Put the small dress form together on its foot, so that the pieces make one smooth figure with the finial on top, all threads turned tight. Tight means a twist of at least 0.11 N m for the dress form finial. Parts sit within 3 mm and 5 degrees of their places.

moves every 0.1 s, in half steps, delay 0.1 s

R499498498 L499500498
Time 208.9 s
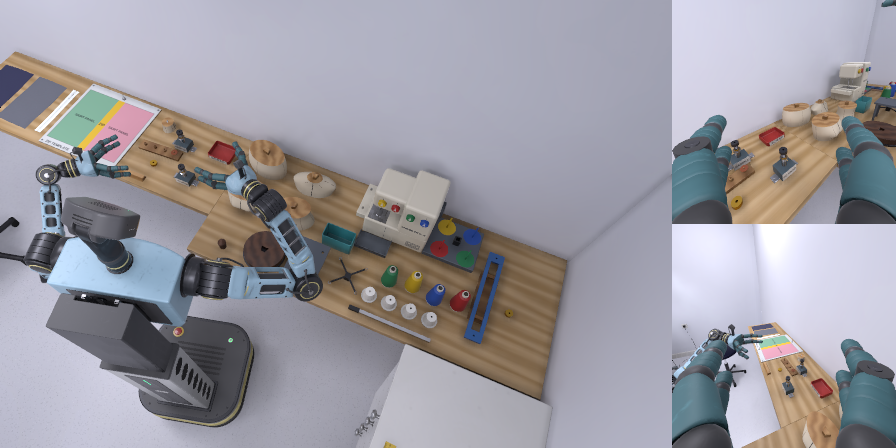C561 R429772444429512570570501571112t519434631i519566631m481566631r481434631e491833379 L332826487589509545544507410112t519566631i519434631m481434631r481566631e287863399

Lt500502499i500498499m500498499r500502499
Lt500510495i500490495m500490495r500510495
Lt500520489i500480489m500480489r500520489
Lt500524484i500475484m500475484r500525484
Lt500519486i500480485m500480485r500520485
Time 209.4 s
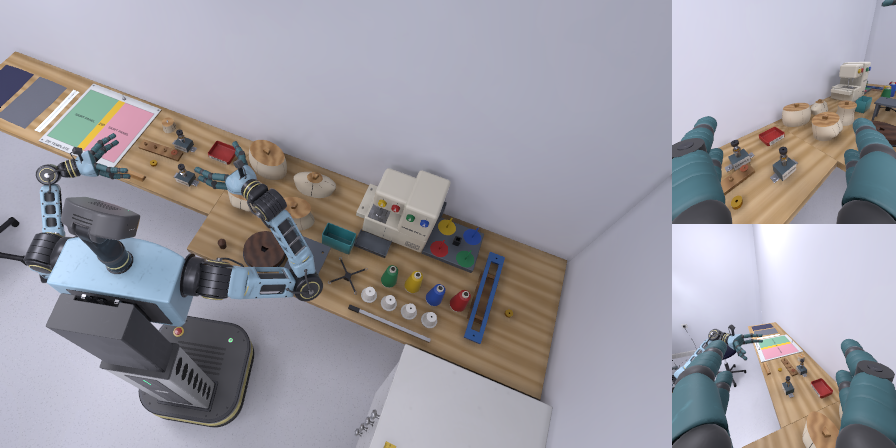C561 R429772444429512570570501571112t519434631i519566631m481566631r481434631e491833379 L332826487589510545544507410112t519580624i519422625m481422625r481578625e287863399

hold
Li500494495m500494495r500506495
hold
Lt500499500i500499500m500499500r500501500
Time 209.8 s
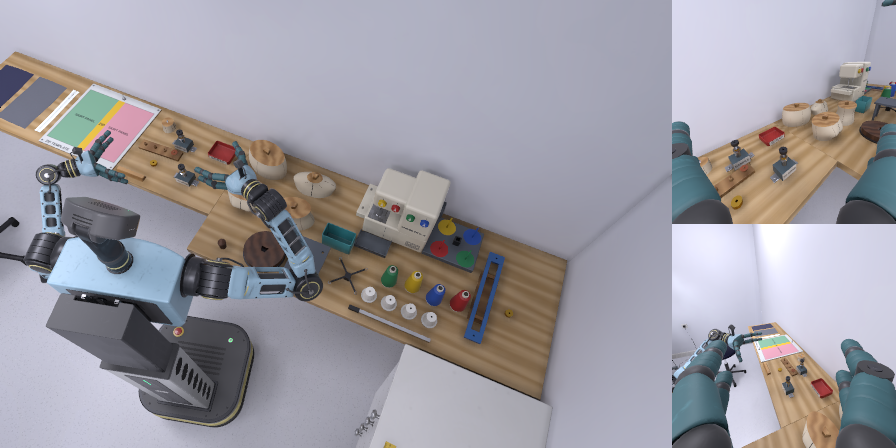C561 R429772444429512570570501571112t519434631i519566631m481566631r481434631e491833379 L332826487589510545544507410112t519593614i519407614m481407614r481593614e287863399

L495502507497496504500t500487508i500513508m500513508r500487508
L486510521495488507500t500487508
L479522537490478515500t500494503
R498500496 L471534548485470519500i500499499m500499499r500501499
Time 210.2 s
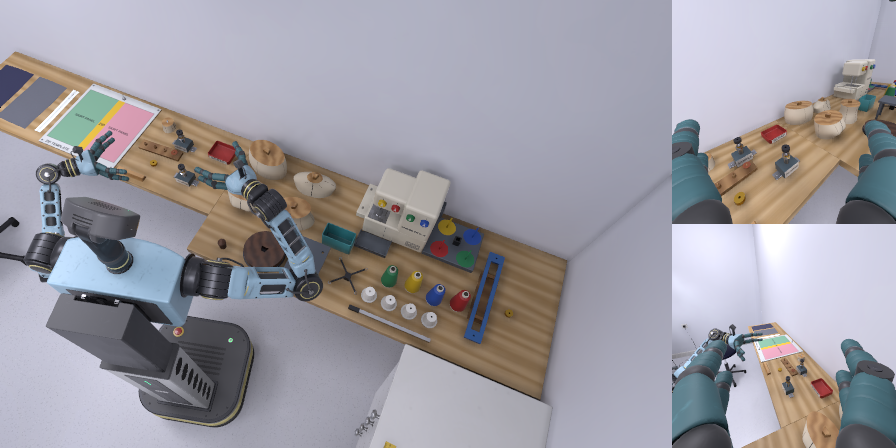C561 R429772444429512570570501571112t519434631i519566631m481566631r481434631e492833379 L331827489587512547547506412112t519582621i519416620m481416620r481584620e286863399

L466546550482464521500t500491505i500508505m500508505r500492505
L463556550480462522500t500499501i500501501m500501501r500499501
L463566545477460521500t500491504i500515507m500515507r500485507
L463574541477458521500t500502499i500501500m500501500r500499500e493498492
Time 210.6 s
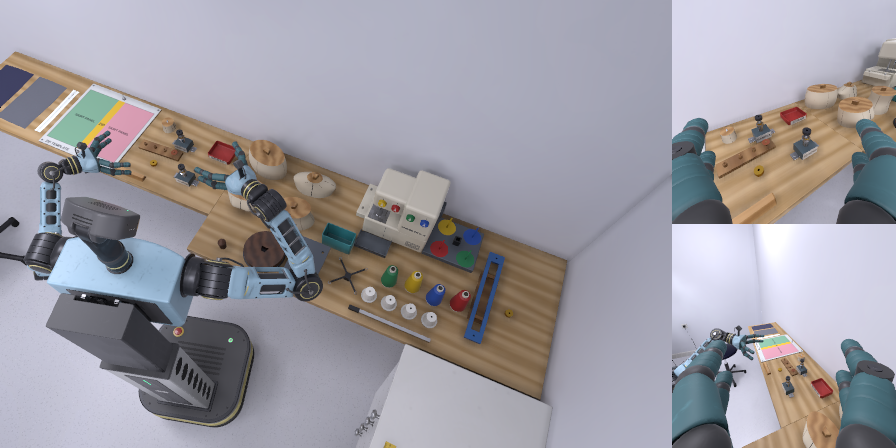C561 R429772444429512570570501571112t519434631i519566631m481566631r481434631e491833379 L326835497576526560561504421112t519577624i519420623m481420623r481580623e283861399

L464584533475458521500e500502488
L464590526475458521500e506506485
L466600516474460519500e508508482
L465608510473460517500e513512477
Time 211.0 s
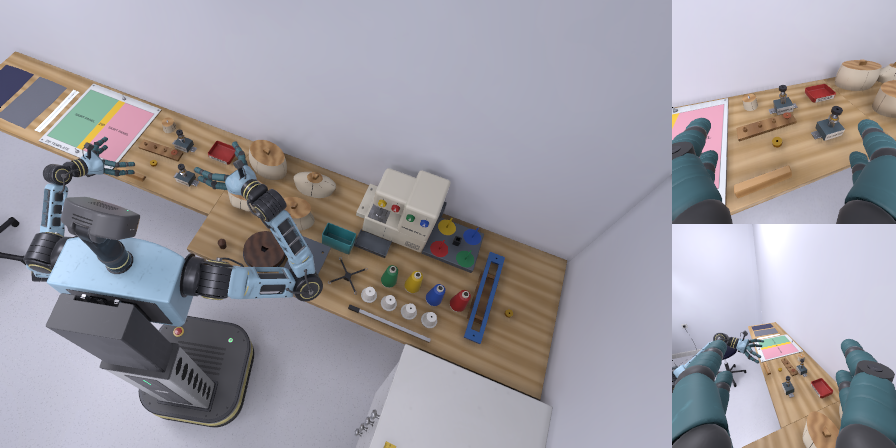C561 R429772444429512570570501571112t519434631i519566631m481566631r481434631e491833379 L320848503557543570577502436112t519578623i519422623m481422623r481578623e283861398

L468612504472462515500e517514477
L469612497474464514500e522514477
L474604494477466512500
L478592489480472509500
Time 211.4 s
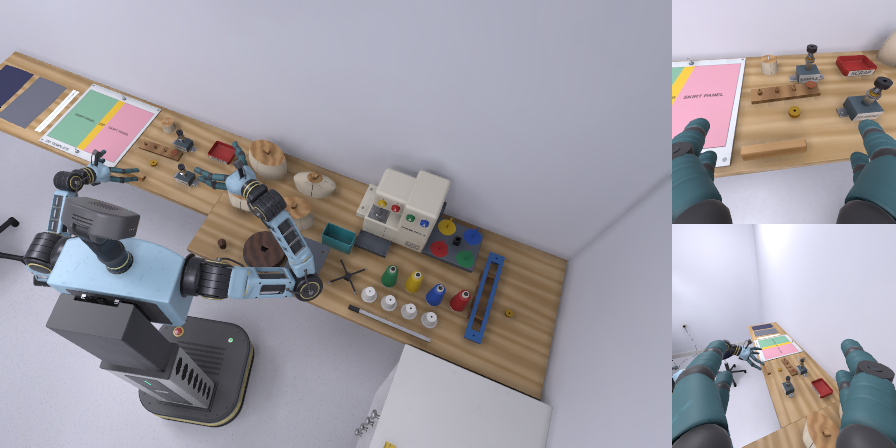C561 R429772444429512570570501571112t519434631i519566631m481566631r481434631e491833379 L314866504539557572588500452112t519579623i519421623m481421623r481579623e285863394

L485568490485478506500
L491542491
hold
hold
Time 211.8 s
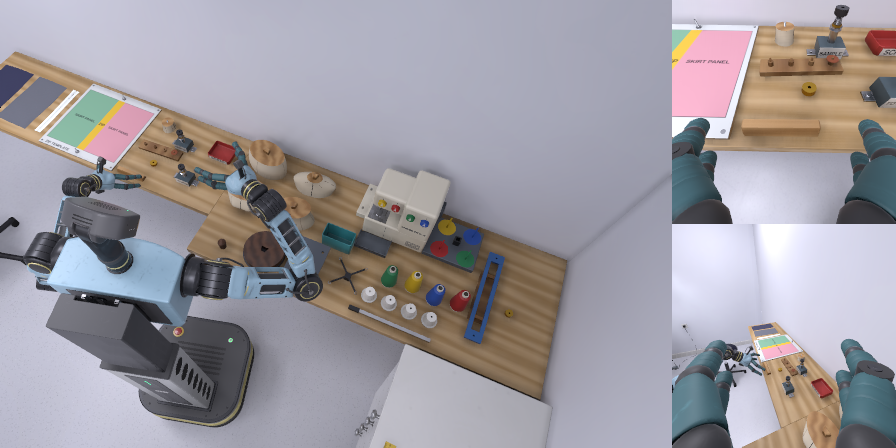C561 R429772444429512570570501571112t519434631i519566631m481566631r481434631e491833379 L312877503529564572593500463112t519579623i519421623m481421623r481579623e288864391

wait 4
L497496499
hold
hold
hold
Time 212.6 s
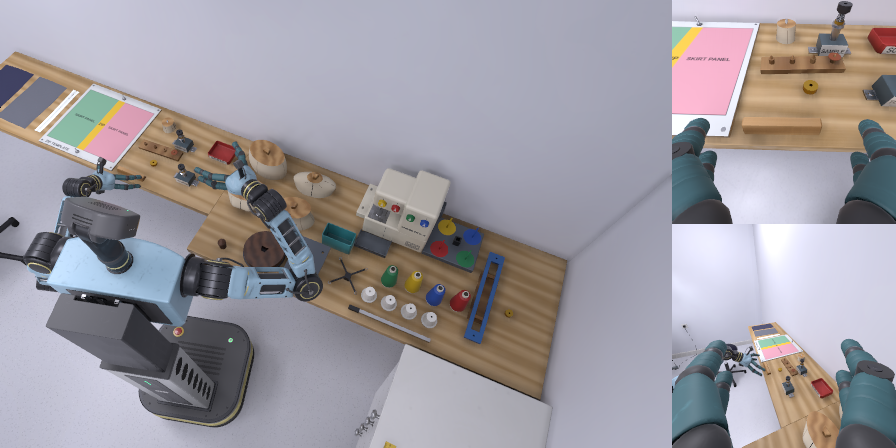C561 R429772444429512570570501571112t519434631i519566631m481566631r481434631e491833379 L312877503528564571593500463112t519579623i519421623m481421623r481579623e288865391

L500502500
L502514512
L506530528498500501500
L509542541
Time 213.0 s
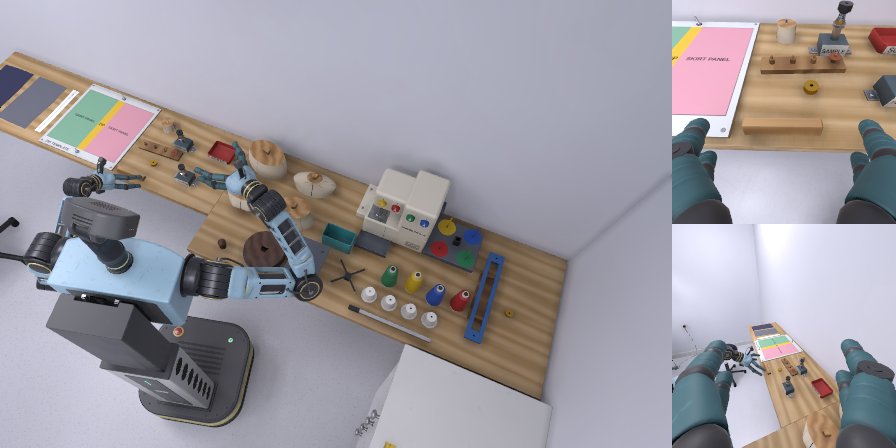C561 R429772444429512570570501571112t519434631i519566631m481566631r481434631e491833379 L312878504529564571593500463112t519579623i519421623m481421623r481579623e288864391

L510546544e520502537
L509544538e520502532
L507538530e518502524
L506532524e515502519
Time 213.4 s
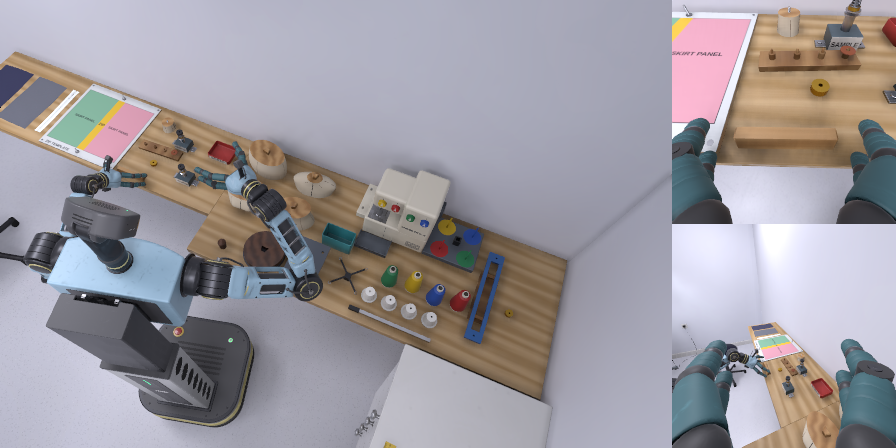C561 R429772444429512570570501571112t519434631i519566631m481566631r481434631e491833379 L313885511528565571593500463112t519579623i519421623m481421623r481579623e290865397

L506532519
L504530520m500502502
Lt500495504i500505504m500507505r500495504
Lt500489507i500511507m500513508r500489507
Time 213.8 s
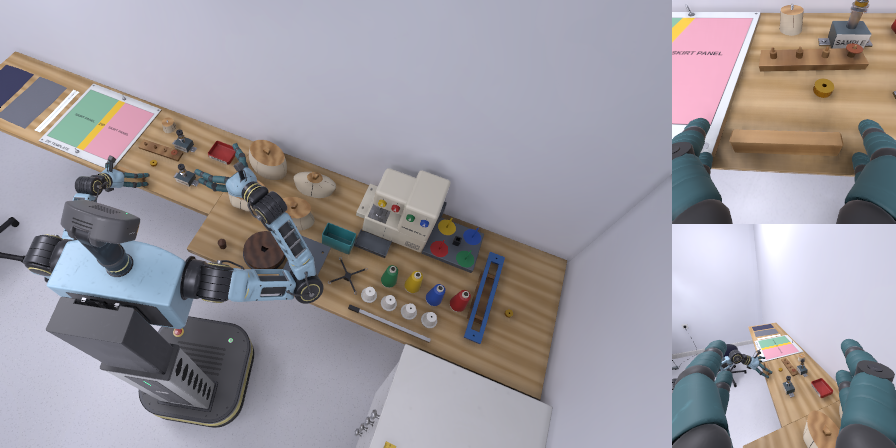C561 R430771442429512570570501571112t519434631i519566631m481566631r481434631e491833379 L314887512525564572594502465112t519579623i519421623m481418621r481580622e292865398

Lt500489507i500511507r500488508
L501526515t500490505i500511505m500512508r500485509
Lt500495503i500505503r500492505
Lt500496501i500504502m500511507r500494503
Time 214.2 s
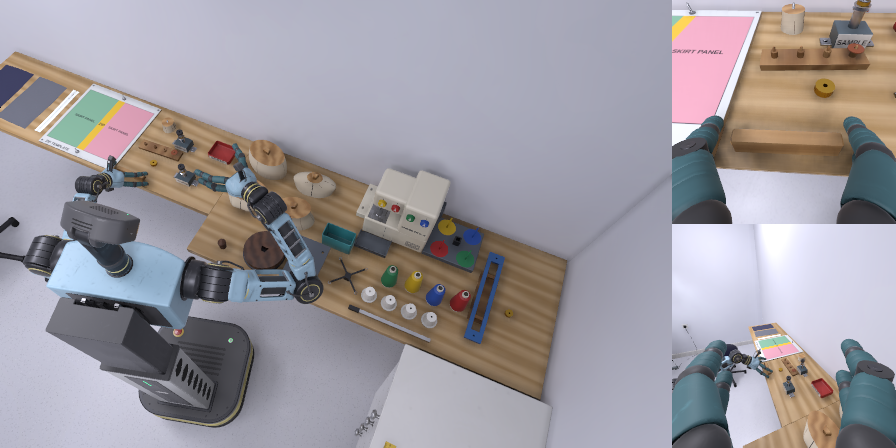C561 R430771442429512570570501571112t519434631i519566631m481566631r481434631e491833379 L314887512525565572594502466112t519566631i519433630m481418622r481580623e293865399

Lt500498500i500502501m500497498r500495502
hold
Lr500493504
Lr500491505
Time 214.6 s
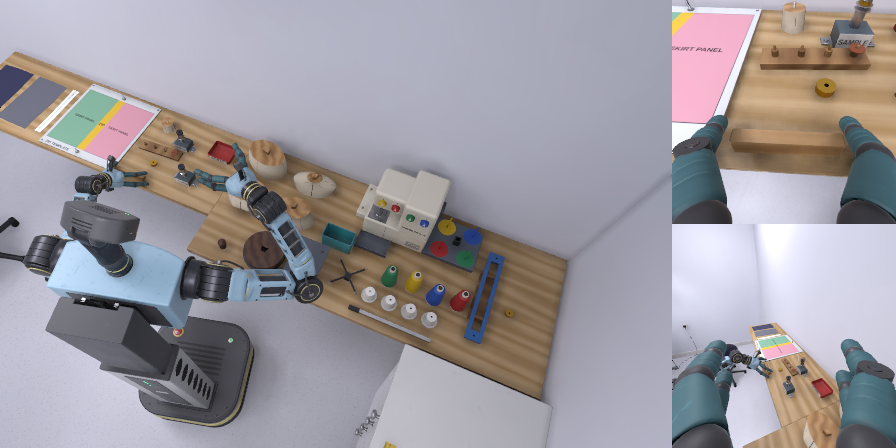C561 R429772443429512570570501571112t519434631i519566631m481566631r481434631e491833379 L314887512526565571594499466112t519564631i519435631m481414619r481582622e293865399

hold
Lm500501500
Lm500501500r500491506
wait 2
Lr500492505
Lr500493504
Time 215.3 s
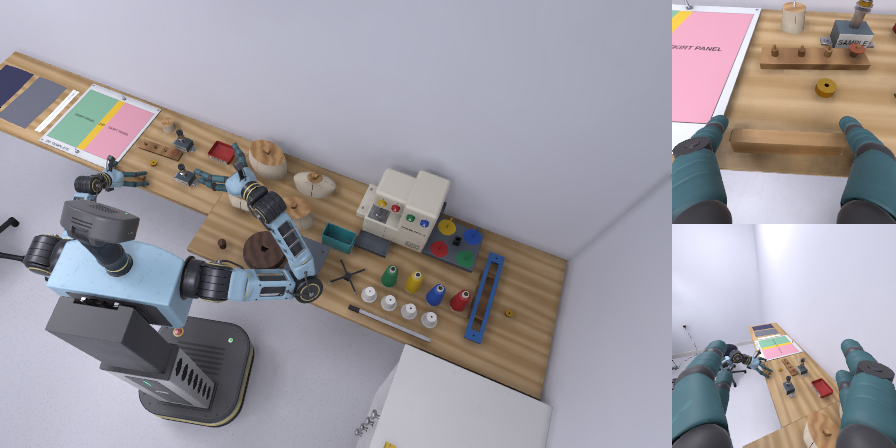C561 R430771443429512570570501571112t519434631i519566631m481566631r481434631e491833379 L314887512526565571594499466112t519564631i519436631m481414619r481582622e293865399

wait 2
Lt500497501i500504501m500504502r500502498
Lt500490503i500516504m500513508r500492504
R499502510 L505520513t500481504i500529505m500524512r500480509
Lt500476503i500537502m500534514r500470512
Li500530500m500535514r500469512
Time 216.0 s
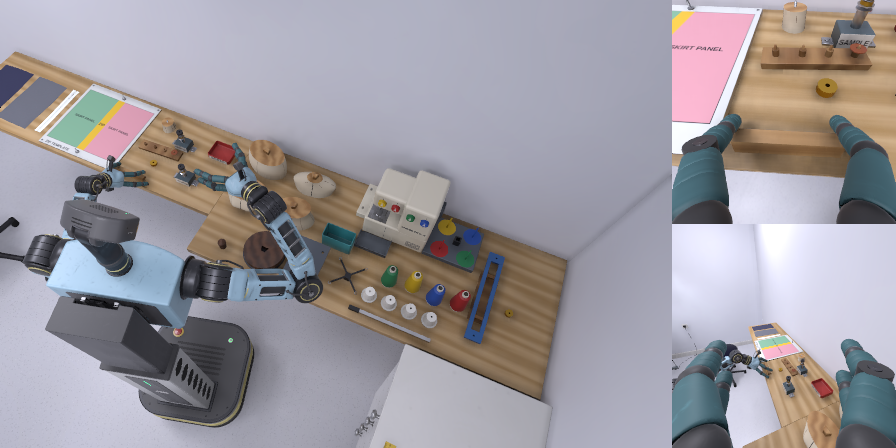C561 R430771443429512570570501571112t519434631i519566631m481566631r481434631e491833379 L314888512526565571594499466081t519551634i519453636m481415619r481582621e293865399

Lm500537514r500467512
Lt500523496i500468495m500523512r500481509
Lt500526496i500461496m500525513r500480510
Lm500530514r500478511
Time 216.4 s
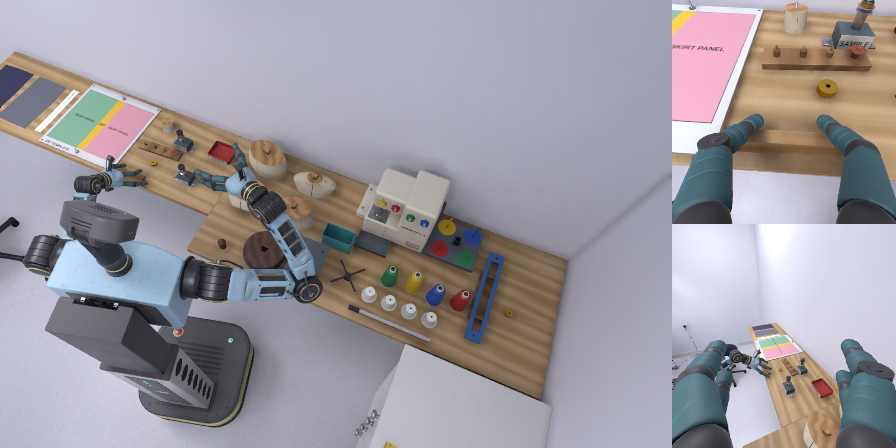C561 R430771443429512570570501571112t519434631i519566631m481566631r481434631e491833379 L313887512526565571594499467071t519549634i519462636m481417620r481578623e293865399

Lt500509498i500483496m500534515r500475511
Lm500538515r500472511
Lm500542516r500469512
Lm500546516r500466512
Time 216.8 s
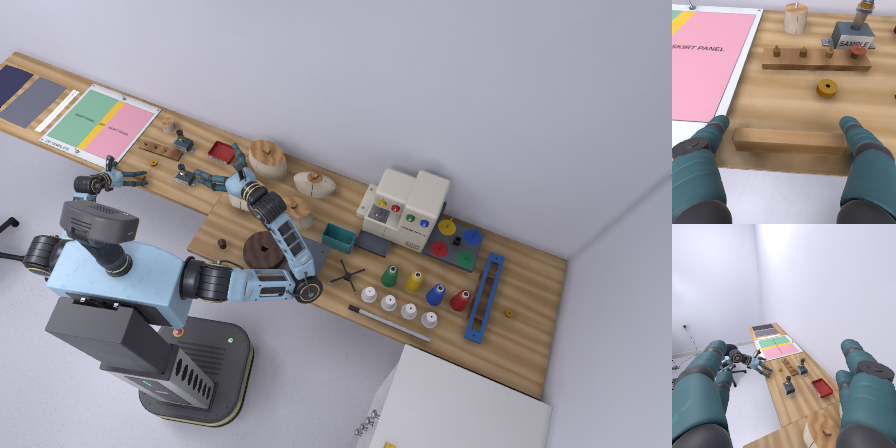C561 R430771443429512570570501571112t519434631i519566631m481566631r481434631e491833379 L313887512526565571594499467112t519564631i519436631m481417621r481578625e293865399

Lm500550516r500463512
Lm500554515r500461511
Lm500557514r500459510
L510526515502512504500m500559513r500458510
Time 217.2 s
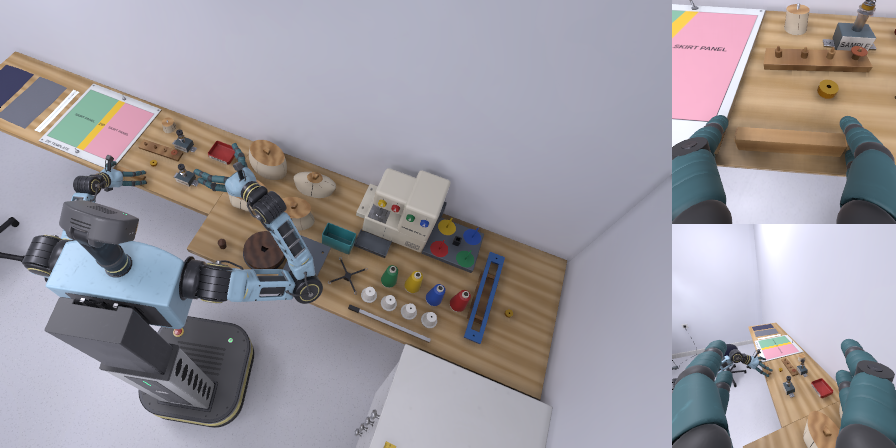C561 R429771442429512570570501571112t519434631i519566631m481566631r481434631e491833379 L313887512526565572595498468112t519564631i519436631m481419624r481574627e293865399

Lm500560511r500457509
L513528516m500561510r500457508
Lr500456507
Lr500455507
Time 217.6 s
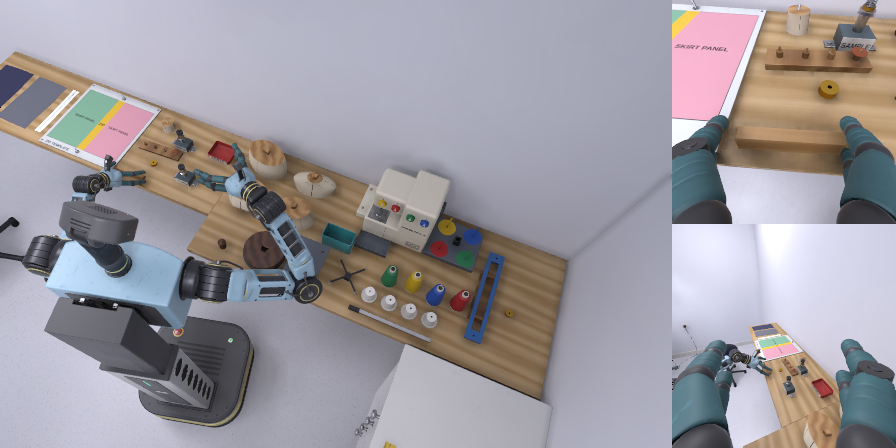C561 R429771442429512570570501571112t519434631i519566631m481566631r481434631e491833379 L312886512526565572595498468112t519564631i519436631m481421625r481570629e292865399

Lr500455506
Lr500455506
Lr500455505
Lr500454505
hold
Lr500455505
Lr500454505
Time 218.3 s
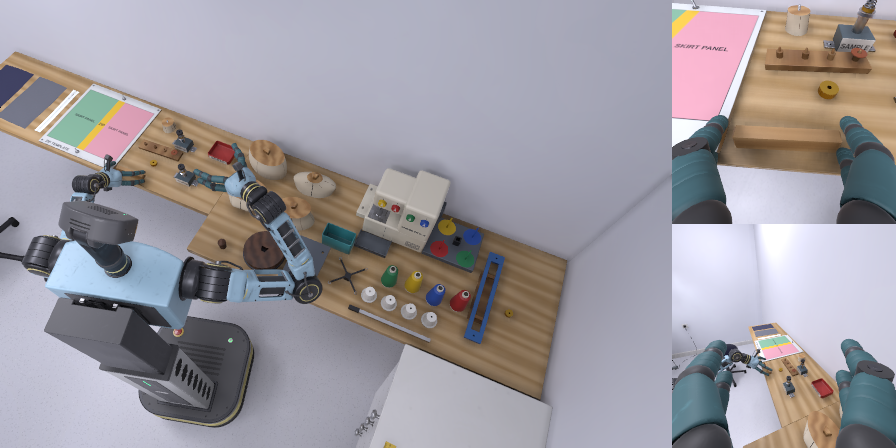C561 R429771442429512570570500571112t519434631i519566631m481566631r481434631e491833379 L312886512526565571595497468112t519564631i519436631m481421625r481566630e292865399

L516524516r500454504
L516516516
L516498516r500454504
L516480516
L516464516r500461502
L518454516r500475500e492492515
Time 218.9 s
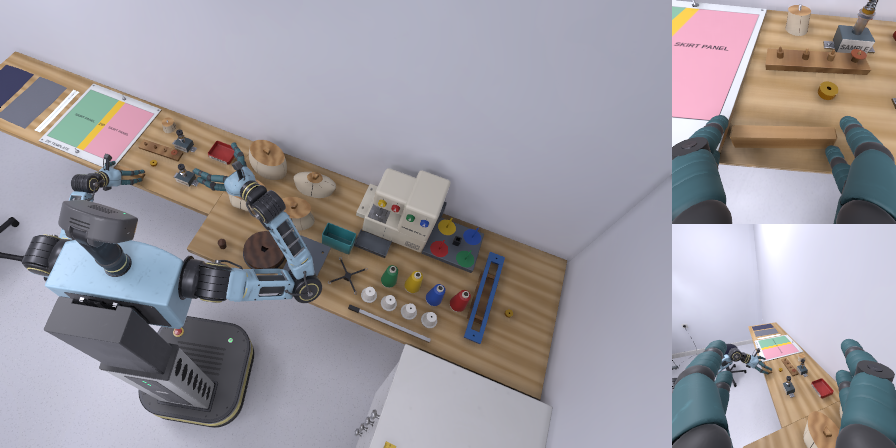C561 R429771443429512570570501571112t519434631i519566631m481566631r481434631e491833379 L312885512526566570595496468112t519564631i519436631m481425627r481547635e292865400

L517466511r500513500
Lm500484499r500534498
Lm500464497r500537496
Lm500462496r500526495
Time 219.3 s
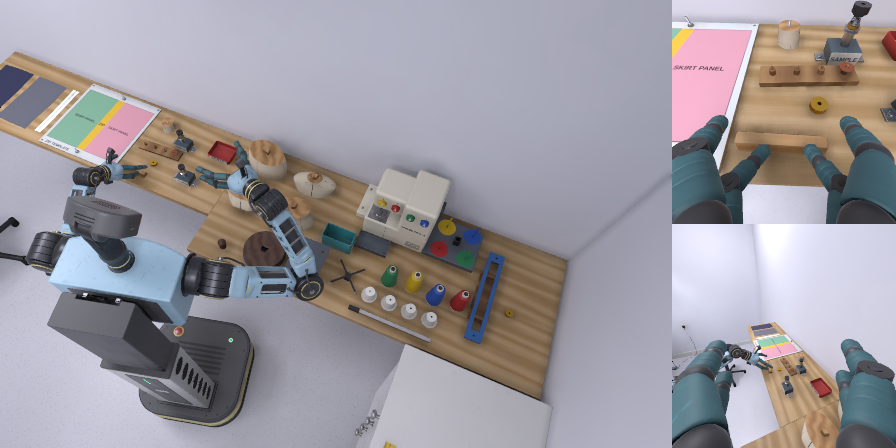C561 R430772445429512570570501571112t519434631i519566631m481566631r481434631e492833379 L315880515528565570593500463112t519564631i519436631m481475635r481537636e291864402

Lr500514496
L500500500m500489497
hold
hold
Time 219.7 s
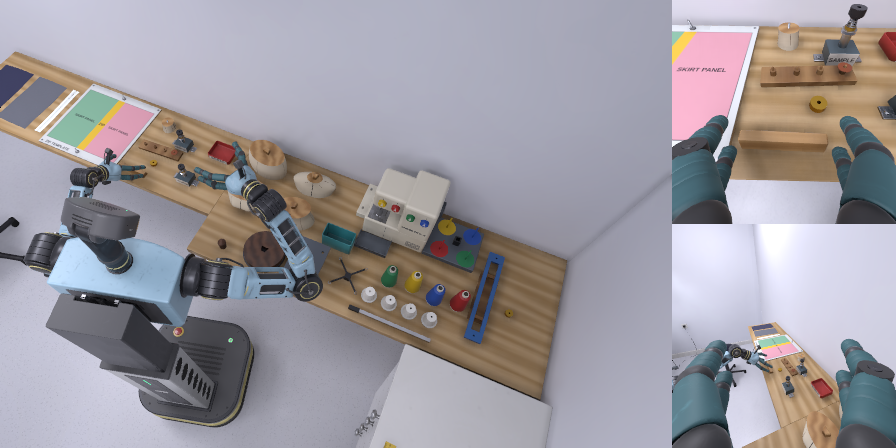C561 R429772444429512570570501571112t519434631i519566631m481566631r481434631e491833379 L314879514528565571593500463112t519564631i519436631m481438632r481562632e291864402

L488492474t500512494i500488494m500487494r500513494
L481488453502500499500t500515492i500485492m500484492r500516492
L475486438
L474486439m500492495
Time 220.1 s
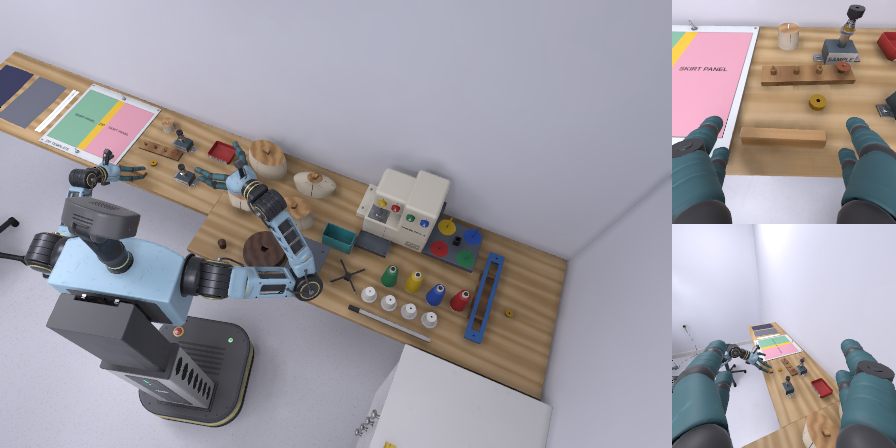C561 R430772444429512570570501571112t519434631i519566631m481566631r481434631e491833379 L313878512528565571593500463112t519573627i519428627m481429628r481571628e290864399

L481490456
Lr500501499
hold
hold
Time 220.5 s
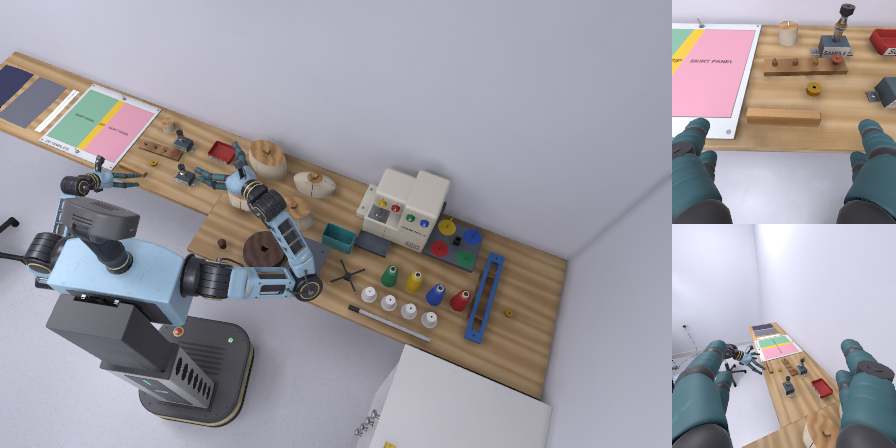C561 R429772444429512570570501571112t519434631i519566631m481566631r481434631e491833379 L310876504529564571593500463112t519579623i519421623m481421623r481579623e287864392

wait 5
L499500498
hold
hold
L504504520e511502521
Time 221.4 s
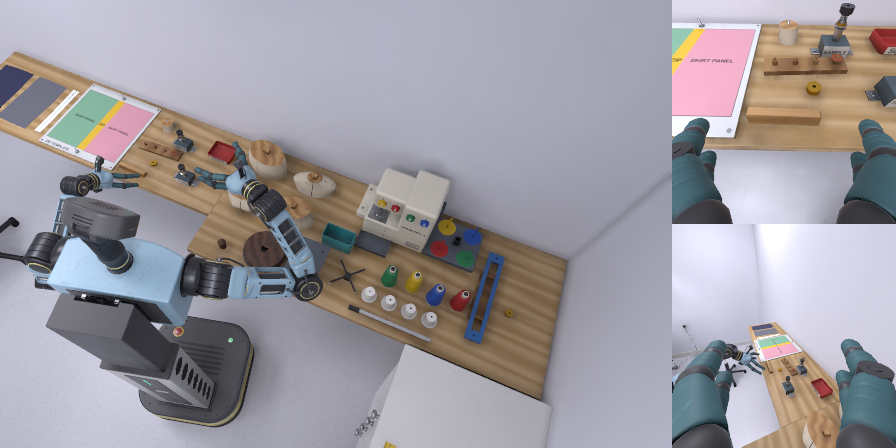C561 R429772444429512570570501571112t519434631i519566631m481566631r481434631e491833379 L310876504529564571593500462112t519579623i519421623m481421623r481579623e286864392

L511510546500502500500e518500545
L521518575499504498500e523494572
L524526590499504498500e525490584
L527536588500504500500e529488578
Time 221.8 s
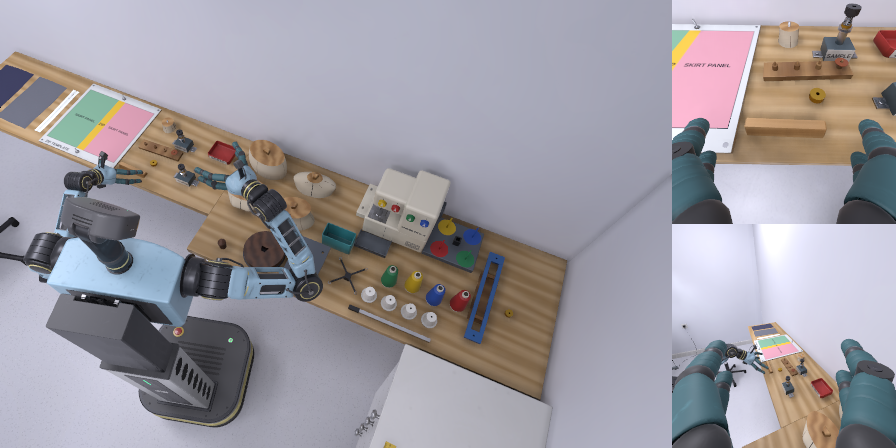C561 R430772444429512570570501571112t519434631i519566631m481566631r481434631e491833379 L312878511530564570592500461112t519579623i519421623m481421623r481579623e288864397

L526544577e529488566
L522544557e527492549
L518542541e524494535
L513536527e520496523
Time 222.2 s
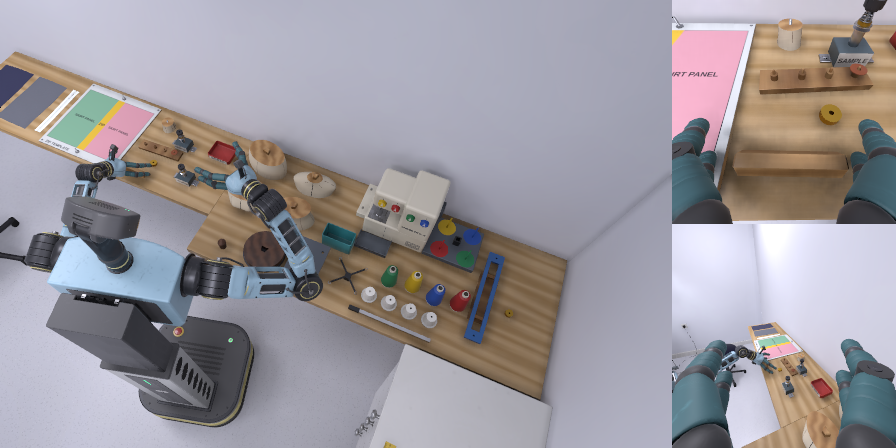C561 R430772444429512570570501571112t519434631i519566631m481566631r481434631e491833379 L316885523531564570592500460112t519579623i519421623m481421623r481579623e293862408

L509538520
L505536518m500505503
L501532515t500492505i500506504m500508505r500494504
Lt500486508i500512507m500513508r500488508
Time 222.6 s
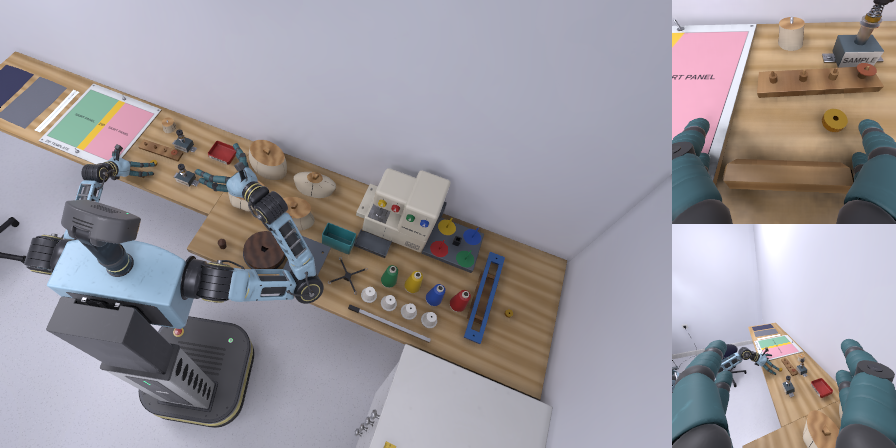C561 R430771442429511570570501571112t519434631i519566631m481566631r481434631e491833379 L317886525527564572592503462112t519579623i519421623m481416620r481580622e295862411

Lt500486507i500512507r500487508
Lt500494503i500511505r500485508
Lt500496501i500503502m500512508r500494503
Li500503501r500489506
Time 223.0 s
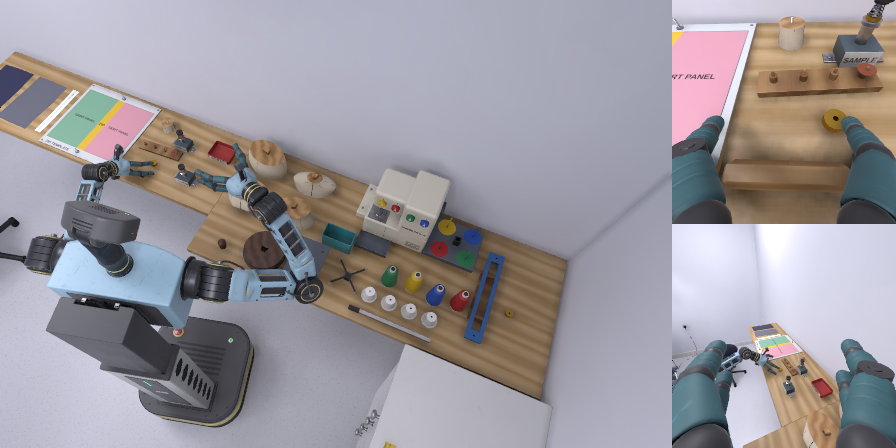C561 R430771442429512570570501571112t519434631i519566631m481566631r481434631e491833379 L317886525527564571592503462112t519566631i519434630m481415620r481580623e295861412

Lt500499500i500502501m500501500r500488506
L500530513498506492500t500494502i500512503m500507504r500485507
Lt500485503i500525505m500519509r500473510
Lt500476504i500537504m500531513r500460512
Lt500478503i500534502m500535514r500457512
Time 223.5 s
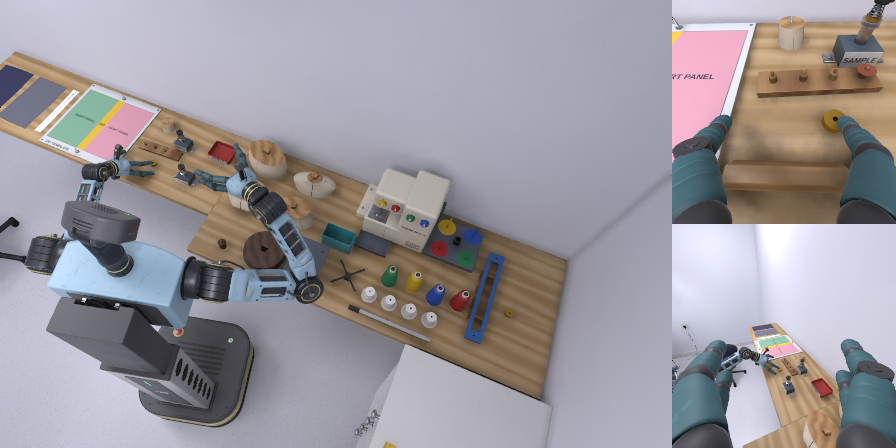C561 R430772442429512570570501571112t519434631i519566631m481566631r481434631e491833379 L318886525528565571592502462099t519559633i519443633m481415619r481579624e295861412

Li500524499m500537513r500458510
Lt500497501i500507500m500537514r500458508
L503530510t500525496i500463496m500522512r500495503
L503522510m500526513r500496502
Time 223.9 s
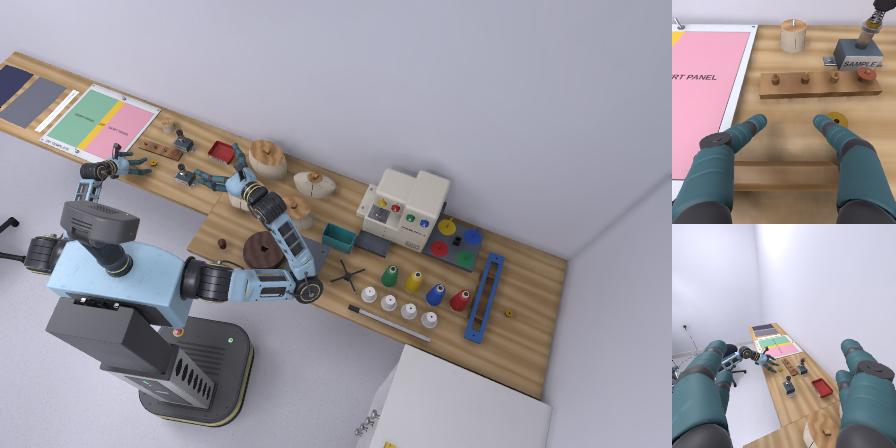C561 R430771442429512570570501571112t519434631i519566631m481566631r481434631e491833379 L317886525529564571593501462047t519538636i519475635m481418621r481566630e295861412

L503504510m500530514
L505486509m500533514r500495502
L507468508m500536514
L506456503i500498499m500535511r500495502e496494509
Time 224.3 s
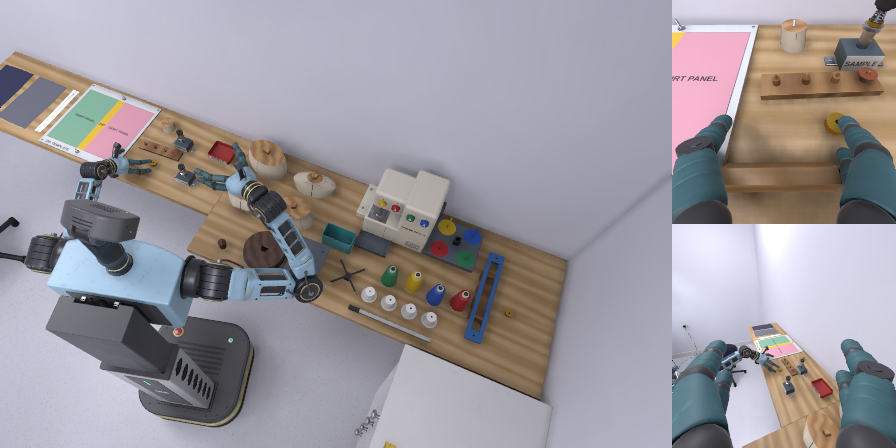C561 R429772444429512570570501571112t519434631i519566631m481566631r481434631e491833379 L317885526528565571592502462109t519563632i519438632m481424626r481565631e295861412

L504462498m500527506r500499500
L499472494m500500499r500502499
L497486495m500485496
Lm500481495
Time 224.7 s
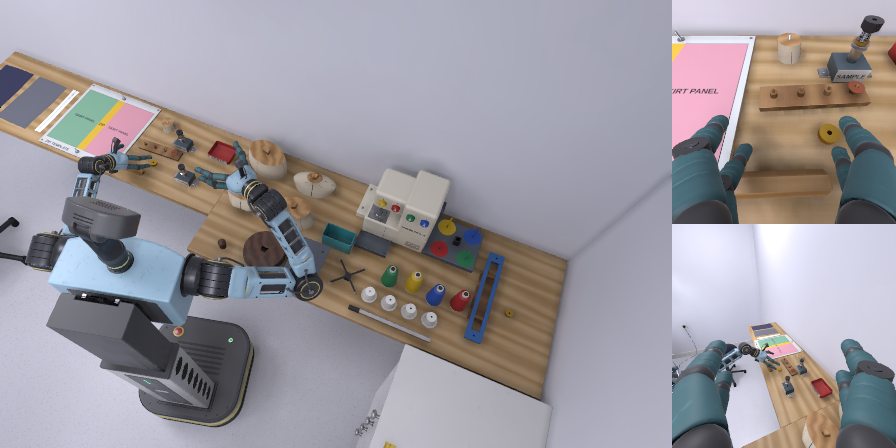C561 R430772444429512570570501571112t519434631i519566631m481566631r481434631e492833379 L318880527531564570592500460111t519564632i519436631m481456636r481562632e294860414

Lm500486496
hold
L499498494t500507497i500494497m500490496r500507497
L491494475t500515492i500485492m500483492r500515492
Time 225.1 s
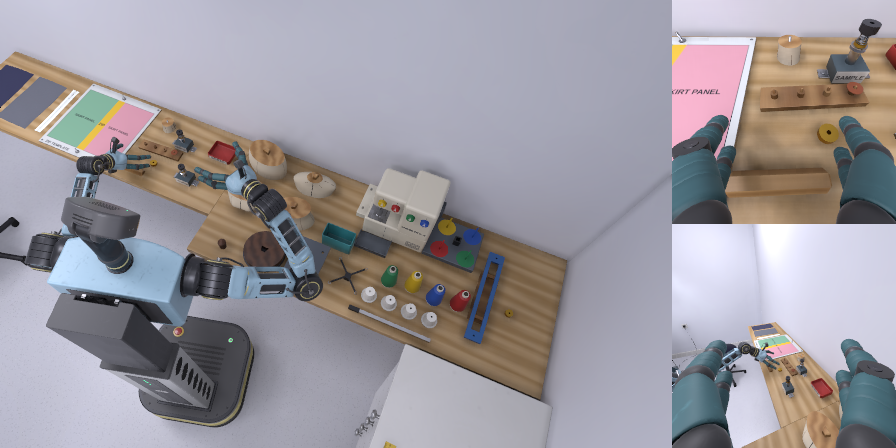C561 R430772444429512570570501571112t519434631i519566631m481566631r481434631e491833379 L318879527531564570592499460111t519564632i519436631m481438632r481564631e294860414

L480488454t500514492m500485492
L473484442
L472484440e478510451
L481490456501500502500
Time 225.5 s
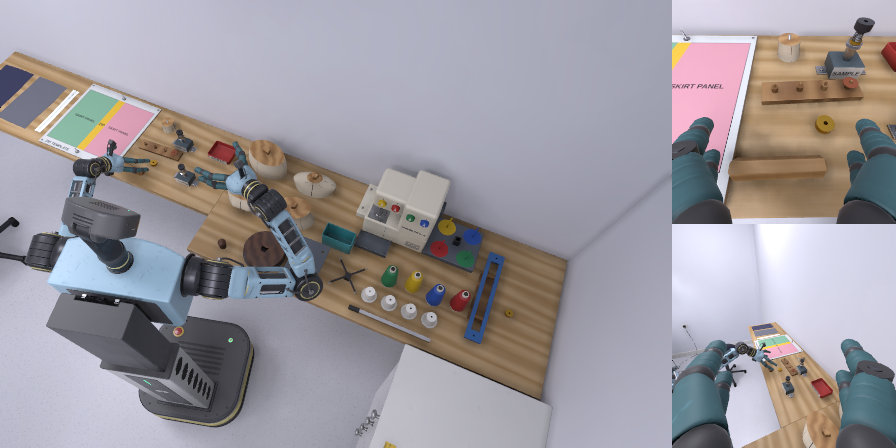C561 R430772444429512570570501571112t519434631i519566631m481566631r481434631e491833379 L315878522531564570592499460112t519578624i519423624m481423624r481577624e291861409

hold
L497498490
hold
hold
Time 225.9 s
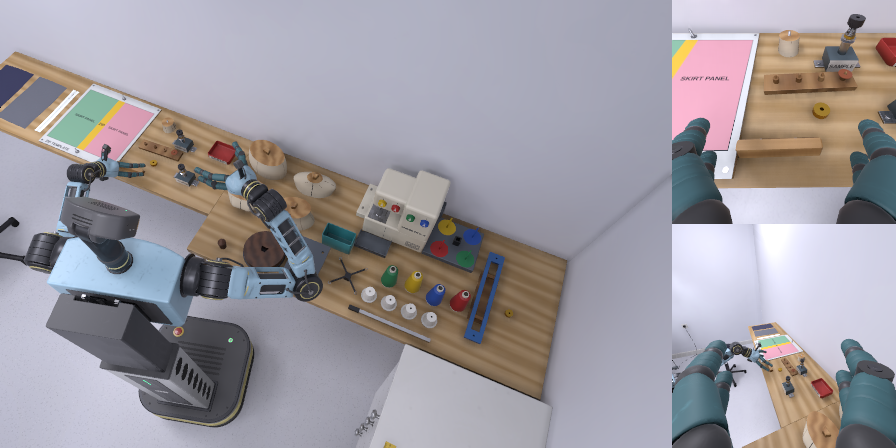C561 R429772444429512570570501571112t519434631i519566631m481566631r481434631e491833379 L313877516531564570592500460112t519579623i519421623m481421623r481578623e289862404

hold
L500524500500496500500
L502548504499494498500
L508562514499494498500
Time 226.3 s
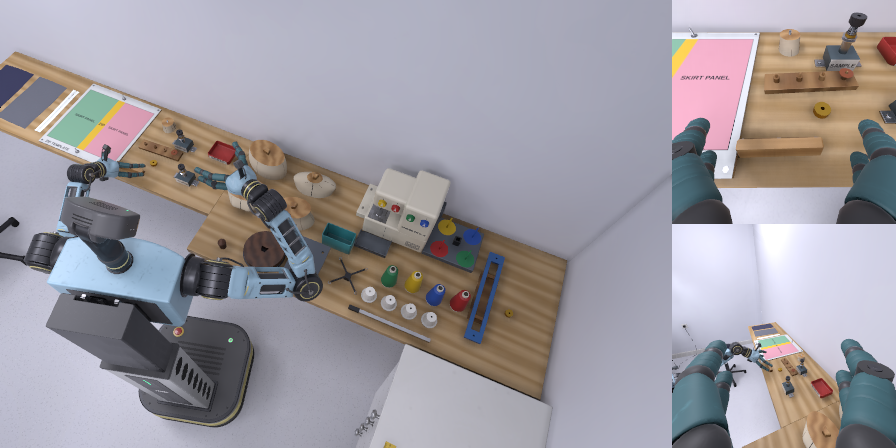C561 R429772444429512570570501571112t519434631i519566631m481566631r481434631e491833379 L313878517530564570592500461112t519579623i519421623m481421623r481578623e289862404

L511560524
L511550528
L509542525
L507536517
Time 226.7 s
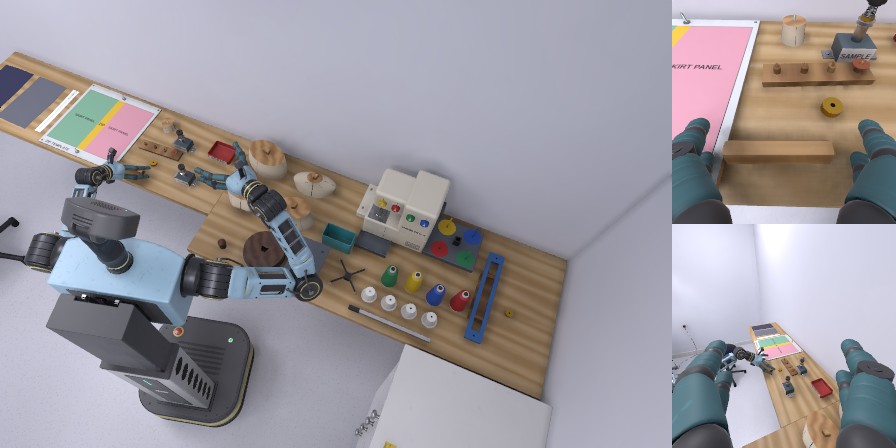C561 R430772444429512570570501571112t519434631i519566631m481566631r481434631e491833379 L315886520528564572593501463112t519579623i519421623m481418621r481578623e292863405

Lt500495504i500507504m500507505r500494504
Lt500489507i500513507m500513508r500488507
Lt500488507i500512507m500512508
Lt500494503i500510505r500486508
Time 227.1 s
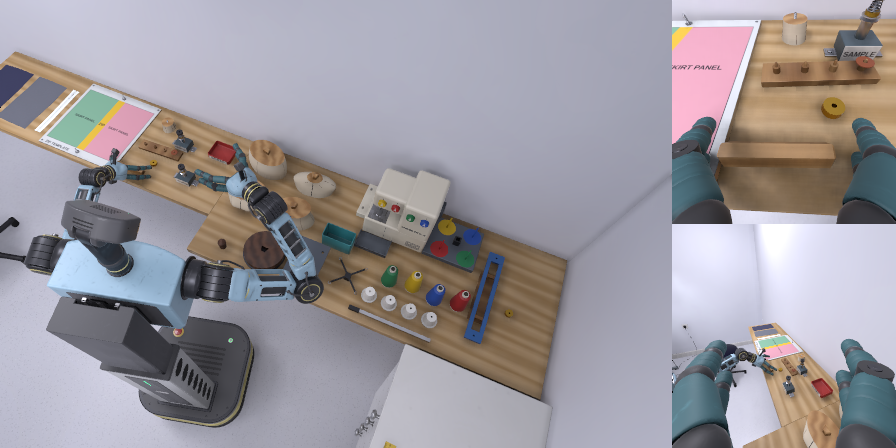C561 R430771442429512570570501571112t519434631i519566631m481566631r481434631e491833379 L315886520526564572593503464112t519572628i519428628m481416620r481579623e293863406

Lt500495502i500503502r500485507
Lt500496501i500503501m500511507
Lt500499501i500506502m500502501r500491504
Lt500490504i500519505m500515508r500479509
Lt500482505i500531505m500527512r500466511
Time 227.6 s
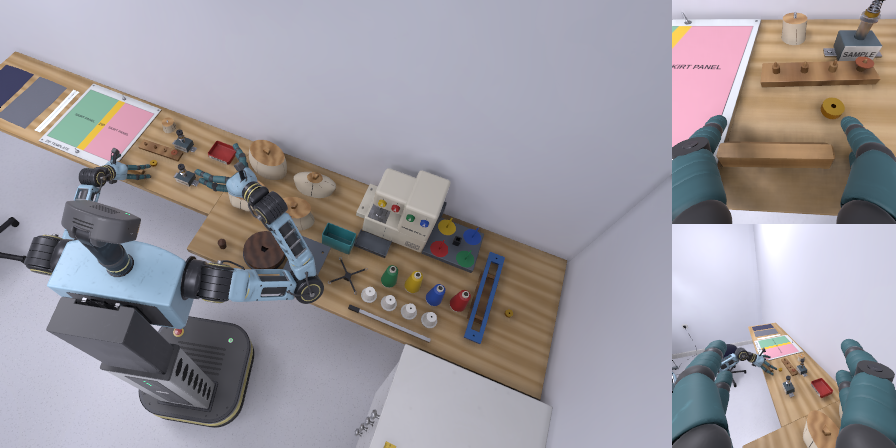C561 R430772442429512570570501571112t519434631i519566631m481566631r481434631e491833379 L315886520526564572593502464112t519565631i519435631m481415620r481578624e293863407

Lt500476505i500537502m500535514r500457511
L497530511t500481502i500529499m500535513r500457510
Lt500487500i500518499m500537513r500459508
Lt500520495i500467496m500521511r500495502
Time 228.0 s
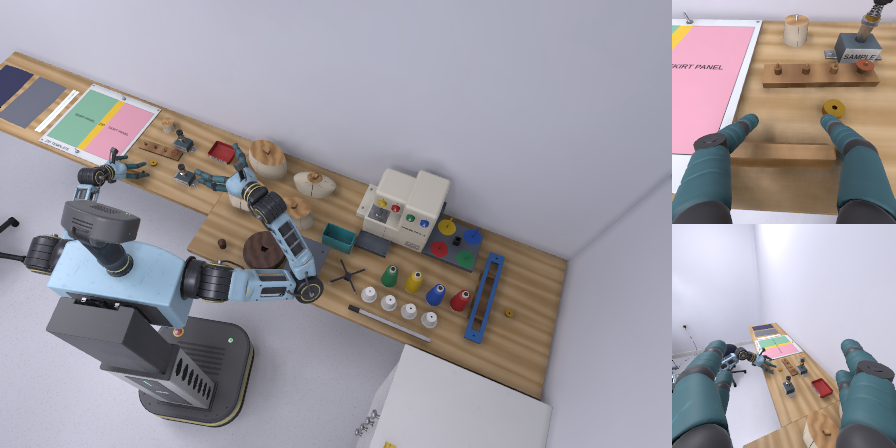C561 R430771442429512570570501571112t519434631i519566631m481566631r481434631e491833379 L315886520526564572594501465057t519543636i519470635m481418621r481567630e293863407

Lt500525495i500461496m500523512r500499501
Lm500526513r500499501
Lm500530514
Lt500502499m500533513
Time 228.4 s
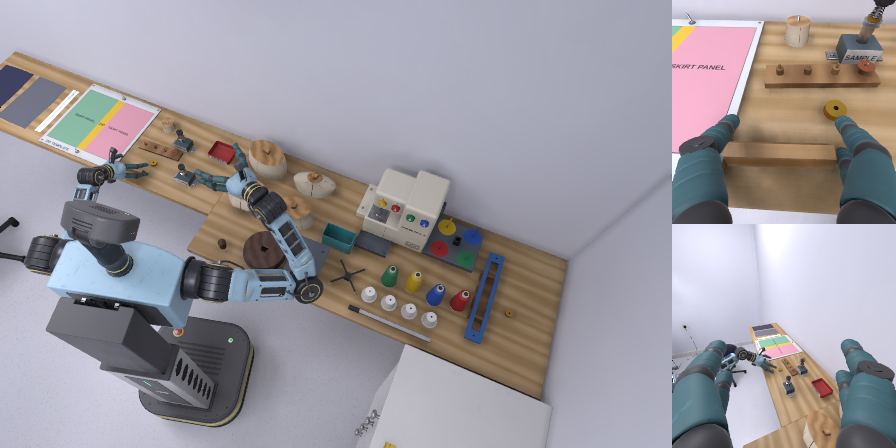C561 R430771442429512570570501571112t519434631i519566631m481566631r481434631e491833379 L314885521526564572594501466104t519562632i519442633m481420623r481565630e293863407

L506530511m500536514r500497502e507502501
L507522510i500499500m500538513r500496502
L507504510m500541513r500495502
L509484509m500543512r500494502
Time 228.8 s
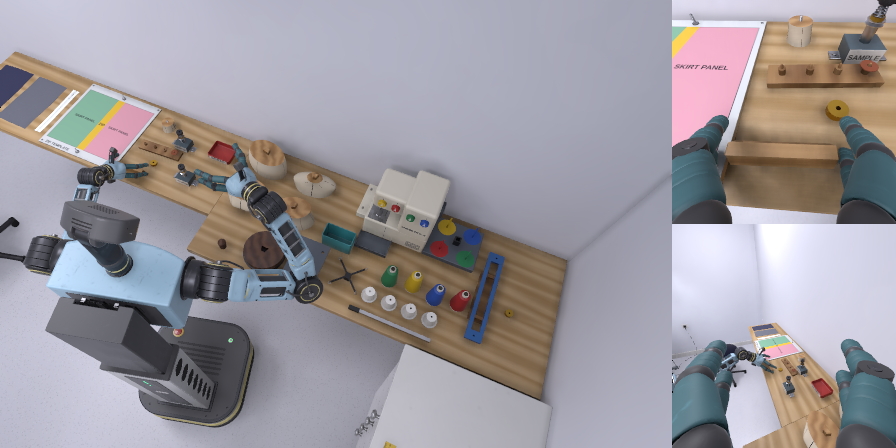C561 R430771443429512570570501571112t519434631i519566631m481566631r481434631e491833379 L314885521524564573594502466112t519564631i519436631m481422625r481567630e294863407

L508468507m500545511r500493502
L506456503m500542507
L502460499r500489504
Lm500528502r500484506
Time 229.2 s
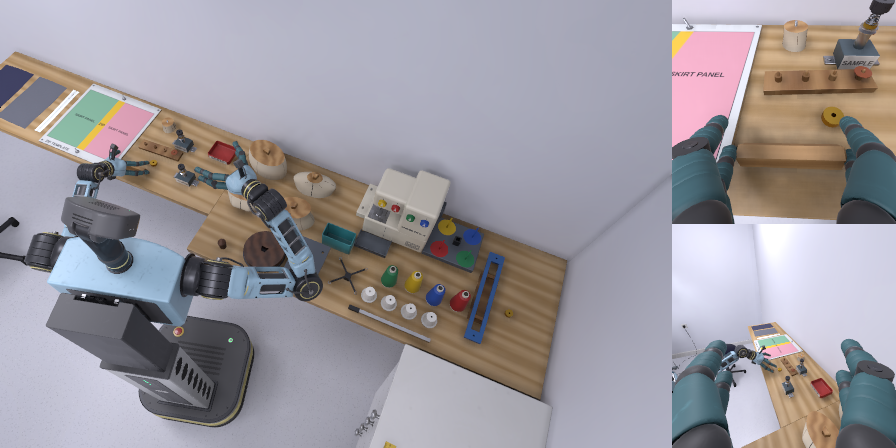C561 R430772445429512570570501571112t519434631i519566631m481566631r481434631e491833379 L315882522527565571593501463112t519564631i519436631m481442634r481573627e293862409

Lm500513500r500486505
Lm500499499r500490503
Lm500491499
Lm500486499r500495501
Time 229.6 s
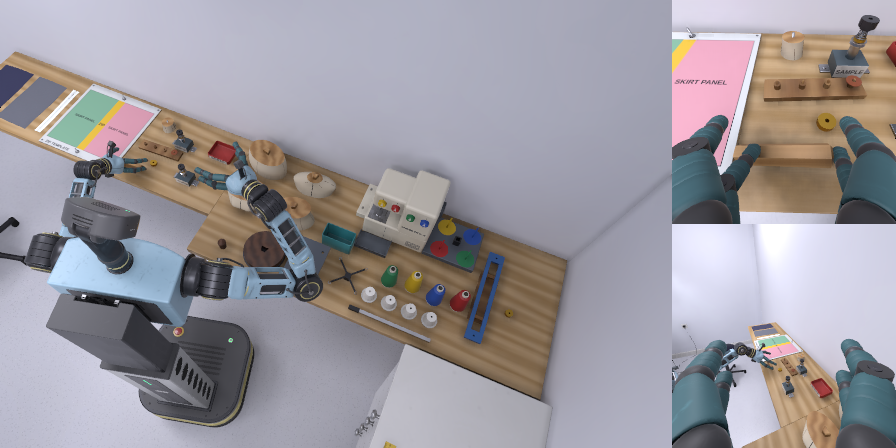C561 R430772444429512570570501571112t519434631i519566631m481566631r481434631e491833379 L315879522529564571593500463112t519564631i519436631m481465636r481560632e292862409

L497498495t500505499i500496499m500474496r500503499
L490494473t500515492i500485492m500464488r500517492e496508480
L480490451m500469488r500520489e487512459
L475486438501498502500r500518491e482512446
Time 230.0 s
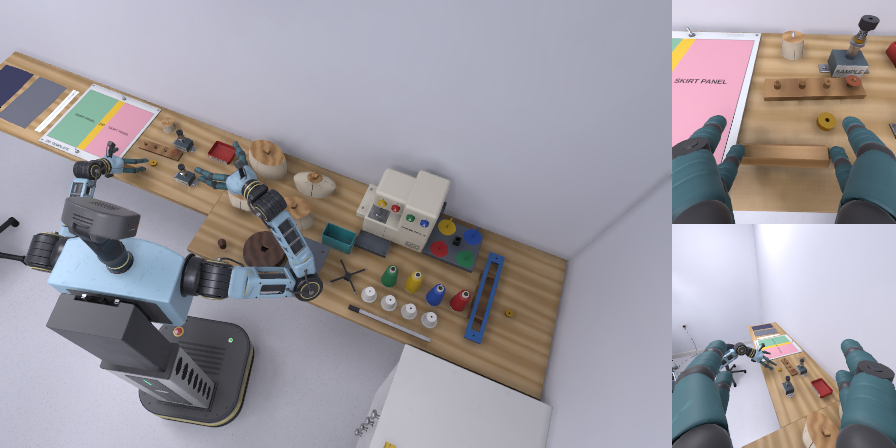C561 R430772444429512570570501571112t519434631i519566631m481566631r481434631e491833379 L315878521529564571593499463112t519569629i519432630m481442633r481562632e292862408

L475486438m500490495r500509495e480508447
L482490455e486504462
L488494474500500500500
hold
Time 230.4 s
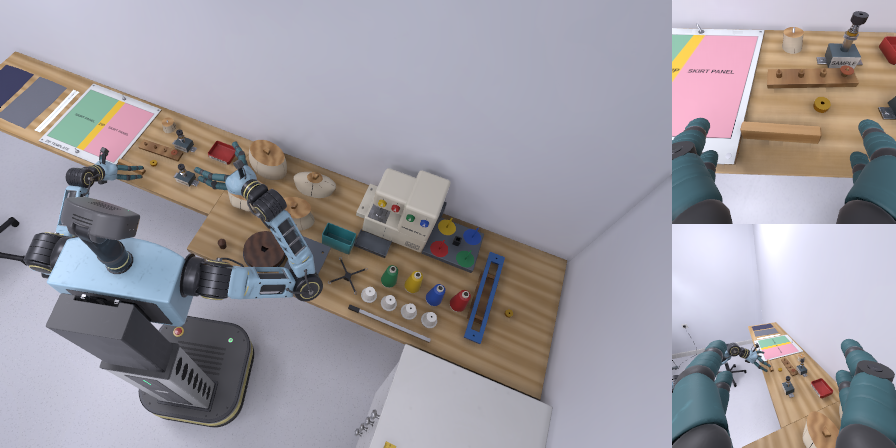C561 R429772444429512570570501571112t519434631i519566631m481566631r481434631e491833379 L311877512528564572593500463112t519579623i519421623m481422624r481578623e289863400

hold
hold
hold
L502516512500502500500
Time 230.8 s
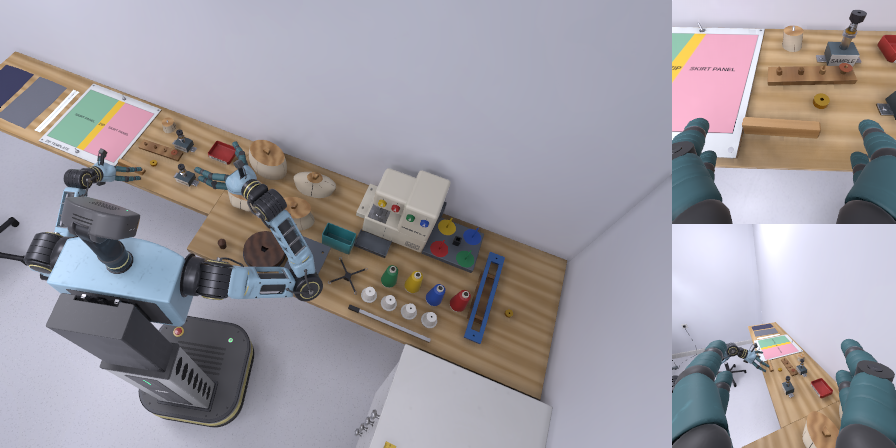C561 R429772444429512570570501571112t519434631i519566631m481566631r481434631e491833379 L311876511528564571593500463112t519579623i519421623m481421623r481579623e289863399

L505534529500506500500
L505548543500508500500
L505552547500508500500
L505548538500506500500
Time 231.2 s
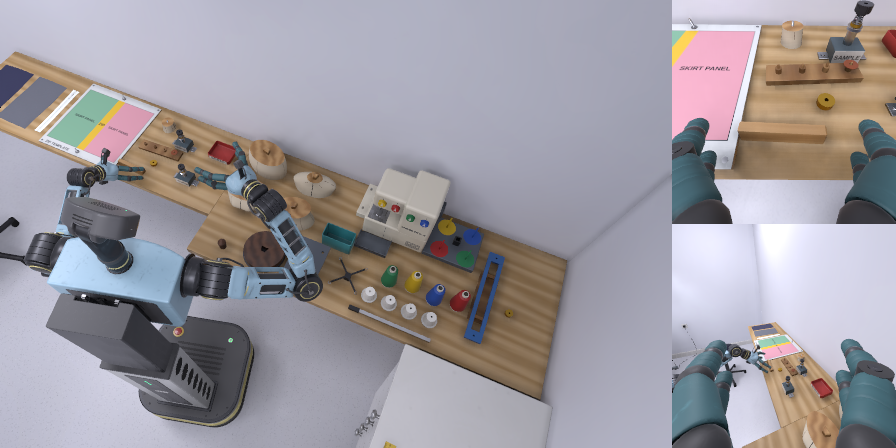C561 R430772444429512570570501571112t519434631i519566631m481566631r481434631e491833379 L312881516530564570592500461112t519579623i519421623m481421623r481579623e289863402

L506540531
L505534522502502499500
L506536519e517500518
L503534519498504496500m500504502e515502515
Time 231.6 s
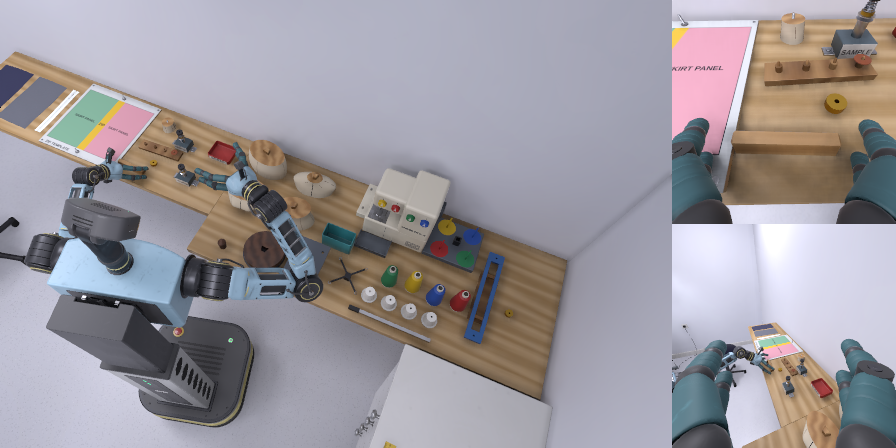C561 R430772443429512570570501571112t519434631i519566631m481566631r481434631e491833379 L313886520530564571591502459112t519579623i519421623m481417621r481579623e290862406

Lt500495503i500507504m500507504r500495503e508500511
Lt500489507i500513508m500512508r500488508
Lt500489507m500512508r500488508
Lt500490505i500510505m500512508r500487508
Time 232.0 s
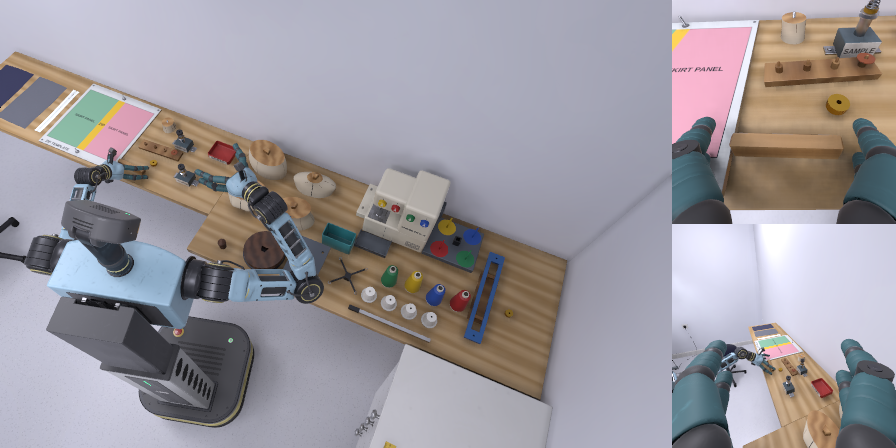C561 R430771442429512570570501571112t519434631i519566631m481566631r481434631e491833379 L313886521529564571592503460112t519572627i519428628m481416620r481580623e292862407

Lt500496502m500511507r500484508
Lt500497501r500488506
Lt500498501m500498499
Li500501500
Lr500489506
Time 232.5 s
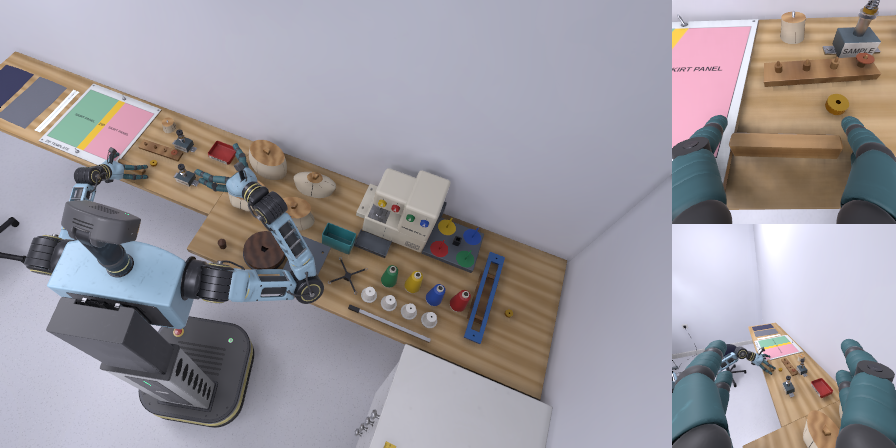C561 R430772442429512570570501571112t519434631i519566631m481566631r481434631e491833379 L313886521529564571591503460112t519565631i519435631m481415620r481579624e292862408

Lm500499499
hold
Lt500497501i500505502m500503503r500490505
Lt500489503i500517504m500512508r500479508
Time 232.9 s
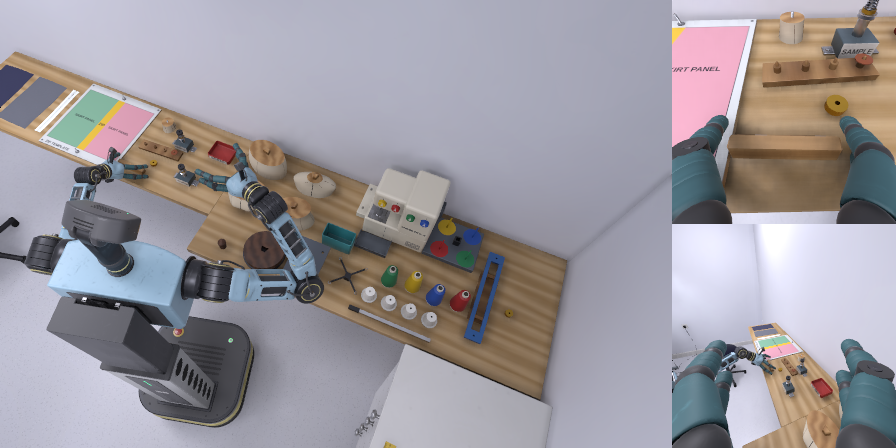C561 R430772443429512570570501571112t519434631i519566631m481566631r481434631e492833379 L313886521530564570591502459112t519564631i519436631m481413618r481579624e292862408

Lt500480504i500530505m500524513r500466511
Lt500476503i500537502m500532515r500457511
Li500529500m500533515r500457511
Lt500490500m500534514r500458509
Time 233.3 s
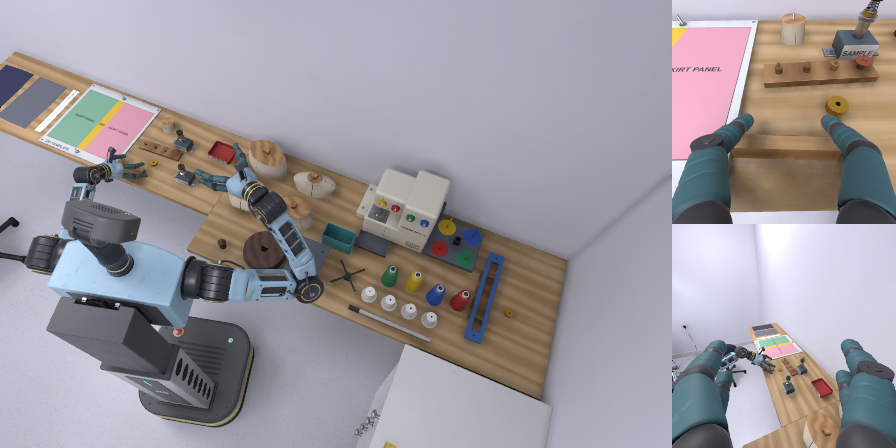C561 R430771443429512570570501571112t519434631i519566631m481566631r481434631e492833379 L313886521531564570591501459060t519543635i519466636m481415620r481571628e292862408

L500534509499504498500t500523496i500467496m500524512r500493503
Lt500526496i500461496m500526513
Lt500523496m500530514r500493503
Lm500534515r500491504
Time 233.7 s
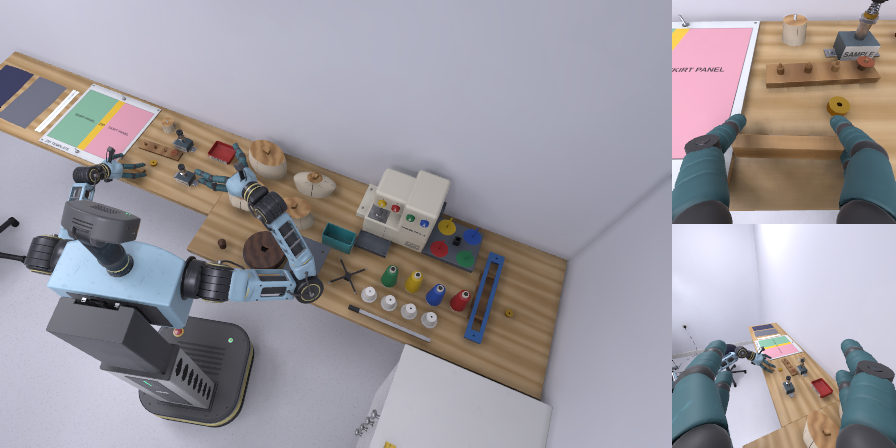C561 R430771443429512570570501571112t519434631i519566631m481566631r481434631e491833379 L312886521530564571592501460096t519559633i519447634m481417621r481570628e291862408

Lm500537514r500489504
Lm500540514r500487505
Lm500544514r500485506
Lm500547514r500483506
Lm500550513r500481506
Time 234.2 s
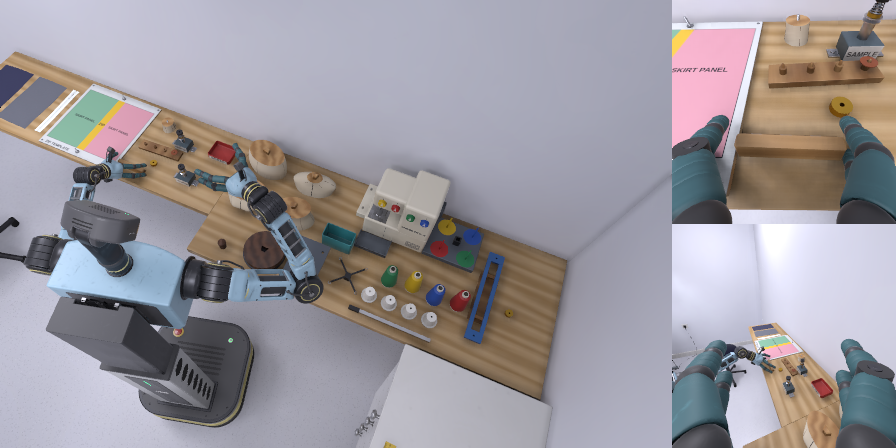C561 R430771443429512570570501571112t519434631i519566631m481566631r481434631e491833379 L312886521528564572592502461111t519564631i519436631m481419623r481572628e292862408

Lm500553513r500479507
Lm500556512r500477507
Lm500559511r500475508
Lm500560510r500474508
Lr500472508
Lr500470508
Lr500468508
Lm500558509r500467508
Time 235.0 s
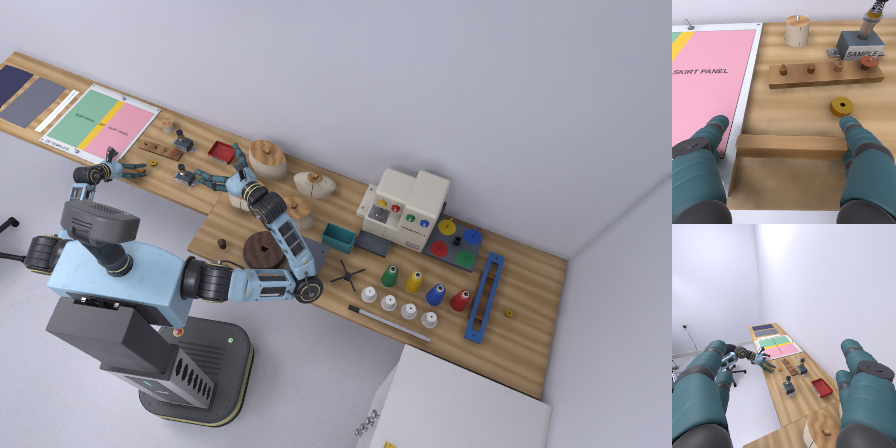C561 R430771443429512570570501571112t519434631i519566631m481566631r481434631e491833379 L312885521528564572592504461111t519564631i519436631m481423625r481572628e292862408

Lr500465508
Lr500464508
Lr500462508
Lr500461508
Lr500460508
Lr500459507
Lr500457507
Lr500456507
Lr500455507
Lr500454507
Lr500453506
Lr500453506
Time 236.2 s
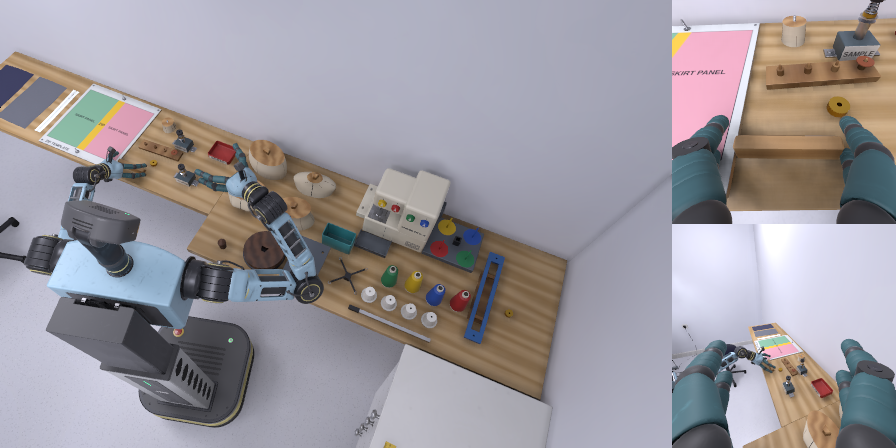C561 R430771442429512570570501571112t519434631i519566631m481566631r481434631e491833379 L312885521530564571591503459111t519564631i519436631m481424626r481569629e291862408

Lr500452506
hold
Lr500451505
Lr500451505
L504540507r500455503
L506536506r500465501
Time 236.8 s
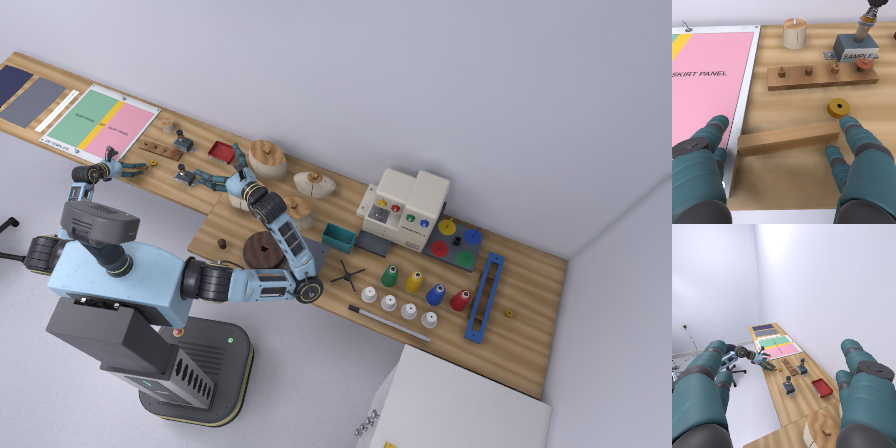C561 R430771442429512570570501571112t519434631i519566631m481566631r481434631e492833379 L312884521530563571591502459111t519564631i519436631m481430629r481552634e291862408

L508530507r500472501
L507512505r500478501
L507494505r500485500
L507478505r500495500
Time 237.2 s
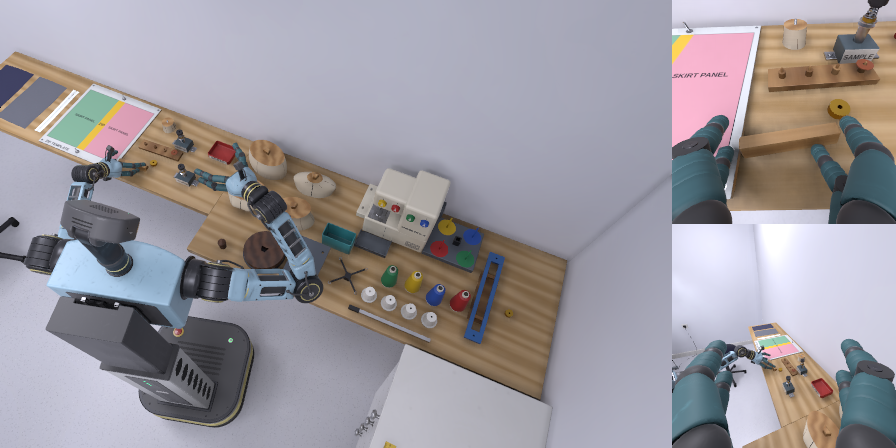C561 R430772443429512570570501571112t519434631i519566631m481566631r481434631e491833379 L312884522530564571591503459111t519564631i519436631m481438632r481536636e291862408

L510464501r500514500
L506468499m500524500r500529497
Lm500477499r500529496
L499486494m500462497r500521495
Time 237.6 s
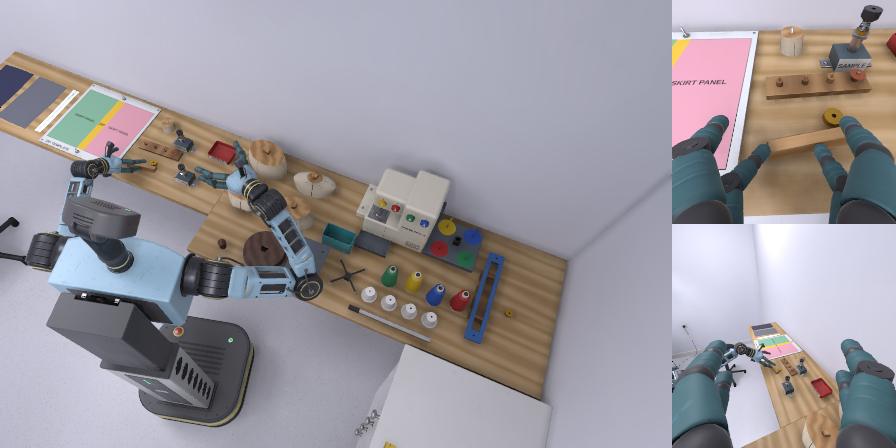C561 R430772445429512570570501571112t519434631i519566631m481566631r481434631e492833379 L313880523532564570591501458112t519564631i519436631m481477635r481548636e290861410

Lm500463496
Lm500477495r500505498
hold
L497498495t500506498i500493498m500489496r500508497e506502499
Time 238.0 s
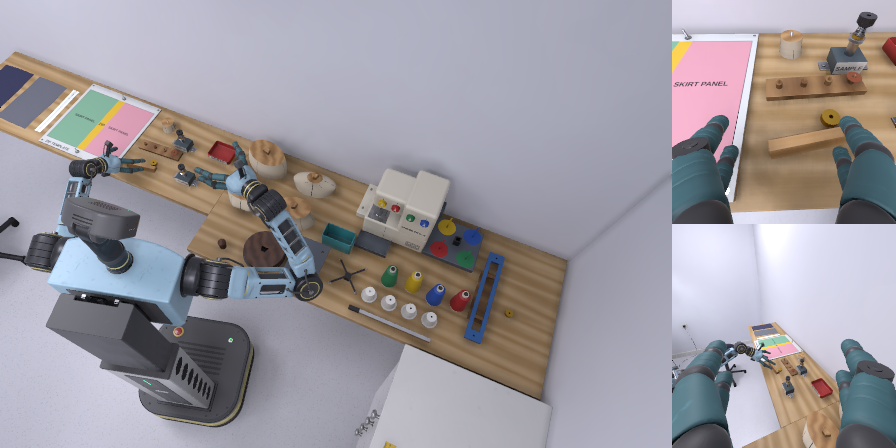C561 R429772444429512570570501571112t519434631i519566631m481566631r481434631e492833379 L313879522532564569591500458112t519564631i519436631m481439632r481563632e289860410

L488494474t500515492i500485492m500483491r500516492e497506481
L478490455r500515492e486508462
L472488440e478508451
L470486441e478506451
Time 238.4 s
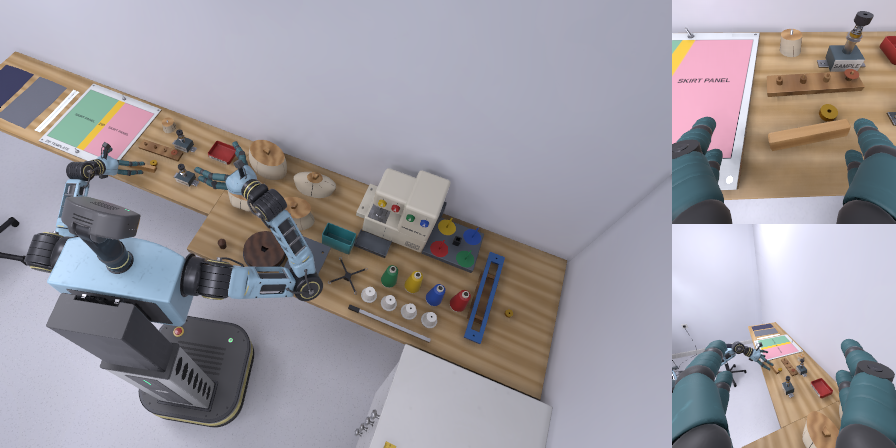C561 R430772444429512570570501571112t519434631i519566631m481566631r481434631e491833379 L311878519532564570591500458112t519577625i519424625m481424625r481576625e289861407

L479490457
hold
hold
hold
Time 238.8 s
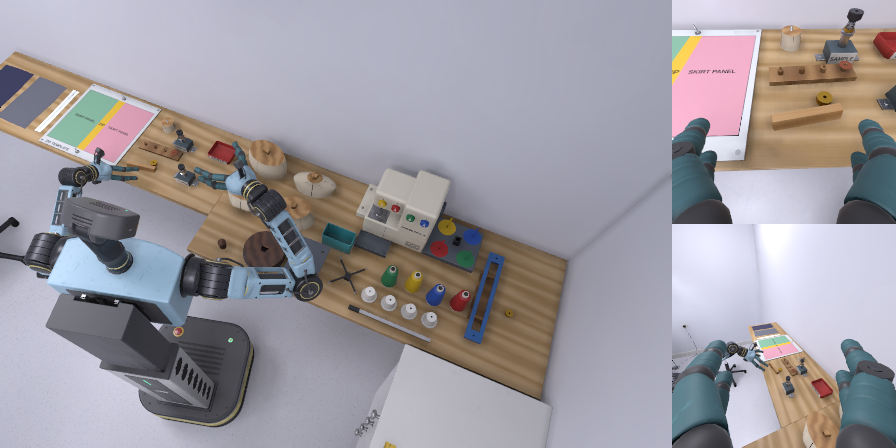C561 R429772444429512570570501571112t519434631i519566631m481566631r481434631e491833379 L308876512532564570591500458112t519579623i519421623m481421623r481579623e286862400

hold
hold
L504502503500492500500
L509506509500482500500
L518516520500472500500
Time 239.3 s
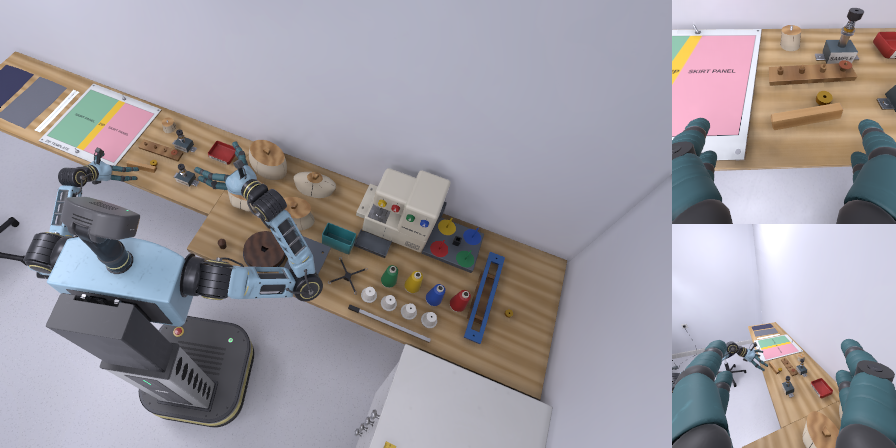C561 R429772444429512570570501571112t519434631i519566631m481566631r481434631e491833379 L308877512532564570591500458112t519579623i519421623m481421623r481579623e286862400

L524524528500468500500
L525536538500472500500
L522544545500480500500
L516546542
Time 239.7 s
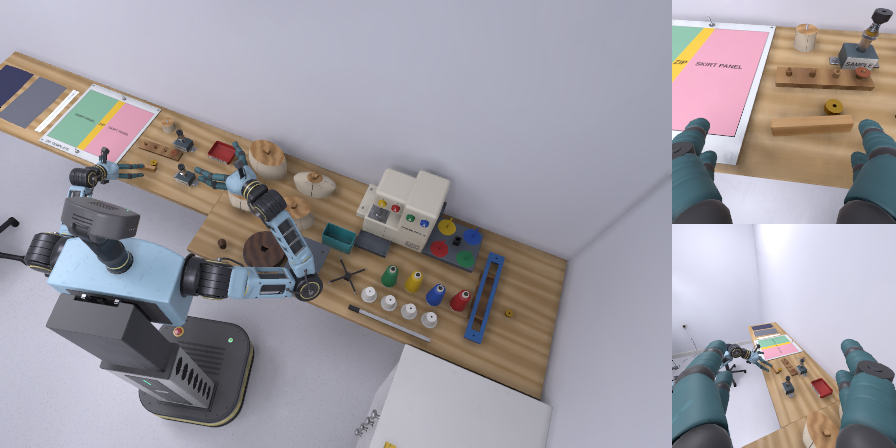C561 R430772444429512570570501571112t519434631i519566631m481566631r481434631e491833379 L311880516521564573596500472112t519579623i519421623m481421623r481579623e292864402

L510542535
L507536526
L504534520
L501532515
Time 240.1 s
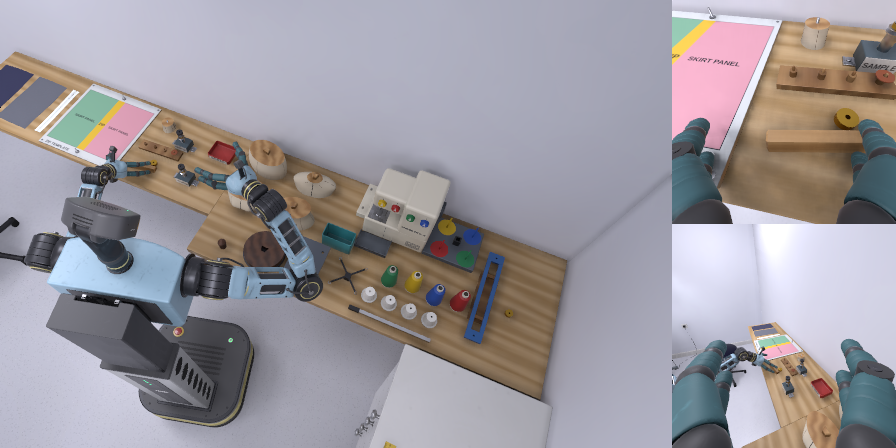C561 R430772444429512570570501571112t519434631i519566631m481566631r481434631e491833379 L313886522517564575597501478112t519579623i519421623m481418621r481579623e296864406

Lt500493505i500506504m500507505r500493505
Lt500487508i500512507m500513508r500487508
Lt500486507i500512507r500486508
Lt500492504i500510505m500512508r500484508
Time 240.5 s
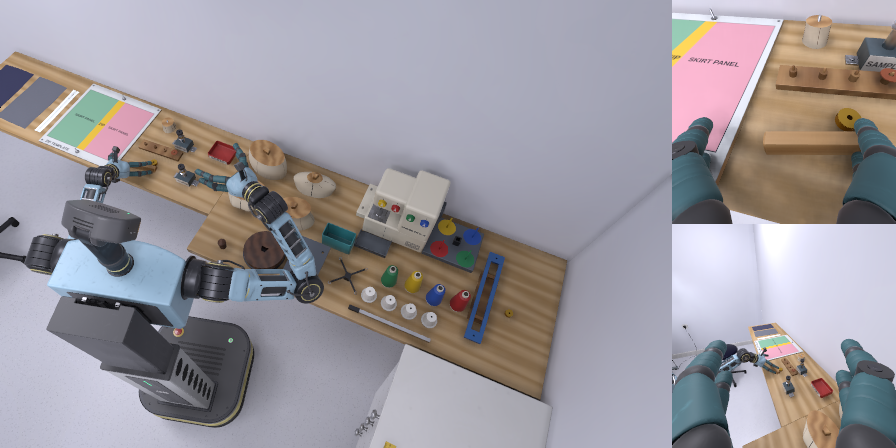C561 R430772443429512570570501571112t519434631i519566631m481566631r481434631e491833379 L314886523514564575598503479112t519573627i519426626m481416620r481580624e297864408

L495526512499504494500t500496501i500503502r500488506
Li500503501m500512507
Lm500499499
hold
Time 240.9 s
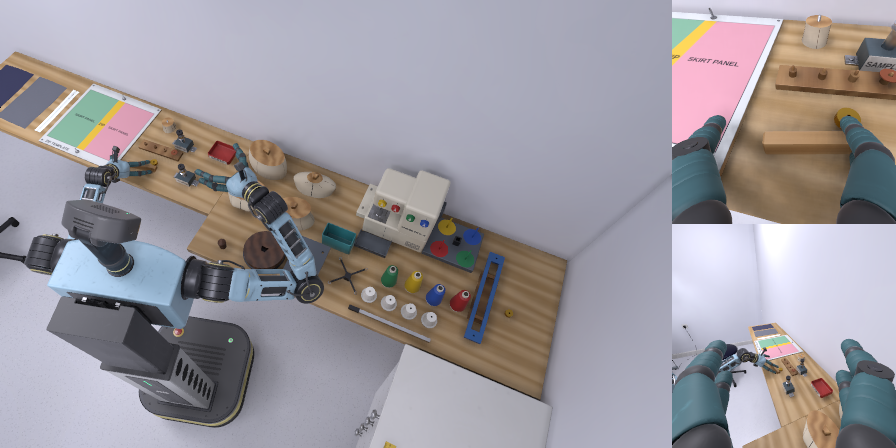C561 R430772443429512570570501571112t519434631i519566631m481566631r481434631e491833379 L314886523514564575598503479112t519564631i519434631m481416620r481579625e297864408

Lm500498499
L494526510
Lt500497501i500505502m500504503r500490505
Lt500489503i500516504m500514508r500480508
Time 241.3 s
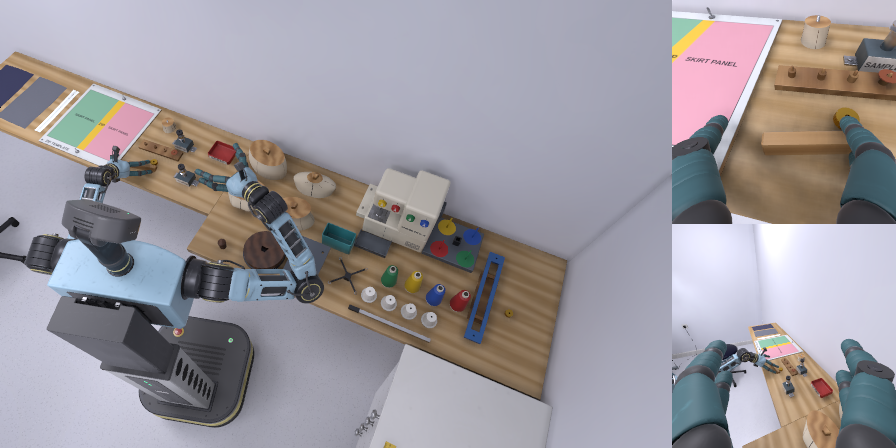C561 R430772443429512570570501571112t519434631i519566631m481566631r481434631e491833379 L314886523516564575598502478112t519564631i519436631m481414618r481578625e297864408

Lt500480504i500530504m500525512r500467510
Lt500476503i500537502m500534514r500457510
Li500530500m500535514r500457510
Li500517499m500536513r500459508
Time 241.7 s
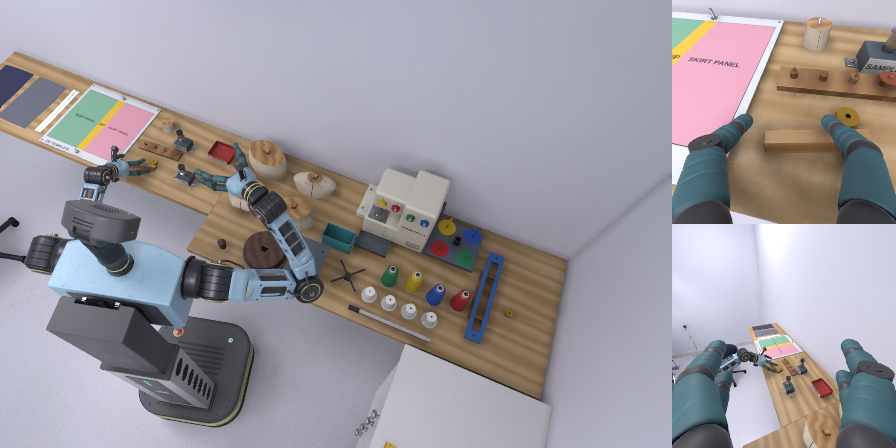C561 R430771443429512570570501571112t519434631i519566631m481566631r481434631e491833379 L313886523515564575598501479061t519543635i519465635m481417621r481569629e297864408

Lt500520496i500470496m500524511r500493502
Lt500526496i500461496m500523512r500500501
Lm500527513
Lm500530514r500500501
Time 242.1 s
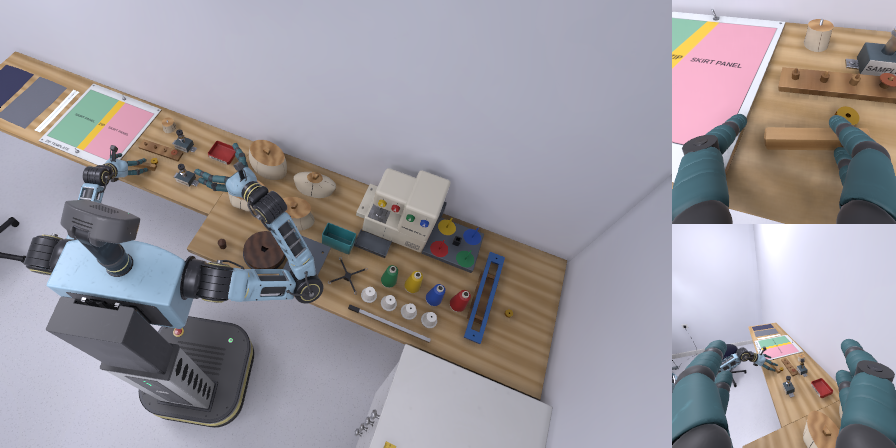C561 R430771443429512570570501571112t519434631i519566631m481566631r481434631e491833379 L313885523515564575598501480095t519558632i519447634m481420622r481564631e297864408

Lm500533513
L505528509m500535513e504502500
L505518509m500538513r500498501
L507502508m500541513r500497501
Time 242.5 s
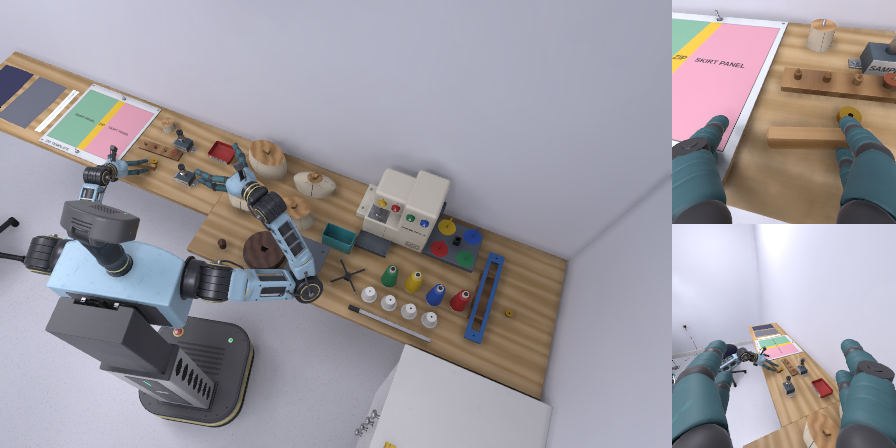C561 R430771443429512570570501571112t519434631i519566631m481566631r481434631e491833379 L312885523514564576598502481111t519564631i519436631m481422625r481566631e298864408

L507482508m500543512
L507466508m500544510r500496501
L506456503m500538506r500498500
L502462499m500523501r500500499
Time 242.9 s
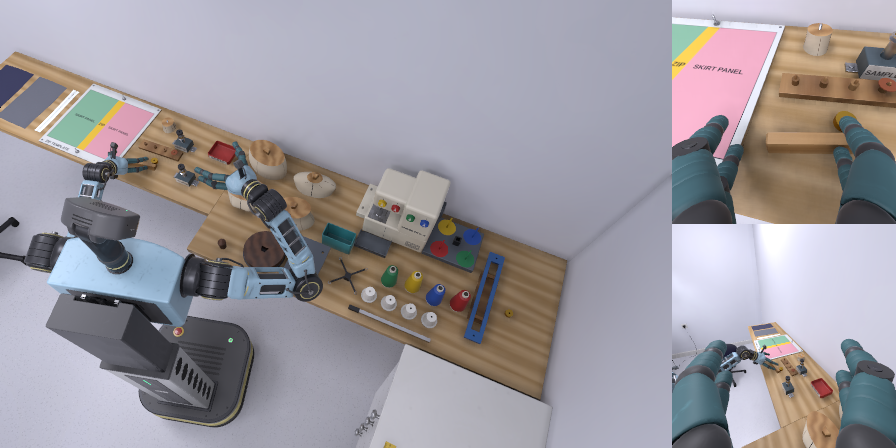C561 R430772445429512570570501571112t519434631i519566631m481566631r481434631e491833379 L313883525515565574598502478112t519564631i519436631m481454636r481563632e297863409

L500472496m500489498r500501500
Lm500474496
Lm500472495r500501500
Lm500481495
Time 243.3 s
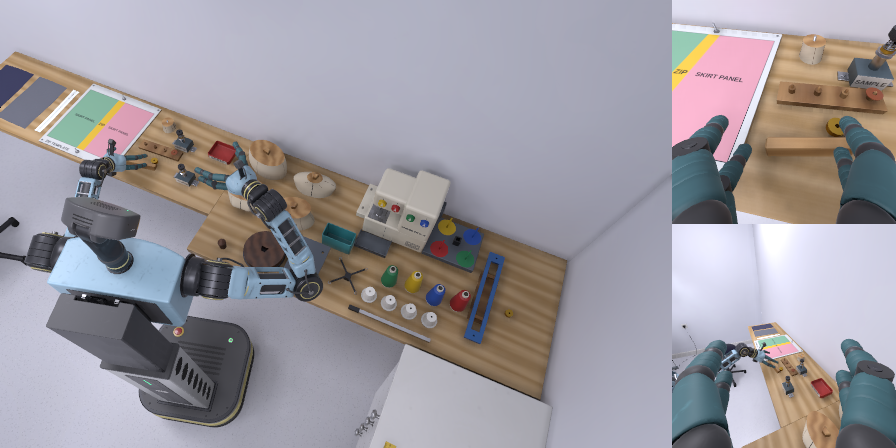C561 R430772444429512570570501571112t519434631i519566631m481566631r481434631e492833379 L314878524517564574597500477112t519564631i519436631m481450635r481564631e296863410

Lm500490497
L497498495t500506498i500494498m500489496r500506498
L493494474t500515492i500485492m500483491r500515492e500508479
L487490450m500485492
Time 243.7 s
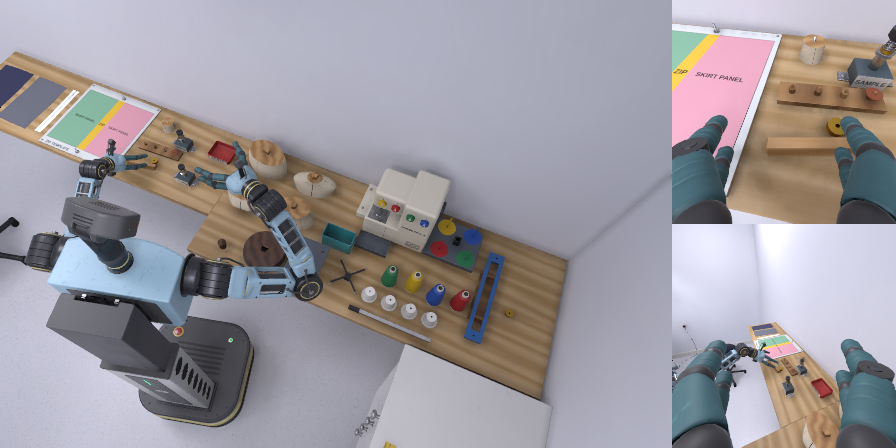C561 R430772444429512570570501571112t519434631i519566631m481566631r481434631e491833379 L313878524517564574597500477112t519567630i519434630m481434630r481566630e296863410

L483486436
L485486435
L489490454
hold
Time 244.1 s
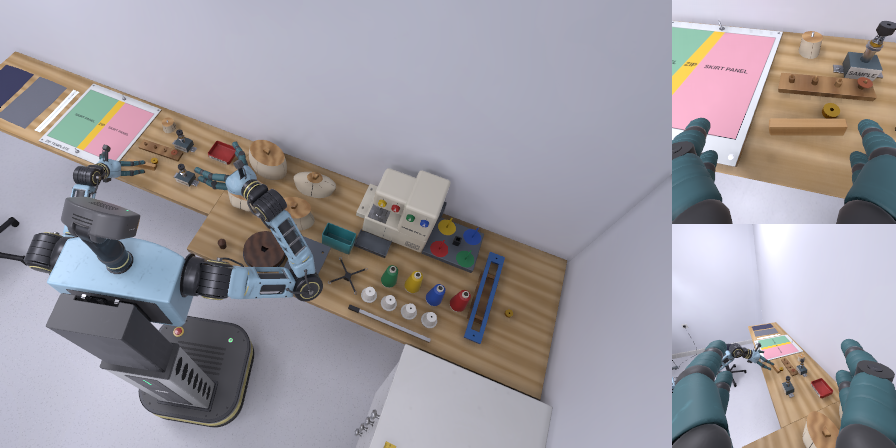C561 R429772444429512570570501571112t519434631i519566631m481566631r481434631e491833379 L311876515517564575597500477112t519579623i519421623m481422624r481579624e294864403

hold
hold
hold
hold
L516492487500490500500
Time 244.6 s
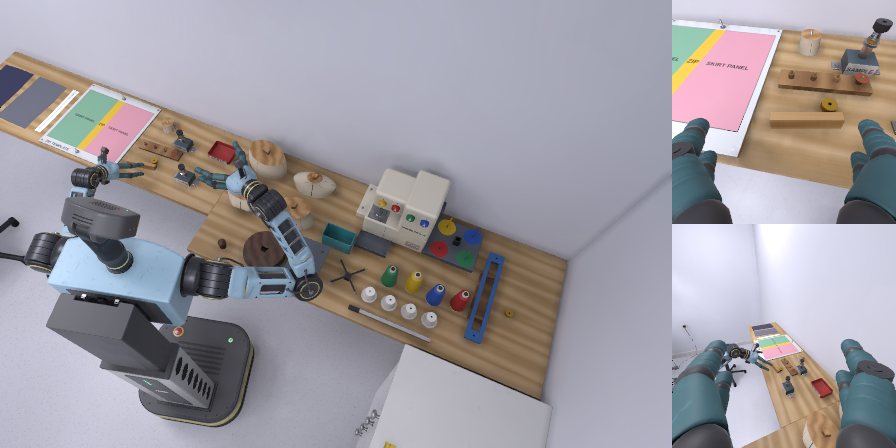C561 R430772444429512570570501571112t519434631i519566631m481566631r481434631e491833379 L311876514517564575597500477112t519579623i519421623m481421623r481579623e293865400

L531484478502482499500e502504492
L555472475502476499500e420464512
L571468475502478499500e336394555
L565476478500480500500e309336593
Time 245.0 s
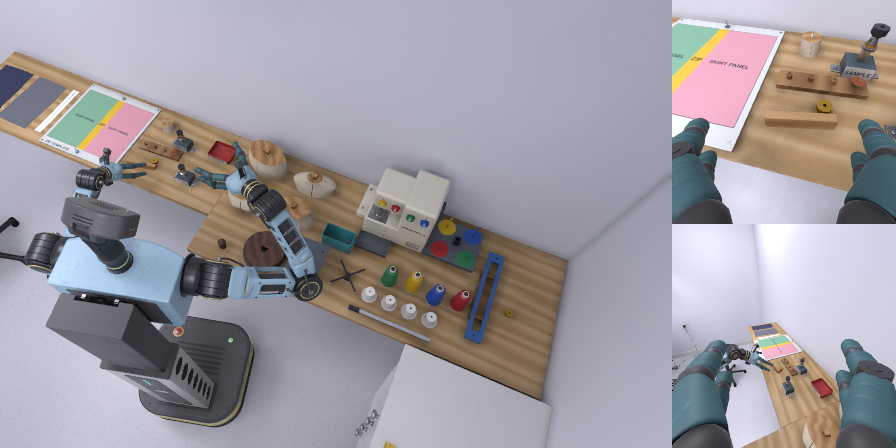C561 R430772444429512570570501571112t519434631i519566631m481566631r481434631e491833379 L315874512512564576599500484112t519579623i519421623m481421623r481579623e292865400

L534496495497494499500e353344585
L498508517496510500500e413384558
L480510534496520497500e455432531
L481504536499524498500
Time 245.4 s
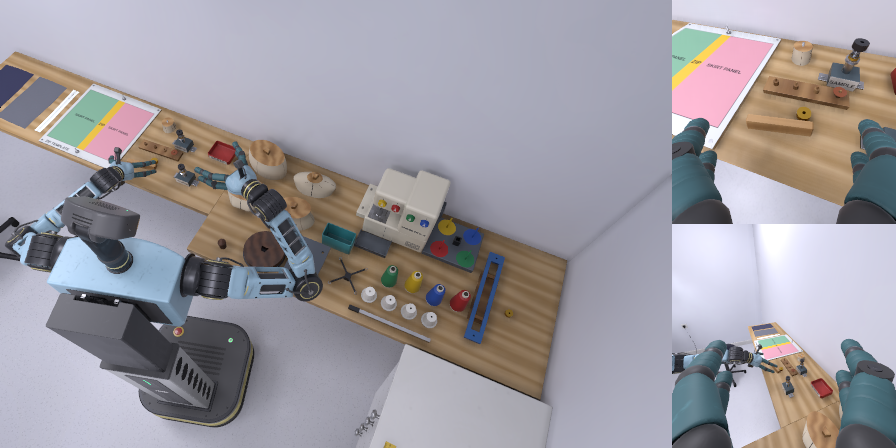C561 R429772444429512570570501571112t519434631i519566631m481566631r481434631e491833379 L323871511507564577599501490112t519579623i519421623m481421623r481579623e268844412

L484500525
hold
L496498505500504500500
hold
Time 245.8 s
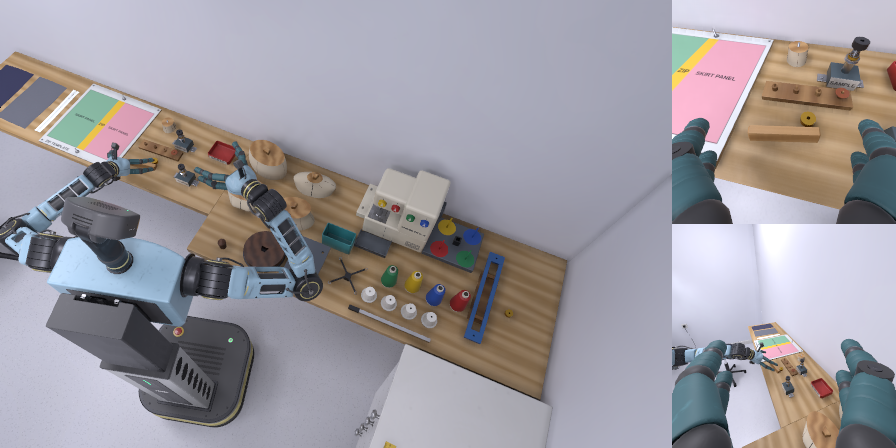C561 R429772444429512570570501571112t519434631i519566631m481566631r481434631e491833379 L321872516515564575598500480112t519579623i519421623m481421623r481579623e265839414

hold
hold
L505516513
L509532529
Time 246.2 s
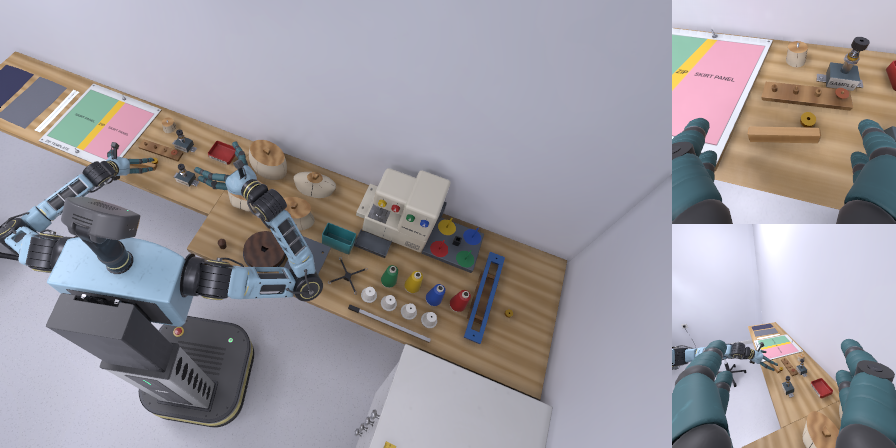C561 R429772444429512570570501571112t519434631i519566631m481566631r481434631e491833379 L321872516516564575598500479112t519579623i519421623m481421623r481579623e265839414

L511548542500502500500
L511552546
L509548538
L507540530
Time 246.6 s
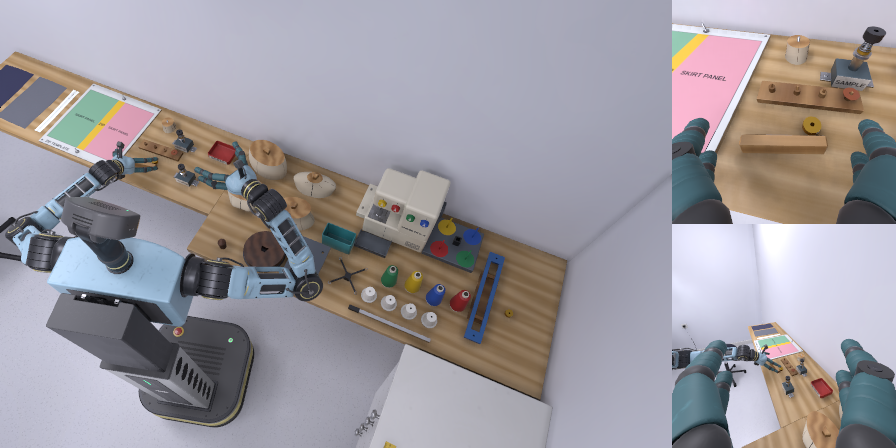C561 R429772444429512570570501571112t519434631i519566631m481566631r481434631e491833379 L322879522516564575598500479112t519579623i519421623m481421623r481579623e270842417

L506534524
L506530519
L502520512
L501512506
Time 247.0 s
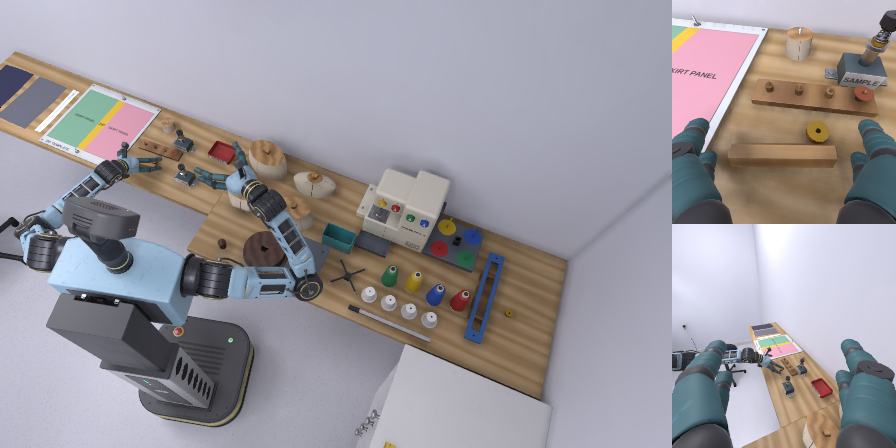C561 R429772444429512570570501571112t519434631i519566631m481566631r481434631e491833379 L324884527517564575598500478112t519579623i519421623m481421623r481579623e274844420

hold
hold
hold
Lt500494504i500506504m500506504r500493504
Lt500488508i500512508m500512508r500487508
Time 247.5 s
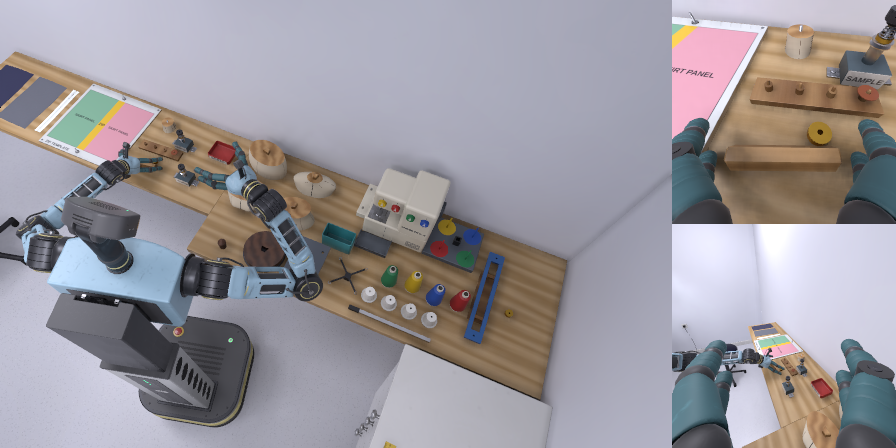C561 R429772444429512570570501571112t519434631i519566631m481566631r481434631e491833379 L324886527517564575598500478112t519579623i519421623m481421623r481579623e275845420

Lt500488507m500512507
Lt500496502i500507503m500507503r500494503
Lt500493502i500510503m500510503r500491503
Lt500487504i500521505m500522506r500478506
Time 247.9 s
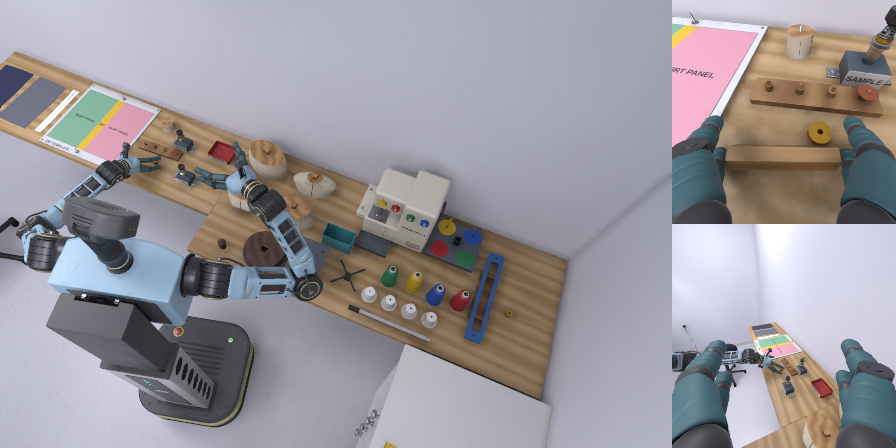C561 R429772444429512570570501571112t519434631i519566631m481566631r481434631e491833379 L324886527517564575598500478112t519568630i519432630m481430629r481570629e275845420

Lt500477505i500533506m500536507r500464507
Lt500480504i500530504m500536506r500464506
L499498498t500508498i500488497m500504502r500496502
L499492498m500504502r500495502
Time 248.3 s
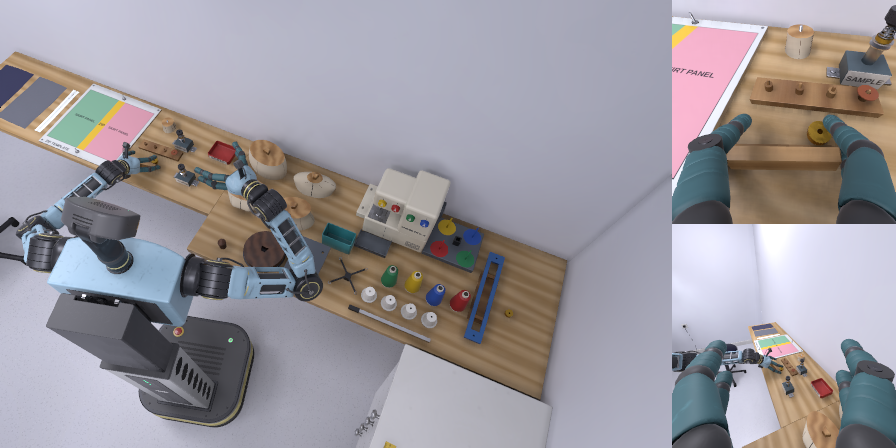C561 R429772444429512570570501571112t519434631i519566631m481566631r481434631e491833379 L324885527517564575598500478069t519546635i519461636m481433630r481567630e275845420

L499484498t500516496m500505502
L499466498m500508503r500493503
L501452497m500509503r500492503
L501442497m500510503r500491503
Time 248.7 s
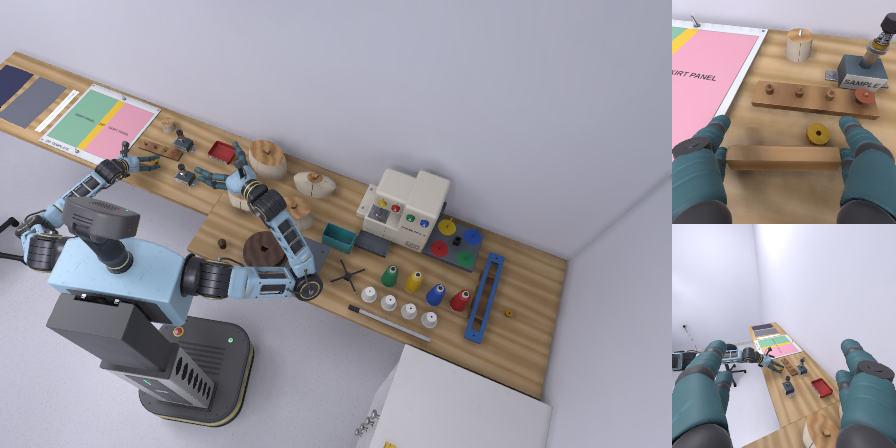C561 R429772444429512570570501571112t519434631i519566631m481566631r481434631e491833379 L323883527516564575598500478111t519564631i519437632m481431629r481569630e275844420

L502442499m500510504r500490503
L500456500m500511504r500489503
Lm500512504r500488504
Lm500513504r500488504
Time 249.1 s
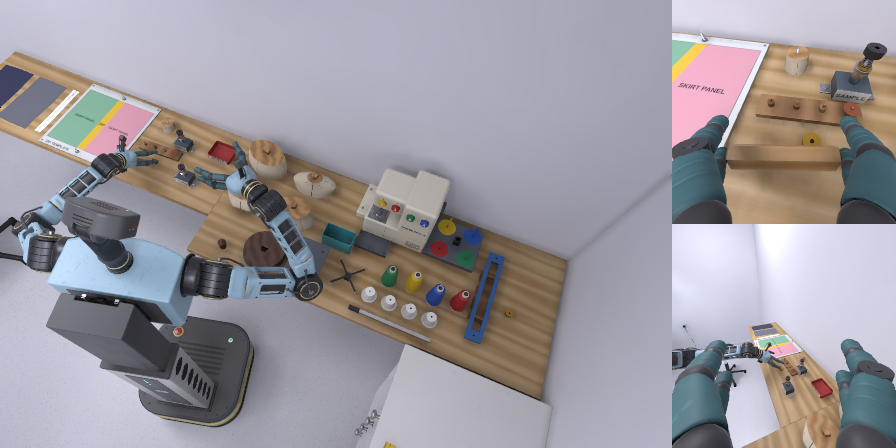C561 R429772444429512570570501571112t519434631i519566631m481566631r481434631e491833379 L324875527517564575598500478112t519564631i519436631m481432630r481568629e273842421

Lm500514504r500487504
Lr500486504
Lm500515505r500485505
Lr500484505
Rt500495498i500505498m500505498r500495498 Lm500516505r500484505
Rt500485493i500515493m500515493r500485493 Lm500517505r500483505
Rt500477486i500523486m500523486r500477486 Lm500518505r500482505
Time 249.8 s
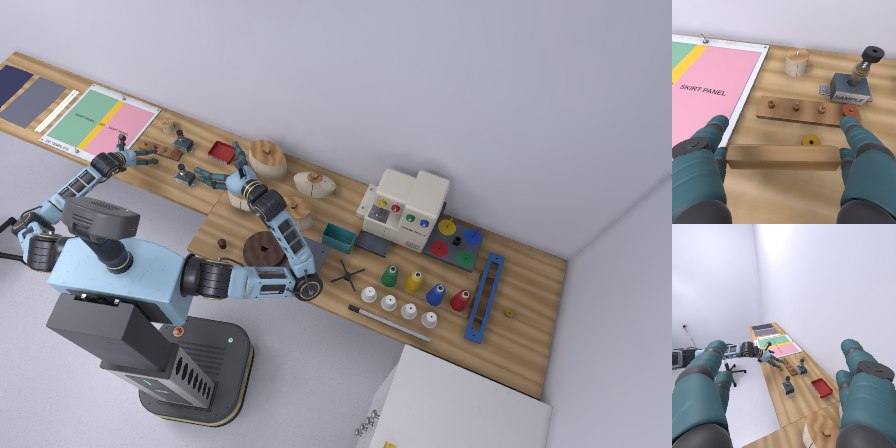C561 R429772444429512570570501571112t519433631i519566631m481566631r481434631e491833379 L324874527517564575598500478112t519564631i519436631m481432630r481568630e273841422

Rt500477484i500524484m500524484r500476484 Lm500519505
Ri500517487m500517487r500483487 Lm500520505r500481505
Lr500480506
Ri500504496m500504496r500496496 Lm500521505r500479506
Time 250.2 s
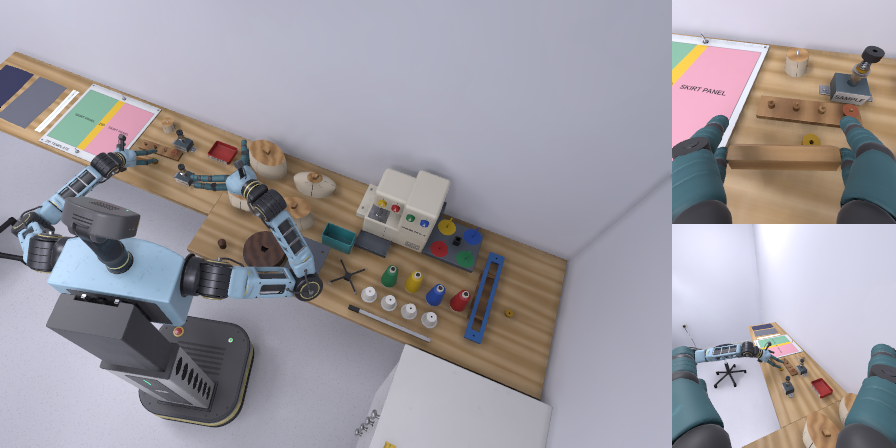C561 R429772444429512570570501571112t519408615i519591617m481591617r481409617e491833379 L324874527517564575598500478112t519564631i519436631m481433630r481568630e273841422

Rt500499499
R497502499t500506504i500494504m500494504r500506504 L499494498m500522506r500477506
R489510504494496494500t500513508i500487508m500487508r500513508 L499470498
R475522513490490490500 L498440496m500523506r500476506
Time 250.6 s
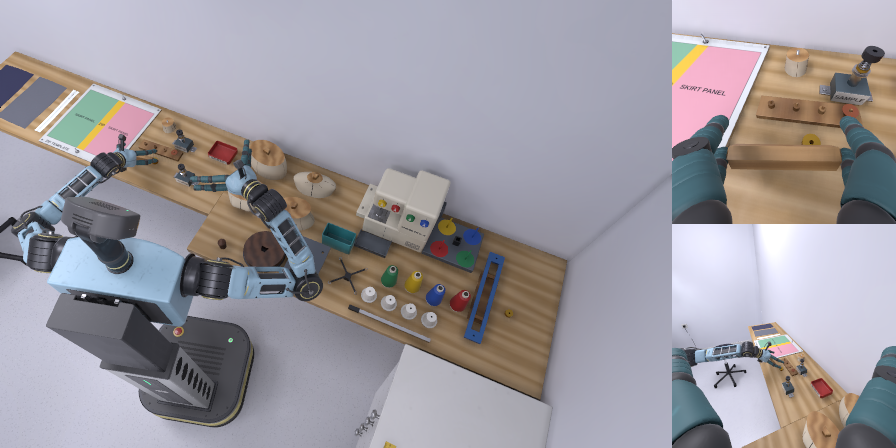C561 R429772444429512570570501571112t519407614i519593614m481593614r481407614e491833379 L324874527517564575598500478112t519564631i519436631m481433630r481568630e273841422

R461536521485484481500t500513508i500488507m500488507r500512507 L503406494499504503500r500475506
R452548529480480477500t500512508i500488507m500488507r500512507 L508388486501508506500m500524506r500474506
R446552531478480473500t500512508i500488508m500488508r500512508 L521386475504518516500m500525506
R448552530478480473500t500511506i500488507m500488507r500512507 L533402464508526523500m500526506r500473506
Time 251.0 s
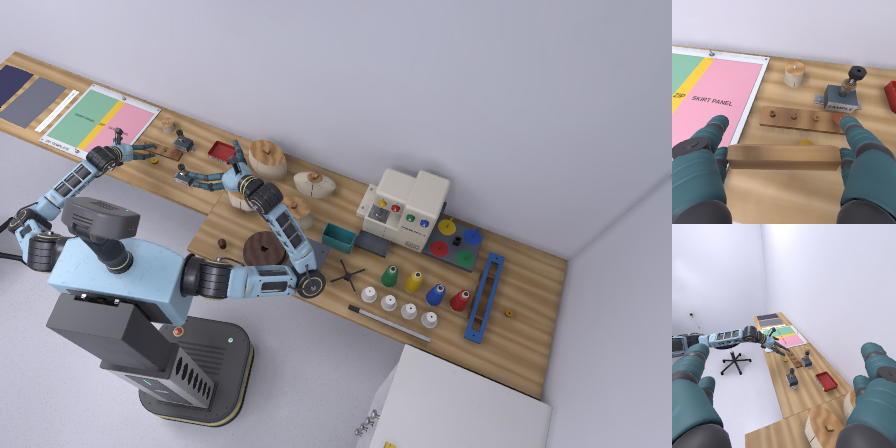C561 R424777447426522563565500576112t519423624i519579623m481579623r481421623e494827380 L324863527517564575597501477112t519564631i519436631m481433630r481568630e271838423

R455546527483484477500t500512504i500489506m500489506r500511506 L540426456511534528500r500472506
R465538519487486480500t500512502i500489503m500489503r500511503 L544448451512536530500m500527506
R477524512t500513501i500490502m500490502r500510502 L546464450512538530500m500528506r500471506
Rt500512500i500487501m500487501r500513501 L546476450514538529500
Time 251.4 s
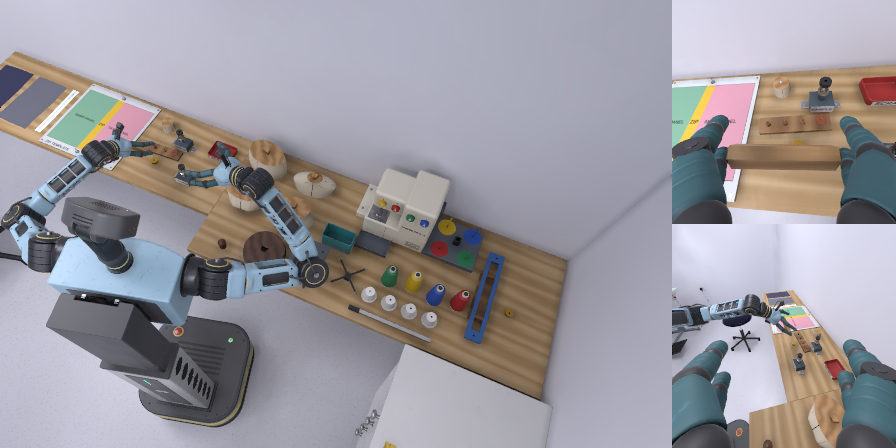C561 R417785452424538553558501582112t519438631i519566630m481566630r481434630e496819385 L330850521520563575592515463112t519564631i519436631m481433630r481567630e268833425

Rt500512500i500488500m500488500r500512500 L546482450515538528500m500529506r500470506
Rt500512500i500489500m500489500r500511500 L546488450518538529500m500530506r500469506
Rt500512500i500489500m500489500r500511500 L546490450520538528500
Rt500512500i500489500m500489500r500511500 L546492450521538525500m500531506r500468507
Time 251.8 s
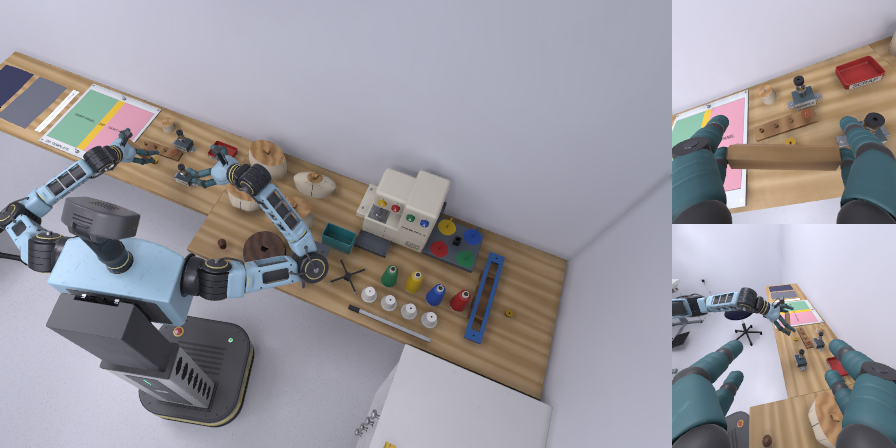C561 R415786453424541551556500583083t519453631i519552631m481552631r481448631e495818387 L337846514525561575579533448112t519564631i519436631m481433630r481567630e266830424

Rt500512500i500489500m500489500r500511500 L546494450522538524500m500532506r500467507
Rt500505500i500489500m500489500r500511500 L545494448521538523500
Rt500505500i500489500m500489500r500511500 L545494448523538522500m500533506r500466506
Rt500504499i500495499m500495499r500505499 L546494450525538521500m500534506
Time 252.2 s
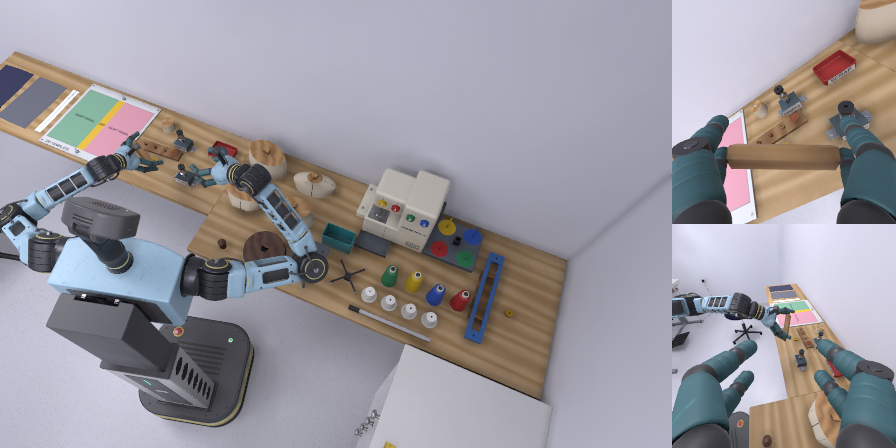C561 R415786453424541551556500583057t519466631i519540631m481540631r481460631e495818387 L344845506532556576561549438112t519564631i519436631m481433630r481567630e264829422

Rt500515497i500483497m500482497r500518497 L544494451527536520500r500465506
Rt500503499i500495499m500495499r500505499 L541494455526534518500m500535506r500464506
Rt500510498i500481496m500481496r500519496 L535494460521530514500m500536506
Rt500493502i500504501m500504501r500496501 L526496468517524511500r500463506
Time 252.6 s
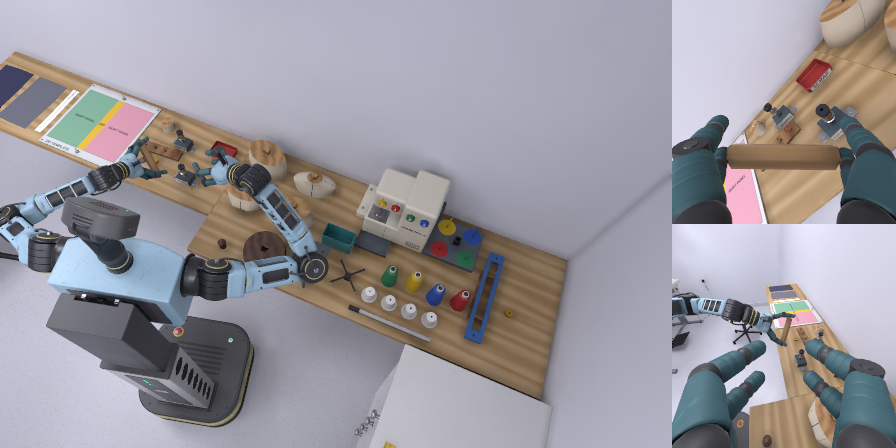C561 R416786453424541551556500583035t519476629i519527630m481527630r481473630e495818387 L351844499541549576542564436112t519564631i519436631m481433630r481567630e263829420

L515496478m500537506
L507498487506508503500r500462505
L503498494m500538506
Lm500539506r500461505
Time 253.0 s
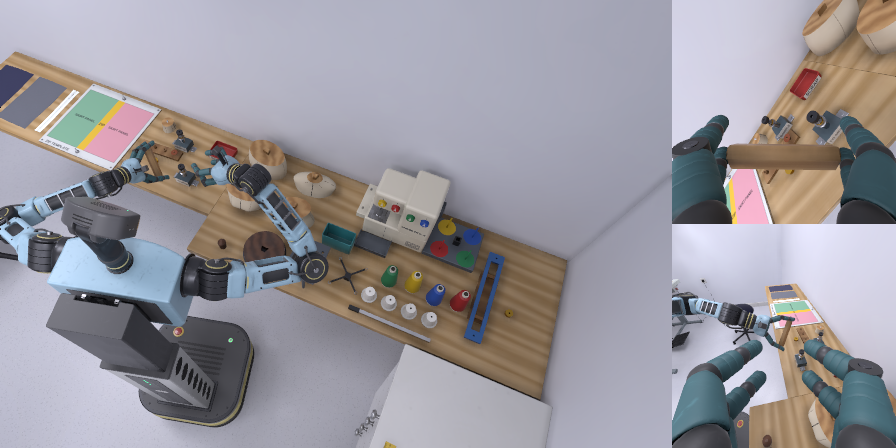C561 R416786453424541551556500583043t519470631i519529631m481529631r481471631e495818387 L355844495547546576533571437112t519564631i519436631m481433630r481567630e262828419

Lr500461505
Rm500501500r500499500 Lm500540506r500460505
Lm500541506
hold
R498498496 Lm500542506r500459505
R500498496 Lm500543505
Lr500458504
Lm500544505
Lm500545505
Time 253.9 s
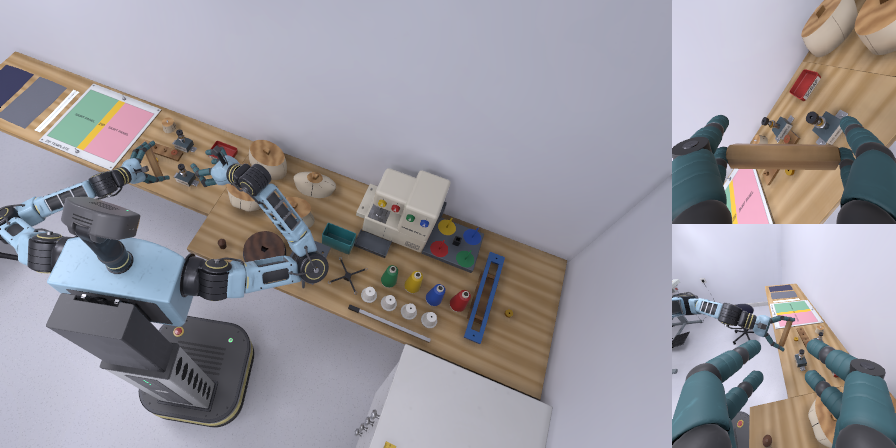C561 R416786452424541551556500583045t519469631i519531631m481531631r481469631e495818387 L355844495547546575532571437112t519564631i519436631m481433630r481566630e261828419

R498500496 Lr500458504
Lm500546505r500457505
Lm500547505
Lr500456505 B498499502
Lm500548504 B492496506
Lr500455504 B483491513
R502496492500500500500 B474486521
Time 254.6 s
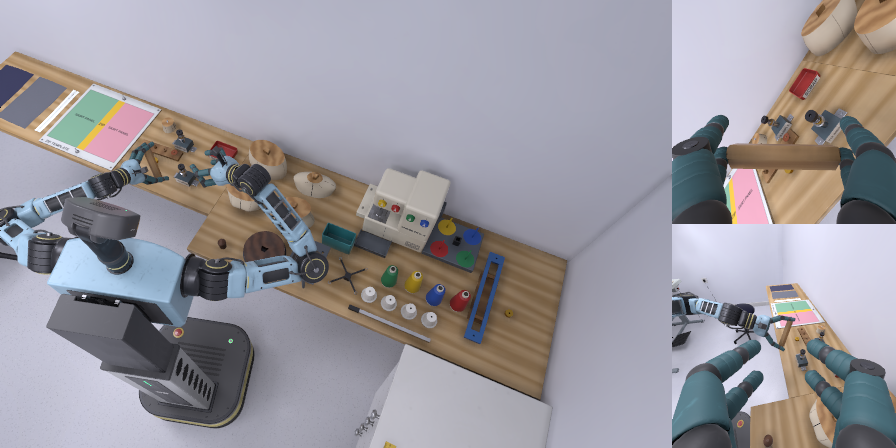C561 R415787452424542550555500584045t519469631i519531631m481531631r481469631e495818386 L354844493546546576533571437112t519564631i519436631m481433630r481566630e261828417

Lm500548504 B466481529
Lr500454504 B458477535
R503500496 B452473540
Lr500453504 B447470544
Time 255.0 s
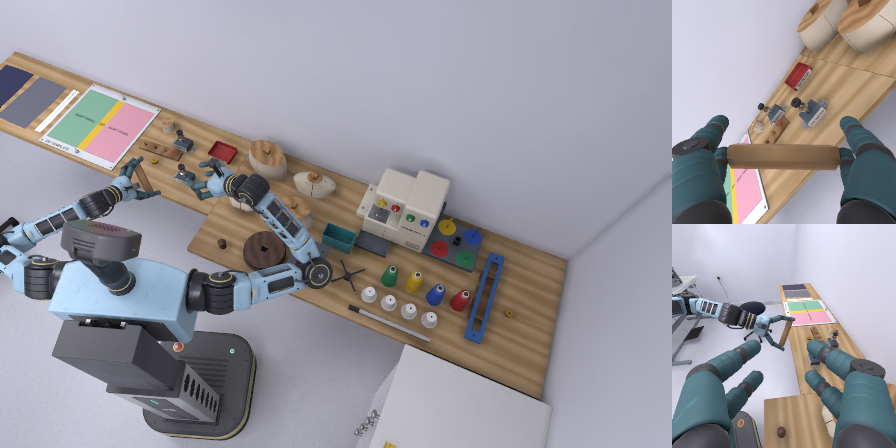C561 R413786439420542543548500588045t519469631i519531631m481531631r481469631e498818382 L349844475540546580538571441112t519564631i519436631m481433630r481566630e262828394

B443468547
B439466550
Lr500452504 B438464552
B437464553
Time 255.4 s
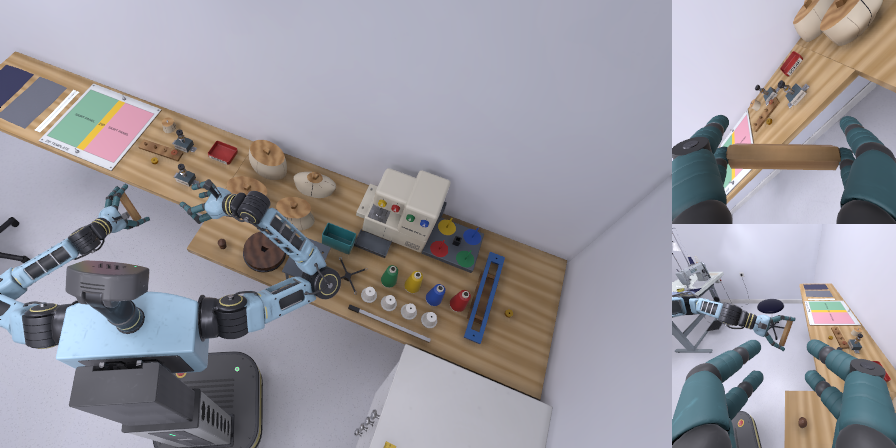C561 R412786418415542532535500594045t519469631i519531631m481531631r481469631e504818374 L343844445528546584546571446112t519564631i519436631m481433630r481566630e269828355

B438465552
B440466549
L500500500 B445468546
B449471543
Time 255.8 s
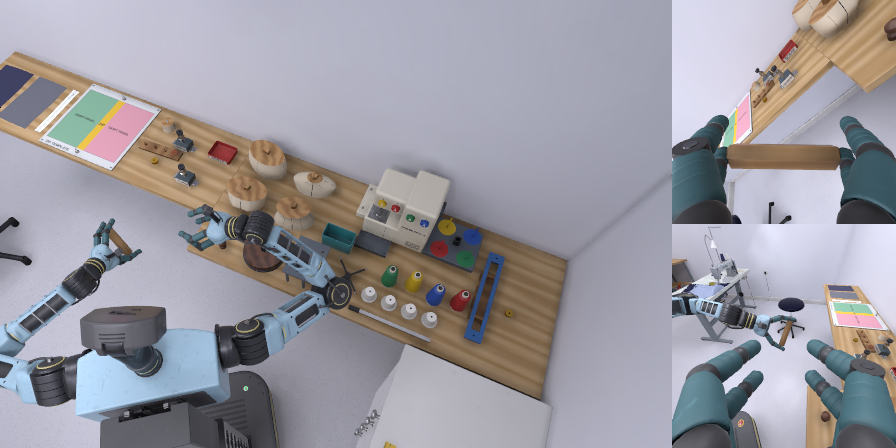C561 R414786397411541519521500598045t519469631i519531631m481531631r481469631e512818367 L343844413516545588553571454112t519564631i519436631m481433630r481566630e282828313

B455475538
B461479532
B469483525
B477488519
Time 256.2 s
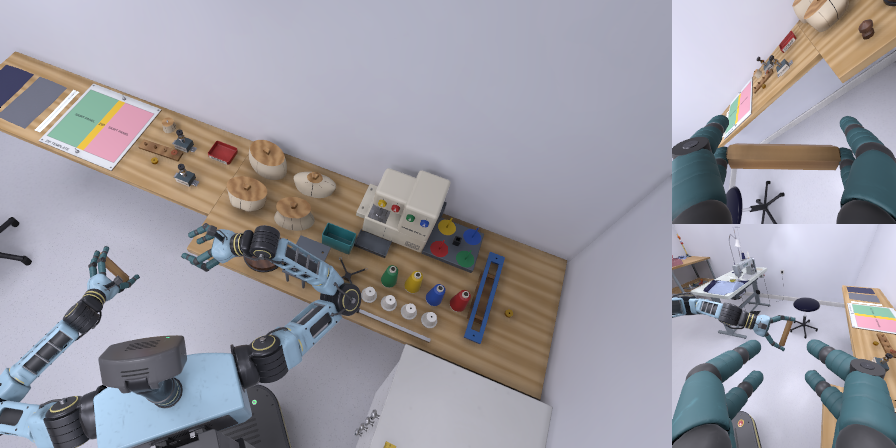C561 R418786382409541510511500599045t519469631i519531631m481531631r481469631e518818362 L345843391506545589558571460112t519564631i519436631m481433630r481566630e296828283

B487493511
hold
hold
hold
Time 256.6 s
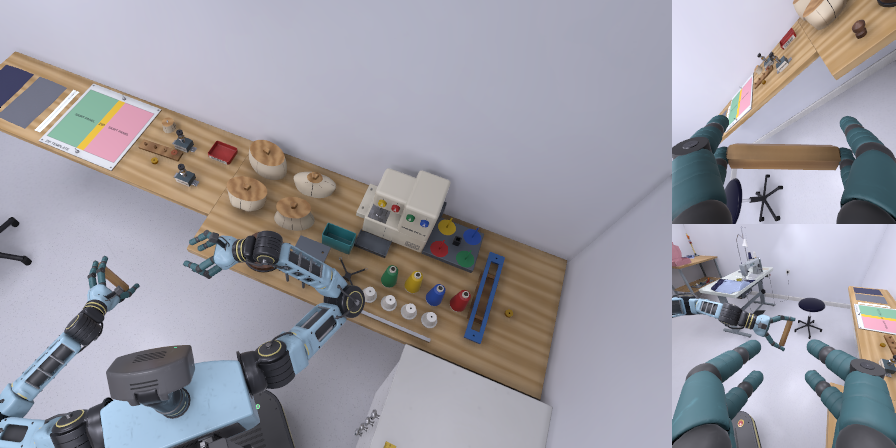C561 R419786378409541507508500600045t519469631i519531631m481531631r481469631e520818361 L346843385504545589559571461112t519564631i519436631m481433630r481566630e301828273

hold
hold
hold
hold
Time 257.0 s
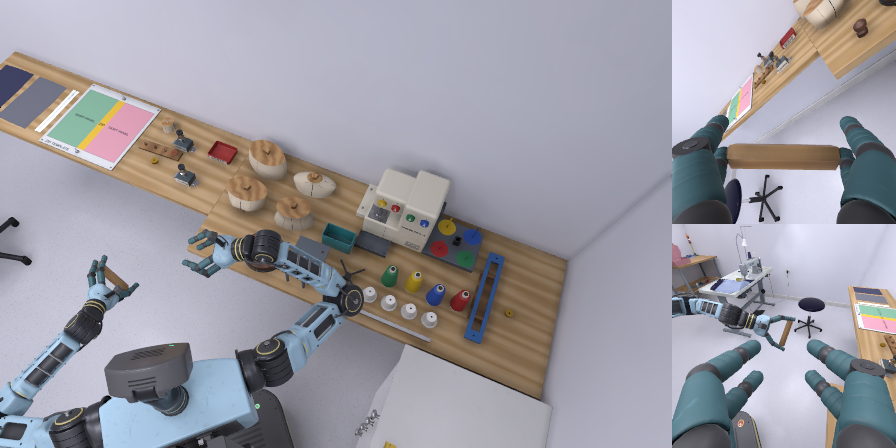C561 R419786378409541507508500600045t519469631i519531631m481531631r481469631e520818361 L345844386504546589559571461112t519564631i519436631m481433630r481566630e301828273

hold
hold
hold
hold
R501472497 L514510492506508506500
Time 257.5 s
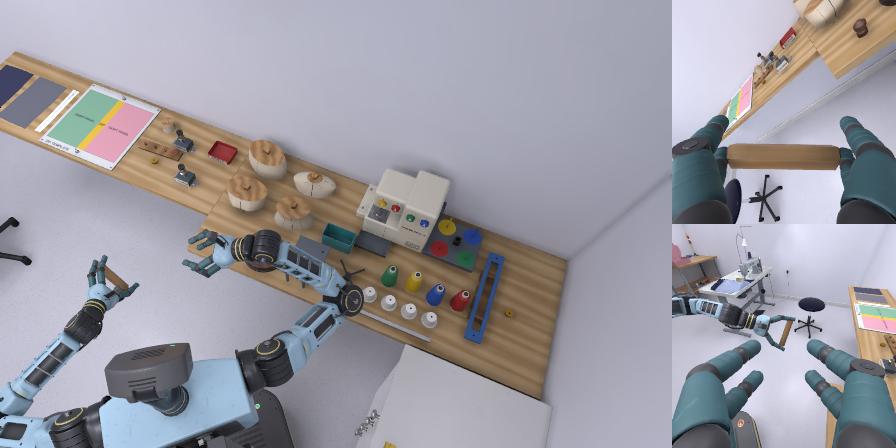C561 R419786379409541507508500600045t519469631i519531631m481531631r481469631e520818361 L345844386504546589559571461112t519564631i519436631m481433630r481566630e301828273

R499444498 L530522488509518513500
R490424499500496496500 L545536482515526519500
R479432495500494491500 L555542479519534522500e529558466
R469488494500490487500 L560550476521538523500e555596450
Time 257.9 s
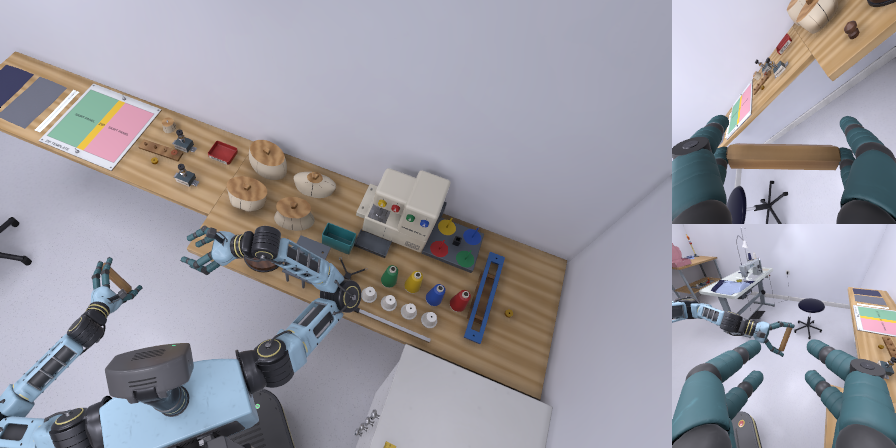C561 R419780379409542507508501600045t519469631i519531631m481531631r481469631e517815364 L349846385508542590552575460112t519564631i519436631m481433630r481566630e302829272

R465552494500490484500 L562552475526540522500e569610439
R468604495500490484500 L559554475529538523500e566590441
R473630496500490484500 L561554474530538522500e551560452
R476638497501492486500 L564554475532538521500e534536466
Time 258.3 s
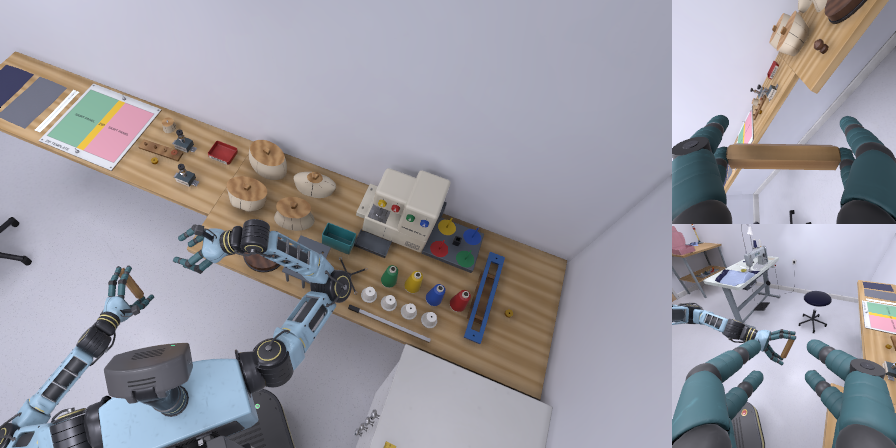C561 R413783378413549502502500600045t519469631i519531631m481531631r481469631e512813369 L359854382523533592534585461112t519564631i519436631m481433630r481566630e310843264

R476640497501492486500 L564554475531538520500e521520480
R476642497500492488500 L565554476532540517500e508510493
R477642495500492488500 L565552476532540517500
R479642495500494488500 L565552476533540514500
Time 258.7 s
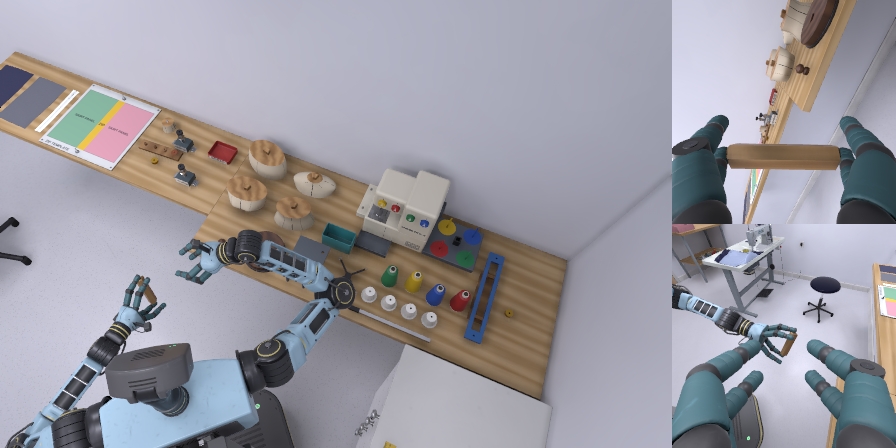C561 R409805378417555498498500600045t519469631i519531631m481531631r481469631e514821365 L369862378538521590517594471112t519564631i519436631m481433630r481566630e315848260

R479640495500494488500 L563552477533540514500
R482642496500494488500 L560550476532538512500
R482642496501494490500 L557548478528536510500e487488552
R482642496501494490500 L550542479527532508500e490490553
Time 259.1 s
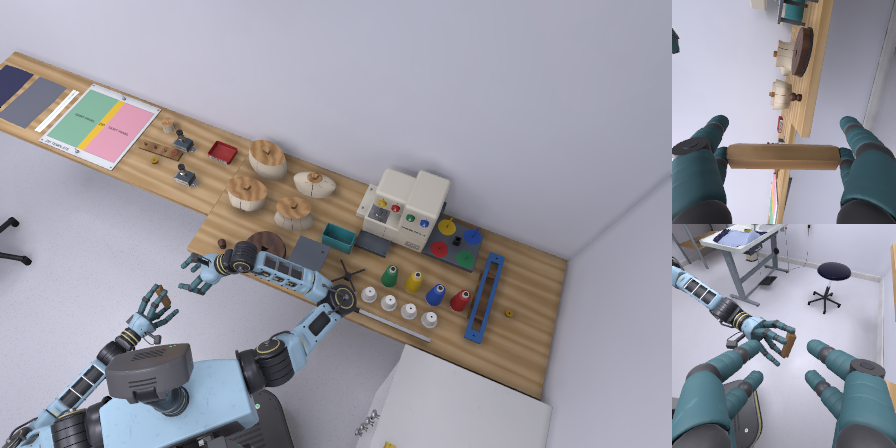C561 R406828378420560495494500600045t519469631i519531631m481531631r481469631e516828360 L380870375555509583505599486112t519564631i519436631m481433630r481566630e313847264

R482638496501494490500 L542536482522528506500e492490552
R484626495501494490500 L527524487515520503500e496494539
R486612496502496492500 Le497496524
R486598496502496492500
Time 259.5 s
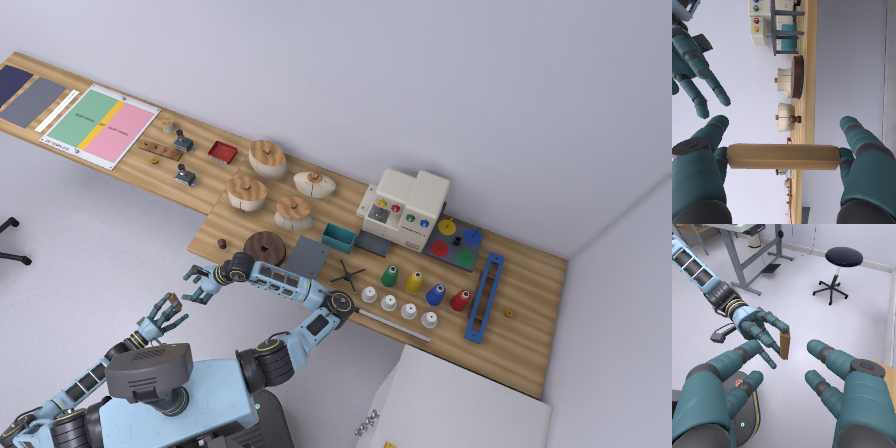C561 R403850378423564492491500600045t519469631i519531631m481531631r481469631e515834357 L387876372567501574500600499112t519564631i519436631m481433630r481566630e312847271

R489588497 L503500496
R494560497502498495500
R496534497
R499512498
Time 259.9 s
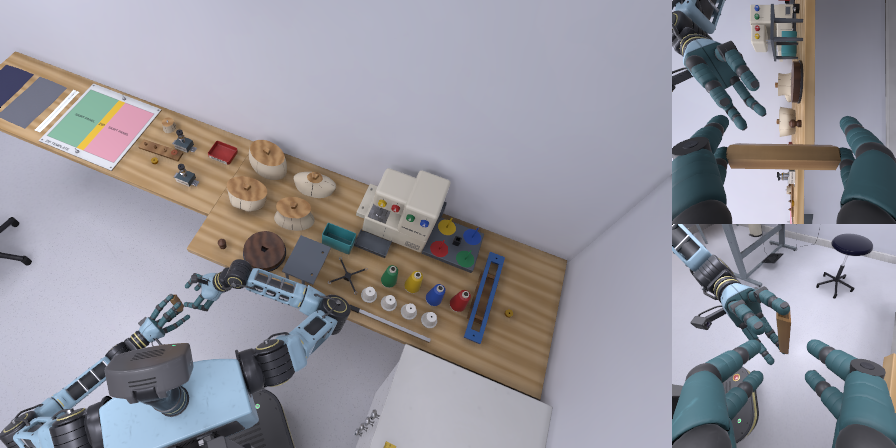C561 R401864377426566491489500599045t519469631i519531631m481531631r481469631e513839356 L388877372569500572500600500112t519564631i519436631m481433630r481566630e312846272

hold
hold
hold
R486512496
R469526494498500501500
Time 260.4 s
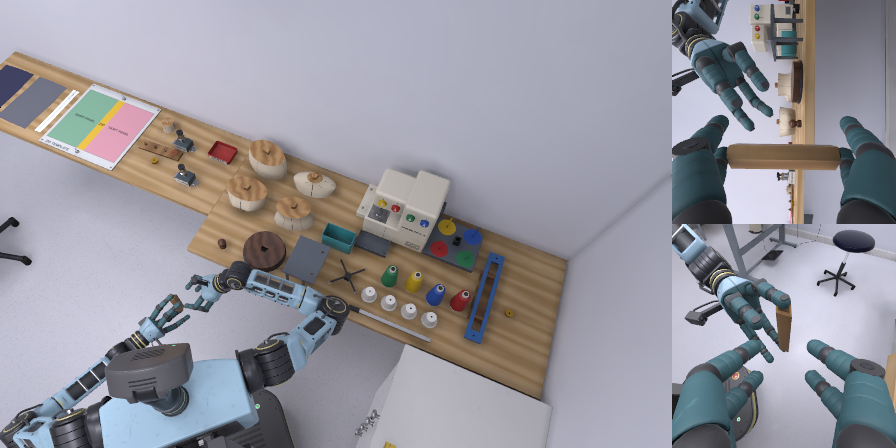C561 R401866377426567492488500599045t519469631i519531631m481531631r481469631e513839355 L388877372569500572500600500112t519564631i519436631m481433630r481566630e312846272

R459536492
R458538493
R462534493
R468530492500498500500
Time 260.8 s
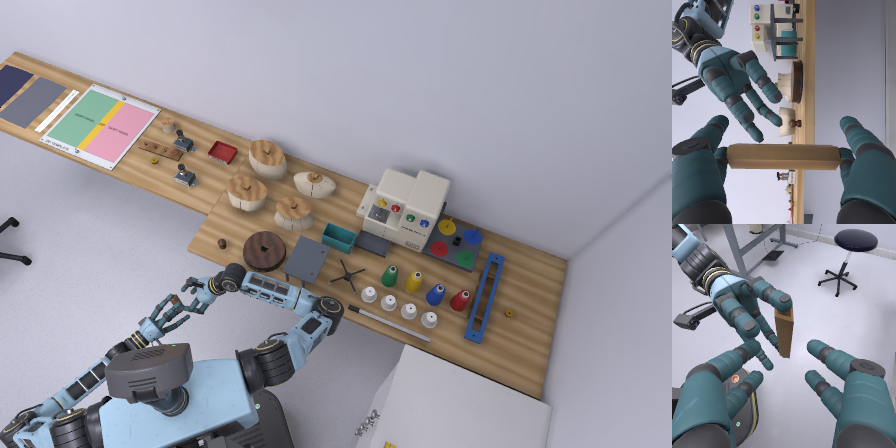C561 R396870377426567491488501599045t519469631i519531631m481531631r481469631e508843356 L387877372569500572500600500112t519564631i519436631m481433630r481566630e312846272

R471526493
R474524494
R482516496
hold
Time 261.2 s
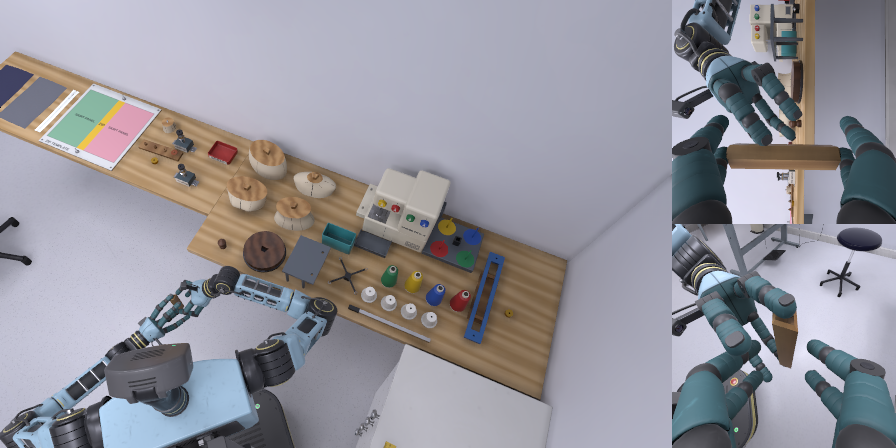C561 R391875376426567490487501599045t519469631i519531631m481531631r481469631e503846356 L388877372569500572500600500112t519564631i519436631m481433630r481566630e312846272

hold
Rt500506499i500494500m500494500r500506500
Rt500512499i500488500m500488500r500512500
Rt500512500i500488500m500488500
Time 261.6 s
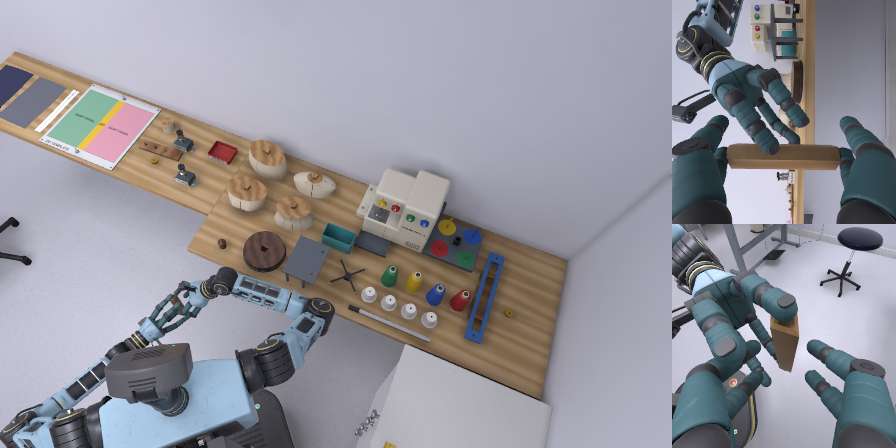C561 R389876376426567490487501599044t519470631i519530631m481530631r481470631e502846356 L387877372569500572500600500112t519564631i519436631m481433630r481566630e312846272

Rt500512500i500488500m500488500r500512500
Rt500510500i500489500m500489500r500511500
Rt500505499i500492498m500492498r500508498
Rt500511495i500481492m500482492r500518492
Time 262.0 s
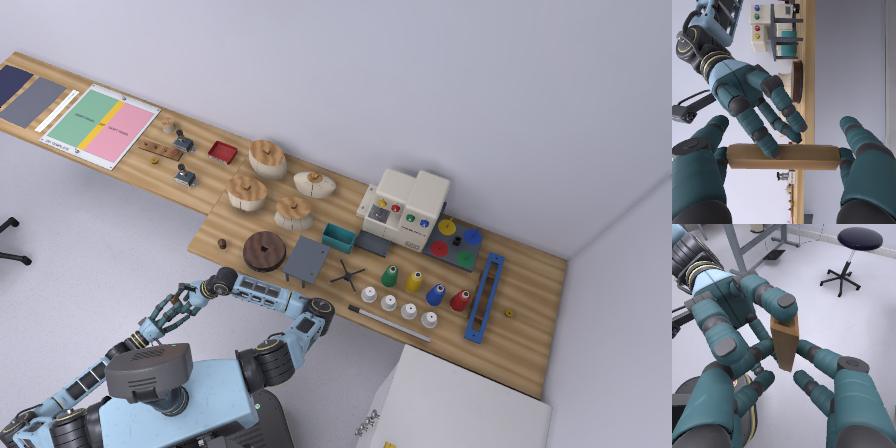C561 R389876376426567490487501599016t519485631i519517631m481516631r481483631e502846356 L387877372569500572500600500112t519564631i519436631m481433630r481566630e312846272

Rt500518490i500471484m500474485r500526485
Rt500519490i500470483m500476486r500524486
Rt500519491i500469483r500520489
hold
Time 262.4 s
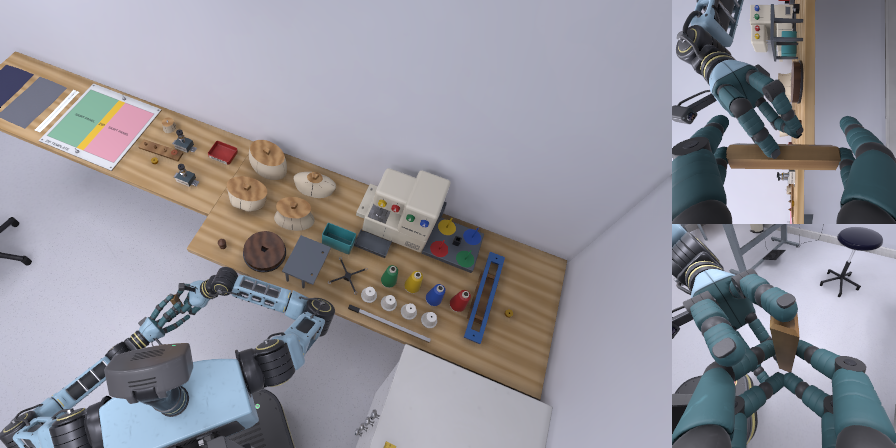C561 R389876376426567490487501599012t519487630i519515631m481505627r481495627e502847356 L388877372569500572500600500112t519564631i519436631m481433630r481566630e312846272

Rm500481489
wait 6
Lt500512494i500488494m500535505r500466505
Lt500514493i500486493m500530505r500471505
Lm500528504r500473504
Li500493496m500526504r500476504
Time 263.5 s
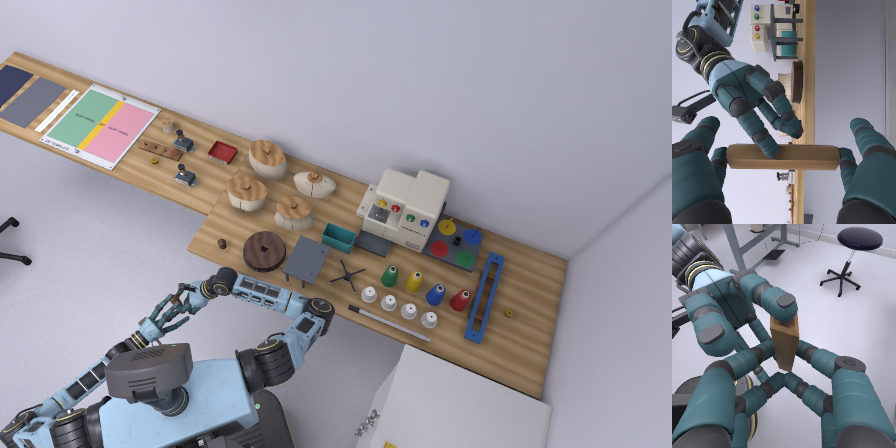C561 R389876376426567490487501599012t519487630i519515631m481505627r481495627e502847356 L388877372569500572500600500112t519575626i519427627m481433630r481567630e312846272

Lm500523504r500478504
Lm500521504r500481504
Lm500518504r500483503
Lm500516504r500485503
L499500498m500514504r500488504
Lm500512504r500490504
Lm500509503r500492503
Lm500507503r500494502
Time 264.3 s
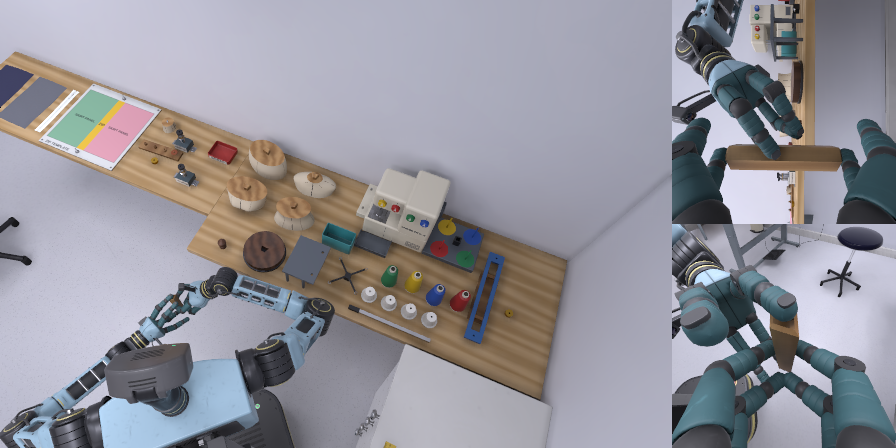C561 R389876376426567490487501599011t519487630i519514631m481505627r481495627e502847356 L388877372569500572500600500112t519578624i519422624m481433628r481568629e312846273

Lm500505502r500496502
Lm500503502r500498501
Lm500502501r500501500
Lm500499500r500502499
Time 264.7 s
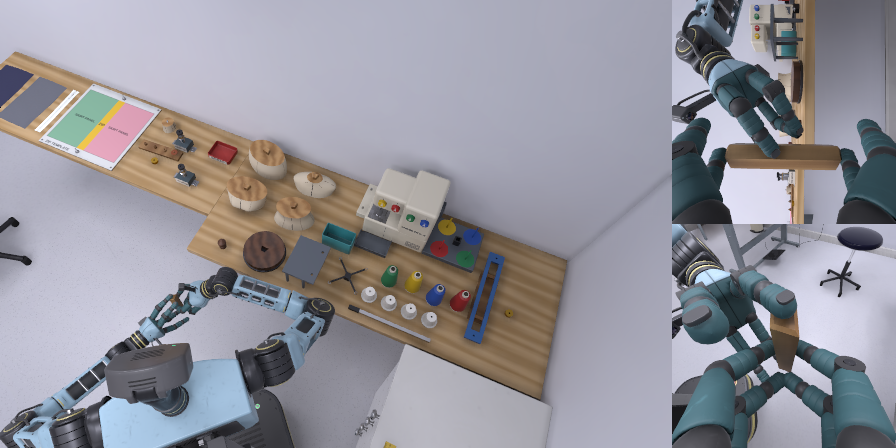C561 R389876376426567490487501599011t519487630i519514631m481505627r481495627e502847356 L387877372569500572500600500112t519578624i519422624m481431628r481568629e312846272

Lm500498499r500504498
Lm500497498r500506497
Lm500496498r500508497
Lm500494497r500507497
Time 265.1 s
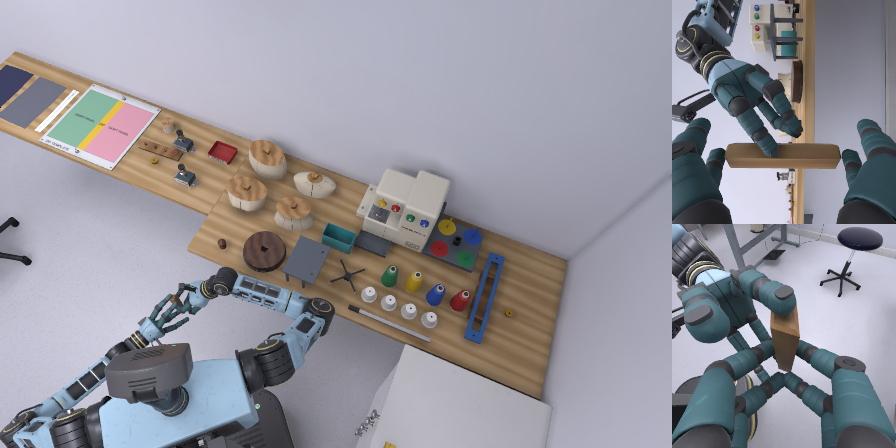C561 R389876376426567490487501599011t519487630i519514631m481505627r481495627e502846356 L387877372569500572500600500112t519578624i519422624m481429627r481572627e312846272

Lm500494497
hold
Lr500501499
hold
hold
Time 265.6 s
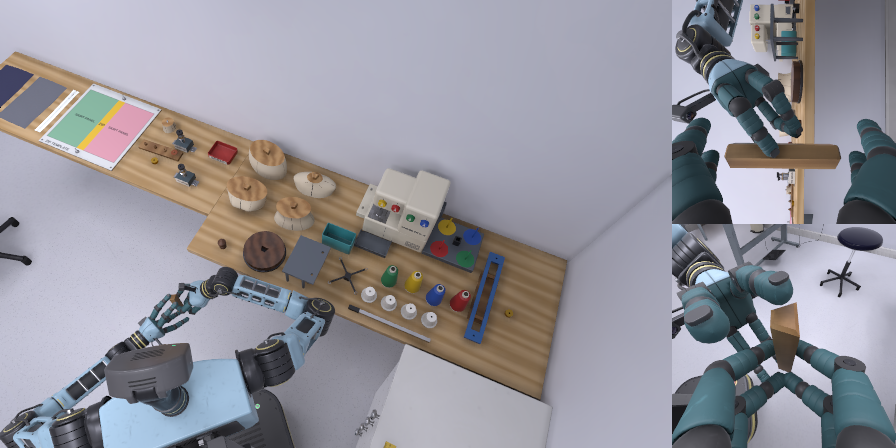C561 R390876376426567490487501599011t519487630i519514631m481505627r481495627e502846356 L387877372569500572500600500112t519578624i519422624m481423624r481578624e312846272

R506500503 L484498479
R512500509 L465498460
R515500515 L445498441
R518498516 L438500431
R518498516500502500500 L441500434
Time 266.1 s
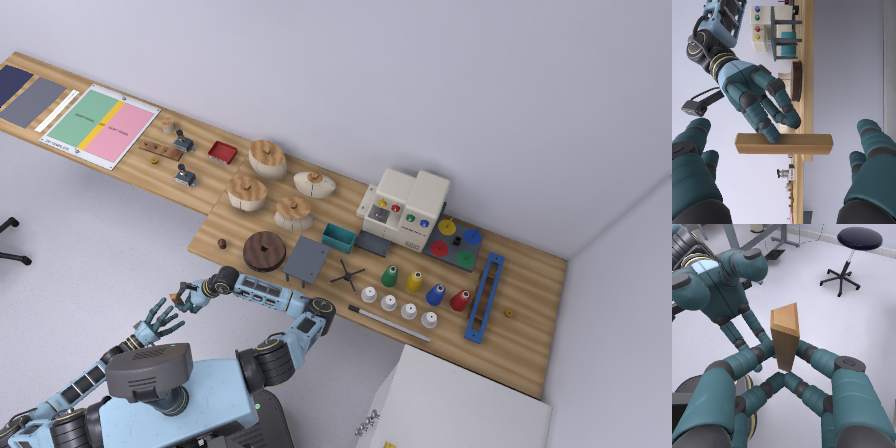C561 R391876377426567490487501599011t519487630i519514631m481505627r481495627e503846356 L383877367569500572500600500112t519578624i519422624m481423624r481578624e310843268

R519496515 L449500444
R526490513500504500500 L466498462
R534482513500506500500
R553468514500512500500
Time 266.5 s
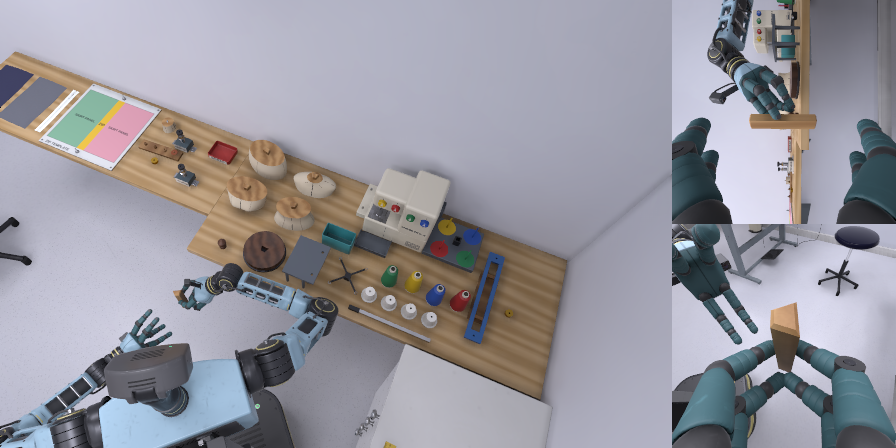C561 R394876380426567491488501599011t519487630i519514631m481505627r481495627e505845356 L375877358569500572500600500112t519578624i519422624m481423624r481578624e306836261

R572454515500518500500
R597444515500526500500
R615440515500532500500
R628444514500540500500
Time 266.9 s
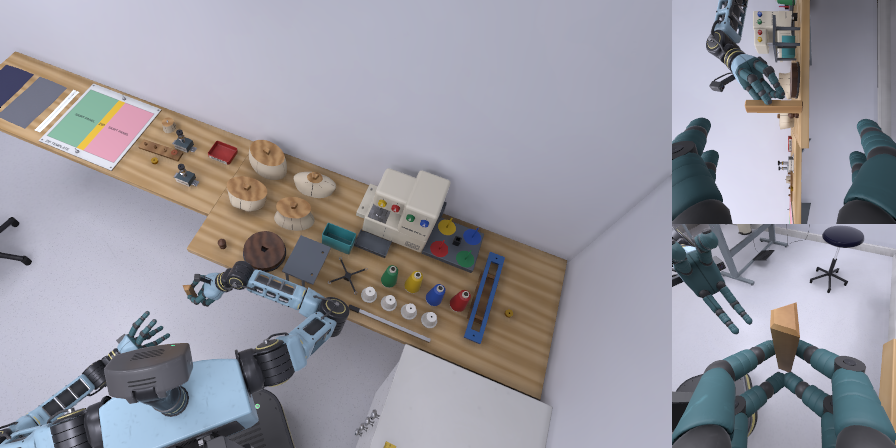C561 R403870382426567497497501600011t519487630i519514631m481505627r481495627e515839354 L374877357569500572500600500112t519578624i519422624m481423624r481578624e305836260

R635454513500542500500
R630470509502544499500
R624484506502544499500
R601496502502538499500
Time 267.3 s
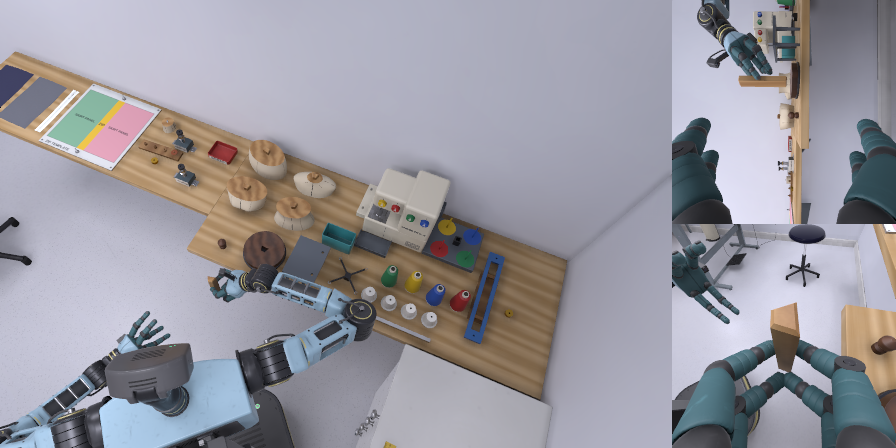C561 R424863386427567514519501598011t519487630i519514631m481505627r481495627e533817345 L374877357569500572500600500112t519578624i519422624m481423624r481578624e305836260

R579504498500530500500
R551506497500520500500t500518492i500469482m500480488r500519488
hold
hold
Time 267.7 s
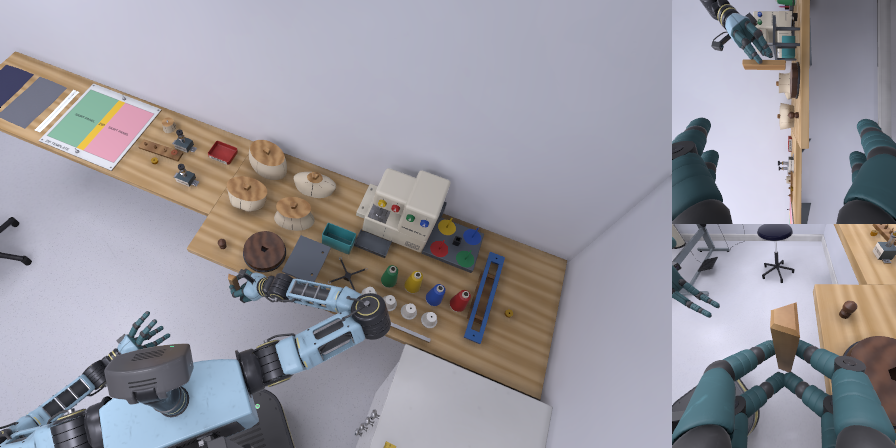C561 R438863387431567528537500593011t519487630i519514631m481505627r481495627e536791340 L374877357569500572500600500112t519578624i519422624m481423624r481578624e305836261

hold
hold
hold
R511498524
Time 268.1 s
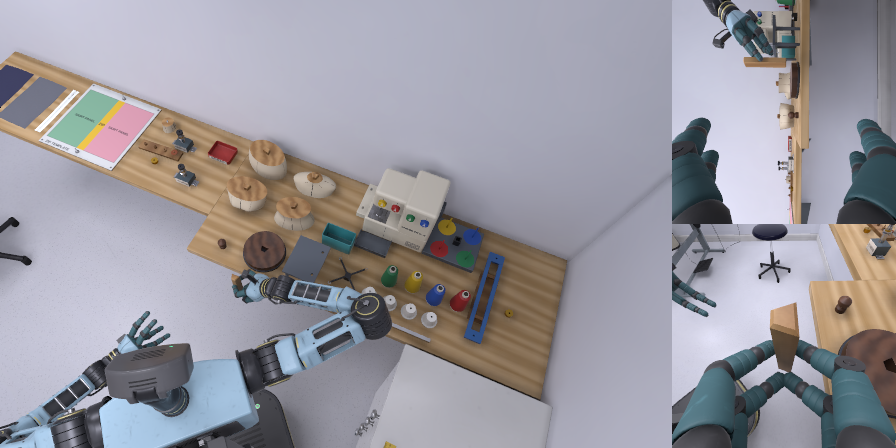C561 R439863387431567529539500592011t519487630i519514631m481505627r481495627e536789339 L374877357569500572500600500112t519578624i519422624m481423624r481578624e305836261

R523500551499500498500
R538500586
R548498608
R553496622500500500500
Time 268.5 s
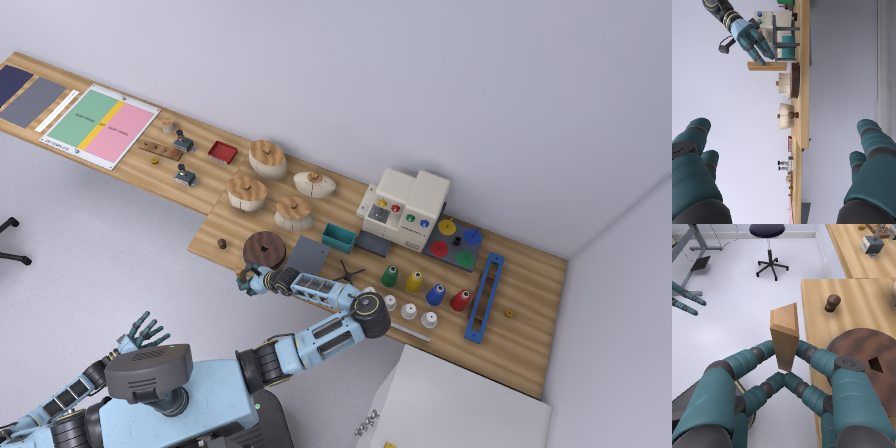C561 R443863395432568529539500592011t519487630i519514631m481505627r481495627e536790340 L374877357569500572500600500112t519578624i519422624m481423624r481578624e305836260

R555496627
R553496623501502497500
R551498618
R543502600
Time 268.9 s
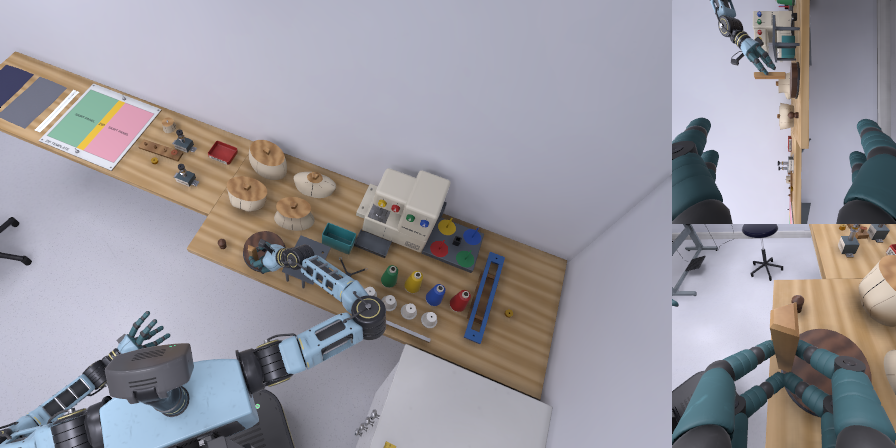C561 R451863415432568528539500592011t519487630i519514631m481505627r481495627e536802342 L374877357569500572500600500112t519578624i519422624m481423624r481578624e305836260

R534508579
R524514553
R514522531
R508524514
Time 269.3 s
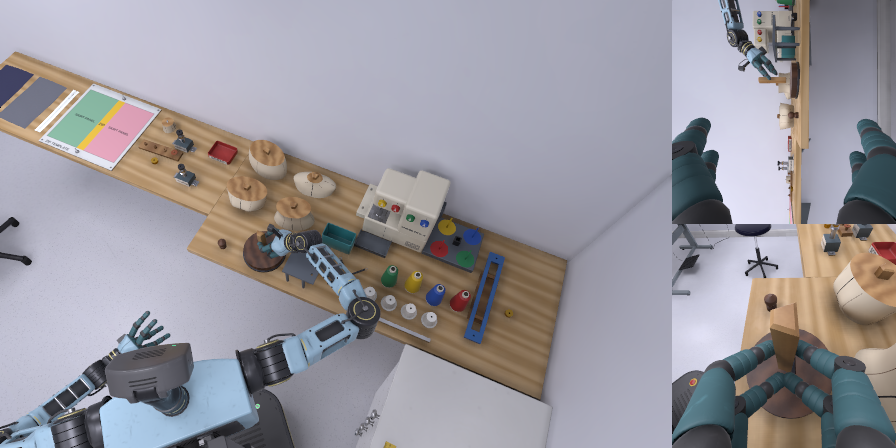C561 R456864427433568529539500592011t519487630i519514631m481505627r481495627e533815346 L374877357569500572500600500112t519578624i519422624m481423624r481578624e305836260

R503526505
R500524500
R501522497
R501520497
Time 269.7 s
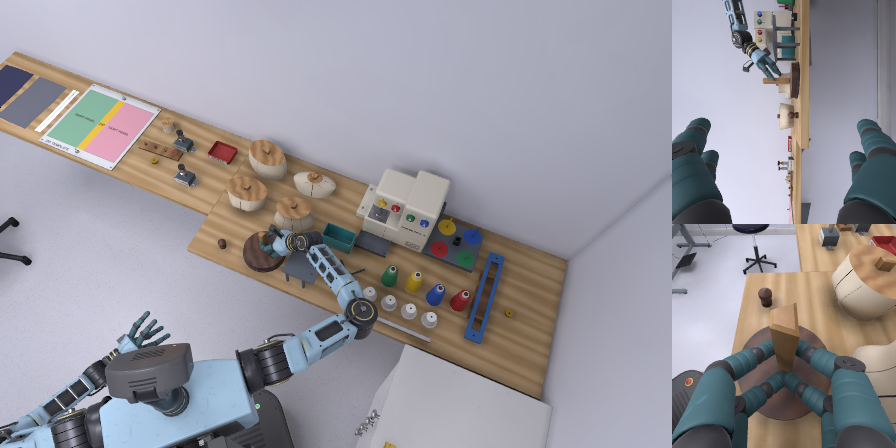C561 R457868429433568529540500592011t519487630i519514631m481505627r481495627e531819347 L374877357569500572500600500112t519578624i519422624m481423624r481578624e305836260

R501518497
hold
R501516497
hold
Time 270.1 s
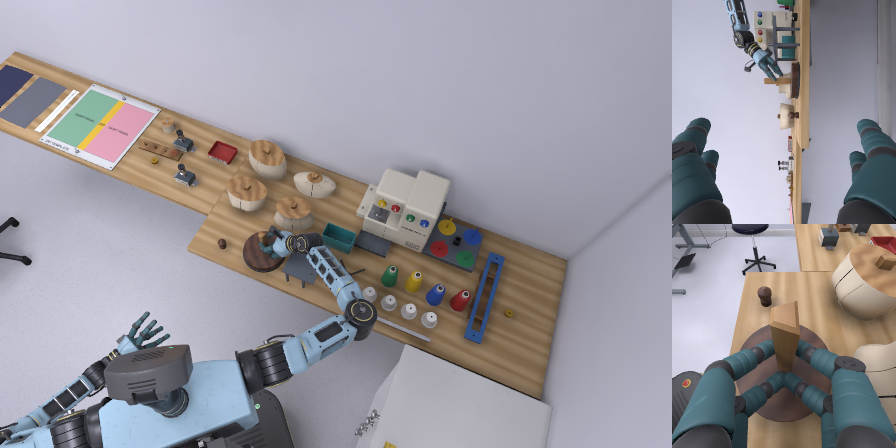C561 R457869429433568530540499592011t519487630i519514630m481505627r481495627e531820347 L374877357569500572500600500112t519578624i519422624m481423624r481578624e305836261

R501516497
hold
hold
R501514497
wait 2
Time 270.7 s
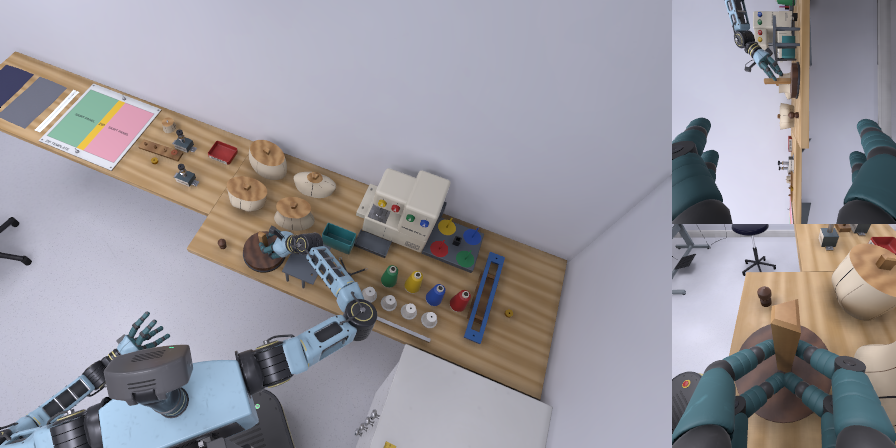C561 R457870429433567530540499592011t519487630i519514630m481505627r481495627e531820347 L374877357569500572500600500112t519578624i519422624m481423624r481578624e305836261

hold
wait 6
R501512497
R503504496
R503494496
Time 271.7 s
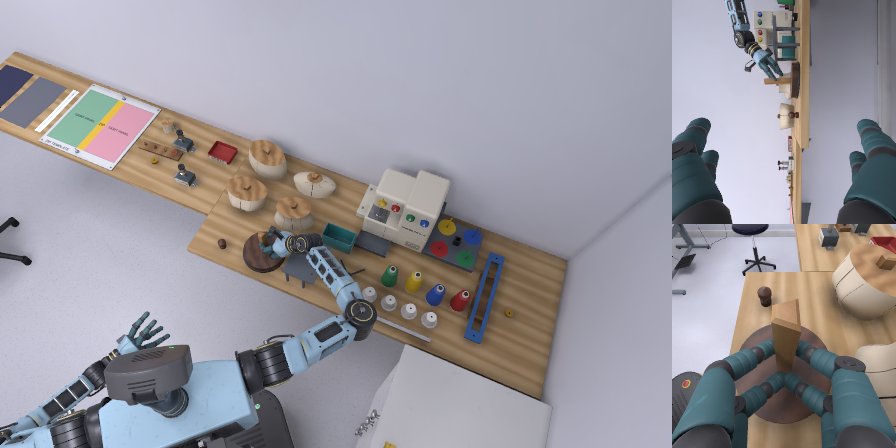C561 R457870429433567530540499592011t519487630i519514630m481505627r481495627e531820347 L374877357569500572500600500112t519578624i519422624m481423624r481578624e305836261

R504484498
R502476499
R499468498
R500466496 L500498496
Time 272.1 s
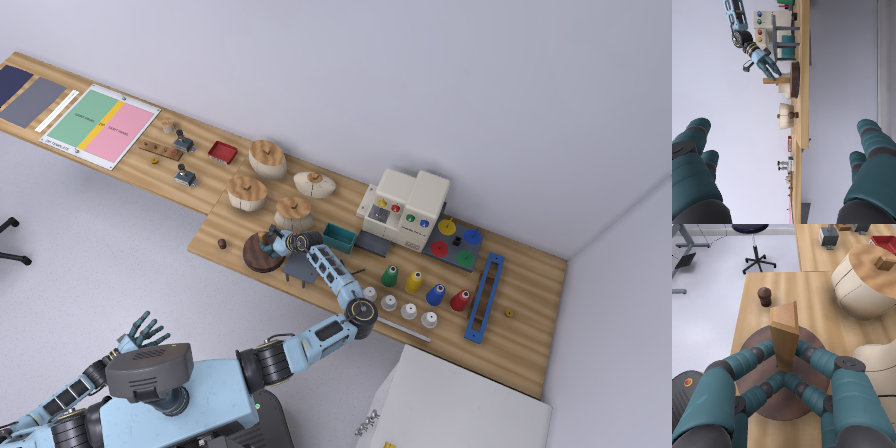C561 R457868429433568529540500592011t519486630i519514630m481505627r481495627e531819347 L374877358569500572500600500112t519578624i519422624m481423624r481578624e305836261

R500474496
hold
hold
hold
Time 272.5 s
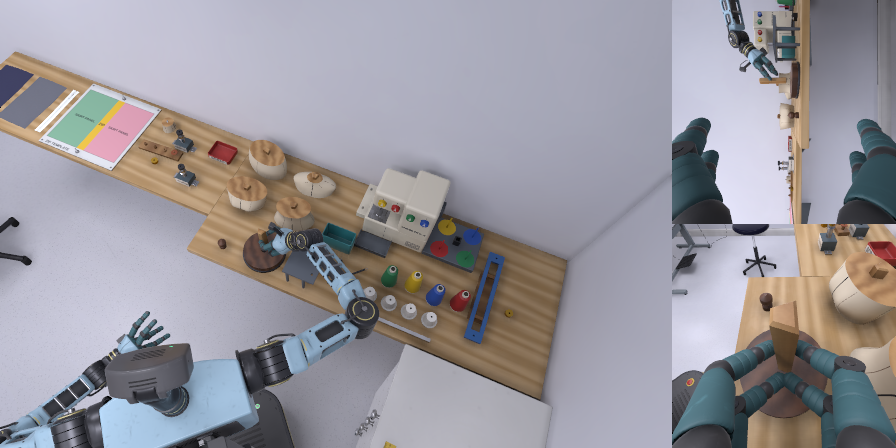C561 R457864429433568529540499592011t519486630i519514630m481505627r481495627e532817347 L374877357569500572500600500112t519578624i519422624m481423624r481578624e305836260

R499498498
hold
R498494496
R485478490500502500500
R466458480500506500500i501469481
R439446463501510502500
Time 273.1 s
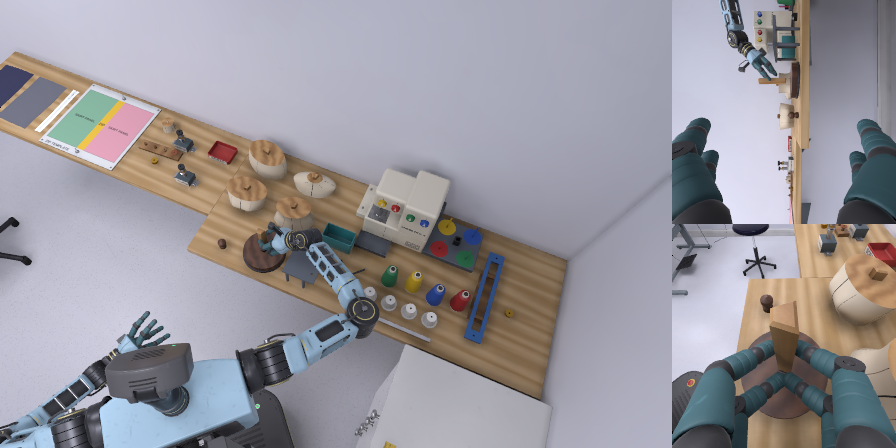C561 R456862428433568530540500592011t519486630i519514630m481505627r481495627e532817347 L374877357569500572500600500112t519578624i519422624m481423624r481578624e305836260

R417442443501512502500
R405444422502512504500
R410444406
R429450386
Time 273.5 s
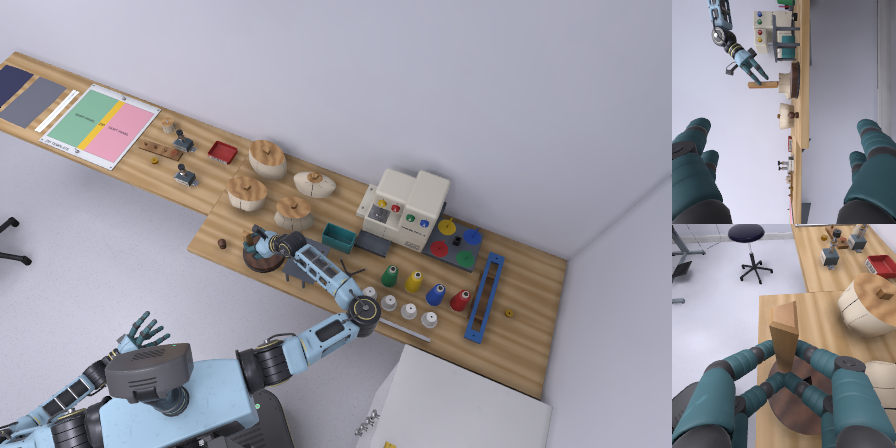C561 R444854420435568534546499589011t519486630i519514630m481505627r481495627e533813347 L374877357569500572500600500112t519578624i519422624m481423624r481578624e305836260

R452458374500498504500
R480476363500492504500
R501498363499486503500e520364441
R510536381498486501500
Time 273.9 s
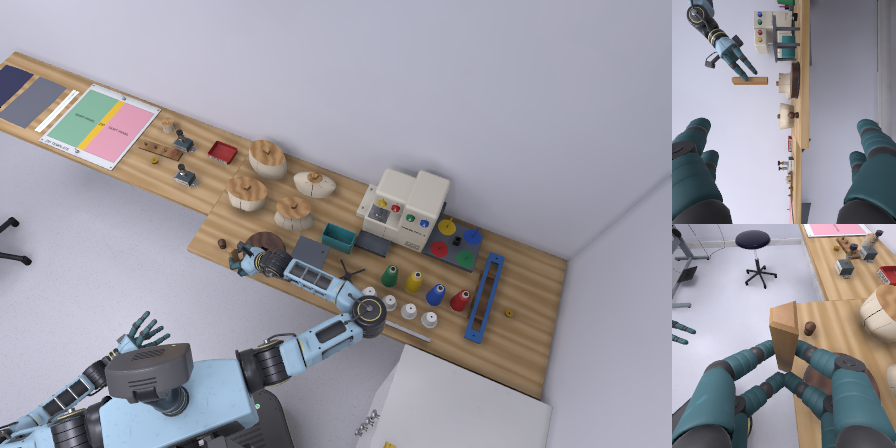C561 R437848401434567535546499589011t519486630i519514630m481505627r481495627e536801343 L374877357569500572500600500112t519578624i519422624m481423624r481578624e305836260

R512568409498488501500
R511584444
R506580469
R503556485
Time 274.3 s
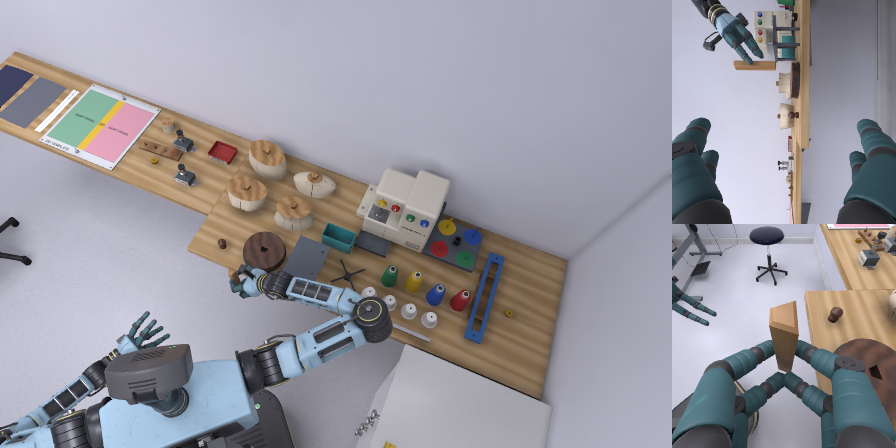C561 R438857388432566531540499591011t519486630i519514630m481505627r481495627e537789337 L374877357569500572500600500112t519578624i519422624m481423624r481578624e305836260

R501530490
hold
hold
hold
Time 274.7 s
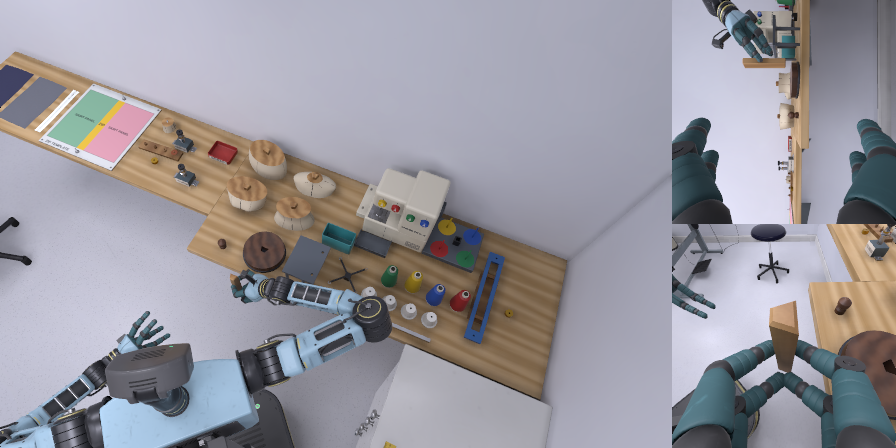C561 R438863386432566530540500592011t519486630i519514630m481505627r481495627e537793338 L374877357569500572500600500112t519578624i519422624m481423624r481578624e305836260

hold
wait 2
R512498526
R525500555
R540500590
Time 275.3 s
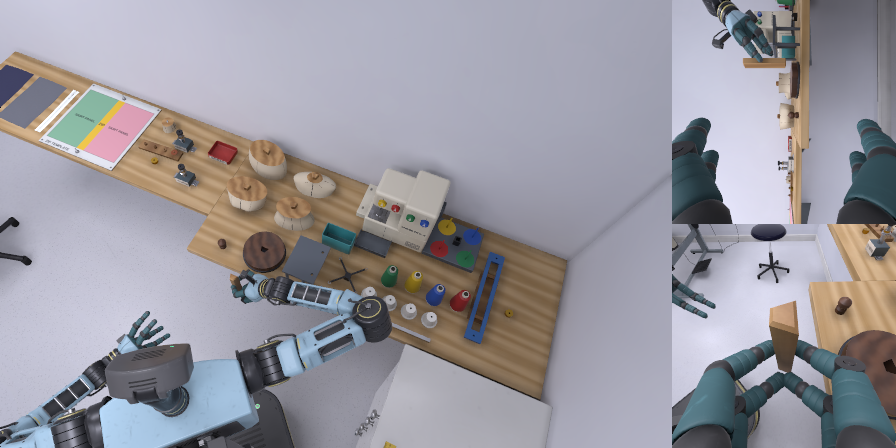C561 R439863387432567530540500592011t519486630i519514630m481505627r481495627e537793339 L374877357569500572500600500112t519578624i519422624m481423624r481578624e305836260

R551500611
R557498626500500500500
R559496630
R557496626
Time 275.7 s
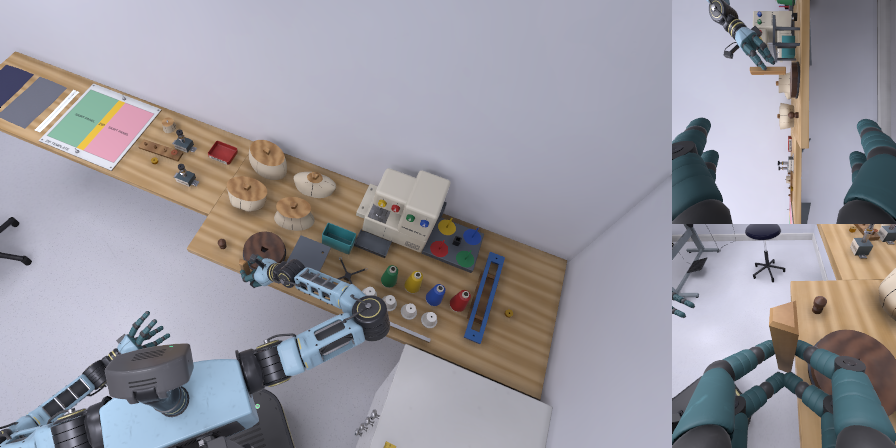C561 R446863403432567530540500592011t519486630i519514630m481505627r481495627e537797340 L374877357569500572500600500112t519578624i519422624m481423624r481578624e305836260

R554496616
R545502596
R536508574
R524516548
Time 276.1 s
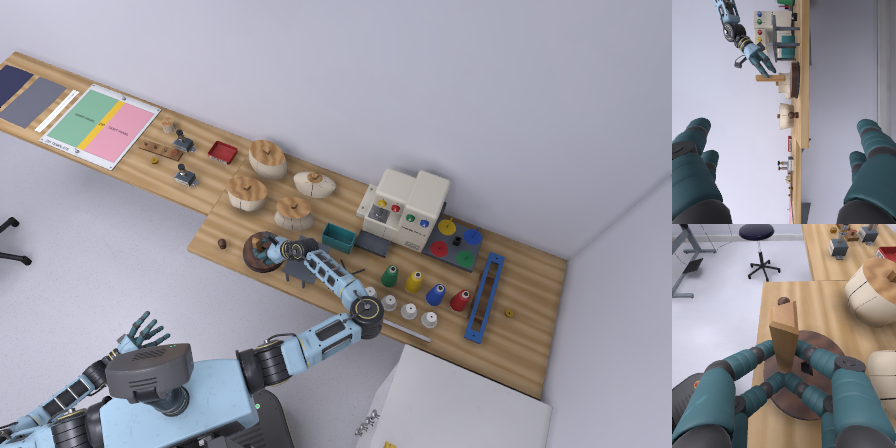C561 R454863422431567529539500592011t519486630i519514630m481505627r481495627e535809345 L374877357569500572500600500112t519578624i519422624m481423624r481578624e305836260

R514522529
R507526512
R503528505
R503526501
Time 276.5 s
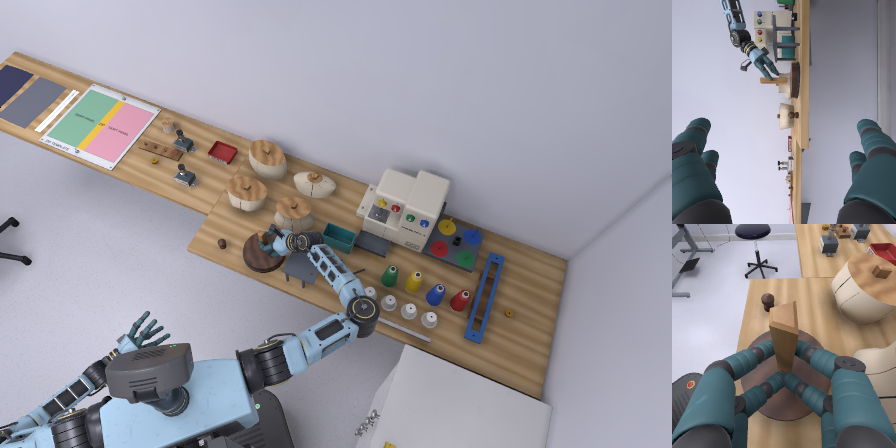C561 R457866428431567529539500592011t519486630i519514630m481505627r481495627e532815347 L374877357569500572500600500112t519578624i519422624m481423624r481578624e305836260

R501522497
R501520497
R501518497
R501518497
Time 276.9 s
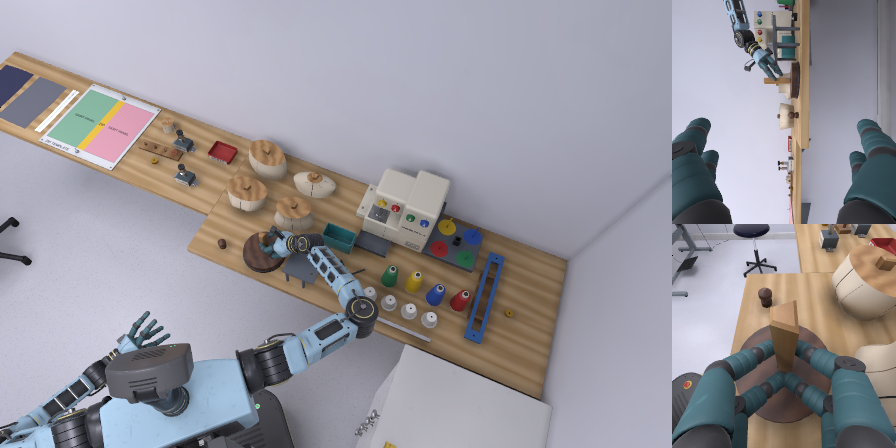C561 R457869429432566530540500592011t519486630i519514630m481505627r481495627e532817347 L374877357569500572500600500112t519578624i519422624m481423624r481578624e305836260

hold
hold
hold
Rt499519491i500470484
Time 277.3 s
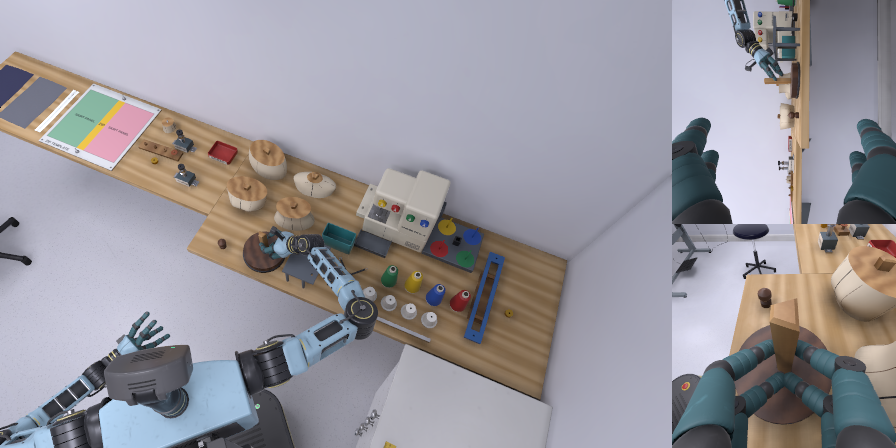C561 R457870429431566531540499592011t519486630i519514630m481505627r481495627e532817347 L374877357569500572500600500112t519578624i519422624m481423624r481578624e305836260

hold
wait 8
R500512496
R500504496
R501494497
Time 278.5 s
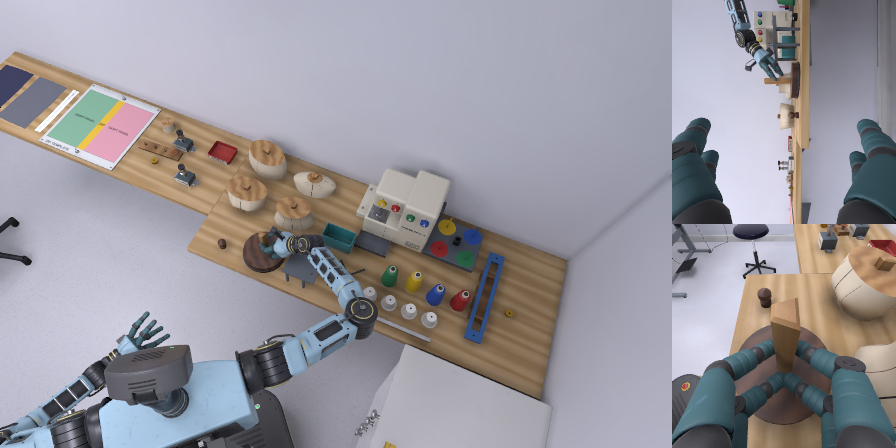C561 R457870429431566531540499592011t519487630i519514630m481505627r481495627e532817347 L374877357569500572500600500112t519578624i519422624m481423624r481578624e305836260

R501486497498500496500
R501476497
R501468497
R500466496
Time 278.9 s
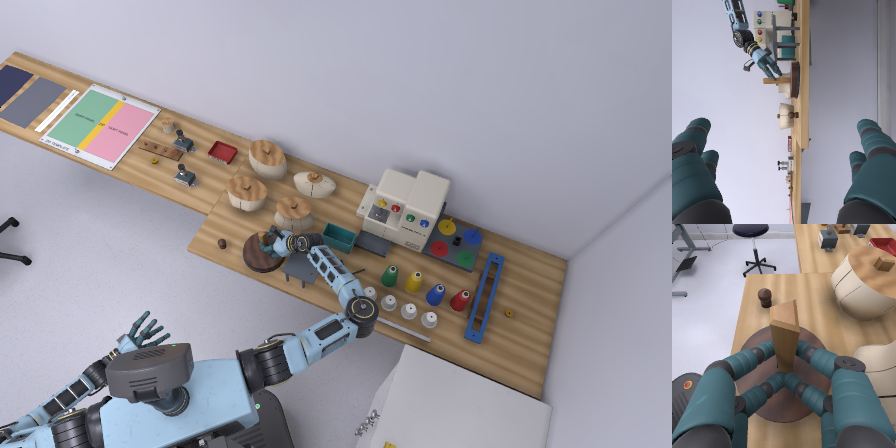C561 R457868429432567530540500592011t518487630i519514631m481505627r481495627e532816347 L374877358569500572500600500112t519578624i519422624m481423624r481578624e305836260

R500476496
R501486497
hold
Ri499469482
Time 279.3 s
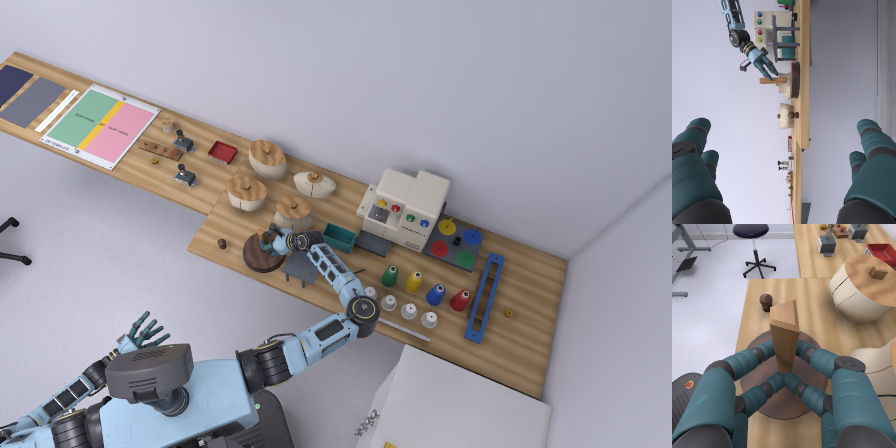C561 R457864429432567530540499592011t518487630i519514631m481505627r481495627e533814347 L374877357569500572500600500112t519578624i519422624m481423624r481578624e305836260

hold
hold
R489474488
R475448475500502500500
R451428452501504502500
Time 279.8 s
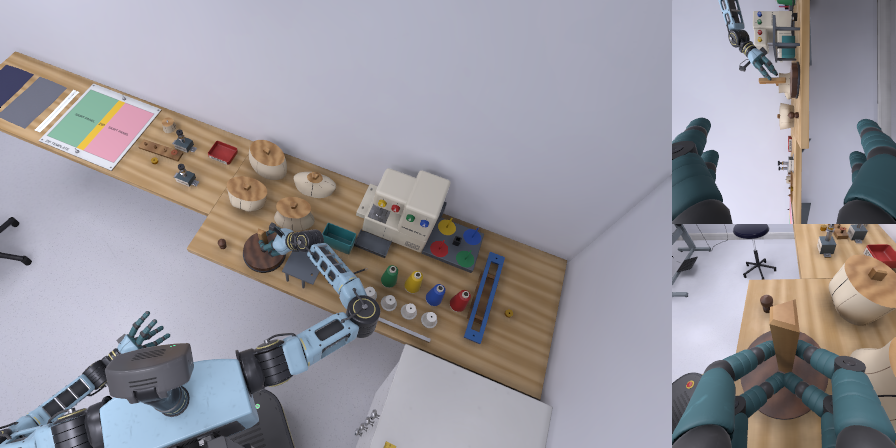C561 R457863428432567530540500592011t518487630i519514631m481505627r481495627e533814347 L374877357569500572500600500112t519578624i519422624m481423624r481578624e305836260

R431422428499506503500
R419432405499506503500
R417448390499506503500
R428478375500504504500t501519491i499469482
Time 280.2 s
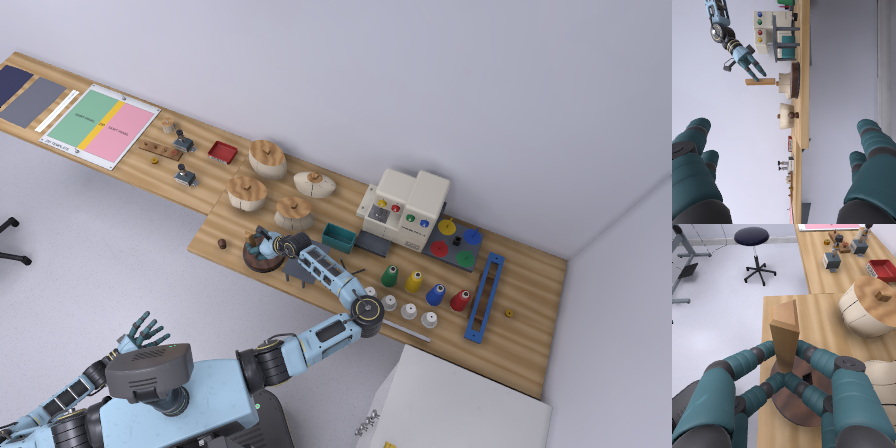C561 R447852418433567532543500590011t518487630i519514631m481505627r481495627e535806344 L374877357569500572500600500112t519578624i519422624m481423624r481578624e305836260

R443510367i499469482
R462542368500498504500i498469482
R481562376500494504500i498469482
R494568396i498469482
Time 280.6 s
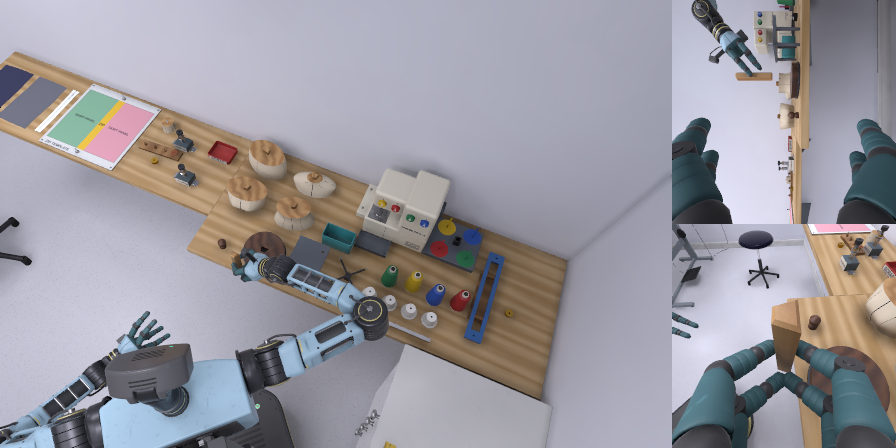C561 R438853398433566534545499589011t519487630i519514631m481505627r481495627e537797340 L374877357569500572500600500112t519578624i519422624m481423624r481578624e305836260

R502562419500494504500i498469482
R502542449i498469482
Ri498469482
Ri498469482
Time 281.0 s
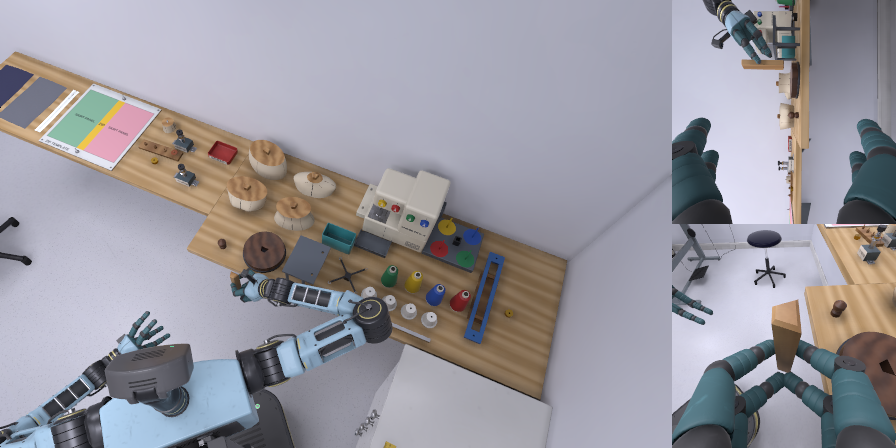C561 R438862387431564533543500590011t519487630i519514631m481505627r481495627e538793338 L374877357569500572500600500112t519578624i519422624m481423624r481578624e305836260

Ri498469482
Ri498469482
Ri498469482
R503500501499498498500i498469482
R513500525i498469482
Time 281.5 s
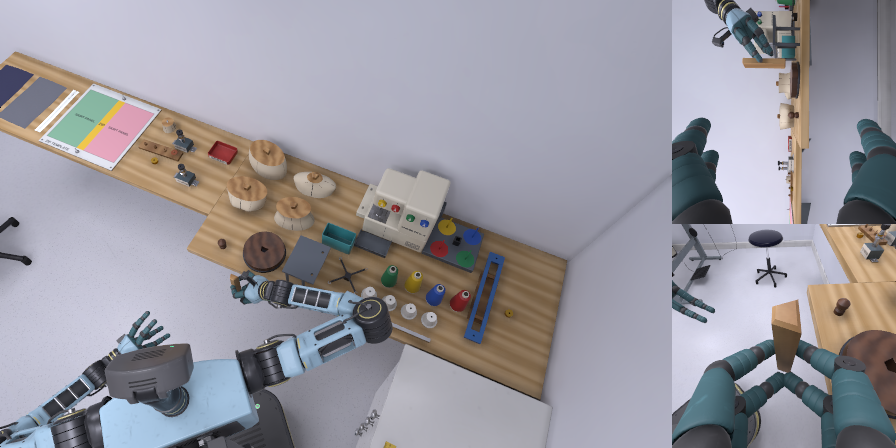C561 R438863386430564532542500591011t519487630i519514631m481505627r481495627e538793338 L374877357569500572500600500112t519578624i519422624m481423624r481578624e305836260

R526500552i498469482
R541500587501500497500i499469482
R551498611503500496500i499469482
R557496626503498496500i499469482
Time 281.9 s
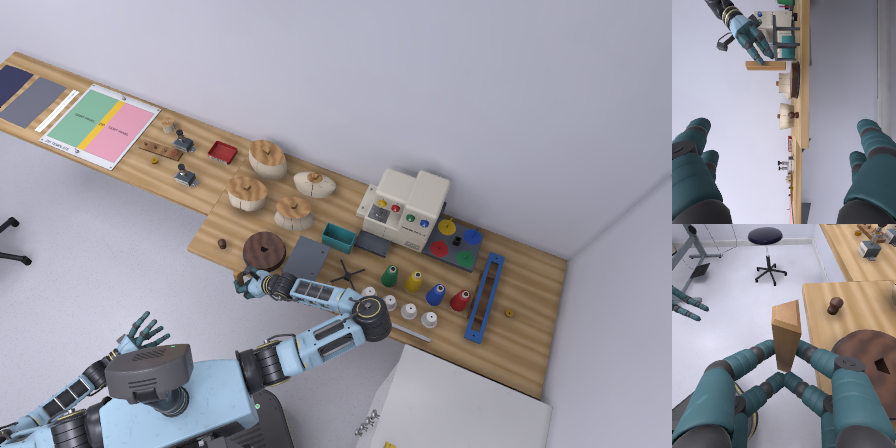C561 R441863392431565531542500591011t519487630i519514631m481505627r481495627e537793339 L374877357569500572500600500112t519578624i519422624m481423624r481578624e305836260

R559496630t499518492i499469482
R557496626502498499500i499469482
R552498617503498496500i499469482
R546502598i498469482
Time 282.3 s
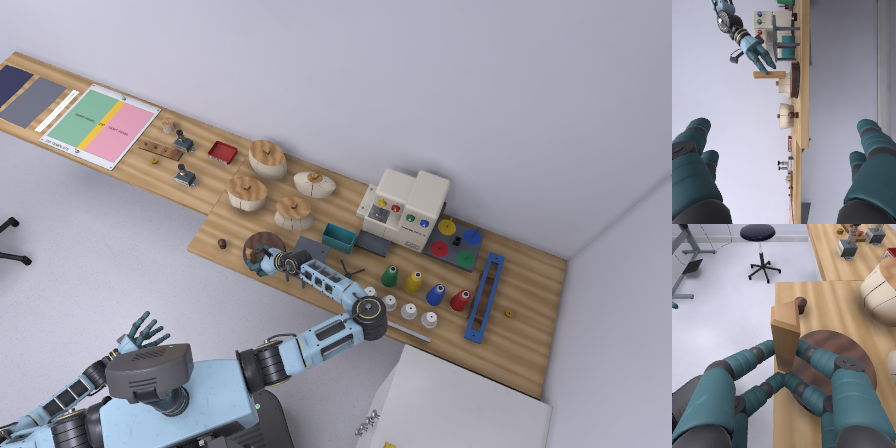C561 R450863413432566531541499591011t519487630i519514631m481505627r481495627e536802342 L374877357569500572500600500112t519578624i519422624m481423624r481578624e305836260

R535508577i498469481
R525516550i498469481
R514522529i498469481
R507526512t501519491i498469482
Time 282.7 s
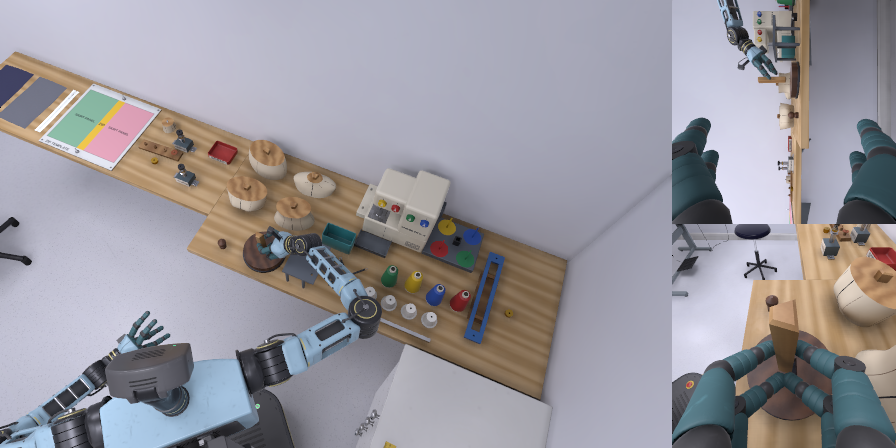C561 R456864426432567531540498592011t518486630i519514630m481505627r481495627e534812346 L374877357569500572500600500112t519578624i519422624m481423624r481578624e305836260

R502526504i498469482
R502526499i498469482
R501524497i498469482
R501522497i498469482e496504505
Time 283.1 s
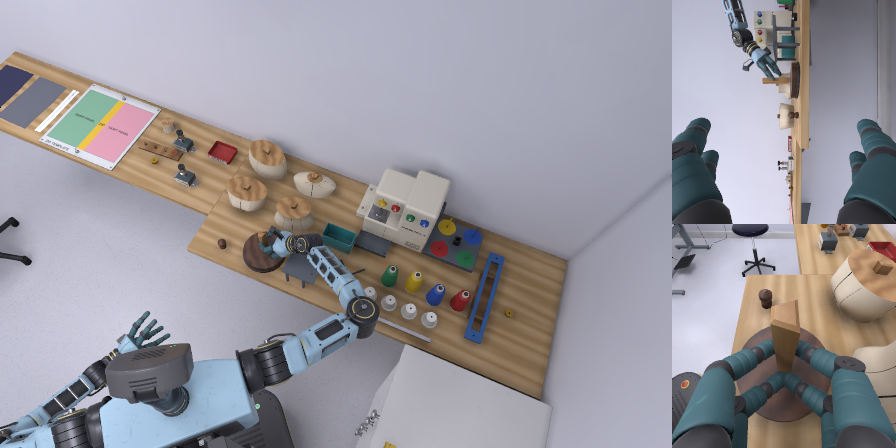C561 R457868428432567531540498592011t519486630i519514630m481505627r481495627e532816347 L374877357569500572500600500112t519578624i519422624m481423624r481578624e305836260

R499520498i498469482
Ri498469482
Rt499518492i498469482
Ri498469482
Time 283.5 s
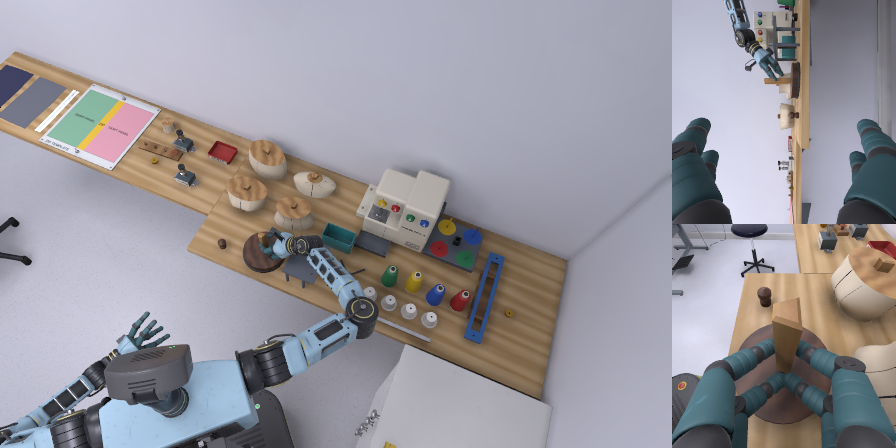C561 R457870428432566532540497591011t520487630i519514630m481505627r481495627e532816347 L374876357569500572500600500112t519578624i519422624m481423624r481578624e305836260

Rt498519491i500470483
hold
hold
hold
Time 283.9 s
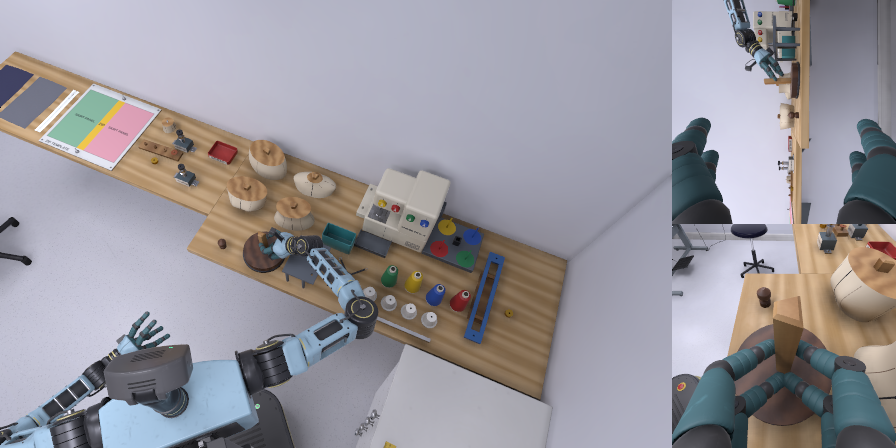C561 R457870429432566532540497591011t519487630i519514630m481505627r481495627e532816347 L374877357569500572500600500112t519578624i519422624m481423624r481578624e305836261

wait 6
R503514496
R503506496
R503496496
R503486496
R501478497
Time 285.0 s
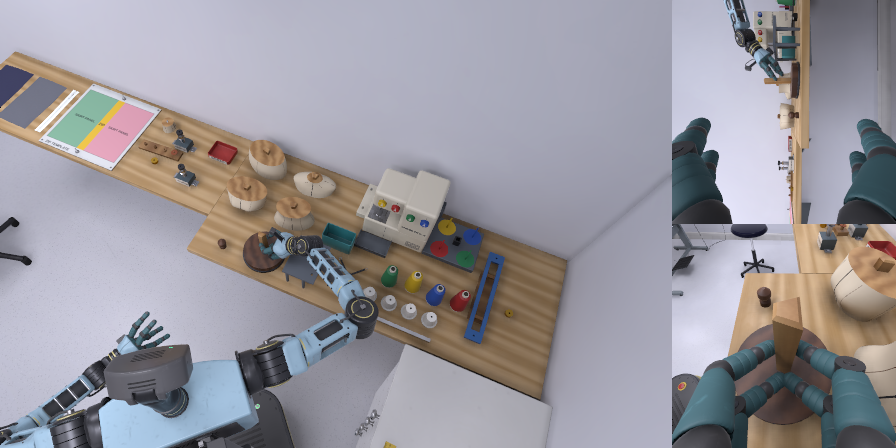C561 R457870428432566532540497591011t519487630i519514630m481505627r481495627e532816347 L374877357569500572500600500112t519578624i519422624m481423624r481578624e305836261

R501470497
R500466496
R500474496
hold
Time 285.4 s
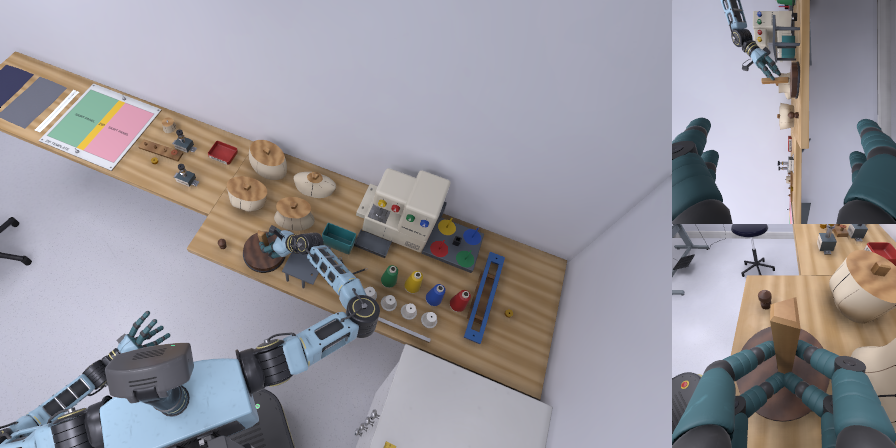C561 R457867428433567531540498592011t518487630i519514630m481505627r481495627e533814347 L374877357569500572500600500112t519578624i519422624m481423624r481578624e305836260

hold
hold
hold
hold
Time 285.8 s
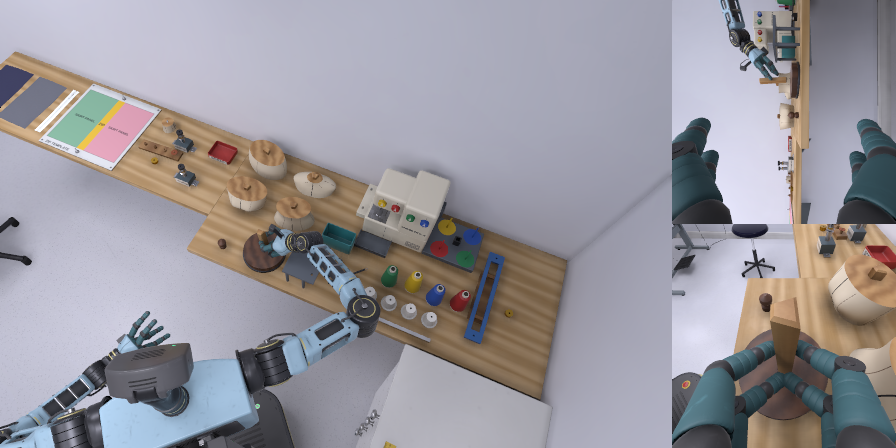C561 R457865428433567531540498592011t518487630i519514630m481505627r481495627e533813347 L374877357569500572500600500112t519578624i519422624m481423624r481578624e305836260

R492476489500502500500
R482452480500506500500
R464430463500514500500
R447420445500522500500t501519491i499470483
R435416431501526502500i499470483
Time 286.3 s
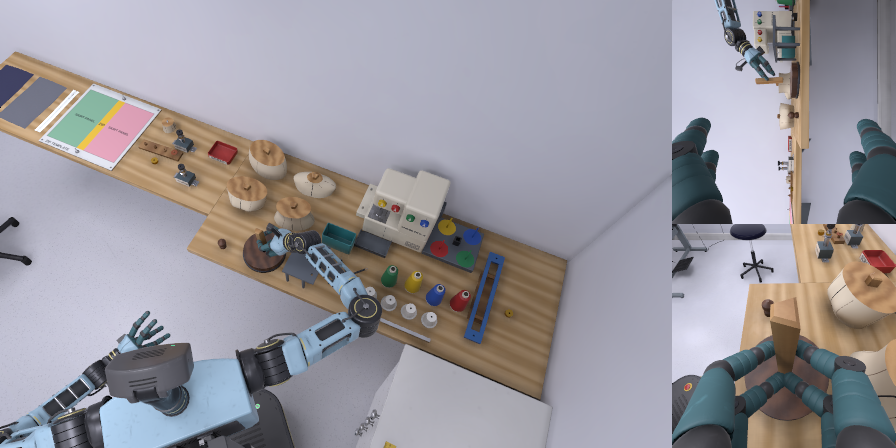C561 R455860426434567533543498590011t518487630i519514630m481505627r481495627e534809346 L374877357569500572500600500112t519578624i519422624m481423624r481578624e305836260

R427414424501528502500i498470483
R427416424499528503500i498470483
R430420429499528503500i498470483
R442432440501524502500i498470483
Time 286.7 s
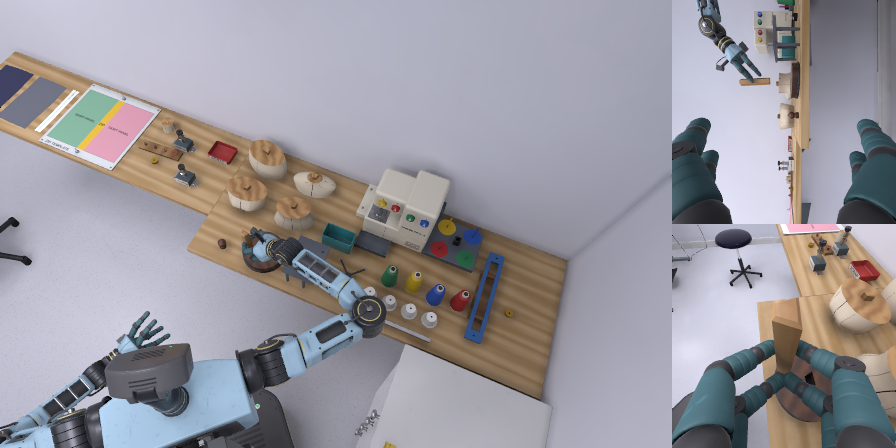C561 R445847416439567542555497583011t519487630i519514630m481505627r481495627e536802343 L374877357569500572500600500112t519578624i519422624m481423624r481578624e305836260

R455446454501520502500i498470483
R473464471501514502500i498470483
Ri498470483
R496492493i498470483
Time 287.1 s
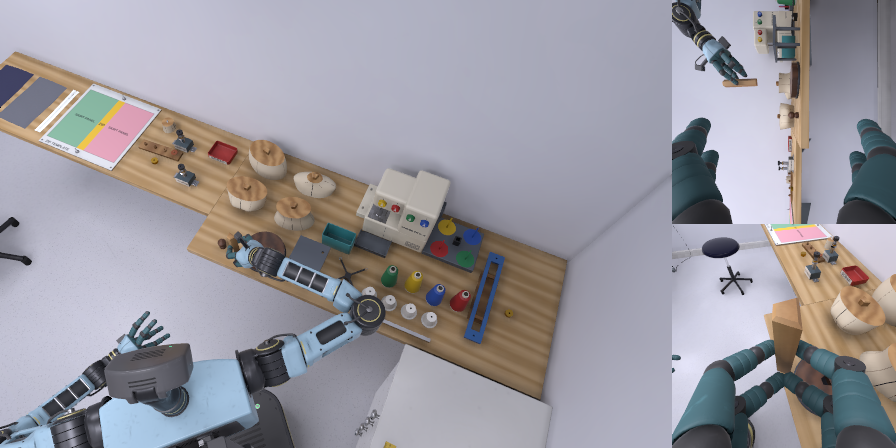C561 R437837408444567550565497576011t519487630i519514630m481505627r481495627e535805345 L374877357569500572500600500112t519578624i519422624m481423624r481578624e305836260

Ri498470483
Ri498470483
Ri498470483
Ri498470483
R499500498i498470483
Ri498470483e496520502
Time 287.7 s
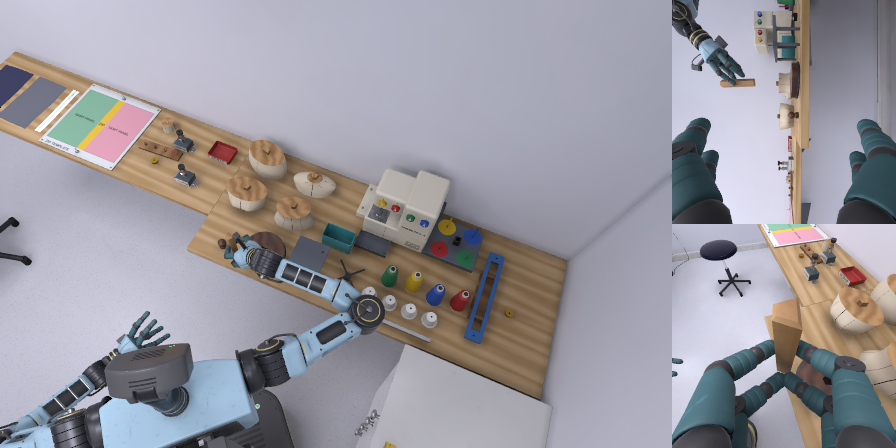C561 R436837407445566550566498575011t519487630i519514630m481505627r481495627e535805345 L374877357569500572500600500112t519578624i519422624m481423624r481578624e305836260

Ri498470483e493538504
Ri498470483e493566499
Ri498470483e482592501
Ri498470483e470618498
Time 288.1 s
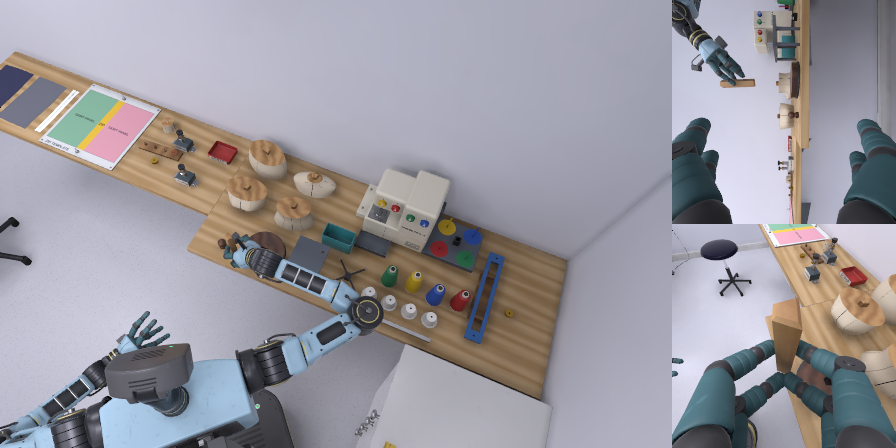C561 R436837407445567550565498576011t519487630i519514630m481505627r481495627e534810346 L374877357569500572500600500112t519578624i519422624m481423624r481578624e305836260

Ri498470483e455634497
Ri498470483e438644495
Ri498470483e421642493
Ri498470483e405636493
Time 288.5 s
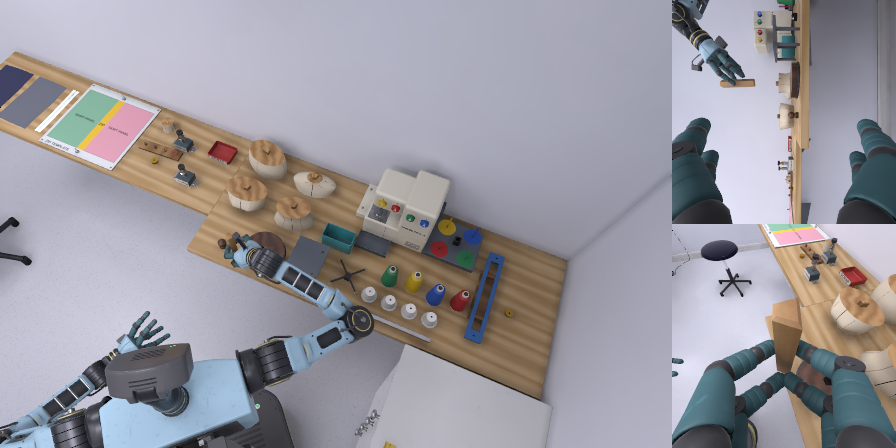C561 R436837408445566550566498575011t519487630i519514630m481505627r481495627e528828345 L374877357569500572500600500112t519578624i519422624m481423624r481578624e305836260

Ri498470483e391626491
Ri498470483e382614492
Ri498470483e400582493
R498498496i498470483
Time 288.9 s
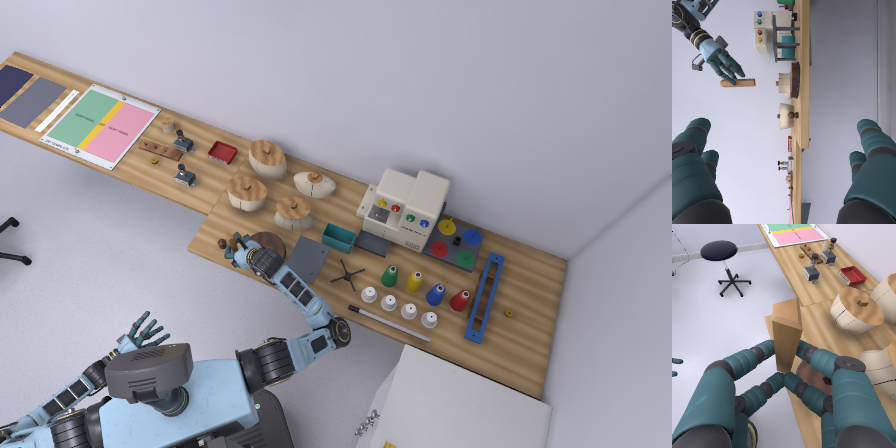C561 R436837408444566550566498575011t519487630i519514630m481505627r481495627e513849344 L374877357569500572500600500112t519578624i519422624m481423624r481578624e305836260

Ri498470483
Ri498470483
Ri498470483
Ri498470483
Ri498470483
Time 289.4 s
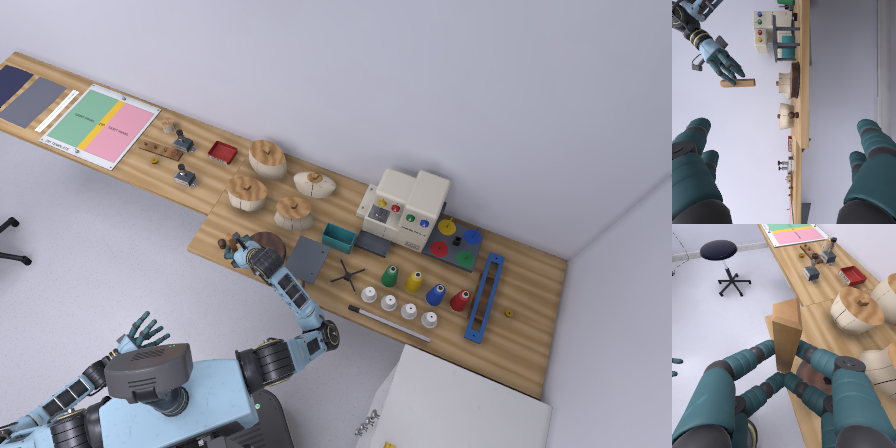C561 R436837407445567550566498575011t519487630i519514630m481505627r481495627e505855343 L374877357569500572500600500112t519578624i519422624m481423624r481578624e305836260

R499502494i498470483
R494518476501494502500i498470483
R489540454502488504500i498470483
R492570431503480505500i498470483e518534399
R500592420504474507500i498470483e524534369
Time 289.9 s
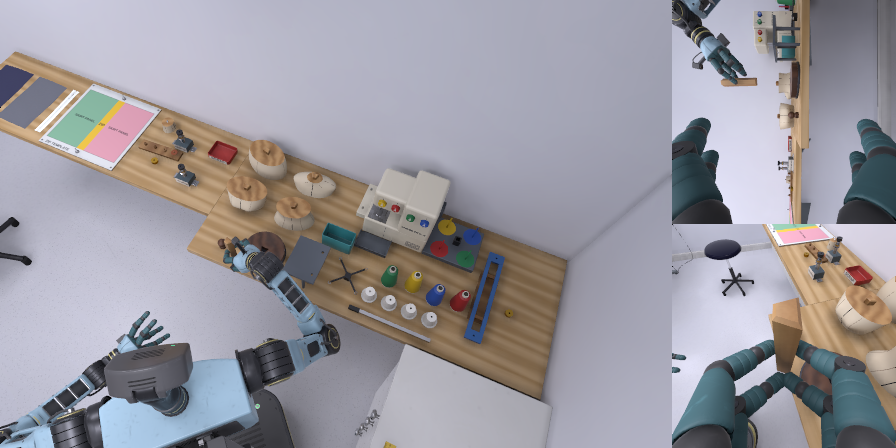C561 R435840404443566549563498577011t519487630i519514630m481505627r481495627e506856340 L374877357569500572500600500112t519578624i519422624m481423624r481578624e305836260

R512604418501470506500i498470483e528524350
R520604423501468506500i498470483e528508355
R522592436500470504500i498470483
R521572450502476504500i498470483
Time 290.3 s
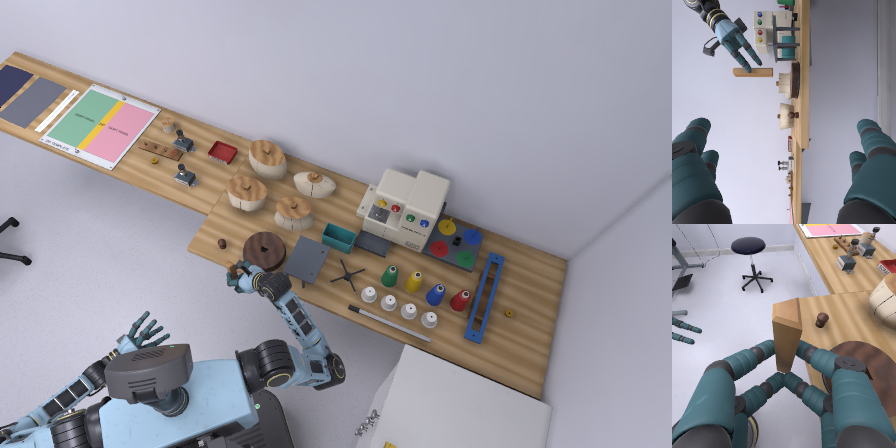C561 R436856391433563540550499587011t519487630i519514630m481505627r481495627e510860319 L374877357569500572500600500112t519578624i519422624m481423624r481578624e305836260

R515546469i498470483
Ri498470483
Ri498470483
Ri498470483
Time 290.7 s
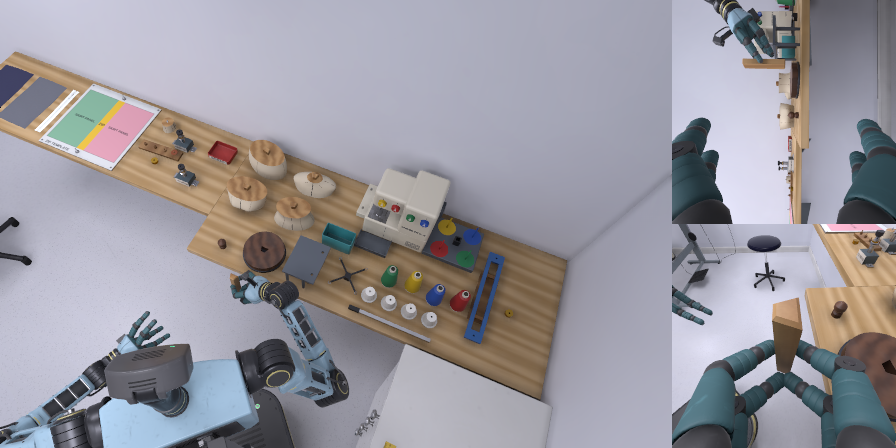C561 R438863386429562535543499590011t519487630i519514630m481505627r481495627e513859307 L374877357569500572500600500112t519578624i519422624m481423624r481578624e305836261

R501500497i498470483
Ri498470483
R504498503i498470483
R512498523i498470483
R522498549499498498500i498470483
R536498578i498470483
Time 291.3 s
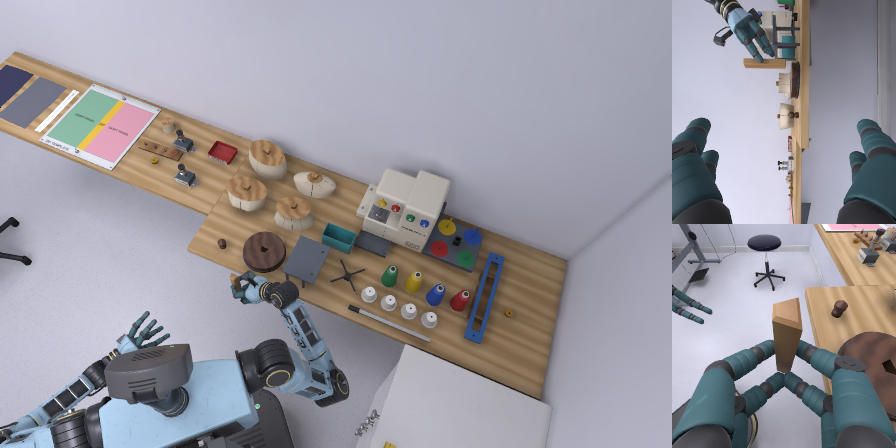C561 R438863387429562534543499590011t519487630i519514630m481505627r481495627e513859307 L374877357569500572500600500112t519578624i519422624m481423624r481578624e305836261

R546500600501498497500i498470483e503496580
R552498613i498470483
R555498618i498470483
R555496618504500498500i498470483
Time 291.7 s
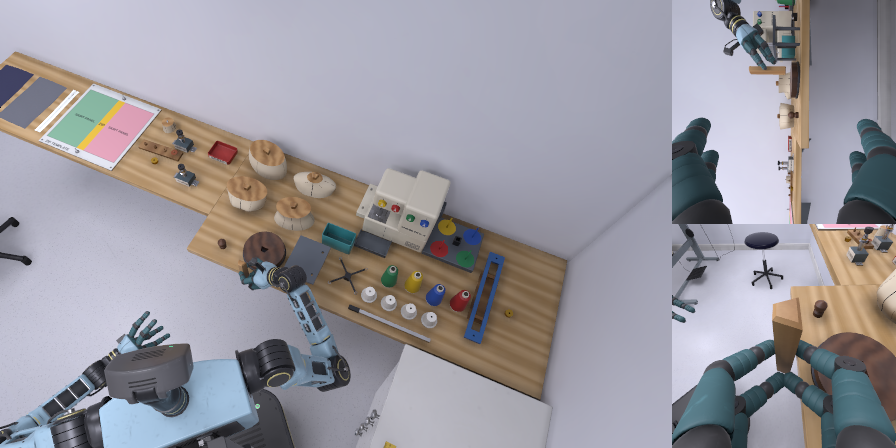C561 R444864401430563533541499591011t519487630i519514630m481505627r481495627e514858319 L374877357569500572500600500112t519578624i519422624m481423624r481578624e305836260

R554498616i498470483
R547498604504500498500i498470483
R542500589i497470483
R530508563502500499500i497470483e488488545
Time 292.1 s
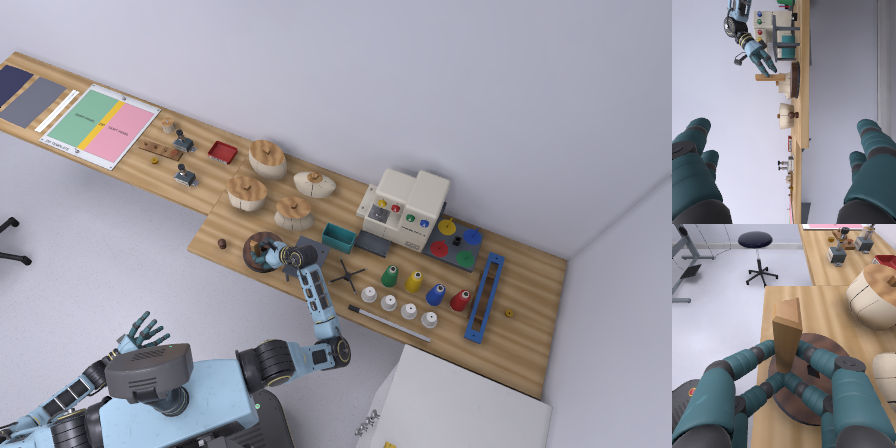C561 R452864419430563533541498591011t519487630i519514630m481505627r481495627e514855333 L374877357569500572500600500112t519578624i519422624m481423624r481578624e305836260

R520514541502500499500i497470483
R511522521i497470483
R506524511i497470483
R504518503i497470483
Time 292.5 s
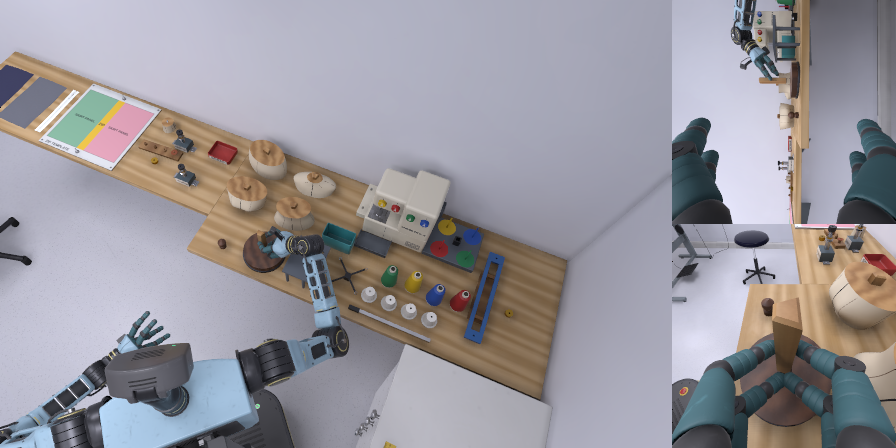C561 R456866428430563533540497592011t519487630i519514630m481505627r481495627e512853338 L374877357569500572500600500112t519578624i519422624m481423624r481578624e305836260

Ri497470483
Ri497470483
Ri497470483
Ri497470483
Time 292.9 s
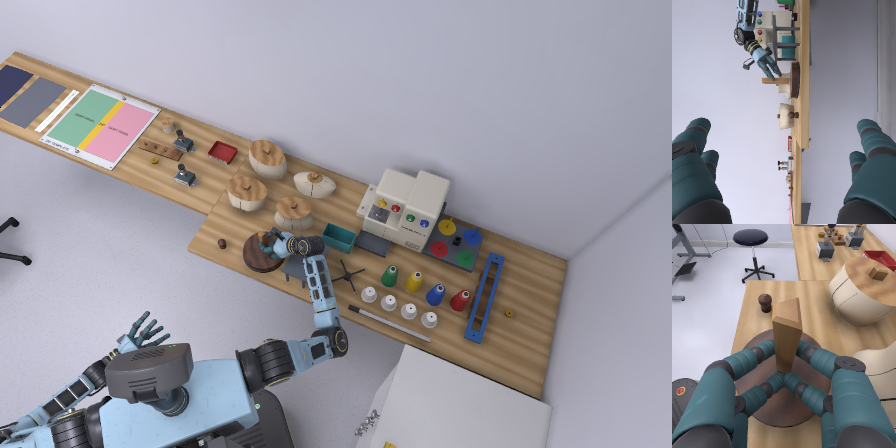C561 R457868428430563533540497591011t519487630i519514630m481505627r481495627e512853338 L374877357569500572500600500112t519578624i519422624m481423624r481578624e305836260

Ri497470483
R499500498i497470483
R497504499502500499500i497470483
R497510499i497470483
R497514499i497470483
R499516498i497470483
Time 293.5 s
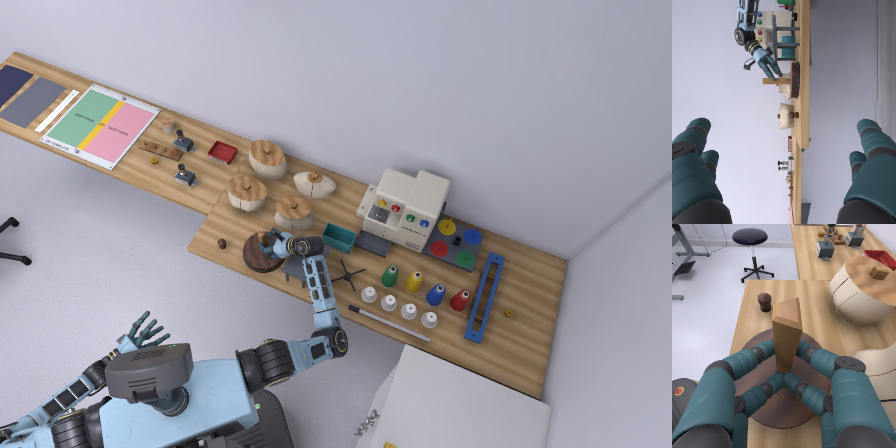C561 R456869429430563534541496591011t519487630i519514630m481505627r481495627e512854338 L374877357569500572500600500112t519578624i519422624m481423624r481578624e305836260

R499518498i497470483
R501516497i497470483
R501512497i497470483
Ri497470483
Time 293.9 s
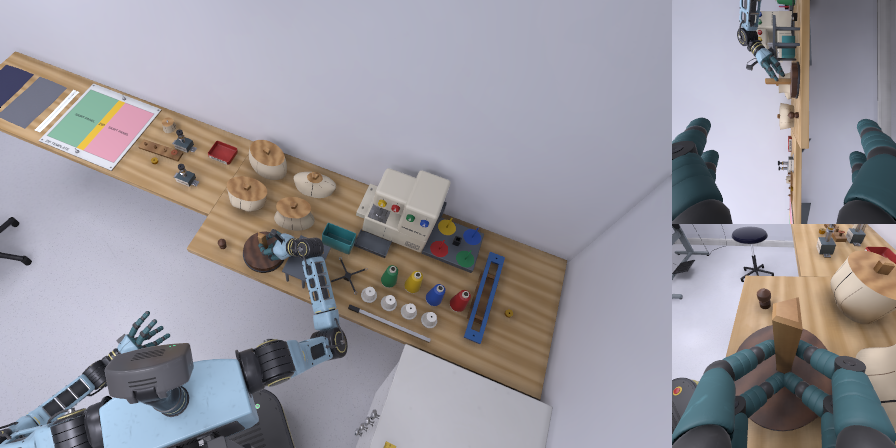C561 R456872429430563534540496591011t519487630i519514630m481505627r481495627e511854337 L374877357569500572500600500112t519578624i519422624m481423624r481578624e305836260

Ri497470483
Ri497470483
Ri497470483
Ri497470483
R499500498t500518492i497472485m500482490r500517490
R499504498t500515493i497476488m500486492r500514492
R499508498t500513495i497478490m500488494r500511494
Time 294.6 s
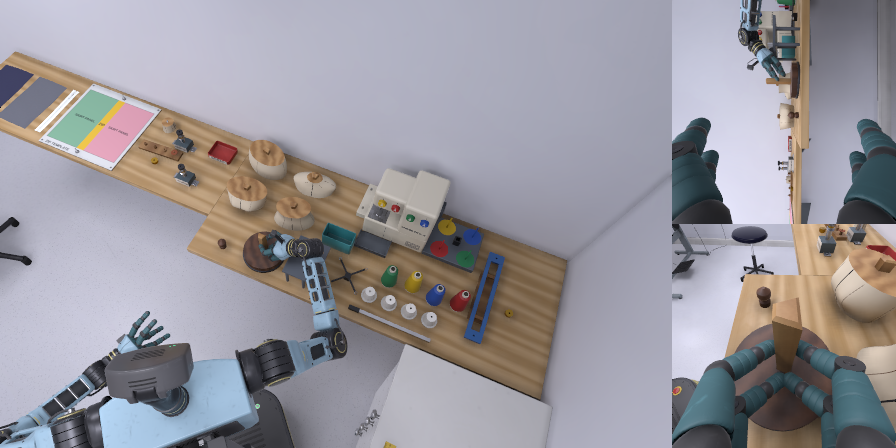C561 R456872429430563534540496591011t519487630i519514630m481505627r481495627e511854337 L374877357569500572500600500112t519578624i519422624m481423624r481578624e305836260

R501510497t500512495i497480491m500490495r500509495
R501512497t500511496i497482492m500492496r500508496
R502512499i497483493m500492497r500507497
R502512499t500510496i497483493m500493497r500506497
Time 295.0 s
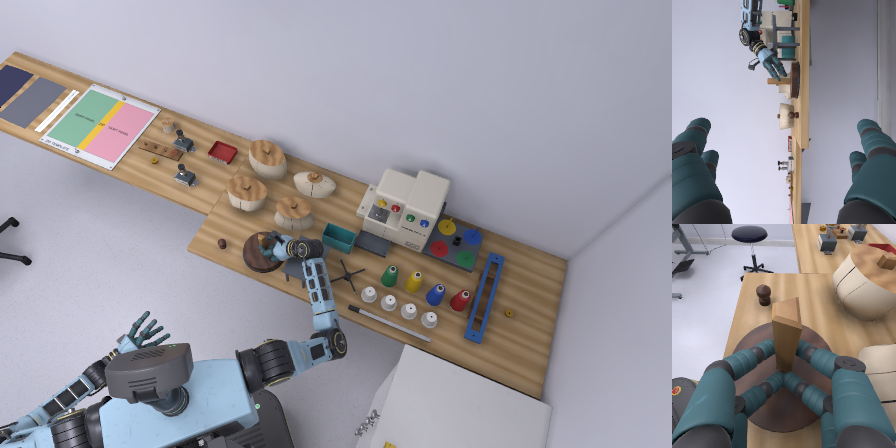C561 R456874429430563534540496591012t519486630i519515631m481506627r481494627e511855337 L374877357569500572500600500112t519578624i519422624m481423624r481578624e305836260

Ri497484493m500494497
R499504498t500507498i498489496m500496498r500504498
Rt500502499i499497499m500499499r500501499
Rt500499500i500501500m500501500r500499500
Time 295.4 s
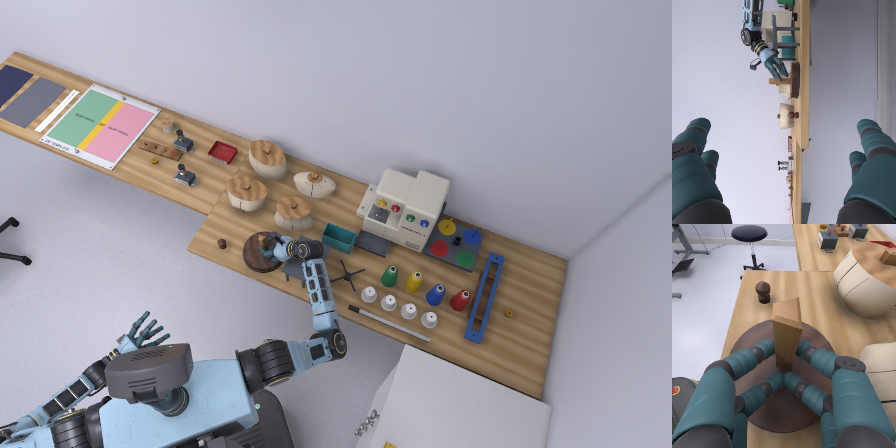C561 R456875429430563534540496591013t519486630i519515631m481506628r481494628e511855337 L374877357569500572500600500112t519578624i519422624m481423624r481578624e305836260

Rt500497500i500503500m500503500r500497500
Rt500494500i500505500m500507501r500494501
Rt500480500i500518499m500521502r500479502
Ri500518500m500524503r500476503
Rt499486500i500514500m500521502r500479502
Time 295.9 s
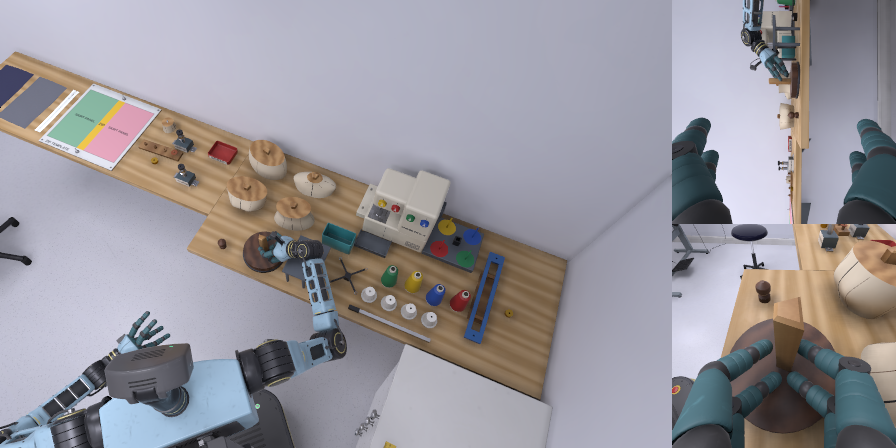C561 R456876429430564533540496591027t519478631i519522631m481514629r481487629e511855337 L374877357569500572500600500112t519578624i519422624m481423624r481578624e305836260

Rr500487501
Rm500507500
hold
Rr500498500
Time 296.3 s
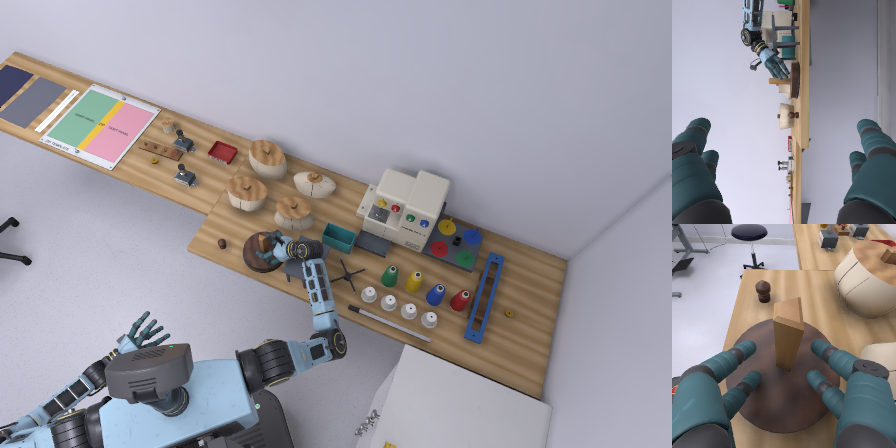C561 R456876429430564534540496591054t518465631i519535631m481534631r481466631e511855337 L374877357569500572500600500112t519578624i519422624m481423624r481578624e305836260

hold
hold
hold
hold
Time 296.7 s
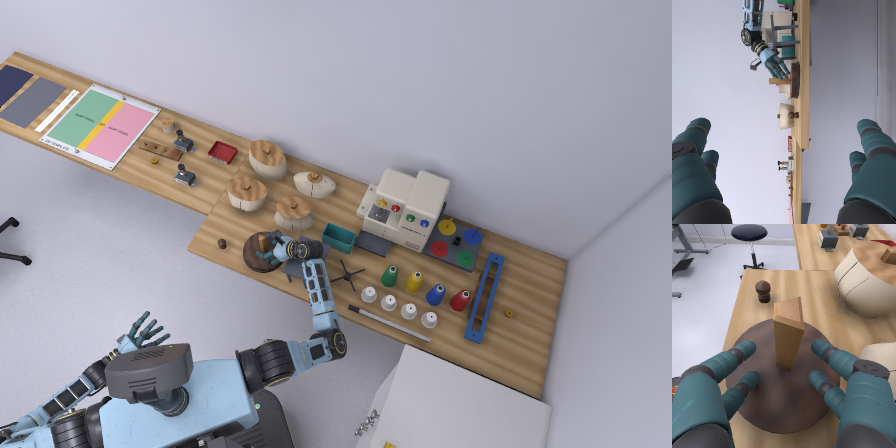C561 R456876429430563534540496591055t518464631i519535631m481535631r481465631e511855337 L374877357569500572500600500112t519578624i519422624m481423624r481578624e305836260

hold
hold
R519480489
R538462482e518492488
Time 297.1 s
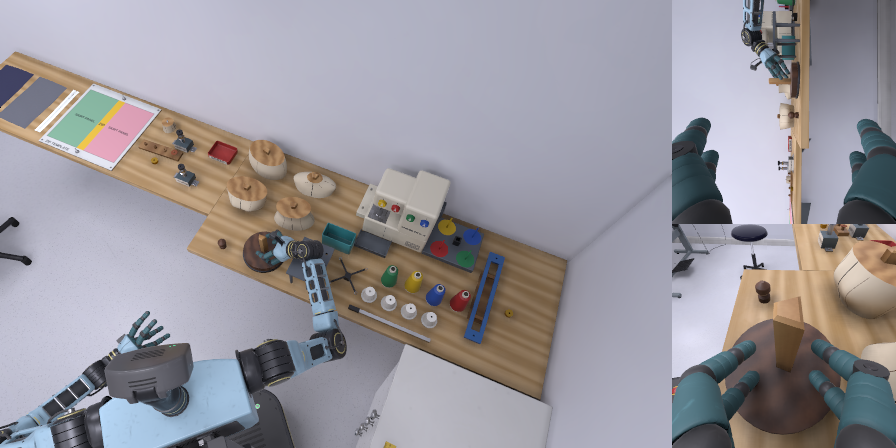C561 R456876429430563534540496591055t518464631i519535631m481535631r481465631e511855337 L374877357569500572500600500112t519578624i519422624m481423624r481578624e305836260

R558442473e529488482
R568432470500502500500
R578428485500504500500
R586428503500508500500
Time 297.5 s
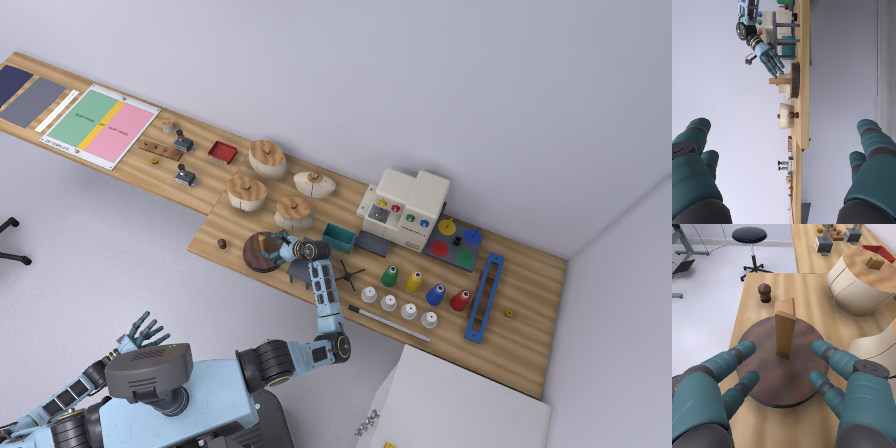C561 R463869426430563534541496591055t518464631i519535631m481535631r481465631e514854334 L374877357569500572500600500112t519578624i519422624m481423624r481578624e305836260

R591430530498514501500
R597434552497520499500t500494500i500506500m500506500r500494500
R597436566497524499500t500482500i500518500m500518500r500482500e517456548
R598438572498524501500t500472500i500529500m500529500r500471500
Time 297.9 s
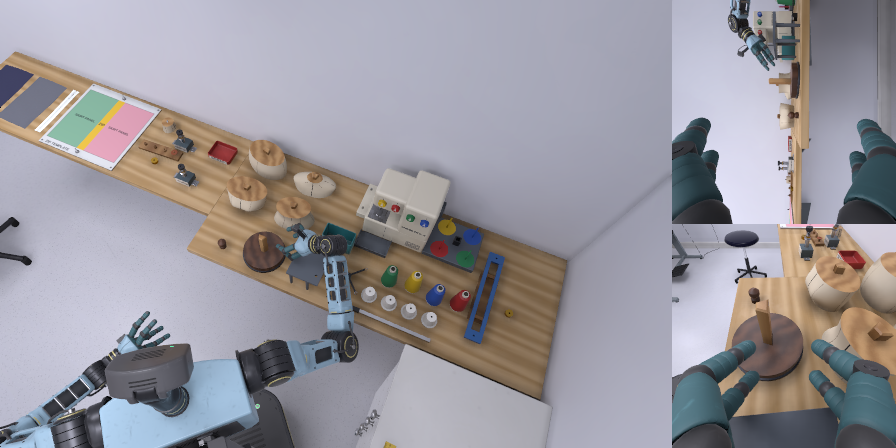C561 R477858429432563538546497589056t518463631i519536631m481536631r481464631e519848336 L374877357569500572500600500112t519578624i519422624m481423624r481578624e305836260

R595440569500524500500t500465493i500537493m500537493r500463493
R590444565500522500500
R578452555500520500500t500486494
R563462545500516500500
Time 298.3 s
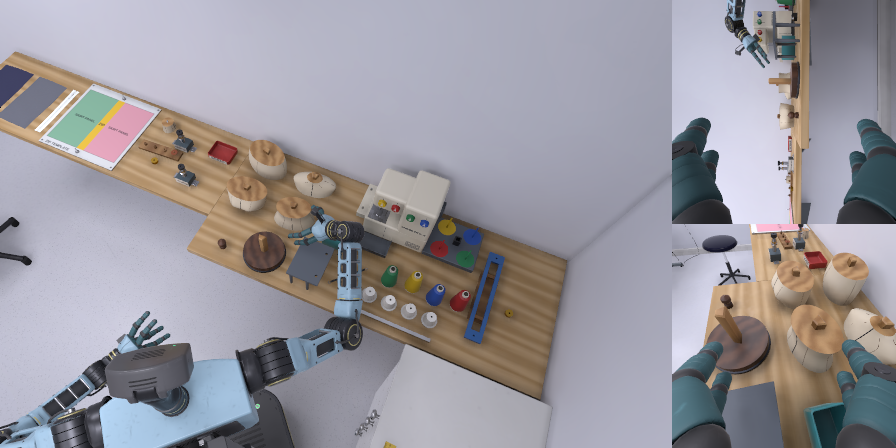C561 R492849440437563545557498582112t518428627i519570628m481570628r481430628e522841344 L374877357569500572500600500112t519578624i519422624m481423624r481578624e305836260

R540476528500512500500
R521486514
hold
hold
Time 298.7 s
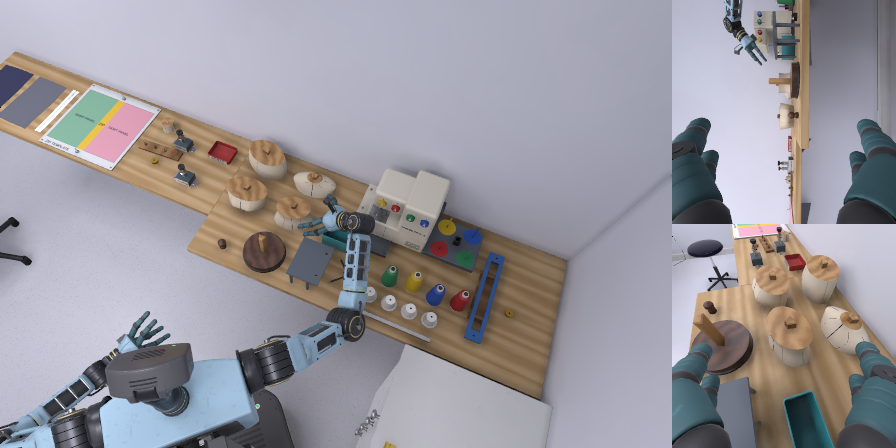C561 R500845446440563549562499578112t518423624i519577625m481577624r481423624e523835348 L374877357569500572500600500112t519578624i519422624m481423624r481578624e305836260

hold
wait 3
R496498497
hold
hold
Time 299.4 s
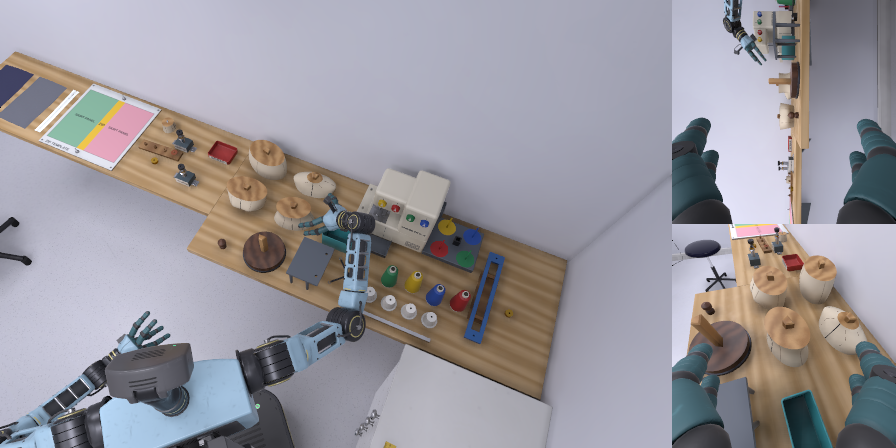C561 R500844446441563550563498578112t518423624i519577625m481577624r481423624e523835348 L374877357569500572500600500112t519578624i519422624m481423624r481578624e305836260

hold
hold
B503499502
B511496509
B524493519
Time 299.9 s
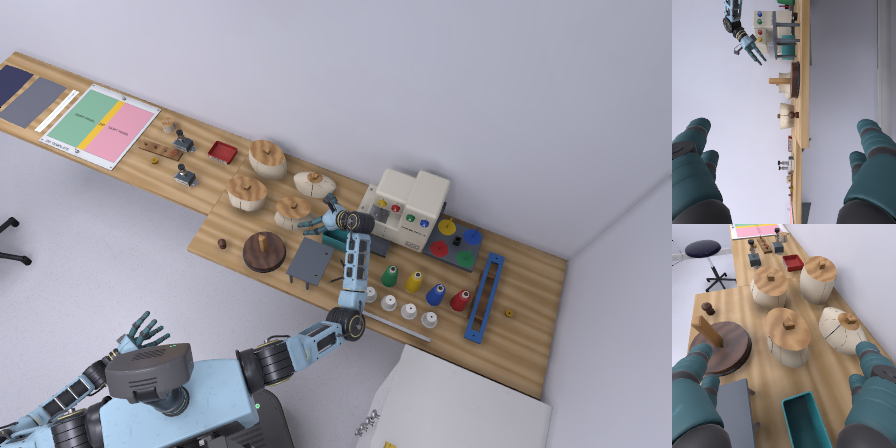C561 R500844447440563549563498578112t518423624i519577625m481577624r481423624e523835348 L374876357569500573500600500112t519578624i519422624m481423624r481578624e305836261

B537490529
B547487536
B554484542
B558484545
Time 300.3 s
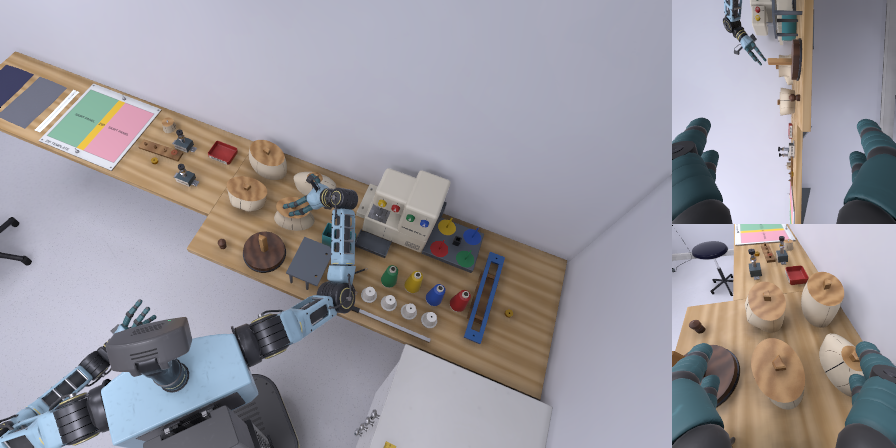C561 R482844469436563544556498583112t518423624i519577625m481577624r481423624e515835369 L365877369562500578500600500112t519578624i519422624m481423624r481578624e305836266

B558484546
B555485543
B549486539
B541488532
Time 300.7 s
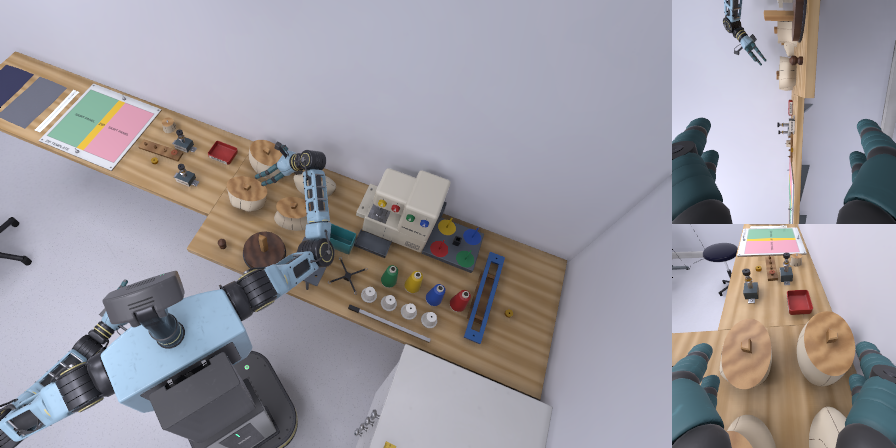C561 R454845500431564535545498589112t518423624i519577625m481577624r481423624e500835404 L350877385552500586500600500112t519578624i519422624m481423624r481578624e305836275

B530491524
B517495514
hold
hold
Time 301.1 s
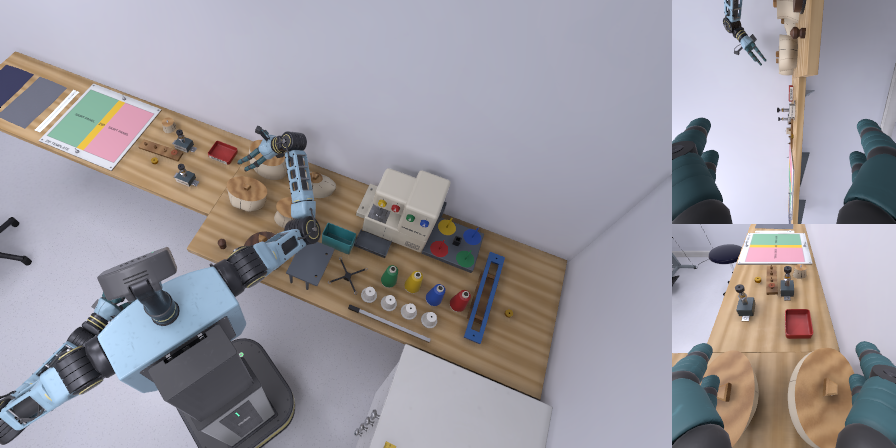C561 R439845513429564531539498592112t518423624i519577625m481577624r481423624e489835423 L342877392546500589500600499112t519578624i519422624m481423624r481578624e304835279

hold
hold
hold
hold
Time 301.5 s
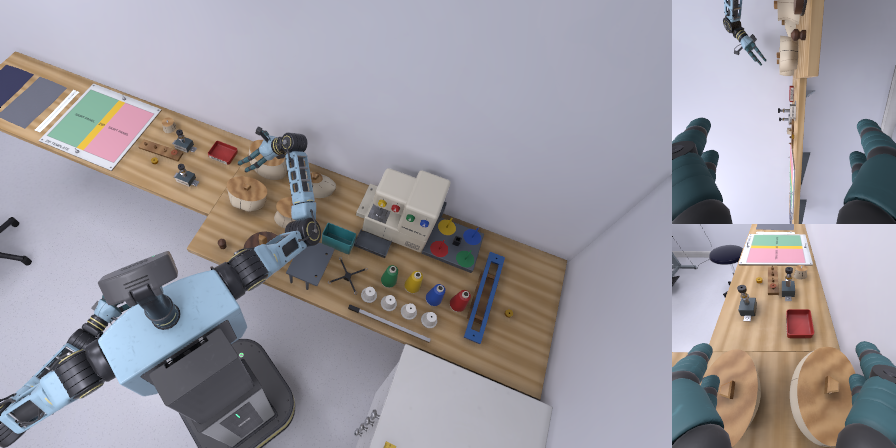C561 R440844511429563531539498592112t518423624i519577625m481577624r481423624e489835423 L343877391547500589500600500112t519578624i519422624m481423624r481578624e304836279

hold
hold
hold
hold
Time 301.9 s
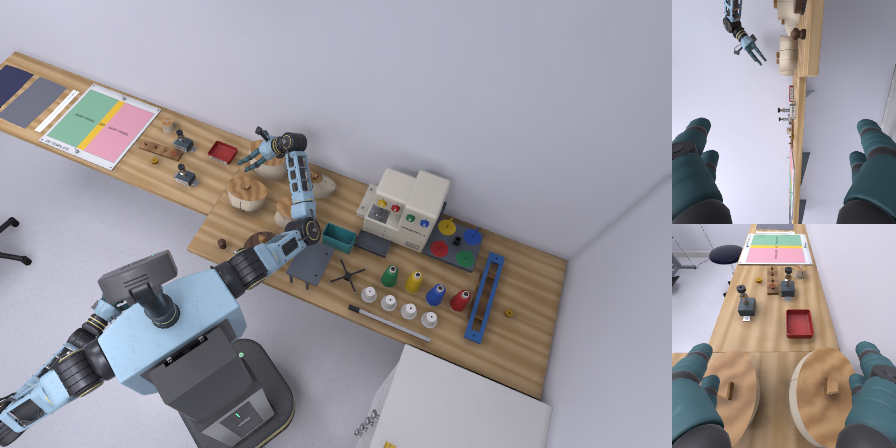C561 R440844511429563531539498592112t518423624i519577625m481577624r481423624e489835423 L343877391547500589500600500112t519578624i519422624m481423624r481578624e304836279

hold
R518512504500506500500
R539526509500514500500
R562544514498522501500
R577558520497528499500
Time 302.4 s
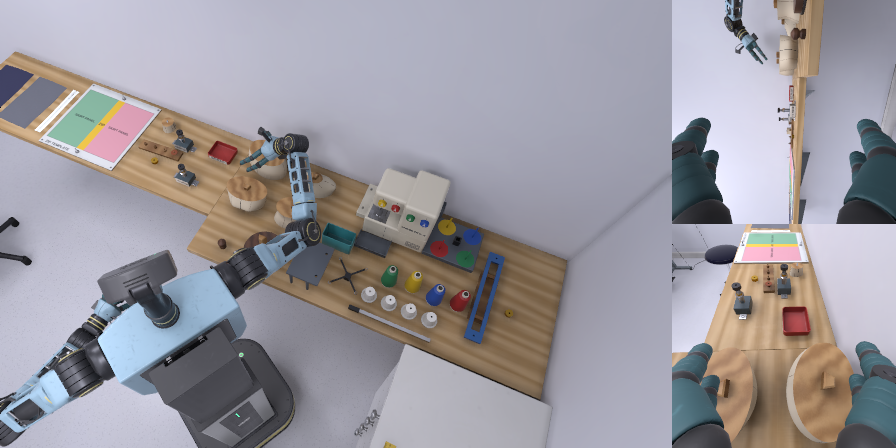C561 R443847513431563534543498590112t518423624i519577625m481577624r481423624e489836422 L343877391547500589500600500112t519578624i519422624m481423624r481578624e304836279

R585562522497530499500
R583562523497530499500
R572554520499526498500
R558542514499520498500
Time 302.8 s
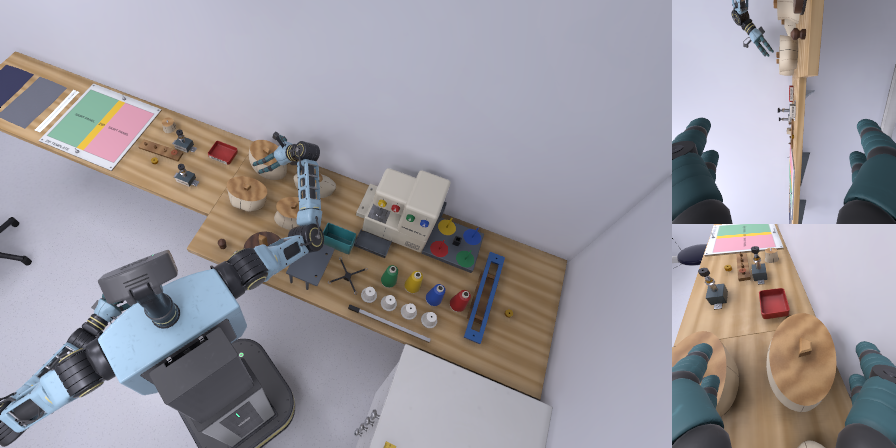C561 R456856517436564543556500583112t518423624i519577625m481577624r481423624e491838419 L343877391547500589500600500112t519578624i519422624m481423624r481578624e304836279

R536526508500514500500
hold
hold
R502498499
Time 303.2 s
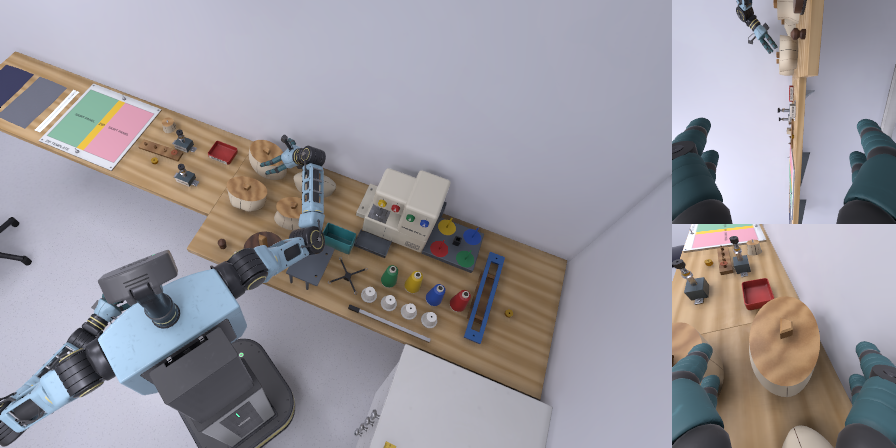C561 R462861518439564547562500578112t518423624i519577625m481577624r481423624e492839417 L343877391547500589500600500112t519578624i519422624m481423624r481578624e304836279

hold
hold
R486518508
R473538517501498497500e471508518
R462556525
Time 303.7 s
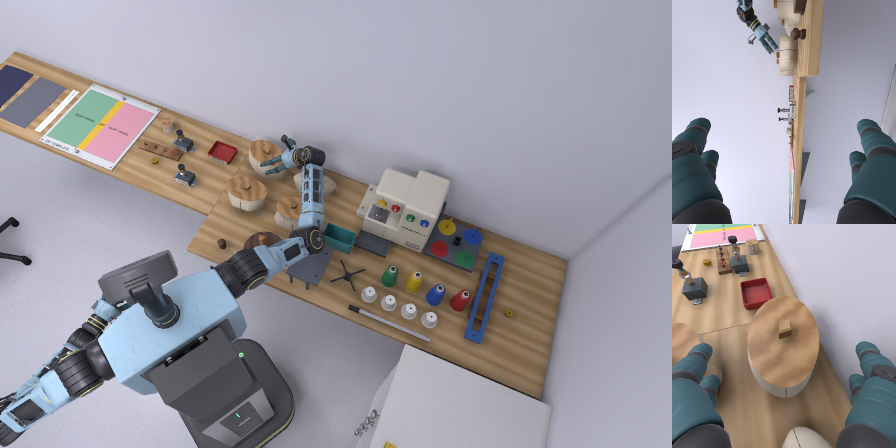C561 R461862519440564548562500578112t518423624i519577625m481577624r481423624e492839417 L343877391547500589500600500112t519578624i519422624m481423624r481578624e304836279

R459558529
R463554525500498500500
R471546518
R479540511
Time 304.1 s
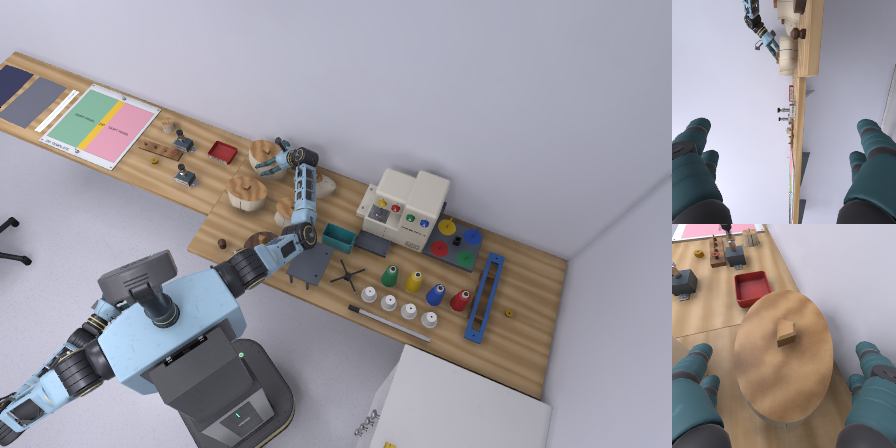C561 R455871524440564547561500579112t518423624i519577625m481577624r481423624e486840421 L343877391546500589500600500112t519578624i519422624m481423624r481578624e304836279

R482534510
R489524506
hold
hold
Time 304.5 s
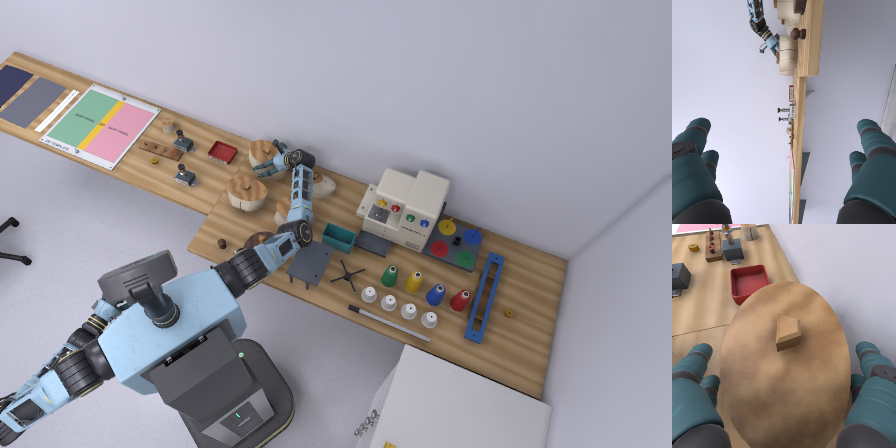C561 R452877526439564546561500579112t518423624i519577625m481577624r481423624e482841423 L343877391546500589500600500112t519578624i519422624m481423624r481578624e304836279

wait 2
Rt500510507i500488507m500489507r500511507
hold
Rt500511506i500488506m500488506r500512506
Rt500514502i500488503m500487503r500513503
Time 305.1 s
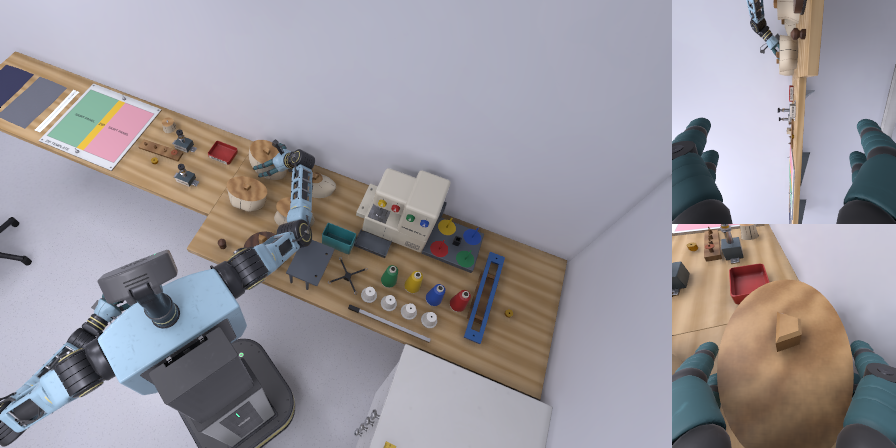C561 R452877526439564547561500579112t518430629i519570629m481571628r481429629e482841423 L343877391547500589500600500112t519578624i519422624m481423624r481578624e304836279

Rt500513500i500501500m500488501r500505501
Rt500499500m500488500r500498500
Rt500502501i500491503m500497501r500505502
Rt500508503i500479505m500490504r500515504
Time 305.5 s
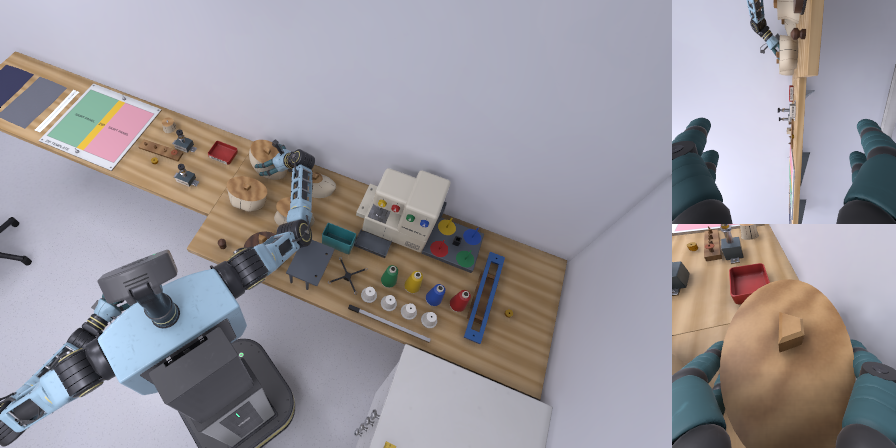C561 R452877526439564547561500579112t518438630i519569630m481561631r481435631e482841423 L343877391547500589500600500112t519578624i519422624m481423624r481578624e304836279

Rt500516504i500473506m500484505r500525505
Rt500516503i500476504m500479504r500525504
Ri500479504
hold
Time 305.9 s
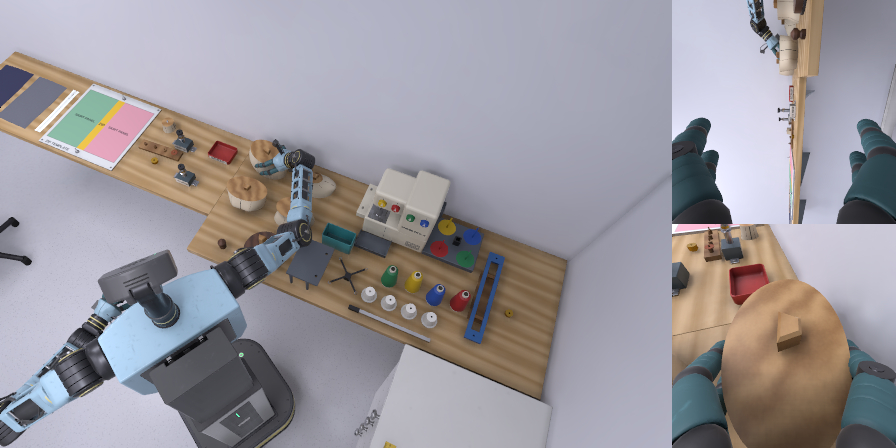C561 R452877526439564547561500579104t518440632i519560632m481558633r481439632e482841423 L343877391547500589500600500112t519578624i519422624m481423624r481578624e304836279

Ri500481503
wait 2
R499482498
R498466496
R497440495502502499500
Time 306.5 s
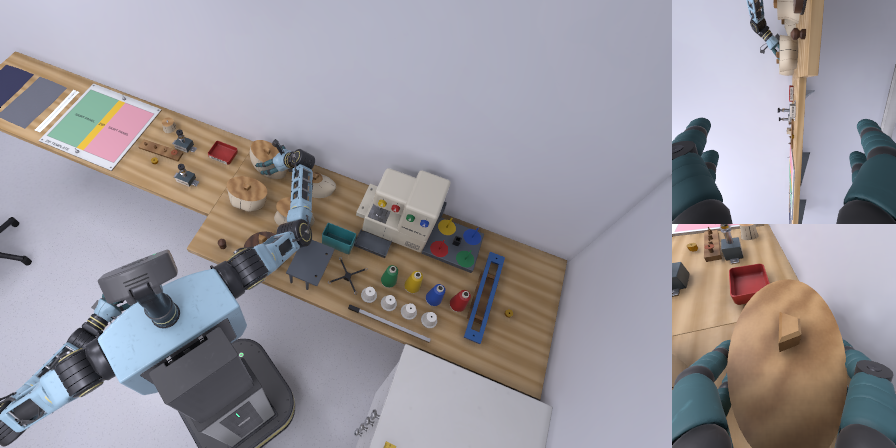C561 R452877526439565546561500579095t518445633i519555633m481554633r481443633e482841423 L343877391547500589500600500112t519578624i519422624m481423624r481578624e304836279

R494420489502504499500
R482402476502512499500i500487502m500485502e530502479
R467394461500522500500e532510467
R450390445501532502500e533518459
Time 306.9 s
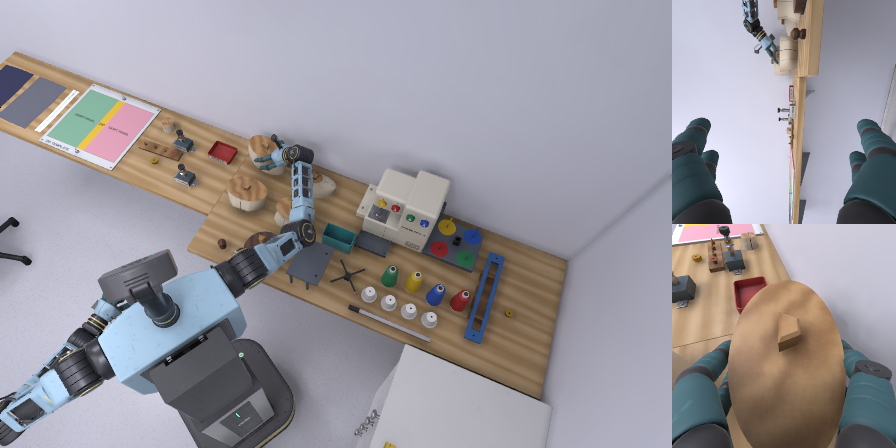C561 R451867525441565548563500578093t518445633i519554633m481553633r481444633e485840422 L343877391547500589500600500112t519578624i519422624m481423624r481578624e304836279

R440390435501540502500e529516461
R431390428501544502500e520512471
R429388425501544502500
R428388426501546502500
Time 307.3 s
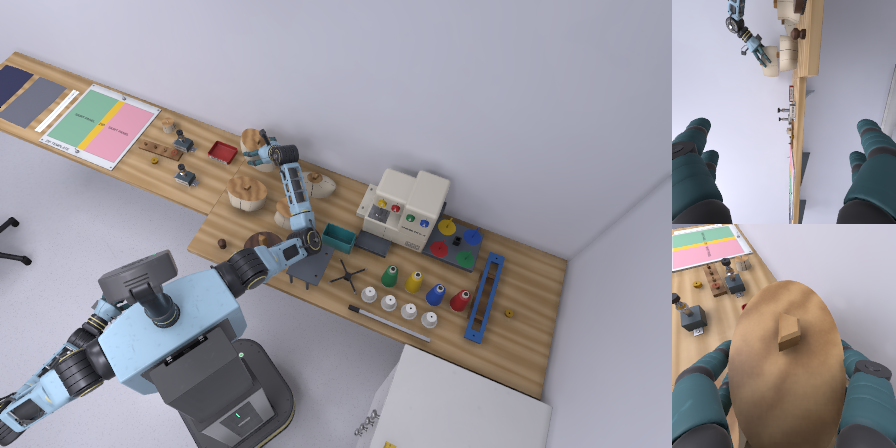C561 R444851517452565558577499564093t518445633i519554633m481553634r481444633e490842416 L343877391547500589500600500112t519578624i519422624m481423624r481578624e304836279

R428388426501546502500
R428388426501546502500e484470541
R429388427501546502500e472460556
R432392430501544502500e462446568
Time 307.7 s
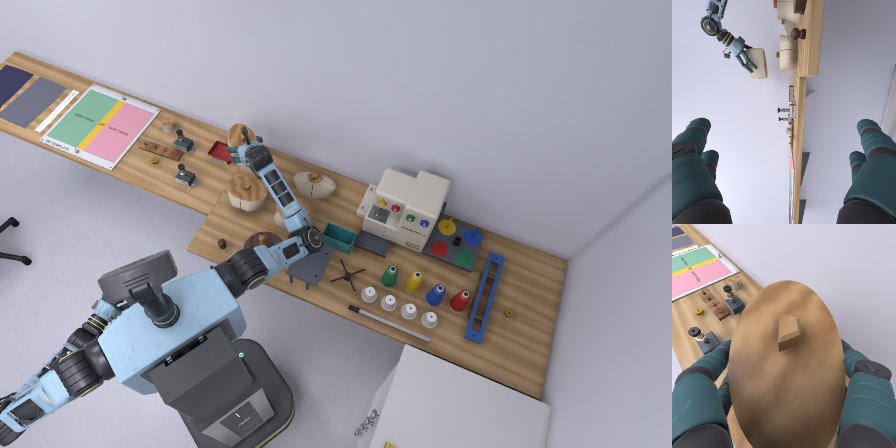C561 R433834506468565568590499543093t518445633i519554633m481553634r481444633e490840418 L343877391547500589500600500112t519578624i519422624m481423624r481578624e304836279

R435398435503542501500e465426574
R446412443503536501500e470420566
R459428454503530501500t501510502i500488502e472428554
R478452469501520502500e478452535
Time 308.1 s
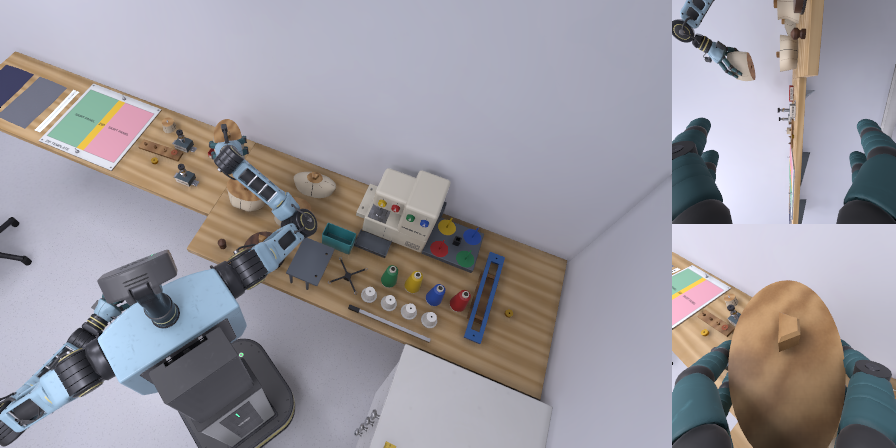C561 R422819496484565575598499522093t518445633i519554633m481553634r481444633e485830429 L343877391546500589500600500112t519578624i519422624m481423624r481578624e304836279

hold
hold
R501494497
hold
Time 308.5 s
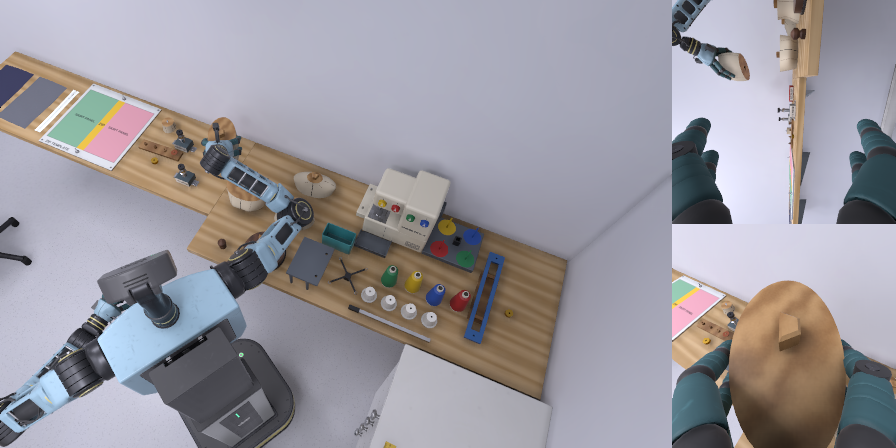C561 R419813492490565576599500513093t518445633i519555633m481553634r481444633e483824433 L343877391546500589500600500112t519578624i519422624m481423624r481578624e304836279

hold
hold
B501503497
B503508492
B505514485
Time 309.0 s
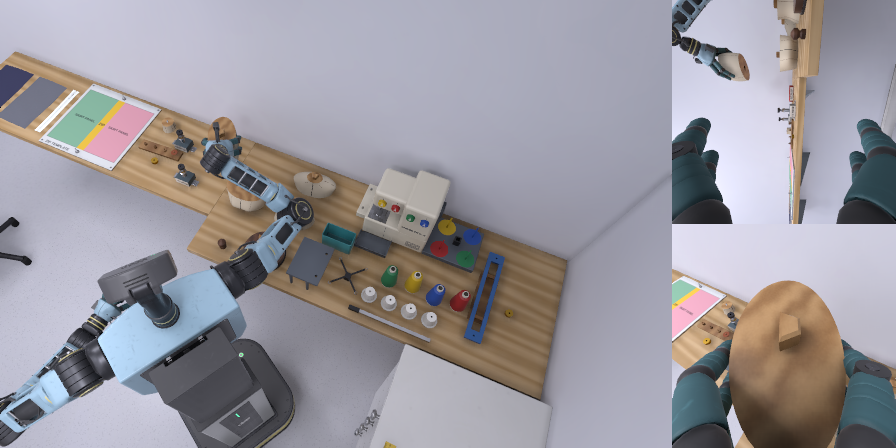C561 R420813492490565576599500513093t518446633i519555633m481553634r481444633e482824433 L343877391547500588500600500112t519578624i519422624m481423624r481578624e303836279

B507520480
B509527474
B512532468
B514537462
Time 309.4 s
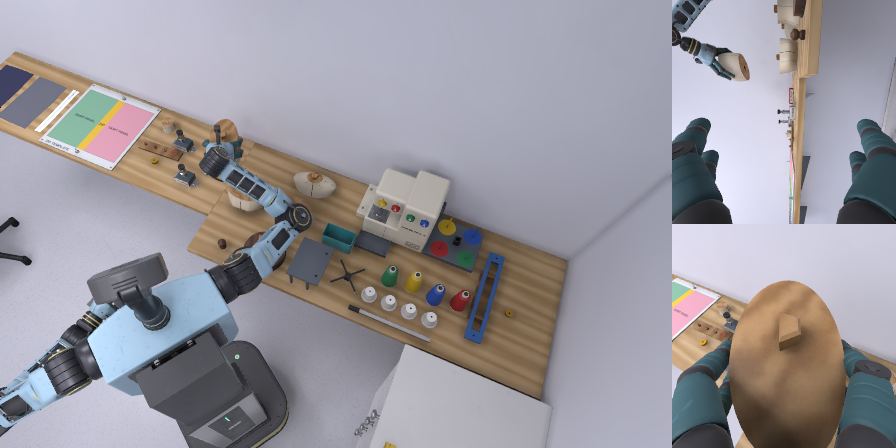C561 R421813490494565576600500507093t518446633i519555633m481553634r481444633e480824426 L339877393551500586500600500112t519578624i519422624m481423624r481578624e293836283

B516542457
B518547452
B520551448
B522555444
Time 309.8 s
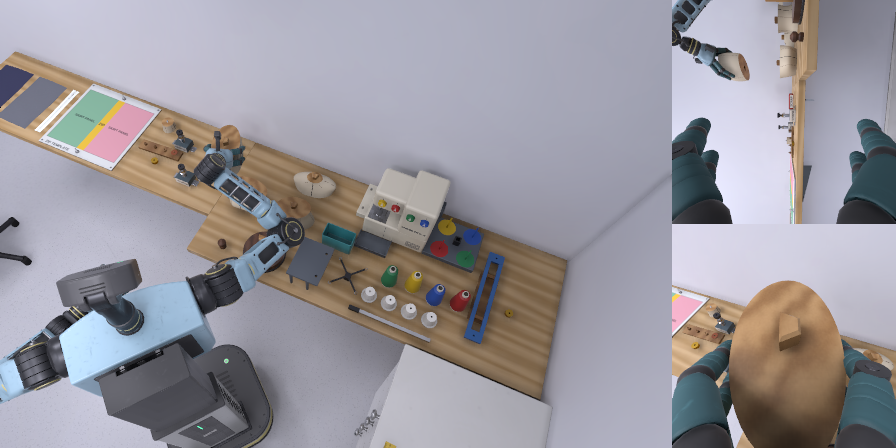C561 R423813483504565576600500495093t518446633i519555633m481553634r481444633e474824413 L330877397561500579500600500112t519578624i519422624m481423624r481578624e271836294

B523559440
B525562436
B526565433
B527567431
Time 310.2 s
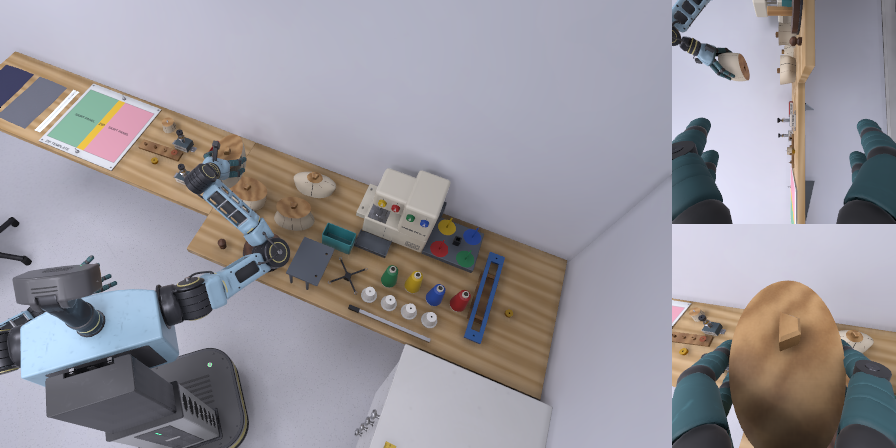C561 R425813473516565575598500478093t518446633i519555633m481553634r481444633e463824396 L318877404574500567500600500112t519578624i519422624m481423624r481578624e243836313

B528569429
B529570427
B530571426
B530571426
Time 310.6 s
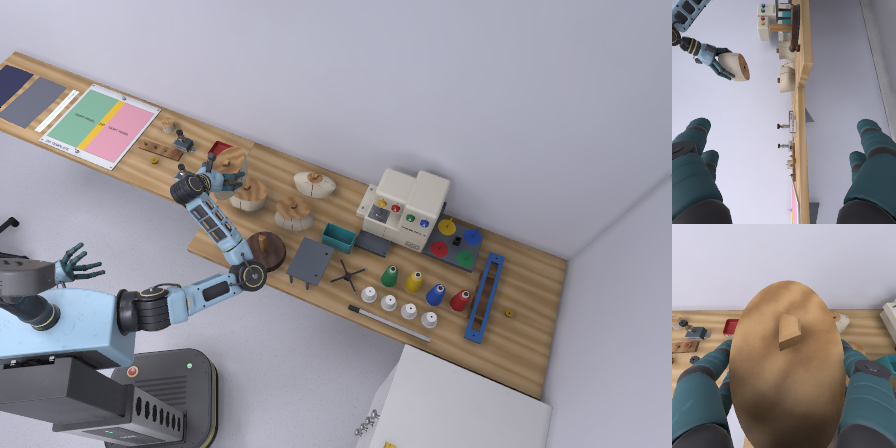C561 R425813461531565570591500459093t518446633i519555633m481553634r481444633e447824378 L306877416586500551500600500112t519578624i519422624m481423624r481578624e214836341

B529571427
B529571427
B529570428
B528568429
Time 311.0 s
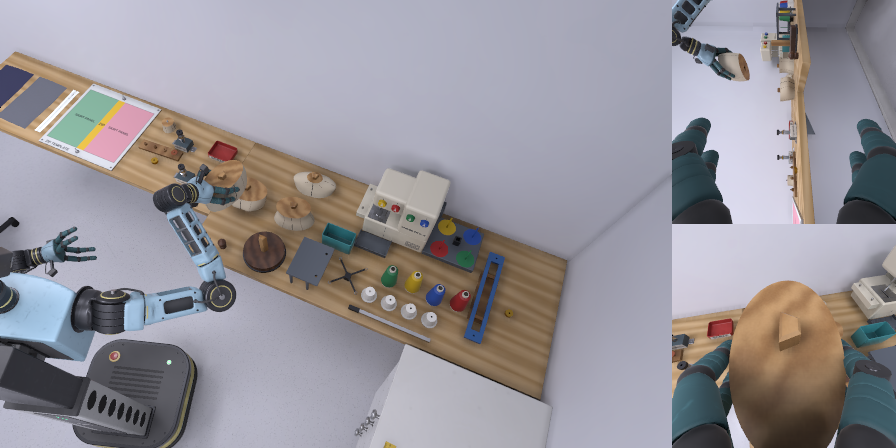C561 R422813450545565561581500441093t518446633i519555633m481553634r481444633e426824363 L297877430595500532500600500112t519578624i519422624m481423624r481578624e191836376

B527566432
B526564435
Ri500489502m500485502 B524561438
B522557441
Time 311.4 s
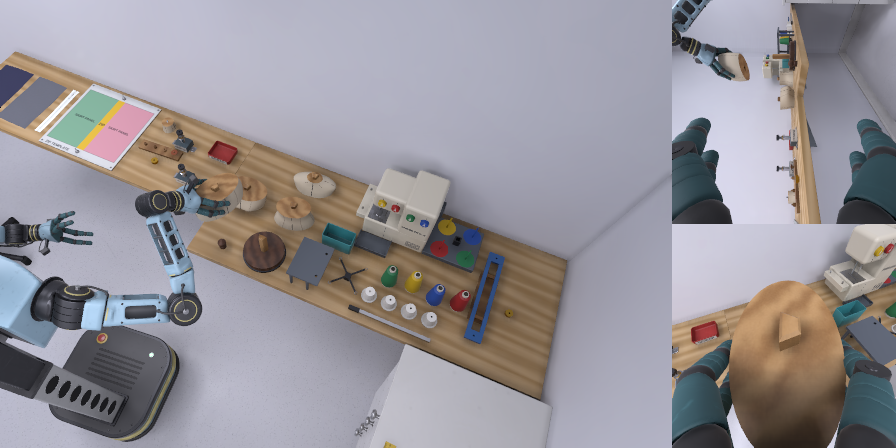C561 R417813440557565551567500426093t518446633i519555633m481553634r481444633e404824354 L290877445599500512500600500112t519578624i519422624m481423624r481578624e176836413

B521554445
B519550449
B517545454
B515540459
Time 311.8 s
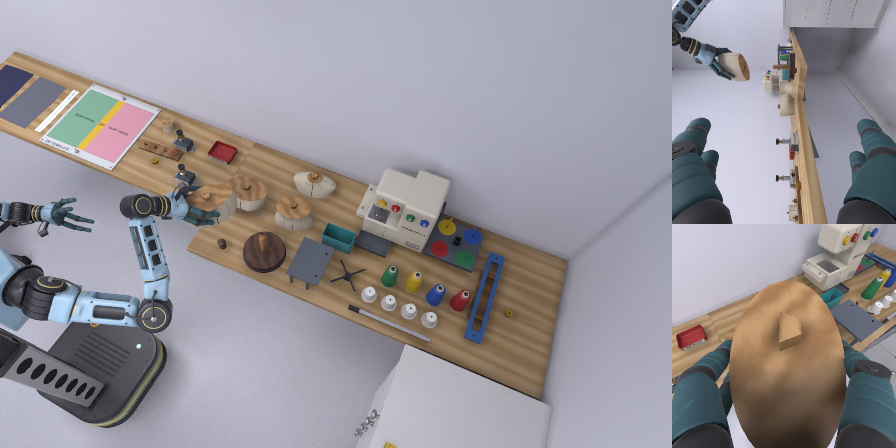C561 R412813432564565541554500416093t518446633i519555633m481553634r481444633e385824350 L288877458600500496500600500112t519578624i519422624m481423624r481578624e170836445

B513535465
B511529470
B509523476
B507518481
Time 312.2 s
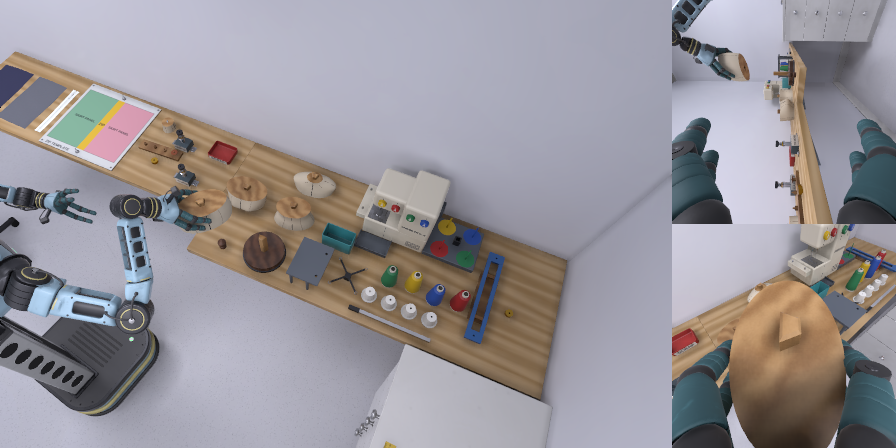C561 R408813428568565534545500411093t518446633i519555633m481553634r481444633e373824348 L287877467599500486500600500112t519578624i519422624m481423624r481578624e168836466

B504512488
B502506494
hold
hold
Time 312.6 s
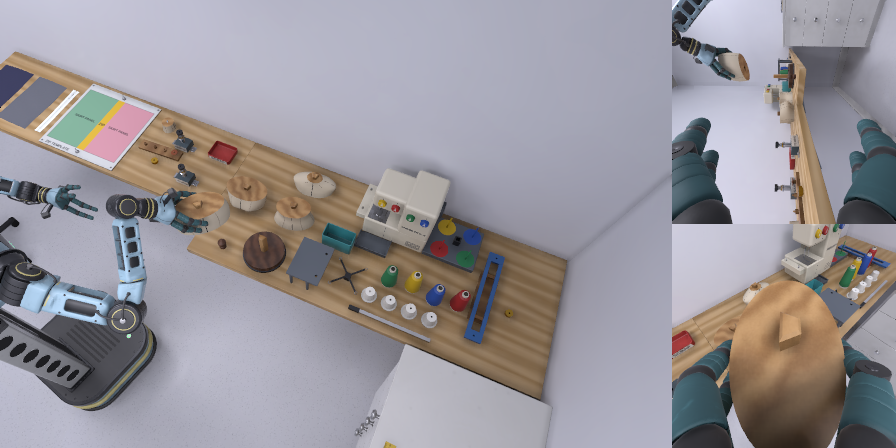C561 R406813427570565532542500409093t518446633i519555633m481553634r481444633e368824348 L287877470598500482500600500112t519578624i519422624m481423624r481578624e168836474

hold
hold
hold
hold
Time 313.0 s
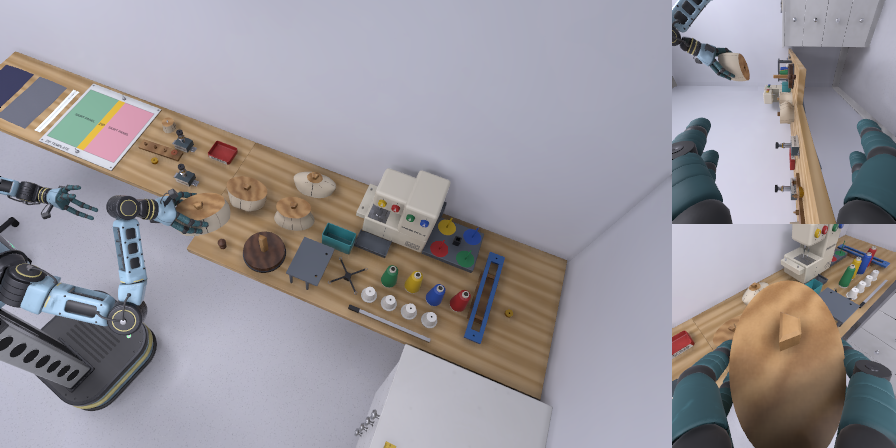C561 R407813426569565532542500409093t518446633i519555633m481553634r481444633e368824348 L287877469598500482500600500112t519578624i519422624m481423624r481578624e169836474

hold
hold
R500500496500512500500e504492503
R501506493500522500500e507484508
R501510490500532500500e509478509
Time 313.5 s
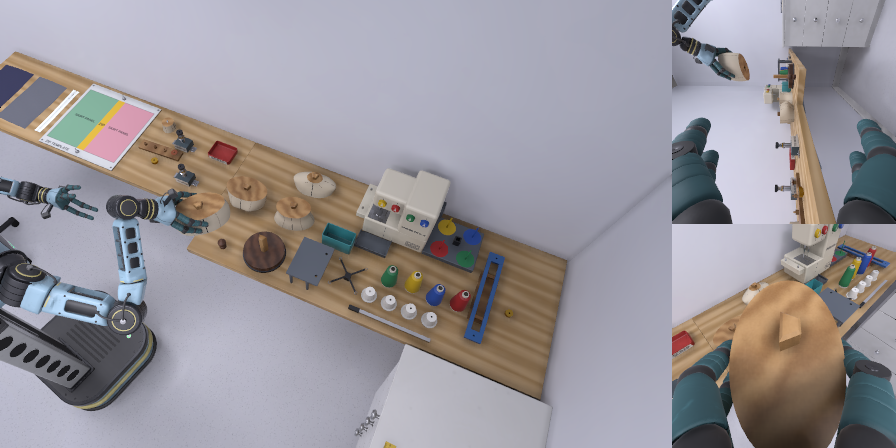C561 R407813426570565531541500409093t518446633i519555633m481553634r481444633e368824348 L287877469598500482500600500112t519578624i519422624m481423624r481578624e169836474

R500512488500538500500e510478515
R504514486502542499500e510476522
R505518484502546499500e510474522
R505522479500550500500e510474522
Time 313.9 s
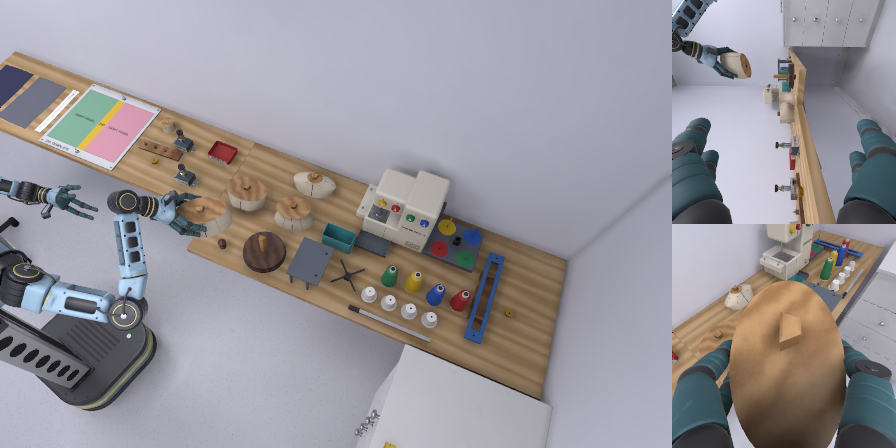C561 R407815424574565518523500403093t518446633i519555633m481554634r481444633e370821350 L287877470598500482500600500112t519578624i519422624m481423624r481578624e169836474

R504524477499552498500e512458514
R502528474499552498500e514434504
R501532468499552498500e512416498
R499538457500552500500e509410491 Le504500503
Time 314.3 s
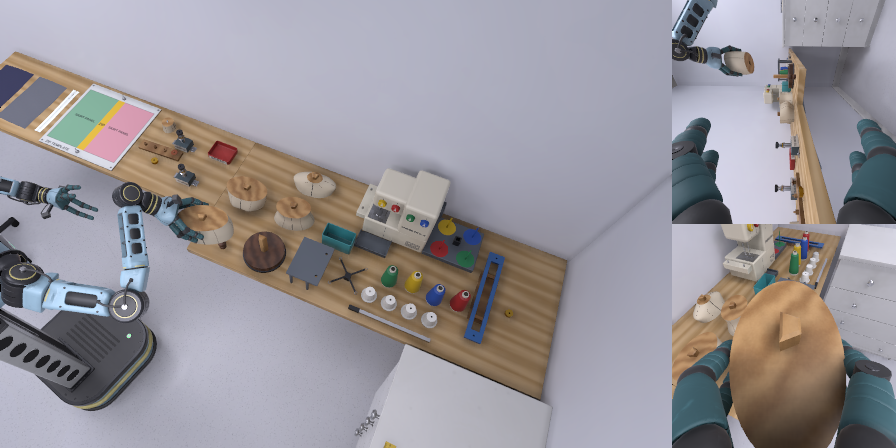C561 R409820421576565497496500400093t518446633i519555633m481554634r481444633e371815353 L287877470598500482500600500112t519578624i519422624m481423624r481578624e169836474

R499548444500552500500e503420485 Le502498504
R492560427502546499500e495446471
R486570416500538500500e491474455
R480568417e488492445
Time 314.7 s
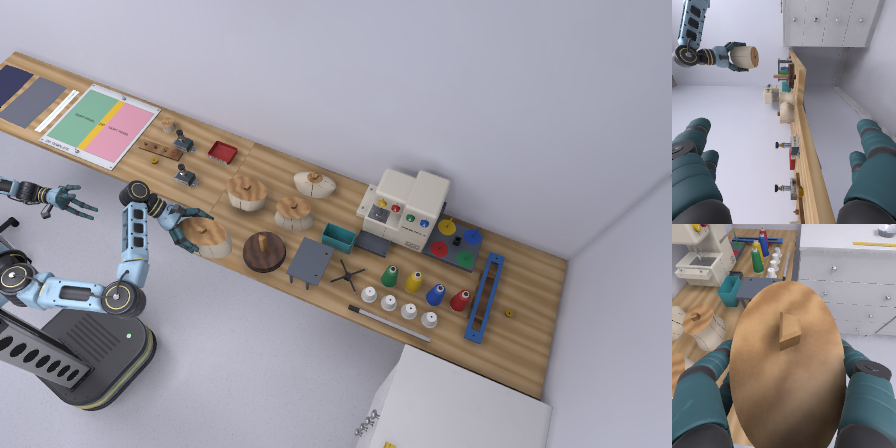C561 R409827414573564476469500405093t518446633i519555633m481553634r481444633e372802351 L287877470598500482500600500112t519578624i519422624m481423624r481578624e169835474

R478558430
R481536453501504502500
hold
Rm500483502
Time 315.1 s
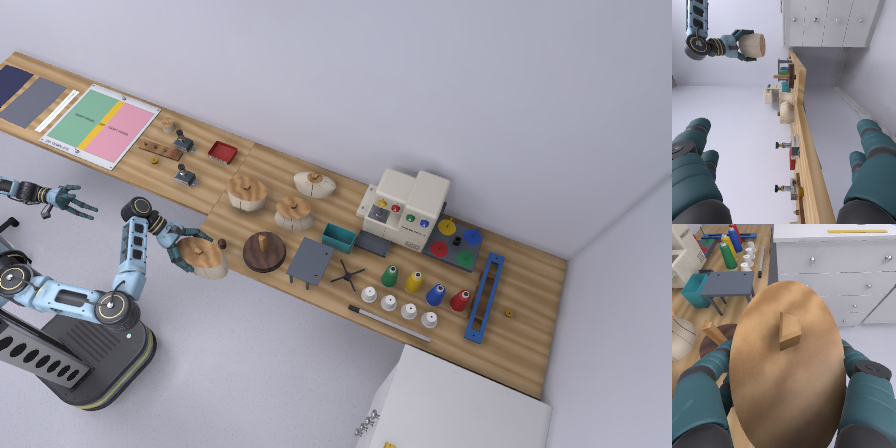C561 R406837402570564469460501408093t518446633i519555633m481554634r481444633e371801342 L287877469598500482500600500112t519578624i519422624m481423624r481578624e169835474

hold
hold
hold
hold
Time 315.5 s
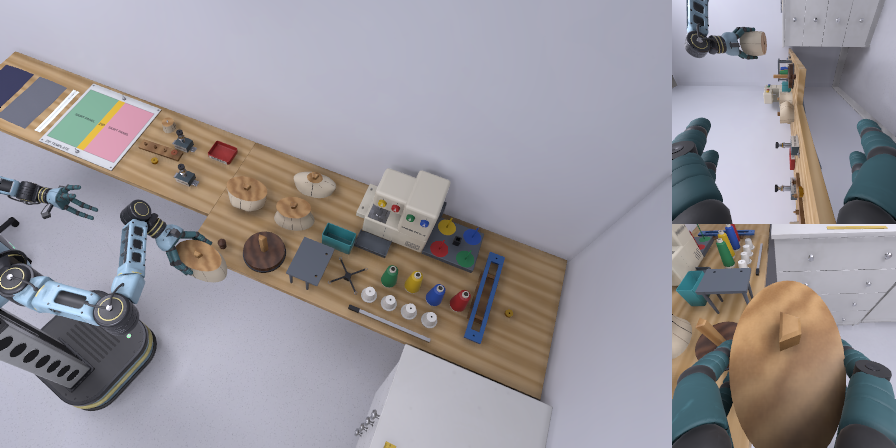C561 R406838401570565470460501409093t518446633i519555633m481553634r481444633e370802341 L287877469598500482500600500112t519578624i519422624m481423624r481578624e169835474

hold
hold
R499496498
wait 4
R518496516499500498500
R541496533
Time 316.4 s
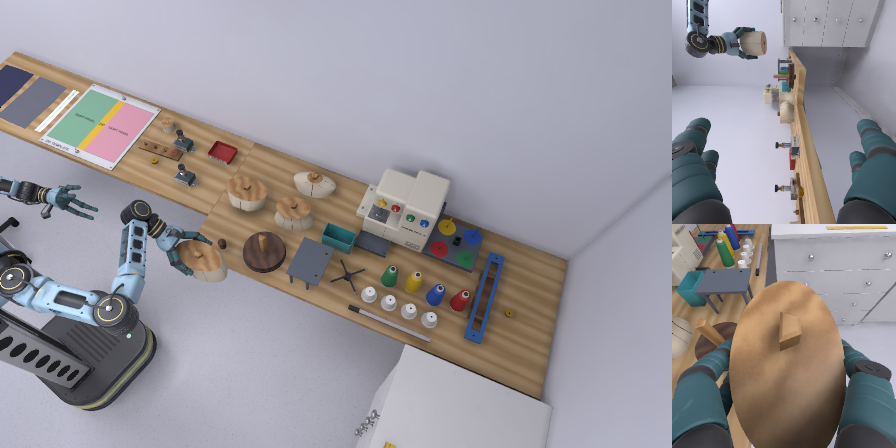C561 R406838401570565470460501409093t518446633i519555633m481553634r481444633e370802341 L287877469598500482500600500112t519578624i519422624m481423624r481578624e169835474

R567498552499498498500
R586498567
R597496574
R603496581
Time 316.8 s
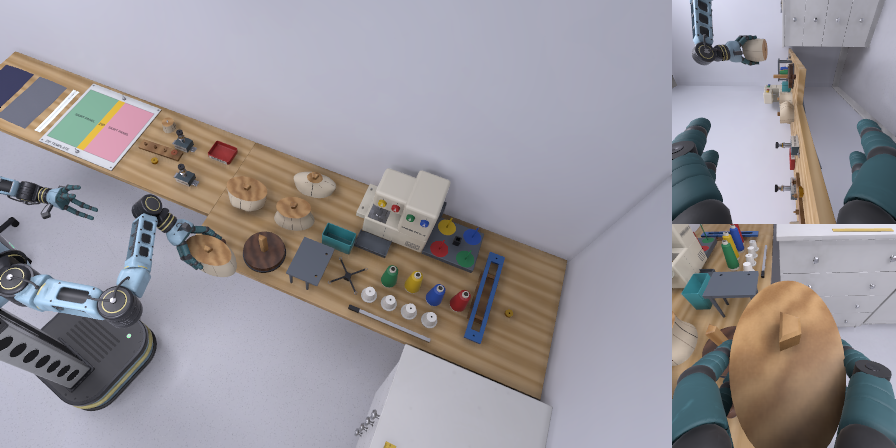C561 R415838407570564469460500409093t518446633i519555633m481553634r481444633e372802348 L287877470598500482500600500112t519578624i519422624m481423624r481578624e169835474

R604494582500498496500
R604494582500496496500
R600494580
R594496576
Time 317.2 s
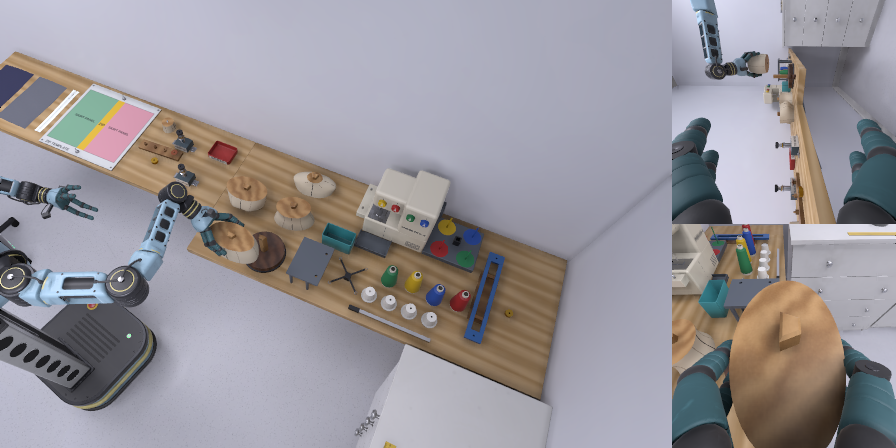C561 R431838420570564469460499408093t518446633i519555633m481553634r481444633e373802363 L287877470598500482500600500112t519578624i519422624m481423624r481578624e169835474

R580500563
R562502551
R541508533
R522514520
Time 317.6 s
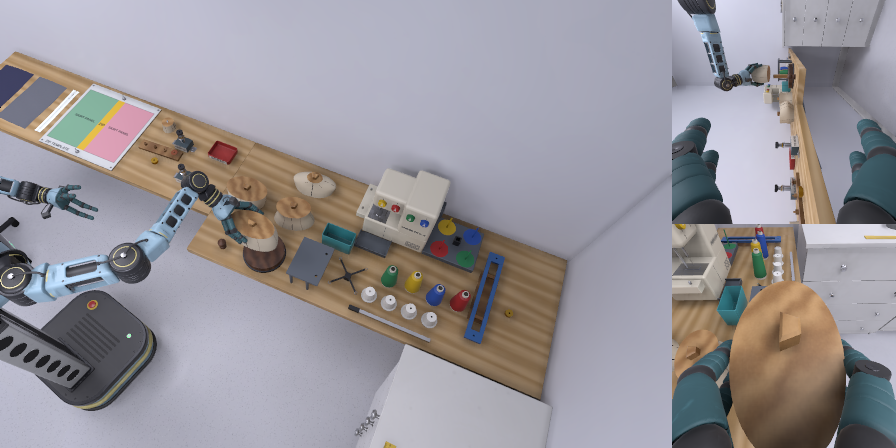C561 R445839430570564469460499408093t518446633i519555633m481553634r481444633e370802379 L287877470598500482500600500112t519578624i519422624m481423624r481578624e169835474

R510518510
R503522505501498497500
R501518502
R497516499
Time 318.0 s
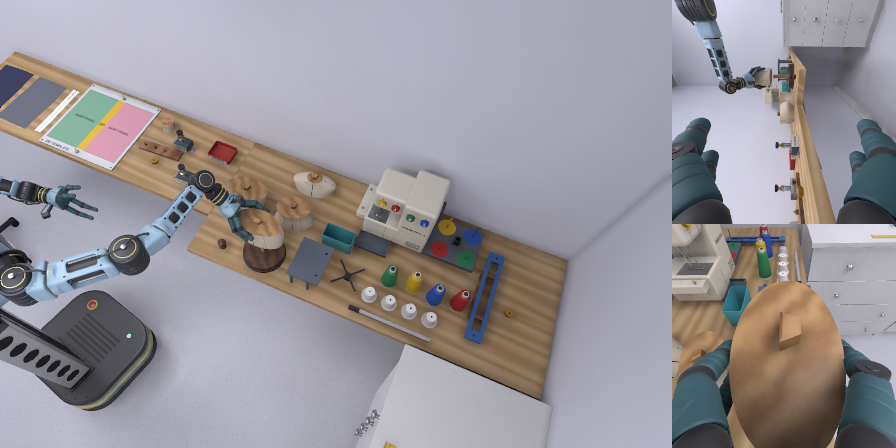C561 R449842433571564470461500408093t518446633i519555633m481553634r481444633e368803384 L287877469598500482500600500112t519578624i519422624m481423624r481578624e169835474

R497510499
R496508497
R497506499
R495504498
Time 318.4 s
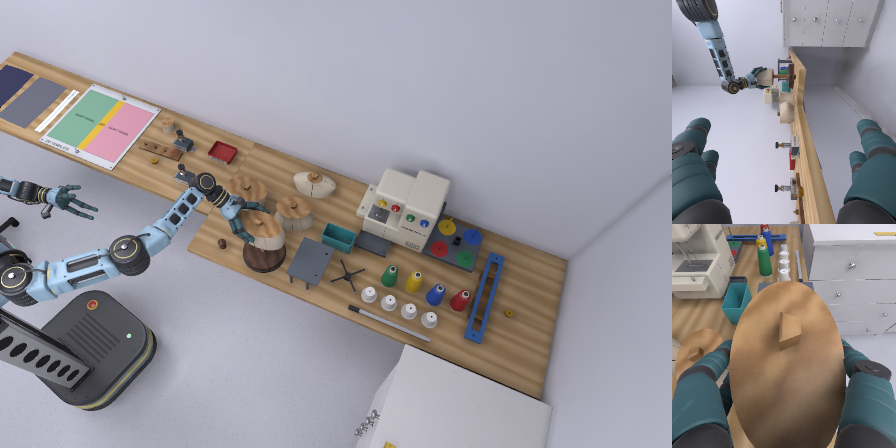C561 R449844433572563470461500408093t518446633i519555633m481553634r481444633e368805385 L287877470598500482500600500112t519578624i519422624m481423624r481578624e169835474

R496502500
hold
R496498497
hold
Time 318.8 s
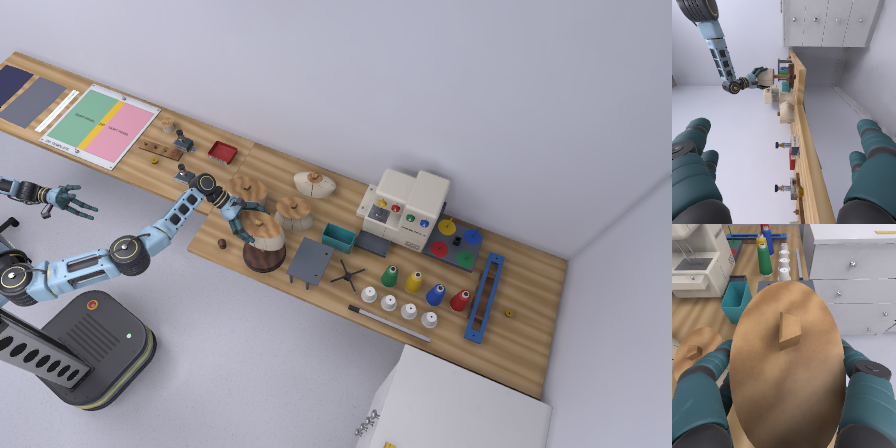C561 R449845434572563470462500408093t518446633i519555633m481553634r481444633e368805385 L287877470598500482500600500112t519578624i519422624m481423624r481578624e169835474

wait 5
R497498499t500508502i500490502m500486502r500515503
R497500499t500506501i500493501m500489501r500511502
Rt500504501i500496501m500492502r500509502
R499502498t500503500i500497500m500493501r500507501
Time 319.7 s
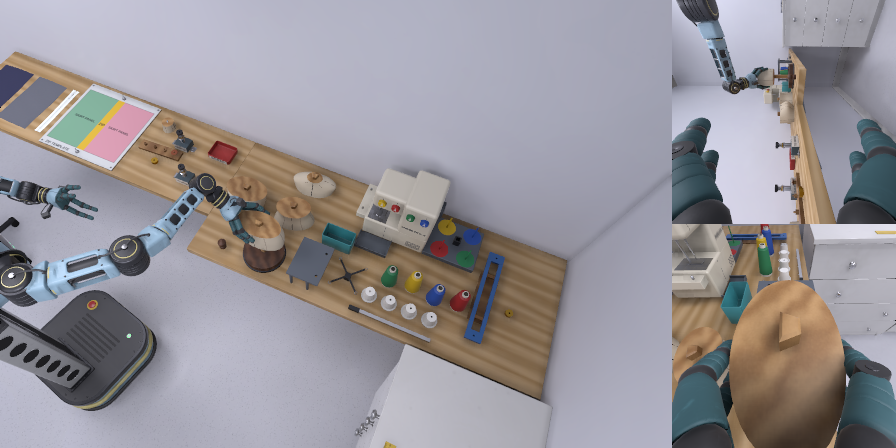C561 R449845433572563470462500408093t518446633i519555633m481554634r481444633e368805385 L287877470598500482500600500112t519578624i519422624m481423624r481578624e169835474

R499504498t500502500i500498500m500494501r500506501
R499506498m500494501r500505501
R498508496t500502501i500498501m500495501r500505501
R498510496r500505501
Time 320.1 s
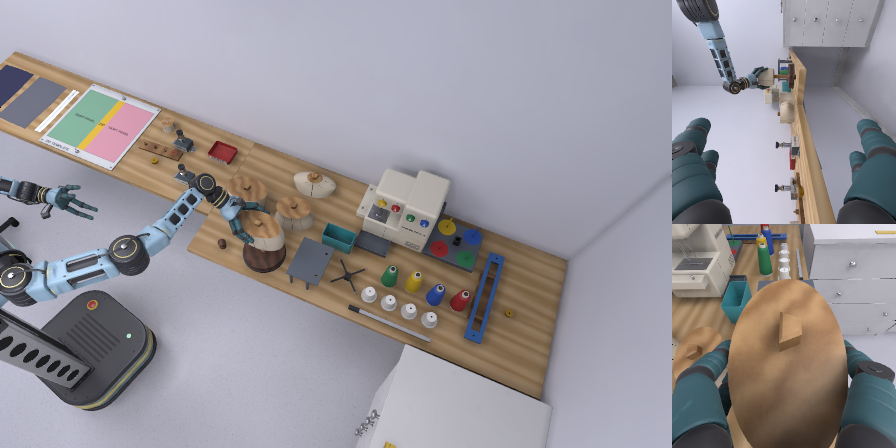C561 R449846434572563470461501408097t518444633i519557633m481555633r481443633e368805385 L287877470598500482500600500112t519578624i519422624m481423624r481578624e169835474

Rt500502501i500498501m500495501r500505501
R501510497r500505501
Rm500496501
Rr500505501
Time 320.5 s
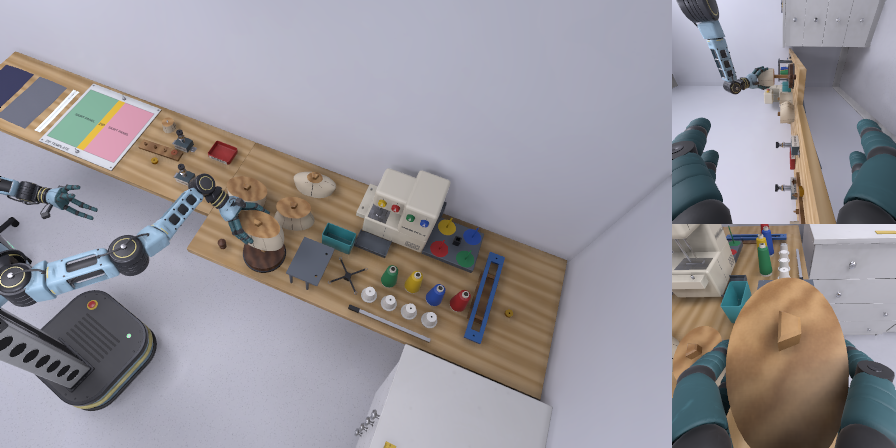C561 R448846434572563470461501408099t518443633i519558633m481556633r481442633e368806385 L287877470598500482500600500112t519578624i519422624m481423624r481578624e169835474

Ri500497501
hold
hold
hold
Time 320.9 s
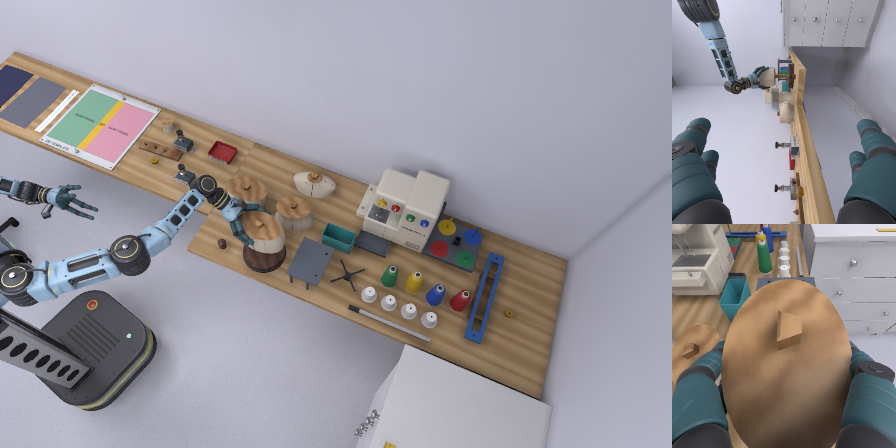C561 R449848434571563470461500408102t518442633i519560632m481558633r481441632e368806385 L288877470598500482500600500112t519578624i519422624m481423624r481578624e169835474

R494490497
hold
hold
R496494497
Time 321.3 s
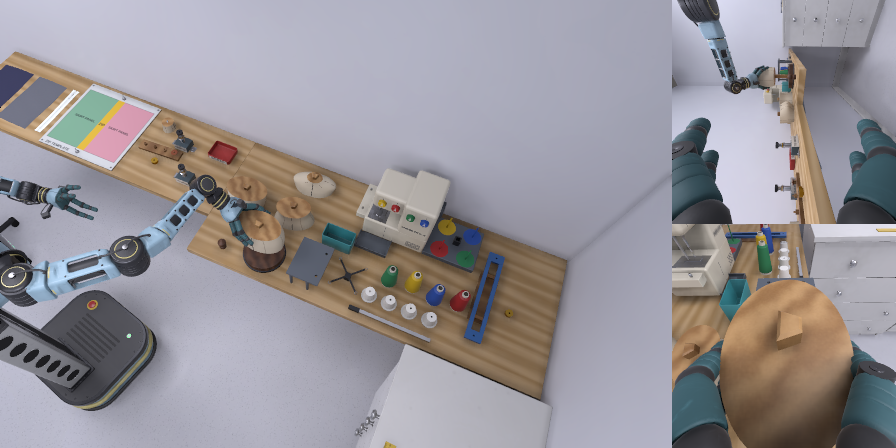C561 R449847433572563470462500408106t518440632i519562632m481561632r481439632e368806385 L287877470598500482500600500112t519578624i519422624m481423624r481578624e169835474

hold
hold
hold
hold
R497502499501500497500t500510502i500487503m500482503r500514503
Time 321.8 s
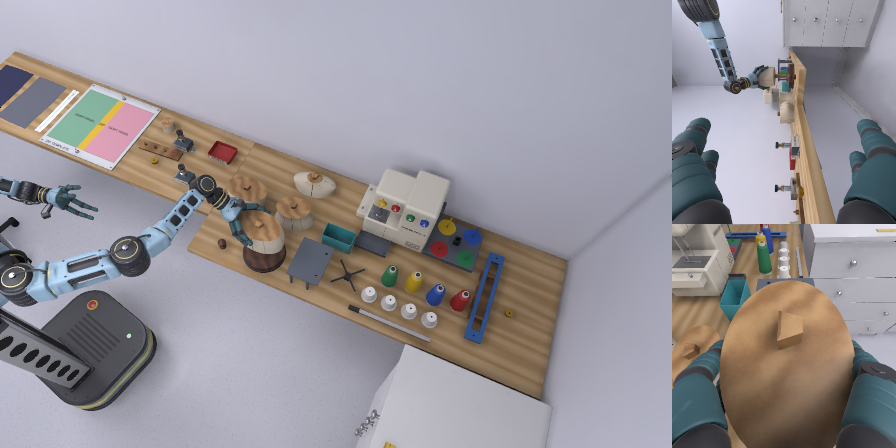C561 R449847433572563470461500408110t519438632i519564631m481562631r481438631e368806384 L287877470598500482500600500112t519578624i519422624m481423624r481578624e169835474

R497508499503498496500t500512502i500484504m500480504r500516504
R497514499r500517504
R496514497503498496500i500484504
R496510497r500518504
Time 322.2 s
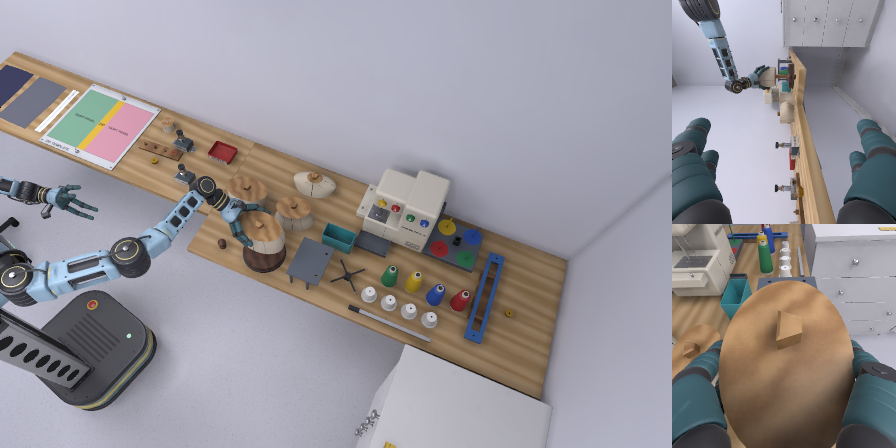C561 R449849433573563472462502407110t519438631i519564631m481561632r481437631e369806384 L287877470598500482500600500112t519578624i519422624m481423624r481578624e169835474

Rt500509502i500488503m500486503r500514503
Rt500503501i500496501m500495501r500504501
R496498497t500499500i500501500m500501500r500499500
Rt500497500i500503500m500503500r500497500
Rt500495499i500505499m500505499r500495499
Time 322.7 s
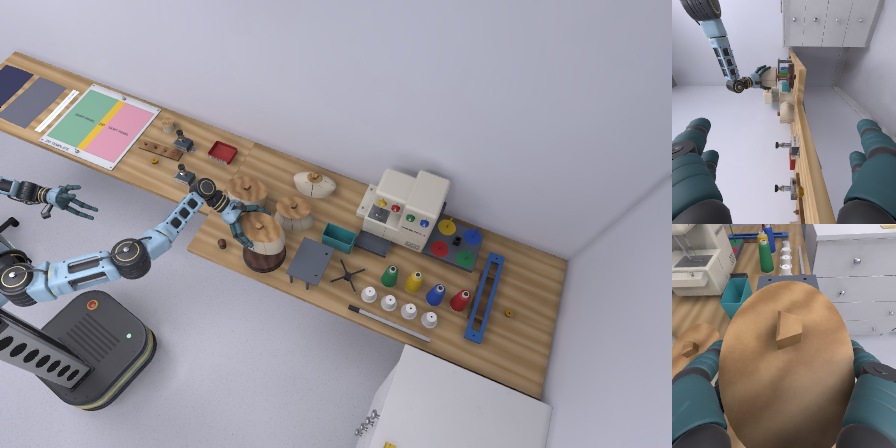C561 R449850433573562472462503407112t519437631i519565630m481562631r481436631e369807383 L287877470598500482500600500112t519578624i519422624m481423624r481578624e169835474

Rt500488495i500511495m500512495r500489495
Rm500510495
Rt500494497i500505497m500507496r500495497
Ri500501499
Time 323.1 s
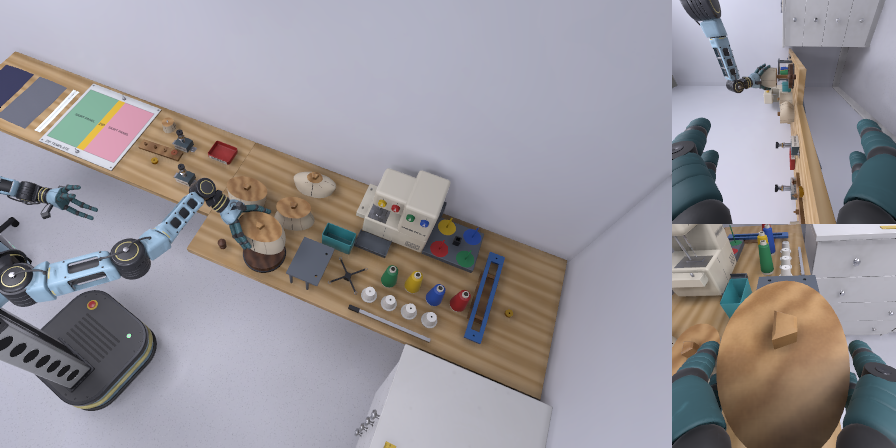C561 R449850433573562472462503407112t519427627i519574627m481571628r481427628e369807383 L287877470598500482500600500112t519578624i519422624m481423624r481578624e169835474

hold
hold
Ri500499500
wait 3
R499500498
R500502500
hold
hold
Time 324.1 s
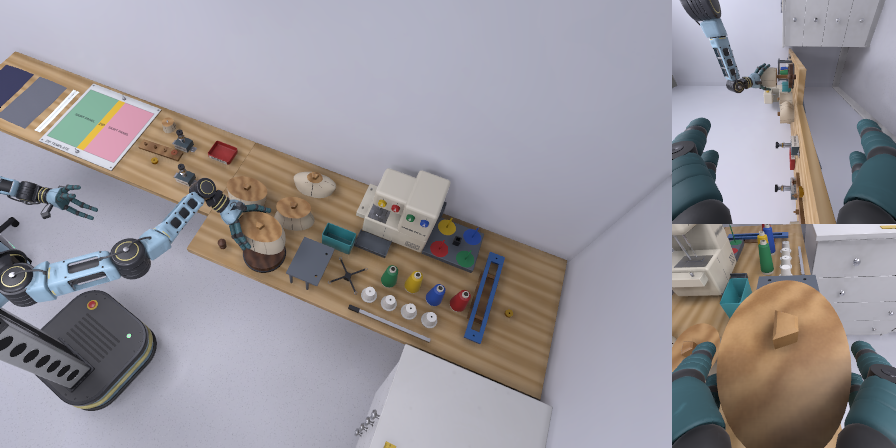C561 R449850433573562472462503407112t519426626i519574626m481574626r481426627e369807383 L287877470598500482500600500112t519578624i519422624m481423624r481578624e169835474

hold
hold
R478478505 L506492511495494507500t500493504i500511507m500510507r500489507
R458458514 L514486522489486513500
R435436522 L523478533481480519500i500506504m500505504r500494504
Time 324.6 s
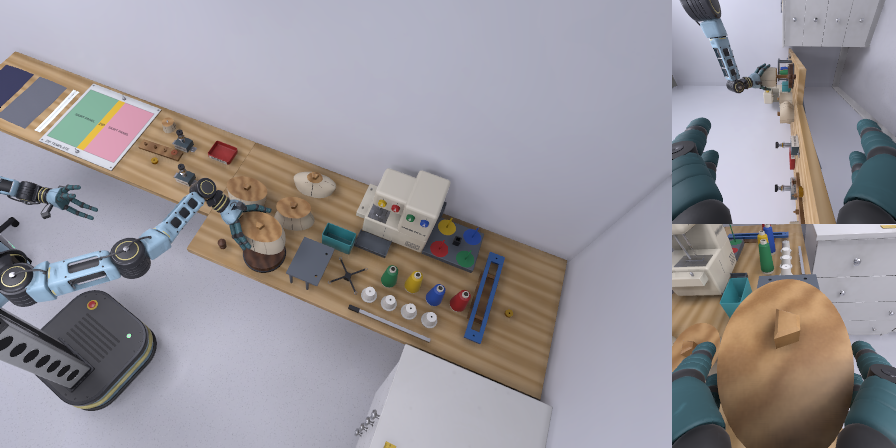C561 R448850434573562472462503407112t519426626i519574626m481574626r481426627e369807384 L287877470598501482499600499112t519577625i519423625m481424625r481577625e169835474

R422424524500498500500e508464486 L526476540478476523500t500495503i500505502m500505502r500495502
R419412514500492500500 L531472545473474526500t500496503
R426404497500482500500 L533470548471472527500t500500501i500503501m500504501
R439400472499470498500 L533468548469472526500t500496501i500510503m500510503r500491503
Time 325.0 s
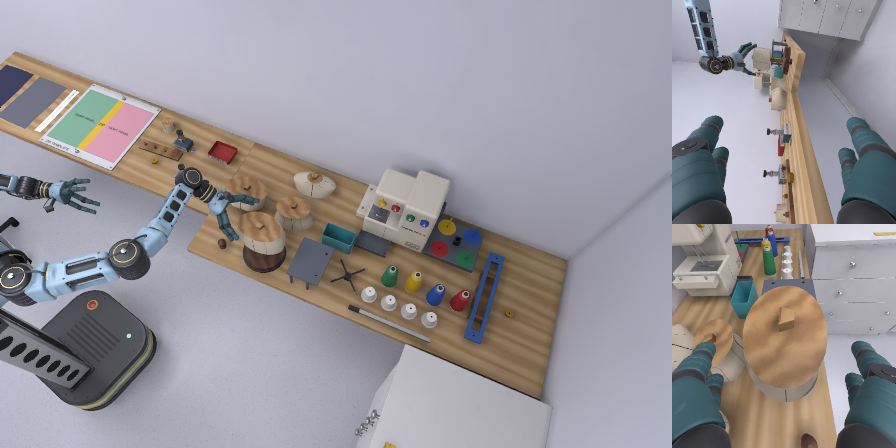C561 R438840437574562473464503407112t519426626i519574626m481574626r481426627e370802380 L292873476599511493488599488112t519569629i519432630m481432630r481568630e168834475

R454400450499458498500 L534468550466470525500t500498500i500500501m500500501r500500501
R465402435498452496500 L534468550465470524500t500498501i500499500m500498500r500501500
R471404429498450496500 L535468552465468524500
R472404428498448496500 L534470554464468522500m500498499
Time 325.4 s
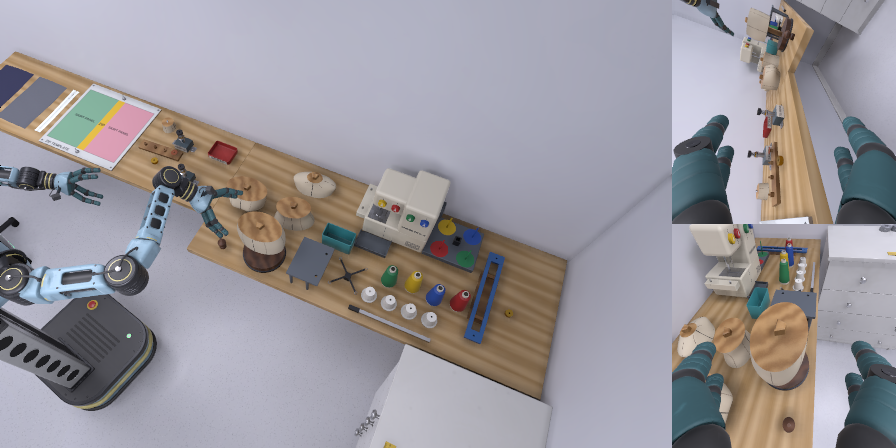C561 R430825432578561488483503402112t519426626i519574626m481574626r481426627e373797364 L297869484597524505478592468112t519567630i519435631m481435632r481565631e170838473

R474404428498448496500 L535470556463468520500e552546499
R474404428498448496500 L535470556462468518500e561538508
R474404428498448496500 L536468553462468518500e567532514
R475404429500448496500 L536468553461470517500e573528517
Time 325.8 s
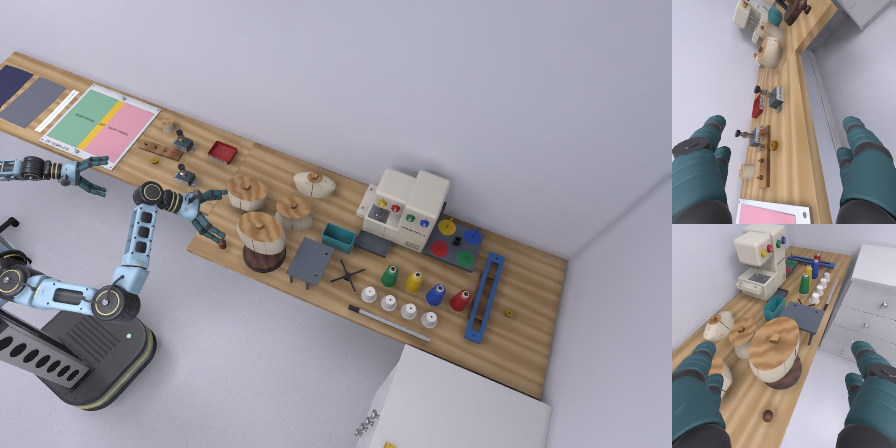C561 R426810422580560510510502401112t519426626i519574626m481574626r481426627e371796343 L303865493592537514475581447112t519567631i519433631m481433631r481567631e177845472

R475404429500448496500 L534468554460470515500
R476406431502448495500 L534468554461470512500
R478410435502450495500 L534468554460468510500
R480422443502458495500 L536468553459468509500
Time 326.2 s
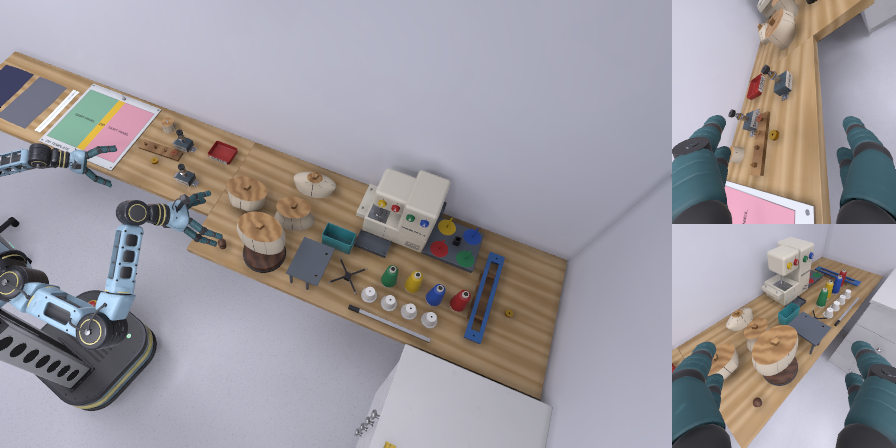C561 R423796412575558531537501407112t519426626i519574626m481574626r481426627e365798328 L309860502585548519479565427112t519567631i519433631m481433631r481567631e188849475

R484438454500466496500 L537468555458468507500
R488460470501478497500 L535470556460470506500
R491478484 L535470556459470504500
L534470554458470502500
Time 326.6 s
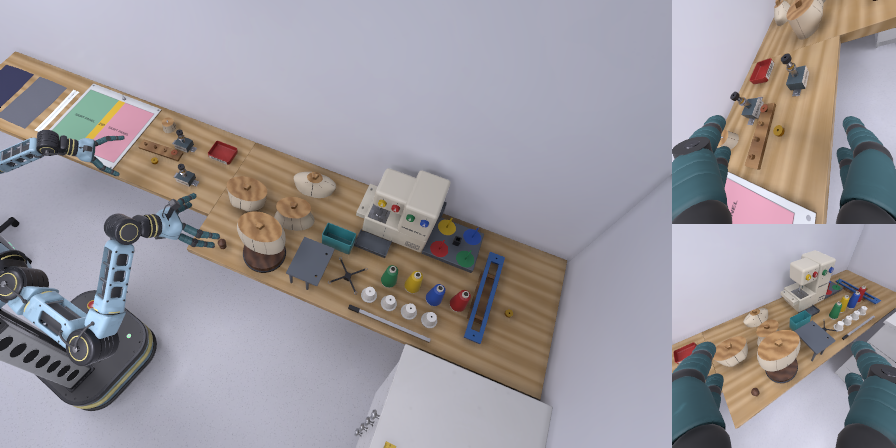C561 R420785404569556546556500417112t519426626i519574626m481574626r481426627e361799321 L314856511580557521490546412112t519567631i519433631m481433631r481567631e201849479

L534470554459470500500
L531472549462472498500
L527474545467474498500
R497498499 L524476539470478496500
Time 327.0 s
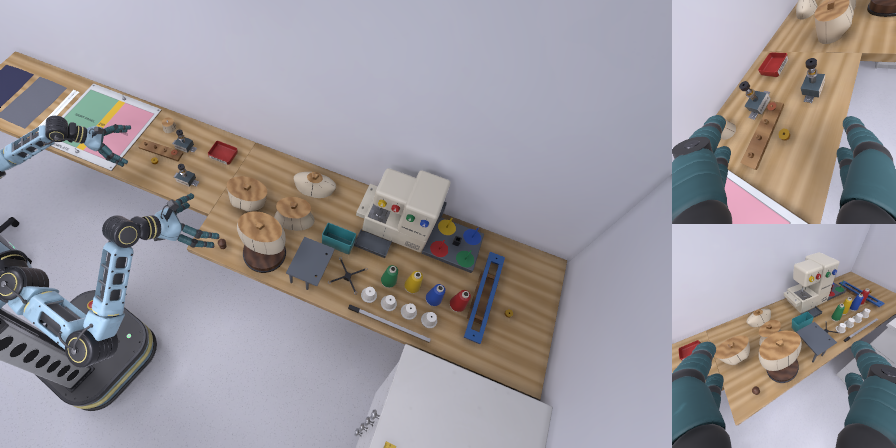C561 R420784404568556548557501418112t519426626i519574626m481574626r481426627e360800321 L320852519576562520504525403112t519567631i519433631m481433631r481567631e212846482

L519480535473480496500e549484505
L513484525
L507490512490492499500
L500496504
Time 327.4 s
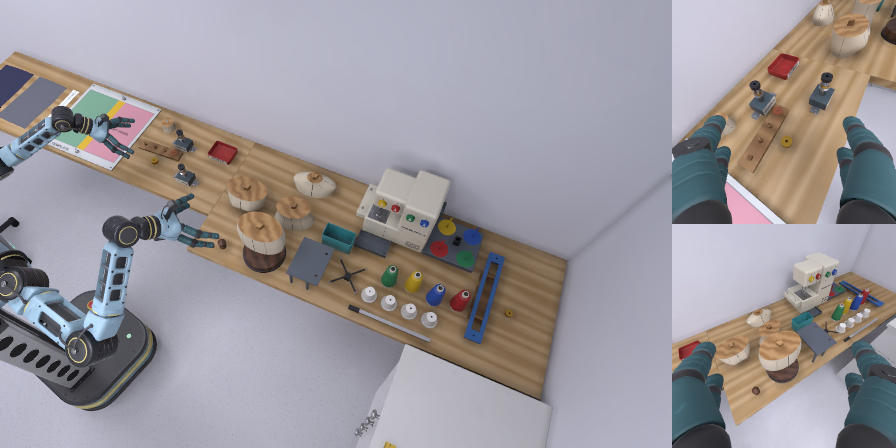C561 R420784404568556548557501418112t519426626i519574626m481574626r481426627e360800321 L324849525575564518515510402112t519567631i519433631m481433631r481567631e220843483

L498498501
hold
hold
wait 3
R496498500 L496498500
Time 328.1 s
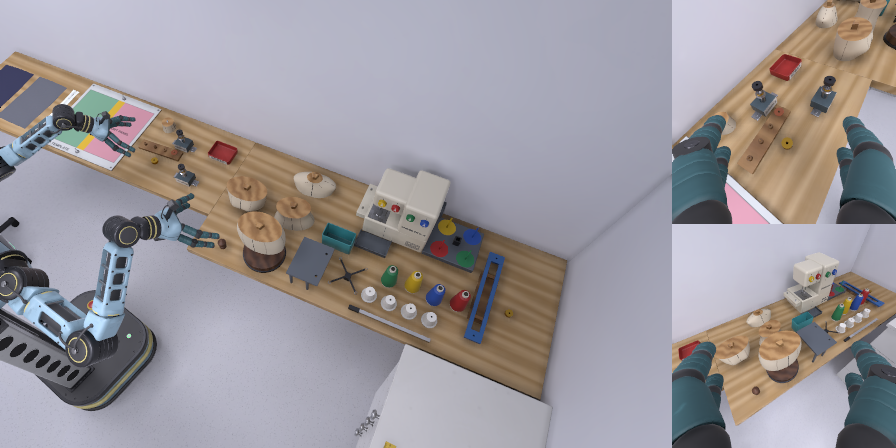C561 R420784404568556548557501418112t519426626i519574626m481574626r481426627e360800321 L324848526575564519517509402112t519567631i519433631m481433631r481567631e220843483

hold
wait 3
B504496498
B510489493
B518480487
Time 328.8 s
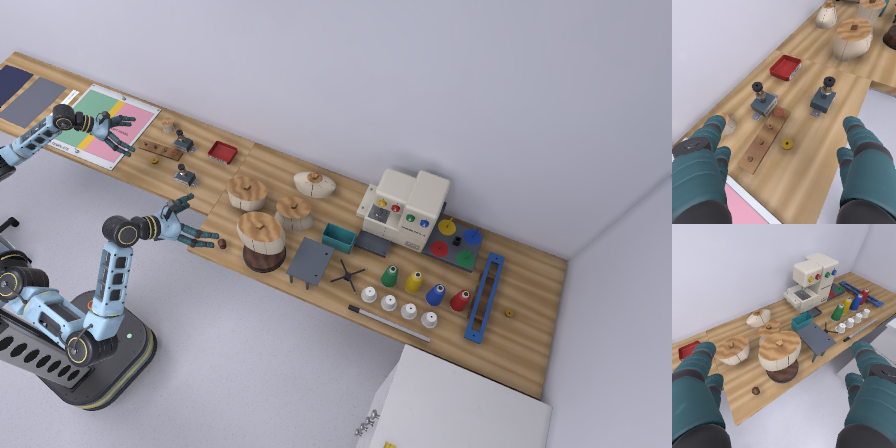C561 R420784403568556547557500418112t519426626i519574626m481574626r481426627e361800321 L325848526575564518517509402112t519567631i519433631m481433631r481567631e221843483

B524472482
B531465478
B536459475
B541454472
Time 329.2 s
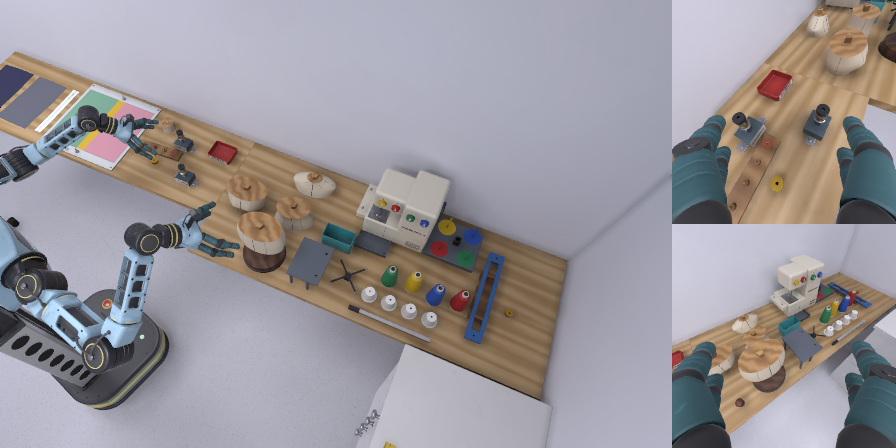C561 R438784396570556544552500415112t519426626i519574626m481574626r481426627e372800317 L350848523576564514511509401112t519567631i519433631m481433631r481567631e240843486

B543450469
B545447467
B546446467
B546447467
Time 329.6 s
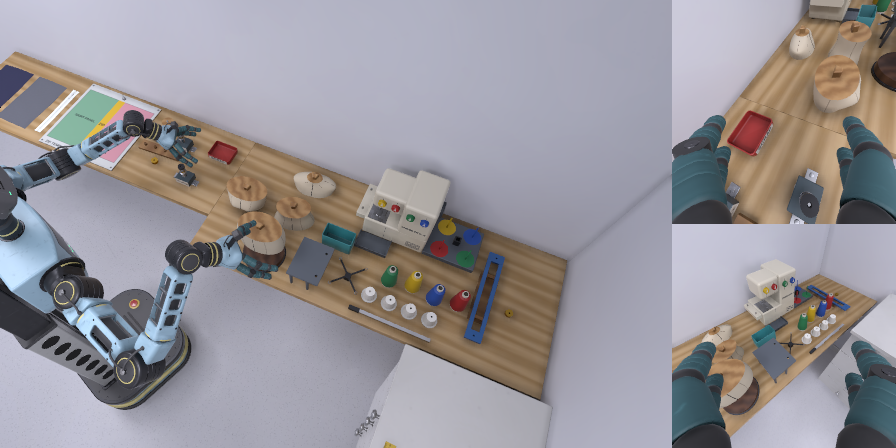C561 R466784380574556537544501410112t519426626i519574626m481574626r481426627e393800308 L390848515577564507502509400112t519567631i519433631m481433631r481567631e276843488

B545449468
B542452470
B538456473
B533462476
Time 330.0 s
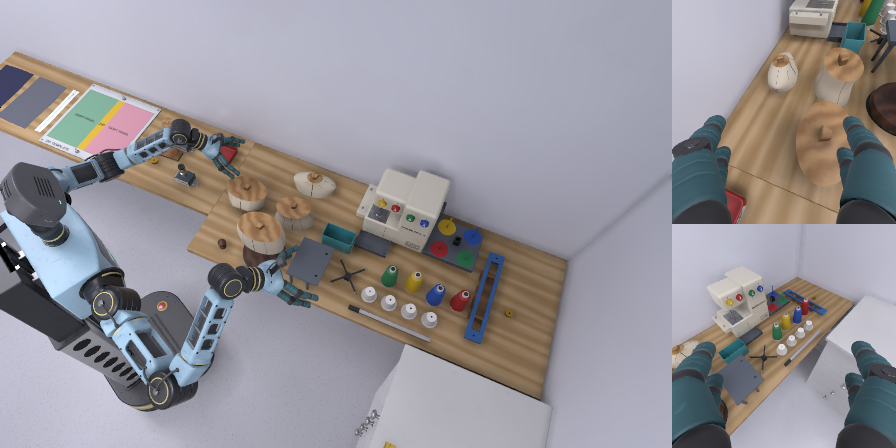C561 R493785363577556530536501407112t519426626i519574626m481574626r481426627e414800297 L429849504577564500493509401112t519567631i519433631m481433631r481567631e314843487

B528469480
B522476485
B514484490
B507492495
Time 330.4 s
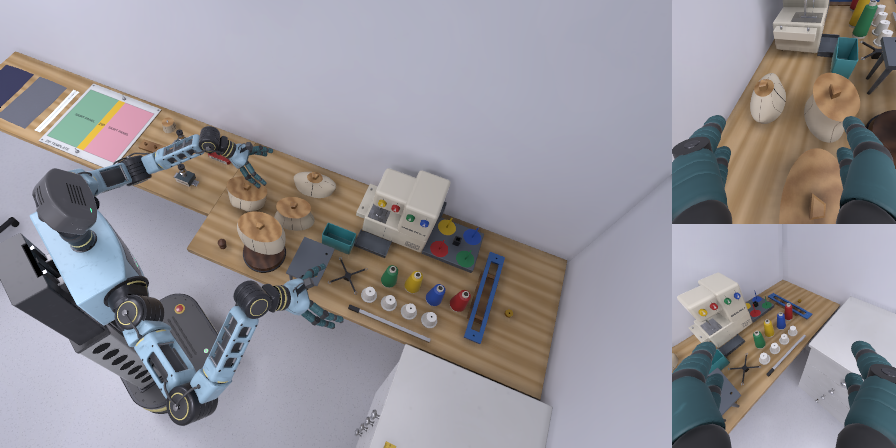C561 R508785351578556526531501405112t519426626i519574626m481574626r481426627e426800289 L452848495577564496488509401112t519567631i519433631m481433631r481567631e338843484

hold
hold
hold
hold
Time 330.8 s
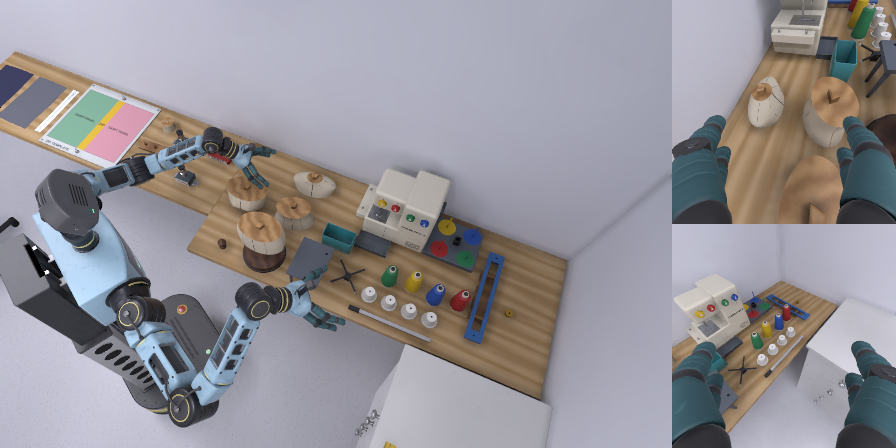C561 R508784350579556526531501405112t519426626i519574626m481574626r481426627e428800287 L453848494577564496488509401112t519567631i519433631m481433631r481567631e341843484

hold
hold
hold
hold
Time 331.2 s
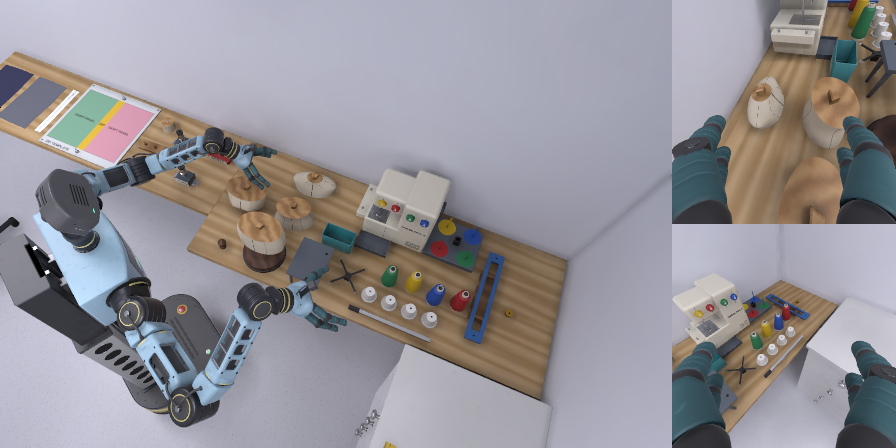C561 R509785350579556526531501405112t519426626i519574626m481574626r481426627e428800287 L454848494577564496488509401112t519567631i519433631m481433631r481567631e342843484

hold
hold
hold
L505508479497500499500
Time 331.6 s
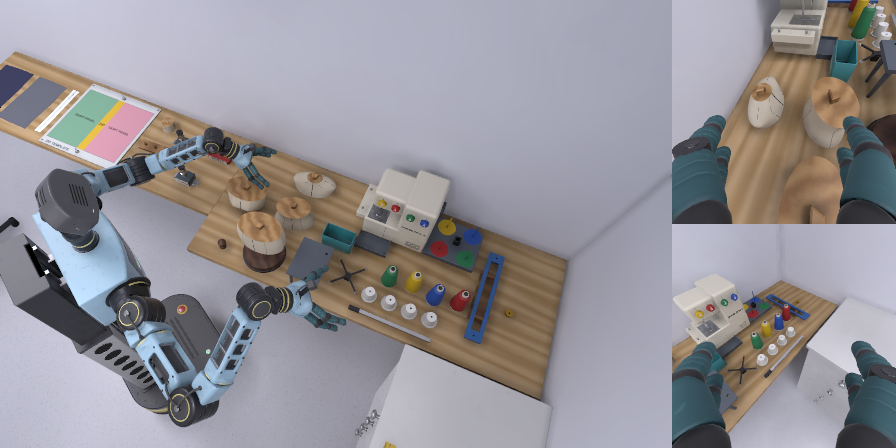C561 R509784350579556526531501405112t519426626i519574626m481574626r481426627e428800287 L453848494577564496488509401112t519567631i519433631m481433631r481567631e342843484

L516520457496500500500
L526534431494498501500
L535542413492498502500
L537544405489498501500
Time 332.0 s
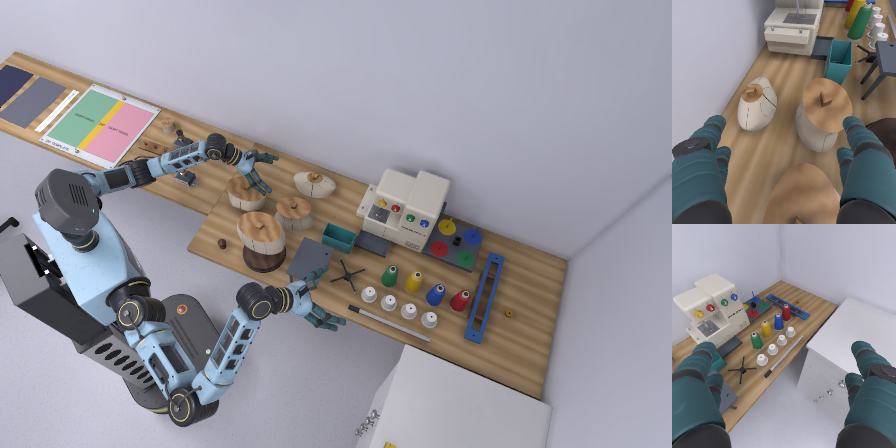C561 R509784350579556526531501405112t519426626i519574626m481574626r481426627e428800287 L456852488577564495488506401112t519567631i519433631m481433631r481567631e343844482

L537544405489498501500e531522453
L530538418491498500500e528520455
L524530435
L514520458
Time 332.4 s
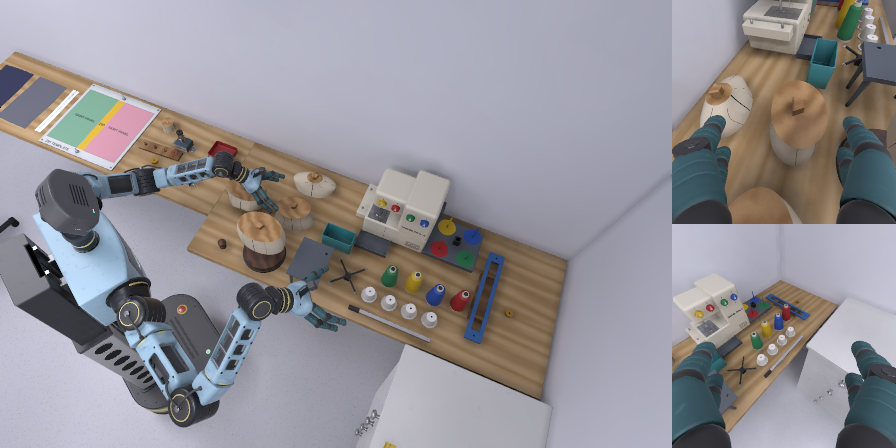C561 R509784350579556526531501405112t519426626i519574626m481574626r481426627e428800287 L462859473576565492489501401112t519567631i519433631m481433631r481567631e347847475

L506508478497500499500
hold
hold
hold
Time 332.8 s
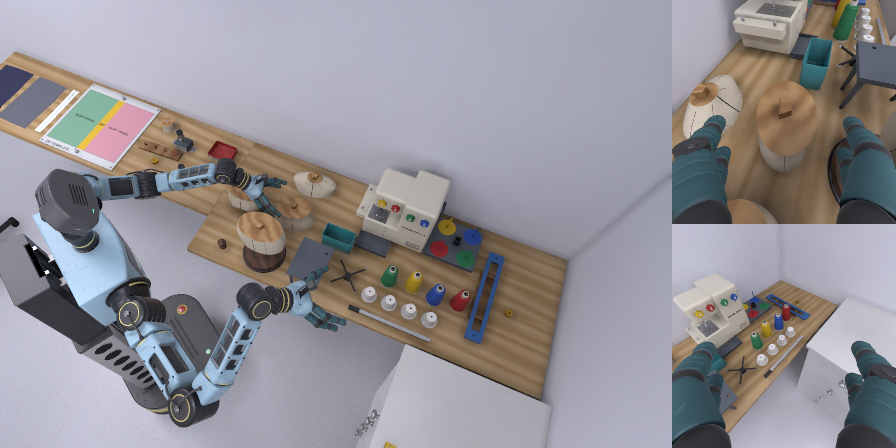C561 R509784350579556526531501405112t519426626i519574626m481574626r481426627e428800287 L464860469576564492489500401112t519567631i519433631m481433631r481567631e349849472

L514520497
L532540496
L545556494
L547560495502502499500
L539556497
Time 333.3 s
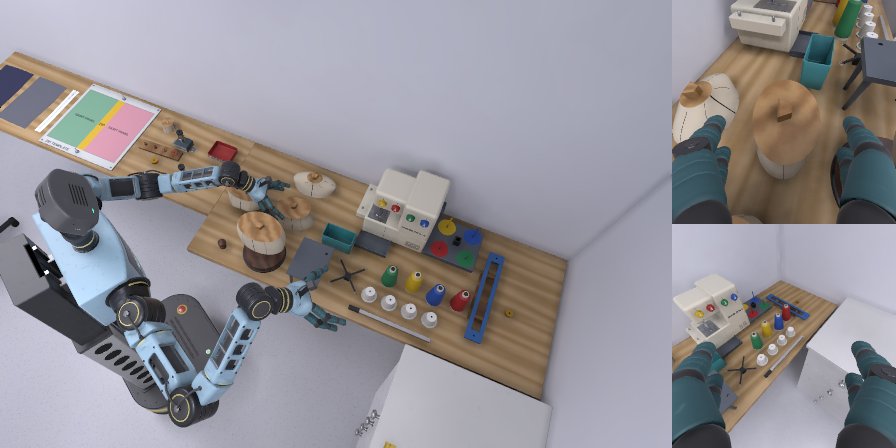C561 R509784350579556526531501405112t519426626i519574626m481574626r481426627e428800287 L468865469576564491489500401112t519567631i519433631m481433631r481567631e352848471

L530548497
L522540499
L517534498
L511524499
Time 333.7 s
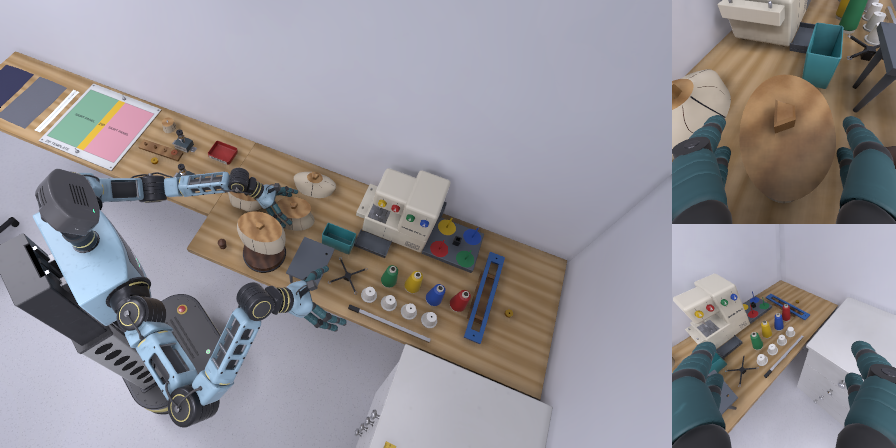C561 R509784350579556526531501405112t519426626i519574626m481574626r481426627e428800287 L474873468576564491488500401112t519567631i519433631m481433631r481567631e356847468

hold
hold
hold
hold
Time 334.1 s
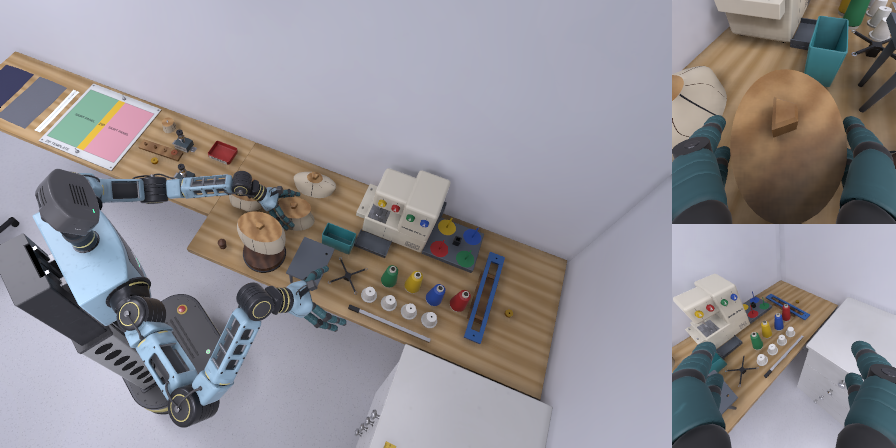C561 R509784350579556526531501405112t519426626i519574626m481574626r481426627e428800287 L476877468576564491488500401112t519567631i519433631m481433631r481567631e357846466

Lt500487500i500512500m500513500r500489500
hold
Lt500488500i500512500m500512500r500487500
Lt500489500i500511500m500511500r500488500
Lt500503500i500512500m500512500r500488500
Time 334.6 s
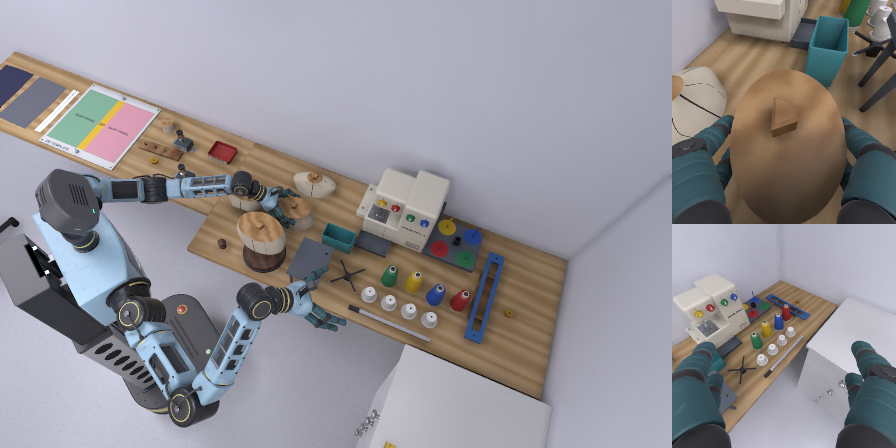C561 R509784350579556526531501405112t519426626i519574626m481574626r481426627e428800287 L476877468576564491488500401092t519554631i519445631m481446631r481555631e357846466

Li500512500m500512500r500488500
Li500505500m500505500r500488500
Lt500496500i500502500m500502500r500497500
L497498499t500491501i500507501m500507501r500491501
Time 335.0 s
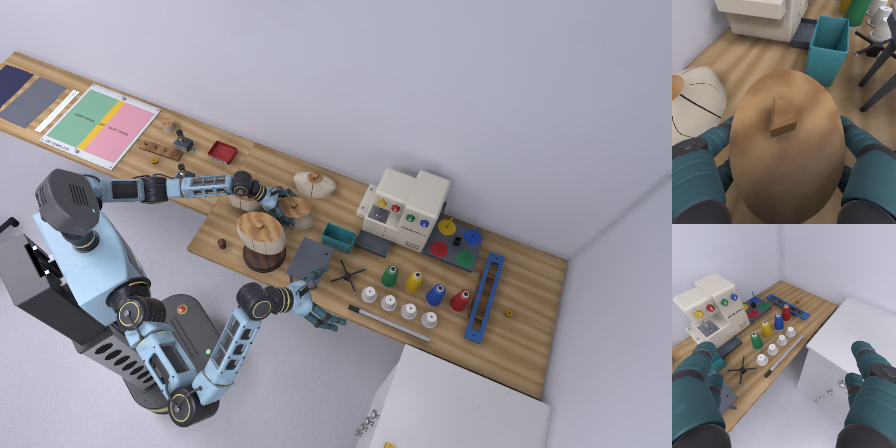C561 R509784350579556526531501405112t519426626i519574626m481574626r481426627e428800287 L476877468576564491488500401088t519557631i519453631m481453631r481548631e357846466

Lt500489501i500511501m500511501r500488501
hold
Lm500511500r500488500
hold
hold
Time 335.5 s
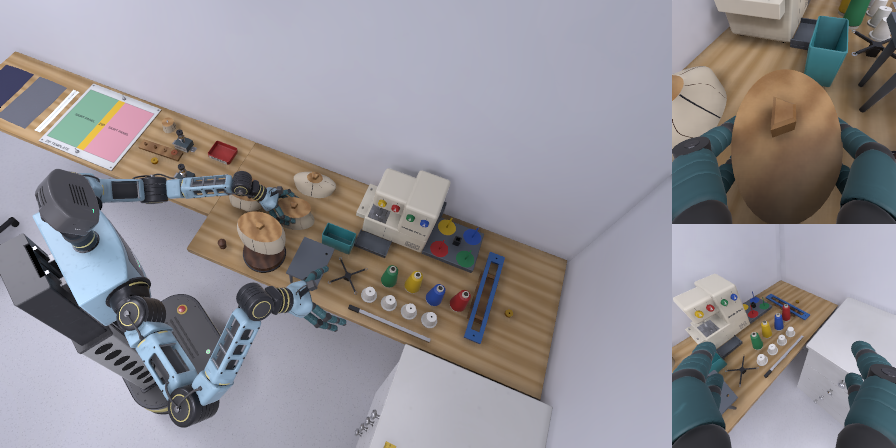C561 R509784350579556526531501405112t519426626i519574626m481574626r481426627e428800287 L476877468576564491488500401076t519549632i519456632m481455631r481546631e357846466

L497482499r500489500
L496462502
L497436504e508488507
L496416509500502500500
L494396522499508498500
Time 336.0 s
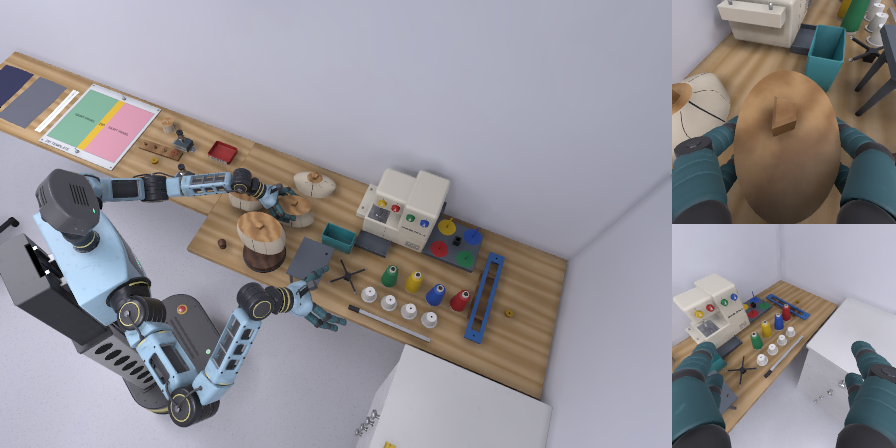C561 R509784350579556526531501405112t519426626i519574626m481574626r481426627e428800287 L476871468576564491488500401074t519548632i519457632m481456631r481545631e357845467

L489382538499512498500
L476370552499518498500
L462366555500520500500e503450546
L443368549500522500500m500507500
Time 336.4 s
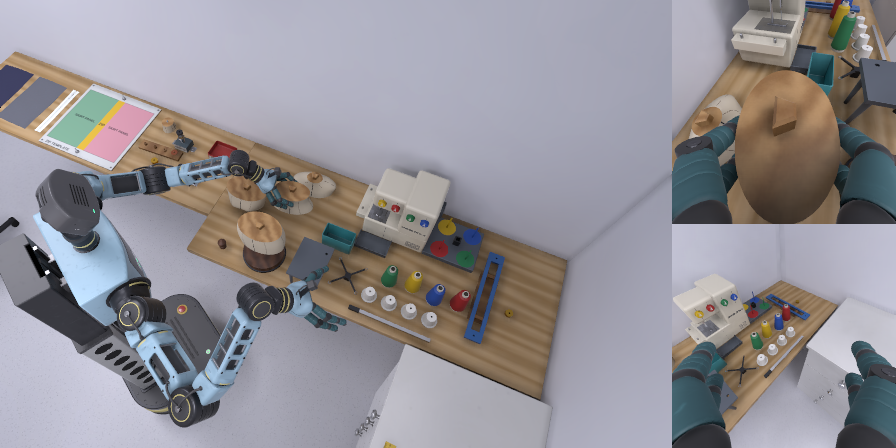C561 R509784350579556526531501405112t519426626i519574626m481574626r481426627e428800287 L474854474576564486482500402073t519547632i519458632m481457631r481544631e359840472

L428370544500522500500
L413376533500522500500
L403380528500520500500
L399390519500518500500
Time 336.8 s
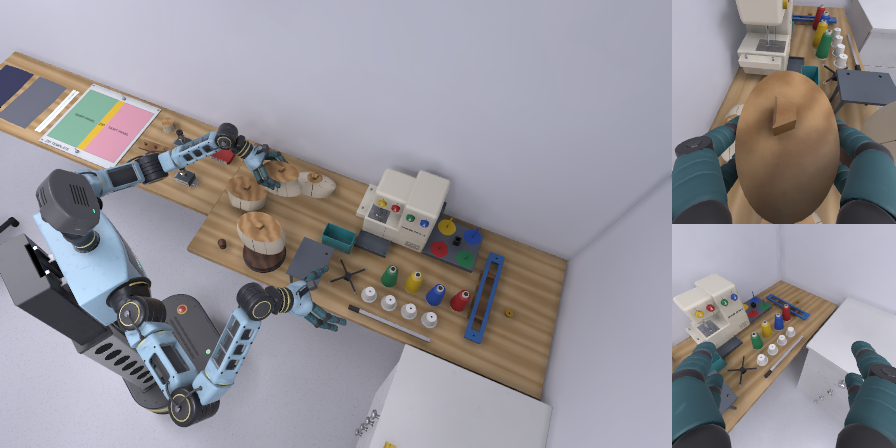C561 R509784350579556526531501405112t519426626i519574626m481574626r481426627e428800287 L463834480573564478471500404073t519547632i519458632m481457631r481544631e356834480

L400402513500518500500e469482535
L409418509498514501500
L423434505498512501500
L449456503
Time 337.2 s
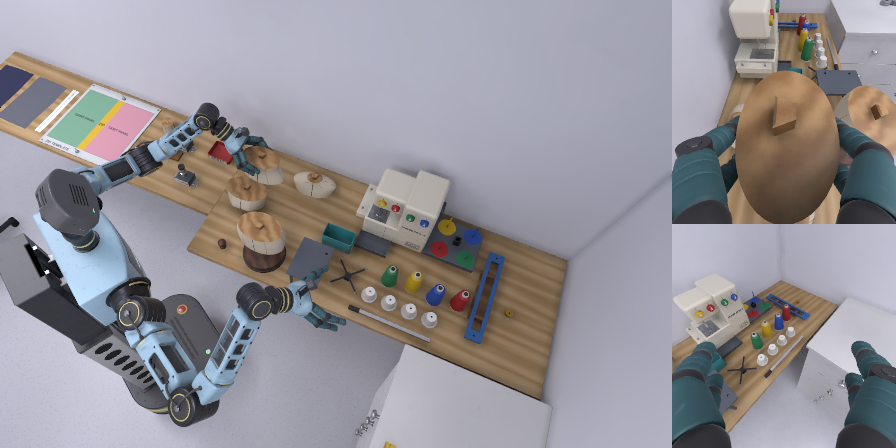C561 R509784350579556526531501405112t519426626i519574626m481574626r481426627e428800287 L449819482571564472463500407073t519547632i519458632m481457631r481544631e350831486

L471476502
L487490500
L494496501500502500500
hold
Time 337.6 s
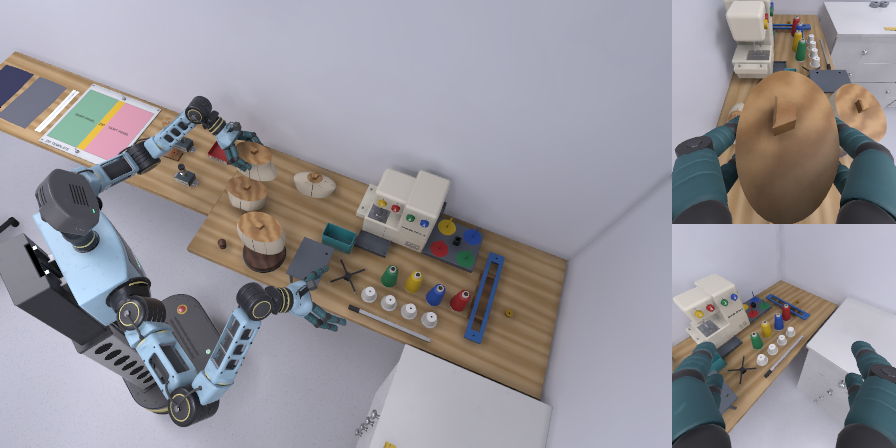C561 R509784350579556526531501405112t519426626i519574626m481574626r481426627e428800287 L444815482571564470461500408073t519547632i519458632m481457631r481544631e349830488

hold
hold
L500500470
L502500437
L508500398499498498500
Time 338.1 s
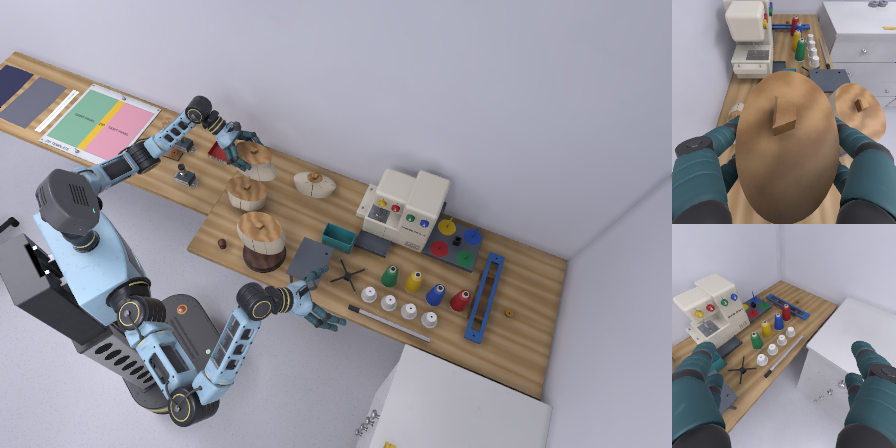C561 R509784350579556526531501405112t519426626i519574626m481574626r481426627e428800287 L444815482570564469460500408073t519547632i519458632m481457631r481544631e349830488

L511498373e526522468
L513500356e534522461
L513500352498500496500e538518457
L513500352e541514455
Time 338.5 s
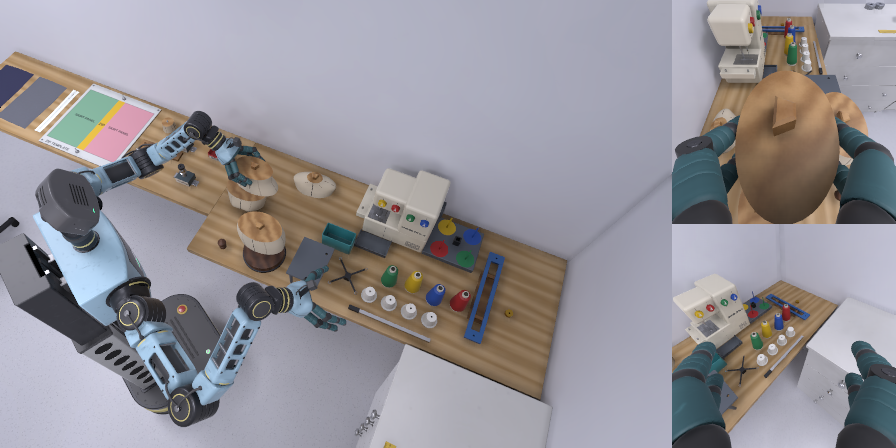C561 R509784350579556526531501405112t519426626i519574626m481574626r481426627e428800287 L447815465571564470461500408073t519547632i519458632m481457631r481544631e352833484

L513500356498500496500e542510452
L510500372
L508502393
L503508426499500498500
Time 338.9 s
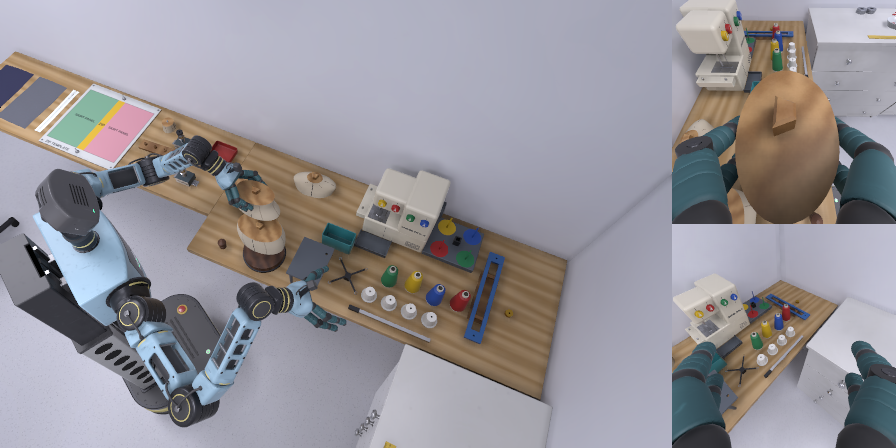C561 R509784350579556526531501405112t519426626i519574626m481574626r481426627e428800287 L449816442572563470462500408073t519547632i519458632m481457631r481544631e358835477

L499516453
L498524476
L496526489
L498522496
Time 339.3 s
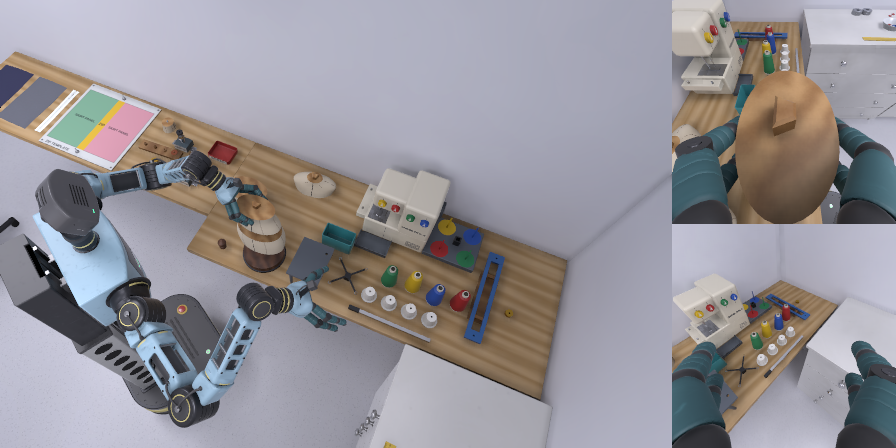C561 R509784350579556526531501405112t519426626i519574626m481574626r481426627e428800287 L450818432572562470462500408073t519547632i519458632m481457631r481544631e360836474

L497518499
L497514499
L496510500
L496508500
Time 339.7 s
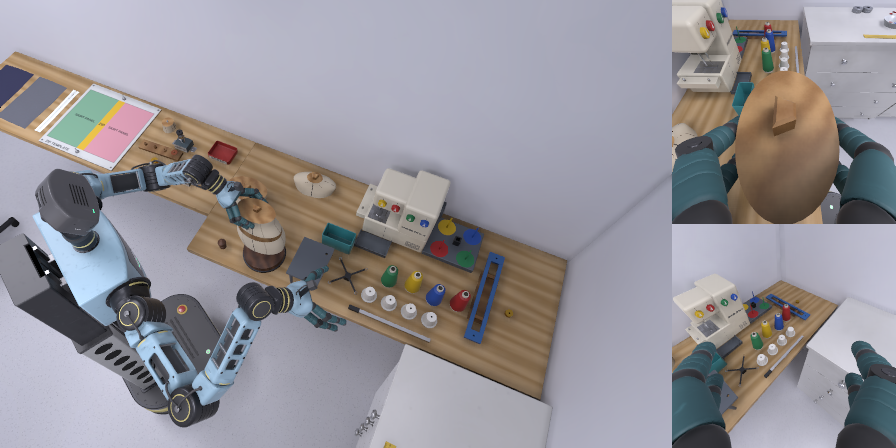C561 R509784350579556526531501405112t519426626i519574626m481574626r481426627e428800287 L450822432572562470462500408073t519547632i519458632m481457631r481544631e359838474

L496506500
hold
hold
hold
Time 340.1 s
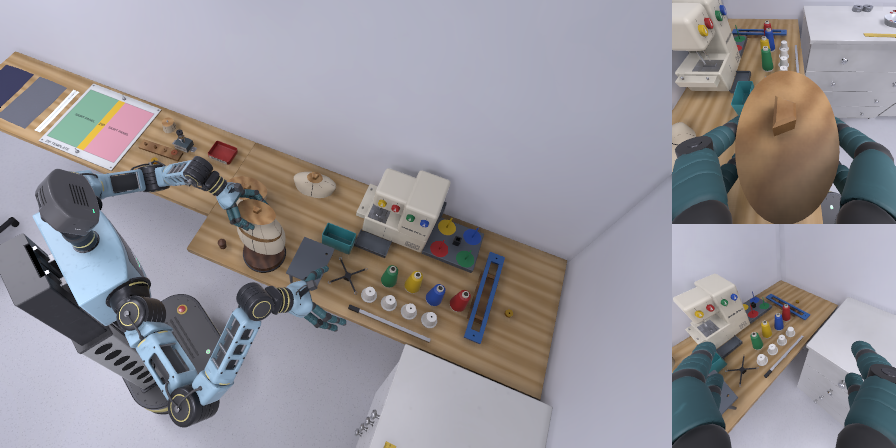C561 R509784350579556526531501405112t519426626i519574626m481574626r481426627e428800287 L450823431572562470462500408073t519547632i519458632m481457631r481544631e358838474

L496500502t500499500i500505499m500506500r500492500
L497500504t500499500i500503499m500504500r500494500
Lt500501500i500502500m500503501r500495501
L496500502i500503500m500503500r500495500
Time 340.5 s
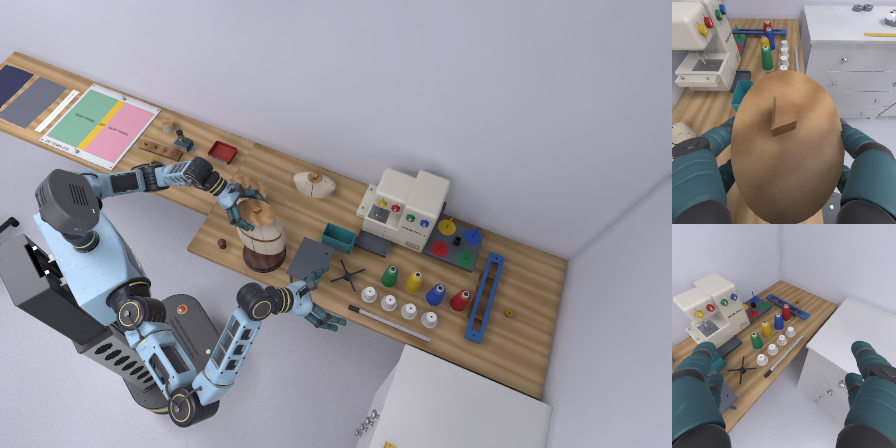C561 R509784350579556526531501405112t519426626i519574626m481574626r481426627e428800287 L450823432572562470462500408078t519549632i519454631m481456631r481546631e358839474

L496502502i500503500m500503500r500496500
L497504499m500503500
L497506499t500499500i500503500
L497506499m500503500r500496500
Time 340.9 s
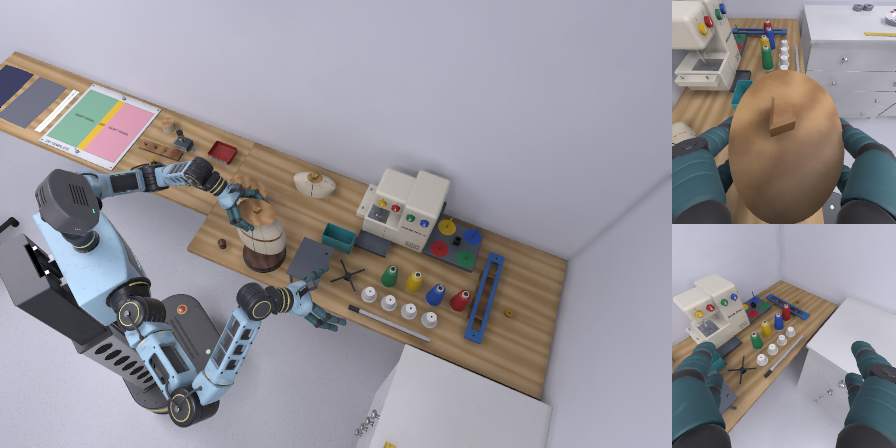C561 R509784350579556526531501405112t519426626i519574626m481574626r481426627e428800287 L451824432572562470462500408082t519551632i519452631m481453631r481547631e358839474

L496504500t500499500r500496501
Lt500499500
hold
hold
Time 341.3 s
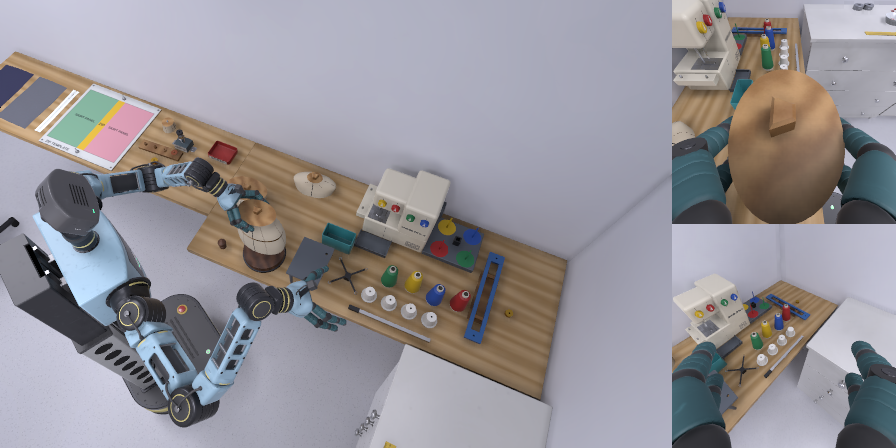C561 R509784350579556526531501405112t519426626i519574626m481574626r481426627e428800287 L450825432572562470462500408084t518552631i519452631m481452631r481548631e357839474

L496502500t500497500i500506500m500507500r500492500
L495506498501502502500t500494501i500511501m500511501r500488501
L495508498502502504500i500512501m500512501r500487501
L494508497
Lr500487500
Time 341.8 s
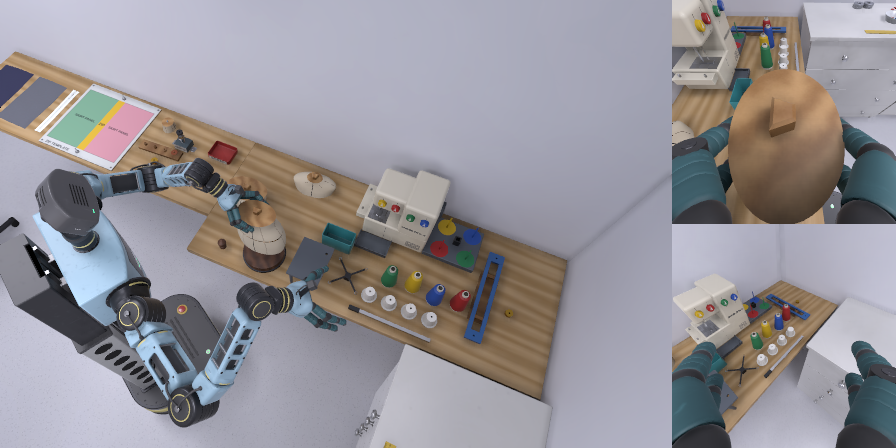C561 R509784350579556526531501405112t519426626i519574626m481574626r481426627e428800287 L450826432572563470461500408082t518551631i519453631m481453631r481547631e357840474

L496502497t500496500i500508500m500509500r500490500
Lt500499500i500503500m500503500r500497500
Lt500501500i500499500m500499500r500501500
Lt500503500i500497500m500497500r500503500
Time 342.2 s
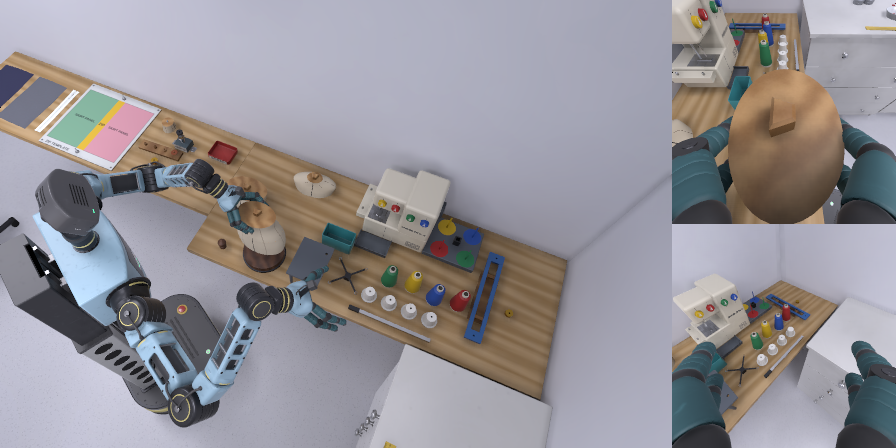C561 R509784350579556526531501405112t519426626i519574626m481574626r481426627e428800287 L450827431571564470461500408082t518551631i519452631m481453631r481548631e357840474

L496498500t500505500i500495500m500495500r500505500
Lt500512500i500486500m500486500r500513500
Lt500509500i500488500m500488500r500511500
Lt500504500i500492500m500492500
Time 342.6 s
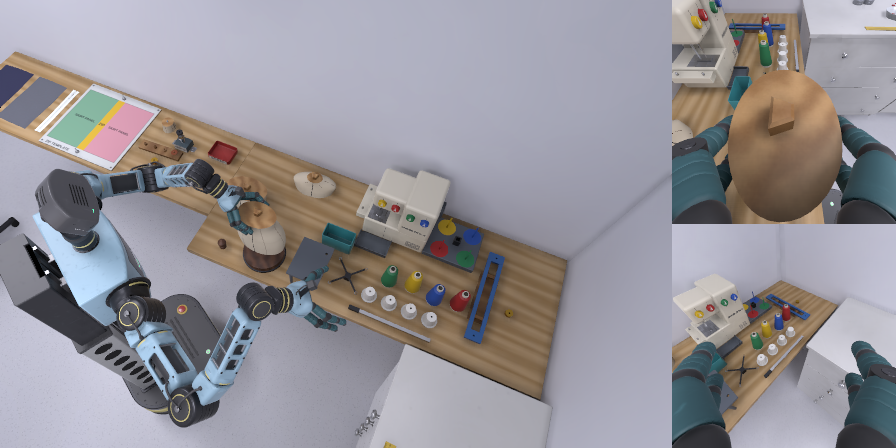C561 R509784350579556526531501405112t519426626i519574626m481574626r481426627e428800287 L450827431571564470461500408094t518557631i519446631m481447632r481553632e357839474

hold
hold
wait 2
L476480511e499498503
L456458519e495494512
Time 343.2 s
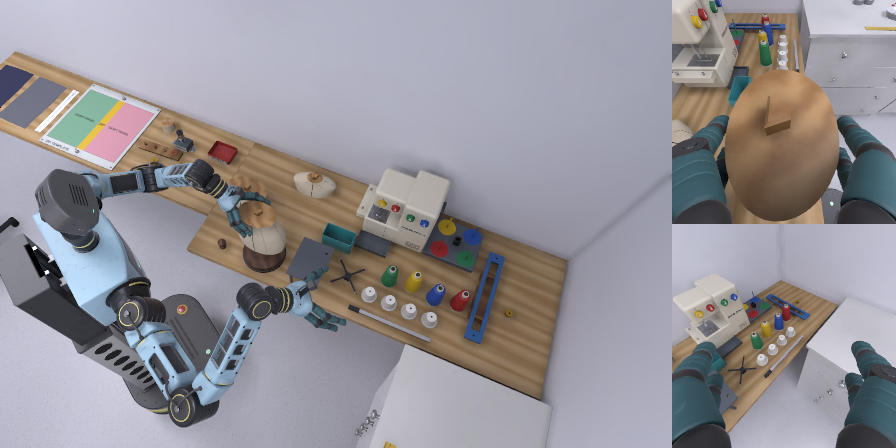C561 R509784350579556526531501405112t519426626i519574626m481574626r481426627e428800287 L450827431571564470461500408106t518561632i519438631m481439632r481561631e357840474

L434436529e492484523
L423422535501500502500e493476529
L425410543504500503500e499460532
L435404556508498507500e509442534
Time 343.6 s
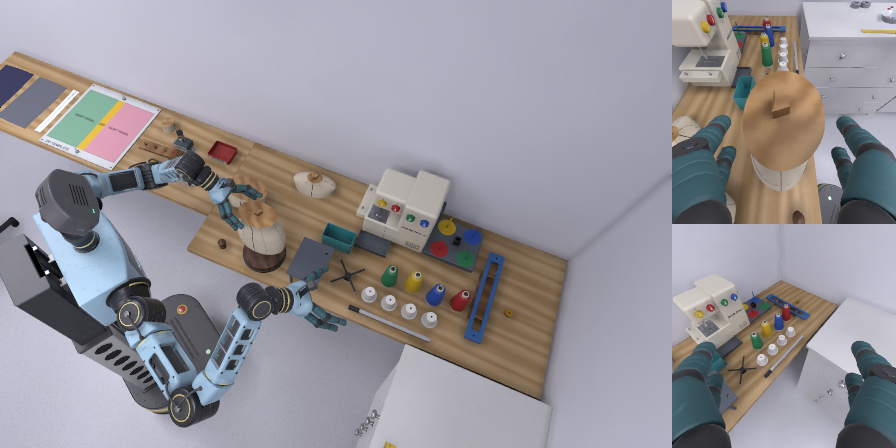C561 R509784350579556526531501405112t519426626i519574626m481574626r481426627e428800287 L442819435571564470461500408106t518561632i519438631m481439632r481561631e356838477

L454404575514496513500e511410546
L473416597520494521500t500507498i500494498m500493498r500507498e501382561
L485456615525494525500t500519491i500482491m500481491r500519491e476380572
L492506623529492528500t500519490i500481490m500481490r500519490
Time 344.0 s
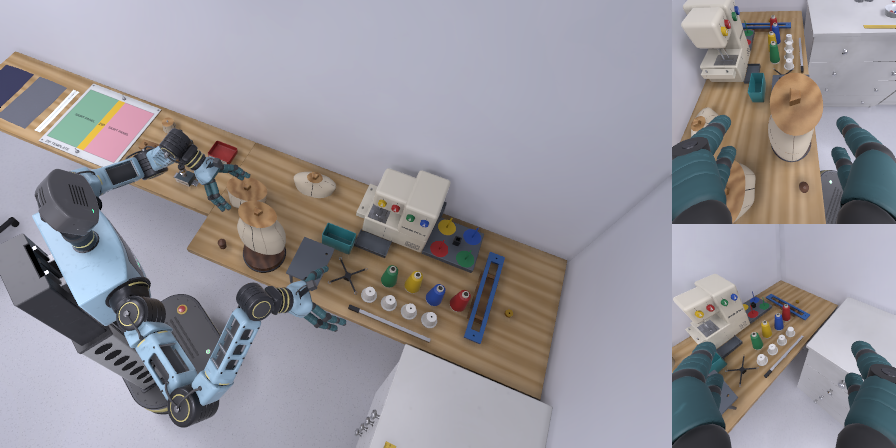C561 R509784350579556526531501405112t519426626i519574626m481574626r481426627e428800287 L435805445568569475462504408108t518562631i519438631m481438631r481562631e357827484

L493556617526492527500
L494592606524492523500
L496614589520492521500
L496628577518494517500
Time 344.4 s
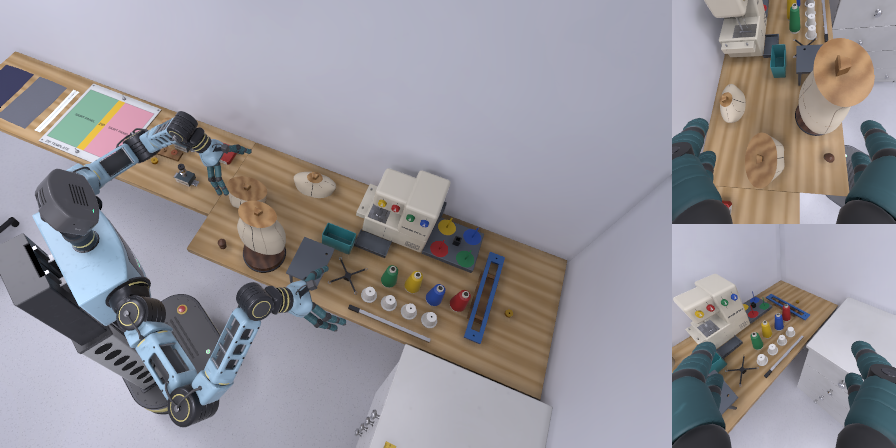C561 R509784350579556526531501405112t519426626i519574626m481574626r481426627e428800287 L434810463557581488464511407112t518581622i519420622m481420622r481580622e351818492

L496636568516494516500
L495640562515496515500e459548504
L494640556514496513500e463548499
L495636550511496512500e468548495
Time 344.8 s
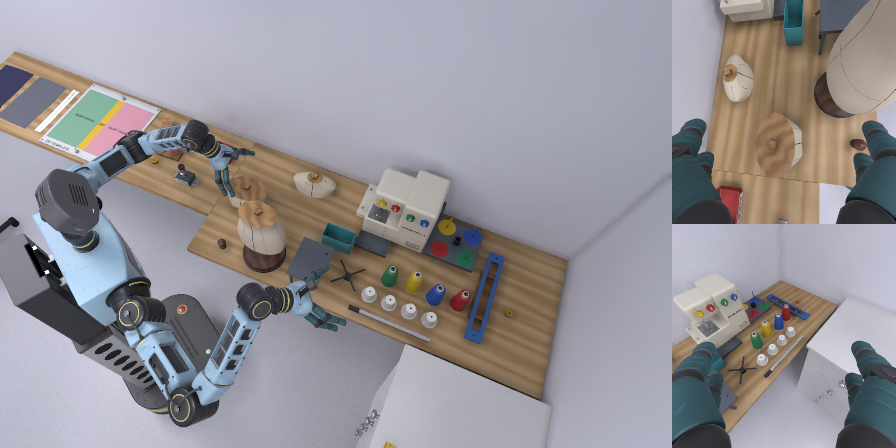C561 R509784350579556526531501405112t519426626i519574626m481574626r481426627e428800287 L434831475550587497466517407112t518581621i519419621m481419621r481581621e343824494

L496622543510496510500
L497610536509498509500
L497598531508498507500
L495588528507498505500
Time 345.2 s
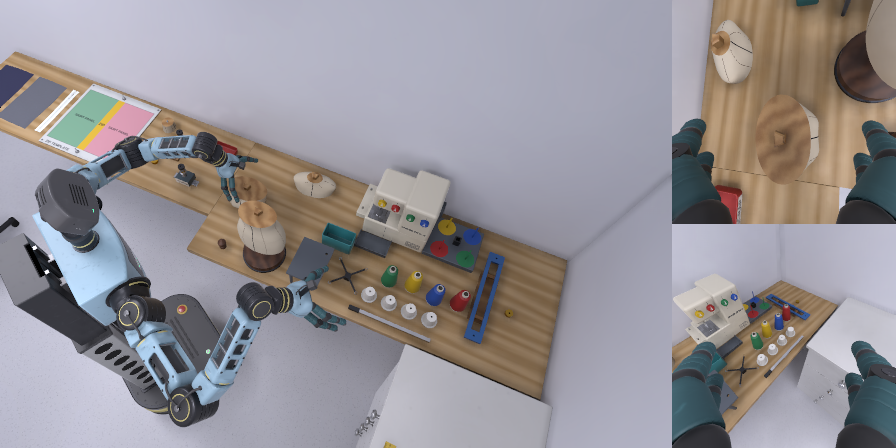C561 R509784350579556526531501405112t519426626i519574626m481574626r481426627e428800287 L433851482544590503467520408112t518581621i519419621m481419621r481581621e339830493

L495564521
hold
hold
hold
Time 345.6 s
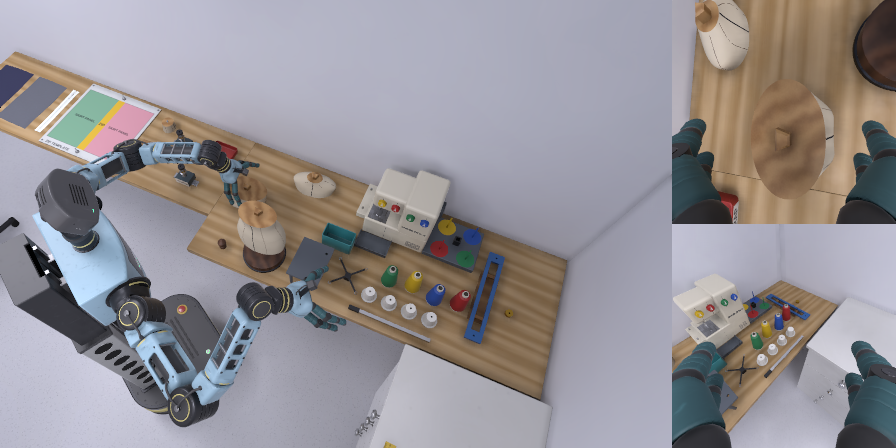C561 R509784350579556526531501405112t519426626i519574626m481574626r481426627e428800287 L433863486542591506467522408112t518581621i519419621m481419621r481581621e337833493

hold
hold
L496526500500498500500
L496552500
L496566500
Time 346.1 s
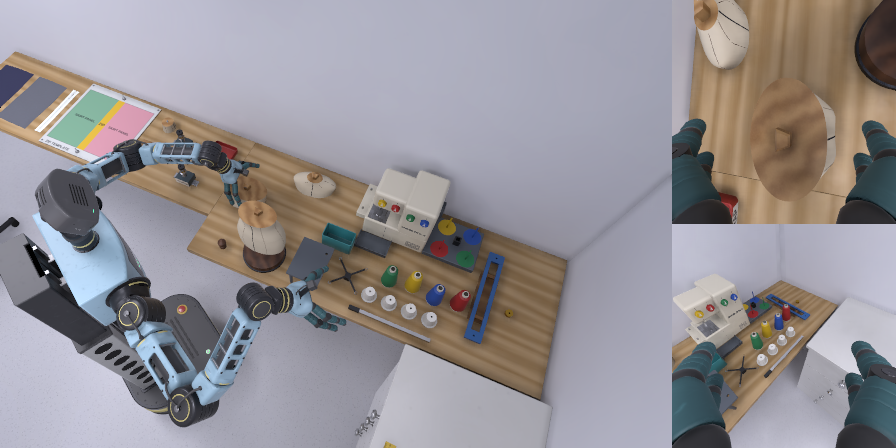C561 R509784350579556526531501405112t519426626i519574626m481574626r481426627e428800287 L433864486542591506467522408112t518581621i519419621m481419621r481581621e336833492

L496564500500498500500
L497556499
L497548499
L497532499
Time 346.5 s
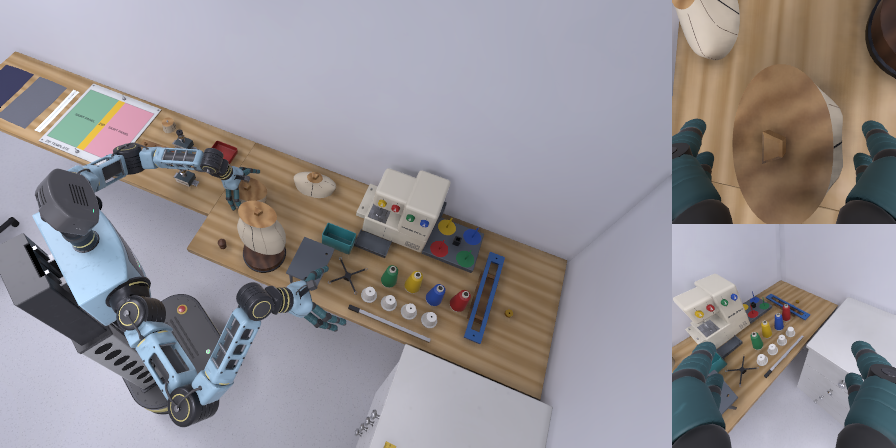C561 R509784350579556526531501405112t519426626i519574626m481574626r481426627e428800287 L433874486541591507468522408112t518581621i519419621m481419621r481581621e335837491

hold
hold
hold
hold
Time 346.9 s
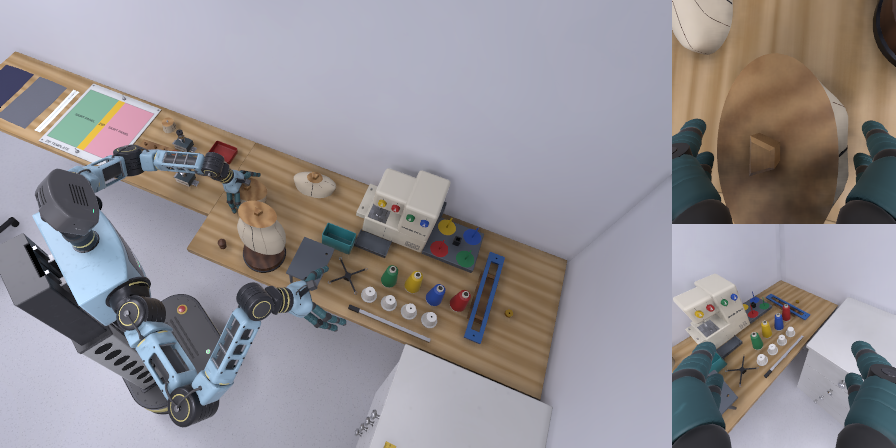C561 R509784350579556526531501405112t519426626i519574626m481574626r481426627e428800287 L433878486542591507468522408112t518581621i519419621m481419621r481581621e334838491

Lt500488508i500512508m500512508r500488508
L498500501
Lt500488507i500512507m500512507
Lt500488504i500512505m500499500r500498501
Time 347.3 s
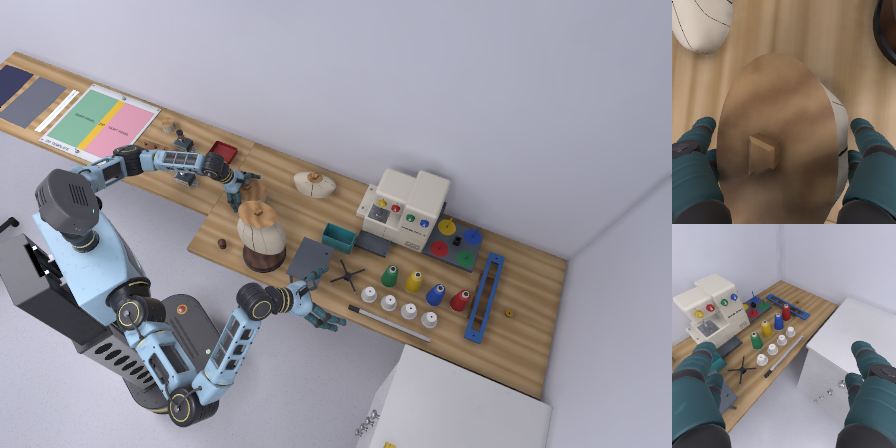C561 R509784350579556526531501405112t519426626i519574626m481574626r481426627e428800287 L433878486542591507468522408112t518571628i519428627m481426627r481574627e334838491

Lt500489503i500512503r500502499
Lt500501500i500500501m500504502r500496502
Lt500499501i500507503m500514506r500490504
Lt500494502i500514505m500521507r500483506
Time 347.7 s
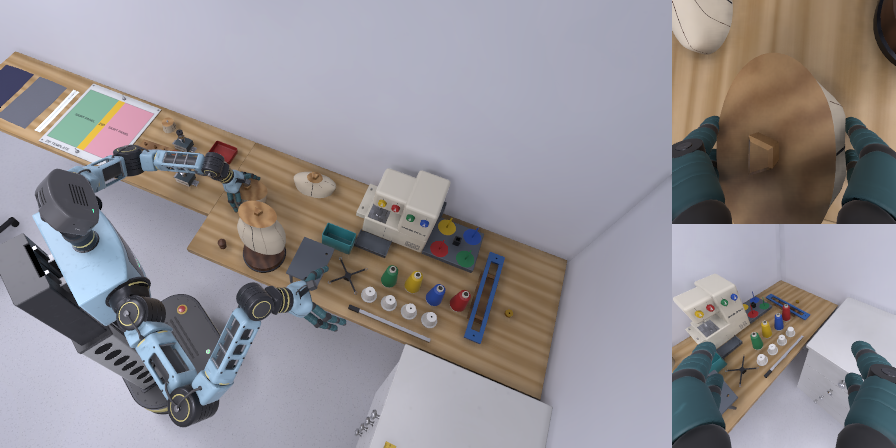C561 R509784350579556526531501405112t519426626i519574626m481574626r481426627e428800287 L433878486542591507468522408112t518568629i519431629m481426627r481573627e334838491

Lt500490503i500517505m500520506r500482506
Li500514504m500516505
Lm500512504
Lt500492503r500484505
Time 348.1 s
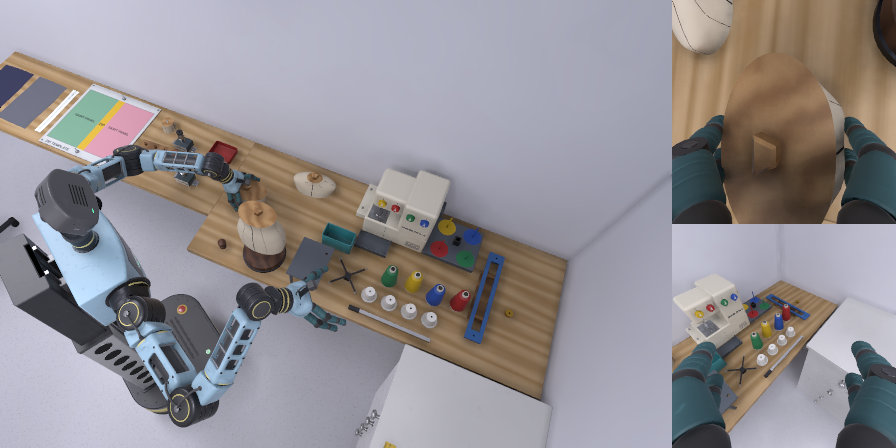C561 R509784350579556526531501405112t519426626i519574626m481574626r481426627e428800287 L433878486542591507468522408112t518565630i519437631m481435630r481569629e334838491

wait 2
L496484502
L496466502i500510503
L492438502e504486507
L481416503499502498500
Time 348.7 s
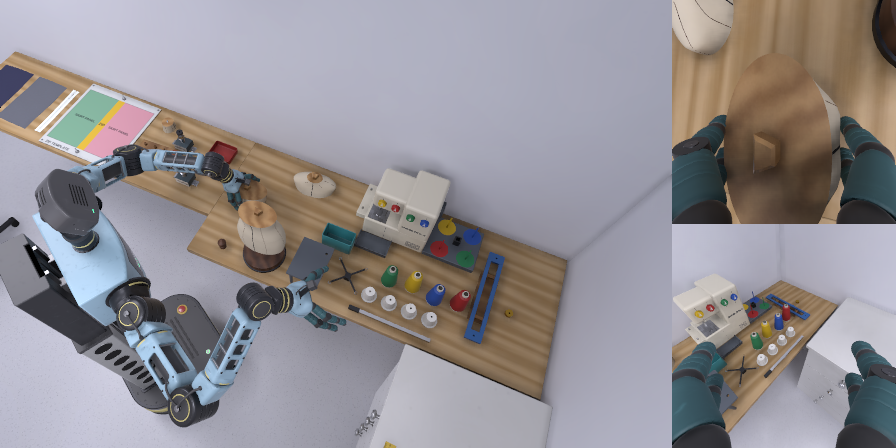C561 R509784350579556526531501405112t519426626i519574626m481574626r481426627e428800287 L433877486541591507468522408108t518562632i519439632m481437631r481566630e334837491

L458400507500508500500
L434394513500514500500
L415388515500520500500m500506502
L407384514500524500500
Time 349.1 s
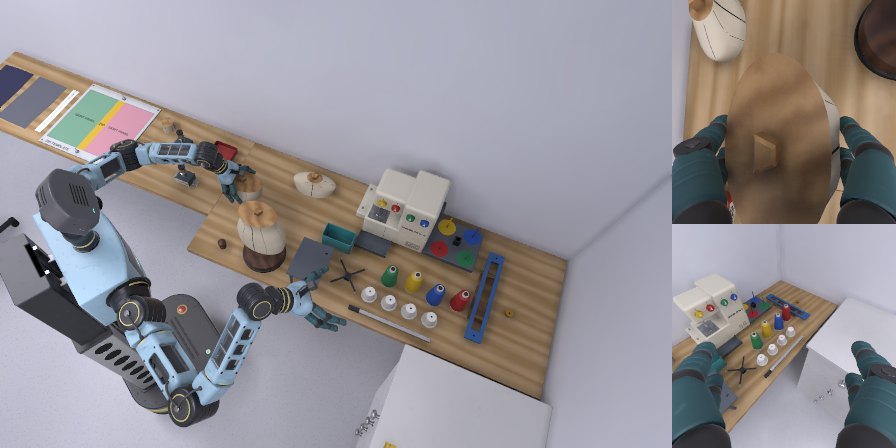C561 R509784350579556526531501405112t519426626i519574626m481574626r481426627e428800287 L428863487542591506465522409106t518562632i519439632m481438631r481565630e332834494

L418374504500524500500
L437364493498522501500
L467358477498516501500
L497356465
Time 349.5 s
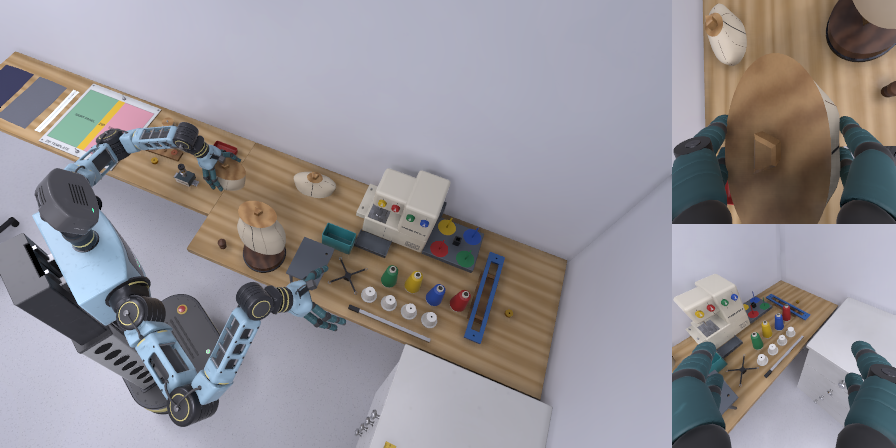C561 R509784350579556526531501405112t519426626i519574626m481574626r481426627e428800287 L416845488543590501455522414106t518562632i519440632m481438631r481565630e323826499

L527362453e582428501
L548368446t500495501e593404495
L568376440500496500500e597390486
L577384437500494500500e599388473
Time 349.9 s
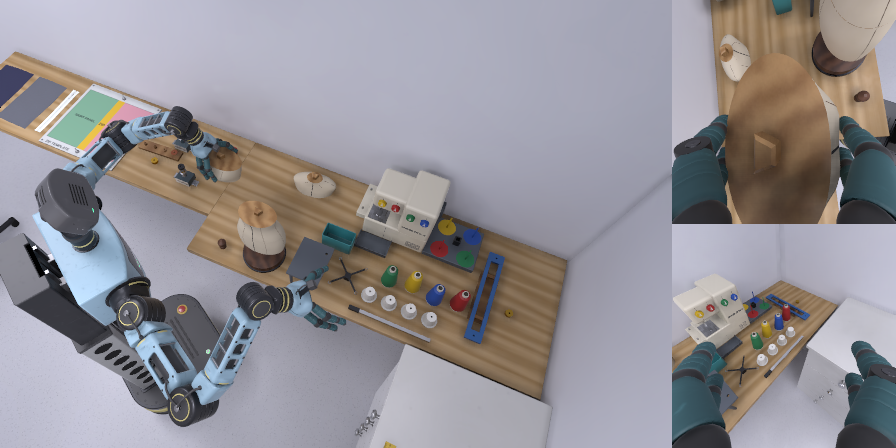C561 R509784350579556526531501405112t519426626i519574626m481574626r481426627e428800287 L418823482542591498451521415106t518562632i519440632m481438631r481565631e333816500

L588392436502490499500e605398454
L593402436502488499500
L590416440501488497500
L582430446501490497500
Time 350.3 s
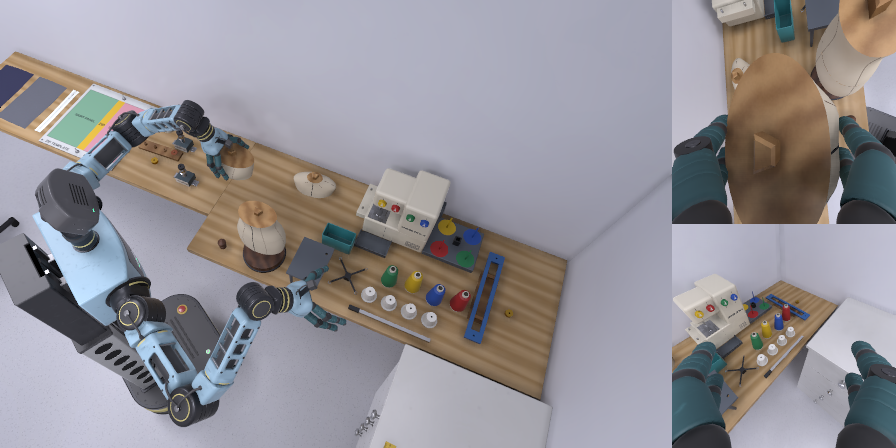C561 R509784350579556526531501405112t519426626i519574626m481574626r481426627e428800287 L432806473541591500454521413105t518561632i519440632m481438631r481564631e349799494

L574440453501490497500m500505501
L565448460501490497500
L546462471
hold
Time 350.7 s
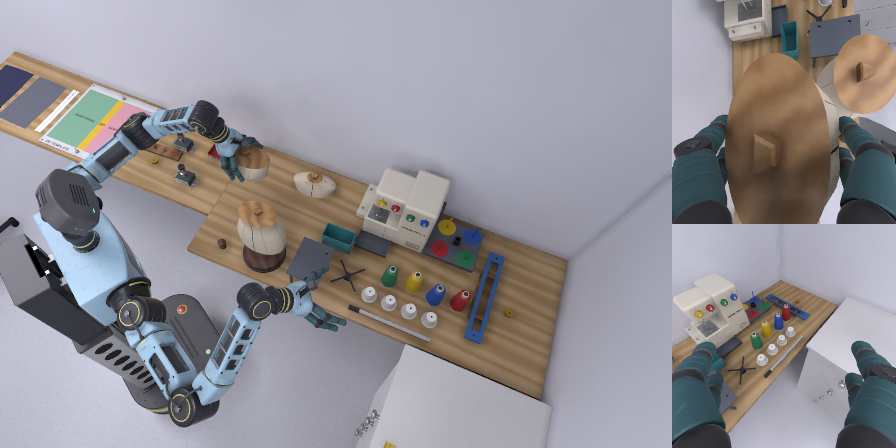C561 R509784350579556526531501405112t519426626i519574626m481574626r481426627e428800287 L444796465541591503459521411105t518561632i519440632m481438631r481564631e361789484

hold
Lm500504502
hold
hold
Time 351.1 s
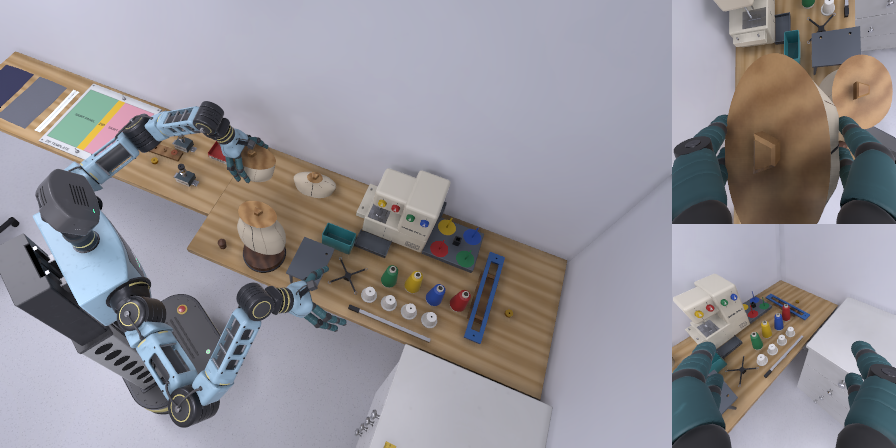C561 R509784350579556526531501405112t519426626i519574626m481574626r481426627e428800287 L448794462542591504461521410105t518561632i519440632m481438631r481564631e364787480

L502498474
L504498445
L508498409499502498500
L511498387t501495502
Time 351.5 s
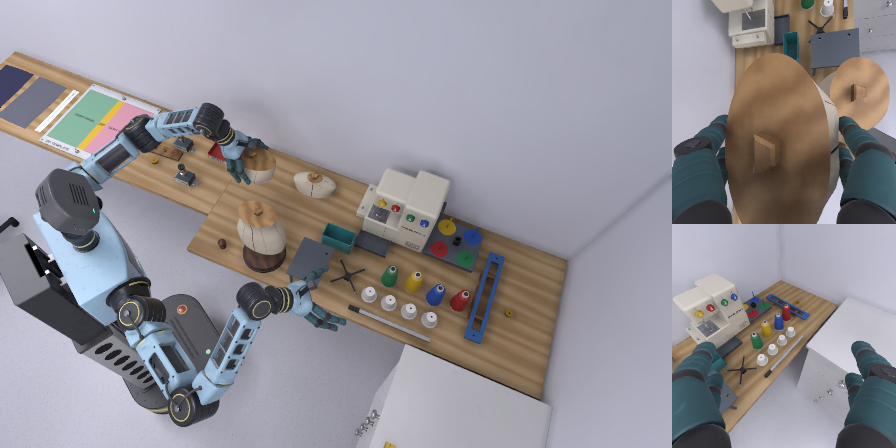C561 R509784350579556526531501405112t519426626i519574626m481574626r481426627e428800287 L449794460542591504461521410105t518561632i519439632m481437631r481564631e365786479

L512498375
L513500377499502498500
L508504393t500495501
L506506415
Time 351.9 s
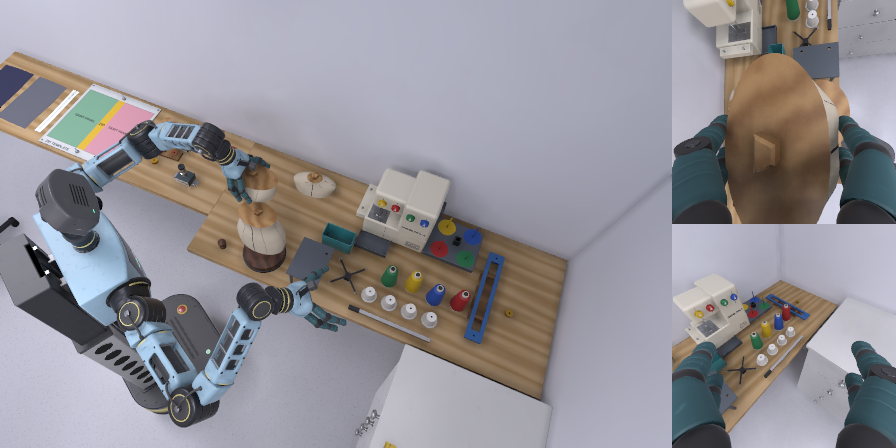C561 R509784350579556526531501405112t519426626i519574626m481574626r481426627e428800287 L451794442542590503461522411105t519561632i519439632m481437631r481564631e370785471

L503510443497502499500
L500516466
L498522483m500505501
L496524493
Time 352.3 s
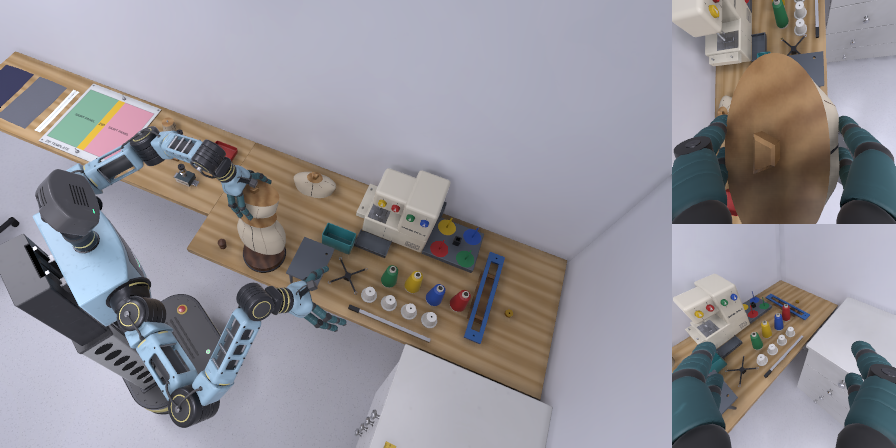C561 R509784350579556526531501405112t519426626i519574626m481574626r481426627e428800287 L453796430543590502460521411105t519561632i519439632m481437631r481564631e373784466

L496520497
L496516500i500509502
L496512500
L496510500m500504501
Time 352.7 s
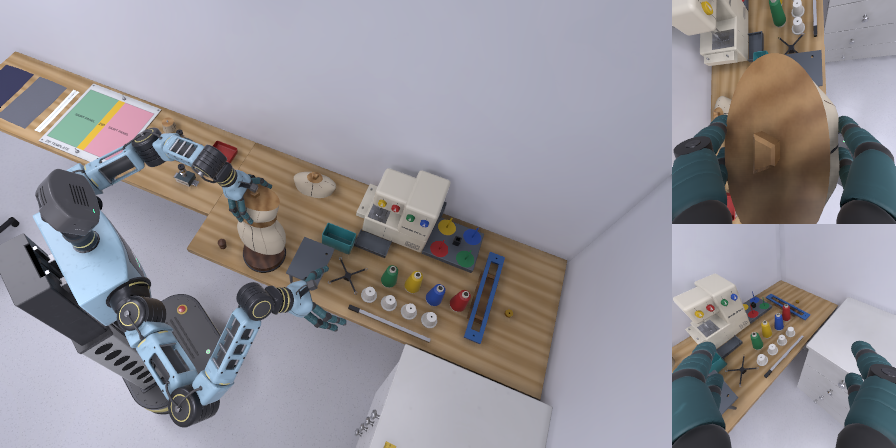C561 R509784350579556526531501405112t519426626i519574626m481574626r481426627e428800287 L453800429543590502460521411105t519561632i519439632m481438631r481564631e373787467

L496508500
L496506500
hold
hold
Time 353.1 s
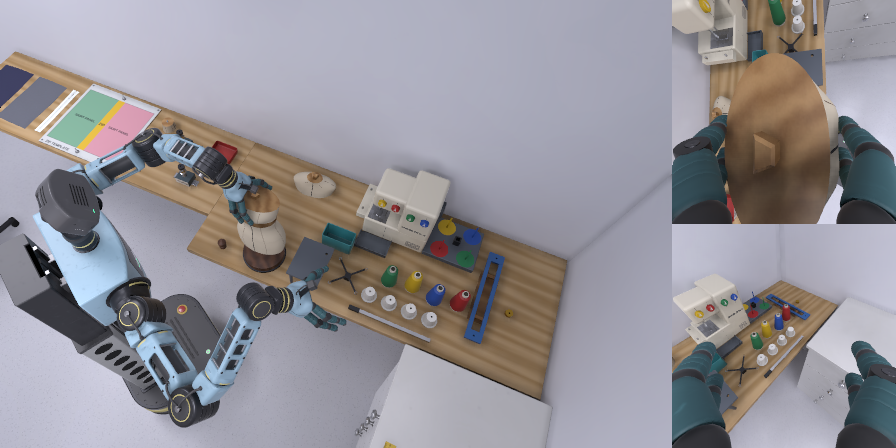C561 R509784350579556526531501405112t519426626i519574626m481574626r481426627e428800287 L453802429543590502460521411105t519561632i519439632m481438631r481564631e373788468

hold
hold
hold
L496498500503500501500t500497501i500507502m500503502r500492503
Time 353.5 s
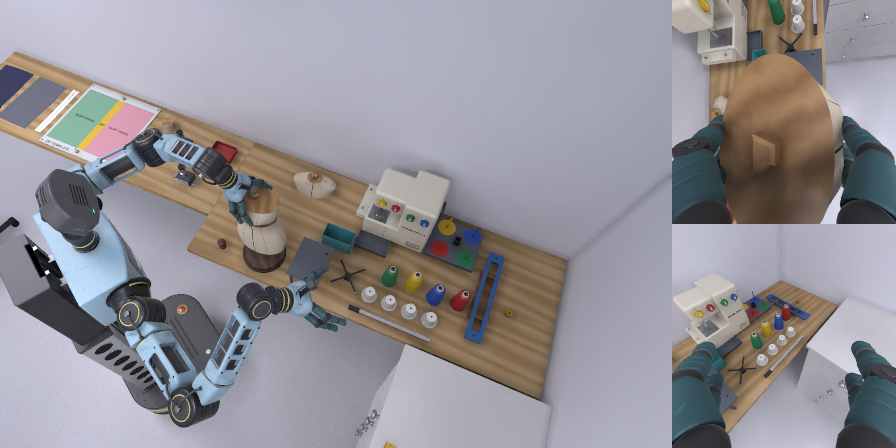C561 R509784350579556526531501405112t519426626i519574626m481574626r481426627e428800287 L453802429543590502460521411107t519561632i519438632m481436630r481565630e373788468

L494500501t500499500i500504501m500501501r500494502
Lt500500501i500503501m500501501r500495502
L496502500t500500501i500502501m500502501r500495502
L496504500t500500501i500502501m500501501r500496502
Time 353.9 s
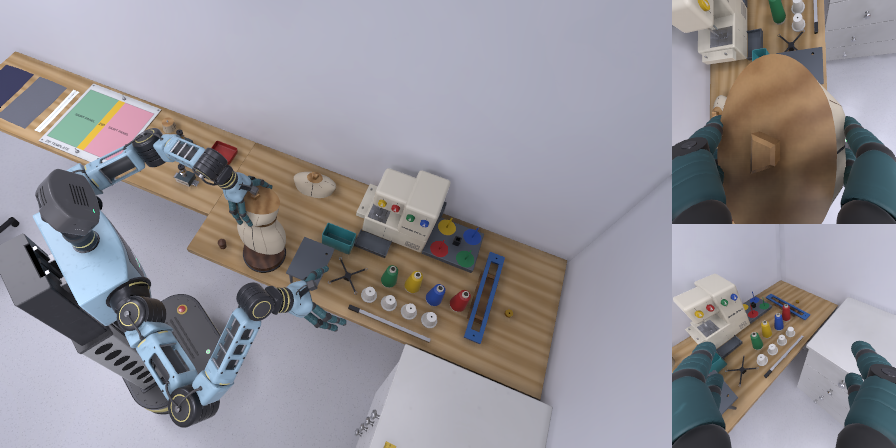C561 R509784350579556526531501405112t519426626i519574626m481574626r481426627e428800287 L452802430542591503460522411112t519564631i519436631m481432629r481568629e373788467

L496504500t500499500i500502501r500496502
L496506500t500500499i500502501m500502501
L496506500i500502501r500495502
Li500502501m500503501
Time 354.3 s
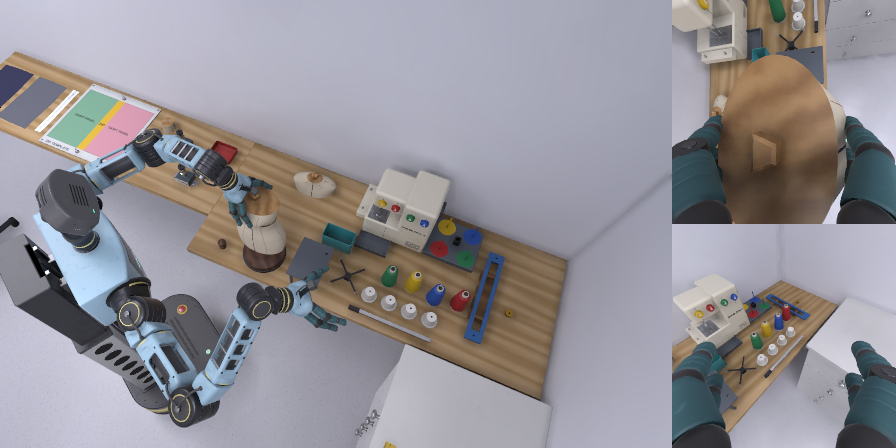C561 R509784350579556526531501405112t519426626i519574626m481574626r481426627e428800287 L452803430542591503460522411112t519566631i519434630m481430629r481570629e373788468

Lm500503501r500495502
Li500502501m500503501
hold
Lt500499501
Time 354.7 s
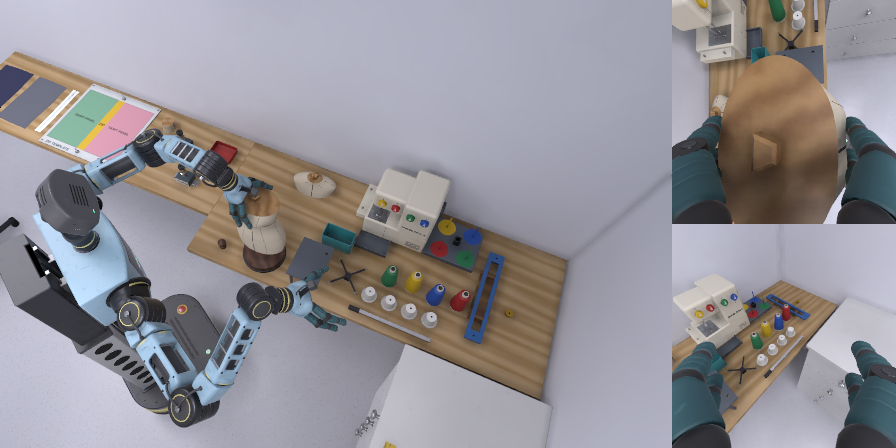C561 R509784350579556526531501405112t519426626i519574626m481574626r481426627e428800287 L452804430542591503460522411112t519567630i519432630m481428628r481572628e373789468

Lm500504502
hold
Li500503501
hold
L494496501
Le504506495
hold
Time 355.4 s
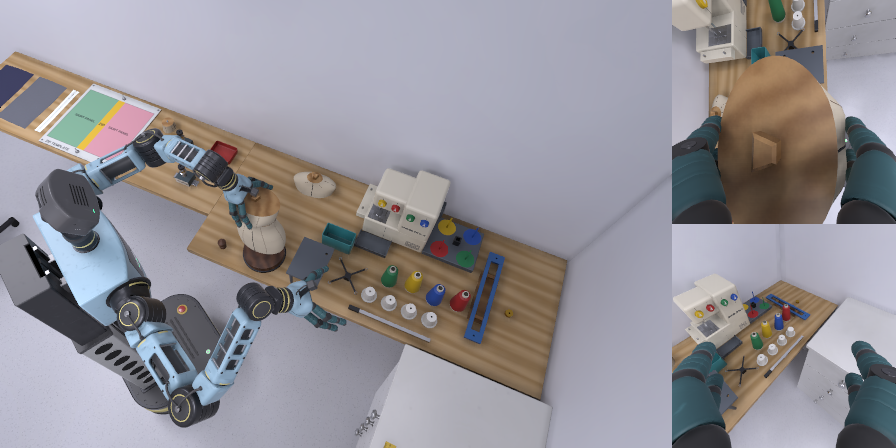C561 R509784350579556526531501405112t519426626i519574626m481574626r481426627e428800287 L452804430542591503460522411112t519567630i519432630m481427627r481573628e373789468

hold
hold
Lt499499500m500505502
hold
L495500498t499495501i501507502m500510504r501488504
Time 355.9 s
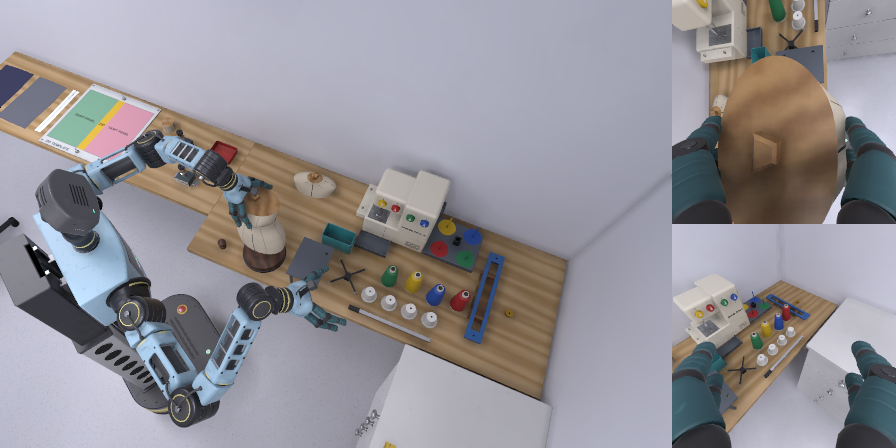C561 R509784350579556526531501405112t519426626i519574626m481574626r481426627e428800287 L452804430542591503460522411112t518568630i519432630m481428627r481573628e374790468

L495502498496500497500t500492503i501512504m500514506r501483506
L492506498494500497500t500492503i501512504m500515506r501482506
L492506498493500495500i501512504r501483506
L492506498r501483506
hold
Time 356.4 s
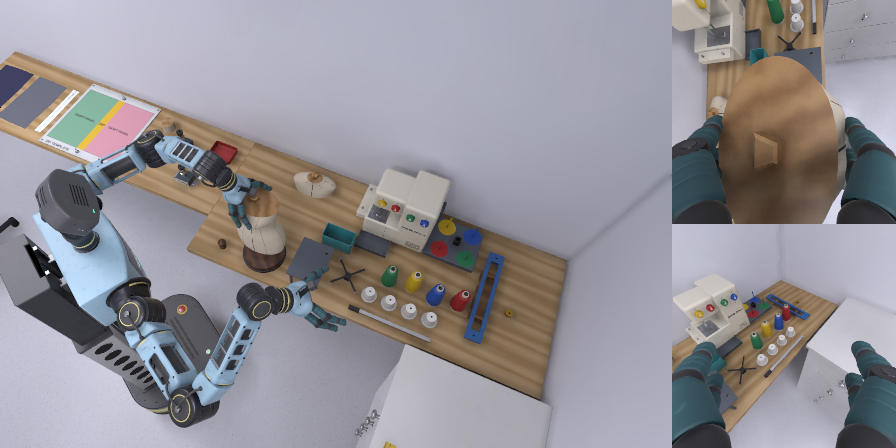C561 R509784350579556526531501405112t519426626i519574626m481574626r481426627e428800287 L452805429544590501460520411112t518566630i519433630m481429628r481572628e373791469

Lt500496502i500505502m500507503r500492504
Lt500499500i500499500m500499500r500499500
L498500501t500502500i500498500m500498499r500502499
Lt500504498i500496498m500496497r500504497
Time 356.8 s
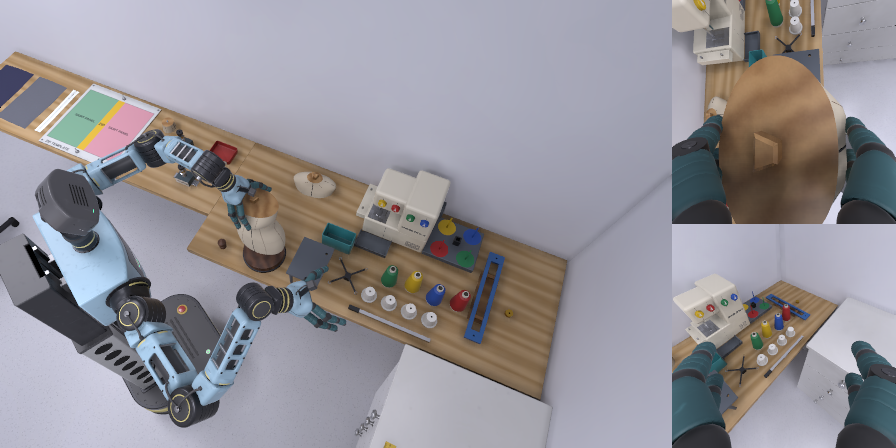C561 R509784350579556526531501405112t519426626i519574626m481574626r481426627e428800287 L452805429545590500460519410112t518567630i519433630m481428628r481573628e373792470

Lt500512493i500489493m500490493r500510493
Lt500518488i500483488m500481487r500518488
Lt500514491i500486491m500487492r500511493
Lt500507495m500496497r500503497
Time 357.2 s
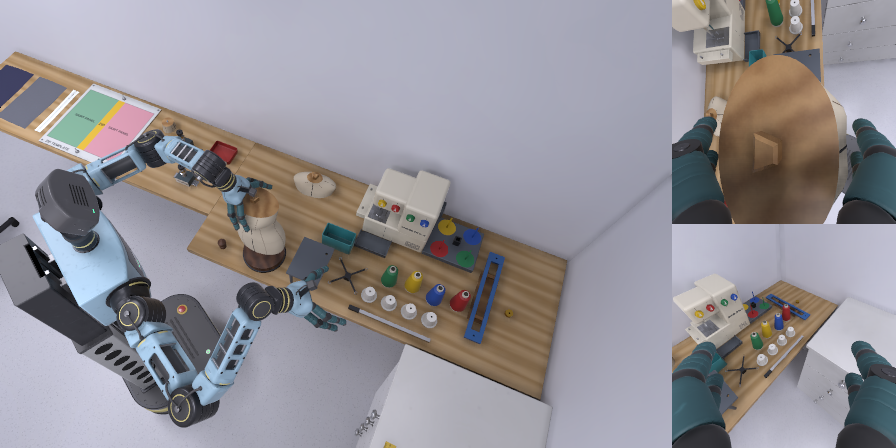C561 R509784350579556526531501405112t519426626i519574626m481574626r481426627e428800287 L452805429544590500460519410112t518578624i519423625m481419622r481582622e373792470

Li500497498r500497501
hold
Lm500501501
hold
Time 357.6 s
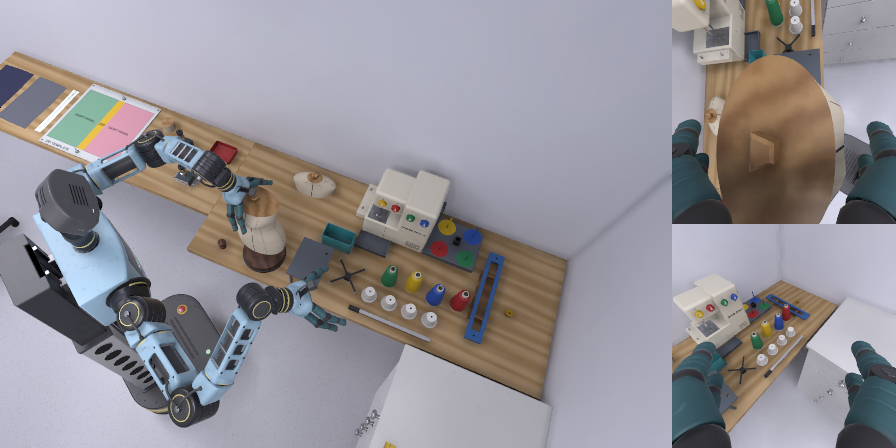C561 R509784350579556526531501405112t519426626i519574626m481574626r481426627e428800287 L452805429544590500460519410112t518584620i519415619m481415620r481584620e373792470

hold
hold
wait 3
L482472501
L469442501
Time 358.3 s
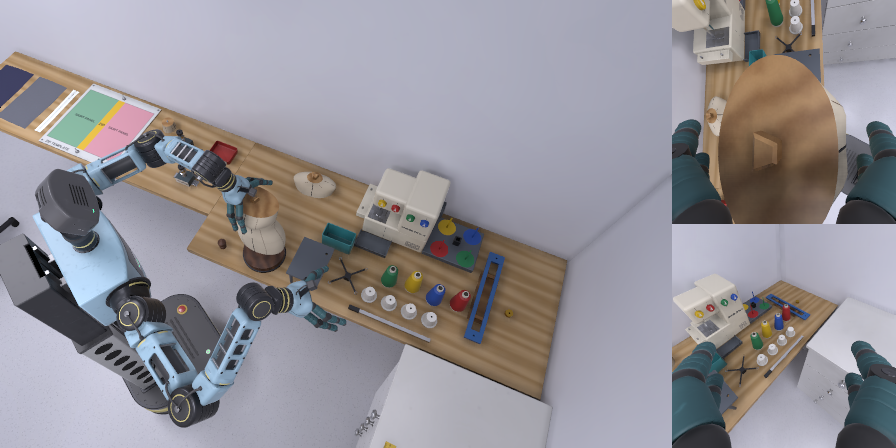C561 R509784350579556526531501405112t519426626i519574626m481574626r481426627e428800287 L452805429544590500460519410112t518584620i519415620m481415620r481584620e373792470

L454412503e484448504
L451396506497498499500e473422505
L467388523493498495500e466418509
L492388543486498492500
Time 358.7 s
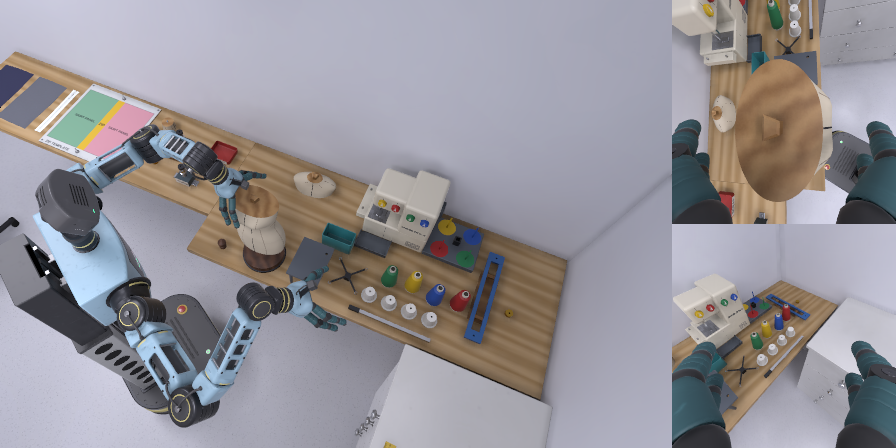C561 R509784350579556526531501405112t519426626i519574626m481574626r481426627e428800287 L447795429545589499460519410112t518584620i519415620m481415620r481584620e371785471

L521398568479498486500
L545412583474498482500t500494504i500506504m500505502r500494504
L551430581474496482500t500488508i500512508m500511507r500488508
L544446569480496484500t500488508i500512508m500511507r500488508
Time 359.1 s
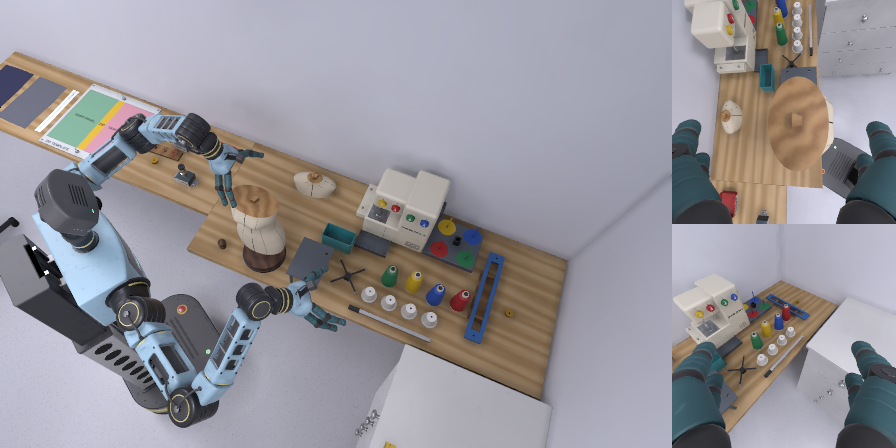C561 R509784350579556526531501405112t519426626i519574626m481574626r481426627e428799287 L448779437549587492462513408112t518584620i519416620m481416620r481583620e367776472

L528466544487498489500t500491505i500511506m500512507r500488507
L512480523t500494504i500507504m500506504r500494504
Lt500495502i500505503m500505503r500496502
Lt500499501i500502501m500502501r500498501
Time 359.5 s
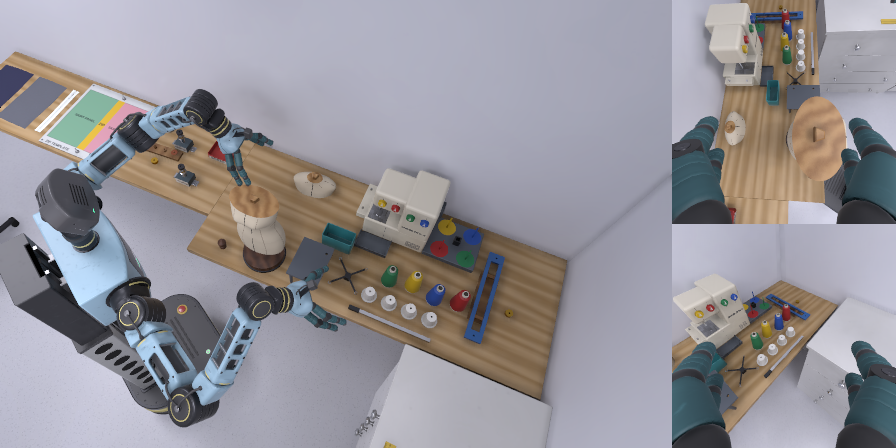C561 R509784350579556526531501405112t519426626i519574626m481574626r481426627e428799287 L455772446555582484464507407112t518571628i519429628m481428628r481570629e367774471

Lt500494502i500509503m500509503r500491503
L498500501t500498500i500503501m500504501r500496501
Lt500494502i500508503m500508503r500491503
Lt500502500i500497500m500498500r500504499
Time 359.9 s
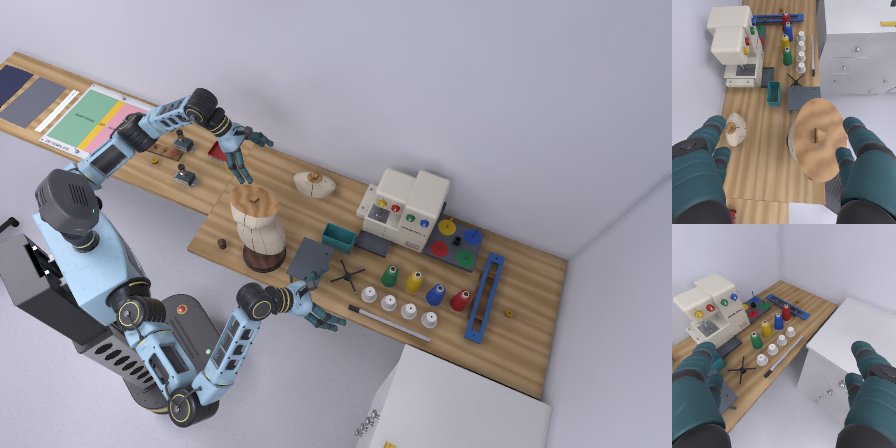C561 R509784350579556526531501405112t519426626i519574626m481574626r481426627e428799287 L455771446556582484464507407112t518566630i519435631m481434630r481564631e366774471

hold
hold
Li500498499 B504498503
B513494512
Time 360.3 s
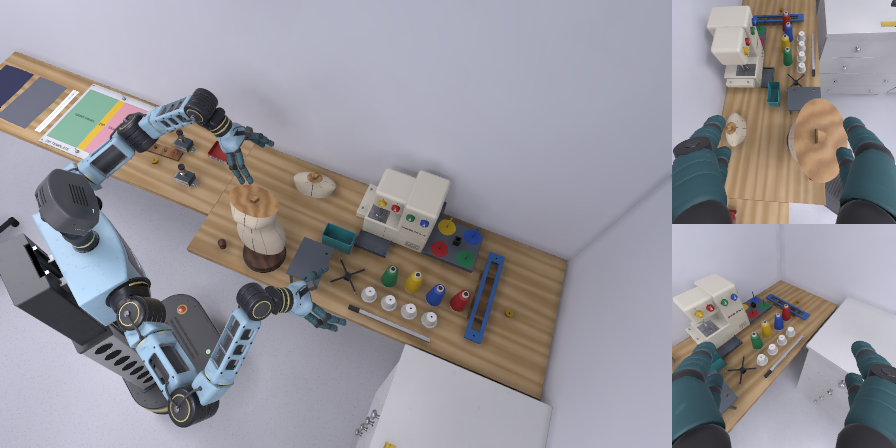C561 R509784350579556526531501405112t519426626i519574626m481574626r481426627e428799287 L455771446556582484464507407112t518568630i519432631m481433630r481567631e367774471

B526488524
B538483535
B547479543
B551477547
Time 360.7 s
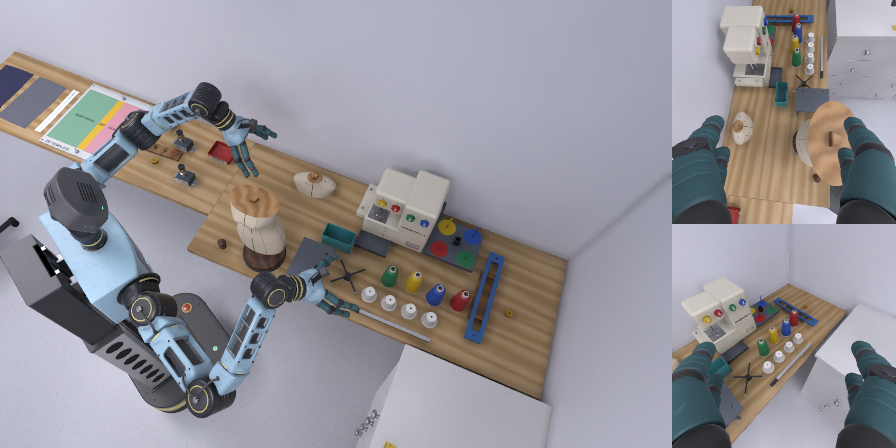C561 R519784362577556531536501407112t519426626i519574626m481574626r481426627e443799295 L459771454557581488470507405112t518568630i519432630m481432630r481568630e371774474

B552476548
B549478545
B542481539
B531486529
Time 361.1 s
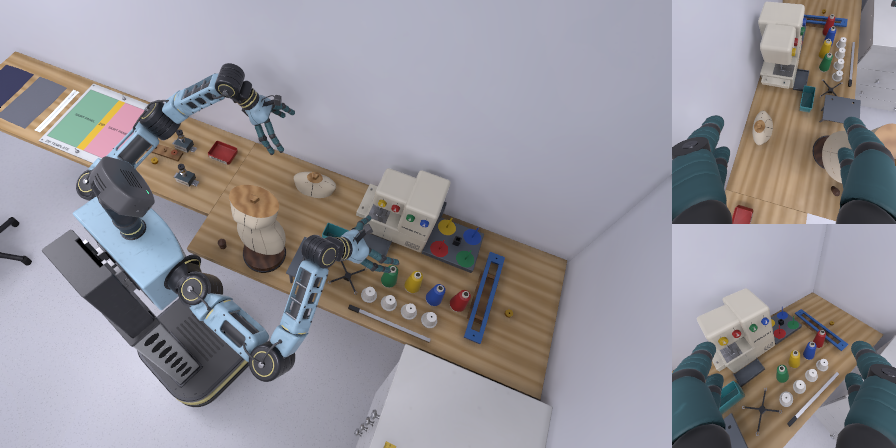C561 R544785393572556540549501413112t519426626i519574626m481574626r481426627e476799316 L472772477557582495483507402112t518568630i519432630m481432630r481568630e380774484

B519491518
hold
hold
hold
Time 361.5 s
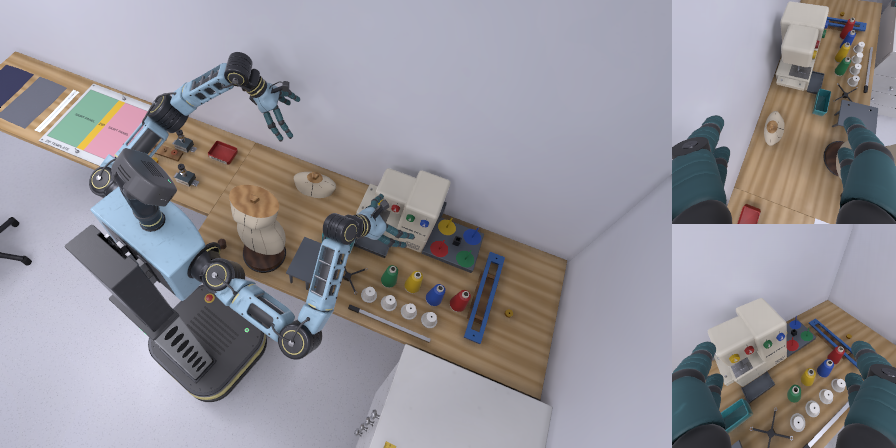C561 R553785408570556545554501416112t519426626i519574626m481574626r481426627e489800327 L476772488558582499488507401112t518568630i519432630m481432630r481568630e383774489

hold
L503504505
hold
hold
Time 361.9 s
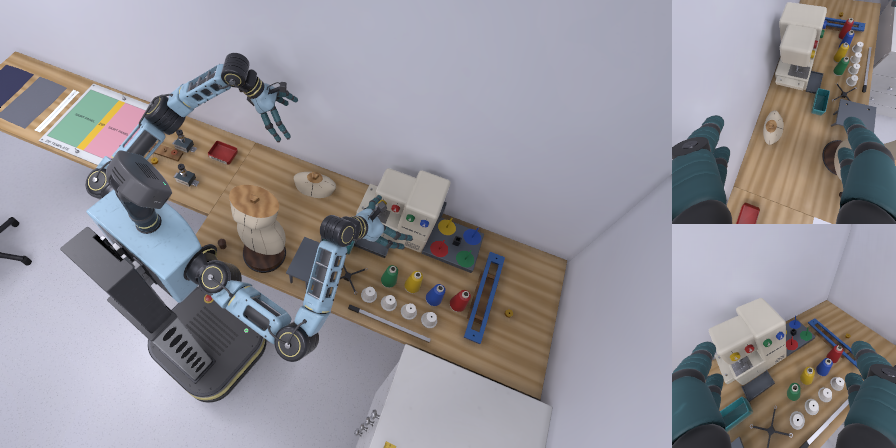C561 R551784407570556545554501416112t519426626i519574626m481574626r481426627e489799327 L475771487558582499488507401112t518568630i519432630m481432630r481568630e383774488

hold
hold
hold
hold
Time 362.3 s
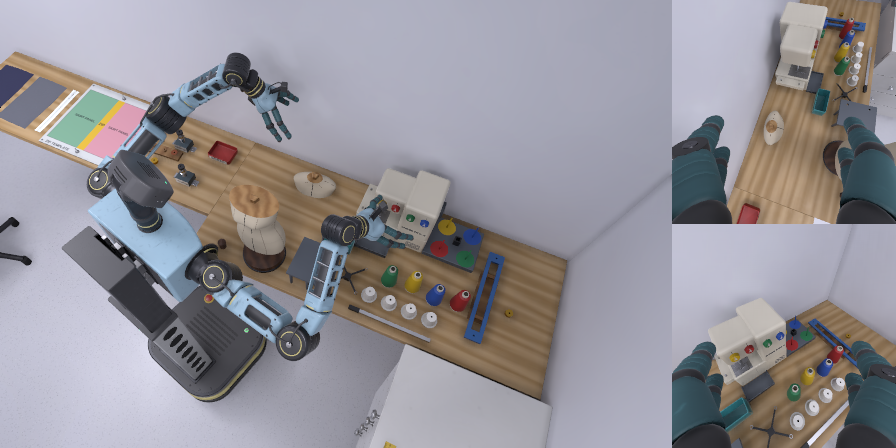C561 R552784407570556545554501416112t519426626i519574626m481574626r481426627e489799327 L475771487558582499488507401112t518568630i519432630m481432630r481568630e383774489

L501528506499500498500
L502558512498500496500
L503592519495500496500
L504610525494500494500
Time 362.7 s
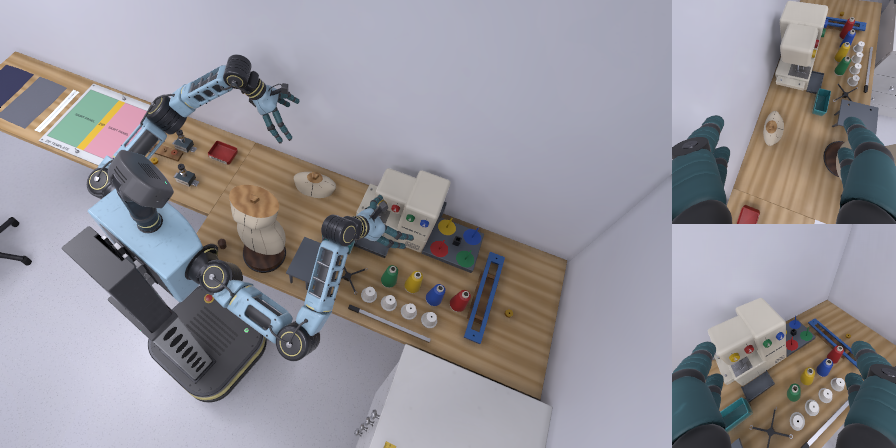C561 R552784407570556545554501416112t519426626i519574626m481574626r481426627e489799327 L476775487558581499488507401112t518568630i519432630m481432630r481568630e383777490

L507624526494500494500
L508632527493498492500
L510636527493498492500
L508638527493500492500
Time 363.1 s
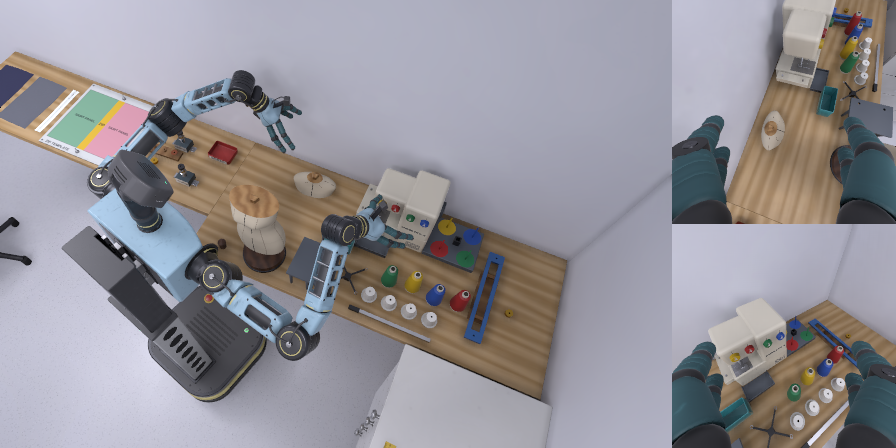C561 R552784407570556545554501416112t519426626i519574626m481574626r481426627e489799327 L477793491561579497489504401112t518568630i519432630m481432630r481568630e379790498

L508638527494500494500
L508638527494500494500
L510638527493500492500
L509638529493500492500
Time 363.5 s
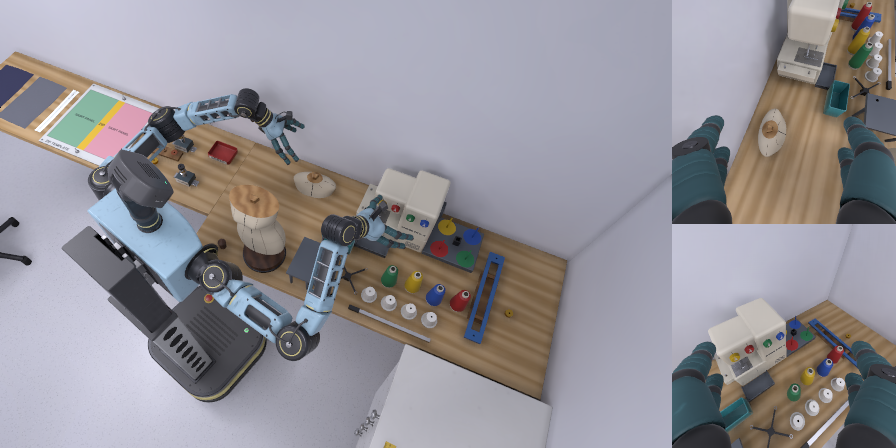C561 R552784407570556545554501416112t519426626i519574626m481574626r481426627e489799327 L479814496564577494490502401112t518568630i519432630m481432630r481568630e374803502

L510638527493500492500
L509638529495498491500
L508638527495498491500
L508636527496498493500
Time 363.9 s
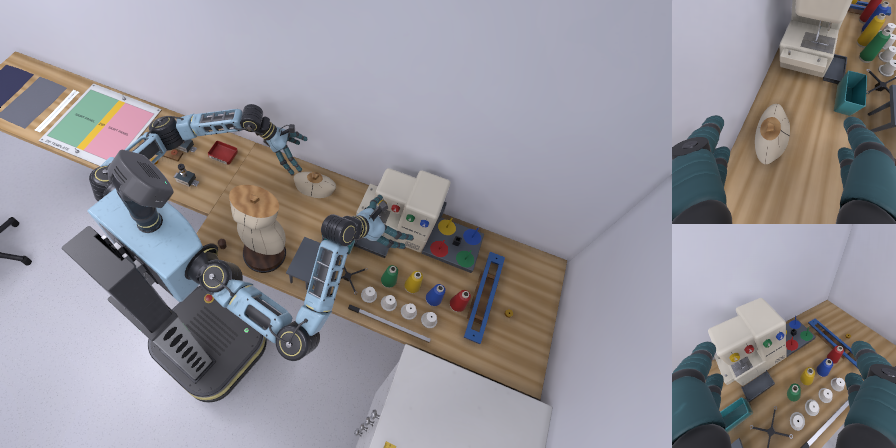C561 R552784407570556545554501416112t519426626i519574626m481574626r481426627e489800327 L482836500567574492490498401112t518568630i519432630m481432630r481568630e370815502

L509626525494500494500
L508616523494500494500
L506602519
L505588518497498495500
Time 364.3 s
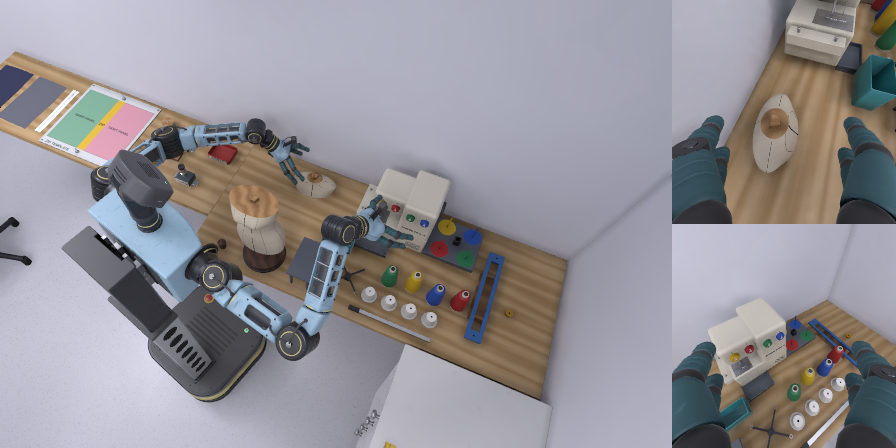C561 R552784407570556545554501416112t519426626i519574626m481574626r481426627e489800327 L484856504569571490490496401112t518568630i519432630m481432630r481568630e369824500

L502560512
L499532507
hold
hold
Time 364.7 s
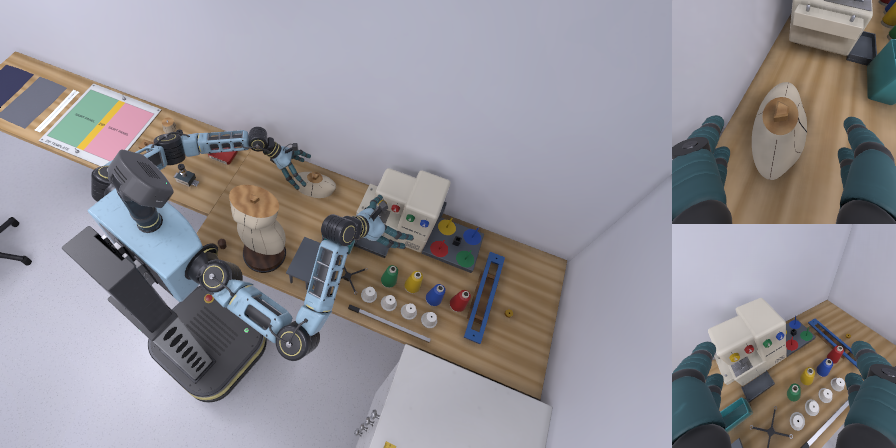C561 R552784407570556545554501416112t519426626i519574626m481574626r481426627e489800327 L485868507571570489490495401112t518568630i519432630m481432630r481568630e370829498

hold
hold
L512520498
L530540497500502500500
L543558495
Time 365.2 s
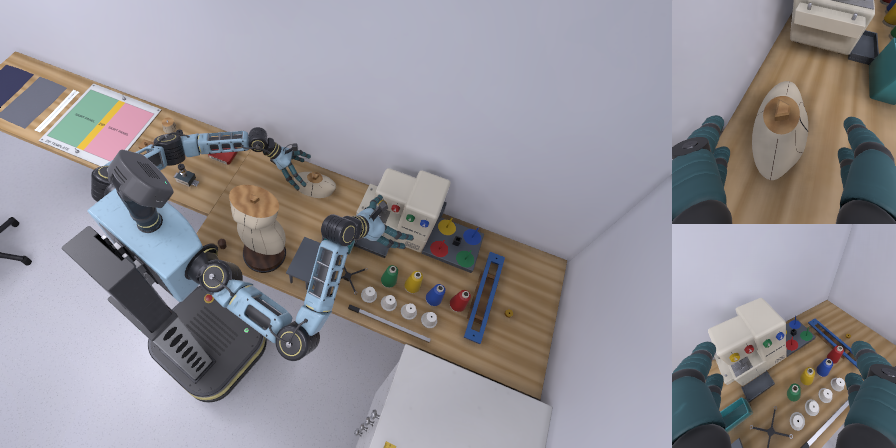C561 R552784407570556545554501416112t519426626i519574626m481574626r481426627e489800327 L485869507571570490491495401112t518568630i519432630m481432630r481568630e370829498

L545562496
L537558496
L528548496502500499500
L520542496
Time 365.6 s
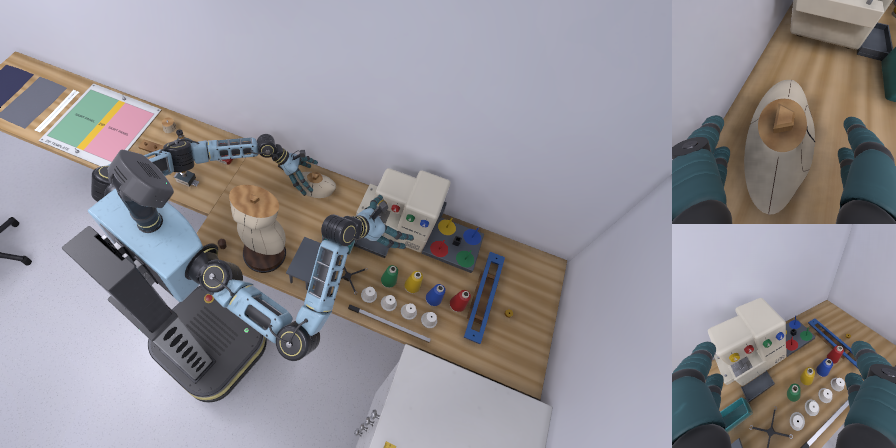C561 R552785407570556545554501416112t519426626i519574626m481574626r481426627e489799327 L492878506571570488489494401112t518568630i519432630m481432630r481568630e380831491

L517534498
L510524497
L504512498500500500500
L500504500
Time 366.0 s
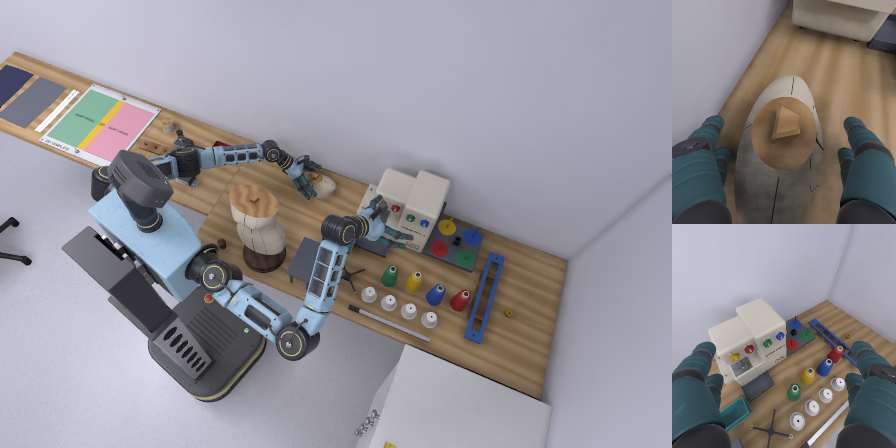C561 R552784407570556545554501416112t519426626i519574626m481574626r481426627e489799327 L495884506571570489489495401112t518568630i519432630m481432630r481568630e386831486

hold
hold
Lt500492501i500507501m500506501r500493501
Lt500486501i500513501m500512501r500487501
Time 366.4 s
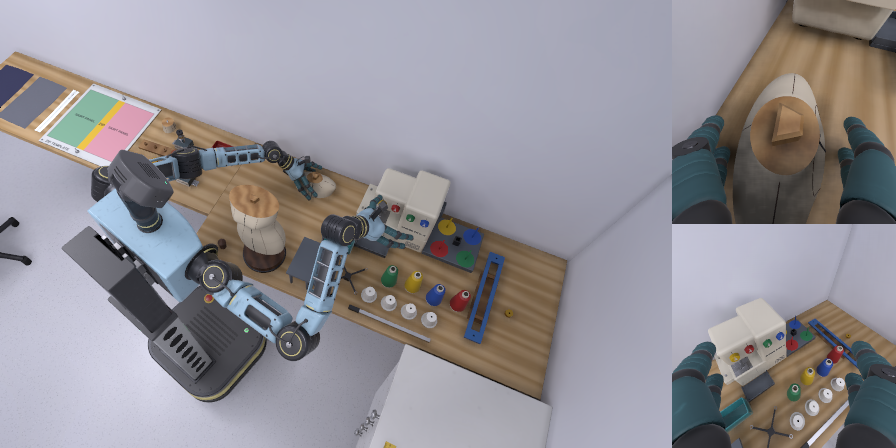C561 R552784407570556545554501416112t519426626i519574626m481574626r481426627e489799327 L496885506571570489489495401112t518568630i519432630m481432630r481568630e387831485

Li500511501
Lt500489500i500512500m500513501r500488500
Lt500489500i500511500m500513501r500489500
Lt500489500i500511500m500513501r500489500
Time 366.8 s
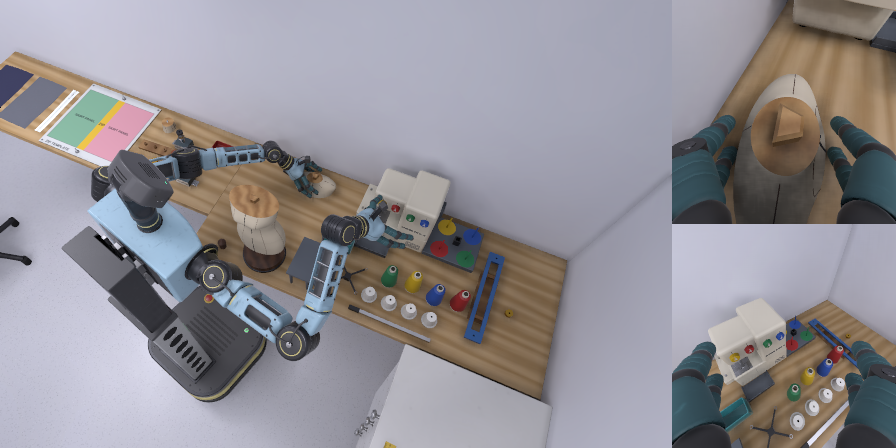C561 R552784407570556545554501416112t519426626i519574626m481574626r481426627e489799327 L496885506571570489489495401093t518554632i519444631m481442631r481555631e387831485

Lt500489500i500511500m500501500r500499500
Lt500489500i500511500r500502500
Lt500489500i500511500
Lt500500499i500501500m500505501r500496501
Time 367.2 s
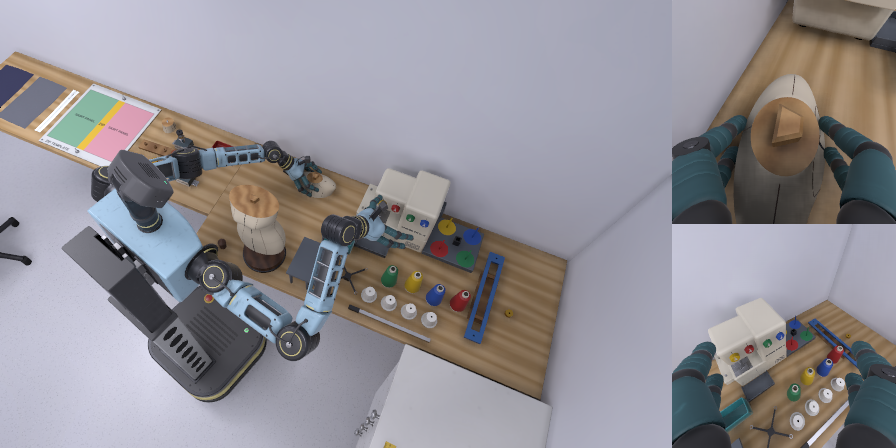C561 R552784407570556545554501416112t519426626i519574626m481574626r481426627e489799327 L496885506571570489489495401070t518542632i519456631m481444631r481552631e387831485

Lt500497499i500507500m500512502r500490501
Lt500494499i500512500m500517502r500485501
hold
Lm500515502
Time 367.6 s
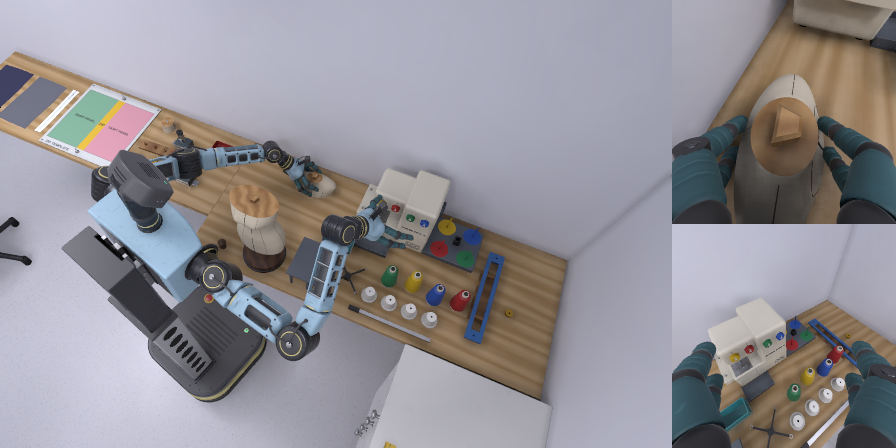C561 R552784407570556545554501416112t519426626i519574626m481574626r481426627e489799327 L496885506571570489489495401067t518540631i519457631m481445631r481550632e387831485

hold
hold
L495484496m500513501r500490500
L495466496
L494438497
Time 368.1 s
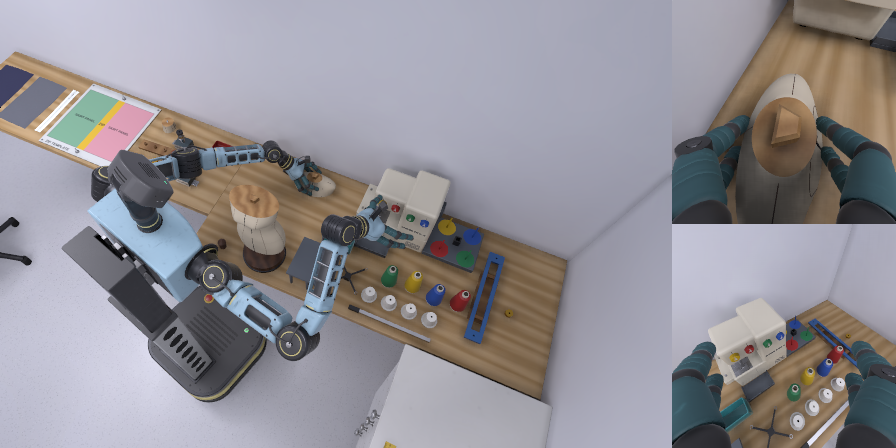C561 R552784407570556545554501416112t519426626i519574626m481574626r481426627e489800327 L496884506571570489489495401064t518539631i519459632m481448632r481548632e387831485

L491416496
L481396490500502500500m500510501
L473382483t500495500e460476544
L462372475
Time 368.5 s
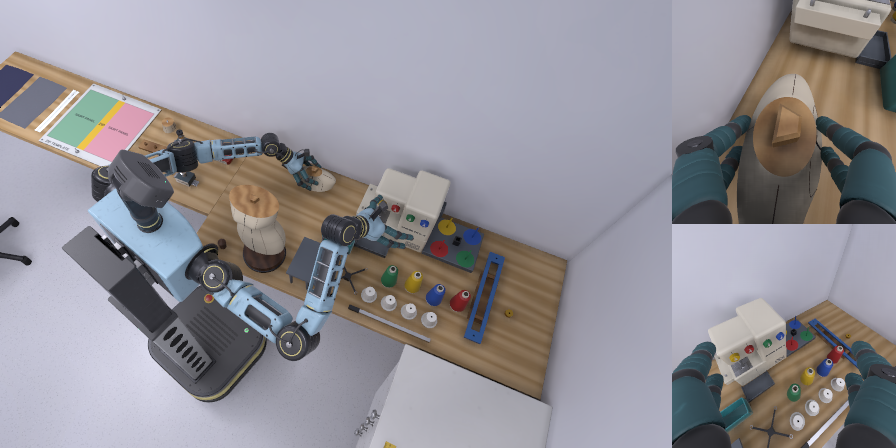C561 R552784407570556545554501416112t519426626i519574626m481574626r481426627e489800327 L495872505571570489489495401063t518539631i519460632m481450632r481548632e383828490

L455364472500504500500
L449360469
L446360468500504500500
L442362465500504500500
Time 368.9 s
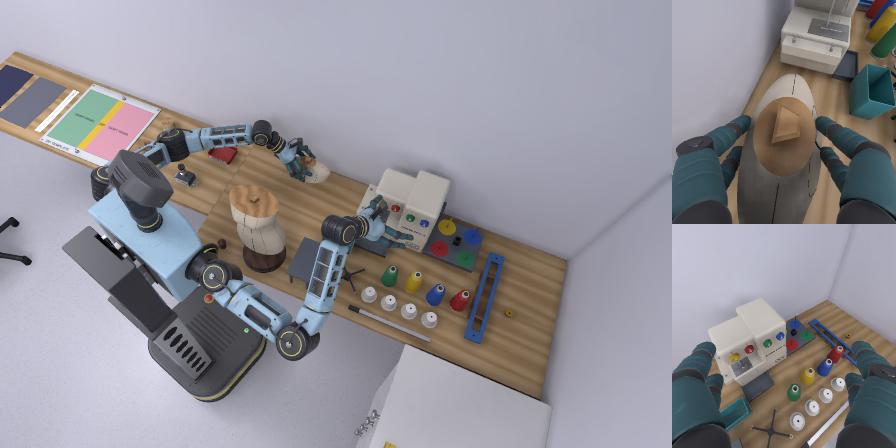C561 R552784407570556545554501416112t519426626i519574626m481574626r481426627e489799326 L488851501571570488488495401062t518538631i519460632m481450632r481547631e375823498

L441362464499506498500
L441364462
L438364461498506501500
L434368458498506501500
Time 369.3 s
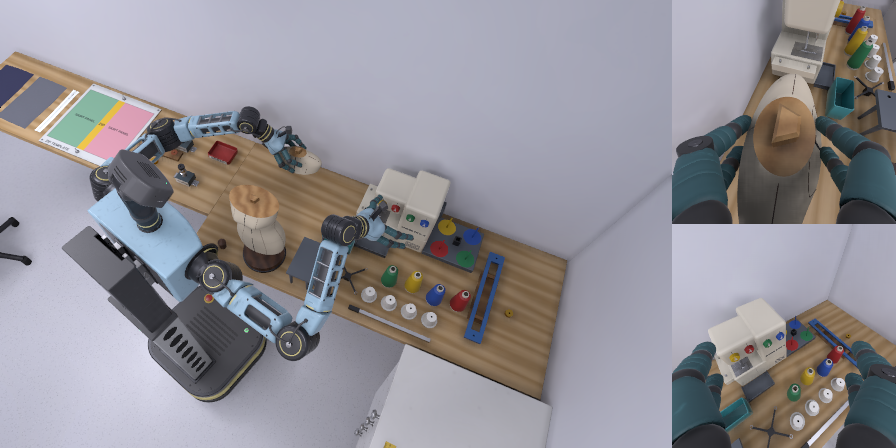C561 R552784407570556545554501416112t519426626i519574626m481574626r481426627e489799326 L480830496571569487486495401061t518538631i519461632m481450632r481547631e368816503

L430368456
L427372453500506500500
L424374453500506500500
L419378448500506500500
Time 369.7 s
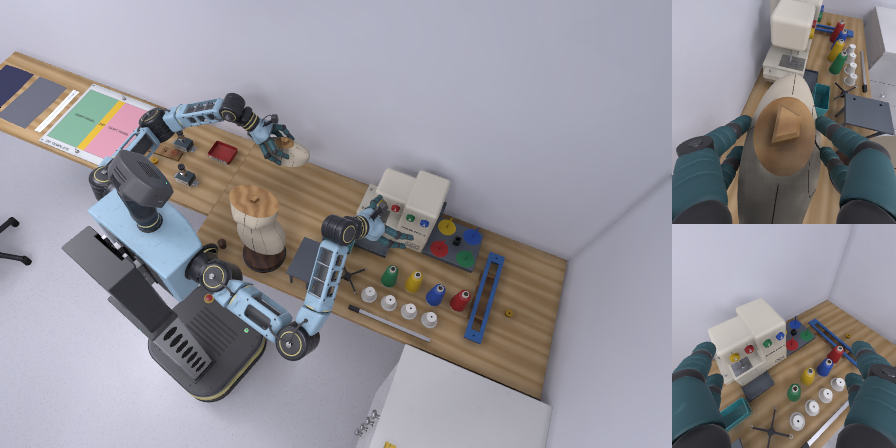C561 R552784407570556545554501416112t519426626i519574626m481574626r481426627e489799326 L470810489570570485483495401061t518538631i519461632m481450632r481547631e364808506

L416384446498508501500
L409390442m500508500
L403398439498508501500
L396410434500508500500
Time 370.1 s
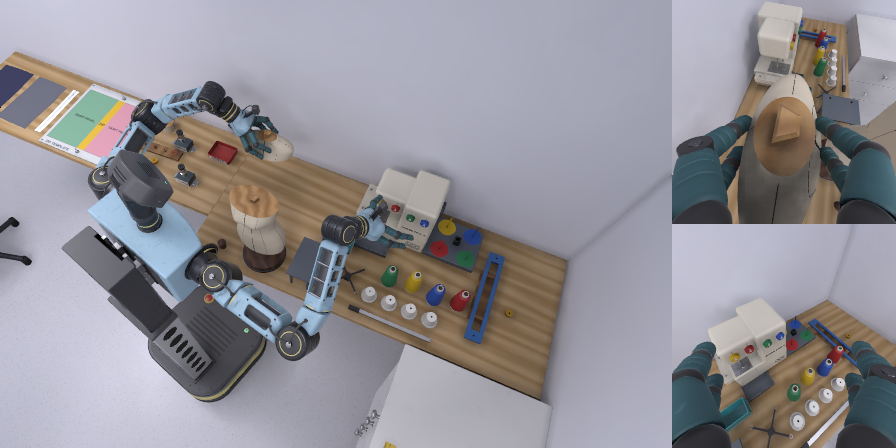C561 R552784407570556545554501416112t519426626i519574626m481574626r481426627e489799326 L457793481570570483481495402061t518538631i519461632m481451632r481547631e360800508

L389424430500510500500
L388446429
L392466431498508501500
L403484439498508501500m500507501
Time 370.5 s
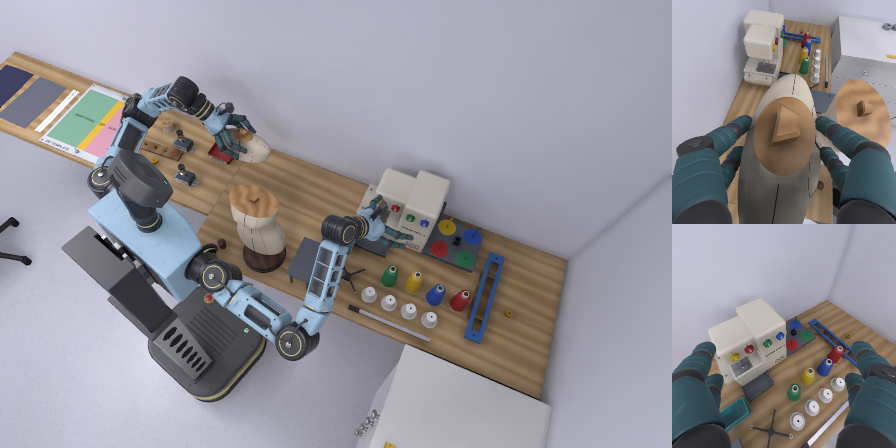C561 R552784407570556545554501416112t519426626i519574626m481574626r481426627e489799326 L441781470569569480477496403061t518538631i519461632m481451631r481547631e354795509

L418496449
L444500464
hold
L486500492
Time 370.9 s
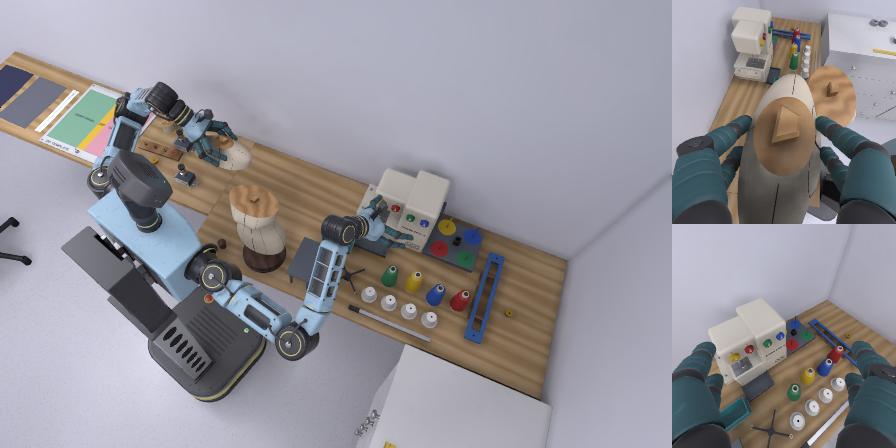C561 R552784407570556545554501416112t519426626i519574626m481574626r481426627e489799327 L429781462569569478474495403061t518538631i519461632m481450632r481547631e348794509

Li500507499
L496498500500502500500
L496498500
hold
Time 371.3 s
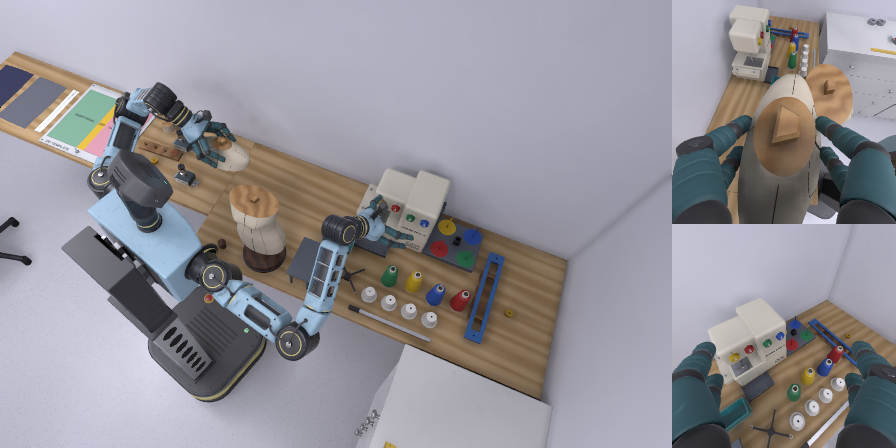C561 R552784407570556545554501416112t519426626i519574626m481574626r481426627e489799327 L428781462568570478474495404061t518538631i519461631m481450632r481547631e347794510

L499498494
L513500474
L534500450
L557502421502500499500
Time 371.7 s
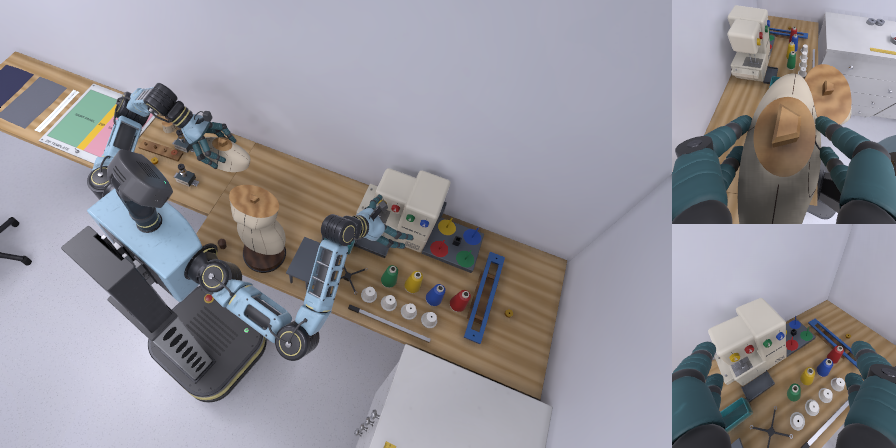C561 R552784407570556545554501416112t519426626i519574626m481574626r481426627e489799327 L429781460568570477473495404061t518538631i519461631m481450632r481547631e348794509

L573502399
L582502387502500499500
L581502385502500499500
L572504397502500499500
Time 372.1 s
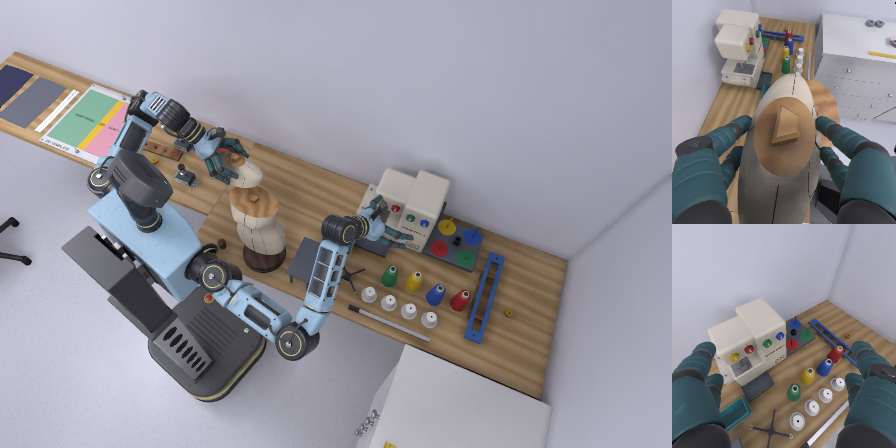C561 R552784407570556545553501416112t519426626i519574626m481574626r481426627e489799327 L441781446568570478473496404061t518538631i519461631m481450632r481547631e361788506

L558506414
L540512440501500497500
L525518462501500497500
L510524481
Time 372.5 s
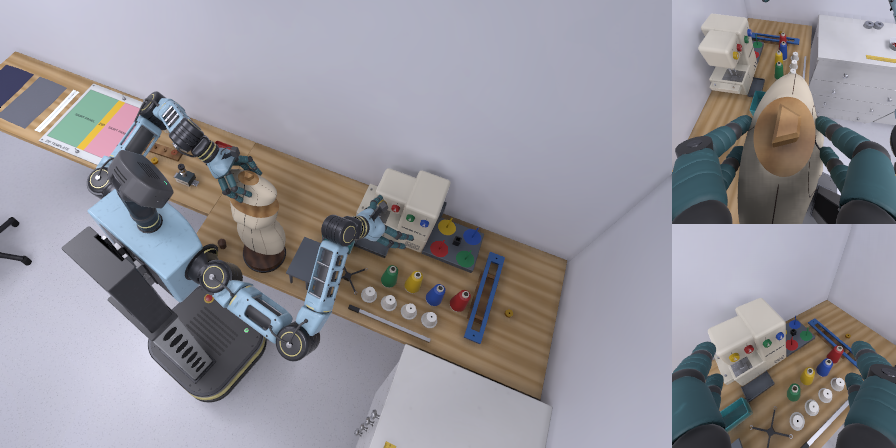C561 R552784407570556545554501416112t519426626i519574626m481574626r481426627e489799327 L451783433568571479474497404061t518538631i519461631m481450632r481547631e374782499

L501526490
L498522496
L496518497
L497514499
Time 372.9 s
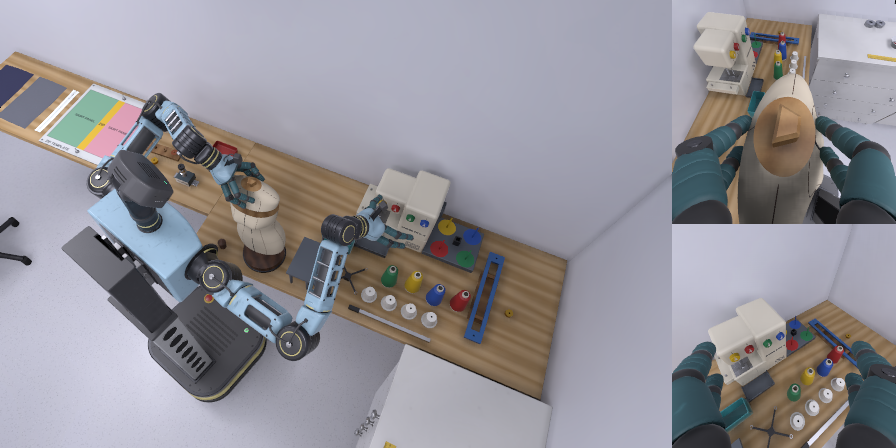C561 R552784407570556545554501416112t519426626i519574626m481574626r481426627e489799327 L452787431568570479474497404061t518538631i519461631m481450632r481547631e376783498

L497512499
L497508499
L497506499
L496504500
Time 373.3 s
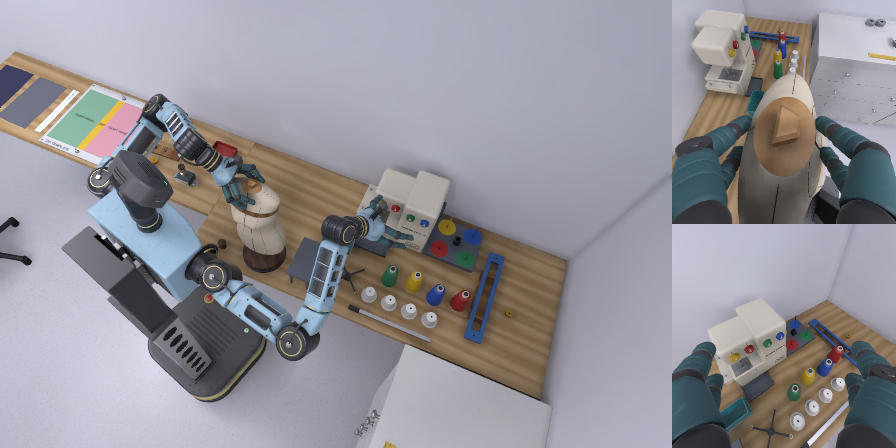C561 R552784407570556545554501416112t519426626i519574626m481574626r481426627e489799327 L452789431568570479474497404061t518538631i519461631m481450632r481547631e375784499

hold
hold
hold
L497500499
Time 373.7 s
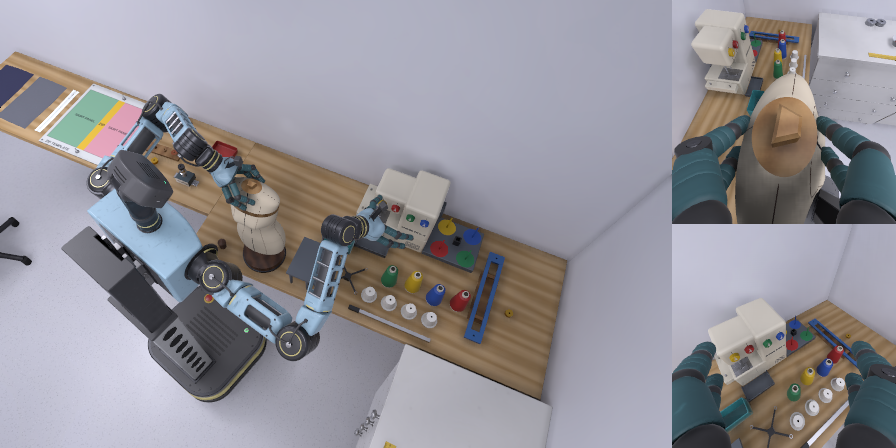C561 R552784407570556545554501416112t519426626i519574626m481574626r481426627e489799327 L452789431568570479474497404062t518538631i519460631m481450632r481547631e375785499

hold
Lt500497500i500507500m500508501r500492501
Lt500498500i500505500m500506501r500494501
L496498497t500498500i500504500m500505500r500496500
L497500499t500499500i500503500m500504500r500496500
L497502499i500502500m500503500r500497500
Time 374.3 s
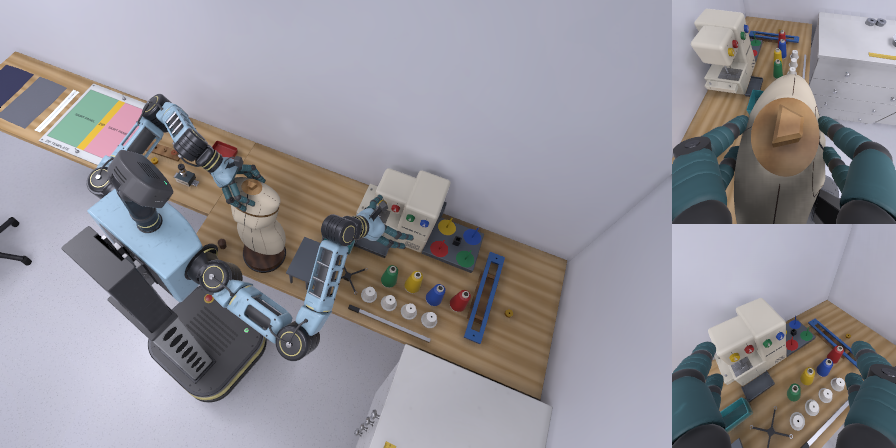C561 R552784407570556545554501416112t519426626i519574626m481574626r481426627e489799327 L452789431568570479474497404067t518541631i519458631m481447631r481549631e375785499

L497504499
L496504500t500498500i500502500m500503501
L496506500r500497501
L496506500t500499500
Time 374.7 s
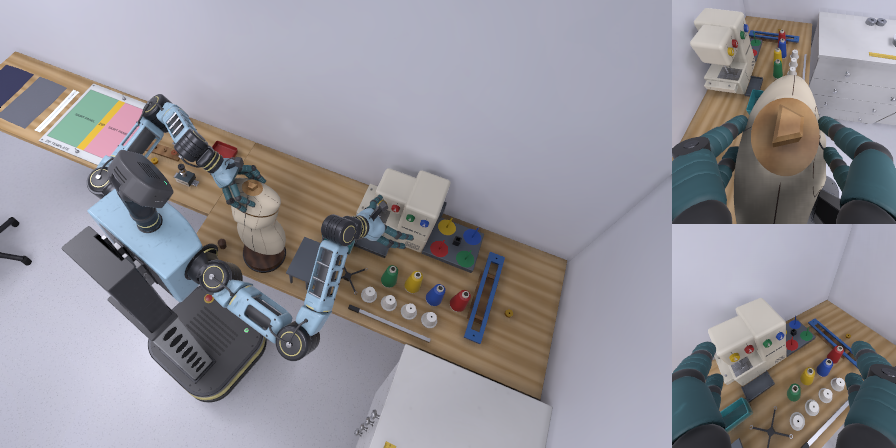C561 R552784407570556545554501416112t519426626i519574626m481574626r481426627e489799327 L452790431568570479474497404069t518541631i519456631m481445631r481551631e375785499

hold
Li500502500
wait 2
L495504498t500495500i500507500m500510501r500491500
L495510498498500501500t500492500i500511500m500514502r500487501
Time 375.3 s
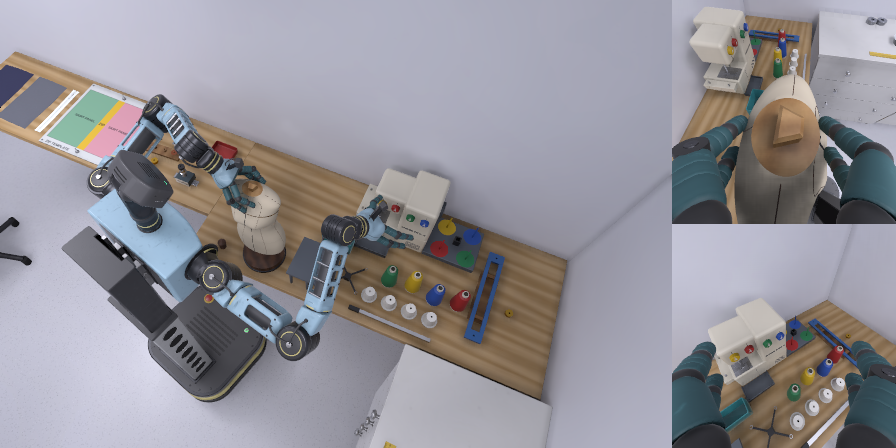C561 R552784407570556545554501416112t519426626i519574626m481574626r481426627e489799327 L452791431568570479474497404069t518542631i519456631m481445631r481552631e375785499

Li500511500r500486501
L496506500t500495500i500508500m500510501r500490501
Lt500499500i500502500m500503500r500497500
Lt500502500i500498500m500499500r500501500
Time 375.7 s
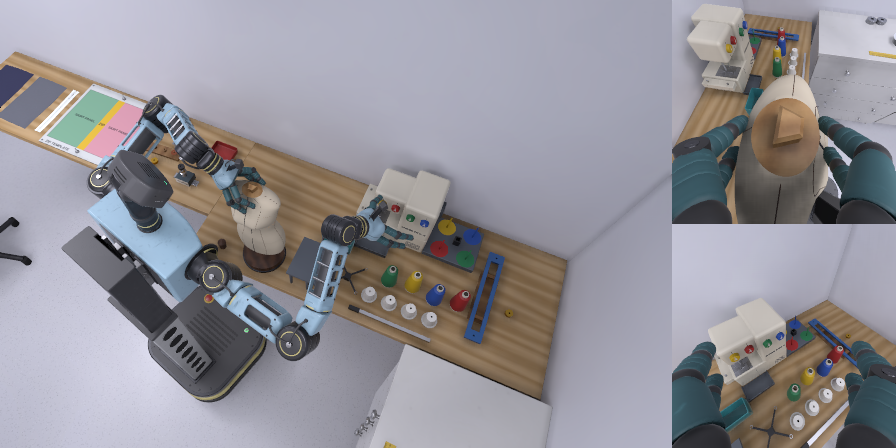C561 R552784407570556545554501416112t519426626i519574626m481574626r481426627e489799327 L452792431568570478474496404067t518541631i519457631m481446631r481551631e375786499

Lt500504500i500496500m500497500r500504500
Lt500505500i500495500m500495500r500505500
Lt500521499i500481499m500484497r500518498
Lt500521500i500481500m500487498r500515499
Lt500516500m500493500r500508500
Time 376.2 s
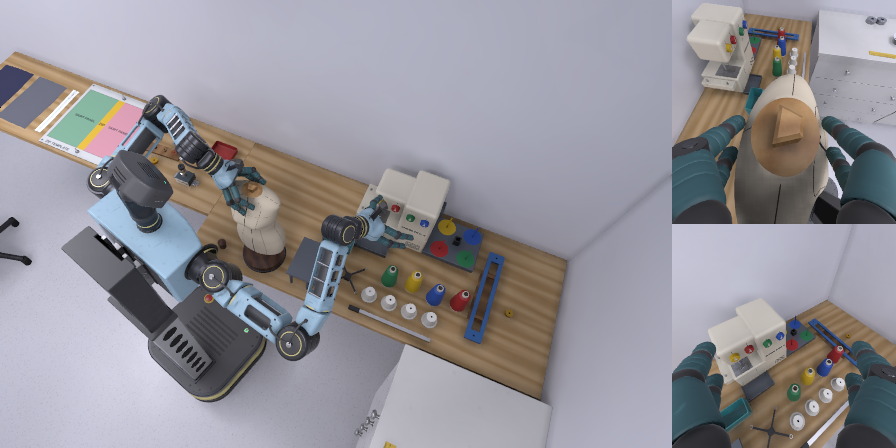C561 R552784407570556545554501416112t519426626i519574626m481574626r481426627e489799327 L452793431568570478474496404082t518549631i519451631m481439631r481558631e375786499

Lm500502502r500499501
Lm500505502r500497501
hold
Lr500499500
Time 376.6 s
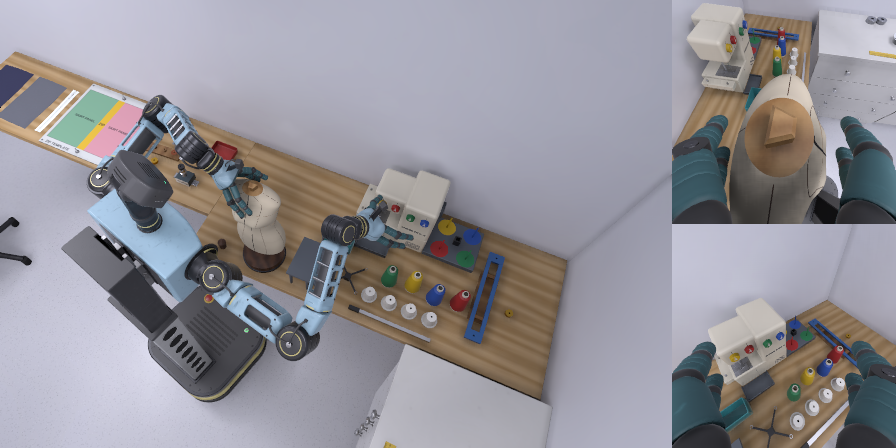C561 R552784407570556545554501416112t519426626i519574626m481574626r481426627e489799327 L452793431568570478474496404112t518565631i519435631m481433631r481565631e375786499

hold
hold
L478478505
L458456511
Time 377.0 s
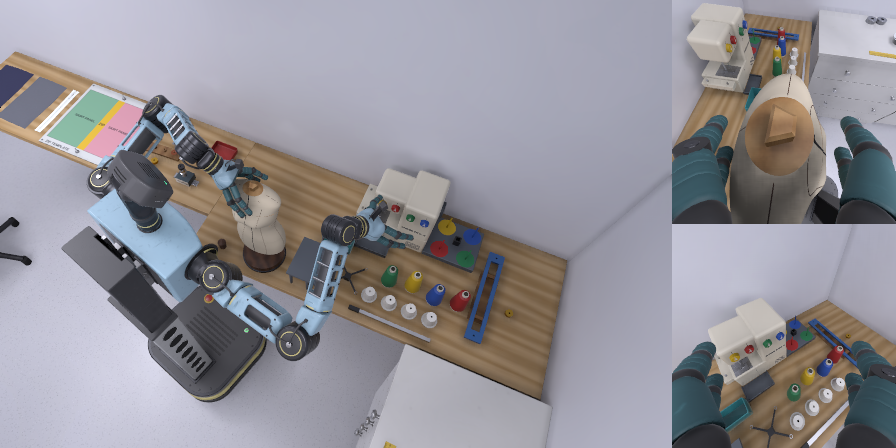C561 R552784407570556545554501416112t519426626i519574626m481574626r481426627e489799327 L452792431568570478474496404112t518565631i519435631m481436631r481564631e375786499

L437432518
L427420521
L427406521
L435396519
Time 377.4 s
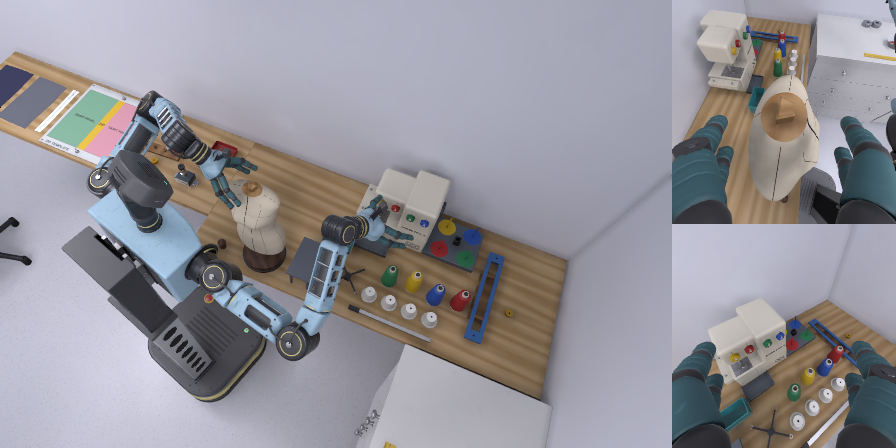C561 R552784407570556545554501416112t519426626i519574626m481574626r481426627e489799327 L443783434568570478474496404112t518565631i519435631m481436631r481564631e371783501

L447380520
L453376523500496500500t500495500i500506500m500506500r500494500
L439402542500492500500t500489500i500512500m500512500r500488500
L418444563501486502500t500489500
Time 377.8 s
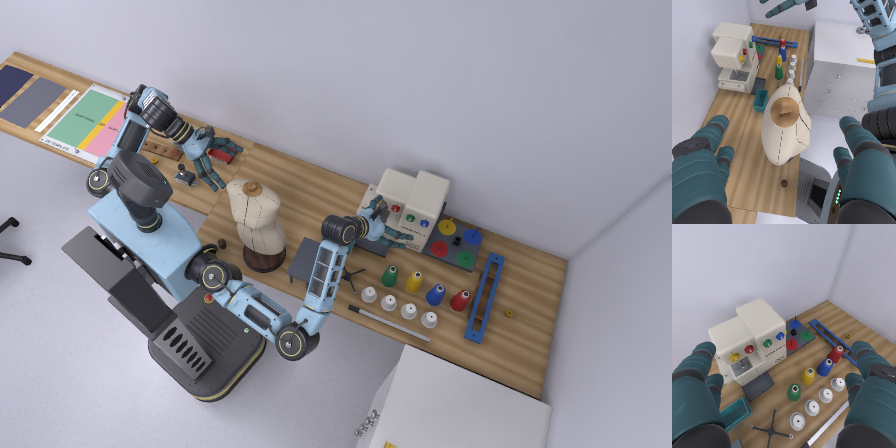C561 R552784407570556545554501416112t519426626i519574626m481574626r481426627e489799327 L435765437568570479474496403108t518562632i519438631m481438631r481562631e367775500

L401492581501482502500t500490499i500511499m500511499r500489499
L394526590502480504500t501500500i500502500m500501500r500499500e414546542
L392550591502480504500t500496500i500508501m500508501r500492501
L394560590500480504500t500499500i500501500m500502500r500499500
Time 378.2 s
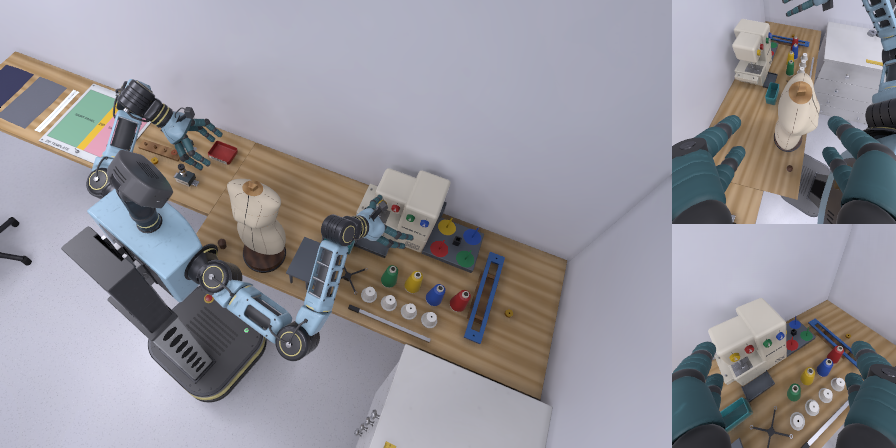C561 R552784407570556545554501416112t519426626i519574626m481574626r481426627e489799327 L421762449569570485483496402089t519553631i519448631m481449631r481552631e356776503

L396564589501478506500t500494500i500507500m500508500r500492500
L396568589501478506500t500497499i500501499m500500499r500499499e363574515
L396568589501478506500t500498500i500503500m500503500r500497500e341568496
L396570589501478506500i500499500m500498500r500502500e328572477
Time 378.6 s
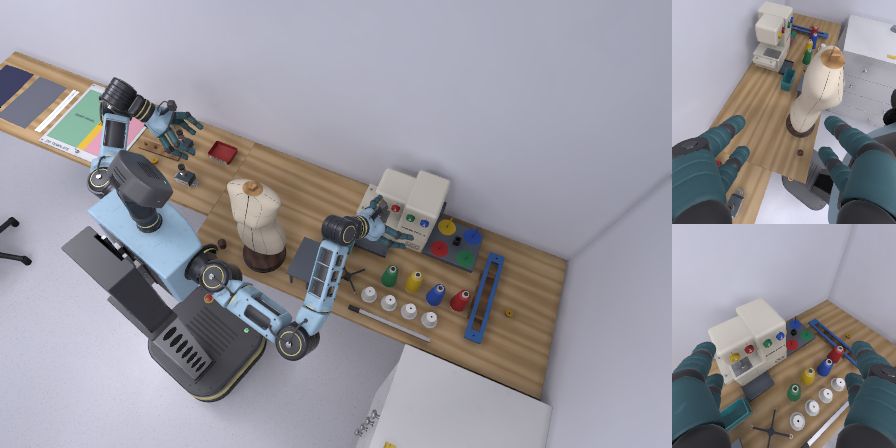C561 R552784407570556545554501416112t519426626i519574626m481574626r481426627e489800327 L405772463570571493494496400079t519548631i519453631m481454631r481546631e339787508

L396570589501478506500i500499500e318568451
L401572586501478506500e319564427
Re502500504 L415564574501482506500e338546411
Re501498502 L432554560502486508500e391542429
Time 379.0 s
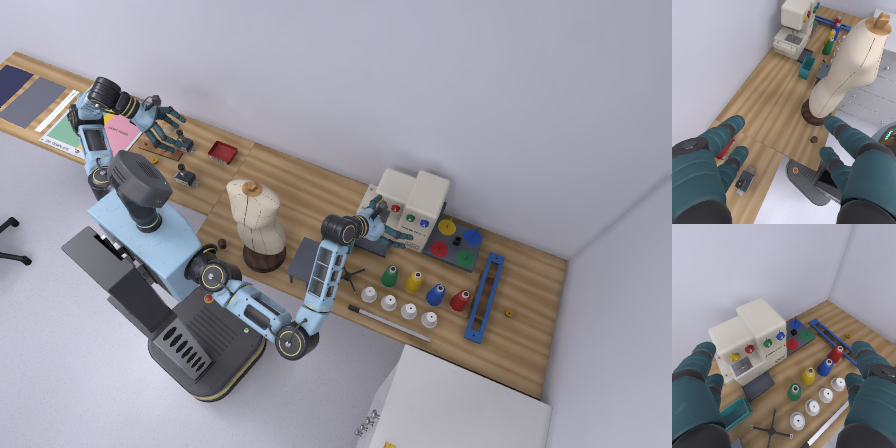C561 R551784407570556545554501416112t519426626i519574626m481574626r481426627e489800327 L390782478569572500505495400080t519548631i519453631m481453631r481548632e311799503

L445544546504488507500e459556467
L450542543503488505500e512582500
L442550557502484504500e530608504
L427564571500480504500e522620486
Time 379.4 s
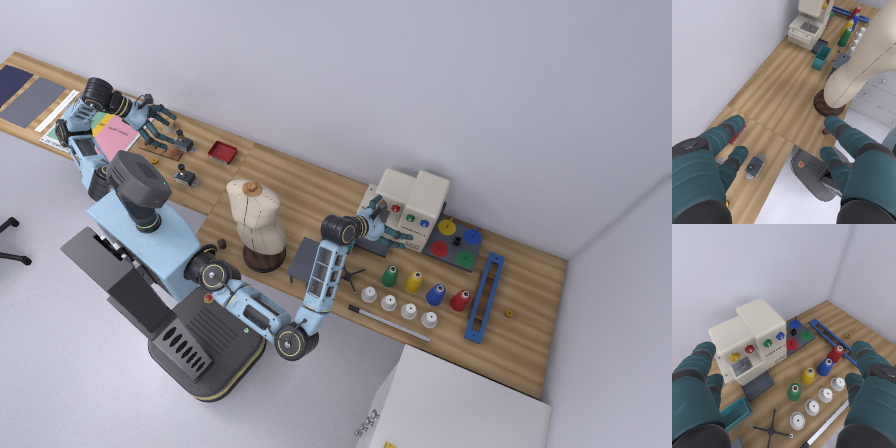C561 R552784407570556545554501416112t519426626i519574626m481574626r481426627e489799327 L381789485567574506511497401080t519548631i519452631m481452631r481548632e300808496

L414576581498478505500e505622463
L407582585498476505500e492612443
L407586585499474507500e474596428
L410588585499474507500e466580416
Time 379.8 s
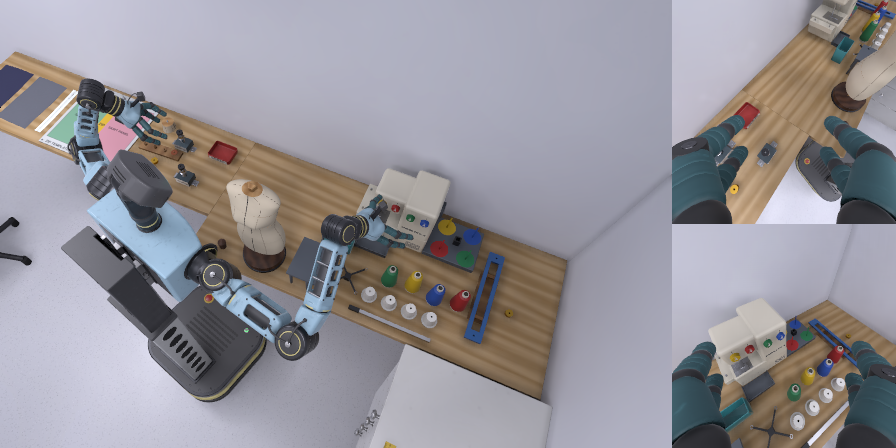C561 R551784407570556545554501416112t519426626i519574626m481574626r481426627e489799326 L369800498566575512522496402080t519548631i519452631m481452631r481548632e302827492

L413590586500472509500e459564408
L414592585499472507500e454548402
L417596586499472507500e450532400
L419598585499472507500e447516399
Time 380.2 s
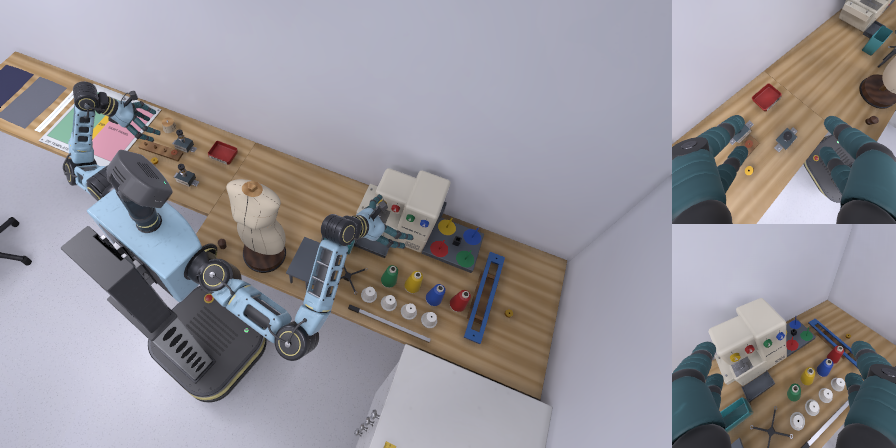C561 R552784407570556545554501416112t519426626i519574626m481574626r481426627e489799326 L356814512561576520535497406080t519548631i519452631m481452631r481548632e297839479

L421600584500472509500e446500402
L424602582500472509500e455492413
L426606581501472506500e471498429
L430608581501472506500
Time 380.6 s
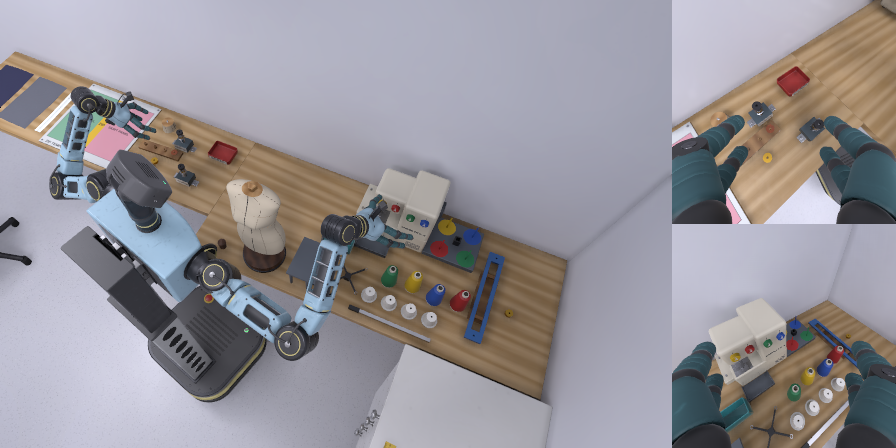C561 R551784407570556545554501416112t519426626i519574626m481574626r481426627e489799326 L344829525555579527547497412080t519548631i519452631m481452631r481548632e289840464

L434612579501470506500
L438614579499470507500
L442618577498470505500
L446618577498470505500
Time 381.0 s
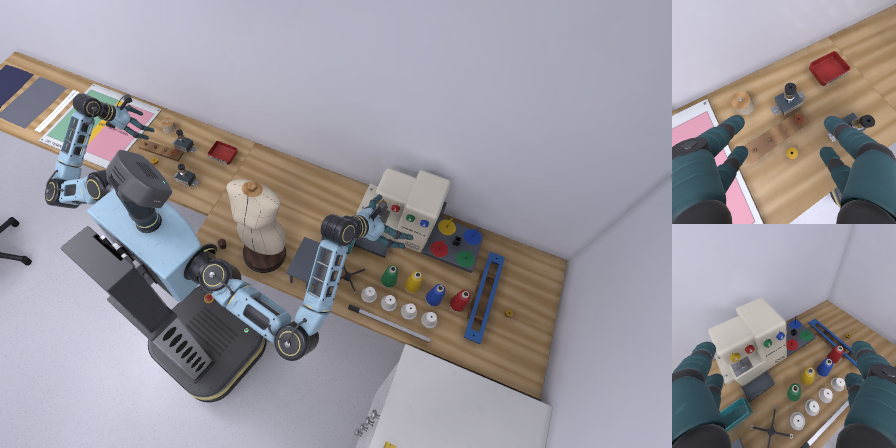C561 R551784407570556545554501416112t519426626i519574626m481574626r481426627e489799326 L334846538548580535560498420080t519548631i519452631m481452631r481548632e287841457

L455610568498472505500
L464600559498474505500
L470590550498478505500
L476582543499480503500
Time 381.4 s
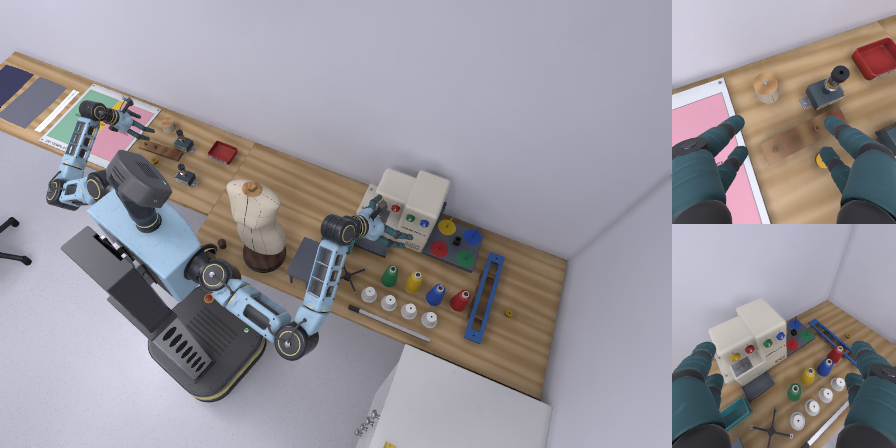C561 R551784407570556545554501416112t519426626i519574626m481574626r481426627e489799326 L327863549541582540570499429080t519548631i519452631m481452631r481548632e288842457

L482562530499486503500
hold
L497516506
hold
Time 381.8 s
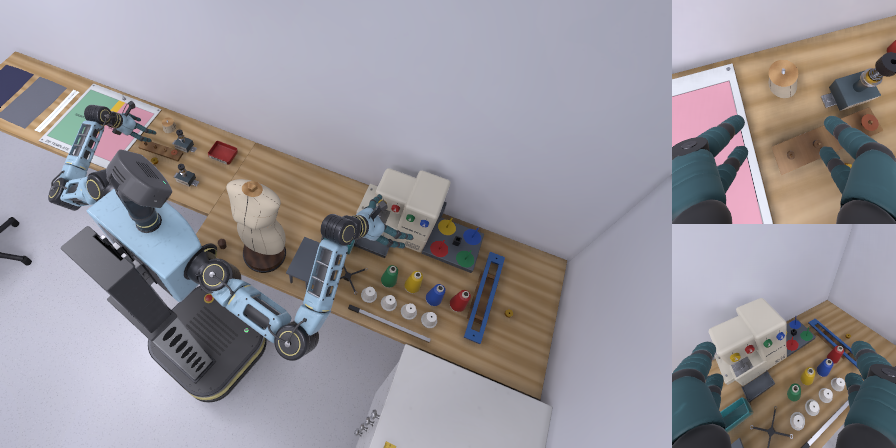C561 R551784407570556545554501416112t519426626i519574626m481574626r481426627e489799326 L324872554537583542575500434080t519548631i519452631m481452631r481548632e289843458

hold
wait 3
L502500499
L504500498
hold
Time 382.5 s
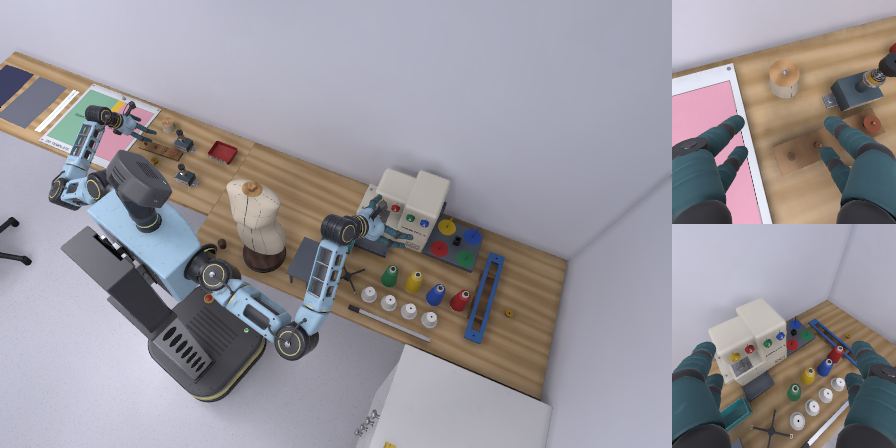C561 R551784407570556545554501416112t519426626i519574626m481574626r481426627e489799326 L324872554537583542575500434080t519548631i519452631m481452631r481548632e289843458

L501500497
hold
hold
L515510519500498500500t500496500i500504500m500504500r500496500
L533522539
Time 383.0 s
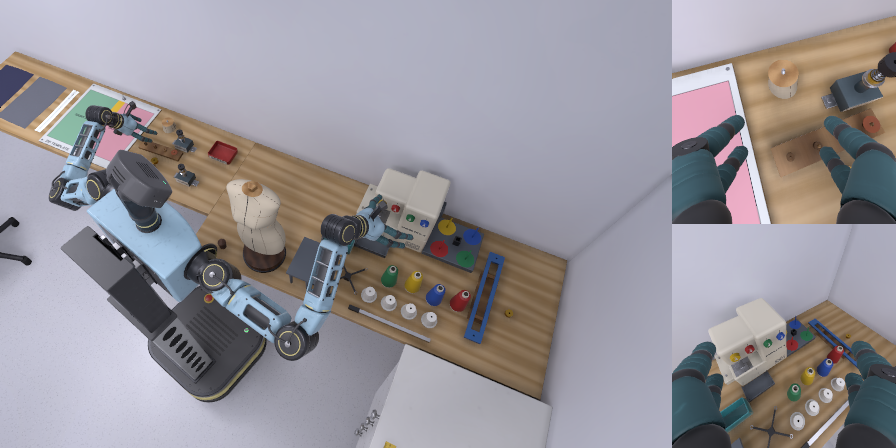C561 R551784407570556545554501416112t519426626i519574626m481574626r481426627e489799326 L324872554537583542575500434080t519548631i519452631m481452631r481548632e289844458

L551536561t500496500i500504500
L561542569502498499500t500499500e528496569
L558542569t500495500i500508500m500508500r500492500
L551538561t500499500i500502500m500502500r500498500
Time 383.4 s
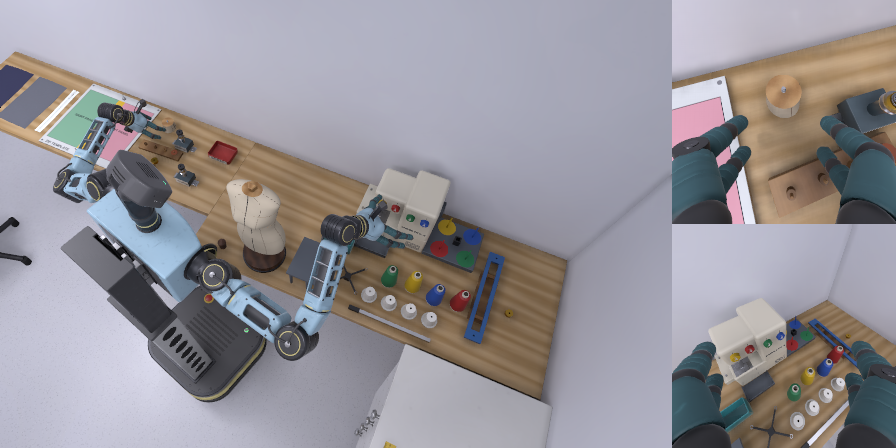C561 R551784407570556545554501416112t519426626i519574626m481574626r481426627e489799326 L332878563537583542576499435072t519544631i519456631m481456631r481544631e291842465

L540532549t500495500i500508500m500507500r500493500
L533526539t500501500i500497500m500498500r500502500
L526524531
L523522526
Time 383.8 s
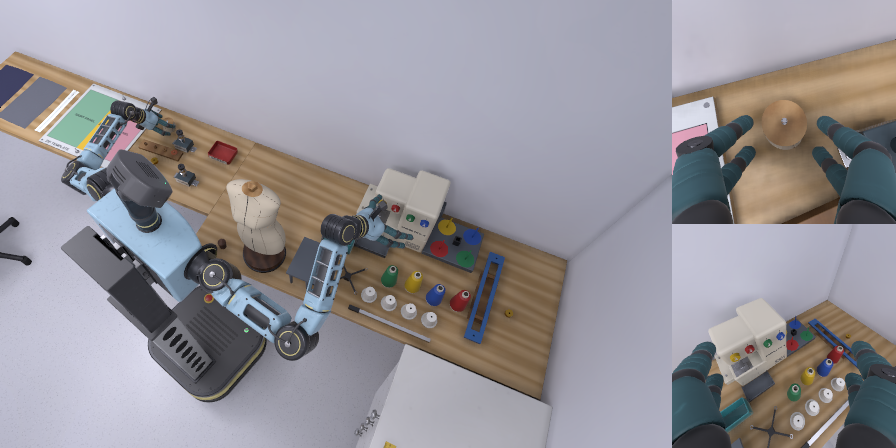C561 R551784407570556545554501416112t519426626i519574626m481574626r481426627e489799326 L339883571537583543576500435065t519541631i519460631m481460632r481540632e296842474

L516516516
hold
hold
Lm500499500
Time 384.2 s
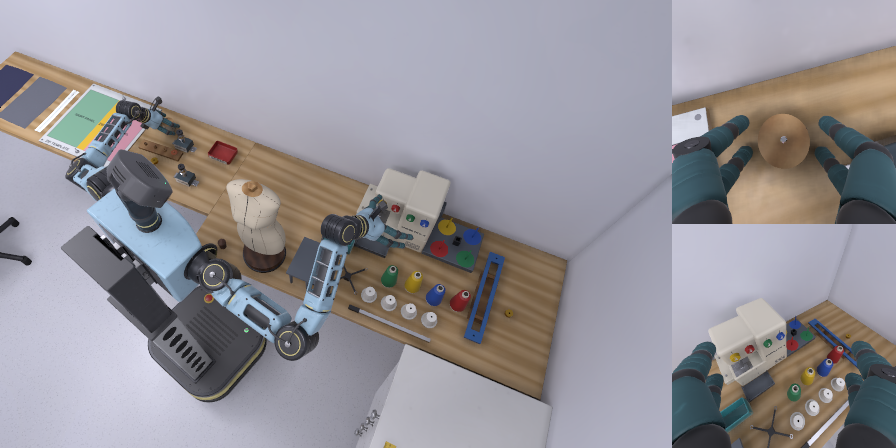C561 R551784407570556545554501416112t519426626i519574626m481574626r481426627e489799326 L341885574536583543576500435069t519543631i519457631m481458631r481542632e299842477

hold
Lt500495500i500505500m500505500r500495500
Lt500489500i500511500m500511500r500489500
Lt500489500i500511500
Lt500488500i500512500m500511500r500489500
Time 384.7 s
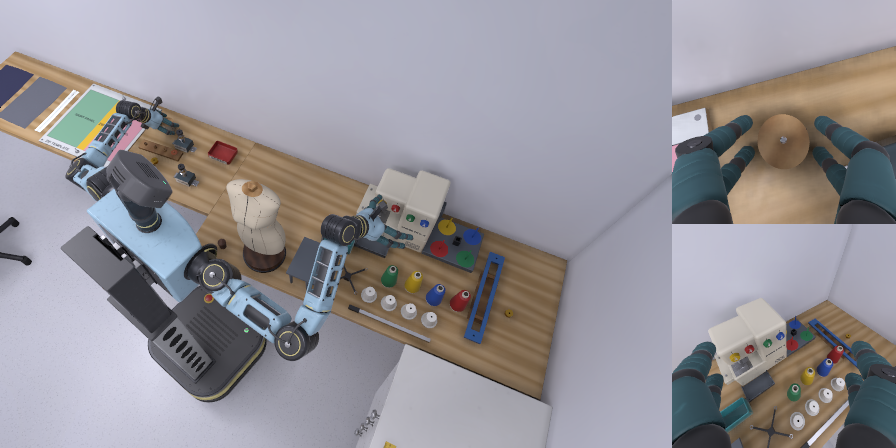C561 R552784407570556545554501416112t519426626i519574626m481574626r481426627e489799326 L341885574537583543576500435057t519536632i519463631m481462631r481538632e299842477

Lt500488500i500512500m500512500r500488500
Lt500489500i500512500m500512500r500488500
Lt500494499i500506499m500511499r500489499
Lt500498499m500504499r500496499
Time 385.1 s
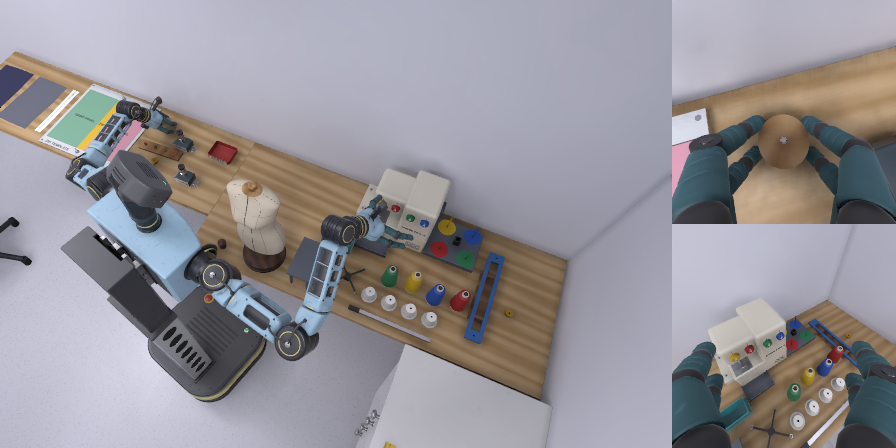C561 R552784407570556545554501416112t519426626i519574626m481574626r481426627e489799326 L341885574537583543576500435035t519524632i519473632m481470632r481530632e299842477

Lt500495498i500508498m500509498r500491498
Lt500494498i500510497m500510497r500490497
hold
hold
L497486499i500508498r500491498
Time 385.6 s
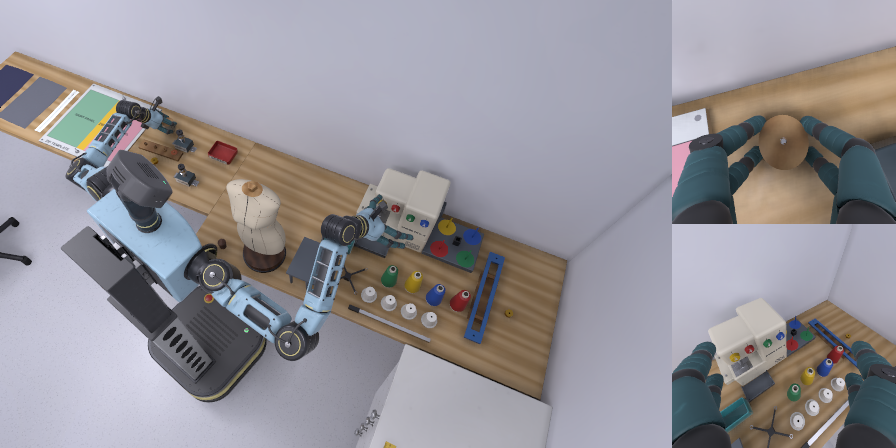C561 R552784407570556545554501416112t519426626i519574626m481574626r481426627e489799326 L341885574536583543576500435033t519523631i519475631m481471631r481529631e299842477

L497466499
L497436499t500496499i500506499m500507499r500493499
L499412498t500497499i500505499m500506499r500494499e488476511
L501388497e489468517
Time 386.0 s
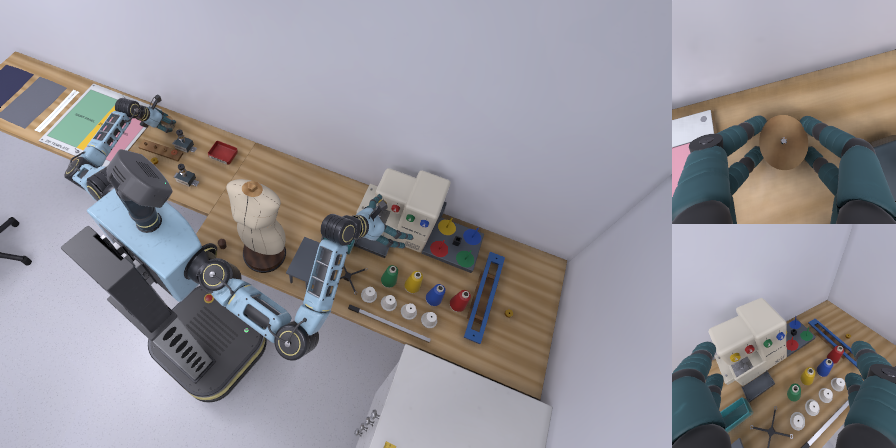C561 R551784408570556545554501416112t519426626i519574626m481574626r481426627e489799326 L341882574536583543576500436032t519523631i519475631m481472631r481528631e298841478

L503370496e489462522
L511356494500504500500i500506499m500507499r500493499e488452529
L519350489500508500500t500496499i500507498m500508498e491444534
L533350482500516500500t500495499i500508498m500509498r500491498e494438540
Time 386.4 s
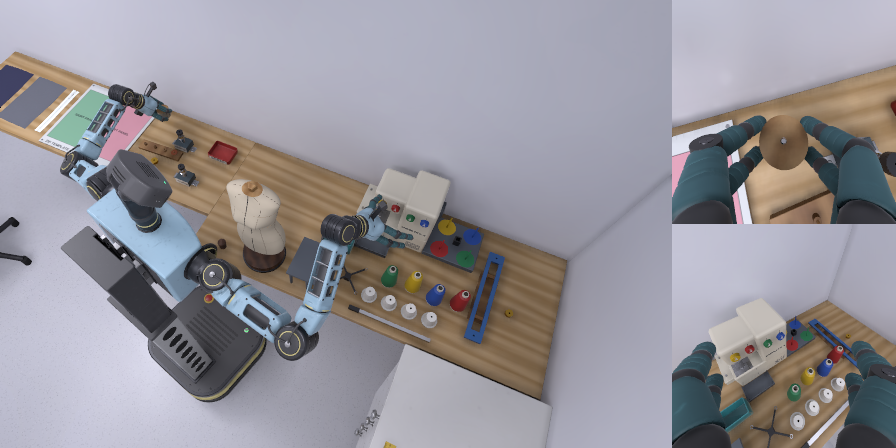C561 R551784407570556545554501416112t519426626i519574626m481574626r481426627e489799326 L341863574537583543576500435033t519523631i519475631m481471631r481528631e296835480

L546352475500522500500e497430540
L559360466500528500500e500424541
L568366458500534500500e500416538
L577374449500538500500
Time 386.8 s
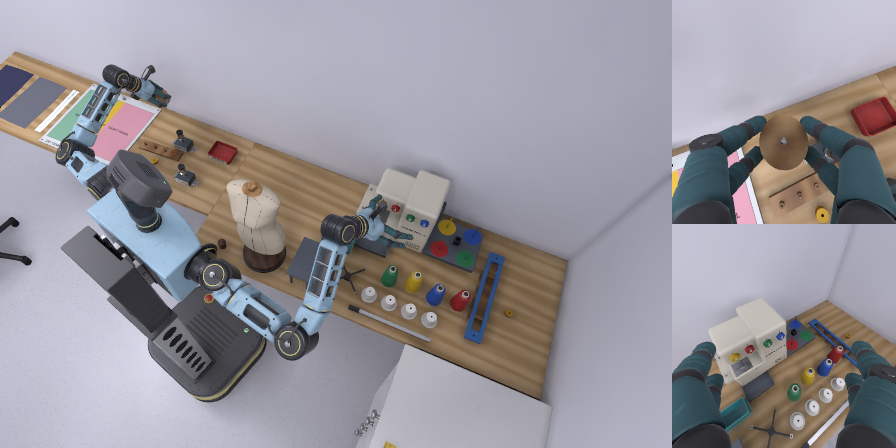C561 R551784407570556545554501416112t519426626i519574626m481574626r481426627e489799326 L348840571540583539570500428032t519523631i519475631m481472631r481528631e295825486

L579378441500540500500
L579384432499540498500e504410525
L578390426499540498500e527454533
L579396419499540498500
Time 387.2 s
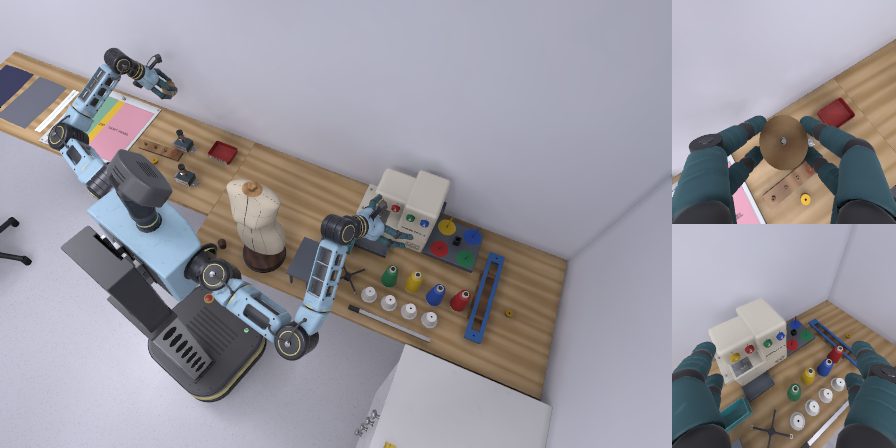C561 R551784407570556545554501416112t519426626i519574626m481574626r481426627e489799326 L361821563547583531554501416032t519523631i519475631m481472631r481528631e295810491

L583398414499542498500
L586402408499542498500
L587404405500542500500e578488551
L586408399500542500500e566466542
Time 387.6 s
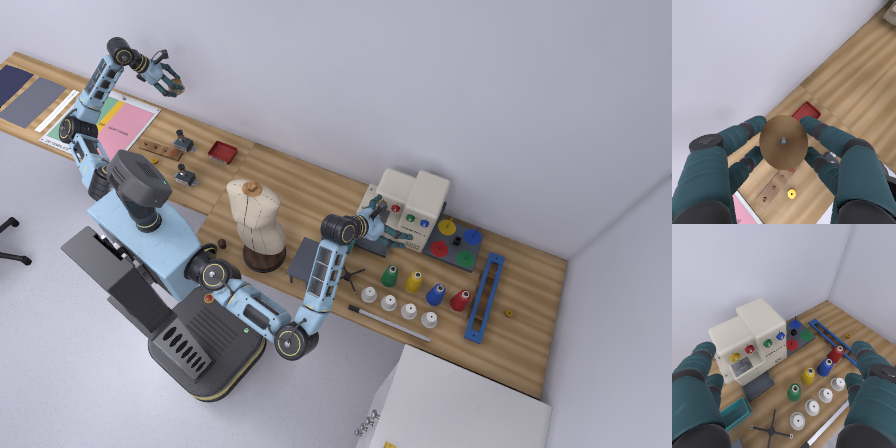C561 R551784407570556545554500416112t519426626i519574626m481574626r481426627e489799326 L373806550552583520535500406032t519523631i519475631m481472631r481528631e303810498

L585412397500542500500e558452535
Re501500502 L585416392499544498500e554444528
Re499500503 L584420391499544498500e554438523
L585424388499542498500e556438520
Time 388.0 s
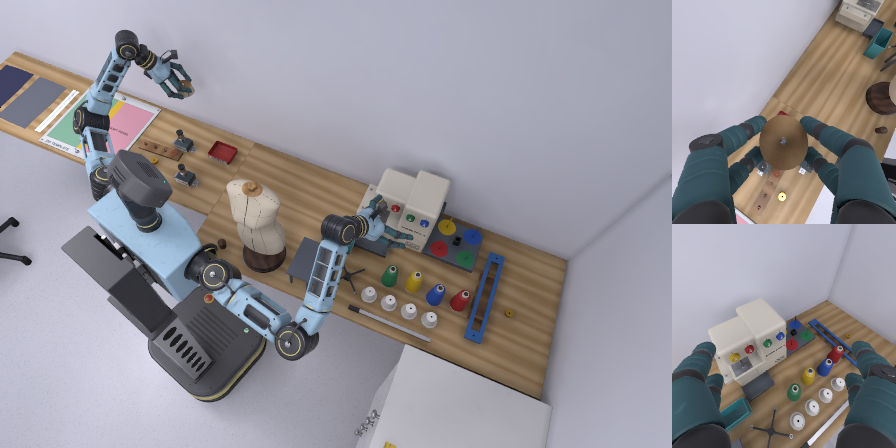C561 R551784407570556545553501416112t519426626i519574626m481574626r481426627e489799326 L387792534555583508514500401032t519523631i519475631m481472631r481528631e313804504

L584426386499542498500e564436517
L585428383499542498500e567438514
L584430382499542498500e574434510
L584432382499542498500e583440507
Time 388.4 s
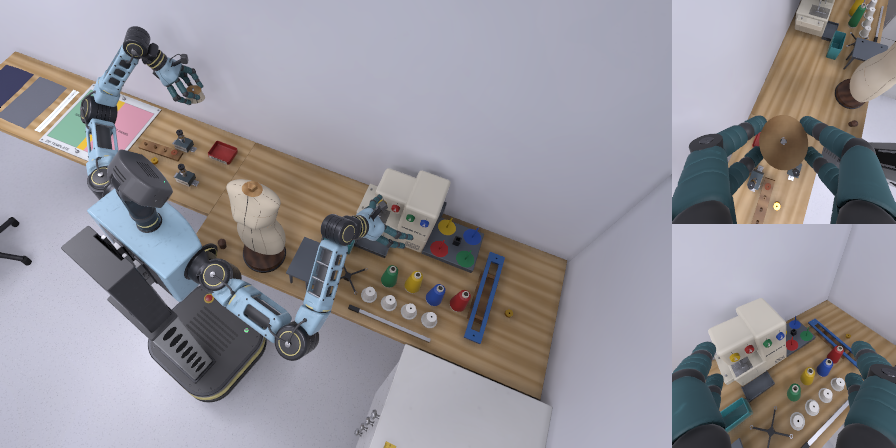C561 R552784407570556545554501416112t519426626i519574626m481574626r481426627e489799326 L400781517556583495491500400032t519523631i519475631m481472631r481528631e322794507

L583436380499542498500e584436500
L582438378499542498500e587434493
L582440378499540498500e591436487
L581440376499540498500e599440480
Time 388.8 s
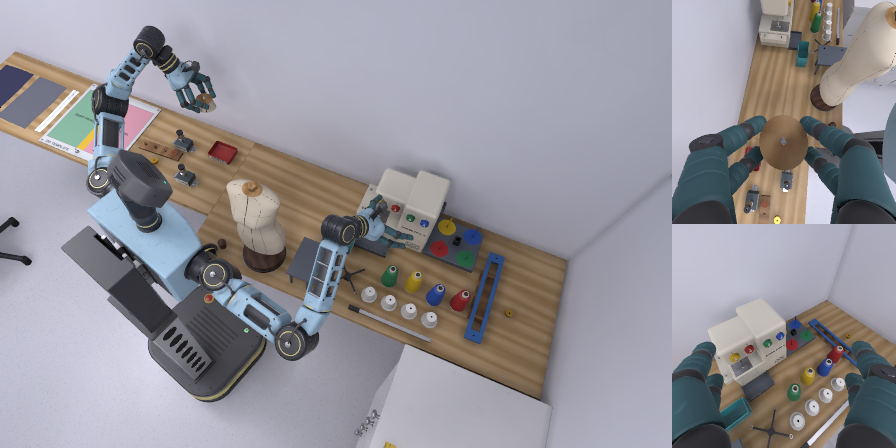C561 R552784407570556545554501416112t519426626i519574626m481574626r481426627e489799326 L413770499553583483470500405032t519523631i519475631m481472631r481528631e335784507

L581442376501540497500
L578442376501540497500
L578446376499540498500
L577452374499540498500
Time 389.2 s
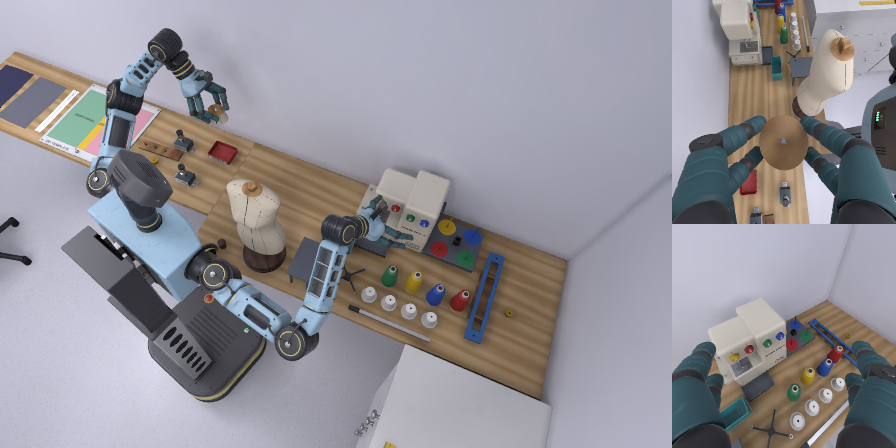C561 R552784407570556545553501416112t519426626i519574626m481574626r481426627e489799326 L426761480548583472450500413032t519523631i519475631m481472631r481528631e351774504

L578464376499540498500
L571498384499538498500
L562534400499532498500
L541562430499522498500
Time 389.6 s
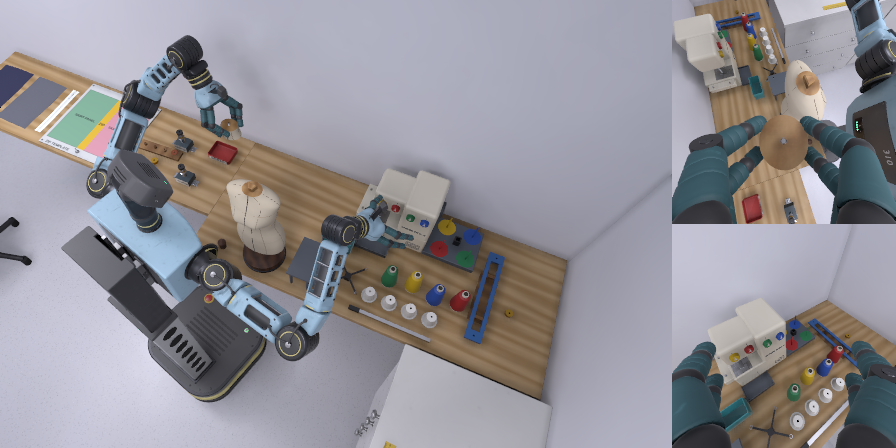C561 R552784407570556545553501416112t519426626i519574626m481574626r481426627e489799326 L438755460541583462432500426032t519523631i519475631m481472631r481528631e367767495

L522570461499512498500
L505554484499506498500
hold
L496512497
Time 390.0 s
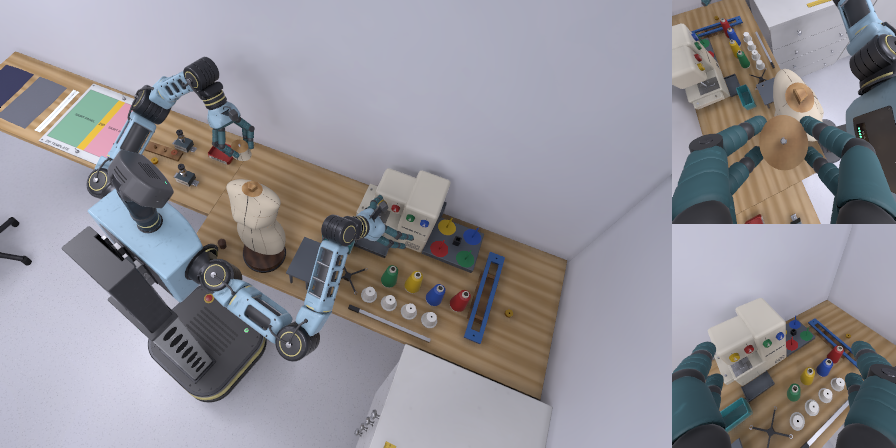C561 R552784407570556545554501416112t519426626i519574626m481574626r481426627e489799326 L444765451537583458426500433032t519523631i519475631m481472631r481528631e372772495

Lt500497500i500505499m500506499r500494499
hold
hold
Lr500494499
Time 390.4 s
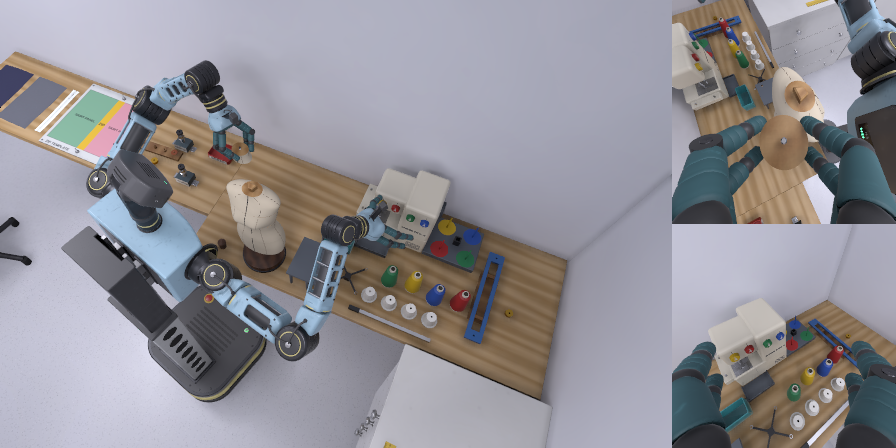C561 R552784407570556545554501416112t519426626i519574626m481574626r481426627e489799326 L444766451538583458425500434032t519523631i519475631m481472631r481528631e372773496

hold
L494498501
L492498502
hold
hold
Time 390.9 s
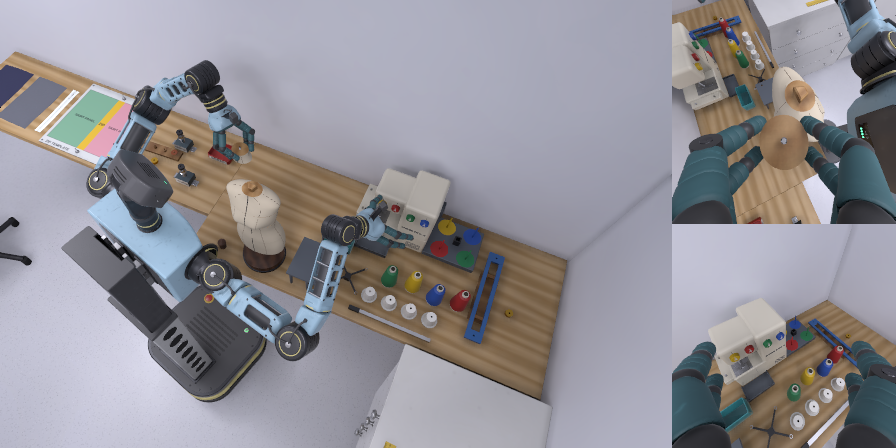C561 R552784407570556545554501416112t519426626i519574626m481574626r481426627e489799326 L444766451538583458425500434033t519524631i519475631m481471631r481529631e372773496

hold
hold
L507500476498498501500
L518504449496498502500
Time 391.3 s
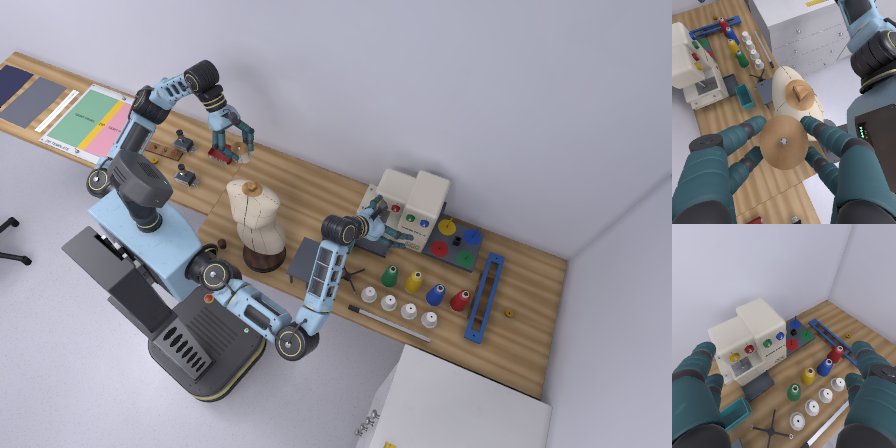C561 R552784407570556545554501416112t519426626i519574626m481574626r481426627e489799326 L444766451538583458425500433033t519524631i519475631m481471631r481529631e372773496

L530506422494496501500
L537508409494496501500
L535510413494496501500
L527514428494496501500t500496499i500507499m500507499r500493499e527492474
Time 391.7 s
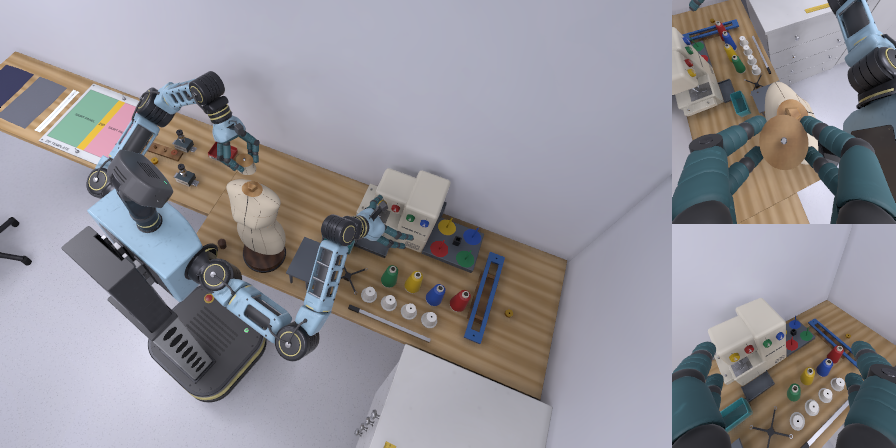C561 R552784407570556545554501416112t519426626i519574626m481574626r481426627e489799326 L449767440537582457427497432033t519524631i519475631m481471631r481529631e376772493

L517516452i500507498m500508498r500492498
L507520471t500495498i500508498m500509498r500491498
L501524486t500496499i500507499m500507499r500493499
L499526494t500497499i500505499m500506499r500494499
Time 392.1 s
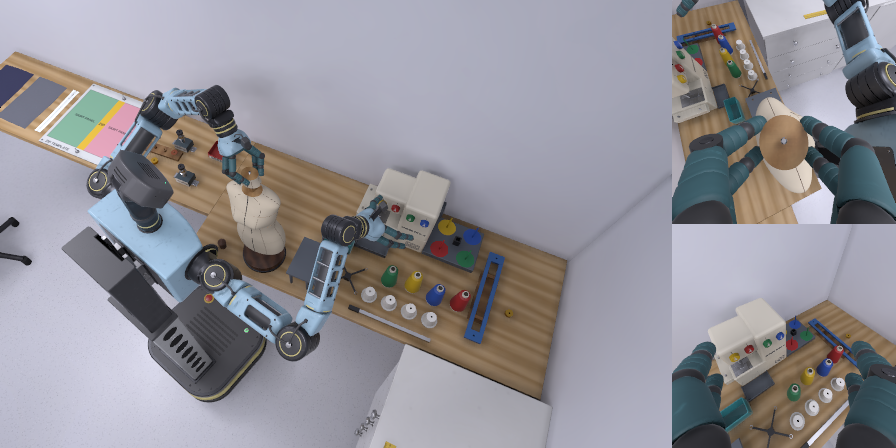C561 R552784407570556545554501416112t519426626i519574626m481574626r481426627e489799326 L452770432538581455428496431032t519523631i519475631m481472631r481528631e380771490

L498522496
L496518497
L496514497
L496512500
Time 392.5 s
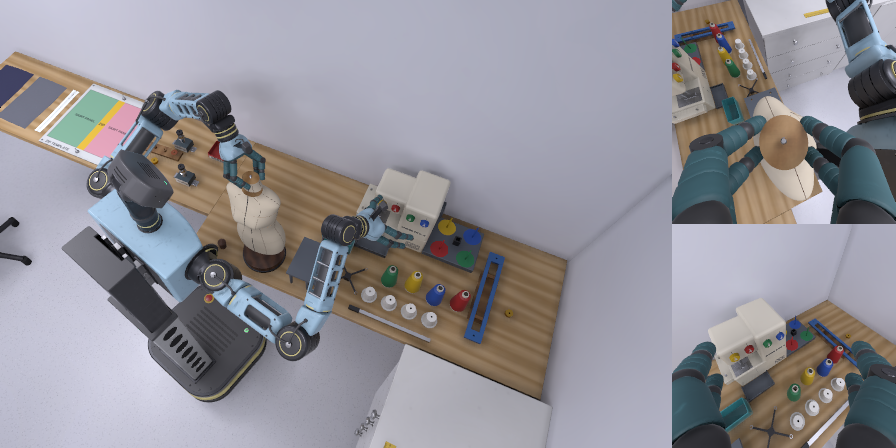C561 R552784407570556545554501416112t519426626i519574626m481574626r481426627e489799326 L453774431538581455428495431032t519523631i519475631m481471631r481528631e380773491

L496508500
L496506500
hold
L497504499t500496499i500507498m500507498r500493498
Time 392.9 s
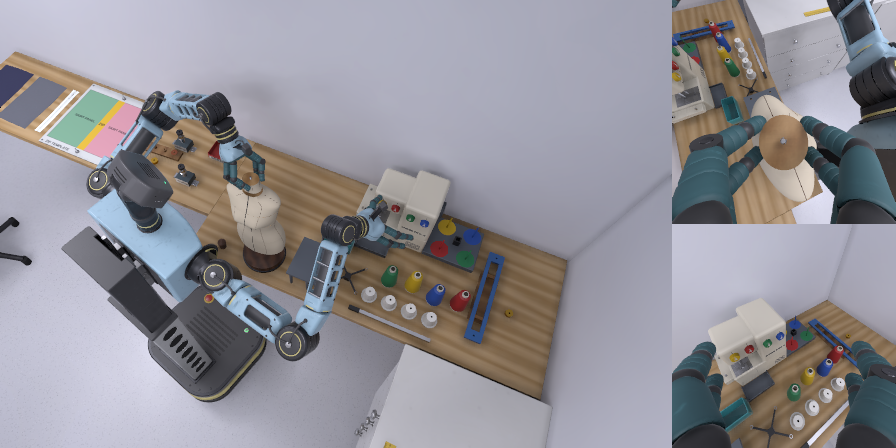C561 R552784407570556545554501416112t519426626i519574626m481574626r481426627e489799326 L452775431538581455428495431032t519523631i519475631m481471631r481528631e379774492

Li500508498m500508498r500492498
Lt500497500i500505499m500506499r500494499
hold
hold
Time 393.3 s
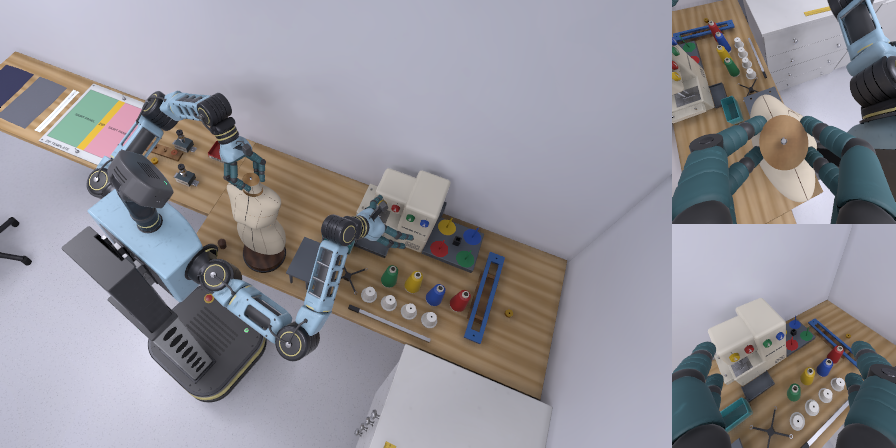C561 R552784407570556545554501416112t519426626i519574626m481574626r481426627e489799326 L452775431538581455428495431032t519524631i519475631m481472631r481528631e379774492

hold
hold
L497500499
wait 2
L496500497498500501500t500497499i500504499m500505499r500495499
L496502497
L496504497
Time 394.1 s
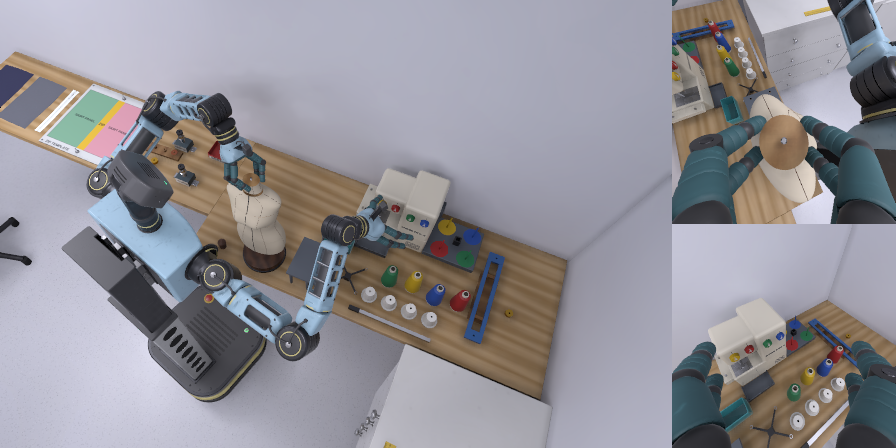C561 R552784407570556545554501416112t519426626i519574626m481574626r481426627e489799326 L453776431537581455428495431033t519524631i519475631m481471631r481529631e379774492

L497508499t500498499i500504499m500504499r500496499
L496510500t500498500m500504500
L496510500i500503500m500504500r500496500
L495510498t500498500m500504500r500496500
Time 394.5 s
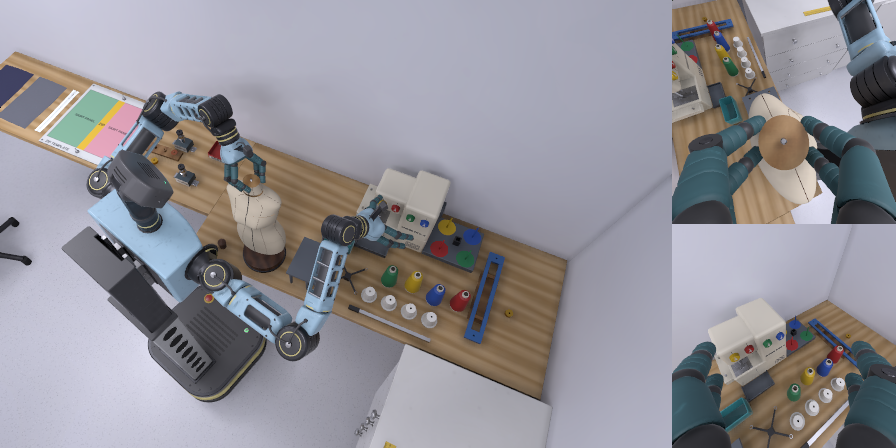C561 R552784407570556545554501416112t519426626i519574626m481574626r481426627e489799326 L453777431537581455428495431034t519524631i519474631m481470631r481529631e380775492

L495510498i500503499
Lm500504499
L497504499r500496499
hold
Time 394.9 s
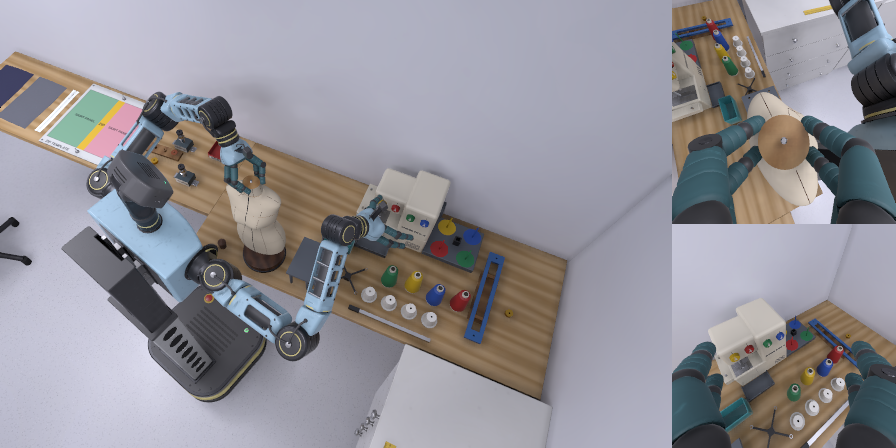C561 R552784407570556545554501416112t519426626i519574626m481574626r481426627e489799326 L452778431537581455428495431035t519524631i519473631m481470631r481530631e379776493

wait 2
Lm500504500
Lt500497499i500505499m500506499r500494499
L496504500t500496499i500506499m500508499r500493499
L495506498501500497500i500507499
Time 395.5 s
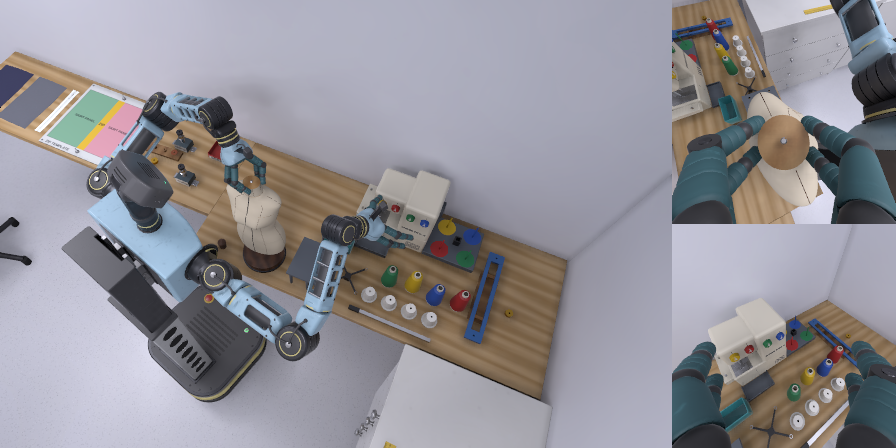C561 R552784407570556545554501416112t519426626i519574626m481574626r481426627e489799326 L452778431537581455428495431035t519524631i519473631m481470631r481530631e379776493

L495508498504500498500
L495506498505500497500t500495499i500507499m500509499r500492499
L495504498508500498500i500508498r500491498
L496502497508500498500t500494498i500509498m500510498r500490498
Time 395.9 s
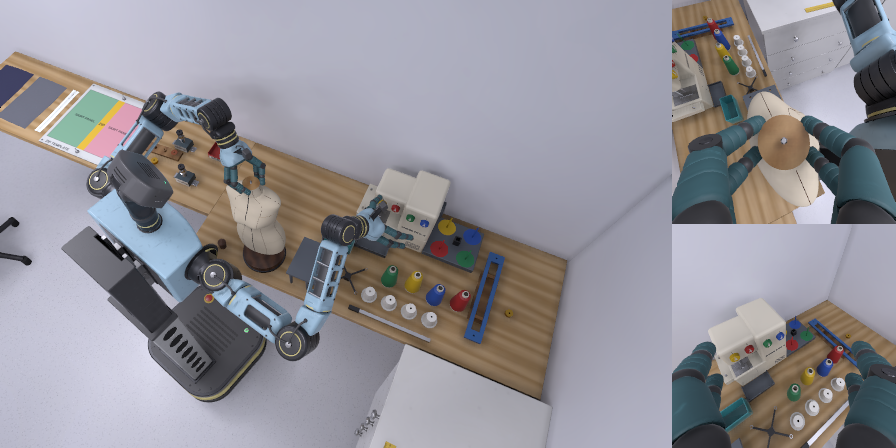C561 R552784407570556545554501416112t519426626i519574626m481574626r481426627e489799326 L452779431538581456428497431034t519524631i519474631m481470631r481529631e379776493

hold
L496500497504500498500t500497499i500506499m500506499r500494499
Lt500499500i500502500m500502500r500498500
Lt500501500i500499500m500499500r500501500
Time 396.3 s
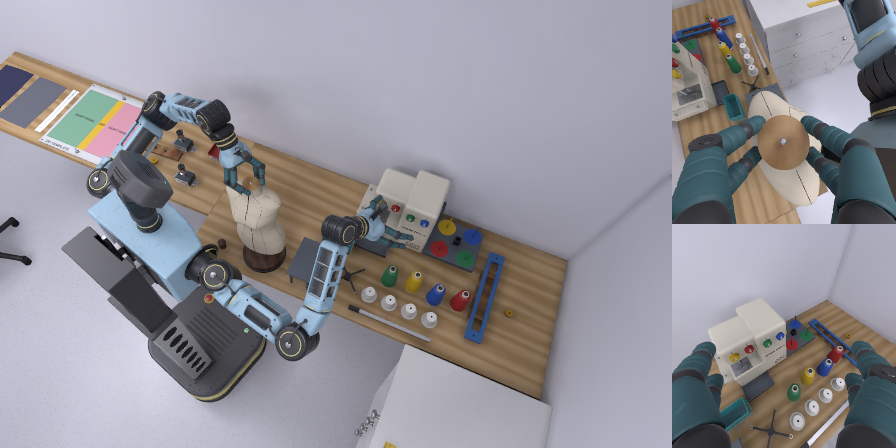C561 R552784407570556545554501416112t519426626i519574626m481574626r481426627e489799326 L452780431539583459428500431034t519524631i519474631m481470631r481529631e379775492

Lt500503500i500497500m500497500r500503500
Lt500505500i500495500m500495500r500505500
Lt500518500i500485500m500485500r500515500
Lt500515500i500487500m500488500r500512500
Lt500510500i500491500m500494500r500506500
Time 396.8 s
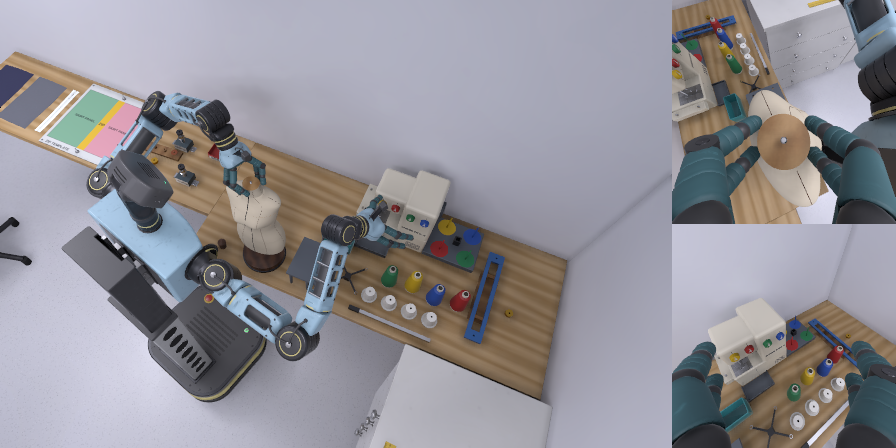C561 R552784407570556545554501416112t519426626i519574626m481574626r481426627e489799326 L452780431539582459428500431047t519531631i519468631m481464631r481535631e379775492

hold
Lm500502500
hold
hold
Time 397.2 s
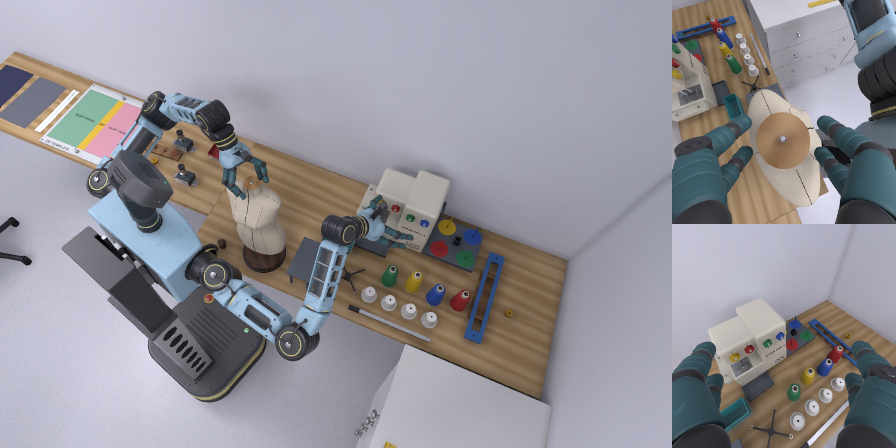C561 R552784407570556545554501416112t519426626i519574626m481574626r481426627e489799326 L452780431539582459428500431065t519541631i519460631m481458631r481542631e379775492

hold
hold
L483474511
L472450524
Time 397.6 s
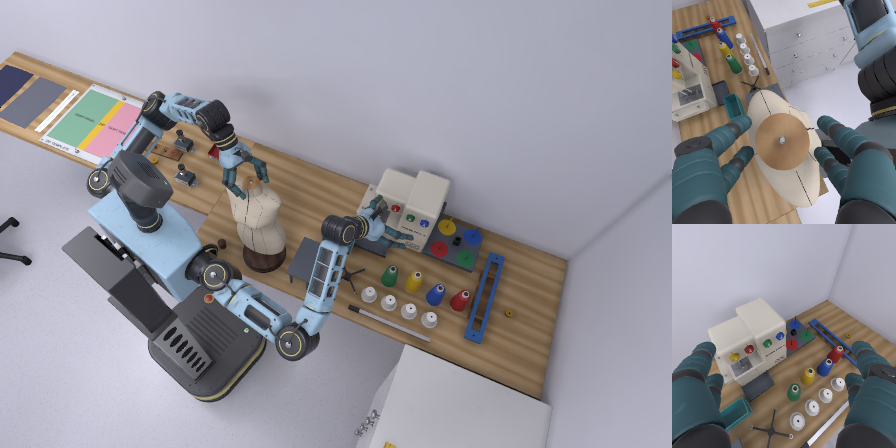C561 R552784407570556545554501416112t519426626i519574626m481574626r481426627e489799326 L452780431539582459428500431065t519541631i519460631m481459631r481541631e379775492

L456426540500498500500
L443422549500496500500
L422454558501492502500
L406494565501486502500
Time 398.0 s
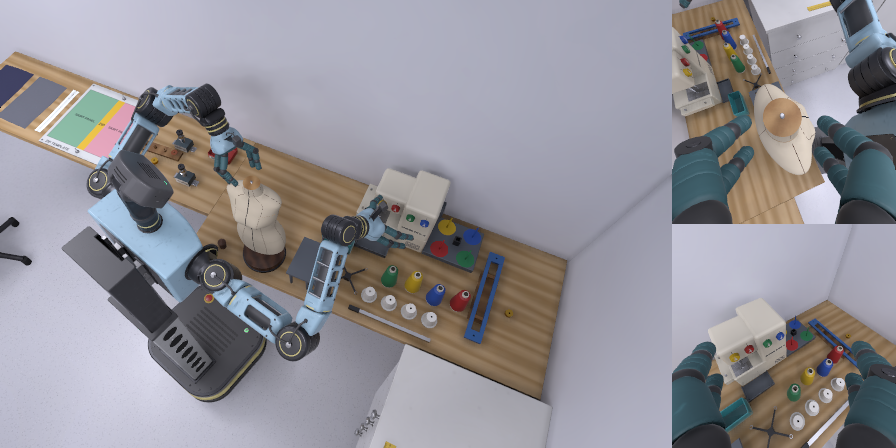C561 R552784407570556545554501416112t519426626i519574626m481574626r481426627e489799326 L446769437540582459429500430065t519541631i519459631m481459631r481541631e375772493

L392536570504480503500
L386562571505476504500t500495500i500505500m500505500r500495500
L383576570503476505500e378554557
L384580568504476507500r500495500
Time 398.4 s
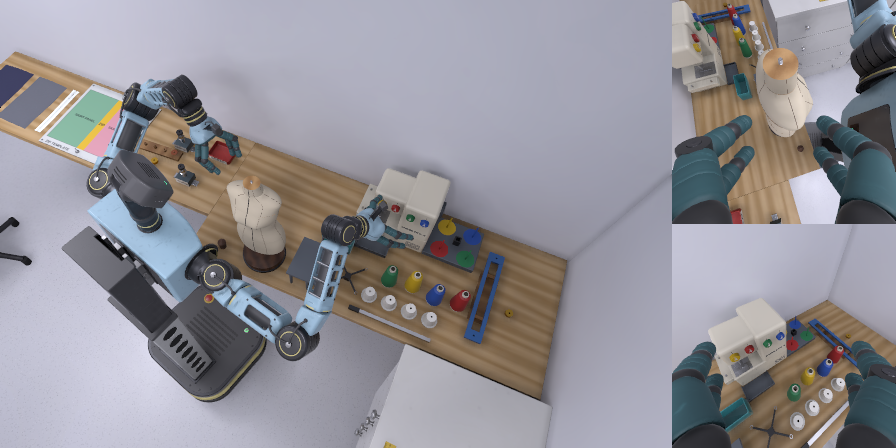C561 R552784407570556545554501416112t519426626i519574626m481574626r481426627e489799326 L430774448543583465436501423062t519539631i519461631m481461631r481540631e362776502

L384582568504476507500t500497500i500504500m500504500r500496500
L384582568504474507500t500494499i500509499m500509499r500491499
L384584568504474507500t499500500i500501500m500501500r500499500
L384584568502474508500i500498500
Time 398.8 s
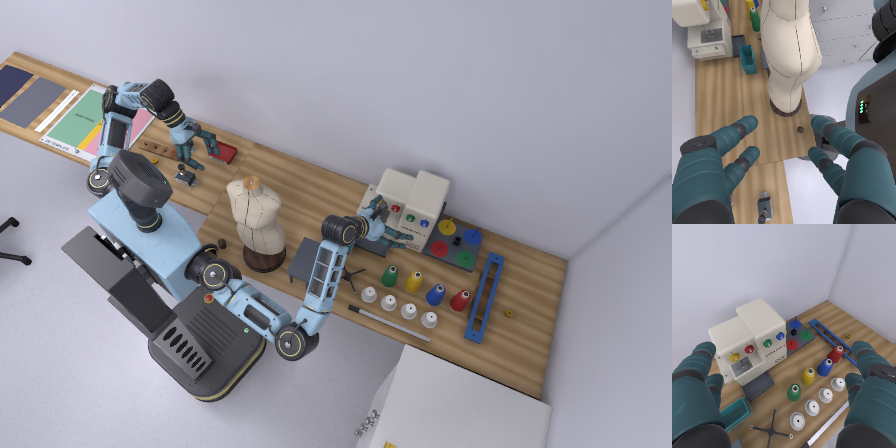C561 R552784407570556545554501416112t519426626i519574626m481574626r481426627e489799326 L413786458546584472447500415049t519533631i519468631m481467631r481533631e341785508

L384584568502476508500t500503500i500496500
L384584568502476508500t500501500
L384582568502476508500
L384582568502474508500
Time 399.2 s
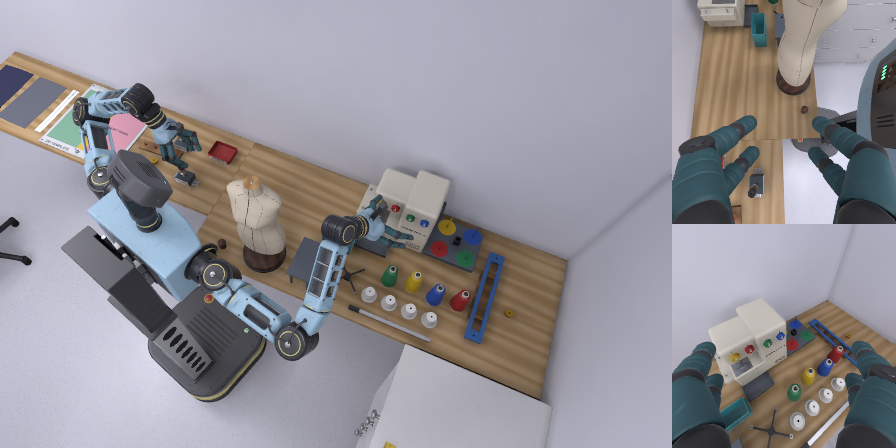C561 R552784407570556545554501416112t519426626i519574626m481574626r481426627e489799326 L396799470547586479459500409055t519536631i519465631m481465631r481535631e316795505

L384582568502474508500e322492340
L383582566505474509500e347482319
L385582565504476507500e383484318
L386580567504474507500e415488328
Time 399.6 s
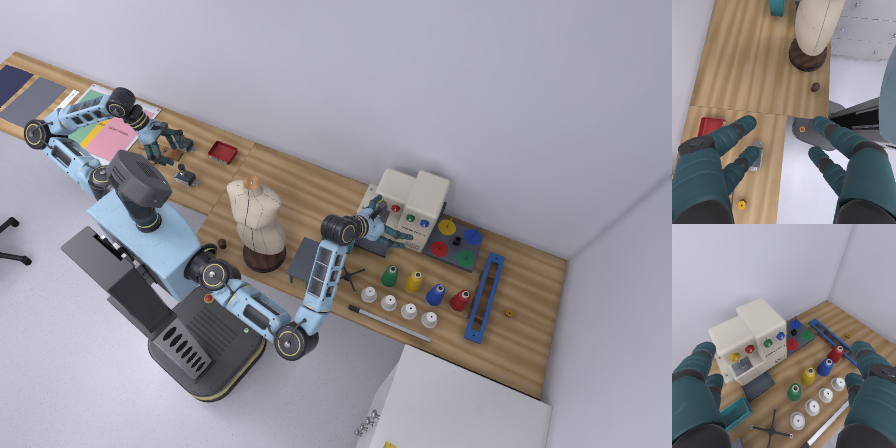C561 R551784407570556545554501416112t519426626i519574626m481574626r481426627e489799326 L378812481546588486472500404055t518536631i519464631m481465631r481535631e287796482

L387580568501474506500
L384580568502474508500
L384580568502474508500
L384582568502474508500
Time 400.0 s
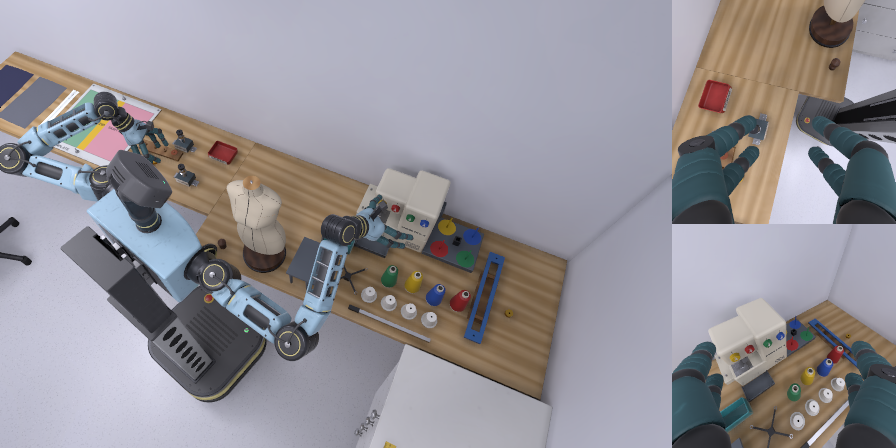C561 R551784407570556545554501416112t519426626i519574626m481574626r481426627e489799326 L361824491546589492485499401055t518536631i519464631m481465631r481535631e275795457

L387582568502474508500
L387582568502474508500
L385582569500474509500
L385582569500474509500
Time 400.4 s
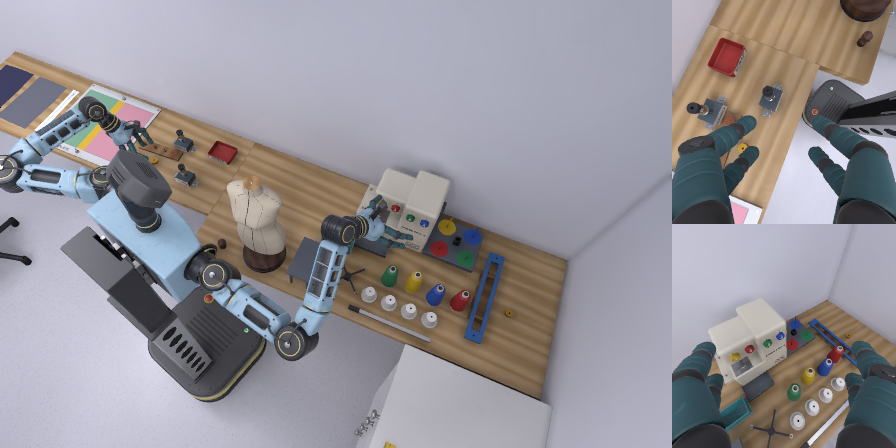C561 R551784407570556545554501416112t519426626i519574626m481574626r481426627e489799326 L344837502544590499498499400055t518536631i519464631m481465631r481535631e273794443

L385582569500474509500e500498491
L390580569500474509500e499504507
L397572563500476509500e499506510
L412564555501480506500
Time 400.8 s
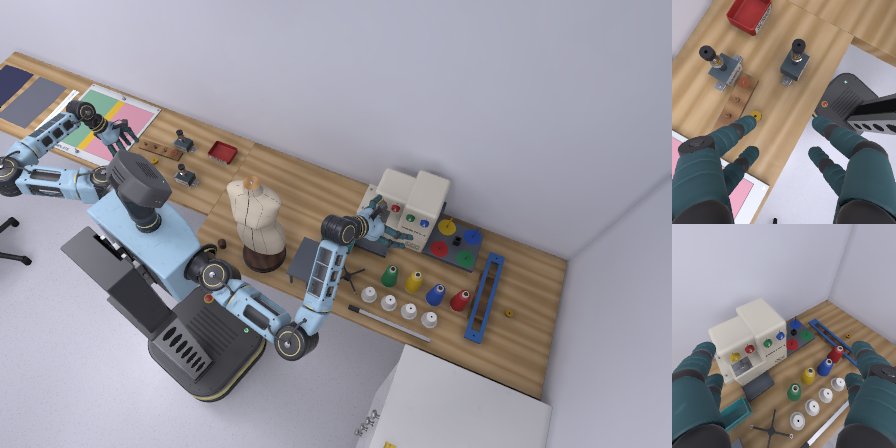C561 R551784407570556545554501416112t519426626i519574626m481574626r481426627e489799326 L326849513541591504512499401055t518536631i519464631m481465631r481535631e273793441

L421558547501482506500
L431550544501484506500
L451536531
hold
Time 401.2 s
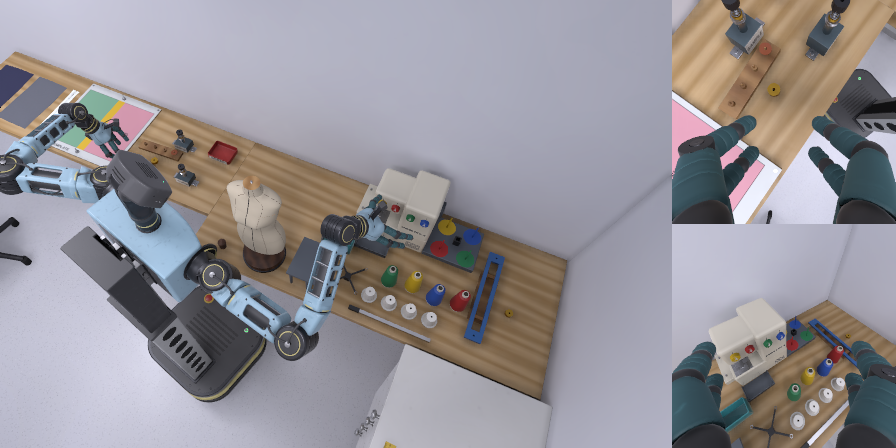C561 R551784407570556545554501416112t519426626i519574626m481574626r481426627e489799326 L314858520538592508521499402055t518536631i519464631m481465631r481535631e273794443

L488508507
L496502502
hold
hold
hold
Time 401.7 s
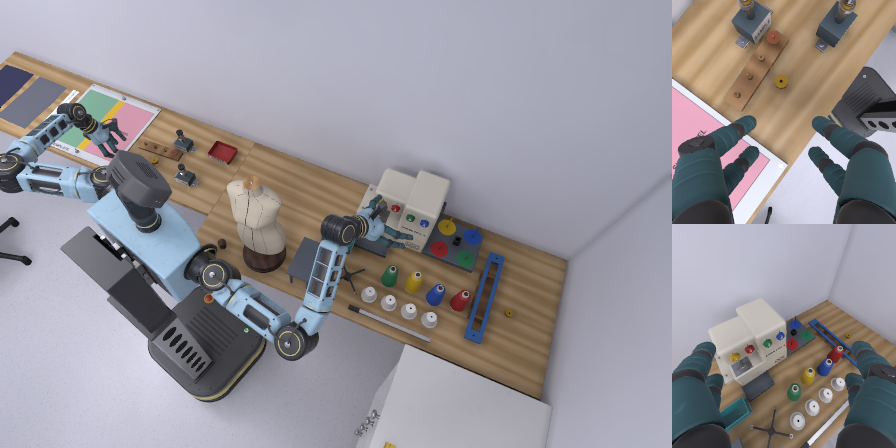C561 R551784407570556545554501416112t519426626i519574626m481574626r481426627e489799326 L311860522537593509523500403055t518536631i519464631m481465631r481535631e273794445

hold
L502498499
L504498500
hold
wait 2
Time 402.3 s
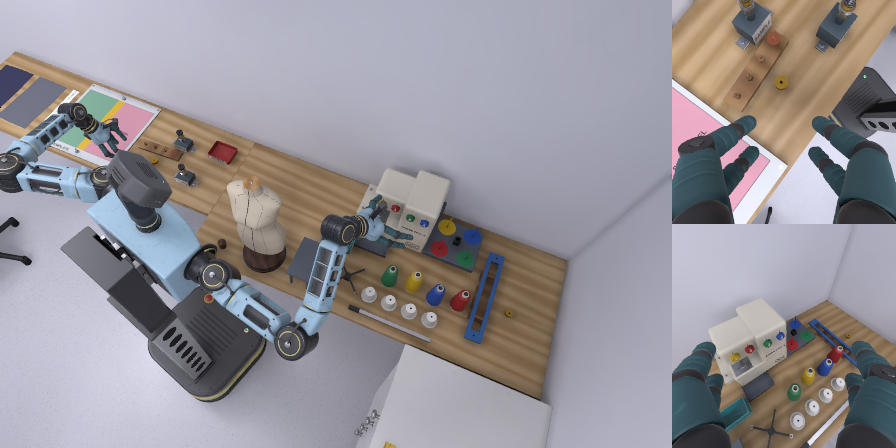C561 R551784407570556545554501416112t519426626i519574626m481574626r481426627e489799326 L312860522537593509523500403055t518536631i519464631m481465631r481535631e273794445

hold
R499496498 L499498498
R499490498e501494502 L499492498e500494500
R499480498e501484502 L499480498e500484500
R499468498e501470502 L499468498e500470500
R499456498e501460502 L499454498e500460500
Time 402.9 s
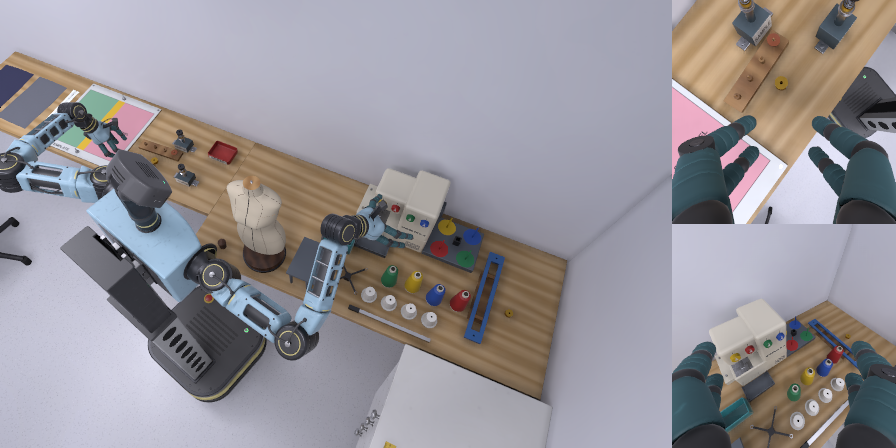C561 R551783407570556545554501416112t519426626i519574626m481574626r481426627e489798327 L312859522537593509523500403055t518536631i519464631m481465631r481535631e273794445

R499442498e503452505 L499444498e500454500
R499442498e503450505 L499442498e500452500
R499444498e502450504 L499446498e500452500
R499448498e501450502 L500448500e500452500
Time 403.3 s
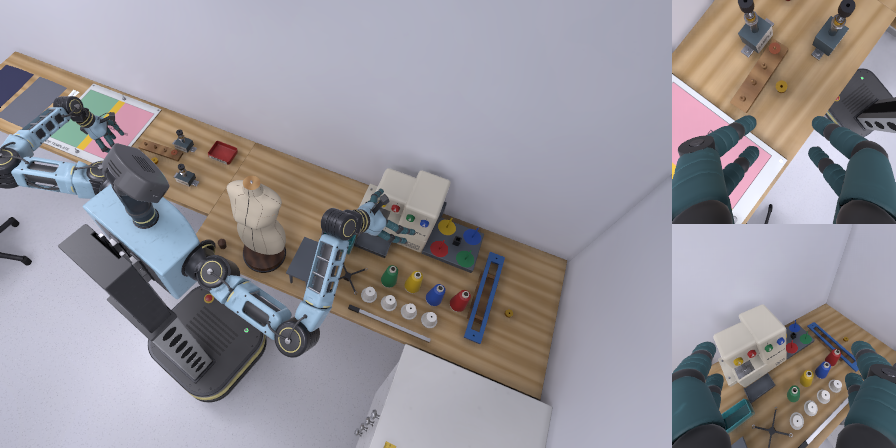C561 R551775407570556545554501416112t519426626i519574626m481574626r481426627e489792327 L312851522537593509523500403055t518536631i519464631m481465631r481535631e273787444

R499450498e500450500 L500450500e500450500
R499452498e500450500 L500450500e501450502
R500452500e500452500 L499452498e500450500
R499454498e499452498 L499454498e500452500
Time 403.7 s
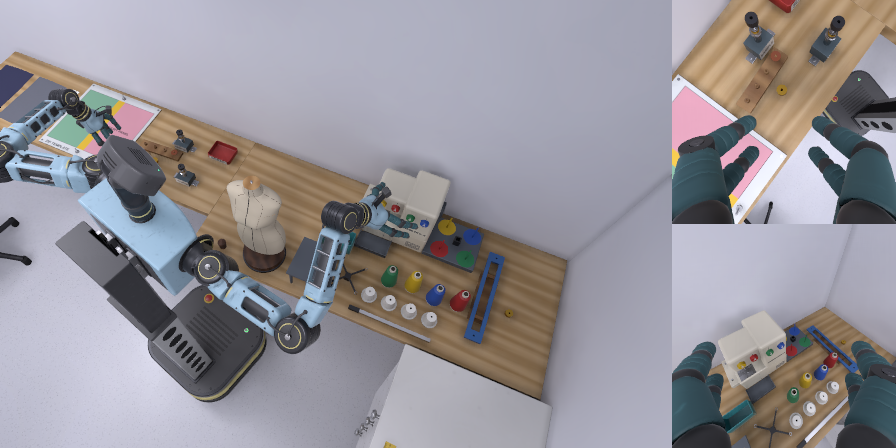C561 R551767407570556545554501416112t519426626i519574626m481574626r481426627e489784328 L312843522537593509523500403055t518536631i519464631m481465631r481535631e273779445

R499452498e500452500 L499452498e500452500
R497450499e500452500 L499452498e500452500
R497448499e501452502 L499450498e500452500
R499452498e500452500 L499452498e500452500
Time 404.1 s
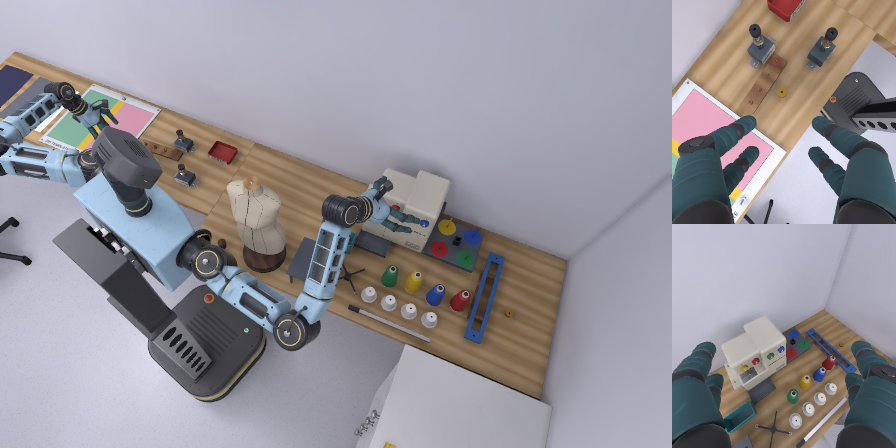C561 R551760407570556545554501416112t519426626i519574626m481574626r481426627e489776327 L312836522537593509523500403055t518536631i519464631m481465631r481535631e273772444

R499452498e500452500 L500450500e500452500
R499454498e499452498 L500452500e500452500
R499452498e500452500 L500452500e500452500
R499454498e500452500 L499454498e500454500
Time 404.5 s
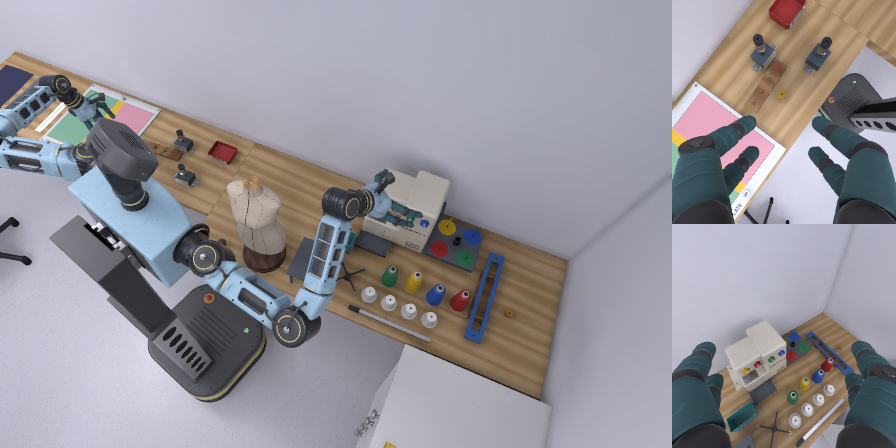C561 R551752407570556545554501416112t519426626i519574626m481574626r481426627e489769328 L312828522537593509523500403055t518536631i519464631m481465631r481535631e273764444

R499452498e500452500 L499452498e500454500
R499450498e500452500 L499452498e500452500
R499450498e500452500 L499450498e500452500
R499450498e500452500 L499452498e500452500
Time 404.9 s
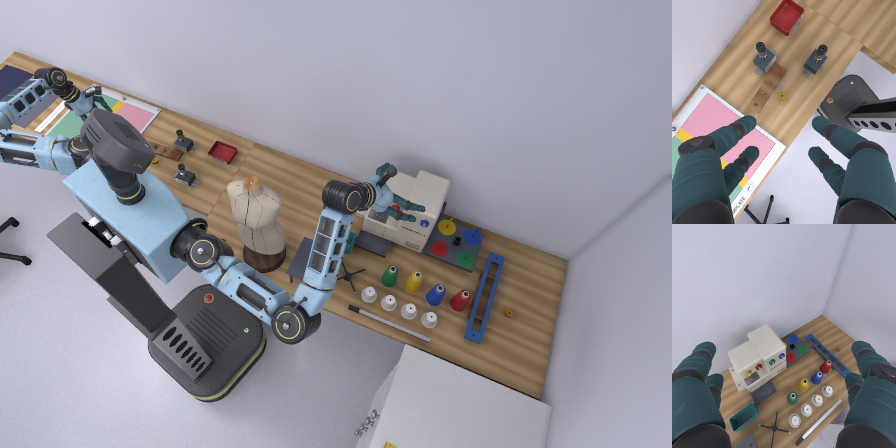C561 R551745407570556545554501416112t519426626i519574626m481574626r481426627e489762327 L312821522537593509523500403055t518536631i519464631m481465631r481535631e273757444

R500452500e500452500 L499452498e500452500
R500452500e500452500 L499452498e500452500
R499452498e500452500 L498452501e500452500
R499452498e500452500 L498452501e501452502
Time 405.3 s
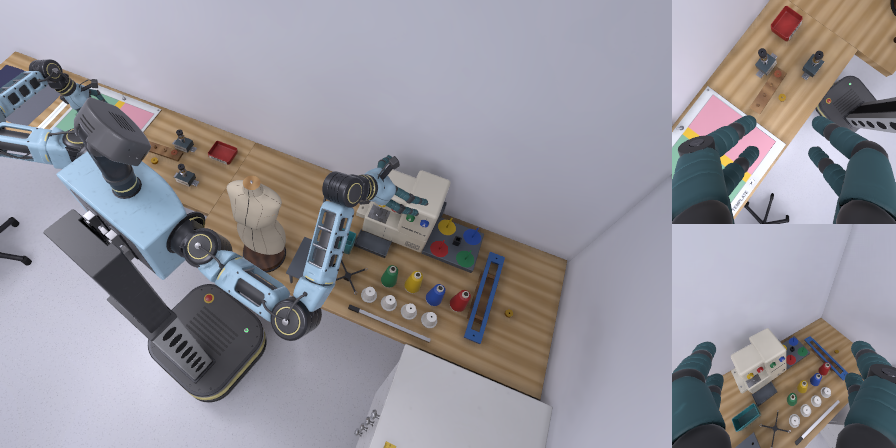C561 R551737407570556545554501416112t519426626i519574626m481574626r481426627e490754328 L312813522537593509523500403055t518536631i519464631m481465631r481535631e273750444

R499454498e499454498 L500454500e501452502
R499454498e499454498 L499456498e500454500
R499456498e499454498 L499454498e500454500
R499456498e499454498 L499456498e500454500
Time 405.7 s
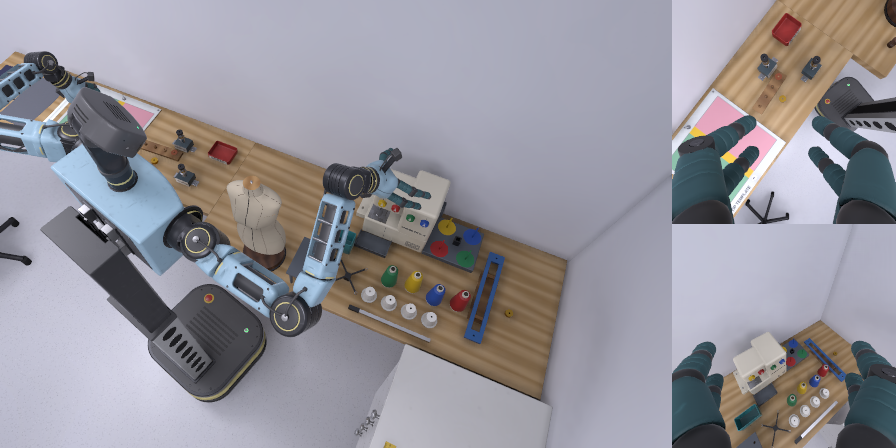C561 R551730407570556545554501416112t519426626i519574626m481574626r481426627e489747327 L312806522537593509523500403055t518536631i519464631m481465631r481535631e273742445

R499462498e498456496 L499462498e499456503
R499470498e497464495 L499472498e499462503
hold
hold
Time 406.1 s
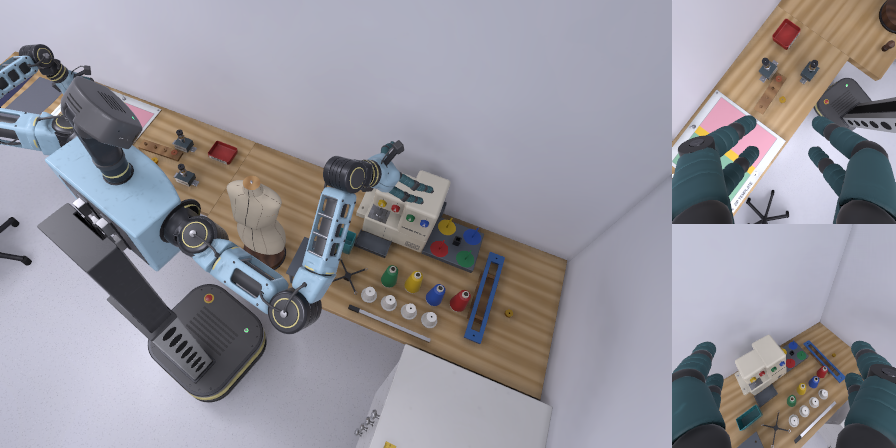C561 R551724407570556545554501416112t519426626i519574626m481574626r481426627e489740327 L312800522537593509523500403055t518536631i519464631m481465631r481535631e273735445

hold
R499498498
hold
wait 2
B498495500
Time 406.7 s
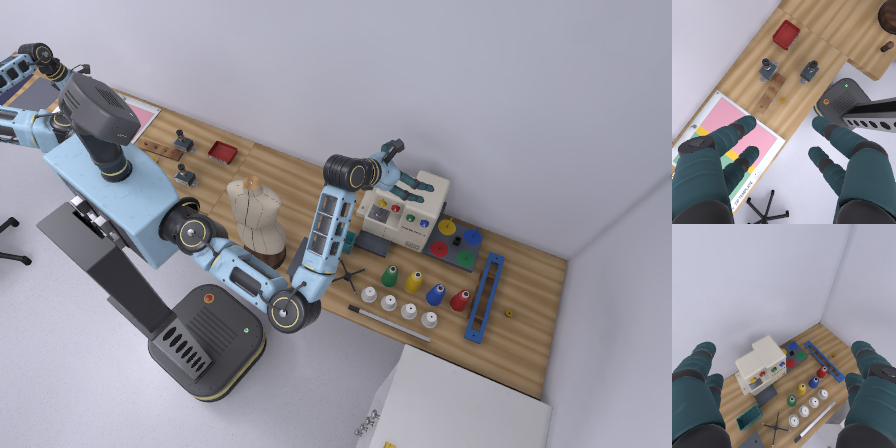C561 R551723407570556545554501416112t519426626i519574626m481574626r481426627e489739327 L312799522537593509523500403055t518536631i519464631m481465631r481535631e273734445

B496487500
B493478500
B491470499
B488462499
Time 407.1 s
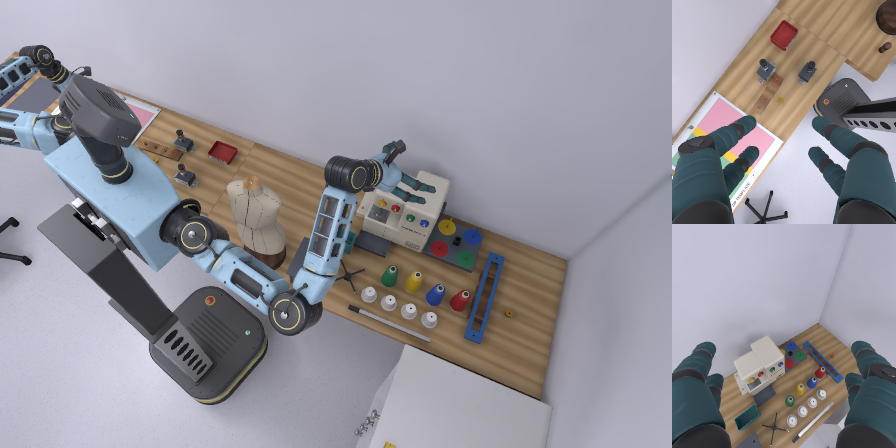C561 R553723405570556544554500416112t519426626i519574626m481574626r481426627e492739323 L314800520537593508523499403055t518536631i519464631m481465631r481535631e276734441

B486455499
B483449499
B482443499
B480439499
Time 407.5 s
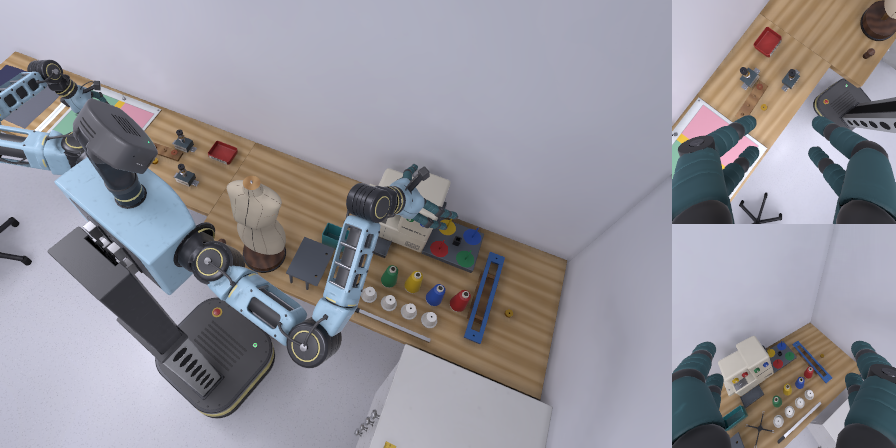C561 R565723387570556544553501415112t519426626i519574626m481574626r481426627e502739307 L326799503537593508522500403055t518536631i519464631m481465631r481535631e287734426

B480436499
B479434498
B479433498
B478433499
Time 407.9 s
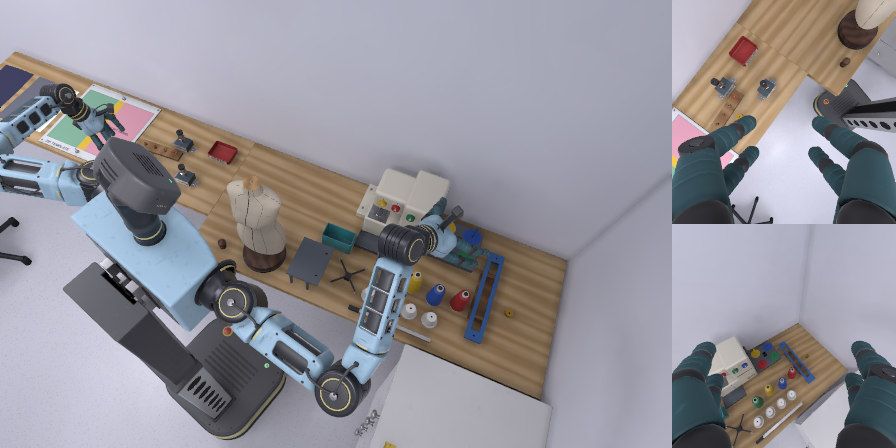C561 R580723364570556544553500415112t519426626i519574626m481574626r481426627e517739284 L341800481537593508522500402055t518536631i519464631m481465631r481535631e302734403

B479435499
B480437499
B482441499
B483446499
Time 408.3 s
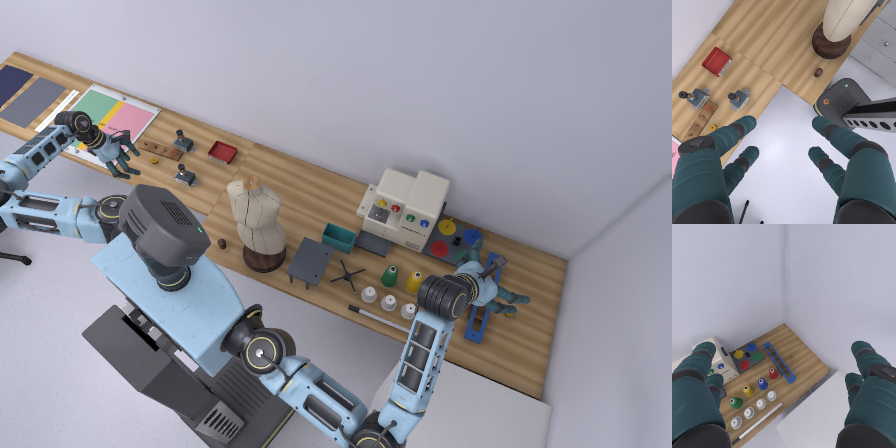C561 R596723339570556544553501415112t519426626i519574626m481574626r481426627e532739260 L358799457537593508522500402055t518536631i519464631m481465631r481535631e318734380

B485453499
B487460499
B489467499
B492475499
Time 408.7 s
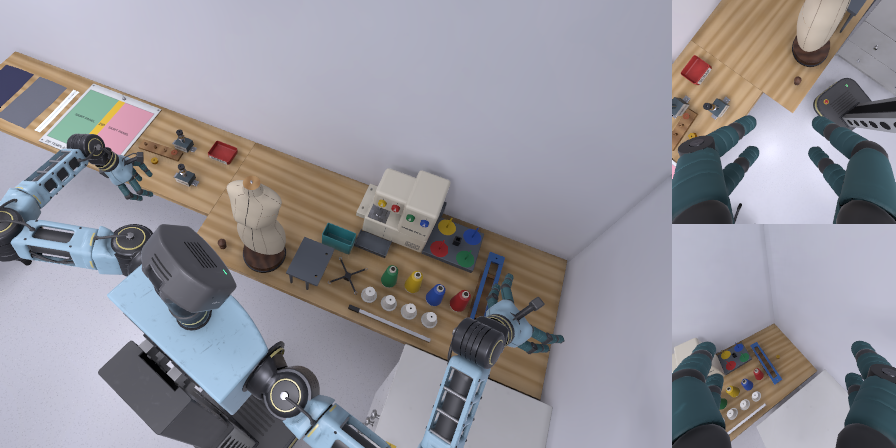C561 R608724320570556544552501415112t519426626i519574626m481574626r481426627e544739242 L370799439537593508521500402055t518536631i519464631m481465631r481535631e330734363

B495483500
B498492500
hold
hold
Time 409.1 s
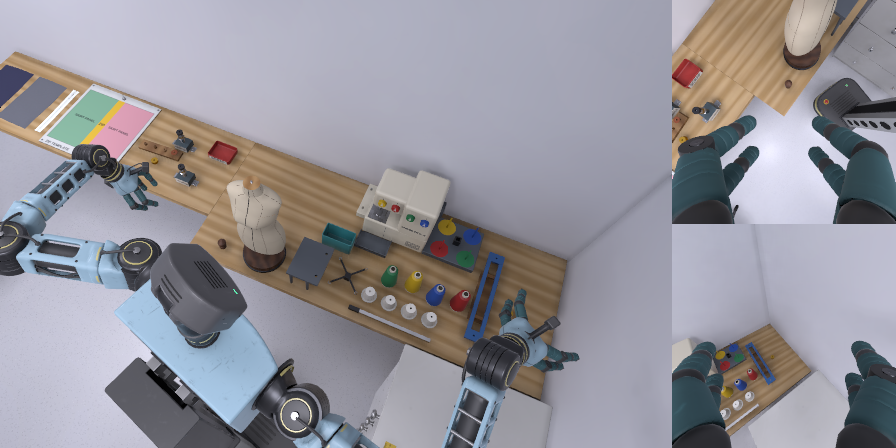C561 R612723313570556544552501415112t519426626i519574626m481574626r481426627e549739235 L375799432537593508521500402055t518536631i519464631m481465631r481535631e335734356

hold
hold
hold
hold
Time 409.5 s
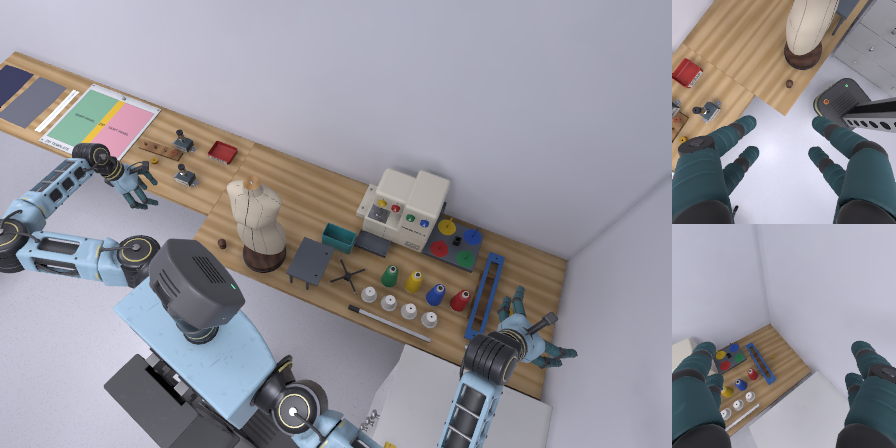C561 R612723315570556544552500415112t519426626i519574626m481574626r481426627e548739235 L374800433537593508521500402055t518536631i519464631m481465631r481535631e334734356

hold
hold
hold
hold
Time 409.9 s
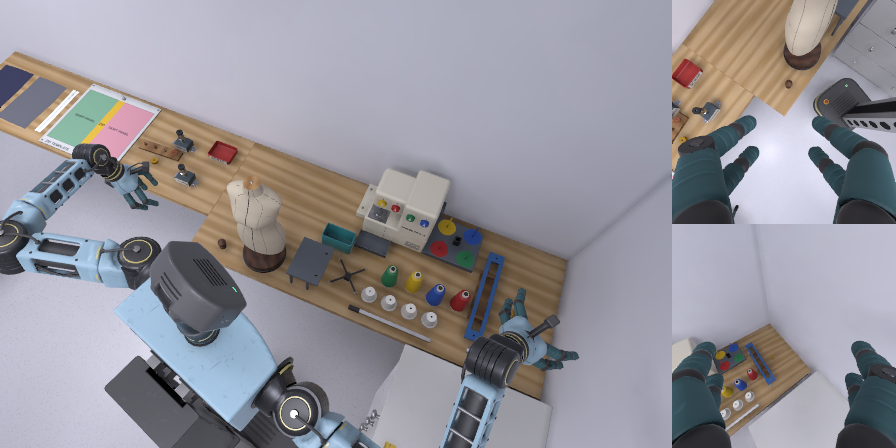C561 R612723314570556544552501415112t519426626i519574626m481574626r481426627e548739235 L375799433537593508521500402055t518536631i519464631m481465631r481535631e335734356

hold
hold
L499468498
L499436498500496500500
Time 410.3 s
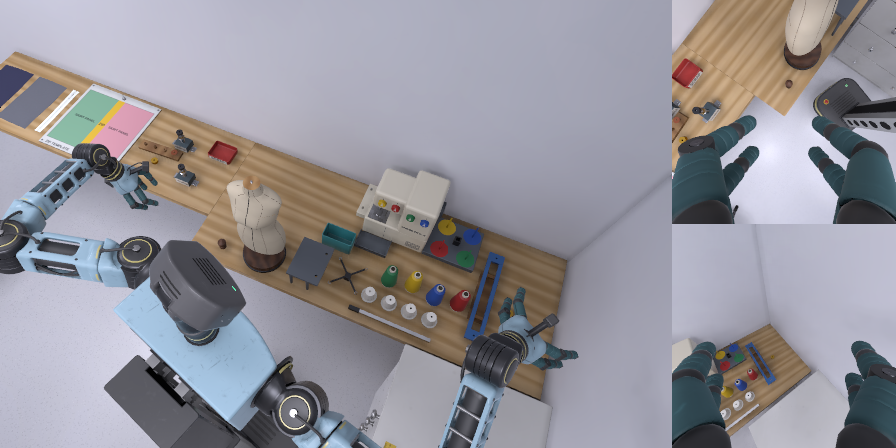C561 R612723314570556544552501415112t519426626i519574626m481574626r481426627e548739235 L374799433537593508521500402055t518536631i519464631m481465631r481535631e335734356

L498400496499488503500
L497382495499478503500
L494388494498466505500
L493406492498456505500
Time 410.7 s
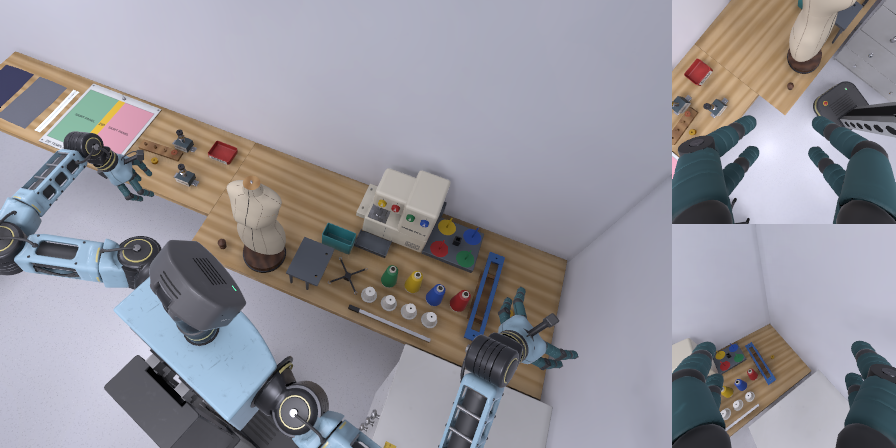C561 R612723315570556544552501415112t519426626i519574626m481574626r481426627e548739235 L374785433535593510528500404055t518536631i519464631m481465631r481535631e335731354

L493434492497450506500e504476475
L493458492497448506500e505482479
L494474494496448505500e506480481
L495484496496448505500e507474483
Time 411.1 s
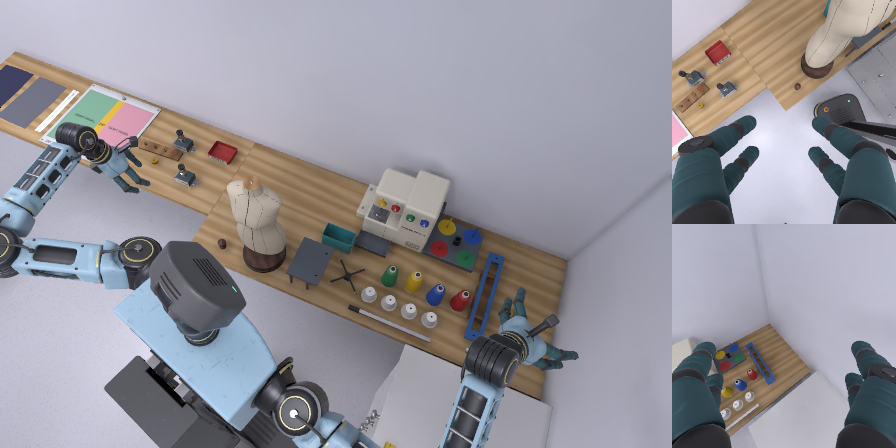C561 R612723314570556544552501415112t519426626i519574626m481574626r481426627e548739235 L373774432528594517552500414055t518536631i519464631m481465631r481535631e335727350

L498494496496446505500e507474487
L500500496494446506500
L503506496493448504500
L505510497493448504500
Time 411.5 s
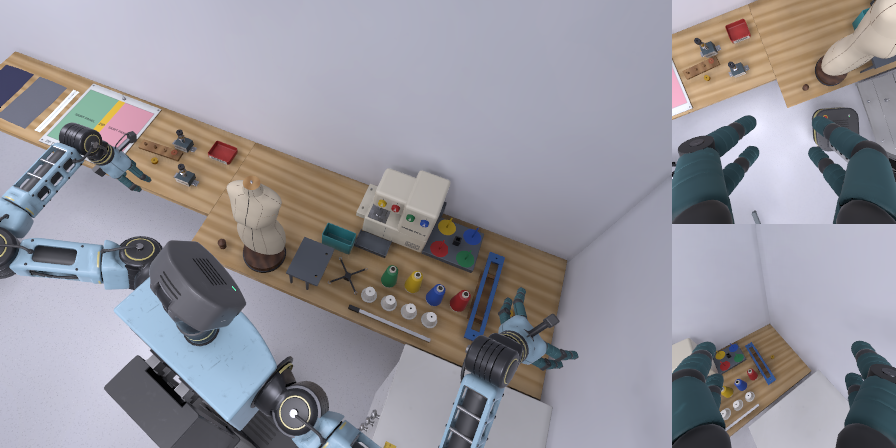C561 R612723314570556544552501415112t519426626i519574626m481574626r481426627e548739235 L373773432520596521574500433055t518536631i519464631m481465631r481535631e336723348

L508516498493448504500
L510522497493448504500
L512530498495448503500
L515536499494448501500
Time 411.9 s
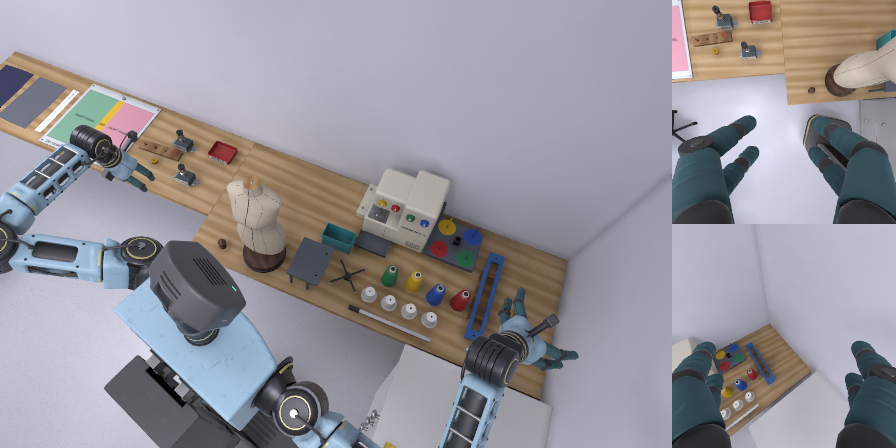C561 R612723314570556544552501415112t519426626i519574626m481574626r481426627e548739235 L374776431511597522590499456055t518536631i519464631m481465631r481535631e338719349

L520544498494448501500
L521548500491448500500
L523554501491448500500
L526560502491446500500
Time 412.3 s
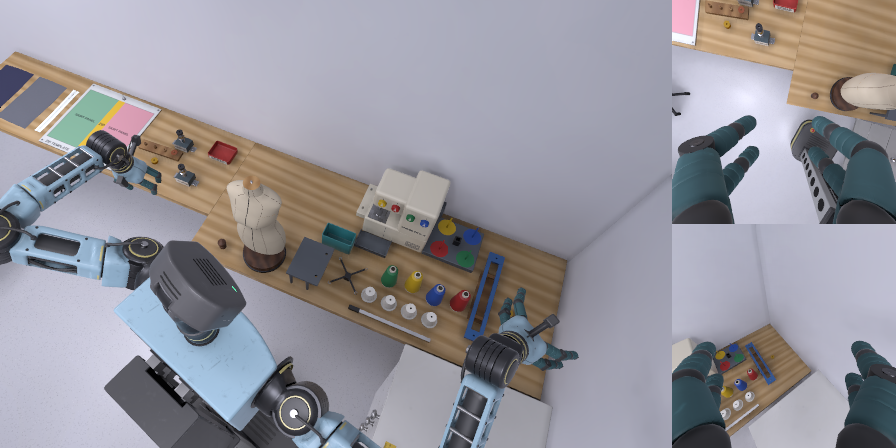C561 R612723314570556544552501415112t519426626i519574626m481574626r481426627e548739235 L377783431504598520599499483055t518536631i519464631m481465631r481535631e339715353

L529568503493446499500
L533574502493448499500
L536582503493448499500
L539588504493448499500e507528580
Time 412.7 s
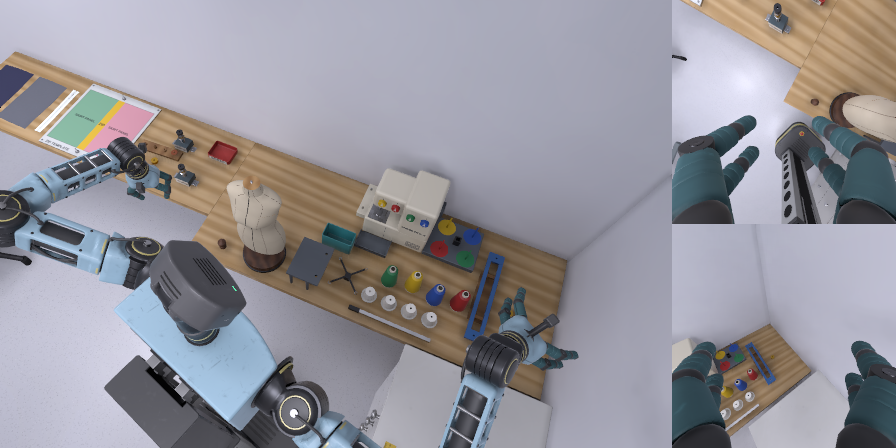C561 R612723314570556544552501415112t519426626i519574626m481574626r481426627e548739235 L381793432499599516599499512055t518536631i519464631m481465631r481535631e341714362

L541596505492446498500
L544602506494446497500
L547608506494448497500
L549614505494448497500
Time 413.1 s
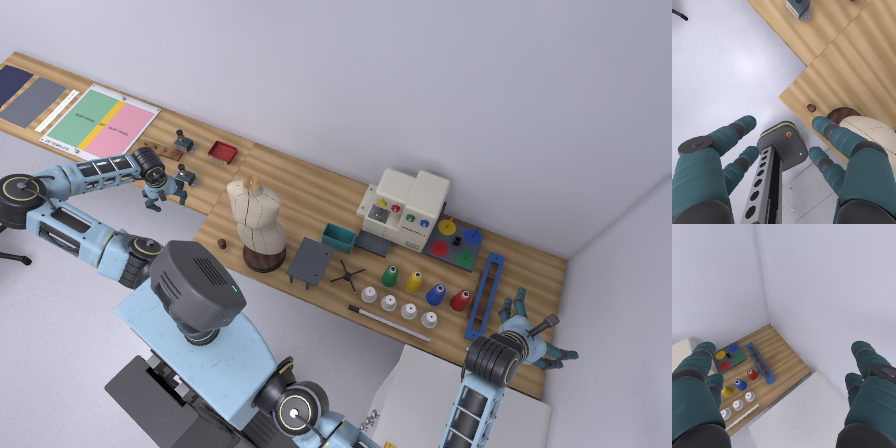C561 R612723314570556544552501415112t519426626i519574626m481574626r481426627e548739235 L388808433496599511592499540055t518536631i519464631m481465631r481535631e342719375

L553622505494448497500
L556630506494448497500
L558634507495448496500
L558638507494450494500
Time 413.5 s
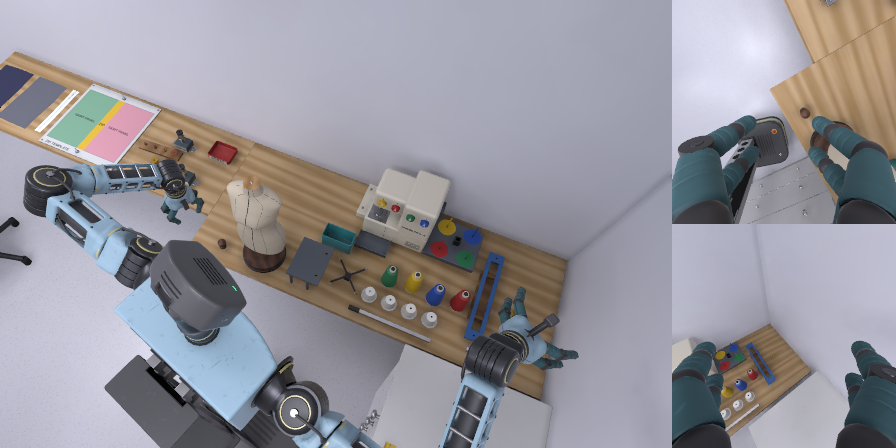C561 R612723315570556544552501415112t519426626i519574626m481574626r481426627e548739235 L396828434495600505577500563055t518536631i519464631m481465631r481535631e347730390

L558640507496452493500
L558638507496454493500
L558636507497456495500
L557630508499458494500
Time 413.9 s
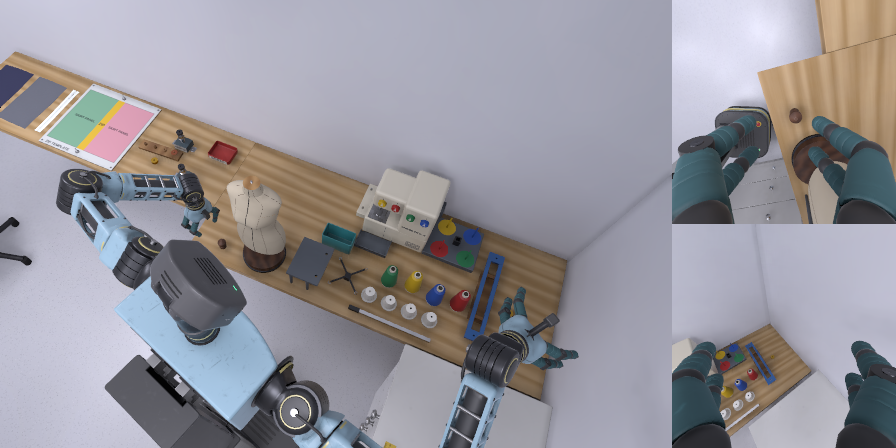C561 R612723315570556544552501415112t519426626i519574626m481574626r481426627e548739235 L405850436497600501558501581055t518536631i519464631m481465631r481535631e354747400

L549612505500464496500
L539588504500472496500
L523556504501482497500
hold
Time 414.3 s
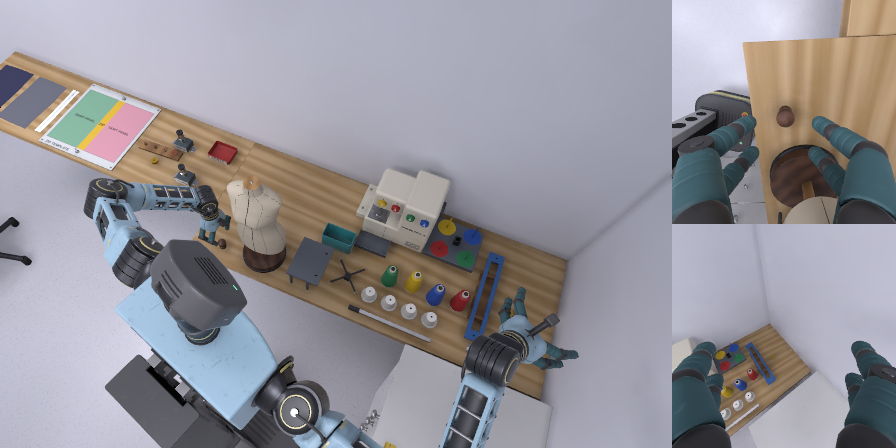C561 R612723315570556544552501415112t519426626i519574626m481574626r481426627e548739235 L413867437500600499542501591055t518536631i519464631m481465631r481535631e363762404

L503510501
hold
hold
hold
L497522499
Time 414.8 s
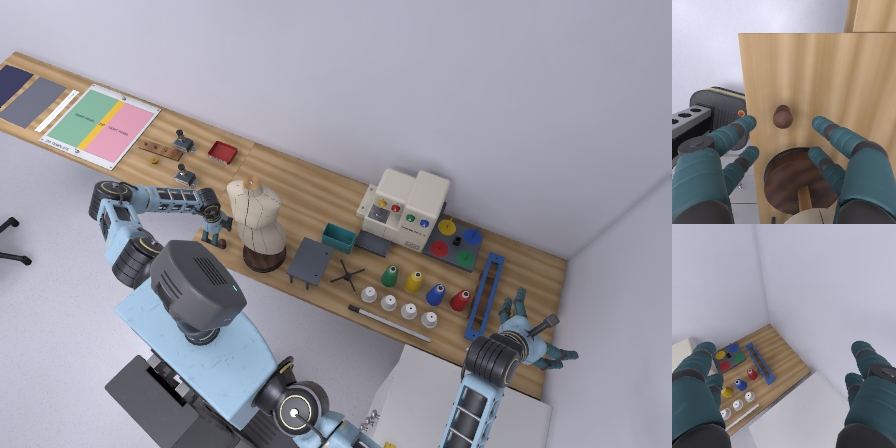C561 R612723314570556544552501415112t519426626i519574626m481574626r481426627e548739235 L414869437500600500540500592055t518536631i519464631m481465631r481535631e365765404

L496546497
L496560497
L496560497
L496552497e526528502
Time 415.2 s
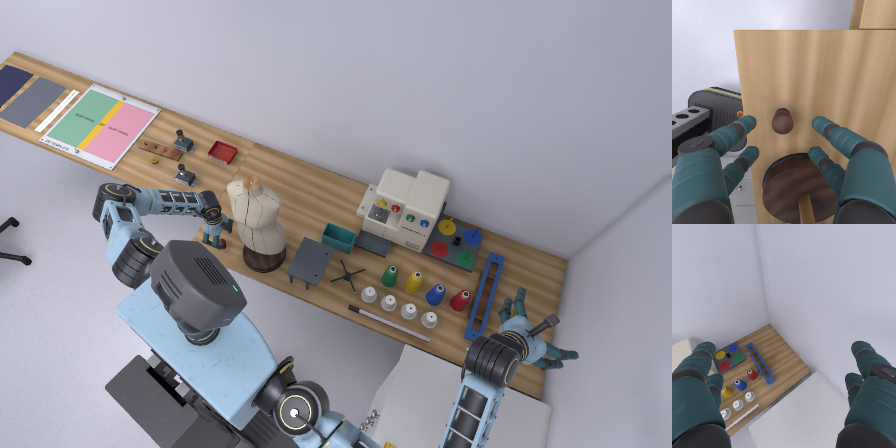C561 R612723314570556544552501415112t519426626i519574626m481574626r481426627e548739235 L414875437500600500540500592055t518536631i519464631m481465631r481535631e367768404

L496544497
L499528498
hold
L499506498
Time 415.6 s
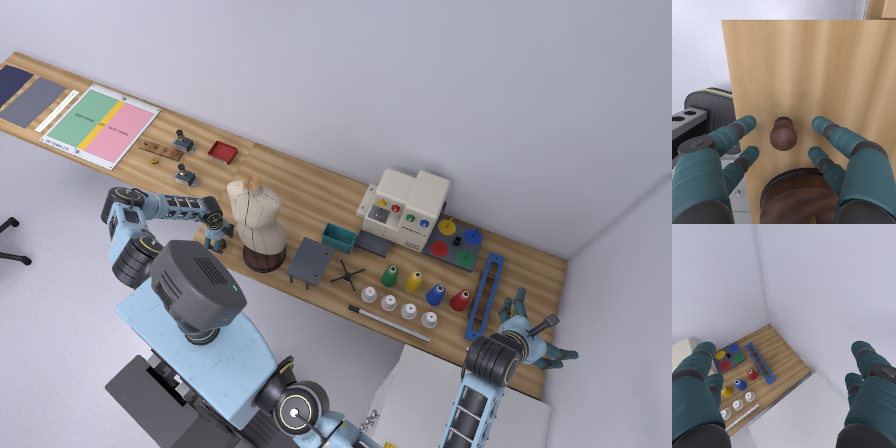C561 R612723314570556544552501415112t519426626i519574626m481574626r481426627e548739235 L414882437500600500540500592055t518536631i519464631m481465631r481535631e371772404

hold
hold
Lt500495500i500505500m500505500r500495500
hold
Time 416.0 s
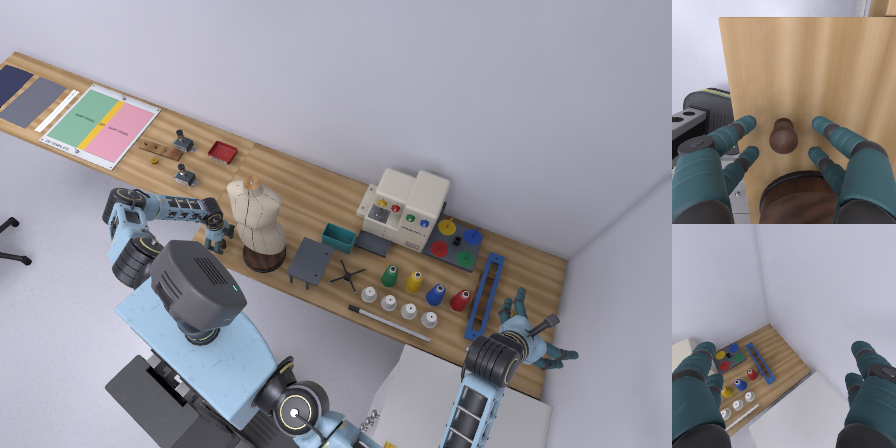C561 R612723314570556544552501415112t519426626i519574626m481574626r481426627e548739235 L414883437500600500540500592055t518536631i519464631m481465631r481535631e371773404

Lt500495500i500505500m500505500r500495500
Lt500495500i500505500m500505500r500495500
Lt500495500i500505500m500505500r500495500
Lt500495500i500505500m500505500r500495500
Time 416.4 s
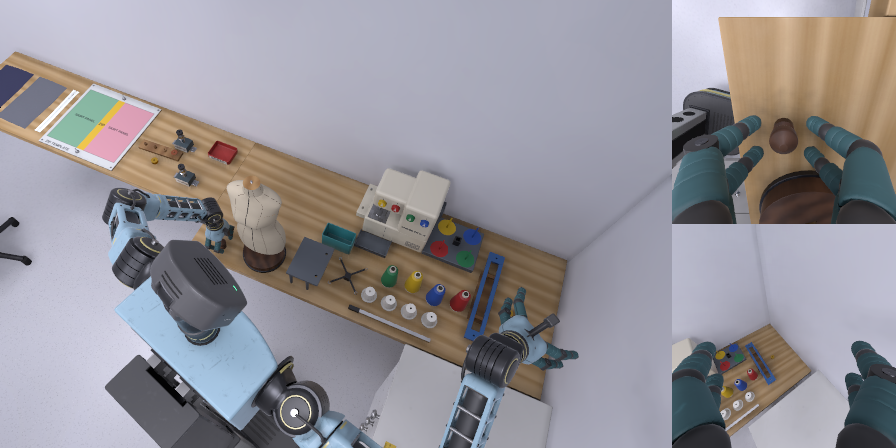C561 R612723314570556544552501415112t519426626i519574626m481574626r481426627e548739235 L414883437500600500540500592043t518529631i519470631m481470631r481529631e371773404

Lt500495500i500505500m500506500r500495500
Lt500495500i500505500m500506500r500494500
Lt500495500i500505500m500506500r500494500
Lt500495500i500505500m500506500r500494500
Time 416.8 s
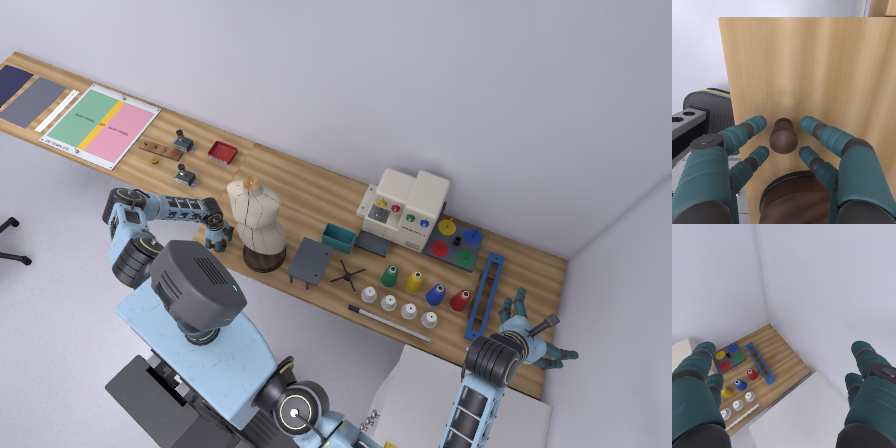C561 R612723314570556544552501415112t519426626i519574626m481574626r481426627e548739235 L414883437500600500540500592031t518523631i519476631m481477631r481524631e371773404

Lt500495500i500505500m500506500r500494500
Lt500495500i500505500m500506500r500494500
Lt500495500i500505500m500506500r500494500
Lt500495500i500505500m500506500r500494500
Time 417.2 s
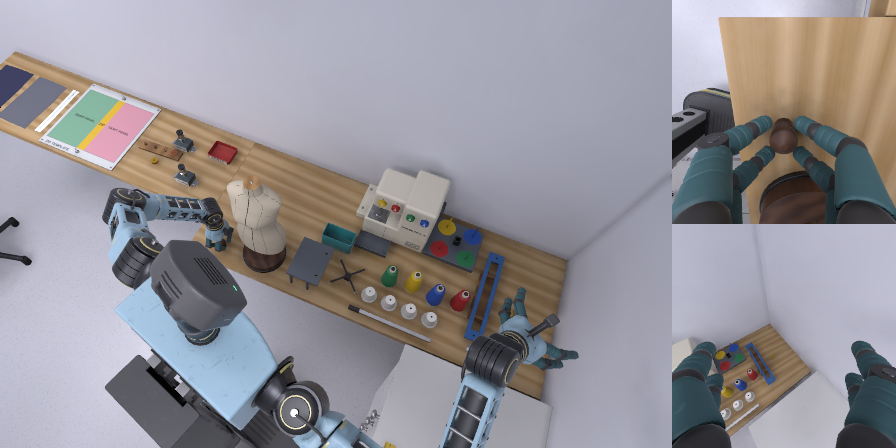C561 R612723314570556544552501415112t519426626i519574626m481574626r481426627e548739235 L414883437500600500540500592020t518517631i519481631m481483631r481517631e371773404

Lt500495500i500505500m500506500r500494500
Lt500495500i500505500m500506500r500494500
Lt500495500i500505500m500506500r500494500
Lt501500500i500505500m500501500r500494500
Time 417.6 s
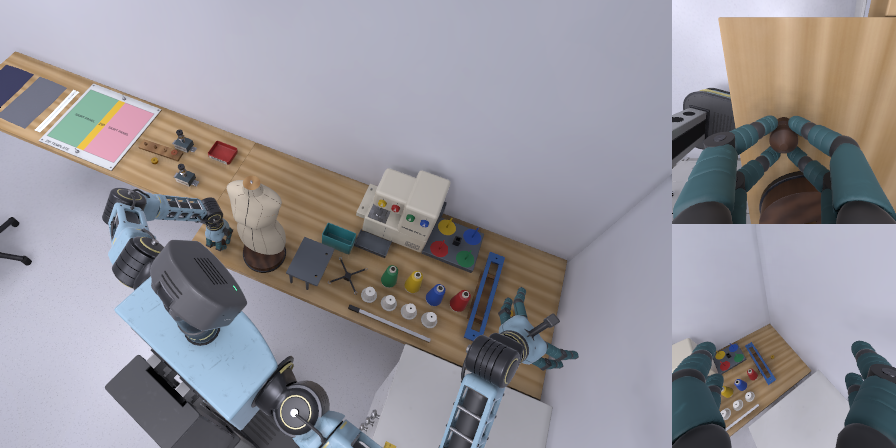C561 R612723314570556544552501415112t519426626i519574626m481574626r481426627e548739235 L414883437500600500540500592009t518511631i519487631m481489632r481511632e371773404

Lt500499500i500501500m500502499r500498499
Lt500495498i500506497m500508496r500493497
Lt499491496i500512494m500515493r500488494
Lt500489495i500516492m500518492r500484492
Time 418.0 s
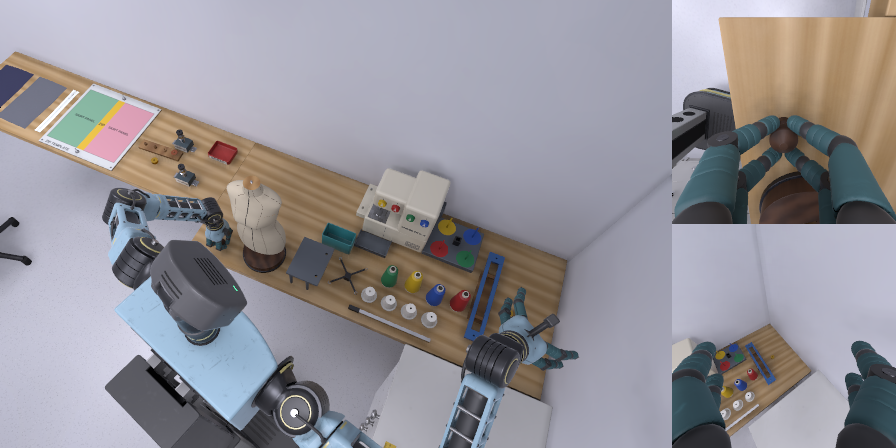C561 R612723314570556544552501415112t519426626i519574626m481574626r481426627e548739235 L414883437500600500540500592005t519510631i519488631m481492631r481508631e371773404

Lm500514493r500486493
L499492498m500514493r500485493
L499484498r500485492
L497466499m500514493
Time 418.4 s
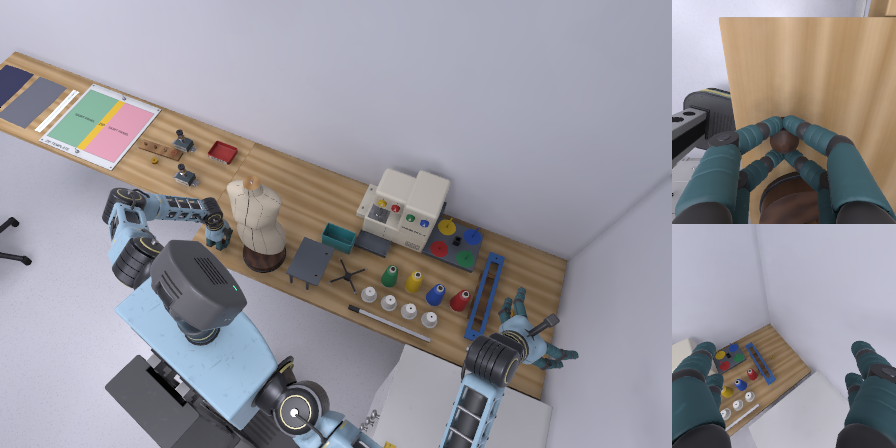C561 R612723314570556544552501415112t519426626i519574626m481574626r481426627e548739235 L414883437500600500540500592000t520506629i519492629m481494630r481507631e371773404

L497452499
L499444498
L499444498
L500458500
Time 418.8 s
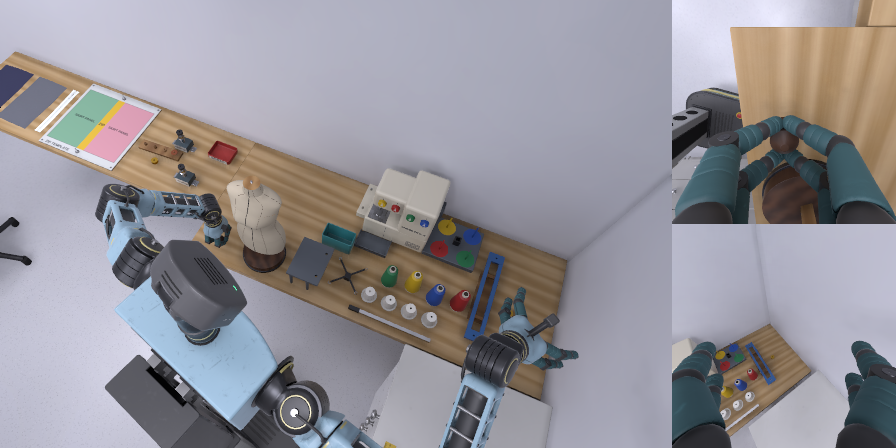C561 R612723314570556544552501415112t519426626i519574626m481574626r481426627e548739235 L414876437500600500540500592000t520506629i519492629m481494630r481506630e368769404

hold
L499490498500500500500
hold
hold
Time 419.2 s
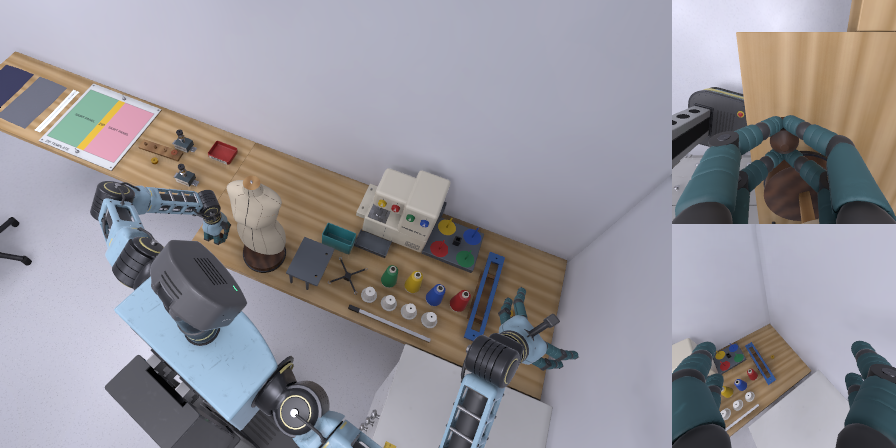C561 R612723314570556544552501415112t519426626i519574626m481574626r481426627e548739235 L414872437500600500540500592000t520506629i519492629m481494630r481506630e366766405

hold
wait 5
L496472502500498500500
L497442506500496500500
L496406518500494500500
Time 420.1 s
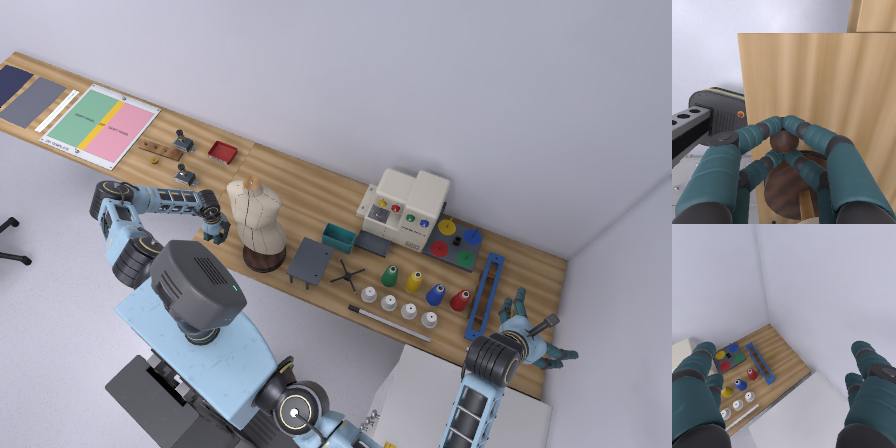C561 R612723315570556544552501415112t519426626i519574626m481574626r481426627e548739235 L414870437500600500539500592000t520506629i519492629m481494630r481506630e366765405

L496382527500492500500
L496368534500490500500
L493362538500488500500
L494358540500488500500
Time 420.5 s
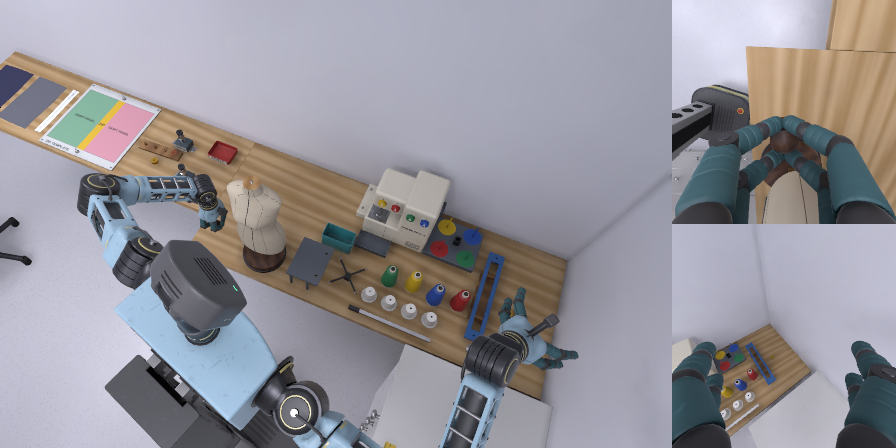C561 R612723314570556544552501415112t519426626i519574626m481574626r481426627e548739235 L413852441500600501535499594000t520506629i519492629m481494630r481506630e361757404

L496356539500488500500
L498356538498490501500
L499356535497490499500
L500356534497490499500
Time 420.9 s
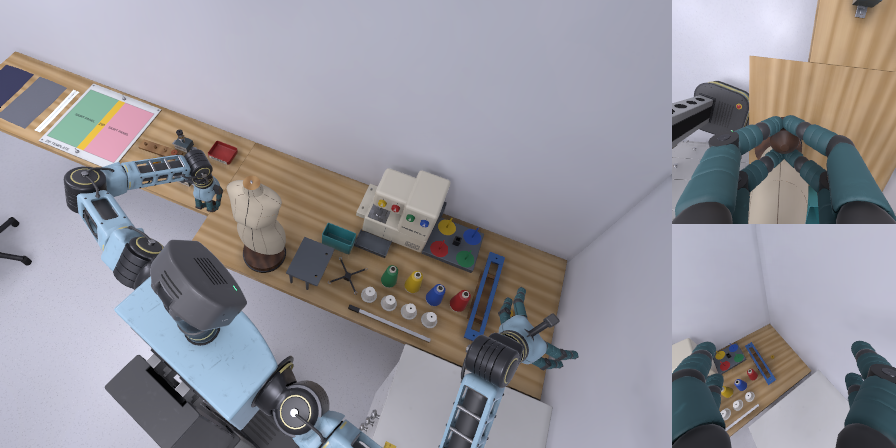C561 R612723314570556544552501415112t519426626i519574626m481574626r481426627e548739235 L413830447500600501529499596000t520506629i519492629m481494630r481506630e357749402

L502354533500490500500
L505354529500490500500
L506354528500490500500
L511354524
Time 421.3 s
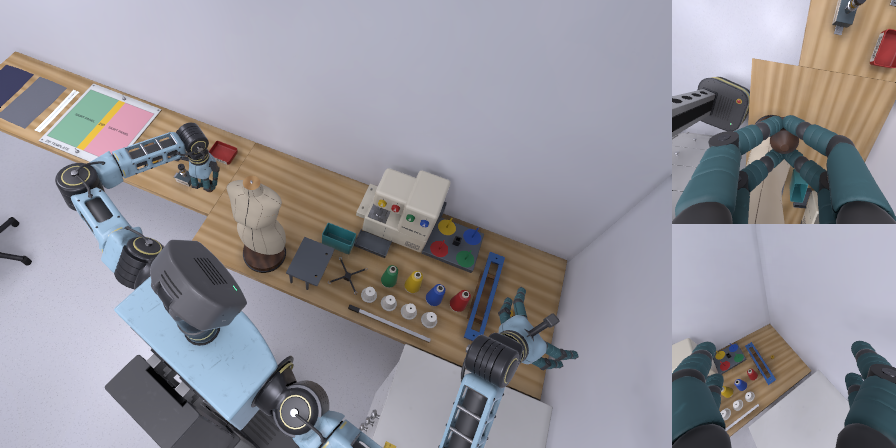C561 R612723315570556544552501415112t519426626i519574626m481574626r481426627e548739235 L413808453500600501524499597000t520506629i519492629m481494630r481506630e356745402

L513352520498492501500
L518352517
L522354511498494501500e545500537
L528364505
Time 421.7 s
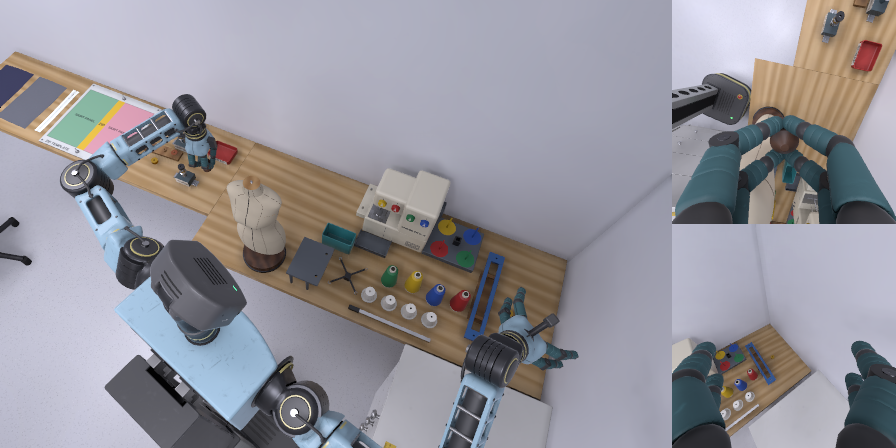C561 R612723314570556544552501415112t519426626i519574626m481574626r481426627e548739235 L416785456500600500520500598000t520506629i519492629m481494630r481506630e359744405

L530372500500498500500
Re500502500 L536380492500500500500e548462531
Re501504502 L543384483500502500500e542432523
L550384475500504500500e537406514
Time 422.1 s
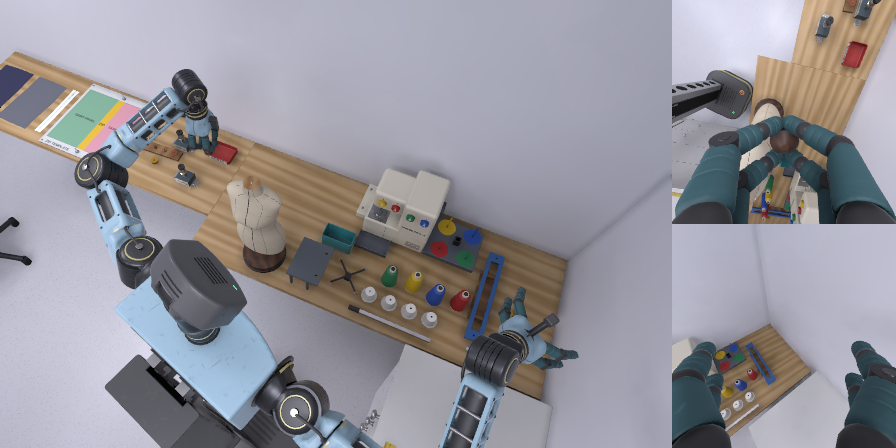C561 R612723315570556544552501415112t519426626i519574626m481574626r481426627e548739235 L421766456500600500520500598000t520506629i519492629m481494630r481506630e367743410

L559388461500506500500e535400506
L571394446500510500500e540406503
L583410430500514500500e545422503
L591432416500518500500e548436504
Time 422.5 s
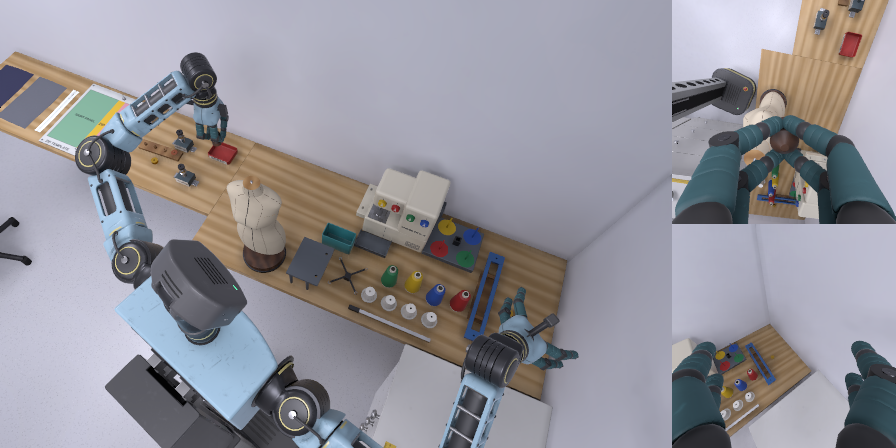C561 R612723314570556544552501415112t519426626i519574626m481574626r481426627e548739235 L431749450500600500524500597000t520506629i519492629m481494630r481506630e372729412

L596462409500522500500e545448503
L595494407500522500500e540462503
L580538418499520498500
L560570435499516498500
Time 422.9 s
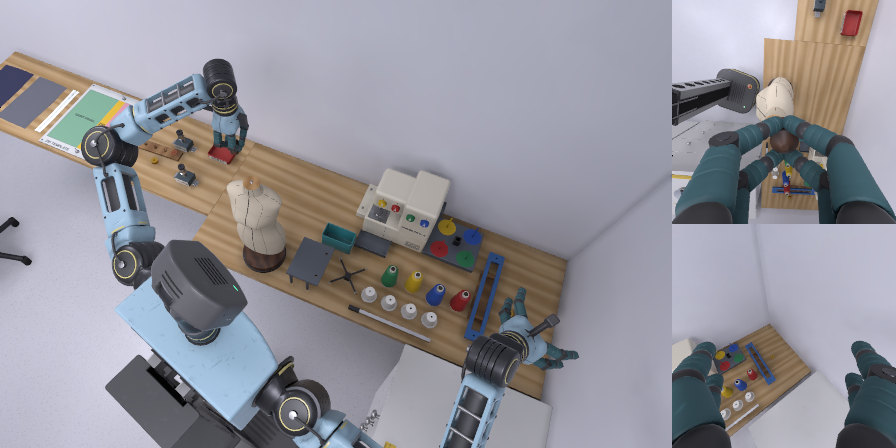C561 R612723314570556544552501415112t519426626i519574626m481574626r481426627e548739235 L446743437499600501534500594000t520506629i519492629m481494630r481506630e379720413

L535584460
L518576479
L504552491
hold
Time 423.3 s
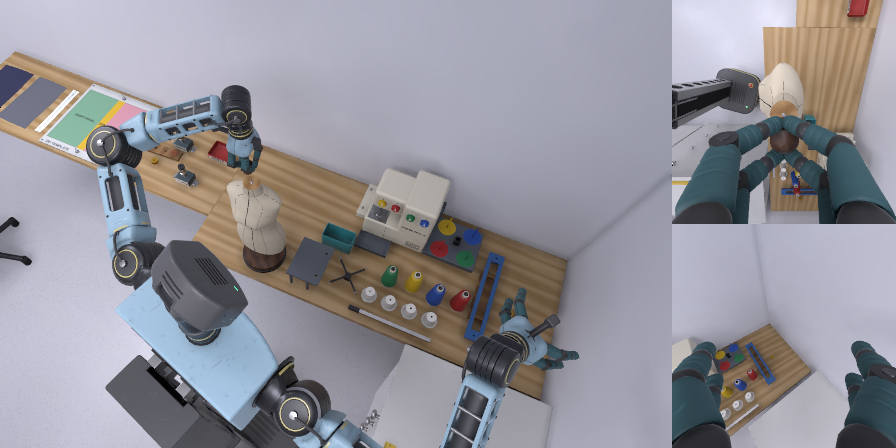C561 R612723314570556544552501415112t519426626i519574626m481574626r481426627e548739235 L452755431499600501539500592000t520506629i519492629m481494630r481506630e381721414

hold
hold
hold
hold
L497498499500462500500
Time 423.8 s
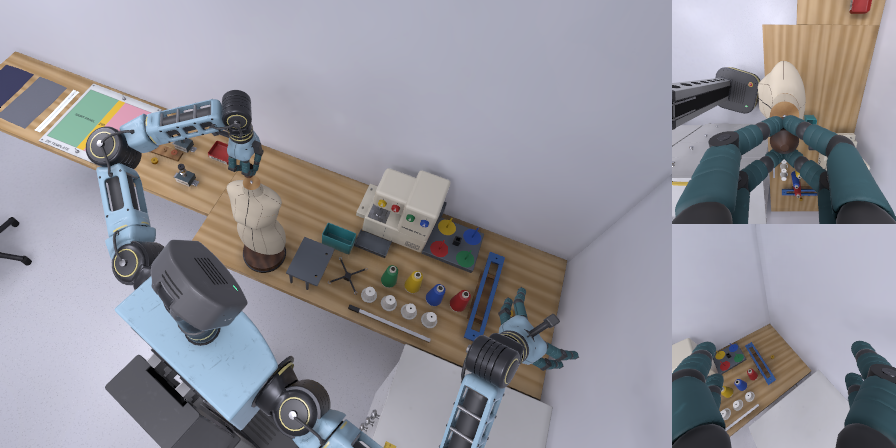C561 R612723314570556544552501415112t519426626i519574626m481574626r481426627e548739235 L452757430500600500539500592000t520506629i519492629m481494630r481506630e380723414

L497498499500422500500
L497498499500388500500e501490497
L497500499499374498500
L497500499501370497500
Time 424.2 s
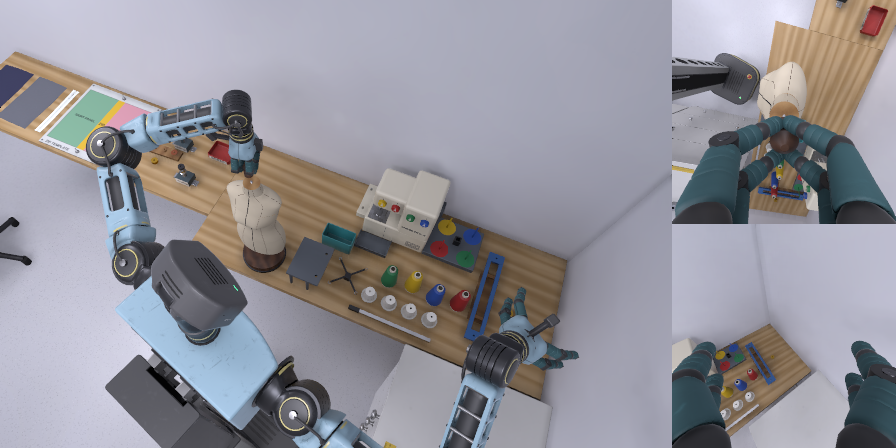C561 R612723314570556544552501415112t519426626i519574626m481574626r481426627e548739235 L453757430500600500510500600000t520506629i519492629m481494630r481506630e380722414

L497500499502368499500
L497500499500368500500
L497500499500368500500e501490497
L497498499499368498500
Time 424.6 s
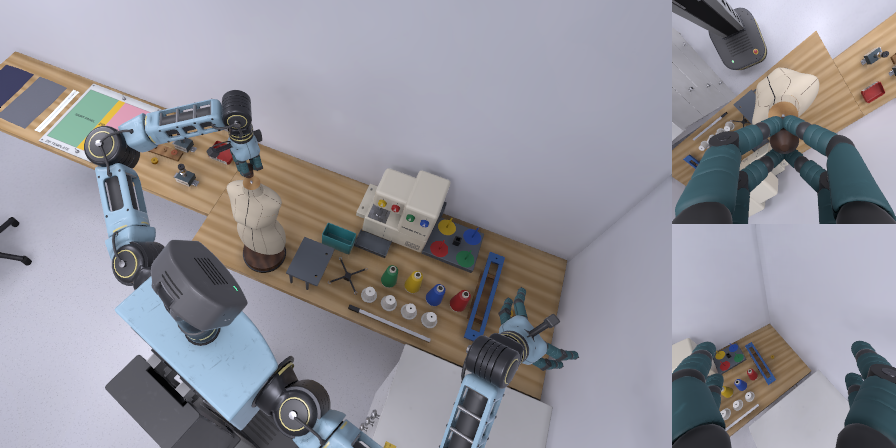C561 R612723314570556544552501415112t519426626i519574626m481574626r481426627e548739235 L453757430500600501443499582000t520506629i519492629m481494630r481506630e380721413

L497498499499374498500
L496498497499406498500
hold
hold
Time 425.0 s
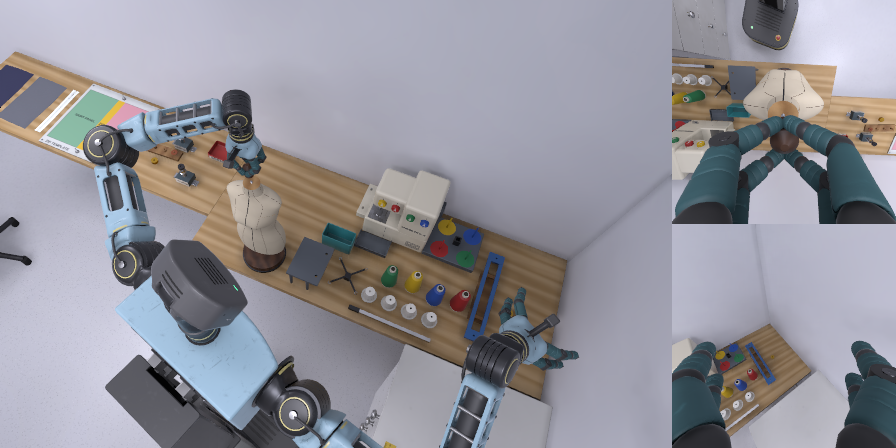C561 R612723314570556544552501415112t519426626i519574626m481574626r481426627e548739235 L453757430500600500404500529000t520506629i519492629m481494630r481506630e380720413

hold
hold
hold
L499514498
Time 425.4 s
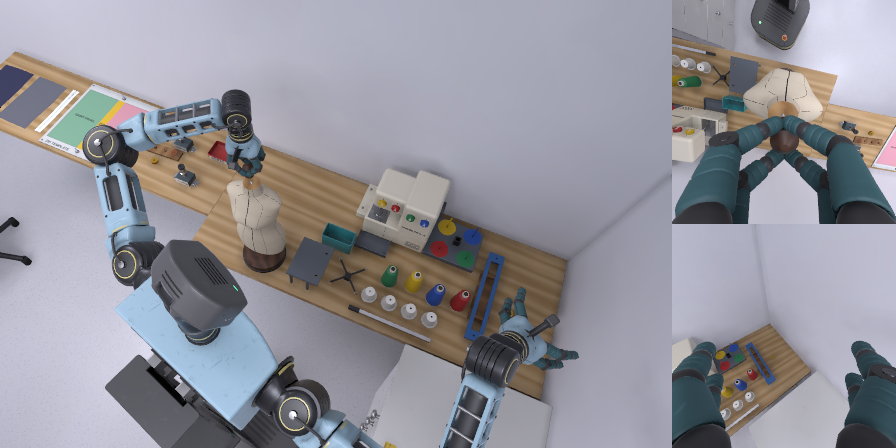C561 R612723314570556544552501415112t519426626i519574626m481574626r481426627e548739235 L453757430500600500402500520000t520506629i519492629m481494630r481506630e380720413

L500528500501500502500
L500538500
L500538500
L500530500
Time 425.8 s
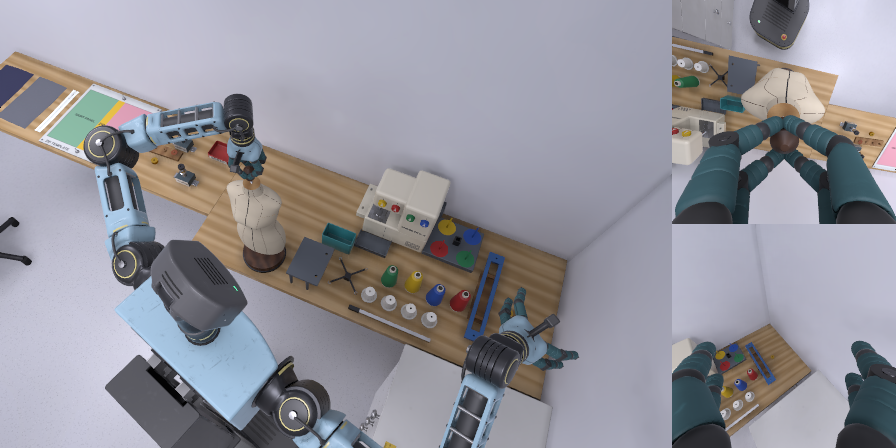C561 R612723314570556544552501415112t519426626i519574626m481574626r481426627e548739235 L453761430499600500402499520000t520506629i519492629m481494630r481506630e380721413

L499522498
L497516499
L496514497
L497514499
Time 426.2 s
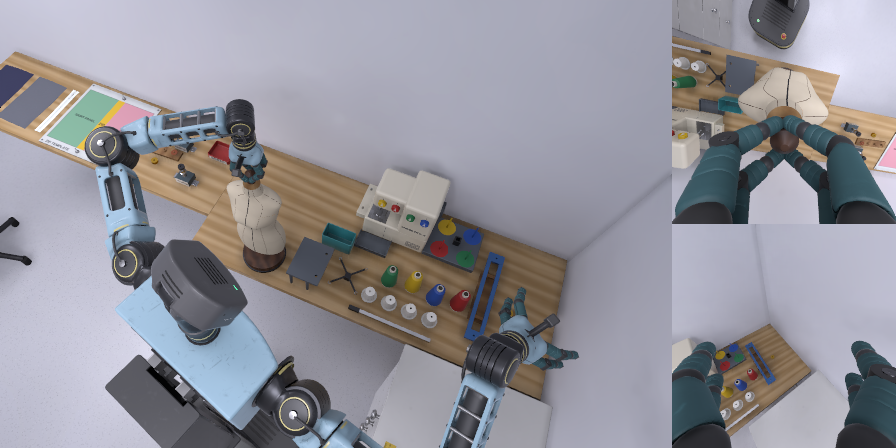C561 R612723314570556544552501415112t519426626i519574626m481574626r481426627e548739235 L453765431499600500402499520000t520506629i519492629m481494630r481506630e380722414

L497514499
hold
hold
hold
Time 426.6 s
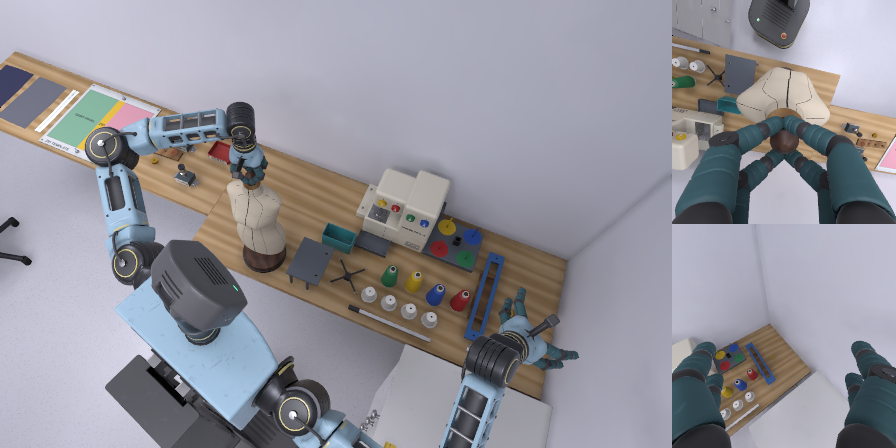C561 R612723314570556544552501415112t519426626i519574626m481574626r481426627e548739235 L453767431499600500402499520000t520506629i519492629m481494630r481506630e379723414

L496502497500544500500e502496499
L497502499500590500500
L497502499498628501500
L497502499498646501500
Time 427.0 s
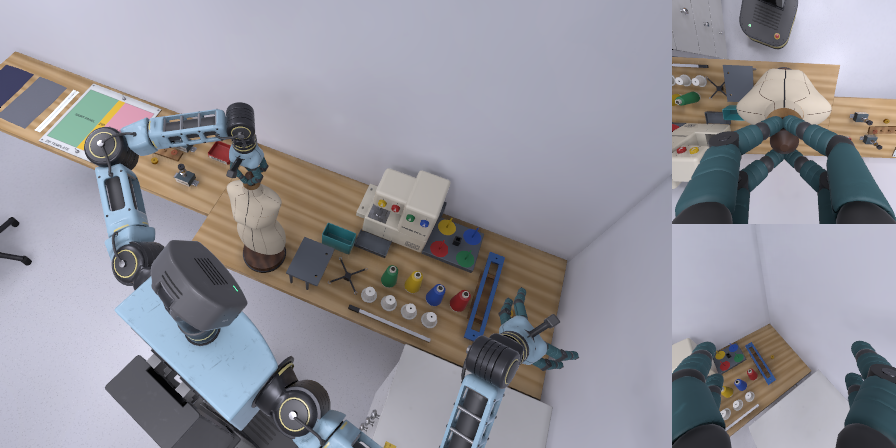C561 R612723314570556544552501415112t519426626i519574626m481574626r481426627e548739235 L453767430500600501410499544000t520506629i519492629m481494630r481506630e379723414

L497500499498650501500
L497500499498652501500e501504502
L497500499500652500500
L497500499500652500500
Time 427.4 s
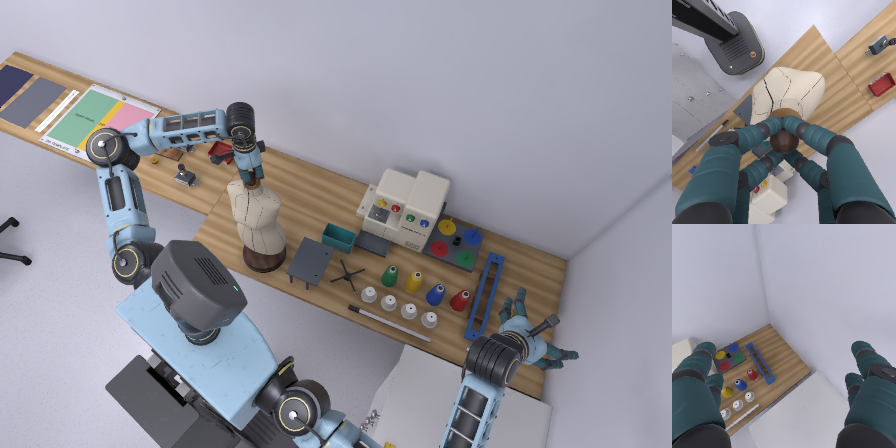C561 R612723314570556544552501415112t519426626i519574626m481574626r481426627e548739235 L453767431500600500468500595000t520506629i519492629m481494630r481506630e379724414

L497500499500652500500
L497502499498652501500
L497502499501652502500e504504503
L497502499501652502500
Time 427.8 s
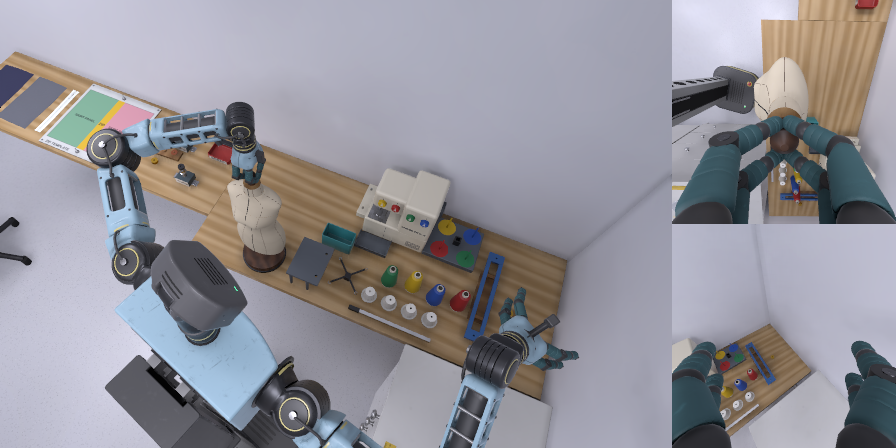C561 R612723314570556544552501415112t519426626i519574626m481574626r481426627e548739235 L453767431500600500547500588000t520506629i519492629m481494630r481506630e379725414

L497500499500652500500
L497500499500652500500
L497500499500652500500e501506502
L497500499500652500500
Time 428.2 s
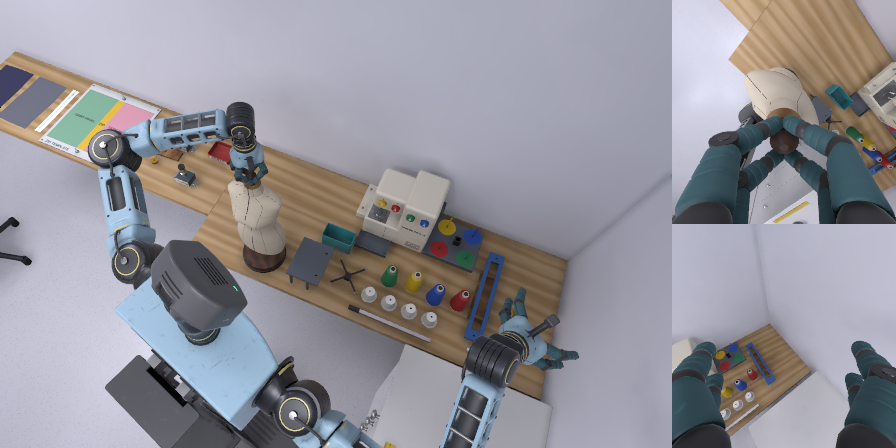C561 R612723314570556544552501415112t519426626i519574626m481574626r481426627e548739235 L453767431500600500597500526000t520506629i519492629m481494630r481506630e380726415

L496500497500652500500
L496500497500652500500e503502501
L497502499500652500500
L497500499500652500500
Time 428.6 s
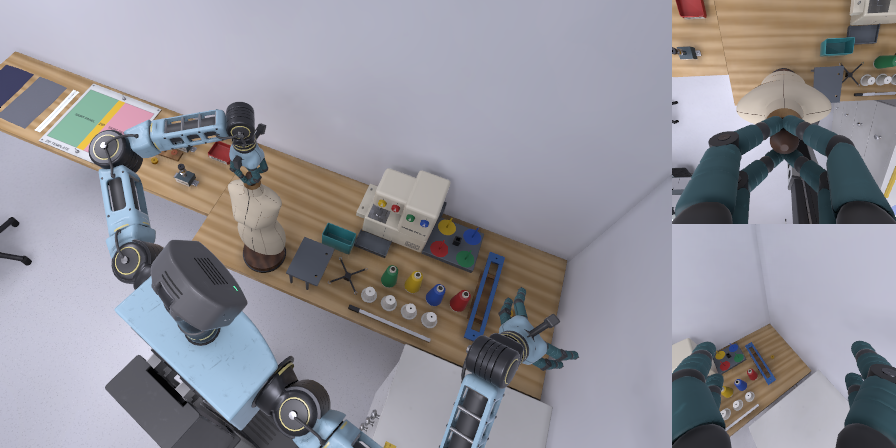C561 R612723314570556544552501415112t519426626i519574626m481574626r481426627e548739235 L453767430500600500585500448000t520506629i519492629m481494630r481506630e380727415

L497500499500652500500
L497500499500652500500
L496502500500652500500e503500501
L497500499500652500500
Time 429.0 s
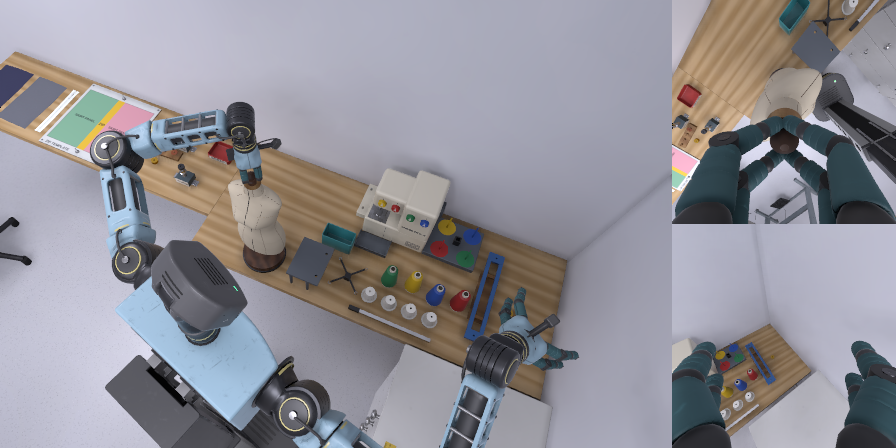C561 R612723314570556544552501415112t519426626i519574626m481574626r481426627e548739235 L453767430499600500520500402000t520506629i519492629m481494630r481506630e380728415

L497500499500652500500
L497500499500652500500
L497500499500652500500
L497500499500646500500
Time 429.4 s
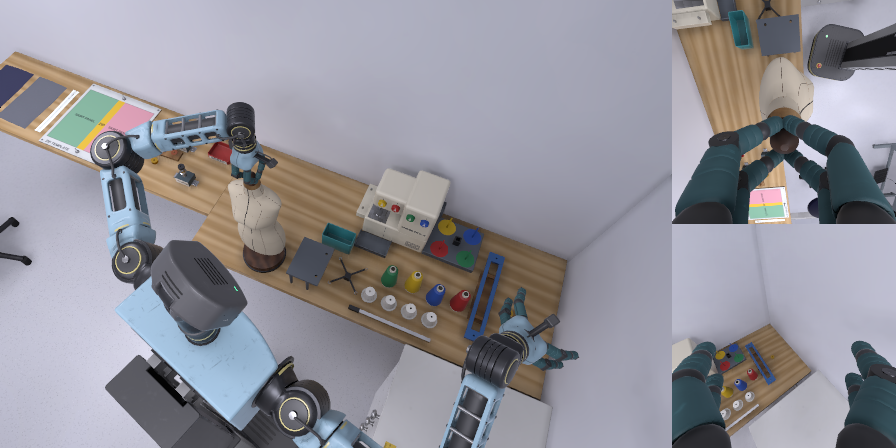C561 R612723314570556544552501415112t519426626i519574626m481574626r481426627e548739235 L453767431499600500442500418000t520506629i519492629m481494630r481506630e380729415

L495502498500608500500t499498499i500508497m500508496r500491496
L492502498t499505501i500498500m500497499r500502499
Lt499511502i500492502m500490501r500510501
Lt499511502i500491502m500488501r500511501
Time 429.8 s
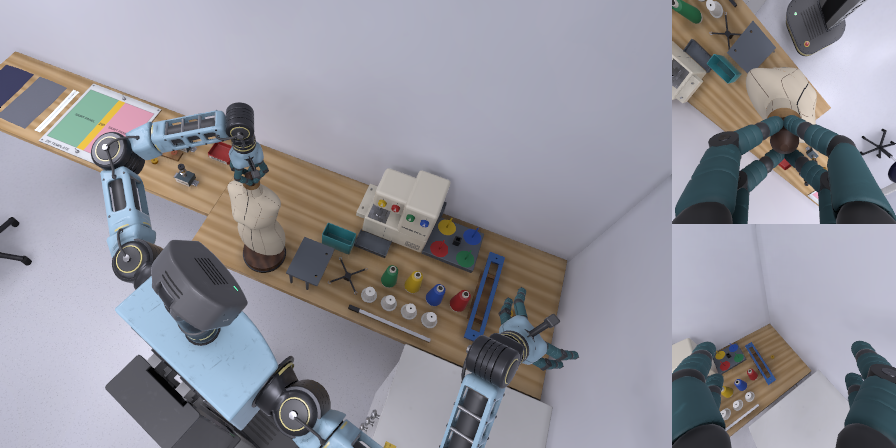C561 R612723314570556544552501415112t519426626i519574626m481574626r481426627e548739235 L453767430500600501408500461000t520508629i519491630m481493630r481508630e380730415

Lt499511502i500491502m500488502r500511501
Lt498508501i500496500m500495500r500507500
Lm500499500r500505500
L498502501500500500500
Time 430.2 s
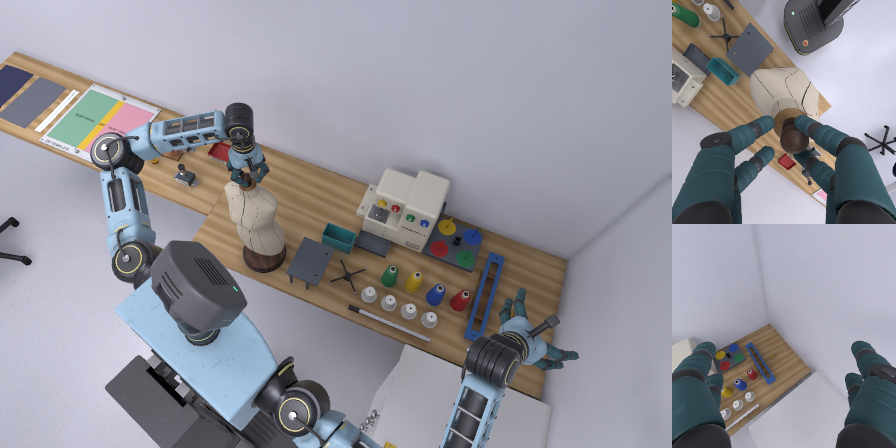C561 R612723314570556544552501415112t519426626i519574626m481574626r481426627e548739235 L453767430500600501407500463020t519519631i519483631m481482631r481519631e380730415

Lt499498500i500505499m500504499r500496499
L497502499t500492498i500510497m500510497r500489497
Lt500489496i500516494m500515494r500483494
L497502499500498500500t499491496i500514494m500514494r500485494
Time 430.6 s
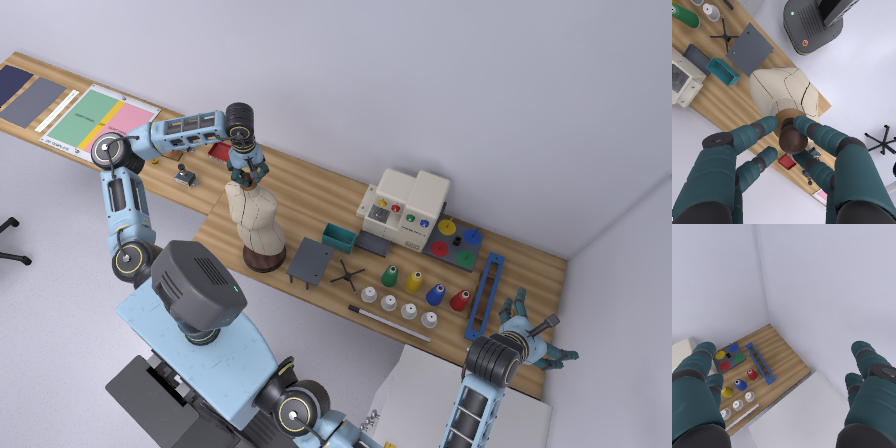C561 R612723314570556544552501415112t519426626i519574626m481574626r481426627e548739235 L453767430499600500407500463010t519515630i519488630m481488629r481515630e380730416

L496500500500466500500t499497499i500506497m500506497r500492497e499492498
L497498499500422500500t499504502i500496502m500495502r500502501
L496498497500382500500t499509503i500488503m500487504r500509503
L496498497502360499500t499509502i500486503m500486504r500511503
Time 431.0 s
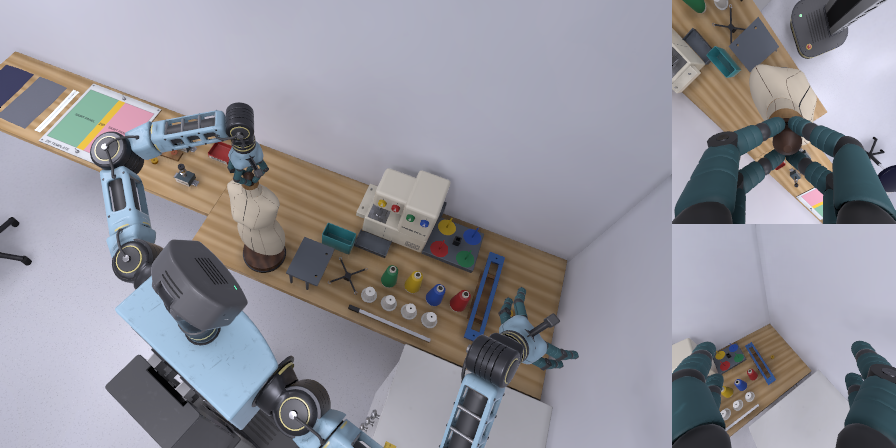C561 R612723314570556544552501415112t519426626i519574626m481574626r481426627e548739235 L453767431499600500417499444004t519513629i519492628m481492627r481510628e380729415

L497500499502352499500t499508502i500487503r500513503
L497500499502348499500i500494502e499492498
L497500499501348497500t500501501i500498501r500503501
L497500499501346497500t500499500
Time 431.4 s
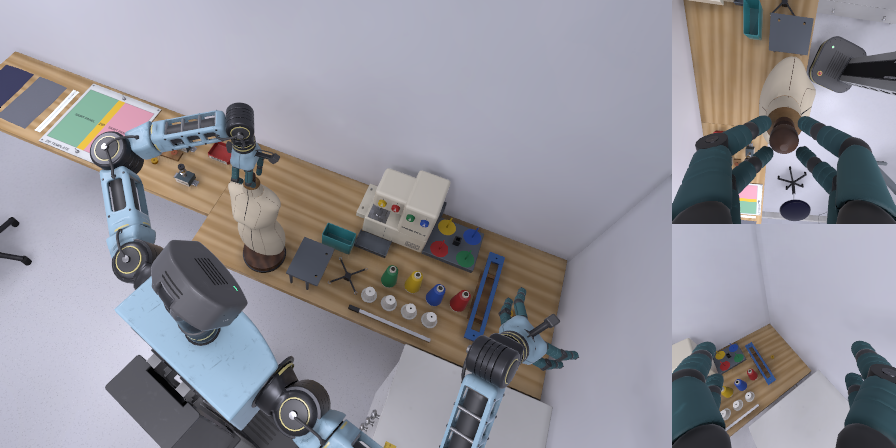C561 R612723314570556544552501415112t519426626i519574626m481574626r481426627e548739235 L453767431499600500481500402026t518522631i519479631m481480631r481522631e380729415

L496498497501346497500r500499500
L496498497502346499500e499492498
L497498499500348500500
L497500499500348500500
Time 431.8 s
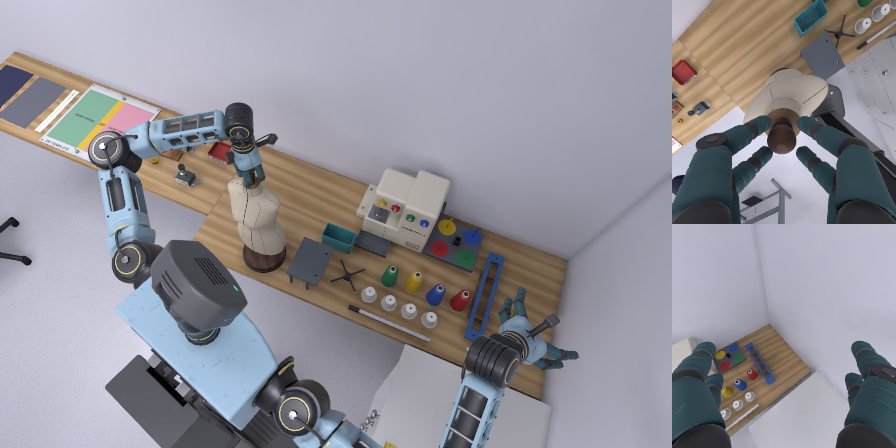C561 R612723314570556544552501415112t519426626i519574626m481574626r481426627e548739235 L452767430500600500560500420025t518521631i519479631m481480631r481521632e379728415

L497500499500346500500
L497500499502346499500
L497500499502346499500e501490497
L497500499502348499500
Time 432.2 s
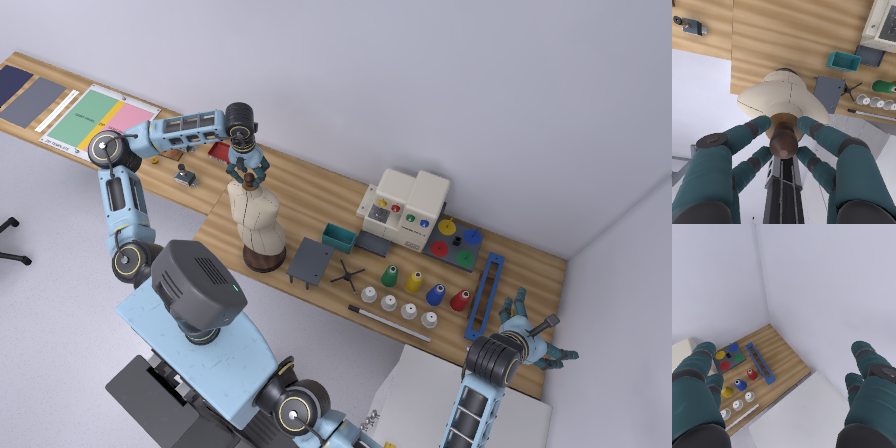C561 R612723314570556544552501415112t519426626i519574626m481574626r481426627e548739235 L453767431500600500599500489025t518521631i519479631m481480631r481521631e379727415

L496498497500348500500
L498498496500348500500
L499498498500346500500
L497500499502346499500e502492499
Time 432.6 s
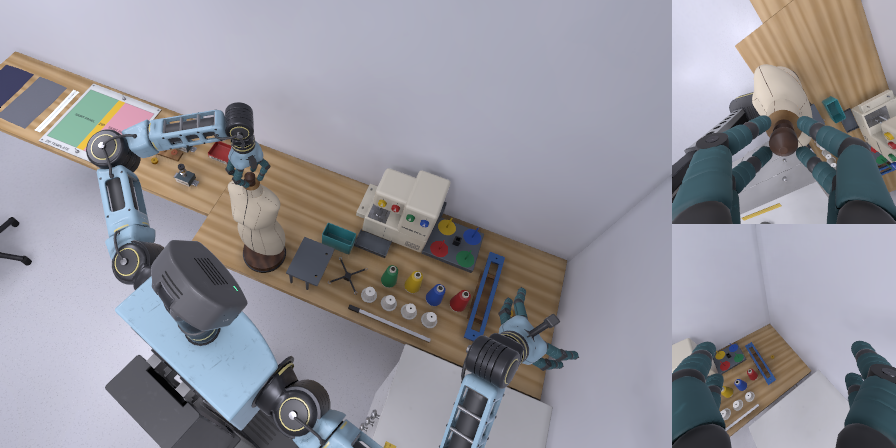C561 R612723314570556544552501415112t519426626i519574626m481574626r481426627e548739235 L452767430499600500576500565025t518521631i519479631m481480631r481521631e379726414

L497500499502346499500
L497500499502348499500
L496500497500348500500
L497498499500348500500e501490497
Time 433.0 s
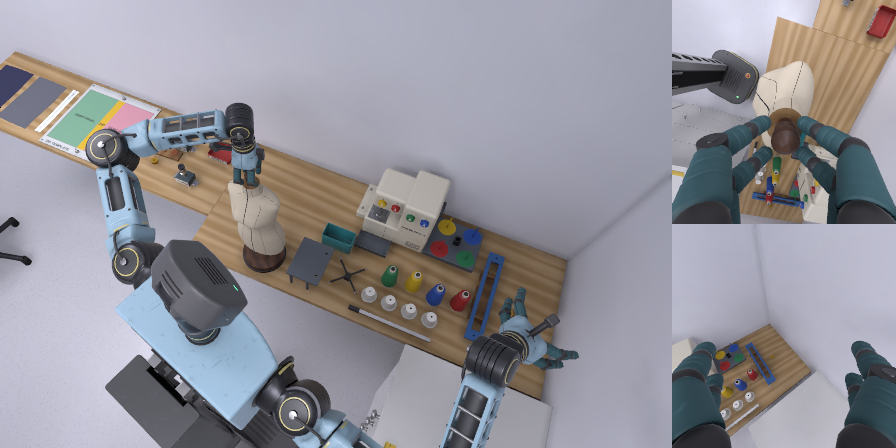C561 R612723314570556544552501415112t519426626i519574626m481574626r481426627e548739235 L453767430500600500504500600025t518521631i519479631m481480631r481521631e379725414

L497498499500346500500
L497498499502346499500t500497500i500503500m500502501r500497500
L497500499502346499500t500494500i500506500m500504501r500494500
L497500499501348497500m500505500e498490496
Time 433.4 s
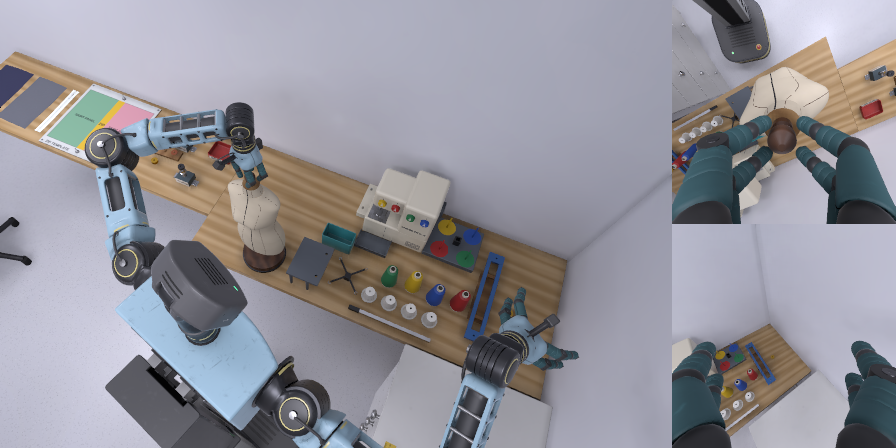C561 R612723314570556544552501415112t519426626i519574626m481574626r481426627e548739235 L453767431499600500429499571023t518519631i519481631m481480631r481520631e379724414

L497500499501380497500t500494500i500506500m500506500r500494500
L496500497499424498500t500494500i500506500m500506500r500494500
Lt500494500i500506500m500506500r500494500
Lt500494500i500506500m500506500r500494500
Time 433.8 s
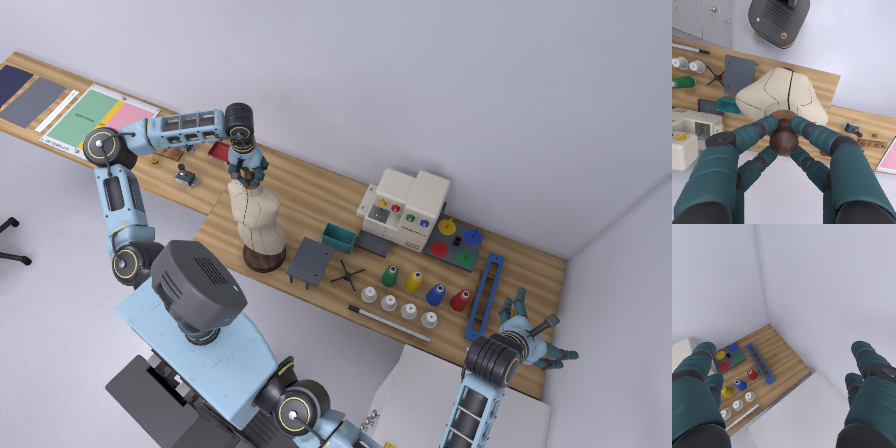C561 R612723314570556544552501415112t519426626i519574626m481574626r481426627e548739235 L453767430500600500402500517008t518512631i519487631m481486632r481514632e379723413

Lt500499499i500506499m500501499r500494499
Li500507499r500499499
L497500499500502500500t500495498i500506497m500507497r500494497
L497498499500534500500t500491497i500510495m500514495r500488495
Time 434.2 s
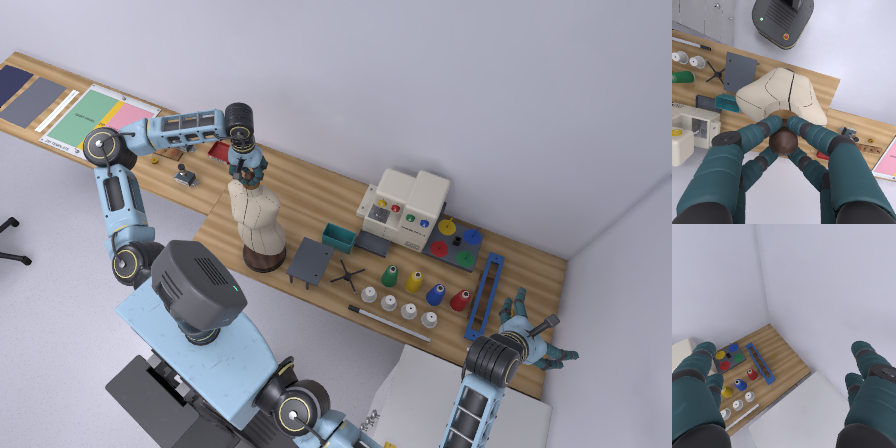C561 R612723314570556544552501415112t519426626i519574626m481574626r481426627e548739235 L452767430500600500401500514003t518511631i519491632m481487631r481512632e378723413

L497498499500578500500t500487495i500515492m500519492r500482491
L497498499500618500500i500516492r500482492
L497498499500640500500
L497498499500648500500
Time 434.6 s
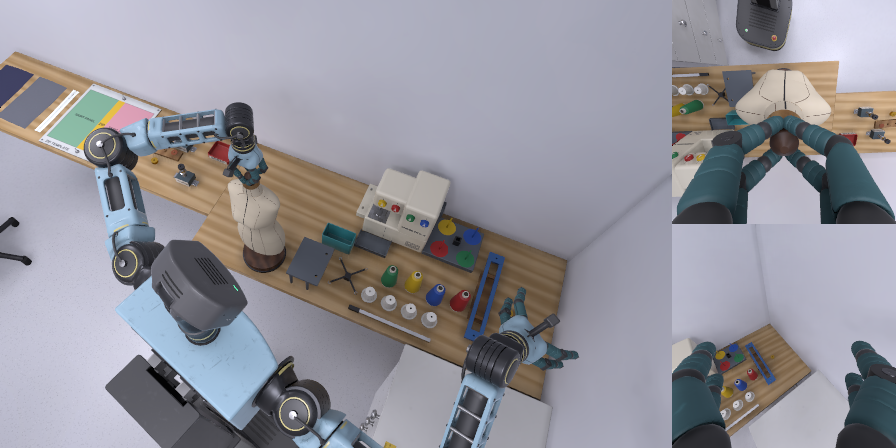C561 R612723314570556544552501415112t519426626i519574626m481574626r481426627e548739235 L452767430500600500414500552000t519506630i519493631m481492631r481509631e379724414

L499498498500652500500e504502503
L499498498500652500500
L498498496500654500500
L496498497500654500500
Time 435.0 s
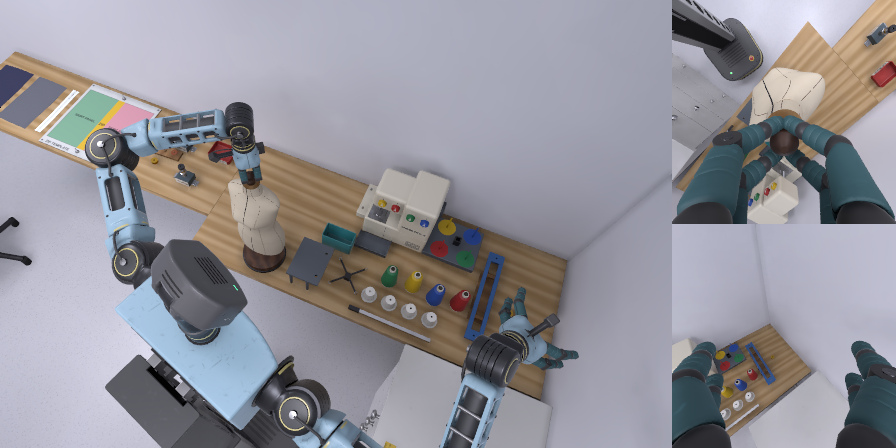C561 R612723314570556544552501415112t519426626i519574626m481574626r481426627e548739235 L453767431500600500478500598000t519506630i519493631m481492631r481509631e379725414

L496498497500654500500
L497498499500654500500e503502501
L497500499500652500500
L497498499500652500500
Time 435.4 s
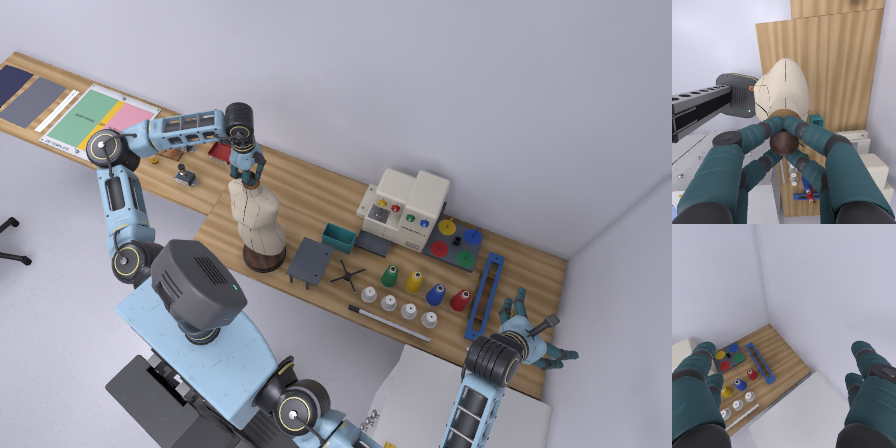C561 R612723314570556544552501415112t519426626i519574626m481574626r481426627e548739235 L453767431500600500557500582000t519506630i519493631m481492631r481509631e379726414

L496498497500652500500
L496498497500654500500
L496498497500654500500e501504502
L497498499500654500500
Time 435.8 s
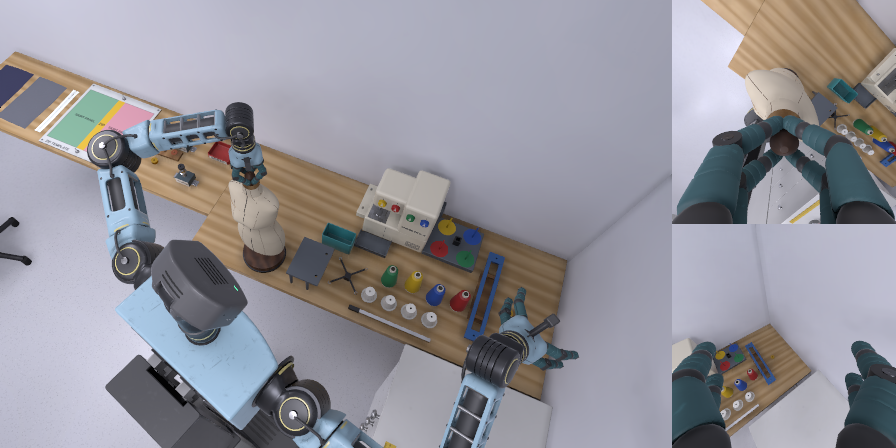C561 R612723314570556544552501415112t519426626i519574626m481574626r481426627e548739235 L453767430500600500599500514000t519506630i519493631m481492631r481509631e379727415

L497498499500654500500
L497498499500654500500
L496498497500654500500e503502501
L497498499500652500500
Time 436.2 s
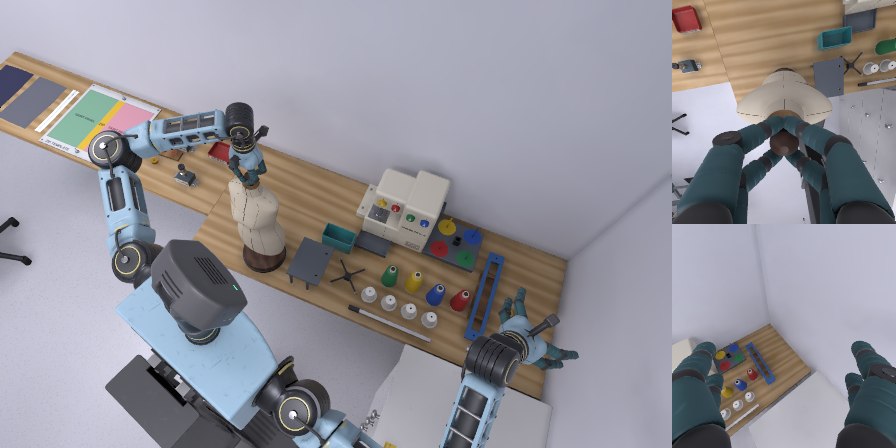C561 R612723314570556544552501415112t519426626i519574626m481574626r481426627e548739235 L453767431500600500578500437000t519506630i519493631m481492631r481509631e379728415

L497498499500652500500
L499498498500652500500
L499498498500654500500
L498498496500654500500e501504502
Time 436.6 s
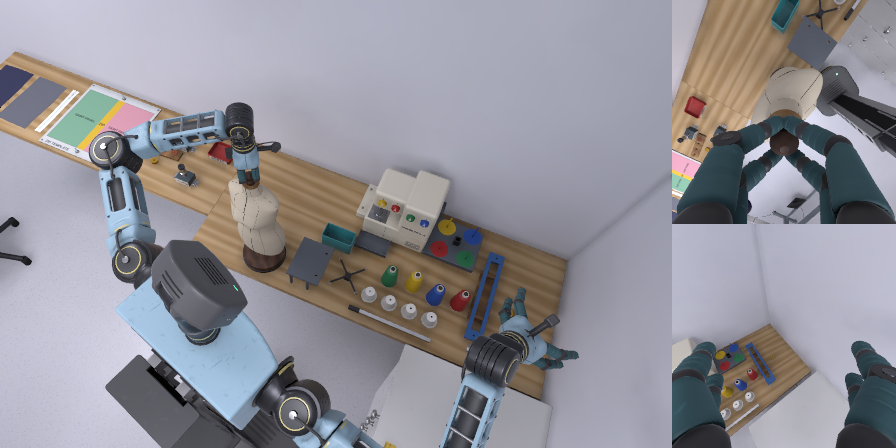C561 R612723314570556544552501415112t519426626i519574626m481574626r481426627e548739235 L453767431500600500507500400000t519506630i519493631m481492631r481509631e379729415

L496498497500654500500
L496498497498654501500
L497498499498652501500e503500501
L497498499498620501500t499494497i500511494m500512494r500488494
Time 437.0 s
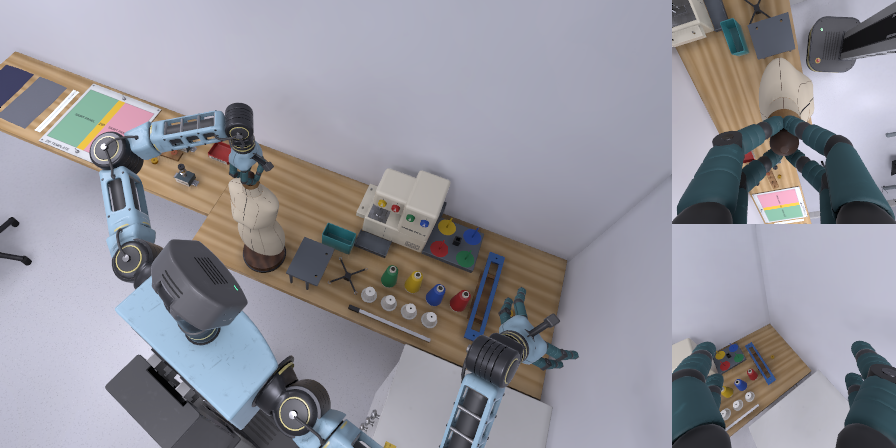C561 R612723314570556544552501415112t519426626i519574626m481574626r481426627e548739235 L453767430500600500431500427000t519506630i519493631m481492631r481509631e379729415

L498498501500576500500t499502500i500502498m500502498r500497498
Lt499510501i500492500m500493500r500506500
Lt499511501i500490500m500491500r500508500
Lt499511501i500489501m500491501r500508501
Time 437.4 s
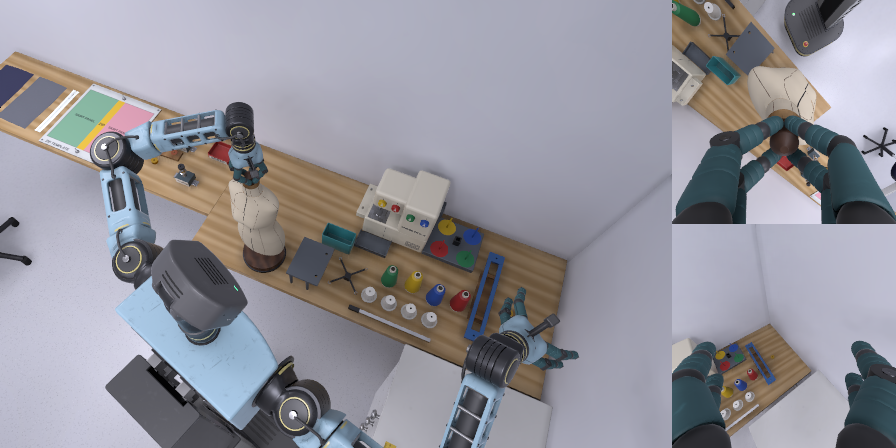C561 R612723314570556544552501415112t519426626i519574626m481574626r481426627e548739235 L453767431500600500407500462005t519511630i519490630m481489630r481511631e379729415

Lm500493501r500506501
Lt500502500i500498500m500498500r500502500
Lt500499500
Li500501500m500501500
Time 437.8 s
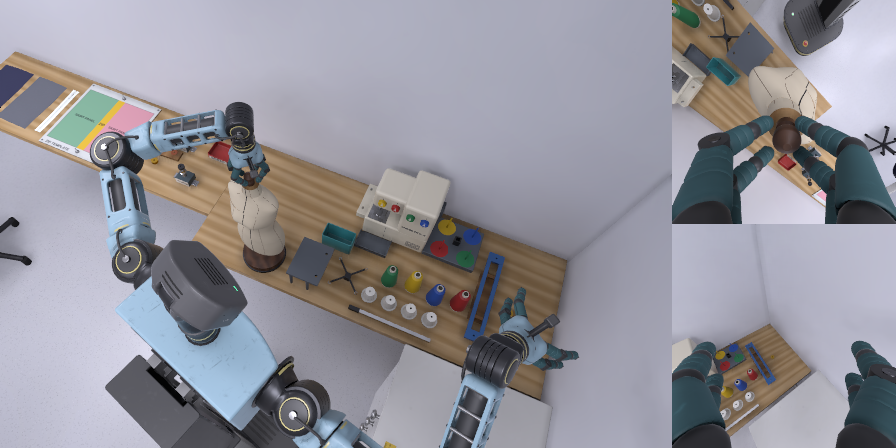C561 R612723314570556544552501415112t519426626i519574626m481574626r481426627e548739235 L453767431500600500407500463021t518519631i519482631m481482631r481518631e380729415

L497500499500498500500t500502500i500498500m500497500r500503500
L496500497500468500500m500497500
L496500497500424500500
L496498497500382500500
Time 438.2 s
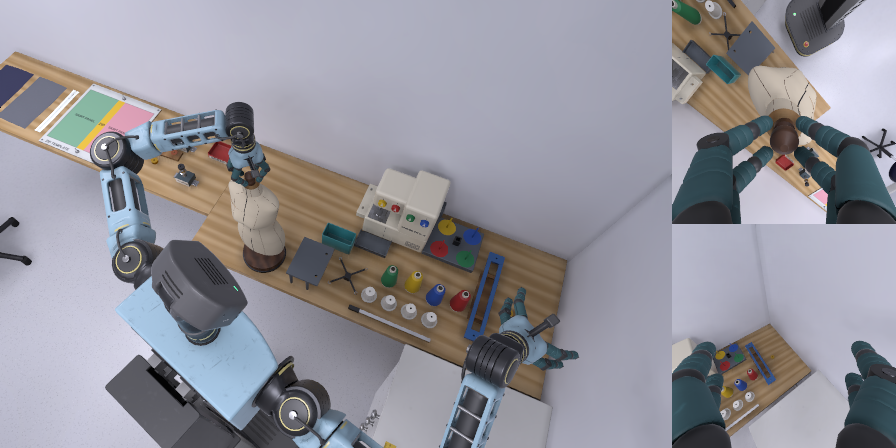C561 R612723314570556544552501415112t519426626i519574626m481574626r481426627e548739235 L453767431500600500410500456023t518520631i519481631m481480631r481520631e380729415

L497498499502360499500i500499500
L497498499502350499500e502492499
L497500499502348499500
L497500499502348499500
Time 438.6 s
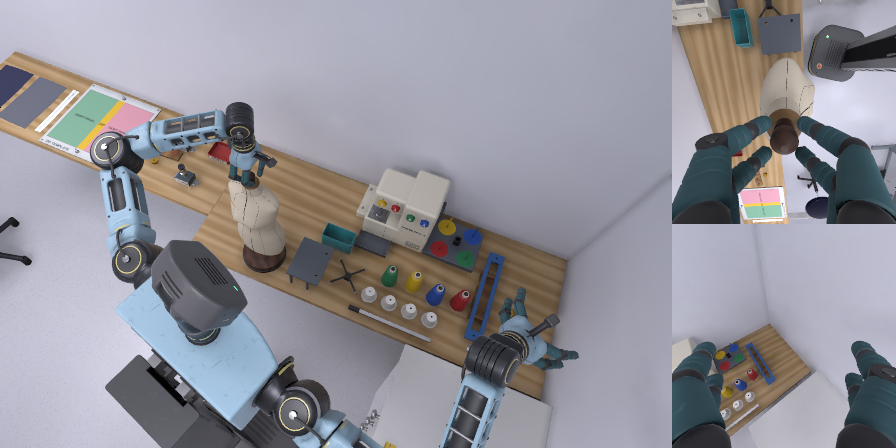C561 R612723314570556544552501415112t519426626i519574626m481574626r481426627e548739235 L453767431499600500462500408024t518520631i519480631m481479631r481520631e380729415

L497500499502348499500
L497498499502348499500e499492498
L497498499501346497500
L497498499501346497500
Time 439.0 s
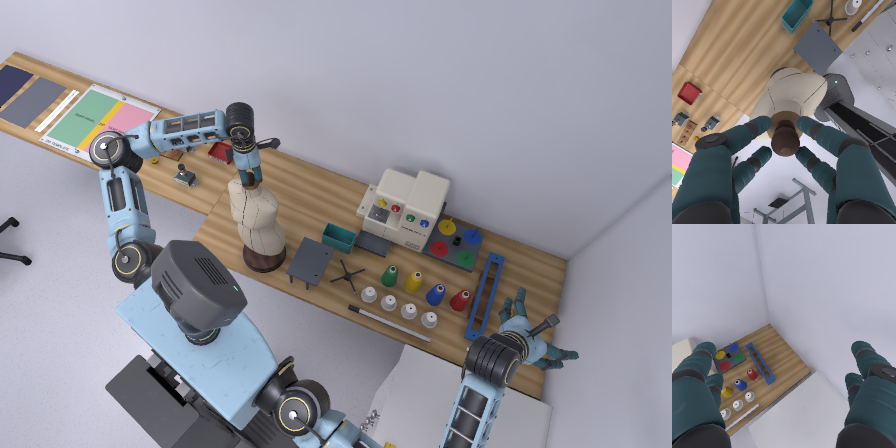C561 R612723314570556544552501415112t519426626i519574626m481574626r481426627e548739235 L453767431499600500541501409025t518520631i519479631m481479631r481520631e380728415

L496500497500346500500
L496500497500346500500e502492499
L496500497500346500500
L499500498502348499500
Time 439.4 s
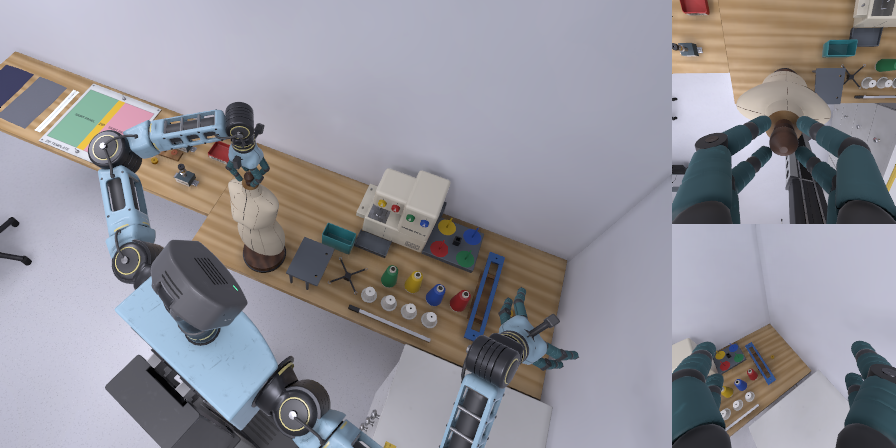C561 R612723314570556544552501415112t519426626i519574626m481574626r481426627e548739235 L452767431499600500595501469025t518520631i519479631m481479631r481520631e379728415

L499500498502348499500
L497498499502348499500e502494499
L497498499502346499500
L497498499500346500500
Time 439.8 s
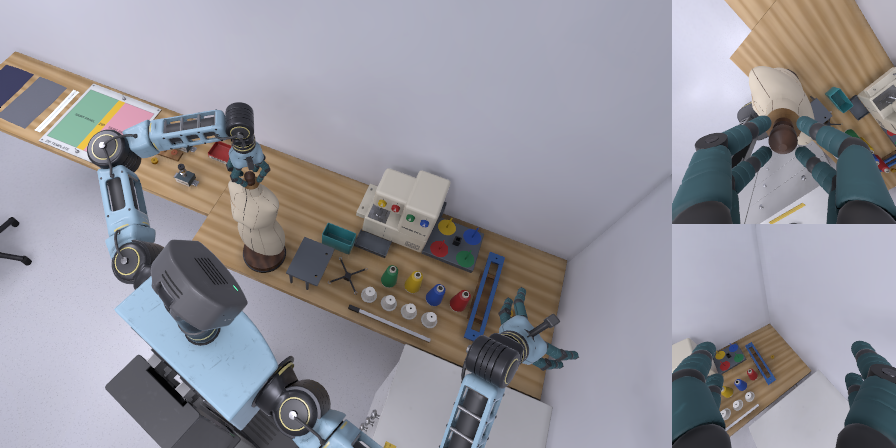C561 R612723314570556544552501415112t519426626i519574626m481574626r481426627e548739235 L453767431500600500588500548025t518520631i519479631m481479631r481520631e379727415

L497500499500346500500e501488497
L497500499500348500500
L497500499502348499500
L496498497502348499500
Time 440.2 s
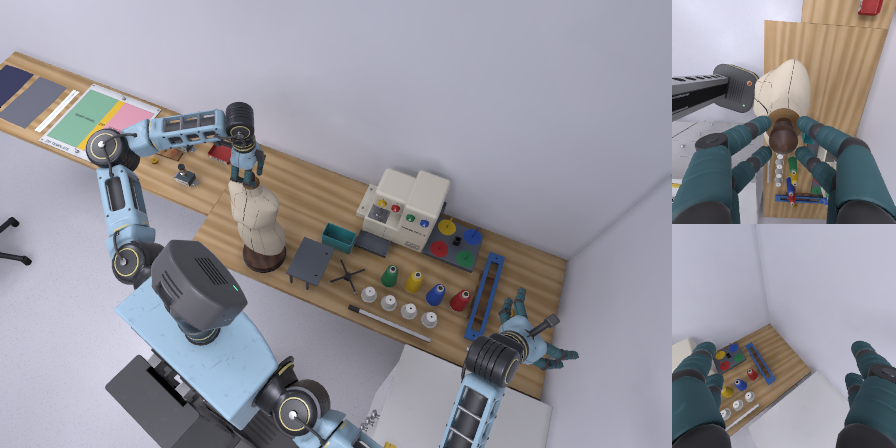C561 R612723314570556544552501415112t519426626i519574626m481574626r481426627e548739235 L453767431499600500524500597025t518520631i519479631m481479631r481520631e379725414

L496498497502346499500
L497498499501346497500e502494499
L497500499499346498500t500498500i500502500m500502500r500498500
L497500499499346498500t500495500i500505500m500504500r500495500
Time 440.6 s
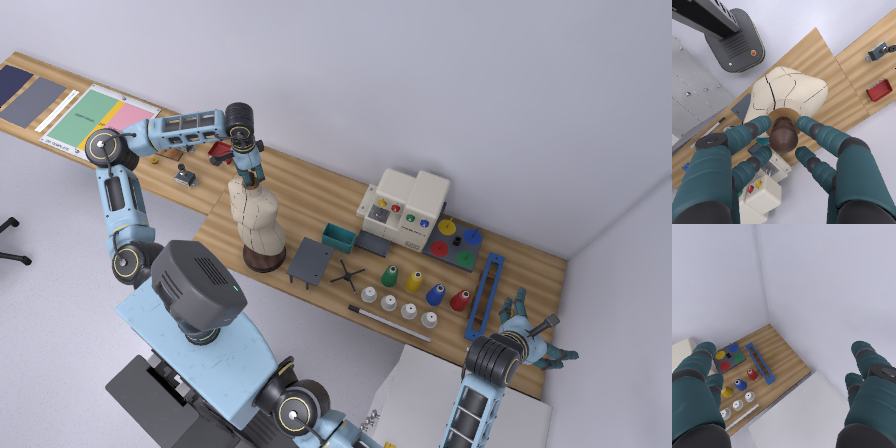C561 R612723314570556544552501415112t519426626i519574626m481574626r481426627e548739235 L453767431500600501445499584025t518520631i519479631m481479631r481520631e379725414

L497500499500348500500m500504500e501488497
L497500499500380500500t500495500i500505500m500504500r500495500
L499498498500424500500t500495500i500505500m500504500r500495500
Lt500495500i500505500m500504500r500495500
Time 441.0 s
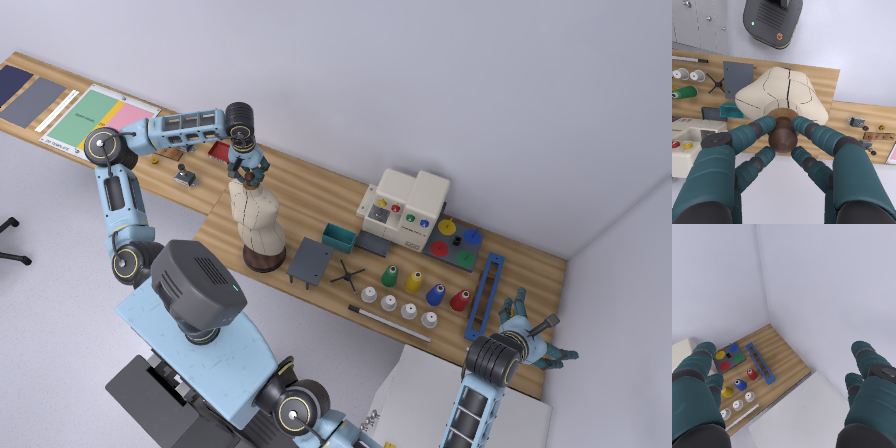C561 R612723314570556544552501415112t519426626i519574626m481574626r481426627e548739235 L453767431499600500403499524014t518515631i519484631m481483631r481515631e379723414

Lt500495500i500505500m500504500r500495500
Lt500495500i500505500m500504500r500495500
Lt500495500i500505500m500504500r500499500
L495500498500502500500t501500500i500505500m500499500
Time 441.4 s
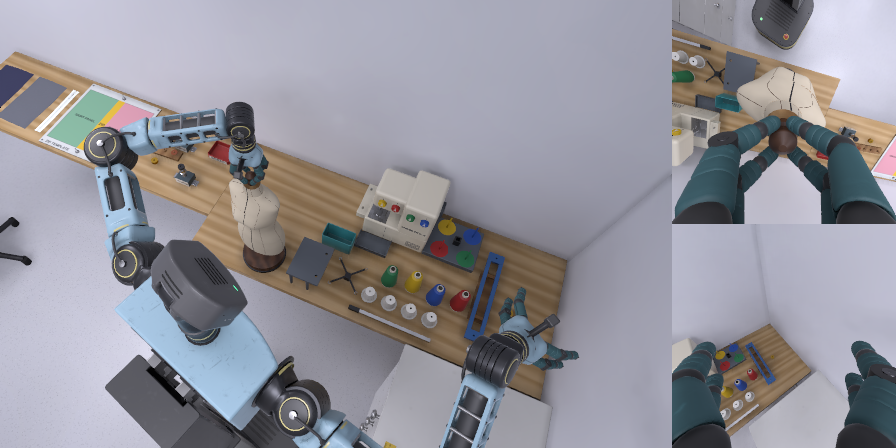C561 R612723314570556544552501415112t519426626i519574626m481574626r481426627e548739235 L453767431499600500401499514004t518509631i519489631m481487631r481511632e379723413

L495500498500534500500t500501500i500506500m500499500
L497500499500578500500t500497499i500503499m500504499r500495499
L497500499500618500500t500492497i500509496m500510497r500489496
L497500499500640500500t500488495i500514492m500516493r500483492
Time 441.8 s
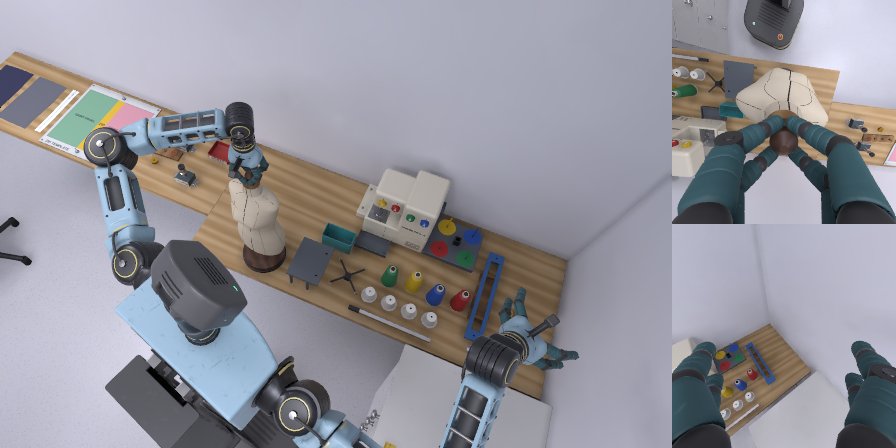C561 R612723314570556544552501415112t519426626i519574626m481574626r481426627e548739235 L453767431499600500406499535000t519508631i519492632m481487631r481512632e379723414

L497500499500648500500i500516491m500517492r500482491e501506502
L497500499500652500500t500490495
L497498499500654500500
L498498496500654500500m500513494
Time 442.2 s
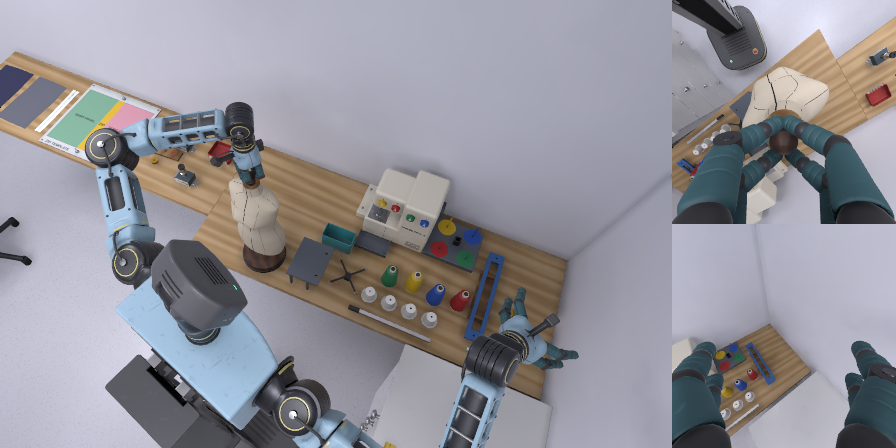C561 R612723314570556544552501415112t519426626i519574626m481574626r481426627e548739235 L453767431500600500459500591000t519505630i519493631m481492629r481508630e379724414

L498498496500654500500t499491496r500486493e503500501
L496498497500654500500
L497498499500654500500
L497498499500652500500
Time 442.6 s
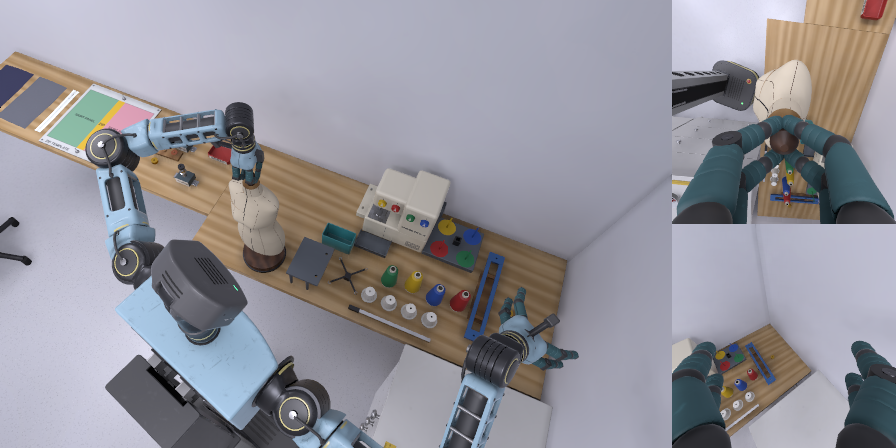C561 R612723314570556544552501415112t519426626i519574626m481574626r481426627e548739235 L453767431500600500539500592000t520505630i519492631m481493629r481507630e379725414

L497498499500652500500
L497498499500652500500
L496498497500654500500e504504503
L498498496500654500500
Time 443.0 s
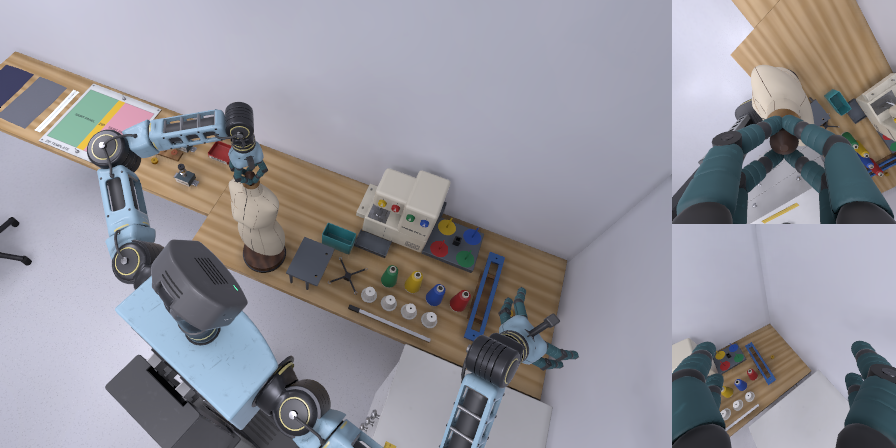C561 R612723314570556544552501415112t519426626i519574626m481574626r481426627e548739235 L453767431500600500594500534000t520505630i519492631m481493629r481507630e379727415

L498498496500654500500
L497498499500654500500
L497498499500654500500e503502501
L497498499500654500500
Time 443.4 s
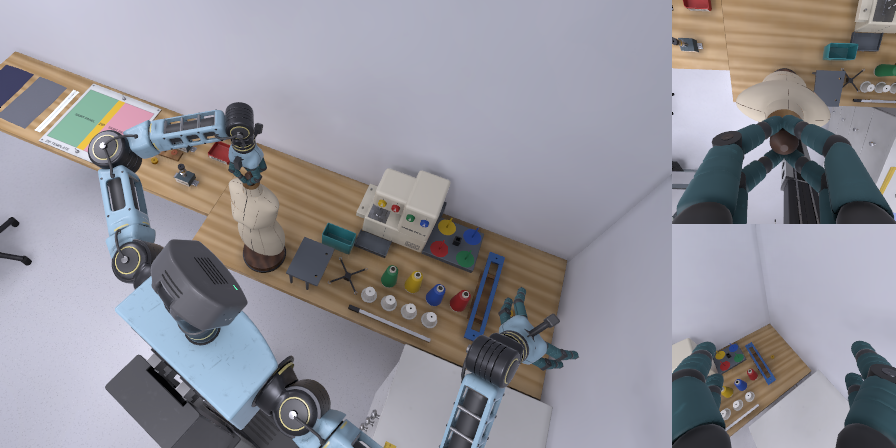C561 R612723314570556544552501415112t519426626i519574626m481574626r481426627e548739235 L453767431500600500589500454000t520505630i519492631m481493629r481507630e379728415

L497498499500652500500
L496498497500652500500
L496498497500652500500
L496498497500654500500e503498501
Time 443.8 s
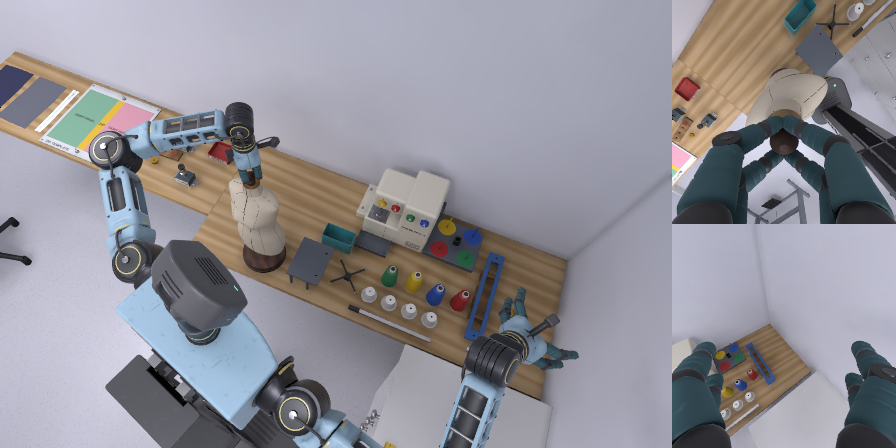C561 R612723314570556544552501415112t519426626i519574626m481574626r481426627e548739235 L453767431500600500527500404000t520505630i519492631m481493629r481507630e379728415

L497498499500654500500
L497498499501654502500
L497498499501654502500
L497498499499652503500
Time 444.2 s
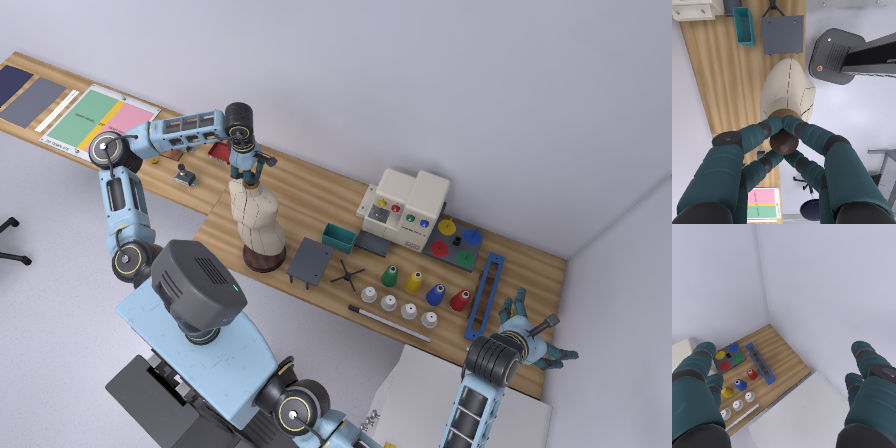C561 R612723314570556544552501415112t519426626i519574626m481574626r481426627e548739235 L452767431500600501448500415000t520505630i519492631m481493629r481507630e379729415

L496500497498620501500t499494497i500512494m500509496r500489495
L496500497498576501500t499503499i500502497m500500499r500499498
L496502497t499511501i500493500m500492502r500508501
Lt499512501i500491500m500490501r500510501
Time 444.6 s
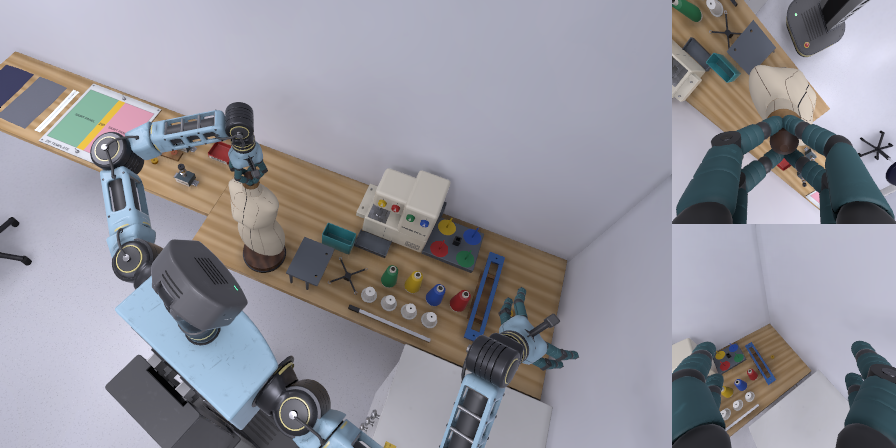C561 R612723314570556544552501415112t519426626i519574626m481574626r481426627e548739235 L452767431499600500408500460000t520506630i519492630m481492629r481508630e379730415

Lt499512502i500490501m500489502r500510502
Lt499508501m500493501r500508501
Lt499503501i500498501m500498501r500504501
Lt500499500r500501500
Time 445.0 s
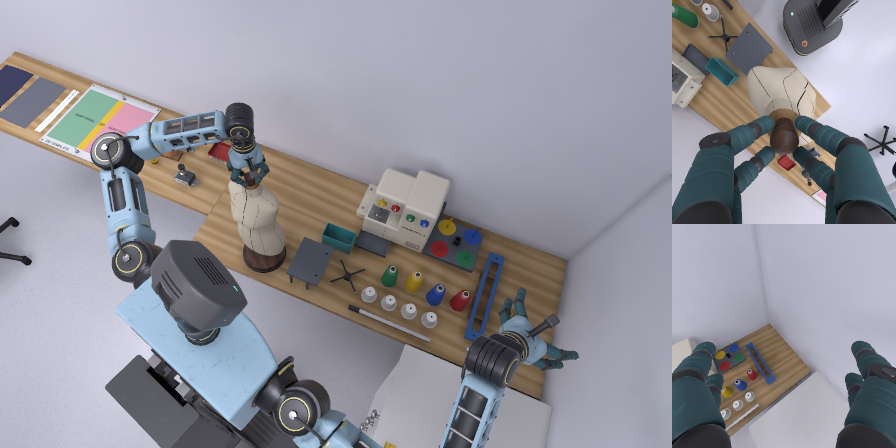C561 R612723314570556544552501415112t519426626i519574626m481574626r481426627e548739235 L452768431499600500407499463021t519519631i519482631m481482631r481518631e380730415

Li500501500r500498500
Lt500501500i500498500m500498500r500501500
L496498497502468499500t500502500i500497500m500497500r500502500
L496498497502426499500e499492498
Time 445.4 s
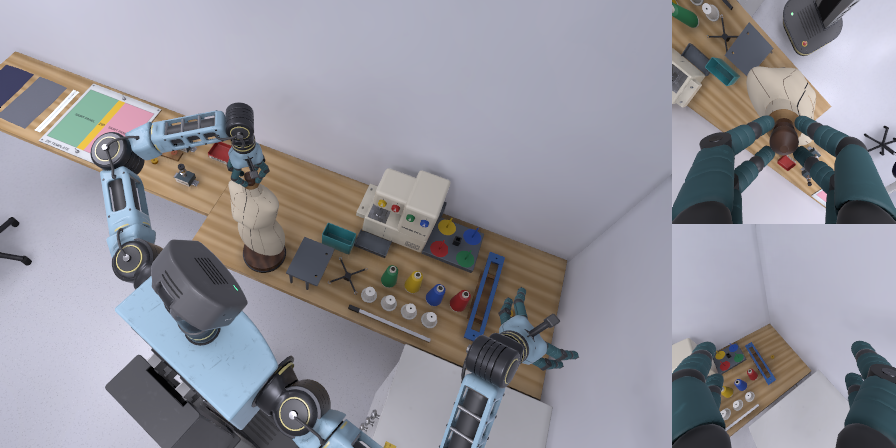C561 R612723314570556544552501415112t519426626i519574626m481574626r481426627e548739235 L452768431499600500407499463021t519519631i519482631m481482631r481518631e380730415

L497498499502386499500
L497500499500366500500
L497500499499356498500
L497500499501354497500
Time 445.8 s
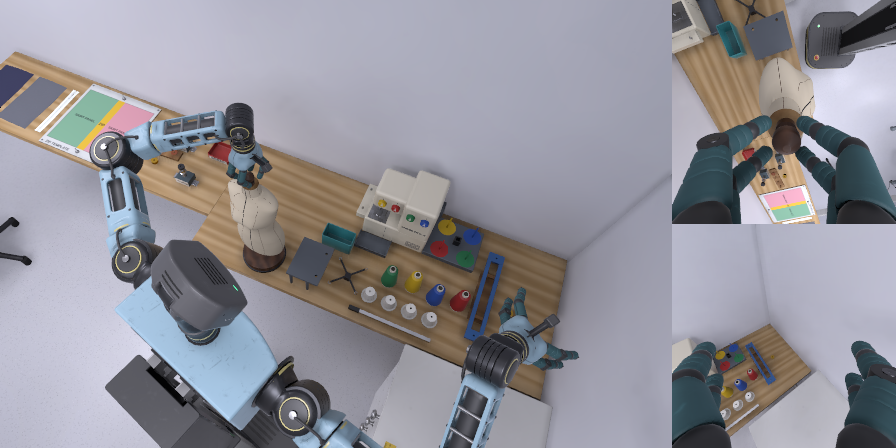C561 R612723314570556544552501415112t519426626i519574626m481574626r481426627e548739235 L452768431499600500442500419024t519520631i519480631m481480631r481520631e379729415

L497498499502352499500e499492498
L496498497502354499500
L496498497500354500500
L496500497502354499500
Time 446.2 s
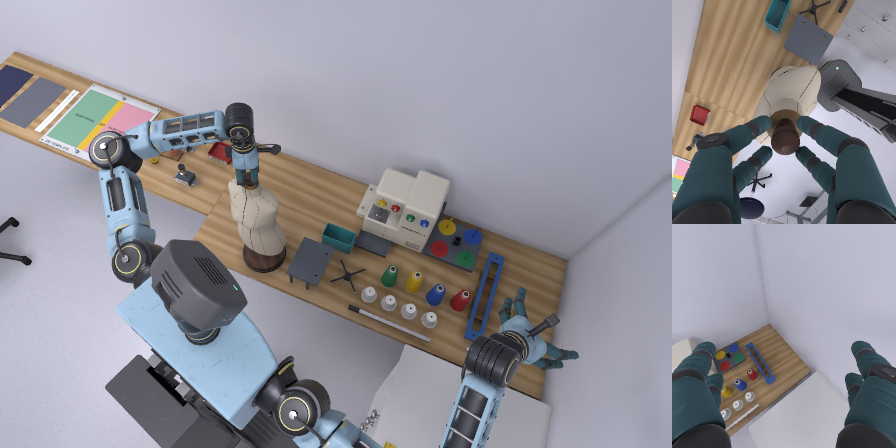C561 R612723314570556544552501415112t519426626i519574626m481574626r481426627e548739235 L452768431499600500517500401024t519520631i519480631m481480631r481521631e379729415

L497500499502352499500
L497500499502352499500e502494499
L497500499502352499500
L497498499500352500500
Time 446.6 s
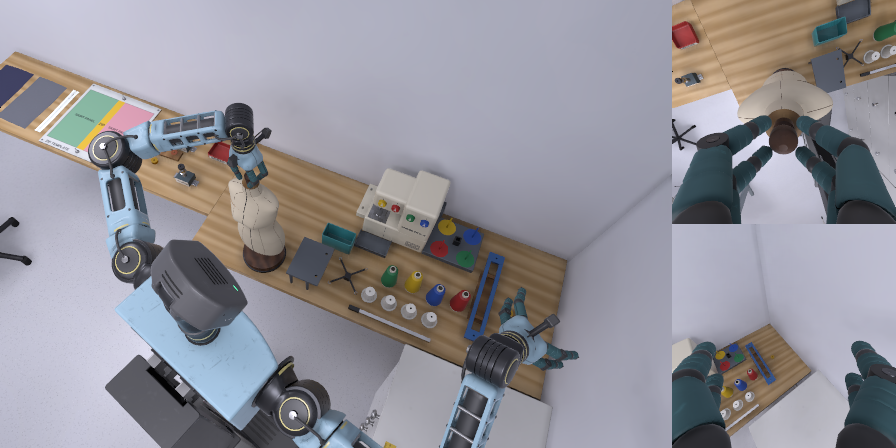C561 R612723314570556544552501415112t519426626i519574626m481574626r481426627e548739235 L452768431499600500582501443024t519520631i519480631m481480631r481521631e379728415

L497498499502352499500e501488497
L497498499502352499500
L497500499502354499500
L498500496501354497500
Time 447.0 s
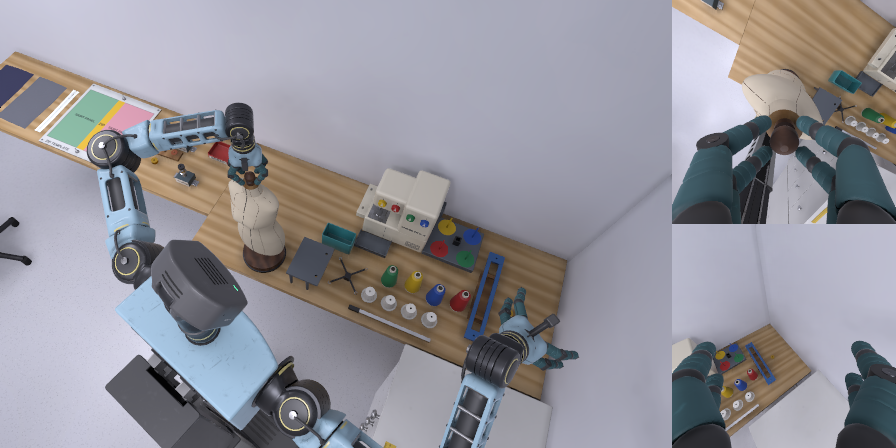C561 R612723314570556544552501415112t519426626i519574626m481574626r481426627e548739235 L452768431499600501598501518024t519520631i519480631m481480631r481521631e379727414

L498500496499354498500
L497500499499352498500
L497498499500352500500e502492499
L497498499500352500500t500497500i500503500m500503500r500497500
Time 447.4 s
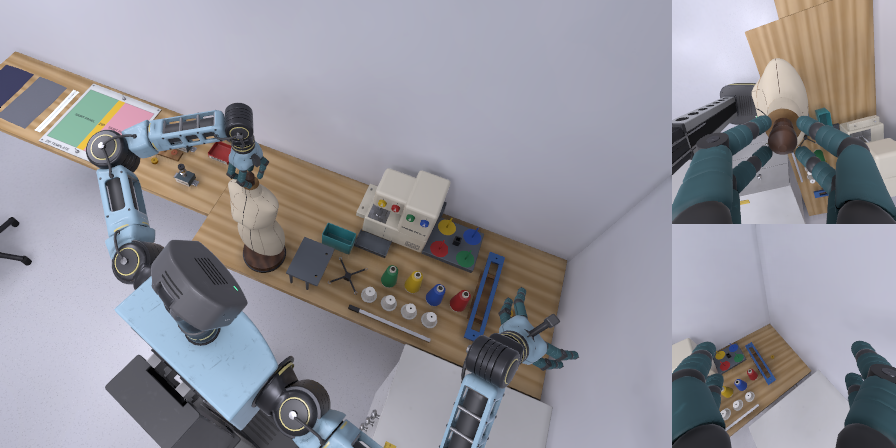C561 R612723314570556544552501415112t519426626i519574626m481574626r481426627e548739235 L452768431500600500556500583024t519520631i519480631m481480631r481521631e379727414

L497498499500352500500t500494500i500506500m500506500r500494500
L497500499500354500500e501490497
L497500499500384500500t500494500i500506500m500506500r500494500
L497500499500428500500t500494500i500506500m500506500r500494500
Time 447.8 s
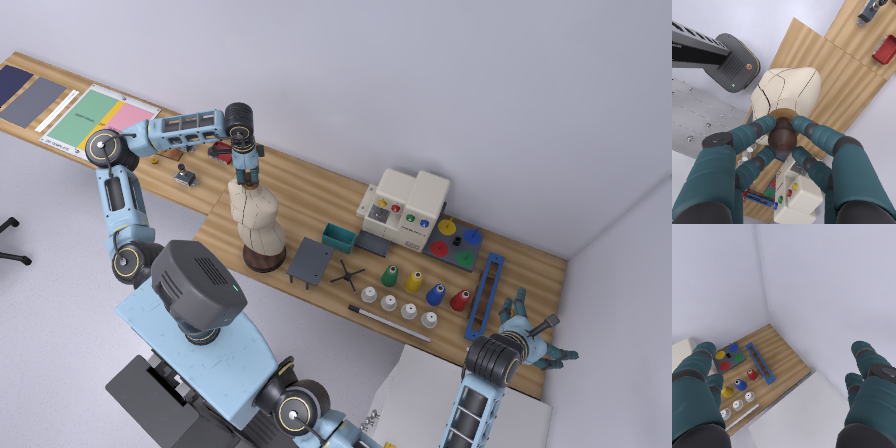C561 R612723314570556544552501415112t519426626i519574626m481574626r481426627e548739235 L452768431500600500481500598014t519515631i519484631m481485631r481516631e379725414

Lt500494500i500506500m500506500r500494500
Lt500494500i500506500m500506500r500494500
Lt500498499i500502499m500503499r500498499
Lt500495497i500508496m500509496r500492496
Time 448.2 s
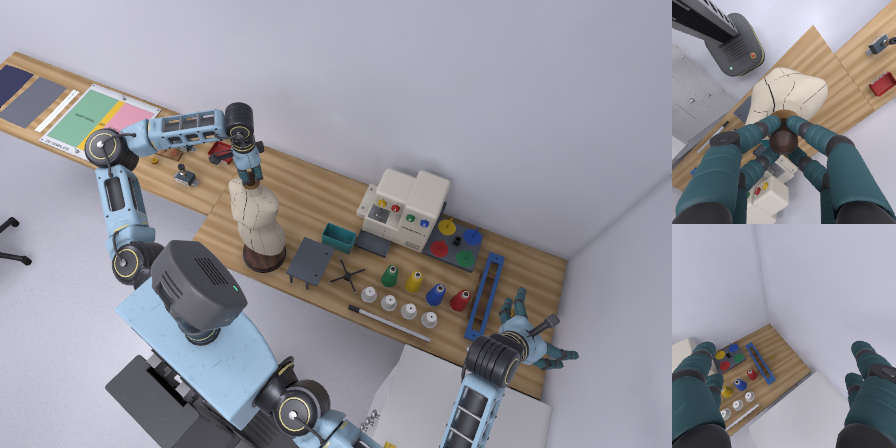C561 R612723314570556544552501415112t519426626i519574626m481574626r481426627e548739235 L452768431500600500460500592004t519510632i519489632m481489632r481511632e379725414

Lt500491495i500514493m500515492r500486493
Lt500489495i500516492m500517491r500483492
Li500515493
hold
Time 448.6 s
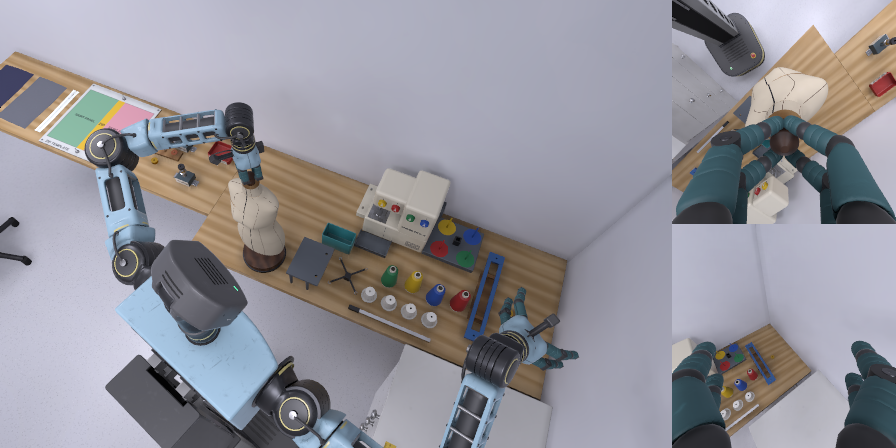C561 R612723314570556544552501415112t519426626i519574626m481574626r481426627e548739235 L452768431499600500460500592000t519506630i519493630m481492630r481508630e379725414

L496498497502530499500
L496498497500570500500
L496498497500608500500
L497498499500628500500
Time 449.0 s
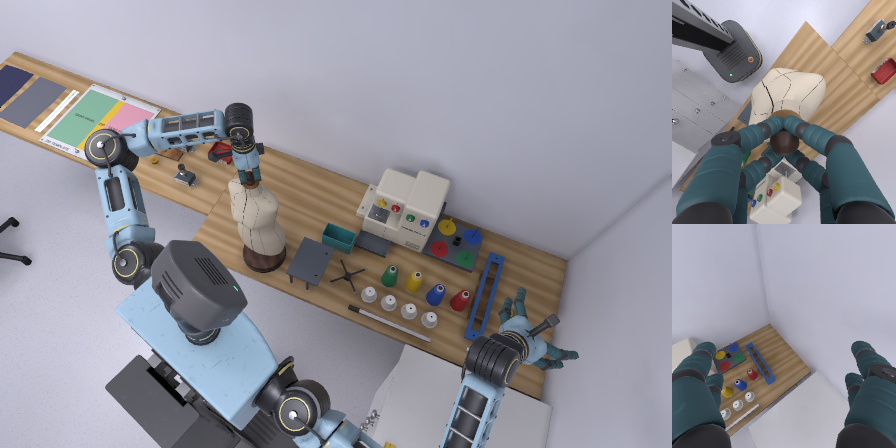C561 R612723314570556544552501415112t519426626i519574626m481574626r481426627e548739235 L452768431500600500478500598000t520506630i519493630m481493630r481508630e378725414

L497498499500636500500e504502503
L497498499500638500500
L499498498500638500500
L498498496500640500500
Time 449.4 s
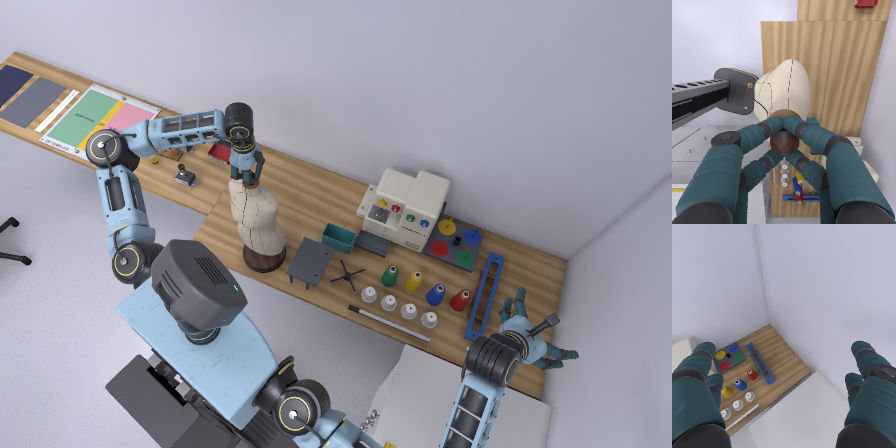C561 R612723315570556544552501415112t519426626i519574626m481574626r481426627e548739235 L452768431500600500548500588000t520506630i519493630m481493630r481508630e379726414

L496498497500640500500
L496498497500640500500e503502501
L497498499500640500500
L497498499500640500500
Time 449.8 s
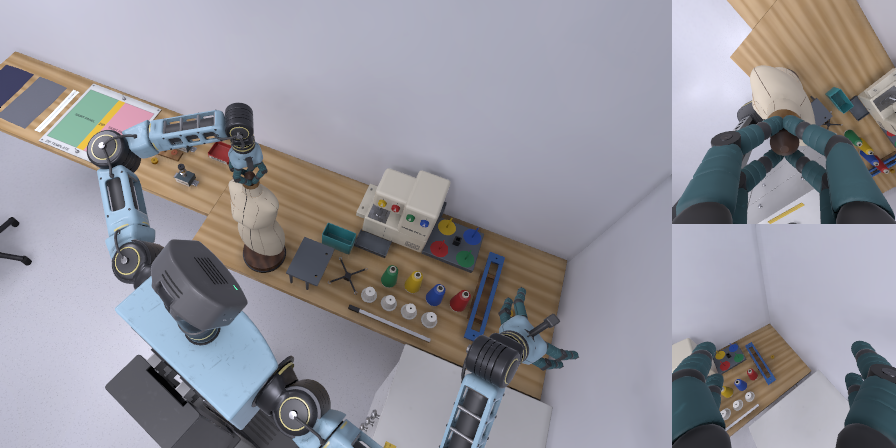C561 R612723314570556544552501415112t519426626i519574626m481574626r481426627e548739235 L452768431500600500595500531000t520506630i519493630m481493630r481508630e379727415

L497498499500640500500
L497498499500640500500
L497498499500640500500e503500501
L496498497500638500500
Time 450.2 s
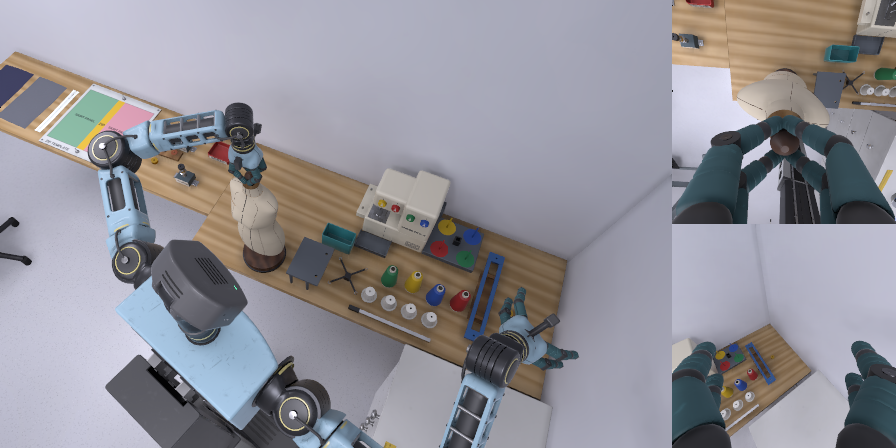C561 R612723314570556544552501415112t519426626i519574626m481574626r481426627e548739235 L452768431500600500591500458000t520505629i519492630m481494629r481508630e379728415

L496498497500610500500
L498498496500570500500
hold
hold
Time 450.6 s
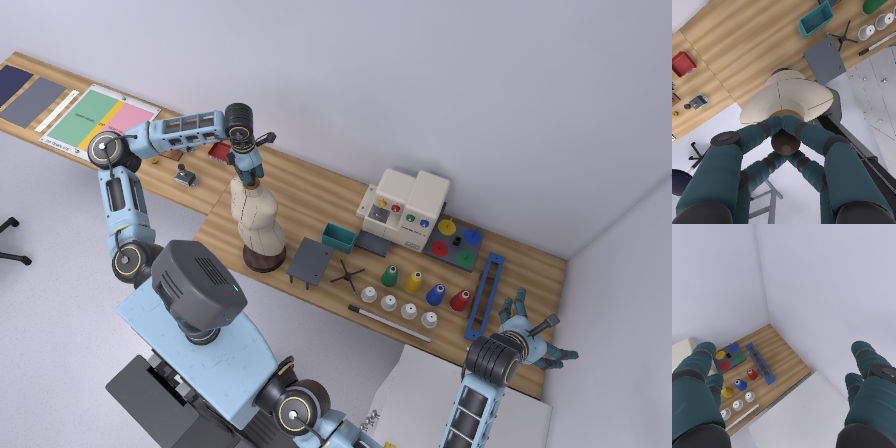C561 R612723314570556544552501415112t519426626i519574626m481574626r481426627e548739235 L452768431500600500555500417000t520503629i519492630m481497628r481509630e379728415

L497498499
hold
L497498499500502500500
L496498497500522500500
L496498497500550500500
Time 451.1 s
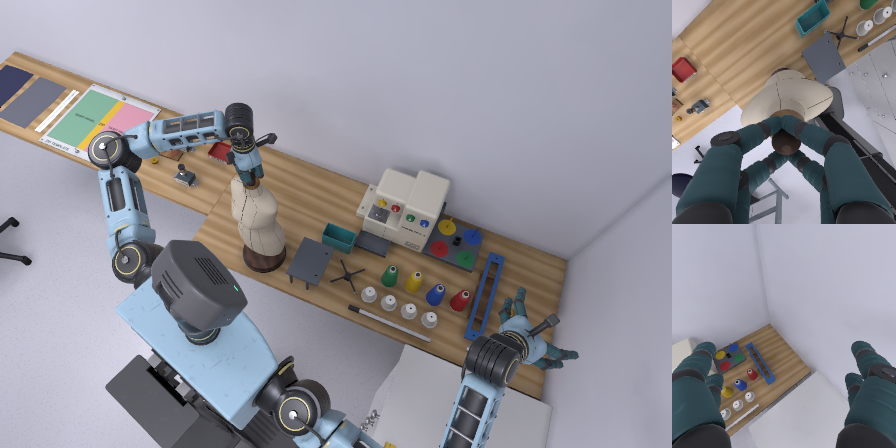C561 R612723314570556544552501415112t519426626i519574626m481574626r481426627e548739235 L452768431500600500553500415000t521503629i519492630m481498628r481509631e379728415

L496498497500556500500
hold
Lt498495498i500515493m500508497
L499500498500508500500r500483492
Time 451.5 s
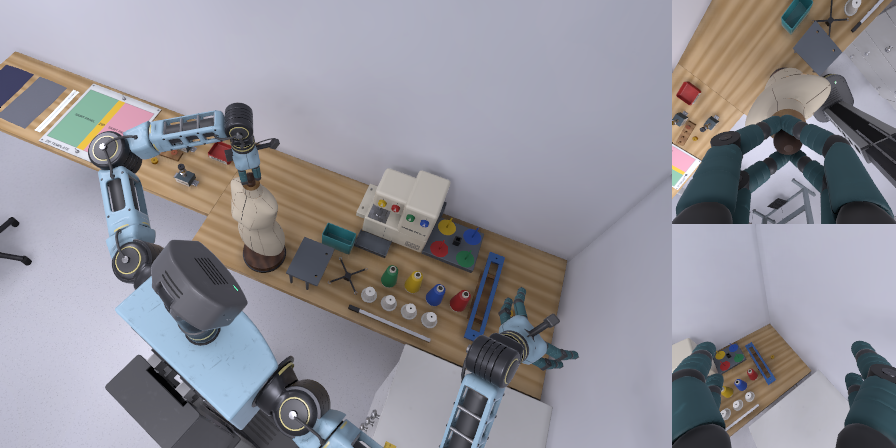C561 R612723314570556544552501415112t519426626i519574626m481574626r481426627e548739235 L452768431500600500531500405000t521503629i519492630m481499627r481510631e379729415

hold
Li500516493
L497500499m500508496
Lt498494497r500482492
hold
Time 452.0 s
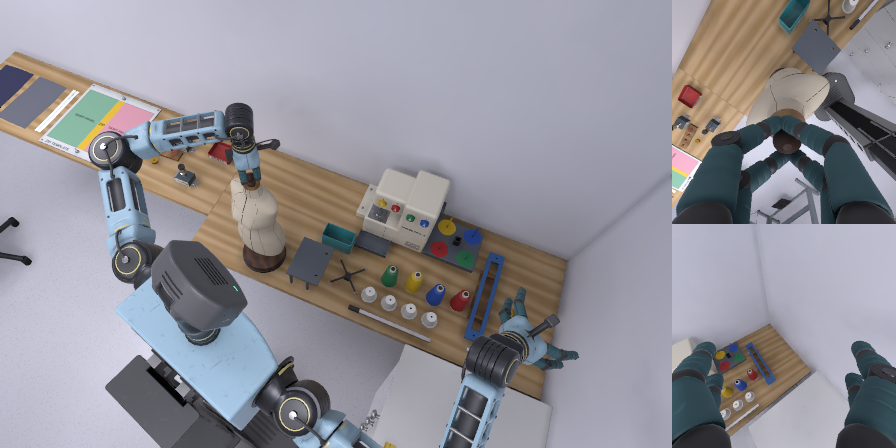C561 R612723314570556544552501415112t519426626i519574626m481574626r481426627e548739235 L452768431500600500529500404000t520503629i519492631m481499628r481510631e379729415

Lt499494497i500516492
L497500499500468500500t499498499i500512494m500504498r500486494
L497500499500422500500t499507501i500501498m500493501r500498497
L497500499500382500500t499515502i500490500m500483503r500508499e502492499
L497500499500360500500t499516502i500487501m500482503r500511500
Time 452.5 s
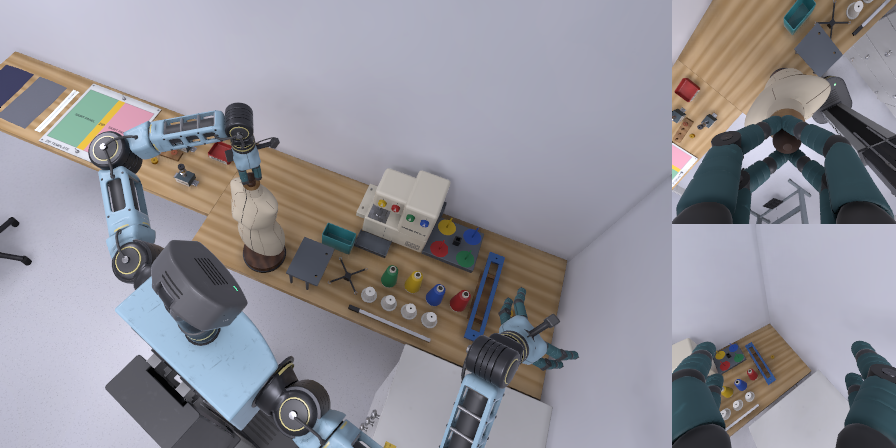C561 R612723314570556544552501415112t519426626i519574626m481574626r481426627e548739235 L452768431500600500542500409000t520505629i519492630m481498628r481509631e379729415

L497500499502350499500t499515502i500487501m500484502r500513501
L496500497500348500500t498510501i500493501m500492501r500512501
L496502497500378500500t498506500m500497500r500510501
L497500499500424500500t499502500r500505500
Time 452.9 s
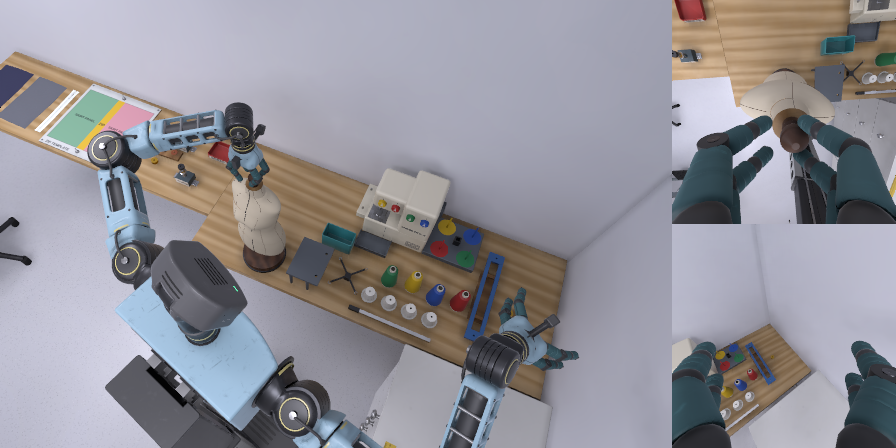C561 R612723314570556544552501415112t519426626i519574626m481574626r481426627e548739235 L452767431500600500593500464026t519522631i519480631m481480631r481520631e379728415

Lt500497500r500499500
Lr500497500
Lt500496500r500496500
hold
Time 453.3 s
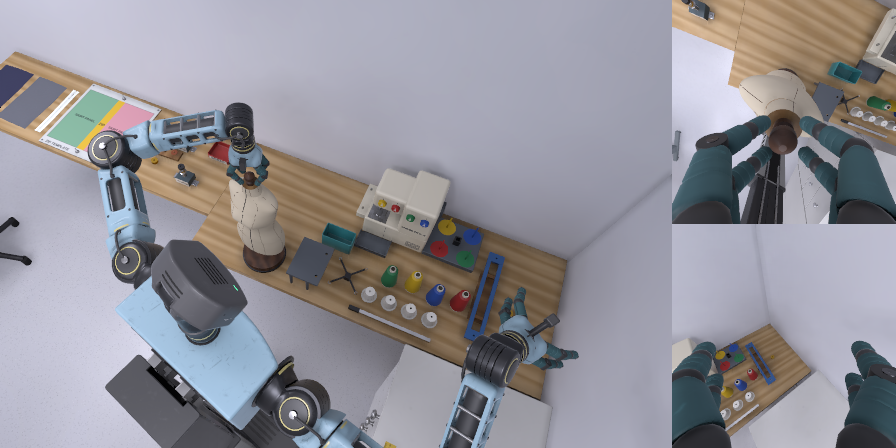C561 R612723314570556544552501415112t519426626i519574626m481574626r481426627e548739235 L452768431500600500600500496027t518522631i519479632m481479631r481523631e379728415

hold
hold
hold
hold
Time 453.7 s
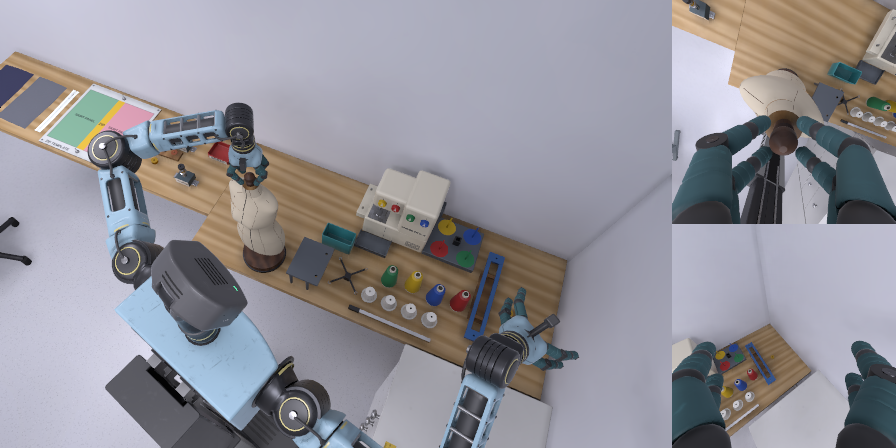C561 R612723314570556544552501415112t519426626i519574626m481574626r481426627e548739235 L452768431500600500600500496025t518520631i519479632m481479631r481520631e379728415

Lt500502500i500498500m500498500r500502500
Lt500514500i500486500m500486500r500514500
Lt500525500i500476500m500475500r500525500
hold
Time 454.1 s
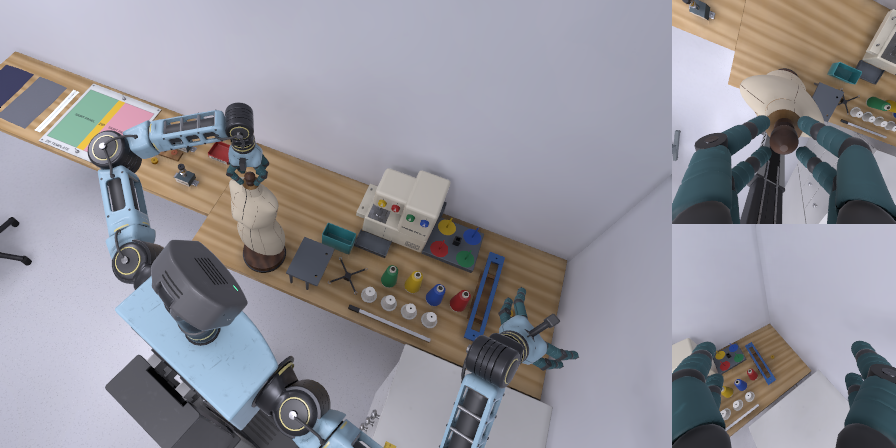C561 R612723314570556544552501415112t519426626i519574626m481574626r481426627e548739235 L452768431500600500600500496031t518524631i519476632m481477631r481523631e379728415

hold
hold
hold
L498508496m500499500
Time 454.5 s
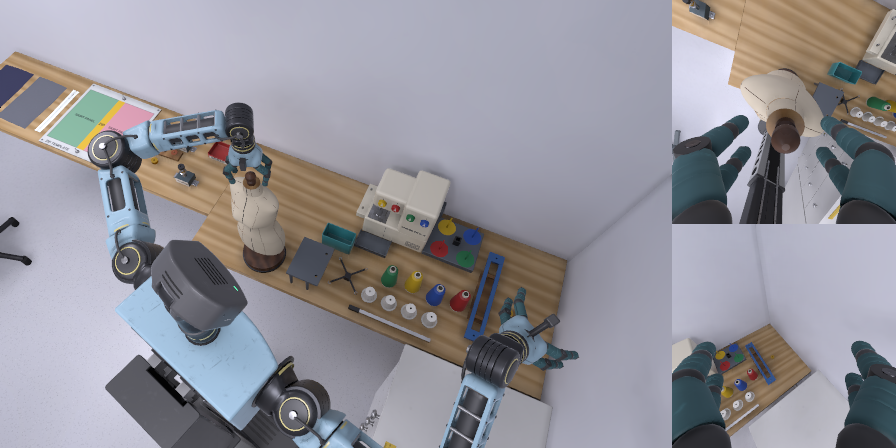C561 R612723314570556544552501415112t519426626i519574626m481574626r481426627e548739235 L452768431500600500600500496073t518545631i519456632m481455631r481544631e379728415

L498522496
L500534496e500500500
L503540496e501506502
L503540496501500502500e501504502
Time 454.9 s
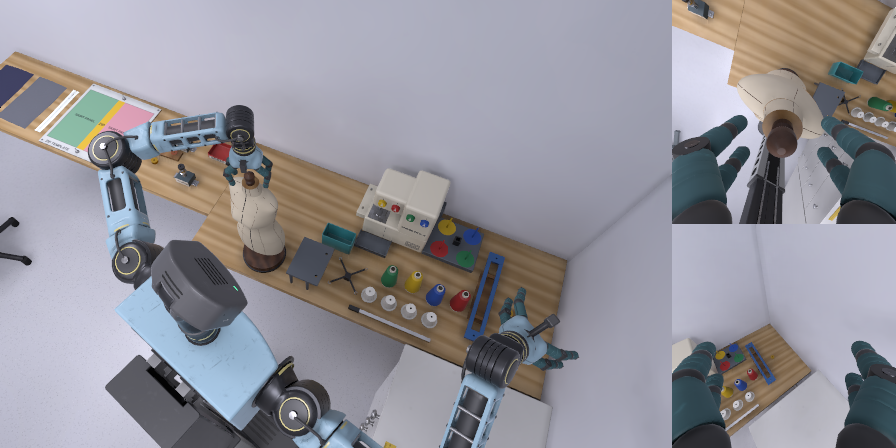C561 R612723314570556544552501415112t519426626i519574626m481574626r481426627e548739235 L453770430499600500600501496074t518545631i519455632m481454631r481545631e379728415

L502540495
L500532496
hold
hold
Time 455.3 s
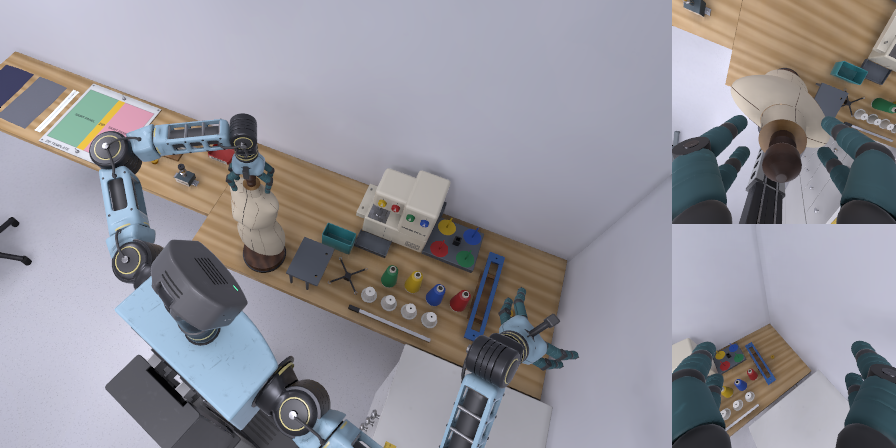C561 R612723314570556544552501415112t519426626i519574626m481574626r481426627e548739235 L453776430499600500600501496074t518545631i519455632m481454631r481545631e379729415

Lt500498500i500501500m500503500r500497500
Lt500488500i500511500m500512500r500488500
Lm500512500r500488500
Lt500489500i500511500m500512500r500488500
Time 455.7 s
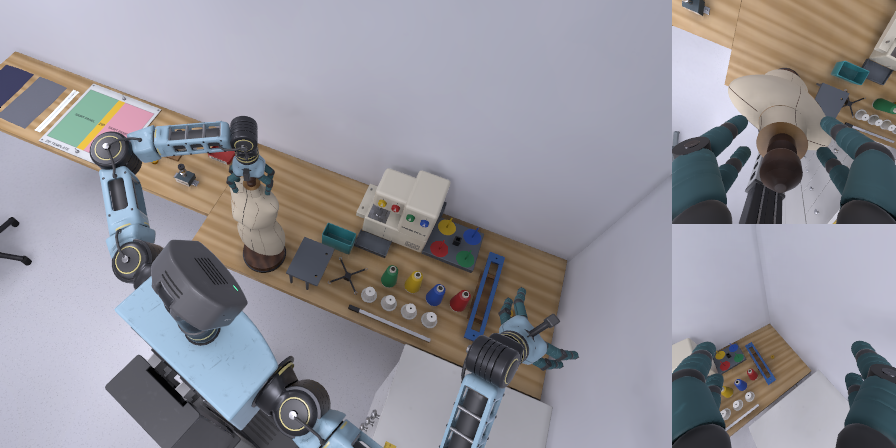C561 R612723314570556544552501415112t519426626i519574626m481574626r481426627e548739235 L453778430499600500600501496069t518542631i519457632m481457631r481542631e379729415

Lt500488500i500511500m500512500r500488500
Lt500488500i500512500m500512500r500488500
Lt500492500m500508500r500492500
Lt500497499i500507498m500506499r500494499
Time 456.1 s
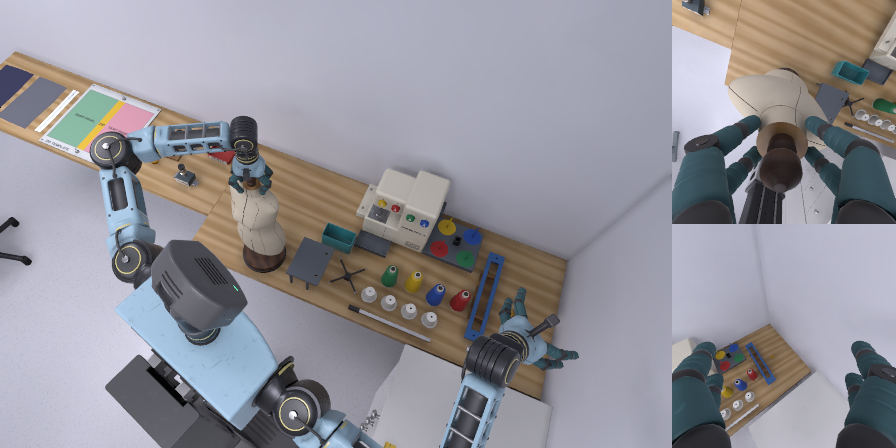C561 R612723314570556544552501415112t519426626i519574626m481574626r481426627e548739235 L453778430499600500600501496040t518527631i519470632m481472631r481528631e379729415

Lt500495498i500511497m500508498r500492498
Li500510497m500507498
Li500508498r500493498
hold
hold
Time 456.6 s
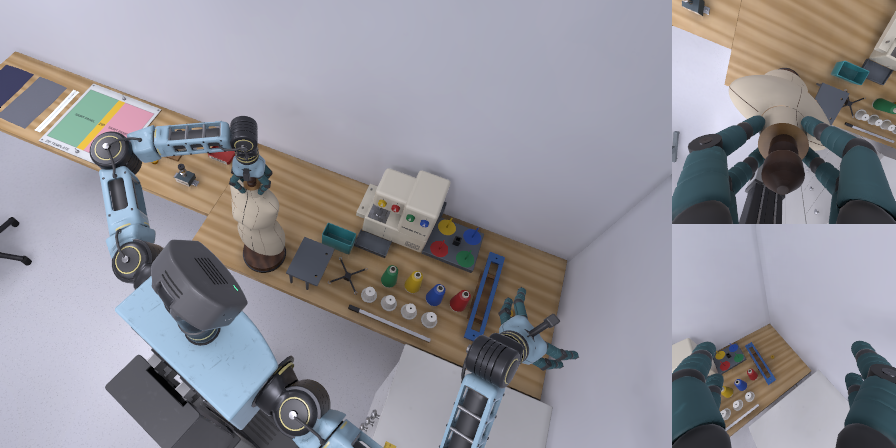C561 R612723314570556544552501415112t519426626i519574626m481574626r481426627e548739235 L453778430499600500600501496035t518525631i519474631m481476631r481524631e379729415

L497498499502490499500
L496500500501480497500
L496500500499468498500
L494500501499460498500
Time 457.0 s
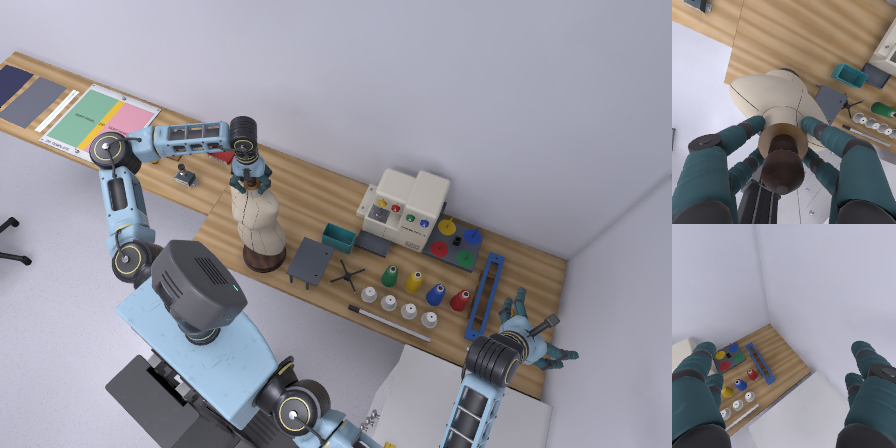C561 R612723314570556544552501415112t519426626i519574626m481574626r481426627e548739235 L453778430499600501600501502034t518524631i519474631m481476631r481524631e379729415

L495498503499456498500
L495498503499458498500
L496498500500464500500
L493500495502472499500
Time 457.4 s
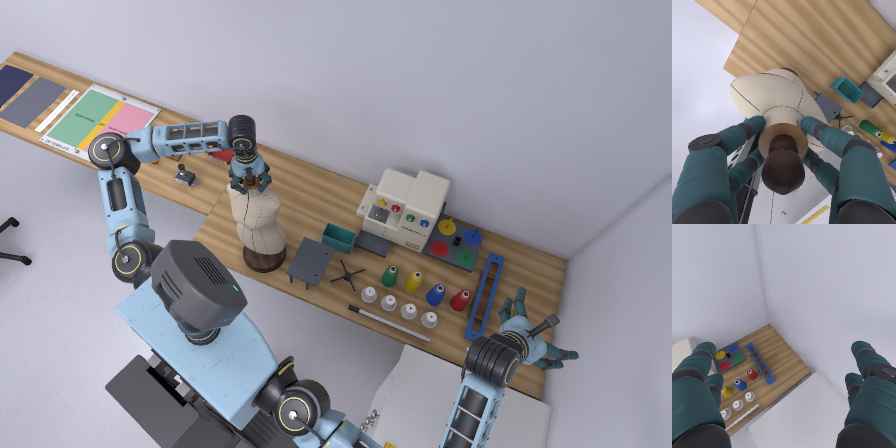C561 R612723314570556544552501415112t519426626i519574626m481574626r481426627e548739235 L453778430500600500597500524034t518524631i519474631m481476631r481524630e378730415

L490500485505480497500t500495499i500508498m500507498r500494498
L486500474507490496500t500494499i500510498m500508498r500493498
L483500468509496495500t500493498i500511497m500509497r500492498
L483500468509502495500
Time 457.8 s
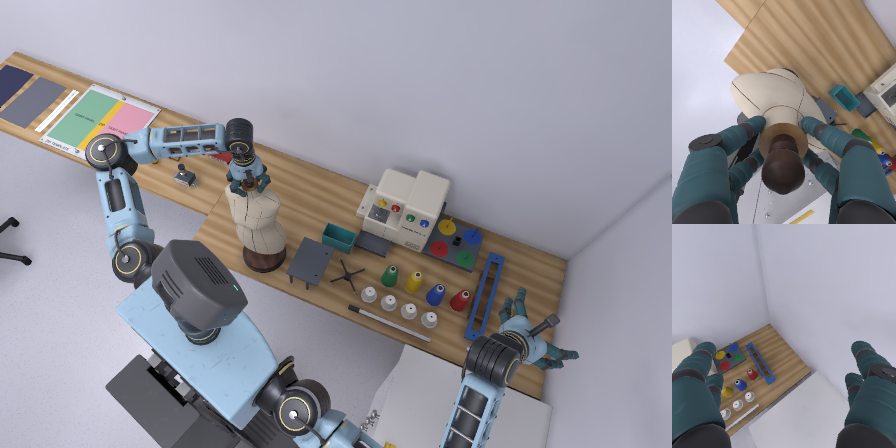C561 R612723314570556544552501415112t519426626i519574626m481574626r481426627e548739235 L452778428501600503594498533033t518524631i519475631m481477630r481523630e376730414

L488500477505510497500
L492500486503518501500m500508498r500491498
L496500493501524502500
L499500498501528502500t500495499i500510498m500506499r500493498
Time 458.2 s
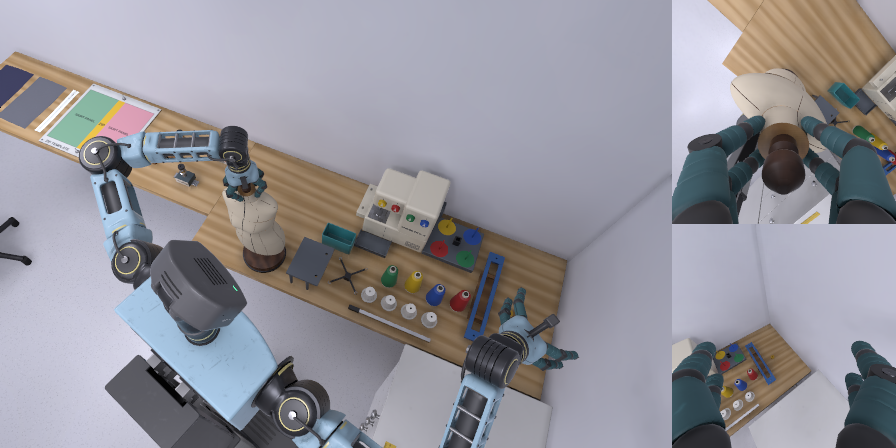C561 R612723314570556544552501415112t519426626i519574626m481574626r481426627e548739235 L450778425502600506596496528034t518524630i519474631m481477630r481524630e373731413

L500498504499524503500t500496499i500508498m500504499r500495498
L501498511496516502500
L504498516495508503500
L507498521494504501500t500496499r500494499
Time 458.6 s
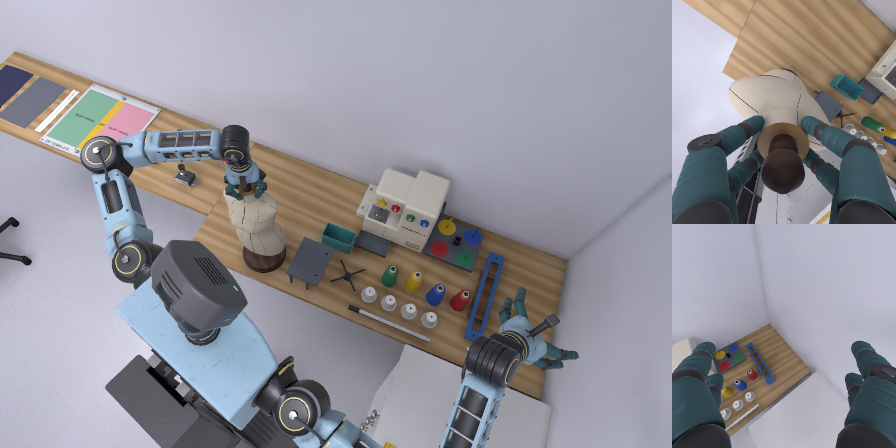C561 R612723314570556544552501415112t519426626i519574626m481574626r481426627e548739235 L451778426502600505599498516035t519524630i519473631m481476630r481524630e374731413

L509498525493502504500
L510498527493500504500
hold
L503498510
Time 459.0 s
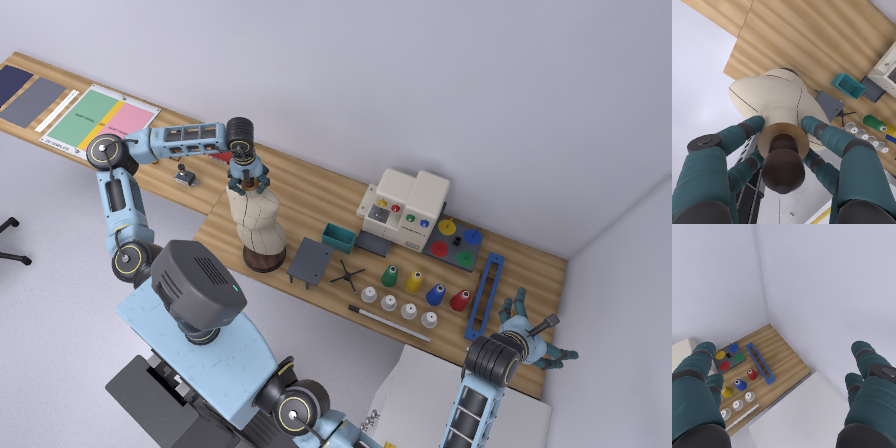C561 R612723314570556544552501415112t519426626i519574626m481574626r481426627e548739235 L452778430500600501599500515035t519524630i519473631m481476630r481524630e377731414

hold
hold
hold
hold
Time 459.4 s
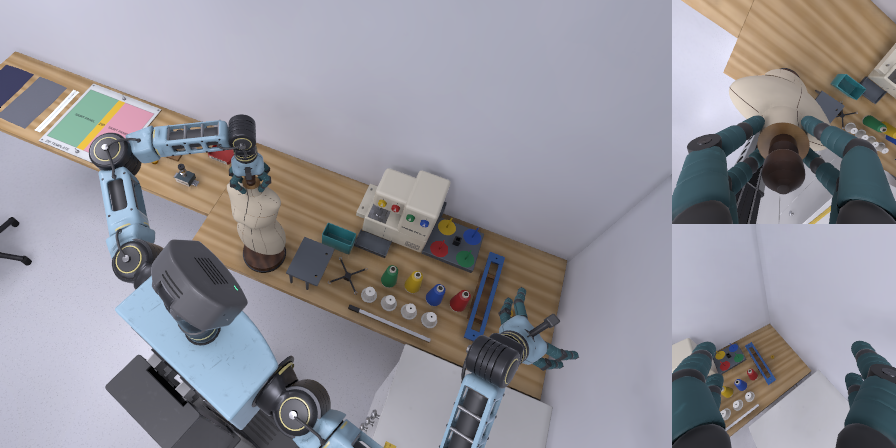C561 R612723314570556544552501415112t519426626i519574626m481574626r481426627e548739235 L453778431499600500599501516035t519524630i519473631m481476630r481524630e378730415

L496500497
L495500498
L494500497501500497500
Lt500497499i500506499m500503499r500495499e496494497
Lt500499500i500502500m500501500r500498500
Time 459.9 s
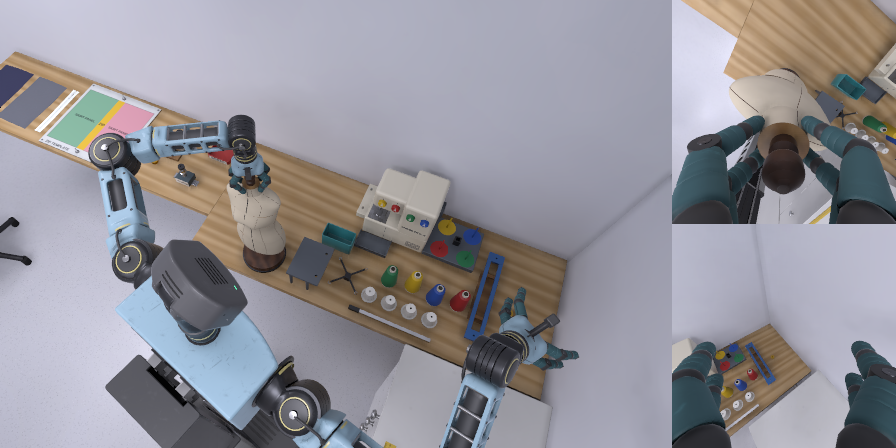C561 R612723314570556544552501415112t519426626i519574626m481574626r481426627e548739235 L452778430500600500599500516035t519524630i519473631m481476630r481524630e378731415

L497498499500500500500t500501500i500499500m500499500r500501500
Lt500503500i500497500m500497500r500503500
Lt500505500i500495500m500495500r500505500
Lt500514500i500486500m500485500r500515500
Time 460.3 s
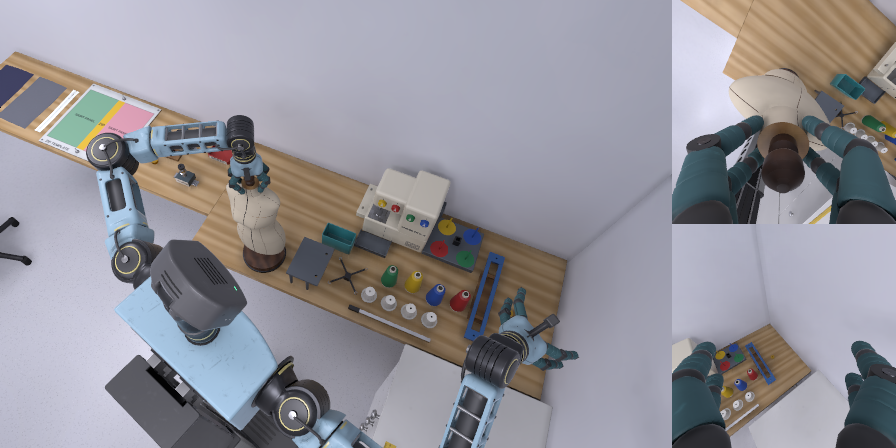C561 R612723314570556544552501415112t519426626i519574626m481574626r481426627e548739235 L452778430500600500599500516038t519526631i519472631m481475631r481526631e377730415

Li500490500m500487500
Lt500509500r500509500
Lm500496500
hold
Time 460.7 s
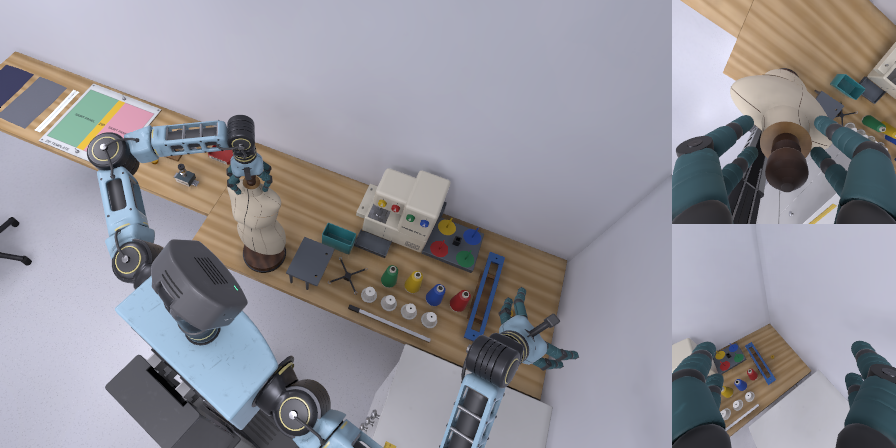C561 R612723314570556544552501415112t519426626i519574626m481574626r481426627e548739235 L452778430500600500599500516061t519539631i519461631m481463631r481538631e377730415

hold
hold
hold
hold
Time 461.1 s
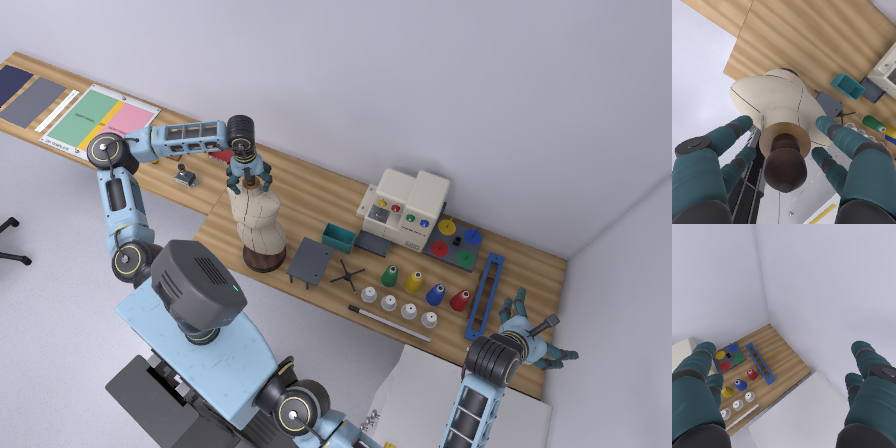C561 R612723314570556544552501415112t519426626i519574626m481574626r481426627e548739235 L452778430500600500599500516063t519539631i519461631m481461631r481539631e377730415

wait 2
L496468497
L496436497
L494404494
L490390485
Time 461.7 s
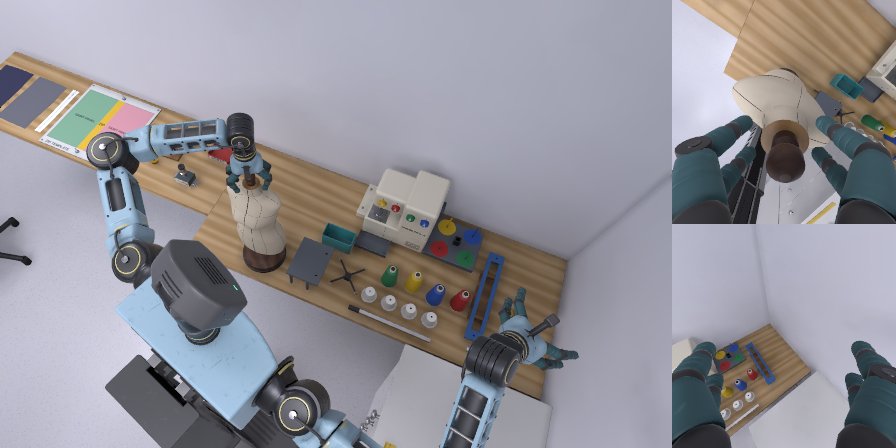C561 R612723314570556544552501415112t519426626i519574626m481574626r481426627e548739235 L452774430500600500599500516063t519539631i519461631m481461631r481539631e378729414

L473398458
L454412427
L434434399
L422448381
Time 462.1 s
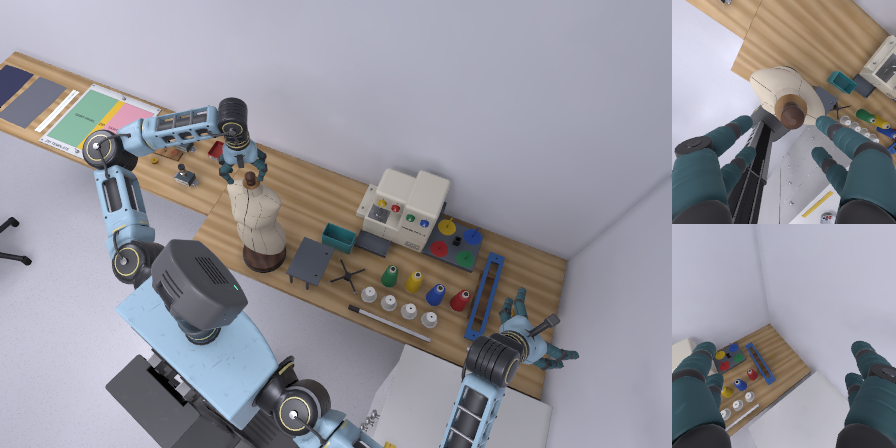C561 R612724314570556544552501415112t519426626i519574626m481574626r481426627e548739235 L450758426501600501599499516063t519539631i519461631m481461631r481539631e376725413

L417460377e439504467
L420464377
L431472394
L445478416
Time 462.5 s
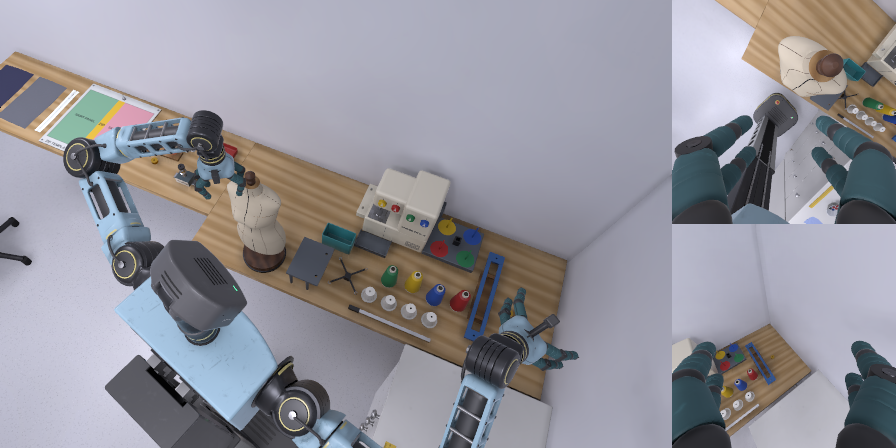C561 R612723314570556544552501415112t519426626i519574626m481574626r481426627e548739235 L438751407501600502599499516063t519539631i519461631m481461631r481539631e367726408

L463488445
hold
hold
hold
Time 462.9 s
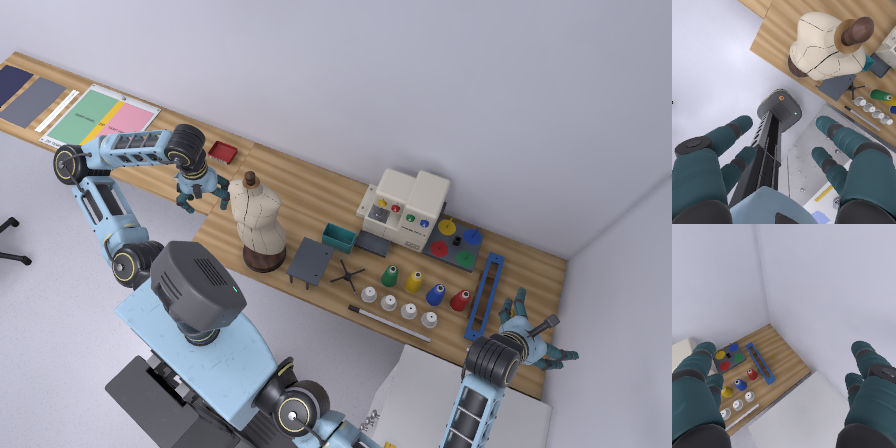C561 R612723314570556544552501415112t519426626i519574626m481574626r481426627e549739235 L431748397500600501599499515063t519539631i519461631m481461631r481539631e363726406

hold
hold
hold
L496498497
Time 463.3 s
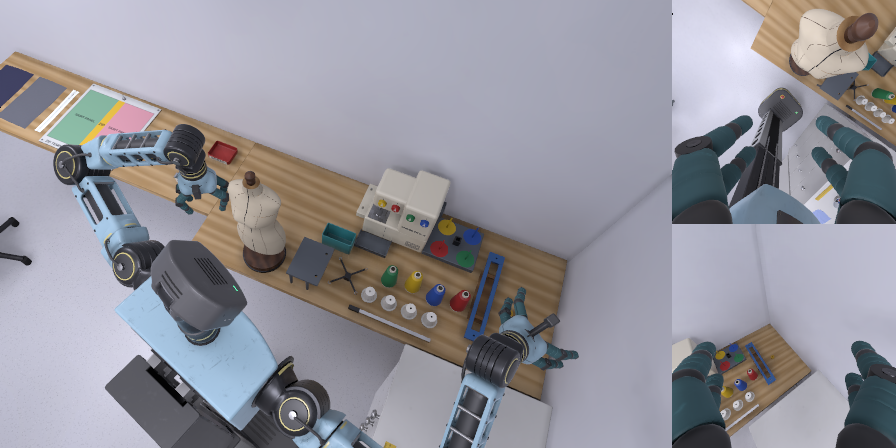C561 R612723314570556544552501415112t519426626i519574626m481574626r481426627e548739235 L431748396500600500599500516063t519539631i519461631m481461631r481539631e363726406

hold
hold
hold
hold
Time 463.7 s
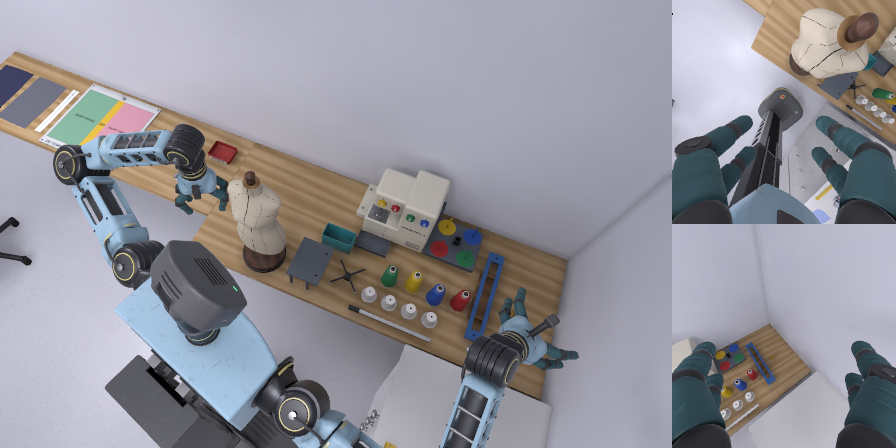C561 R612723314570556544552501415112t519426626i519574626m481574626r481426627e548739235 L431748396500600500599500516063t519539631i519461631m481461631r481539631e363726406

hold
hold
hold
hold
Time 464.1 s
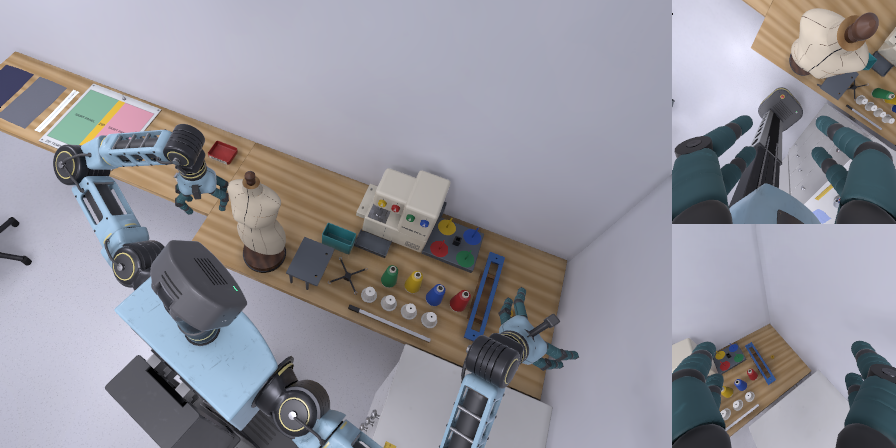C561 R612723314570556544552501415112t519426626i519574626m481574626r481426627e548739235 L431748396500600500599500516063t519539631i519461631m481461631r481539631e363726406

done
